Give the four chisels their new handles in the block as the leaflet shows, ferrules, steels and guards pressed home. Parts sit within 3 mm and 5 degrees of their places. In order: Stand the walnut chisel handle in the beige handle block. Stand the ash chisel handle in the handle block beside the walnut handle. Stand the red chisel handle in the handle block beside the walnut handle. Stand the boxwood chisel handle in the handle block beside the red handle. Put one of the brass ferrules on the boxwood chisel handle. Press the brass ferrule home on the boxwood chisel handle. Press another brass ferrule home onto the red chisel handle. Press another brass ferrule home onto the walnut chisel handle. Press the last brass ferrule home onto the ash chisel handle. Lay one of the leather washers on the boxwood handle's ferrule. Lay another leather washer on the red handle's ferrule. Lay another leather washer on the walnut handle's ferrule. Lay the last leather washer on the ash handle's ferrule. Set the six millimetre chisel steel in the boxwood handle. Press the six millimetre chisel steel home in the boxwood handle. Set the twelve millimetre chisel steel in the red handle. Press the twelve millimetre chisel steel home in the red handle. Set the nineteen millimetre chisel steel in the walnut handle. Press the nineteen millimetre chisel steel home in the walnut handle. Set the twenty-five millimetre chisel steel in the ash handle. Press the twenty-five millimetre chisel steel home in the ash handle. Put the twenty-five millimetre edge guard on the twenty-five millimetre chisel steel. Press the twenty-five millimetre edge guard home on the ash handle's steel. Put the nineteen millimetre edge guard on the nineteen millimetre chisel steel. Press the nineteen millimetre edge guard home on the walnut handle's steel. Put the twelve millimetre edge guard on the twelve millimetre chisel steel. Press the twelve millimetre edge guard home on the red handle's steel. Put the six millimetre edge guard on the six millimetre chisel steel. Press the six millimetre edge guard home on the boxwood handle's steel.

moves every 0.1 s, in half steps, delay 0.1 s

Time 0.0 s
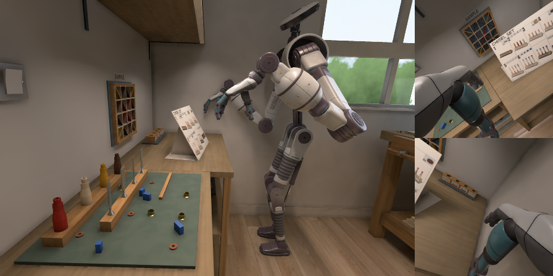C514 R517552699500600499401500511119t521486652i530630654m506630655e622574677 L533534489501600500599499489119t521513652i530370654m506370654e653539481

hold
R494486489501500504500e503500517
R485464472502500511500e503498546
R476442456502500519500e499492573
R471428445501500523500e492486588
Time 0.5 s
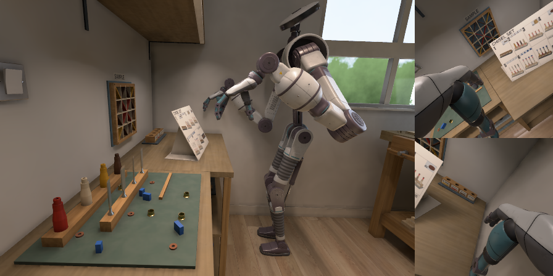C514 R515547696495600501401495511119t521486652i530630654m506630655e622573681 L533534489501600500599499489119t521513652i530370654m506370654e653539481

R466420438503500525500e480478596
R464420435503500527500e470474588
R466424436501500527500e461480541
R468424436501498525500e454486505
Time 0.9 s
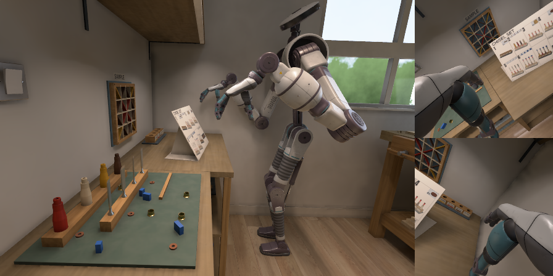C514 R508532683478597503403478511119t521486652i530630654m506630654e618569700 L533534489501600500599499489119t521513652i530370654m506370654e653539481

R498500500500500500500
R498502500500500500500
R500500498
L500502498
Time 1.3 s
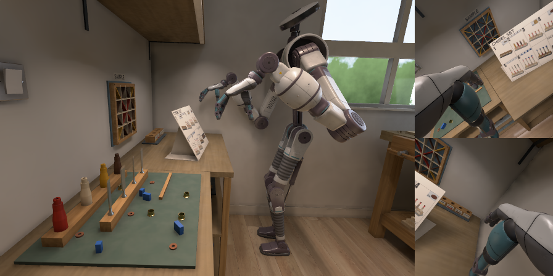C514 R507532683478597504403478511119t521486652i530630654m506630654e617569701 L533534489501600500599499489119t521513652i530370654m506370654e653539481

hold
hold
B500502500
B500504500
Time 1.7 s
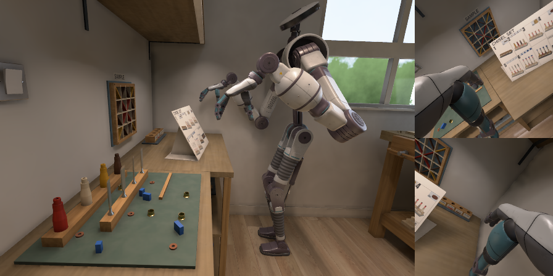C514 R508532683478597503403478511119t521486652i530630654m506630654e617569700 L533534489501600500599499489119t521513652i530370654m506370654e653539481

B499507500
B499511500
B498514500
B498517500
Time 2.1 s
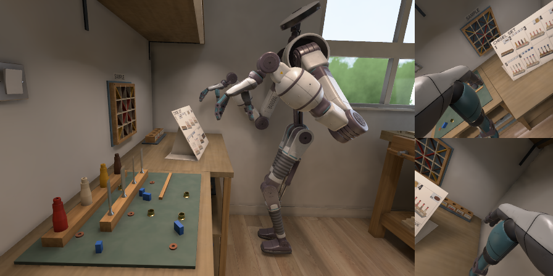C514 R508532680478597503403478511119t521486652i530630654m506630654e617569698 L533534485501600500599499489119t521513652i530370654m506370654e653539478

B498519500
B498522500
B498524501
B497527501
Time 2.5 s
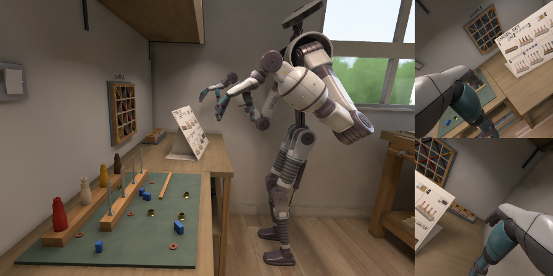C514 R508532671478597503403478511119t521486652i530630654m506630654e617569690 L533534477501600500599499489119t521513652i530370654m506370654e653539470

B497529500
B497532500
B496533500
B496535501
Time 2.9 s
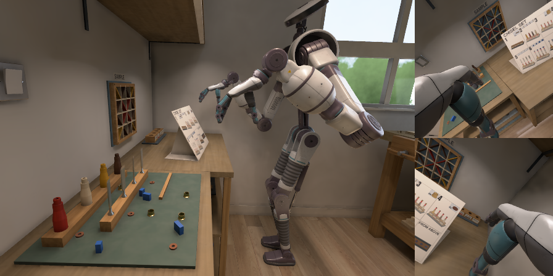C514 R507532658478597503403478510119t521486652i530630654m506630654e617569678 L533534464501600500599499489119t521513652i530370654m506370654e653539458

B496536501
B496538501
B496539500
B496540500
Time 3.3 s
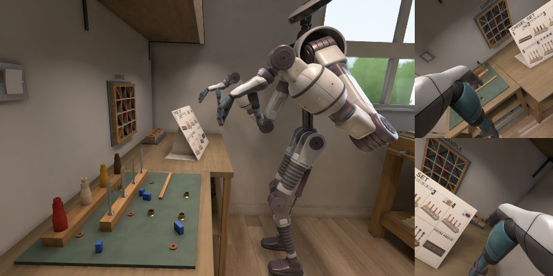C514 R507532644478597503403478510119t521486652i530630654m506630654e617569662 L534534450501600500599499489119t521513652i530370654m506370654e653539443

B496541500
B496541501
B496541501
B496541501
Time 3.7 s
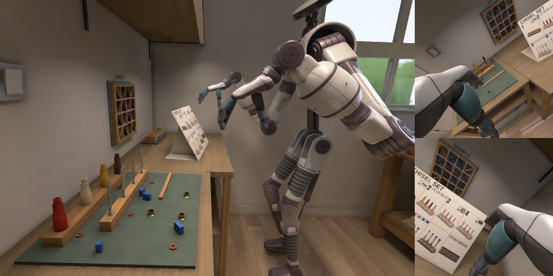C514 R507532627478597503403478510119t521486652i530630654m506630654e617569645 L534534433501600500599499489119t521513652i530370654m506370654e653539426

B495541500
B495541500
R500500500 B496540500
B496539501
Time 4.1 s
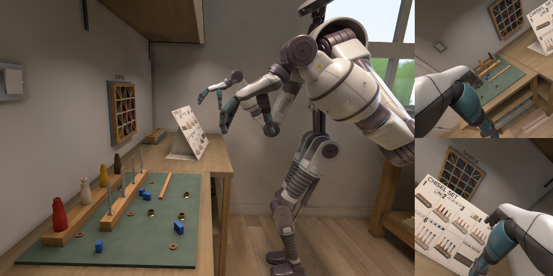C514 R507532607478597503403478510119t521486652i530630654m506630654e617569628 L534534413501600500599499490119t521513652i530370654m506370654e654539408

B496538501
B496537501
B497535500
B497533500
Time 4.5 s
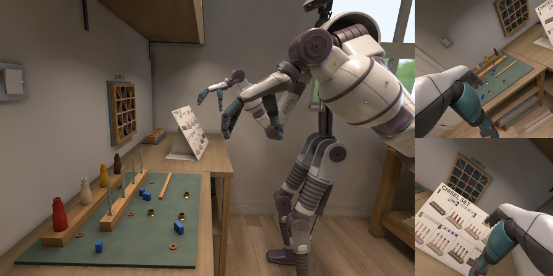C514 R507532593478597503403478510119t521486652i530630654m506630654e616569612 L534534399501600500599499490119t521513652i530370654m506370654e654539392

B497531500
B497529501
B497527501
B497525500
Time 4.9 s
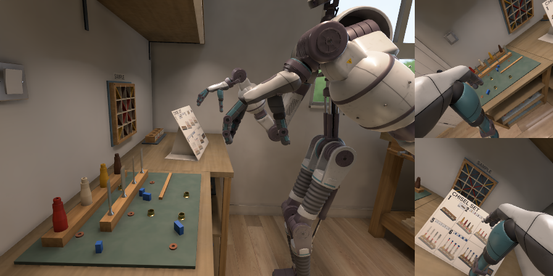C514 R507532578478597503403478510119t521486652i530630654m506630654e616569598 L534534384501600500599499490119t521513652i530370654m506370654e654539379

B497522500
B498519500
B498517500
B499514500
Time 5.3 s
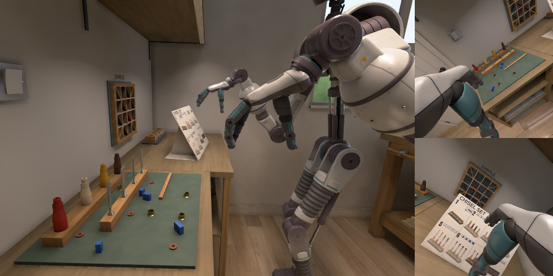C514 R507532569478597503403478510119t521486652i530630654m506630654e617569589 L535534375501600500599499490119t521513652i530370654m506370654e655539369

B499511500
B499508500
B499505500
B500502502
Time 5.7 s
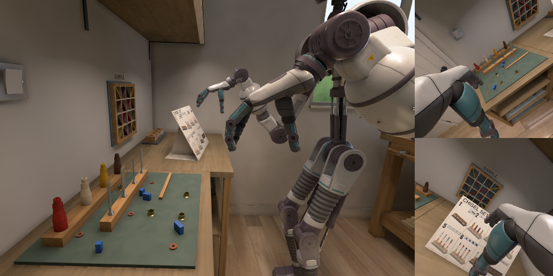C514 R507532565478597503403478510119t521486652i530630654m506630654e617569584 L535534371501600500599499490119t521513652i530370654m506370654e655539364

B500500510
B500499524
B500500540
B500500555
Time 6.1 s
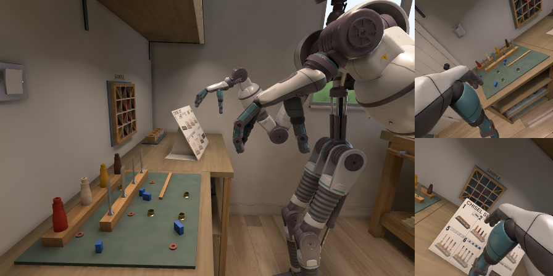C514 R504532559478597502403478505119t521486652i530630654m506630654e614569582 L541534366501600500600499494119t521513652i530370654m506370654e659539364

B500500565
B500500571
B500500573
B500500571
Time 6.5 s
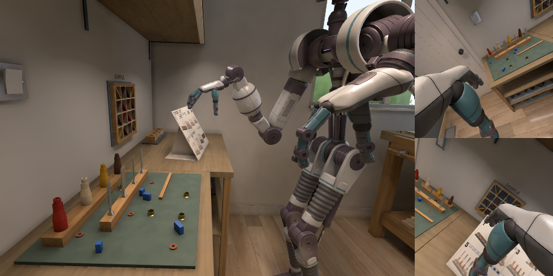C514 R496532531478597498403478487119t521486652i530630654m506630654e600569576 L568534349501600500599499513119t521513652i530370654m506370654e683539369

B500500565
B500500554
B500500541
B500500525
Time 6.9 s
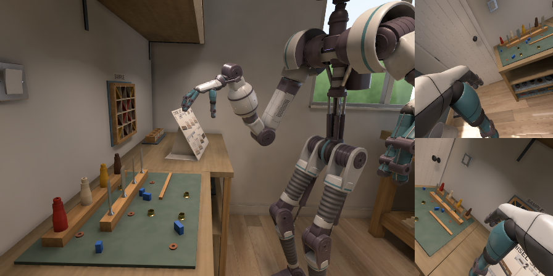C514 R494532504478597494407478470119t521486652i530630654m506630654e587569566 L597534338500600501595500531119t521514652i530370654m506370654e707539379

B502500510
B511500500
B525500498
B540500499
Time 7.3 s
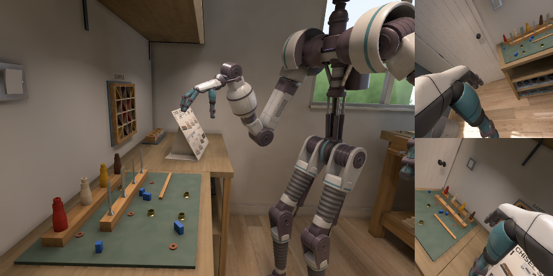C514 R492531500478597493408477467119t521486652i530630654m506630654e583569563 L600533336500600500594500534119t521514652i530370654m506370654e711539382

B552500500
B559500500
B561500500
B558500500
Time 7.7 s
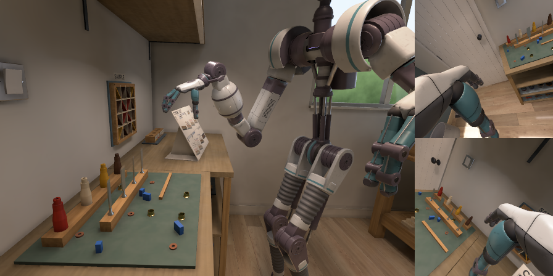C514 R470532492479597493408478467119t521486652i530630654m506630654e564569557 L578534328501600500594499533119t521514652i530370654m506370654e693539375

B550500500
B538500500
B523500500
hold
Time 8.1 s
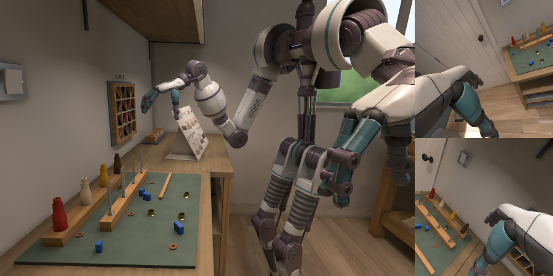C514 R451532485479598494408478467119t521486652i530630654m506630654e544569549 L559534322501600501594499533119t521514652i530370654m506370654e672539367

hold
hold
hold
hold
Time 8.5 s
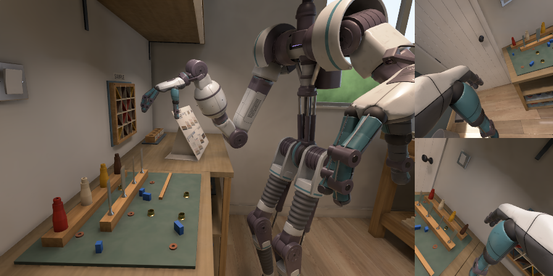C514 R452531486478597493408477467119t521486652i530630654m506630654e542569549 L560533322500600500594500533119t521514652i530370654m506370654e670539367

hold
hold
hold
hold
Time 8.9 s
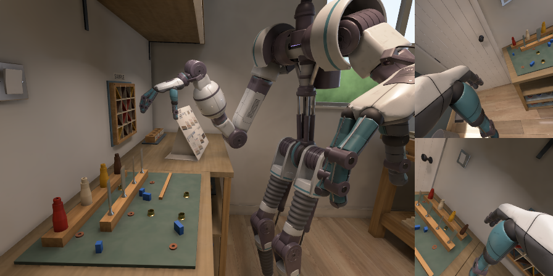C514 R451532485479597493408478467119t521486652i530630654m506630654e542569549 L559534322501600501594499533119t521514652i530370654m506370654e670539367

hold
hold
E488505
E461516
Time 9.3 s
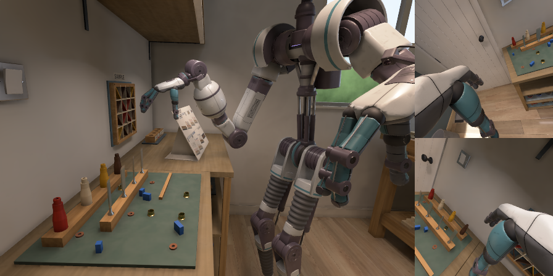C514 R451532485479597493408478467119t521486652i530630654m506630654e542569549 L559534322501600501594499533119t521514652i530370654m506370654e670539367

E428530
E402541
E395545
E409539
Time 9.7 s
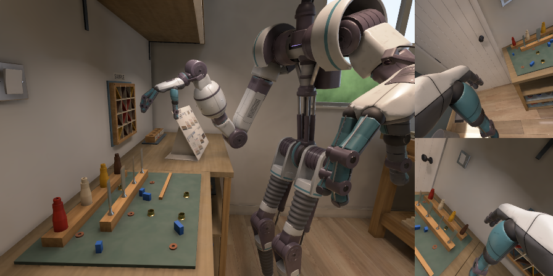C514 R451532485479597493408478467119t521486652i530630654m506630654e542569549 L559534322501600500594499533119t521514652i530370654m506370654e670539367

E440525
hold
hold
hold
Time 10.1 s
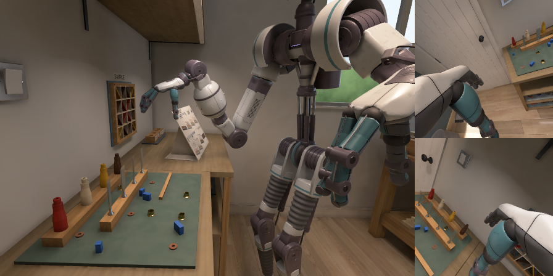C514 R451532485479597493408478467119t521486652i530630654m506630654e542569549 L559534322501600500594499533119t521514652i530370654m506370654e670539367

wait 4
R500498498
R499496490
R498494480498498500500e486494501
R495490467496496500500e477490506
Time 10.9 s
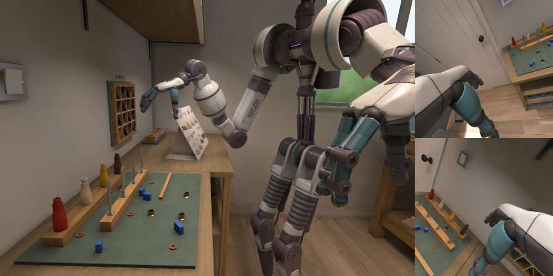C514 R451531485479597493408478467119t521486652i530630654m506630654e542569548 L559534322501600500594499533119t521514652i530370654m506370654e670539367

R494486459496494500500e469488505
R495484449494494499500e462486500
R496484441494492499500e456482502
R499480434494492499500e450478501
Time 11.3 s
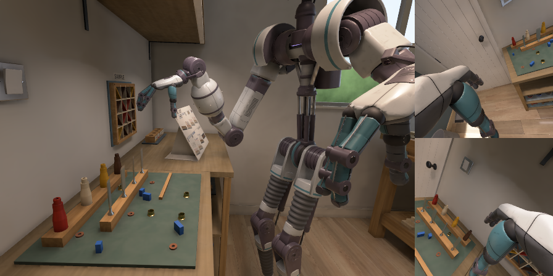C514 R450529476479597490409477465119t521486652i530630654m506630654e535566549 L559534322501600500594499533119t521514652i530370654m506370654e670539367

R499478428492490499500e445472503
R501482424492490497500e441468504
R504484422494490497500e437464504
R506484422494492495500e433458503
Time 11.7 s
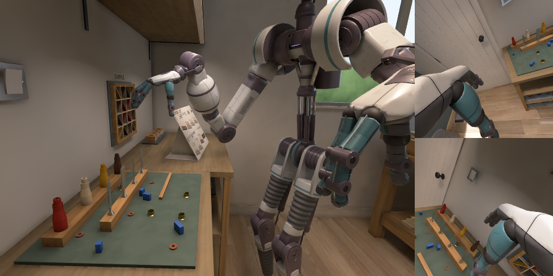C514 R451525461481597485412476460119t521486652i530630654m506630654e524560549 L559534322501600500594499533119t521514652i530370654m506370654e670539367

R506488422495492493500e431452505
R507494426497494494500e431448507
R507502432499496494500e431444509
R506506438499498492500e433440511
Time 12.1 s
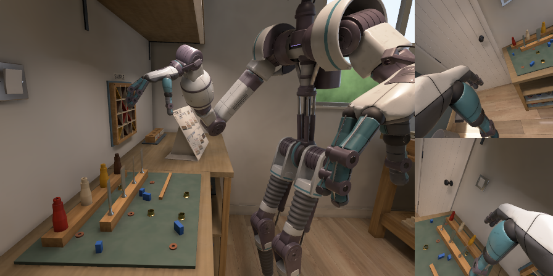C514 R452522445485597482413478456119t521486652i530630654m506630654e509550549 L559534322501600500594499533119t521514652i530370654m506370654e670539367

R503510446501498492500e432434513
R500514456503500490500e436430514
R495524465503504490500e440430516
R488526475503508490500e442428518
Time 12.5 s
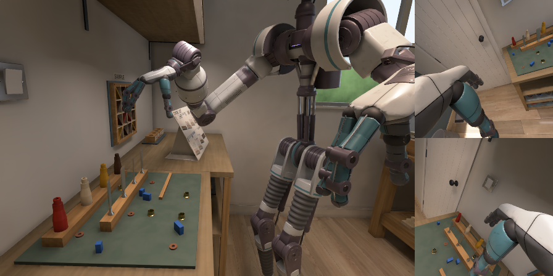C514 R453525433491598484412484455119t521486652i530630654m506630654e495537551 L559534322501600500594499533119t521514652i530370654m506370654e670539367

R483530486505510490500e446426519
R478528498507512493500e452424519
R473528505507516493500e456424520
R468532515507518493500e462428522
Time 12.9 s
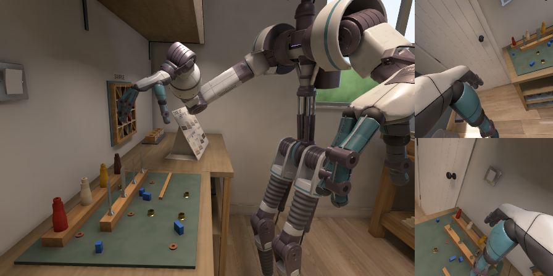C514 R450531430495599489408491461119t521486652i530630654m506630654e483521555 L559534322501600500594499533119t521514652i530370654m506370654e670539367

R464530523507518493500e466430523
R461526528505518494500e472432523
R458524534504520496500e476436522
R458522536504520496500e478440520
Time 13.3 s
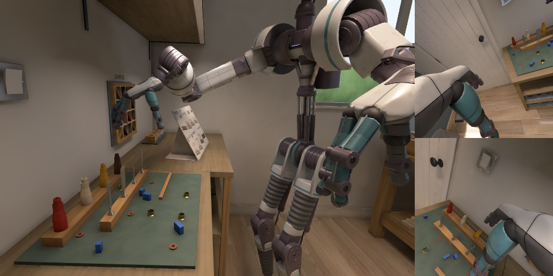C514 R443538434499600494404497473119t521486652i530630654m506630654e476507559 L559534322501600500594499533119t521514652i530370654m506370654e670539367

R460516538504520498500e482444518
R462514536504518498500e486450517
R464510537504516498500e488456515
R469510533504516500500e491462513
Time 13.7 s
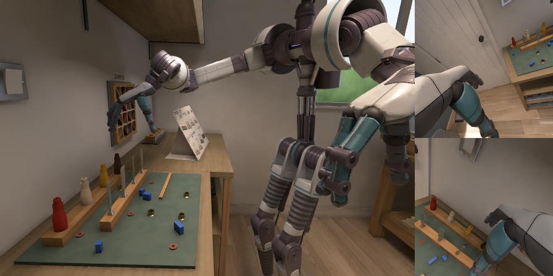C514 R435542442500600498401500487119t521486652i530630654m506630654e472495563 L559534322501600500594499533119t521514652i530370654m506370654e670539367

R475508528502514500500e493470509
R478504524502510500500e495474510
R484504519502506500500e497482508
R491502511500504500500e498490504
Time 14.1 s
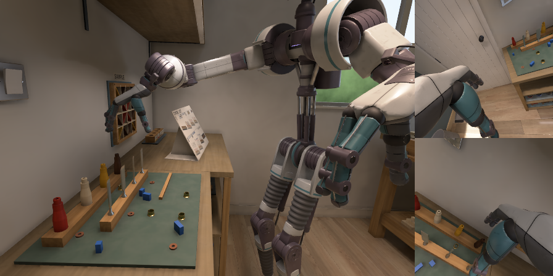C514 R429543449500600500400500497119t521486652i530630654m506630654e471488566 L559534322501600500594499533119t521514652i530370654m506370654e670539367

R496500504500502500500
hold
hold
hold
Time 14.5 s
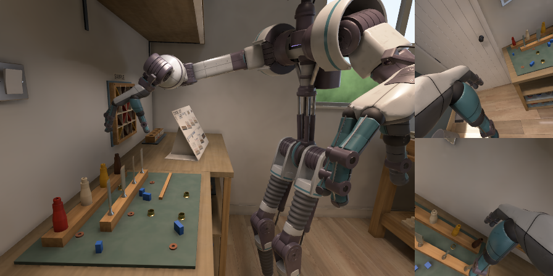C514 R428544450500600500400500499119t521486652i530630654m506630654e470487566 L559534322501600500594499533119t521514652i530370654m506370654e670539367

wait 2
Ri501500500m501500500
Ri503500500m502500500
Rm503500500
Ri503500500
hold
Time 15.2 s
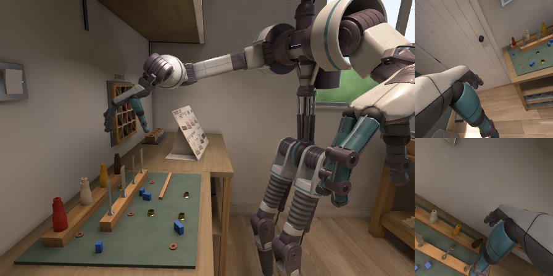C514 R428544450500600500400500499119t521486652i532629654m508630654e470487566 L559534322501600500594499533119t521514652i530370654m506370654e670539367

hold
hold
R481522512i500497501m500499500
R459544524t500504501i500493501m500496500
R447560533t500507501i500490501m500492500
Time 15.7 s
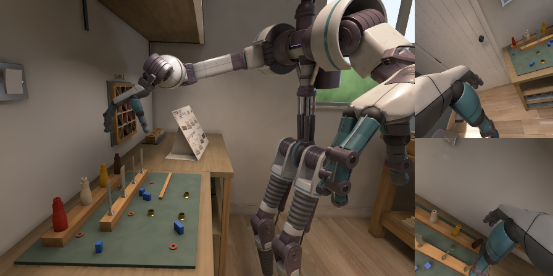C514 R426545451500600500400500499119t521486652i534629654m509630654e471487567 L559534322501600500594499533119t521514652i530370654m506370654e670539367

R447560531t500510501i500489500m500490500
R459552524t500511501i500490500m500489500e507510509
R472538517t500511500i500490500m500489500
R483524510t500511500i500490500m500489500
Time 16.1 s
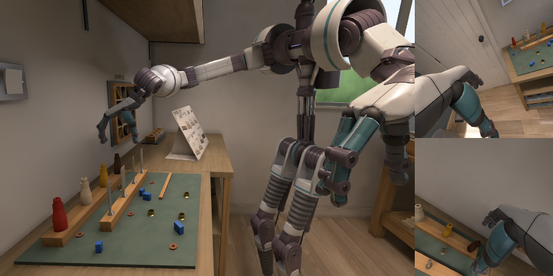C514 R416557457501600500400501499101t522497653i534615655m509620654e473491569 L559534322501600500594499533119t521514652i530370654m506370654e670539367

R491522507t500511500i500489500m500489500
R496514504t500510500i500489500m500489500
R496506504t500511500i500489500m500489500
R496506502t500510500i500489500m500489500
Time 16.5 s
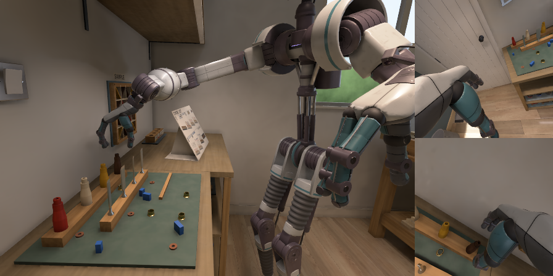C514 R414561458500600500400500499078t522508653i534604655m509608654e473492570 L559534322501600501594499533119t521514652i530370654m506370654e670539367

Rt500510500i500489500m500488500
R500502500t500509500i500489500m500488500
Rt500509500i500494500m500489500
Rt500510500i500496500m500495500
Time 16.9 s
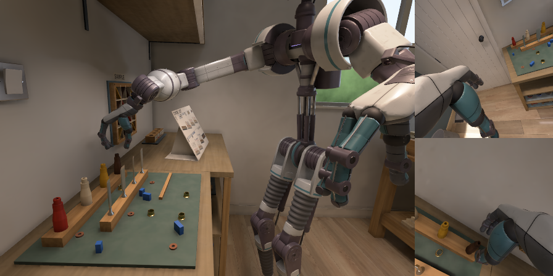C514 R413562458500600500400500499049t522521653i534589655m509592655e473493570 L559534322501600501594499533119t521514652i530370654m506370654e670539367

Rt500499500i500498500m500499500
Rt501511497i499492498m500494498
Rt500501500i500499500m500498500
Rt500505499i500498499m500498499
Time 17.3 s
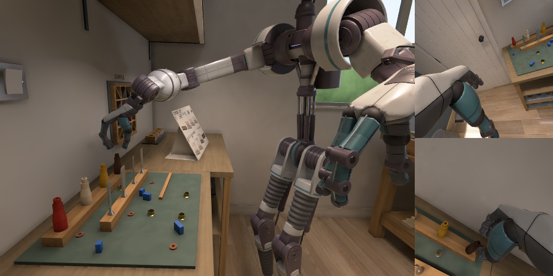C514 R413562459500600500400500499037t522528653i533584655m509586654e473493570 L559534322501600500594499533119t521514652i530370654m506370654e670539367

Rt501514497i499495499m500494498
R498504500t499500500i500502500m500501500
R496518500t499497501m500502501
R496536500
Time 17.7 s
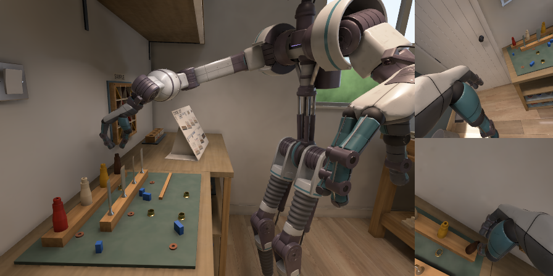C514 R413563459500600500400500499020t522539651i533579653m509580653e473493570 L559534322501600500594499533119t521514652i530370654m506370654e670539367

R496550500502502500500
R498554500t500501500i500499500m500499500e503520490
R498548500t500505500i500496500m500496500e503516492
R500536500
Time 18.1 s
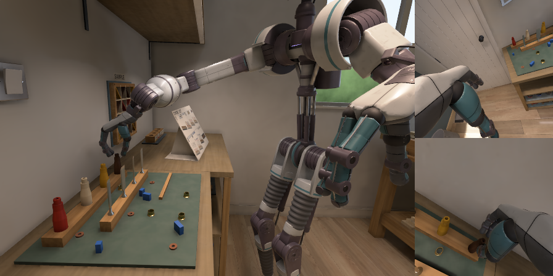C514 R412572459500600501400500500032t521532653i533584654m509584654e474497568 L559534322501600500594499533119t521514652i530370654m506370654e670539367

R500520500t500504500i500496500m500496500
Rt500504500i500496500m500496500
R500502500i500496500m500496500
Rt500503500i500496500m500496500
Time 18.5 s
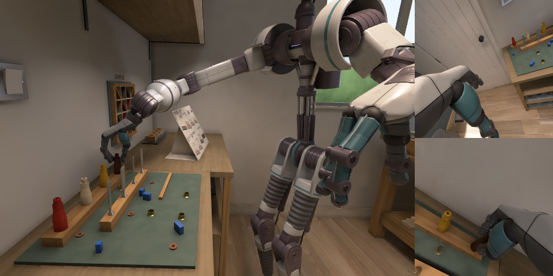C514 R412577459500600501400500500022t521537653i533579654m509579654e475499567 L559534322501600500594499533119t521514652i530370654m506370654e670539367

Rt500504500i500496500m500496500
Ri500496500m500496500
Rt500499500i500496500m500501500
Rt500503499i500499499m500499499
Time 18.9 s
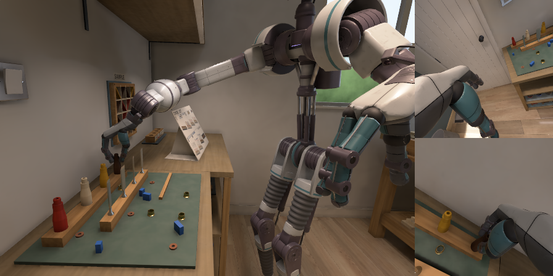C514 R412577458500600501400500500016t521540653i533575654m509576654e475499567 L559534322501600500594499533119t521514652i530370654m506370654e670539367

Rt501510497i499497499m500496498
Rt501514496i499497498m500494498
Rt501510497m500495498
Rt501511497i500496499m500494498
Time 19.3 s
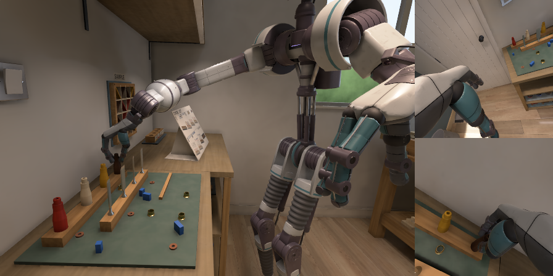C514 R412577459500600501400500500013t522541653i533573654m509576654e475499567 L559534322501600501594499533119t521514652i530370654m506370654e670539367

hold
R500496500t500510497
R500472500
R502446504
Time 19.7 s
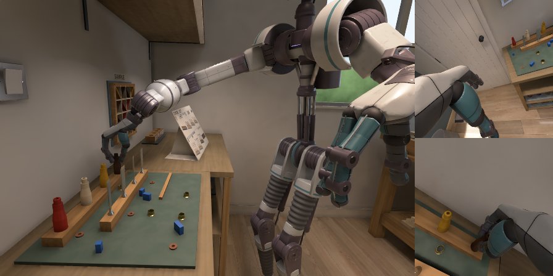C514 R412577459500600501400500500012t522542653i534573654m509576654e475499567 L559534322501600500594499533119t521514652i530370654m506370654e670539367

R506436519t500511497m499493497e497466528
R512444539t500510497
R517452572
R523462595t501512497i499495499m500492497
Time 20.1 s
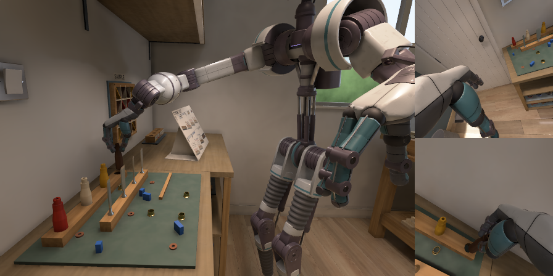C514 R413565462499600501400499500012t522542652i534573654m509576654e474493573 L559534322501600501594499533119t521514652i530370654m506370654e670539367

R526466607t501514496i499495498m500491497e536468602
R525466609i499495498e540462600
R523466609502500500500t500515495i499494498m500490496e545462599
R521470609e551466595
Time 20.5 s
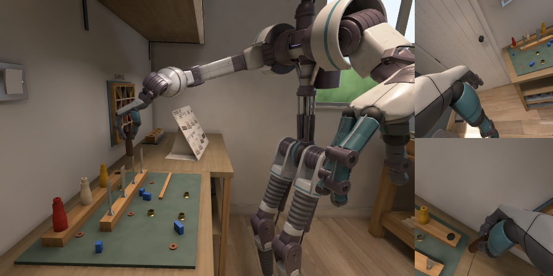C514 R418557483499600500400499500011t522543653i534572654m509576655e482487593 L559534322500600500594499533119t521514652i530370654m506370654e670539367

R515470608e555464592
R511468610e559460590
R509472613t500513496i499496498e564462585
R507474613502500500500t499510497i499498499m499492497e566462581
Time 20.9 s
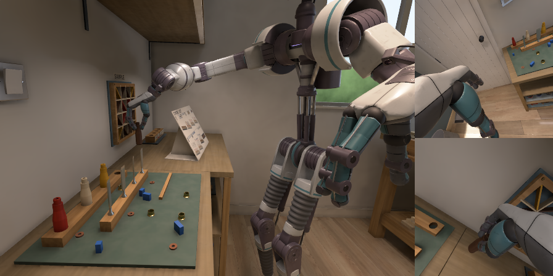C514 R421551506499600501400499500010t522543653i534571654m509576655e493479613 L559534322500600501594499533119t521514652i530370654m506370654e670539367

R501472613e569460575
R503482613t500511497i499497499e572462569
R499478612500500500500t499510497
R501480613t500512497i499496499m500491496
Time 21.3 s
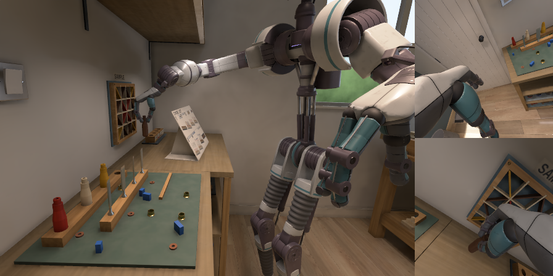C514 R422546530498600502400498500011t522543653i534572654m509576655e508471629 L559534322500600501594499533119t521514652i530370654m506370654e670539367

R501486613t500514496i499495499m500490496
R501486615t500515495m500489495
R499488614i499495498
R501488615502500502500
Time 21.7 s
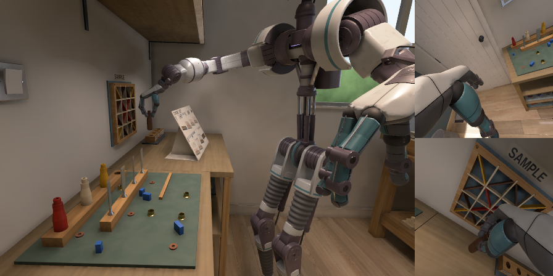C514 R422542554498600502400498500011t522543653i534571654m509575655e523464640 L559534322500600501594499533119t521514652i530370654m506370654e670539367

R501490615
R501490615
R499492614
R497492614
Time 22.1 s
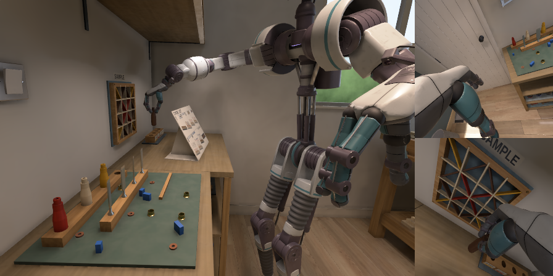C514 R422540578498600503400498500010t522543653i534571654m509575654e538457648 L559534322500600501594499533119t521514652i530370654m506370654e670539367

R493494614e549482517
R489494613502502502500e539488512
R485494615e531490509
R483500613
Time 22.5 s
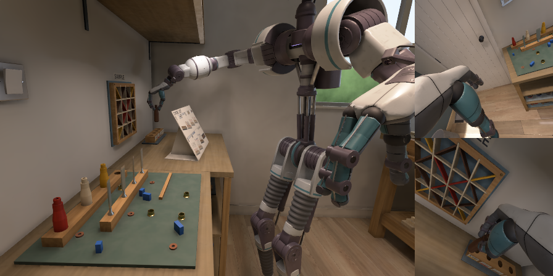C514 R421538602497600503400497500010t522543653i534571654m509575654e548453651 L559534322500600500594500533119t521514652i530370654m506370654e670539367

R477490612
R477500612502500500500
R473498612
R471498610
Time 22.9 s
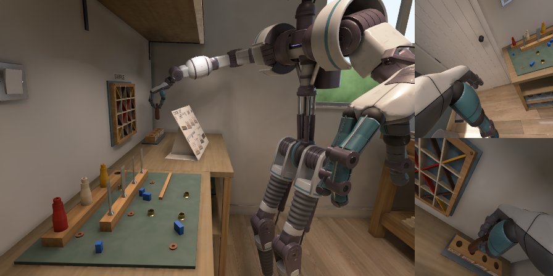C514 R417538622497600503400497500010t522543653i534571654m509575654e551451652 L559534322501600501594499533119t521514652i530370654m506370654e670539367

R472500598
R476500582502500502500
R482504561
R486510539
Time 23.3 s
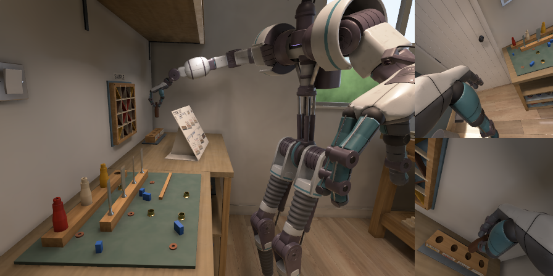C514 R410538646497600503400497500010t522543653i534571654m509575654e548452651 L559534322501600501594499533119t521514652i530370654m506370654e670539367

R490516519
R491516509t499513496i499497499
R493512505t499510497i499499500m499491496
R496508504
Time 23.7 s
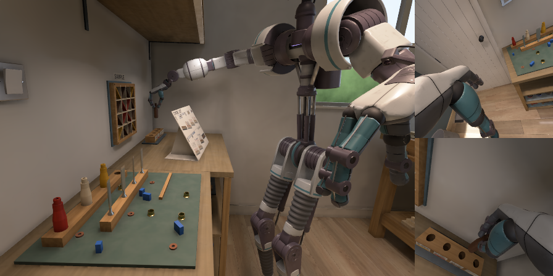C514 R408541652496600504400496500011t522543653i534571654m509575654e545454650 L559534322501600501594499533119t521514652i530370654m506370654e670539367

R498504502
R500502502i499497499
R500502500
hold
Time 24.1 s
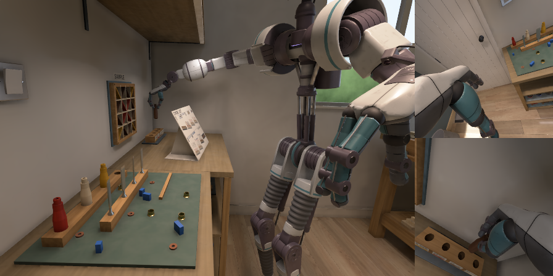C514 R407542652496600504400496500011t522543653i533572654m509575654e544454650 L559534322501600500594499533119t521514652i530370654m506370654e670539367

hold
hold
hold
R500526500
R500554500498500500500
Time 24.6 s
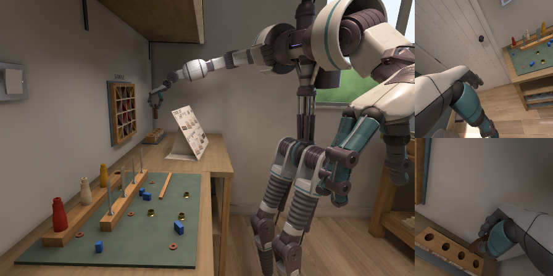C514 R407542652496600504400496500011t522542653i533572654m509575654e544454650 L559534322501600500594499533119t521514652i530370654m506370654e670539367

R500578498t498511497
R500584500t498510497
R500574500
R502558500
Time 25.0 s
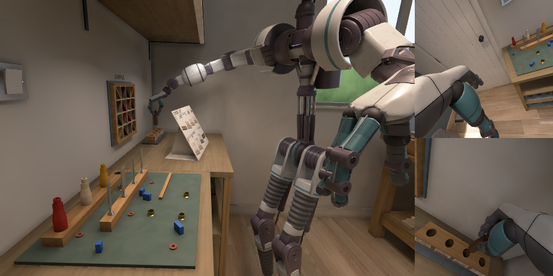C514 R407556652496600503400496500011t522542653i533572654m509575654e540457649 L559534322501600501594499533119t521514652i530370654m506370654e670539367

R500540500500500500500t499512496m499490495
R502530500t499510497m500491496
R500516498
Rm500491496
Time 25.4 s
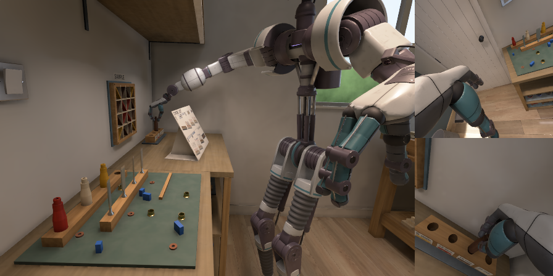C514 R408566652497600503400497500011t522542653i533572654m509575654e537460647 L559534322501600500594499533119t521514652i530370654m506370654e670539367

hold
hold
R500516500
R500532500
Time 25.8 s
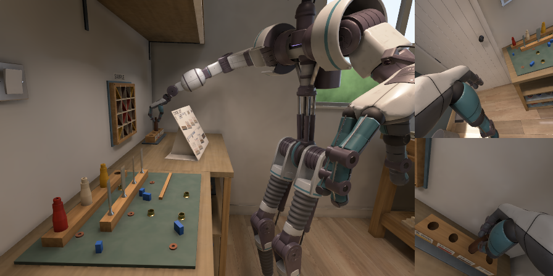C514 R408567652497600503400496500011t522542653i533572654m509575654e536460647 L559534322501600500594499533119t521514652i530370654m506370654e670539367

R500540500
R498536500t499508498i500499500m500493497
R498522500t500503499m500498499
Rt500499500i500501500m500501500
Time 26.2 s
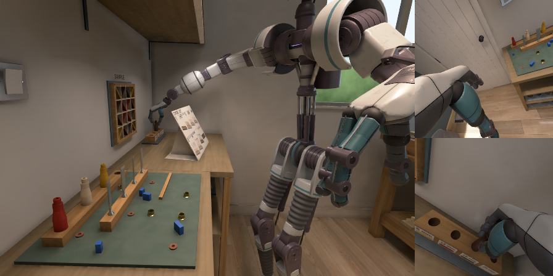C514 R408574652497600503400497500011t522542653i533572654m509575654e534463646 L559534322501600500594499533119t521514652i530370654m506370654e670539367

hold
R500502500i500501500m500501500
Rt500499500i500501500m500501500
Rt500497500i500504500m500503500
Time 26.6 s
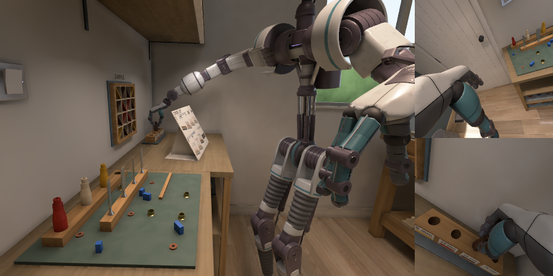C514 R408575652496600503400496500015t522540653i533573654m509577655e533463645 L559534322501600500594499533119t521514652i530370654m506370654e670539367

Rt500493500i500508500m500507500
Rt500492500i500509500
Rt500494500i500507500
hold
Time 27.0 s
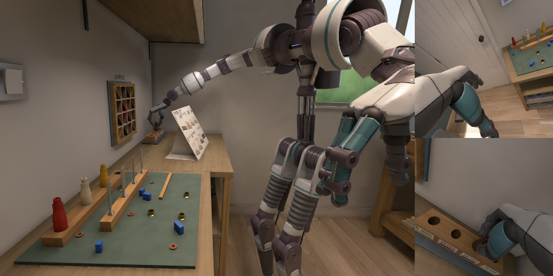C514 R408575652496600503400496500024t521536653i533578654m509581655e533463645 L559534322501600500594499533119t521514652i530370654m506370654e670539367

hold
R500496500
R500476500
R502452500
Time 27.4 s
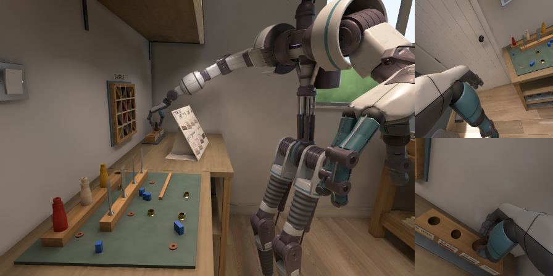C514 R408574652497600503400497500032t521531653i533584654m509584655e533463646 L559534322501600500594499533119t521514652i530370654m506370654e670539367

R502440500
R500442498
R500464500
hold
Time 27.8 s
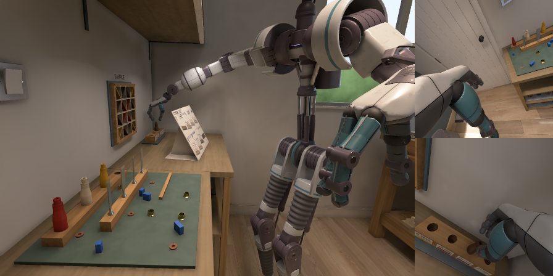C514 R408563652496600503400496500032t521531653i533584654m509584655e537459647 L559534322501600501594499533119t521514652i530370654m506370654e670539367

hold
hold
R509496471500498500500i500501500
R522492436500494500500
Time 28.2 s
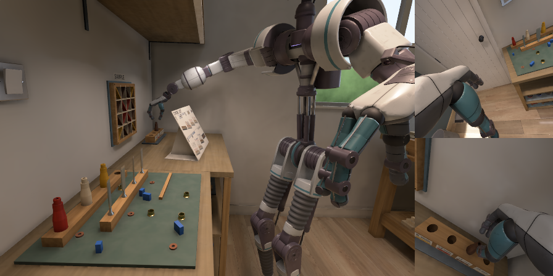C514 R408563652497600503400497500032t521531653i533584654m509584655e538459648 L559534322501600500594499533119t521514652i530370654m506370654e670539367

R534488403500492500500e529488511
R538486383500492500500
R537486365498490498500
R538486363498490498500
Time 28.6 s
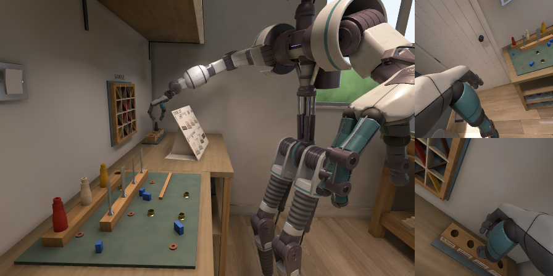C514 R415560630496600503400496494033t521531653i533584654m509584655e543456650 L559534322501600501594499533119t521514652i530370654m506370654e670539367

R532490362498490498500
R528492362498490498500
R520490361498492498500
R514490361498492498500
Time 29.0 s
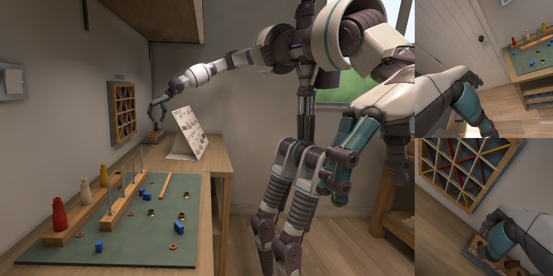C514 R421558602497600502401497488033t521531653i533584654m509584655e544455650 L559534322501600500594499533119t521514652i530370654m506370654e670539367

R508490358498492500500
R504492360500492500500
R500494359500494498500
R498494359498494498500
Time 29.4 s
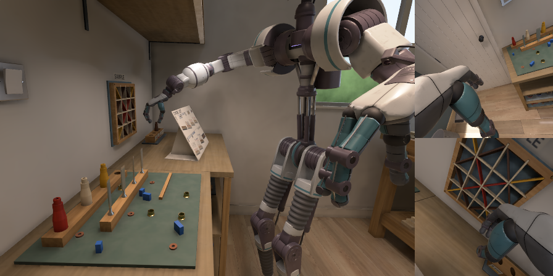C514 R423556572497600502402497482033t521531653i533584654m509584655e536460647 L559534322501600500594499533119t521514652i530370654m506370654e670539367

R500496357e428532461
R500496359500496500500e420532452
R498494357500496500500e417534444
R500502359e416540437
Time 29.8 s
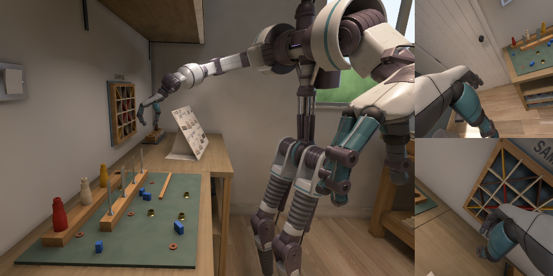C514 R423554543497600502402498480033t521531653i533584654m509584655e520467638 L559534322501600500594499533119t521514652i530370654m506370654e670539367

R500498359e417538429
R502504359500500498500e415540421
R498498359e416538413
R498504359498502498500e417538403
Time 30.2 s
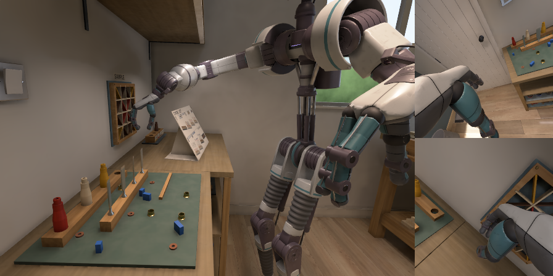C514 R423554517498600501402498479033t521531653i533584654m509584655e502475624 L559534322501600500594499533119t521514652i530370654m506370654e670539367

R496506359e422538396
R494500359500504502500e426534390
R496504359500504500500e431534383
R496506359500506500500e438532377
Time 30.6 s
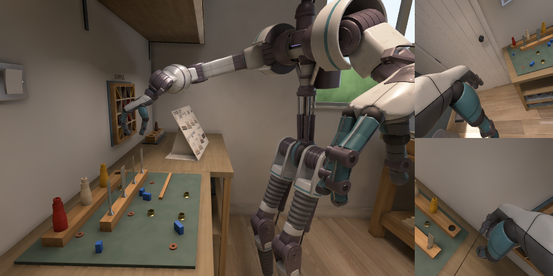C514 R422555488499600501402499481033t521531653i533584654m509584655e486483602 L559534322501600500594499533119t521514652i530370654m506370654e670539367

R492504359500506500500e444528372
R490506360500506500500e453526367
R490508360500508500500e461524364
R488506360498508502500e470520360
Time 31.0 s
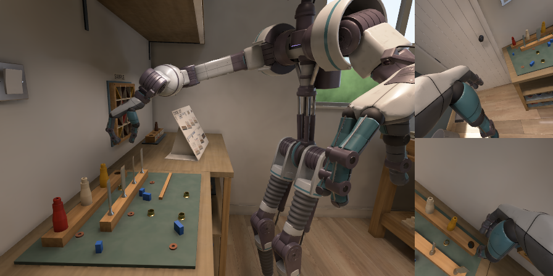C514 R421557455500600501401500486033t521531653i533584654m509584655e474489575 L559534322501600500594499533119t521514652i530370654m506370654e670539367

R488506360498508502500e476516359
R487510362500508502500e484516356
R487508362500510502500e494512353
R487508366498510502500e504508356
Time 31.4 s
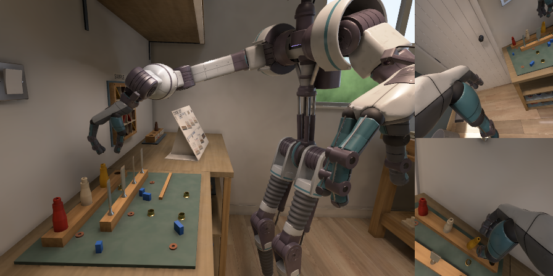C514 R418558425500600501400500492033t521531653i533584654m509584655e468492545 L559534322501600500594499533119t521514652i530370654m506370654e670539367

R489506384498508502500e510504374
R491510407500506500500e512504397
R490510437500504502500e511504427
R488514463498502502500e510504455
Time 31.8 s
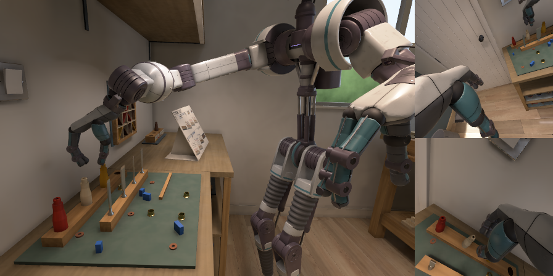C514 R417559404501600501400501498033t521531653i533584654m509584655e470493518 L559534321501600500594499533119t521514652i530370654m506370654e670539367

R487514487498502502500
R488514501
R493516505
R496510504
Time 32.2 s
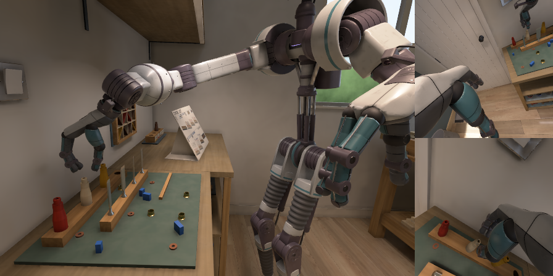C514 R414563399500600500400500499033t521531653i533584654m509584655e472494511 L559534322501600500594499533119t521514652i530370654m506370654e670539367

R496506502
hold
hold
R500502502
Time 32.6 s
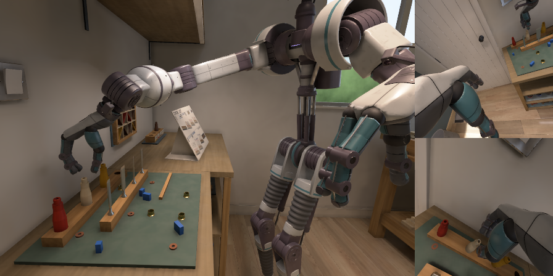C514 R414564399500600500400500499033t521531653i533584654m509584655e472495511 L559534322501600501594499533119t521514652i530370654m506370654e670539367

hold
hold
hold
R496514498
R492532495
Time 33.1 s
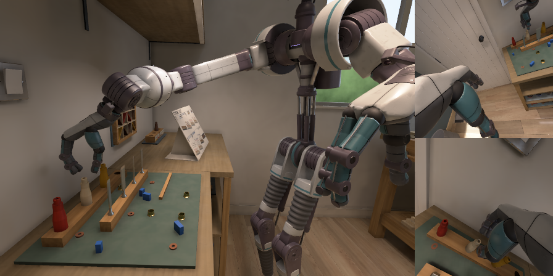C514 R413564400500600500400500499033t521531653i533584654m509584655e472495511 L559534322501600500594499533119t521514652i530370654m506370654e670539367

R492548495
R494550497t500502500m500498500
R496544500t500505500i500497500m500495500
R500534500m500495500e504510496
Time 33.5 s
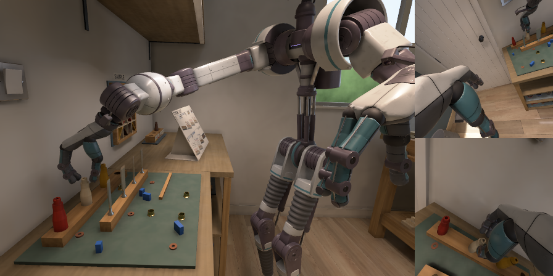C514 R412572399500600500400500499033t521531653i533584654m509584655e474499509 L559534322501600500594499533119t521514652i530370654m506370654e670539367

R500516500t500504500i500497500m500495500
R500506500t500504500i500497500m500495500
Ri500497500m500495500
Rt500504500i500497500m500495500
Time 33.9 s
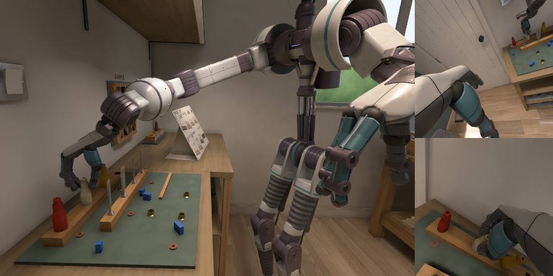C514 R412577399500600500400500499022t522537653i533581654m509578655e475501508 L559534322501600500594499533119t521514652i530370654m506370654e670539367

Rt500504500i500497500m500495500
Rt500499500i500497501m500499500
Ri500497501
Ri500496500
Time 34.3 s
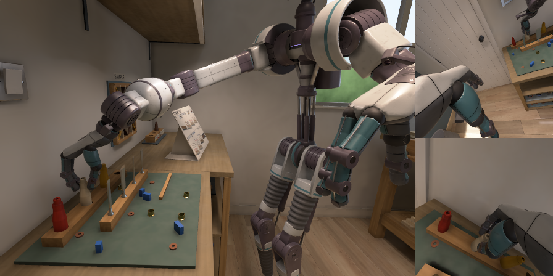C514 R412577399500600500400500499016t522539653i533577654m509573655e475501508 L559534322501600500594499533119t521514652i530370654m506370654e670539367

Ri500494500
Ri500493500
Rt500502500i500499500m500499500
Rt501509498i499498498m500496498
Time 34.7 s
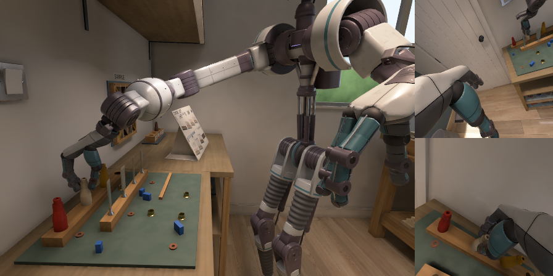C514 R412577399500600500400500499016t521537653i534574655m509574655e475501508 L559534322501600501594499533119t521514652i530370654m506370654e670539367

Rt501512497i499498498m500495498
R500496500
R500472500t500510498i499496499m499495498
R500444502t500510497m499494497
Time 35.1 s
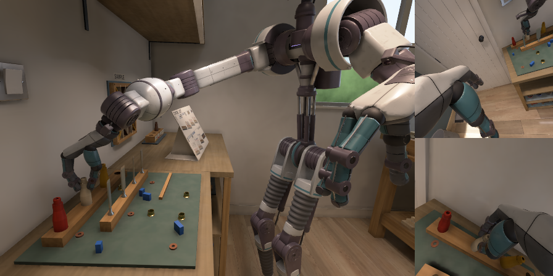C514 R412577399500600500400500499012t522540653i533572654m509573655e475501508 L559534322501600501594499533119t521514652i530370654m506370654e670539367

R503426514t500511497i499495498m499493497
R507426533e477466546
R510416563t501512496i499494498m500493497e472460576
R511402590t501514496i499493498m500492497e472456604
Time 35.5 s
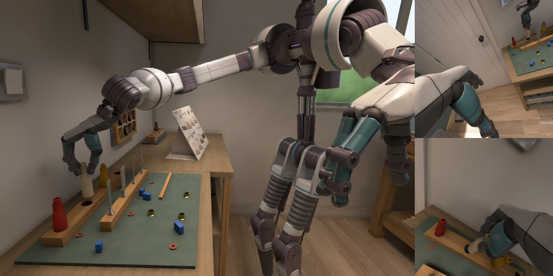C514 R413564402500600500400500499011t522541653i533572654m509573654e471495514 L559534322501600501594499533119t521514652i530370654m506370654e670539367

R514404618500500500500t501515495m500491496e477458628
R521420639e486464643
R523446657502500498500e501474657
R522468667e514482662
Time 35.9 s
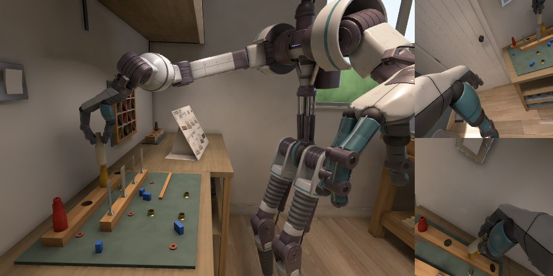C514 R415547420498600500400498499011t522541652i533572654m509573655e467487539 L559534322500600501594499533119t521514652i530370654m506370654e670539367

R521484671e528486666
R519488673502500498500e538482663
R517488673e551476660
R515490672e563474657
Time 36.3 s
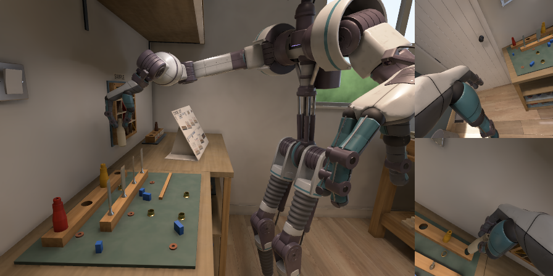C514 R420540459498600500400498499011t522541652i533572654m509573655e472484574 L559534322500600501594499533119t521514652i530370654m506370654e670539367

R513490672e573470652
R511488674e584464647
R509488674502500500500e595460638
R505486671e604458629
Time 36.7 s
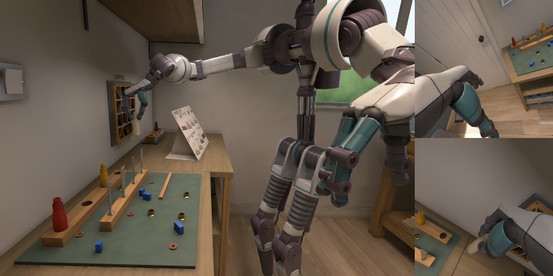C514 R422537495498600500400498499011t522541652i533572654m509573655e487477606 L559534322500600501594499533119t521514652i530370654m506370654e670540367

R503486671e609456617
R503490671e612456604
R501490671e617456594
R499486671502502500500e613448579
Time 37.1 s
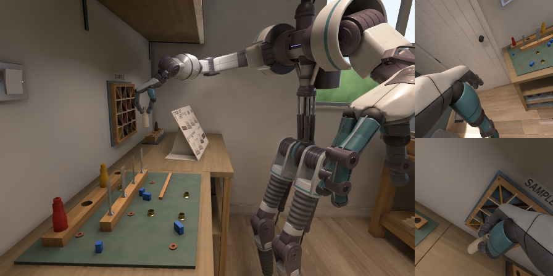C514 R423535530498600501400498499011t522541652i533572654m509573655e509469631 L559534322501600501594499533119t521514652i530370654m506370654e670539367

R501492671502502500500
R499492669t500514496
R499492671
R499498671
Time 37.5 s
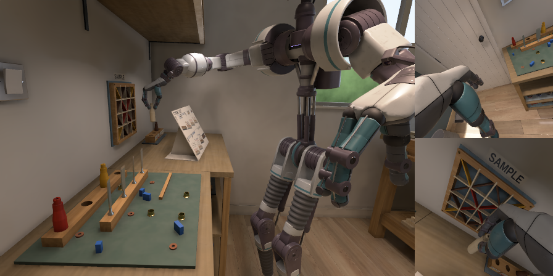C514 R423533562498600502400498499011t522541652i533572654m509573655e533459646 L559534322500600501594499533119t521514652i530370654m506370654e670539367

R495502670
R491504670502500502500
R485508669
R479510669
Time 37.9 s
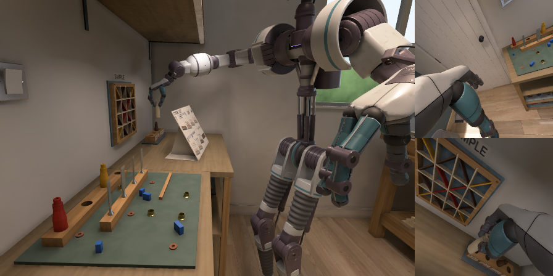C514 R422533602498600502400498499011t521541653i533571654m509573655e550452652 L559534322500600501594499533119t521514652i530370654m506370654e670539367

R473512668e514498503
R472514666e500506500
R468514660502502502500e488510497
R469516650e475514493
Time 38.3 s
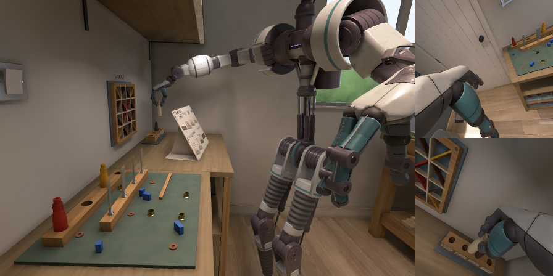C514 R417535637497600502400497499011t521541653i533571654m509573655e554450653 L559534322500600501594499533119t521514652i530370654m506370654e670539367

R472510624e467518493
R476512596
R482512565
R486518541
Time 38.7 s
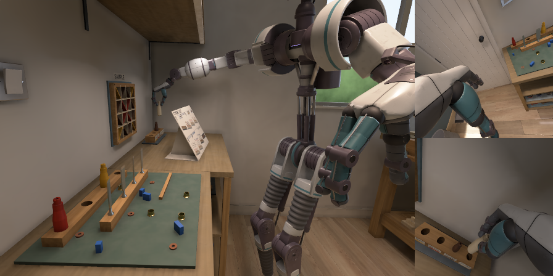C514 R411538664497600502400497500011t521541653i533571654m509573655e548454651 L559533322500600500594500533119t521514652i530370654m506370654e670539367

R488516521
R491516511
R496514504
R498510502
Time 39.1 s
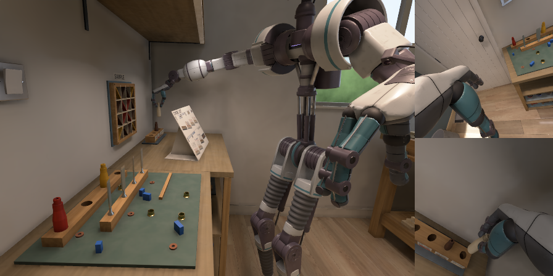C514 R409541670497600502400497500011t521541653i533571654m509573655e543456650 L559534322501600501594499533119t521514652i530370654m506370654e670539367

R498506500
R498504500
hold
hold
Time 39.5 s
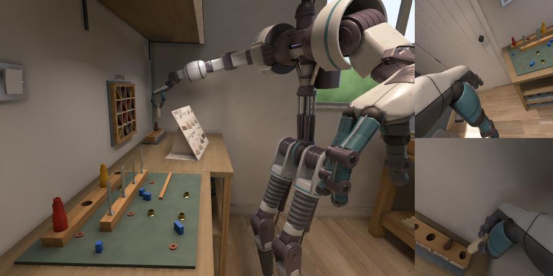C514 R408543671497600503400497500011t521541653i533571654m509573655e542456649 L559534322501600500594499533119t521514652i530370654m506370654e670539367

R500500500
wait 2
R502526500502500504500
R504552500503498506500
R504576500503498508500
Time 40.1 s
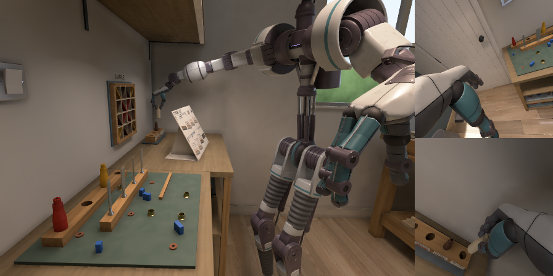C514 R408546671495600503400495500011t521541653i533571654m509573655e542456649 L559534322501600501594499533119t521514652i530370654m506370654e670539367

R504582500501500510500
R502574500501500506500
R502556500
R500538500
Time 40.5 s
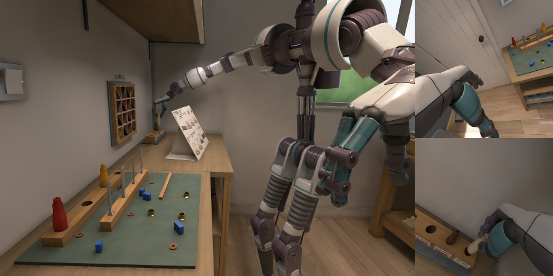C514 R408562671490599505400490499011t521541653i533571654m509573655e539459648 L559534322501600500594499533119t521514652i530370654m506370654e670539367

R500528498
R500516498
hold
hold
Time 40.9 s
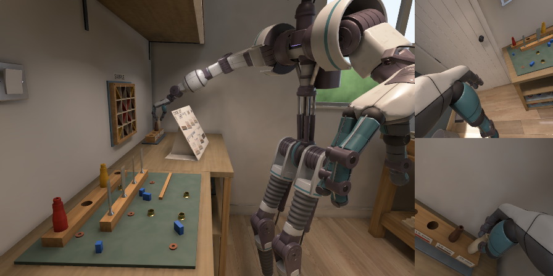C514 R409567671490599505400490499011t521541653i533571654m509573655e537461647 L559534322501600500594499533119t521514652i530370654m506370654e670539367

hold
R500514500i499494498m499490495
R500530500
R500540500
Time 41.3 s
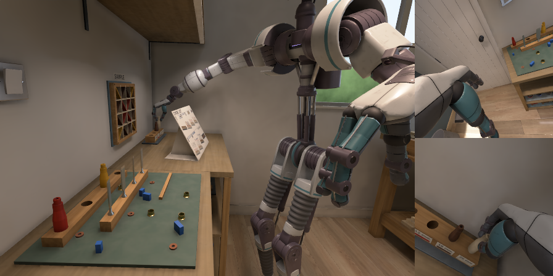C514 R409569671490599505400490499011t521541653i533571654m509573655e536461647 L559534322501600501594499533119t521514652i530370654m506370654e670539367

R498538500t501511497i499496498m499492496
R500524500t500504499i500499499m500497499
Rt500499500i500501500m500501500
hold
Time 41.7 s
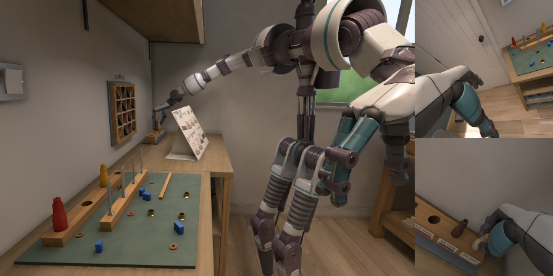C514 R408575671490599505400490499011t521541653i534572654m509573654e533464645 L559534322501600500594499533119t521514652i530370654m506370654e670539367

R500498500t500499500i500501500m500501500
Rt500499500i500501500m500501500
Rt500497500i500503500m500503500
Rt500492500i500509500m500509499
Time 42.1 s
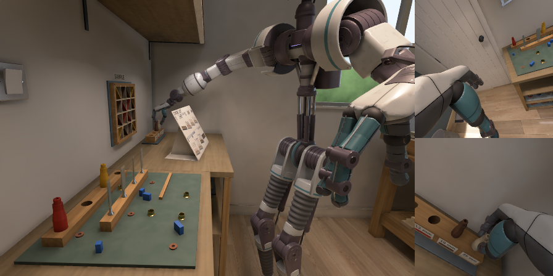C514 R409575671490599505400490499015t521539653i534574654m509575655e533464645 L559534322501600500594499533119t521514652i530370654m506370654e670539367

Rt500492500i500510500m500510499
Rm500507500
Rt500499500
hold
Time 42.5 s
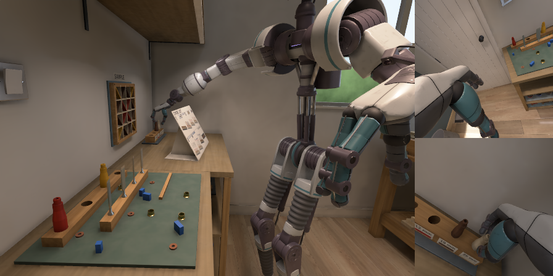C514 R409575671490599505400490499033t521531653i534584654m509585654e533464645 L559534322501600501594499533119t521514652i530370654m506370654e670539367

R500496500
R500476500
R500454500
R502440500
R502442500
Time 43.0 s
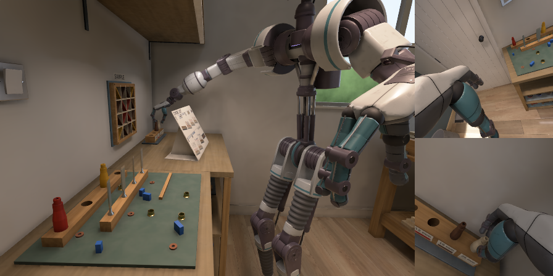C514 R408572671490599505400490499032t521532653i534584654m509585655e535462646 L559534322501600500594499533119t521514652i530370654m506370654e670539367

R500464500
hold
hold
hold
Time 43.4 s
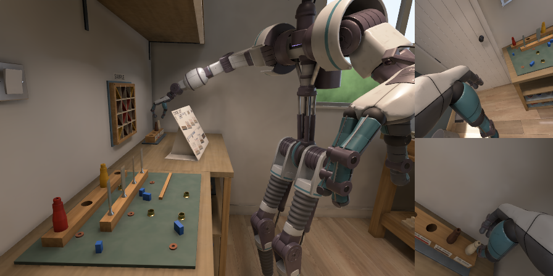C514 R409562671490599505400490499032t521532653i534584654m509585655e538459648 L559534322501600501594499533119t521514652i530370654m506370654e670539367

R505496468500498500500t500499500
R511490431500496500500
R517486393500494500500
R519486369498492498500e529486511
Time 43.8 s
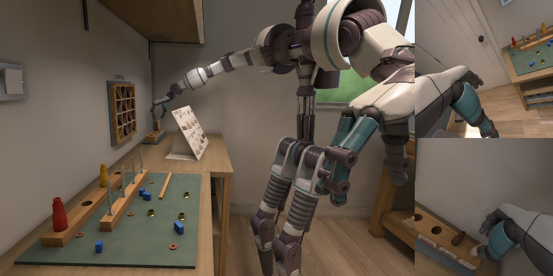C514 R409562664490599505401490498032t521532653i534584654m509585655e541458649 L559534322501600500594499533119t521514652i530370654m506370654e670539367

R519488347498490498500
R516488337498490498500
R517492331498490498500
R515488331498490498500
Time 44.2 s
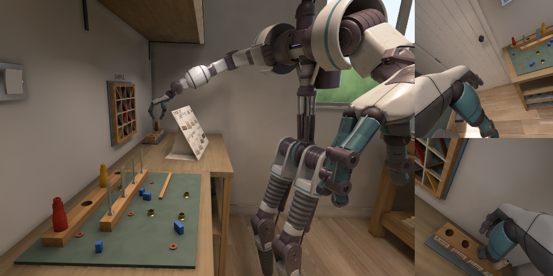C514 R414559634491599504401491492033t521531653i534584654m509585655e545455650 L559534322501600500594499533119t521514652i530370654m506370654e670539367

R513488330498490498500
R509490330498492498500
R505492330498492498500
R501492329498492496500
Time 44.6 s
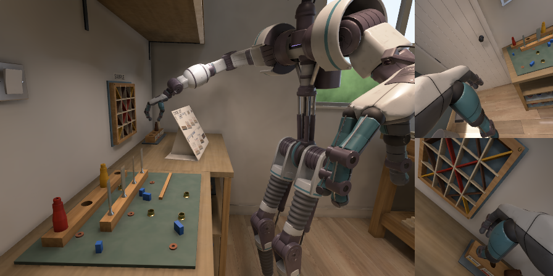C514 R417557599491600503401492485033t521531653i534584654m509585655e541457649 L559534322501600500594499533119t521514652i530370654m506370654e670539367

R499494329
R499496329498494498500e422534460
R501496329
R499494329500496498500
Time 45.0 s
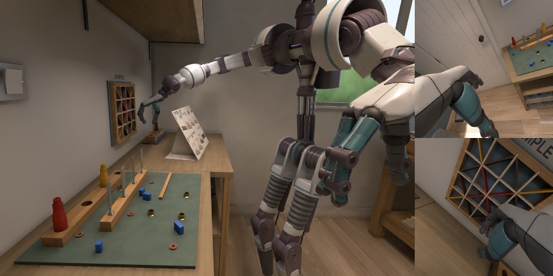C514 R417555567493600502402493482033t521531653i534584654m509585655e526464642 L559534322501600500594499533119t521514652i530370654m506370654e670539367

R501498329
R499500329498498498500e402540418
R499502331498498498500e401538408
R499500331e402538396
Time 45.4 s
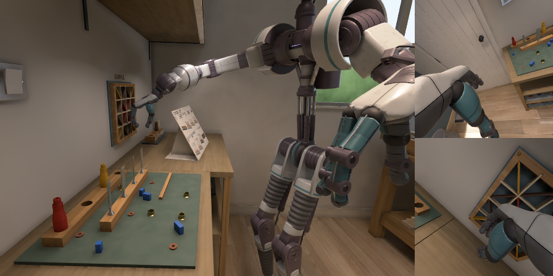C514 R417555527494600501402495479033t521531653i534584654m509585655e506473628 L559534322501600500594499533119t521514652i530370654m506370654e670539367

R501506329500500498500e405542386
R499498327500502500500e410538375
R499502329500504498500e417536365
R499504329e426534358
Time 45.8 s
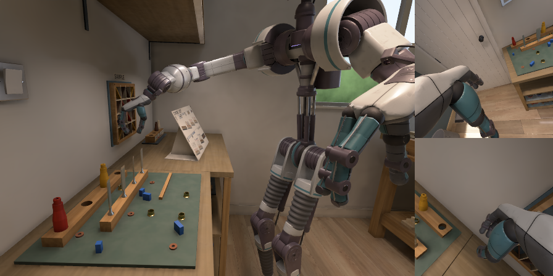C514 R417555492496600501402496479033t521531653i534584654m509585655e486481604 L559534322501600500594499533119t521514652i530370654m506370654e670539367

R499506329498504500500e436530351
R499506329498506500500e447528344
R497504331498506500500e456524339
R497508331500506500500e466522334
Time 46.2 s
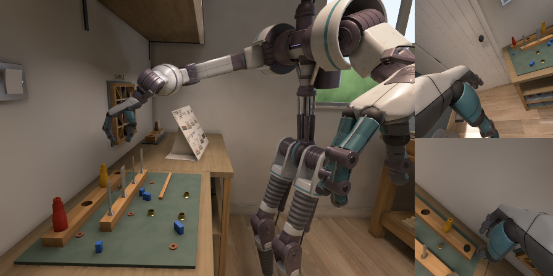C514 R417556456497600501402497483033t521531653i534584654m509585655e472487573 L559534322501600500594499533119t521514652i530370654m506370654e670539367

R497510331500508500500e479520329
R497504329498508500500e493512324
R497506331498510500500e506510322
R496510333498510500500e520506319
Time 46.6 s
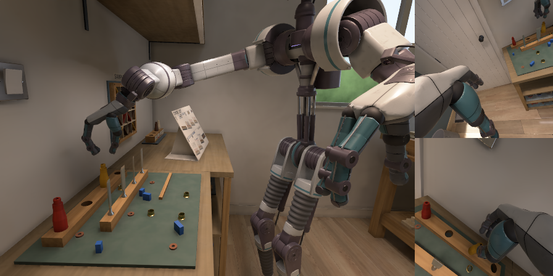C514 R416557420499600501401499488033t521531653i534584654m509585655e468491537 L559534322501600500594499533119t521514652i530370654m506370654e670539367

R496512337500510500500e532504320
R495506347498508502500e545496330
R496508373498506502500e551494354
R496504403498506504500e550492382
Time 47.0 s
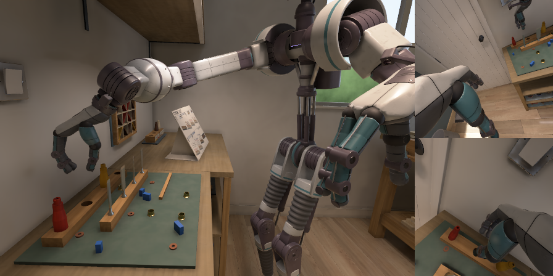C514 R416559386501600501400501495033t521531653i534584654m509585655e474491498 L559534322501600500594499534119t521514652i530370654m506370654e670539367

R492510437e540496416
R492516461500502502500e530502443
R487516485e515504471
R486518499e507506493
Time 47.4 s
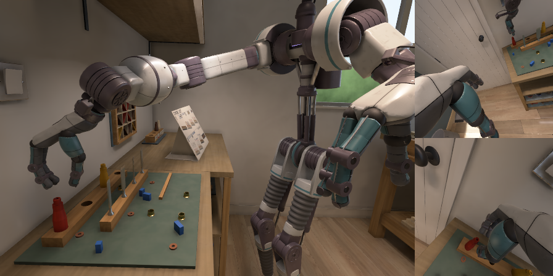C514 R416561370501600501400501498033t521531653i534584654m509585655e483490478 L559534322501600500594499533119t521514652i530370654m506370654e670539367

R487514507
R493508505
R496506504
R498506502
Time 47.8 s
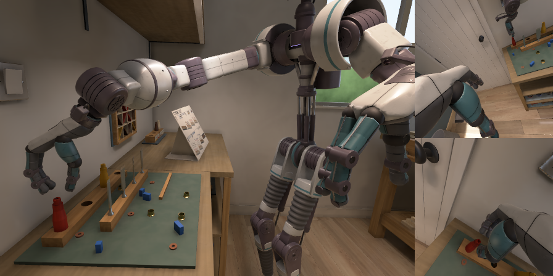C514 R414563369500600501400500498033t521531653i534584654m509585655e484491477 L559534322501600500594499533119t521514652i530370654m506370654e670539367

hold
hold
R498500502
hold
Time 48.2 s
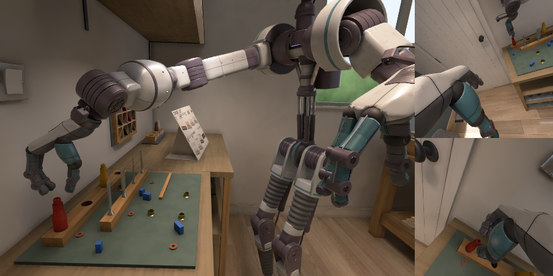C514 R413564370500600500400500498033t521531653i534584654m509585655e484491477 L559534322501600501594499533119t521514652i530370654m506370654e670539367

hold
hold
R496516496
R493532493498502500500
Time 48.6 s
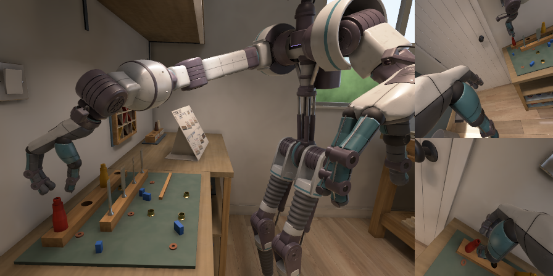C514 R413564370500600500400500498033t521531653i534584654m509585655e484491477 L559534322501600500594499533119t521514652i530370654m506370654e670539367

R495546493
R496548496t500501500i500499500m500498500
R498542498t500504500i500496500m500495500
R500534500
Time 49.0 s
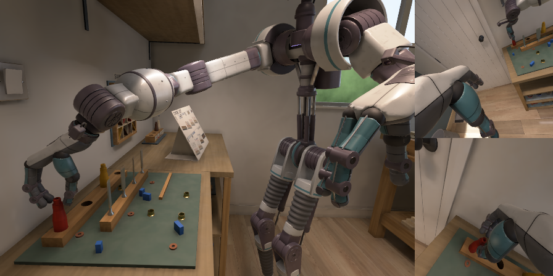C514 R412572369500600500400500499033t521531653i534584654m509584655e488494472 L559534322501600500594499533119t521514652i530370654m506370654e670539367

R498518502i500496500m500495500
Rt500503500i500496500m500495500
R500500500i500496500m500495500
Rt500503500i500496500m500495500
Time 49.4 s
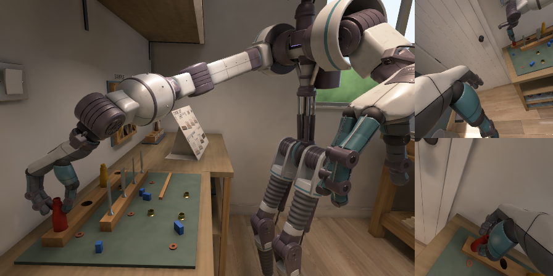C514 R412577369500600499400500499022t521536653i534579654m509577655e490496471 L559534322501600500594499533119t521514652i530370654m506370654e670539367

Rt500503500i500496500m500495500
Rt500503500i500496500m500495500
Rt500499500i500496500m500495499
Ri500495500m500500499
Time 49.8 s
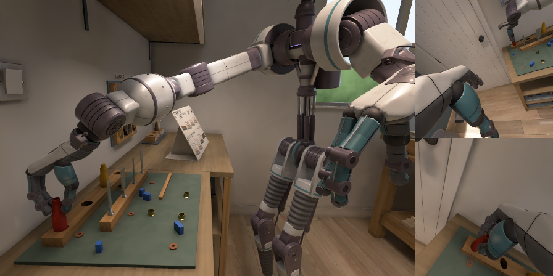C514 R412577369500600499400500499015t521538653i534574655m509572655e490496471 L559534322501600500594499533119t521514652i530370654m506370654e670539367

Ri500495500
Rt500502500i499500500m500499500
Rt501509498i499498499m500495499
Rt501515497i499496498m500493498
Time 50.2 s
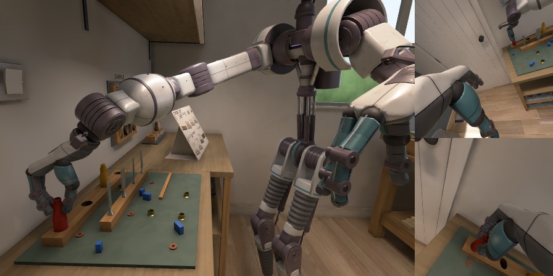C514 R412577369500600499400500499016t521535653i534571655m509572654e490496471 L559534322501600500594499533119t521514652i530370654m506370654e670539367

Rt501512497m500495498
R500496500t501512497i499495498m500494497
R500472500
R500444502
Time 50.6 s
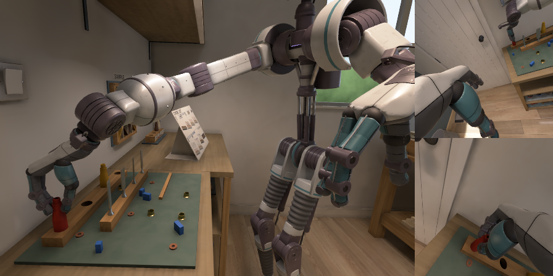C514 R412576369500600500400500499013t522538653i534572655m509571655e490496471 L559534322501600501594499533119t521514652i530370654m506370654e670539367

R502432520t501512497i499494498m499493497e459470548
R508438545
R508446581t501514496
R511448608500500500500t501516495i498492497m499491496
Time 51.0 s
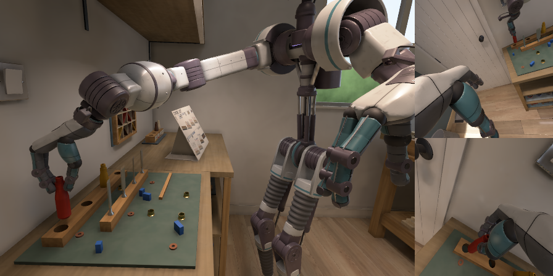C514 R413563375499600499400499499012t522539653i534572654m509571654e482492481 L559534321500600501594499533119t521514652i530370654m506370654e670539367

R515448632e438488655
R518442644502500498500e448480662
R517442652e460478661
R519448655e474480660
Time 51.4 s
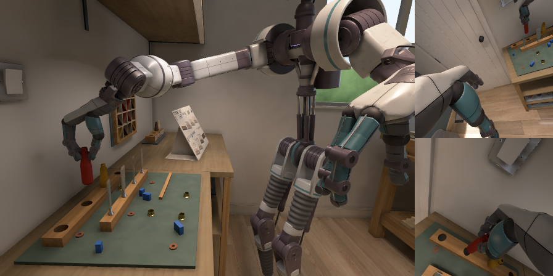C514 R416552402498600499400498499011t522540652i534572654m508570654e470489512 L559534322500600501594499533119t521514652i530370654m506370654e670539367

R517454654502500498500e486478657
R515460658e499478657
R514474660e511484656
R514482662e523484655
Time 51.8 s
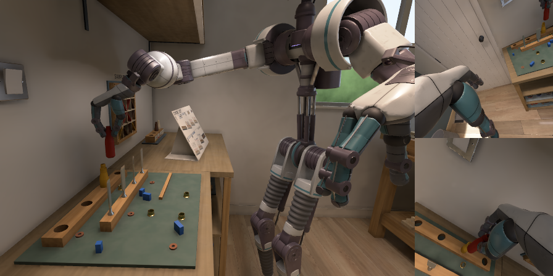C514 R419543434497600500400497499011t522540652i534572654m508570654e467485546 L559534322500600501594499533119t521514652i530370654m506370654e670539367

R514486664502502498500e533482654
R512488664t499514496e543478653
R510490664502500498500e554476650
R508488664e564472645
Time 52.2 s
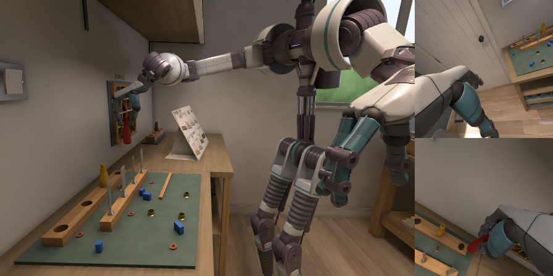C514 R422540468497600500400497499011t522540652i534572654m508570654e473482578 L559534322500600501594499533119t521514652i530370654m506370654e670539367

R506488663502500500500e574470642
R506488663e583466633
R504488663e592464628
R502486663e599462616
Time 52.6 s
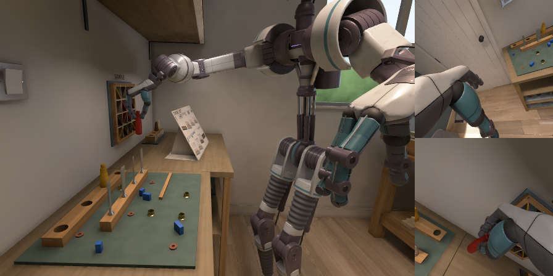C514 R423537502497600501400497499011t522540653i534572654m508570654e488476608 L559534322500600501594499533119t521514652i530370654m506370654e670539367

R502490663502500500500e606460609
R502488661e609458597
R502490661e612460587
R500490661e609456575
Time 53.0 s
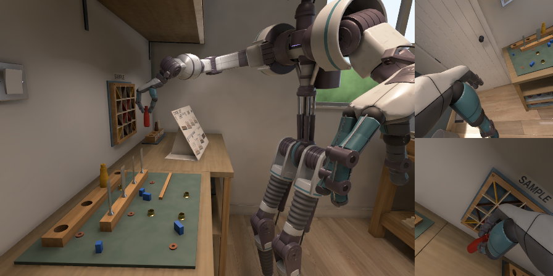C514 R423535536496600502400496499011t522540653i534572654m508570654e510467631 L559534322500600501594499533119t521514652i530370654m506370654e670539367

R498492663502502500500
R500498663
R498500661
R496504660500500502500
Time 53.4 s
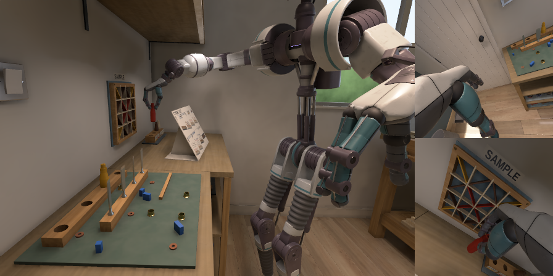C514 R423534570496600503400496500011t522540653i534572654m508570654e533459645 L559534322500600501594499533119t521514652i530370654m506370654e670539367

R488508660
R480512659t498514496
R467514653
R459514647502502502500
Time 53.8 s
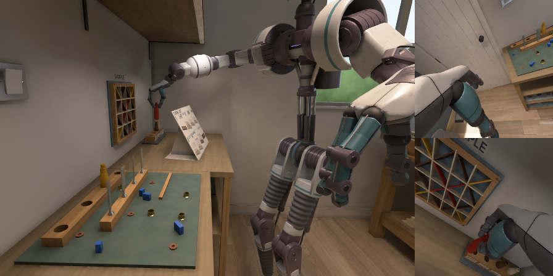C514 R421535599496600502400496499011t522540653i534572654m508570654e548453651 L559534322500600501594499533119t521514652i530370654m506370654e670539367

R458514624
R462512599
R469512567
R478514544
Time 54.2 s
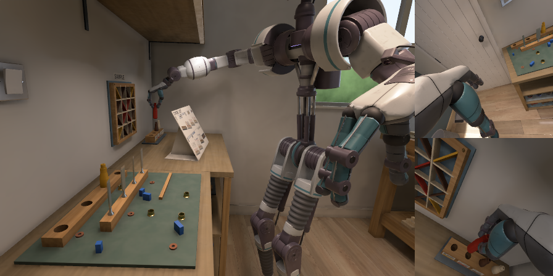C514 R412539628495600503400495500011t521540653i534571654m508570654e549452651 L559534322501600500594499533119t521514652i530370654m506370654e670539367

R486516525
R491516513
R494514503
R496510502
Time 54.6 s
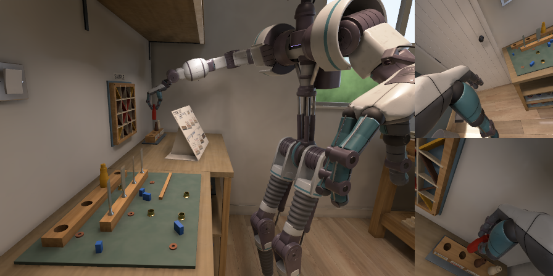C514 R409542633495600503400495500011t521540653i534571654m508570654e546454650 L559534322501600500594499533119t521514652i530370654m506370654e670539367

R498506502
R498504502
hold
R500502500
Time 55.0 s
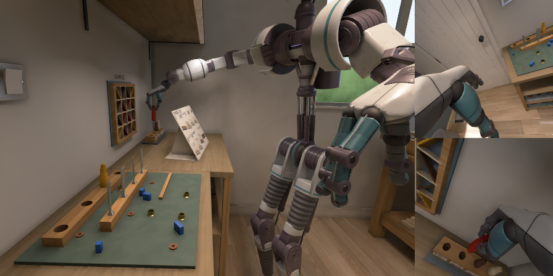C514 R408543633495600503400495500011t521540653i534571654m508570654e545454650 L559534322501600500594499533119t521514652i530370654m506370654e670539367

hold
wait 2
R500524500502500502500
R500552498506500503500
R500576498506498503500
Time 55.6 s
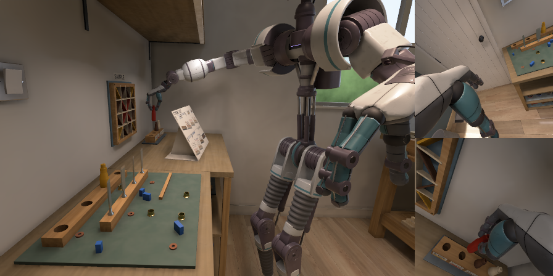C514 R408545633494600504400494500011t521540653i534571654m508570654e544454650 L559534322501600500594499533119t521514652i530370654m506370654e670539367

R500580498506498503500
R500572500
R500554500
R500540500t500514496m500491495
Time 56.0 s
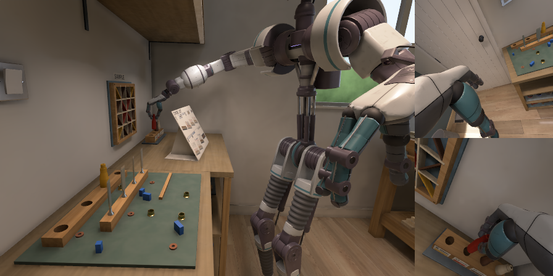C514 R408561633493599507400493499011t521540653i534571654m508570654e540458648 L559534322501600500594499533119t521514652i530370654m506370654e670539367

R502528500
R502516500
hold
hold
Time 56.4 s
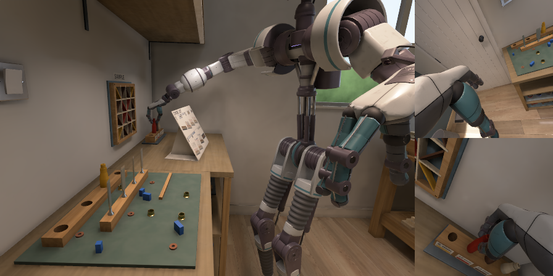C514 R408567633493599507400493499011t521540653i534571654m509570654e538459648 L559534322501600500594499533119t521514652i530370654m506370654e670539367

hold
R498514500
R498530500
R500540498
R500536500t500510497i499494498m499493496
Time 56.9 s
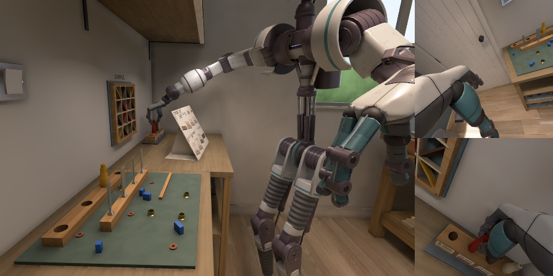C514 R408570633493599507400493499011t521539653i534571654m509570654e536460647 L559534322501600501594499533119t521514652i530370654m506370654e670539367

R500524500t500504499i500498499m500497499
Rt500499500i500501500m500501500
hold
Rt500499500i499501500m500501500
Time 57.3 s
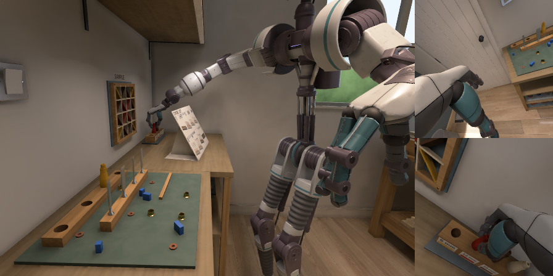C514 R408575633493599507400493499013t521539653i534572654m509571654e534462646 L559534322501600500594499533119t521514652i530370654m506370654e670539367

Rt500499500i500501500m500501500
Rt500497500i500503500m500503500
Rt500493500i500509500m500509500
Rt501492500i500510500m500513499
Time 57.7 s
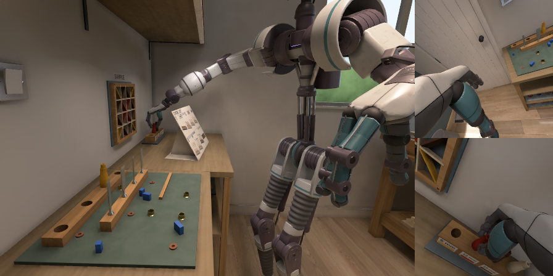C514 R408575633493599507400493499018t520536653i534575654m509574655e534462646 L559534322501600500594499533119t521514652i530370654m506370654e670539367

Rt501495500m500509500
Rt501499500
Rt500502500
R500496500
R500476500
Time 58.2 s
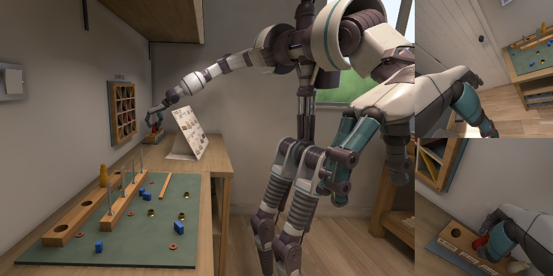C514 R408575633493599507400493499034t521530653i534584654m509585654e534462646 L559534322501600500594499533119t521514652i530370654m506370654e670539367

R500452500
R502440500
R504444500
R502466500
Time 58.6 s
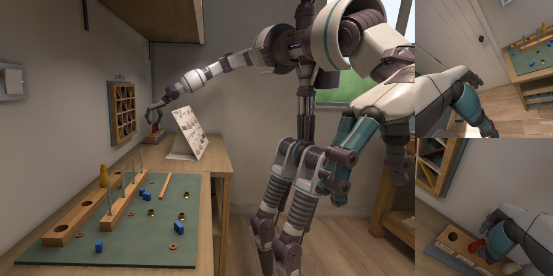C514 R408567633492599507400492499032t521532653i534584654m509585655e538459648 L559534322501600500594499533119t521514652i530370654m506370654e670539367

R500488500
R498500500
hold
R502500496t500499500
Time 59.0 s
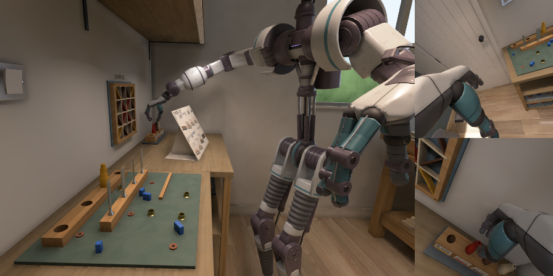C514 R408562633493599507400493499032t521532653i534584654m509585655e539458648 L559534322501600501594499533119t521514652i530370654m506370654e670539367

R513496471
R526492444
R536490419e517496508
R542490404500500498500
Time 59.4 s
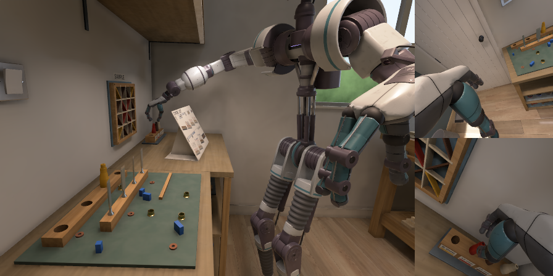C514 R411562627492599507400493499033t521531653i534584654m509585655e541457649 L559534322501600500594499533119t521514652i530370654m506370654e670539367

R539488393498500498500
R535488393
R529490392498500498500
R523490390
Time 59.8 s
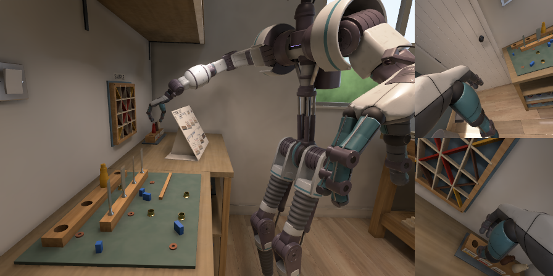C514 R419559606493600507400493499033t521531653i534584654m509585655e543456649 L559534322501600500594499533119t521514652i530370654m506370654e670539367

R515490389498500498500
R509490388
R505492388498498498500
R501492388498498498500
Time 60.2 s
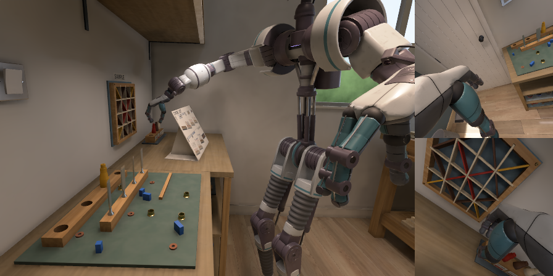C514 R423557586494600506400494500033t521531653i534584654m509585655e537459647 L559534322501600500594499533119t521514652i530370654m506370654e670539367

R499494387498500498500
R499494387498500498500e435524463
R499494387498500498500
R499492387
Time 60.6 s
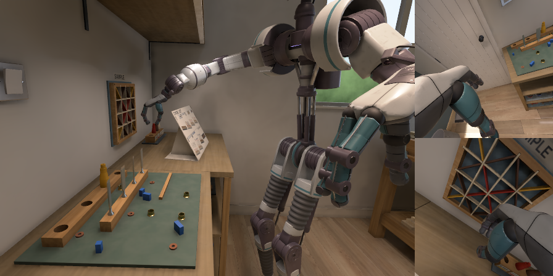C514 R423556562495600505400495499033t521531653i534584654m509585655e525465641 L559534322501600500594499533119t521514652i530370654m506370654e670539367

R503504388
R499498387498500498500
R499498387e429526441
R499502387e428526437
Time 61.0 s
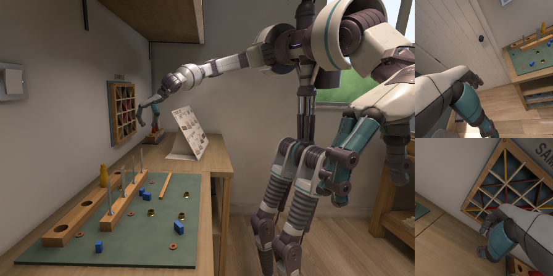C514 R423554536496600504400496499033t521531653i534584654m509585655e510471631 L559534322501600500594499533119t521514652i530370654m506370654e670539367

R499500385e430528431
R499502385498500498500e433530427
R495498387e437526423
R495508389e438528417
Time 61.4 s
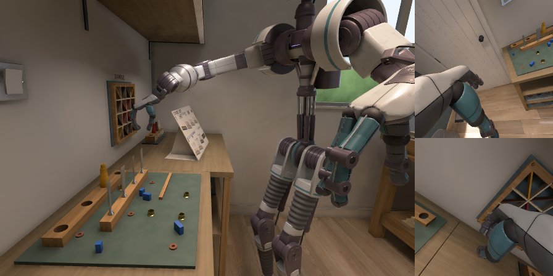C514 R423554512497600503400497499033t521531653i534584654m509585655e496477616 L559534322501600500594499533119t521514652i530370654m506370654e670539367

R493504387498498500500e442526414
R491504387e445524410
R491506389498500500500e449522407
R489506388e453522403
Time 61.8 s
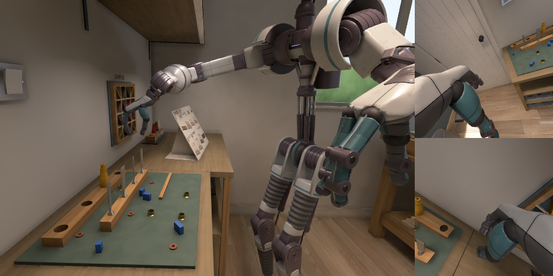C514 R422555489498600502400498499033t521531653i534584654m509585655e483482598 L559534322501600500594499533119t521514652i530370654m506370654e670539367

R489506388498500500500e459520402
R487508388e464520400
R485508390498500500500e468518398
R485508390e472518397
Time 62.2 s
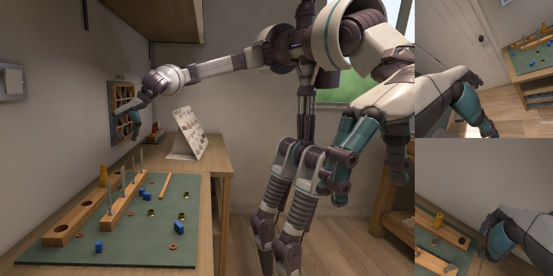C514 R419557465499600501400499499033t521531653i534584654m509585655e474487577 L559534322501600500594499533119t521514652i530370654m506370654e670539367

R485506390498500500500e476514395
R485506392498498500500e482512398
R485506404e487510408
R486508420e494508423
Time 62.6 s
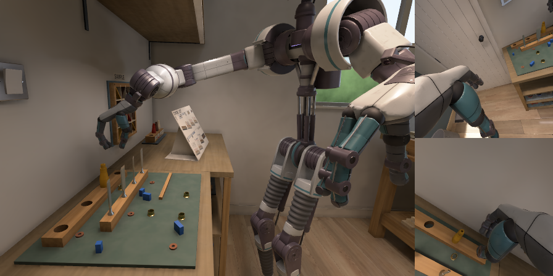C514 R416558442500600501400500499033t521531653i534584654m509585655e469490555 L559534322501600500594499533119t521514652i530370654m506370654e670539367

R487510446
R487512471498500500500
R489516491
R492516501
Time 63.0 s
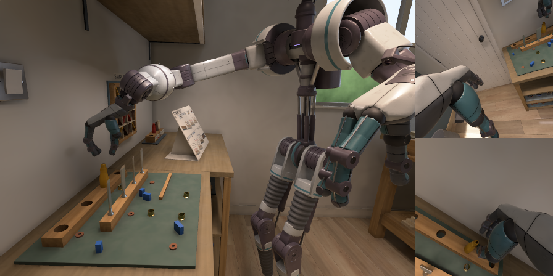C514 R414561429500600501400500499033t521531653i534584654m509585655e468491542 L559534322501600500594499533119t521514652i530370654m506370654e670539367

R494510503
R496508504
R498506502
R500504502
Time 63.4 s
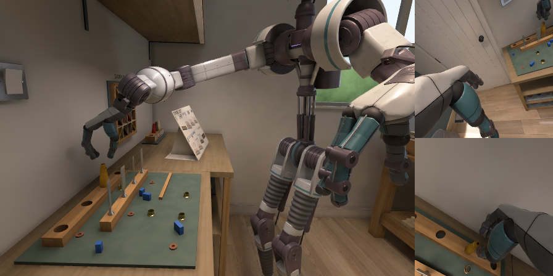C514 R412563429500600500400500499033t521531653i534584654m509585655e468493542 L559534322501600500594499533119t521514652i530370654m506370654e670539367

R500502502
hold
R500502500
R500502500
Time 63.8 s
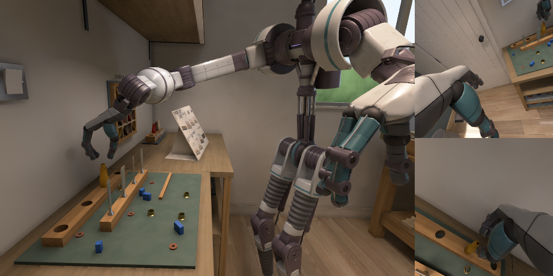C514 R412563430500600500400500499033t521531653i534584654m509585655e469493542 L559534322501600500594499533119t521514652i530370654m506370654e670539367

hold
hold
R500516496
R501532494
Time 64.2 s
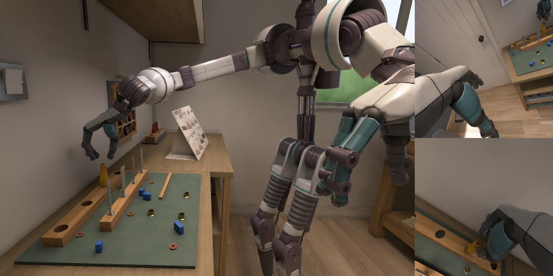C514 R412564430500600500400500499033t521531653i534584654m509585655e469493542 L559534322501600501594499533119t521514652i530370654m506370654e670539367

R503548494e505520488
R500548496500500502500t500501500i500499500m500498500e505518490
R500544498t500504500i500496500m500495500e505518490
R500536498
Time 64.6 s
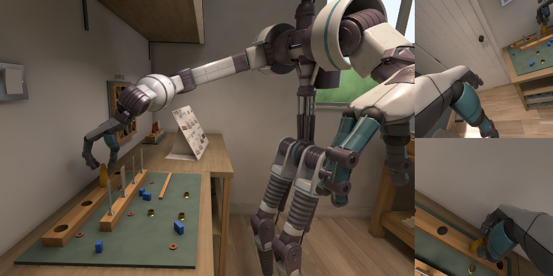C514 R412573429500600500400500498032t521531653i534584654m509584655e470497540 L559534322501600500594499533119t521514652i530370654m506370654e670539367

R498518500i500496500m500495500
R500506502t500503500i500495500m500495500
Rm500495500
Rt500503500i500495500m500495500
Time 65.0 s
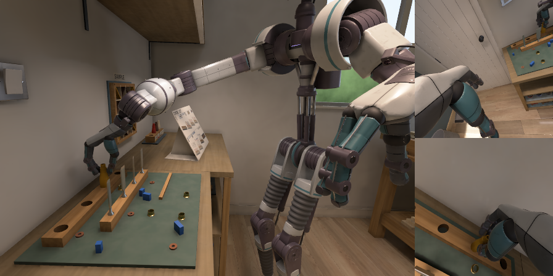C514 R412577429500600500400500499022t521535653i534578655m509577655e470499539 L559534322501600500594499533119t521514652i530370654m506370654e670539367

Rt500503500i500495500m500495500
Rt500503500i500495500m500495500
Rt500499500i500495500m500499500
Ri500495500
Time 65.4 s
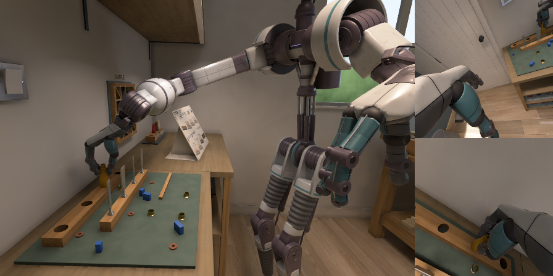C514 R412577429500600500400500499015t522537653i534573655m509572655e470499539 L559534322501600500594499533119t521514652i530370654m506370654e670539367

Rt500503500i499499500m500497499
Rt501511498i499498499m500494498
Rt501512498
Rt501512497i499496498m500494497
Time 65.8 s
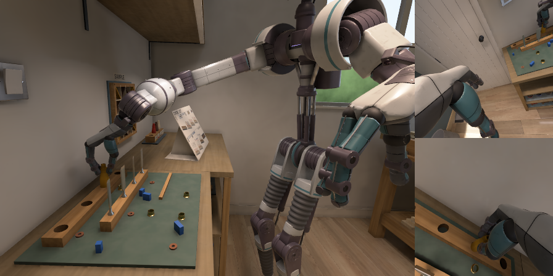C514 R412577429500600500400500499014t522537653i534571655m509572655e470499539 L559534322501600501594499533119t521514652i530370654m506370654e670539367

Rt500512497i499495498m499493497
R500496498
R500472498i499495498
R500446502t500512496i499495498m500492496
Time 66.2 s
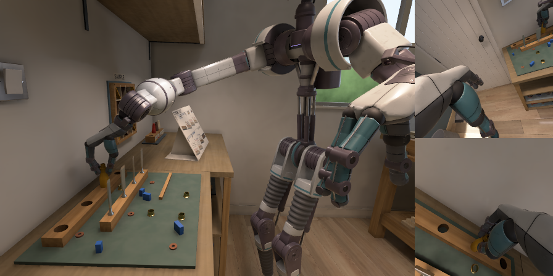C514 R412576429500600500400500499012t522539653i533571654m508572655e470499539 L559534322501600501594499533119t521514652i530370654m506370654e670539367

R504436522t500513496e491468531
R511448547t500514496i499494498m500491496e493470552
R516464578t500515496i499493498m500490496e500478580
R518472600500500500500m499490495e508482601
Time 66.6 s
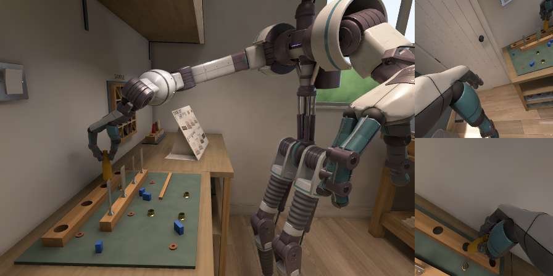C514 R414565435499600500400499499011t522540653i534571654m509572655e469494546 L559534322501600501594499533119t521514652i530370654m506370654e670539367

R519478614502502500500e515482610
R521480617e521480611
R521478613502500500500e525478609
R519478612e530476607
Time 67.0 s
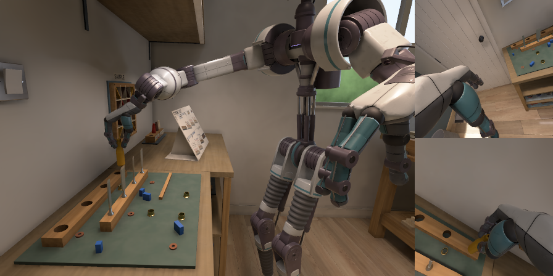C514 R417560458498600500400498499010t522541653i534570654m508572655e472490568 L559534322500600501594499533119t521514652i530370654m506370654e670539367

R517480614e536474606
R515480616502500500500e542472605
R515478616e546470601
R515480616e551470597
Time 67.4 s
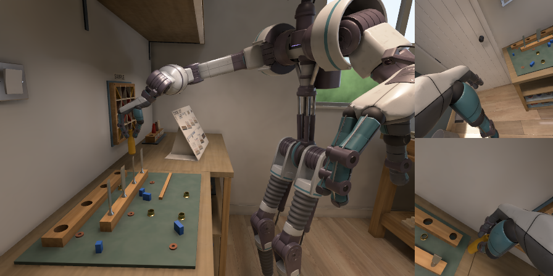C514 R421555482497600501400497499010t522541653i534570654m508572655e479484590 L559534322500600501594499533119t521514652i530370654m506370654e670539367

R511480616e555470594
R507478615502500500500e559468590
R505482615e564468585
R503480615t499514495e568466581
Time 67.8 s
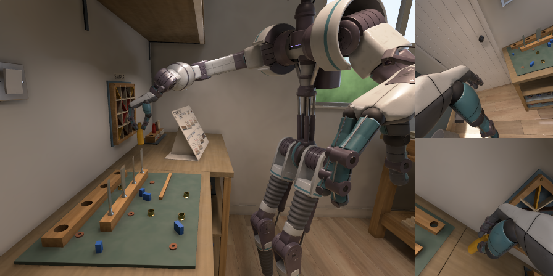C514 R423551506497600502400497499010t522541653i534570654m508572655e491478611 L559534322500600501594499533119t521514652i530370654m506370654e670539367

R503480615502502500500e571466577
R503482615e571466571
R501482615e574464568
R499482616502500500500
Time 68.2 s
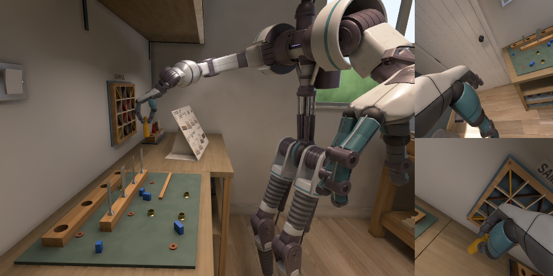C514 R423547530496600503400497500010t522541652i534570654m508572655e506471627 L559534322500600501594499533119t521514652i530370654m506370654e670539367

R501484617
R501486615
R501486615500500502500
R501486617
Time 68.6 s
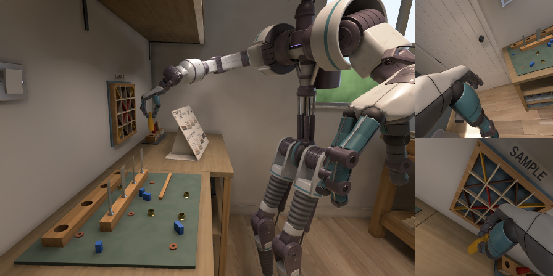C514 R423544554496600504400496499010t522541652i534570654m508572655e522464639 L559534322500600501594499533119t521514652i530370654m506370654e670539367

R501486617502500502500
R499488616t498514496m500490495
R493490616
R487488615
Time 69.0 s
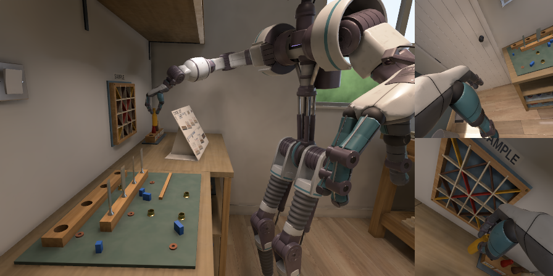C514 R423541579495600504400495499010t522540652i534570654m508572655e537458647 L559534322500600501594499533119t521514652i530370654m506370654e670539367

R477490612502502502500
R465492607
R457494592
R452494578
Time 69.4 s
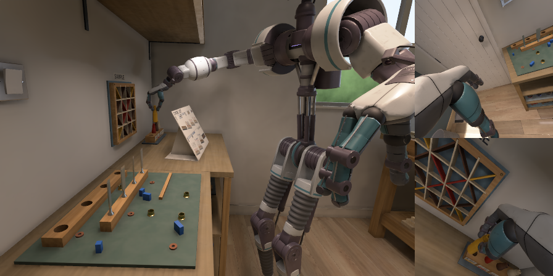C514 R417540602494600505400494500010t521540652i534570654m508572655e545454650 L559534322501600501594499533119t521514652i530370654m506370654e670539367

R460502556
R472508537
R482512520
R489512509
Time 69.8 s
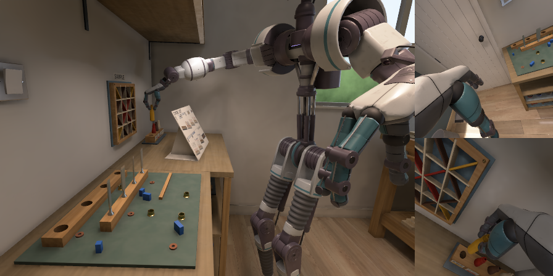C514 R410540613494600505400494500010t521540652i534570654m508572655e543455650 L559534322501600500594499533119t521514652i530370654m506370654e670539367

R494512503
R498508504
R498506504
hold
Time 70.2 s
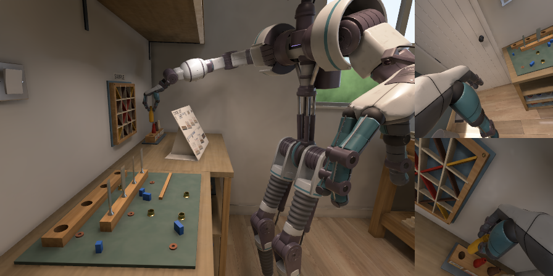C514 R408543614494600505400494500010t521540652i534570654m508572655e542456649 L559534322501600500594499533119t521514652i530370654m506370654e670539367

R500502500
R500502500
hold
hold
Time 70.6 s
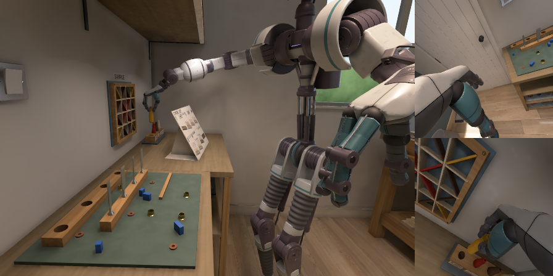C514 R408543614494600505400494500010t521540652i534570654m508572655e541456649 L559534322501600500594499533119t521514652i530370654m506370654e670539367

hold
R500524498502500502500
R500550498502500504500
R500576498500498504500
R500580498499498506500
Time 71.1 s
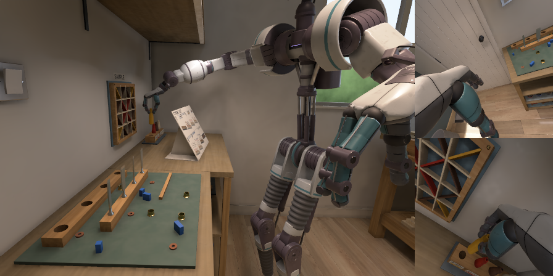C514 R408548614493600506400493500010t521540652i534570654m508572655e540457649 L559534322501600501594499533119t521514652i530370654m506370654e670539367

R502574498
R500556500
R500540500t501514496i498495498m500489495
R500528498
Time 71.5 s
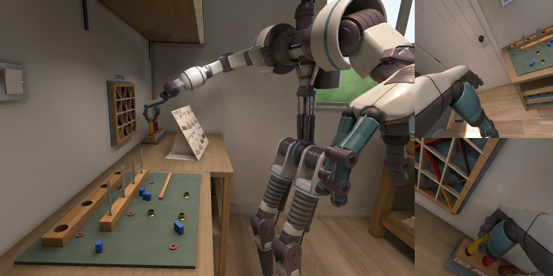C514 R408563614490599505400490499010t521540652i534570654m508572655e536460647 L559534322501600500594499533119t521514652i530370654m506370654e670539367

R500514500
hold
hold
R500514500
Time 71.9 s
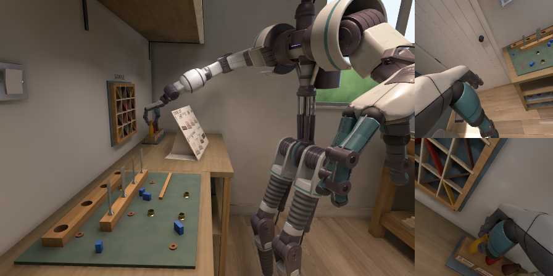C514 R408567614490599505400490499010t521540652i533570654m509572655e535461646 L559534322501600500594499533119t521514652i530370654m506370654e670539367

R500530500
R500540500
R498536498t500511497i499496499m500492496
R500524500t500504499i500499499m500497498
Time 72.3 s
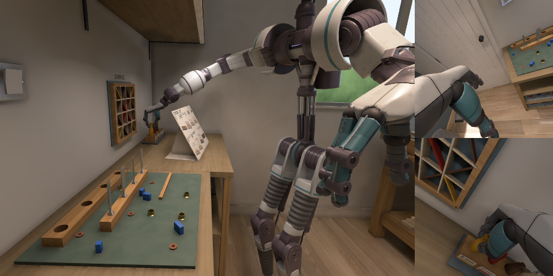C514 R408572614490599505400490499010t521540652i533570654m509572655e533463646 L559534322501600501594499533119t521514652i530370654m506370654e670539367

Rt500499500i500501500m500501500
hold
Rt500499500i500501500m500501500
Rt500499500i500501500m500501500
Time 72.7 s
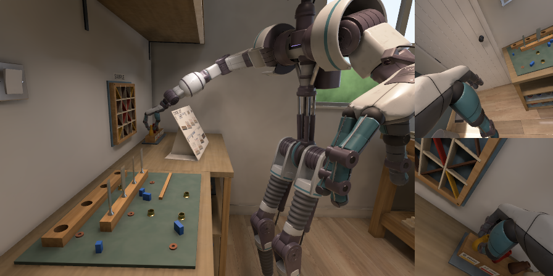C514 R408575614490599505400490499014t521538653i534571654m509573655e532464645 L559534322501600500594499533119t521514652i530370654m506370654e670539367

Rt500497500i500503500m500503500
Rt500493500i500510500m500509499
Rt500491500i500511500m500511499
Rt501494500m500508499
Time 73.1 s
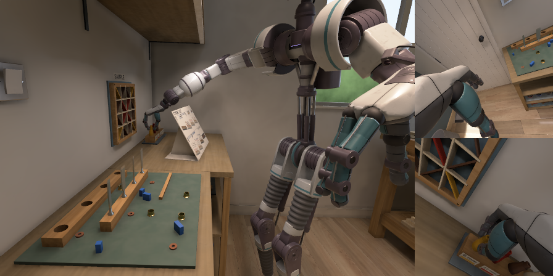C514 R408575614490599505400490499020t521535653i534575654m509577655e532464645 L559534322501600500594499533119t521514652i530370654m506370654e670539367

Rt501498500m500503500
Rt500502500
R500496500
R500468500
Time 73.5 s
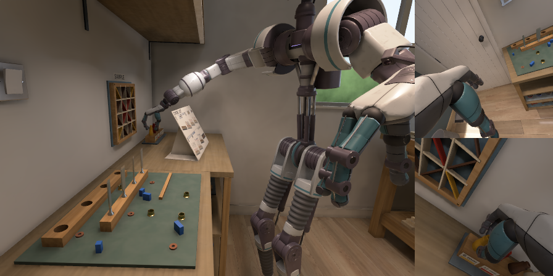C514 R408575614490599505400490499033t521531653i534584654m509584654e532464645 L559534322501600501594499533119t521514652i530370654m506370654e670539367

R504436498t500498500i500503500m500503500
R521414494498500496500t500494500i500507500m500506500
R540408486495500491500t500491500i500510500m500509500e550470521 Le498500500
R556414481493500487500t500489500i500511500m500511500
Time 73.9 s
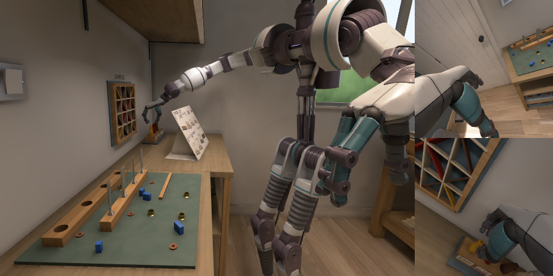C514 R411562613492600505400492499040t521528653i534588654m509588654e537459647 L559534322501600500594499533119t521514652i530370654m506370654e670539367

R565424476491500485500t500491500i500508500
R550462483493500489500m500505500
R525508490497500494500
R506524497
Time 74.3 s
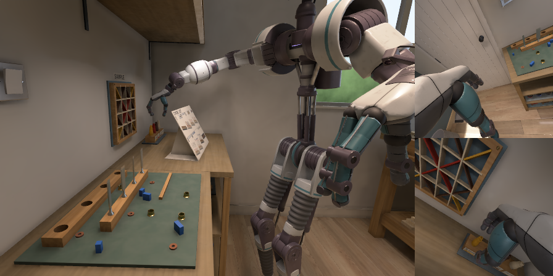C514 R421550609499600501400499500059t521518653i534597654m509598654e547454651 L560534322501600501594499533119t521514652i530370654m506370654e670539367

R498518498
hold
hold
hold
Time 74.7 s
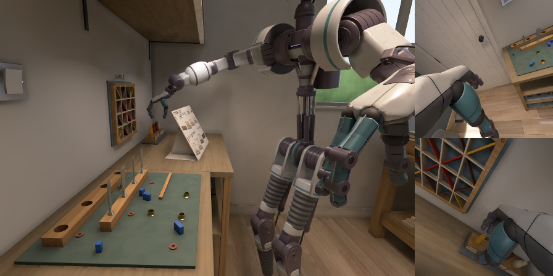C514 R421553609500600500400500500060t521518653i534598654m509598654e547455651 L559534322501600500594499533119t521514652i530370654m506370654e670539367

hold
Ri500501500
Rt501496501i499505501m499495498
Rt500487502i495516502m498475485
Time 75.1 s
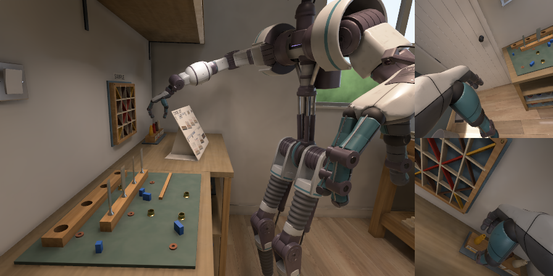C514 R422553609500600500400500500060t521518653i534598654m509598654e547455651 L559534322501600500594499533119t521514652i530370654m506370654e670539367

Rt500477501i491522501m498460462
Rt500474498i491523498m500464451
Rt500481497i492517496m501481459
Rm501495475
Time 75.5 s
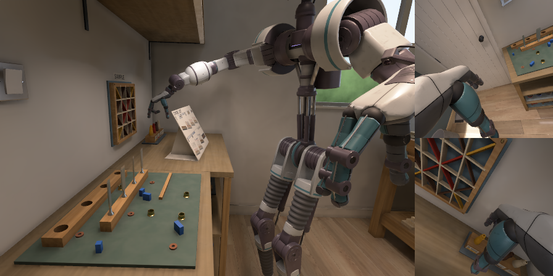C514 R422553609500600500400500500076t521493654i525623655m507557611e547455651 L559534322501600501594499533119t521514652i530370654m506370654e670539367

Rm501499489
Rm500500494
hold
hold
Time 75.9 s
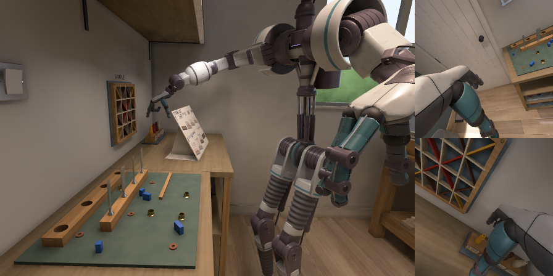C514 R422553609500600500400500500085t521487652i521630652m508554594e547455651 L559534322501600500594499533119t521514652i530370654m506370654e670539367

hold
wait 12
R515476487t500505502i500495502
R533450471t500509501i500489502
R549424457t500511501i500486502
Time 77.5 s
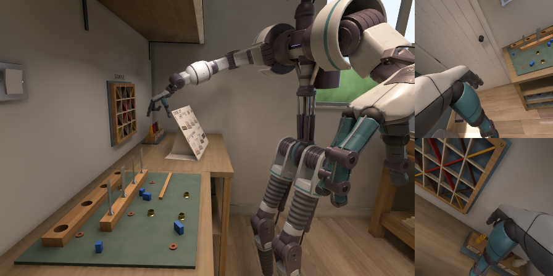C514 R423550607500600500400500500083t521488652i521628653m508555593e548454651 L559534322501600500594499533119t521514652i530370654m506370654e670539367

R558414445t500512500i500486500
R557414429i500489500
R551428413i500490500
R538450395t500501498i500490495e492510499
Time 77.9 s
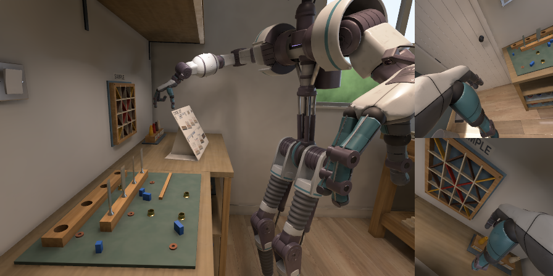C514 R434535597499600500400499500061t521502655i521611654m508555593e557450653 L559534322500600500594499533119t521514652i530370654m506370654e670539367

R530468382t500504499i501489489
R523478374t500508500i502490484
R523486374t501509499i503491485
R523492374500500498500t501510493i502491491
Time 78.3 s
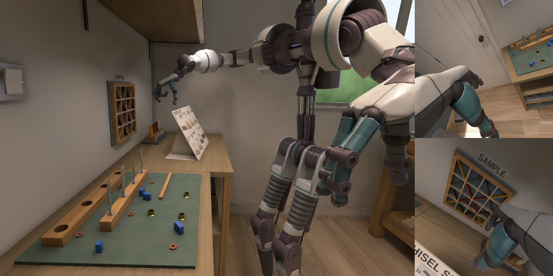C514 R441526570499600500400499500047t521508653i523595641m508555593e551452652 L559534322501600500594499533119t521514652i530370654m506370654e670539367

R525500374t502512485i501496496
R525508374t502512481i500497499
R526512376t501510486i500496500
R526514376t501509493
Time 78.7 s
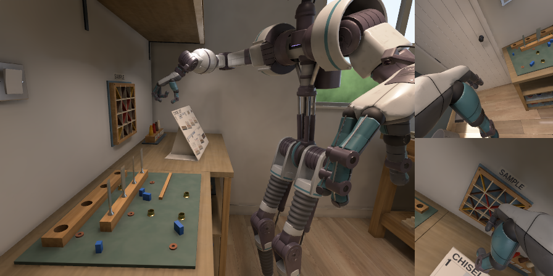C514 R447526544500600501400500500029t524523637i525589635m508555593e534458646 L559534322501600500594499533119t521514652i530370654m506370654e670539367

R528518376t500499502i500498500e396536437
R534532381t501502500i501496498m500500497e398536430
R537544387t500498500i500500499m501500500
R543554392t500502498i500500501m500500501
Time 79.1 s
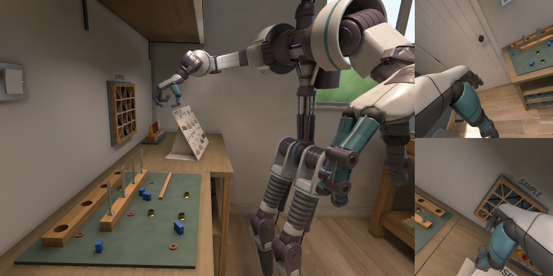C514 R453531519500600501400500500023t524527635i526584634m508555591e512466633 L559534322501600500594499533119t521514652i530370654m506370654e670539367

R543554394t500502499i500501501
R543554392498502500500t500505498i500497499m500500499e419556404
R541556391t500501500i500501500m500499500e424558396
R541558393t500502500i500501500e430562393
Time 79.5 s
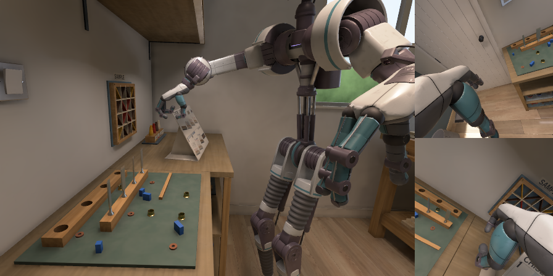C514 R461541499500600500400500501020t524529633i526585635m508555593e495478615 L559534322501600500594499533119t521514652i530370654m506370654e670539367

R540562395m500500501e441566388
R540562395e451566385
R542562398500500500500e461564384
R542566398e471566383
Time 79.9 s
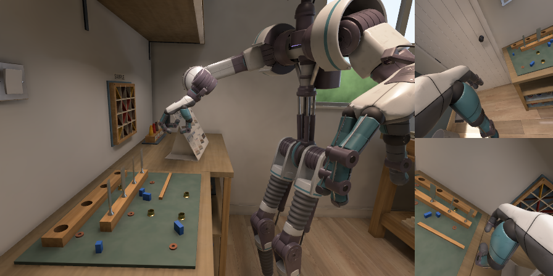C514 R471555474500600500400500501019t525531633i525586635m508554593e482491592 L559534322501600500594499533119t521514652i530370654m506370654e670539367

R540566399e481566384
R540566399500500500500e489564386
R540570401e497562387
R540570401e503558390
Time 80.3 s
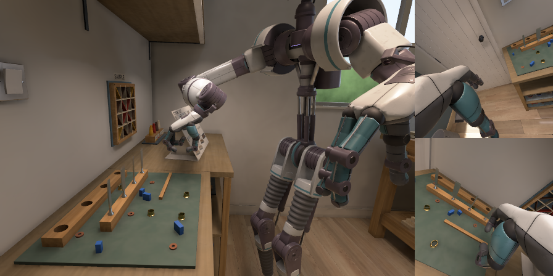C514 R480569453500600501400500501019t524531633i525586635m508554593e477505567 L559534322501600500594499533119t521514652i530370654m506370654e670539367

R538566403e510554395
R534560417e515548409
R527550432e515536429
R514540455e512526455
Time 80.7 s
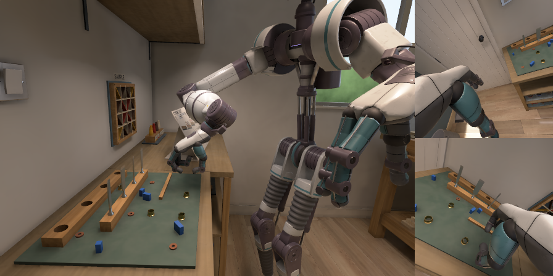C514 R487582434500600501400500501019t524531633i525586635m508554593e479516545 L559534322501600500594499533119t521514652i530370654m506370654e670539367

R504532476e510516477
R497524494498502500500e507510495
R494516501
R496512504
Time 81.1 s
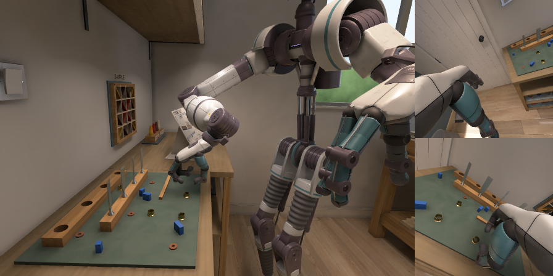C514 R488589429500600501400500502019t524531633i525586635m508554593e481520538 L559534322501600500594499533119t521514652i530370654m506370654e670539367

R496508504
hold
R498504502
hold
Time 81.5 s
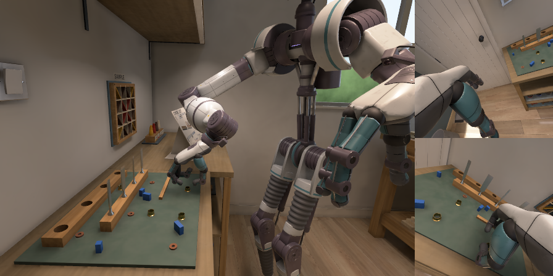C514 R487590430500600500400500502019t524531633i525586635m508554593e481521539 L559534322501600500594499533119t521514652i530370654m506370654e670539367

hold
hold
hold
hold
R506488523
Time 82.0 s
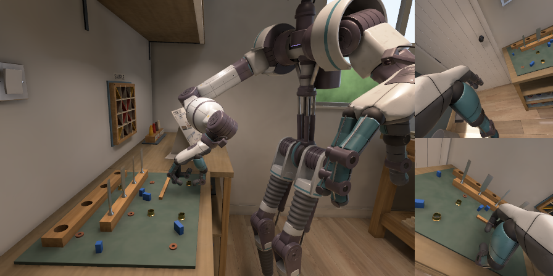C514 R487590430500600500400500502019t524531633i525586635m508554593e481521540 L559534322501600501594499533119t521514652i530370654m506370654e670539367

R514478544
R517476554e495486546
R515484548500498500500
R503498530
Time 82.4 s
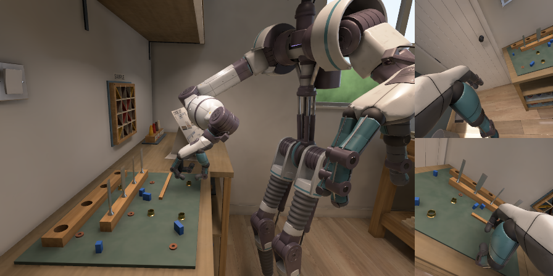C514 R489587437500600500400500502019t524531633i525586635m508554593e481519546 L559534322501600501594499533119t521514652i530370654m506370654e670539367

R495514514
R492518503
R494514503
R496508504
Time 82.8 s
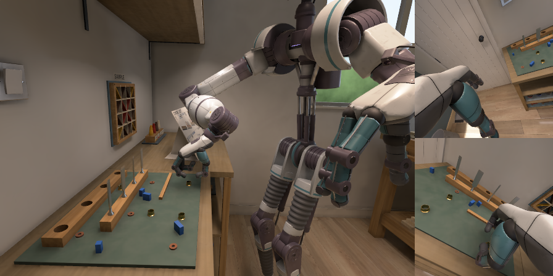C514 R489588441500600500400500501019t524531633i525586635m508554593e481519550 L559534322501600501594499533119t521514652i530370654m506370654e670539367

R496506504
hold
hold
R500502500
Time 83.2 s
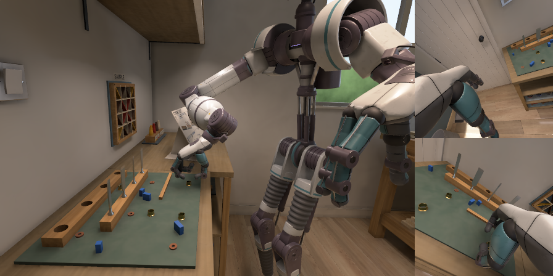C514 R488590442500600500400500501019t524531633i525586635m508554593e481519551 L559534322501600500594499533119t521514652i530370654m506370654e670539367

hold
hold
hold
hold
R504486522
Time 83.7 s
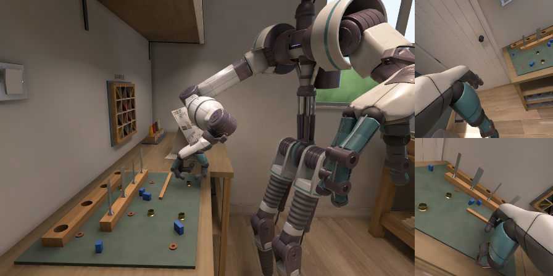C514 R488590442500600500400500501019t524531633i525586635m508554593e481519551 L559534322501600500594499533119t521514652i530370654m506370654e670539367

R506474545e496482540
R503478549e496480544
R500494536500502500500e501488532
R496508520
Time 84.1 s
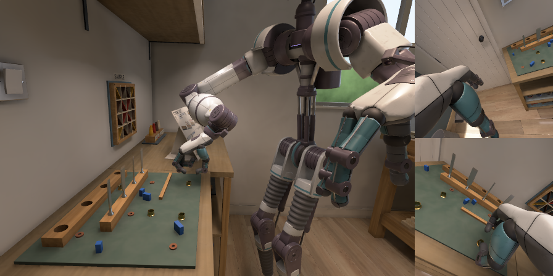C514 R489586449500600500400500501019t524531633i525586635m508554593e481517558 L559534322501600501594499533119t521514652i530370654m506370654e670539367

R493512509
R494514503
R496510502
R496506502
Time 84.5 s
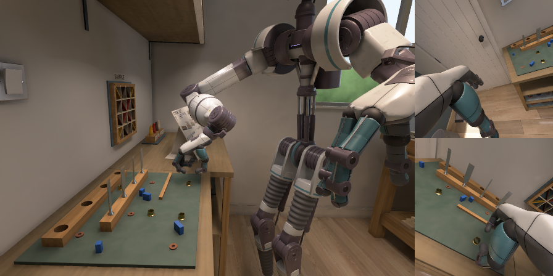C514 R488588452500600500400500502019t524531633i526586635m508554593e482517561 L559534322501600501594499533119t521514652i530370654m506370654e670539367

R498504502
hold
R500502500
hold
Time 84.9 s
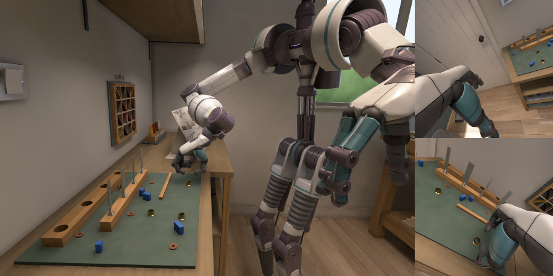C514 R488589452500600500400500502019t524531633i526586635m508554593e482517561 L559534322501600500594499533119t521514652i530370654m506370654e670539367

hold
hold
R497518494
R493536485t500502500i500499500
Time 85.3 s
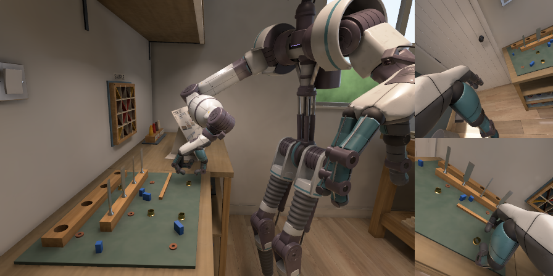C514 R487590452500600500400500502019t524531633i526586635m508554593e482517561 L559534322501600500594499533119t521514652i530370654m506370654e670539367

R495544487t499505500i500495500e504516484
R499538492500498500500
R500526500t500503500i501495500
Rt500502500i500495500
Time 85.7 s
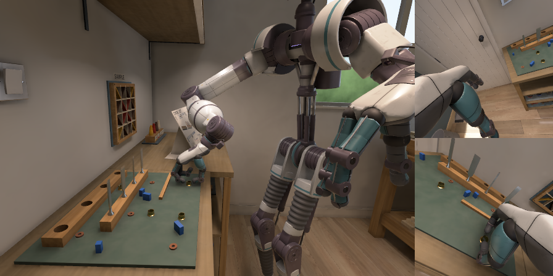C514 R487598450500600501400500501012t524535633i526581635m508554593e483520559 L559534322501600501594499533119t521514652i530370654m506370654e670539367

Ri500495500
R500500500t500502500i500495500
Rt500502500i500495500
Rt500503500i500495500
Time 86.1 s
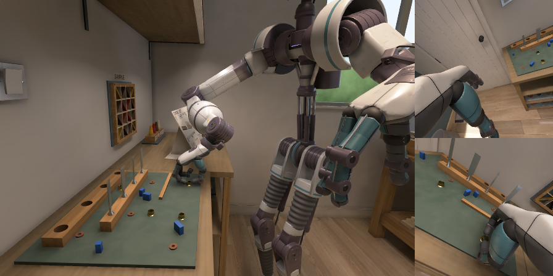C514 R487599450500600500400500501008t524537633i526577635m508554593e483520559 L559534322501600500594499533119t521514652i530370654m506370654e670539367

Rt500503500i500495500
Rt500501499i500499499
Rt501504497i501496497m500500497
Rt501508496i501493496m500499496
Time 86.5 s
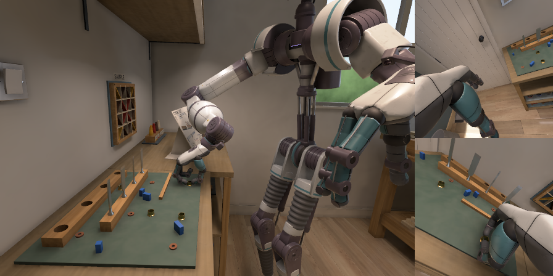C514 R487599450500600500400500501005t524538633i527573635m508554593e483520559 L559534322501600500594499533119t521514652i530370654m506370654e670539367

Rt502509496i502492496
Rt501510497i502490496m500500496
Rm500500496
Rt501509497i501491496m500500496
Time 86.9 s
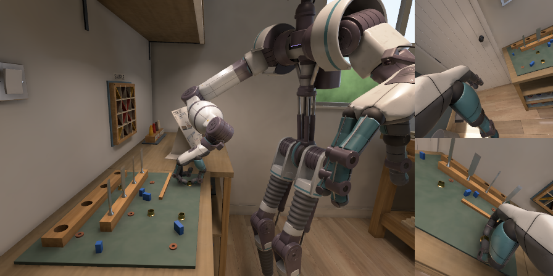C514 R487599450500600500400500501004t524539632i527573635m509554589e483520559 L559534322501600501594499533119t521514652i530370654m506370654e670539367

R498488502t501505499i501495498m500500496
R496460504t501504499m500500496
R482440518500502500500i501495498m500500496e488468523
R459442544500506498500m500500496e487454551
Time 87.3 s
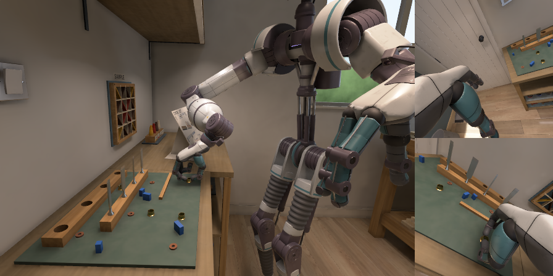C514 R486595450500600500400500501004t524539633i527573636m509554584e483519560 L559534322501600501594499533119t521514652i530370654m506370654e670540367

R437452568498508496500t501505498i500494497m500501497e492448578
R428458579498508496500t501506498e501446591
R427456583498508496500m500502499e505444591
R428452581498510496500i501493496m500501499e511442588
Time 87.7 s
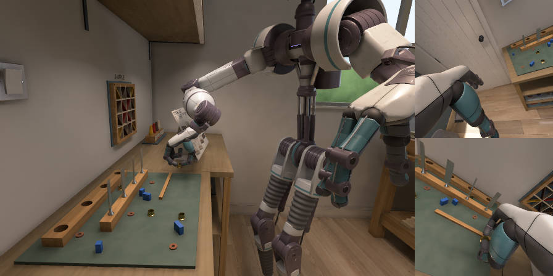C514 R473583465502600499400502507004t524539633i527573636m509555579e481509574 L559534322500600501594499533119t521514652i530370654m506370654e670540367

R431458584499510494500e516446584
R431454584498510496500e520446582
R435458588498510496500e524448581
R435456588498510496500e527448577
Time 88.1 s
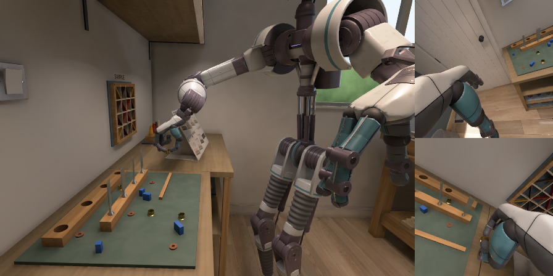C514 R461575480505600498401506513005t524539633i527572636m509556579e484497592 L559534322501600501594499533119t521514652i530370654m506370654e670540367

R439458590498512496500e531448573
R441458593498512496500e535452572
R444460595498510496500e539452570
R450464600499510494500
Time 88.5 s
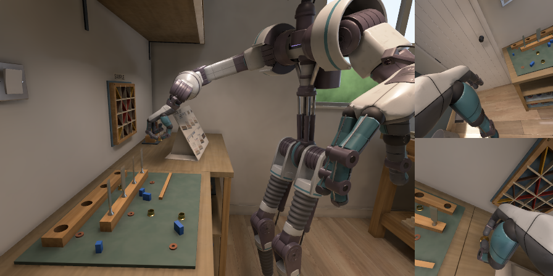C514 R446565501509600496403509522005t524539633i527572636m509556579e491487608 L559534322500600501594499533119t521514652i530370654m506370654e670540367

R454462602499512494500
R460466605499514494500
R465470607498512496500t501507497
R471474612498512496500e555458558
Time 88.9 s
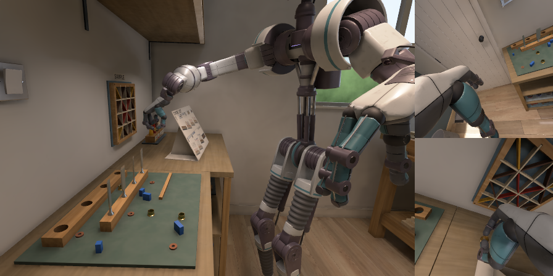C514 R437558522513599493406514530005t524539633i527572636m509556579e500478621 L559534322500600501594499533119t521514652i530370654m506370654e670540367

R475478612499512494500
R477482612497514494500
R479486614497514494500i502492495
R478492616499514494500
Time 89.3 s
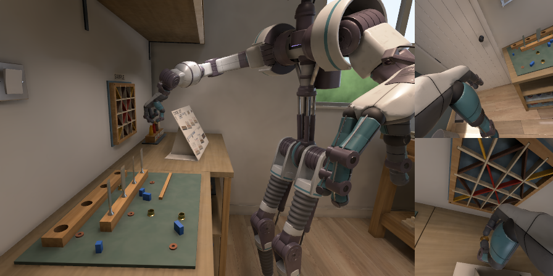C514 R432554546516598490409519538004t524539633i527573636m509556579e512470632 L559534322500600501594499533119t521514652i530370654m506370654e670540367

R478496616499512494500t501506498i502493496
R479502614499512494500t501505498i501494497
R477508614498514496500t500504499i500495498
R473512614498514496500i500495497
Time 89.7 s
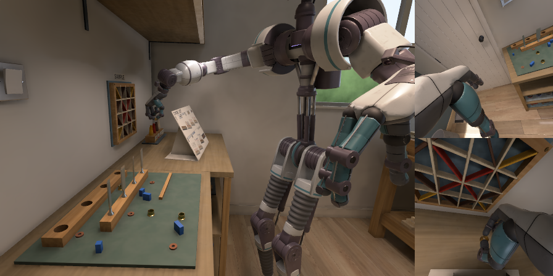C514 R427553570520597487414523546005t524539633i528572635m509556579e523465640 L559534322500600501594499533119t521514652i530370654m506370654e670540367

R469514613498512496500
R465518609499512494500t501505498i501494497
R461522609499512494500t501506498
R457524606498512496500i501493496
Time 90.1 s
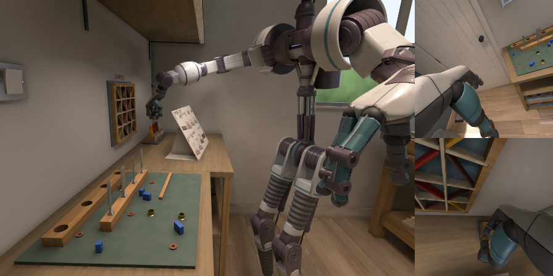C514 R420557593523596483420528553005t524539633i527572635m509556579e527463643 L559534322500600501594499533119t521514652i530370654m506370654e670540367

R456522600498512496500t501508497i501492495
R457520588498512496500t501509497i502491495e479506488
R463520571500508498500t501510496i502490494
R473520550502506500500
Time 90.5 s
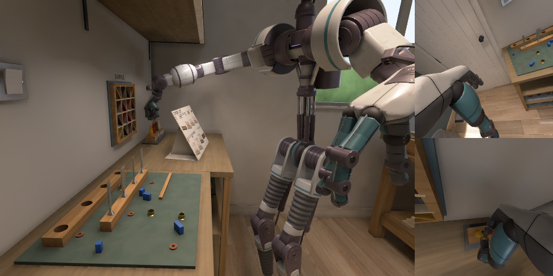C514 R411561613525595480426532559004t524539633i527572635m509556579e525465641 L559534322501600500594499533119t521514652i530370654m506370654e670539367

R487524531
R496518516t502509497i502491495
R499514506t501508497i501492496
R500512502500500500500t501504498i501495497
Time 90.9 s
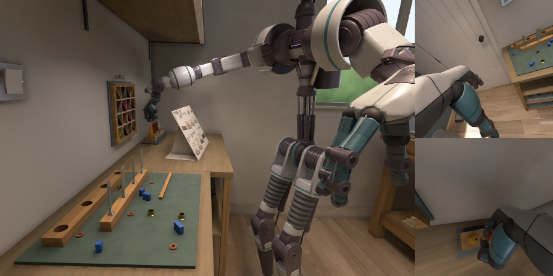C514 R409565619525595480427532561004t524539633i527572635m509556579e522466639 L559534322501600501594499533119t521514652i530370654m506370654e670539367

R500510500
R500506502t501504499
R502504502
hold
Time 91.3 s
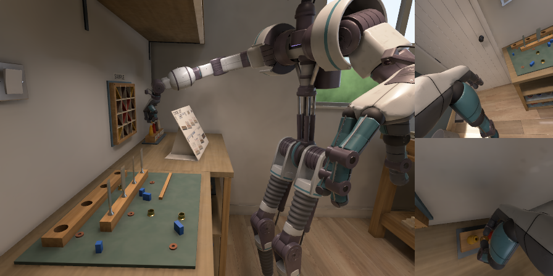C514 R409567619525595480427532561005t524539633i527572635m509556579e522467639 L559534322501600500594499533119t521514652i530370654m506370654e670539367

hold
R500500500
hold
hold
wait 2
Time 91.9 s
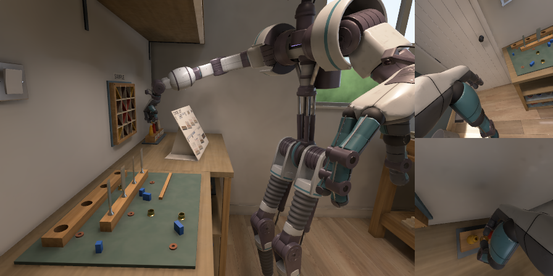C514 R409567620525595480427532561005t525539634i527572635m509556579e522467639 L559534322501600500594499533119t521514652i530370654m506370654e670539367

R489508491
R481514484
R483518484
R491516491
R501512494
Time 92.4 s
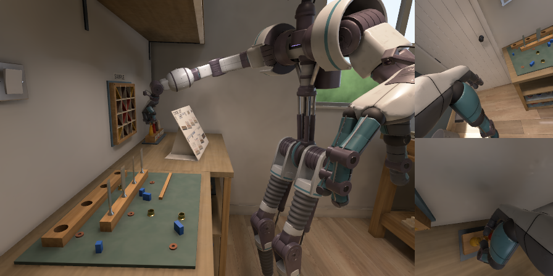C514 R406570617525595480427532561005t525539634i527572635m509556579e519469637 L559534322501600500594499533119t521514652i530370654m506370654e670539367

R507506495
R509504495502500502500t500505498
R509504495504500504500t500506498i501494497
R507506495513500513500t500507498i501493497
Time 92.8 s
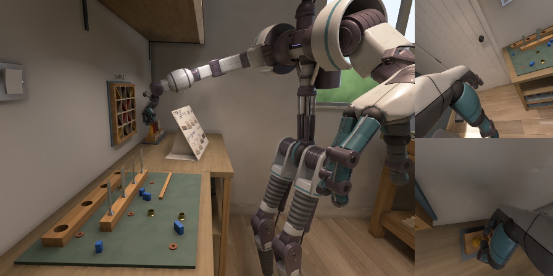C514 R407571616524595480427531561005t525539633i527572635m509556579e519469637 L559534322501600500594499533119t521514652i530370654m506370654e670539367

R507508495520500524500t501508497i502492496
R507510495525500531500t502509497i502491496
R506512497523500528500t502510496i502490495
R502512496516498520500
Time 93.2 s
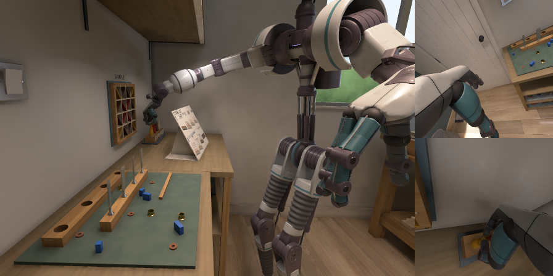C514 R407571616510599492424513564005t524539633i527572635m509556579e523468640 L559534322501600501594499533119t521514652i530370654m506370654e670539367

hold
hold
hold
R500500500
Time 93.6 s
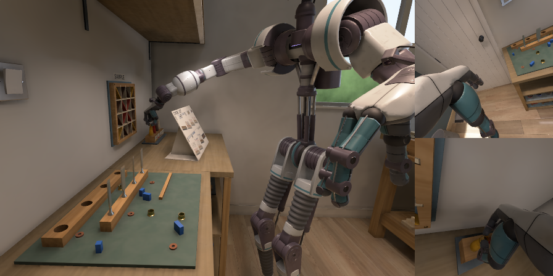C514 R407572616501600499423502564005t524539633i527572635m509556579e524468641 L559534322501600501594499533119t521514652i530370654m506370654e670539367

hold
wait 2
Rt501509497i501491496
Rt500504499i500496499
Rt500499500i501500500
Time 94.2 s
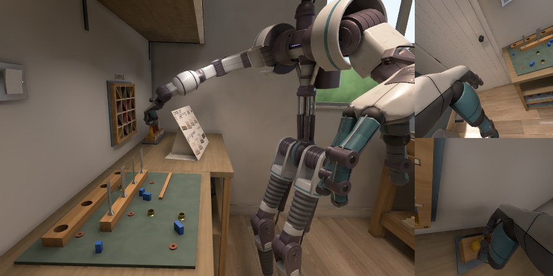C514 R407572616501600499423502563005t524539633i527572635m509556579e524468641 L559534322501600500594499533119t521514652i530370654m506370654e670539367

Ri500501500
Rt500499500
Rt500499500i499501500
Rt501498500i500503500
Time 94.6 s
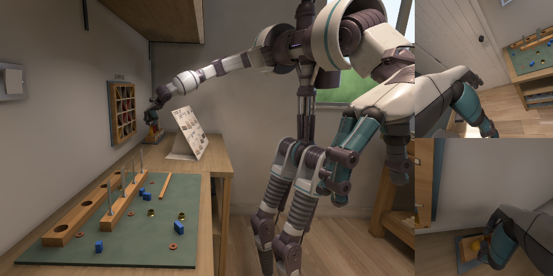C514 R407572616501600499423502563007t524538633i527573635m509556579e524468641 L559534322501600500594499533119t521514652i530370654m506370654e670539367

Rt500493500i499508500m500499503
Rt500492500i499510499m500499507
Rt500496500i499507500m500500507
Rt500501500m500500508
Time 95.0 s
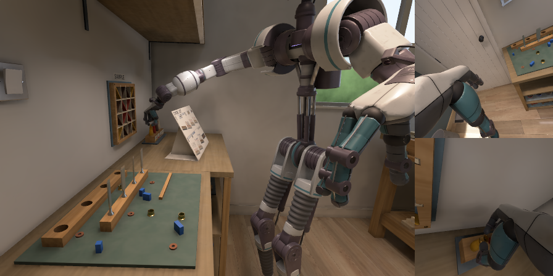C514 R407572616501600499423502563015t524532633i526580635m509555581e524468641 L559534322501600500594499533119t521514652i530370654m506370654e670539367

R502506500504500504500m500500507
R504512498509500511500t500501500i500499500m500499507
R504512498509500511500t500503500i500496500
Rt500505500i500495500m500500502
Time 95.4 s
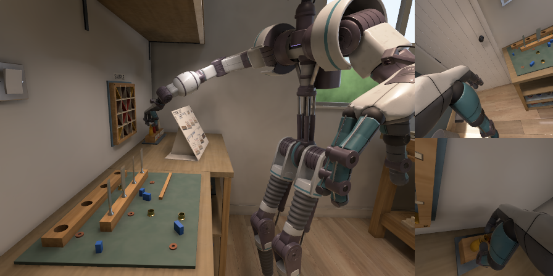C514 R407573616499600501423499563016t524532633i526584635m509555590e525468641 L559534322501600500594499533119t521514652i530370654m506370654e670539367

Ri501495500
Ri501495500
Ri501495500
Rt500501500i500495500
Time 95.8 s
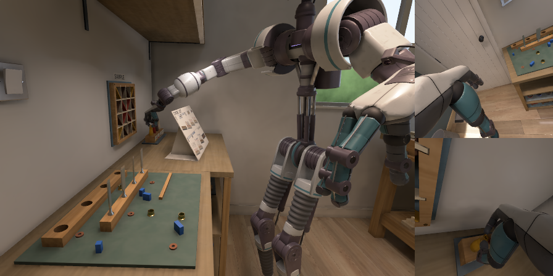C514 R407574616495600504423494563009t524537633i527578635m509554593e525468641 L559534322501600500594499533119t521514652i530370654m506370654e670539367

Rt500502500i500495500
Rt500499499i500499499
Rt500503498i501496498m500500498
Rt501508497i502493496m500499496
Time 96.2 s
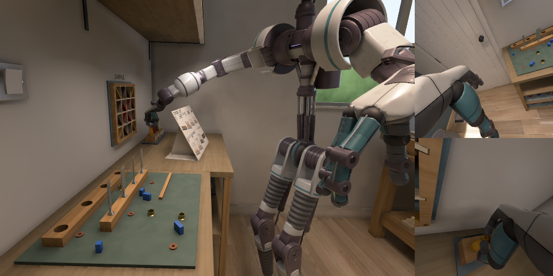C514 R407574616495600503423494563006t524537633i527574636m509554593e525468641 L559534322501600500594499533119t521514652i530370654m506370654e670539367

Rt501510496i502492496
Rt501511496i501491496m500500496
Rm500500496
Ri501490496m500500496
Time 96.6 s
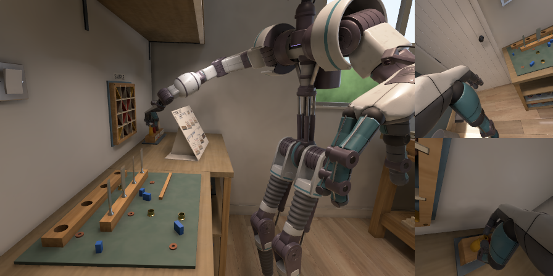C514 R407574616495600503423494563004t524539632i528573635m509553589e525468641 L559534322501600500594499533119t521514652i530370654m506370654e670539367

Rm500500496
Rm500500496
Rt502510496i502490495m500500496
Rt502513495i502488493m500500496
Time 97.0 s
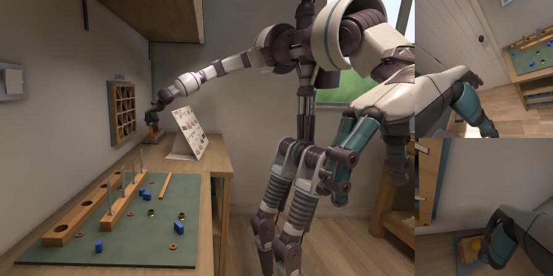C514 R407574616495600503423494563004t524539632i527572635m509554584e525468641 L559534322501600500594499533119t521514652i530370654m506370654e670539367

Rt503514495i503486493m500501497
R500506500
R500514500m500502498
R502520500
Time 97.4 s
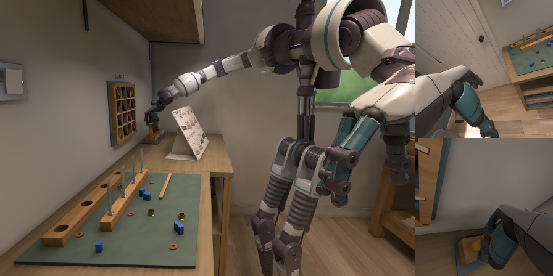C514 R407574616495600504423494563004t524540633i528572635m509555580e525468641 L559534322501600500594499533119t521514652i530370654m506370654e670539367

R502526500
R500534500
R500540500
R500540500
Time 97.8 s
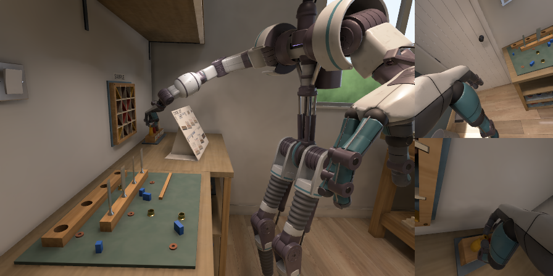C514 R407575616495600503423494564004t524540632i528573635m509556578e524469640 L560534321500600501594499533119t521514652i530370654m506370654e670539367

hold
R500538500
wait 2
R500528500
R500516500t502511497i501487495
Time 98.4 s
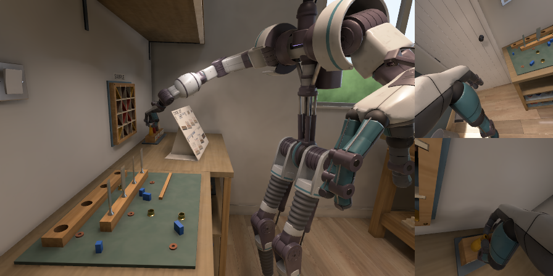C514 R407575616494600503423494564005t524540631i528573634m509556578e524469640 L560535321501600501594499533119t521514652i530370654m506370654e670539367

R500506498t501505499i500494498
R500498498t500500499i500499500
R502496498i501500500
Rt500499499i500501499
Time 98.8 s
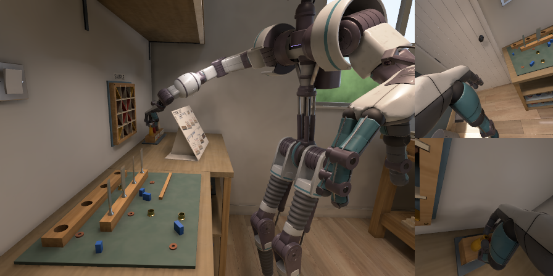C514 R408575615495600503423494563005t523539632i528573634m509556578e525468641 L559534322501600501594499533119t521514652i530370654m506370654e670540367

Ri500501499
Rt500498500i500502500
Rt500496500i500503500
R500502500i500503500
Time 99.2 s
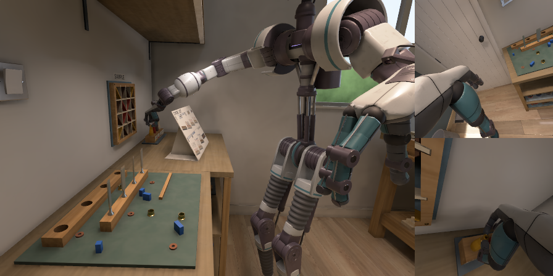C514 R408574615495600503423494563008t523538631i528575634m509556578e525468641 L559534322500600500594499533119t521514652i530370654m506370654e670539367

Rt501499500m500500502
Ri500502500m500499502
R500498500t500498501i498506500m500499507
R500494500t500497502i498506501m500500507
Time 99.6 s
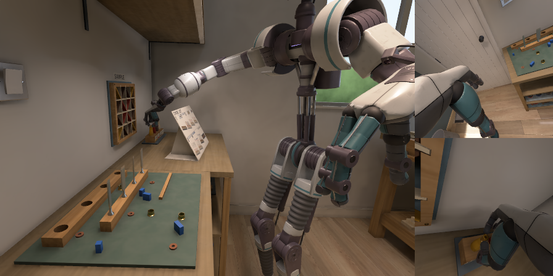C514 R408574615495600503423494563012t524535631i528578634m509556580e525468641 L559534322500600500594499533119t521514652i530370654m506370654e670539367

R500478502m500500507
R502460502m500500507
R502462500i499501500m500499506
hold
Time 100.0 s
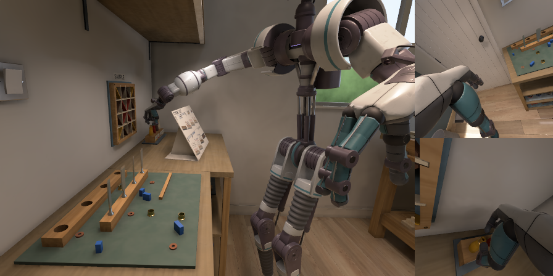C514 R408569616495600504423494563017t524532633i526584635m509555588e526466642 L559534322501600500594499533119t521514652i530370654m506370654e670539367

Rm500500502
Rm500500501
hold
hold
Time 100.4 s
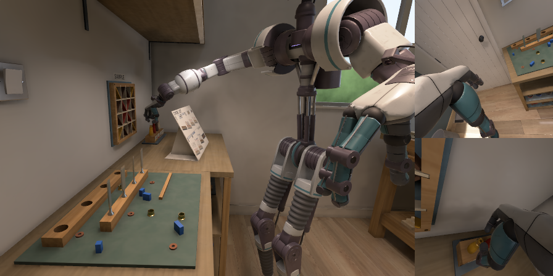C514 R408567615495600503423494563017t524532633i525584635m509555592e527466642 L559534322501600500594499533119t521514652i530370654m506370654e670539367

R511492473t500499500i500501500
R522482440500498500500
R529474408
R535472393500496498500
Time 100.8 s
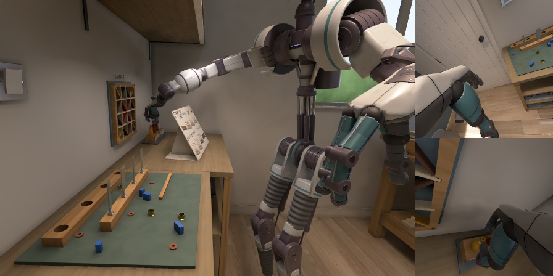C514 R409566612495600503423494563018t524532633i525585635m509554593e527466642 L559534322501600500594499533119t521514652i530370654m506370654e670539367

R534472381500496498500
R532472379500496498500
R528476376498494498500e462512476
R526478376
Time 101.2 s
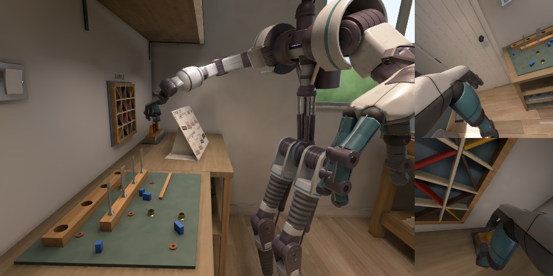C514 R417559586495600503421494561018t524531633i525585635m509554593e524467640 L559534322501600500594499533119t521514652i530370654m506370654e670539367

R525480374500496498500
R525488372500494496500
R523492372
R523498374498496498500e435530445
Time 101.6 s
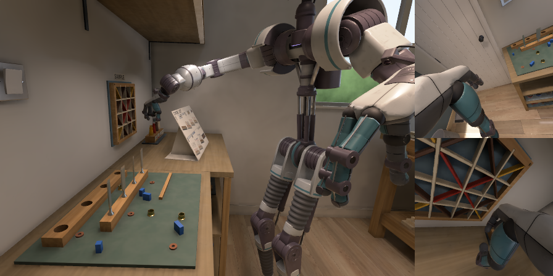C514 R423555560496600503419495558018t524531633i525585635m509554593e514472633 L559534322501600500594499533119t521514652i530370654m506370654e670539367

R523502374498494498500e434530439
R521504373e434534431
R523506374500496498500e435538425
R525510374500494498500e438538419
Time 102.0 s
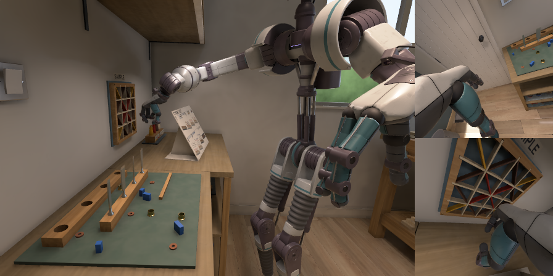C514 R427555534497600502417496555018t524531633i525585635m509554593e500479621 L559534322501600500594499533119t521514652i530370654m506370654e670539367

R528514374e440540416
R528506374498496500500e443536410
R530510376498496498500e447536406
R532512377500494498500e451536403
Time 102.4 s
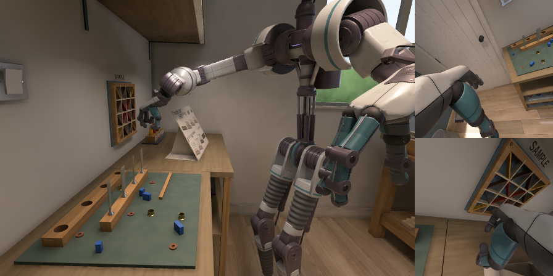C514 R433556507497600502415497553018t524531633i525585635m509554593e488487603 L559534322501600500594499533119t521514652i530370654m506370654e670539367

R532508377500494500500e456534397
R532510377500496500500e460534394
R534512377500496498500e465532390
R534510377498496498500e471530389
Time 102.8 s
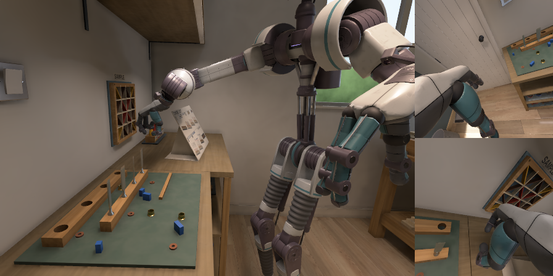C514 R439558485498600502413497550018t524531633i525585635m509554593e478494581 L559534322501600500594499533119t521514652i530370654m506370654e670539367

R534508377498494500500e477526387
R536510379e481526386
R536508377500496500500e488524382
R538512377500494498500e495522383
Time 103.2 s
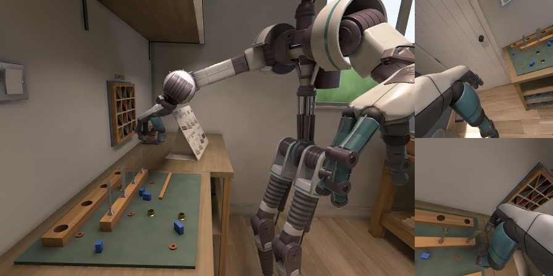C514 R447560456498600501412498547018t524531633i525585635m509554593e473500557 L559534322501600500594499533119t521514652i530370654m506370654e670539367

R538518379e501522386
R538530383498496500500e509524388
R537542385498496500500e517528391
R535546389498494500500e522526396
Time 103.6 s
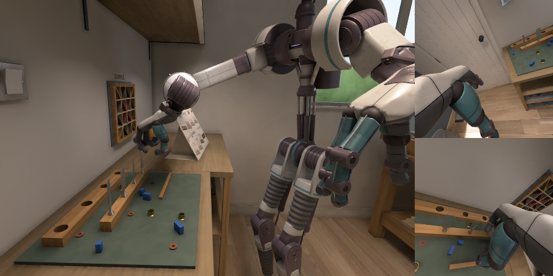C514 R456564431500600501410499544018t524531633i525585635m509554593e473505533 L559534322501600500594499533119t521514652i530370654m506370654e670539367

R536558395e528530400
R534568403498496500500e533532407
R528564416e534530421
R523554434498498502500e532524439
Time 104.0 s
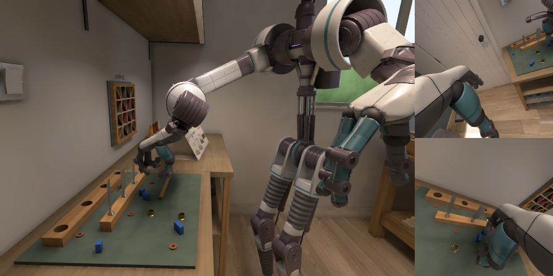C514 R463576408500600501409500541018t524531633i525585635m509554593e479511511 L559534322501600500594499533119t521514652i530370654m506370654e670539367

R514546459498498502500e524518462
R506538478
R498528496
R496520504
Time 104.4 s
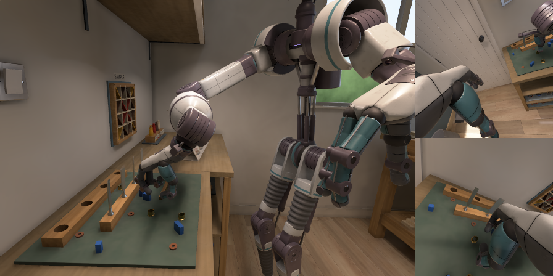C514 R467586398500600501408499540018t524531633i525585635m509554593e484515500 L559534322501600500594499533119t521514652i530370654m506370654e670539367

R493512505
R498508504
R500506504
R500504502
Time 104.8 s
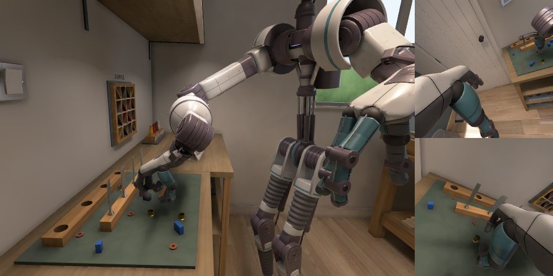C514 R466589398500600500408500540018t524531633i525585635m509554593e485516501 L559534322501600500594499533119t521514652i530370654m506370654e670539367

R498504502
hold
hold
hold
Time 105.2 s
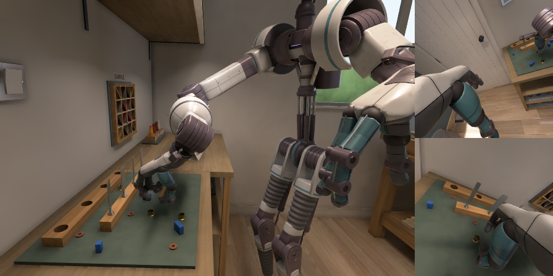C514 R466589399500600500408500540018t524531633i525585635m509554593e485516501 L559534322501600500594499533119t521514652i530370654m506370654e670539367

hold
R492512497
R486524495
R482534494
R482534494t500501500i500498500
R488532495498498500500t500505500i500495500e505504494
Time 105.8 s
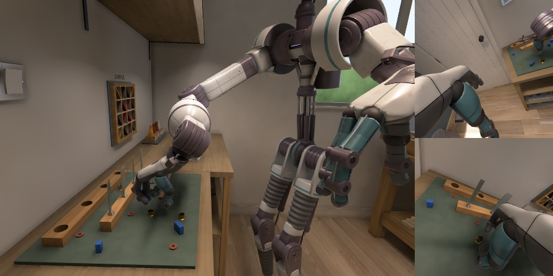C514 R463594398500600500408500540018t524531633i525585635m509554593e486518500 L559534322501600500594499533119t521514652i530370654m506370654e670539367

R496526498
R500514500i500495500
R500506500i500495500
R500502500i500495500
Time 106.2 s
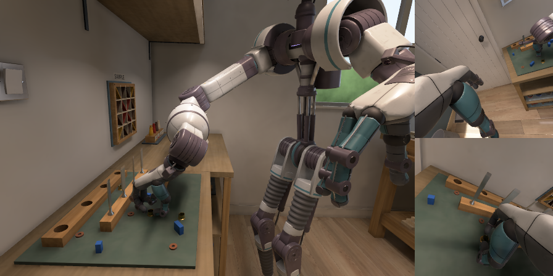C514 R462599397500600500408500539012t524536633i526581635m509554593e487519499 L559534322501600500594499533119t521514652i530370654m506370654e670539367

Rt500501500i500495500
Rt500503500i500495500
Rt500503500i500495500
Rt500501500i500498500
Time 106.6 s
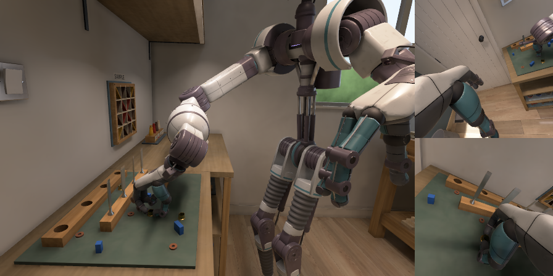C514 R462600397500600500408500539007t524537633i527575635m509554593e487519499 L559534322501600500594499533119t521514652i530370654m506370654e670539367

Rt501502499i501497498m500500499
R500500500t501506497i501494496m500500496
Rt502510496i502491495
Rt501509496m500500496
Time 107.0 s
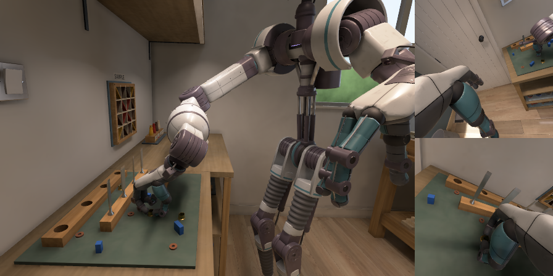C514 R462600397500600499408500539005t524538633i527573635m509554591e487519499 L559534322501600501594499533119t521514652i530370654m506370654e670539367

Rt501510497i502490496m500500496
Rm500500496
R500496500m500500496
R500470502m500500496
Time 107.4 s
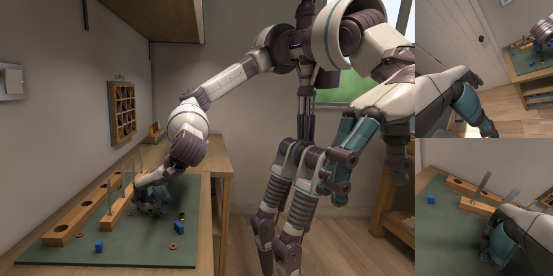C514 R462599397500600499408500539004t524539632i527573635m509555587e487519499 L559534322501600501594499533119t521514652i530370654m506370654e670539367

R497442508
R493418533500500498500m500500496e466466541
R490412563500498496500e455462570
R483404593498496496500e450460602
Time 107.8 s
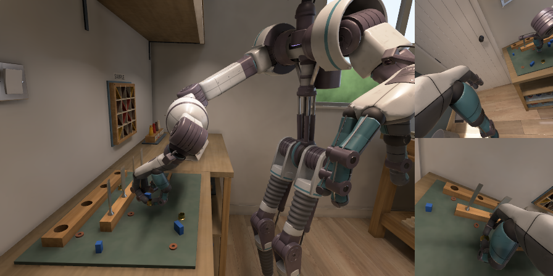C514 R461589400500600499408500539004t524539633i527573636m509555582e483515503 L559534321500600501594499533119t521514652i530370654m506370654e670539367

R479404612498496496500m500501498e454458622
R473416632498496496500e462458641
R472436644499496494500e475462652
R471454652499496492500e488466660
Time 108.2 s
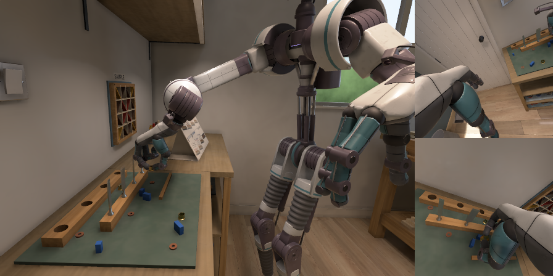C514 R457570422502600497407503537004t524540633i527573636m509555579e474507528 L559534322500600501594500533119t521514652i530370654m506370654e670540367

R471462654499496492500e500464663
R468472658499498492500e512464662
R468480660499498492500e526464661
R468484658499500494500e539460659
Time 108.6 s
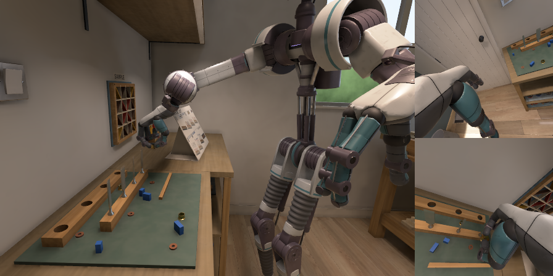C514 R452562449506600496406507534004t524540633i527572636m509556578e474499562 L559534322500600501594499533119t521514652i530370654m506370654e670540367

R468484658499500494500e549456652
R469488656499500494500e558454646
R469488656499502494500e565452639
R469486656499504494500e572448628
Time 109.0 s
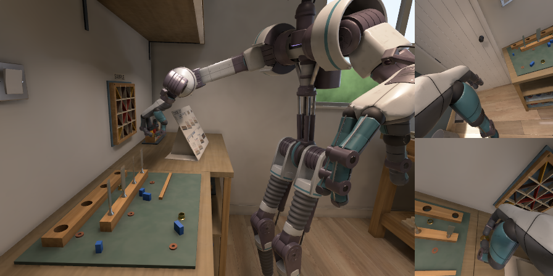C514 R445559486511599494407512533004t524540633i527572636m509556578e483491594 L559534322500600501594499533119t521514652i530370654m506370654e670540367

R468486658499504494500e579446618
R469486656499506494500e582446609
R468490658499508494500e581448596
R467488655497510494500
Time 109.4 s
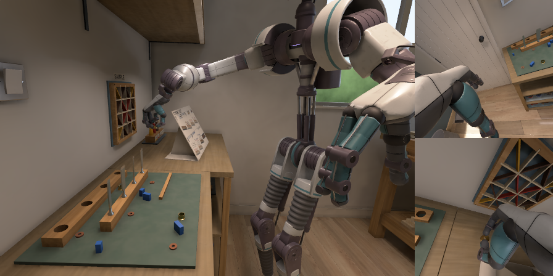C514 R438556519515599493408516536004t524540633i527572636m509556578e499480619 L559534322500600501594499533119t521514652i530370654m506370654e670540367

R467488655497510494500
R467490655498510496500
R466494657498512496500
R467498655498514496500
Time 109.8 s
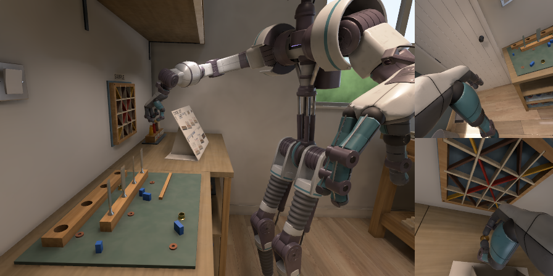C514 R431554551519598490412521542004t524540633i527573636m509556578e516470635 L559534322500600501594499533119t521514652i530370654m506370654e670540367

R465502655499514494500
R463510655499514494500
R461514655496516496500
R461520655496516498500
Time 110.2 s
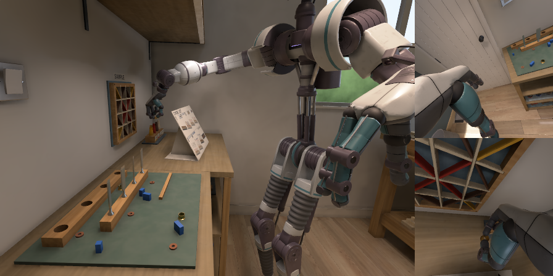C514 R424554584522597486417526550004t524540633i527573636m509556578e527464642 L559534322500600501594499533119t521514652i530370654m506370654e670540367

R459520653498518498500
R459524647498518496500
R460524637498516496500
R465522613500512498500
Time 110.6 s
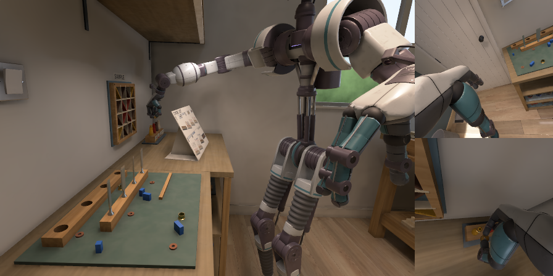C514 R415559615523595480425531559004t524540633i527573636m509556578e529463643 L559534322500600501594499533119t521514652i530370654m506370654e670540367

R473520588500510498500e479508488
R482518559502508500500
R488516537502506500500
R498524518
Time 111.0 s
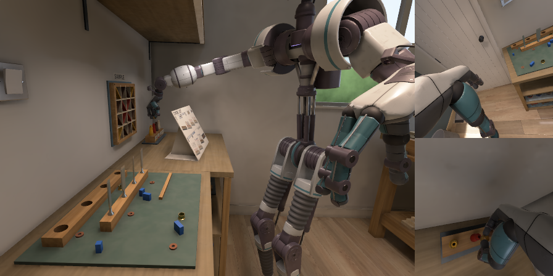C514 R409562635523595477431533564004t524540633i527573636m509556578e525465641 L559533322500600500594499533119t521514652i530370654m506370654e670539367

R499520508
R500514504
R500510502
R500506502
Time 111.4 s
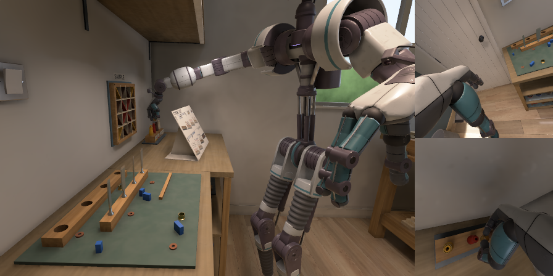C514 R409566638524595478432533565004t524540633i527573636m509556578e524467640 L559534322501600501594499533119t521514652i530370654m506370654e670539367

R500504500
hold
hold
R500502500
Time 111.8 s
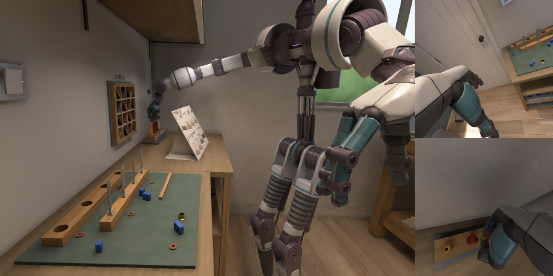C514 R409567638523595478432532565004t524540633i527573636m509556578e524467640 L559534322501600500594499533119t521514652i530370654m506370654e670539367

hold
hold
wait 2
R493506491
R487512485500502502500
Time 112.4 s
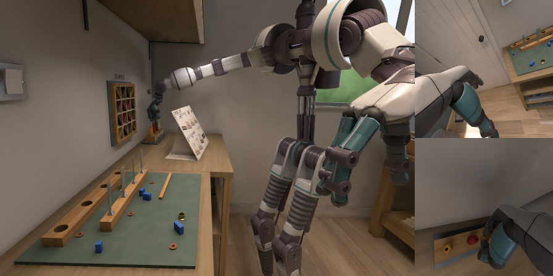C514 R409568638523595478432532565004t524540633i527573636m509556578e524467640 L559534322501600500594499533119t521514652i530370654m506370654e670539367

R487518485
R493516491
R501512494
R507506493
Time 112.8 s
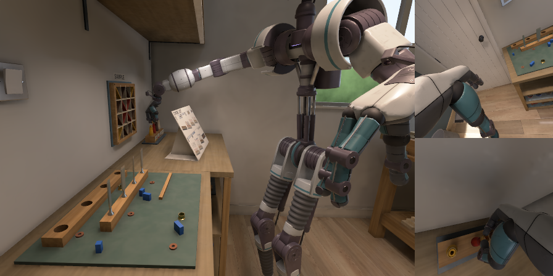C514 R407571636523595477432532566004t524540633i527573636m509556578e521469639 L559534322501600501594499533119t521514652i530370654m506370654e670539367

R509502493502500500500
R507500493504500504500t503509497
R504502496513500513500
R504504496522500522500
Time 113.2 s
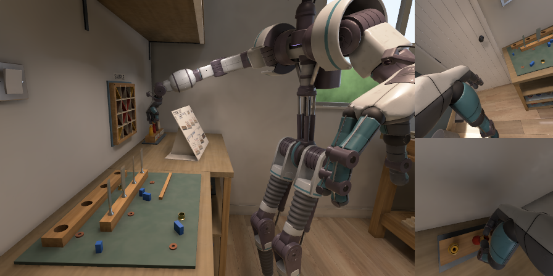C514 R408572634520596480431529567004t525540633i527572636m509556578e522469639 L559534322501600500594499533119t521514652i530370654m506370654e670539367

R505506494527500527500
R504506496526500527500
R502504496516500518500
hold
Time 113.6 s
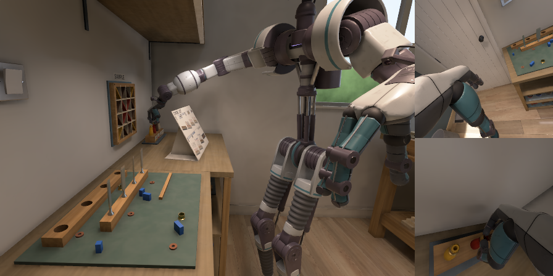C514 R408573634504600496428506569004t525539633i527572635m509556578e527466642 L559534322501600501594499533119t521514652i530370654m506370654e670539367

hold
hold
R500506500505500507500t501511496i502488493
R502510500511500511500t501512495i502487492
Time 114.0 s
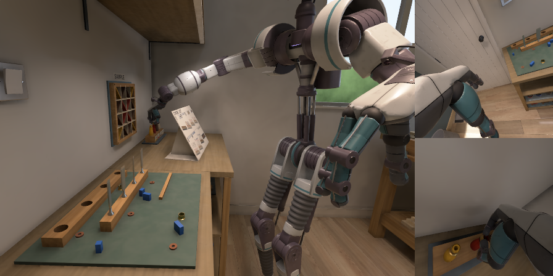C514 R408573634501600499428502570004t525539633i527572635m509556578e528466643 L559534322501600500594499533119t521514652i530370654m506370654e670539367

R502514498509500509500t501514495i502486492
R500514498t502514495
R500520500
R500526500
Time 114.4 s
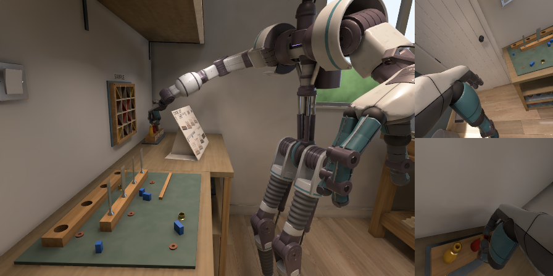C514 R408574634495600504428494570004t525540632i527573635m509556578e528467643 L559534322501600501594499533119t521514652i530370654m506370654e670539367

R500532500
R500538500t501514495i503485493
hold
R500536500
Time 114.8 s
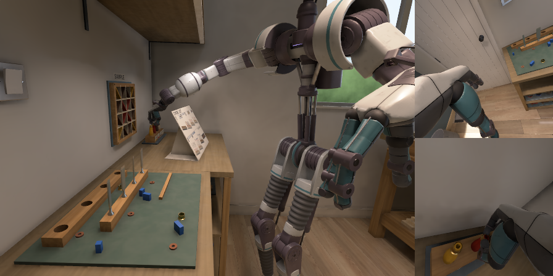C514 R408575634495600504429494570004t524540631i527574634m509556578e528467642 L560534321501600501594499533119t521514652i530370654m506370654e670539367

hold
hold
R500524500
R502512500t501510497i501488496
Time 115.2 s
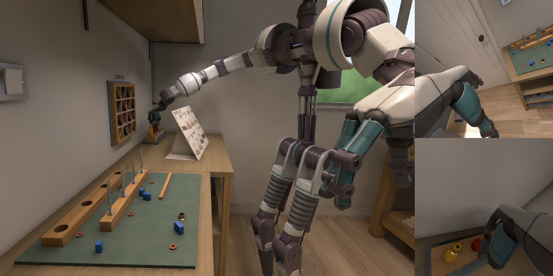C514 R408575634495600504429494570004t524540631i528574634m509556578e527467642 L560535321501600501594499533119t521514652i530370654m506370654e670539367

R500504500t500503499i500496499
R500496498t500500499i500499500
R502496498i501500499
Rt501500499i501501499
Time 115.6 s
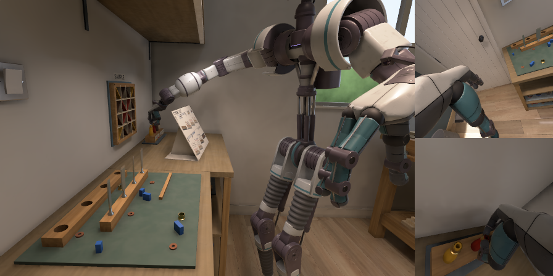C514 R408575634496600504428494570006t524539632i527573635m509556578e528467643 L559534322501600500594499533119t521514652i530370654m506370654e670539367

Rt500499499i500501499
Rt500497501i499503500
R500500500t500496501i499504500
Rt500497500i500503500
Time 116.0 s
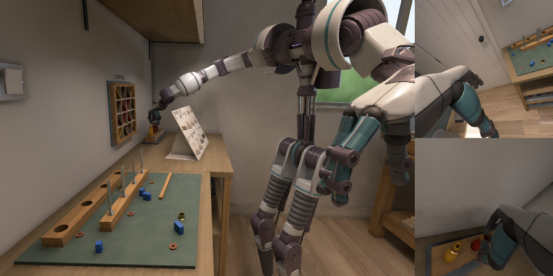C514 R408574634495600504428494570008t524538631i527575634m509556578e528466643 L559534322500600500594499533119t521514652i530370654m506370654e670539367

Rt500499500i500504500m500499506
Rt500499501i499504501m500500507
R500500500t500497502i499506501m500500507
R500494500t500497501m500500508
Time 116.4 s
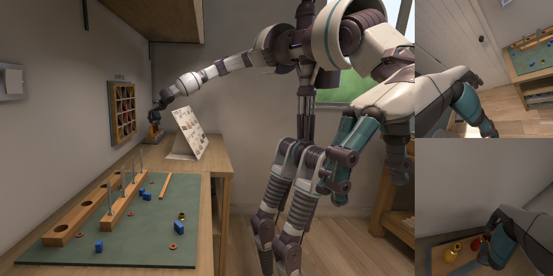C514 R408574634496600504428494570013t524535632i526581635m509555584e529466643 L559534322500600500594499533119t521514652i530370654m506370654e670539367

R500474500
R502456500m500499506
R502464500
hold
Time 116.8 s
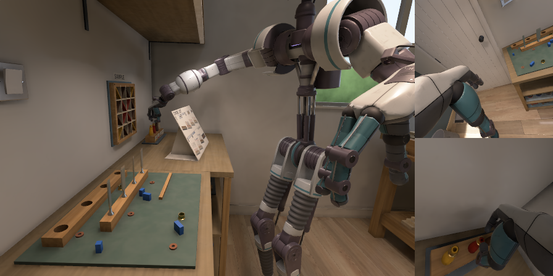C514 R408569634496600504428494570017t524532633i526585635m509554591e530465644 L559534322501600500594499533119t521514652i530370654m506370654e670539367

hold
hold
hold
hold
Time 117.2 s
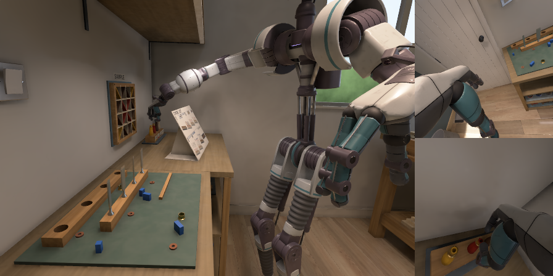C514 R408567634496600504428494570017t524532633i526585635m509554593e531464644 L559534322501600500594499533119t521514652i530370654m506370654e670539367

R511492471t500499501i499501500
R522486438
R533478405500498498500t500499500
R539474385
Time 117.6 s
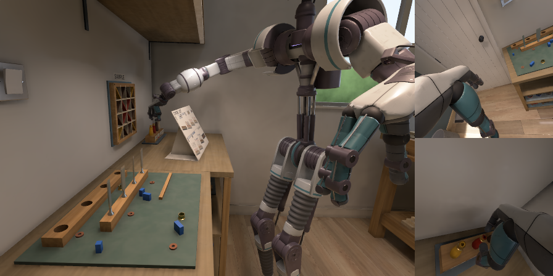C514 R411565626495600504428494569018t524531634i525585635m509554593e531463645 L559534322501600500594499533119t521514652i530370654m506370654e670539367

R541472371500498498500
R539474367500498498500
R537478365500496498500
R535478365498496498500e464516480
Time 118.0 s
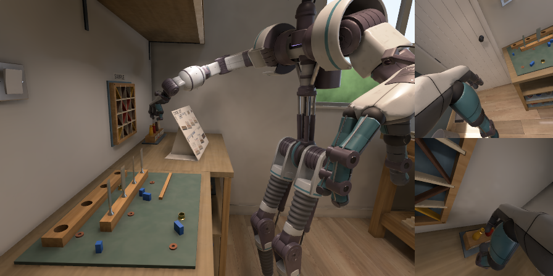C514 R419560603496600504427494568019t524531633i525586635m509554593e530464644 L559534322501600500594499533119t521514652i530370654m506370654e670539367

R536482363498496496500e454520473
R532482360498496498500e447526467
R528486358498496498500e440534460
R528496360500494496500e432540451
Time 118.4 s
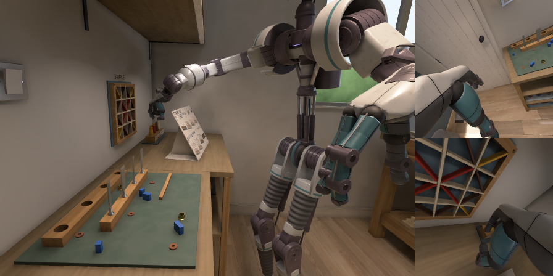C514 R427554571496600503425495566019t524531633i525586635m509554593e522468639 L559533322501600500594499533119t521514652i530370654m506370654e670539367

R526500360500492496500e429542443
R524498360498492498500e430542437
R530508360498492498500e428546431
R530512360500490498500e427548422
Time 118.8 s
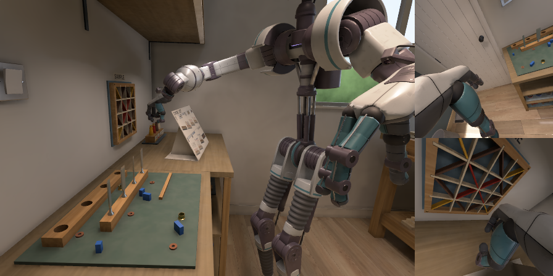C514 R433554542497600502422496562019t524531633i525586635m509554593e508476628 L559534322501600500594499533119t521514652i530370654m506370654e670539367

R532512362500490498500e430548417
R534514363500490498500e434546411
R537520365498488498500e441546408
R537520367498486500500e447546404
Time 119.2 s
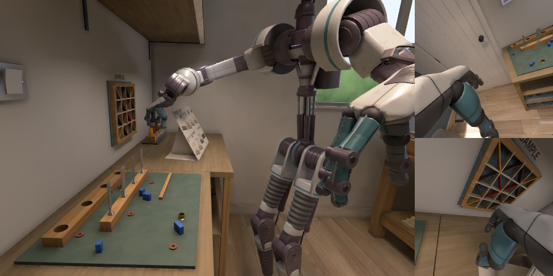C514 R439557517498600502418497557019t524531633i525586635m509554593e493486610 L559534322501600500594499533119t521514652i530370654m506370654e670539367

R541526367500486498500e452546401
R543524368500486498500e456544395
R545524368498484500500e462542394
R547530370498484500500e468544392
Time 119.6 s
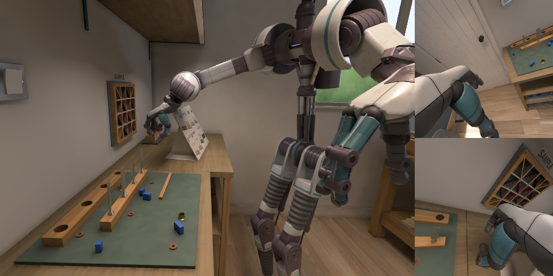C514 R447561489498600502413498549019t524531633i525586635m509554593e482496589 L559534322501600500594499533119t521514652i530370654m506370654e670539367

R549530370498482498500e473542389
R549528372500482498500e479536387
R551532374500482500500e487534388
R551532372498482500500e493532389
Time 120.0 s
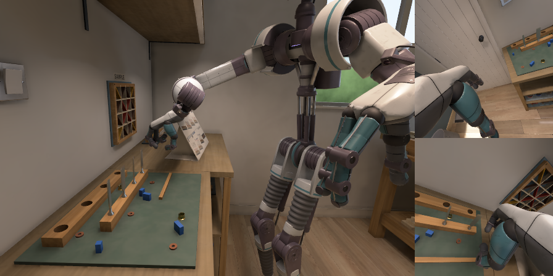C514 R459568459499600502407498536019t524531633i525586635m509554593e477504566 L559534322501600500594499533119t521514652i530370654m506370654e670539367

R555536375498480500500e499532389
R557534375498480500500e503530390
R556534377498480500500e509526390
R556534377498478500500e515524393
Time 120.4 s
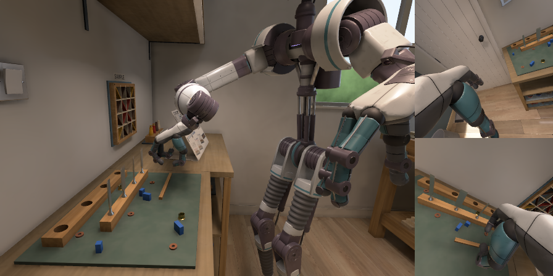C514 R470575432499600501403499523019t524531633i525586635m509554593e476511541 L559534322501600500594499533119t521514652i530370654m506370654e670539367

R558534379498480500500e519522393
R558534383498482498500e524520398
R550530398498484500500e525516412
R540524420498486500500e523512432
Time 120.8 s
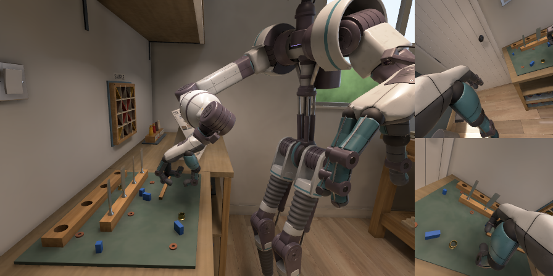C514 R483582407500600501400500509019t524531633i525586635m509554593e480516518 L559534322501600500594499533119t521514652i530370654m506370654e670539367

R528524444498488500500e516510455
R513522467498492500500
R501520488
R496518500
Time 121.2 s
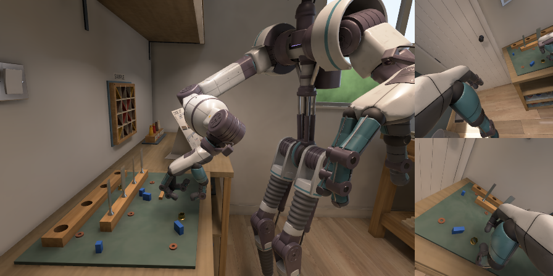C514 R488587396500600501400500502019t524531633i525586635m509554593e484518507 L559534322501600500594499533119t521514652i530370654m506370654e670539367

R494514503
R494508503
R496504502
R498504502
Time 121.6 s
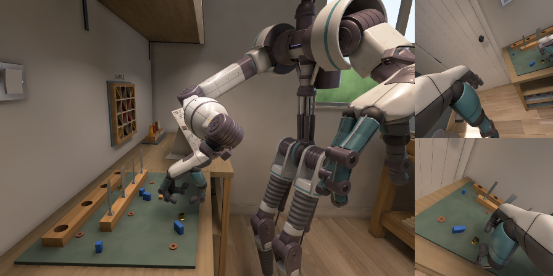C514 R487589397500600500400500502019t524531633i525586635m509554593e484519507 L559534322501600500594499533119t521514652i530370654m506370654e670539367

hold
hold
R498500500
hold
hold
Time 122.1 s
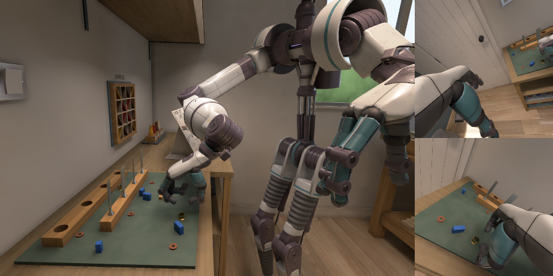C514 R486590397500600500400500502019t524531633i525586635m509554593e484519507 L559534322501600500594499533119t521514652i530370654m506370654e670539367

hold
R499518490
R498534482t500502500i500498500
R500544484t500505500i501495500e514514485
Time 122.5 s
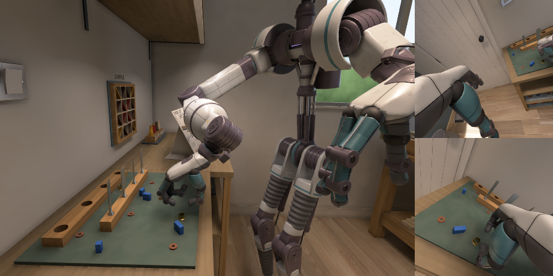C514 R486592396500600500400500502019t524531633i525586635m509554593e485519507 L559534322501600500594499533119t521514652i530370654m506370654e670539367

R497540492498500500500e509510493
R498526498i501495500
Ri500495500
R500500500t500501500i500495500
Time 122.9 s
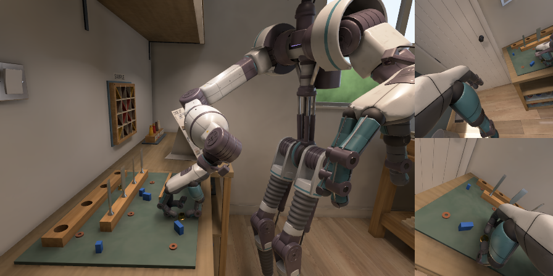C514 R486599394500600500400500502012t524535633i526581635m509554593e487522505 L559534322501600501594499533119t521514652i530370654m506370654e670539367

Rt500502500i500495500
Rt500503500i501495500
Rt500503500i501495500
Rt500504500i500498500
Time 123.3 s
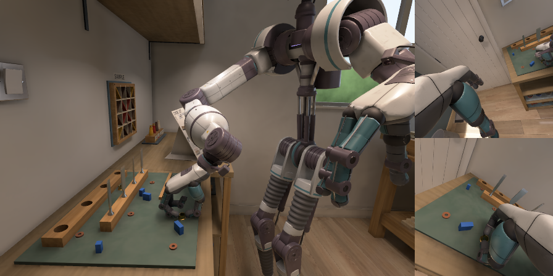C514 R486599394500600500400500502006t524538633i527574636m509554593e487522505 L559534322501600500594499533119t521514652i530370654m506370654e670539367

Rt500502499i500497498m500500499
Rt501506497i501494496m500500496
Rt501509495i502490494
Ri502491496m500500496
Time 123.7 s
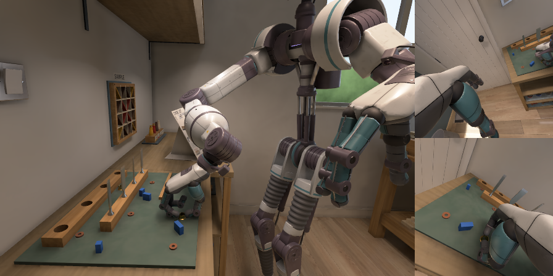C514 R486599394500600499400500502004t524539633i527573635m509554590e487522505 L559534322501600500594499533119t521514652i530370654m506370654e670539367

Rt501510497i502490496m500500496
Rt501509497m500500496
R500494500m500500496
R498472504m500500496
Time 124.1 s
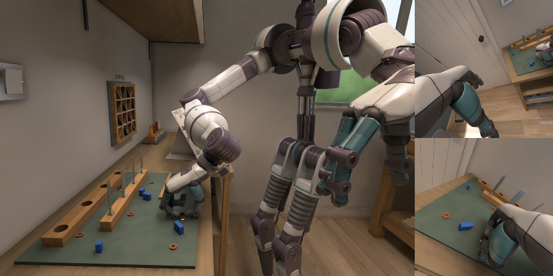C514 R486599394500600499400500502004t524540633i527573636m509554586e487522505 L559534322501600500594499533119t521514652i530370654m506370654e670539367

R493446513
R477440546500504498500m500500496e469472545
R462450585500508496500e464474581
R444452619499510494500e460472619
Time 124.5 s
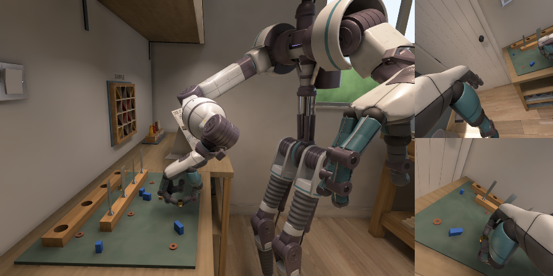C514 R483589400500600499400500503004t524540633i527572636m509554581e484519509 L559534321500600501594499533119t521514652i530370654m506370654e670539367

R436446640499512494500m500501498e462466641
R433442652499514494500e469460654
R434442656499514494500e481456657
R434442656499512494500e492452660
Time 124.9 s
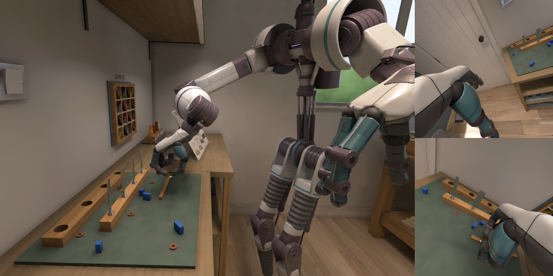C514 R470578429504600497401504512004t524540633i527572636m509555579e476512537 L559534322500600501594499533119t521514652i530370654m506370654e670540367

R436442658499512494500e503446657
R438450661501514494500e517446656
R438458663499514494500e529446654
R440466665499514494500e541444653
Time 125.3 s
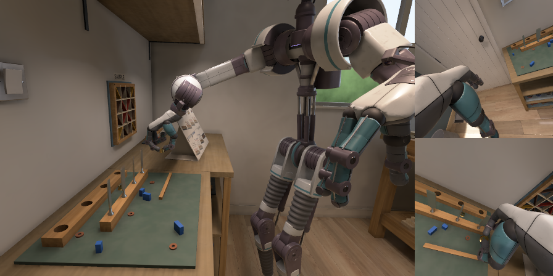C514 R457566461507600495403508521004t524540633i527572636m509555579e477502570 L559534322500600501594500533119t521514652i530370654m506370654e670540367

R443474667499514494500e552444648
R443472667499514494500e563442639
R445472667499514494500e572440630
R451474668499514494500e577440620
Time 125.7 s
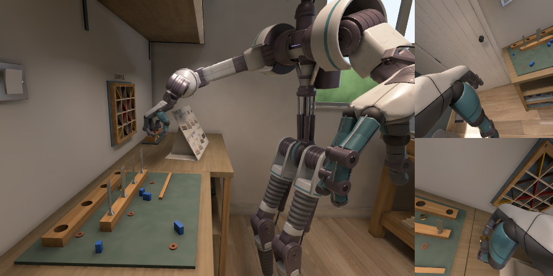C514 R445560496511599493406513530004t524540633i527572636m509555579e487490601 L559534322500600501594500533119t521514652i530370654m506370654e670540367

R453476670499514494500e582440611
R457478671499514494500e585442599
R457476671498514496500e586442587
R461484671499516494500e583446575
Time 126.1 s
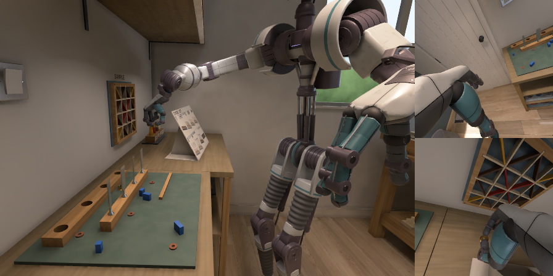C514 R435555531514598490410517539004t524540633i527572636m509555579e504477625 L559534322500600501594500533119t521514652i530370654m506370654e670540367

R463488673499516494500
R463490673498514496500
R465498673496514496500
R465504673497514494500
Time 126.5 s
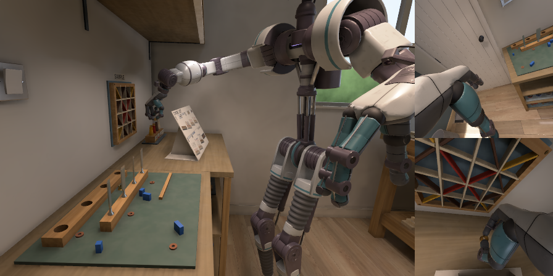C514 R427553567517598487415522548004t524540633i527572636m509555579e521467639 L559534322500600501594499533119t521514652i530370654m506370654e670539367

R465506673499514494500
R465512673498514496500
R465518671498516496500
R465520673498516496500
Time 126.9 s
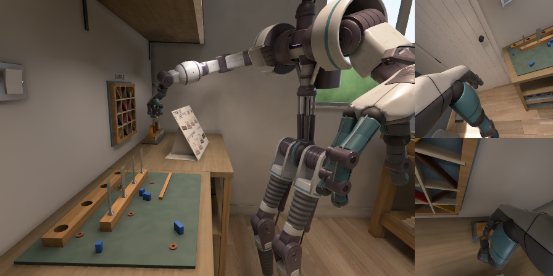C514 R420555604521596482422527556004t524540633i527572636m509555579e531462644 L559534322500600501594499533119t521514652i530370654m506370654e670539367

R465522669498514496500
R468522658500514496500
R472524642500512496500
R477522614500510498500
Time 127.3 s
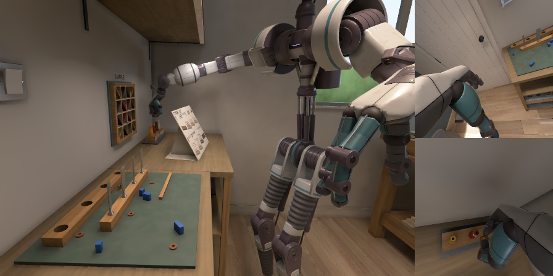C514 R413560638523595478429531563004t524540633i527572636m509555579e530462644 L559534322501600501594499533119t521514652i530370654m506370654e670539367

R481518587502508500500e475514487
R488518557502504500500e479506488
R492518535502502500500e483508490
R496516518
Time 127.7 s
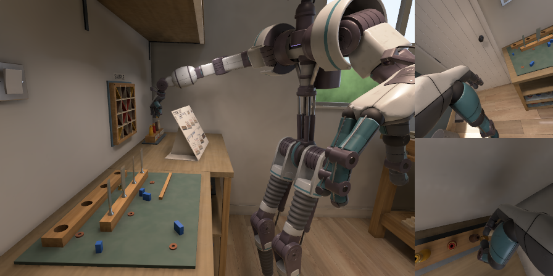C514 R409563655523594476433533566004t524540633i527572636m509555579e525466641 L559534322501600500594499533119t521514652i530370654m506370654e670539367

R501522508
R500514504t502509497i501490494m500501500
R500510500
R500506500
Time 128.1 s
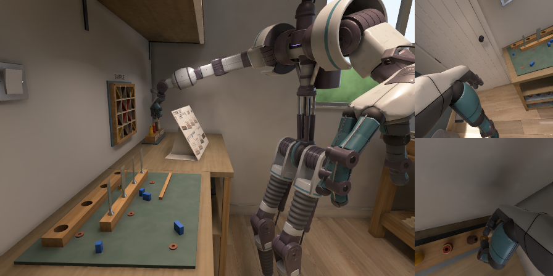C514 R409566657522595477433532567004t524540633i527572636m509555579e524467640 L559534322501600500594499533119t521514652i530370654m506370654e670539367

R500504500
hold
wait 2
R500502500
hold
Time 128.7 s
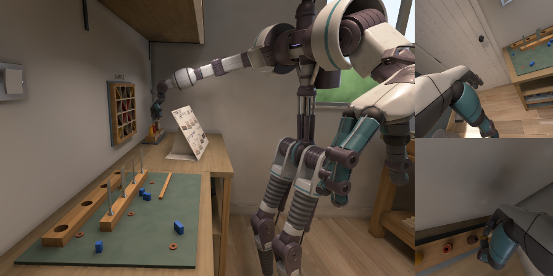C514 R409567657522595477433532567005t525539633i527572635m509556579e524467640 L559534322501600500594499533119t521514652i530370654m506370654e670539367

hold
hold
R491506493
R483512486
R485518486
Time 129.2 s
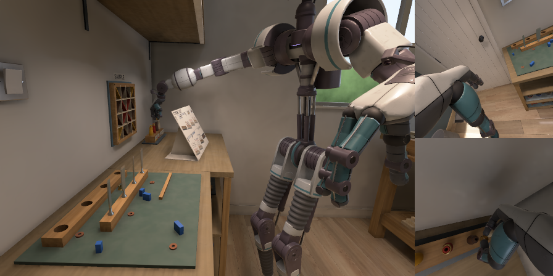C514 R409568657522595477433532567005t525539633i527572635m509556579e523468640 L559534322501600500594499533119t521514652i530370654m506370654e670539367

R493516493
R501512494
R505506492
R509502493502500500500
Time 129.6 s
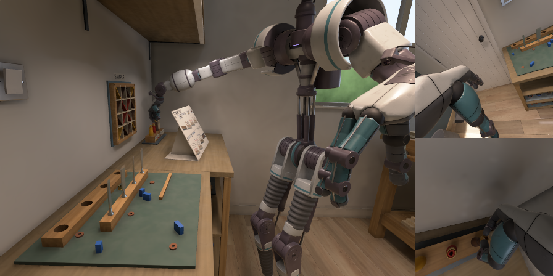C514 R407571655522595477433532567005t525539633i527572635m509556579e521470638 L559534322501600501594499533119t521514652i530370654m506370654e670539367

R509502493506500503500
R507504495513500511500
R504506496522500522500
R504506496527500529500
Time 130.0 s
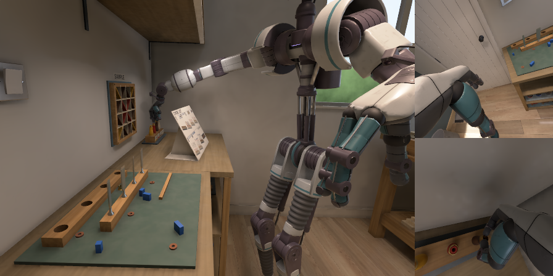C514 R408572654519596481432527568005t525539633i527572635m509556579e524468640 L559534322501600501594499533119t521514652i530370654m506370654e670539367

R504508496526500527500
R502506496516500518500
hold
R498502500t501508497i502491495
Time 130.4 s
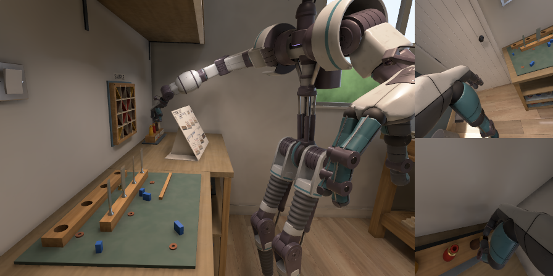C514 R408573654502600498429503571005t525539633i527572635m509556579e530465644 L560534322501600501594499533119t521514652i530370654m506370654e670539367

Rt501505498i501494497
Rt501503499i501495498
R500504500504500504500t501505499i501494497
R500508500511500509500
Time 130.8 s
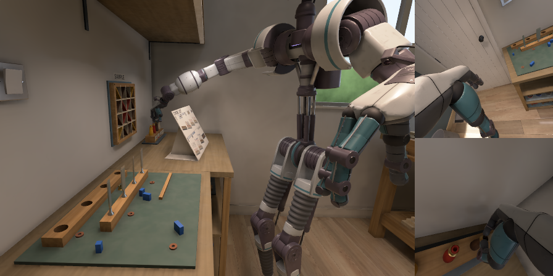C514 R408573654502600498429502571005t525539633i527572635m509556579e530465644 L559534322501600500594499533119t521514652i530370654m506370654e670539367

R502512498511500509500t500507498i501493497
R500516498i501492496
R500522500t501509497i502491496
R500526500t501510496i502490495
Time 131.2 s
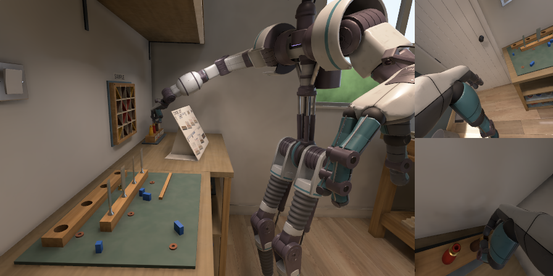C514 R408574654496600504429494571005t525539633i527572635m509556579e530465644 L559534322501600501594499533119t521514652i530370654m506370654e670539367

R502530500500500500500t501511496i502488494
R502536500t501513496i502487494
R500536502t501513496
hold
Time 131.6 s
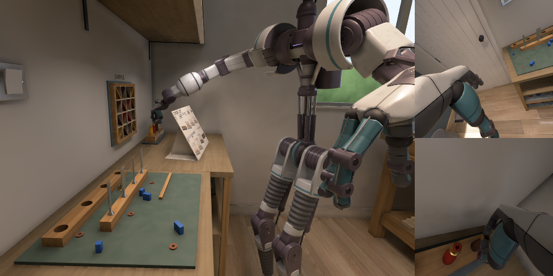C514 R408575654495600504430494571005t525539631i527573634m509556579e530466643 L560534321501600501594499533119t521514652i530370654m506370654e670539367

hold
R502536502
hold
R502528502
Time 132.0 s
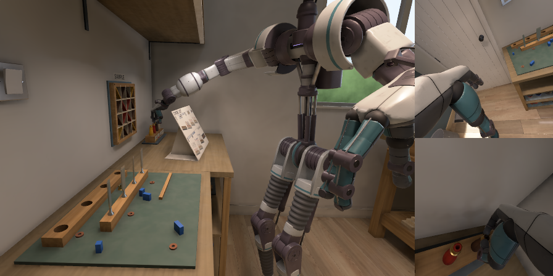C514 R408575654495600504430494571005t525539631i527573634m509556579e529466643 L560535321501600501594499533119t521514652i530370654m506370654e670539367

R500516502t501512497
R500506500t500506499i501493498
R502498500t500500499i500499500
R502494500t500500499i500500499
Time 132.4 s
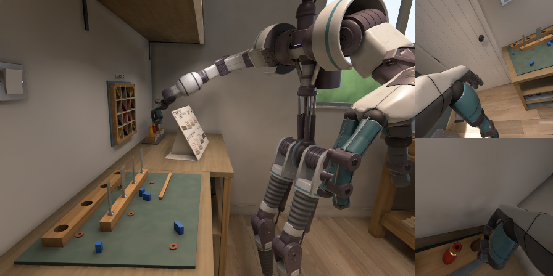C514 R408575654496600504430494571005t525539632i527573635m509556579e530466644 L560534321501600501594499533119t521514652i530370654m506370654e670539367

Rt500499499i500501499
hold
Rt500498500i500501500
Rt500496500i499503500
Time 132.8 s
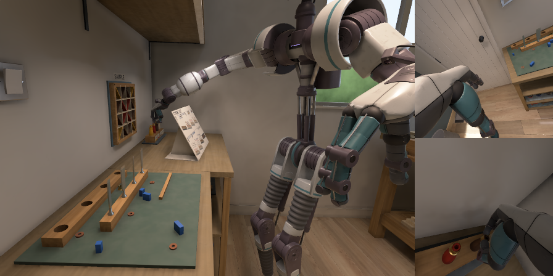C514 R408574654496600504429494571007t525538631i527575634m509556579e531465644 L559534322500600500594499533119t521514652i530370654m506370654e670539367

R500502500t500496500i499504500
Rt500498500m500500501
Rt500500501i499503500m500499506
R502500500t500497502i499506501m500500507
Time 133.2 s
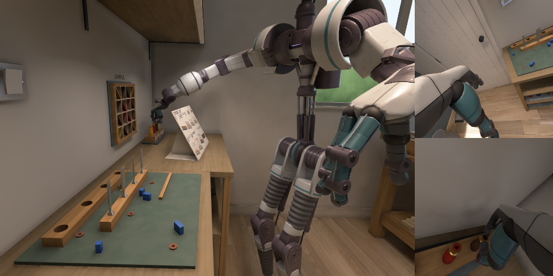C514 R408574653496600504429494571013t524534631i526578634m509556579e531465644 L559534322500600500594499533119t521514652i530370654m506370654e670539367

R502496500t500498502m500500507
R500480500t500498501m500500507
R500460500i500502500m500499506
R500460500m500499505
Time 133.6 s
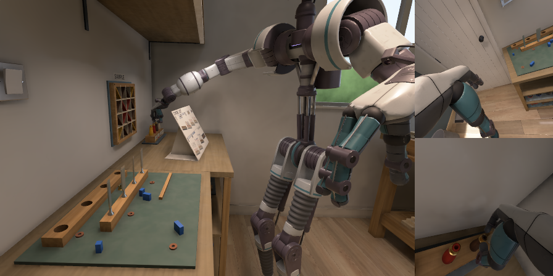C514 R408572653496600504429494571017t524532633i525584635m509556587e531464644 L559534322501600500594499533119t521514652i530370654m506370654e670539367

R502480500m500499503
hold
hold
hold
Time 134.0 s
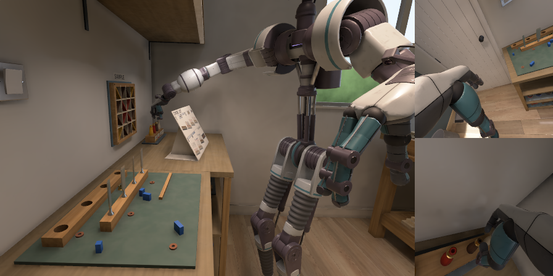C514 R408567653496600504429494571017t524532633i526585635m509554592e533462645 L559534322501600501594499533119t521514652i530370654m506370654e670539367

hold
R507494469t500498500i500501500
R513486433
R518480401500502500500t500499500
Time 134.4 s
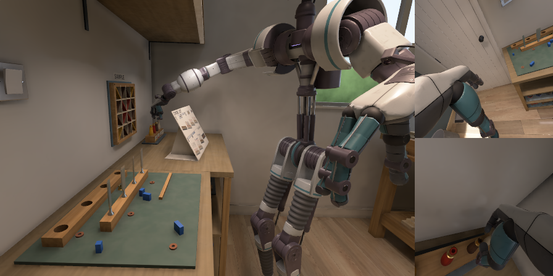C514 R409567652496600504430494571017t524532633i526585635m509554592e533462646 L559534322501600500594499533119t521514652i530370654m506370654e670539367

R519476385
R520478375498502498500
R519478371
R517478371498504498500
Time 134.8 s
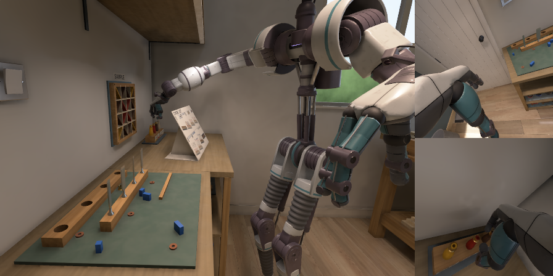C514 R413562629495600504430494572019t524531633i526586635m509554592e534461646 L559534322501600500594499533119t521514652i530370654m506370654e670539367

R515480371498504498500
R511482368498504498500e458522478
R507484368498504498500e445524468
R503486368498506498500
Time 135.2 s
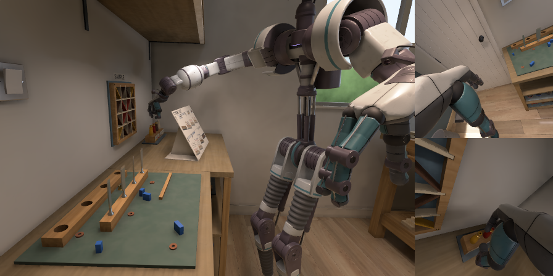C514 R416557602496600503432495574019t524531633i526586635m509554592e528465643 L559534322501600500594499533119t521514652i530370654m506370654e670539367

R501488367498506498500
R501492367498508496500
R499494367498508496500
R499498367500510498500e420538432
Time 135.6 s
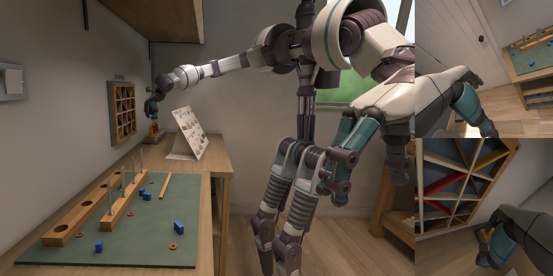C514 R417554575497600502436496577019t524531633i526586635m509554592e515472634 L559534322501600500594499533119t521514652i530370654m506370654e670539367

R499502367500510498500
R499504367500512498500
R499506369498512498500
R501514369498514498500e429540403
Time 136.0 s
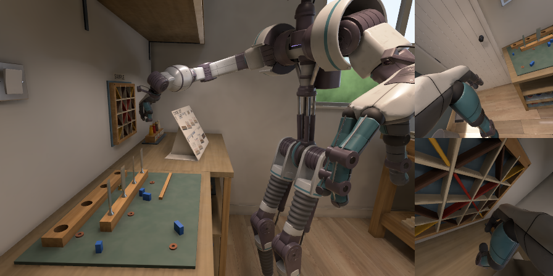C514 R417554547498600502442497581019t524531633i526586635m509554592e498480618 L559534322501600500594499533119t521514652i530370654m506370654e670539367

R501518371500514500500e432538395
R501518369500516500500e437540387
R501524369500516498500e445544384
R503528372498516498500e446522380
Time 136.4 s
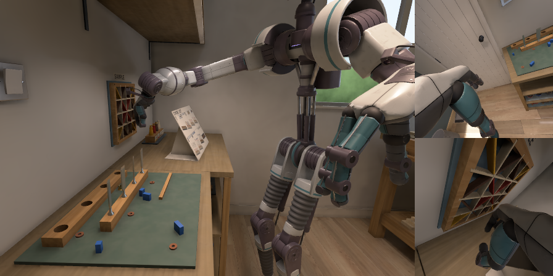C514 R417557520498600501451498587019t524531633i526586635m509554592e484489597 L559534322501600500594499533119t521514652i530370654m506370654e670539367

R507532372498518500500e442486378
R506530374500520500500e444470374
R508534374500520500500e457488369
R510540376498520500500e469500368
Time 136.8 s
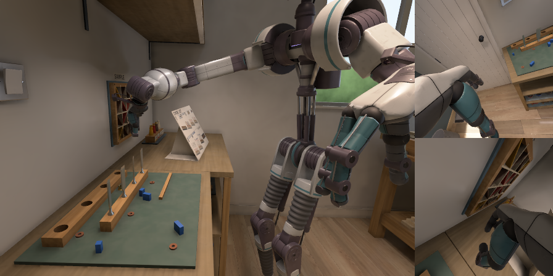C514 R418563493499600501463499593019t524531633i526586635m509554592e472489571 L559534322501600500594499533119t521514652i530370654m506370654e670539367

R514542377498520500500e483514370
R514540379498520500500e495526369
R518548379498520498500e507540366
R516548379498520500500e515540365
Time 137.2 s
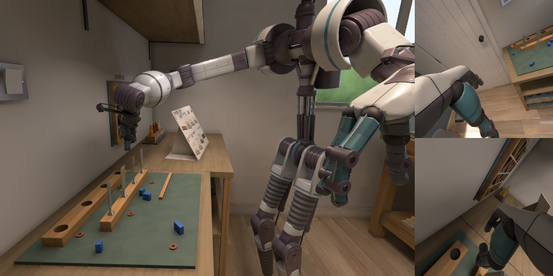C514 R420570471499600501476499597019t524531633i526586635m509554592e468492543 L559534322501600500594499533119t521514652i530370654m506370654e670539367

R518548381498520500500e523536366
R516542395500518500500e526530376
R515536413500516502500e529522392
R512532439498512502500
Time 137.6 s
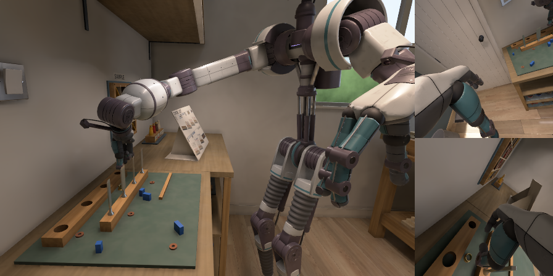C514 R424581443501600500492500600019t524531633i526586635m509554592e473499514 L559534322501600500594499533119t521514652i530370654m506370654e670539367

R510526463498508502500
R507524489
R506520501
R501514508
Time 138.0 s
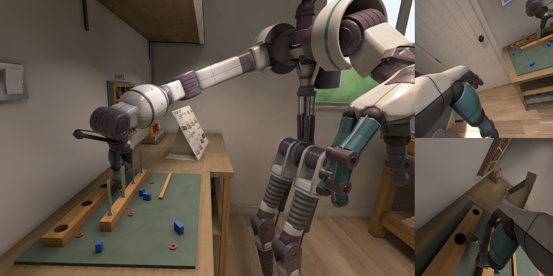C514 R427587434500600500499500600019t524531633i526586635m509554592e477502502 L559534322501600501594499533119t521514652i530370654m506370654e670539367

R501510506
R502506504
R502504502
hold
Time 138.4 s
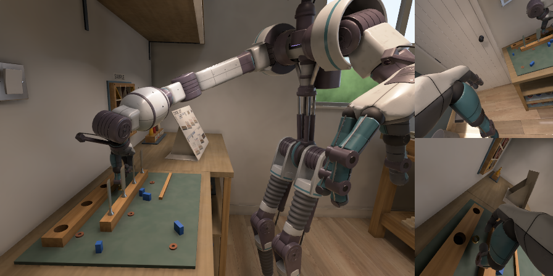C514 R427589435500600500498500600019t524531633i526586635m509554592e477504504 L559534322501600500594499533119t521514652i530370654m506370654e670539367

hold
R500500500
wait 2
R494512503
R487524507
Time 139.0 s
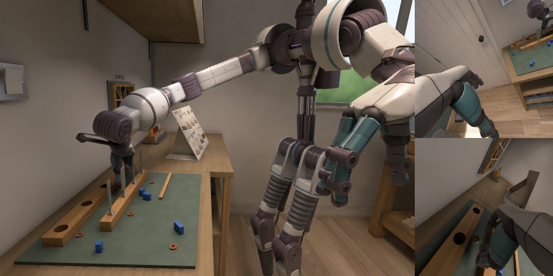C514 R427590435500600500498500600019t524531633i526586635m509554592e477504504 L559534322501600500594499533119t521514652i530370654m506370654e670539367

R487534509
R487534509t500502500i500498500
R491534505t500505500i500495500
R498528502
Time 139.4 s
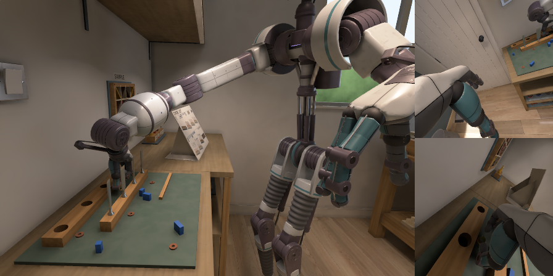C514 R424597437500600500499500600018t524532633i526585635m509554592e479506502 L559534322501600500594499533119t521514652i530370654m506370654e670539367

R500516500i501495500
R500506500i501495500
Rt500501500i501495500
Rt500502500i500495500
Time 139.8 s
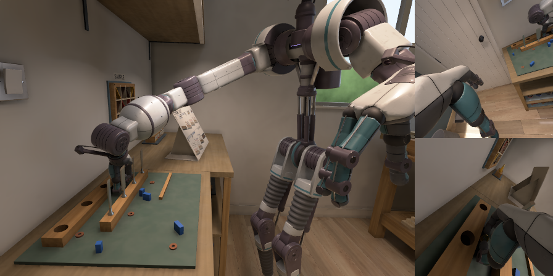C514 R424600437500600500498500600010t524536633i527578635m509554592e480508500 L559534322501600500594499533119t521514652i530370654m506370654e670539367

Rt500503500i500495500
Rt500503500i500495500
Rt500499500i500499500
Rt500502498i500497498m500500499
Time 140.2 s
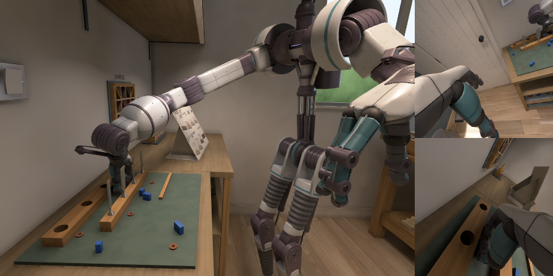C514 R424600437500600500498500600006t524538633i527574636m509554592e480508501 L559534322501600500594499533119t521514652i530370654m506370654e670539367

Rt501507497i501494496m500500496
Rt501510496i502491495
Rm500500496
Rt501510497i501491497m500500496
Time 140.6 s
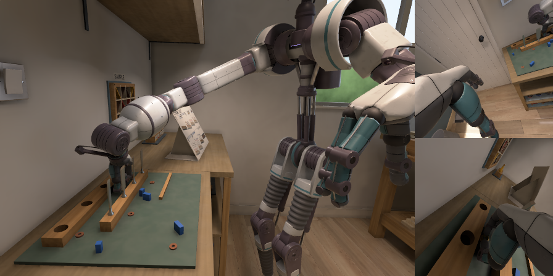C514 R424600437500600500498500600004t524539632i527573634m509554589e480508501 L559534322501600501594499533119t521514652i530370654m506370654e670539367

Rm500500496
R500494500i502491496m500500496
R500470500m500500496e487482511
R497442506e477470526
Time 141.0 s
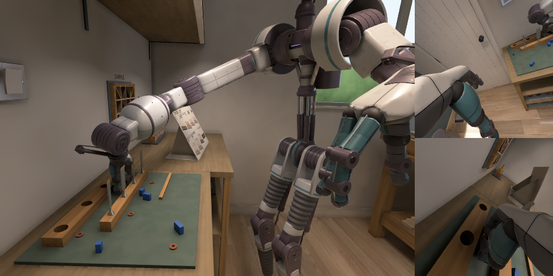C514 R425599437500600500498500600004t524539633i527573635m509554584e480508501 L559534322501600501594499533119t521514652i530370654m506370654e670539367

R493430529498498500500m500500496e468468559
R492436563498494498500e464474595
R488440603496492496500e463472631
R483436627496490496500t502509496m500502498e467466653
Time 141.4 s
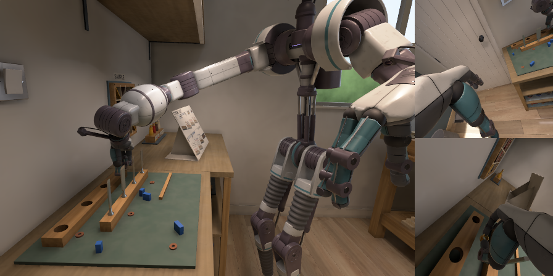C514 R423585445500600499495501600004t524539633i528573635m509554580e474502513 L559534321501600501594499533119t521514652i530370654m506370654e670539367

R480436641494488497500e476460662
R486442643494486495500e490460662
R486440643494486495500e501458657
R486440643496488496500e511456652
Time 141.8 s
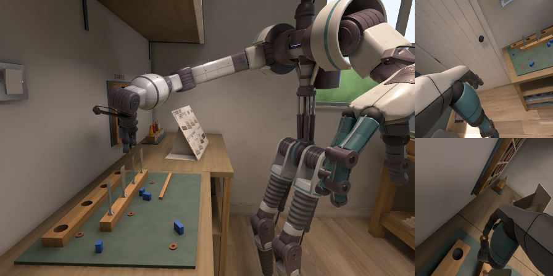C514 R420572474502600495487505599005t524540632i528573635m509556578e469494546 L559534322500600501594500533119t521514652i530370654m506370654e670540367

R490450646496488496500e522456647
R490452646494486497500e532456644
R491454648494486497500e544456641
R495462650494486495500e553458636
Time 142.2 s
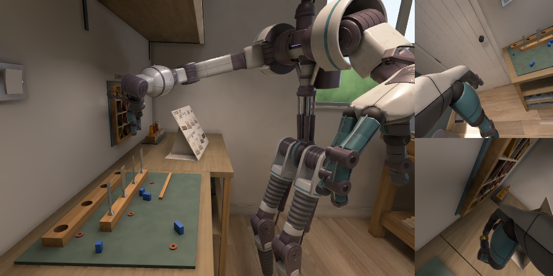C514 R418563500504600492478509597005t524540632i528573635m509556578e473485577 L559534322500600501594500533119t521514652i530370654m506370654e670540367

R499466651496488496500e562460629
R499472651496488498500e570462623
R499478651494486497500e577464616
R499484653494486497500e582466609
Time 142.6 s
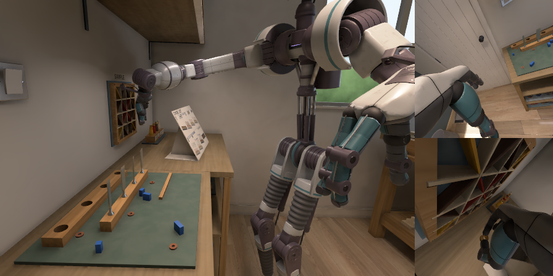C514 R417555535507599488468513594005t524540632i528573635m509556578e486477604 L559534322500600501594499533119t521514652i530370654m506370654e670540367

R499488655494486497500e585466599
R499492653494486497500e586468589
R499494653494486499500e586470581
R501498653496486500500e583472571
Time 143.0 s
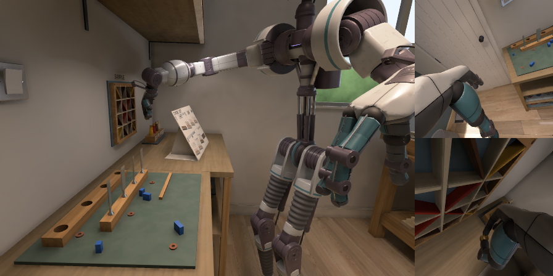C514 R417553567511598485459518589005t524540632i528573635m509556578e503469625 L559534322500600501594499533119t521514652i530370654m506370654e670540367

R499502653496486498500t503509497
R495502652494488499500
R495508654494488499500
R495512654494486499500
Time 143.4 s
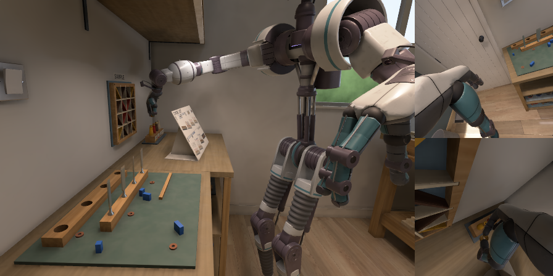C514 R416554599514597482451523584005t525539633i528573635m509556578e520464638 L559534322500600501594499533119t521514652i530370654m506370654e670540367

R491514652494486499500
R487516651494486499500
R485518651496486500500
R483520651496486500500
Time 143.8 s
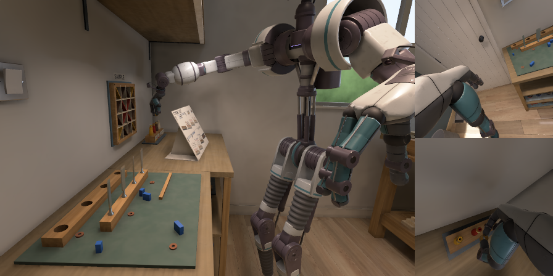C514 R415556627518596479443527578005t525539633i528573635m509556578e529462644 L559534322500600501594499533119t521514652i530370654m506370654e670540367

R483522649496488500500
R482522643496488500500
R484520623496490500500
R484518597498492500500e462516476
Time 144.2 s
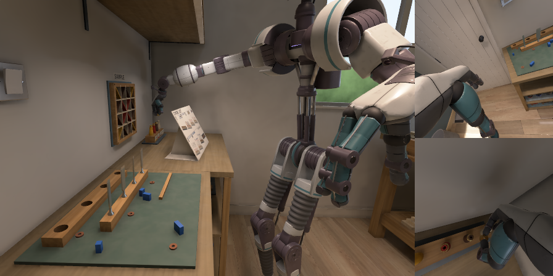C514 R412560659521595478437531571005t525539633i528573635m509556578e527464642 L559534322500600501594499533119t521514652i530370654m506370654e670540367

R489520567500494500500
R492518541500496502500
R498522522
R499518512
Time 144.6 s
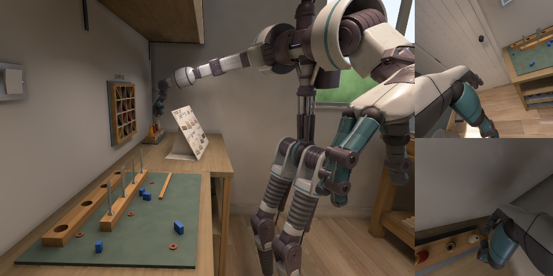C514 R409564675523595477433533567005t525539633i528573635m509556578e520467638 L559534322501600501594499533119t521514652i530370654m506370654e670539367

R500516504
R500512500
R500506500
R500504500
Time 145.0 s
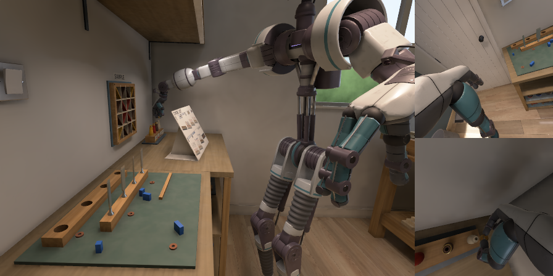C514 R409567676523595477433532567005t525539633i528573635m509556578e519469637 L559534322501600500594499533119t521514652i530370654m506370654e670539367

hold
R500502500
hold
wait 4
R493506493
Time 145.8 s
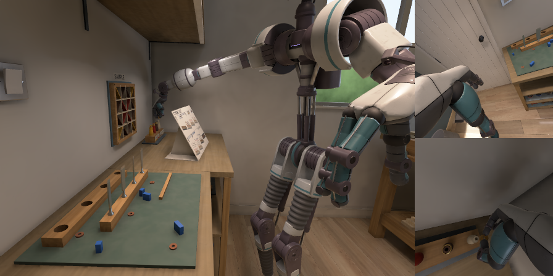C514 R409568676522595477433532567005t525539633i528573635m509556578e518469637 L559534322501600500594499533119t521514652i530370654m506370654e670539367

R485512486
R485518486
R491518491
R501512494
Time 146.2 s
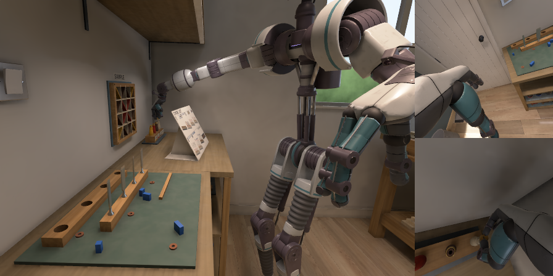C514 R407570674522595477433532567005t525539633i528573635m509556578e516471635 L559534322501600501594499533119t521514652i530370654m506370654e670539367

R507506495502500500500
R509500493
R507500493504500504500
R505502494513500511500
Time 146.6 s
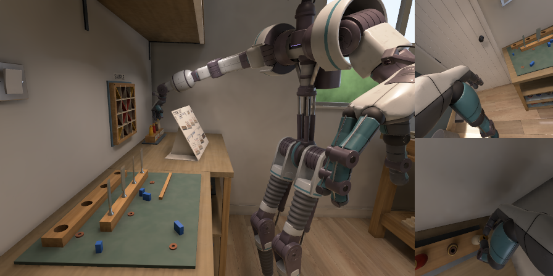C514 R408571673522595478433531567005t525539633i528573635m509556578e517471636 L559534322501600500594499533119t521514652i530370654m506370654e670539367

R504504496522500520500
R504506496527500527500
R504506496525500529500
R502504496516500518500
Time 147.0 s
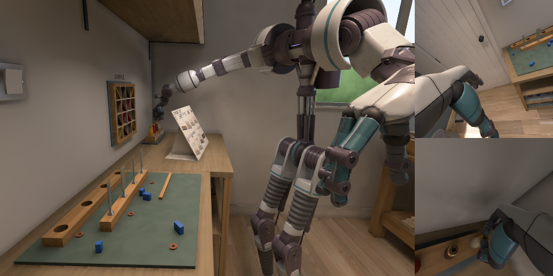C514 R408573673507600494430509571005t525539633i528573635m509556578e526466641 L559534322501600501594499533119t521514652i530370654m506370654e670539367

hold
hold
hold
hold
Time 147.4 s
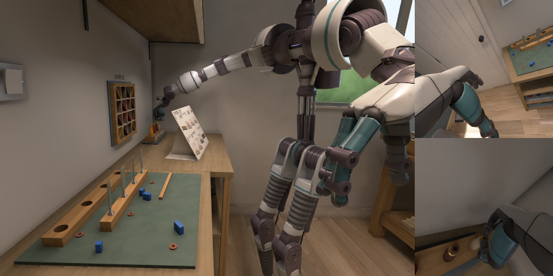C514 R408573673502600499430503571005t525539633i528573635m509556578e529465643 L559534322501600501594499533119t521514652i530370654m506370654e670539367

R502504500505500507500t503512495i502488493
R502508500511500513500i502487493
R502516498509500509500t503514495i502486493
R500518500
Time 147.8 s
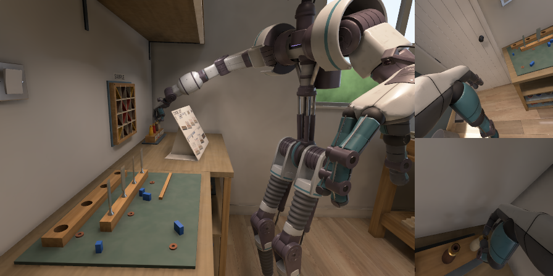C514 R408574673497600503430495571005t526539633i528572635m509556578e530465644 L559534322501600500594499533119t521514652i530370654m506370654e670539367

R500522500
R500530500500500500500
R500538500t500514495
R500544500
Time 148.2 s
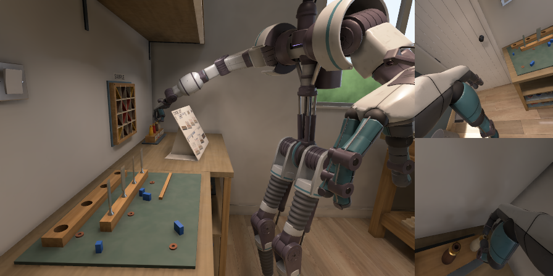C514 R408575673495600504430494571005t526540632i529573634m509556578e530465644 L560534321500600501594499533119t521514652i530370654m506370654e670539367

hold
hold
hold
hold
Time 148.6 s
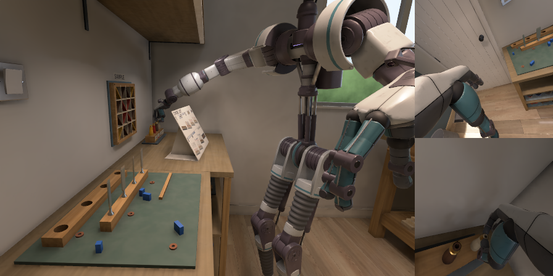C514 R408575673495600504430494571005t525540631i529574634m509556578e529466643 L560535321501600501594499533119t521514652i530370654m506370654e670539367

R498528500
R498514500t501510497i500489496
R500504500t500503499i500496499
R502496500500498498500t500500499i500499500
R502494498i501500500
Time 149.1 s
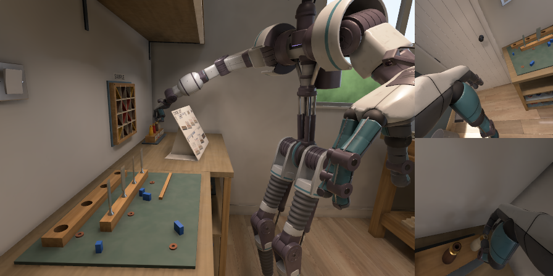C514 R408575673496600504430494571005t524540631i528573634m509556578e530465644 L559534322501600501594499533119t521514652i530370654m506370654e670540367

Rt501500499i501501499
Rt501499499
Rt501497500i500502499
Rt500496501i499503500
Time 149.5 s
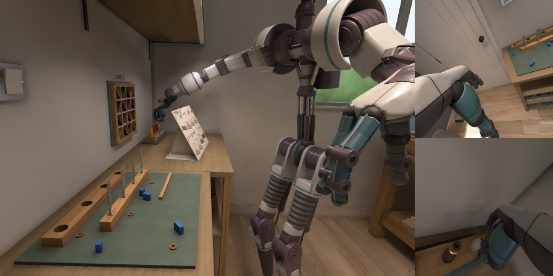C514 R409574672496600504429494570007t525539631i529575634m509556578e531465644 L559534322500600500594499533119t521514652i530370654m506370654e670539367

Rt500497500
Rt500499501i499504501m500499505
R500500500t499499501i498504501m500499507
R500498500t500497502i498506501m500500507
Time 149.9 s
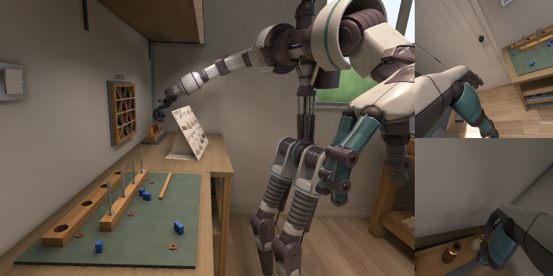C514 R408574673496600504429494570012t525535631i528578634m509556579e531465644 L559534322500600500594499533119t521514652i530370654m506370654e670539367

R500492500m500500507
R500474500t500498501i499503500m500500507
R502456500m500499506
R502466500i499501500
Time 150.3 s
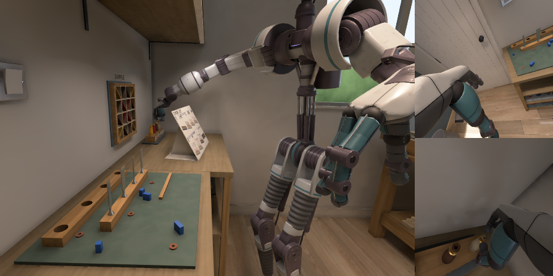C514 R408572673496600504429494570017t525532633i526584635m509555589e532464645 L559534322501600500594499533119t521514652i530370654m506370654e670539367

Rm500499502
R500502500
hold
hold
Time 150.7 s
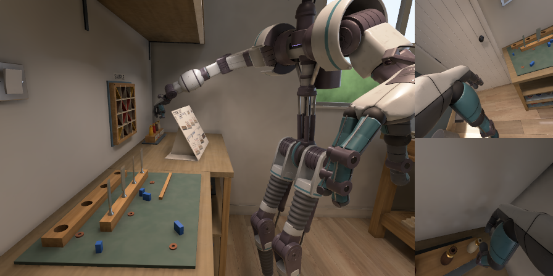C514 R409567672496600504429494570017t524532633i525585635m509554592e533462646 L559534322501600501594499533119t521514652i530370654m506370654e670539367

hold
R505494470i500499500
R510488437
R514482403
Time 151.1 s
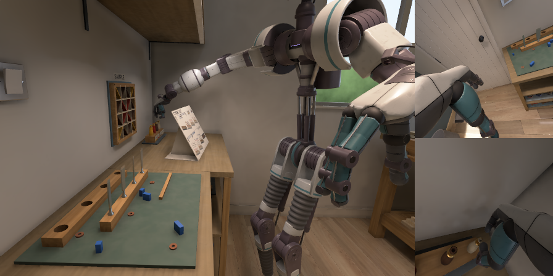C514 R409567671496600504429494571017t524532633i525585635m509554593e534462646 L559534322501600500594499533119t521514652i530370654m506370654e670539367

R517480387
R518478377498498498500
R520478375
R520482375
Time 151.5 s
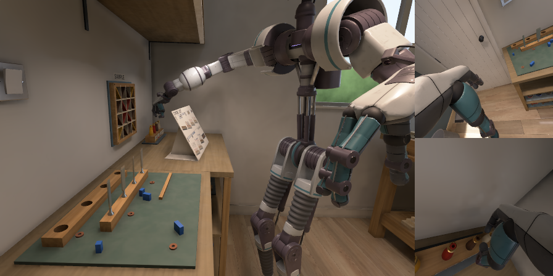C514 R412562649496600504429494570017t524532633i525584635m509554593e537459647 L559534322501600500594499533119t521514652i530370654m506370654e670539367

R521482373
R521484373498500498500
R521484373
R523486374498502498500
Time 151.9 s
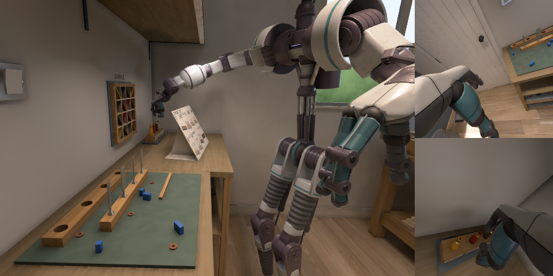C514 R417558623496600504429494570017t524532633i526584635m509554593e536459647 L559534322501600500594499533119t521514652i530370654m506370654e670539367

R523488372
R521490373498504496500e454516477
R523492374498504496500
R523490366498506498500
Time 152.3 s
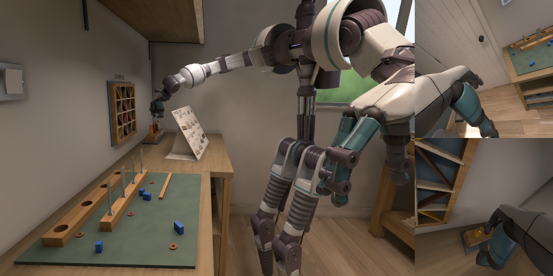C514 R422555597496600503430495571017t524532633i526584635m509554593e529463644 L559534322501600500594499533119t521514652i530370654m506370654e670539367

R525494364498506498500
R525498372498508496500
R527500372498508496500
R526506374500508498500e422530438
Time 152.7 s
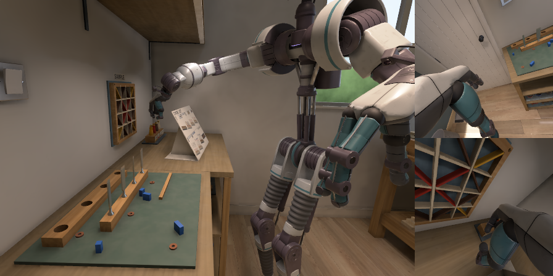C514 R426553574497600502433496574017t524532633i526584635m509554593e517468636 L559534322501600500594499533119t521514652i530370654m506370654e670539367

R527506374500510498500e420530432
R526508374498512498500e419534422
R527512372498512498500e424540416
R526518374500512498500e425542408
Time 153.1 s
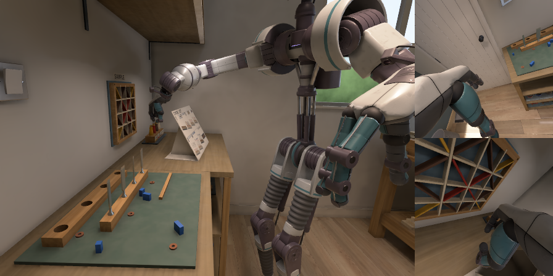C514 R432554547498600502438497579017t524532633i526584635m509554593e501475622 L559534322501600500594499533119t521514652i530370654m506370654e670539367

R524520376500512498500e429544401
R524528378500514498500e434548395
R522530378498514498500e443550390
R524536378498516498500e443534384
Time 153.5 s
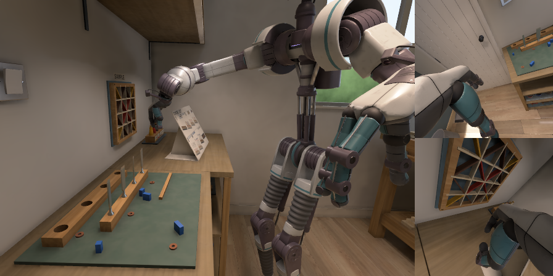C514 R438558518498600502447498585017t524532633i526584635m509554593e486484602 L559534322501600500594499533119t521514652i530370654m506370654e670539367

R522538380498516498500e442508378
R522544382500516498500e446502374
R522548384500516500500e454500373
R519550385498516500500e466516374
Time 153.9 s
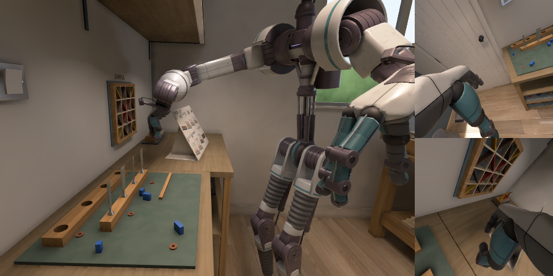C514 R443566493500600501457499590017t524532633i526584635m509554593e474488576 L559534322501600500594499533119t521514652i530370654m506370654e670539367

R517550387498518500500e482534378
R519556387498518498500e496550381
R519554391498516500500e503550384
R517548405498514500500e510544400
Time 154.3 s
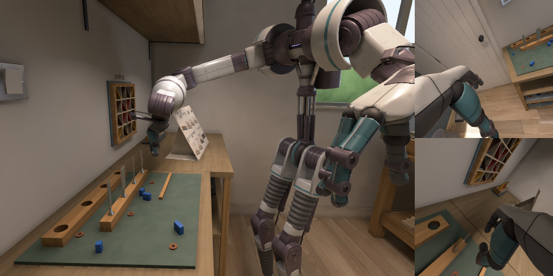C514 R447577469500600501469499595017t524532633i526584635m509554593e470494550 L559534322501600500594499533119t521514652i530370654m506370654e670539367

R516542423498512500500e512536419
R509532449498508500500
R509530473
R505524494500502502500
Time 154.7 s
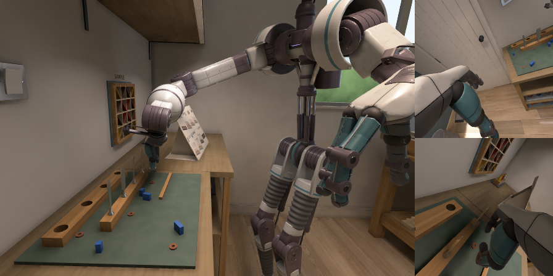C514 R450585453501600500477500597017t524532633i526584635m509554593e472502532 L559534322501600500594499533119t521514652i530370654m506370654e670539367

R504518504
R501512506
R502508504
R502506502
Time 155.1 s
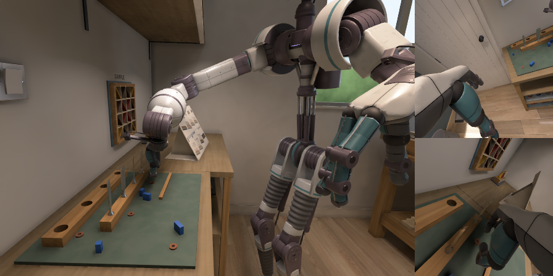C514 R451590452500600501479500598017t524532633i526584635m509554593e473505531 L559534322501600500594499533119t521514652i530370654m506370654e670539367

R502504502
hold
R500502502
hold
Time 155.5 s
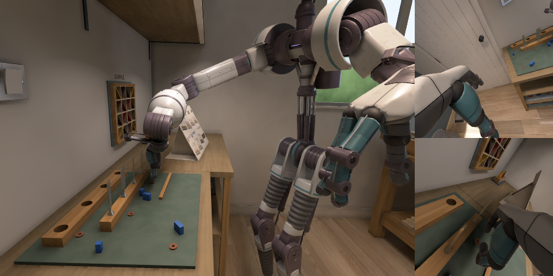C514 R451591452500600500479500598017t524532633i526584635m509554593e473505531 L559534322501600501594499533119t521514652i530370654m506370654e670539367

hold
hold
R498512500
R496524502
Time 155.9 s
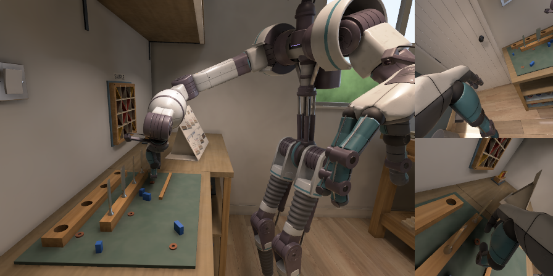C514 R451591452500600500479500598017t524532633i526584635m509554593e473505532 L559534322501600501594499533119t521514652i530370654m506370654e670539367

R494532503
R492530503
R494528501498500500500
R498526502e502504498
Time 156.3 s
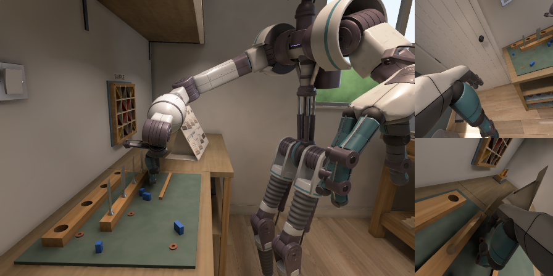C514 R450598453500600500479500598017t524532633i526584635m509554593e474508531 L559534322501600500594499533119t521514652i530370654m506370654e670539367

R500516502
hold
Ri500501501
hold
hold
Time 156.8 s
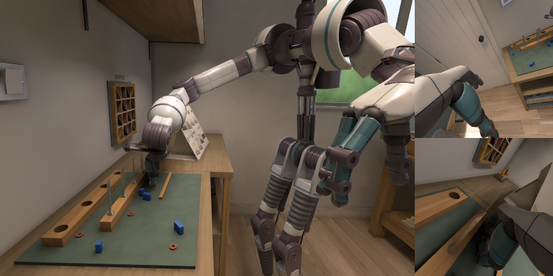C514 R450600453500600500479500598016t524532633i526583634m509554593e475508530 L559534322501600500594499533119t521514652i530370654m506370654e670539367

R500500500
R500498498t500502500i500500501
Rt500505500i500496501
R500498500
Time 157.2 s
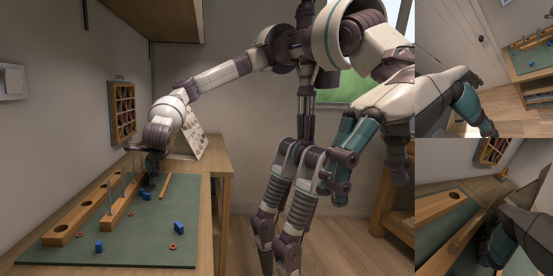C514 R450600453500600500479500598016t524532633i526584635m509554593e475508530 L559534322501600501594499533119t521514652i530370654m506370654e670539367

Ri501495500
Rt500502500i501495500
Ri501495500
Rt500501500i500495500
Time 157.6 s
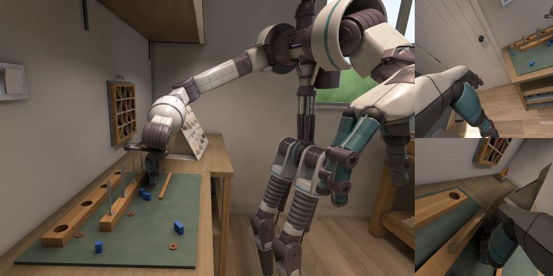C514 R450600453500600500479500598009t524537633i527578635m509554593e475508530 L559534322501600501594499533119t521514652i530370654m506370654e670539367

Rt499502500i500495500
Rt500503500i501495500
Rt500504500i501495500
Rt500500499i500499500
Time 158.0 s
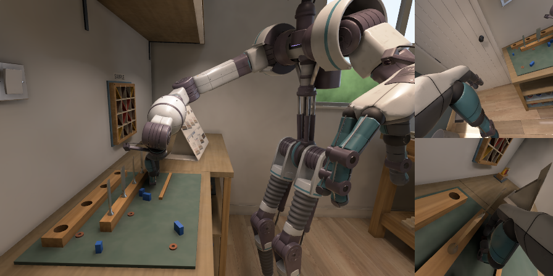C514 R450600453500600500479500598004t524539634i527572636m509554593e475508530 L559534322501600500594499533119t521514652i530370654m506370654e670539367

Rt500502498i500498498m500500499
Rt501504497i501496497m500500496
Rt501505498
Rt501506498i501495498m500500496
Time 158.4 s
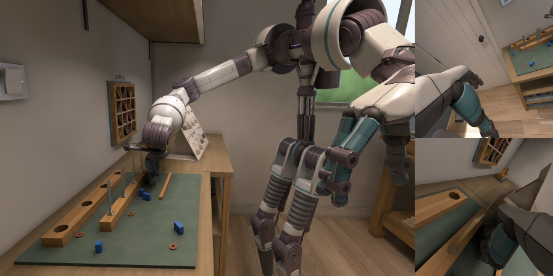C514 R450600453500600500479500598003t524539633i527571635m509554592e475508530 L559534322501600500594499533119t521514652i530370654m506370654e670539367

Rm500500496
Rm500500496
Rm500500496
hold
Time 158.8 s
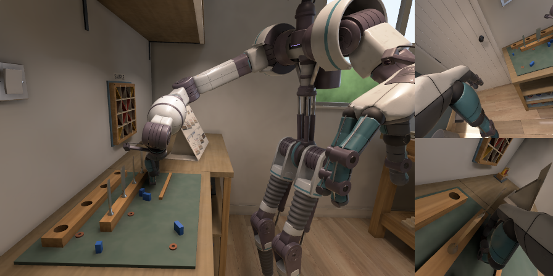C514 R450600453500600500479500598003t524539633i527571636m509554586e475508530 L559534322501600500594499533119t521514652i530370654m506370654e670539367

R500496500m500500496
R500472502
R497446512m500500496
R492432541500496500500
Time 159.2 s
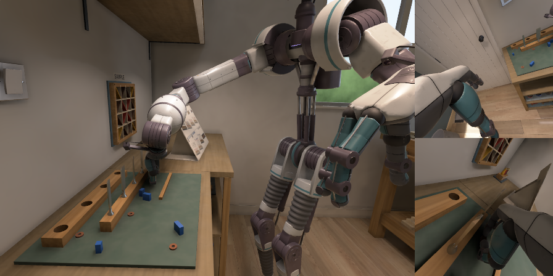C514 R450598453500600500479500598003t524539633i527571636m509554582e474507531 L559534322501600501594499533119t521514652i530370654m506370654e670539367

R489438571500490500500m500501498e482456581
R487442593500488500500e484452597
R484444599500488500500e492450604
R482446601502488498500e500452604
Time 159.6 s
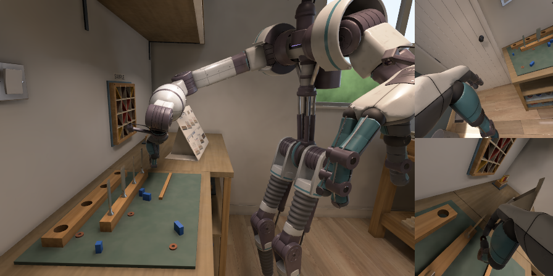C514 R448584466500600499473501596004t524539633i527571636m509555579e471499546 L559534322500600501594499533119t521514652i530370654m506370654e670540367

R482448599502486498500e506452603
R484450599502486498500e510452603
R482450601500486500500e516450606
R482452603500484500500e524452605
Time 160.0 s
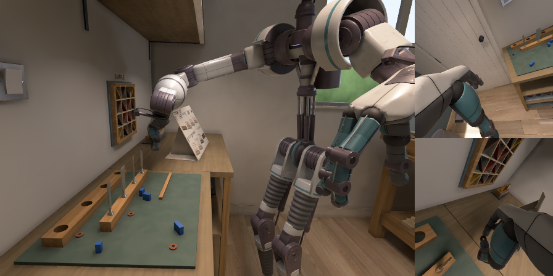C514 R444573487500600500464500593004t524539633i527571636m509555579e472489569 L559534322500600501594499533119t521514652i530370654m506370654e670540367

R482452605500484500500e532452606
R482454605502482500500e540452604
R482460605502482500500e546456603
R480462605502480500500e554456602
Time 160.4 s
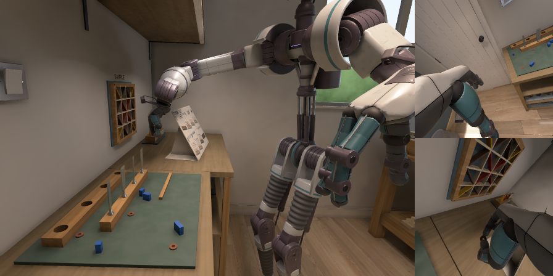C514 R440563508500600500453500588004t524539633i527571636m509555579e478478591 L559534322500600501594499533119t521514652i530370654m506370654e670540367

R481468607500478498500e562460603
R479468608500476500500e570462601
R481476611500476500500e579468598
R479478610500474502500e585470595
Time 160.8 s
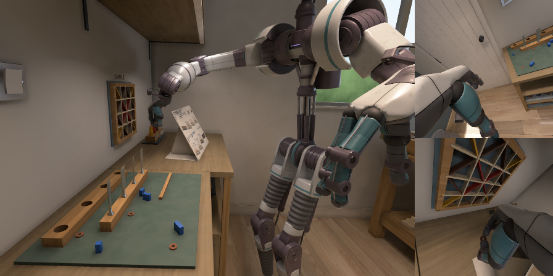C514 R436556531501600500439500579004t524539633i527571636m509555579e491470612 L559534322500600501594499533119t521514652i530370654m506370654e670540367

R479480612500472502500e592472589
R479490612500470500500
R477490612500470502500
R477500612500468502500
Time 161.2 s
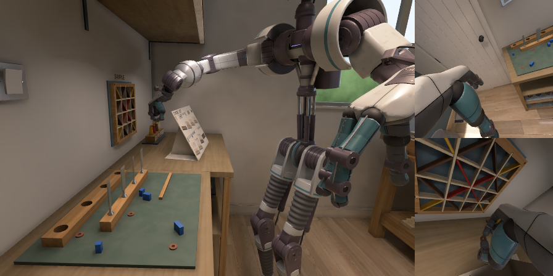C514 R432553551500600500426500567004t524539633i527571636m509555579e509464631 L559534322501600501594499533119t521514652i530370654m506370654e670540367

R475504612500466502500
R471506612500466502500
R469510611500464502500
R467514609498464502500
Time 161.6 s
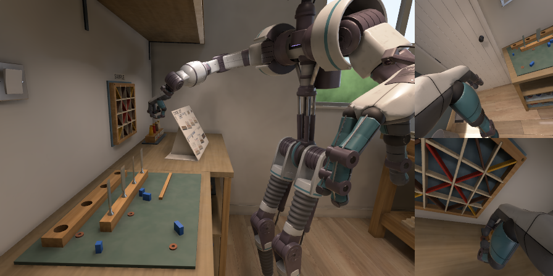C514 R426553577500600501411500545004t524539633i527571636m509555579e528461643 L559534322500600501594499533119t521514652i530370654m506370654e670540367

R463516607498464502500
R462518605500466502500
R460520599500468500500
R461518587498470500500
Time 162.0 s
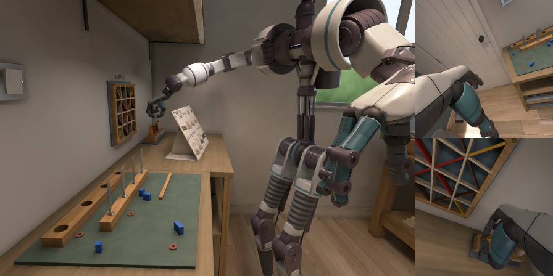C514 R419556599500600501402500520004t524539633i527571636m509555579e539459648 L559534322500600501594499533119t521514652i530370654m506370654e670540367

R462518575498474502500
R470518555500482502500
R479518534500490502500
R486516517
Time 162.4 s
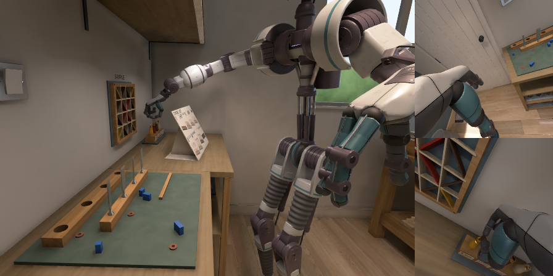C514 R411560615500600500400500502004t524539633i527571636m509555579e538459648 L559534322501600501594499533119t521514652i530370654m506370654e670539367

R489514507
R494512501
R496510502
R498506502
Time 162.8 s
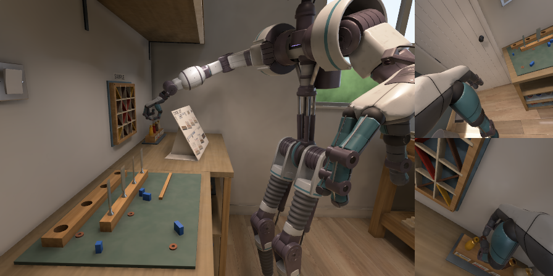C514 R409563617499600500400499500004t524539633i527571636m509555579e536460647 L559534322501600500594499533119t521514652i530370654m506370654e670539367

R498504502
hold
hold
R500502500
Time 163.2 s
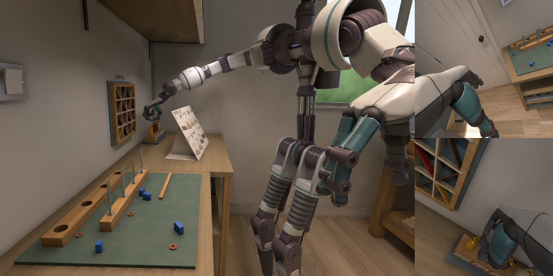C514 R408564618499600500400499500004t524539633i527571636m509555579e536460647 L559534322501600500594499533119t521514652i530370654m506370654e670539367

hold
hold
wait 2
R495514493500498500500
R491528489
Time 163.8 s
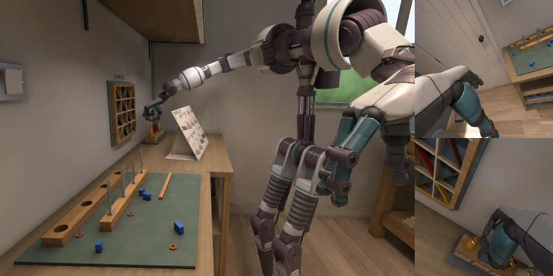C514 R408564618499600500400499500004t524539633i527571636m509555579e535460647 L559534322501600500594499533119t521514652i530370654m506370654e670539367

R491538489
R491534493
R496520496
hold
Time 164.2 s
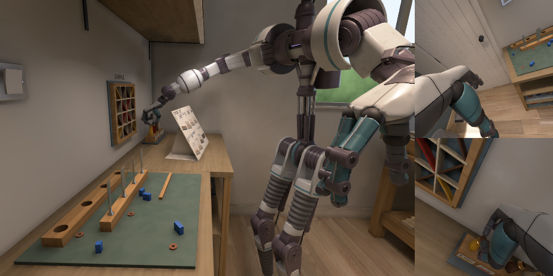C514 R407571616499600500400499500004t524539633i527571635m509555579e531462645 L559534322501600501594499533119t521514652i530370654m506370654e670539367

R502502500
Rt501505499
Rt501503499i500497499
R498500500t501504499m500500501
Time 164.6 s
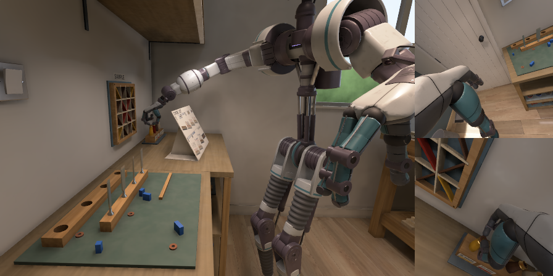C514 R407571616499600500400499500004t524539634i527571635m509555579e531463644 L559534322501600501594499533119t521514652i530370654m506370654e670539367

Rt501503499
R500500500t500501500i500499500
Rt500499500i501500500m500500499
Ri500501500m500500499
Rt500498500i500502500
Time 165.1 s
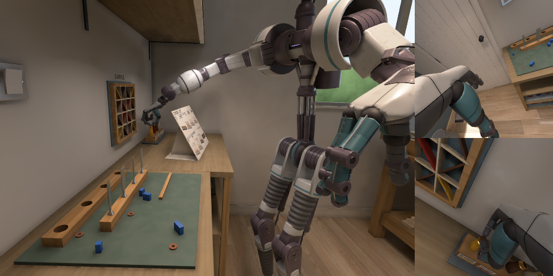C514 R407571616499600500400499500004t524539634i527571636m509555580e531463644 L559534322501600501594499533119t521514652i530370654m506370654e670539367

Ri500503500m500500501
Rt500496500i499508500m500499507
Rt500493500i499510500m500500507
Rt500495500m500500507
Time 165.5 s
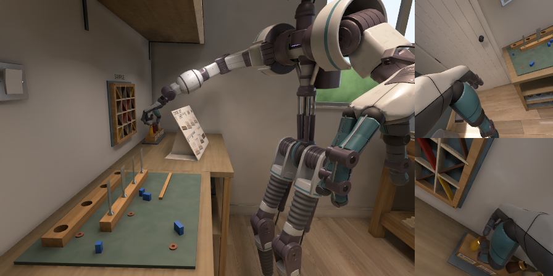C514 R407571616499600500400499500008t524537634i527575636m509555581e531463644 L559534322501600500594499533119t521514652i530370654m506370654e670539367

Rt500498500i499504500m500500507
R500496500t500501500m500500506
R502484502m500500505
R504472504
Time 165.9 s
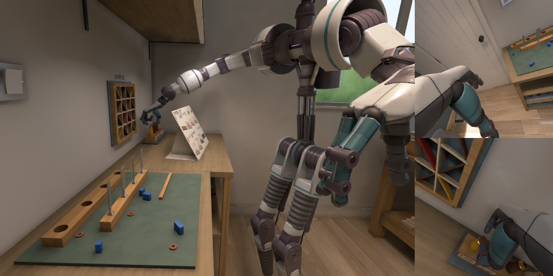C514 R407571616499600500400499500016t524533634i526583636m509554590e531463645 L559534322501600500594499533119t521514652i530370654m506370654e670539367

R505472507
R507480509
R505488509
R503490506
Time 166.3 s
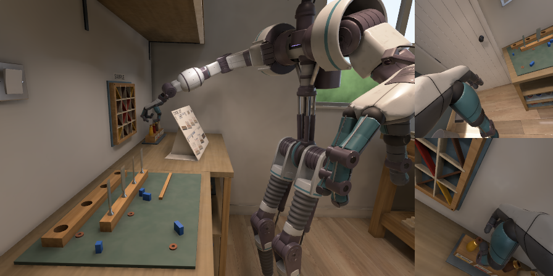C514 R408566617499600500400499500015t524533634i526583636m509555593e534461646 L559534322501600500594499533119t521514652i530370654m506370654e670539367

R502494504
R502494502
hold
hold
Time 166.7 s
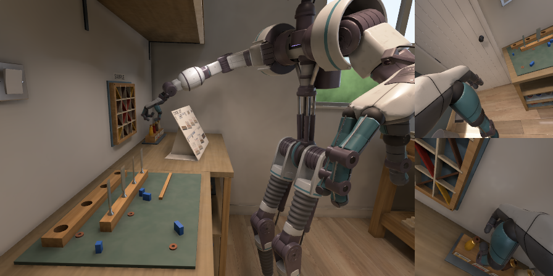C514 R408564618499600500400499500015t524533634i526583636m509555593e535460646 L559534322501600501594499533119t521514652i530370654m506370654e670539367

R500498502
hold
hold
hold
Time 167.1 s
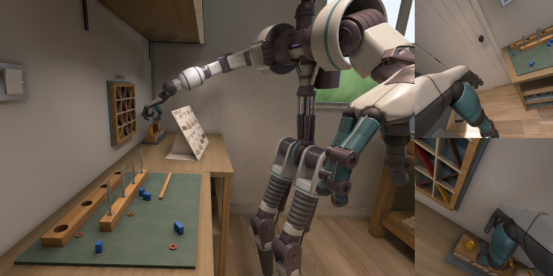C514 R408564618499600500400499500015t524533634i526583636m509555593e535460647 L559534322501600501594499533119t521514652i530370654m506370654e670539367

hold
R517494472500498500500t500499500i500502500
R534486441500494500500
R551478411502492500500
R559476389500490500500
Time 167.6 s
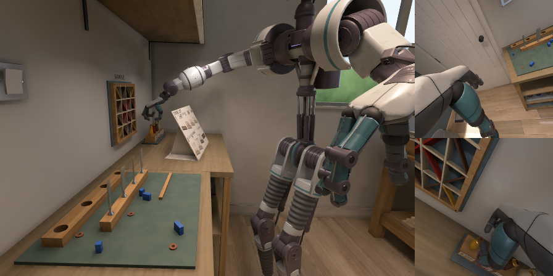C514 R411562612499600500400499498016t524533634i526584636m509555593e537460647 L559534322501600500594499533119t521514652i530370654m506370654e670539367

R553476369500488498500
R540476361500488498500
R531480352500488498500
R525484352500488498500
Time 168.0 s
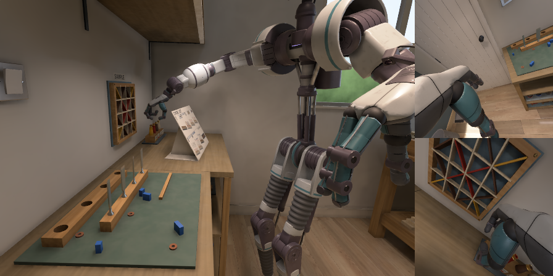C514 R422557587499600500400499490017t524532634i526584636m509555593e539459648 L560534322501600500594499534119t521514652i530370654m506370654e670539367

R519488349498488498500
R515492351498488500500
R513500351500488500500e420522456
R513504349500490500500e413522447
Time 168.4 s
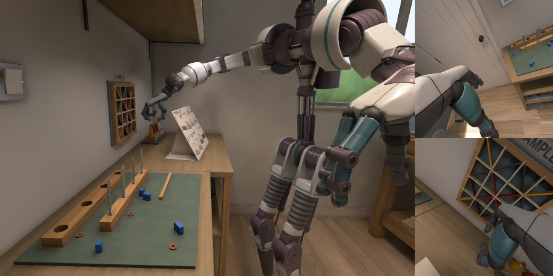C514 R427554560499600500401499483017t524532634i526584636m509555593e527463643 L559534322501600500594499533119t521514652i530370654m506370654e670539367

R513506349500492500500e410524439
R517510349498492498500e410530431
R519512351e409532423
R523512352500494500500e412534415
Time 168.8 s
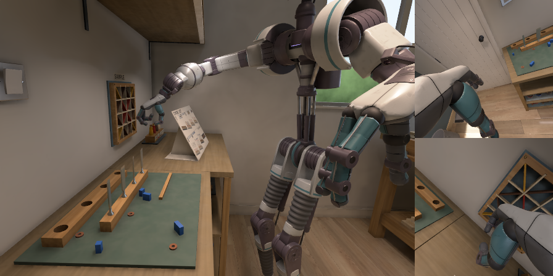C514 R430555528499600500403499476017t524532634i526584636m509555593e509468630 L559534322501600500594499533119t521514652i530370654m506370654e670539367

R529512352500494500500e415536407
R531510352e419536400
R535514353500498500500e422538392
R535510353e427538384
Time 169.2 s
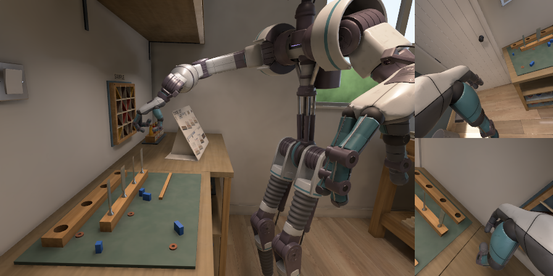C514 R436558494500600500404500473017t524532634i526584636m509555593e491476611 L559534322501600500594499533119t521514652i530370654m506370654e670539367

R540512355e434538379
R542512355e442538372
R544512356e451536367
R548518358500502500500e459538361
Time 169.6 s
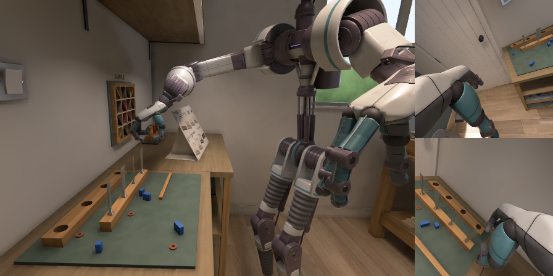C514 R444560463500600500404500472017t524532634i526584636m509555593e476483585 L559534322501600500594499533119t521514652i530370654m506370654e670539367

R552526360e470542358
R552528360500504500500e480542357
R552532362e490542354
R553540367500504500500e502544356
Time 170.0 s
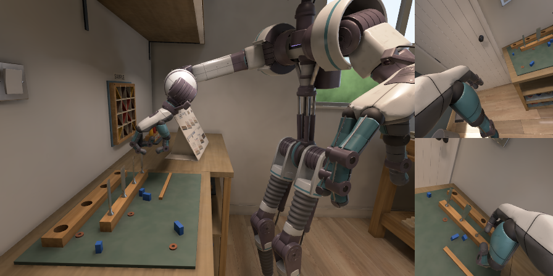C514 R454565433500600501403500474017t524532634i526585636m509555593e470492555 L559534322501600500594499533119t521514652i530370654m506370654e670539367

R557546369500506502500e512546356
R557544369498506502500e524544358
R561546369498506502500e534542359
R561544371500506500500e544540360
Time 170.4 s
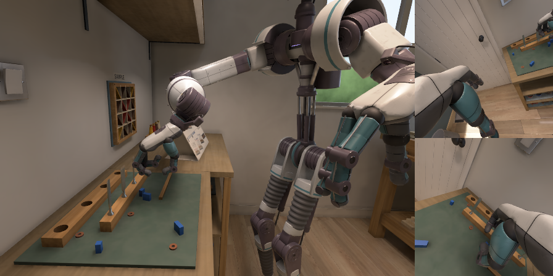C514 R466574405500600501403501478017t524532634i526585636m509555593e472501525 L559534322501600500594499533119t521514652i530370654m506370654e670539367

R561544373500506500500e552538362
R558544379498506502500e559532371
R550536396498506502500e561534393
R542530418498504502500e564546422
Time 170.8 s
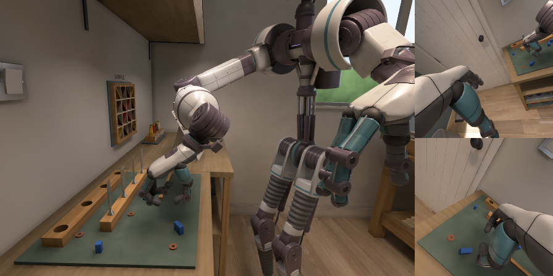C514 R479583379501600501402501482017t524532634i526585636m509555593e482508496 L559534322501600500594499533119t521514652i530370654m506370654e670539367

R525528446498504502500e551542451
R511526467
R497520488
R494520499
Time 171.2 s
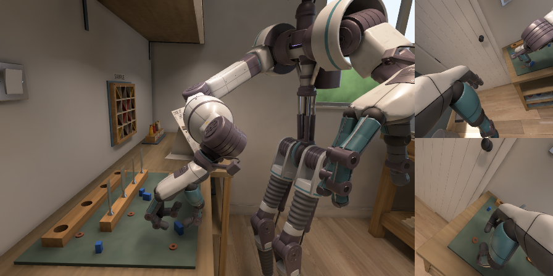C514 R485588366500600501401500485017t524532634i526585636m509555593e493515483 L559534322501600500594499533119t521514652i530370654m506370654e670539367

R492514503
R494510501
R496506502500500500500
hold
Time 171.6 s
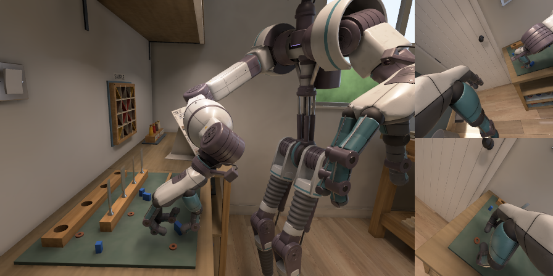C514 R484591365500600500401500485017t524532634i526585636m509555593e494517483 L559534322501600500594499533119t521514652i530370654m506370654e670539367

hold
hold
R498502500
hold
hold
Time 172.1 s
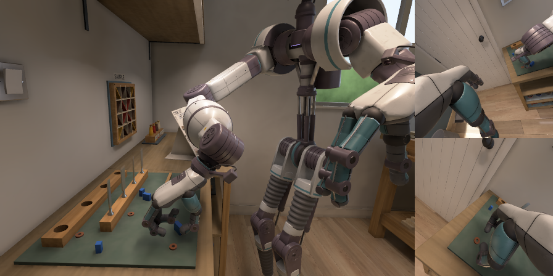C514 R484592366500600500401500485017t524532634i526585636m509555593e494517483 L559534322501600500594499533119t521514652i530370654m506370654e670539367

hold
R499514494
R497530488
R497540488e523526488
R497536492e526536497
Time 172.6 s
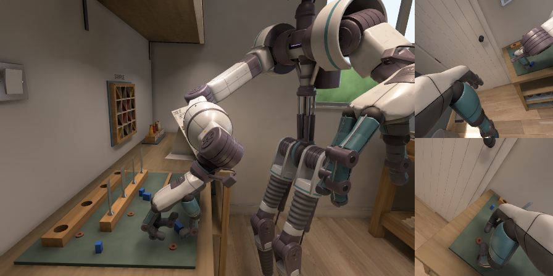C514 R484595364500600500401500485017t524532634i526585636m509555593e496518482 L559534322501600500594499533119t521514652i530370654m506370654e670539367

R498524498e520528502
hold
hold
hold
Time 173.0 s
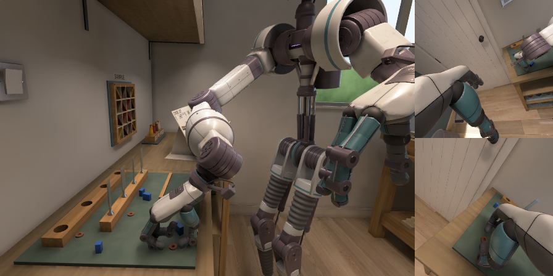C514 R483600363500600500401500485016t524532634i526584635m509555593e499523481 L559534322501600500594499533119t521514652i530370654m506370654e670539367

hold
R502500500i499501501
R502498498t500502500i500499501
R502498498t500505499i500495500
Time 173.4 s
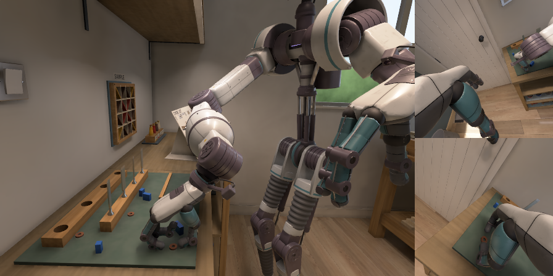C514 R483600363500600500401500485017t524532634i526584635m509555593e499523481 L559534322501600501594499533119t521514652i530370654m506370654e670539367

hold
R500498500t500504500i501495500
Ri501495500
Ri501495500
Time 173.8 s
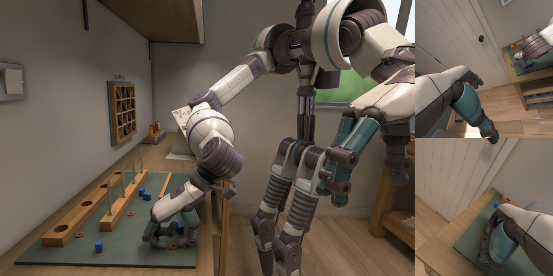C514 R484600363500600500401500485010t524537633i526579635m509555593e499523481 L559534322501600501594499533119t521514652i530370654m506370654e670539367

Rt500501500i500495500
Rt500502499i500495500
Rt500504499i500495500
Rt500504500i501495500
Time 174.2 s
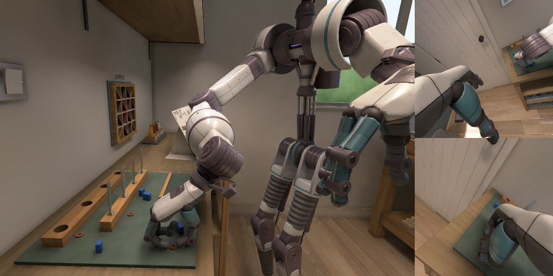C514 R484599363500600500401500485005t524539633i527573635m509555593e499523481 L559534322501600500594499533119t521514652i530370654m506370654e670539367

Rt500500499i500499500
Rt500502499i500498498m500500498
Rt501504497i501496497m500499496
hold
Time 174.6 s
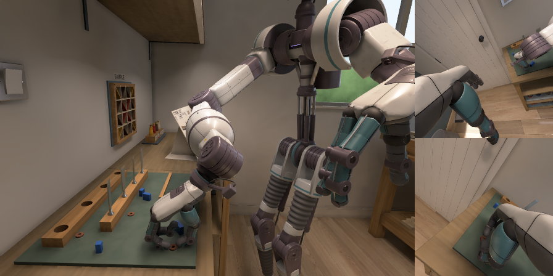C514 R484599363500600500401500485004t524539633i527572636m509555592e499523481 L559534322501600500594499533119t521514652i530370654m506370654e670539367

Rt501506498i501495498m500500496
Rm500500496
Rm500500496
Rm500500496
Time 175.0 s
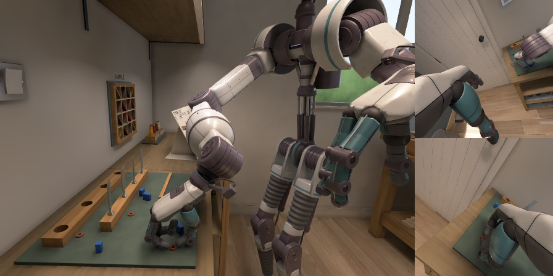C514 R484599363500600500401500485003t524540633i527572636m509554587e499523481 L559534322501600500594499533119t521514652i530370654m506370654e670539367

hold
R500496500m500500496
R498472504
R493446513m500500497
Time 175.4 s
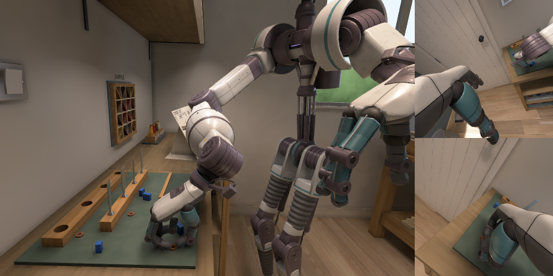C514 R484599363500600500401500485003t524540633i527572636m509554583e499523481 L559534322501600500594499533119t521514652i530370654m506370654e670539367

R477438548500498500500m500501498e453478554
R459448590500496500500e436480594
R439448625500494500500e425478631
R432442644500492498500e427472652
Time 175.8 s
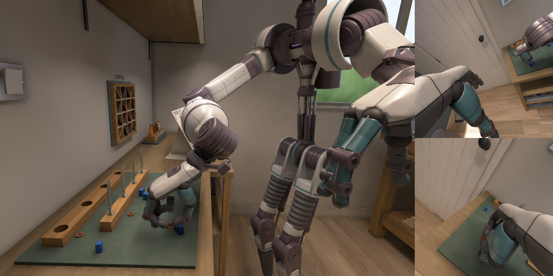C514 R479588372499600500401499484003t524540633i527572636m509555580e491519492 L559534321500600501594499533119t521514652i530370654m506370654e670540367

R428438656500492498500e434464664
R430436658502492498500e447458668
R434438658502494498500e461452669
R436438660502494498500e473448670
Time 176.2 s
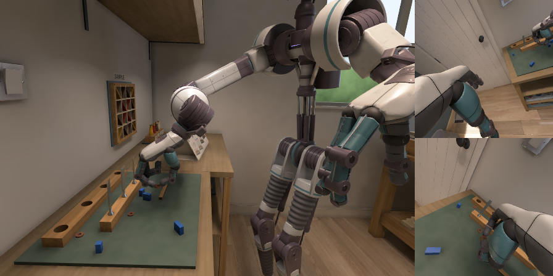C514 R467577399499600499402499479003t524540633i527572636m509555580e477512525 L559534322500600501594499533119t521514652i530370654m506370654e670540367

R438444665502494498500e487446672
R439454667502494498500e503446673
R441464671500496498500e521446675
R443472673500496498500e535446672
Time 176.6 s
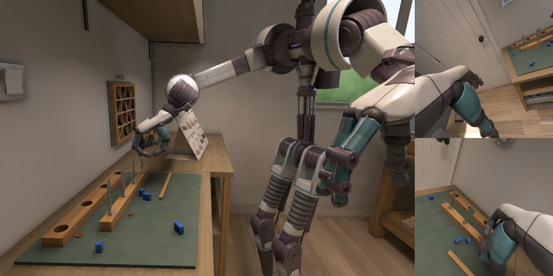C514 R452564437499600500404499474003t524540633i527572636m509555580e474502560 L559534322500600501594499533119t521514652i530370654m506370654e670540367

R446480676e550446668
R451484676500498500500e563446659
R454484676e574442650
R458488677e583442639
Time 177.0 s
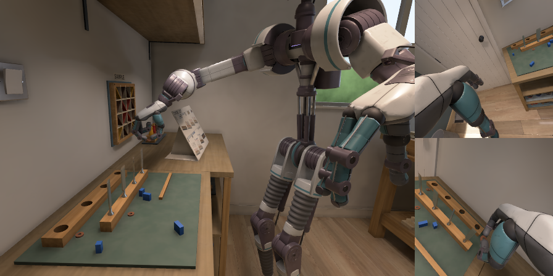C514 R441559473499600499404499472003t524540633i527572636m509555580e484490596 L559534322500600501594500533119t521514652i530370654m506370654e670540367

R462484677502502500500e588440625
R466484678502504500500e593440614
R470486678500506498500e598440604
R474488678500506498500e601440592
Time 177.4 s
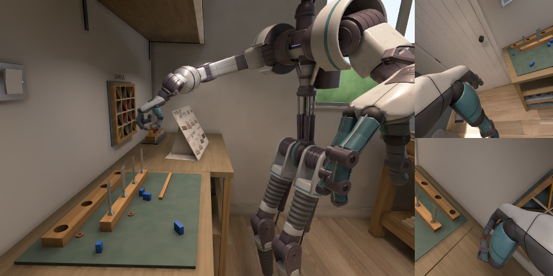C514 R432556510499600500404499472003t524540633i527572636m509555580e502478623 L559534322500600501594499533119t521514652i530370654m506370654e670540367

R478488679500508500500e603442580
R480488679500508500500
R484494679500510500500
R482494679500510500500
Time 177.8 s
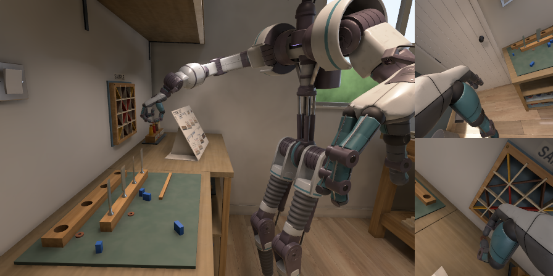C514 R428554547500600500403500477003t524540633i527572636m509555580e524466640 L559534322500600501594499533119t521514652i530370654m506370654e670539367

R480500679500512500500
R476504679500512500500
R470512678500514500500
R465514675502514500500
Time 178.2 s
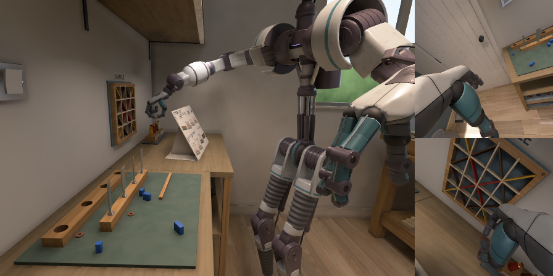C514 R423554585500600499401500485003t524540633i527572636m509555580e540457648 L559534322500600501594499533119t521514652i530370654m506370654e670539367

R461518667502514500500
R461518653502512502500e504508502
R466518625500510502500
R470514602500508502500
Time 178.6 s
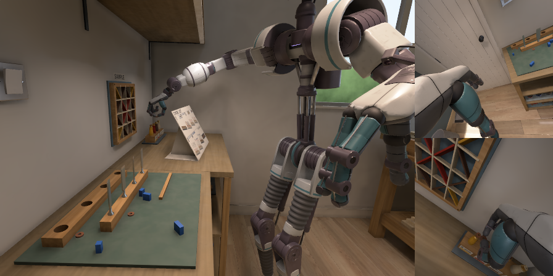C514 R416557619500600500400500495003t524540633i527572636m509555580e543455650 L559534322501600501594499533119t521514652i530370654m506370654e670539367

R479520572502506500500
R482516540502504500500
R484516519
R489514509
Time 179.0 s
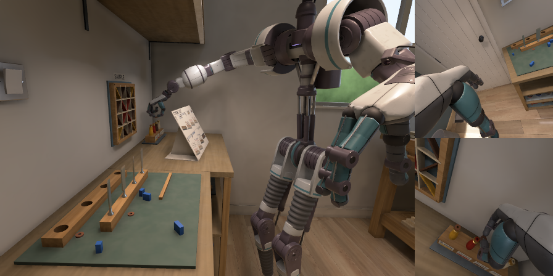C514 R411560636499600499400499499003t524540633i527572636m509555580e540457649 L559534322501600500594499533119t521514652i530370654m506370654e670539367

R493512505
R496510502
R496508500
hold
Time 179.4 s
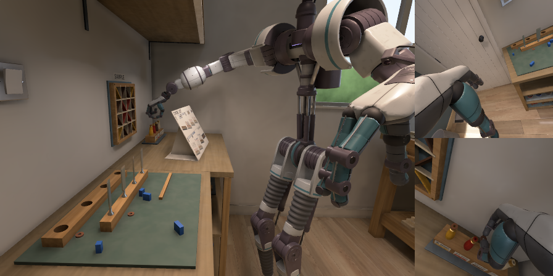C514 R409563637499600500400499499003t524540633i527572636m509555580e538459648 L559534322501600500594499533119t521514652i530370654m506370654e670539367

R498502500
hold
hold
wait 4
R497516494
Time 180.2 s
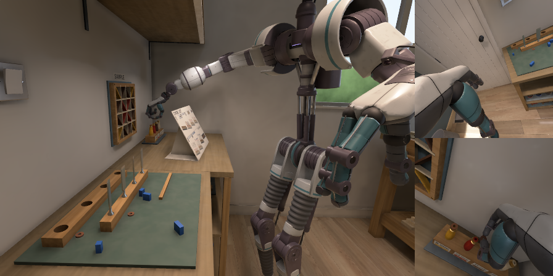C514 R408564637499600500400499499003t524540633i527572636m509555580e537459647 L559534322501600500594499533119t521514652i530370654m506370654e670539367

R493530485
R493540485
R493536489
R497522494
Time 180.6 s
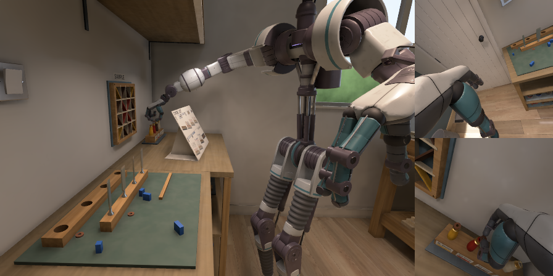C514 R407569635499600500400499499003t524540633i527572636m509555580e535461646 L559534322501600501594499533119t521514652i530370654m506370654e670539367

hold
hold
hold
R500502500
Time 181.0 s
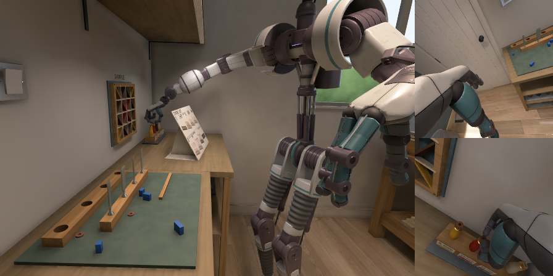C514 R407571634499600500400499499004t524540633i527572636m509555580e533462646 L559534322501600500594499533119t521514652i530370654m506370654e670539367

hold
hold
Rt500503499i500497499
Rt500501500i500499500
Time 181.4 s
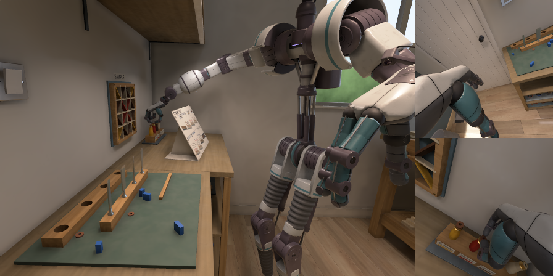C514 R407571634499600500400499499004t524540633i527572636m509555580e533462646 L559534322501600501594499533119t521514652i530370654m506370654e670539367

Rt500499500i500501500
hold
Rt500498500i500502500
Rt500498500i500502500
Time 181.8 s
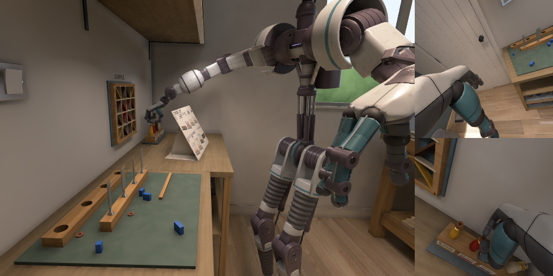C514 R407572634499600500400499499005t524539634i527572636m509555580e533462646 L559534322501600501594499533119t521514652i530370654m506370654e670539367

Rt500495500i499504500
Rt500493500i499509500m500499506
Rt500495500m500499509
Rt500499500m500499509
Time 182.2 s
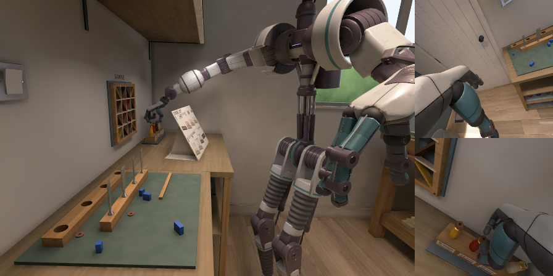C514 R407572634499600500400499499011t524534633i526577636m509555581e533462646 L559534322501600500594499533119t521514652i530370654m506370654e670539367

Rm500500507
Rm500500505
R500494502
R502480504
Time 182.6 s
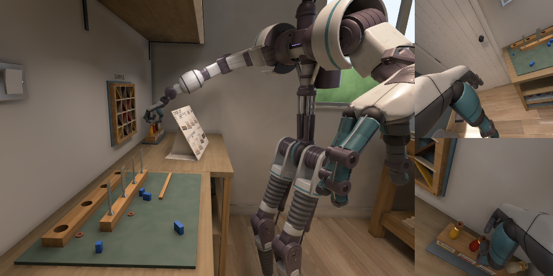C514 R407571634499600500400499499014t524533633i526582636m509554592e533462646 L559534322501600500594499533119t521514652i530370654m506370654e670539367

R503470506
R505472509
R505480507
R504486504
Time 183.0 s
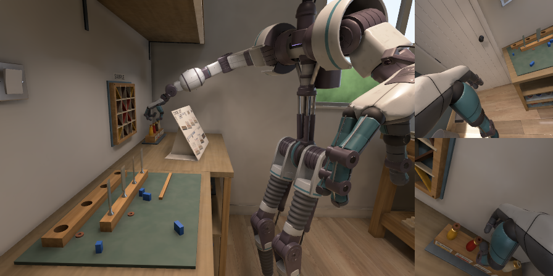C514 R408566636499600500400499499014t524533633i526582636m509554592e536460647 L559534322501600500594499533119t521514652i530370654m506370654e670539367

R504490504
R502494504
R502496502
R502496502
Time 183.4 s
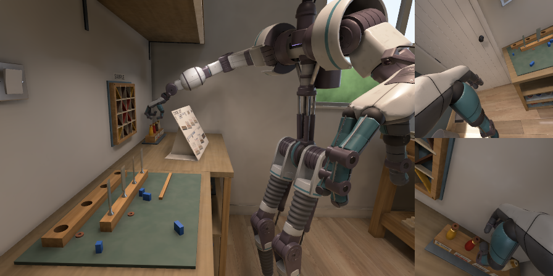C514 R408564637499600500400499499014t524533633i526582636m509554592e537459647 L559534322501600500594499533119t521514652i530370654m506370654e670539367

hold
hold
R500500500
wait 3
R511494471502502500500t500499500i500502500
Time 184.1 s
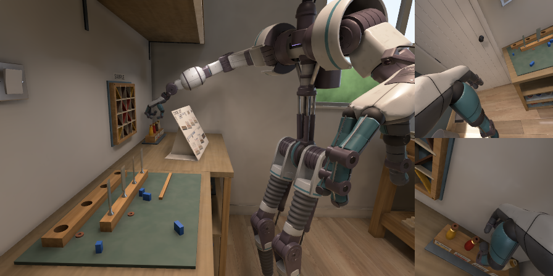C514 R409564637499600500400499499014t524533633i526582636m509554592e537459647 L559534322501600500594499533119t521514652i530370654m506370654e670539367

R522488438502504502500
R534480403502504502500
R540476381502504502500
R541476365504504502500
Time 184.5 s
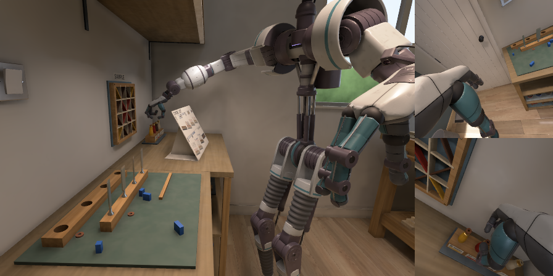C514 R414561623498600501400498502016t524533633i526584636m509554592e541457649 L559534322501600500594499533119t521514652i530370654m506370654e670539367

R540478359504502500500
R534480357504502500500
R528482354504500500500
R525488352504498500500
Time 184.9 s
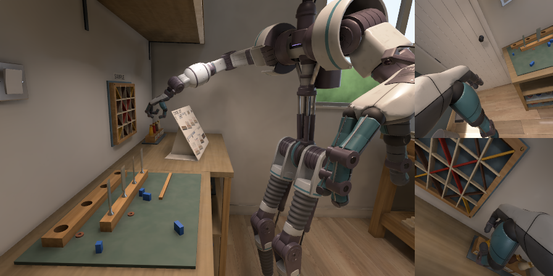C514 R422556593496600504400496504016t524533633i526584636m509554592e541456649 L559534322501600500594499533119t521514652i530370654m506370654e670539367

R523488354504496500500
R519492353502494500500
R517496351502492500500e426538460
R515502351504488500500
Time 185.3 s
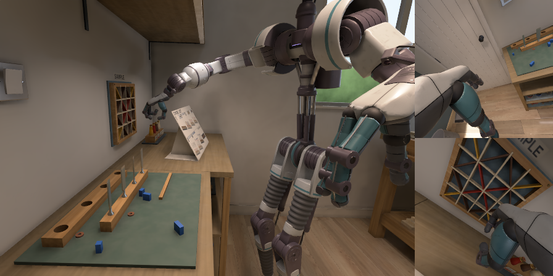C514 R426554567495600507400495501016t524533633i526584636m509554592e530463644 L559534322501600500594499533119t521514652i530370654m506370654e670539367

R513504349506484501500
R513504349504482500500
R515510351504480500500
R517510351504474500500e419540426
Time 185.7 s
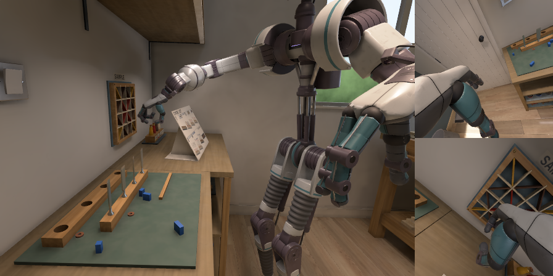C514 R429555532493599509401494489016t524533633i526584636m509554592e513472633 L559534322501600500594499533119t521514652i530370654m506370654e670539367

R519510353504470500500e421534420
R517508353504468500500e426534416
R519512353504466500500e430536413
R517508353504462500500e435530409
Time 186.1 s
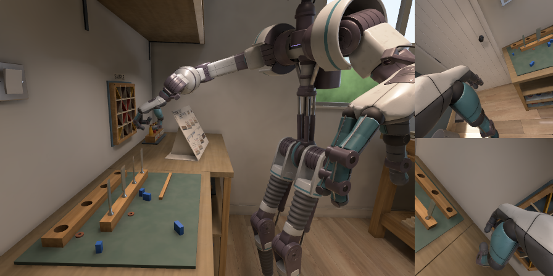C514 R433556501491599511405495468016t524533633i526584636m509554592e496480616 L559534322501600500594499533119t521514652i530370654m506370654e670539367

R517508353504458500500e439526408
R519508353504454502500e445520406
R520512355504452502500e449516405
R520506357502452500500e453510405
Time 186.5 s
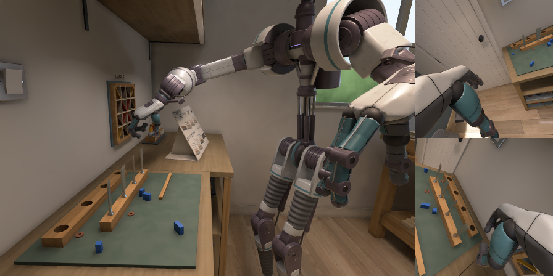C514 R437559470486598512420496440016t524533633i526584636m509554592e483486596 L559534322501600500594499533119t521514652i530370654m506370654e670539367

R520508361502450500500e457506405
R517510367502448500500e463502408
R517508371502448502500e467496406
R516510377500450502500e471492407
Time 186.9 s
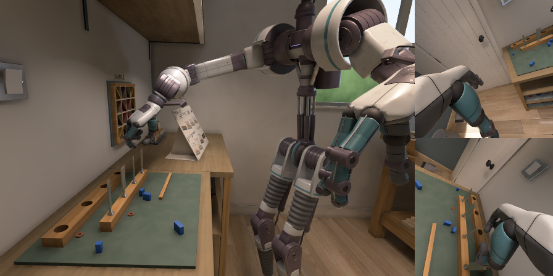C514 R440560444482598509443498418016t524533633i526584636m509554592e473487575 L559534322501600500594499533119t521514652i530370654m506370654e670539367

R516512383500450502500e473490407
R515524389502452500500e479494405
R515540393502456500500e486502402
R511572405500460500500e495520405
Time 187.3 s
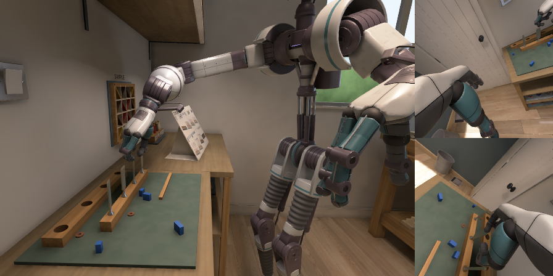C514 R444564416479598504479500402016t524533633i526584636m509554592e468485555 L559534322501600500594499533119t521514652i530370654m506370654e670539367

R508598422500466502500e504536414
R506600442500474502500e509540429
R504580456498480502500e510532443
R499556470498486500500e508524459
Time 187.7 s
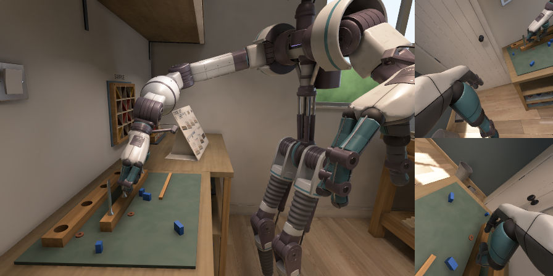C514 R446582400477597500502501400016t524533633i526584636m509554592e468491535 L559534322501600500594499533119t521514652i530370654m506370654e670539367

R496540480e507520471
R493526487500498500500
R495520489
R495512493
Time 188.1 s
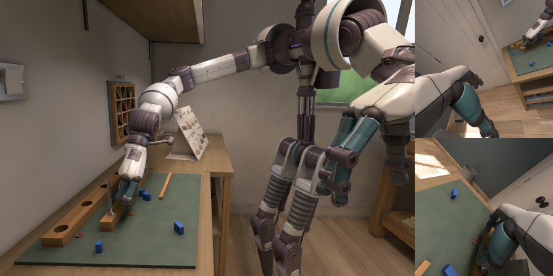C514 R446590396477597499507500400016t524533633i526584636m509554592e469495528 L559534322501600500594499533119t521514652i530370654m506370654e670539367

R494508497
R496504498
hold
R500504500
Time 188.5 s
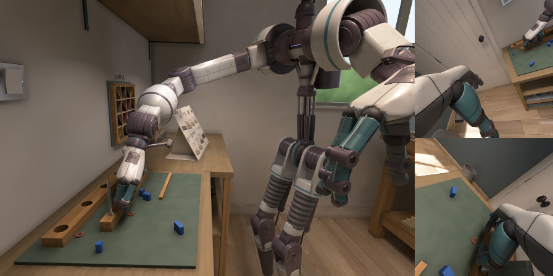C514 R445591395477597499507500400016t524533633i526584636m509554592e470496526 L559534322501600500594499533119t521514652i530370654m506370654e670539367

hold
hold
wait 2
R506516501
R512532501
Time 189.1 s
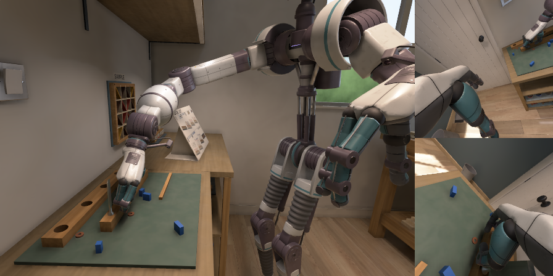C514 R445592395477597499507500400016t524533633i526584636m509554592e470496526 L559534322501600500594499533119t521514652i530370654m506370654e670539367

R514542501
R508534501
R504520500
hold
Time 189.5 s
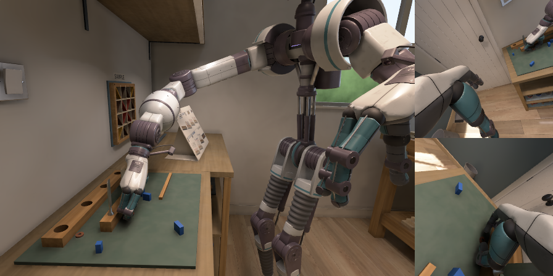C514 R447598395477597499507500400016t524533633i526584636m509554592e471500525 L559534322501600501594499533119t521514652i530370654m506370654e670539367

hold
Ri499500500
R500502500
hold
R500502500
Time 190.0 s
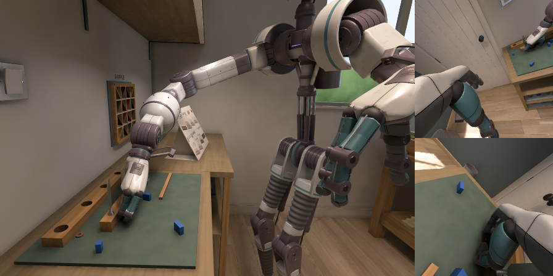C514 R447600395477597499507500400016t524532633i525584635m509554592e472501525 L559534322501600500594499533119t521514652i530370654m506370654e670539367

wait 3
R500500500t500502500i500498500
Rt500505500i501495500
hold
Ri501495500
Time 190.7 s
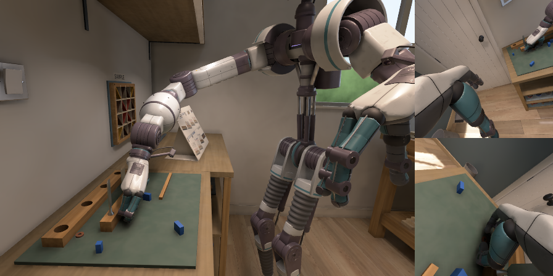C514 R447600395477597499507500400014t524534633i526582635m509554592e472501525 L559534322501600501594499533119t521514652i530370654m506370654e670539367

Ri500495500
Rt500501500i500495500
Rt500502500i500495500
Rt500503500i501495500
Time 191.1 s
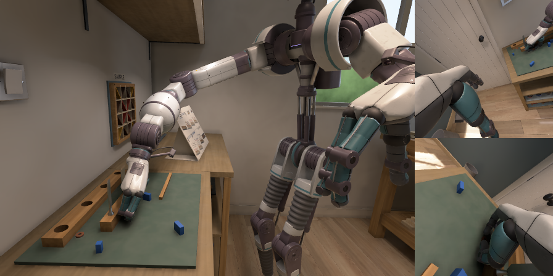C514 R447600395477597499507500400007t524538634i526576635m509554592e472501525 L559534322501600501594499533119t521514652i530370654m506370654e670539367

Rt500504500i501495500
Rt500504499i501495500
Rt500501499i500499500
Rt500503498i500498498m500500498
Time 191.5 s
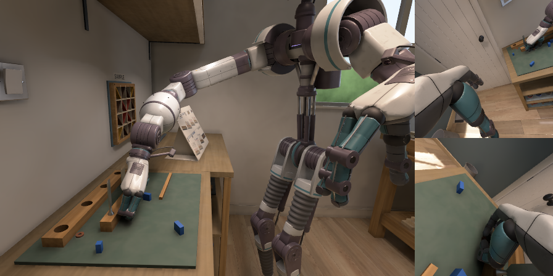C514 R447599395477597499507500400003t524539634i527572636m509554592e472501525 L559534322501600500594499533119t521514652i530370654m506370654e670539367

Rt501505497i501496497m500499496
hold
Rt501506498i501495498m500500496
Rm500500496
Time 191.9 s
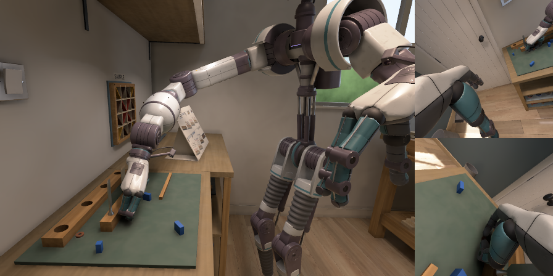C514 R447600395477597499507500400003t524539633i528572635m509553589e472501525 L559534322501600501594499533119t521514652i530370654m506370654e670539367

Rm500500496
R500496502m500500496
R500472502
R499442506t501506497m500500496e486464519
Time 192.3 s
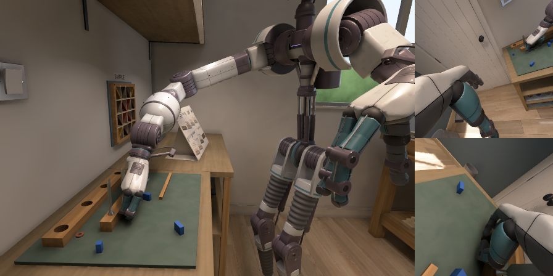C514 R447599395477597499507500400002t524540634i527571635m509553585e472501526 L559534322501600501594499533119t521514652i530370654m506370654e670539367

R496412522498504500500e480448540
R494396544500512500500e480444562
R492380565500518498500t500504499i500496499m500501498e482440585
R490366581500522498500t500502500e484434597
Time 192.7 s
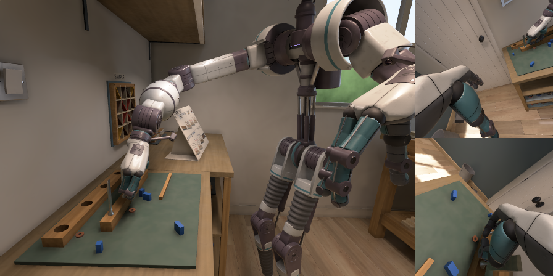C514 R446583400477597499503500400000t525545631i528567633m509553581e468492534 L559534321501600501594499533119t521514652i530370654m506370654e670539367

R488398583500522500500t499500502i499500502m499501512
R493458552t500502502i500499502
R498498516t500503502
Rt500504501m500501504
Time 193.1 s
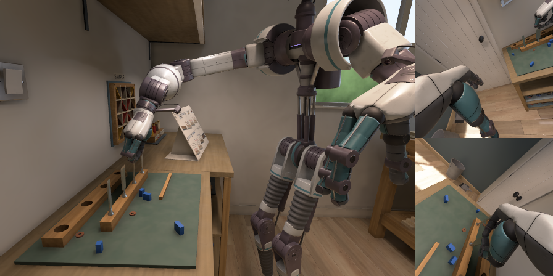C514 R445564415477597501490499400000t524546633i528566635m508554589e467483551 L559534322501600500594499533119t521514652i530370654m506370654e670540367

Rt500501500
Rt500502499i500497499m500500499
Rm500500497
R502506496500498498500i500498499
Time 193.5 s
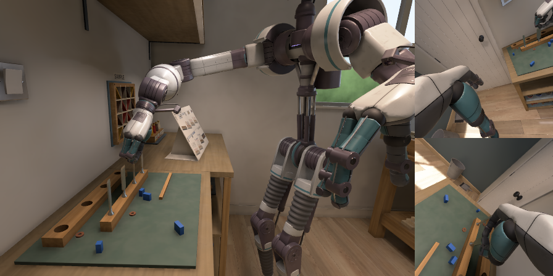C514 R444564414477597502490500400000t524548634i528566636m508554592e466483551 L559534321501600501594499533119t521514652i530370654m506370654e670539367

R505526474499496494500t500496500i499505500m500500499
R507552454499492488500t500488501i498514500m500500502
R510574443500490484500t500485500i498518499
R510580441499490486500t500487501m500500502
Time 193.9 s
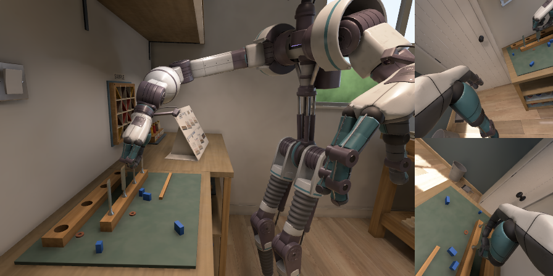C514 R446569410481598501493500400000t524545634i527570636m508554590e467485545 L559534322501600500594499533119t521514652i530370654m506370654e670539367

R509578451499492488500t500493500i499508500e510540437
R506566464499494490500t500498499m500500501e511534449
R500548476499496494500
R498534484
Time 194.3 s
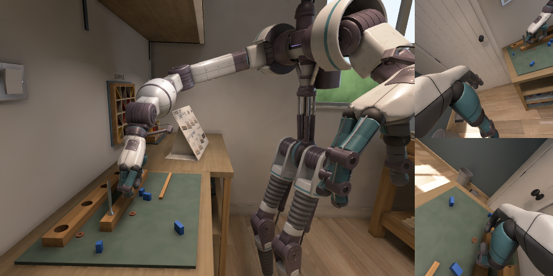C514 R448585399491600500499500400017t524532634i525584635m508554592e468494532 L559534322501600500594499533119t521514652i530370654m506370654e670539367

R495524489
R497516492
R496510496
R496506496
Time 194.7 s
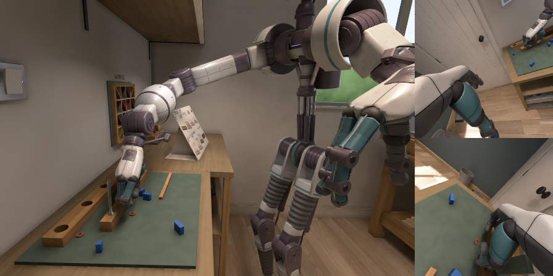C514 R447590397492600500500500400016t524533633i525584635m508554593e470498528 L559534322501600500594499533119t521514652i530370654m506370654e670539367

R498506498
R498504498
hold
hold
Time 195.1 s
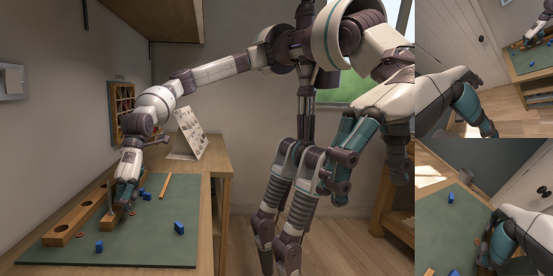C514 R447592396492600500500500400016t524533633i525584635m508554593e470498527 L559534322501600500594499533119t521514652i530370654m506370654e670539367

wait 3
R504518498
R508534499
R510546499
R506538499500498500500
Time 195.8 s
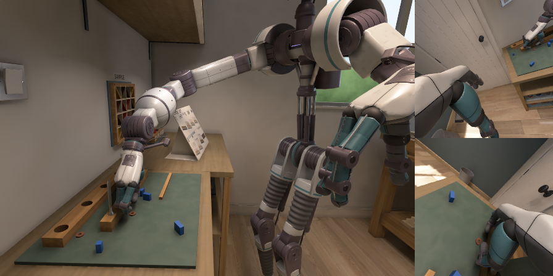C514 R447595396492600500500500400016t524533633i525584635m508554593e471501526 L559534322501600500594499533119t521514652i530370654m506370654e670539367

R504522498
R502508500
hold
hold
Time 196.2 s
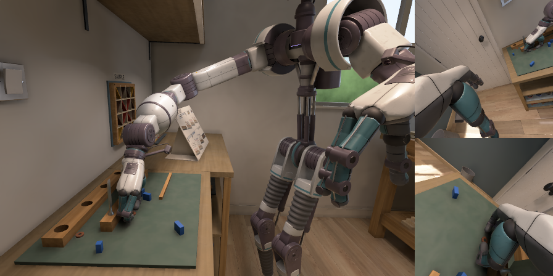C514 R448600395492600500501500400016t524533633i525584635m508554593e473504525 L559534322501600500594499533119t521514652i530370654m506370654e670539367

hold
Re496492500
R500500502t500501500i500498500
Rt500505500i501495500
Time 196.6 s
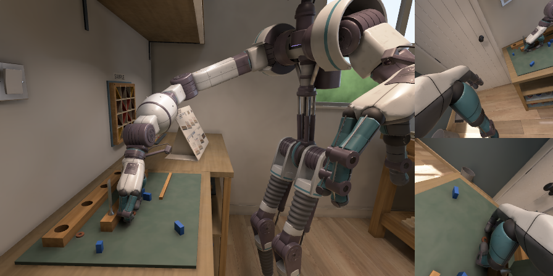C514 R448600395492600499501500400016t524533633i525584635m508554593e472503525 L559534322501600501594499533119t521514652i530370654m506370654e670539367

hold
Ri500495500
Ri500496500
Ri500496500
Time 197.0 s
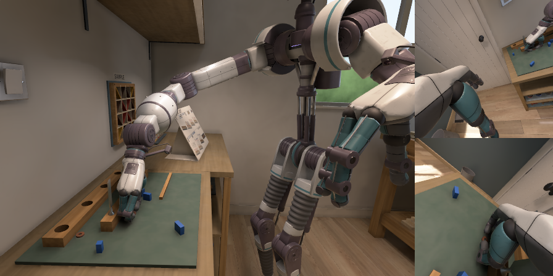C514 R448600396492600500501500400010t524537633i526579635m508554593e472503525 L559534322501600501594499533119t521514652i530370654m506370654e670540367

Rt500501500i501496500
Rt500502500i501496500
Rt500503500i500496500
Rt500504500i500496500
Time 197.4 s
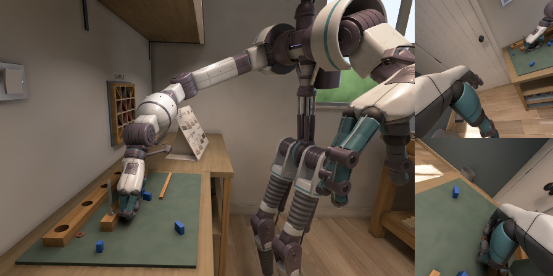C514 R448600396492600500501500400006t524538633i527575635m508554593e472503525 L559534322501600500594499533119t521514652i530370654m506370654e670540367

Rt500504500i500496500
Rt500500499i500499500
Rt501502498i501497498m500500498
Rt501504497i501496497m500499496
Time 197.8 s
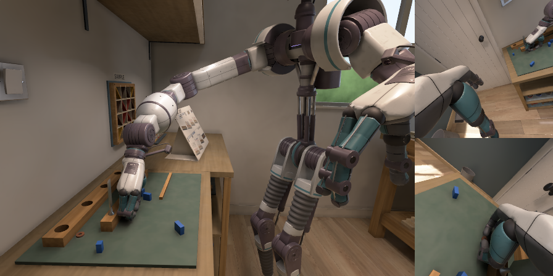C514 R448600396492600500501500400003t524540634i527573636m508554593e472502525 L559534322501600500594499533119t521514652i530370654m506370654e670539367

hold
Rt500506498i500495498m500500496
Rm500500496
Ri501495498m500500496
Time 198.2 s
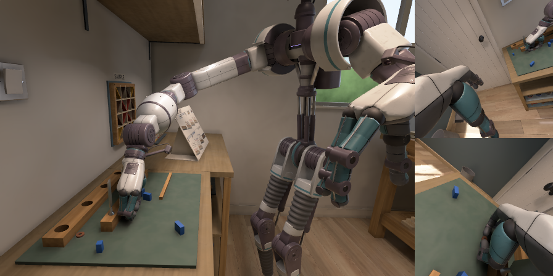C514 R448600396492600500501500400003t524539633i527572635m508554589e472503525 L559534322501600501594499533119t521514652i530370654m506370654e670540367

Rm500500496
R502500500
R510500499m500500496
R520500500
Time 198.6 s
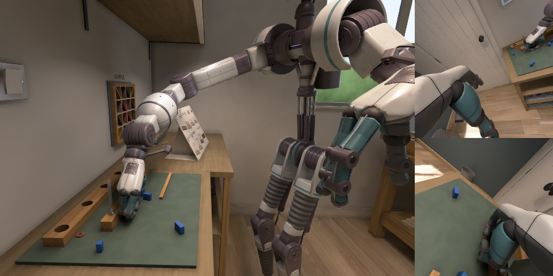C514 R448600396492600500501500400003t524540633i527572635m508554584e472502525 L559534322501600500594499533119t521514652i530370654m506370654e670540367

R524500500m500500496
R522500500t500504498i500496498m500501498
R514500499t500501499i500499499m500500501
Rt500499500i500501500
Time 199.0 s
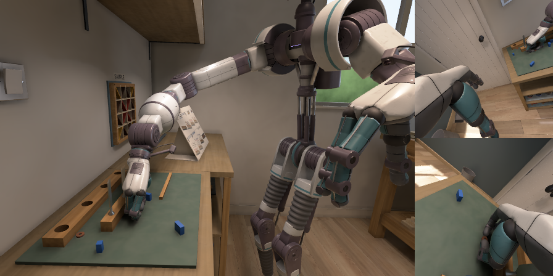C514 R453600396492600500501500400003t524540633i527572635m508554580e472503526 L559534322501600501594499533119t521514652i530370654m506370654e670540367

hold
Rt500499500i500502500m500500501
Rt500497500i499505500m500500504
Rt500494500i499508500m500500507
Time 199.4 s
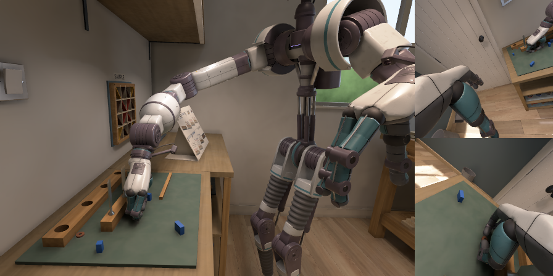C514 R453600396492600500501500400004t524539633i527573635m508554582e472503526 L559534322501600501594499533119t521514652i530370654m506370654e670540367

Rt500495500i499507500m500500508
Rt500498500m500500507
hold
Rt500499500i500502500
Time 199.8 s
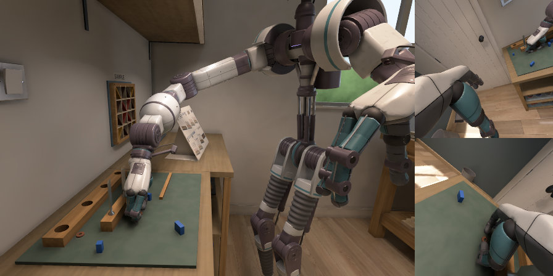C514 R453600396492600500501500400013t524534633i526581635m508554590e472503526 L559534322501600500594499533119t521514652i530370654m506370654e670540367

R496500500499504492500t500499500i500501500m500501501
R490500499500508484500
hold
hold
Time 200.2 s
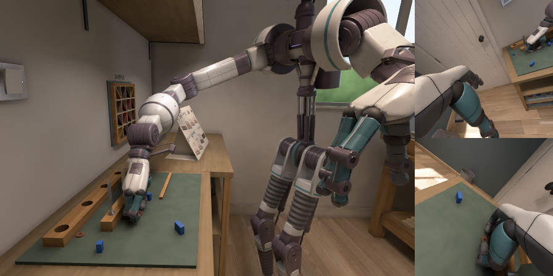C514 R453600396498600500498500400014t524534633i526583635m508554592e472504526 L559534322501600500594499533119t521514652i530370654m506370654e670540367

R500502500500500498500
hold
hold
Rt500501500i500498500
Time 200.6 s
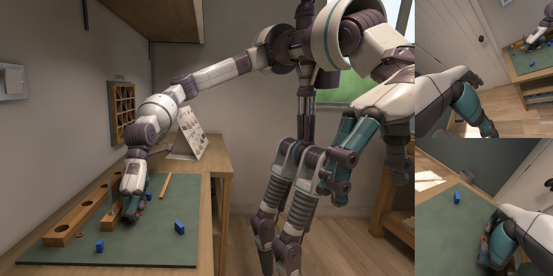C514 R452600395500600500498500400015t524534633i526583635m508555593e473504525 L559534322501600500594499533119t521514652i530370654m506370654e670540367

R498500502t500505500i500495500
hold
Ri500495500
Ri500495500
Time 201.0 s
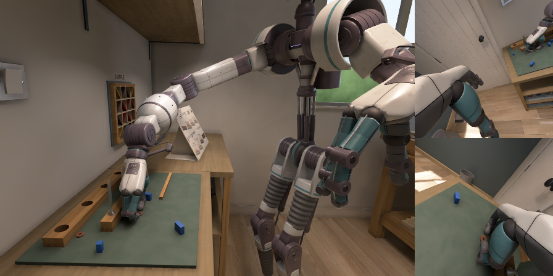C514 R452600396500600500498500400008t524538633i526578635m508555593e473504525 L559534322501600500594499533119t521514652i530370654m506370654e670540367

Rt500501500i501495500
Rt500501500i501495500
Rt500503500i501495500
Rt500504500i500495500
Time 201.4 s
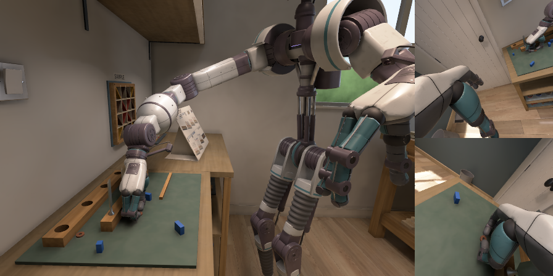C514 R452600396500600500498500400004t524539633i527573636m508555593e473504525 L559534322501600500594499533119t521514652i530370654m506370654e670540367

Rt500499500i500499500
Rt500502498i500498498
Rt501504498i501496497m500500496
Rt501505498
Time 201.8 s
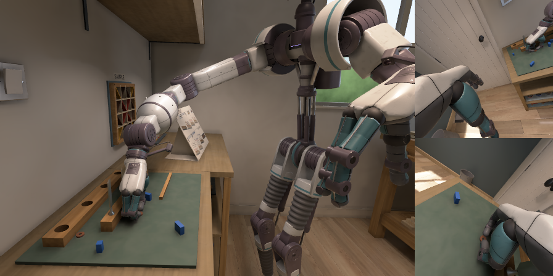C514 R452600396500600500498500400003t524539633i527571636m508555593e473504525 L559534322501600500594499533119t521514652i530370654m506370654e670540367

Rt501506498i501495498m500500496
Rm500500496
Rm500500496
Rm500500496
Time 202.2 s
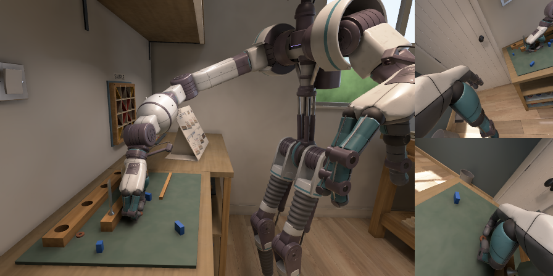C514 R452600396500600500498500400003t524540633i527571636m509555588e473504525 L559534322501600501594499533119t521514652i530370654m506370654e670540367

R500496500i501494497m500500496
R500470502
R497442508500502500500m500500496e484462521
R493416527500510502500e477444546
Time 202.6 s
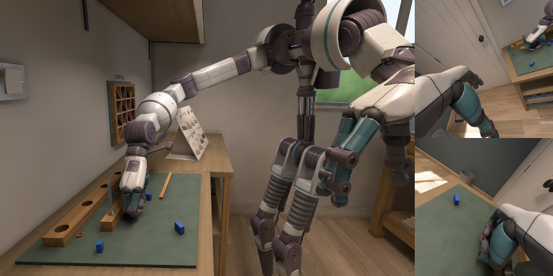C514 R452596396500600500497500400003t524540633i527571636m509555582e472503526 L559534322501600501594499533119t521514652i530370654m506370654e670540367

R489404553500518500500e477438572
R484388581500524498500m500501498e480434601
R480380601500530498500e486432617
R476400624500538500500e501446635
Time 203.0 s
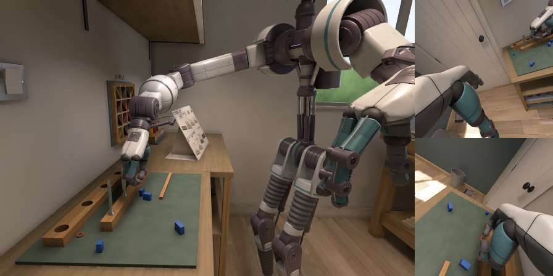C514 R449575408500600500484500401003t524540633i527571636m509555579e468491540 L559534322500600501594499533119t521514652i530370654m506370654e670540367

R474434646500544498500e516466646
R470458662500548498500e531480654
R467468670500550498500e545484651
R469476674502550500500e556486646
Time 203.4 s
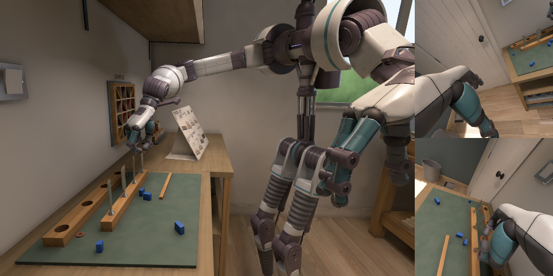C514 R444561439499600499453499412004t524540633i527571636m509556579e470482570 L559534322500600501594499533119t521514652i530370654m506370654e670540367

R469480676502550500500e563482639
R473490676502548498500e569482631
R471488676500544498500e576476624
R473490676502542500500e581472617
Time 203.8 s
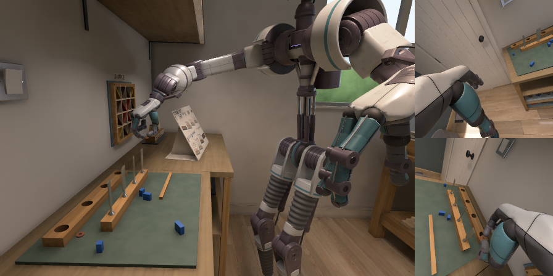C514 R437557475499600499426499433004t524540633i527571636m509556579e483479600 L559534322500600501594499533119t521514652i530370654m506370654e670540367

R475492676502540500500e586470607
R477492677502538500500e589468599
R477490677502536500500e593464592
R479492675502532498500e592464581
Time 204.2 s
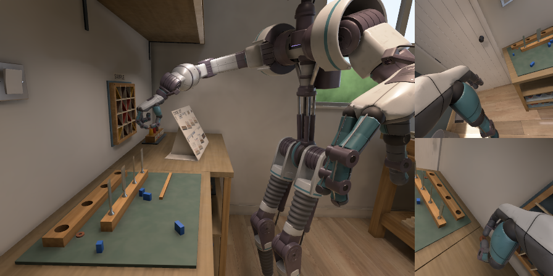C514 R432555512499600499410499457004t524540633i527571636m509556579e501472623 L559534322500600501594499533119t521514652i530370654m506370654e670540367

R477486675500528500500
R483494675502526498500
R485492675502524500500
R483492675502522500500
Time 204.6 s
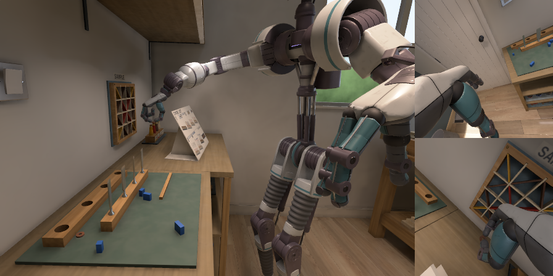C514 R428554544500600500403499474004t524540633i527571636m509556579e521465639 L559534322500600501594499533119t521514652i530370654m506370654e670540367

R481496675500518500500
R479500673500516500500
R477502675502514500500
R477508675502512500500
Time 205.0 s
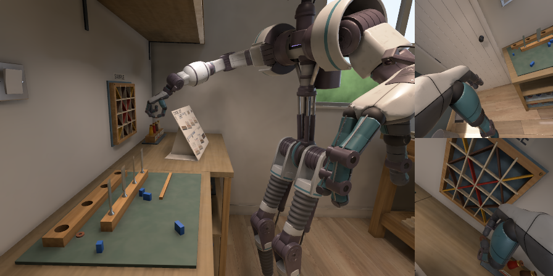C514 R423553585500600500401499489004t524540633i527571636m509556579e538458648 L559534322500600501594499533119t521514652i530370654m506370654e670540367

R475510672500510500500e539492514
R473516672500510502500
R467514670500508502500
R472520662502506500500
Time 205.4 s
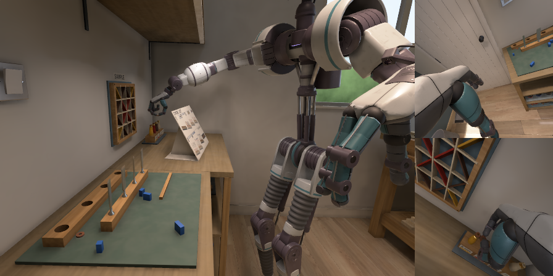C514 R418555621499600499400499496004t524540633i527571636m509556579e546456651 L559534322500600500594499533119t521514652i530370654m506370654e670539367

R472518642502504500500
R477516614
R481514587502502502500
R484514559502502502500
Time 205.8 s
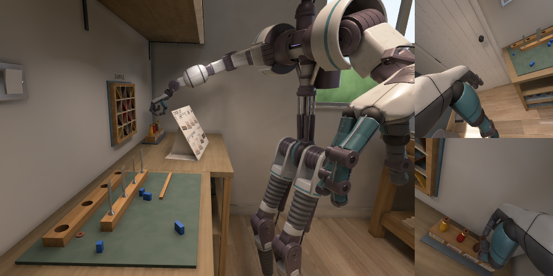C514 R412559649500600499400500498004t524540633i527571636m509556579e543457650 L559534322501600500594499533119t521514652i530370654m506370654e670539367

R486516537
R488516517
R491516509
R494512503
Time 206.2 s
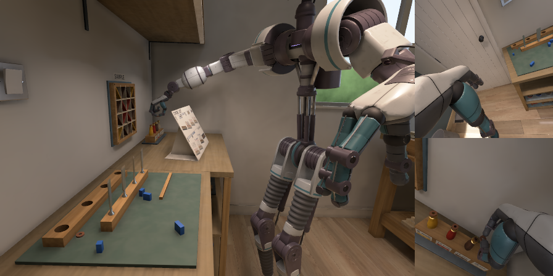C514 R409562656499600500400499499004t524540633i527571636m509556579e539459648 L559534322501600500594499533119t521514652i530370654m506370654e670539367

R496510502
R498506500
R498504500
hold
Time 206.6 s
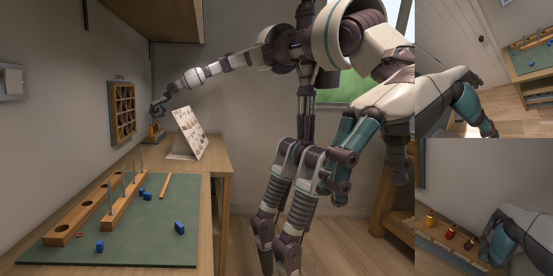C514 R409564656499600500400499499004t524540633i527571636m509556579e537460647 L559534322501600500594499533119t521514652i530370654m506370654e670539367

R500502500
hold
hold
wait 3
R495516493
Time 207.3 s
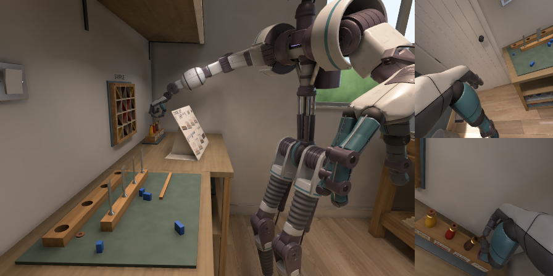C514 R408564656499600500400499499004t524540633i527571636m509556579e537460647 L559534322501600500594499533119t521514652i530370654m506370654e670539367

R491530489
R491538489500502498500
R493532493
R495520493
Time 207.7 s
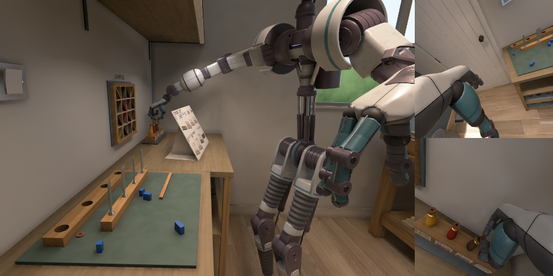C514 R407569655499600500400499500004t524540633i527571636m509556579e534462646 L559534322501600501594499533119t521514652i530370654m506370654e670539367

hold
hold
hold
R500502500
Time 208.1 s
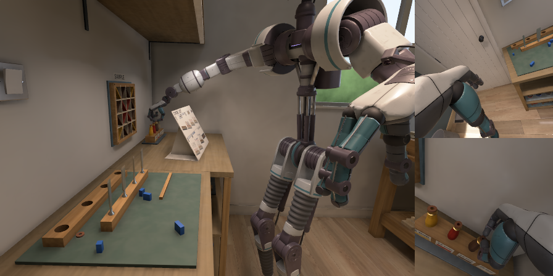C514 R407571654500600500400500500004t524540633i527571636m509556579e533463645 L559534322501600500594499533119t521514652i530370654m506370654e670539367

Rt500505498i501496498
Rt500502499i500499499
Rt500499500i500501500
hold
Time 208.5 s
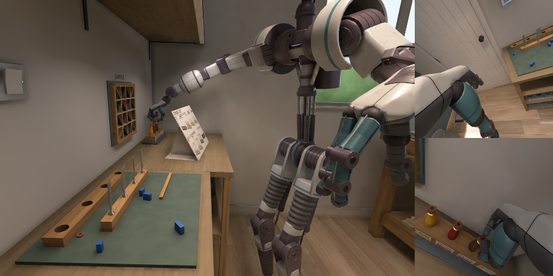C514 R407571654499600500400499500004t524540633i527571636m509556579e533463645 L559534322501600501594499533119t521514652i530370654m506370654e670539367

Rt500498500i500501500
Rt500498500i500502500
Rt500496500i499503500
Rt500494500i499509500m500499505
Ri499509500m500500507
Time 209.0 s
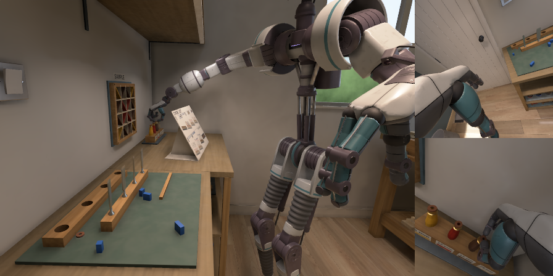C514 R407572654500600500400500500007t524537633i527574635m509556579e533463645 L559534322501600501594499533119t521514652i530370654m506370654e670539367

Rt500497500m500500507
Rt501500500m500500508
Rt500501500m500500506
R500498500t500501500m500499506
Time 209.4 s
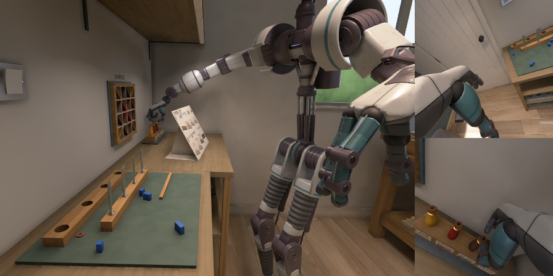C514 R407571654500600500400500500016t524533633i526582636m509555587e533463645 L559534322501600500594499533119t521514652i530370654m506370654e670539367

R502484502
R503472506
R505470509
R507478509
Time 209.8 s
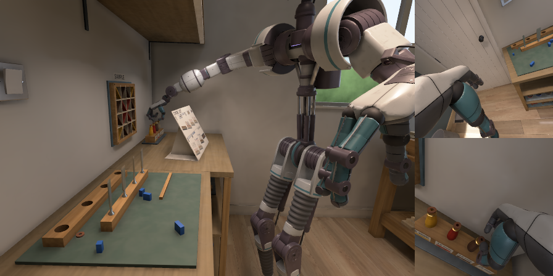C514 R407570654500600500400500500015t524533633i526582636m509554592e534462646 L559534322501600500594499533119t521514652i530370654m506370654e670539367

R505484507
R502490504
R502492504
hold
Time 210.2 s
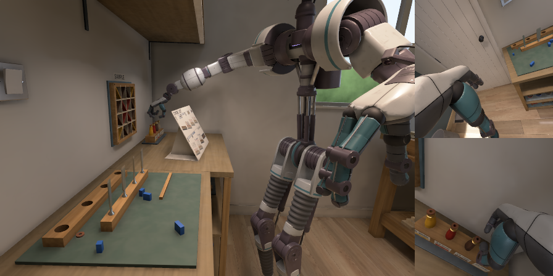C514 R408565656499600500400499500015t524533633i526583636m509554593e536460647 L559534322501600500594499533119t521514652i530370654m506370654e670539367

R502496502
R500496502
hold
hold
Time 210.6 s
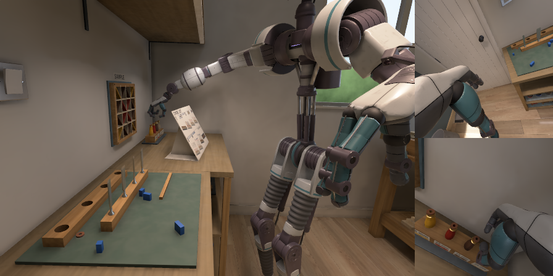C514 R408564656500600500400500500015t524533633i526583636m509554593e537460647 L559534322501600501594499533119t521514652i530370654m506370654e670539367

hold
R502500500
hold
hold
hold
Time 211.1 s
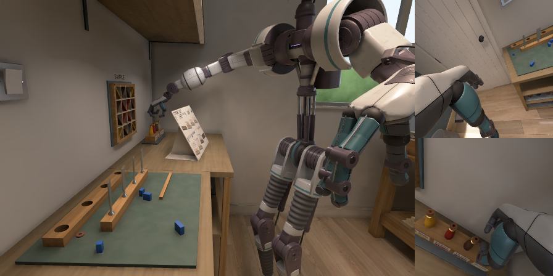C514 R408564657500600500400500500015t524533633i526583636m509554593e537460647 L559534322501600501594499533119t521514652i530370654m506370654e670539367

R509492471500494502500i500501500
R518482437500490502500
R530470402502486502500
R536464379504482502500e543486516
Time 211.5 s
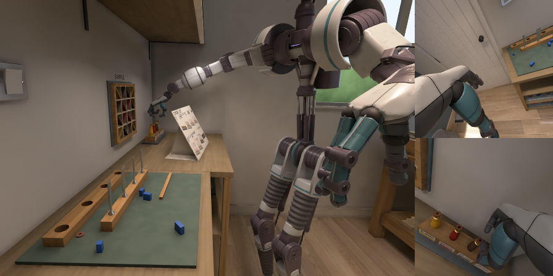C514 R410562651499600500400499497015t524534633i526583636m509554593e540458648 L559534322501600500594499533119t521514652i530370654m506370654e670539367

R538460357504478502500e539486514
R538460343502474502500e527488509
R534460339502474502500e512490503
R530472338502474500500e496502500
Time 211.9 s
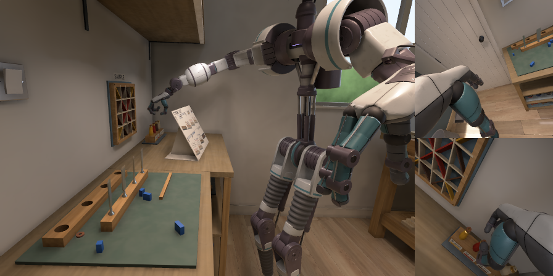C514 R417553623495600503402496482015t524534633i526583636m509554593e548455651 L559533322500600500594500533119t521514652i530370654m506370654e670539367

R518464333502474502500
R512466334502474502500
R513488332502474500500
R503484331502474502500
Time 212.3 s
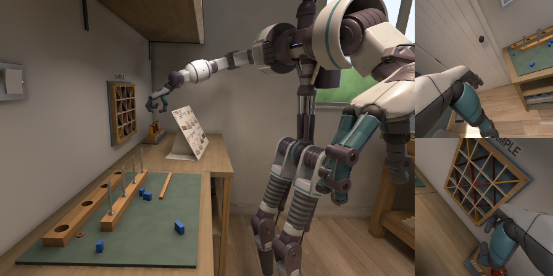C514 R423547589493600505407495464015t524534633i526583636m509554593e545456650 L559534322501600500594499533119t521514652i530370654m506370654e670539367

R498486333502474502500
R500496333504474502500
R501502331504474502500
R501508331502474502500
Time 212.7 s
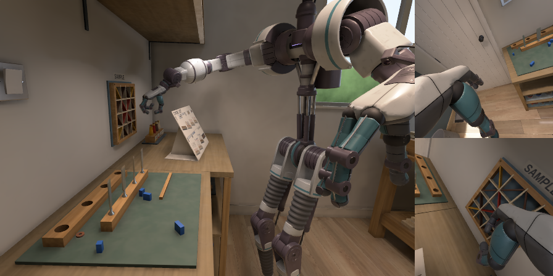C514 R423544554490599505415494447015t524534633i526583636m509554593e529461644 L559534322501600500594499533119t521514652i530370654m506370654e670539367

R500512333502472502500e400534434
R500516335504472504500e399530426
R498520335504474504500e398534416
R498520335502474504500e403538406
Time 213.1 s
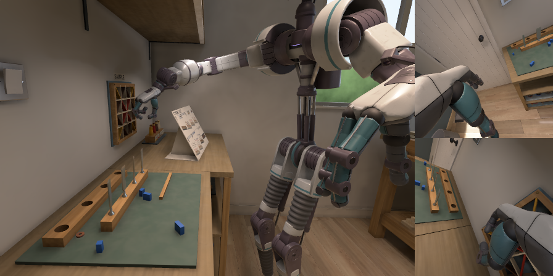C514 R423547519487599506427495431015t524534633i526583636m509554593e508468630 L559534322501600501594499533119t521514652i530370654m506370654e670539367

R498530335502474504500e408540396
R496532337504474504500e413538387
R496534337504476504500e419536380
R496540337502476504500e426536374
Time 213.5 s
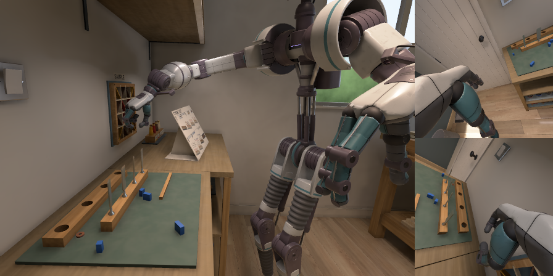C514 R423551489484599505440495420015t524534633i526583636m509554593e488476608 L559534322501600500594499533119t521514652i530370654m506370654e670539367

R494540339502474504500e435534369
R492542340502474504500e443532362
R490544340502474504500e452528357
R492548340502476504500e460528351
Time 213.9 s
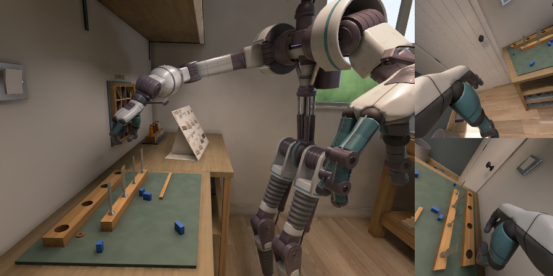C514 R421561451481598505458496409015t524534633i526583636m509554593e474483580 L559534322501600500594499533119t521514652i530370654m506370654e670539367

R489550342504476504500e471528346
R487550342503476506500e481526341
R485550344501474506500e494524337
R487554346502474504500e506526334
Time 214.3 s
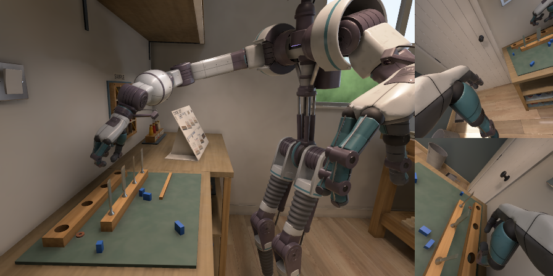C514 R419571417478597504475498403015t524534633i526583636m509554593e467488547 L559534322501600500594499533119t521514652i530370654m506370654e670539367

R486550354502476504500e520530335
R487548366502480504500e534534341
R489540390500484504500e541532365
R490532417500488504500
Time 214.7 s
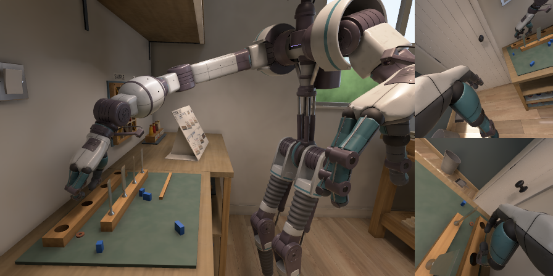C514 R417581386475597502492500400015t524534633i526583636m509554593e471494512 L559534322501600500594499533119t521514652i530370654m506370654e670539367

R489528447500492504500
R489524467
R487522485
R489516491
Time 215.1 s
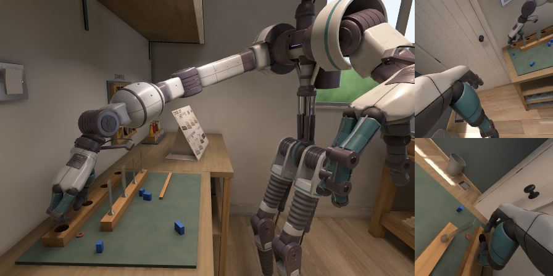C514 R416587372474597501499500400015t524534633i526583636m509554593e479499493 L559534322501600500594499533119t521514652i530370654m506370654e670539367

R492514495
R496510496
R496504498
R498502498
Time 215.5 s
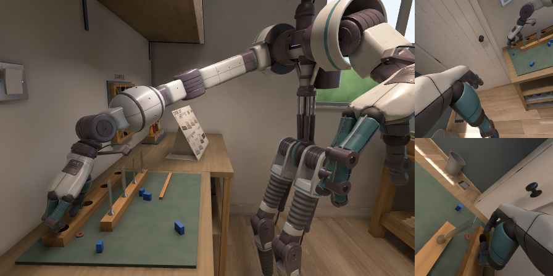C514 R414590371474597500499500400015t524534633i526583636m509554593e482501488 L559534322501600500594499533119t521514652i530370654m506370654e670539367

R498502500
hold
R498500500
R500500498500498500500
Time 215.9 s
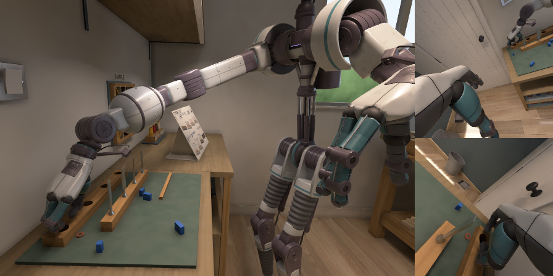C514 R414590371474596500499500400015t524534633i526583636m509554593e483501487 L559534322501600500594499533119t521514652i530370654m506370654e670539367

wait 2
R500500500
hold
R502500500
R514502499
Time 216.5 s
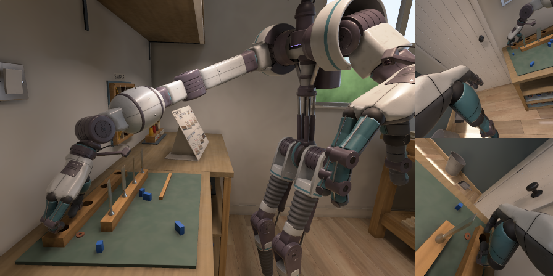C514 R414590370474596500499500400015t524534633i526583636m509554593e483501487 L559534322501600500594499533119t521514652i530370654m506370654e670539367

R526504499
R532506499
R532506501
R526512501
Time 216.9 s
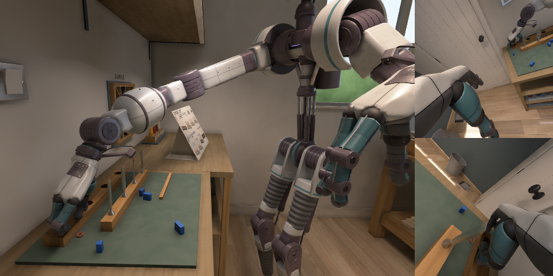C514 R418591370473596500499500400015t524534633i526583636m509554593e481502490 L559534322501600501594499533119t521514652i530370654m506370654e670539367

R514518499
R504516500
hold
R500500500
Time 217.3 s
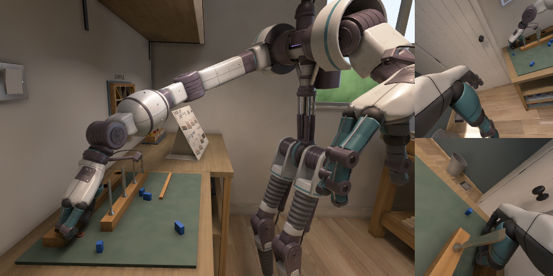C514 R422594370474596500499500400015t524534633i526583636m509554593e481503492 L559534322501600501594499533119t521514652i530370654m506370654e670540367

hold
hold
R500504500
R500510500e503498494
R500514500
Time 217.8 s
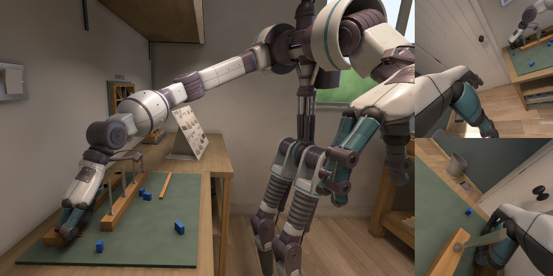C514 R422594370474596500499500400015t524534633i526583636m509554593e481503492 L559534322501600500594499533119t521514652i530370654m506370654e670539367

R500512500
R502512500
R500512500
R500510498
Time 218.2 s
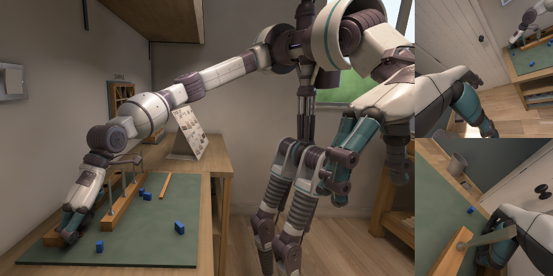C514 R422597370474596500499500400015t524534633i526583636m509554593e482504491 L559534322501600501594499533119t521514652i530370654m506370654e670539367

R500512498
R500512500
R498510502
hold
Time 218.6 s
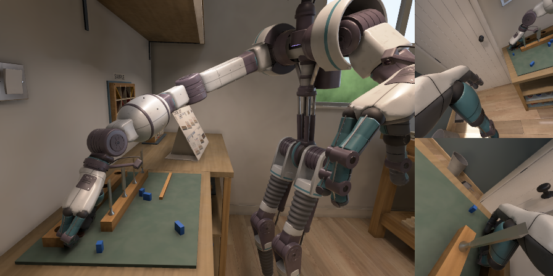C514 R422599370474596500499500400015t524534633i526583636m509554593e484506489 L559534322501600501594499533119t521514652i530370654m506370654e670539367

hold
hold
hold
Ri499500500
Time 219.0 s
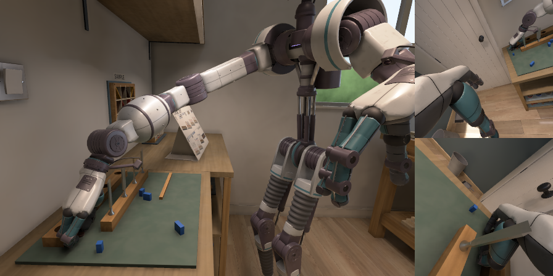C514 R422599370474596500499500400015t524534633i526583635m509554593e484506489 L559534322501600500594499533119t521514652i530370654m506370654e670539367

hold
hold
R500500502
R500498502t500502500i500498500
Rt500505500i500495500
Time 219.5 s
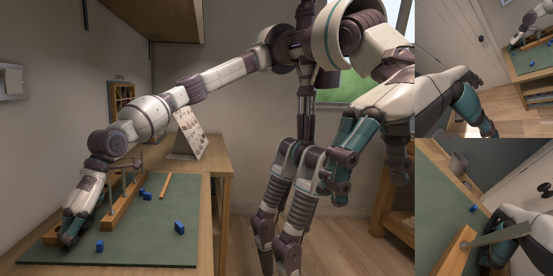C514 R422599370474596500499500400015t524534633i526583635m509554593e484506489 L559534322501600501594499533119t521514652i530370654m506370654e670539367

hold
Ri501495500
Ri501495500
Rt500501500
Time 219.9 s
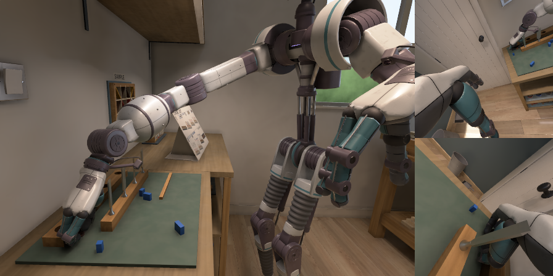C514 R422599370474596500499500400008t524538633i526578635m509554593e484506490 L559534322501600500594499533119t521514652i530370654m506370654e670539367

Rt500501500i500495500
Rt500503500i500495500
Rt500504500
Rt500499500i500499500
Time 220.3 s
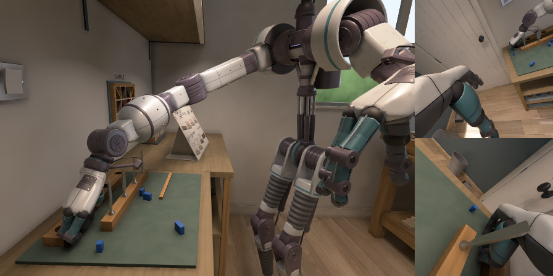C514 R422599370474596500499500400003t524540633i527572635m509554593e484506489 L559534322501600500594499533119t521514652i530370654m506370654e670539367

Rt500501499i500498499m500500499
Rt501502498i501497498m500500496
hold
Rt501505499i501496498m500500496
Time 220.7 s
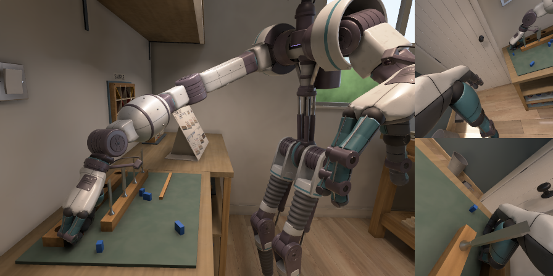C514 R422599370474596500499500400003t524540633i527572635m509554590e484506489 L559534322501600500594499533119t521514652i530370654m506370654e670539367

Rt500505499i501495498m500500496
Rt500504499m500500496
Rt500503499i500497499m500500496
Ri500498500m500500496
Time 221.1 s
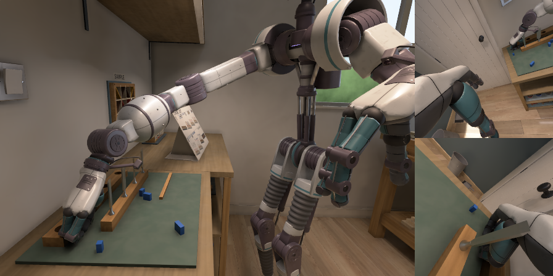C514 R422599370474596500499500400000t525545632i528567633m509554585e484506489 L559534322501600500594499533119t521514652i530370654m506370654e670539367

Rt500502500i500498500m500500496
Rt499498502i499503502m500500503
R502500500500500496500t500501502i500499502m500500511
R506502503501500490500t500503502
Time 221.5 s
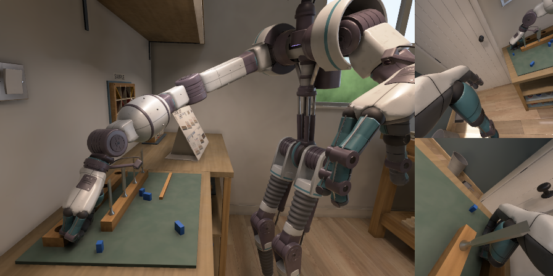C514 R422599370474596500499500400000t524546632i528567634m509554584e484506489 L559534322501600500594499533119t521514652i530370654m506370654e670539367

Rt500504501
Rt500504500
Rt500501499i500498499
R500496500t500502498i500496498m500500497
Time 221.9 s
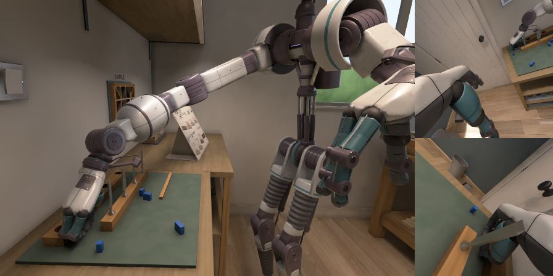C514 R423599371478598500499500400000t524549633i528566636m509554593e484506489 L559534322501600500594499533119t521514652i530370654m506370654e670539367

R498490500t500503498i501495497m500499496
R498480502t501503498i501497498m500500497
R499474508t500496500i499505500m500499500
R497472512t500488501i498515501m500500502
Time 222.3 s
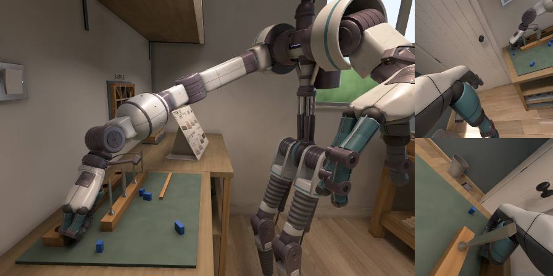C514 R423597371478597501499500400000t524549632i528565635m509554590e483505490 L559534322501600501594499533119t521514652i530370654m506370654e670539367

R491474513t500485502i498518500m500500503
R489480511500498500500
Rt500494500i499506500
hold
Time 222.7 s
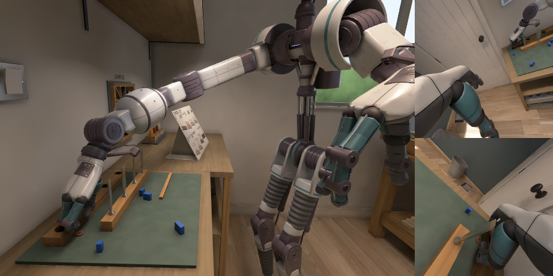C514 R421592373477597500500500400013t524535634i526582635m509554593e480502494 L559534322501600500594499533119t521514652i530370654m506370654e670539367

hold
hold
hold
hold
R502492522499504494500t500497500i500503500
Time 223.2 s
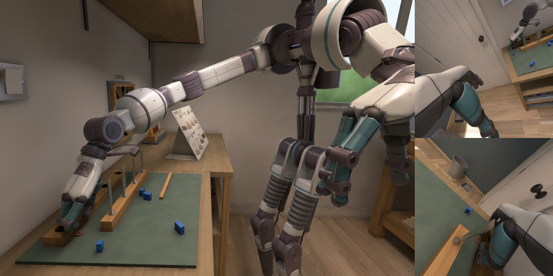C514 R421592373477597500500500400015t524534633i526583635m509554593e480502494 L559534322501600500594499533119t521514652i530370654m506370654e670539367

R502484544499506490500t500493501i499506500
R500480558499508486500t500490501i499509500e471486567
R502480557499508486500t499489506i498511506e476486564
R503482553499508486500t497489511i497510510e480490558
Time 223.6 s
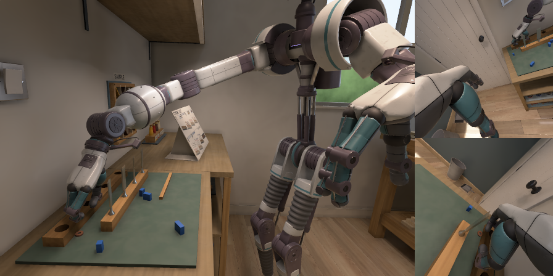C514 R422589380483599501496500400023t524528634i525588635m509554593e476501503 L559534322501600501594499533119t521514652i530370654m506370654e670540367

R504484545499506488500t497489515i497511516
R503492526t498491513i498510513
R501498510500500496500t502491509i500507508
Rt501489504i500510503
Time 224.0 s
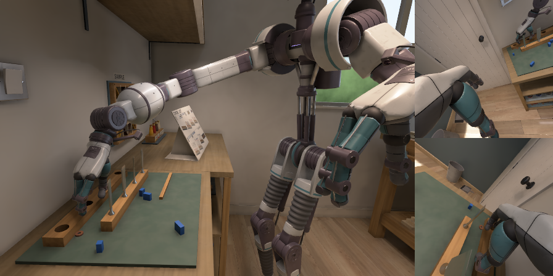C514 R423586390491600501492500400047t521513651i521605653m509554593e473499514 L559534322501600501594499533119t521514652i530370654m506370654e670540367

Rt501489502i500511501
Rt500488500i500512500
R500500500t499488500i500511500
Rt499488499i500511499
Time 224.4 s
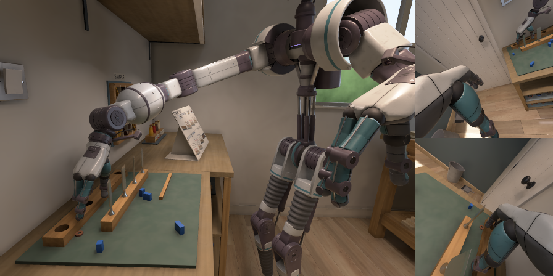C514 R423586390491600501492500400067t523499654i521618655m509554593e473500514 L559534322501600501594499533119t521514652i530370654m506370654e670539367

Rt499489498i500509498
hold
hold
hold
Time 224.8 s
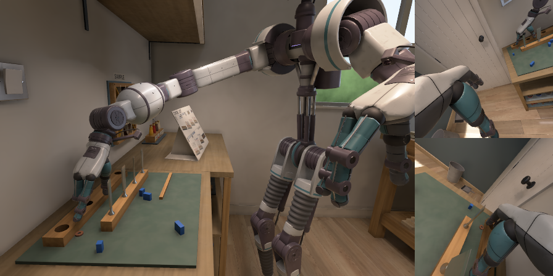C514 R423586390491600501492500400083t521487652i521626654m509554593e473500514 L559534322501600500594499533119t521514652i530370654m506370654e670539367

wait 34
R506508499
R512516499
R512524499
R504524500
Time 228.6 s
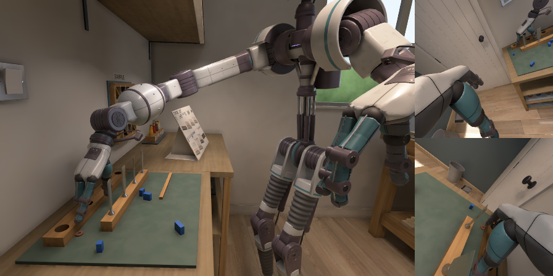C514 R424588389491600501493500400084t521486651i521626654m509554593e473500514 L559534322501600500594499533119t521514652i530370654m506370654e670539367

R498524498
R496522500
R500514500
hold
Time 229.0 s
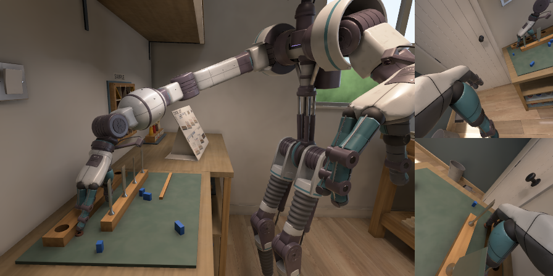C514 R424593389491600501493500400084t521486651i521626654m509554593e475503512 L559534322501600500594499533119t521514652i530370654m506370654e670539367

hold
R500500500
hold
hold
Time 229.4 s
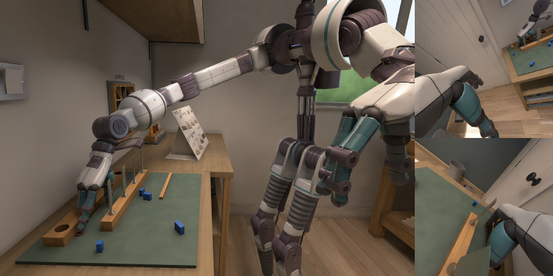C514 R424593390491600501492500400084t521486651i521626654m509554593e475504512 L559534322501600500594499533119t521514652i530370654m506370654e670539367

hold
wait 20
Rt500505502i500498501
R498502498
R496504496i500499500
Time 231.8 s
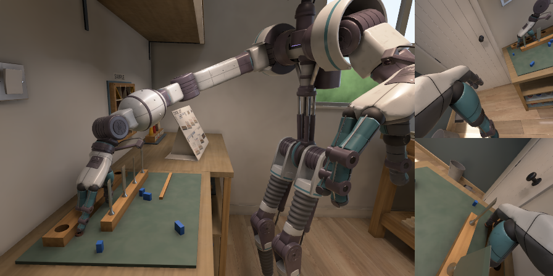C514 R424594389491600501492500400081t521488652i521625654m509554593e475504512 L559534322501600500594499533119t521514652i530370654m506370654e670539367

R496508496
R498510498
R498510500
R500508502i500498501
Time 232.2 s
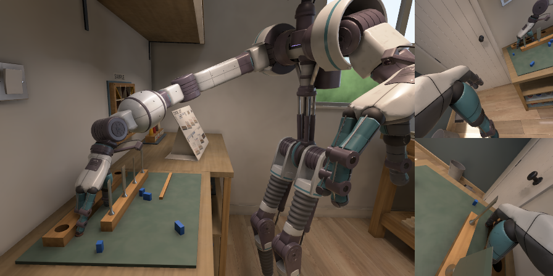C514 R424595389491600501493500400078t521491653i521625654m509554593e476505510 L559534322501600500594499533119t521514652i530370654m506370654e670539367

R500500502i500497501
Ri500498501
Ri501499500
hold
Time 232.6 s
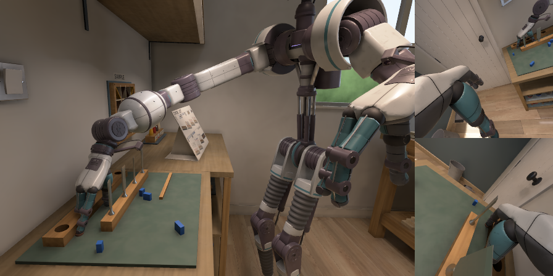C514 R424595389491600500493500400077t521491653i521624655m509554593e476505511 L559534322501600500594499533119t521514652i530370654m506370654e670539367

R500500500
hold
hold
R500502500
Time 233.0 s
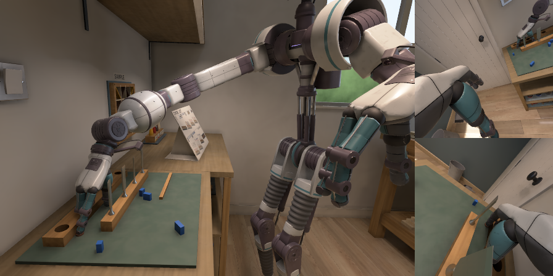C514 R424595389491600501492500400078t521491653i522624654m509554593e476505511 L559534322501600500594499533119t521514652i530370654m506370654e670539367

R502502500
R506502501500498500500
R510502499500496500500i500498501
R512502499500494500500i500496501
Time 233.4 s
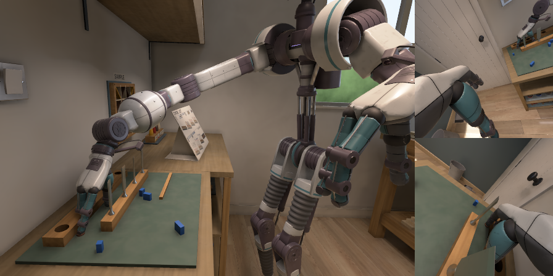C514 R425595389491600500493500400078t521491653i522624654m509554593e476505511 L559534322501600500594499533119t521514652i530370654m506370654e670539367

R512502499502494500500i500494501
R512502501502494500500
R512504501i501495501
R510504501500496498500i501496501
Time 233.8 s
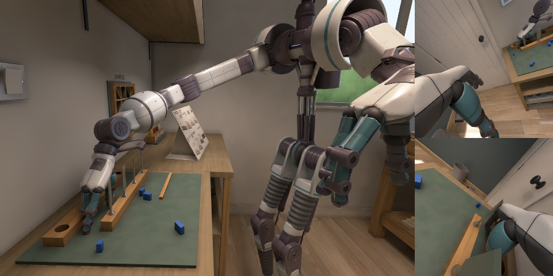C514 R427595389491600500497500400076t521491653i521620655m509554593e476505512 L559534322501600500594499533119t521514652i530370654m506370654e670539367

Ri501495502
Ri501495501
Ri501494501
Ri501495501
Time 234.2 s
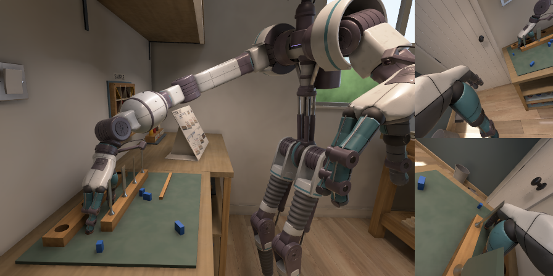C514 R428595389491600499499499400074t521491653i522616656m509554593e476506513 L559534322501600500594499533119t521514652i530370654m506370654e670539367

hold
hold
R502498500
R502488500t500501500i500503500
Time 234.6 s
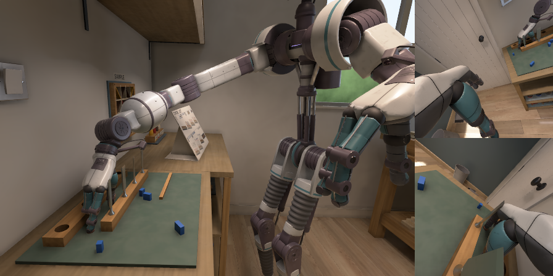C514 R428595389491600499499499400072t521491653i522614657m509554593e476506513 L559534322501600500594499533119t521514652i530370654m506370654e670539367

R500476498t500504500i500507499
R498468496t500507500i499508498
R497476490t500510499i499506498
R496492481t500511500i500504499
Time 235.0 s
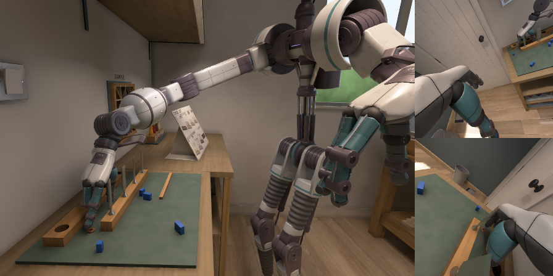C514 R428590388491600500499500400069t521497654i522619656m509554593e475504514 L559534322501600500594499533119t521514652i530370654m506370654e670539367

R494504475500500498500t500511500
R492504475t500510500
R492502475500502498500t500510495
R494502475500502498500t501510489
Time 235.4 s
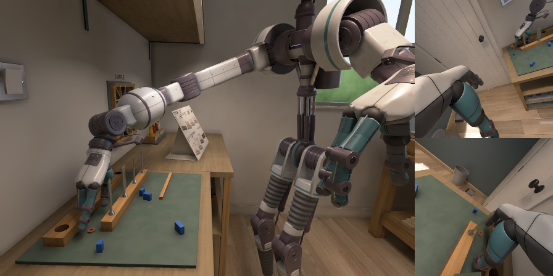C514 R427590384493600500499500400058t522510653i522623655m509554593e476504508 L559534322501600500594499533119t521514652i530370654m506370654e670539367

R494504475t502510485
R494504475500500498500t502506487
R492502475t502506490
R492502477500502498500t501507494
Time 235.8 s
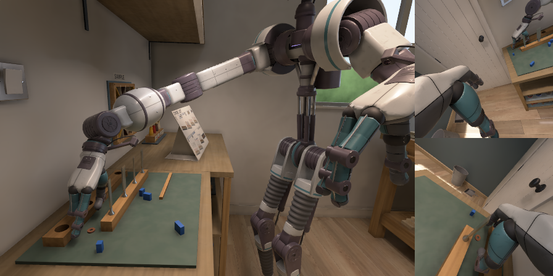C514 R426590378495600500498500400047t524522638i522623655m509554593e479504500 L559534322501600500594499533119t521514652i530370654m506370654e670539367

R495502485t501508497
Rt500505499
Rt500504500
Rt500500499i500498500
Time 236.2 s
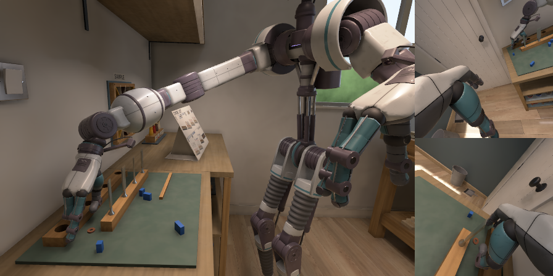C514 R425590376495600500497500400039t525530634i522623655m509554593e481504495 L559534322501600500594499533119t521514652i530370654m506370654e670539367

Rt500502499i500494501m500500498
Ri500498500m500501500
Ri500497499
Ri500495499m500500501
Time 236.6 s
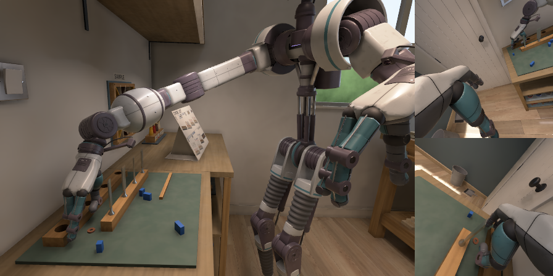C514 R425590376495600500497500400035t525531633i522619655m509554592e481504495 L559534322501600500594499533119t521514652i530370654m506370654e670539367

Ri500491499
Ri499490500
Ri499490499
Ri500489493
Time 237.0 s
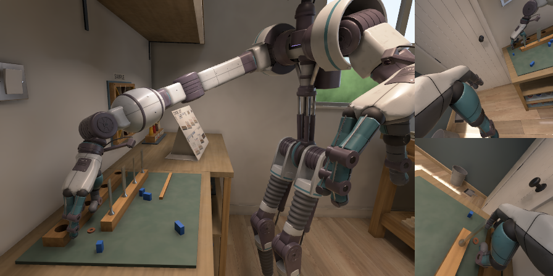C514 R425590376495600500497500400029t525532633i521609654m509554593e481504495 L559534322501600500594499533119t521514652i530370654m506370654e670539367

Ri502489488
Ri503490484
Ri503491487
Ri502491492
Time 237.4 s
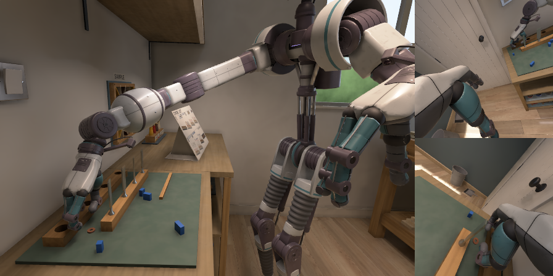C514 R425590376495600500497500400022t525532633i524594640m509554593e481504495 L559534322501600500594499533119t521514652i530370654m506370654e670539367

Ri500501500
Rt500503500i500500499m500500499
Rt500505499i500499499m500499496
Rt500499500i501498498m500500501
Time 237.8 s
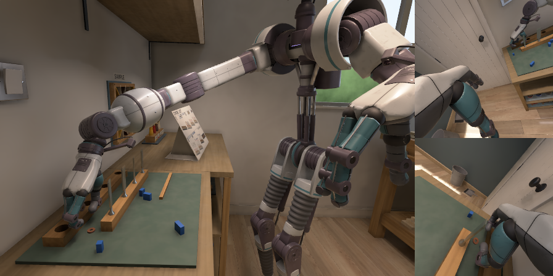C514 R425590376495600500497500400019t524533633i525591636m509554592e481504495 L559534322501600500594499533119t521514652i530370654m506370654e670539367

Rt500498501i501496500
Rt500496501i500499500m500501502
Rt500499500i500498500m500500499
R502502500t500499500m499500500
R504512496
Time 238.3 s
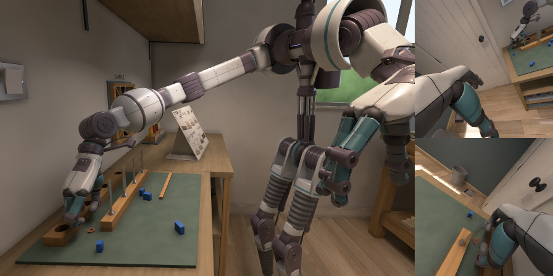C514 R425590376495600500497500400019t524532633i525587635m509554592e481504495 L559534322501600500594499533119t521514652i530370654m506370654e670539367

R509522495500500498500t500502500i500498500m500500499
R511530493500500496500t500501500i500498500m501500500
R509532495500500496500e514510477
R504534498t500499500m500500501e514510479
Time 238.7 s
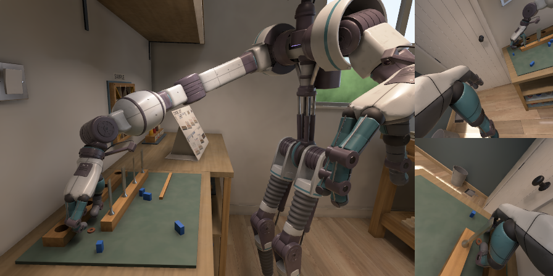C514 R426594375497600500497500400017t524533633i525585635m508554592e483506492 L559534322501600500594499533119t521514652i530370654m506370654e670539367

R502530500t500500499i500499500e514510483
R500520500t500502499i500497499m500500498
Rt500500501i500499500m500500501
Rt500499501i500500501m500500501
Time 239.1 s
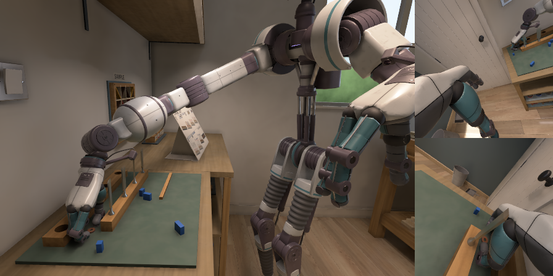C514 R427600375498600500497500400017t524532633i525584635m509554593e485508488 L559534322501600500594499533119t521514652i530370654m506370654e670539367

Rt500499501m500500501
R500500500i500501501
R496500502i500502501
R492500501
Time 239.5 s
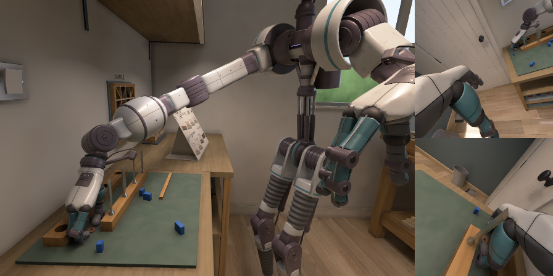C514 R427600375498600500497500400016t524532633i526583635m509554593e486508488 L559534322501600500594499533119t521514652i530370654m506370654e670539367

hold
hold
Ri499501500
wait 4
Rt500502500i500499501
Rt500505500i501495500
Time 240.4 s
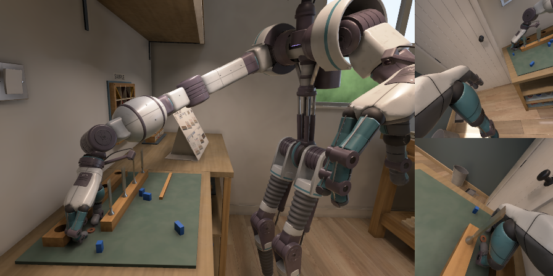C514 R426600375497600500497500400017t524532633i525585635m509554593e486508488 L559534322501600500594499533119t521514652i530370654m506370654e670539367

R498500500
Ri501495500
R500500500i501495500
Rt500501500i500495500
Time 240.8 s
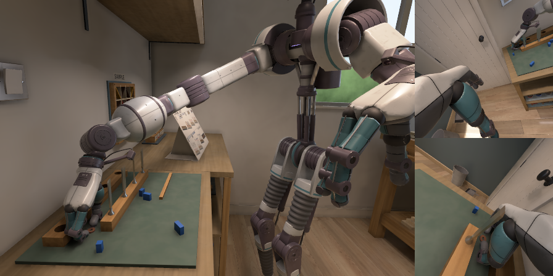C514 R426600375497600500497500400010t524537634i526580635m509554593e486508487 L559534322501600501594499533119t521514652i530370654m506370654e670539367

Rt500501500i500495500
Rt500502500i500495500
Rt500504500i501495500
Rt500504500i501495500
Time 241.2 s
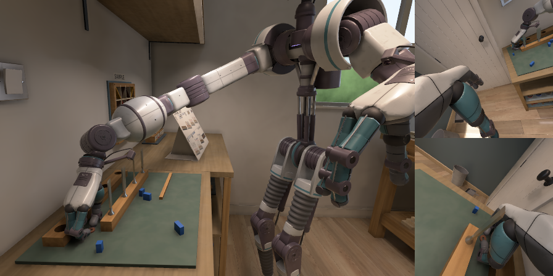C514 R426600375497600500497500400006t524538634i527574635m509554593e486508487 L559534322501600500594499533119t521514652i530370654m506370654e670539367

Rt500504500i501495500
Rt500501499i500499499
Rt500503497i500497497m500500497
R500502500t500505497i500496497m500499496
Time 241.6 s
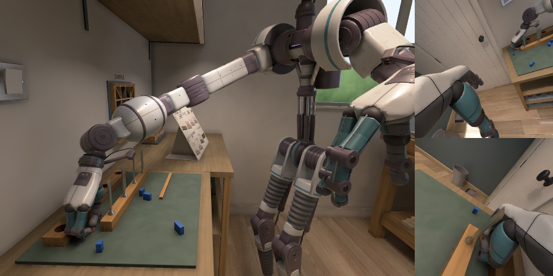C514 R426600375497600500497500400003t524540635i527571636m509554593e486508487 L559534322501600500594499533119t521514652i530370654m506370654e670539367

hold
Rt500506498i501495498m500500496
Rm500500496
Ri501494498m500500496
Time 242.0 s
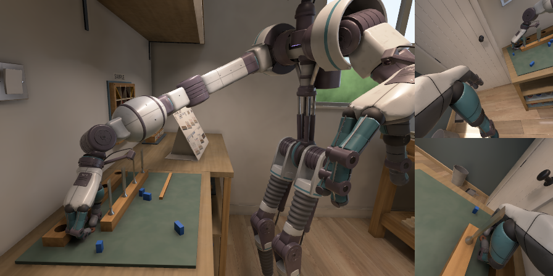C514 R426600375497600500497500400002t524540633i527572635m509553589e486508487 L559534322501600501594499533119t521514652i530370654m506370654e670539367

Rm500500496
R500498500
R500476500m500500496
R500452502
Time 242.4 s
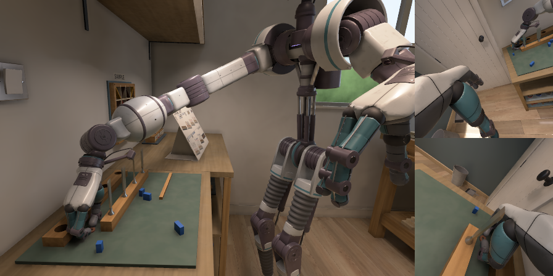C514 R426600375497600500497500400002t524540634i527571636m509554583e486508488 L559534322501600500594499533119t521514652i530370654m506370654e670539367

R496440522500502500500m500501497
R495448548500504500500
R491458588498506498500e447476625
R488458619498510498500m500501498
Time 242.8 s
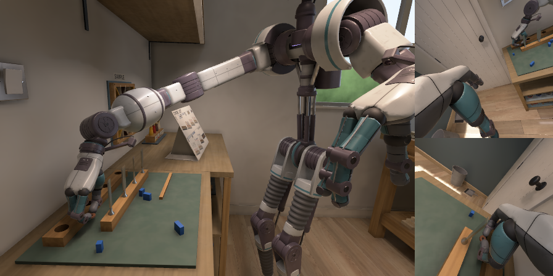C514 R425589379497600501496501400003t524540634i527571636m509555580e479504499 L559534322501600501594499533119t521514652i530370654m506370654e670539367

R485458649498512498500
R486454661498514498500e472468678
R485454673500516498500e486462682
R486452682500516496500e502460681
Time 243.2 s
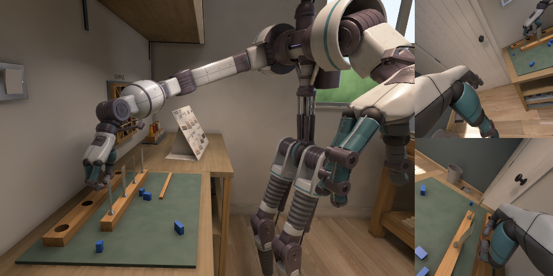C514 R423581407496600500487499401003t524540634i527571636m509556578e470497534 L559534322500600501594499533119t521514652i530370654m506370654e670540367

R487454692500518496500e518460683
R484450699498520498500e532456682
R486452704500520498500e549458676
R490458704500520496500e560458667
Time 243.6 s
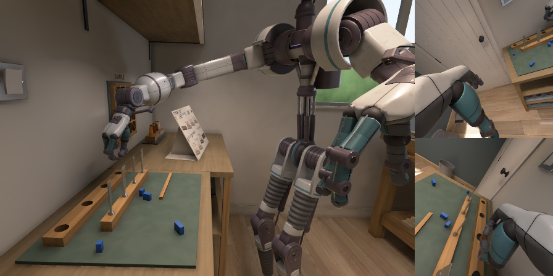C514 R420570446496600500474499403003t524540634i527571636m509556578e473488572 L559534322500600501594500533119t521514652i530370654m506370654e670540367

R490458702500522496500e573456658
R492464704500524496500e584456649
R494462704500526498500e593454638
R496466707500528498500e600454626
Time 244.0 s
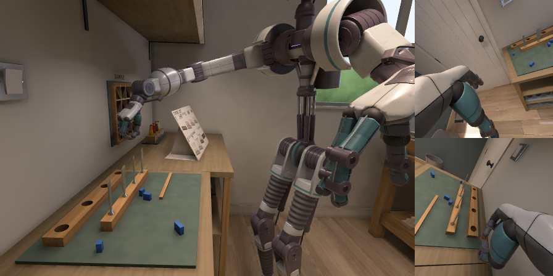C514 R418562488497600500460499409003t524540634i527571636m509556578e487479606 L559534322500600501594499533119t521514652i530370654m506370654e670540367

R498472707500528498500e605454615
R498476707500530498500e607456601
R500480705500532498500e606456587
R500482705500532498500
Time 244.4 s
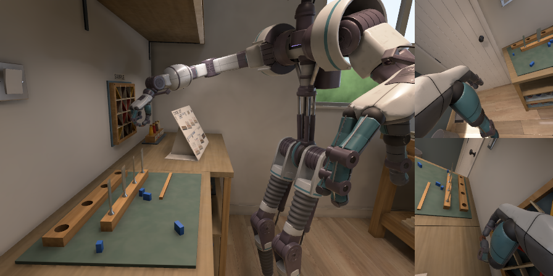C514 R417556531498600499442498419003t524540634i527571636m509556578e509470631 L559534322500600501594499533119t521514652i530370654m506370654e670540367

R498486705500534498500
R500496705502536498500
R498500705502536500500
R496502705500536500500
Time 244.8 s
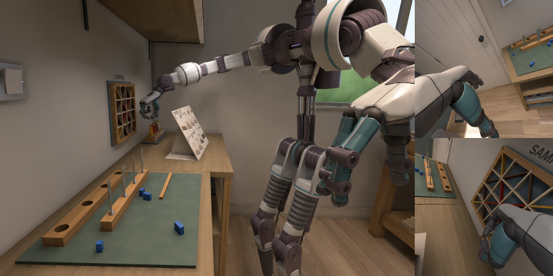C514 R417553574499600499423499436003t524540634i527571636m509556578e530462644 L559534322500600501594499533119t521514652i530370654m506370654e670540367

R496506705500538500500
R492510704500540500500
R490514702502542500500
R486518700502544500500e512504505
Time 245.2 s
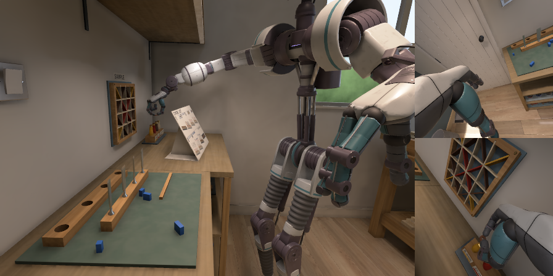C514 R416554617499600499409499459003t524540634i527571636m509556578e542456649 L559534322500600501594499533119t521514652i530370654m506370654e670540367

R486520687502542500500
R484518665502534500500
R489518636502526498500
R490514605502522500500
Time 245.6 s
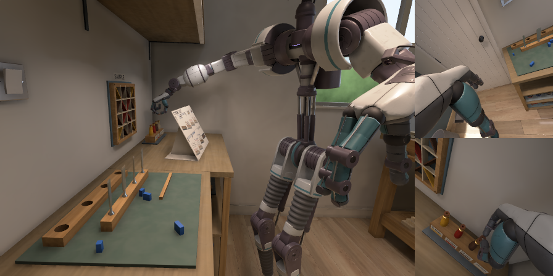C514 R413557656499600499401499487003t524540634i527571636m509556578e542457649 L559534322500600500594499533119t521514652i530370654m506370654e670539367

R489512573502516500500
R489516549502510500500
R487518525502506500500
R489518511
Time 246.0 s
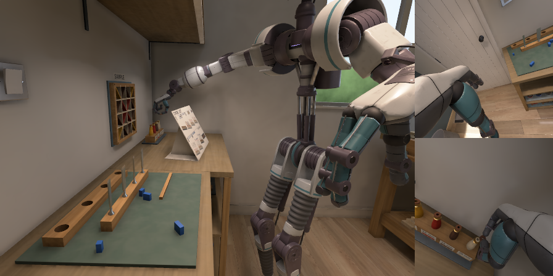C514 R411560674499600499400499499003t524540634i527571636m509556578e537460647 L559534322501600500594499533119t521514652i530370654m506370654e670539367

R491516505
R494512501
R496508500
R498504502
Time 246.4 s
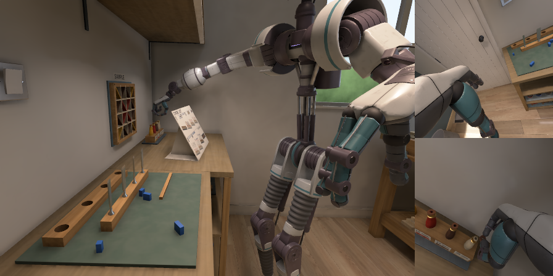C514 R409563676499600499400499500003t524540634i527571636m509556578e533462646 L559534322501600500594499533119t521514652i530370654m506370654e670539367

R498504502
hold
hold
hold
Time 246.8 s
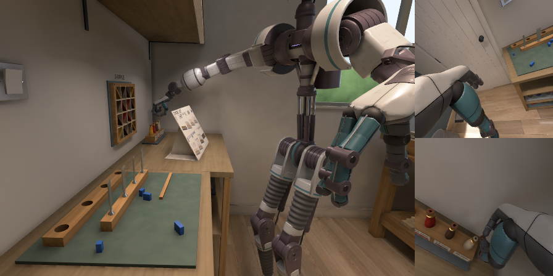C514 R409564676499600500400499500003t524540634i527571636m509556578e533463645 L559534322501600500594499533119t521514652i530370654m506370654e670539367

hold
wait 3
R495516493t501505498i501494496
R489530487
R489538485
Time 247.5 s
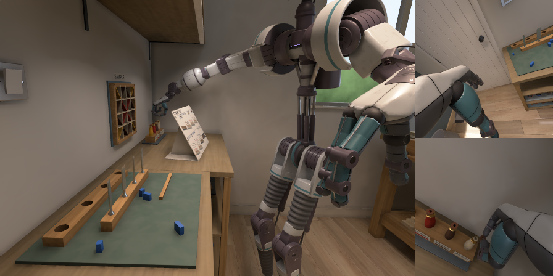C514 R409565676499600500400499500003t524540634i527571636m509556578e532463645 L559534322501600500594499533119t521514652i530370654m506370654e670539367

R491534491
R496522498502500500500
hold
hold
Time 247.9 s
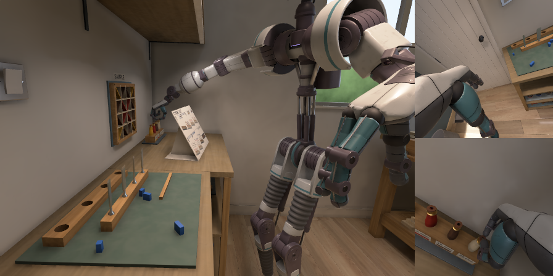C514 R407571673500600500400500500004t524539634i527571635m509556578e529466643 L559534322501600501594499533119t521514652i530370654m506370654e670539367

hold
hold
hold
hold
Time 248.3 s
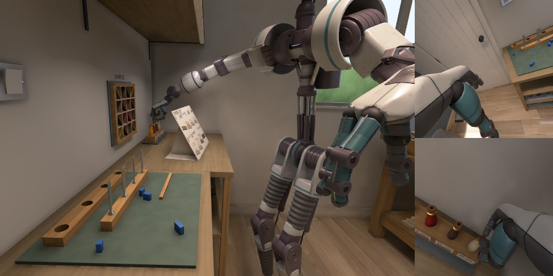C514 R407571673499600500400499500004t524539634i527571635m509556578e529466643 L559534322501600501594499533119t521514652i530370654m506370654e670539367

Rt501504499i501496498
Rt500501499i500499499
Rt500499500i500501500
hold
Rt500498500i500501500
Ri500502500
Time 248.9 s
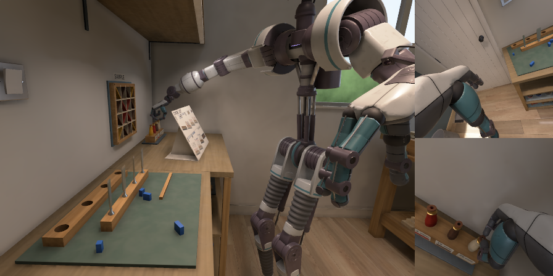C514 R407571673499600500400499500005t524539634i527572635m509556578e529466643 L559534322501600501594499533119t521514652i530370654m506370654e670539367

Rt500496500i499504500
Rt500494500i499509500m500499506
Ri499509500m500499507
Rt500498500i499507500m500501509
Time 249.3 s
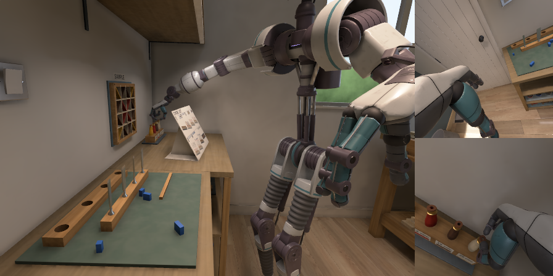C514 R407571673499600500400499500012t524534634i526578635m509555581e529466643 L559534322501600500594499533119t521514652i530370654m506370654e670539367

Rm500500508
Rt500501500m500500507
R500496500m500499505
R502484502
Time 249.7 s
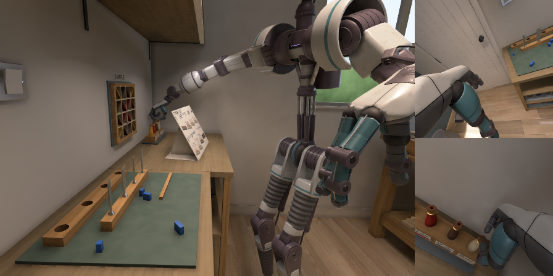C514 R407571673499600500400499500015t524533634i526583635m509555591e529466643 L559534322501600500594499533119t521514652i530370654m506370654e670539367

R504472504
R505470509
R507478509
R505486507
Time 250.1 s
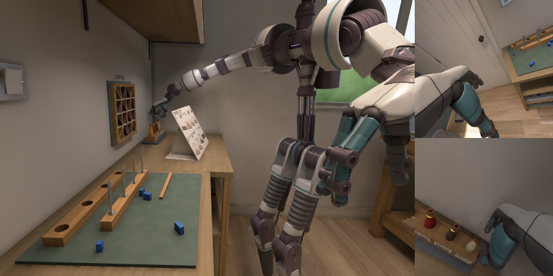C514 R407566674499600500400499500015t524533634i526583635m509554592e531464644 L559534322501600500594499533119t521514652i530370654m506370654e670539367

R504490504
R502494504
R502496502
R502496502
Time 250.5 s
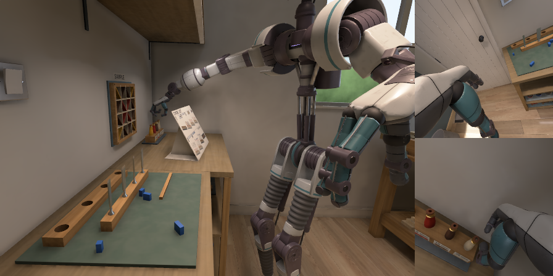C514 R408564676499600500400499500015t524533634i526583635m509554592e532463645 L559534322501600500594499533119t521514652i530370654m506370654e670539367

hold
hold
R500500500
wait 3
R505496468500498500500t500504500i501497500
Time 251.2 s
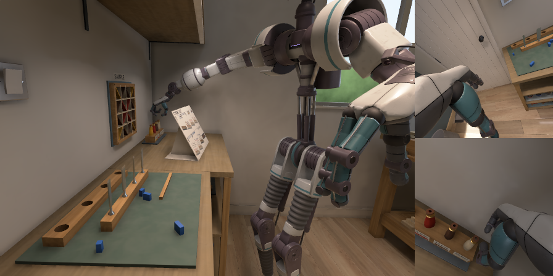C514 R408564676499600500400499500015t524533634i526583635m509554592e533463645 L559534322501600500594499533119t521514652i530370654m506370654e670539367

R513492433500496502500t500505500i501495500
R520488399500494502500
R524488380500492500500t500498500i499500500
R523488366498492500500t500500499i500499499m500500499
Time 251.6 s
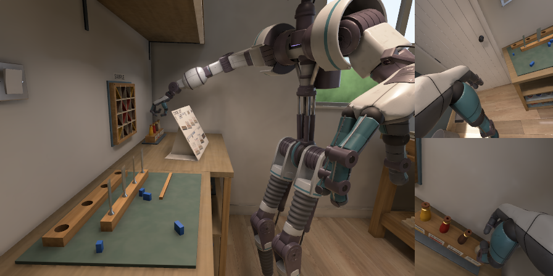C514 R411563664498600500400498498009t524537634i527579635m509554592e538459648 L559534322501600500594499533119t521514652i530370654m506370654e670539367

R524488362498492502500t500498500i500499500m500500501
R522488359498492502500t500503500i500499500e525490509
R524490362498492500500t500501500i500498500m499500500e518500506
R522488359498492500500i500500501m499500500e506500503
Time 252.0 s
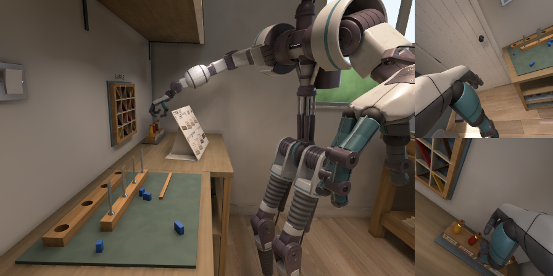C514 R416560635497600500400497492009t524536633i526578635m509554593e545455650 L559534322501600500594499533119t521514652i530370654m506370654e670539367

R522490361498494500500i500499500
R520490361498494502500t500501500i500501500
R520496359m501500500
R518492359500496502500
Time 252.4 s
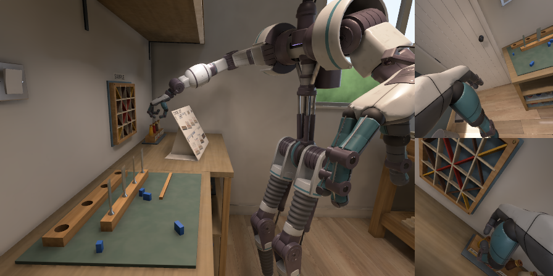C514 R421558603496600499401496487008t524538633i526577635m508554593e545455650 L559534322501600501594499533119t521514652i530370654m506370654e670539367

R518492359
R518494361498498500500
R516494359
R516494359498500502500
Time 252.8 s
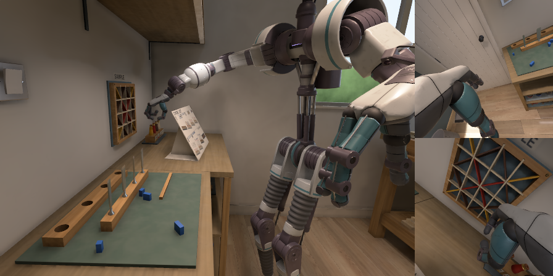C514 R425556573495600499401495485007t524539633i526578635m509554593e537459647 L559534322501600500594499533119t521514652i530370654m506370654e670539367

R514494359
R514496361500502502500
R514496359500504500500e417538450
R516500359500504500500e411538441
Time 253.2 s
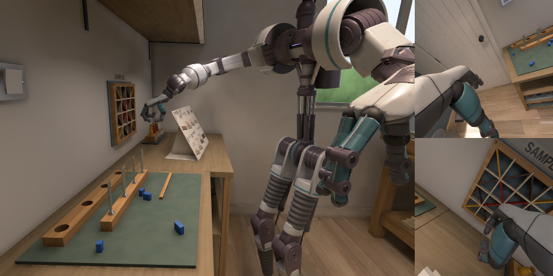C514 R428554544494600498401494487007t524539633i526578635m509554593e524466640 L559534322501600500594499533119t521514652i530370654m506370654e670539367

R514500359500504502500e408538431
R512498358500506502500e407540421
R514500359500508502500e407544408
R516506359500508502500e410548399
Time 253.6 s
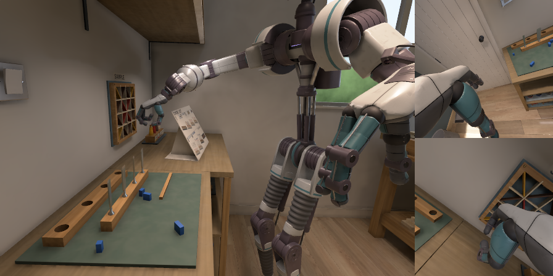C514 R431554514493600499401493491007t524539633i526578635m509554593e505474626 L559534322501600500594499533119t521514652i530370654m506370654e670539367

R514504359500508502500e414546389
R514506359500510502500e419546380
R516508359500510502500e424546372
R516510359500512502500e433544365
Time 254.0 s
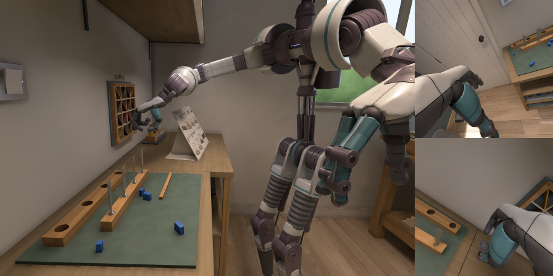C514 R434555485491600499400491498007t524539633i526578635m509554593e487484603 L559534322501600500594499533119t521514652i530370654m506370654e670539367

R514510359500512502500e442542358
R512506360500512502500e452538355
R515512365500512500500e464536356
R514510383500510502500e474528373
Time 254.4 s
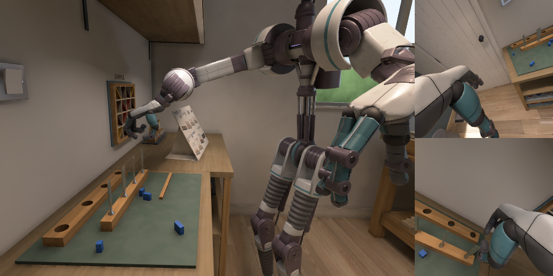C514 R437557456491600499401491507007t524539633i526578635m509554593e474492574 L559534322501600500594499533119t521514652i530370654m506370654e670539367

R509506404500508504500e484520396
R506514436500506502500e493518427
R500514460
R496514483498502500500
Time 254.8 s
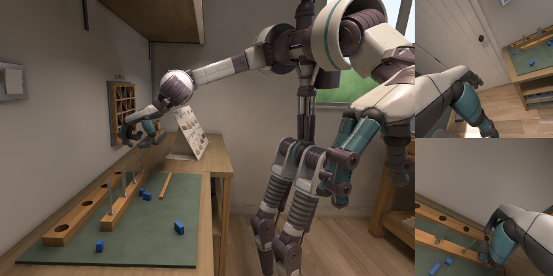C514 R439559437490599500401490512007t524539633i526578635m509554593e471497551 L559534321501600501594499533119t521514652i530370654m506370654e670539367

R494518497
R496514504
R496510504
hold
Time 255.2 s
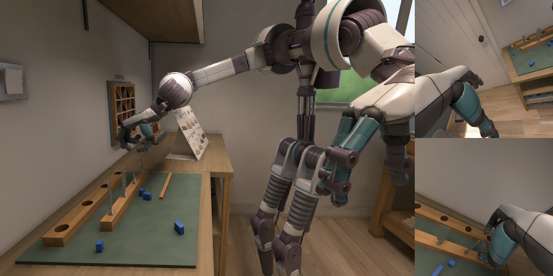C514 R438562437490599500401490513007t524539633i526578635m509554593e471499549 L559534322501600500594499533119t521514652i530370654m506370654e670539367

R498504502
hold
hold
R500500500
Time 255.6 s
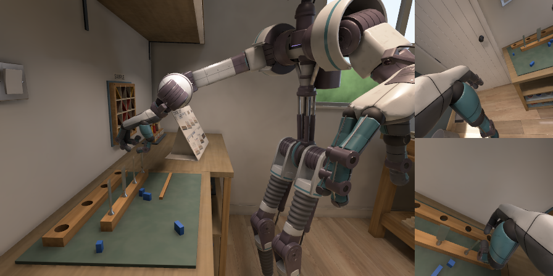C514 R438563437490599499401490513007t524539633i526578635m509554593e471500549 L559534322501600500594499533119t521514652i530370654m506370654e670539367

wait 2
R499516494
R497530488502500502500
R499544490e504516482
R498544496t500501500i500499500e505514490
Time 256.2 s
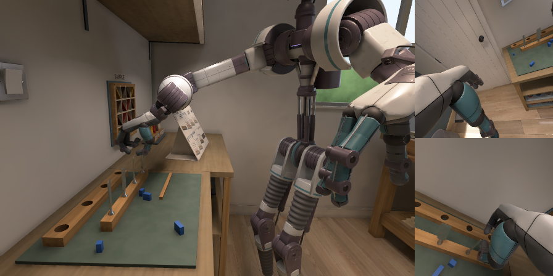C514 R437566436489599500401490513007t524539633i526578635m509554593e472501548 L559534322501600500594499533119t521514652i530370654m506370654e670539367

R498542500t500505500i501495500e506516497
R500534502e506514499
R500520500i501495500
Rt500503500i500495500
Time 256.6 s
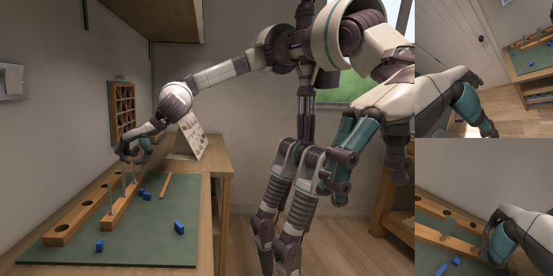C514 R437575435489599500401489513002t524542633i527574635m509554593e473504546 L559534322501600501594499533119t521514652i530370654m506370654e670539367

Ri500495500
Rt500503500i500495500
Rt500504500i501495500
Rt500504500
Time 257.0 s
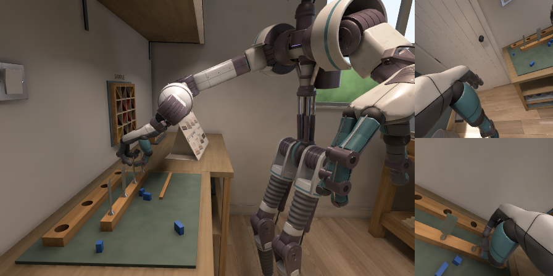C514 R437576435489599500401489513000t524545633i527569635m509554593e473505546 L559534322501600501594499533119t521514652i530370654m506370654e670539367

R500498500t500500499i500499500
R500488500t502510494i502490494m500500498
R500474500t503521487i504481486m500499496
R500464500t505528481i506475480
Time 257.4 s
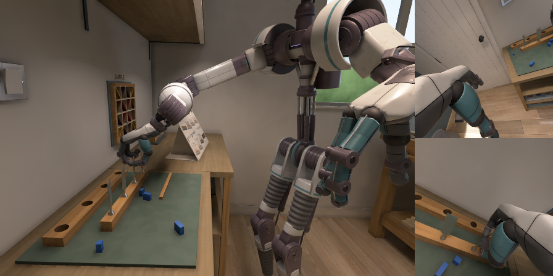C514 R437575435489599500401489513000t524547633i528566635m509554592e473504546 L559534322501600501594499533119t521514652i530370654m506370654e670539367

R502464502m500500496
R507472507t505528482i506474480m500500496
R513478513m500500496
R518488518t505528481m500500496e498490518
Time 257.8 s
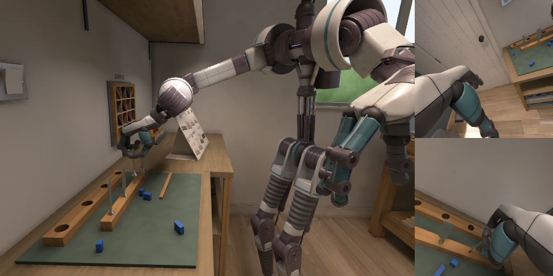C514 R438568436489599500401489513000t524548633i528566635m509554587e472502548 L559534322501600501594499533119t521514652i530370654m506370654e670539367

R518492520i506473479m500500496
R513498513
Rm500500496
R500500500
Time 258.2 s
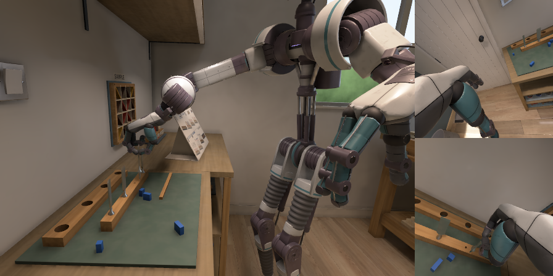C514 R441566439489599500401489513000t524548633i528566636m509554582e472501551 L559534322501600500594499533119t521514652i530370654m506370654e670539367

hold
Rm500502499
hold
R500496502
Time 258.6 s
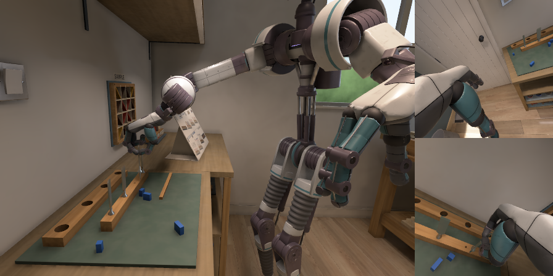C514 R441566439489599500401489513000t524548633i528566636m509555579e472501551 L559534322501600501594499533119t521514652i530370654m506370654e670539367

R497472514
R493444527
R488420541e492456543
R487408549e491448551
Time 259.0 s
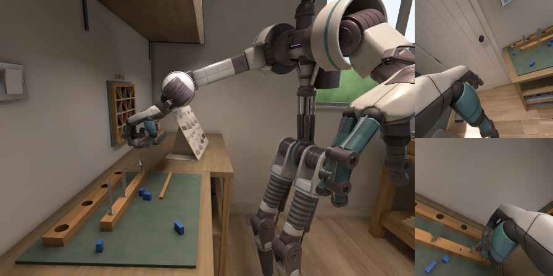C514 R440558443489599500401489513000t524548633i528566636m509556579e472498554 L559534322501600501594499533119t521514652i530370654m506370654e670539367

R484404559e496446560
R483414567e501452566
R478436580e510458579
R476464596e521470593
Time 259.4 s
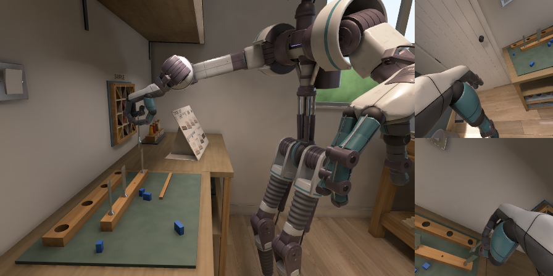C514 R437541454488599500401488513000t524548633i528566636m509556579e471488567 L559534322500600501594499533119t521514652i530370654m506370654e670540367

R471480606e532476602
R473492610e540478602
R475500612e546480601
R475502610500502500500e550480599
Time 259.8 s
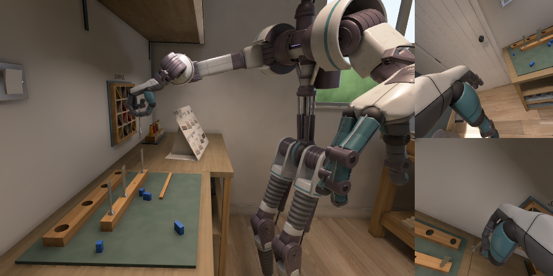C514 R431536478489599500401489513000t524548633i528566636m509556579e477482587 L559534322500600501594499533119t521514652i530370654m506370654e670540367

R477502610e553478596
R479498610e557476592
R481502611e562476588
R481498611e566474585
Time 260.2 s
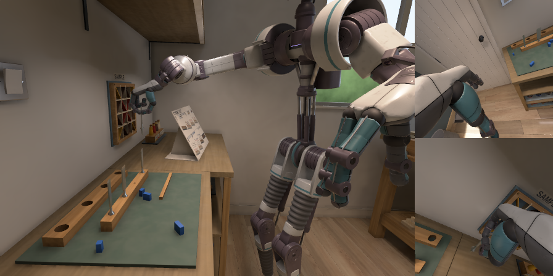C514 R427537498489599500402489513000t524548633i528566636m509556579e488478607 L559534322501600501594499533119t521514652i530370654m506370654e670540367

R485502613e568472581
R487502613e571472577
R487500611e573472572
R489498611500500502500e574472564
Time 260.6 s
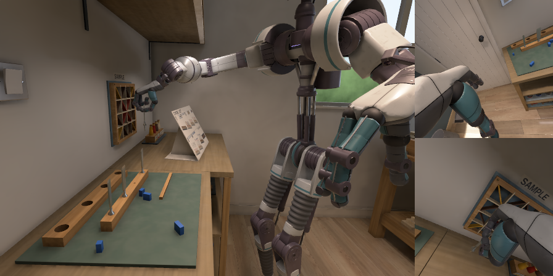C514 R423537524489599500401489513000t524548633i528566636m509556579e502472624 L559534322501600501594499533119t521514652i530370654m506370654e670540367

R491500612e575470560
R493504614e575468556
R491500612
R491498612
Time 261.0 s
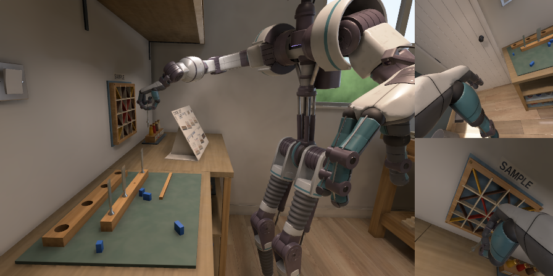C514 R421537548488599500402489513000t524548633i528566636m509556579e518466637 L559534322500600501594499533119t521514652i530370654m506370654e670540367

R491502614500502500500
R491502614
R491500612
R489500611
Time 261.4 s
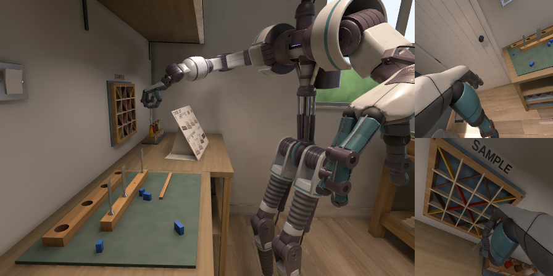C514 R419537571488599500402489514000t524548633i528566636m509556579e532460645 L559534322500600501594499533119t521514652i530370654m506370654e670540367

R487500611
R485502611500500502500
R481502611
R481502609
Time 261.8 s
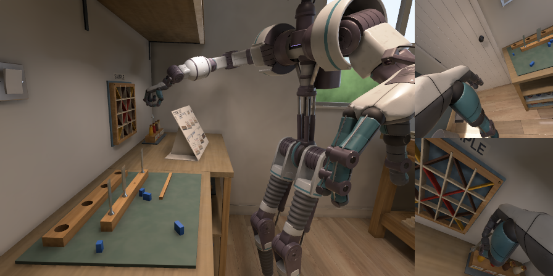C514 R416538595488599500402488514000t524548633i528566636m509556579e543455649 L559534322500600501594499533119t521514652i530370654m506370654e670540367

R480500597
R482500581e514500505
R485506555
R487510533
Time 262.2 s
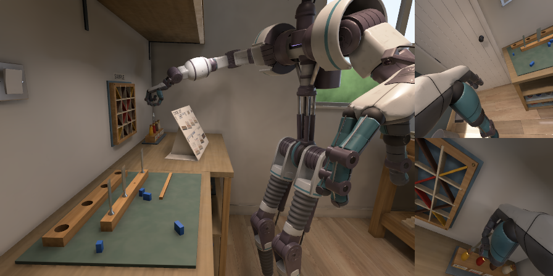C514 R412538612488599500402488514000t524548633i528566636m509556579e547453651 L559534322501600501594499533119t521514652i530370654m506370654e670539367

R492522517
R491514509
R496510504
R498508502
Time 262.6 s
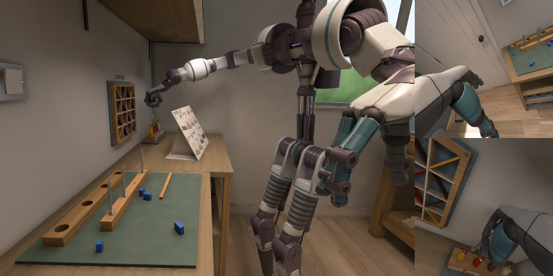C514 R410541617488599500402488514000t524548633i528566636m509556579e546454651 L559534322501600501594499533119t521514652i530370654m506370654e670539367

R498504502t506528481i507473477m500500499
R498502502
hold
R500502500
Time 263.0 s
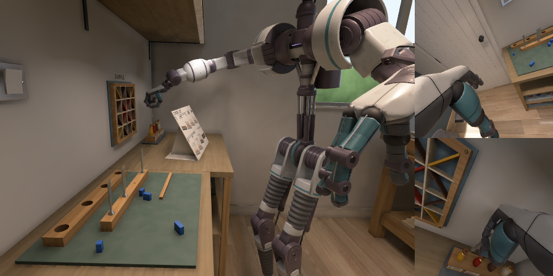C514 R409542617488599500402488514000t524548633i528566636m509556579e546454650 L559534322501600500594499533119t521514652i530370654m506370654e670539367

hold
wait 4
R498502498
R496504496
R497506494
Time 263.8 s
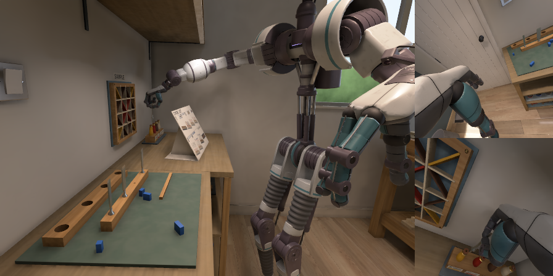C514 R409542617488599500402488514000t524548633i528566636m509556578e545454650 L559534322501600500594499533119t521514652i530370654m506370654e670539367

R497508492
R495508491
R495508491
R497508494
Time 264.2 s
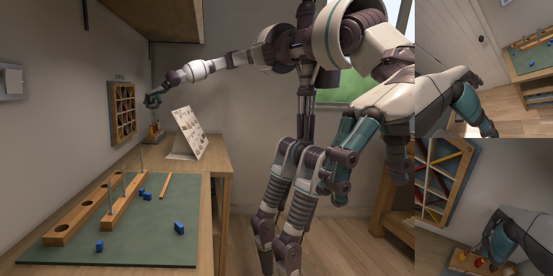C514 R408544616488599500402488514000t524548633i528566636m509556578e544455650 L559534322501600500594499533119t521514652i530370654m506370654e670539367

R496508498500502500500
R496508502
R496508504
R498510504
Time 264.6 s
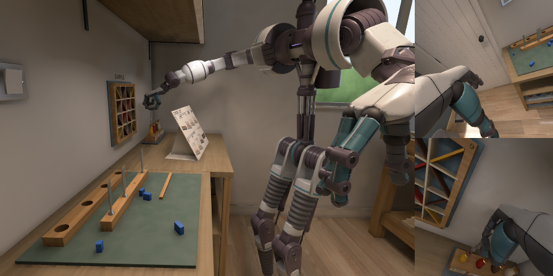C514 R407546615488599500402488515000t524548633i528566636m509556578e542456649 L559534322501600500594499533119t521514652i530370654m506370654e670539367

R498510500
R500510500
R500510498
R502510500
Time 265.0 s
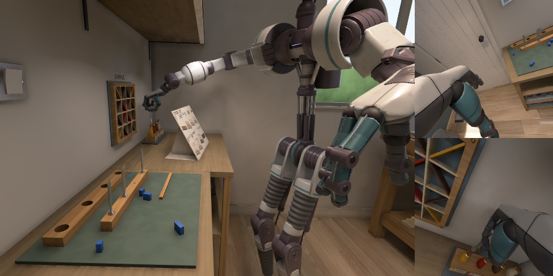C514 R407548615488599500402488515000t524548633i528566636m509556578e542456649 L559534322501600500594499533119t521514652i530370654m506370654e670539367

R500512500
R500512500
R500512498
R500510500
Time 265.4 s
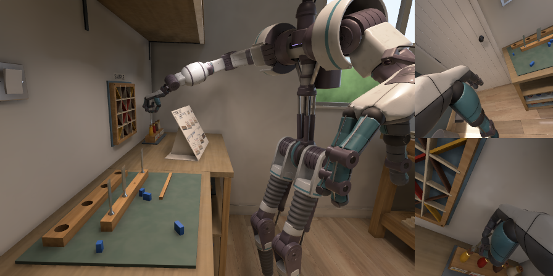C514 R407550615488599500402488515000t524548633i528566636m509556578e541457649 L559534322501600500594499533119t521514652i530370654m506370654e670539367

R500510500
R500512500
R502512500
R502512500
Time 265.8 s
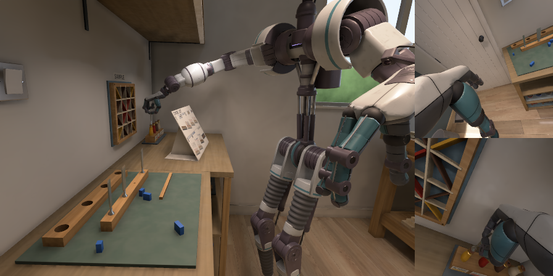C514 R407553615488599500402488515000t524548633i528566636m509556578e540457649 L559534322501600500594499533119t521514652i530370654m506370654e670539367

R500510500
R498490500
R498490500500500500500
hold
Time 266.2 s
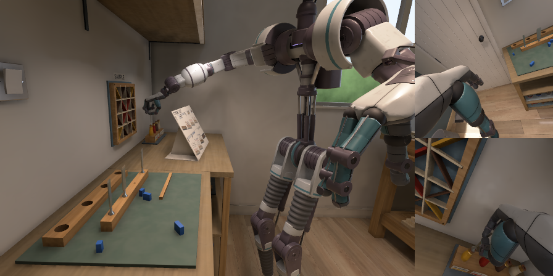C514 R407553615488599500402488515000t524548633i528566636m509556578e540457648 L559534322501600501594499533119t521514652i530370654m506370654e670539367

hold
hold
hold
R500494500498500502500t503515492i503485490
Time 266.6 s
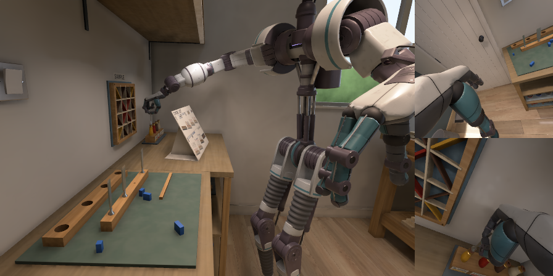C514 R407552615487599500402488515000t524548633i528566636m509556578e540457649 L559534322501600500594499533119t521514652i530370654m506370654e670539367

R498494500t500500499i500499500
Rt500499500i500501500
R500498500
Rt500499500i500501500
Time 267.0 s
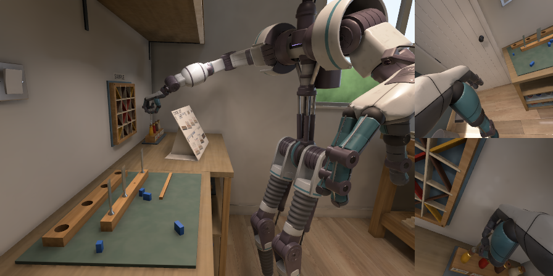C514 R407551615487599499402487515000t524546633i528567636m509556578e541457649 L559534322501600500594499533119t521514652i530370654m506370654e670539367

Rt500499500i500501500
Rt500495499i499505499m500500501
Rt501494500i499507499m500499506
Rt500496500i499505499m500498509
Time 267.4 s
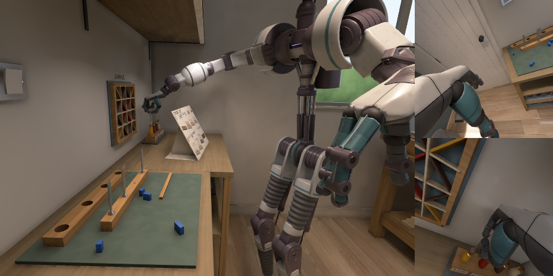C514 R407551615487599499402487515000t524544633i527570636m509556579e541457649 L559534322501600500594499533119t521514652i530370654m506370654e670539367

Rt500500501m500499510
R500502500496500498500t500499500i500503500m499500508
R500500500488500495500m499500506
R498500502482500494500m500500503
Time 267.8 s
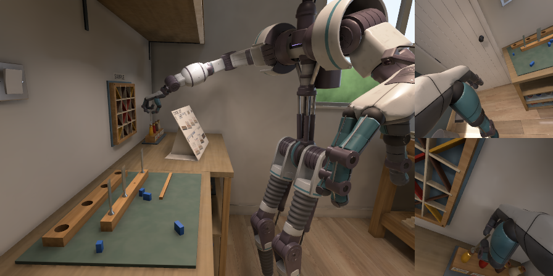C514 R407551615488599497402488515003t524541633i527575635m509554590e541457649 L559534322501600501594499533119t521514652i530370654m506370654e670539367

R498500504480502494500m500500502
R500500502481502492500
R500500502481504492500
R500502502480504494500
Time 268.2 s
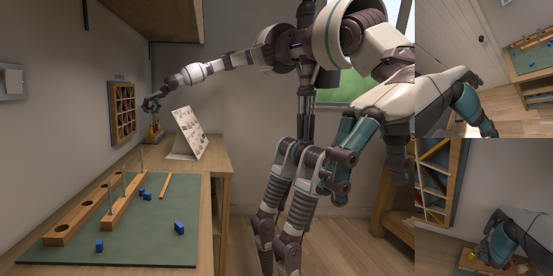C514 R407551615493598484402496518005t524540633i527577635m508554593e540457649 L559534322501600500594499533119t521514652i530370654m506370654e670539367

R500504502480504494500
R500504502481506492500
R500506502481506492500
R500508502480508494500
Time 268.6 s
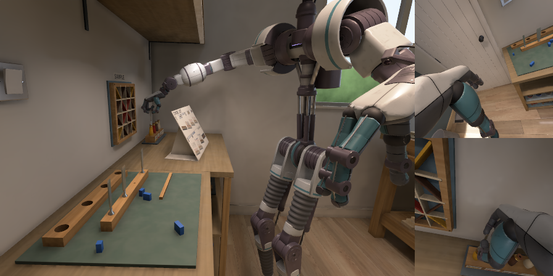C514 R407552615497595470402504522005t524540633i527577635m508554593e540457648 L559534322501600501594499533119t521514652i530370654m506370654e670539367

R500508502480508494500
R500518502478510494500
R500536502475514491500
R498550500478512494500
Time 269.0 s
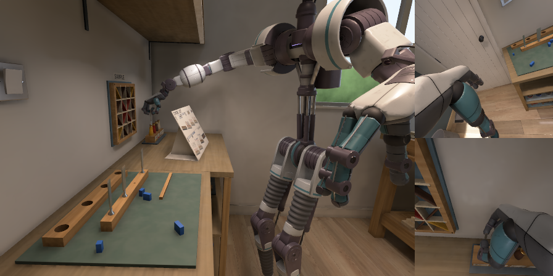C514 R407555614499590456404512527005t524540633i527577635m508554593e538458648 L559534322501600501594499533119t521514652i530370654m506370654e670539367

R496552500488506497500
R498544502
R500532500
R500518500
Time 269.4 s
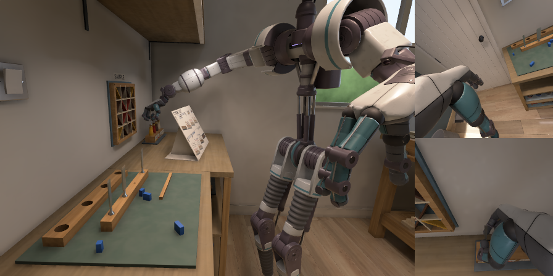C514 R407564614499586449406517530005t524540633i527577635m508554593e534461646 L559534322501600500594499533119t521514652i530370654m506370654e670539367

hold
hold
hold
Rt500504500i500497500
Rt500505500i500495500
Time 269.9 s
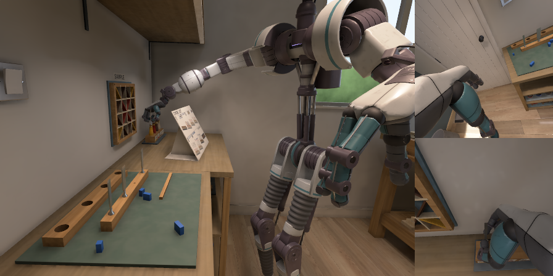C514 R407566614499586449406517530005t524540633i527577635m508554593e533462645 L559534322501600500594499533119t521514652i530370654m506370654e670539367

Rt500505500
Rt500504500i501495500
Rt500503500i501495500
Rt500503500i501495500
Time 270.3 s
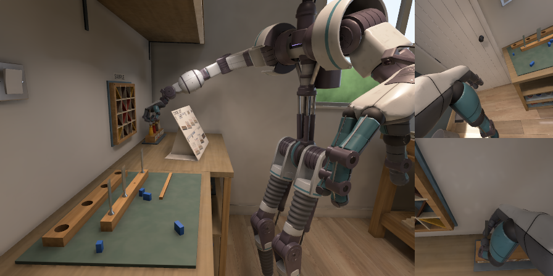C514 R407566614499586449406517530000t524545633i527571635m508554593e533462646 L559534322501600500594499533119t521514652i530370654m506370654e670539367

Rt500503500i500495500
Rt500503498i500496498m500500499
Rt502512493i502489493m500500497
Rt503520487i504482486m500499496
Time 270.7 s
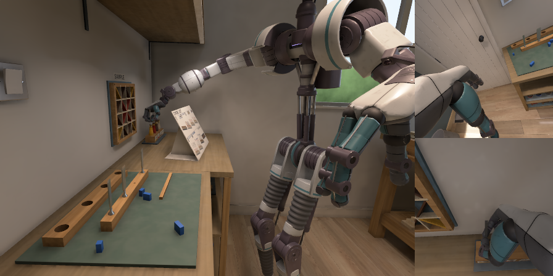C514 R407566614499586449406516530000t524547633i527568636m508554592e533462646 L559534322501600500594499533119t521514652i530370654m506370654e670539367

R500502500t504521487i504481486m500500496
R500504500t505522488i504482489m500500496
R500508500t506521489m500500496
R500516504i503483489m500500496
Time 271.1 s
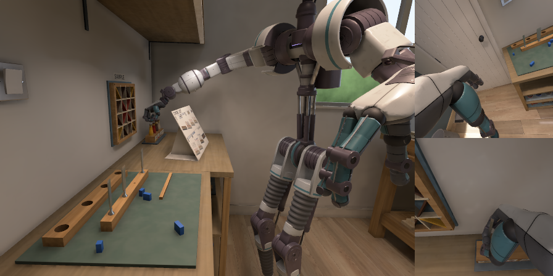C514 R407566613499586449406516530000t522551631i529563633m508554587e533462645 L559534322501600501594499534119t521514652i530370654m506370654e670539367

R500522504t506520488i504482488m500500496
R499526506t506521487i504481487m500500496
R497524506t506522487i504481487m500500496
R499526508
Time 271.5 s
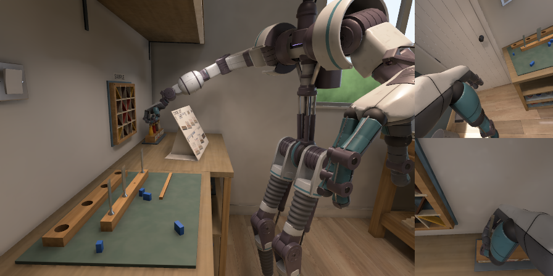C514 R407569613499586449406516530000t523550632i529562634m509554582e532463645 L560534321501600501594499533119t521514652i530370654m506370654e670539367

R499528510t505523486i504481486m500501498
Rt506524486m500501498
Rm500502498
hold
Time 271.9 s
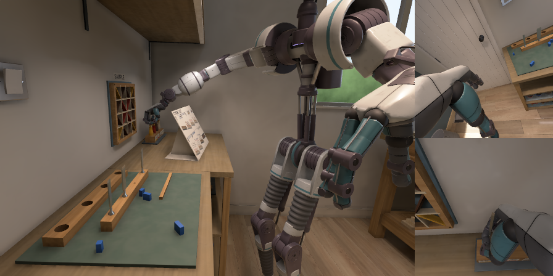C514 R407570613498586450406516530000t523550633i529561634m509555579e531464644 L560534321501600501594499533119t521514652i530370654m506370654e670539367

Ri504481485
R499522510
R499528510
R499534510
R499540510
R499546510
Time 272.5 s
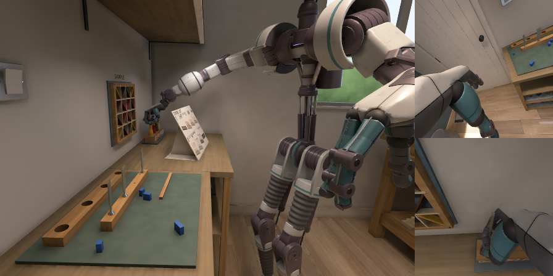C514 R407570613498586450406515530000t523550633i529561634m508556578e531464644 L560534321500600501594499533119t521514652i530370654m506370654e670539367

R499552510
R499556510
R499556510498500496500
hold
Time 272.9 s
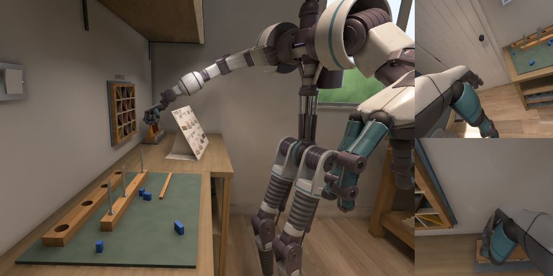C514 R406571613497587450406514530000t523549632i529561634m508556578e530465644 L561535321500600501594499533119t521514652i530370654m506370654e670539367

Ri504482487
hold
hold
hold
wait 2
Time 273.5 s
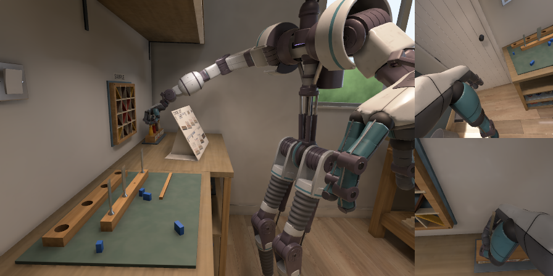C514 R406571613497587451406514531000t523548632i529561633m508556578e530465644 L561535320500600501594499533119t521514652i530370654m506370654e670539367

R501556510
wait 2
R501532510
R501510510
R501492510
R501476510i504481485
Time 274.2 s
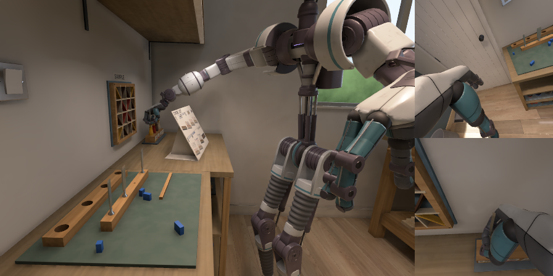C514 R407570613498587451406515531000t523549632i529561634m508556578e531464644 L560535321501600501594499533119t521514652i530370654m506370654e670539367

R501476510t506524485
Rt506525484i505480483
Ri505479482
hold
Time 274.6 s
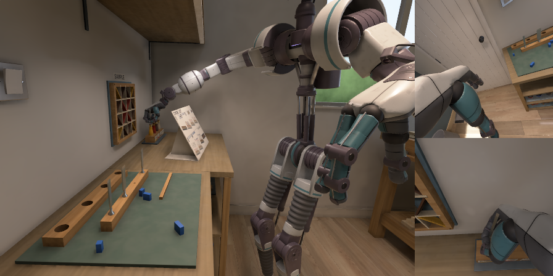C514 R407568613499586450406516530000t522552634i528562636m508556578e533463645 L559533322500600500594500533119t521514652i530370654m506370654e670539367

hold
R498492502
R496488500
R496488500t505516489i503487488m500499503
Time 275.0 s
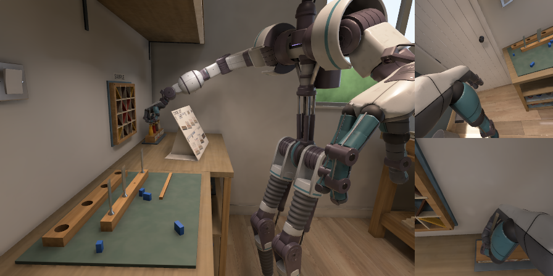C514 R407567613499586449406516530000t522552634i528562636m508556578e533463645 L559533322500600500594500533119t521514652i530370654m506370654e670539367

Rt503499496i500504496m500498509
Rt502486500i498515499m500499509
Rt503485502i498516501m500498510
Rm500500503
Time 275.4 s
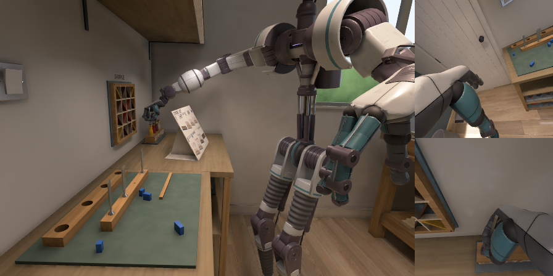C514 R406565613498586449406516530000t523549632i528567633m509554586e533462645 L559534322500600500594500533119t521514652i530370654m506370654e670539367

Rt500494500m500500503
Rt500498499m500501503
hold
hold
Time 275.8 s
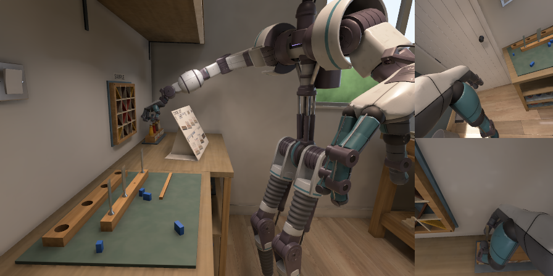C514 R406565613499586449406516530010t524537633i526580635m509554591e533462645 L559534322500600500594499533119t521514652i530370654m506370654e670539367

hold
hold
R504508504t500501500i500499500
R505512507t500503500i500498500
R503512506t500506500i500495500
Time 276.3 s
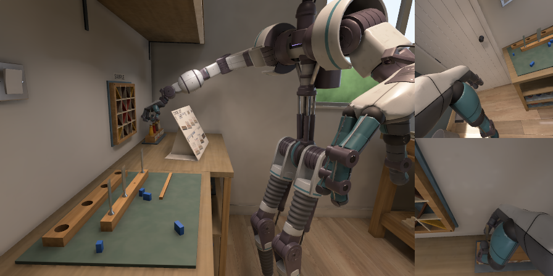C514 R406566613499586449406516530010t524537633i526580635m508554593e533462645 L559534322500600500594499533119t521514652i530370654m506370654e670539367

Rt500504500i500495500
Rt500503500i501495500
Rt500502500i501495500
Rt500502500i501495500
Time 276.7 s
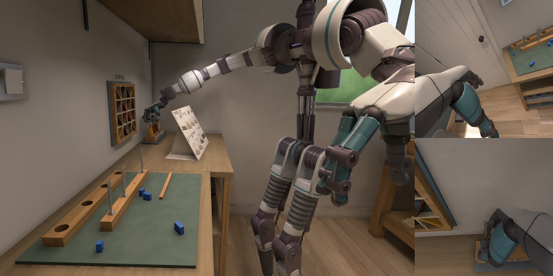C514 R406567614499586449406516530003t524541633i527574636m509554593e533463645 L559534322501600500594499533119t521514652i530370654m506370654e670539367

Rt500503500i500495500
Rt500504500i500495500
Rt500504500i500495500
Rt500500499i500499499
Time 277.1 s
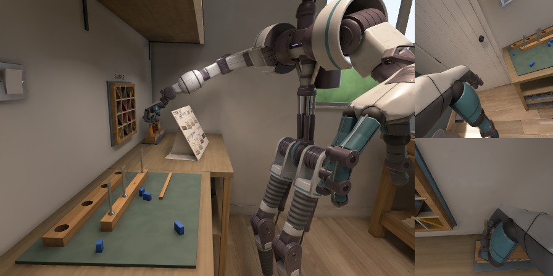C514 R406567614499586449406516530000t524544633i527569636m509554593e533463645 L559534322501600500594499533119t521514652i530370654m506370654e670539367

Rt501508496i502492495m500500498
Rt502516490i503485489m500499496
Rt504522487i505479485
Rt504520489i504481487m500500496
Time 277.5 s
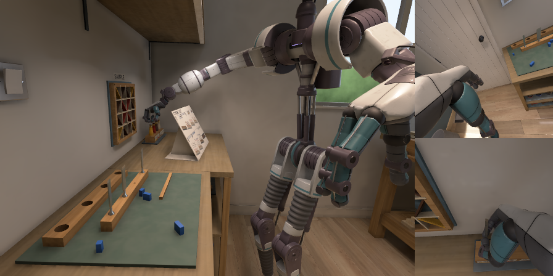C514 R406567614499586449406516530000t524547632i529566634m509554591e533463645 L559534322501600500594499533119t521514652i530370654m506370654e670539367

Rt505520489i503481488m500500496
Ri504482489m500500496
Rm500500496
Rt505516492i503486491m500500498
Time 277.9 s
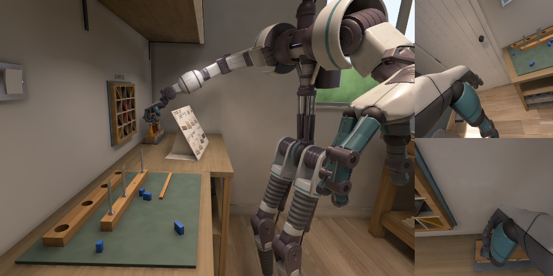C514 R407567614499586449406517530000t522548631i528564634m509554586e533463645 L559534322501600500594499533119t521514652i530370654m506370654e670539367

Rt502505497i501495497m500500501
Rt500499500i500500499
Ri500501500m500500502
Rt501499500
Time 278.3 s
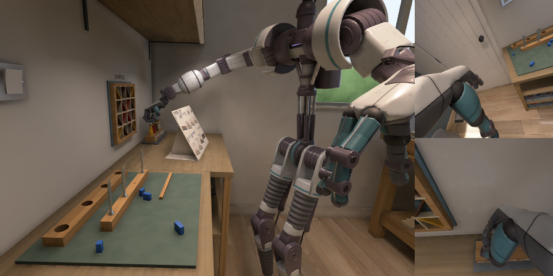C514 R406567614499586450406517530000t521547631i528565634m509554585e533463645 L559534322501600500594499533119t521514652i530370654m506370654e670539367

Ri500501500
Rt501498500i500503500
Rt501493501i498510500m500500502
Rt502489502i498513500m500500504
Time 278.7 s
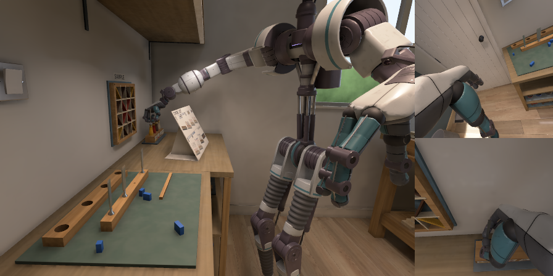C514 R406567614499586450406516530000t522545632i528566634m509554586e533463645 L559534322501600501594499533119t521514652i530370654m506370654e670539367

Rt502492501m500500505
Rt501498501i499504501m500500503
Rt501502500i500500501m500501503
Rt500503500
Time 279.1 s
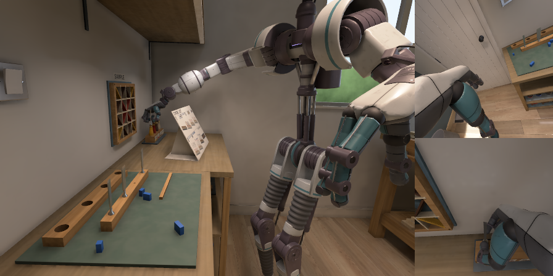C514 R406567614499586449406516530010t524536633i526579634m509554591e533463645 L559534322501600500594499533119t521514652i530370654m506370654e670539367

hold
Rt500501500m500500501
R504506502
R506508505
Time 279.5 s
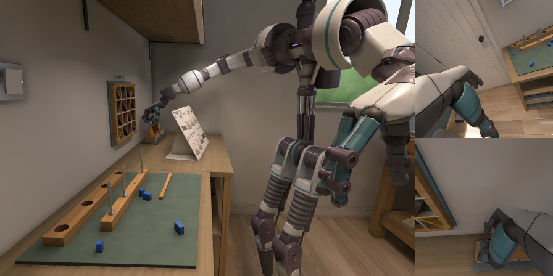C514 R406567614499586449406516530007t524539633i526578635m509554593e533463645 L559534322501600500594499533119t521514652i530370654m506370654e670539367

R504508504
hold
hold
hold
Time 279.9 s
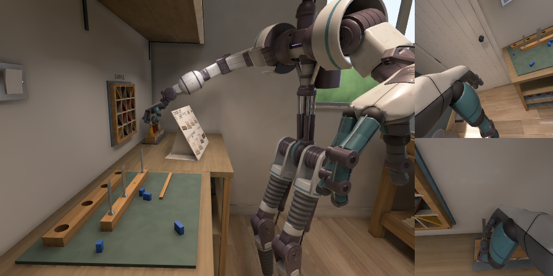C514 R407569615499586449406516530007t524539633i526578635m509554593e533463645 L559534322501600500594499533119t521514652i530370654m506370654e670539367

Rt500501500i500498500
Rt500504500i500495500
hold
Rt500504500i500495500
Rt500503500i500495500
Rt500503500i500495500
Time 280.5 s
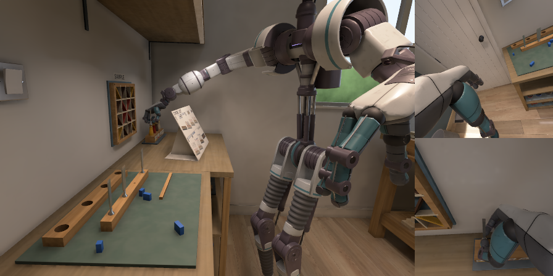C514 R407569615499586449406516530001t524542633i527573635m509554593e533463645 L559534322501600500594499533119t521514652i530370654m506370654e670539367

Rt500503500i500495500
Rt500504500i500495500
Rt501503498i501497498
Rm500500498
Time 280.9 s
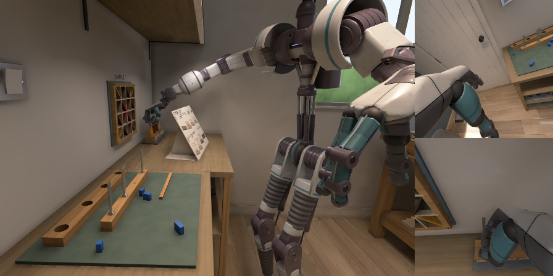C514 R407568615499586449406516530000t524545634i527569636m509554593e533463645 L559534322501600500594499533119t521514652i530370654m506370654e670539367

Rt501505497i501495497m500500497
R500500500
Rm500500498
Rt501505498i501495498m500500498
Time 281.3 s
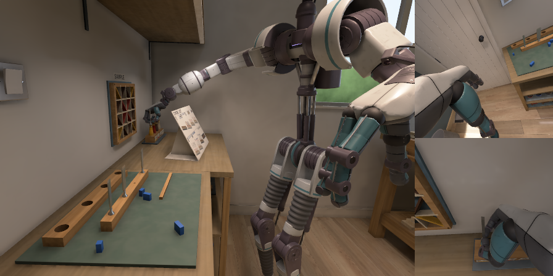C514 R407569615499586449406516530000t524545633i528568635m509554590e533463645 L559534322501600500594499533119t521514652i530370654m506370654e670539367

Rt501506498i501494498m500500498
Ri501494497m500500497
R500508500t501507497i501493496m500500496
R500516500t501508497m500500496
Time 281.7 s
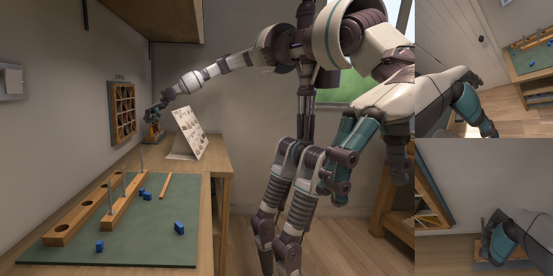C514 R407568615499586449406516530000t524546633i528567636m509554588e533463645 L559534322501600500594499533119t521514652i530370654m506370654e670539367

R502522500t502509496i502492496m500500497
R502528500m500500498
R500536498t502510496
R500540498t501511496i501491496
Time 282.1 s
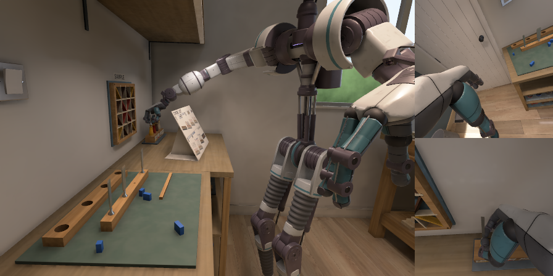C514 R407569615498586449406516531000t525545633i528567634m509555584e532463645 L560534321501600501594499533119t521514652i530370654m506370654e670539367

R502538498
R502538498m500500501
Rt500509498i500494499
Rt500507499i500496500m500500502
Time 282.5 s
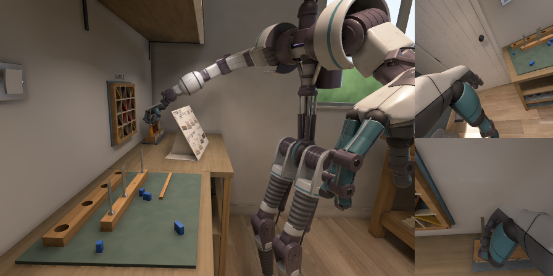C514 R407570615498586449406515531000t525544632i529567634m509555583e532464645 L560535321501600501594499533119t521514652i530370654m506370654e670539367

R502536496t500506500i500497501m500500503
R503524494
R503512494
R501500494m500500502
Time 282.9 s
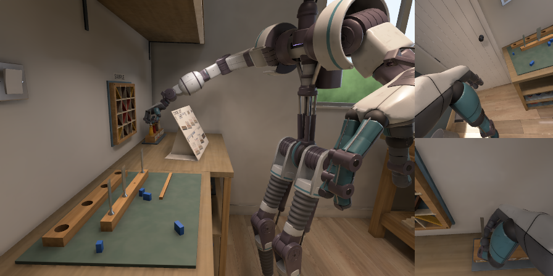C514 R407570615498586450406516531000t525544632i528566634m509554587e532464645 L560534321501600501594499533119t521514652i530370654m506370654e670539367

R501494494t500504499i500498500
R501494494t500501499i500499499m500500501
R500496496t501499499i500500499m500500499
R500496498t501498499
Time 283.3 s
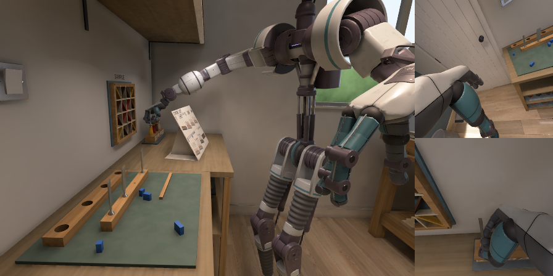C514 R407569615499586450406516530000t524545633i528567635m509554588e533463645 L559534322501600500594499533119t521514652i530370654m506370654e670539367

Rt501497500i500501499
Ri500501499
Rt500496500i500503499
Rt500496500i499508500m500500502
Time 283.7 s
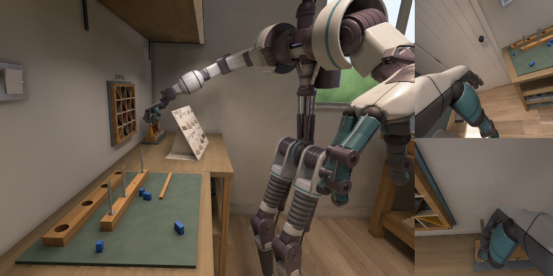C514 R407568615499586449406516530000t525542633i528568634m509554587e533463645 L559534322500600500594499533119t521514652i530370654m506370654e670539367

Ri499508501m500500504
Rt499499500m500500505
R500500500t499501500
R500486500
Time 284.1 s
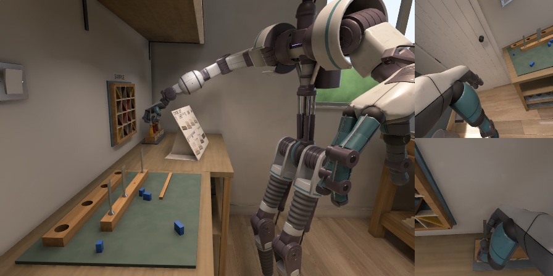C514 R407568615499586449406516530006t525539633i527576635m509554591e533463645 L559534322500600500594499533119t521514652i530370654m506370654e670539367

R502466500m500500501
R502440500504498500500
R502422500510494503500
R502414498520488506500i499501501
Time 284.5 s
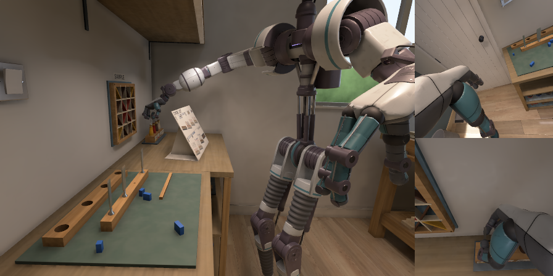C514 R407559615499587451406515530005t524540633i527576635m509554592e536460647 L559534322501600500594499533119t521514652i530370654m506370654e670539367

R502420500525486507500
R500440500520490506500
R500464500
R500486498
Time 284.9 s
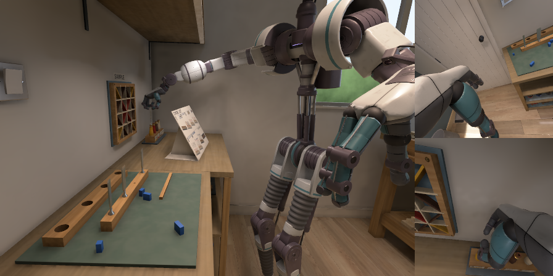C514 R407544615498593464403507524005t524540633i526577636m509554593e541455649 L559534322501600500594499533119t521514652i530370654m506370654e670539367

hold
hold
hold
R511490473t500499501i500501500 L500488500500500502500
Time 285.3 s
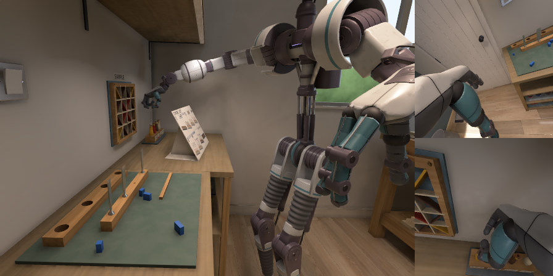C514 R407543615498593464403507524005t524540633i526577636m509554593e542455649 L559534322501600500594499533119t521514652i530370654m506370654e670539367

R522482442502498500500
R531486409506498501500
R537498389506498501500 L500504498
R536506375506498501500
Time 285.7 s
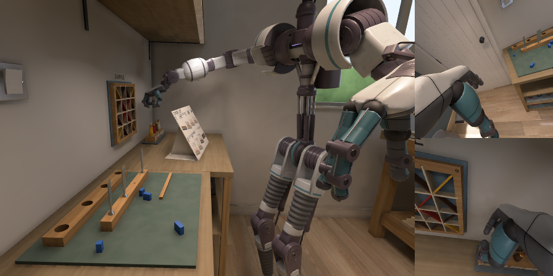C514 R412541602498594466403506523007t524539634i526578636m509554593e544453650 L559532322500600500594500533119t521514652i530370654m506370654e670539367

R534508375506498501500
R532510375506498501500
R530510376504498502500
R528510374504498502500
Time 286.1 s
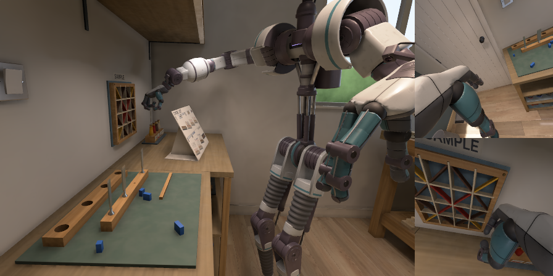C514 R419542576497595470403504522007t524539634i526578636m509554593e540455649 L559532322500600500594500533119t521514652i530370654m506370654e670539367

R528510374506498501500
R527508372506498501500
R523508372506498501500
R521508373506498501500e426542457
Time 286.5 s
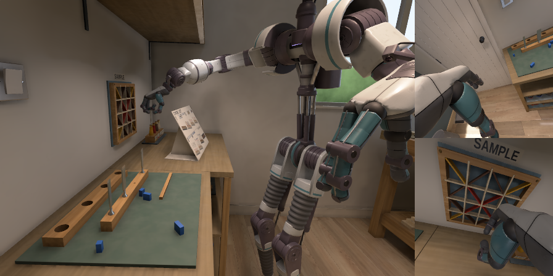C514 R425544549495596474402501522007t524539634i526578636m509554593e530462644 L559532322500600500594500533119t521514652i530370654m506370654e670539367

R521510373506498501500
R519508373506498503500
R519510371506498501500
R515510371506498501500
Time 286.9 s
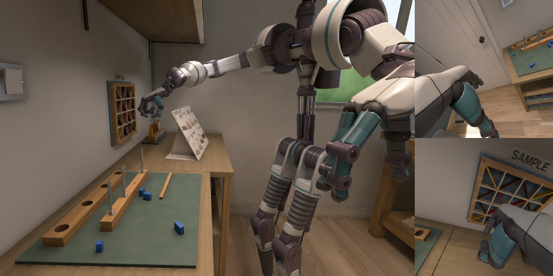C514 R429545526495597477402499520007t524539634i526578636m509554593e515472634 L559532322500600500594500533119t521514652i530370654m506370654e670539367

R515512371506498501500e414550411
R513512371506498503500e417546403
R513510371506500503500e422546394
R513512371506500503500e427546388
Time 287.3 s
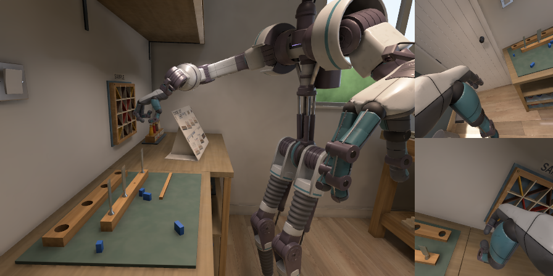C514 R432547496494598482402497519007t524539634i526578636m509554593e497483616 L559532322500600500594500533119t521514652i530370654m506370654e670539367

R513512373506498501500e433542383
R511512372506498501500e440540377
R511510372506498503500e446534374
R511512370506498503500e453530369
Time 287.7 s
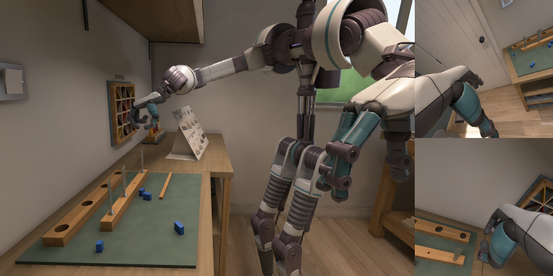C514 R435550470493599486402496518007t524539634i526578636m509554593e483492591 L559532322500600500594500533119t521514652i530370654m506370654e670539367

R511512370506498503500e461526368
R511512370506498503500e467522366
R509512372506498503500e475518365
R509512372506498503500e483514364
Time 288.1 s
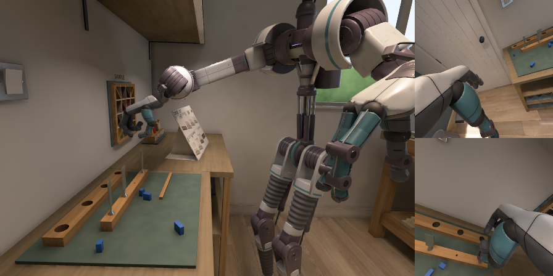C514 R437552446492599490402494517007t524539634i526578636m509554593e474497563 L559532322500600500594500533119t521514652i530370654m506370654e670539367

R507510372506498503500e491510364
R507512372506498503500e499508365
R507514372506498503500e505504366
R506514374506500505500e513500367
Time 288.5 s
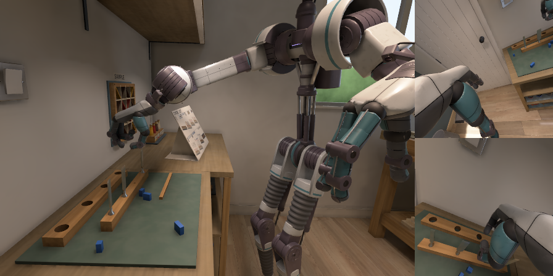C514 R438554419491599494401492515007t524539634i526578636m509554593e472500535 L559532322500600500594500533119t521514652i530370654m506370654e670539367

R504512376504500504500e519498369
R503510390504498502500e523496386
R501510412504498502500e523496408
R496512439e520498438
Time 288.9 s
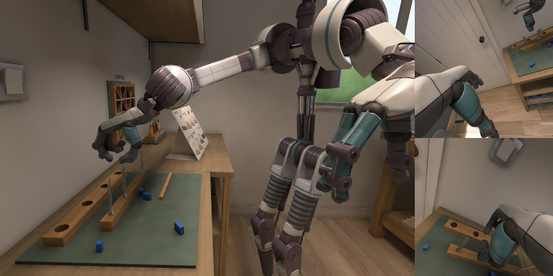C514 R440557392490599499402490514007t524539634i526578636m509554593e475499507 L559532321500600500594500533119t521514652i530370654m506370654e670539367

R493516465
R491516487
R492516499
R496514504
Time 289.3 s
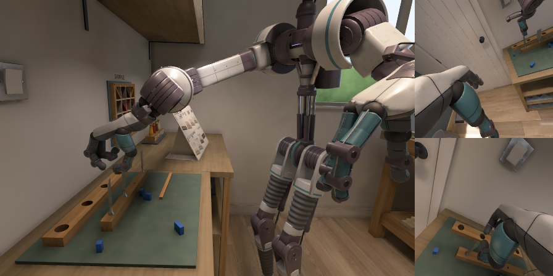C514 R439560385489599500402489514007t524539634i526578636m509554593e479499497 L559532322500600500594500533119t521514652i530370654m506370654e670539367

R496510504
R498506502
R498506502
hold
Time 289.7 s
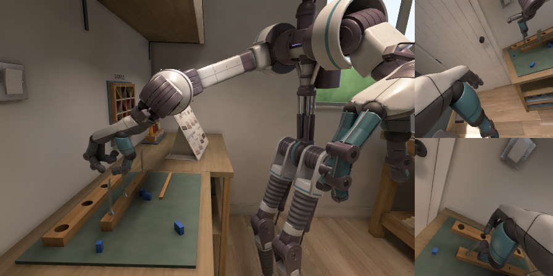C514 R438562385488599499402489514007t524539634i526578636m509554593e479501498 L559532322500600500594500533119t521514652i530370654m506370654e670539367

hold
hold
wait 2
R494514499
R490530497
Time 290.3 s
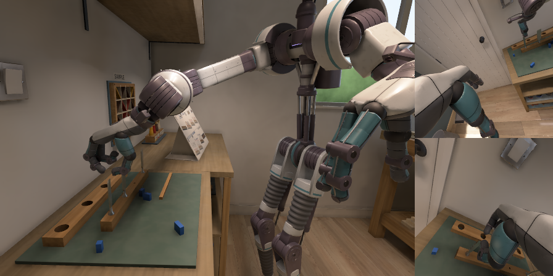C514 R438562385488599499402489514007t524539634i526578636m509554593e479501498 L559532322500600500594500533119t521514652i530370654m506370654e670539367

R492542497
R496540498t500502500i500498500
R498538500t500506500i501495500e506510497
R500532500i501495500
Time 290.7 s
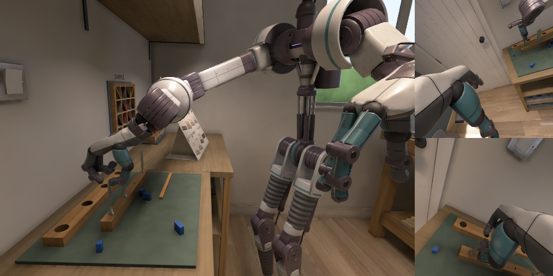C514 R436570385489599499402489514006t524539634i526578636m509554593e481504497 L559532322500600500594500533119t521514652i530370654m506370654e670539367

R500518502i501495500
R500508500t500503500i500495500
Rt500503500i500495500
Rt500503500i500495500
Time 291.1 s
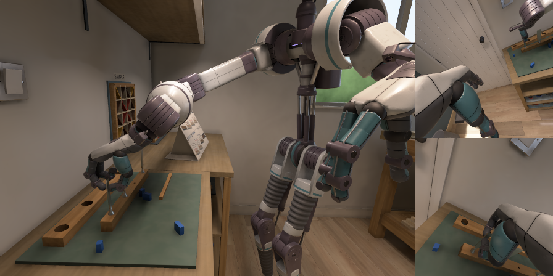C514 R436574385488599499402489514000t524545634i527570636m509554593e482505496 L559532322500600500594500533119t521514652i530370654m506370654e670539367

Rt500504500i501495500
Rt501504497i501495497
R500498500t502515490i503485490m500500497
R500488500t504525483i505477482m500499496
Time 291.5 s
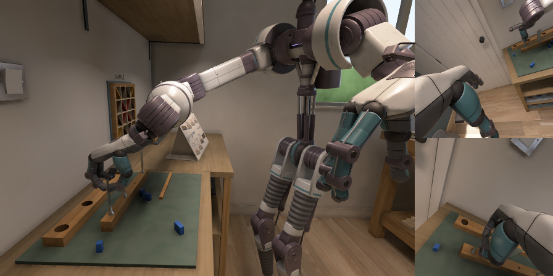C514 R436574385488599499402489514000t524547634i528567636m509554593e482505496 L559532322500600500594500533119t521514652i530370654m506370654e670539367

R500474500t505528481i506475480
R500464500t505528481i505474480m500500496
R502464502m500500496
R505470509m500500496
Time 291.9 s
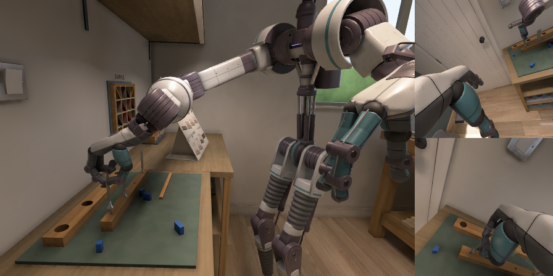C514 R436570385489599499402489514000t524548633i528567635m509554588e481504497 L559532322500600500594500533119t521514652i530370654m506370654e670539367

R511476513t506529480m500500496
R518486518e490494519
R520492518m500500496
R513498513502500500500
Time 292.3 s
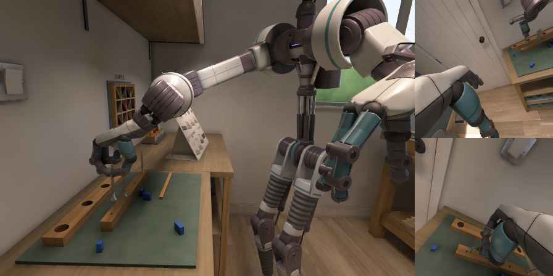C514 R439564388488599499402489514000t524548633i528567636m509554583e479502500 L559532322500600500594500533119t521514652i530370654m506370654e670539367

Rm500501497
hold
hold
Rm500501499
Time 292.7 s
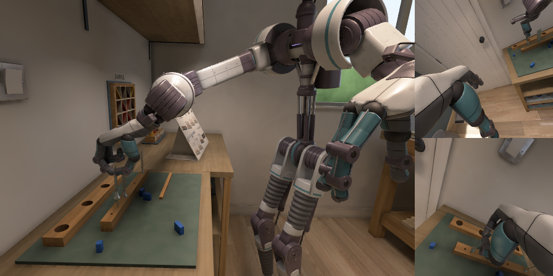C514 R440564389488599500402488514000t524548633i528567636m509555580e478502501 L559532322500600500594500533119t521514652i530370654m506370654e670539367

hold
R500494504
R498472516
R495442530
R491408547e469458551
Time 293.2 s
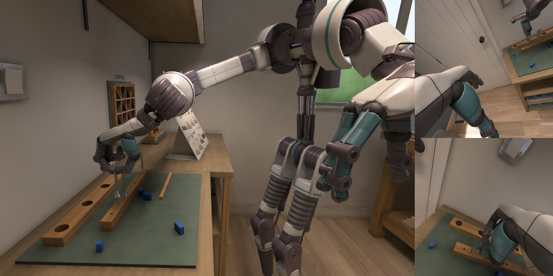C514 R440562390488599500402488514000t524548633i528567636m509556579e478502503 L559532322500600500594500533119t521514652i530370654m506370654e670539367

R488388565e463446565
R483386587e463448585
R479404606500500498500e470458604
R477442632e477474628
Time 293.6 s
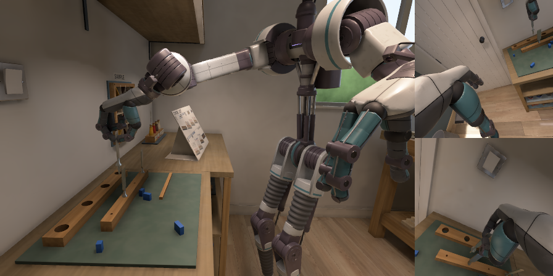C514 R438544400488599499402488514000t524548633i528567636m509556579e471492516 L559532322500600500594500533119t521514652i530370654m506370654e670539367

R471470650e489484648
R472488660e501490657
R472488660e511486658
R476488660500500500500e521482659
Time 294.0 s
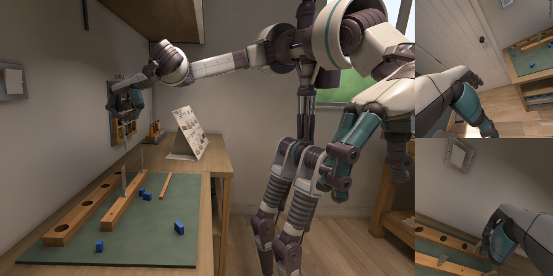C514 R432533432488599499402488513000t524548633i528567636m509556579e468488545 L559532322500600501594500533119t521514652i530370654m506370654e670539367

R478488661e533480658
R480488659e543478655
R482486659500502498500e554474650
R486490659e564470647
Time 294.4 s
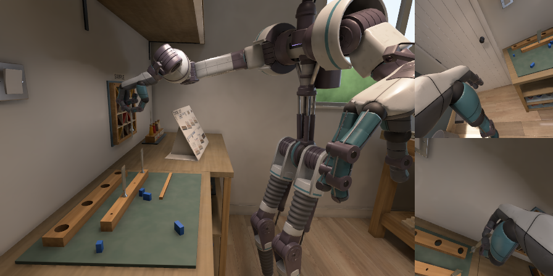C514 R427530465487599498402488513000t524548633i528567636m509556579e474484578 L559532322499600500594500533119t521514652i530370654m506370654e670539367

R488488660e574466644
R490488660500500500500e585462639
R492486660e594460632
R496488658e602456623
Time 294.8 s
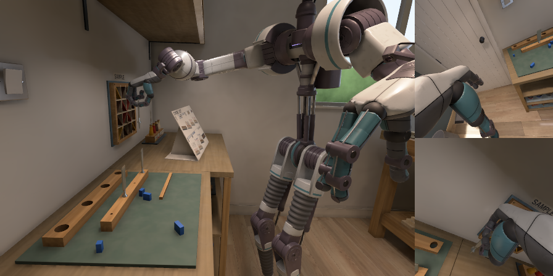C514 R424528499488599498402488514000t524548633i528567636m509556579e489477608 L559532322499600500594500533119t521514652i530370654m506370654e670539367

R498488659e609452613
R498486659e616448604
R500490659
R500492659498502500500
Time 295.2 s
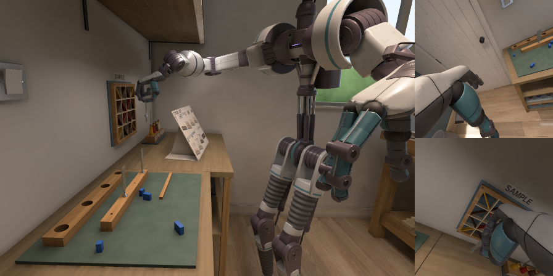C514 R424525532488599498402488514000t524548633i528567636m509556579e512467632 L559532322499600500594500533119t521514652i530370654m506370654e670539367

R500494661
R500500661
R500508659
R496514658
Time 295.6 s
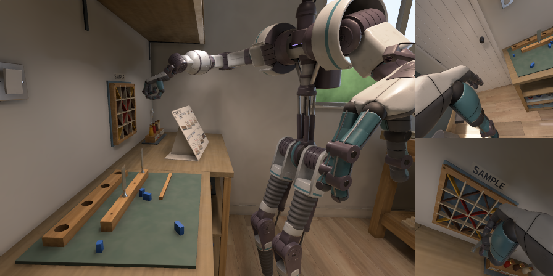C514 R424524565488599497402489515000t524548633i528567636m509556579e536457647 L559532322499600500594500533119t521514652i530370654m506370654e670539367

R490518658e582466526
R483520657e561478518
R473522654
R463522647
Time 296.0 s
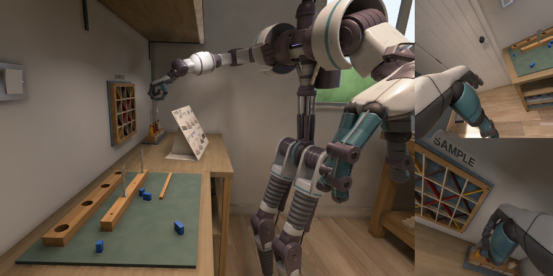C514 R422528598489599497402489515000t524548633i528567636m509556579e552450652 L559533322500600501594500533119t521514652i530370654m506370654e670539367

R461530635500500500500
R461528611
R467526587500500502500
R476526556
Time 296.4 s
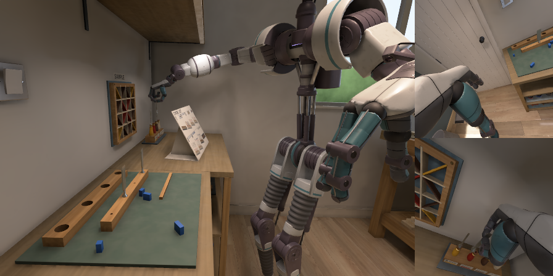C514 R414534627489599496402489514000t524548633i528567636m509556579e553448653 L559532322500600500594500533119t521514652i530370654m506370654e670539367

R483524534
R488520517
R491516507
R494512503
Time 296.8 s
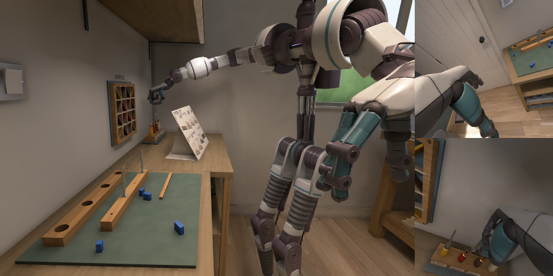C514 R410538636488599496402489514000t524548633i528567636m509556579e550450652 L559532322500600500594500533119t521514652i530370654m506370654e670539367

R496508502
R498506500
R500504500
R500502500
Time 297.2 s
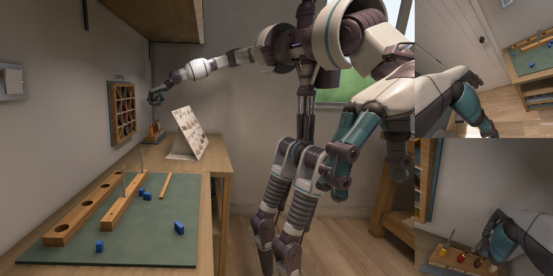C514 R409541636488599496402488514000t524548633i528567636m509556579e549451651 L559532322500600500594500533119t521514652i530370654m506370654e670539367

R500502502
hold
hold
hold
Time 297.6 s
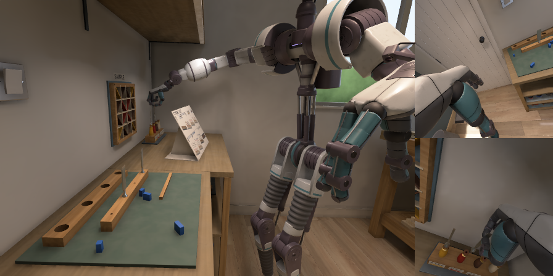C514 R409541636488599496402488514000t524548633i528567636m509556579e548451651 L559532322500600500594500533119t521514652i530370654m506370654e670539367

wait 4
R500504500
R500508500
R502510500
R502508500
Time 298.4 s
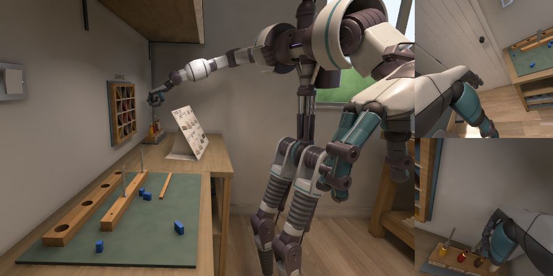C514 R409542636488599496402488514000t524548633i528567636m509556579e548451651 L559532322500600500594500533119t521514652i530370654m506370654e670539367

hold
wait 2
R500500498
R499500494
R499500492
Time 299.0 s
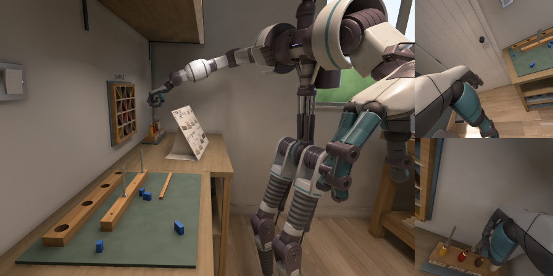C514 R409543636488599496402488515000t524548633i528567636m509556579e548451651 L559532322500600500594500533119t521514652i530370654m506370654e670539367

R497498490
R499498490498500498500
R499500490
R499504494
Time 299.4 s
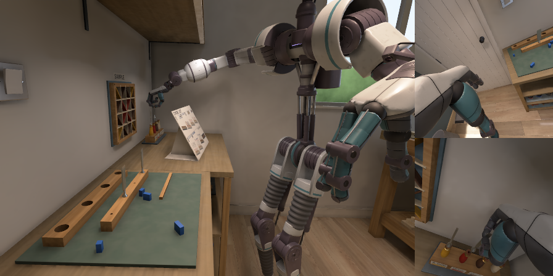C514 R409543634488599496402489515000t524548633i528567636m509556579e548451651 L559532322500600500594500533119t521514652i530370654m506370654e670539367

R496506498
R496508502
R496510502
R496510502
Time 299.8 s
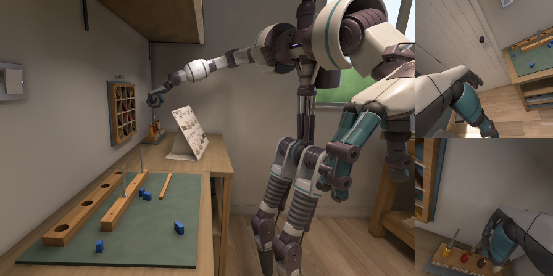C514 R408544634489599496402489515000t524548633i528567636m509556579e547452651 L559532322500600500594500533119t521514652i530370654m506370654e670539367

R498510500
R500510500t507528480
R500492500
R500490502
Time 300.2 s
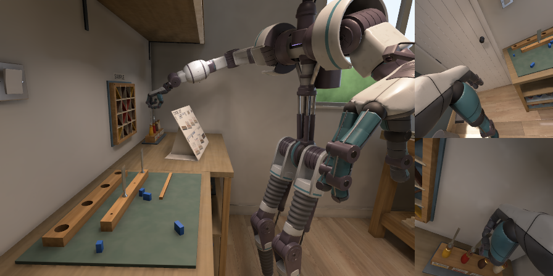C514 R408545634488599496402489515000t524548633i528567636m509556579e546452650 L559532322500600500594500533119t521514652i530370654m506370654e670539367

hold
hold
hold
hold
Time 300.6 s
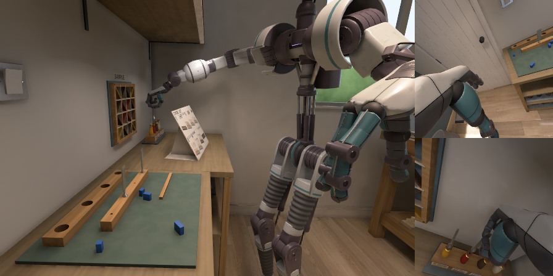C514 R408544634489599496402490515000t524548633i528566636m509556579e546452651 L559532322500600500594500533119t521514652i530370654m506370654e670539367

R500492500
R500490500
R502494502
hold
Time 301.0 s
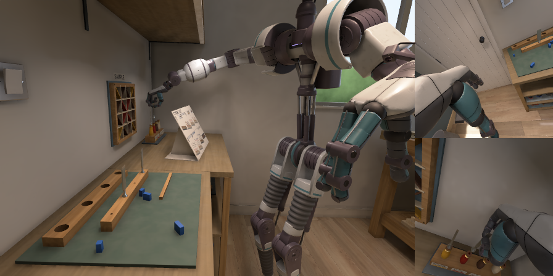C514 R408543634489599496402489515000t524548633i528566636m509556579e547452651 L559532322500600500594500533119t521514652i530370654m506370654e670539367

R502500500
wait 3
R500502500
R500506500
R500508500
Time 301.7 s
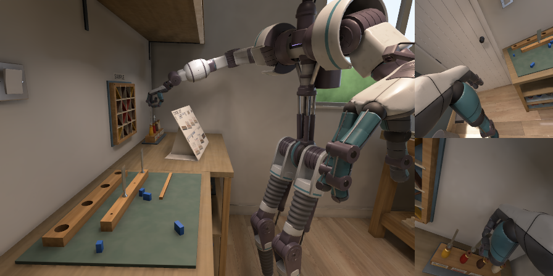C514 R408543634489599496402489515000t524548633i528566636m509556579e547452651 L559532322500600500594500533119t521514652i530370654m506370654e670539367

R500510500
R500510500
R500510500
R500508500
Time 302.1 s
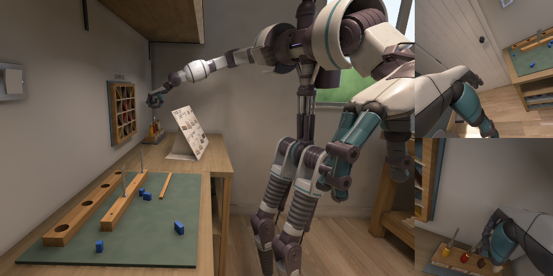C514 R408545634489599496402489515000t524548633i528566636m509556579e546452651 L559532322500600500594500533119t521514652i530370654m506370654e670539367

R500498500
R500492500
R500492502
hold
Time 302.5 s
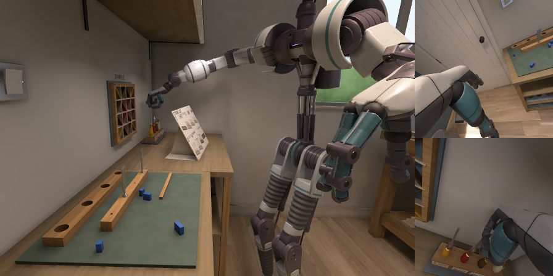C514 R408545634489599496402489515000t524548633i528566636m509556579e546452651 L559532322500600500594500533119t521514652i530370654m506370654e670539367

hold
hold
R500496500
R500492500
hold
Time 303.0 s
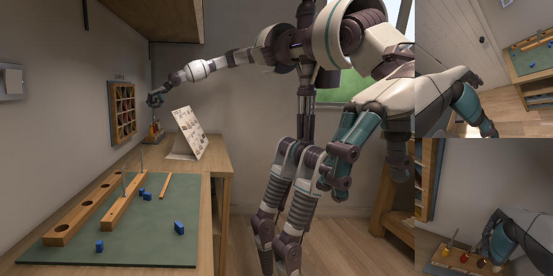C514 R408544634489599496402489515000t524548633i528566636m509556579e546452651 L559532322500600500594500533119t521514652i530370654m506370654e670539367

R502496498
R504500498
R504500498
hold
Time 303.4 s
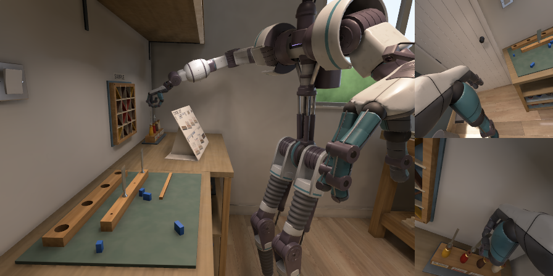C514 R408543634489599496402489515000t524548633i528566636m509556579e547451651 L559532322500600500594500533119t521514652i530370654m506370654e670539367

R500502500
R500506500
R500508500
R500510500
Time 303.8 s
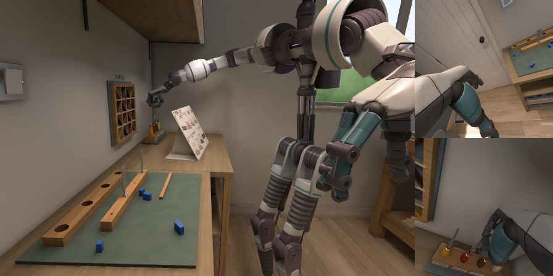C514 R409543634489599496402489515000t524548633i528566636m509556579e547451651 L559532322500600500594500533119t521514652i530370654m506370654e670539367

R500510500
R500510500
R500510500
R500492500
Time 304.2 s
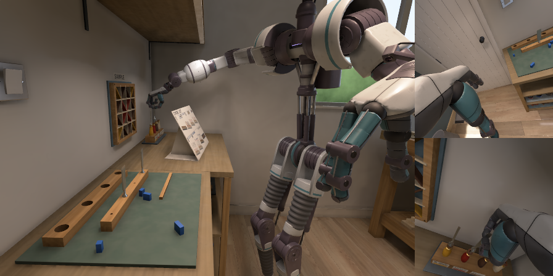C514 R409545634489599496402489515000t524548633i528567636m509556579e546452651 L559532322500600500594500533119t521514652i530370654m506370654e670539367

hold
hold
R500500500t508529480
hold
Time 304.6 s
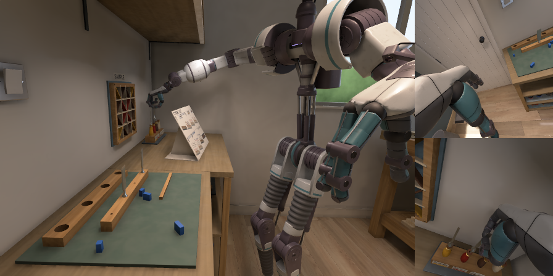C514 R409544634489599496402490515000t524548633i528566636m509556579e547452651 L559532322500600500594500533119t521514652i530370654m506370654e670539367

hold
R500492500
R500492500
hold
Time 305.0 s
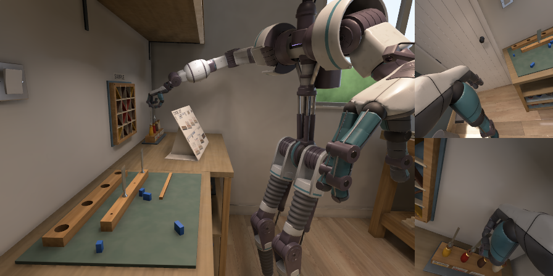C514 R409544634489599496402489515000t524548633i528567636m509556579e547451651 L559532322500600500594500533119t521514652i530370654m506370654e670539367

R500500498
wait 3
R500502500
R500504500
R500506500
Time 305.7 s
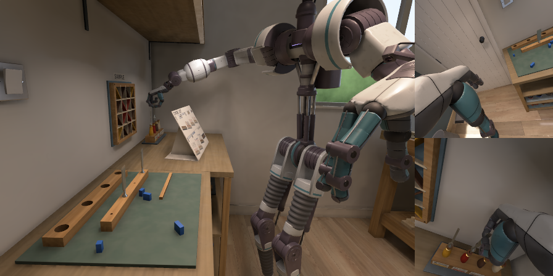C514 R409543634489599496402489515000t524548633i528567636m509556579e547451651 L559532322500600500594500533119t521514652i530370654m506370654e670539367

R500508500
R500508500
R500508500
R500506500
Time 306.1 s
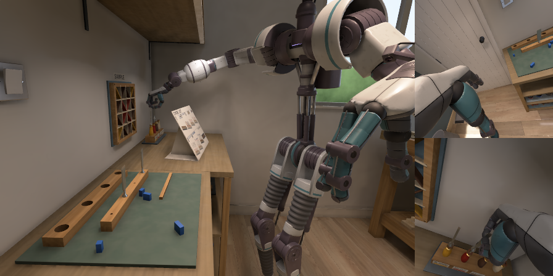C514 R409545634489599496402489515000t524548633i528567636m509556579e547452651 L559532322500600500594500533119t521514652i530370654m506370654e670539367

R500506500
R500492500
hold
hold
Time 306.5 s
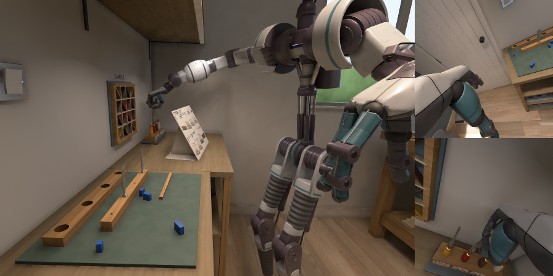C514 R409545634489599496402490515000t524548633i528567636m509556579e546452651 L559532322500600500594500533119t521514652i530370654m506370654e670539367

hold
hold
hold
R500492500
R500492500
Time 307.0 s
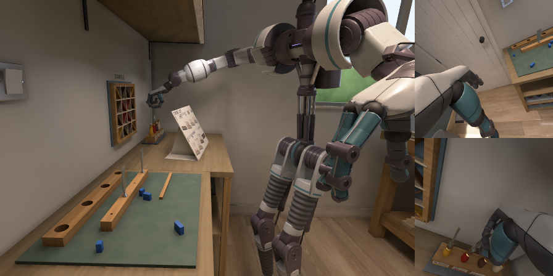C514 R409544634489599496402489515000t524548633i528567636m509556579e547451651 L559532322500600500594500533119t521514652i530370654m506370654e670539367

hold
R498500500
hold
hold
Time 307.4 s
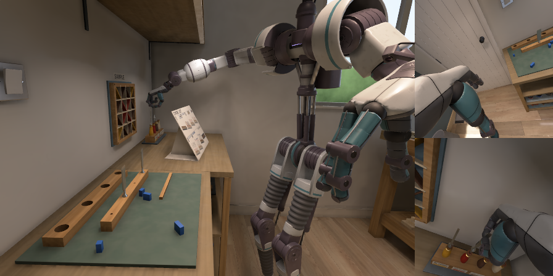C514 R409543634489599496402489515000t524548633i528567636m509556579e547451651 L559532322500600500594500533119t521514652i530370654m506370654e670539367

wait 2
R498500500
R498500502
R498502502
R500504502
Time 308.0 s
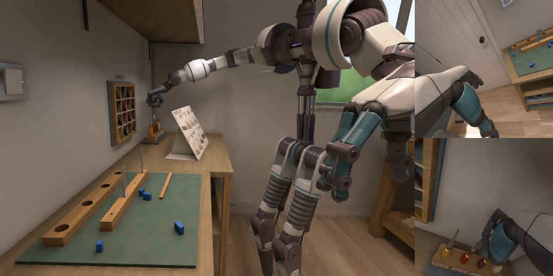C514 R408543634489599496402489515000t524548633i528567636m509556579e546452651 L559532322500600500594500533119t521514652i530370654m506370654e670539367

R500506500
R500504500
R500504500
R500506500
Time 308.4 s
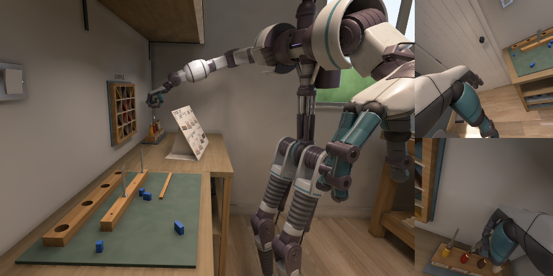C514 R408544634489599496402489515000t524548633i528567636m509556579e546452651 L559532322500600500594500533119t521514652i530370654m506370654e670539367

R500506500
R500506500
R500504500
R500506500
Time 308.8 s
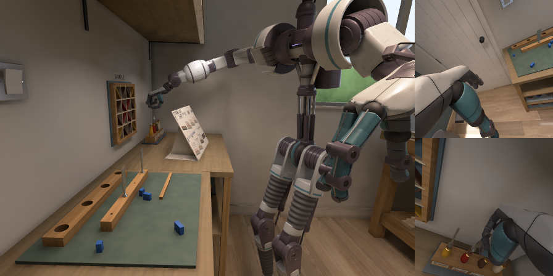C514 R408546634489599496402489515000t524548633i528567636m509556579e546452650 L559532322500600500594500533119t521514652i530370654m506370654e670539367

R500506500
R500506500
R500496500
R500492500
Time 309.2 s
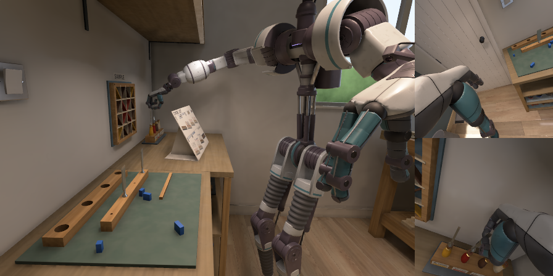C514 R408546634489599496402489515000t524548633i528567636m509556579e545452650 L559532322500600500594500533119t521514652i530370654m506370654e670539367

hold
hold
hold
hold
R500494500
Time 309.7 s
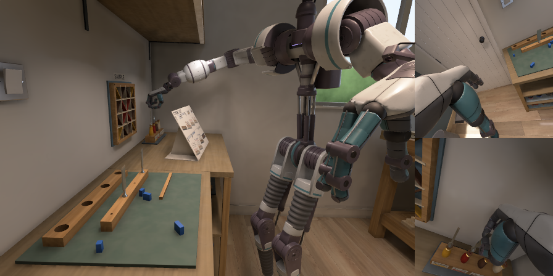C514 R408545634489599496402489515000t524548633i528567636m509556579e546452650 L559532322500600500594500533119t521514652i530370654m506370654e670539367

hold
R500498502
R502504502
hold
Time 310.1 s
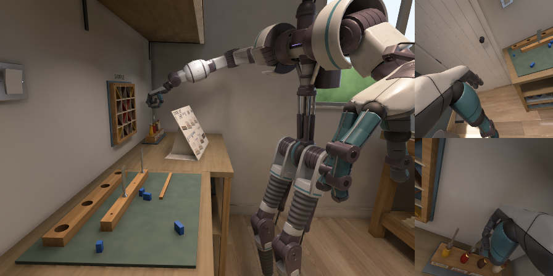C514 R408545634489599496402489515000t524548633i528567636m509556579e546452651 L559532322500600500594500533119t521514652i530370654m506370654e670539367

R500502500
R500504500
R500506500
R500504500
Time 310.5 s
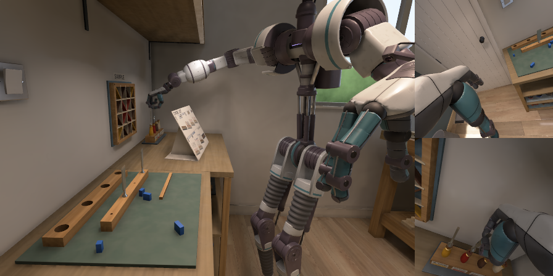C514 R408546634489599496402490515000t524548633i528567636m509556579e546452650 L559532322500600500594500533119t521514652i530370654m506370654e670539367

R500504500
R500506500
R500506500
R500494500
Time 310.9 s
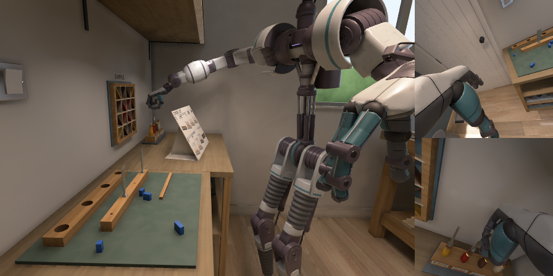C514 R408546634489599496402489515000t524548633i528567636m509556579e546452650 L559532322500600500594500533119t521514652i530370654m506370654e670539367

R500492500
hold
hold
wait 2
R500494500
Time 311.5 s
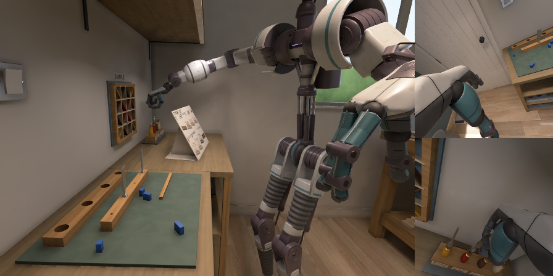C514 R408545634489599496402489515000t524548633i528567636m509556579e546452650 L559532322500600500594500533119t521514652i530370654m506370654e670539367

R498494500
R498498502
R498504500
R500504500
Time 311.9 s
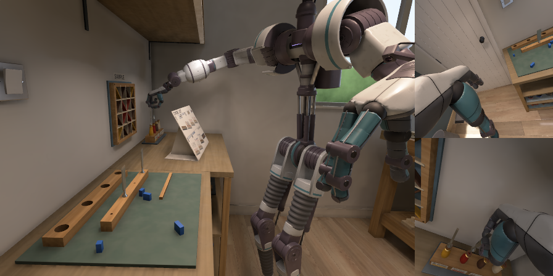C514 R408545635489599496402489515000t524548633i528567636m509556579e546452650 L559532322500600500594500533119t521514652i530370654m506370654e670539367

R500504500
R500504500
R500504500
R500504500
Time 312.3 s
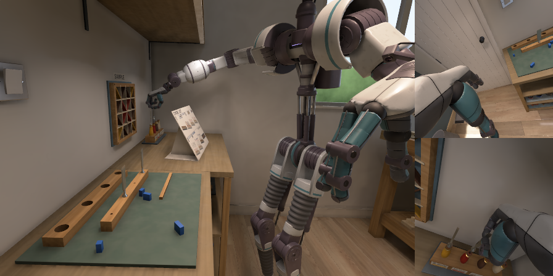C514 R408546634489599496402489515000t524548633i528567636m509556579e546452650 L559532322500600500594500533119t521514652i530370654m506370654e670539367

R500504500
R500506500
R500506500
R500506500
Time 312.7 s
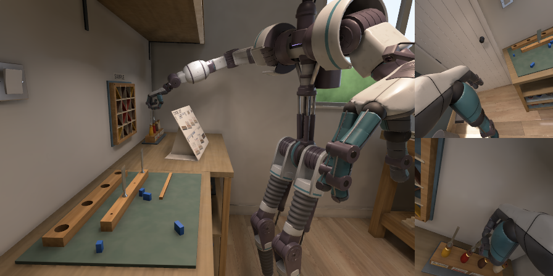C514 R408547635489599496402490515000t524548633i528567636m509556579e545452650 L559532322500600500594500533119t521514652i530370654m506370654e670539367

R500508500
R500510500
R500510500
R500510500
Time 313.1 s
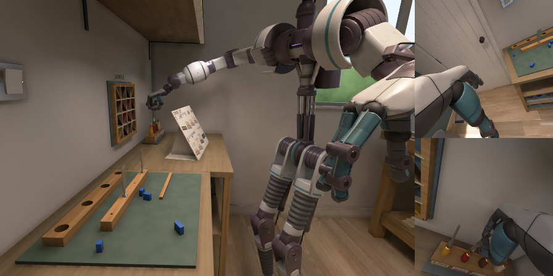C514 R408549634489599496402489515000t524548633i528567636m509556579e545453650 L559532322500600500594500533119t521514652i530370654m506370654e670539367

R500512500
R500512500
R500512500
R500512500
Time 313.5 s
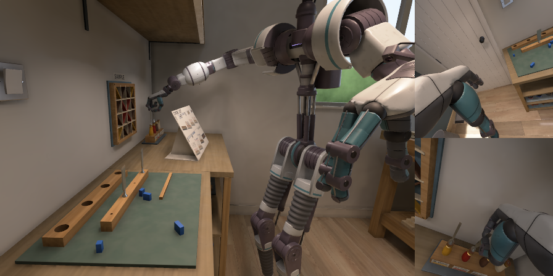C514 R408551635489599496402490515000t524548633i528567636m509556579e544453650 L559532322500600500594500533119t521514652i530370654m506370654e670539367

R500512500
R500510500t509529480
R500498500
R500492500
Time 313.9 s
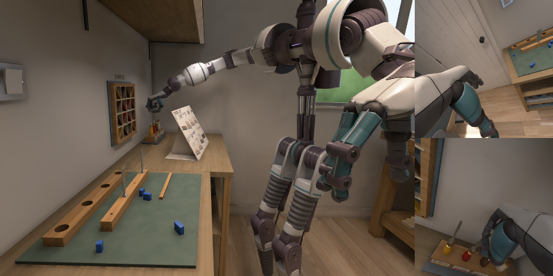C514 R408552635488599496402489515000t524548633i528567636m509556579e543454650 L559532322500600500594500533119t521514652i530370654m506370654e670539367

R500492500
hold
hold
hold
R500496500t508525484i505477483
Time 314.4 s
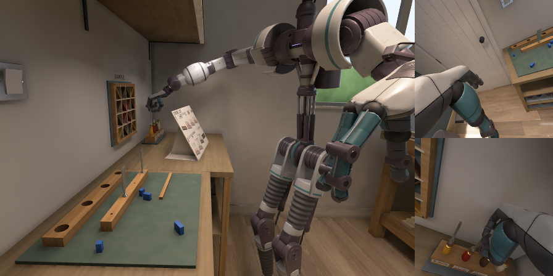C514 R408551635489599496402489515000t525548633i528567636m509556579e544453650 L559532322500600500594500533119t521514652i530370654m506370654e670539367

R500500500t503511495i502489494
R500502500t500499500i500499500
Ri500501500
Rt500499500
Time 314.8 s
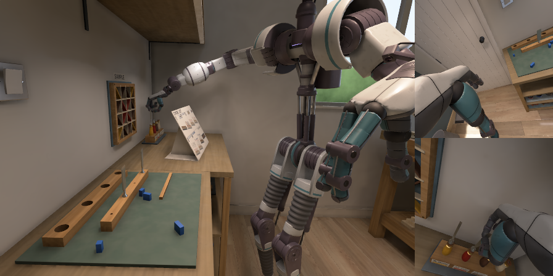C514 R408551635489599496402489515000t525547634i529567636m509556579e544453650 L559532322500600500594500533119t521514652i530370654m506370654e670539367

Rt500499499i499502499
Rt500498499i499502499
Rt500494499i499507499m500499503
Rm500499507
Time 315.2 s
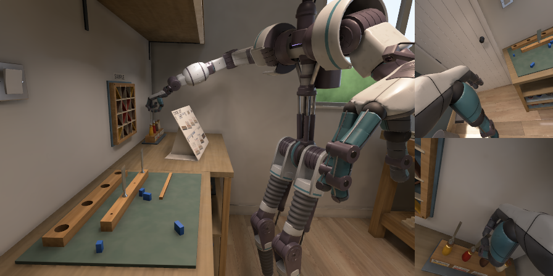C514 R408551635489599496402489515000t524545633i527569635m509556579e544453650 L559532322500600500594500533119t521514652i530370654m506370654e670539367

Rt500497500m500500507
Ri500501500m500500508
R500502500498500498500t500499500i500501500m500500507
R500502502487502493500i500502500m500499506
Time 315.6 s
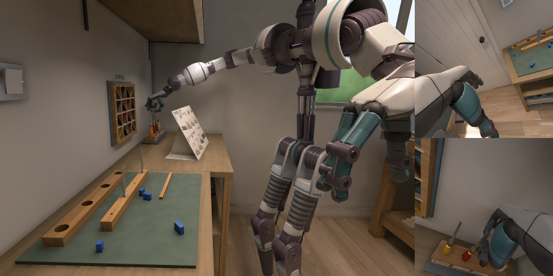C514 R408551635489599496402490515003t524541633i527575635m509555588e544453650 L559532322500600500594500533119t521514652i530370654m506370654e670539367

R500502504475502489500i499502500
R498502504467504487500
R500504504465508487500
R500504504469508489500
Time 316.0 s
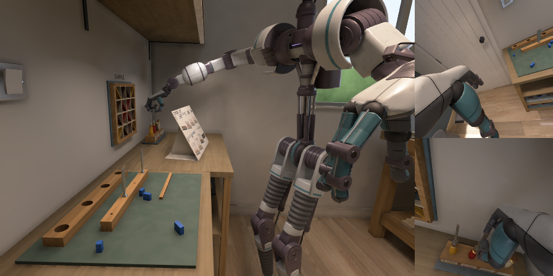C514 R408552634497597478402501518005t524540633i526577635m509554592e542455649 L559532322500600500594500533119t521514652i530370654m506370654e670539367

R500506502475508491500
R500508500481508492500
R500512500483508492500
R500528502479512492500
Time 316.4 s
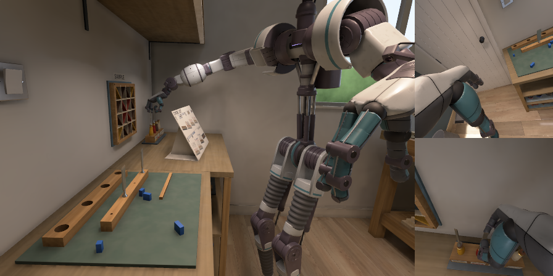C514 R408553634501592462403511523005t524540633i526577635m509554592e539457648 L559532322500600500594500533119t521514652i530370654m506370654e670539367

R500548502475514491500
R498558500482512494500
R496554502
R498544498
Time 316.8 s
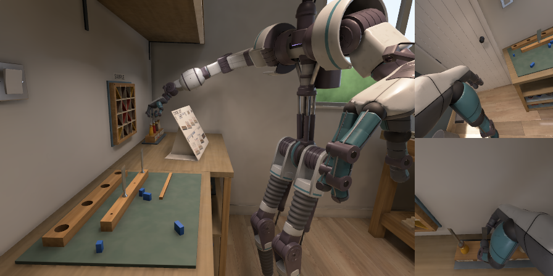C514 R408562634502586449406519529005t524540633i526577635m509554592e535461646 L559532322500600500594500533119t521514652i530370654m506370654e670539367

R500530500
R500518500
R500510498
hold
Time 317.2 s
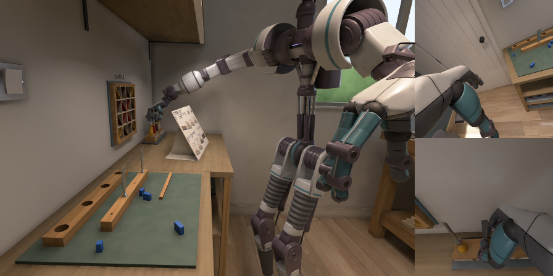C514 R408568634502586449406519529005t524540633i526577635m509554592e532464645 L559532322500600500594500533119t521514652i530370654m506370654e670539367

hold
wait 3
R502500502
hold
hold
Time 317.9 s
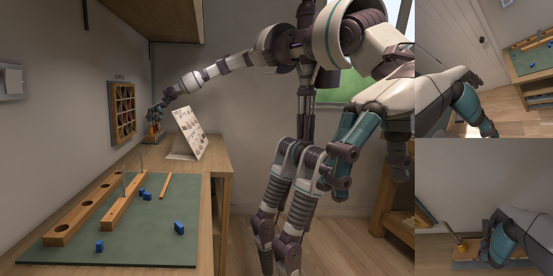C514 R408568634501586449406519529005t524540633i526577635m509554592e532464645 L559532322500600500594500533119t521514652i530370654m506370654e670539367

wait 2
R500500502t500502500i500499500
Rt500505500i501495500
hold
Rt500504500i501495500
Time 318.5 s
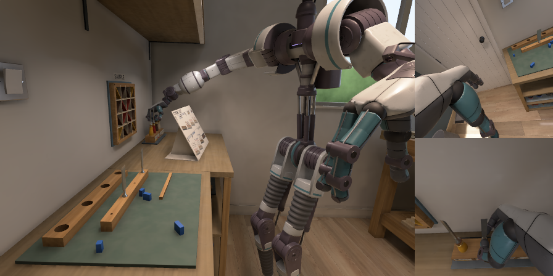C514 R408568634501586449406519529003t524542633i527576635m509554592e533464645 L559532322500600500594500533119t521514652i530370654m506370654e670539367

Rt500503500i500495500
hold
Rt500503500i500495500
Rt501503498i501497498
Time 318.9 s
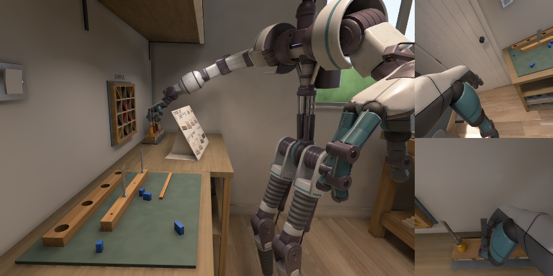C514 R408568634501586449406519529000t524546633i527570635m509554592e533464645 L559532322500600500594500533119t521514652i530370654m506370654e670539367

Rt502512493i503489493m500500497
R500502500t503520488i504482487m500499496
Rt503521487i504480486
Rt503521488i503478486m500500496
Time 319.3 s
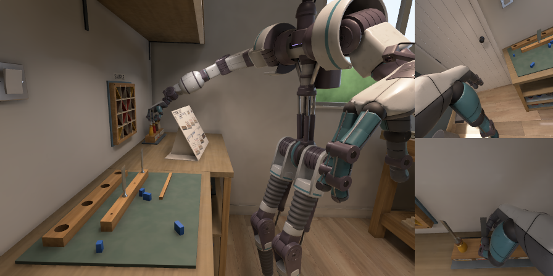C514 R408569634501586450406519529000t525547632i529569635m509554590e532464645 L559532322500600500594500533119t521514652i530370654m506370654e670539367

Rm500500496
Rm500500496
Rt504522487m500500496
R502502500
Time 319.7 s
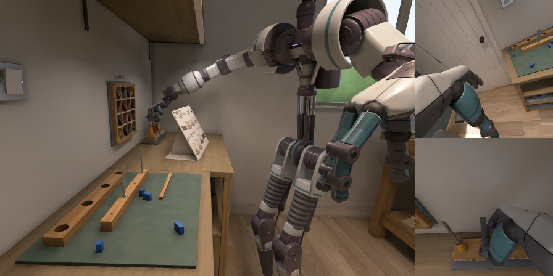C514 R408568634501586450406518529000t524547633i528569636m509553585e532464645 L559532322500600500594500533119t521514652i530370654m506370654e670539367

R502510500m500500496
R502516500
R502524500
R500532500i505478485m500501498
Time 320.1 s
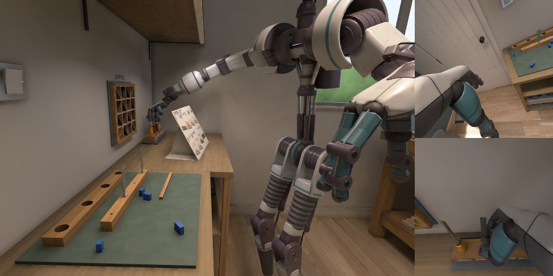C514 R408569634501586449406518529000t524547633i528569636m509554582e532464645 L559532322500600500594500533119t521514652i530370654m506370654e670539367

R500538500
R502542498
R502542498i505480487m500502499
hold
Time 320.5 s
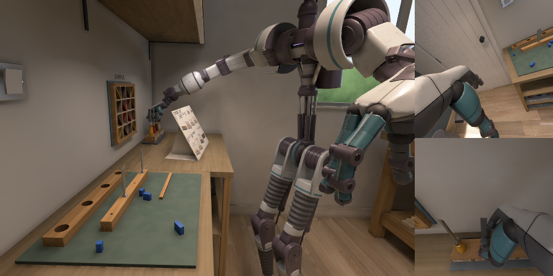C514 R408570635500586449406517529000t525545632i528568633m509554579e531465644 L560533321500600501594500533119t521514652i530370654m506370654e670539367

hold
hold
R501524494
R501512494
R500500496
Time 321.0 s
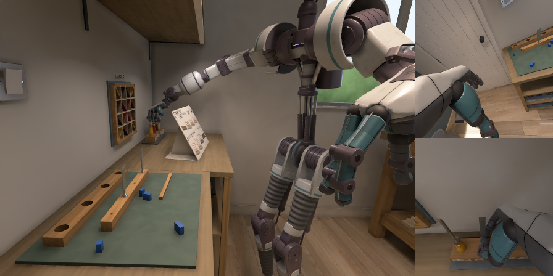C514 R408570635501586449406518530000t526545632i528568633m509556578e531465644 L560533321500600501594500533119t521514652i530370654m506370654e670539367

R500492496t501518491i503485492
R500492498t500506497i501494497
Rt500499499i500500499
Rt501498499
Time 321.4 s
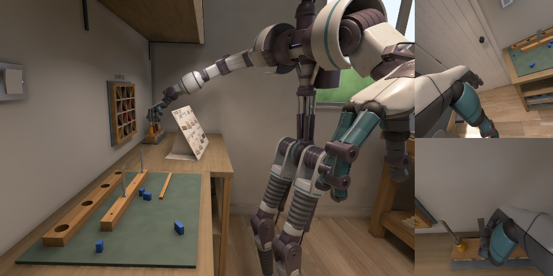C514 R408569634501586449406519529000t525547634i528568635m509556578e532464645 L559532322500600500594500533119t521514652i530370654m506370654e670539367

Rt501497499i500501499
Ri500502500
Rt500496500i499506500m500499504
Rt499496501i499507501m500499507
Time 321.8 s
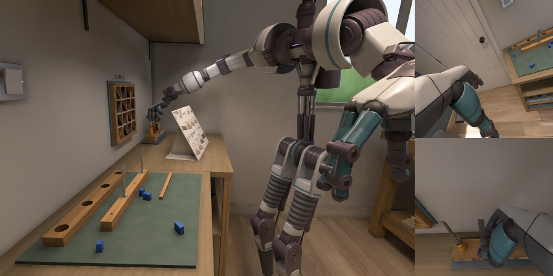C514 R408568634501586449406518529000t526544632i528569633m509556578e533464645 L559532322500600500594500533119t521514652i530370654m506370654e670539367

Rm500498509
Rm500499509
R502498500t499499500i500502501m500500507
R502486500
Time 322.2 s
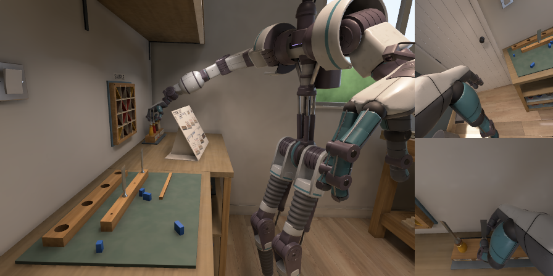C514 R408568634501586449406519529004t525540633i527575634m509554586e533464645 L559532322500600500594500533119t521514652i530370654m506370654e670539367

R500466500m500500503
R500442498504496500500
R502422498510494503500
R502412500520488506500
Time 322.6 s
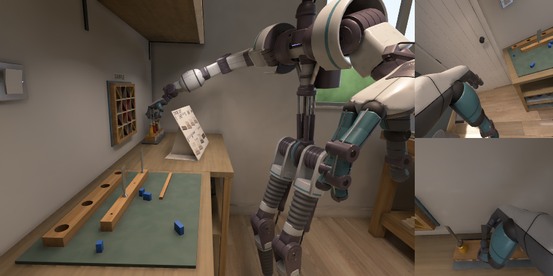C514 R408564634502586450406519529005t525540633i527577635m509554592e535461646 L559532322500600500594500533119t521514652i530370654m506370654e670539367

R502418498525486507500
R500440498520490506500
R500462500
hold
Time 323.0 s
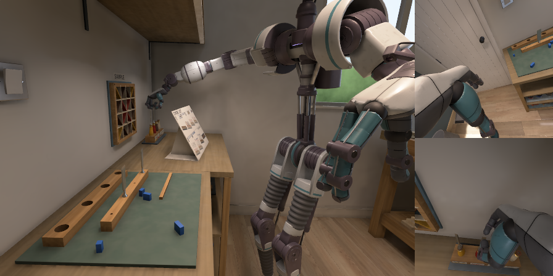C514 R408547635501593463403510523005t524540633i527577635m509554593e541454649 L559532322500600500594500533119t521514652i530370654m506370654e670539367

R498496502
hold
R500500500
R503500494t500499500i500501500
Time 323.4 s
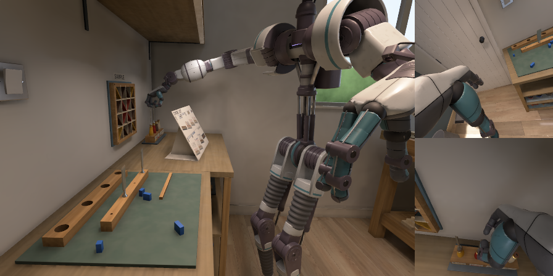C514 R408543635501593464403509523005t524540633i527577635m509554593e542454649 L559532322500600500594500533119t521514652i530370654m506370654e670539367

R507490469502502500500
R512480439504504500500e518488506
R519474411506508501500e523488508
R521476394506510503500
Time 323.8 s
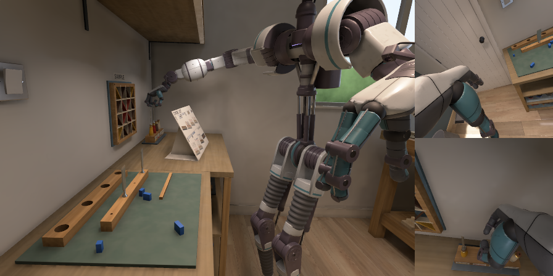C514 R409541629500594465403509524006t524539633i527577635m509554593e544452650 L559532322500600500594500533119t521514652i530370654m506370654e670539367

R523484386506510503500
R524496384506508501500
R521508386506508501500
R519514385506508501500
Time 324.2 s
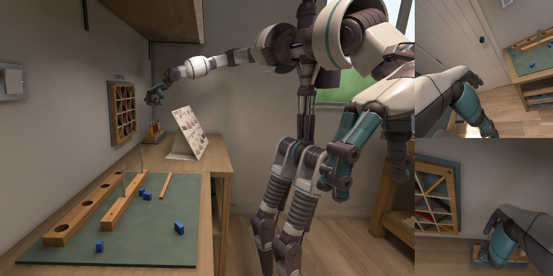C514 R413538609496595469405506531007t524539633i527577635m509554593e546451650 L559532322500600500594500533119t521514652i530370654m506370654e670539367

R521518386506508501500
R521516386508506501500
R521516386508504501500
R521516386506504501500
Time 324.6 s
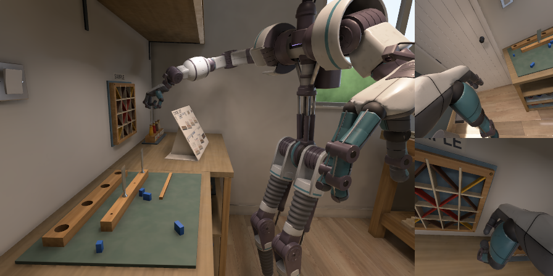C514 R418541582493597475407503537007t524539633i527577635m509554593e540455648 L559532322500600500594500533119t521514652i530370654m506370654e670539367

R523518386506502501500
R523520386508502499500
R523520386508500499500e433546461
R524518384508498501500
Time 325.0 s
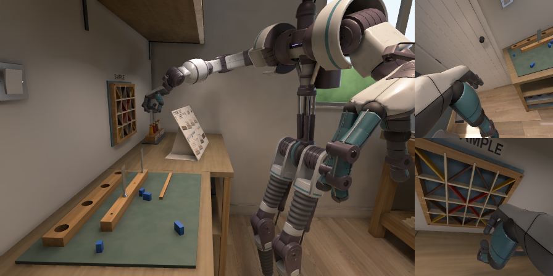C514 R423544562492598479408501539007t524539633i527577635m509554593e529464643 L559532322500600500594500533119t521514652i530370654m506370654e670539367

R522516384508498501500
R521518386506498501500
R519518385506496501500
R519518385508494501500e428550431
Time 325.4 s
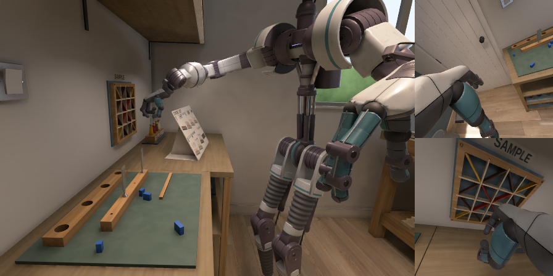C514 R428547538492598485408498538007t524539633i527577635m509554593e514474633 L559532322500600500594500533119t521514652i530370654m506370654e670539367

R520518383508492501500
R517516385508490501500
R515518385508490501500
R515518385508490501500e437544407
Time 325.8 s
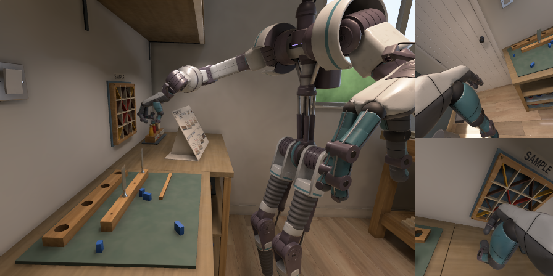C514 R432551511491599490406495533007t524539633i527577635m509554593e500485617 L559532322500600500594500533119t521514652i530370654m506370654e670539367

R515518385508490501500e441538404
R515518385506488501500e445536402
R513518385506488503500e452536401
R513518387508486503500e458532399
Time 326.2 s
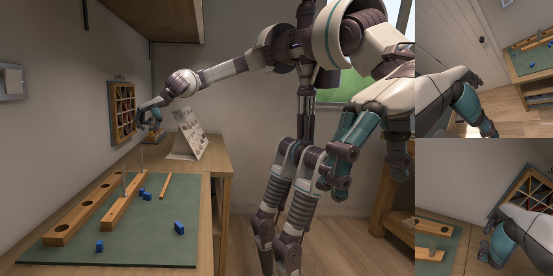C514 R435555487491599495403493525007t524539633i527577635m509554593e487494597 L559532322500600500594500533119t521514652i530370654m506370654e670539367

R512516395506488503500e465526404
R511516409506490503500e474520417
R506518436504492502500
R500516462502494502500
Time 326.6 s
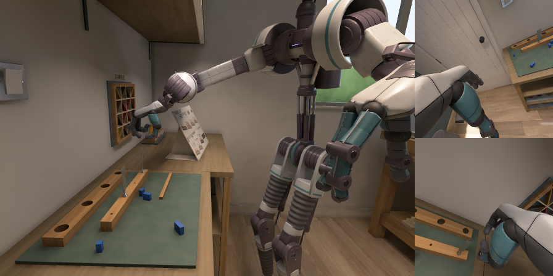C514 R438558465490600499402490516007t524539633i527577635m509554593e479500577 L559532322500600500594500533119t521514652i530370654m506370654e670539367

R495518485
R494518499
R496512504
R496510502
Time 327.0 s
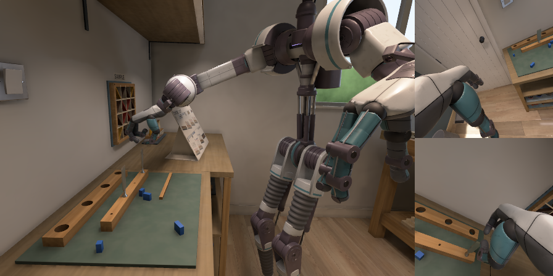C514 R437562460489599500402489514007t524539633i527577635m509554593e479502573 L559532322500600500594500533119t521514652i530370654m506370654e670539367

hold
R498504502
R500504502
hold
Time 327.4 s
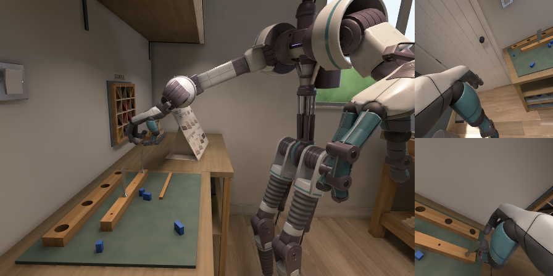C514 R437563460489599500402489514007t524539633i527577635m509554593e479503573 L559532322500600500594500533119t521514652i530370654m506370654e670539367

hold
hold
hold
R500516498
R502530496
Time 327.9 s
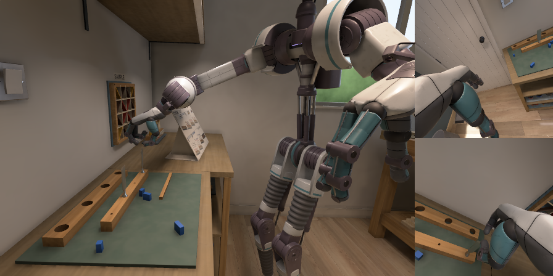C514 R437564461489599499402489514007t524539633i527577635m509554593e479503573 L559532322500600500594500533119t521514652i530370654m506370654e670539367

R504544496502500498500e503512492
R500542498t500502500i500499500
R498538498t500505500i500495500
R500534500
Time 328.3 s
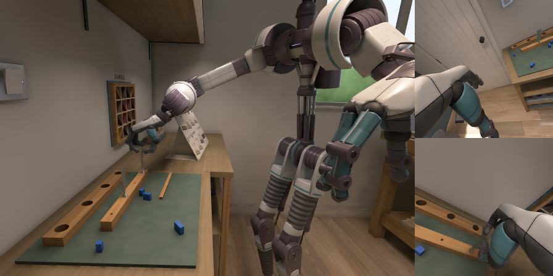C514 R437571460490599500401490514006t524539633i527577635m509554593e480506571 L559532322500600500594500533119t521514652i530370654m506370654e670539367

R500520500i500495500
Rt500503500i501495500
Ri501495500
Rt500503500i501495500
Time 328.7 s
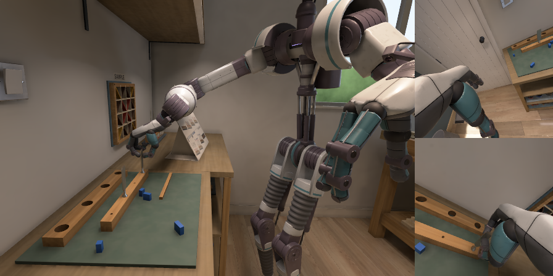C514 R437576460490599500401490514000t524544633i527571635m509554593e481508571 L559532322500600500594500533119t521514652i530370654m506370654e670539367

Rt499503500i500495500
Rt500504500
R500498500t501505497i501495497m500500499
R500488500t503516490i504485489m500500497
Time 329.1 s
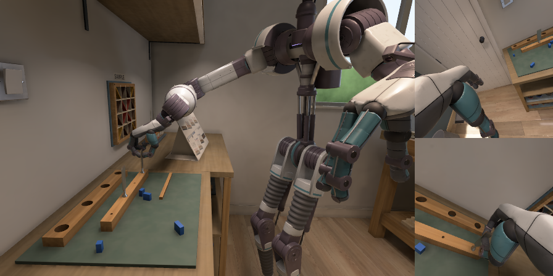C514 R437576460490599500401490514000t524546634i527567636m509554593e481508571 L559532322500600500594500533119t521514652i530370654m506370654e670539367

R500476500t505525483i506476482m500499496
R500468500t505527482i506475481m500500496
R502468502t505528481i506474480m500500496e493482505
R506470503m500500496e493482507
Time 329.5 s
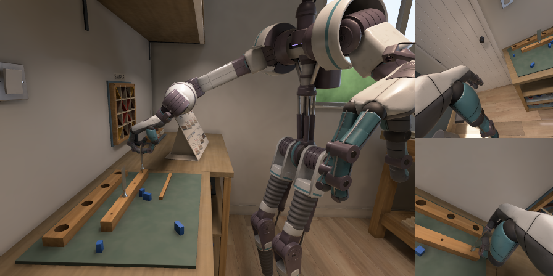C514 R437571460490599500401490514000t524547633i528566635m509554589e480506571 L559532322500600500594500533119t521514652i530370654m506370654e670539367

R510472505i506473479m500500496
R517484508t505528481m500500496
R521492510
R518498506m500500496
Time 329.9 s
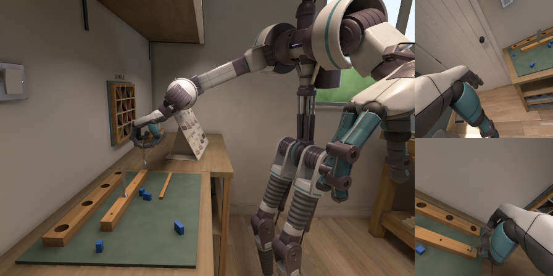C514 R440566461490599500401490514000t525547633i528566636m509554584e479504573 L559532322500600500594500533119t521514652i530370654m506370654e670539367

hold
hold
Rm500501498
hold
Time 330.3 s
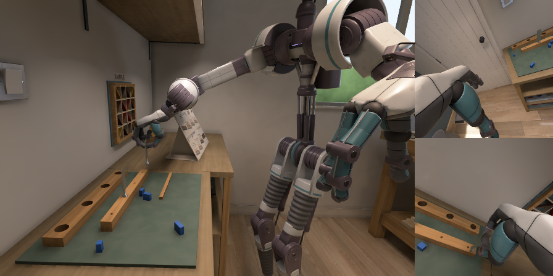C514 R441566462490599500401490514000t525547633i528566636m509554580e480504574 L559532322500600500594500533119t521514652i530370654m506370654e670539367

hold
R501472514500498500500
R501446534500496500500e500466540
R500430564498494500500e511450573
R501438593500492500500e526448601
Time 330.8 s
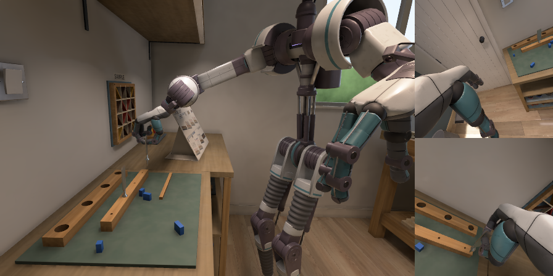C514 R441563464490599500401490513000t525547633i528566636m509555579e480501578 L559532321500600500594500533119t521514652i530370654m506370654e670539367

R497448612500490500500e541446619
R496458620500490500500e554444624
R494464620500490498500e564442623
R492460620500490500500e573438618
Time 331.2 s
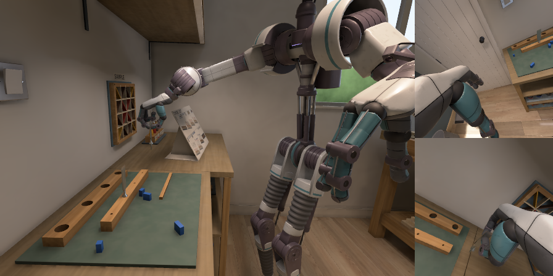C514 R441550486489599499401489506000t525548633i528566636m509555579e488490601 L559532322500600500594500533119t521514652i530370654m506370654e670539367

R494462620500490500500e579436612
R494462622500492500500e586436605
R490462622500492500500e591436595
R486462621500492500500e596436586
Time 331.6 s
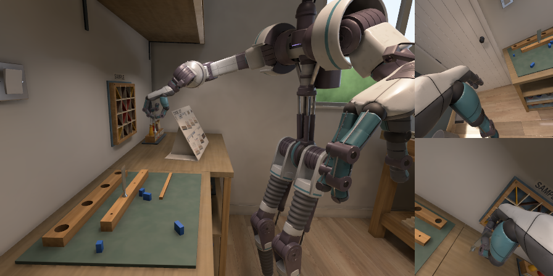C514 R439543508489599499401489499000t525548633i528566636m509555579e504477624 L559532322500600501594500533119t521514652i530370654m506370654e670539367

R482466621
R480470621500496498500
R478474620
R474472620500498500500
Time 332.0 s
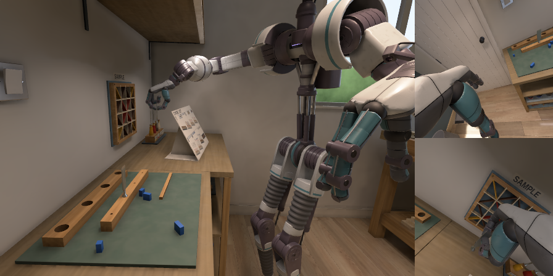C514 R436535537490599499401489494000t525548633i528566636m509555579e523465640 L559532322500600500594500533119t521514652i530370654m506370654e670539367

R472474622
R470476622
R470476620498502502500
R470476620
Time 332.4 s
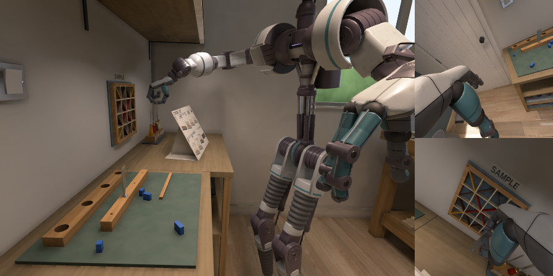C514 R430529562490599498401490493000t525548633i528566636m509555579e540455648 L559532322500600500594500533119t521514652i530370654m506370654e670539367

R472476622500504500500e555478517
R474474622502506500500
R476474620500506502500
R476474620500506502500
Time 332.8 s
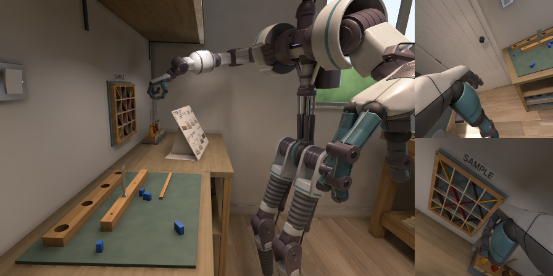C514 R424524587489599498401489496000t525548633i528566636m509555579e551450652 L559532322500600500594500533119t521514652i530370654m506370654e670539367

R478476622500508500500
R478476620502510500500
R478476620502510500500e518496504
R478480620500510502500e512502503
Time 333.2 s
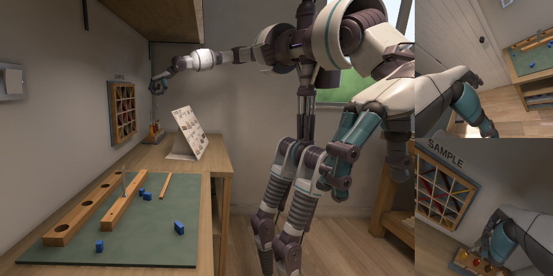C514 R419519613489599499401489501000t525548633i528566636m509555579e557446653 L559532322500600500594500533119t521514652i530370654m506370654e670539367

R478498620500512502500
R481522615502512500500
R482556599502510500500
R484580581500508500500
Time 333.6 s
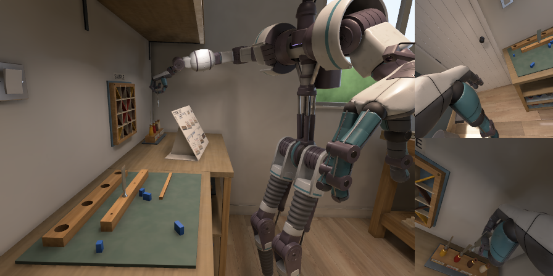C514 R415518635488599499401489508000t525548633i528566636m509555579e558446653 L559532322500600500594500533119t521514652i530370654m506370654e670539367

R486584561500506500500
R489570547502506502500
R491552531
R494538520502502500500
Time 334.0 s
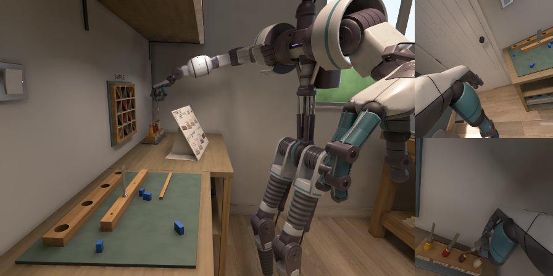C514 R411534652488599499402489514000t525548633i528566636m509555579e553449652 L559532322500600500594500533119t521514652i530370654m506370654e670539367

R493526509
R494520503
R494512501
R496508504
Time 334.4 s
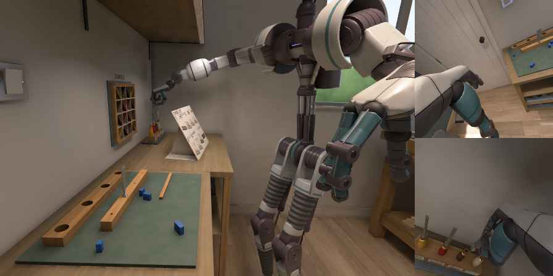C514 R410541655488599500402489514000t525548633i528566636m509555579e550451652 L559532322500600500594500533119t521514652i530370654m506370654e670539367

hold
R500504500
hold
hold
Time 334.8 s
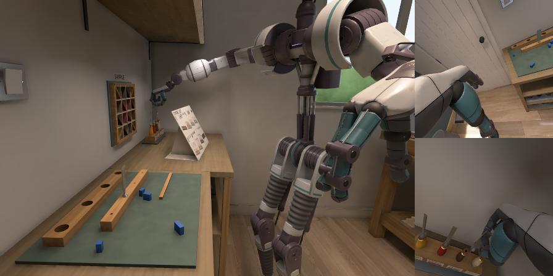C514 R409542655488599500402488514000t525548633i528566636m509555579e549451651 L559532322500600500594500533119t521514652i530370654m506370654e670539367

hold
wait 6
R498500500
hold
R498500500
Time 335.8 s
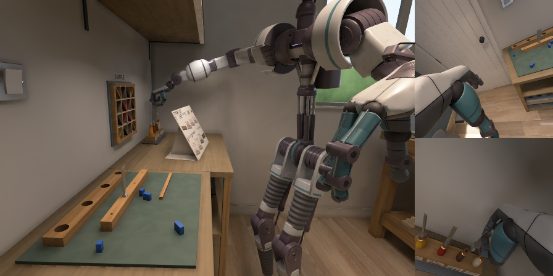C514 R409542655488599500402488514000t525548633i528566636m509555579e549451651 L559532322500600500594500533119t521514652i530370654m506370654e670539367

hold
hold
R496502496
R493506491
R491508491500500498500
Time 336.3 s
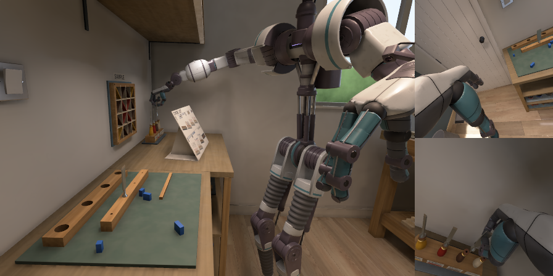C514 R408543655488599500402488514000t525548633i528566636m509555579e548452651 L559532322500600500594500533119t521514652i530370654m506370654e670539367

R491508491
R495506493
R498506498
hold
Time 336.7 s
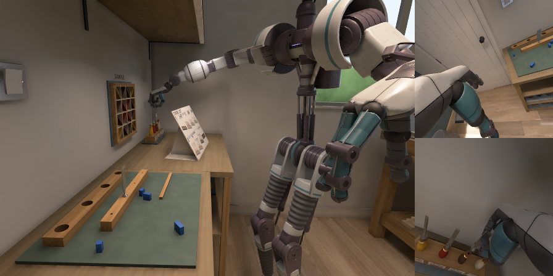C514 R407544653489599501402489514000t525548633i528566636m509555579e546453651 L559532322500600500594500533119t521514652i530370654m506370654e670539367

hold
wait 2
R502500500
R502502502
R502502502
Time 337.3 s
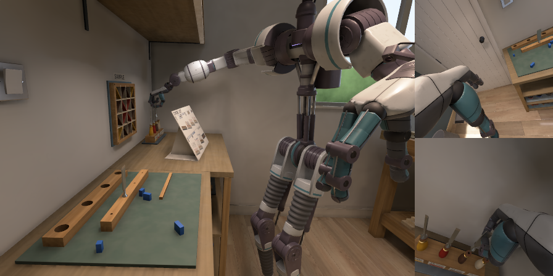C514 R407545653489599501402489514000t525548633i528566636m509555579e546453651 L559532322500600500594500533119t521514652i530370654m506370654e670539367

R500504500
R500506500
R500506500
R500506500
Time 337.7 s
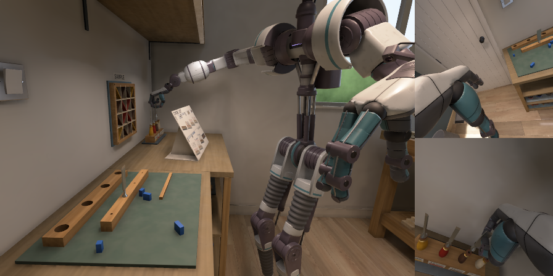C514 R407546654489599500402489514000t525548633i528566636m509555579e546453650 L559532322500600500594500533119t521514652i530370654m506370654e670539367

R500506500
R500508500
R500506500
R500506500
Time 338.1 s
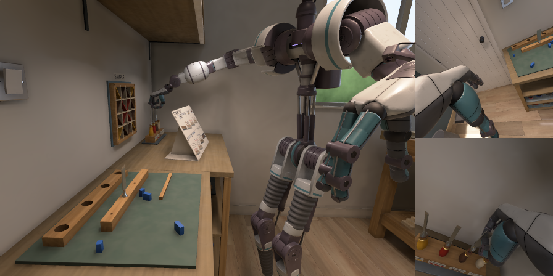C514 R407547654489599500402489514000t525548633i528566636m509555579e545453650 L559532322500600500594500533119t521514652i530370654m506370654e670539367

R500506500
R500508498
R500508498
R500510500
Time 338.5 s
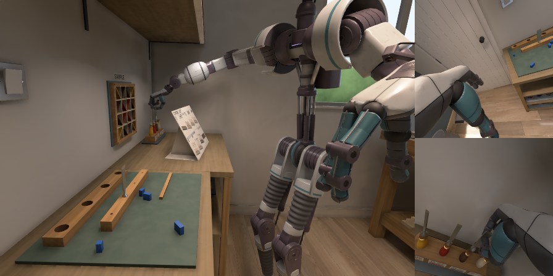C514 R407549654489599500402489515000t525548633i528566636m509555579e545454650 L559532322500600500594500533119t521514652i530370654m506370654e670539367

R500512500
R500512500
R500512500
R500512500
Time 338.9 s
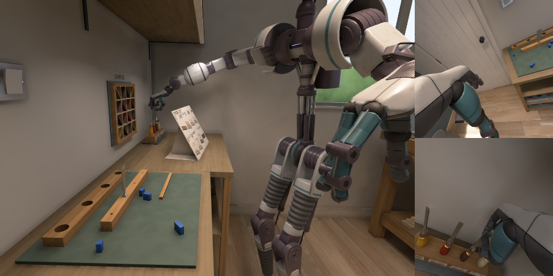C514 R407551654489599500402489514000t525548633i528566636m509555579e544454650 L559532322500600500594500533119t521514652i530370654m506370654e670539367

R500512500
R500510500
R500512500
R500512500
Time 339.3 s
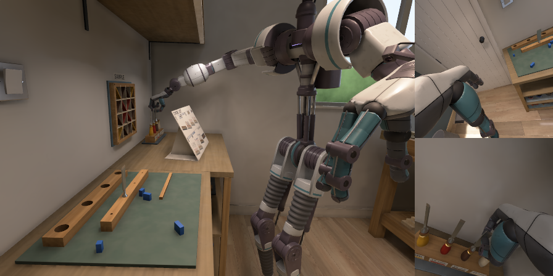C514 R407554654489599500402489514000t525548633i528566636m509555579e543455650 L559532322500600500594500533119t521514652i530370654m506370654e670539367

R500496500
R500490500
hold
hold
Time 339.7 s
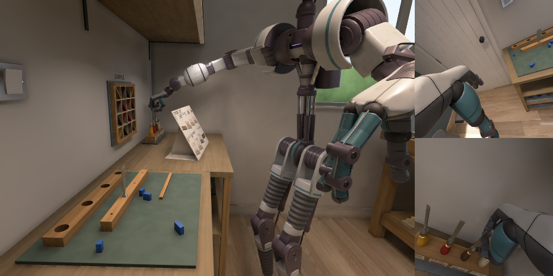C514 R407553653489599500402489514000t525547633i528566636m509555579e543455650 L559532322500600500594500533119t521514652i530370654m506370654e670539367

hold
hold
R500498500t503521488i504480485
R500502500t501506497i501493496
Rt500499500i500501500
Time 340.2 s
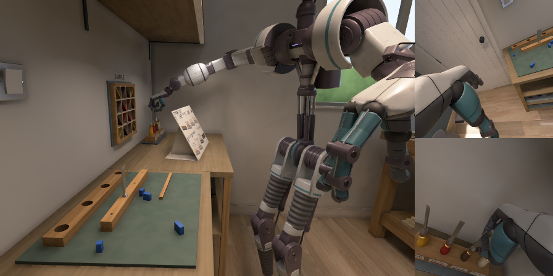C514 R407552653489599500402489514000t525548633i528566636m509555579e543455650 L559532322500600500594500533119t521514652i530370654m506370654e670539367

hold
Rt500499500
Rt500499500i500501500
Rt500496500i499503500
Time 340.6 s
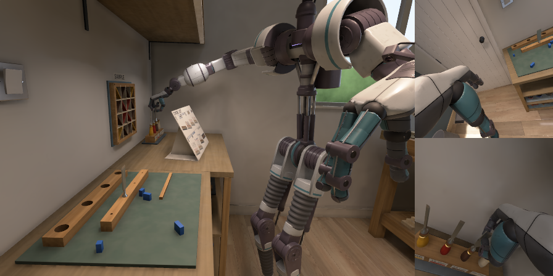C514 R407553653489599500402489514000t524546634i528567636m509555579e543455650 L559532322500600500594500533119t521514652i530370654m506370654e670539367

Rt500493499i499508499m500499505
Rt500495499m500499508
Rt500498500i499504500m500499510
Rt500502500i500501500m500500508
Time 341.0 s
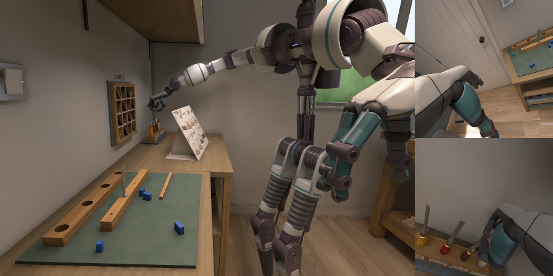C514 R407553653489599500402489514004t524540633i527575635m509554585e543455650 L559532322500600500594500533119t521514652i530370654m506370654e670539367

R500502502498500500500t500500501i500502500m499501506
R500502502492500497500t500499500
R500502502485502492500
R500500502481502490500m500500501
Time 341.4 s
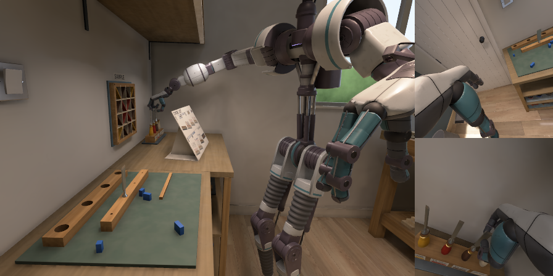C514 R407553654491600497402491515005t524540633i527576635m508555592e543455650 L559532322500600500594500533119t521514652i530370654m506370654e670539367

R500500504481502492500
R500500502481502492500
R500502502481504492500
R498502502481504492500
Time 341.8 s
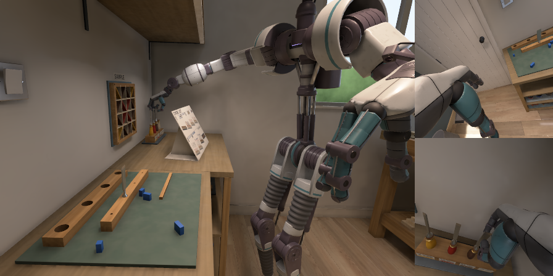C514 R407553654496599485401499517006t524540633i527577635m508554593e541456649 L559532322500600500594500533119t521514652i530370654m506370654e670539367

R500502504481506492500
R500504502481508492500
R500508502481508492500
R500510502479508492500
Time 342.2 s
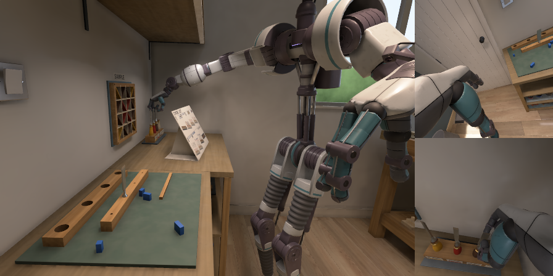C514 R407554653501595469403508522006t524540633i527577635m508554593e538458647 L559532322500600500594500533119t521514652i530370654m506370654e670539367

R502514504479510492500
R502528504477514490500
R502544502475516489500
R500552502482512494500
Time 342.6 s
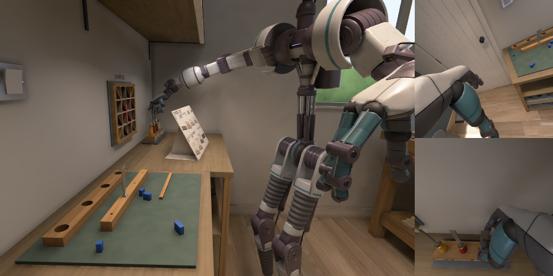C514 R408558653504589454406519528006t524540633i527577635m508554593e533462645 L559532322500600500594500533119t521514652i530370654m506370654e670539367

R500550502
R500538500
R500528500
R502516500
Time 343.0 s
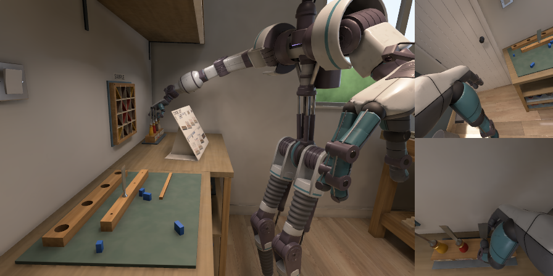C514 R408567653504586449407522530006t524540633i527577635m508554593e529467643 L559532322500600500594500533119t521514652i530370654m506370654e670539367

R502508500
R500502500
hold
hold
hold
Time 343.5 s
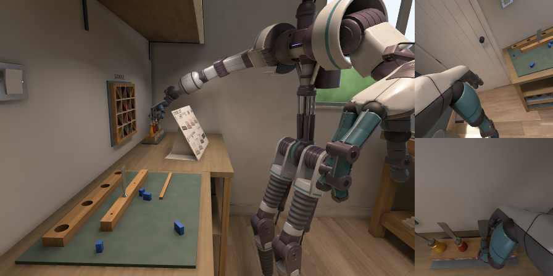C514 R408569653504586449407522530006t524540633i527577635m508554593e528468642 L559532322500600500594500533119t521514652i530370654m506370654e670539367

hold
hold
R502500500
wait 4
Rt500502500i500498500
R498500498t500505500i500495500
Rt500505500
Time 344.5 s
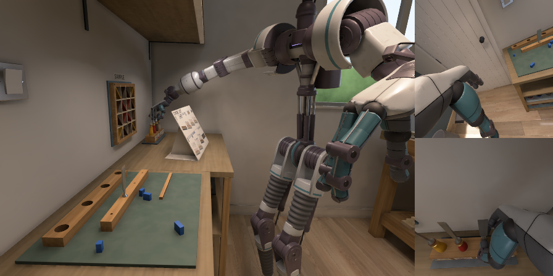C514 R408569653504586449407522530005t524540633i527577635m508554593e528467643 L559532322500600500594500533119t521514652i530370654m506370654e670539367

Rt500504500i500495500
Rt500503500i501495500
Rt500503500i501495500
Rt500499500i500499500
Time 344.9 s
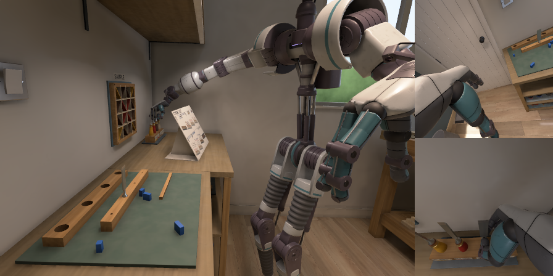C514 R408569653504586449407522530000t524545633i527571636m508554593e528468643 L559532322500600500594500533119t521514652i530370654m506370654e670539367

Rt500502498i500498498m500500499
Rt501504498i501496498m500500498
Ri501496498m500500497
Ri501496499m500500497
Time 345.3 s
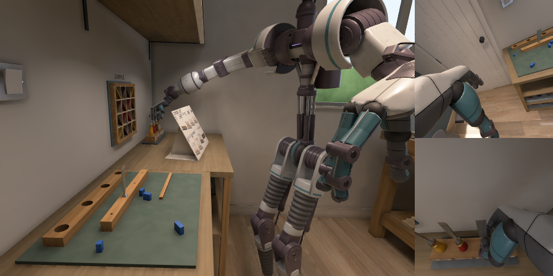C514 R408569653504586449407522530000t524546632i528568635m508554592e528468643 L559532322500600500594500533119t521514652i530370654m506370654e670539367

Ri500496498m500500497
Rt500504498i500495498
Ri500496498
Rt500501499i500499499m500500501
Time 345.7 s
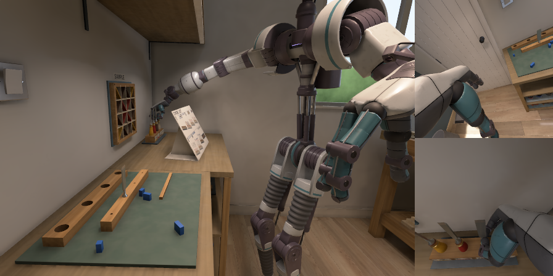C514 R408568653504586449407522530000t524546633i527568635m508555588e528468643 L559532322500600500594500533119t521514652i530370654m506370654e670539367

Rt501500500i501500500
Rt500499500i500501500
Rt500498500i500502500
Rt500498500
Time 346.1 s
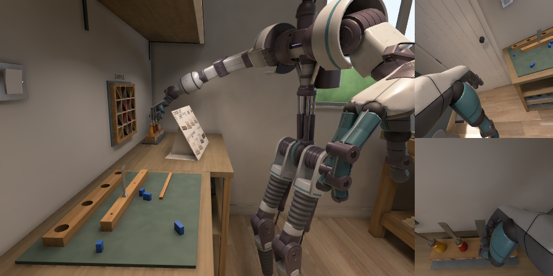C514 R408569653504586449407522530000t524546633i528568635m508555589e528468643 L559532322500600500594500533119t521514652i530370654m506370654e670539367

Rt500497500i500503500
Rt500499500i499504500m500500501
Ri500503500
hold
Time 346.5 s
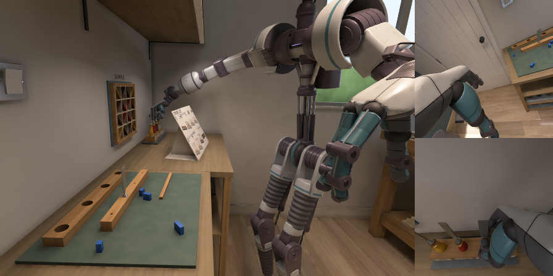C514 R408569653504586449407522530000t524543633i528571635m508555589e528468643 L559532322500600500594500533119t521514652i530370654m506370654e670539367

Rm500500502
Ri499500500
R500500498t500502500i499499500m500500502
Rt500505500i500495500
Rm500500501
Rt500499500i500500499
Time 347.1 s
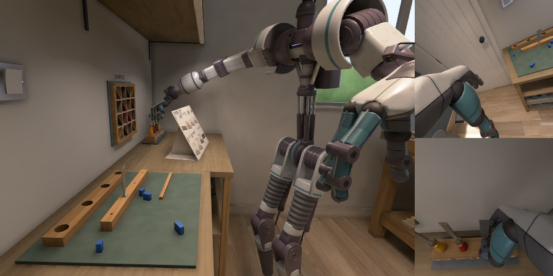C514 R408569653504586449407522530000t524544633i527573635m508554592e528467643 L559532322500600500594500533119t521514652i530370654m506370654e670539367

Rt501502498i501498498m500500499
Rt501504498i501497498m500500498
Rm500500497
Ri500496499m500500497
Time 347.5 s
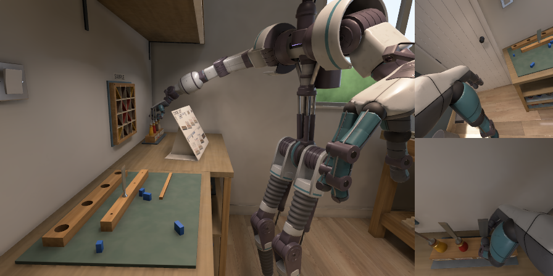C514 R408569653504586449407522530000t524546632i528570634m508554592e528467643 L559532322500600500594500533119t521514652i530370654m506370654e670539367

Rt500504499
R500502500t501504498i501495498m500500498
R500508500t501505498
R500516498t501506497i501494497m500500498
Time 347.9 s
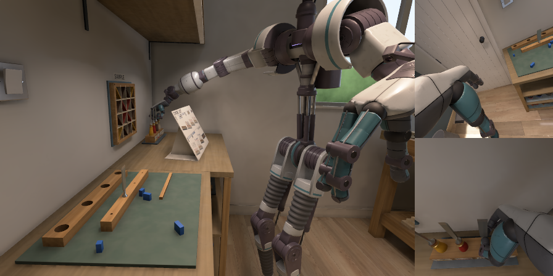C514 R408568653504586449407522530000t524547633i527570635m509554589e528467643 L559532322500600500594500533119t521514652i530370654m506370654e670539367

R500522498
R500526498t501507497
R500532498
R498538496t500504499i500498501
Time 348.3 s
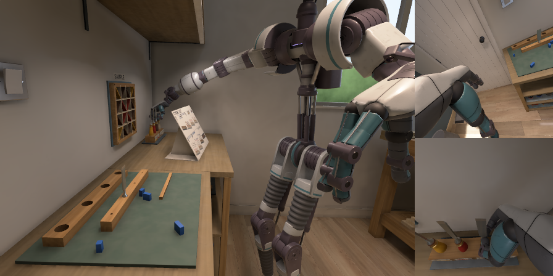C514 R408570653503586449407521530000t524546632i528568633m509555587e527469642 L559533321500600501594500533119t521514652i530370654m506370654e670539367

R498536496
Rt499504500i500499502m500500501
hold
hold
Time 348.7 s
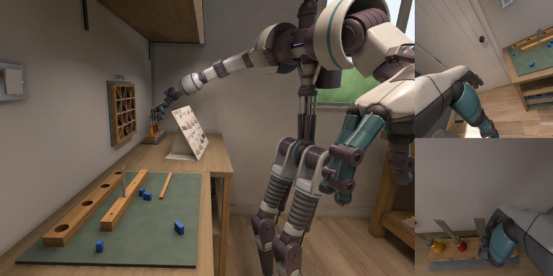C514 R408571654503586449407521531000t525545632i528567632m509554587e527470641 L560533321500600501594500533119t521514652i530370654m506370654e670539367

R499518492
R499506492
R499496494
R499488494t500503499i500500501m500500501
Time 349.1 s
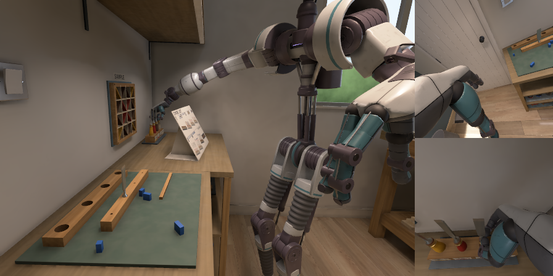C514 R408570653503586449407522530000t525545632i528567633m509554588e527469642 L559533321500600501594500533119t521514652i530370654m506370654e670539367

R499488494t500500499i500500499
Rt501498499m500500499
Rm500500499
Rt501498500i500500499
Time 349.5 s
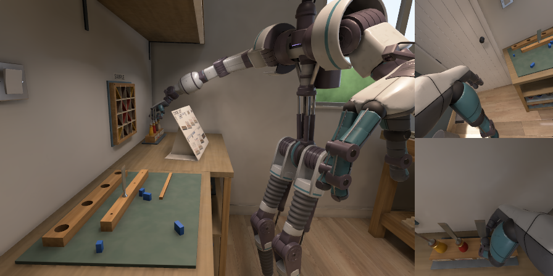C514 R408568653504586449407522530000t524546632i528568633m509554588e528468643 L559532322500600500594500534119t521514652i530370654m506370654e670539367

Rt500498500i500501499
Rt500496500i500504500
R502502500t500496500
Ri499505502m500500502
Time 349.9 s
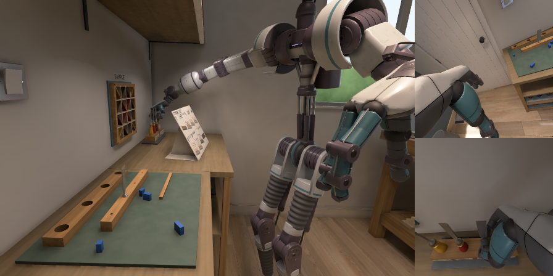C514 R408568653504586449407522530000t525544632i528569632m509554587e528468643 L559532322500600500594500533119t521514652i530370654m506370654e670539367

Rt500499501i499504502m500500504
R500498500i499504502m500500504
R500486500t499499501m500500503
R500466500m500500502
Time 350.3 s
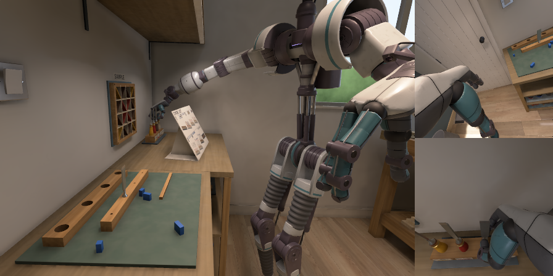C514 R408568653504586449407522530004t525540633i527575634m509554591e528467643 L559532322500600500594500533119t521514652i530370654m506370654e670539367

R502440502504498500500
R502424502508494503500
R502430500514492505500
R500448498516490506500
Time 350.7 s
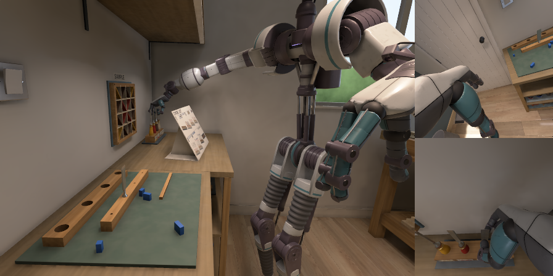C514 R408557653504587452406520529005t524540633i527576635m509554593e533462645 L559532322500600500594500533119t521514652i530370654m506370654e670539367

R500458498516488506500
R498462498516490506500
R500464500510494503500
R500470500
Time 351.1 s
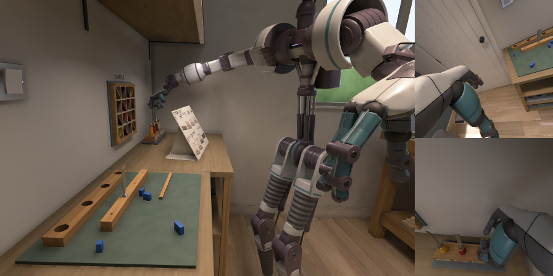C514 R408547653503593462404513524005t524540633i527576635m509554593e538458648 L559532322500600500594500533119t521514652i530370654m506370654e670539367

R502484500
hold
hold
hold
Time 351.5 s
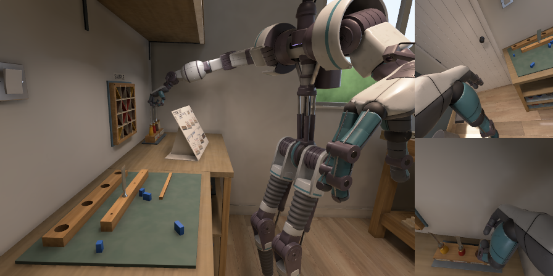C514 R408543653503593464403512523005t524540633i527576635m509554593e539456648 L559532322500600500594500533119t521514652i530370654m506370654e670539367

R507488473502500500500t500499500i499502501
R516476441
R527466408504498502500e547476517
R533468387506498503500
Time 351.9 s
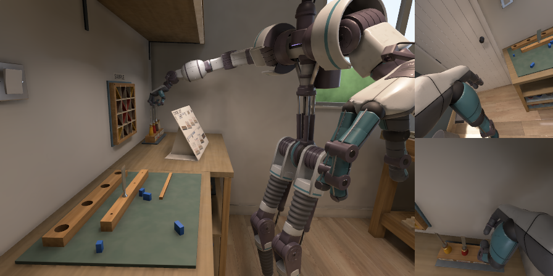C514 R409541648503593464403512523007t524539633i526578636m509554593e542454649 L559532322500600500594500533119t521514652i530370654m506370654e670539367

R535480373506498503500
R533496369506498501500
R529506364504498500500
R527508364504498502500
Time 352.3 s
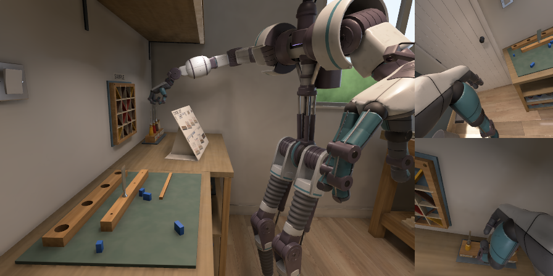C514 R417537623501595469403509523007t524539633i526578636m509554593e550449652 L559532322500600500594500533119t521514652i530370654m506370654e670539367

R526510364504498502500
R526512364504498502500
R522514363506498501500
R519514365506498501500
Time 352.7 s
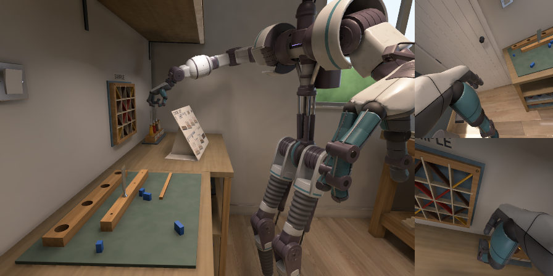C514 R422539594500596473403506522007t524539633i526578636m509554593e548449651 L559532322500600500594500533119t521514652i530370654m506370654e670539367

R518514363504498502500
R516514363504498502500
R516514363506498503500
R514512363506498501500
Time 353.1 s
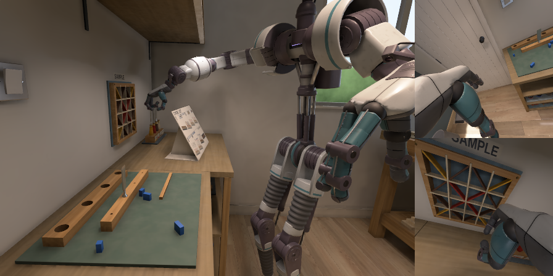C514 R426541569499597476402504521007t524539633i526578636m509554593e538457648 L559532322500600500594500533119t521514652i530370654m506370654e670539367

R514514363506498501500e416552454
R514514363506498503500
R512512362506498503500
R514516361506498503500
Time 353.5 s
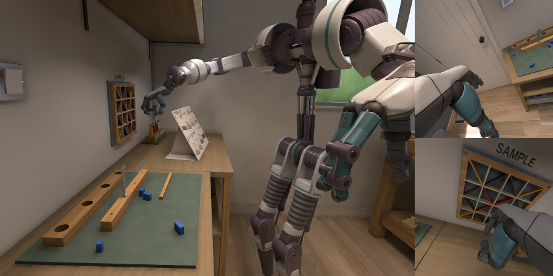C514 R429544537497598481402501520007t524539633i526578636m509554593e521468638 L559532322500600500594500533119t521514652i530370654m506370654e670539367

R512514360506498503500e406558414
R512512362506498503500e407554404
R512512362508498503500e412554397
R514516363508498503500e417554387
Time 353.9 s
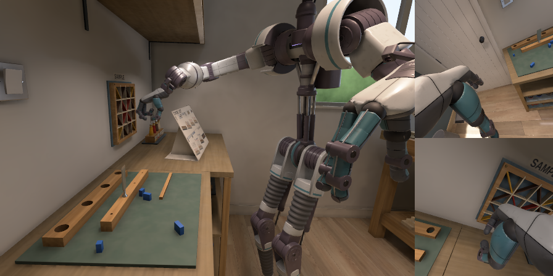C514 R432546512496599484402499519007t524539633i526578636m509554593e501480621 L559532322500600500594500533119t521514652i530370654m506370654e670539367

R514514363506498503500e423550380
R514518363506498503500e430546375
R514518363506498503500e437544367
R512516362506498503500e445538364
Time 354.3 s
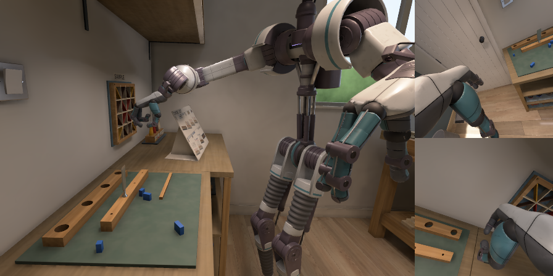C514 R435550480494599489402496517007t524539633i526578636m509554593e485491596 L559532322500600500594500533119t521514652i530370654m506370654e670539367

R512518362506498503500e455534361
R512518362506498503500e464528360
R512518362506498503500e472524357
R511520364506498503500e480522357
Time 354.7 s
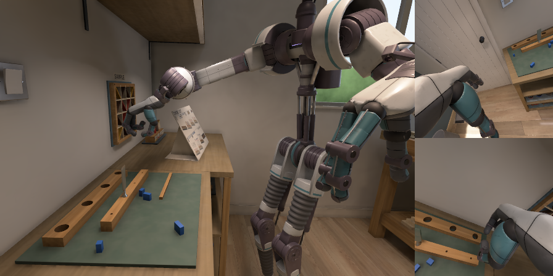C514 R437553452493600494401494516007t524539633i526578636m509554593e475498567 L559532322500600500594500533119t521514652i530370654m506370654e670539367

R511518366506498505500e488518360
R511516372506498505500e497512367
R509516392e503508388
R506514416502500502500e506504414
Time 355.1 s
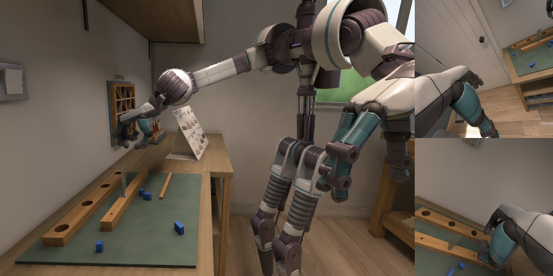C514 R440557424491600498401491514007t524539633i526578636m509554593e472502537 L559532322500600500594500533119t521514652i530370654m506370654e670539367

R501516448502500502500
R497516470
R493518489
R494518499
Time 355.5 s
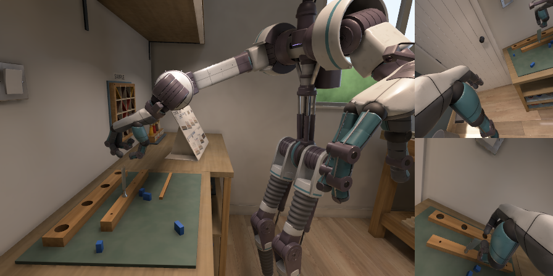C514 R440560411490599501401490514007t524539633i526578636m509554593e474502523 L559532321500600500594500533119t521514652i530370654m506370654e670539367

R493514505
R496508504
R498504502
R500504500
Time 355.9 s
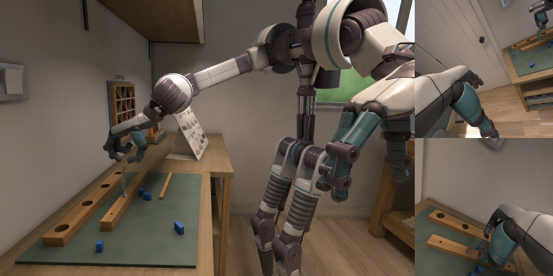C514 R439563411490599500401490514007t524539633i526578636m509554593e474504523 L559532322500600500594500533119t521514652i530370654m506370654e670539367

hold
hold
hold
hold
hold
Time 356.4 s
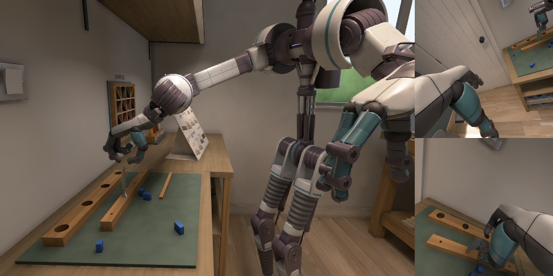C514 R439564411490599500401490514007t524539633i526578636m509554593e474504523 L559532322500600500594500533119t521514652i530370654m506370654e670539367

R492514497
R486528495500498500500
R488542497
R494542499t500502500i500498500e506514497
R500542500t500506500i501494500e506512497
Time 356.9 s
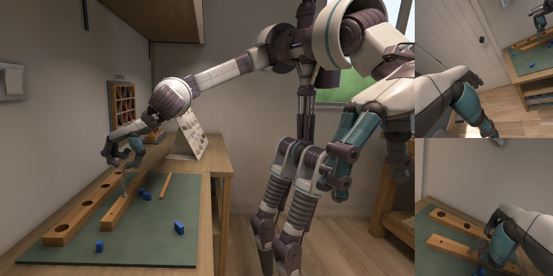C514 R437569410490599500401490513007t524539633i526578636m509554593e475506522 L559532322500600500594500533119t521514652i530370654m506370654e670539367

R500532500
R500520500i501494500
R500508500t500503500i500494500
Ri500494500
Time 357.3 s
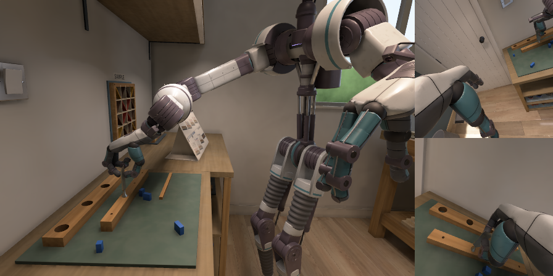C514 R437576410490599500401490513000t524544633i527572636m509554593e476508522 L559532322500600500594500533119t521514652i530370654m506370654e670539367

Rt500503500i500494500
Rt500504500
Rt501504498i501495497
R498498500t503515491i504485489m500500497
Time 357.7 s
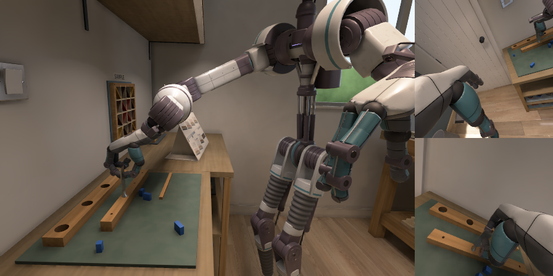C514 R437576410490599500401490513000t524546634i527567637m509554593e476509522 L559532322500600500594500533119t521514652i530370654m506370654e670539367

R500488500t505525483i506476481m500499496
R500472500t505527481i506474479
R500464500t505528481i507473479m500500496
R502464502m500500496
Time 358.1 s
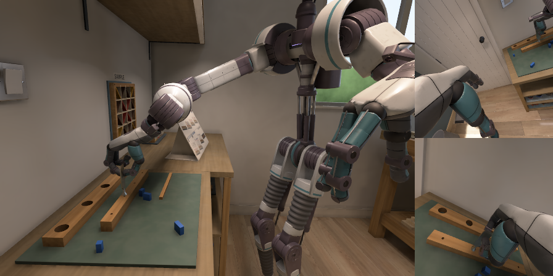C514 R437574410490599500401490513000t524547633i528566636m509554590e476508522 L559532322500600500594500533119t521514652i530370654m506370654e670539367

R507470507m500500496
R513476513m500500496e493488511
R519488516e494492516
R518494518t505528480i507473478m500500496
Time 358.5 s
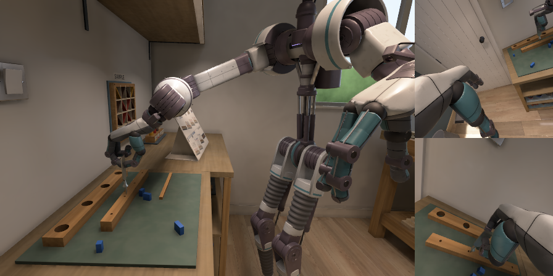C514 R438567411489599500401490513000t524548633i528566636m509554585e475505524 L559532322500600500594500533119t521514652i530370654m506370654e670539367

R513498513
R505498507m500501497
hold
hold
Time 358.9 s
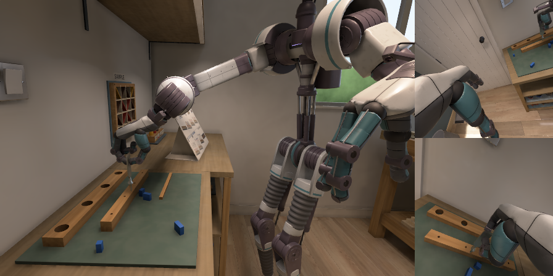C514 R441566414489599500401489513000t524548633i528566636m509554581e474505527 L559532322500600500594500533119t521514652i530370654m506370654e670539367

Rm500501498
hold
R499498506
R493490529500498500500
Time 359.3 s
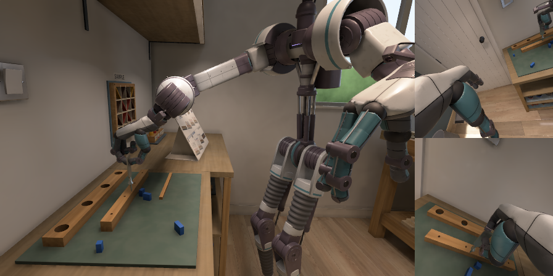C514 R441566414490599500401490513000t524548633i528566636m509556579e474505527 L559532322500600500594500533119t521514652i530370654m506370654e670539367

R484480561500496500500
R474466596500494500500e488472603
R470460624500492500500e489462630
R466452643500490500500e499456653
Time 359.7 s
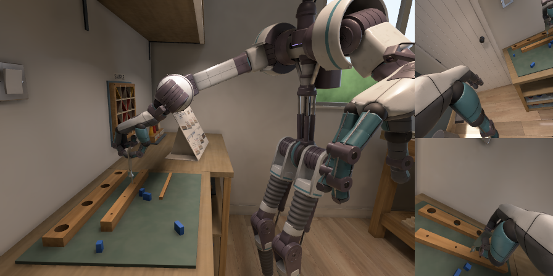C514 R438562425489599500401489510000t524548633i528566636m509556578e473503539 L559533321500600501594500533119t521514652i530370654m506370654e670539367

R467452653500490500500e512454664
R466450657500490500500e526448665
R470452660500490500500e538446665
R472452662500492500500e553444660
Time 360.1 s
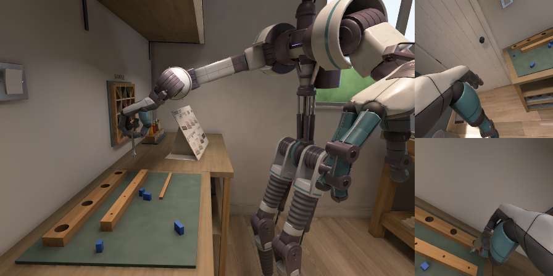C514 R431553456488599499401489503000t524548633i528566636m509556578e475493572 L559532322499600500594500533119t521514652i530370654m506370654e670539367

R476456662500492498500e565444653
R480458663500492498500e576442646
R484464663500494500500e587444639
R490466664500494500500e598444630
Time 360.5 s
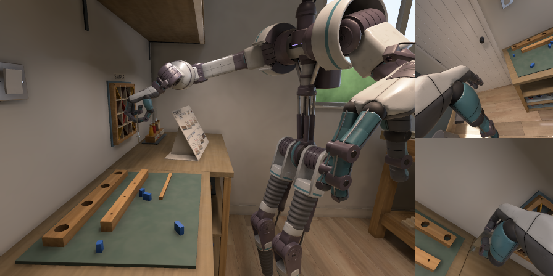C514 R426544486489599498401489497000t524548633i528566636m509556578e488481605 L559532322499600500594500533119t521514652i530370654m506370654e670539367

R494466664e607442621
R496468666500498500500e614440610
R498472665500498500500
R500474665
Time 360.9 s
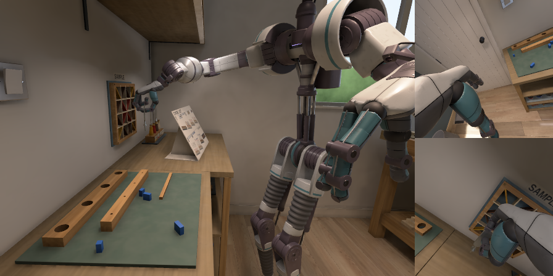C514 R424537524488599498401488494000t524548633i528566636m509556578e510469630 L559532322499600500594500533119t521514652i530370654m506370654e670539367

R500474667
R500474667500502500500
R502474665
R500472665500504500500
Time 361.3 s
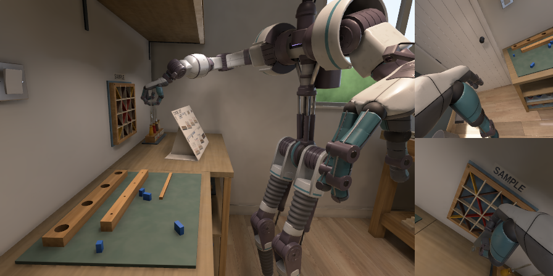C514 R423531559488599498401488493000t524548633i528566636m509556578e534458646 L559532322499600500594500533119t521514652i530370654m506370654e670539367

R500472667500506500500e594464529
R496474666500508500500e582472524
R494476664500508500500
R488468666500508502500
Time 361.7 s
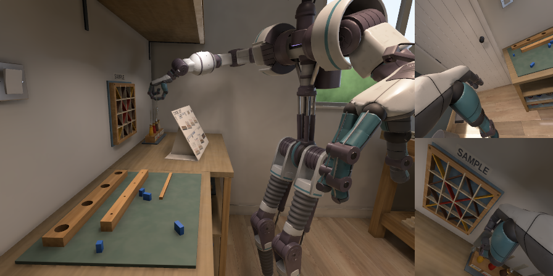C514 R423526594489599498401489497000t524548633i528566636m509556578e554450653 L559533322500600501594500533119t521514652i530370654m506370654e670539367

R486478665500510500500
R480474663500510500500e524492504
R476474662500510500500e510500501
R472482662500512502500e496508500
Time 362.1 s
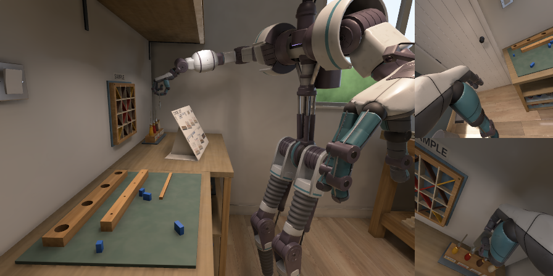C514 R420520628488599498401488503000t524548633i528566636m509556578e562446654 L559532322500600500594500533119t521514652i530370654m506370654e670539367

R473498656502512502500
R473538630502510502500
R478584600502508500500
R481594572502506500500
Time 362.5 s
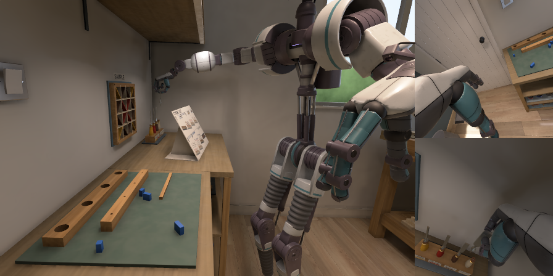C514 R414521660487599498401487511000t524548633i528566636m509556578e559448654 L559532322500600500594500533119t521514652i530370654m506370654e670539367

R485578553502504500500
R489558533
R492542519502502500500
R493528509
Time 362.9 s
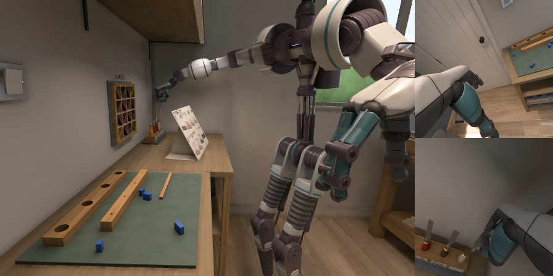C514 R411536672487599498402488514000t524548633i528566636m509556578e551452652 L559532322500600500594500533119t521514652i530370654m506370654e670539367

R491518505
R494514503
R496510502
R498506500
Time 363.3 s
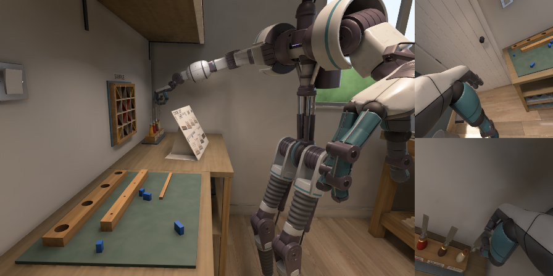C514 R409541674487599499402488514000t524548633i528566636m509556578e548454651 L559532322500600500594500533119t521514652i530370654m506370654e670539367

R498502500
R500502500
hold
R500500500
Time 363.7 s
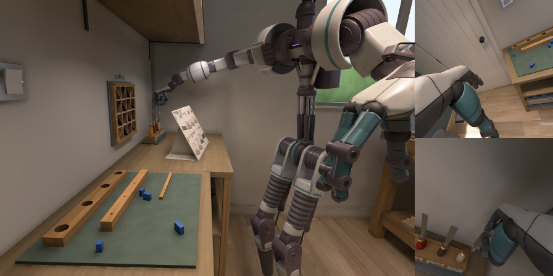C514 R409543675487599499402488514000t524548633i528566636m509556578e547454651 L559532322500600500594500533119t521514652i530370654m506370654e670539367

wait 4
R500500500
hold
R498500500
hold
hold
hold
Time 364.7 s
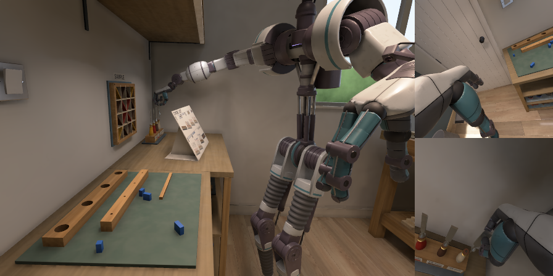C514 R409543675487599499402488514000t524548633i528566636m509556578e547454651 L559532322500600500594500533119t521514652i530370654m506370654e670539367

R496502496
R493504491
R489506489
R491504489
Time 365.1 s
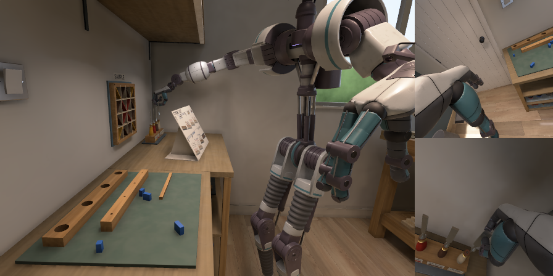C514 R408544674487599499402487514000t524548633i528566636m509556578e546455651 L559532322500600500594500533119t521514652i530370654m506370654e670539367

R495504493500500498500
R498504498
hold
hold
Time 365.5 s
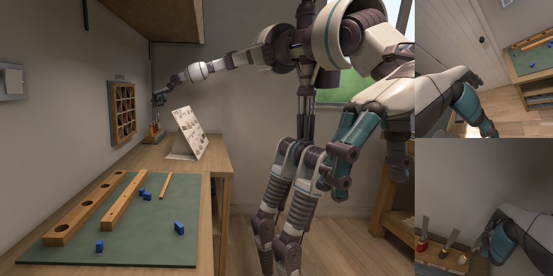C514 R407544673488599499402488514000t524548633i528566636m509556578e544455650 L559532322500600500594500533119t521514652i530370654m506370654e670539367

hold
R502500498
R504502498
R504502498
R502504500
R500504500
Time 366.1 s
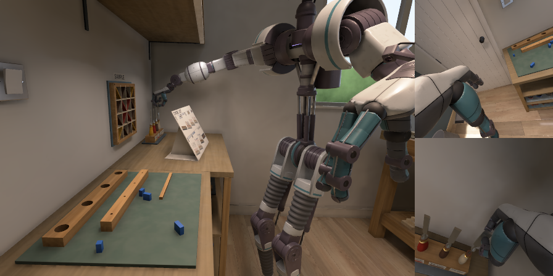C514 R407545672488599499402488514000t524548633i528566636m509556578e545455650 L559532322500600500594500533119t521514652i530370654m506370654e670539367

R500506500
R500506498
R500506500
R500506500
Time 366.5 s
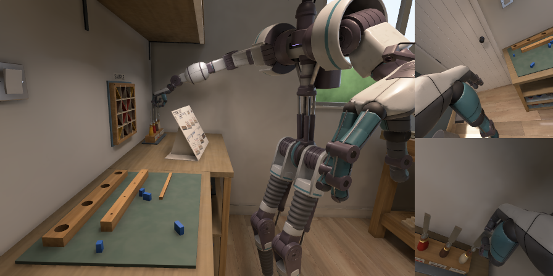C514 R407546672488599499402488514000t524548633i528566636m509556578e544455650 L559532322500600500594500533119t521514652i530370654m506370654e670539367

R500506500
R500506500
R500506500
R500508500
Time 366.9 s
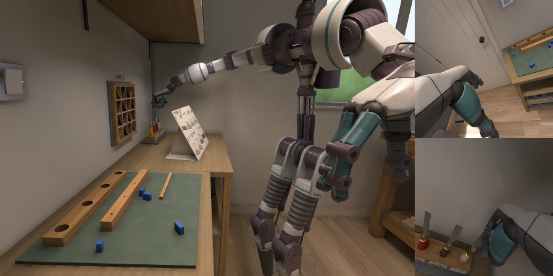C514 R407548672488599499402488514000t524548633i528566636m509556578e544456650 L559532322500600500594500533119t521514652i530370654m506370654e670539367

R500508500
R500508500
R500510500
R500512500
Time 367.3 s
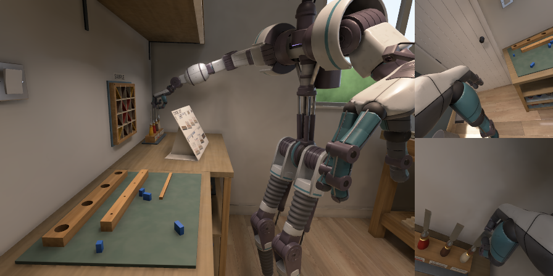C514 R407549672488599499402488514000t524548633i528566636m509556578e543456650 L559532322500600500594500533119t521514652i530370654m506370654e670539367

R500512500
R500512500
R500512500
R500512500
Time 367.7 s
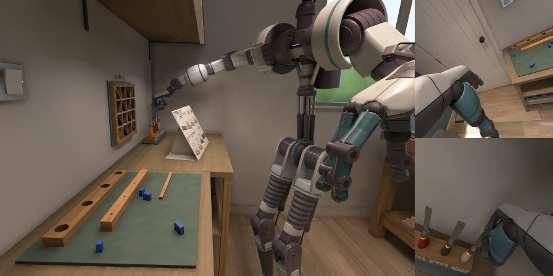C514 R407552672488599499402488514000t524548633i528566636m509556578e542457649 L559532322500600500594500533119t521514652i530370654m506370654e670539367

R500510500
R500510500
R500500500
R500494500
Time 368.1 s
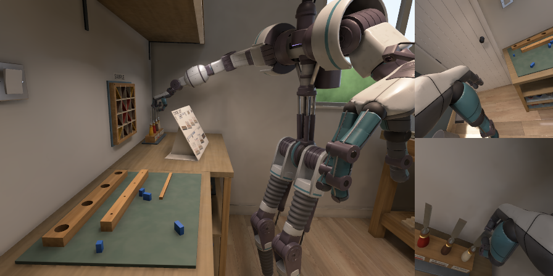C514 R407554672488599499402488514000t524548633i528566636m509556578e542457649 L559532322500600500594500533119t521514652i530370654m506370654e670539367

hold
R500496500
hold
hold
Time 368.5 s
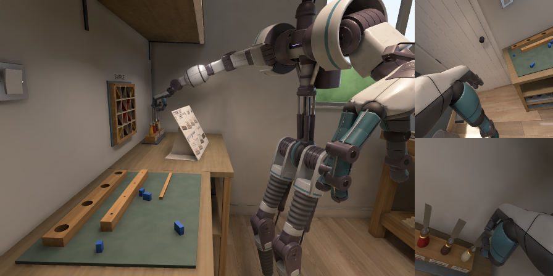C514 R407553672488599499402488514000t524548633i528566636m509556578e542457649 L559532322500600500594500533119t521514652i530370654m506370654e670539367

Rt505526483i506475481
R500504500t502512493i503487492
Rt500499500i500499500
Ri500501500
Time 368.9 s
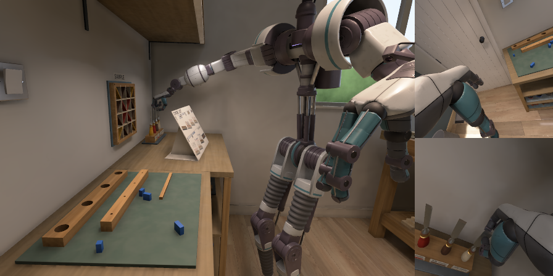C514 R407553672488599499402488514000t524548633i528566636m509556578e542457649 L559532322500600500594500533119t521514652i530370654m506370654e670539367

Rt500499500
Rt500499500i500501500
Rt500498500i500502500
Rt500494499i499507499m500499502
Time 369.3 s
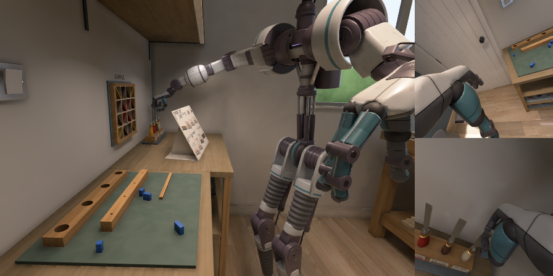C514 R407553672488599499402488514000t524546634i527567637m509556578e542457649 L559532322500600500594500533119t521514652i530370654m506370654e670539367

Rt501494500i499509499m500499507
Rt500497500i499506499
Rt500501500i500502500m500500507
Rt500501500i500501500m500500507
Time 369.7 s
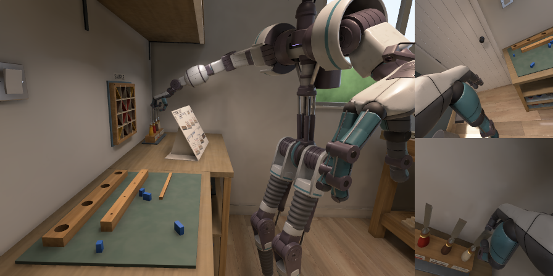C514 R407553672488599499402488514005t524540633i526575636m509555584e542457649 L559532322500600500594500533119t521514652i530370654m506370654e670539367

R500502502492502495500t500499500m500500507
R500502502485502490500
R498502502481502490500i500501500m500500503
R498500502481502490500
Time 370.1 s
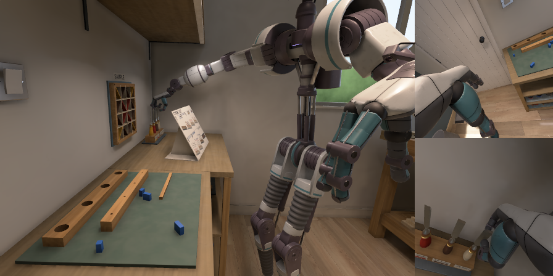C514 R407554672491599494402492516005t524540633i526576636m509554591e540458649 L559532322500600500594500533119t521514652i530370654m506370654e670539367

R500500502481502490500
R500500502481504490500
R500502504481506490500
R500504502481506488500
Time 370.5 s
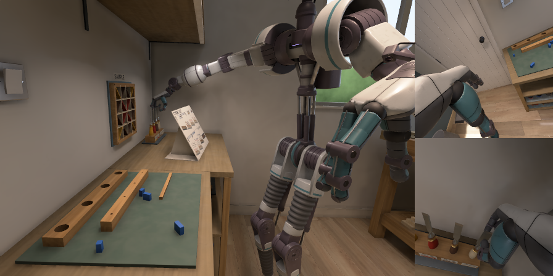C514 R408554672498598480402502518006t524540633i527577636m509554593e535460647 L559532322500600500594500533119t521514652i530370654m506370654e670539367

R500506502481508490500
R500508504481510490500
R502510504481512490500
R502514502481512490500
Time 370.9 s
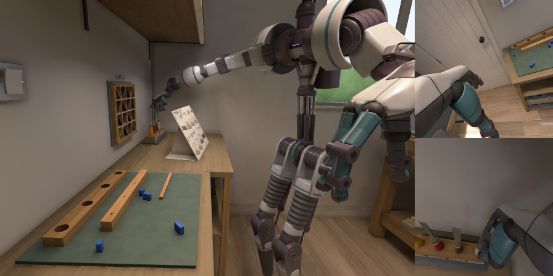C514 R408555672504594467403512523006t524540633i527577636m509554593e530463644 L559532322500600500594500533119t521514652i530370654m506370654e670539367

R502528502477516490500
R500542502475518489500
R500550502483512492500
R498548502
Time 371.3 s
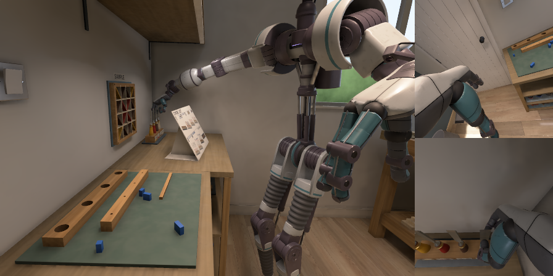C514 R408560672506587451408523531006t524540633i527577636m509554593e522469639 L559532322500600500594500533119t521514652i530370654m506370654e670539367

R500538500
R500526500
R500514500
R500508500
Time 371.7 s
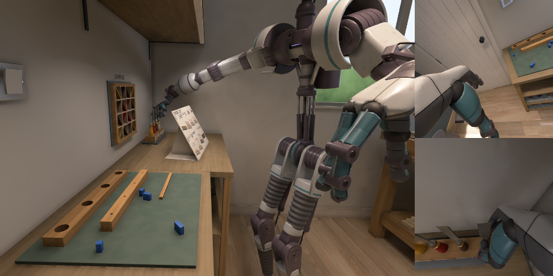C514 R408567672506585448409526531006t524540633i527577636m509554593e517476635 L559532322500600500594500533119t521514652i530370654m506370654e670539367

hold
hold
hold
R500500500
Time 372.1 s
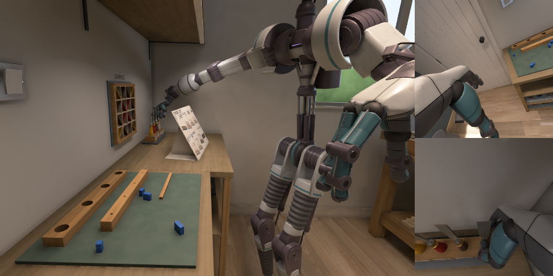C514 R408569672506586449409525532006t524540633i527577636m509554593e517476635 L559532322500600500594500533119t521514652i530370654m506370654e670539367

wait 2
R498498500e504506500
Rt500504500i500496500
Rt500506500i500495500
Ri500495500
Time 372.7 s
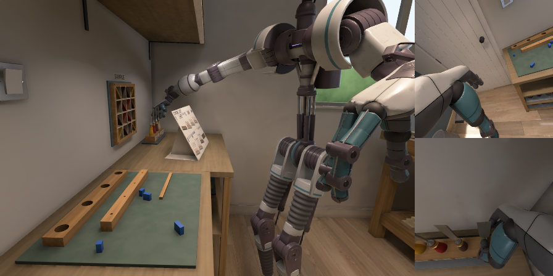C514 R408569672506586449409525532005t524540633i527576636m509554593e517477635 L559532322500600500594500533119t521514652i530370654m506370654e670539367

Ri501495500
Rt501502498i501496498
Rm500500498
Rt500503498i500497498
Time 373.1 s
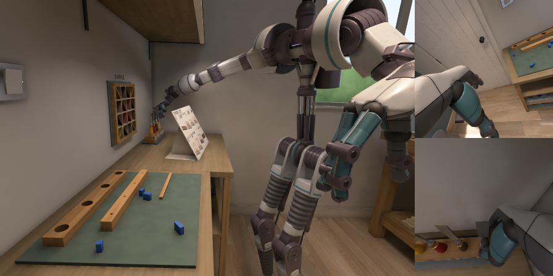C514 R408569672506586449409525532000t524545633i527570635m509554593e517477635 L559532322500600500594500533119t521514652i530370654m506370654e670539367

Ri500497499m500500497
Rt500503499
Ri501497499m500500497
Rt501504499i501496499m500500497
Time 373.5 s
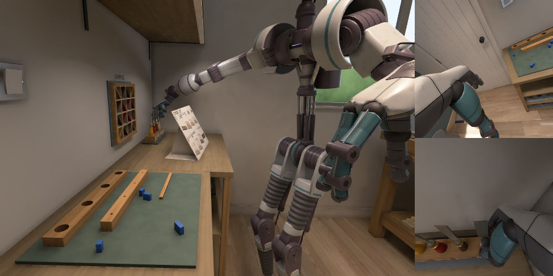C514 R408569672506586449409525532000t524546632i527569635m509554590e517477635 L559532322500600500594500533119t521514652i530370654m506370654e670539367

Rt501504499i501495498m500500496
Rt501505498m500500496
R500498498t501506498i501494497
R500496498t501507497i501493497m500500497
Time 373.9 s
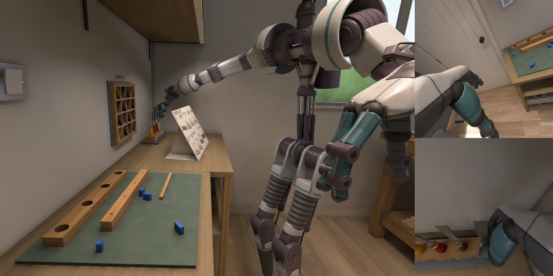C514 R408569672506586449409525532000t524547632i528569635m509555585e517477635 L559532322500600500594500533119t521514652i530370654m506370654e670539367

Ri501493496
Rt502508497i502491496
Rt502509496i502491495m500500499
Rt502508497i502492496
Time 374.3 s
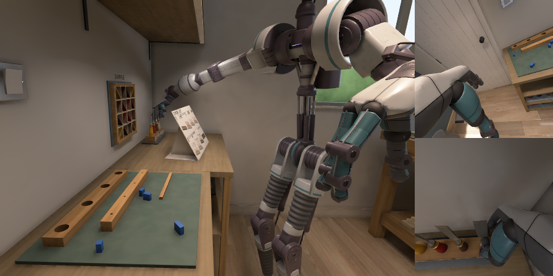C514 R408568672506586449409525532000t524547633i528569635m509555583e518477635 L559532322500600500594500533119t521514652i530370654m506370654e670539367

Rt500503498i500497498
Rt500499500i499500500
Ri499501500m500500501
Rt500498500
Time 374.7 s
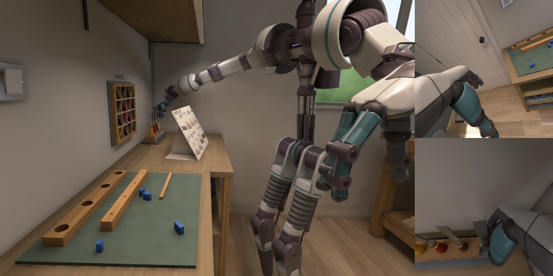C514 R408568672506586449409525532000t524547633i528569636m509555582e518477635 L559532322500600500594500533119t521514652i530370654m506370654e670539367

Ri500502500
Rt500497499i500503499
Rt500497500
Rt500498500m500500501
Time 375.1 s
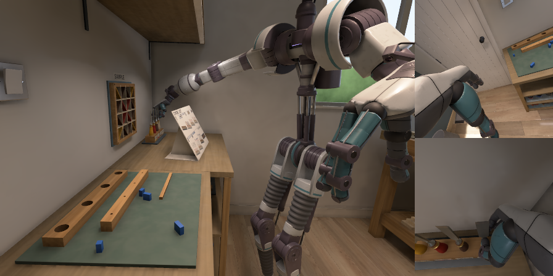C514 R408568672506586449409525531000t524544633i527572635m509555583e518477635 L559532322500600500594500533119t521514652i530370654m506370654e670539367

Rm500500504
hold
Rm500500504
R500502498t501501500m500500507
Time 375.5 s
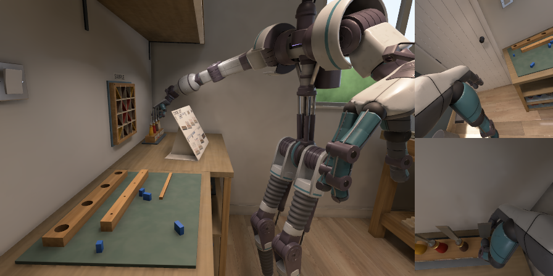C514 R408568672506586449409525531000t523543633i527573635m509555587e518477635 L559532322500600500594500533119t521514652i530370654m506370654e670539367

Rt501505500i500496500
hold
Rt500501500i500499500
Rt501506497i501494497m500500499
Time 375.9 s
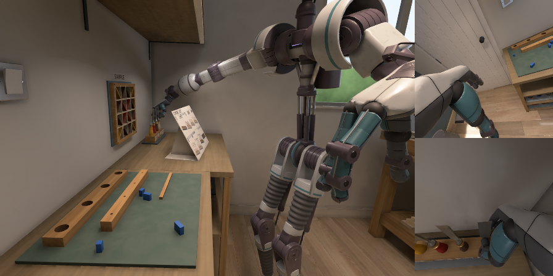C514 R408568671506586449409525532000t524545634i527571636m509554593e518477635 L559532322500600500594500533119t521514652i530370654m506370654e670539367

Rt502514492i503487492m500499496
Rt503522487i504480487
Rm500500496
Rt504521488i503479487m500500496
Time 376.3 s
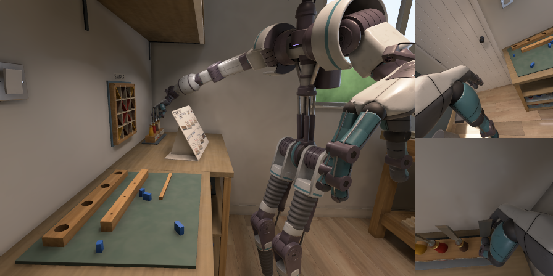C514 R408568671506586449408525532000t523548632i528571635m509554590e518477635 L559532322500600500594500533119t521514652i530370654m506370654e670539367

R502500498m500500496
Rm500500496
Rm500500496
hold
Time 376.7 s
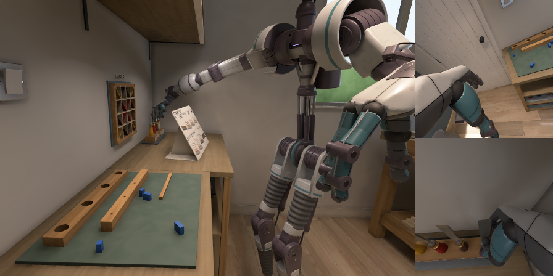C514 R408568671505586449408525532000t523548632i528571635m509554585e518476636 L559532322500600500594500533119t521514652i530370654m506370654e670539367

R502506500m500500496
R502512500
R500520498
R500528498i504479486m500501498
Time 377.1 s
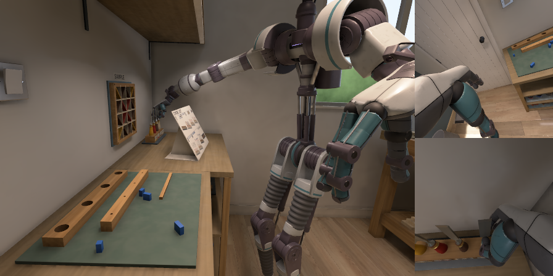C514 R408568672505586449408524532000t523548632i528570635m509554580e518477635 L559532321500600500594500533119t521514652i530370654m506370654e670539367

R500534498
R500538500e493528487
R500540498e495528489
Ri504481490m500501500
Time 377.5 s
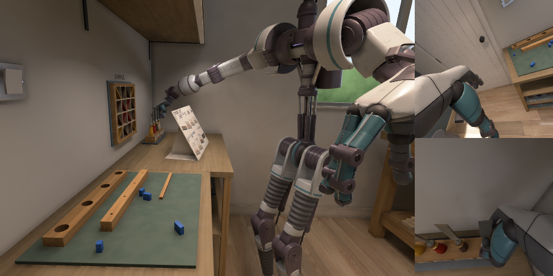C514 R407569671504586449408524532000t522546631i528569633m509555579e517480633 L560533321500600501594500533119t521514652i530370654m506370654e670539367

R500538498
hold
hold
R500524496
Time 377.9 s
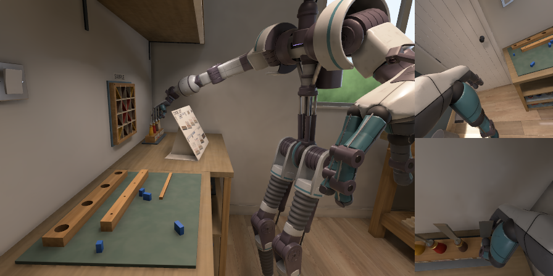C514 R408570672504586449408524532000t523545631i528569632m509556579e516481633 L560533321500600501594500533119t521514652i530370654m506370654e670539367

R500512498
R500502498
R500494498t504517492i503485493
R502494498t502506497i501495497
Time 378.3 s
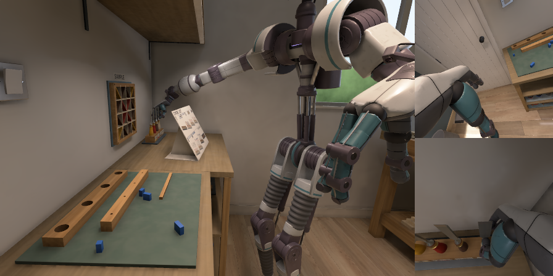C514 R408569672506586449408525532000t522546632i527569634m509556579e518479635 L559533322500600500594500533119t521514652i530370654m506370654e670539367

R502496498t500499499i500499498
Rt500498499i500500498
Rt500498499i500500498
Rt501498500i500501500
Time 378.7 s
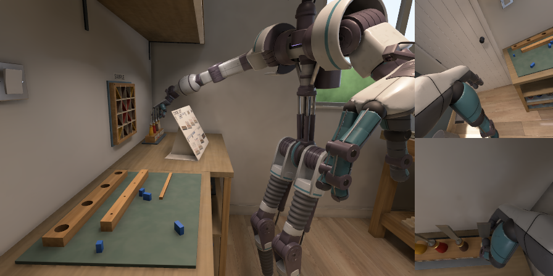C514 R408568672506586449408525532000t522545631i528570633m509556579e519478636 L559532322500600500594500533119t521514652i530370654m506370654e670539367

R500502500t501497500i500503500
Rt501498500
Rt501498501i500504501m500499505
Rt501498501i499504502m500500507
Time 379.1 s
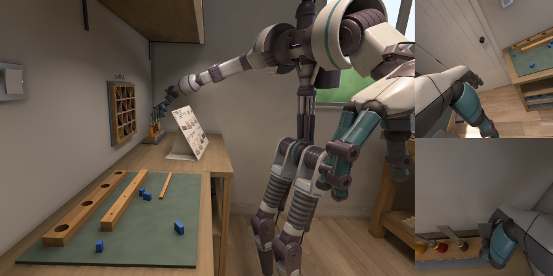C514 R408568671506586449409525532001t523543631i528572633m509556579e519478636 L559532322500600500594500533119t521514652i530370654m506370654e670539367

R500500500m500500507
R500486500t501498501m500500507
R502466500m500499506
R502440502504498500500i500501501m500499506
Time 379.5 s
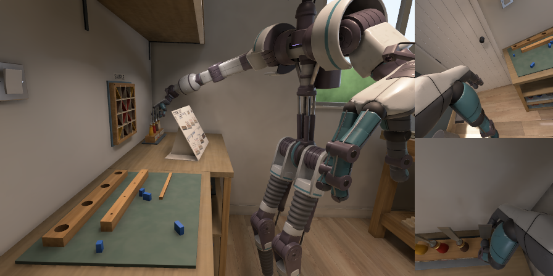C514 R408566671506586449409525531005t524541633i527576635m509555588e519477636 L559532322500600500594500533119t521514652i530370654m506370654e670539367

R502424500508494503500
R502430498514490505500
R502448498516488506500
R500458498516488506500
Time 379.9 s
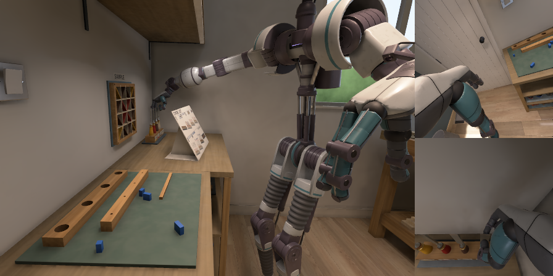C514 R408552672506589455406521529006t524540633i527577636m509554593e526468641 L559532322500600500594500533119t521514652i530370654m506370654e670539367

R498460500515488508500
R498464502510492505500
R500472500
R500484498500500500500
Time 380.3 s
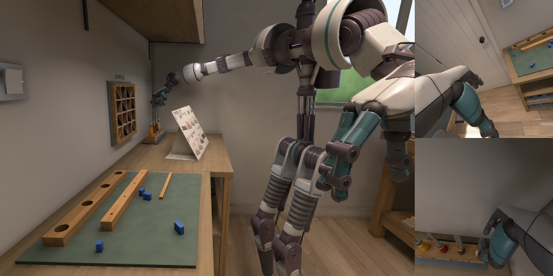C514 R408544672505593464404515524006t524540633i527577636m509554593e531462645 L559532322500600500594500533119t521514652i530370654m506370654e670539367

R500496500
hold
hold
hold
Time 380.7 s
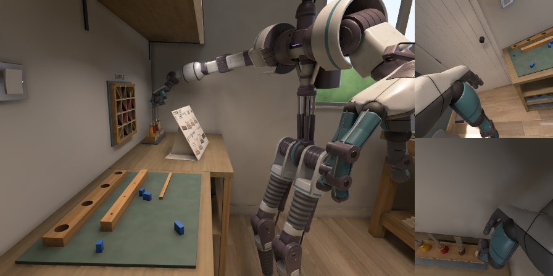C514 R408543672505593464404515524006t524540633i527577636m509554593e532462645 L559532322500600500594500533119t521514652i530370654m506370654e670539367

hold
R501490468502504500500t500497500i499503500
R503478432502508502500
R508466394504512502500
R511466370504514502500
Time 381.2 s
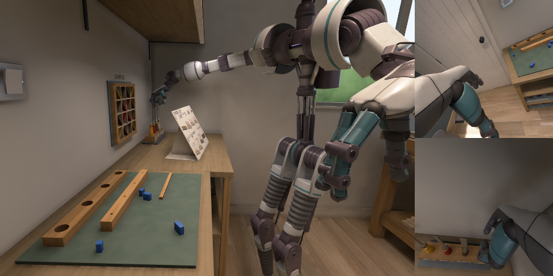C514 R408541666504593465405514527008t524538633i526579636m509554593e536458647 L559532322500600500594500533119t521514652i530370654m506370654e670539367

R513476351504514504500e549466517
R515492345504516504500
R516500337504516502500
R521508331504516502500
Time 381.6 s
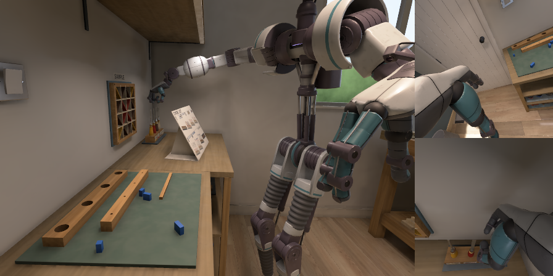C514 R410536637497595468408510537010t524537633i526580636m509554593e547450651 L559532321500600500594500533119t521514652i530370654m506370654e670539367

R523508329506514503500
R525510330506512503500
R527512330506510503500
R529518330506508501500
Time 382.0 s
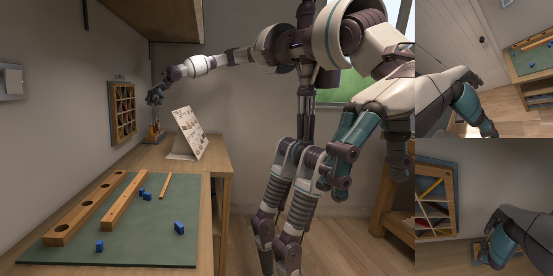C514 R415538601492596473412506547010t524537633i526580636m509554593e545450650 L559532322500600500594500533119t521514652i530370654m506370654e670539367

R533518332506506501500
R539520333506502501500
R547518334506498501500e424560460
R551520334506496501500
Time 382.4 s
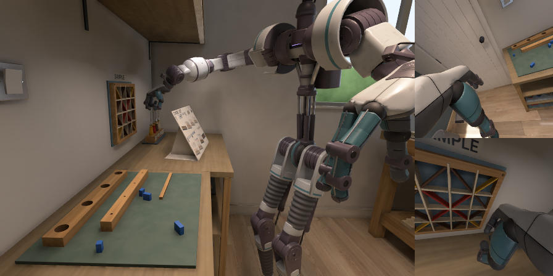C514 R423541566489597478414502551010t524537633i526580636m509554593e532461645 L559532322500600500594500533119t521514652i530370654m506370654e670539367

R551520334506494501500
R552524336506492499500
R554528339506488499500e408578415
R552530338508484501500e409576403
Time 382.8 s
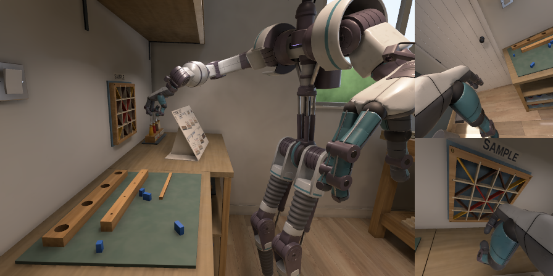C514 R434545532489598482412499548010t524537633i526580636m509554593e514476633 L559532322500600500594500533119t521514652i530370654m506370654e670539367

R552530338508482501500e412576393
R552532338506480501500e419576383
R552536338506478501500e428574376
R552534338506474501500e437566369
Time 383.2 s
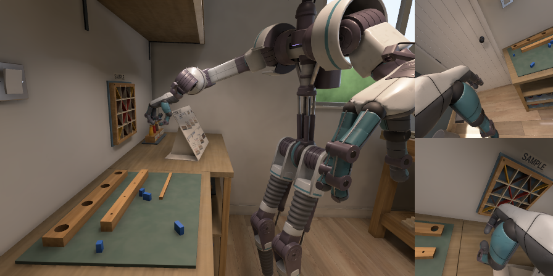C514 R445551499490599486407496537010t524537633i526580636m509554593e496492611 L559532322500600500594500533119t521514652i530370654m506370654e670539367

R552538340508472501500e445560366
R554542341508470501500e453554365
R554542343506468503500e463548366
R554542343504466502500e471540367
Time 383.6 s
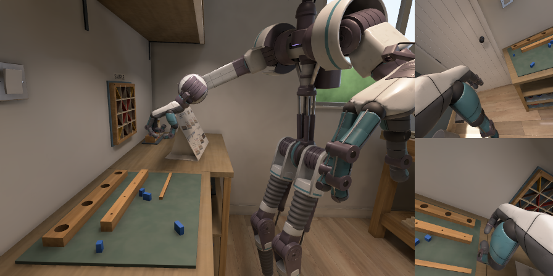C514 R456559465492599490402494517010t524537633i526580636m509554593e484505582 L559532322500600500594500533119t521514652i530370654m506370654e670539367

R556544343504464502500e479536367
R556544343506462503500e487530368
R554544345506460503500e493524371
R554546345504458502500e498518375
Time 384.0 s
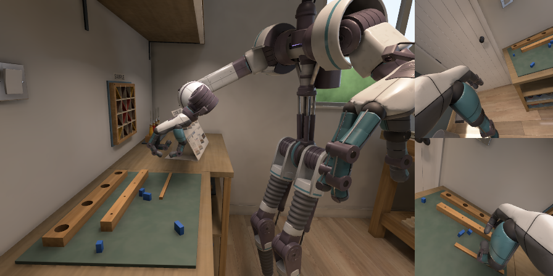C514 R468568432493599492401492491010t524537633i526580636m509554593e479513553 L559532322500600500594500533119t521514652i530370654m506370654e670539367

R555548351504458502500e506516380
R552544358502462504500e511512385
R544536378502468504500e516508403
R534532403500474502500e516506423
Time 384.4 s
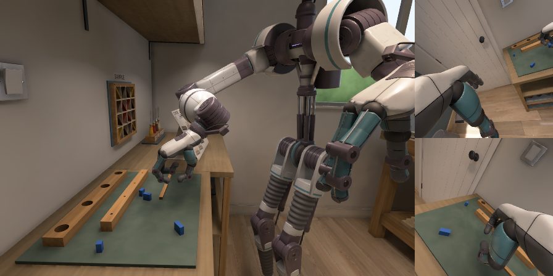C514 R479577401492600495408491463010t524537633i526580636m509554593e479516526 L559532322500600500594500533119t521514652i530370654m506370654e670539367

R521526432500480502500e513504449
R508526457498486500500e509506469
R498522478498494500500
R491518493
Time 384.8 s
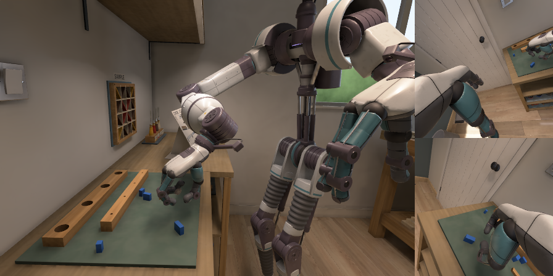C514 R485583384491600495414490449010t524537633i526580636m509554593e482517513 L559532322500600500594500533119t521514652i530370654m506370654e670539367

R490514499
R492510499
R494506499
R496504502
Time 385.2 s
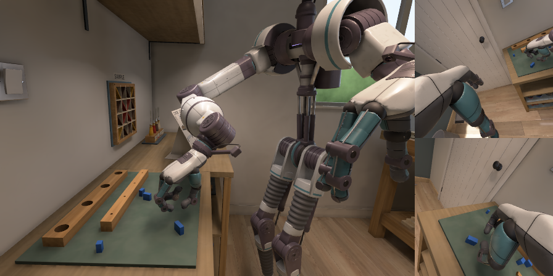C514 R484586383491599494415490449010t524537633i526580636m509554593e483518512 L559532322500600500594500533119t521514652i530370654m506370654e670539367

R498504502
hold
hold
hold
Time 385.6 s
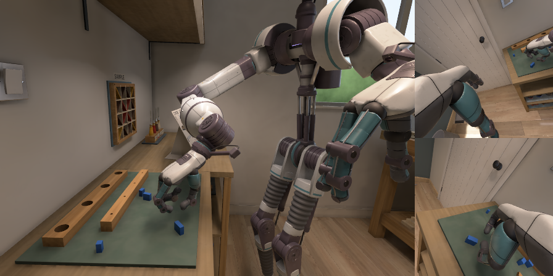C514 R483587383491599494415490449010t524537633i526580636m509554593e483518512 L559532322500600500594500533119t521514652i530370654m506370654e670539367

hold
hold
hold
R500502500
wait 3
R505512490
R508524481
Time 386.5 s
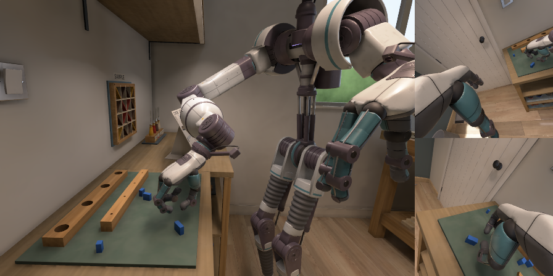C514 R483587383491599494415490449010t524537633i526580636m509554593e483518512 L559532322500600500594500533119t521514652i530370654m506370654e670539367

R511534475
R508534477498502500500t500503500i500498500e516514475
R505534486t500506500i501495500e512512485
R502530496i501495500e509510493
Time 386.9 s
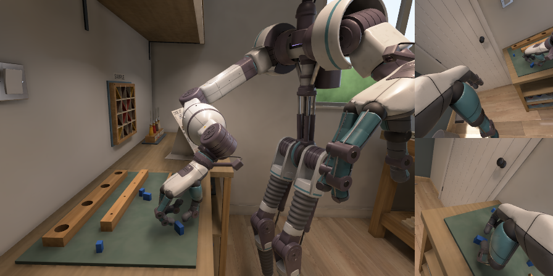C514 R485594378492599494414490450008t524538633i526579636m509554593e486521508 L559532322500600500594500533119t521514652i530370654m506370654e670539367

R500520502i501495500e506508499
Rt500502500i500495500
R500502500i500495500
Rt500498500i500499499
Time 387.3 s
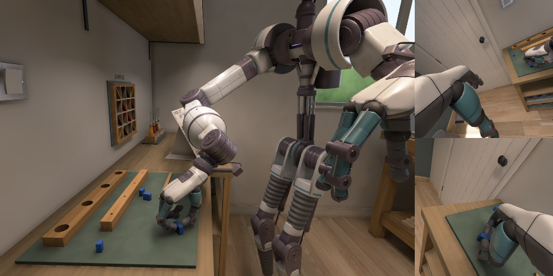C514 R485597378492599494414490450000t524543633i527573636m509554593e488523507 L559532322500600500594500533119t521514652i530370654m506370654e670539367

Rt501503498i501496497m500500498
Rt501509496i502492495m500499496
R500496502t502513494i503488494
R498470504i502489494m500500496
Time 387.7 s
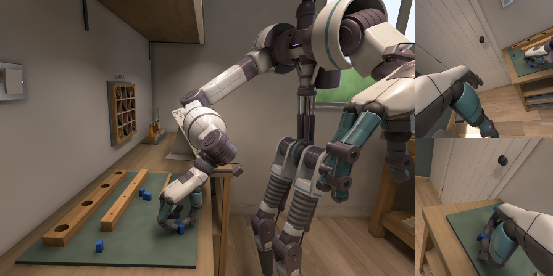C514 R485598378492599494414490450000t524543632i528571635m509554590e488523507 L559532322500600500594500533119t521514652i530370654m506370654e670539367

R493444513t501512494i501488494m500500496
R475442546498502500500i501488494m500500496e469472549
R457454586498506498500t502513494m500500496e463472587
R439456627496508498500m500500496e461470627
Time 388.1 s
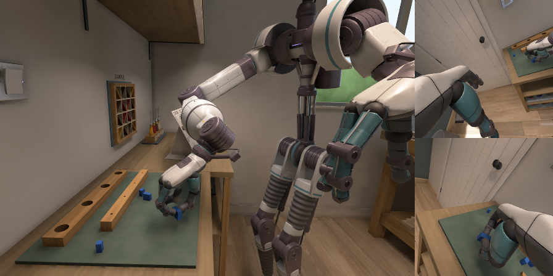C514 R483589382491599493414489450000t524544632i527571635m509554586e484519512 L559532321500600500594500533119t521514652i530370654m506370654e670539367

R429448652496508498500e465464655
R423444667496510498500m500500496e473456674
R423442671494512497500e486448680
R424444675494512497500e502442683
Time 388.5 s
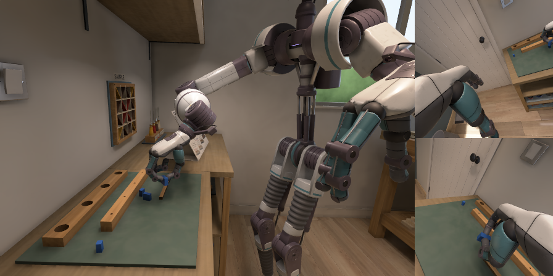C514 R467577416492599490410489457000t524544633i528571635m509554581e477512542 L559532322500600500594500533119t521514652i530370654m506370654e670539367

R426444678496510498500m500502498e516436682
R430446678496510498500e531432678
R432446680494510497500e547428673
R434446680494512497500e562424667
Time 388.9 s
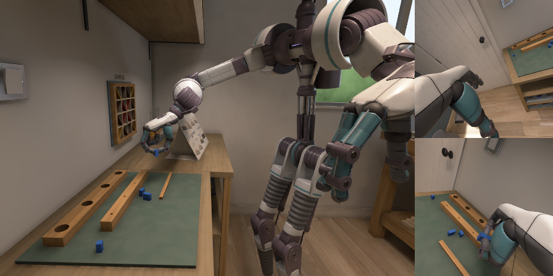C514 R452566452492599486407488464000t524544633i528571635m509556578e480500580 L559532322499600501594500533119t521514652i530370654m506370654e670539367

R438450683494512495500e575420658
R440450685494512497500e588418647
R441452691496512498500e601418639
R445452694494510497500e610420625
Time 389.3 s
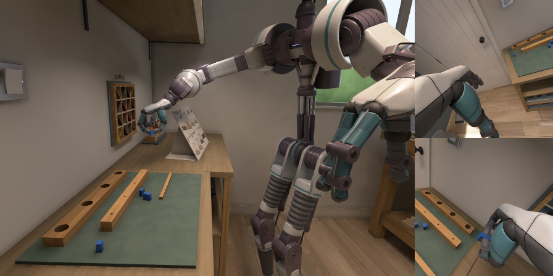C514 R439555490493598483404488473000t524544633i528571635m509556578e495483614 L559532322499600501594500533119t521514652i530370654m506370654e670539367

R447454696494512497500e616424610
R450458696494512497500e616430592
R453456696494512497500
R456468699494512495500
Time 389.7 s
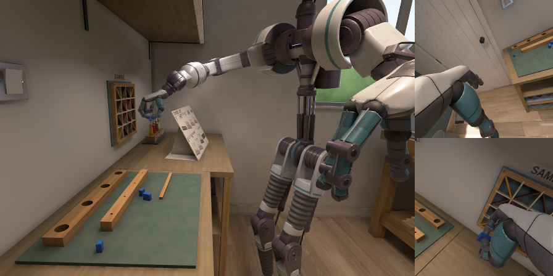C514 R428545531493598479402489481000t524544633i528571635m509556578e519467637 L559532322499600500594501533119t521514652i530370654m506370654e670539367

R458470699494512497500
R462470701494512499500
R468472704494514497500
R474474704492514497500e568472523
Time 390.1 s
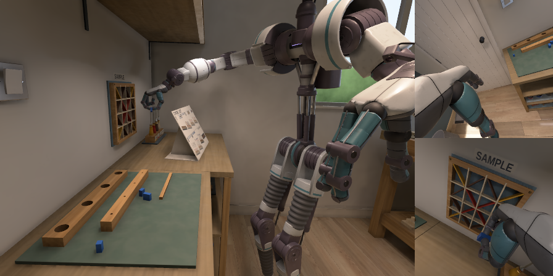C514 R420539573493597475401490491000t524544633i528571635m509556578e540456648 L559532322500600500594500533119t521514652i530370654m506370654e670539367

R478478703494514497500e555482517
R480482703494512499500e541490512
R480480703494512499500e525494507
R484492703494512497500e508508503
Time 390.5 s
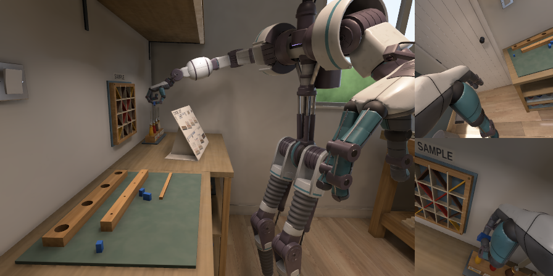C514 R415535610492596472400491499000t524544633i528571635m509556578e552452652 L559532322499600500594501533119t521514652i530370654m506370654e670539367

R486496702494512497500
R487494688494512499500
R494508666496512498500
R493506632496508498500
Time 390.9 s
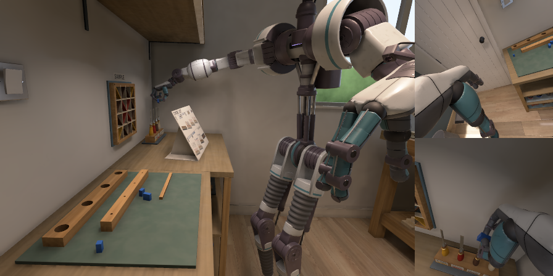C514 R412533656491594467401493509000t524544633i528571635m509556578e551454652 L559532322500600500594500533119t521514652i530370654m506370654e670539367

R496504604498506500500
R495508572500504500500
R493514548500504498500
R491516525
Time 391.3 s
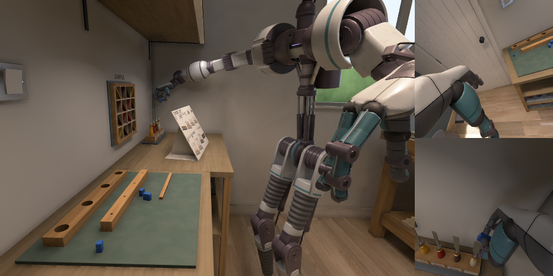C514 R411534675490593465401494513000t524544633i528571635m509556578e543457649 L559532322500600500594500533119t521514652i530370654m506370654e670539367

R491518509
R492516501
R494512497
R496508498502500500500
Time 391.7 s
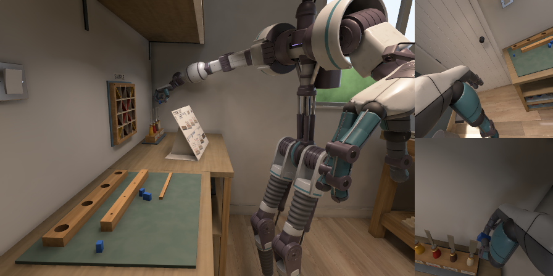C514 R409538679490593465401495514000t524544633i528571635m509556578e537459647 L559532322500600500594500533119t521514652i530370654m506370654e670539367

R498504500
R498502500
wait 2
R500502500
hold
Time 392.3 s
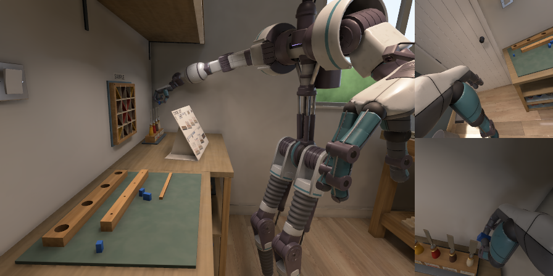C514 R408539679490593466401495514000t524544633i528571635m509556578e537459647 L559532322500600500594500533119t521514652i530370654m506370654e670539367

hold
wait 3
R498498500
R496496500
hold
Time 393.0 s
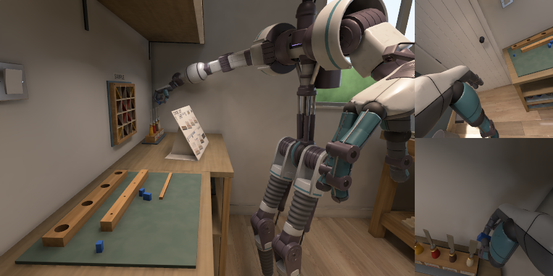C514 R408539679490593466401495514000t524544633i528571635m509556578e536459647 L559532322500600500594500533119t521514652i530370654m506370654e670539367

hold
hold
R499506488502502502500
R498510476504504502500
R499512474
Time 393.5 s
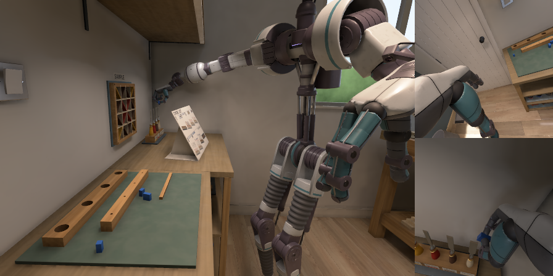C514 R408539678489594466401494515000t524544633i528571635m509556578e537459647 L559532322500600500594500533119t521514652i530370654m506370654e670539367

R500508482
R499508492
hold
Rt503513494
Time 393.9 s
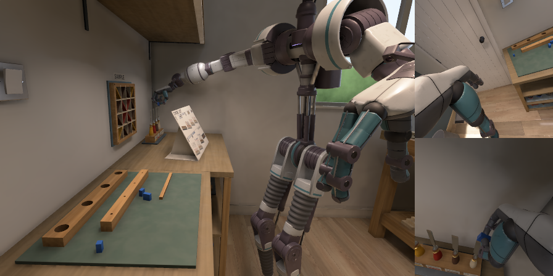C514 R408541674488594468401493516000t524544633i528571635m509556578e539459648 L559532322500600500594500533119t521514652i530370654m506370654e670539367

hold
hold
R502500498
R502502498
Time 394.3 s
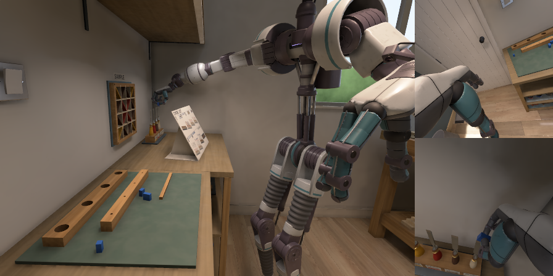C514 R407541674488594468401493516000t524544633i528571635m509556578e539459648 L559532322500600500594500533119t521514652i530370654m506370654e670539367

R500506498
R496510500
R496508500
R496504498
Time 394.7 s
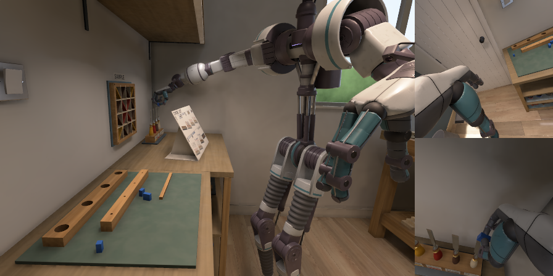C514 R407542674488594468401493516000t524544633i528571635m509556578e539459648 L559532322500600500594500533119t521514652i530370654m506370654e670539367

R499502494502500500500
R499500490504500500500
R501498492
R500498496
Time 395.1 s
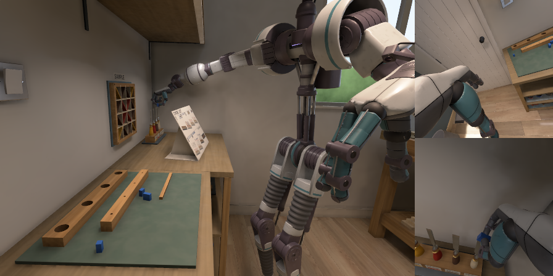C514 R407543673488594468401493516000t524544633i528571635m509556578e539459648 L559532322500600500594500533119t521514652i530370654m506370654e670539367

hold
hold
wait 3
R502502500
hold
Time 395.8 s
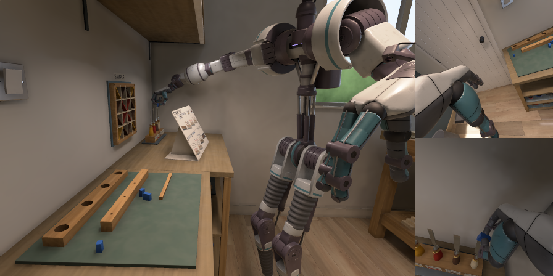C514 R407543672488594469401493516000t524544633i528571635m509556578e539458648 L559532322500600500594500533119t521514652i530370654m506370654e670539367

hold
hold
R502500498512500499500
R505502494524500498500
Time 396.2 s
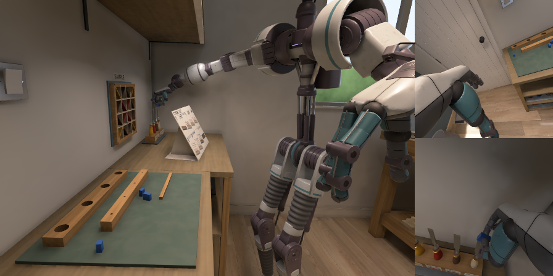C514 R407543672488595470401493516000t524544633i528571635m509556578e539458648 L559532322500600500594500533119t521514652i530370654m506370654e670539367

R505500492528500499500
R501500492528500501500
R499502492530500501500
R499504494528500501500
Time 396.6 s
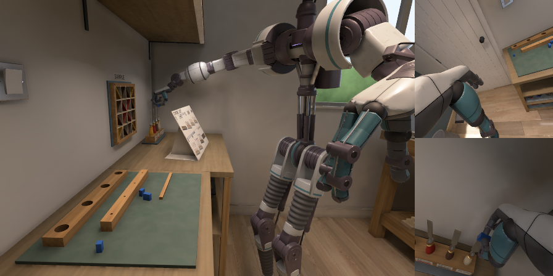C514 R408543672488599490401490514000t524544633i528571635m509556578e544456650 L559532322500600500594500533119t521514652i530370654m506370654e670539367

R498504496520500500500
R498506500510500499500
R498508504
R498510504
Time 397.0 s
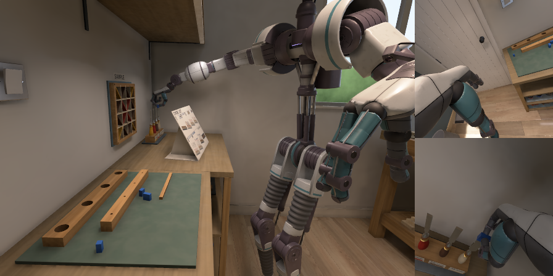C514 R407544672489599502401488512000t524544633i528571635m509556578e545455650 L559532322500600500594500533119t521514652i530370654m506370654e670539367

R500508502
hold
hold
hold
R498504502500496500500
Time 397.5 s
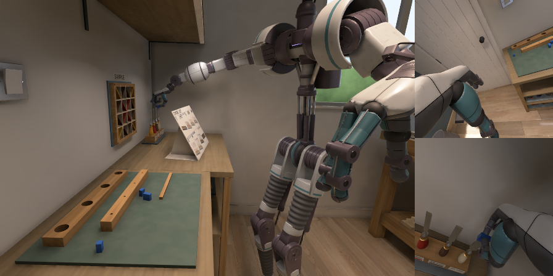C514 R407546672489599502401488512000t524544633i528571635m509556578e545455650 L559532322500600500594500533119t521514652i530370654m506370654e670539367

R496508502500494500500
R498508502500504500500
R500506500500516500500
R502508500500510500500
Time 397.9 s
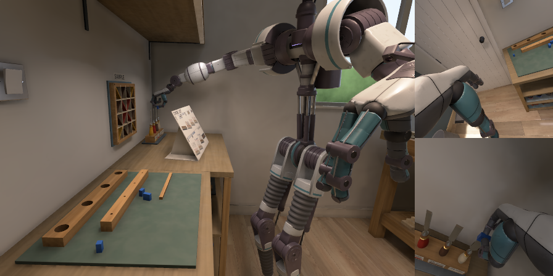C514 R407547672489599502401488512000t524544633i528571635m509556578e544456650 L559532322500600500594500533119t521514652i530370654m506370654e670539367

R500510500500498500500
R498512502500494500500
hold
hold
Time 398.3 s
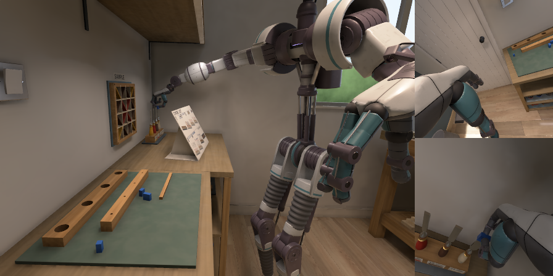C514 R407547672488599502402488514000t524544632i528571635m509556578e544456650 L559533321500600500594500533119t521514652i530370654m506370654e670539367

hold
R498502502 L498484502500500502500
hold
hold
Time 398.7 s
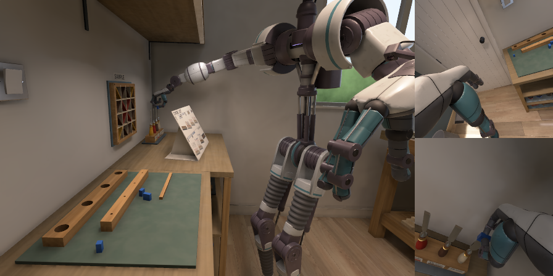C514 R407547673489599502402488514000t524544633i528571635m509556578e544456650 L559531321499600500594501534119t521514652i530370654m506370654e670539367

L498500500
hold
R500500500t504513494 L498488500498500504500
hold
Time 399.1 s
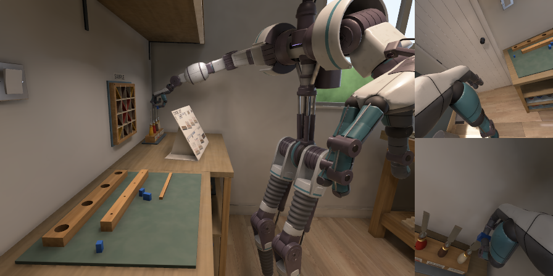C514 R407547673488599502402488514000t524544633i528571635m509556578e544456650 L559530321499600500594501533119t521514652i530370654m506370654e670539366

hold
hold
hold
hold
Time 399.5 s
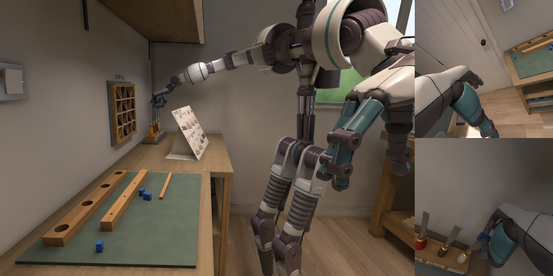C514 R407547673488599502402488514000t525544633i528571635m509556578e544456650 L559529322497600499594503533119t521514652i530370654m506370654e669539366

Rt502509496i501492496
Rt500502499i500498499
Rt500499500i500501500
hold
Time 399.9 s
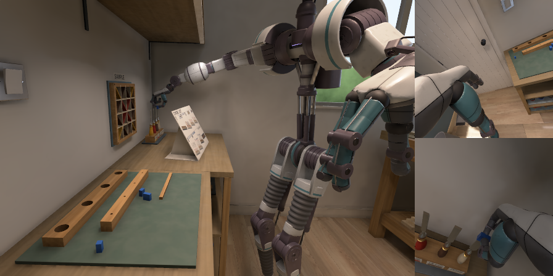C514 R407547673488599502402488514000t525543633i527571635m509556578e544456650 L559529322497600499594503533119t521514652i530370654m506370654e669539366

Rt500499500i500501500
Rt500499500i500501500
Rt500497500i500502500
hold
hold
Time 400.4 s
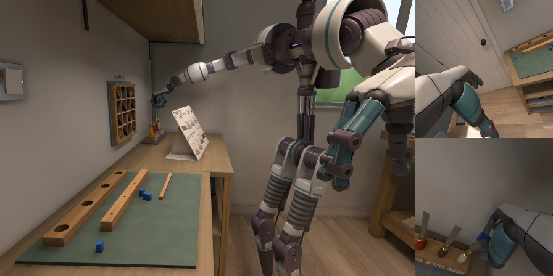C514 R407547673488599502402488514004t525541633i527574636m509556578e544456650 L559529322497600499594503533119t521514652i530370654m506370654e669539366

Rt500499500i500502500m500499504
R500494500t500501500m500499507
R500478498498498500500i499501500m500498509
R502474498496496500500m500499509
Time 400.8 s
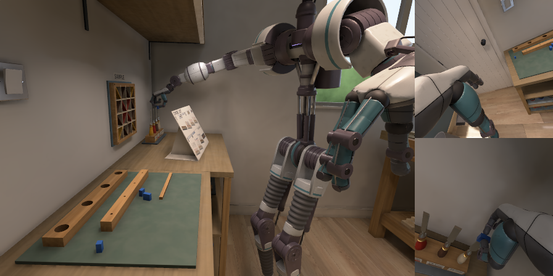C514 R407546673489599502402488514005t525540633i527576636m509555583e544456650 L558529322497600499594503533119t521514652i530370654m506370654e669539366

R502484498m500500507
R502498498498498498500t499500501
Rm500500503
Rt499502501i500497500
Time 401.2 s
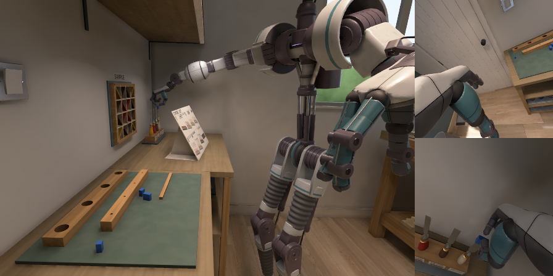C514 R407543672489599500401489512004t525541633i526576636m509554591e545455650 L559529321497600499594503533119t521514652i530370654m506370654e669539366

Rt500505500i501495500
Ri501495500
Rt500505500i501495500
Ri501495500
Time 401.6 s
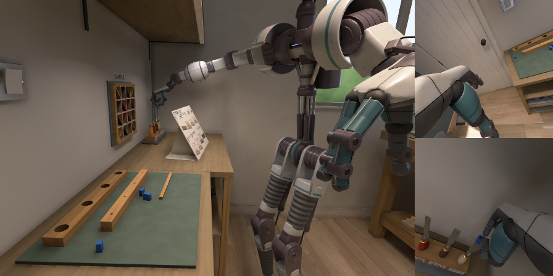C514 R407543672489599500401489512000t524545634i527571636m509554593e545455650 L559529322497600499594503533119t521514652i530370654m506370654e669539366

Rt500503500i500495500
Rt500504500i500496500
Rt500501500
Rt501506496i501495496m500500499
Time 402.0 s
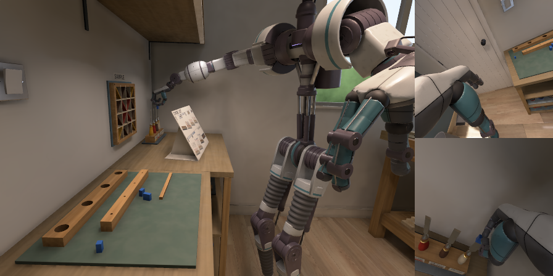C514 R407543672489599500401489512000t524548634i528566636m509554593e545455650 L559529322497600499594503533119t521514652i530370654m506370654e669539366

Rt502514491i503487491m500500497
Rt504523485i505479485m500499496
Rm500500496
R500502500m500500496
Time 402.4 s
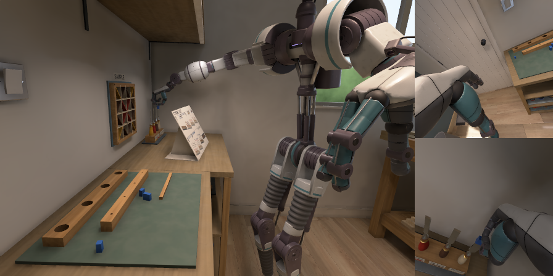C514 R407543672489599500401489512000t524550632i528564634m509553590e545455650 L559529322497600499594503533119t521514652i530370654m506370654e669539366

R500510500m500500496
R500518500m500500496
R500522502m500500496
R500530502t503519489i504483489m500500496
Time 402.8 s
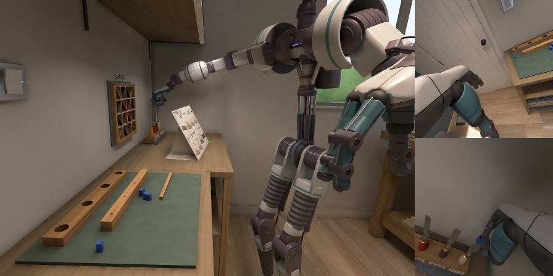C514 R407543672489599499401489512000t524550632i528564634m509554585e544455650 L559529321497600499594503533119t521514652i530370654m506370654e669539366

R498536502t502514491i503487492m500500496
R498536502t503518489i504484490m500500496
Rt504521488i504481488
R500536504500500498500m500501498
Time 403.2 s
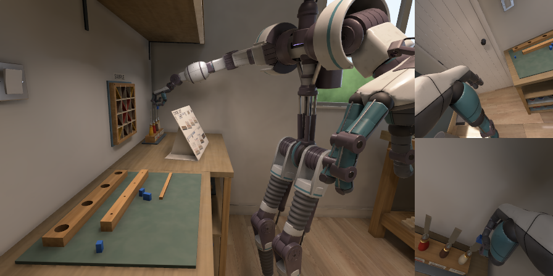C514 R407544672488599499401489512000t524550631i528564632m509554580e543456650 L559530321497600500594503533119t521514652i530370654m506370654e669539366

Rm500502499
R498536502
hold
R498532502
R498522504
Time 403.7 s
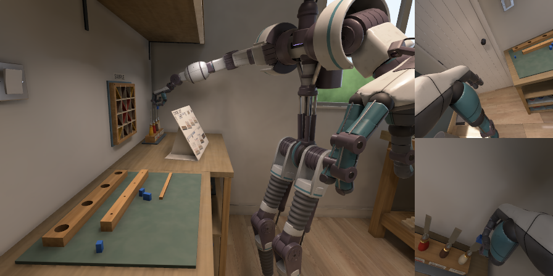C514 R407544672488599499401488512000t524550631i528564633m509556578e543456650 L559530321497600500594503533119t521514652i530370654m506370654e669539366

R498512504
R498502502
R500492502i504480488
R500474500
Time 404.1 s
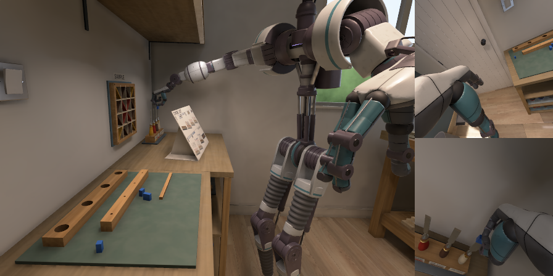C514 R407544672489599499401490512000t524550632i528564634m509556578e544455650 L559529322497600499594503533119t521514652i530370654m506370654e669539366

R500462500t504521487
R502472498t504522487
hold
Rt504521488i504482488
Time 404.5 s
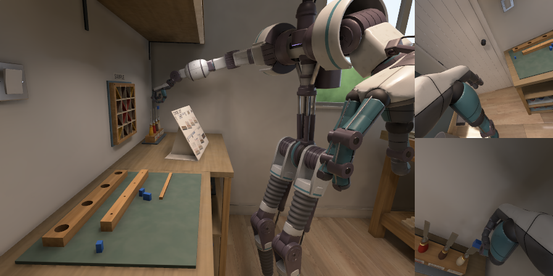C514 R407538672489599500401489512000t524550633i528563634m509556578e546454651 L559529321497600499594503533119t521514652i530370654m506370654e669539366

Rt503519489i503483489m500500501
Rt503518489i503485490
R506500478t503513491i503490492m500499503
R513498445t501500496i500503497m500499507
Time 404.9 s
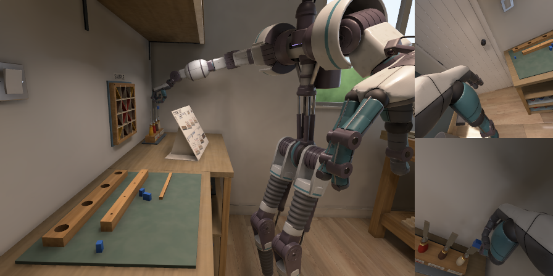C514 R407538672489599499401489512000t524550633i528563634m509556579e546454651 L558529322497600499594503533119t521514652i530370654m506370654e669539366

R521496410t500487500i499516501m500498510
R526498382t500483501i499518502m500499506
R527498366t500486502i499514503m499500507e529486507
R528500360i499506501m499501505e522496506
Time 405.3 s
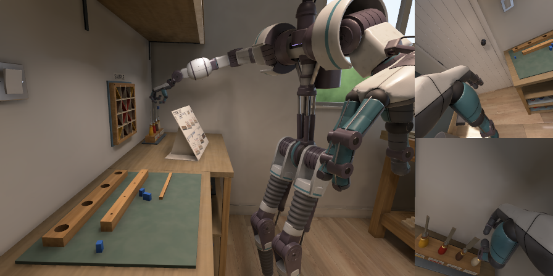C514 R412538652489599500401489512008t524538632i527579635m509554588e552450652 L559529322497600499594503533119t521514652i530370654m506370654e669539366

R528500360i499501500
R526498360t500501501
R526504360498498498500i500499500
R522504359498496498500i500499500
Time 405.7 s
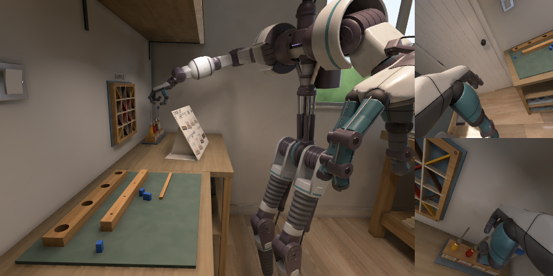C514 R418537623489599500401489512013t524535633i526582635m508555593e555449653 L559529322497600499594503533119t521514652i530370654m506370654e669539366

R522504359500494498500t500501500
R522506357500492500500i500499500
R520508359500490500500t500501500
R518512359498490498500
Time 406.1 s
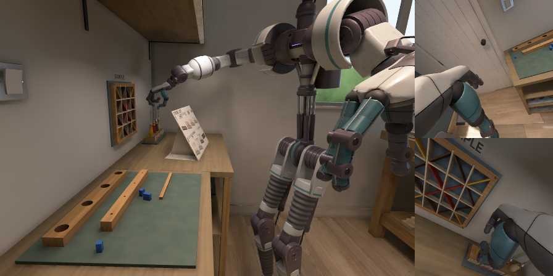C514 R422538593488599500401488508011t524536633i526581635m508555593e550451652 L558529322497600499594503533119t521514652i530370654m506370654e669539366

R516514359498488498500
R514514359500486500500
R514516359500484500500
R514518361500482500500
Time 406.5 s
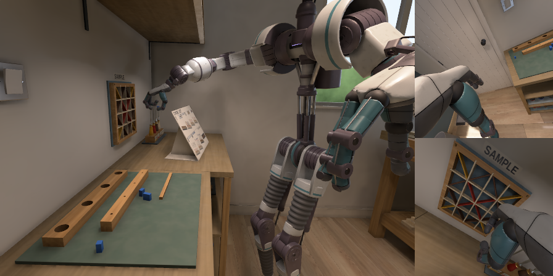C514 R426540563489599499401489499011t524536633i526580635m508555593e538457647 L559529322497600499594503533119t521514652i530370654m506370654e669539366

R514522361500480498500e422536458
R514524361500478500500e418532452
R512524360500476500500e419536446
R516532361500476500500
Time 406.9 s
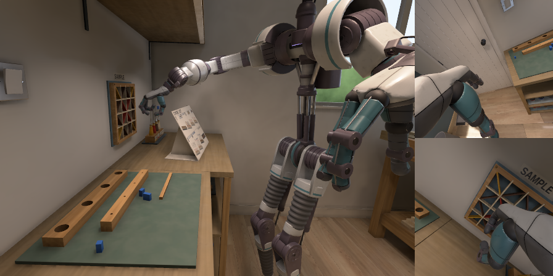C514 R429545534489599497402489484011t524537633i526580635m508555593e521465639 L559529322497600499594503533119t521514652i530370654m506370654e669539366

R516532361498474500500
R520536363500472500500
R519538365500470500500e431540429
R521540367500470500500e433538425
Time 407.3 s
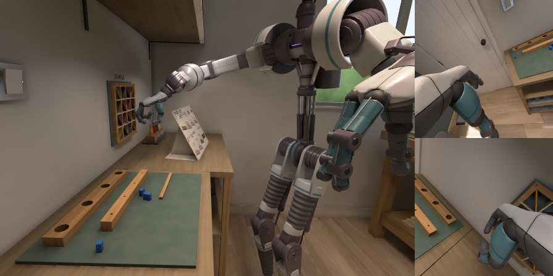C514 R433551505490599496407489465011t524537633i526580635m508555593e505475626 L559529322497600499594503533119t521514652i530370654m506370654e669539366

R521542367498468500500e437538421
R523546368498466500500e442542418
R523548368500466500500e444540412
R525548370500466500500e449538409
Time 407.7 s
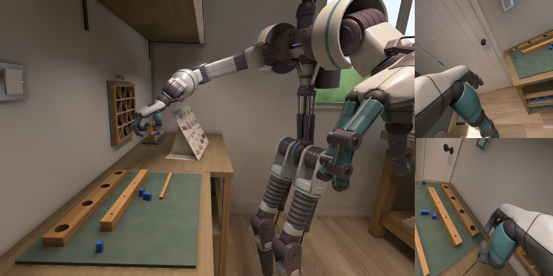C514 R438561477492599494417490444011t524537633i526580635m508555593e491483609 L559529322497600499594503533119t521514652i530370654m506370654e669539366

R525548370498464500500e453534407
R527552370498462500500e455532403
R527552372500462502500e460530398
R526550374500464502500e464526396
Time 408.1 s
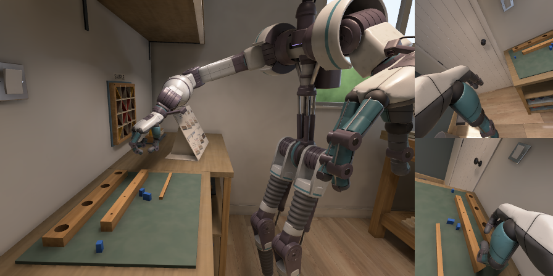C514 R444571450494599492435490425011t524537633i526580635m508555593e481490588 L559529322497600499594503533119t521514652i530370654m506370654e669539366

R523544388498468500500e471520403
R521540406498474500500e476514415
R513532431498480500500
R507528454498486500500
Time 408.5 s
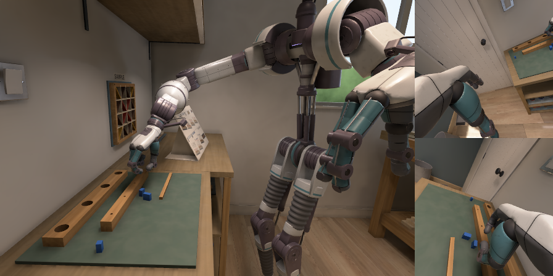C514 R448579429495599491451490413011t524537633i526580635m508555593e474494568 L558529321497600499594503533119t521514652i530370654m506370654e669539366

R497520474
R493518485500498500500
R495514493
R494510495
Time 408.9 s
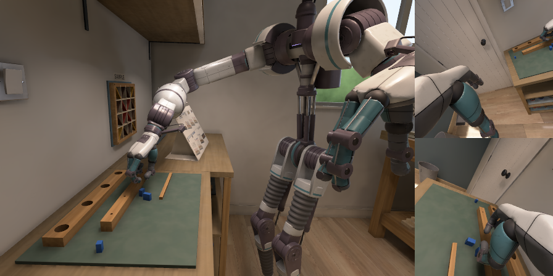C514 R448584422496599491457490410011t524537633i526580635m508555593e472496560 L559529322497600499594503533119t521514652i530370654m506370654e669539366

R496508498
hold
R500504500
hold
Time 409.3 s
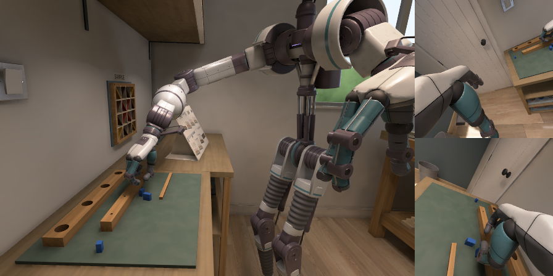C514 R448586421496599491457490410011t524537633i526580635m508555593e472497559 L559529321497600499594503533119t521514652i530370654m506370654e669539366

hold
R498500500
hold
hold
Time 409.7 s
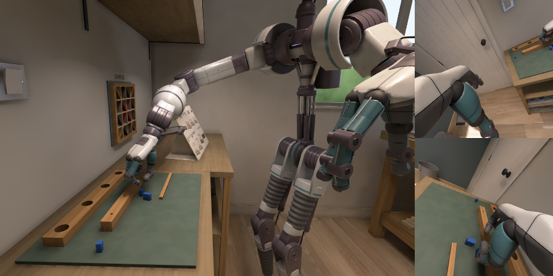C514 R448586421496599491457490410011t524537633i526580635m508555593e473497559 L559529322497600499594503533119t521514652i530370654m506370654e669539366

R509514495500496500500
R519528490500494500500
R523538488500492500500
R519538488498492500500i500498500
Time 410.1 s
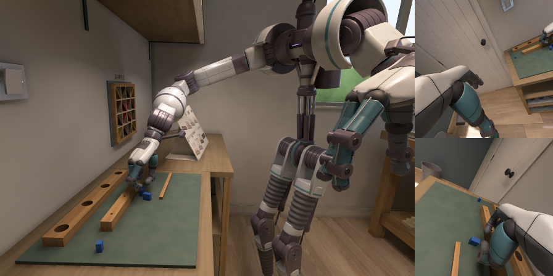C514 R450590420496599491460490409011t524537633i526580635m508555593e473498557 L559529322497600499594503533119t521514652i530370654m506370654e669539366

R511536491t500504500i500495500
R504534498
R500520500500500500500i500495500
R500508500t500503500i501495500
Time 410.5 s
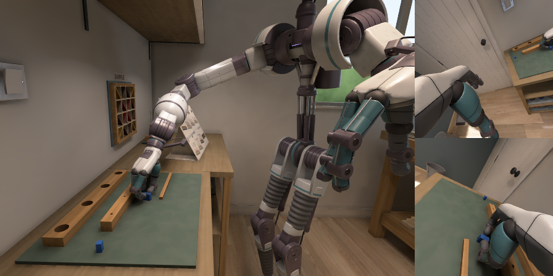C514 R452597418497599490462489408005t524540634i526576635m508555593e474503555 L559529321497600499594503533119t521514652i530370654m506370654e669539366

Ri501495500
Rt500503500i501495500
Rt500504500i500495500
Rt500503498i500497498m500500499
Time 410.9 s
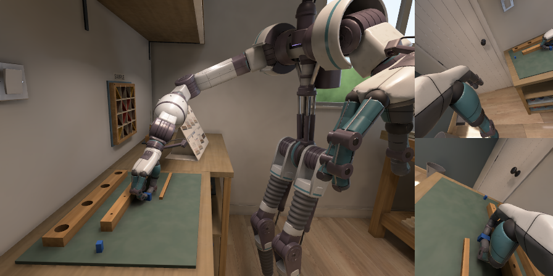C514 R452598418497599490462489408001t524542634i527571636m508555593e474504555 L559529322497600499594503533119t521514652i530370654m506370654e669539366

R500496502t501508495i501493495m500499496e496488498
R500472504t502511493i502489493e491476505
R499442510500502500500i502490494m500500496
R502430542498510498500t501512495i502489495m501500496
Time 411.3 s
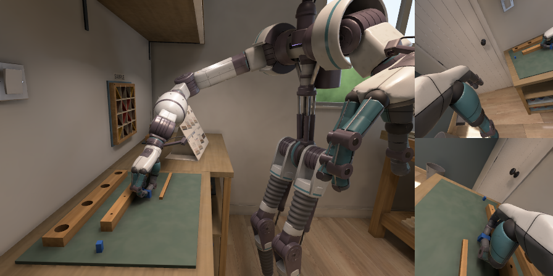C514 R452594419496599490462489408000t524543633i527570635m508554589e474501555 L558529321497600499594503533119t521514652i530370654m506370654e669539366

R502426579496518498500m501500496
R499418610496524498500m500500496e524470621
R498410626496526496500i502489494m500500496e531458632
R495406636494528495500e543452639
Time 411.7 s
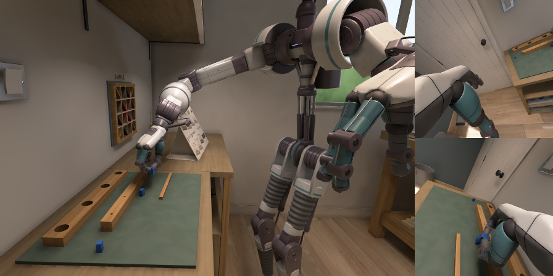C514 R452577436496599488450488414000t524543633i527570635m509554585e476496573 L558529322497600499594503533119t521514652i530370654m506370654e669539366

R496408638494532495500m500500496e555450638
R494408640494532495500e563446633
R494410642494530495500e570440627
R494416646494530495500m500501498e580436622
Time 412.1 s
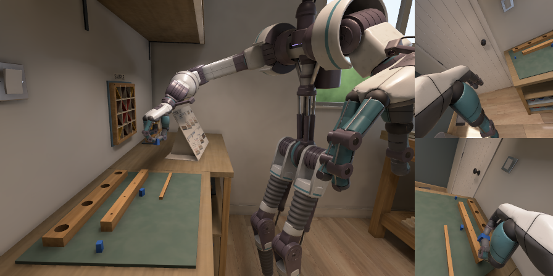C514 R451558465496599484432485428000t524543633i527570635m509554580e487486602 L559529321497600499594503533119t521514652i530370654m506370654e669539366

R492418646494530495500e589434615
R487418647494530495500e600432608
R487428649495528493500e607434601
R485432653494528495500
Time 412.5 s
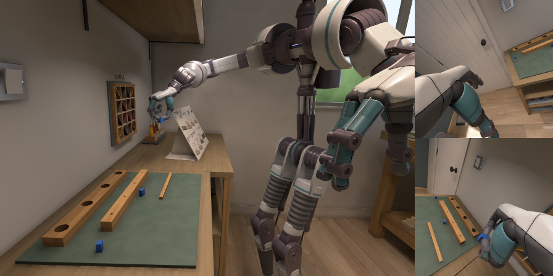C514 R449543491495598481419484443000t524543633i527570635m509555579e506473627 L558529322497600499594503533119t521514652i530370654m506370654e669539366

R483436655494528495500
R477444656494528495500
R468452658494526495500
R458462657494524495500
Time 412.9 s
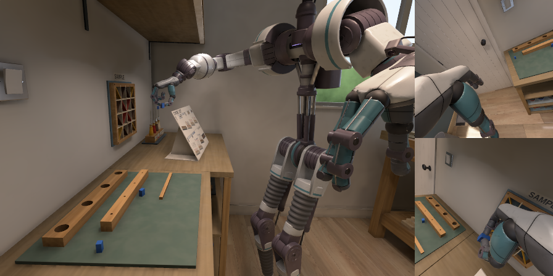C514 R444528527493597477408485464000t524543633i527570635m509555579e531460644 L559529322497600499594503533119t521514652i530370654m506370654e669539366

R450468656494522497500
R444476655494522497500e572476523
R442482657494522497500e559484516
R444490657492520495500e547488513
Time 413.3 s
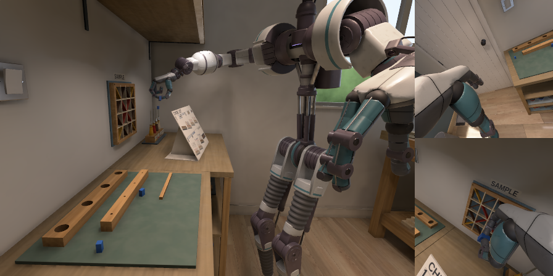C514 R434522560491596474403486480000t524543633i527570635m509555579e550452652 L559529321497600499594503533119t521514652i530370654m506370654e669539366

R448500660492520495500e533488507
R452502660494518497500e529490507
R460518661494518497500e520496504
R464520661494516497500e514500503
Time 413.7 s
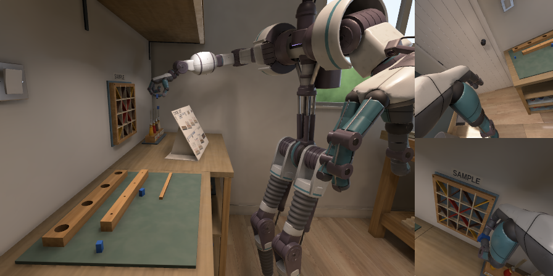C514 R423522593491595470401489494000t524543633i527570635m509555579e558450654 L559529322497600499594503533119t521514652i530370654m506370654e669539366

R468526662494516497500e500504500
R470530662494516497500e492512499
R470534660494514495500e482518496
R473532650496512498500e472520495
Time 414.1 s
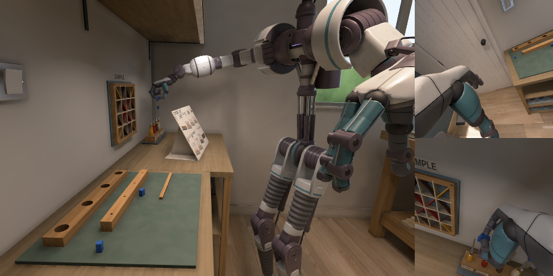C514 R416527627490593466401491505000t524543633i527570635m509555579e558451654 L559529322497600499594503533119t521514652i530370654m506370654e669539366

R478536637496512498500
R485530611498510498500
R490526585498508498500
R489522555500504498500
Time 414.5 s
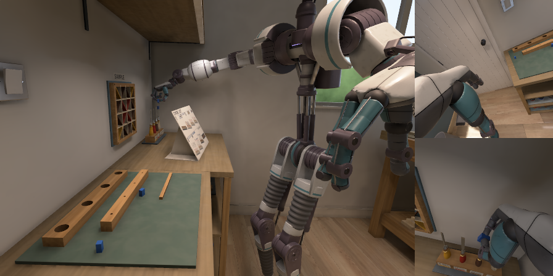C514 R412534653489592463401494513000t524543633i527570635m509555579e552455652 L558529322497600499594503533119t521514652i530370654m506370654e669539366

R489522533
R489520513502502500500
R492518503
R494512501
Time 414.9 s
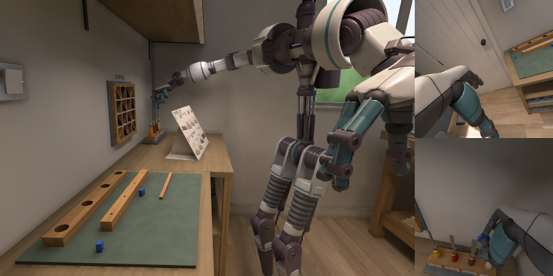C514 R409538660489592463401494515000t524543633i527570635m509555579e547457651 L558529322497600499594503533119t521514652i530370654m506370654e669539366

R496508500
R496506498
hold
R498504500
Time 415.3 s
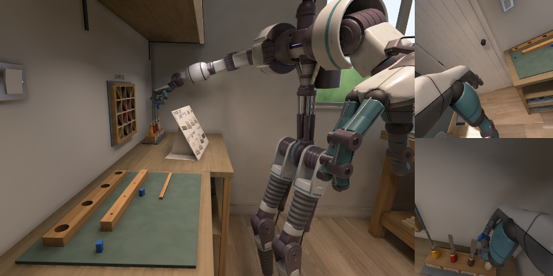C514 R409539660489592464401494515000t524543633i527570635m509555579e545457650 L559529322497600499594503533119t521514652i530370654m506370654e669539366

hold
hold
hold
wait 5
R500504500
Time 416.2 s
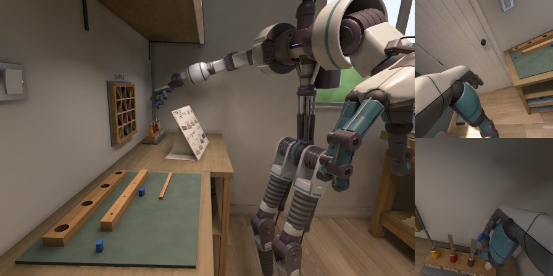C514 R408540660489592464401494515000t524543633i527570635m509555579e545457650 L559529322497600499594503533119t521514652i530370654m506370654e669539366

hold
hold
hold
R499498488502502500500
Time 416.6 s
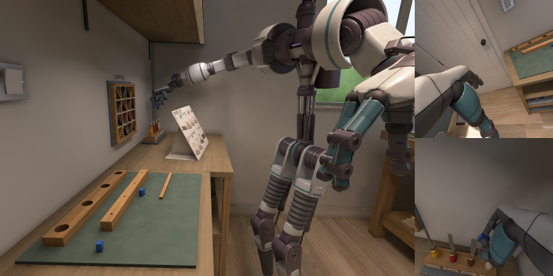C514 R408541660489592464401494515000t524543633i527570635m509555579e545457650 L559529322497600499594503533119t521514652i530370654m506370654e669539366

R498498478506502503500
R498502476
R500506484
hold
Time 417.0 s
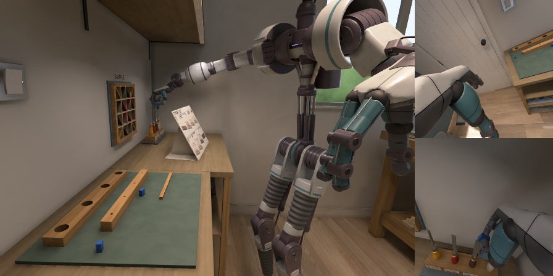C514 R408541656487593466401492515000t524543633i527570635m509555579e546457651 L559529321497600499594503533119t521514652i530370654m506370654e669539366

R498502498
hold
hold
R500498498
R498498498
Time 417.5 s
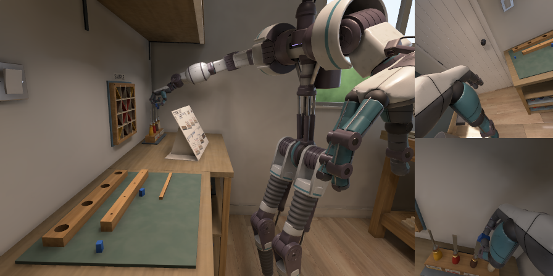C514 R408541656487593466401492515000t524543633i527570635m509555579e546457651 L558529322497600499594503533119t521514652i530370654m506370654e669539366

R496502498
R496506500
R496506500t502511495i502488493m500501500
R496504498
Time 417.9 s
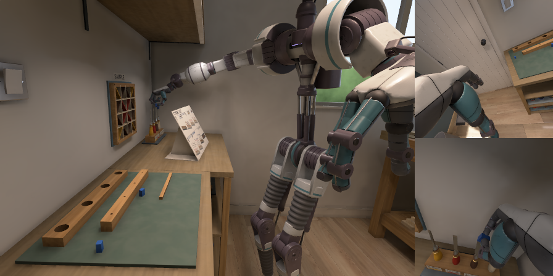C514 R407542655487593466401492515000t524543633i527570635m509555579e546457650 L559529321497600499594503533119t521514652i530370654m506370654e669539366

R499502492502502500500
R499500488504502500500
hold
hold
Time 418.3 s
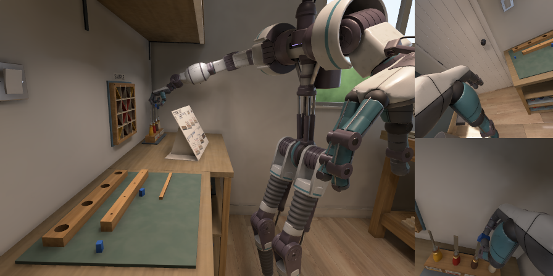C514 R407542654487594467402492516000t524543633i527570635m509556579e546457650 L558529322497600499594503533119t521514652i530370654m506370654e669539366

hold
hold
R500500498512500499500
R499500494524500500500
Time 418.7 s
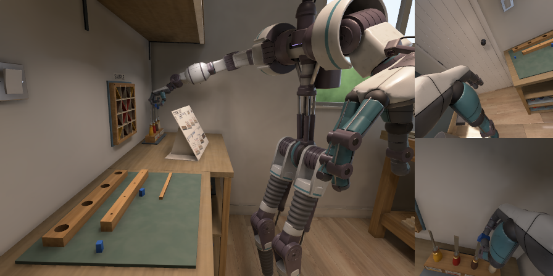C514 R407542654487594468402492516000t524543633i527570635m509556579e546457651 L559529322497600499594503533119t521514652i530370654m506370654e669539366

R499498490530500499500
R499498490532500499500
R499500492532500499500
R501504494530500501500
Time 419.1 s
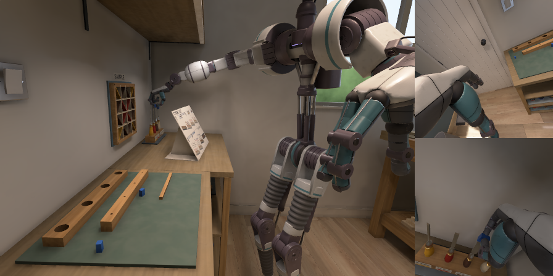C514 R407542653487599489402489514000t524543633i527570635m509556579e547455651 L559529321497600499594503533119t521514652i530370654m506370654e669539366

R500506498520500500500
R498506500510500501500
R498510502504500500500
R498512504
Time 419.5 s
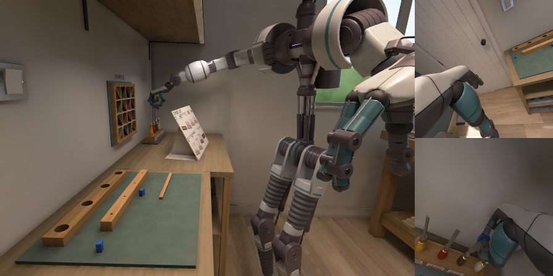C514 R407543653487599502402487512000t524543633i527570635m509556579e548454651 L559529322497600499594503533119t521514652i530370654m506370654e669539366

hold
R500502502
hold
hold
R502502500500496500500
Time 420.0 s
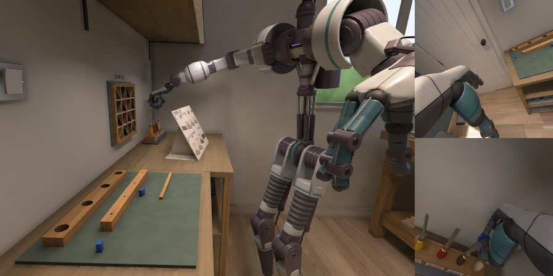C514 R406545653487599502402487512000t524543633i527570635m509556579e547454651 L558529322497600499594503533119t521514652i530370654m506370654e669539366

R502506502500494500500
R502506502500506500500
R502506500500518500500
R500506500500510500500
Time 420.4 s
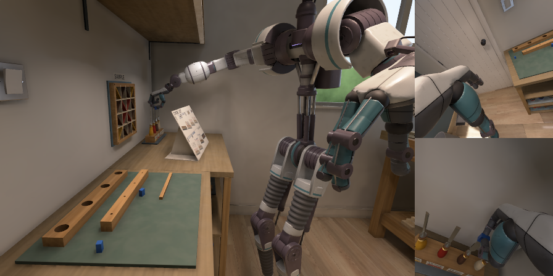C514 R407546654487599502402487512000t524543633i527570635m509556579e547454651 L559529322497600499594503533119t521514652i530370654m506370654e669539366

R498506500500496500500
hold
R500504500
hold
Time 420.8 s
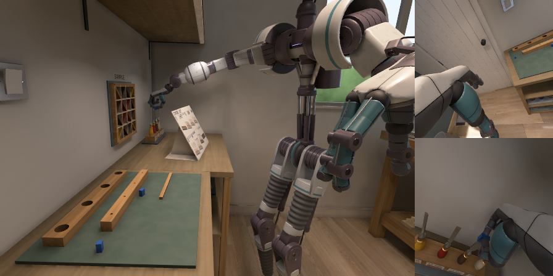C514 R407546654487599502402487515000t524543633i527570635m509556579e546454651 L559529321497600499594503533119t521514652i530370654m506370654e669539366

hold
Rt501506498i501494497
Rt500500501i500499500
Rt500499500i500501500
Rt500499500
Rt500499500i500501500
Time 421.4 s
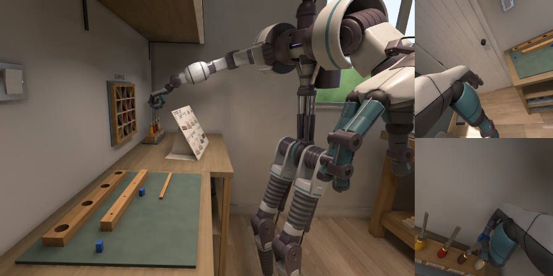C514 R407546654487599502402487515001t524542633i527571636m509556579e546454651 L559529321497600499594503533119t521514652i530370654m506370654e669539366

Rt500499500i500501500
Rt500497500i499503500
hold
Rm500500501
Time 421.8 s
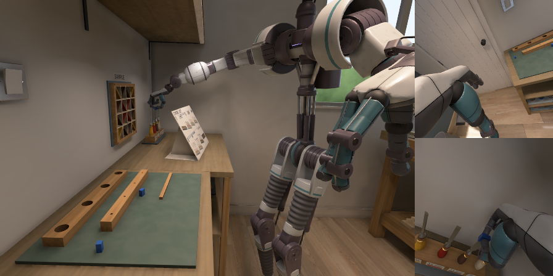C514 R407547654487599502402487514005t524540633i527573636m509556579e546455651 L559529322497600499594503533119t521514652i530370654m506370654e669539366

Rt501500500i500502500m500499506
R500492500498498498500t501502500m500500507
R500476500496496496500t500502500m500500507
R500470500496496496500t500505500i501496500m500499509
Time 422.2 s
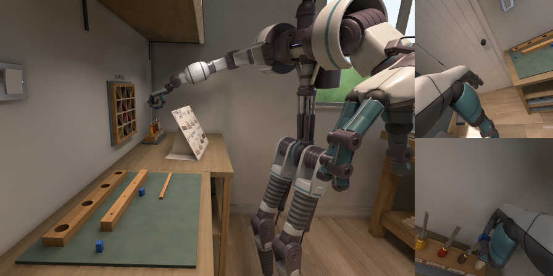C514 R407546654488599501402488514006t524540633i527576636m509556585e546454651 L559529322497600499594503533119t521514652i530370654m506370654e669539366

Rt500505500i501495500
R500496498i500495500
Rt500503500i500495500
Rt500503500i500495500
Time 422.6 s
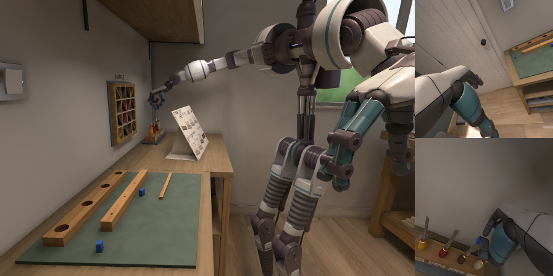C514 R407543653489599500401490512000t524545633i527571636m509554592e547454651 L559529321497600499594503533119t521514652i530370654m506370654e669539366

Rt500503500i501495500
Rt500504500
Rt500504500
R500504500t500501500
R500514502t501505497i501493497m500500499
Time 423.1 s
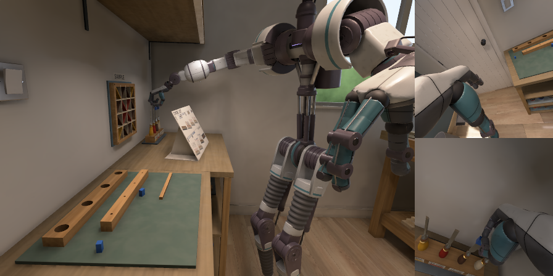C514 R407543653489599500401490512000t524548634i528566636m509554592e547454651 L559529322497600499594503533119t521514652i530370654m506370654e669539366

R500520502t500502498i500496498m500499496
R500526500t501509495i501490495
R500532500t503517491i504484490m500500496
R500536502t504522488i505480487m500500496
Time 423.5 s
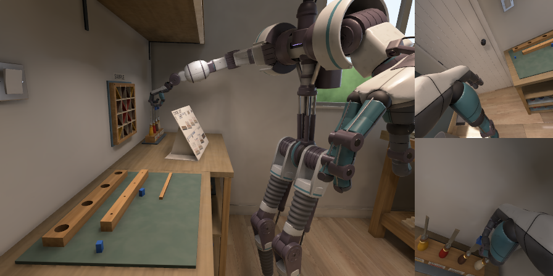C514 R407543653489599500401489513000t524549632i528564634m509554589e546454651 L559529321497600500594503533119t521514652i530370654m506370654e669539366

R498538504m500500496
Rm500500496
Ri504480488m500500496
Rm500500496
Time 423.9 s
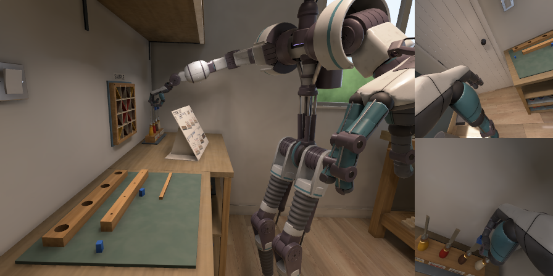C514 R407544653489599500401489513000t524550631i528564633m509554585e546455650 L559530321497600500594503533119t521514652i530370654m506370654e669539366

Rm500500496
R500530504m500501497
R500520502
R498510502t503517491i503484491m500501497
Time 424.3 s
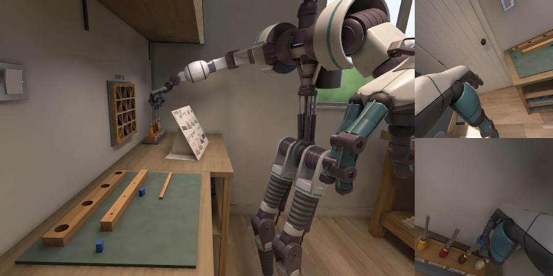C514 R407544653489599500401489513000t524550631i529564633m509554580e546455651 L559530321497600500594503533119t521514652i530370654m506370654e670539366

R498500502t502513493i502488493m500501497
R498486502t502508495i502492496m500501497
R500468502t501504497i501496498m500501497e516500504
R502464500t500499499i499501500m500501497
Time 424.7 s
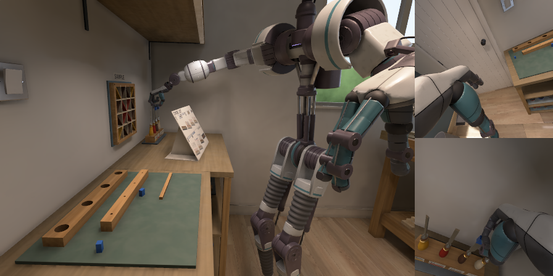C514 R407543654490599500401490513000t524550632i530563633m509556577e547454651 L558529322497600499594503533119t521514652i530370654m506370654e669539366

R502480498t499497500i497503501m500501500
Ri499503501m500499505
Rm500499507
Rt502508496i502493496m500498508
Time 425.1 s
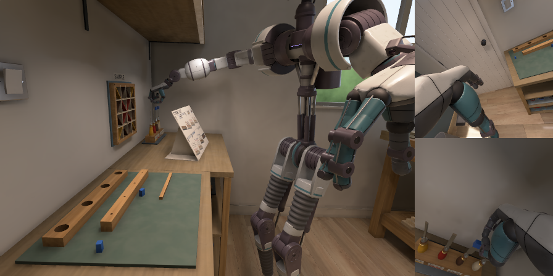C514 R407537653489599500401489513000t524547632i529566634m509556576e549454651 L559529321497600499594503533119t521514652i530370654m506370654e669539366

R506502484t501507497i501494497
R517500453500498500500t501497500i500504500m500499507
R528498420500496500500t500485504i498515502m500500508
R536498397500496500500t500482502i498520502m500501508
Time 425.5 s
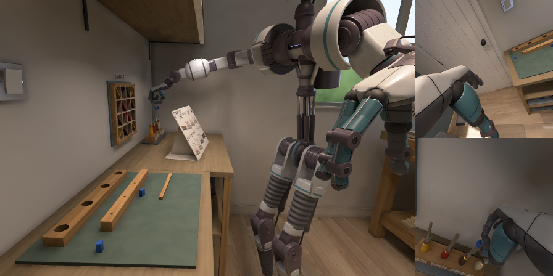C514 R407538651489599500401490512000t524550631i530564633m509554584e550453652 L558529322497600499594503533119t521514652i530370654m506370654e669539366

R540500381500496500500t499486502i497516502m500500505
R538500377498494498500t499494500i497507501e518500506
R534502375498492498500t500499500i498501500
R531502374498492498500
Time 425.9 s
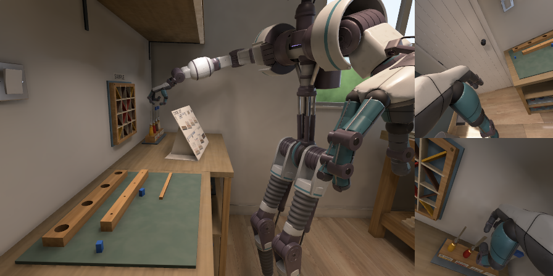C514 R416537626489599500401489509017t523532633i527584636m509554592e555452653 L559529321497600499594503534119t521514652i530370654m506370654e669539366

R529512372500492498500
R519504371500490500500t500501500
R513504371500488498500
R507508370498488498500i500499499
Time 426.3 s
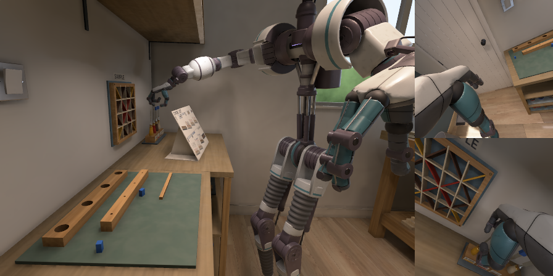C514 R422538600489599499401489503016t524533633i526584636m509554593e552453652 L559529322497600499594503533119t521514652i530370654m506370654e669539366

R503510372498486500500i500499500
R501512371500484500500
R501514371500482500500
R499516371500480500500
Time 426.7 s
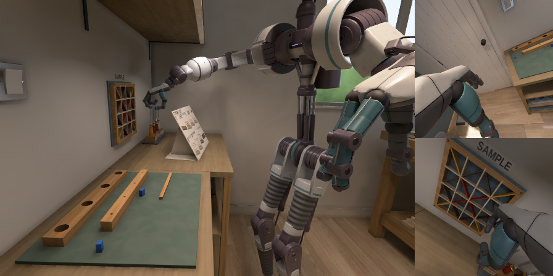C514 R423539573489599498401489493015t524533633i526583635m509554593e540457649 L559529322497600499594503533119t521514652i530370654m506370654e669539366

R499518371500478498500
R499520371500476498500e424524460
R501522371500476500500
R498524373500474502500
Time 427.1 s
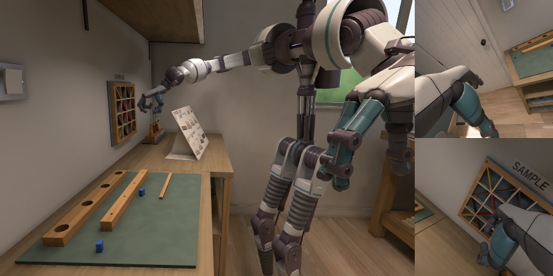C514 R423543546491600497403490478015t524533633i526583636m509554593e525463641 L559529322497600499594503533119t521514652i530370654m506370654e669539366

R500528373500470500500
R500532375498468500500
R502532374498468500500
R506534376500468500500e432528435
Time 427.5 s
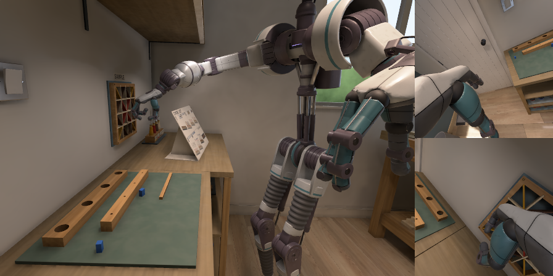C514 R423548519491599495410490458015t524533633i526583636m509554593e509469630 L559529321497600499594503533119t521514652i530370654m506370654e669539366

R510536376500464500500e434524431
R514538379500464500500e439524430
R518542379498462500500e441526426
R520542379498462502500e443524424
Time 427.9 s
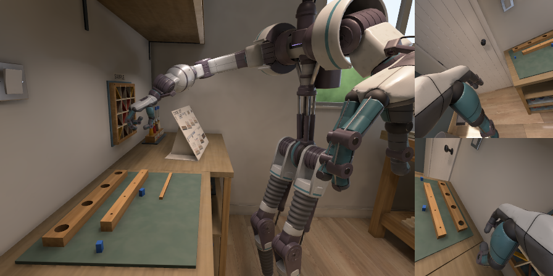C514 R426556493493600494423491437015t524533633i526583636m509554593e495474616 L558529322497600499594503533119t521514652i530370654m506370654e669539366

R522544382500462502500e444522418
R528546382500460500500e446520414
R529546384500458500500e449514409
R531544387498458500500e451508405
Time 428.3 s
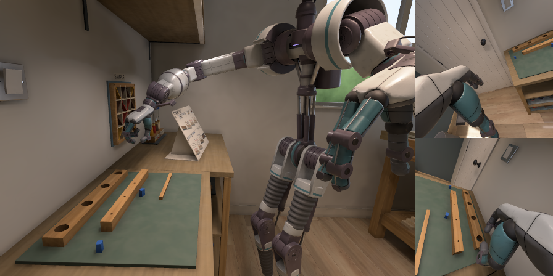C514 R430564471494600492441490420015t524533633i526583636m509554593e483479598 L559529322497600499594503533119t521514652i530370654m506370654e669539366

R531544389498460500500
R533546393500462500500
R530542398500466500500
R527536408500468500500
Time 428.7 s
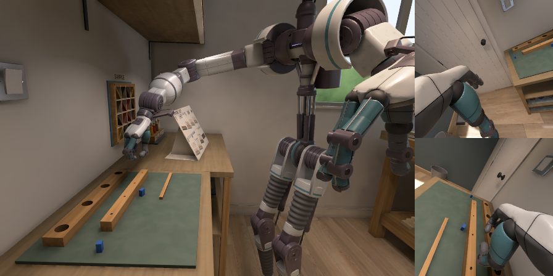C514 R438575444497600491470491405015t524533633i526583636m509554593e473481577 L559529322497600499594503533119t521514652i530370654m506370654e669539366

R521532430500474500500e483514426
R513528451498482500500e491516447
R503522470
R500520484500498500500
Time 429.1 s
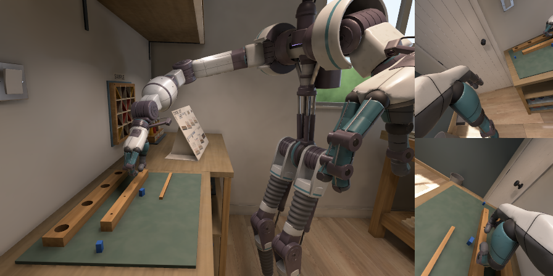C514 R442581430499600491488491401015t524533633i526583636m509554593e469484561 L558529321497600499594503533119t521514652i530370654m506370654e669539366

R499514492
R496510496
R498508498
R498504498
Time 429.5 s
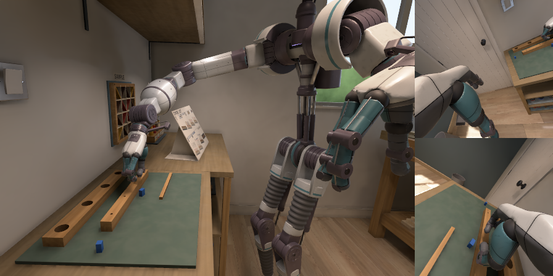C514 R442585426500600491490491401015t524533633i526583636m509554593e469487558 L559529322497600499594503533119t521514652i530370654m506370654e669539366

R498502498
hold
R500502500
hold
hold
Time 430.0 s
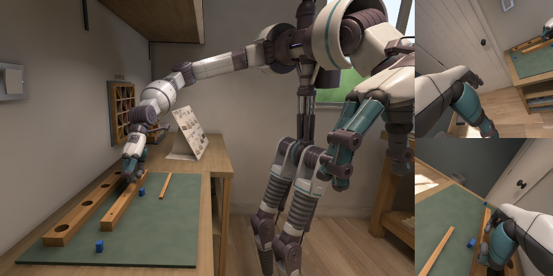C514 R442586426499600490490490401015t524533633i526583636m509554593e469487557 L559529322497600499594503533119t521514652i530370654m506370654e669539366

hold
R510514499500496500500i500501500
R520526498500494500500
R524538498498494500500
R520538498498496500500
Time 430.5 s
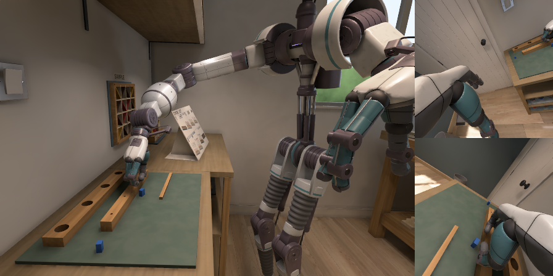C514 R444589425500600490492490401015t524534633i526583636m509554593e470489557 L559529322497600499594503533119t521514652i530370654m506370654e669539366

R512540499
R504534500
R500520500e501506494
hold
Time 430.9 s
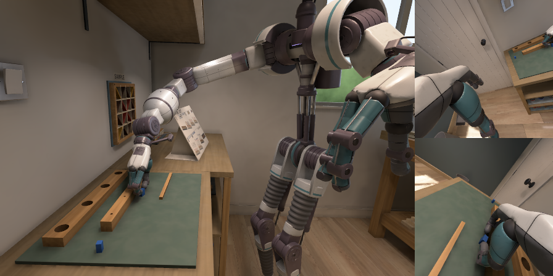C514 R446596425500599490494490401015t524534633i526584636m509554593e471495556 L559529322497600499594503533119t521514652i530370654m506370654e669539366

R500500500
Rt500501500i500498500
Rt500505500i500495500
Ri500495500
Ri500495500
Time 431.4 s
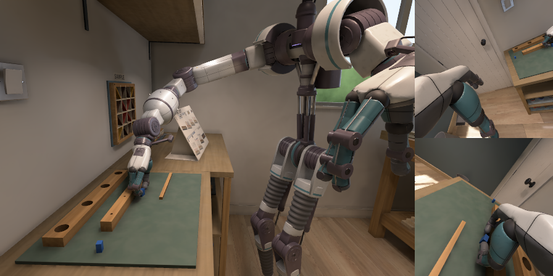C514 R447597425500599490494490401013t524535633i526582636m509554593e471494555 L559529322497600499594503533119t521514652i530370654m506370654e669539366

Ri501495500
Ri501495500
Rt500501500i500498500
Rt501500499i500498498
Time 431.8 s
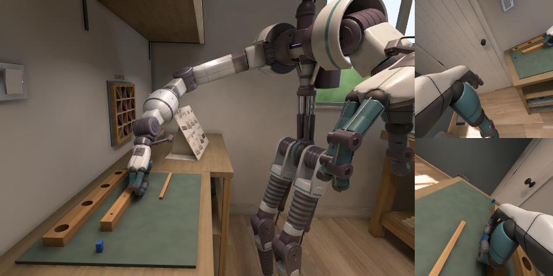C514 R446597425500599490494490401007t524538633i527576636m509554593e471494555 L559529322497600499594503533119t521514652i530370654m506370654e669539366

Rt501504498i501495497m500500496
Rt501507497i501492496
Rt501507497m500500496
Rt501509497i501492497m500500496
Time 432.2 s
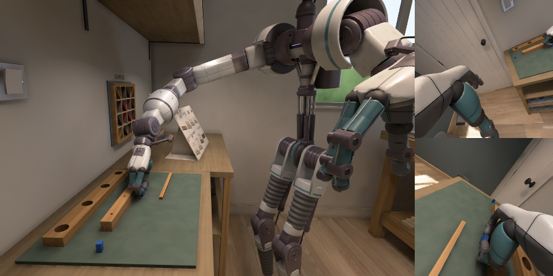C514 R446597425500599490494490401006t524538633i527574634m509554591e471494555 L559529322497600499594503533119t521514652i530370654m506370654e669539366

Rm500500496
Rm500500496
Rm500500496
R500498500
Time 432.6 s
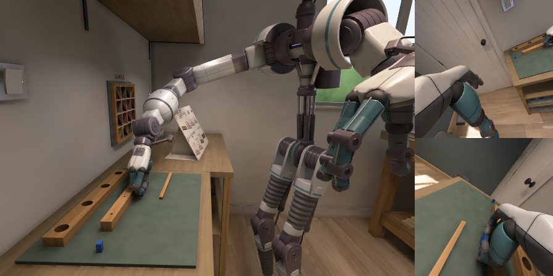C514 R446597425500599490494490401005t524539633i527573635m509554585e471494555 L559529322497600499594503533119t521514652i530370654m506370654e669539366

R504488496m500500496
R509480489
R518482478
R527494471m500501498
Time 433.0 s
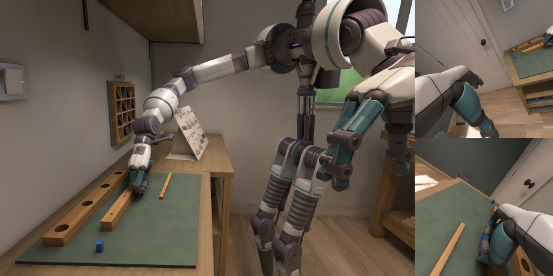C514 R447595424500599489494489401005t524539633i527573635m509554581e471493555 L558529322497600499594503533119t521514652i530370654m506370654e669539366

R531502467
R532500465e497498472
R532498463
R530500465
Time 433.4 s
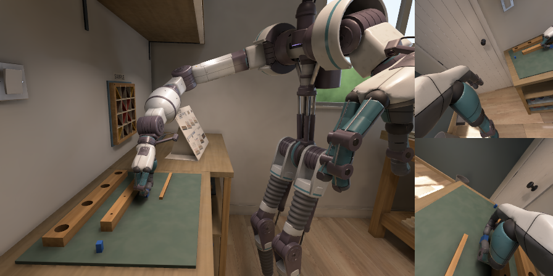C514 R453594418500599490494490401005t524539633i527573635m509555579e470493550 L559529321497600499594503533119t521514652i530370654m506370654e669539366

R525510474
R516516483
R507514493
R502510496
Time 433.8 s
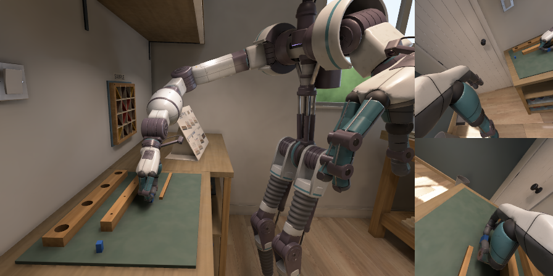C514 R458596412500599490494490401005t524539633i527573635m509555579e470495546 L559529321497600499594503533119t521514652i530370654m506370654e669539366

R500504500
R500502500
hold
hold
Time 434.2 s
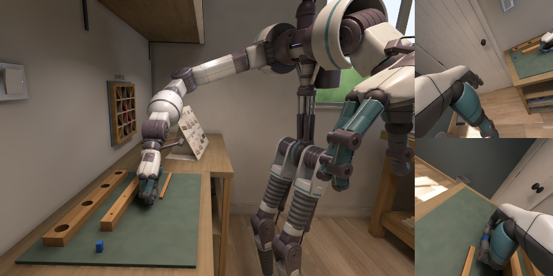C514 R459597412500599490494490401005t524539633i527573635m509555579e470496545 L559529322497600499594503533119t521514652i530370654m506370654e669539366

Rt501505498i501496499
Rt501500500i500499500
Rt500499500i500501500
Rt500499500
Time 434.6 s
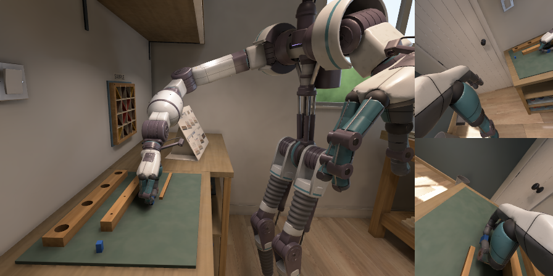C514 R459597412500599490494490401005t524539633i527574635m509555579e470496545 L559529322497600499594503533119t521514652i530370654m506370654e669539366

Rt500499500i500501499
Rt500499500i500501500
Rt500494501i499505500m500500501
Rt500493501i499508500m500499507
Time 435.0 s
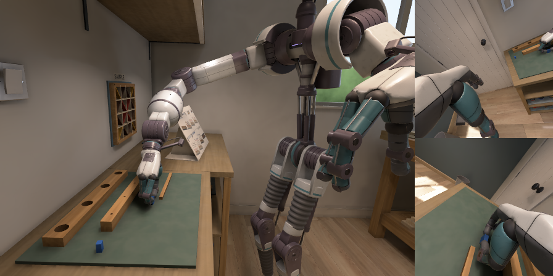C514 R459597412500599490494490401008t524537633i527575635m509555579e470496545 L559529322497600499594503533119t521514652i530370654m506370654e669539366

Rt500496500i499506500
Rt501501499m500500507
R500486500t500505499i500498500m499500509
R500460500500502500500t500502500i500498500
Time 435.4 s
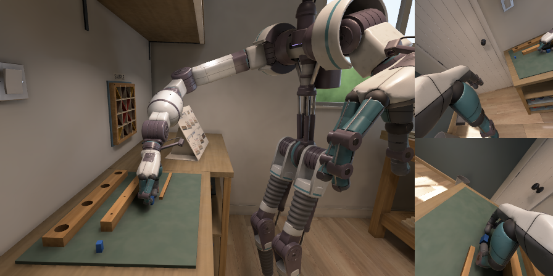C514 R459597412500599490494490401016t524532633i526582635m509554586e470496545 L559529322497600499594503533119t521514652i530370654m506370654e669539366

R502450502500512500500t501504499i501495499m500500502
R506470505500524500500t500501500i500499500m500500502e505510527
R507492507500534498500i500498500m500500501e517542528
R504494504500538500500t500504499i500496499m500500498e525558529
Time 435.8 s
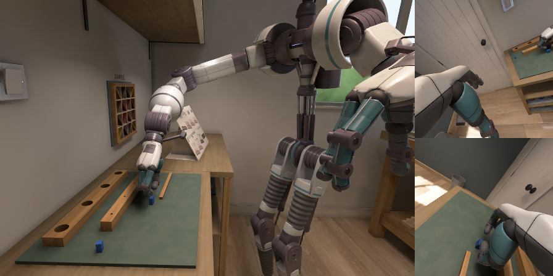C514 R459590412499599490485490402010t524536632i526579635m509554591e470495549 L559529321497600499594503533119t521514652i530370654m506370654e669539366

R501492506500538502500t500501500i500501500m500500501
R503494506500538502500m500500501
R504496504500540500500t500499501
R504494504500540500500
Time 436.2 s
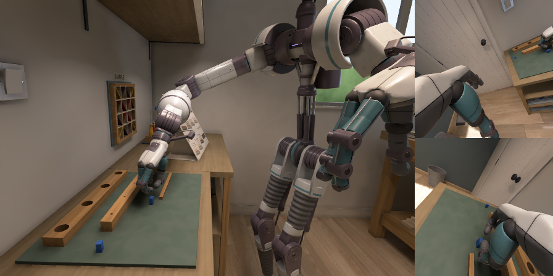C514 R459589413497599490462490408008t524538632i526578635m508554592e476506554 L558529322497600499594503533119t521514652i530370654m506370654e669539366

R506496505500538502500
R506496505500538502500
R506496503500538502500e517534486
R504494504500538502500
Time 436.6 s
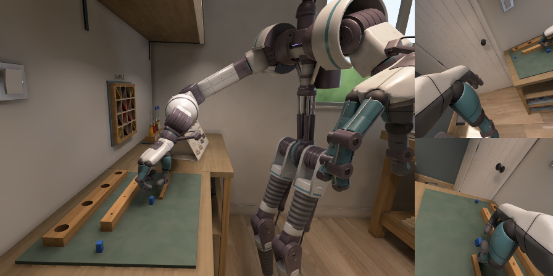C514 R460587414495599491435489424010t524537633i526580635m508554593e481516554 L559529322497600499594503533119t521514652i530370654m506370654e669539366

R506494505500538500500
R506498505502538500500
R506498503502538500500
R506496503502538500500e513524467
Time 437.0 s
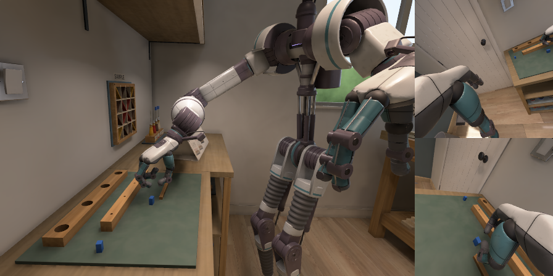C514 R461586415492599492417489445010t524537633i526580635m508554593e485523551 L559529322497600499594503533119t521514652i530370654m506370654e669539366

R508496503502538500500
R506496505502538502500
R508498503502538500500
R506498503502538500500e512520459
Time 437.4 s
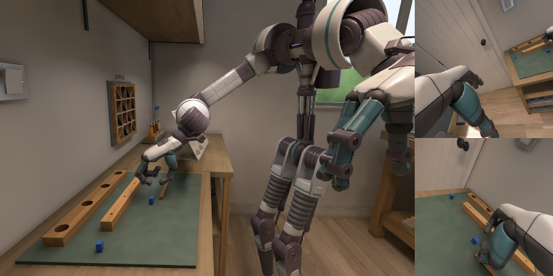C514 R461584416490599494405489470010t524537633i526580635m508554593e488528544 L559529322497600499594503533119t521514652i530370654m506370654e669539366

R506498503502538500500
R506498503502538500500
R504502504502532500500
R500508504502524500500
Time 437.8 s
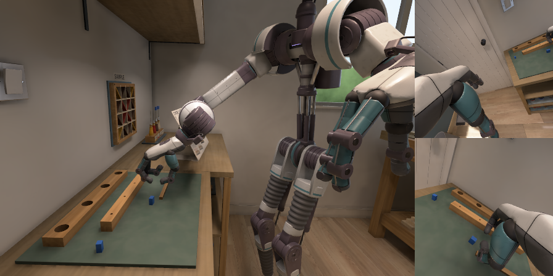C514 R462583417489599497401489498010t524537633i526580635m508554593e491533536 L559529322497600499594503533119t521514652i530370654m506370654e669539366

R493514505502516500500
R493516505
R493514505
R496510504
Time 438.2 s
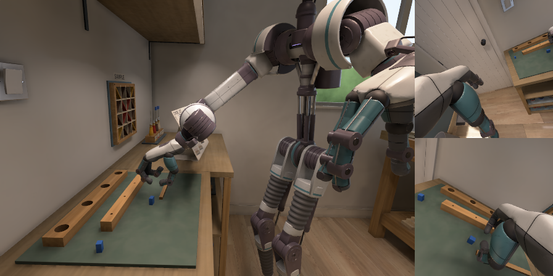C514 R461585418489599498401489510010t524537633i526580635m508554593e493536533 L559529321497600499594503533119t521514652i530370654m506370654e669539366

R498506502
R498504500
R498504500e496494500
hold
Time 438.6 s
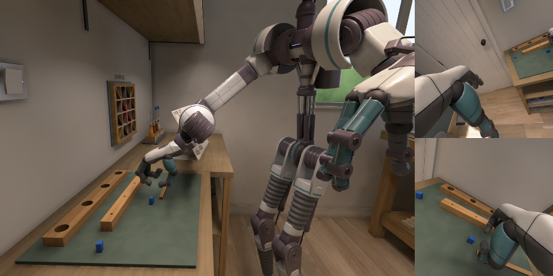C514 R460587419489599499401489510010t524537633i526580635m508554593e494536533 L559529322497600499594503533119t521514652i530370654m506370654e669539366

hold
hold
R500500502
hold
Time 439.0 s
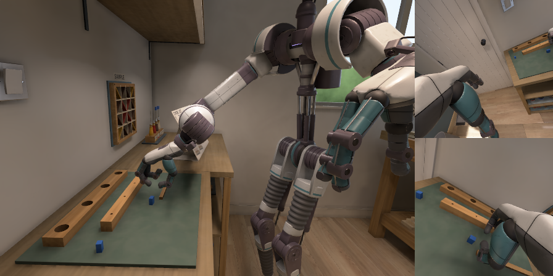C514 R460587419489599499401489510010t524537633i526580635m508554593e493535533 L559529322497600499594503533119t521514652i530370654m506370654e669539366

hold
hold
R497510488500508500500
R492520475500512498500
R493530471500514498500
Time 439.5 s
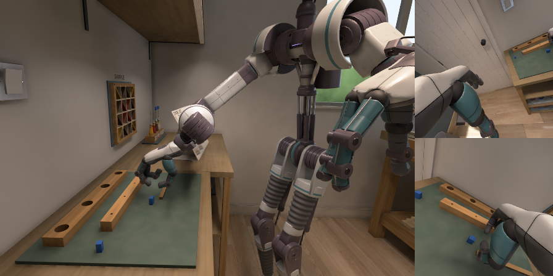C514 R460588418489599499401489512010t524537633i526580635m508554593e493535532 L559529322497600499594503533119t521514652i530370654m506370654e669539366

R493534473502512500500t500502500i500499500
R496536483502508500500t500506500i500496500
R497530494
R498518502t500504500i501496500
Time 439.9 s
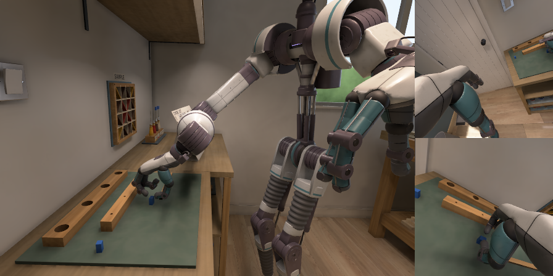C514 R459595413490600501403490520007t524539633i526579635m508554593e497538523 L559529321497600499594503533119t521514652i530370654m506370654e669539366

Rt500502500i501495500
hold
R502500498t500502500i500496500
Rt500500499i500499499
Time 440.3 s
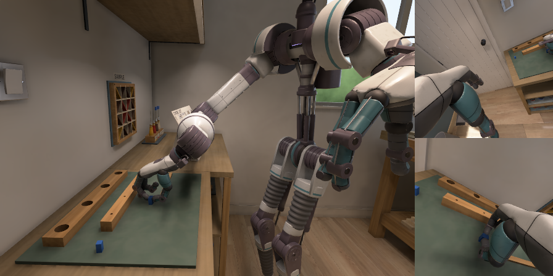C514 R458597413490599501403490520000t524543633i527573635m508554593e498539523 L559529322497600499594503533119t521514652i530370654m506370654e669539366

Rt500503498i500497498m500500497
R500496502t501507496i501494496m500499496
R498472504i501493497e487488507
R495444512498500500500t501508497i501493498m500500496e478478516
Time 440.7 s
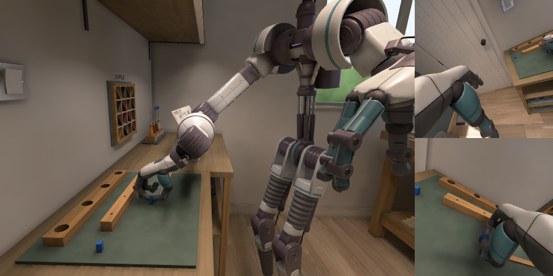C514 R459597413490599501403490520000t524544633i527572634m508554591e498539523 L559529321497600499594503533119t521514652i530370654m506370654e669539366

R480430538498496502500m500500496e471474549
R465432573496494500500i501493497m500500496e469472585
R450432604496492500500t501509496i501492496m500500496e468466617
R440420617494490499500m500500496e471456634
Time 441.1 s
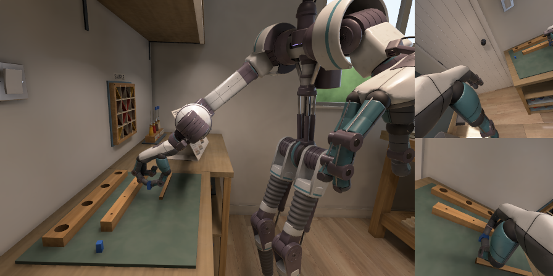C514 R455585421489599499402490518000t524544633i527572635m509553586e492534533 L559529321497600500594503533119t521514652i530370654m506370654e669539366

R439418625494488499500e478448643
R443418627494490499500m500500496e488444645
R447420625494490497500e498440642
R449422626492490497500e508434641
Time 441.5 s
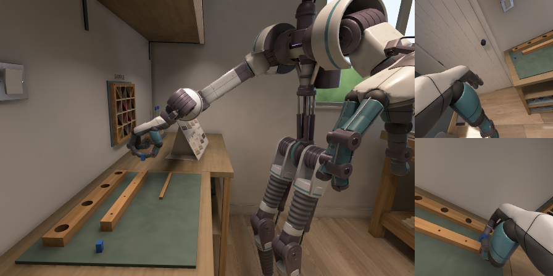C514 R443568446489599494401490511000t524544633i527572635m509554582e487524562 L558529322497600499594503533119t521514652i530370654m506370654e669539366

R449422630492490499500m500502499e516430640
R453424634494490499500e526426639
R459426635494492499500e539422634
R464426637492492499500e549416631
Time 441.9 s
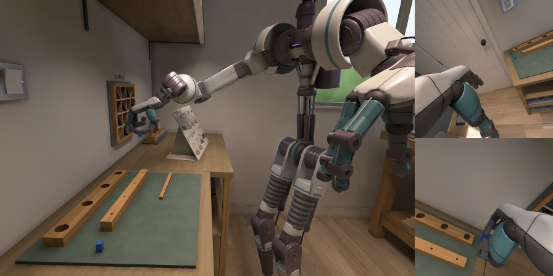C514 R432552472491599488400491504000t524544633i527572635m509555579e491510591 L559529322497600500594503533119t521514652i530370654m506370654e669539366

R470432640492492497500e562412629
R476436642492494497500e570410623
R482438645492496499500e581404617
R489444648492496499500e592398610
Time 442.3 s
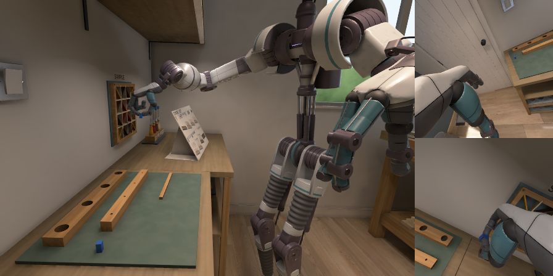C514 R426539497492598483400492499000t524544633i527572635m509556579e503492618 L559529322497600500594503533119t521514652i530370654m506370654e669539366

R495448650492496497500
R499454653492498497500
R499462655492500497500
R499470655492500499500
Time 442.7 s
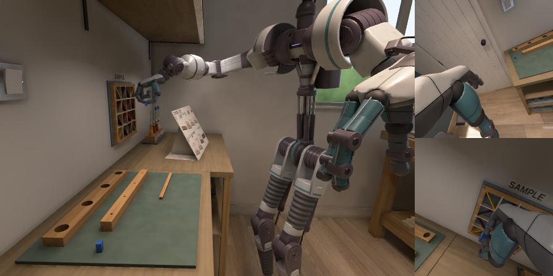C514 R424527532493597477400493497000t524544633i527572635m509556579e523470640 L559529322497600499594503533119t521514652i530370654m506370654e669539366

R499480657490502499500
R500488659490504497500
R498498659492506497500e578420522
R496506658492506499500e563438512
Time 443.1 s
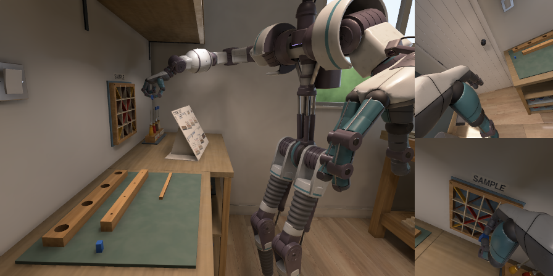C514 R424522561494596472400493499000t524544633i527572635m509556579e544447650 L559529322497600499594503533119t521514652i530370654m506370654e669539366

R493516656492508499500e549456509
R486522657492508499500
R479530655492510499500
R471534652492510499500
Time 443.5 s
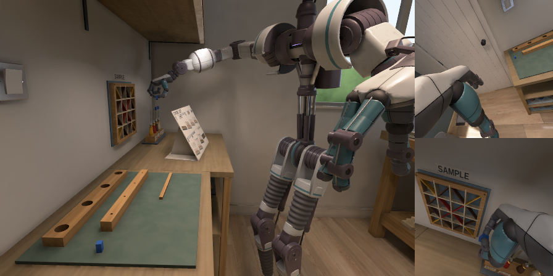C514 R423524593493594467400494504000t524544633i527572635m509556579e555437652 L559529321497600499594503533119t521514652i530370654m506370654e669539366

R466536641492510499500
R463536631494510499500
R467532607496508500500
R472526580496506502500
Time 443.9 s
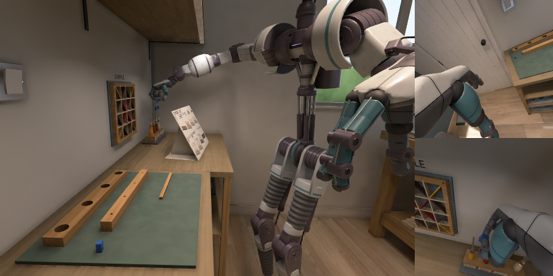C514 R416531628491592461401496512000t524544633i527572635m509556579e553444652 L559529322497600499594503533119t521514652i530370654m506370654e669539366

R479522550
R483522528500502500500
R487520511
R490518503
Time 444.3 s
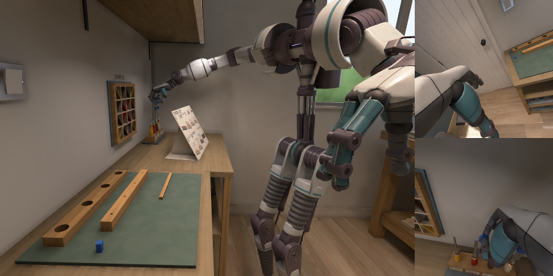C514 R410536640490590459401495515000t524544633i527572635m509556579e548450651 L559529322497600499594503533119t521514652i530370654m506370654e669539366

R492512499
R496508498
R498504498
R498504500
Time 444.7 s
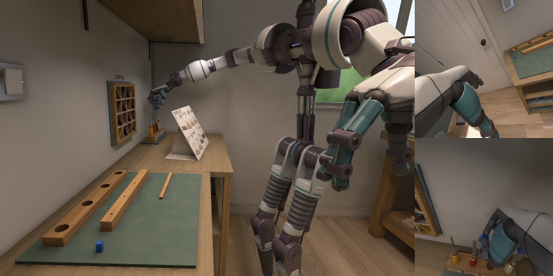C514 R409539641490591459401496515000t524544633i527572635m509556579e546451651 L558529322497600499594503533119t521514652i530370654m506370654e669539366

hold
hold
hold
R500500500
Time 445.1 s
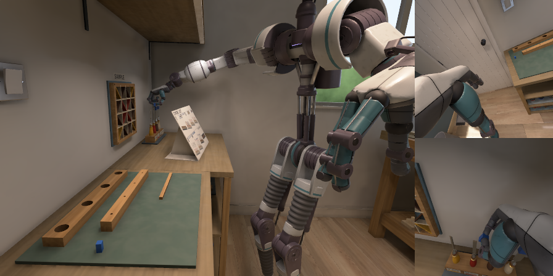C514 R408540641490591459401496515000t524544633i527572635m509556579e546452650 L559529322497600499594503533119t521514652i530370654m506370654e669539366

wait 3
R499504490500502502500
R500506480502504502500
R500508478
R500508484
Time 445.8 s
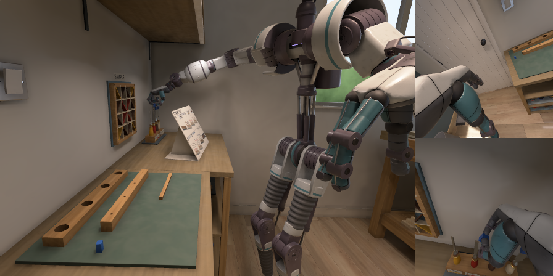C514 R408540639489591459401495516000t524544633i527572635m509556579e546451651 L558529322497600499594503533119t521514652i530370654m506370654e669539366

hold
hold
hold
R502500500
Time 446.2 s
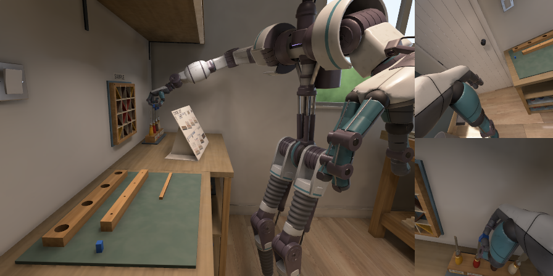C514 R408541637488591460402494516000t524544633i527572635m509556579e546451650 L558529321497600499594503533119t521514652i530370654m506370654e669539366

hold
R498504498
R496508498
R496508498
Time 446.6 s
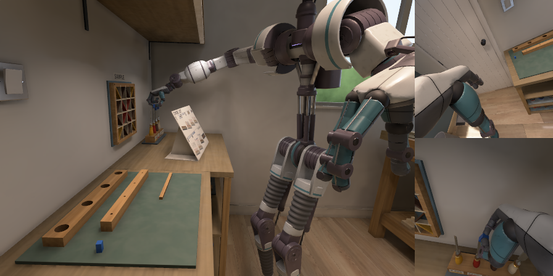C514 R408542637488591460402494517000t524544633i527572635m509556579e546451650 L559529321497600499594503533119t521514652i530370654m506370654e669539366

R496504500
R498500496502500500500
R499500490504500500500
hold
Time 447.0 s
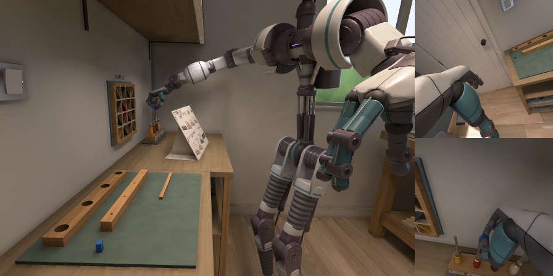C514 R407543636488591460402495516000t524544633i527572635m509556579e545452650 L558529322497600499594503533119t521514652i530370654m506370654e669539366

hold
hold
hold
R500498496514500499500
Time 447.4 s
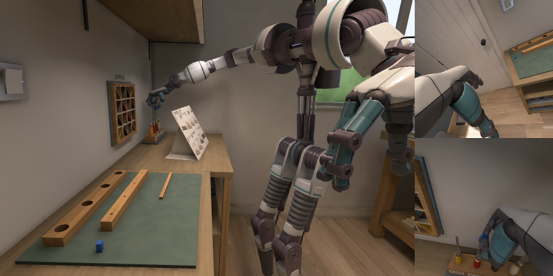C514 R407543635488592462402494516000t524544633i527572635m509556579e545452650 L559529321497600499594503533119t521514652i530370654m506370654e669539366

R501498490528500499500
R499496486536500500500
R499498488536500500500e494478497
R499500490536500500500e492478495
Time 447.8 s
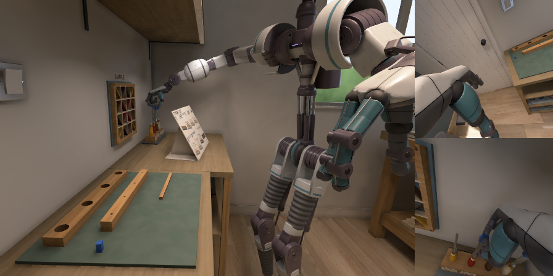C514 R408543634488597480402491515000t524544633i527572635m509556579e546449650 L559529322497600499594503533119t521514652i530370654m506370654e669539366

R499502492534500499500
R496504496524500500500
R496502502 L500496500500500500500
R500510504504500500500t502508497i502491496m500500499
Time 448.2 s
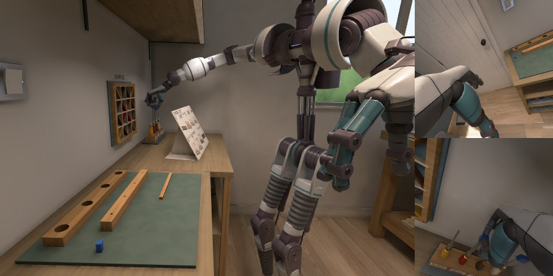C514 R407543634489599500402489513000t524544633i527572635m509556579e544447649 L558529321497600499594503533119t521514652i530370654m506370654e669539366

R500512504
hold
hold
R500500500
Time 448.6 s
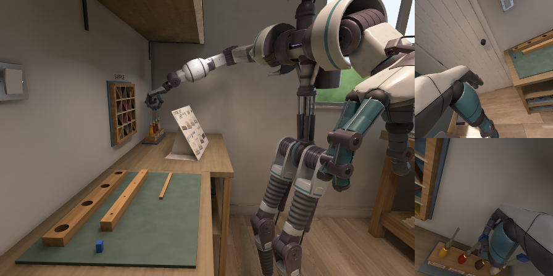C514 R407545634488599501402488513000t525544633i528571635m509556578e543448649 L559529321498600499594502533119t521514652i530370654m506370654e669539366

hold
R500502502500498500500
R498506502500492500500
R498510504500488500500
R498508502500500500500
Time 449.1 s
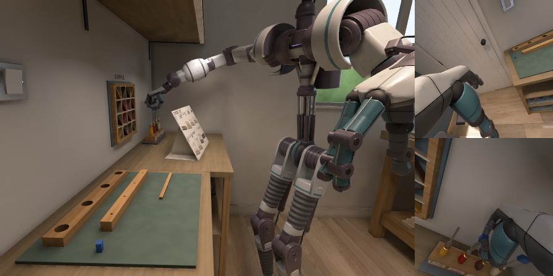C514 R407546634488599500401488509000t525544633i528571635m509556578e543448649 L559529321498600499594502533119t521514652i530370654m506370654e669539366

R500506500500514500500
R502504498500522500500
R502504500500522500500
R500506500500506500500
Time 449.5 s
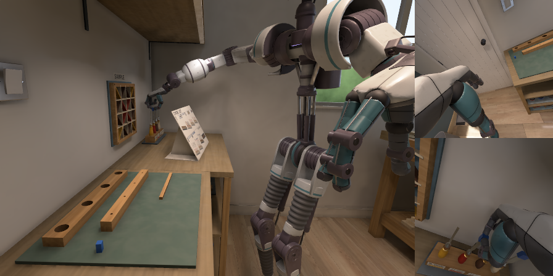C514 R407547635488599501402488519000t525544633i528571635m509556578e543449649 L559529321498600499594502533119t521514652i530370654m506370654e669539366

R498510500500488500500
hold
R500510502500494500500
hold
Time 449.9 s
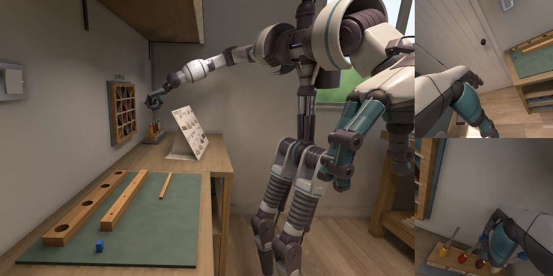C514 R407547635488599501402488515000t525544633i528571635m509556578e543449649 L559529321498600500594502533119t521514652i530370654m506370654e669539366

hold
R498502500 L498496502
hold
hold
hold
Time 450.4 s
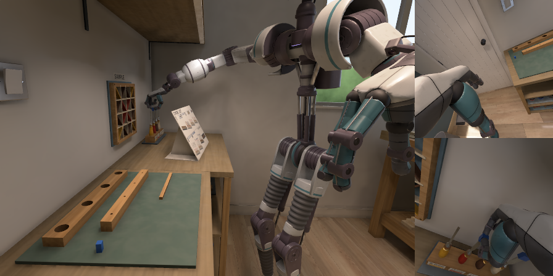C514 R407547635488599501402488515000t525544633i528571635m509556578e543449649 L559529321498600500594502533119t521514652i530370654m506370654e669539366

hold
R500500500 L498498500500500502500
hold
L500498500
hold
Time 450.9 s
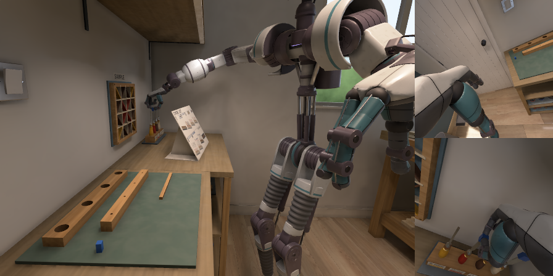C514 R407547635488599501402488515000t525544633i528571635m509556578e543449649 L558528322497600499594503533119t521514652i530370654m506370654e669539366

Rt501507498i500494497
Rt500502499i500498499
Rt500499500i501500500
Ri500501500
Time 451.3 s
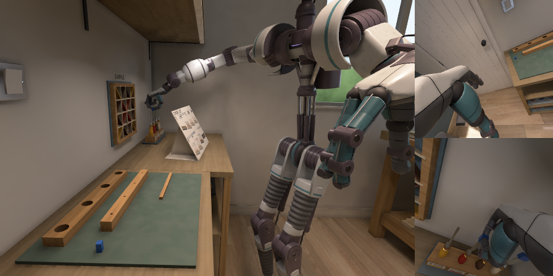C514 R407546635488599501402488515000t524543633i527571635m509556578e543449649 L559528321497600499594503533119t521514652i530370654m506370654e669539366

Rt500499500i500501500
Rt500499500
Rt500498500i500502500
Rt500497500
Ri500502500
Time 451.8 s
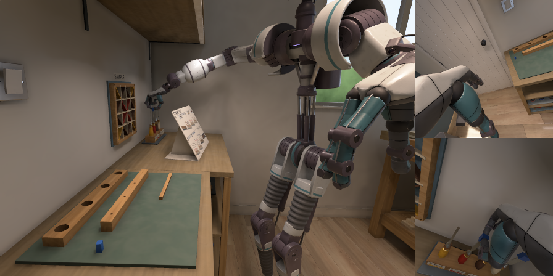C514 R407547635488599501402488515002t524542633i527573635m509556578e543449649 L559528322497600499594503533119t521514652i530370654m506370654e669539366

Rt501500500i500502500m500499505
R500498500t500501500m500498509
R500492500500498498500i499501500m500499511
R502488500500496496500t499503500i499498500m500500510
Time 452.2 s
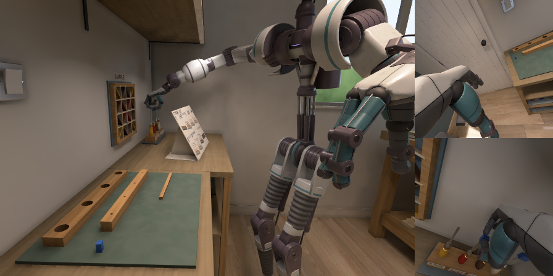C514 R407546635488599501402488514004t524540633i527576635m509554585e543449649 L559528322497600499594503533119t521514652i530370654m506370654e669539366

R502490500t500505500i500495500
Rt500505500
Rt500504500i500495500
Rt501502498i501497498
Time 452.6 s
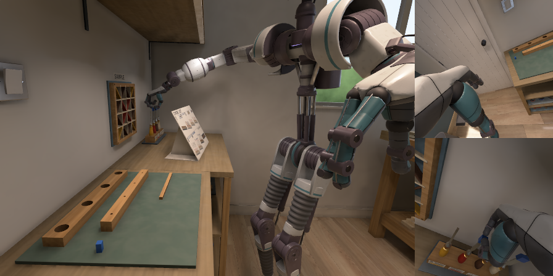C514 R407545635490599501401490513000t524544633i527572636m509554592e543448649 L559528321497600499594503533119t521514652i530370654m506370654e669539366

Rt501511494i502489493m500500497
Rt503519489i504481488m500499496
Rt503522487i504479487
R500502500t504523487m500500496
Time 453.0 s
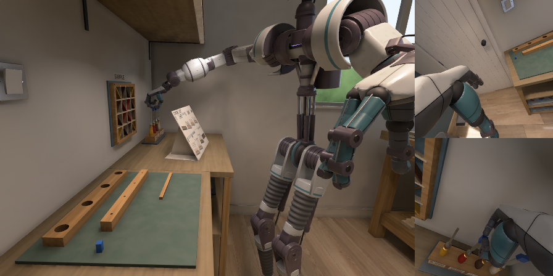C514 R407545635490599501401490513000t524544633i527571635m509554590e543448649 L559528321497600499594503533119t521514652i530370654m506370654e669539366

R500512500i504478485m500500496
R500520500i504477485m500500496
R500528500m500500496
R500534502
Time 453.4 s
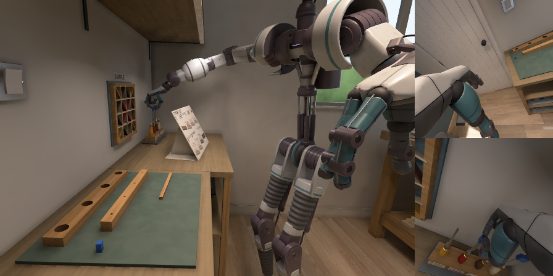C514 R407545634489599501401489513000t523546632i527572636m509554585e543448649 L559528321497600499594503533119t521514652i530370654m506370654e669539366

R500540502m500500496
R500546502
Rm500501497
R498528502498500498500
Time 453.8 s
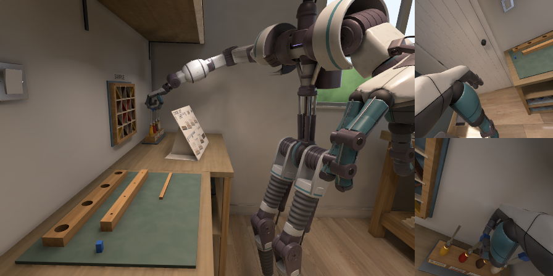C514 R407548634489599501401489513000t522546632i527572636m509554581e542449649 L559529321497600500594503533119t521514652i530370654m506370654e669539366

hold
Rm500501499
hold
R500512500
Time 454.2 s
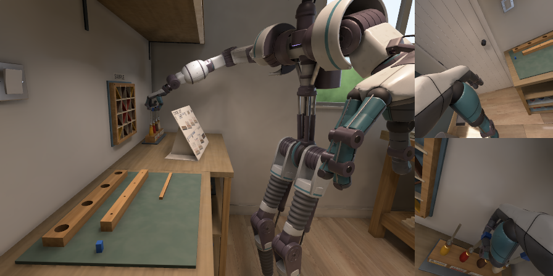C514 R407549635490599500401490513000t522545632i527572636m509555579e542450649 L559528321497600499594503533119t521514652i530370654m506370654e669539366

hold
hold
hold
hold
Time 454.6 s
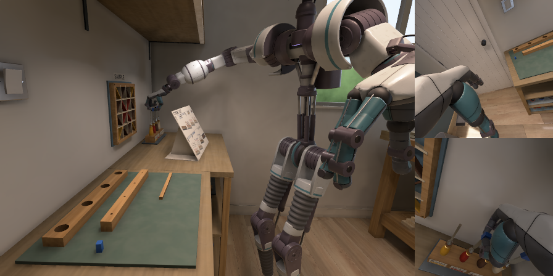C514 R407549635490599500401490513000t522545632i527572636m509556579e542450649 L559528321497600499594503533119t521514652i530370654m506370654e669539366

hold
hold
hold
hold
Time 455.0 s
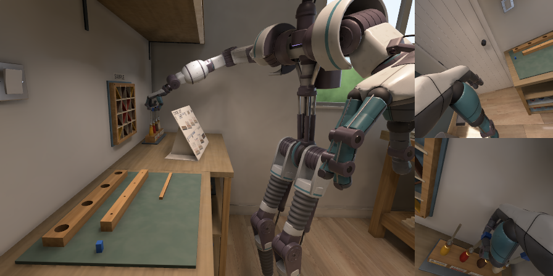C514 R407549635490599500401490513000t522545632i527572636m509556579e542450649 L559528321497600499594503533119t521514652i530370654m506370654e669539366

hold
hold
hold
hold
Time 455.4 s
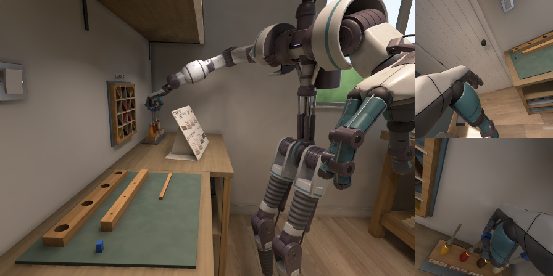C514 R407549635490599500401490513000t522545632i527572636m509556579e542450649 L559528321497600499594503533119t521514652i530370654m506370654e669539366

hold
hold
hold
hold
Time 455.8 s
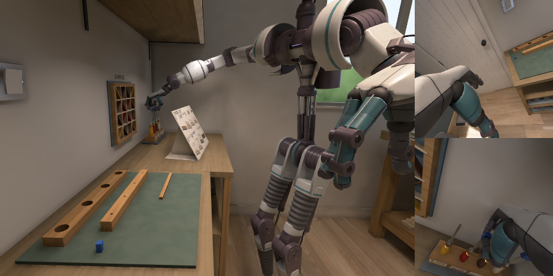C514 R407549635490599500401490513000t522545632i527572636m509556579e542450649 L559528321497600499594503533119t521514652i530370654m506370654e669539366

hold
hold
hold
hold
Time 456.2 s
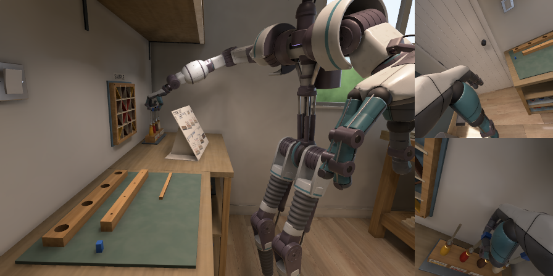C514 R407549635490599500401490513000t522545632i527572636m509556579e542450649 L559528321497600499594503533119t521514652i530370654m506370654e669539366

hold
hold
hold
hold
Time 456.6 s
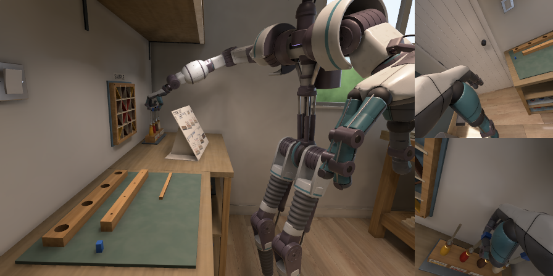C514 R407549635490599500401490513000t522545632i527572636m509556579e542450649 L559528321497600499594503533119t521514652i530370654m506370654e669539366

hold
hold
hold
hold
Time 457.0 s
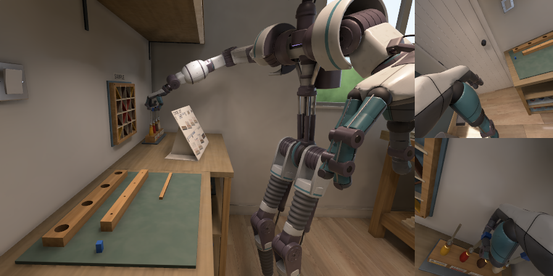C514 R407549635490599500401490513000t522545632i527572636m509556579e542450649 L559528321497600499594503533119t521514652i530370654m506370654e669539366

hold
hold
Rt506523487i505478486
hold
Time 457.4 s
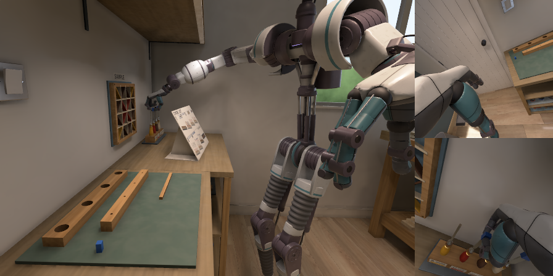C514 R407549635490599500401490513000t522545632i527572636m509556579e542450649 L559528321497600499594503533119t521514652i530370654m506370654e669539366

hold
hold
hold
hold
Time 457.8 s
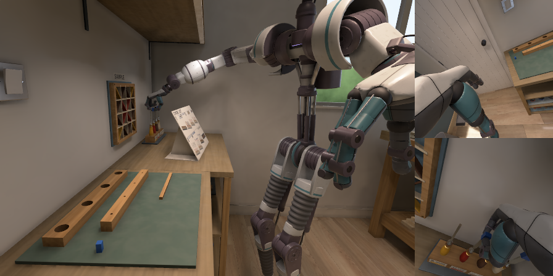C514 R407549635490599500401490513000t522545632i527572636m509556579e542450649 L559528321497600499594503533119t521514652i530370654m506370654e669539366

hold
hold
hold
hold
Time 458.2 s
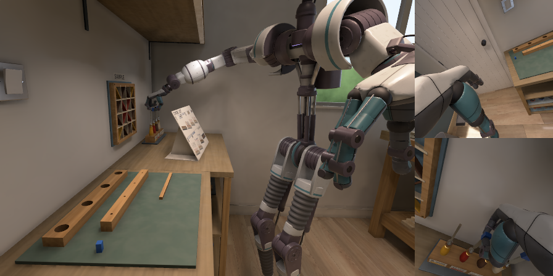C514 R407549635490599500401490513000t522545632i527572636m509556579e542450649 L559528321497600499594503533119t521514652i530370654m506370654e669539366

hold
hold
hold
hold
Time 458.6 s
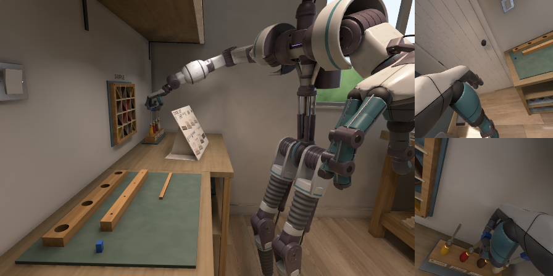C514 R407549635490599500401490513000t522545632i527572636m509556579e542450649 L559528321497600499594503533119t521514652i530370654m506370654e669539366

hold
hold
hold
hold
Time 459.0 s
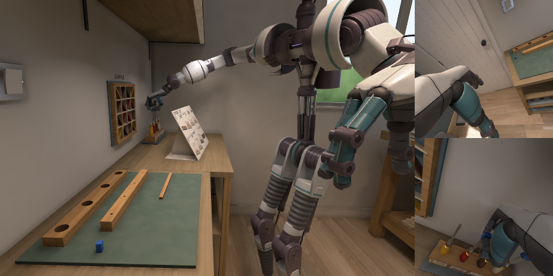C514 R407549635490599500401490513000t522545632i527572636m509556579e542450649 L559528321497600499594503533119t521514652i530370654m506370654e669539366

hold
hold
hold
hold
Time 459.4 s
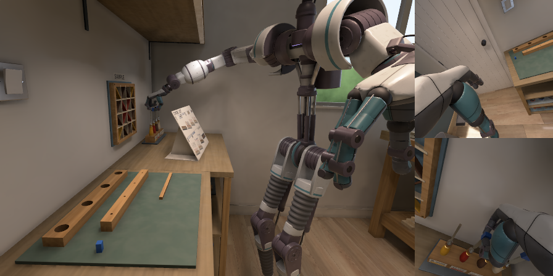C514 R407549635490599500401490513000t522545632i527572636m509556579e542450649 L559528321497600499594503533119t521514652i530370654m506370654e669539366

hold
hold
hold
hold
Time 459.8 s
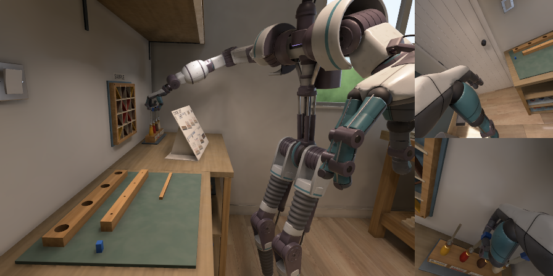C514 R407549635490599500401490513000t522545632i527572636m509556579e542450649 L559528321497600499594503533119t521514652i530370654m506370654e669539366

hold
hold
hold
hold
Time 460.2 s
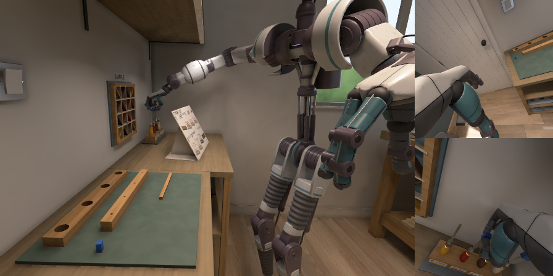C514 R407549635490599500401490513000t522545632i527572636m509556579e542450649 L559528321497600499594503533119t521514652i530370654m506370654e669539366

hold
hold
hold
hold
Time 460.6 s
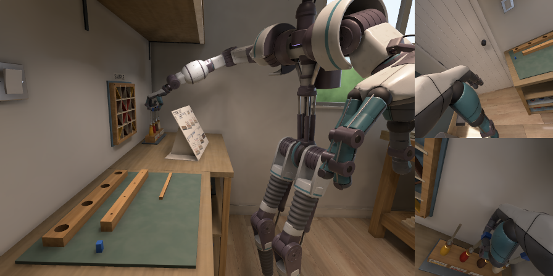C514 R407549635490599500401490513000t522545632i527572636m509556579e542450649 L559528321497600499594503533119t521514652i530370654m506370654e669539366

hold
hold
hold
Rt505523486i505478487
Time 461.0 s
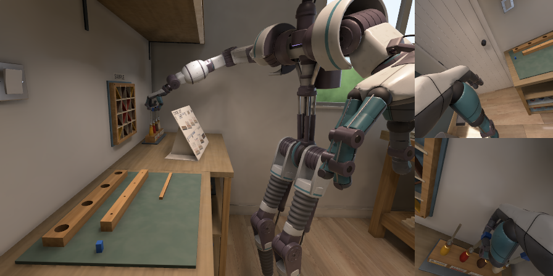C514 R407549635490599500401490513000t522545632i527572636m509556579e542450649 L559528321497600499594503533119t521514652i530370654m506370654e669539366

hold
hold
hold
hold
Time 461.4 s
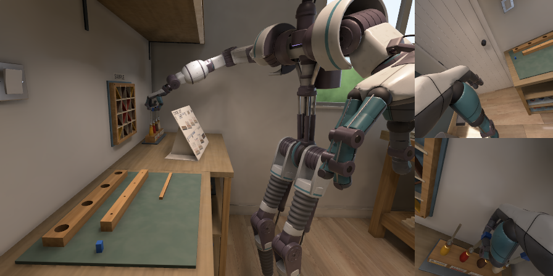C514 R407549635490599500401490513000t522545632i527572636m509556579e542450649 L559528321497600499594503533119t521514652i530370654m506370654e669539366

hold
hold
hold
hold
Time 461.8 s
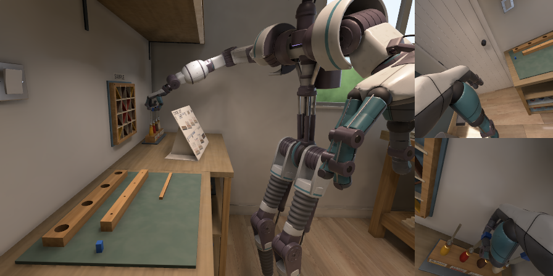C514 R407549635490599500401490513000t522545632i527572636m509556579e542450649 L559528321497600499594503533119t521514652i530370654m506370654e669539366

hold
hold
hold
hold
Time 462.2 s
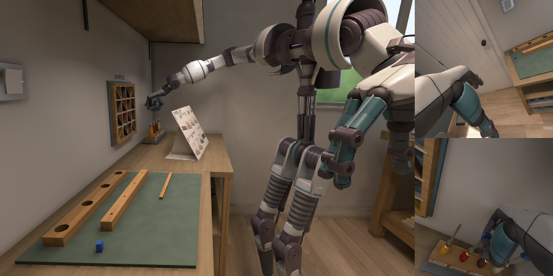C514 R407549635490599500401490513000t522545632i527572636m509556579e542450649 L559528321497600499594503533119t521514652i530370654m506370654e669539366

hold
hold
hold
hold
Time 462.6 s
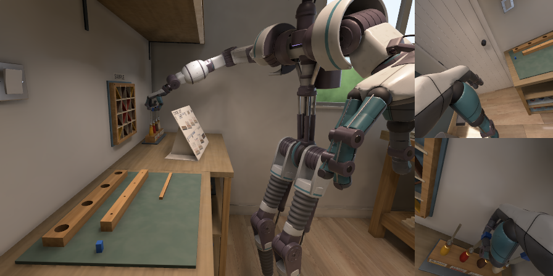C514 R407549635490599500401490513000t522545632i527572636m509556579e542450649 L559528321497600499594503533119t521514652i530370654m506370654e669539366

hold
hold
hold
hold
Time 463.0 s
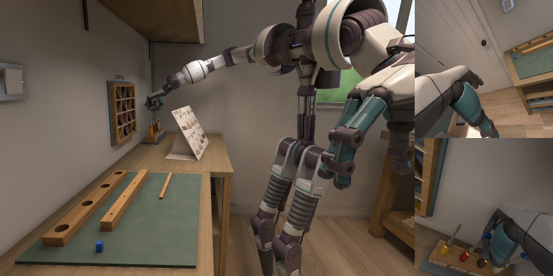C514 R407549635490599500401490513000t522545632i527572636m509556579e542450649 L559528321497600499594503533119t521514652i530370654m506370654e669539366

hold
hold
hold
hold
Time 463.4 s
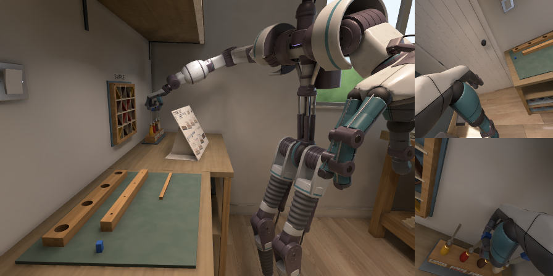C514 R407549635490599500401490513000t522545632i527572636m509556579e542450649 L559528321497600499594503533119t521514652i530370654m506370654e669539366

hold
hold
hold
hold
hold
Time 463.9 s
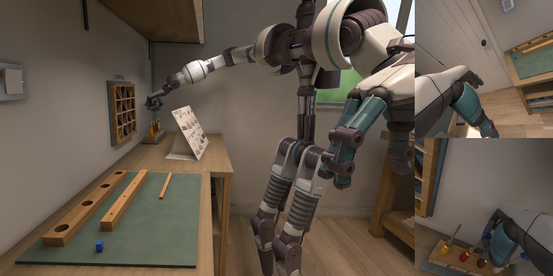C514 R407549635490599500401490513000t522545632i527572636m509556579e542450649 L559528321497600499594503533119t521514652i530370654m506370654e669539366

hold
hold
hold
hold
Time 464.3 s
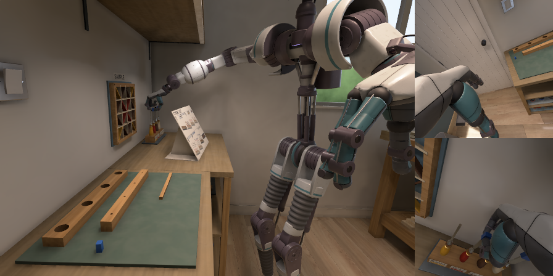C514 R407549635490599500401490513000t522545632i527572636m509556579e542450649 L559528321497600499594503533119t521514652i530370654m506370654e669539366

hold
hold
hold
hold
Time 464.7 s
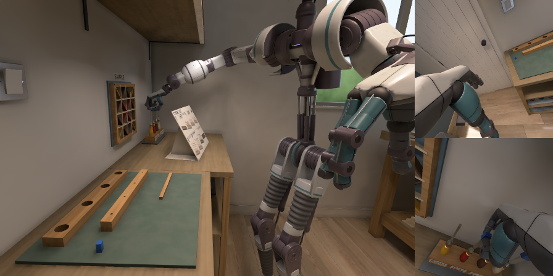C514 R407549635490599500401490513000t522545632i527572636m509556579e542450649 L559528321497600499594503533119t521514652i530370654m506370654e669539366

hold
hold
hold
hold
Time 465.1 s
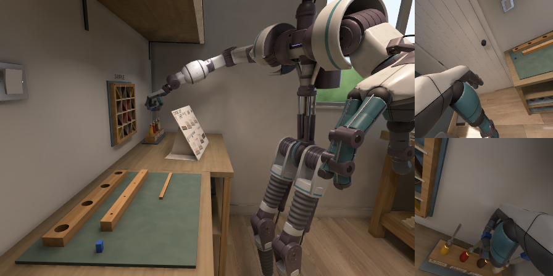C514 R407549635490599500401490513000t522545632i527572636m509556579e542450649 L559528321497600499594503533119t521514652i530370654m506370654e669539366

R498502502500500500500 L498498502
hold
hold
hold
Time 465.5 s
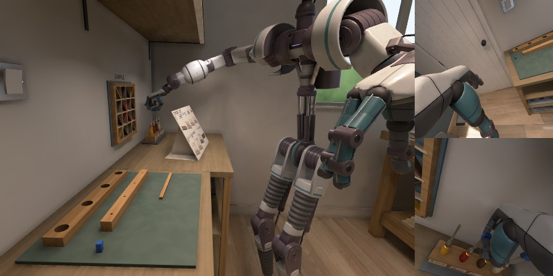C514 R407549635490599500401490513000t522546632i527572636m509556579e542450649 L559528322497600499594503533119t521514652i530370654m506370654e669539366

hold
R500500500 L500498500
hold
hold
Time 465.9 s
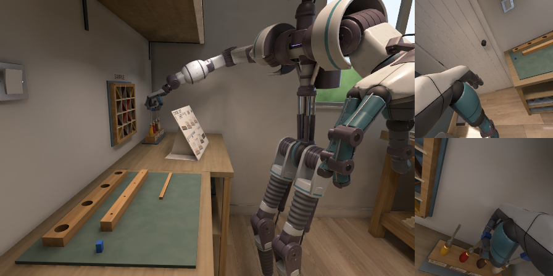C514 R407549635490599500401490513000t522546632i527572636m509556579e542450649 L559528321497600499594503533119t521514652i530370654m506370654e669539366

hold
hold
Rt504518489i503483491
Rt501506497i501494497
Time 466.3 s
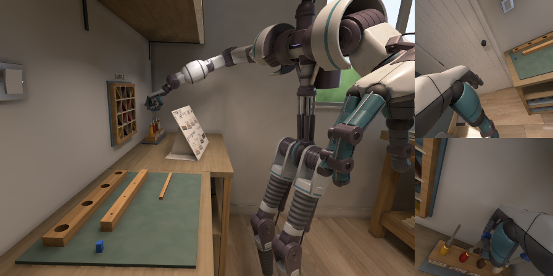C514 R407549635490599500401490513000t522546632i527572637m509556579e542450649 L558528322497600499594503533119t521514652i530370654m506370654e669539366

Rt500499500i500501500
hold
Rt500499500i500501500
Rt500499500i500501500
Rt500497500i499503500
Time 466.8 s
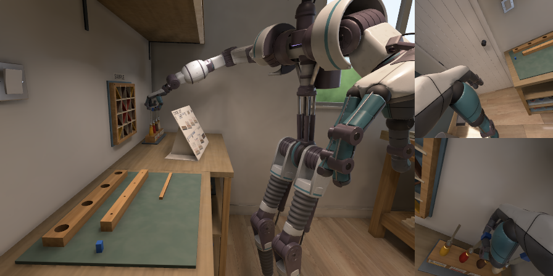C514 R407549635490599500401490513000t522544633i527574637m509556579e542450649 L559528322497600499594503533119t521514652i530370654m506370654e669539366

Rt501492500i499507499m500499504
Rt502493500m500499508
Rt502496501i500503499m500498509
Rm500500509
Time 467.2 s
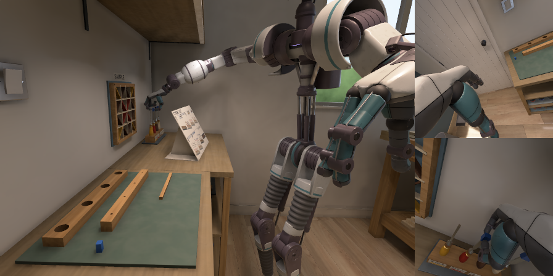C514 R407549635490599500401490513009t522538633i526579636m509555582e542450649 L558528322497600499594503533119t521514652i530370654m506370654e669539366

Ri500499500m500500506
Rm500501504
hold
Rm500500501
Rm500500501
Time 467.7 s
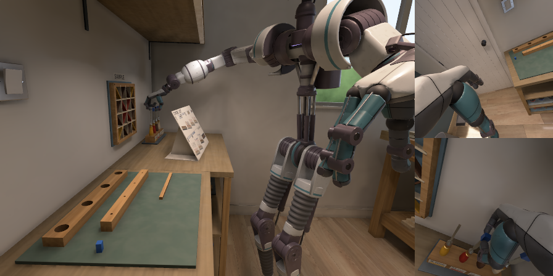C514 R407549635490599500401490513009t524537634i526579636m509554593e542450649 L559528322497600499594503533119t521514652i530370654m506370654e669539366

hold
R500498500
R498494500
R498490500
R498490500500500498500
R500494500
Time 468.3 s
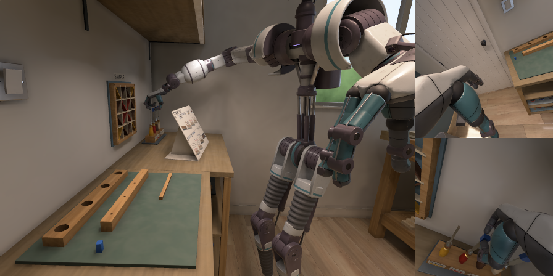C514 R407548635490599500401490513009t524537634i526579636m509554593e542450649 L558528322497600499594503533119t521514652i530370654m506370654e669539366

hold
R500500500
hold
R500496500
R502478498
R505456492
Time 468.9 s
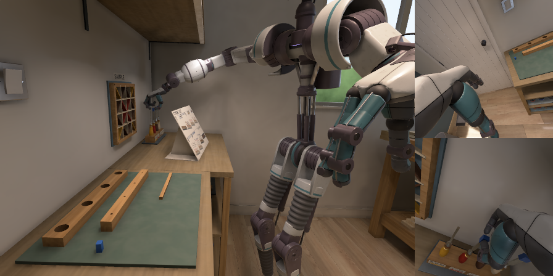C514 R406547635490600500401491513009t524537634i526579636m509554593e542449649 L559528322497600499594503533119t521514652i530370654m506370654e669539366

R518450456500502500500 L500500498
R533460409500504500500
R545474370500506500500
R549480348500508500500
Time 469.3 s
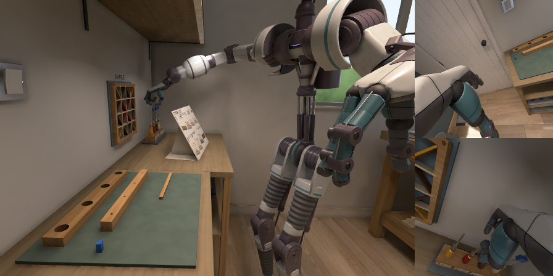C514 R410538626490600500402490514009t524537634i526579636m509554593e545444650 L558528322497600499594503533119t521514652i530370654m506370654e669539366

R552484342500508500500
R554486343500506498500
R556486343500506498500
R558486343498506498500
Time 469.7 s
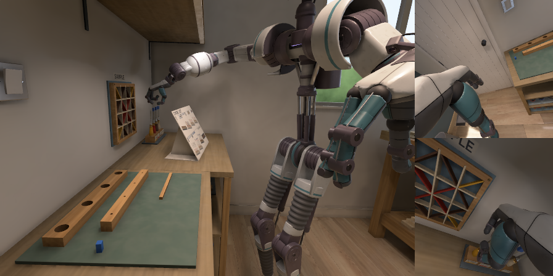C514 R421534594489599501403489520009t524537634i526579636m509554593e544446650 L558528321497600499594503533119t521514652i530370654m506370654e669539365

R560486343498504498500
R560488341500504498500
R560492341
R556498341500502498500e405610442
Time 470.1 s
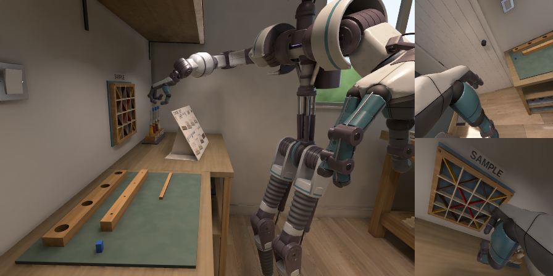C514 R434530561489599501403489524009t524537634i526579636m509554593e534458646 L559528321497600499594503533119t521514652i530370654m506370654e669539365

R546508344500502496500e395616425
R535516347
R523528350
R513538349
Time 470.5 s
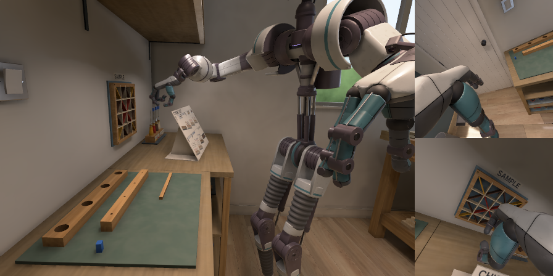C514 R444531529490599501404490525009t524537634i526579636m509554593e514482632 L558528321497600499594503533119t521514652i530370654m506370654e669539365

R507546346e409604362
R503550344500498500500e420590355
R502550341500496500500e432578353
R502554339500494500500e444572350
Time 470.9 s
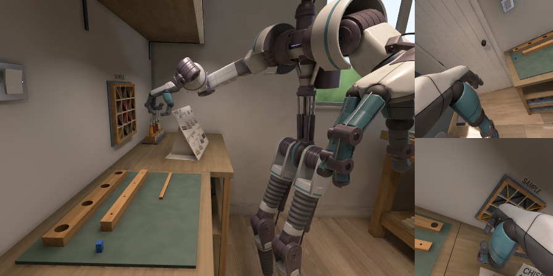C514 R446538502490600501404490525009t524537634i526579636m509554593e495504604 L558528321497600499594503533119t521514652i530370654m506370654e669539365

R500552339500494500500e457560349
R500554341500494500500e466552352
R498550341500492502500e474540355
R500554341498490502500e484534360
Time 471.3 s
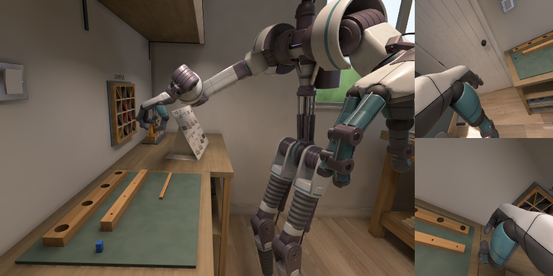C514 R446550464491600502403491521009t524537634i526579636m509554593e485517572 L558528321497600499594503533119t521514652i530370654m506370654e669539365

R498552341498490502500e492528361
R497552343498490502500e498520361
R498554341498488500500e505516364
R498554341498488500500e511510364
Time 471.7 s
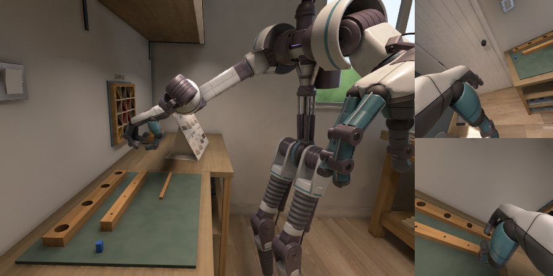C514 R446561430490600501402490515009t524537634i526579636m509554593e483522541 L558528321497600499594503533119t521514652i530370654m506370654e669539365

R495552343498488502500e519504365
R495554343498486502500e525498366
R495552347498486502500e531494368
R496550355498486502500e537490373
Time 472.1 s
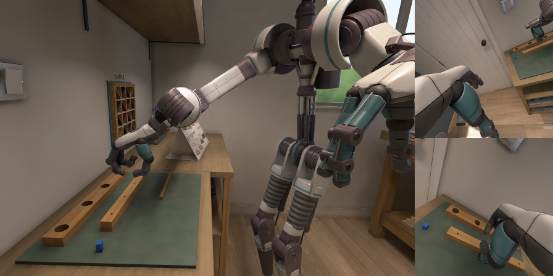C514 R445571397491600501401491506009t524537634i526579636m509554593e486523511 L558528321497600499594503533119t521514652i530370654m506370654e669539365

R494542375496488502500e531476391
R494532399496490502500e517456411
R493528431496492502500e506454434
R490526459e504468458
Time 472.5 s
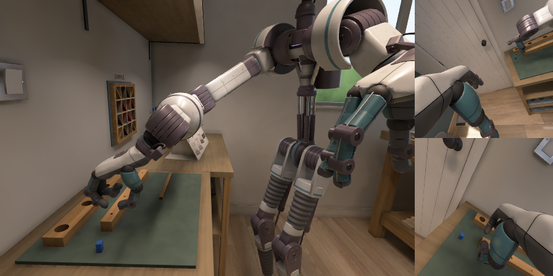C514 R445580370491600500400491498009t524537634i526579636m509554593e493517486 L558528321497600499594503533119t521514652i530370654m506370654e669539365

R486524481
R486522495
R490516501498498500500
R492508503
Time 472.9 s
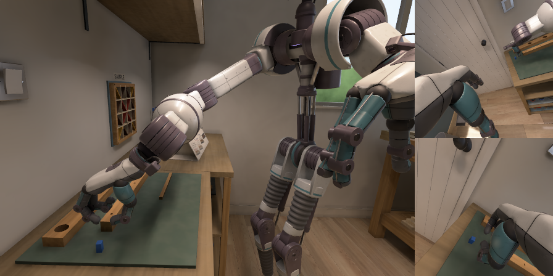C514 R443585364490600499401490496009t524537634i526579636m509554593e494513479 L558528321497600499594503533119t521514652i530370654m506370654e669539366

R494506503
R498506502
hold
R500502500
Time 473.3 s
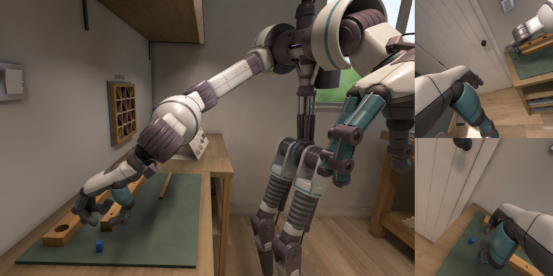C514 R442586364490600499401490495009t524537634i526579636m509554593e494514479 L558528321497600499594503533119t521514652i530370654m506370654e669539366

R498500500
hold
hold
hold
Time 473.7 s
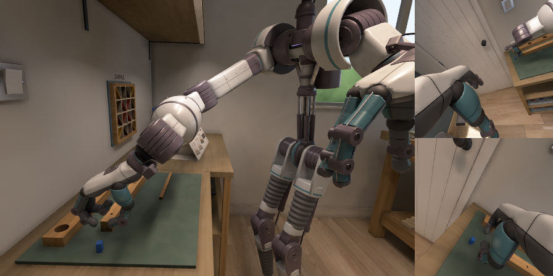C514 R442587364490600498401490495009t524537634i526579636m509554593e494514479 L558528321497600499594503533119t521514652i530370654m506370654e669539366

hold
R500502500
R500504500
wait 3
R499510490500502500500
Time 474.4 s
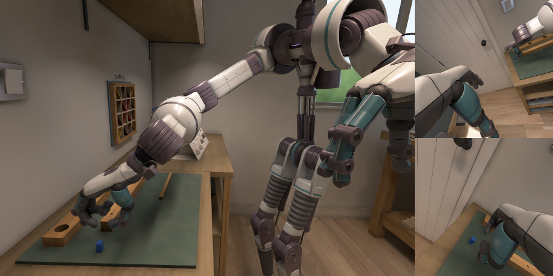C514 R442587364490600498401490495009t524537634i526579636m509554593e495514479 L558528321497600499594503533119t521514652i530370654m506370654e669539366

R498524480500504500500
R500534476500504500500
R498536478500504502500t500501500i500498500
R497534488t501505500i501494500
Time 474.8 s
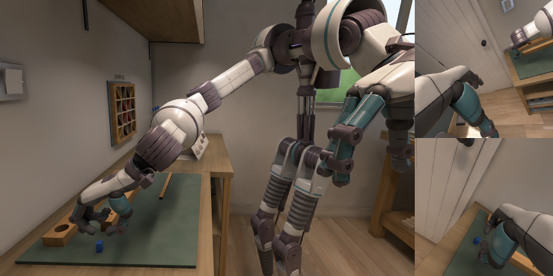C514 R442591361491600499400491497009t524537634i526579636m509554593e499514473 L558528321497600499594503533119t521514652i530370654m506370654e669539366

R498530496
R500518502t500504500i501494500
Rt500503500i501494500
R500500500i501494500
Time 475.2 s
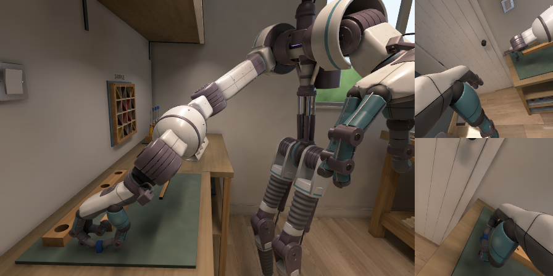C514 R441597359490599499401490498002t525541634i527573636m509554593e503516469 L558528321497600499594503533119t521514652i530370654m506370654e669539366

Rt500499499i500499499
Rt500501498i500498498m500500498
R500502500t501504497i501496497m500499496
R500496500t501506497i501495497
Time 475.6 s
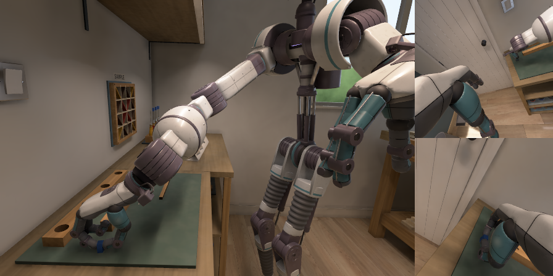C514 R441597359490599499401490498001t524541633i527571636m509554593e503516469 L558528321497600499594503533119t521514652i530370654m506370654e669539366

R500470504t501507498i501494498m500500496e481488512
R497444514m500500496e463482532
R485434547500498500500m500500496e441488573
R477444586500496498500i501494497m500500496e427500611
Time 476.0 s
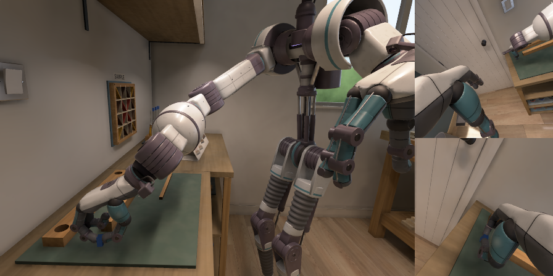C514 R441592360489599499401489498000t525543633i527570636m509554587e499514472 L558528321497600499594503533119t521514652i530370654m506370654e669539366

R468450623500494498500m500500496e419502645
R464450641500492498500e424496661
R463454653500492498500m500500496e435492670
R464460659500492498500e449488672
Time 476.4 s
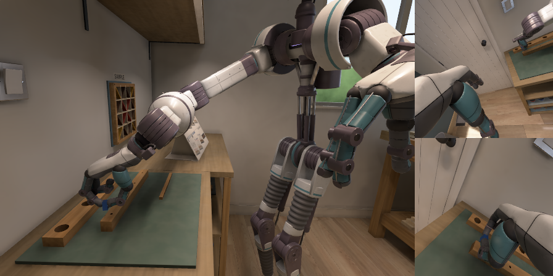C514 R437582378489599498401489495000t525543633i527570636m509554583e484514500 L558528321497600500594503533119t521514652i530370654m506370654e669539366

R466462661502492498500e463480673
R466460663502492498500m500502498e475474668
R468462664500494498500e485470667
R470462666500496498500e496466664
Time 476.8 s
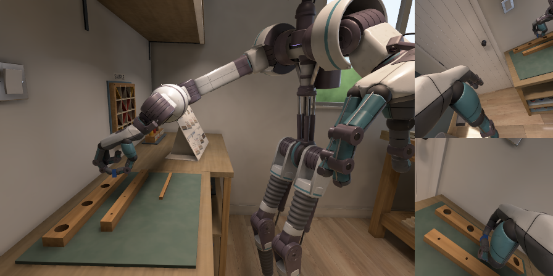C514 R429573415489599497401489488000t525543633i527570636m509554579e476510535 L558528321496600499594504533119t521514652i530370654m506370654e669539366

R472460664502496498500e508460662
R476460664502496498500e519456657
R478460665e531452656
R480462667500498498500e539450651
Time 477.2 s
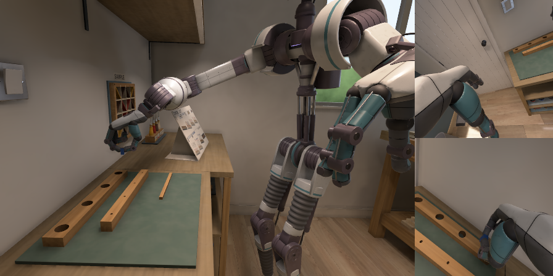C514 R423565449489599497402489485000t525543633i527570636m509556578e477503569 L558528321496600499594504533119t521514652i530370654m506370654e669539366

R482460665e550444646
R486464665e559442638
R488460664500502500500e567440631
R490460664500504498500e574438622
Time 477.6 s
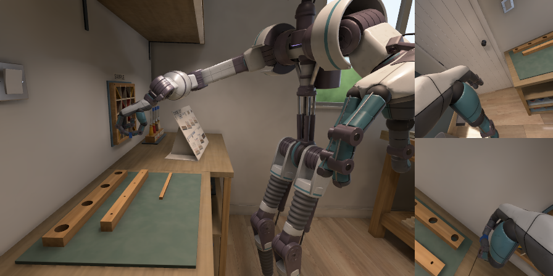C514 R419557483490599497402489484000t525543633i527570636m509556578e487492599 L558528321496600499594504533119t521514652i530370654m506370654e669539366

R494462664500506498500e581438615
R496462664500506500500e586436605
R500466665500508500500e591436597
R500464665500508500500e596436588
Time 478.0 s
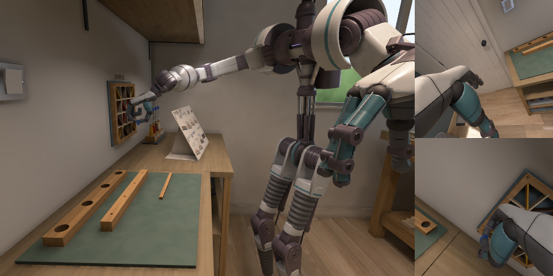C514 R417549517490599497401489488000t525543633i527570636m509556578e504479624 L558528321497600500594503533119t521514652i530370654m506370654e669539366

R500466665500510498500e595436576
R500470665500510498500
R500474665500512500500
R500476665502512500500
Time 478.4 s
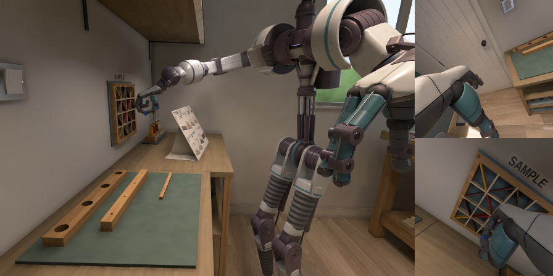C514 R417542552490599498401490494000t525543633i527570636m509556578e524465641 L559528321497600499594503533119t521514652i530370654m506370654e669539366

R498480665502514500500
R494484664500514498500
R486486657500514500500
R480488645500512500500
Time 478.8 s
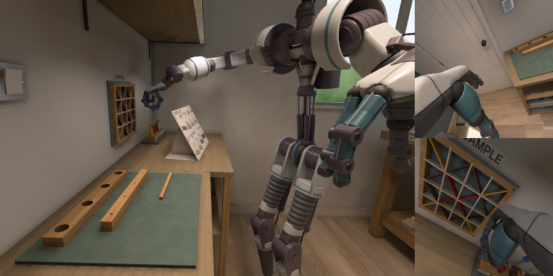C514 R417538587490599499401490504000t525543633i527570636m509556578e541455649 L559528321497600499594503533119t521514652i530370654m506370654e669539366

R476494618500510500500
R475494592500508500500e510498503
R478502562502506500500e500504500
R482508540e498510500
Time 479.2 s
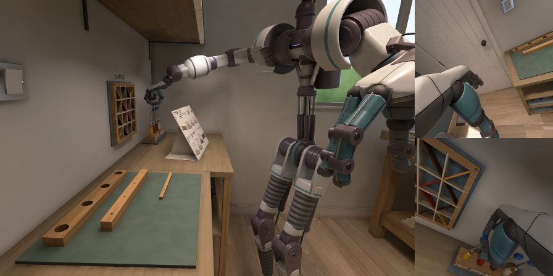C514 R412536612490600499401490511000t525543633i527570636m509556578e547451651 L559528321497600499594503533119t521514652i530370654m506370654e669539366

R488514521e490506497
R489508511e490502497
R493516505e490506497
R494506501
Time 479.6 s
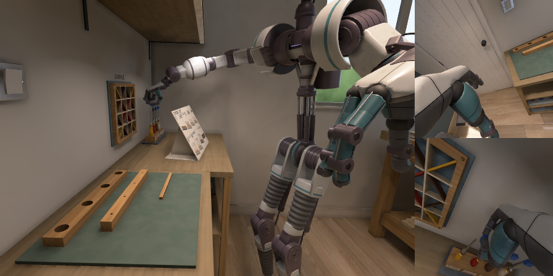C514 R409539619490600500401491512000t525543633i527570636m509556578e545452650 L558528321497600499594503533119t521514652i530370654m506370654e669539365

R498506502
R498502502
R498502502
hold
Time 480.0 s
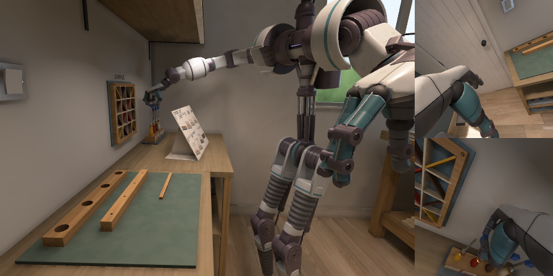C514 R408540619490600500401490512000t525543633i527570636m509556578e545453650 L558528321497600499594503533119t521514652i530370654m506370654e669539365

hold
hold
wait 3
R501504492500516500500
R502506484502528502500
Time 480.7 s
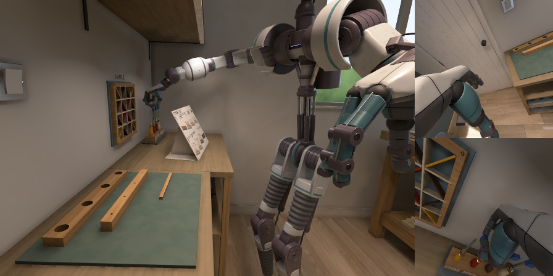C514 R408540619490599500401490512000t525543633i527570636m509556578e544453650 L558528321497600499594503533119t521514652i530370654m506370654e669539365

R500506480502522502500
R500504484
R499504490
hold
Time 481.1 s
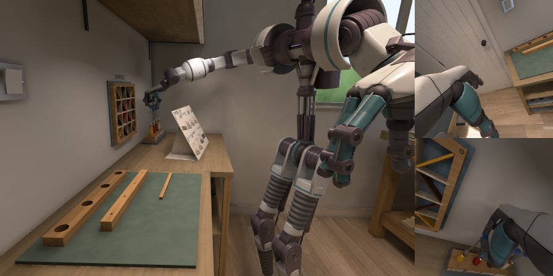C514 R408541616489599502404489526000t525543633i527570636m509556578e542454649 L558528321497600499594503533119t521514652i530370654m506370654e669539365

hold
hold
R500502500
R498504500
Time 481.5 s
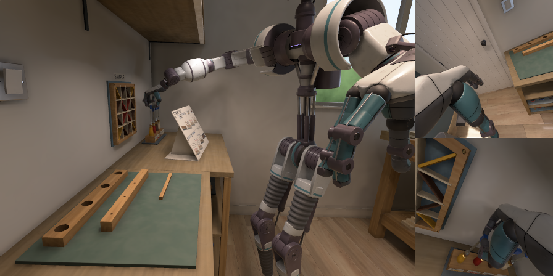C514 R408541616489599502404489526000t525543633i527570636m509556578e542454649 L558528321497600499594503533119t521514652i530370654m506370654e669539365

R496506502
R496508504
R496508504
R496508502
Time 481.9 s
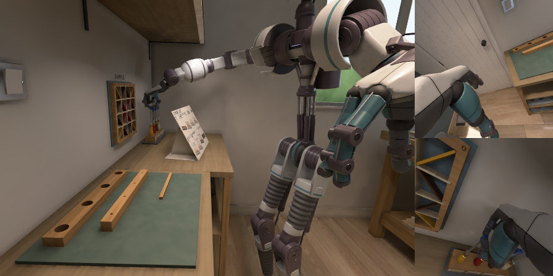C514 R407543616489599502404489526000t525543633i527570636m509556578e541455649 L558528321497600499594503533119t521514652i530370654m506370654e669539365

R498508500500498500500
R498510500500492500500
R498512500500484500500
R498512500500476500500
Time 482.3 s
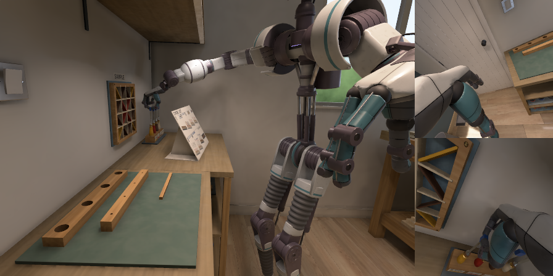C514 R407544616489599502403489522000t525543633i527570636m509556578e541455649 L558528321497600499594503533119t521514652i530370654m506370654e669539365

R498508500500482500500
hold
hold
hold
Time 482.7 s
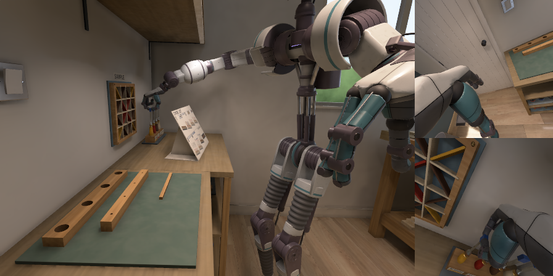C514 R406546616489599501401489512000t525543633i527570636m509556578e541455649 L558528321497600499594503533119t521514652i530370654m506370654e669539365

R500502500500488500500
R500502502500478500500
R500504502500472500500
R498504500500476500500
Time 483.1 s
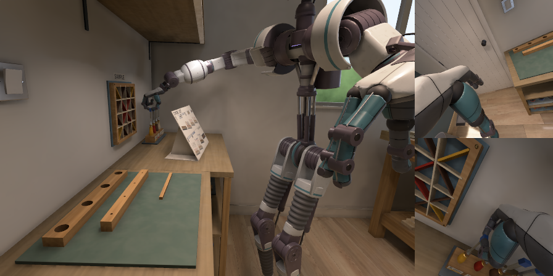C514 R406546616489599500401489502000t525543633i527570636m509556578e541455649 L558528321497600499594503533119t521514652i530370654m506370654e669539365

R498504500498496500500t501505498i501494496
R500504500498520500500
R502504500500532500500
R500500498500534502500
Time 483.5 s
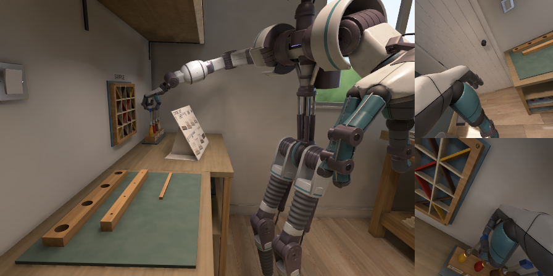C514 R406547616489599500401490504000t525542633i527570635m509556578e541455649 L558528321497600499594503533119t521514652i530370654m506370654e669539365

R500500500500534502500
R502502500500530500500
R500502500502510500500
R498504498502488500500
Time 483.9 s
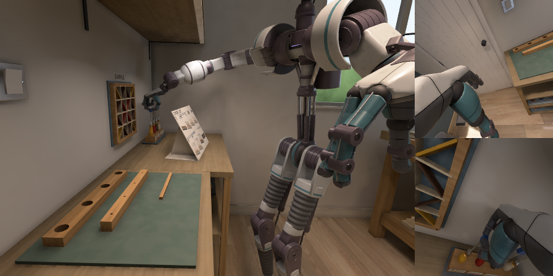C514 R407547616489599502404489526000t525542633i527570635m509556578e540456649 L559528321497600499594503533119t521514652i530370654m506370654e669539365

R498506500502476500500
R500506500500476500500
R500506502500484500500
hold
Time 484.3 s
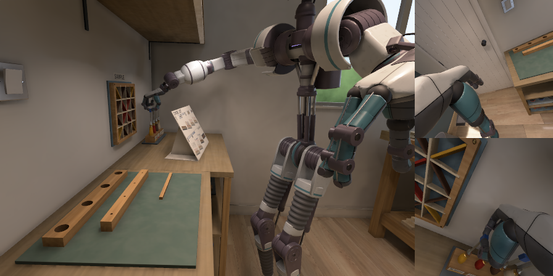C514 R406547616488599501401488511000t525542633i527570635m509556578e541455649 L559528321497600499594503533119t521514652i530370654m506370654e669539365

hold
hold
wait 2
R500502500
hold
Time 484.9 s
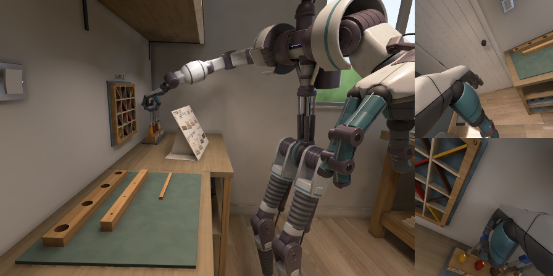C514 R406547616488599501401488510000t525542633i527570635m509556578e541455649 L559528321497600499594503533119t521514652i530370654m506370654e669539365

hold
hold
R500502502
R500500500
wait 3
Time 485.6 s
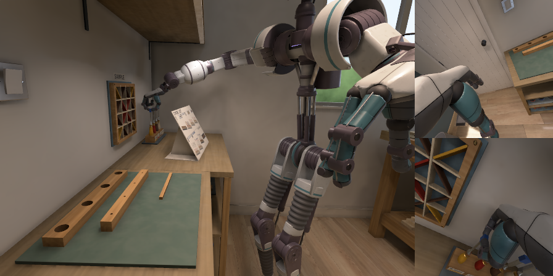C514 R406547616488599501401488510000t525542633i527570635m509556578e541455649 L558528321497600499594503533119t521514652i530370654m506370654e669539365

Ri501494498
Rt500502499i500497499
Rt500499500i500500499
Ri500501500
Rt500499500
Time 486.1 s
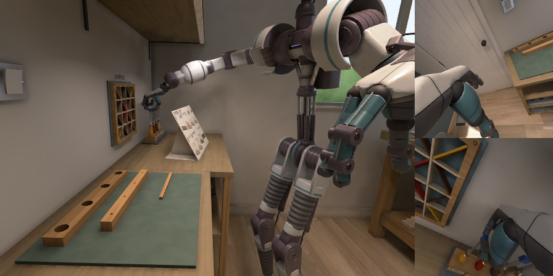C514 R406547616488599501401488510002t525541633i527570635m509556578e541455649 L558528321497600499594503533119t521514652i530370654m506370654e669539365

Rt500499500i500501500
Rt500498500i500502500
hold
hold
R500490500498502498500i499503500m500499505
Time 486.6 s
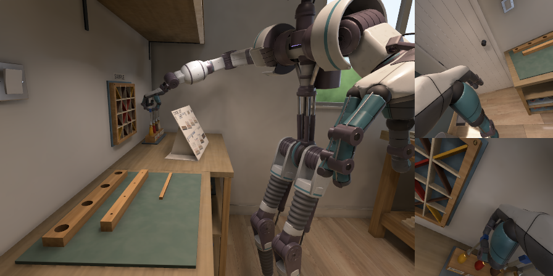C514 R406547616488599501401488510004t525540633i527573635m509556578e541455649 L558528321497600499594503533119t521514652i530370654m506370654e669539365

R502474500498504498500t500502500i499500500m500499511
R502470500498504498500t499505500i500496500m500499514
Rt500506500
Ri501495500
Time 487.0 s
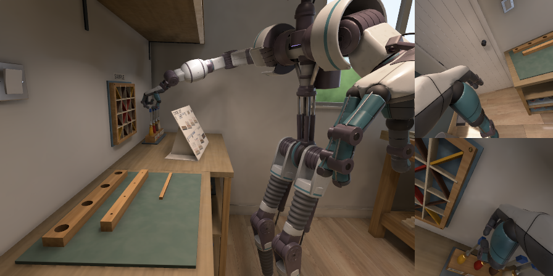C514 R407543616490599500401490512003t524541633i527573635m509554588e542454649 L558528321497600499594503533119t521514652i530370654m506370654e669539365

Rt500504500i500495500
Ri501495500
Rt500503500
Rt500503500i500498500
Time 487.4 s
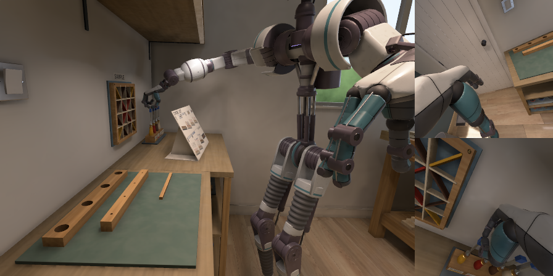C514 R407543616490600500401490512000t524546633i528567635m509555593e542454649 L558528321497600499594503533119t521514652i530370654m506370654e669539365

Rt500504500
Rt500504500
Rt501502499i501496498m500500499
Ri501497499m500500496
Rt500501499
Ri500498499m500500496
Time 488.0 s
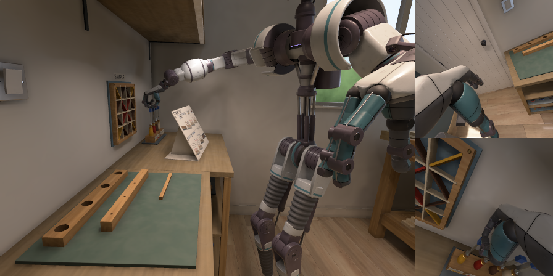C514 R407543616490600500401490512000t524549633i528565636m509555592e542454649 L558528321497600499594503533119t521514652i530370654m506370654e669539365

Rm500500496
hold
R498496500
hold
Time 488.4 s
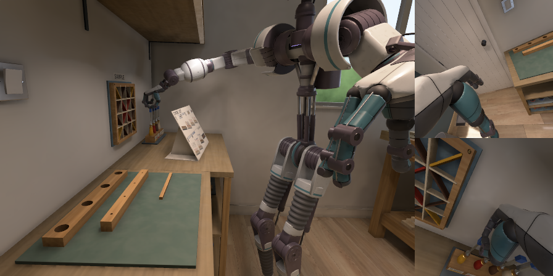C514 R407543616490599500401490512000t524548633i528565636m509555587e542454649 L558528321497600499594503533119t521514652i530370654m506370654e669539365

hold
hold
R500510500t500501499i500499499
R500518500m500500499
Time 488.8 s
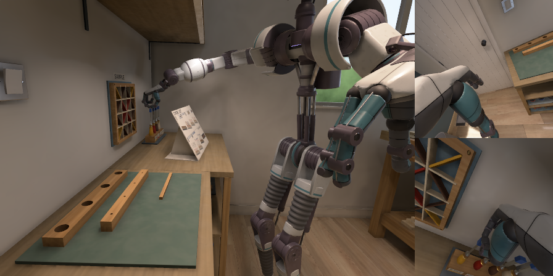C514 R406542616490599500401490512000t524548633i528565636m509555586e542454649 L558528321497600499594503533119t521514652i530370654m506370654e669539365

R498522500
R500524502t501505498i501495498
R500528502t503513494i503487493
R500532502t504521489i504480488m500500498
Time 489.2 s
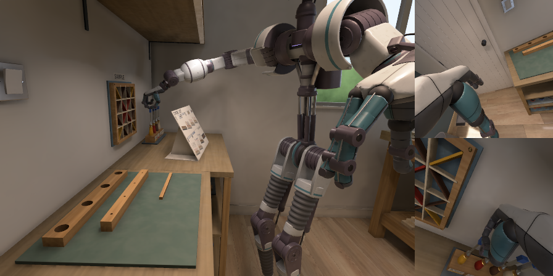C514 R406544616489599500401490512000t524549631i528565634m509555585e541455649 L559528321497600500594503533119t521514652i530370654m506370654e669539366

R498532502t504522488i504479487m500500496
hold
Rm500500496
Rm500501497
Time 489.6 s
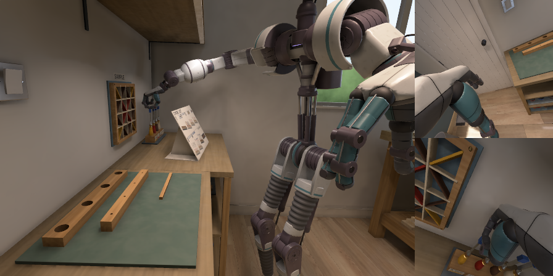C514 R406544615489599499401489513000t524551630i529564633m509555581e541455649 L559528321497600500594503533119t521514652i530370654m506370654e669539366

hold
R500520502
R500508502
R498500504
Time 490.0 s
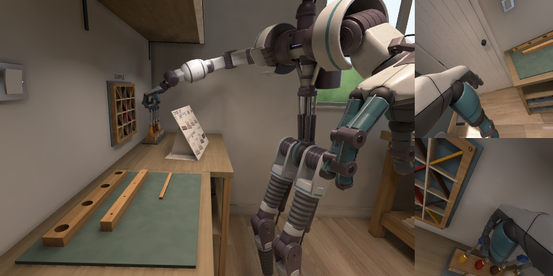C514 R407544615490599499401490513000t524551631i529564633m509556579e541455649 L559528321497600500594503533119t521514652i530370654m506370654e669539366

R498488502t504519489i504481488
R500460502t502509497i501492496m500499503
R503434508500502502500t497487508i497515507m500500507
R518432542500506500500t497472511i495533510m500499513
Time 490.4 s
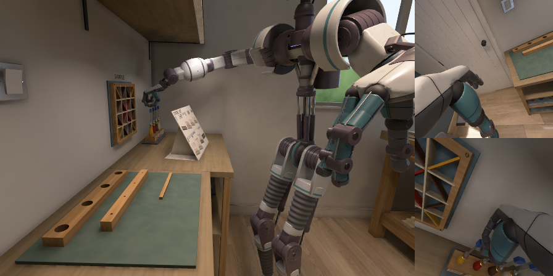C514 R406539616490599500401490513000t523550632i528564635m509555580e542454649 L558527322497600499594503533119t521514652i530370654m506370654e669539365

R533450576500510500500t498470510i495533509
R540462600500514500500t499477505
R540470604500514500500e553468511
R540474606500514500500t501496500m500500501e549472509
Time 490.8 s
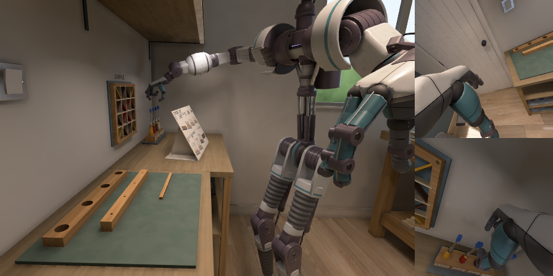C514 R413528632489599501403489520035t521520643i523597645m509555592e551447652 L559528321496600499594503533119t521514652i530370654m506370654e669539365

R540478604500514500500t501499500e547478509
R542482605500514500500
R542486605500514498500
R539496598500514498500
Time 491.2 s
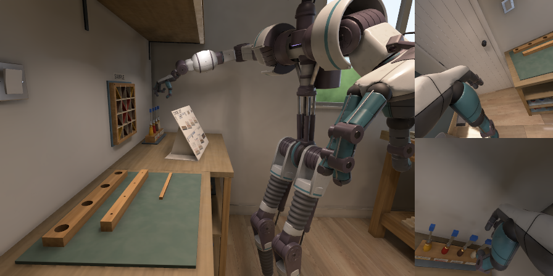C514 R421523654489599502405489530038t522518643i523598645m509554593e562442654 L558527321496600499594504533119t521514652i530370654m506370654e669539366

R530496585500512500500
R520504560500508500500
R508510537502506500500
R498514516
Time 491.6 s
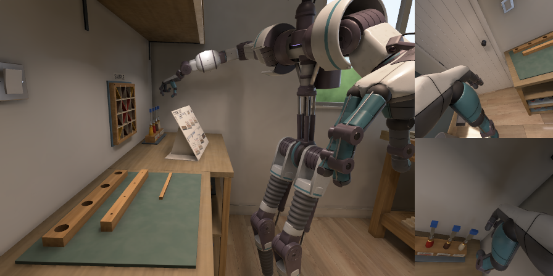C514 R427523670490599502408490537038t522518643i523598645m509554593e567438654 L559528321497600499594503533119t521514652i530370654m506370654e669539366

R491514505
R492512501
R494510499
R496506500
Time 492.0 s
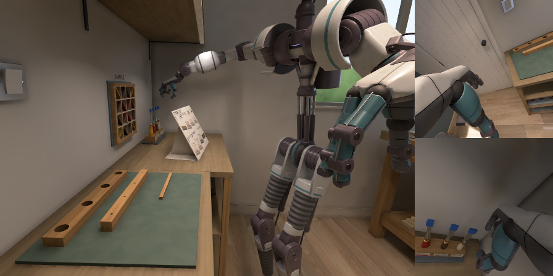C514 R425526672490599503408489538038t522518643i523598645m509554593e565439654 L558528321497600499594503533119t521514652i530370654m506370654e669539366

R496504500
R498502500
hold
R500502500
hold
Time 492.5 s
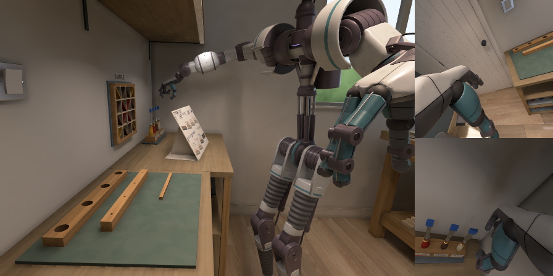C514 R425526671490599503408489538038t522518643i523598645m509554593e564440654 L558528321497600499594503533119t521514652i530370654m506370654e669539366

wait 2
R491500469500496500500t502503494i501497494
R482498436500492500500t502507490i502494490
R475498409500488498500t502509491i502491491
R472500397500486498500t501510495i502490496
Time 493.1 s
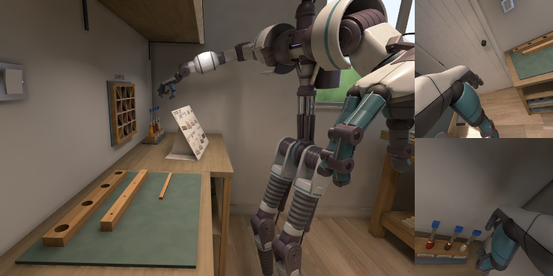C514 R423526665489599502407489535032t523522638i524594639m509554593e563440654 L559528322497600499594503533119t521514652i530370654m506370654e669539366

R471506391500484500500t500509499i501490500e474522497
R471510389498484500500i500495500
R473516391498484500500t500504500i500495500
R472518395500486500500t501500500
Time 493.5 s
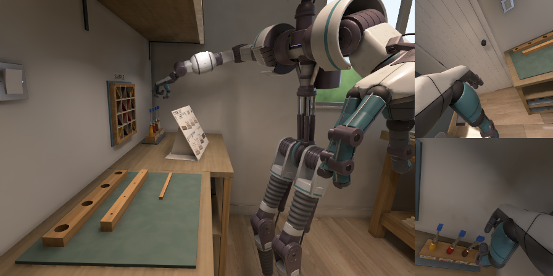C514 R417527643490599502404490525016t524532633i526583635m509554593e558444653 L558528321497600499594503533119t521514652i530370654m506370654e669539365

R475522407500488500500t501500500
R476520419498488500500t500502500
R481520448500492500500t499499500i500499500
R485520470500496500500t500504498i501494498m500500498
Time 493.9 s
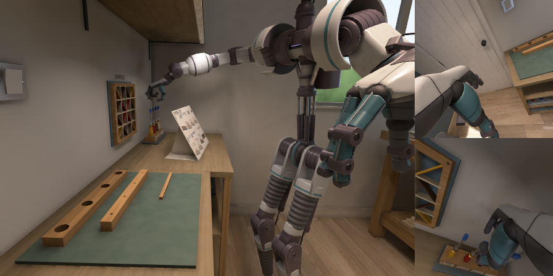C514 R412531623490599500402490516013t525534633i526580635m509554593e550448652 L558528321497600499594503533119t521514652i530370654m506370654e669539365

R489518491t500501500i500499500m499500500
R492516501t500502499i500499499
R495512506t500501501i500503501m500500501
R496508504
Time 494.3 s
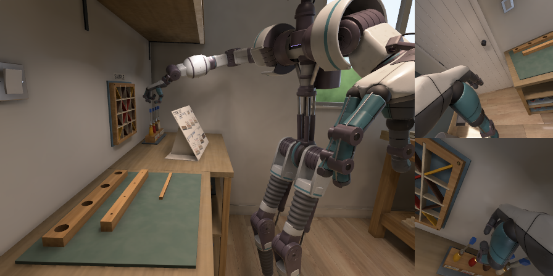C514 R409535620490599500402490514010t524536633i526578635m508554592e547451651 L558528321497600499594503533119t521514652i530370654m506370654e669539365

R496506502
hold
hold
R500502500
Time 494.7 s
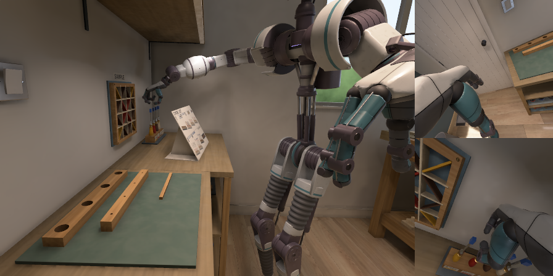C514 R409536620490599500402490514010t524537634i526580635m509554593e546451650 L558528321497600499594503533119t521514652i530370654m506370654e669539365

hold
hold
hold
R495512491500498500500
R492524481
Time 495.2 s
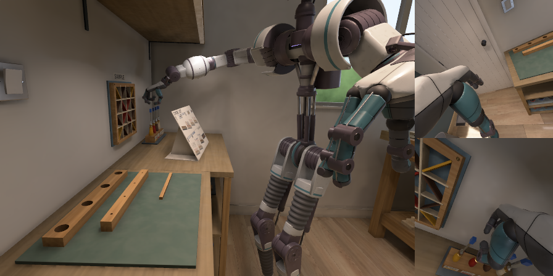C514 R409537620490599500402490514010t524537634i526580635m509554593e546451650 L558528321497600499594503533119t521514652i530370654m506370654e669539365

R490534479
R492536483
R495536489
R498532496
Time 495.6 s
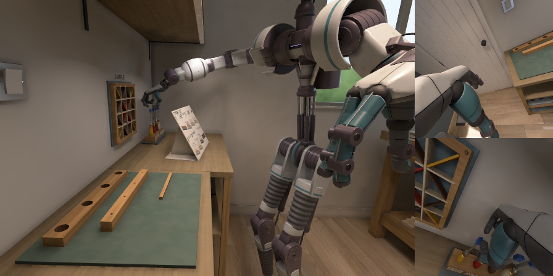C514 R407543616490599500401490513010t524537634i526580635m509554593e542454649 L558528321497600499594503533119t521514652i530370654m506370654e669539365

R500518500
hold
hold
Rt500502500i500498500
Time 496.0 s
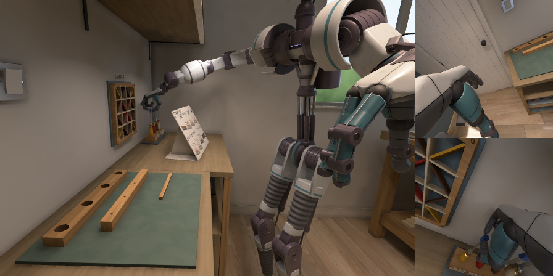C514 R407547616490599500401490513010t524537634i526580635m509554593e541455649 L558528321497600499594503533119t521514652i530370654m506370654e669539365

Rt500505500i500495500
Rt500505500
Ri501495500
Rt500503500i501495500
Ri501495500
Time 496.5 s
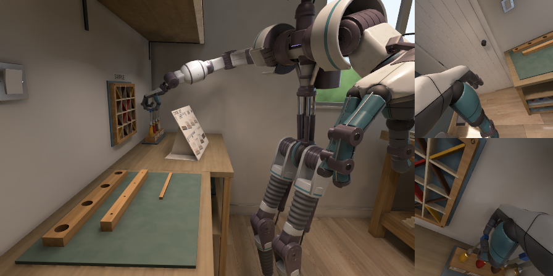C514 R407547616490599500401490513003t524541634i527575635m509554593e541455649 L558528321497600499594503533119t521514652i530370654m506370654e669539365

Rt500503500i500495500
Rt500501499i500499499
Rt501505497i501496497m500500497
Rt501509495i502492495m500499496
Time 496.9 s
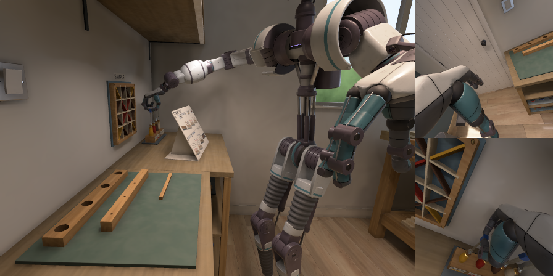C514 R407547616490599500401490513000t524542634i527571636m509554593e541455649 L558528321497600499594503533119t521514652i530370654m506370654e669539365

Rt501509495
Rt501510496i501490496m500500496
Rm500500496
Rm500500496
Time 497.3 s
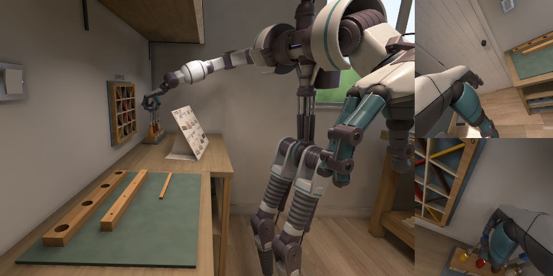C514 R407547616490599500401490513000t525543633i527571635m509554588e541455649 L558528321497600499594503533119t521514652i530370654m506370654e669539365

Rt501510495i502490495m500500496
Rt501508496i502493496m500500498
Rt500503499i500497499m500500501
Rt500499500i499500500
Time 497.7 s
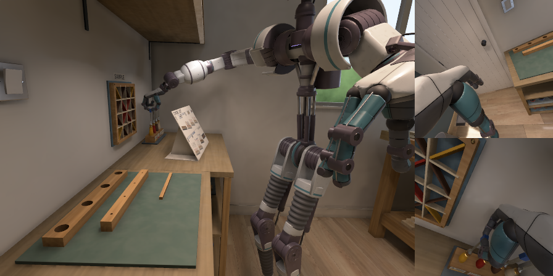C514 R407547616490599500401490513000t525543633i527570635m509554583e541455649 L558528321497600499594503533119t521514652i530370654m506370654e669539365

Ri499501500m500500502
Rt500499500i500501500
Rt500499500i500501500
Rt500497500i500503500
Rt500494499i499508499m500500502
Ri499507499m500500505
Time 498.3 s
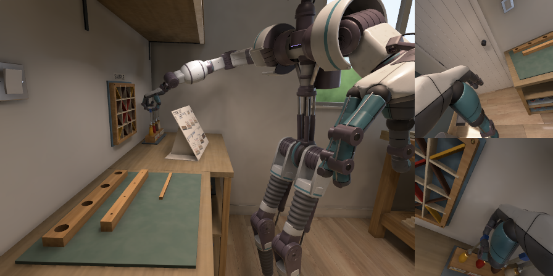C514 R407547616490599500401490513002t524541634i527572636m509554586e541455649 L558528321497600499594503533119t521514652i530370654m506370654e669539365

Rt500498500i499504500m500500506
hold
hold
R500486500m500501502
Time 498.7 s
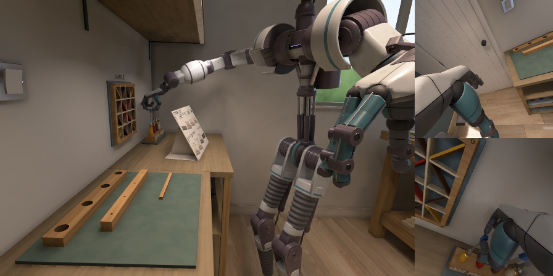C514 R407547616490599500401490513009t524537633i526579635m509554591e541455649 L558528321497600499594503533119t521514652i530370654m506370654e669539365

R502472502
R503462508i500501500
R507462515
R508466519
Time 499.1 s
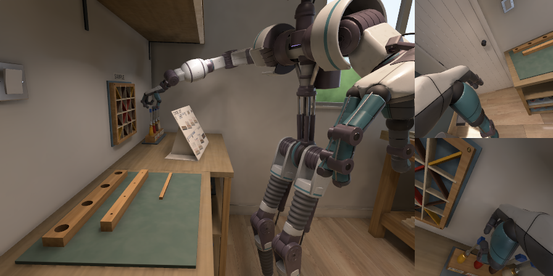C514 R407542616490599500401490513010t524537633i526579636m509555593e542454649 L558528321497600499594503533119t521514652i530370654m506370654e669539365

R510474519
R507486513
hold
hold
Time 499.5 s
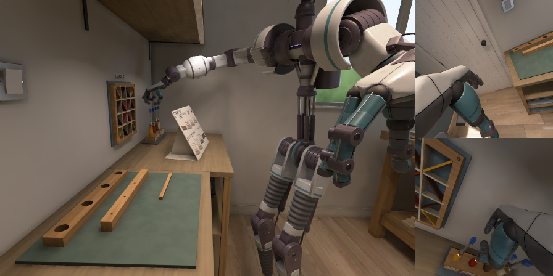C514 R409536620490599500401490513010t524537633i526580636m509555593e546451650 L559528321497600499594503533119t521514652i530370654m506370654e669539365

hold
R509488529500504500500t500498500i500501500
R522474558500508500500t500495500i499505500e535484510
R534464586500512500500t500491501i499508499
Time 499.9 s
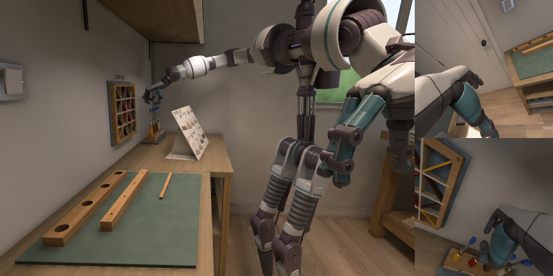C514 R409536621490599500402490514010t524537633i526580636m509555593e546450651 L558528321497600499594503534119t521514652i530370654m506370654e669539365

R539462596500514500500t500489501i499510499
R540464604500514500500t499489504i498511504
R538468604500514500500t497490508i498510509
R538474604500514500500i498507509
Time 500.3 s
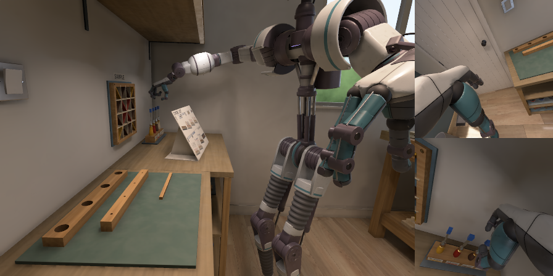C514 R417528641490599501403490523027t524526635i525591636m509555593e557444653 L559528321497600499594503533119t521514652i530370654m506370654e669539365

R538478604500514500500
R537484598500514500500t499498503
R532488586500512500500t500499502e526490503
R520498560500510500500e514502503
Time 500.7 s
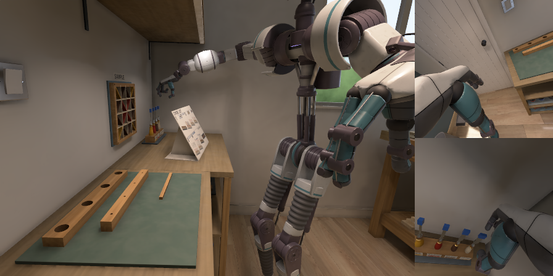C514 R424524663490599502406490533037t521519642i523598645m509555593e565439654 L558528321497600499594503533119t521514652i530370654m506370654e669539365

R508506537t501499500e506500501
R496512516e492504499
R491516505
R490510499
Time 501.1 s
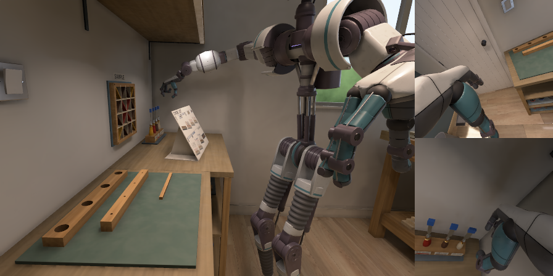C514 R427524672490599502408490537038t522518643i523598645m509555593e567439654 L559528321497600499594503533119t521514652i530370654m506370654e669539366

R494508501
R496506500
R498504500
R498502500
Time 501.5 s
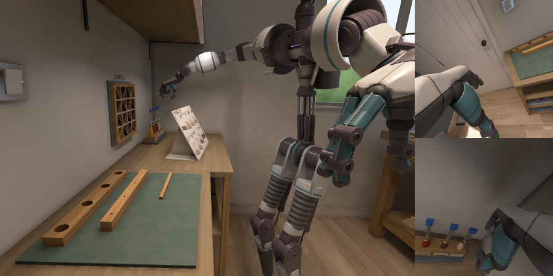C514 R425526672490599502408490537039t522517643i523598645m509555593e565440654 L558528321497600499594503533119t521514652i530370654m506370654e669539365

hold
hold
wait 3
R500502500
hold
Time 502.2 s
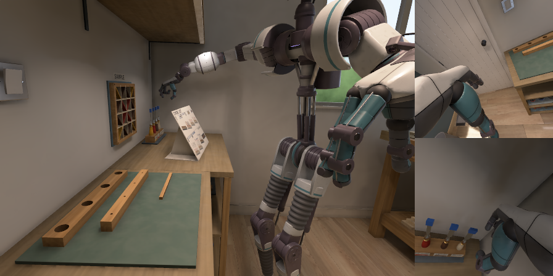C514 R425527672490599502408490537039t522517643i523598645m509555593e565440654 L558528321497600499594503533119t521514652i530370654m506370654e669539365

hold
hold
hold
hold
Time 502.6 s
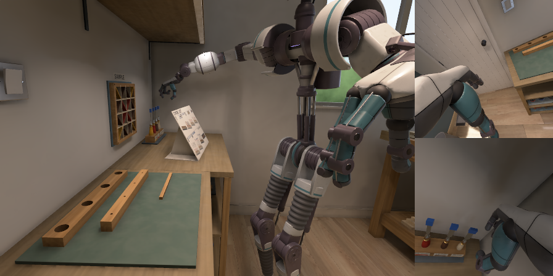C514 R425527672490599502408490537039t522517643i523598645m509555593e565440654 L558528321497600499594503533119t521514652i530370654m506370654e669539365

hold
hold
hold
hold
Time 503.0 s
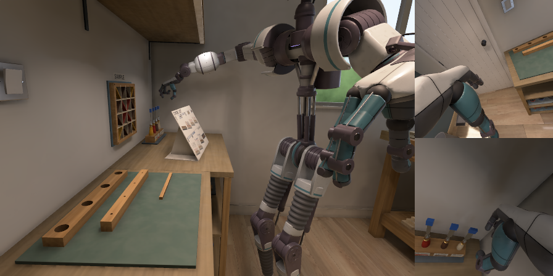C514 R425527672490599502408490537039t522517643i523598645m509555593e565440654 L558528321497600499594503533119t521514652i530370654m506370654e669539365

done
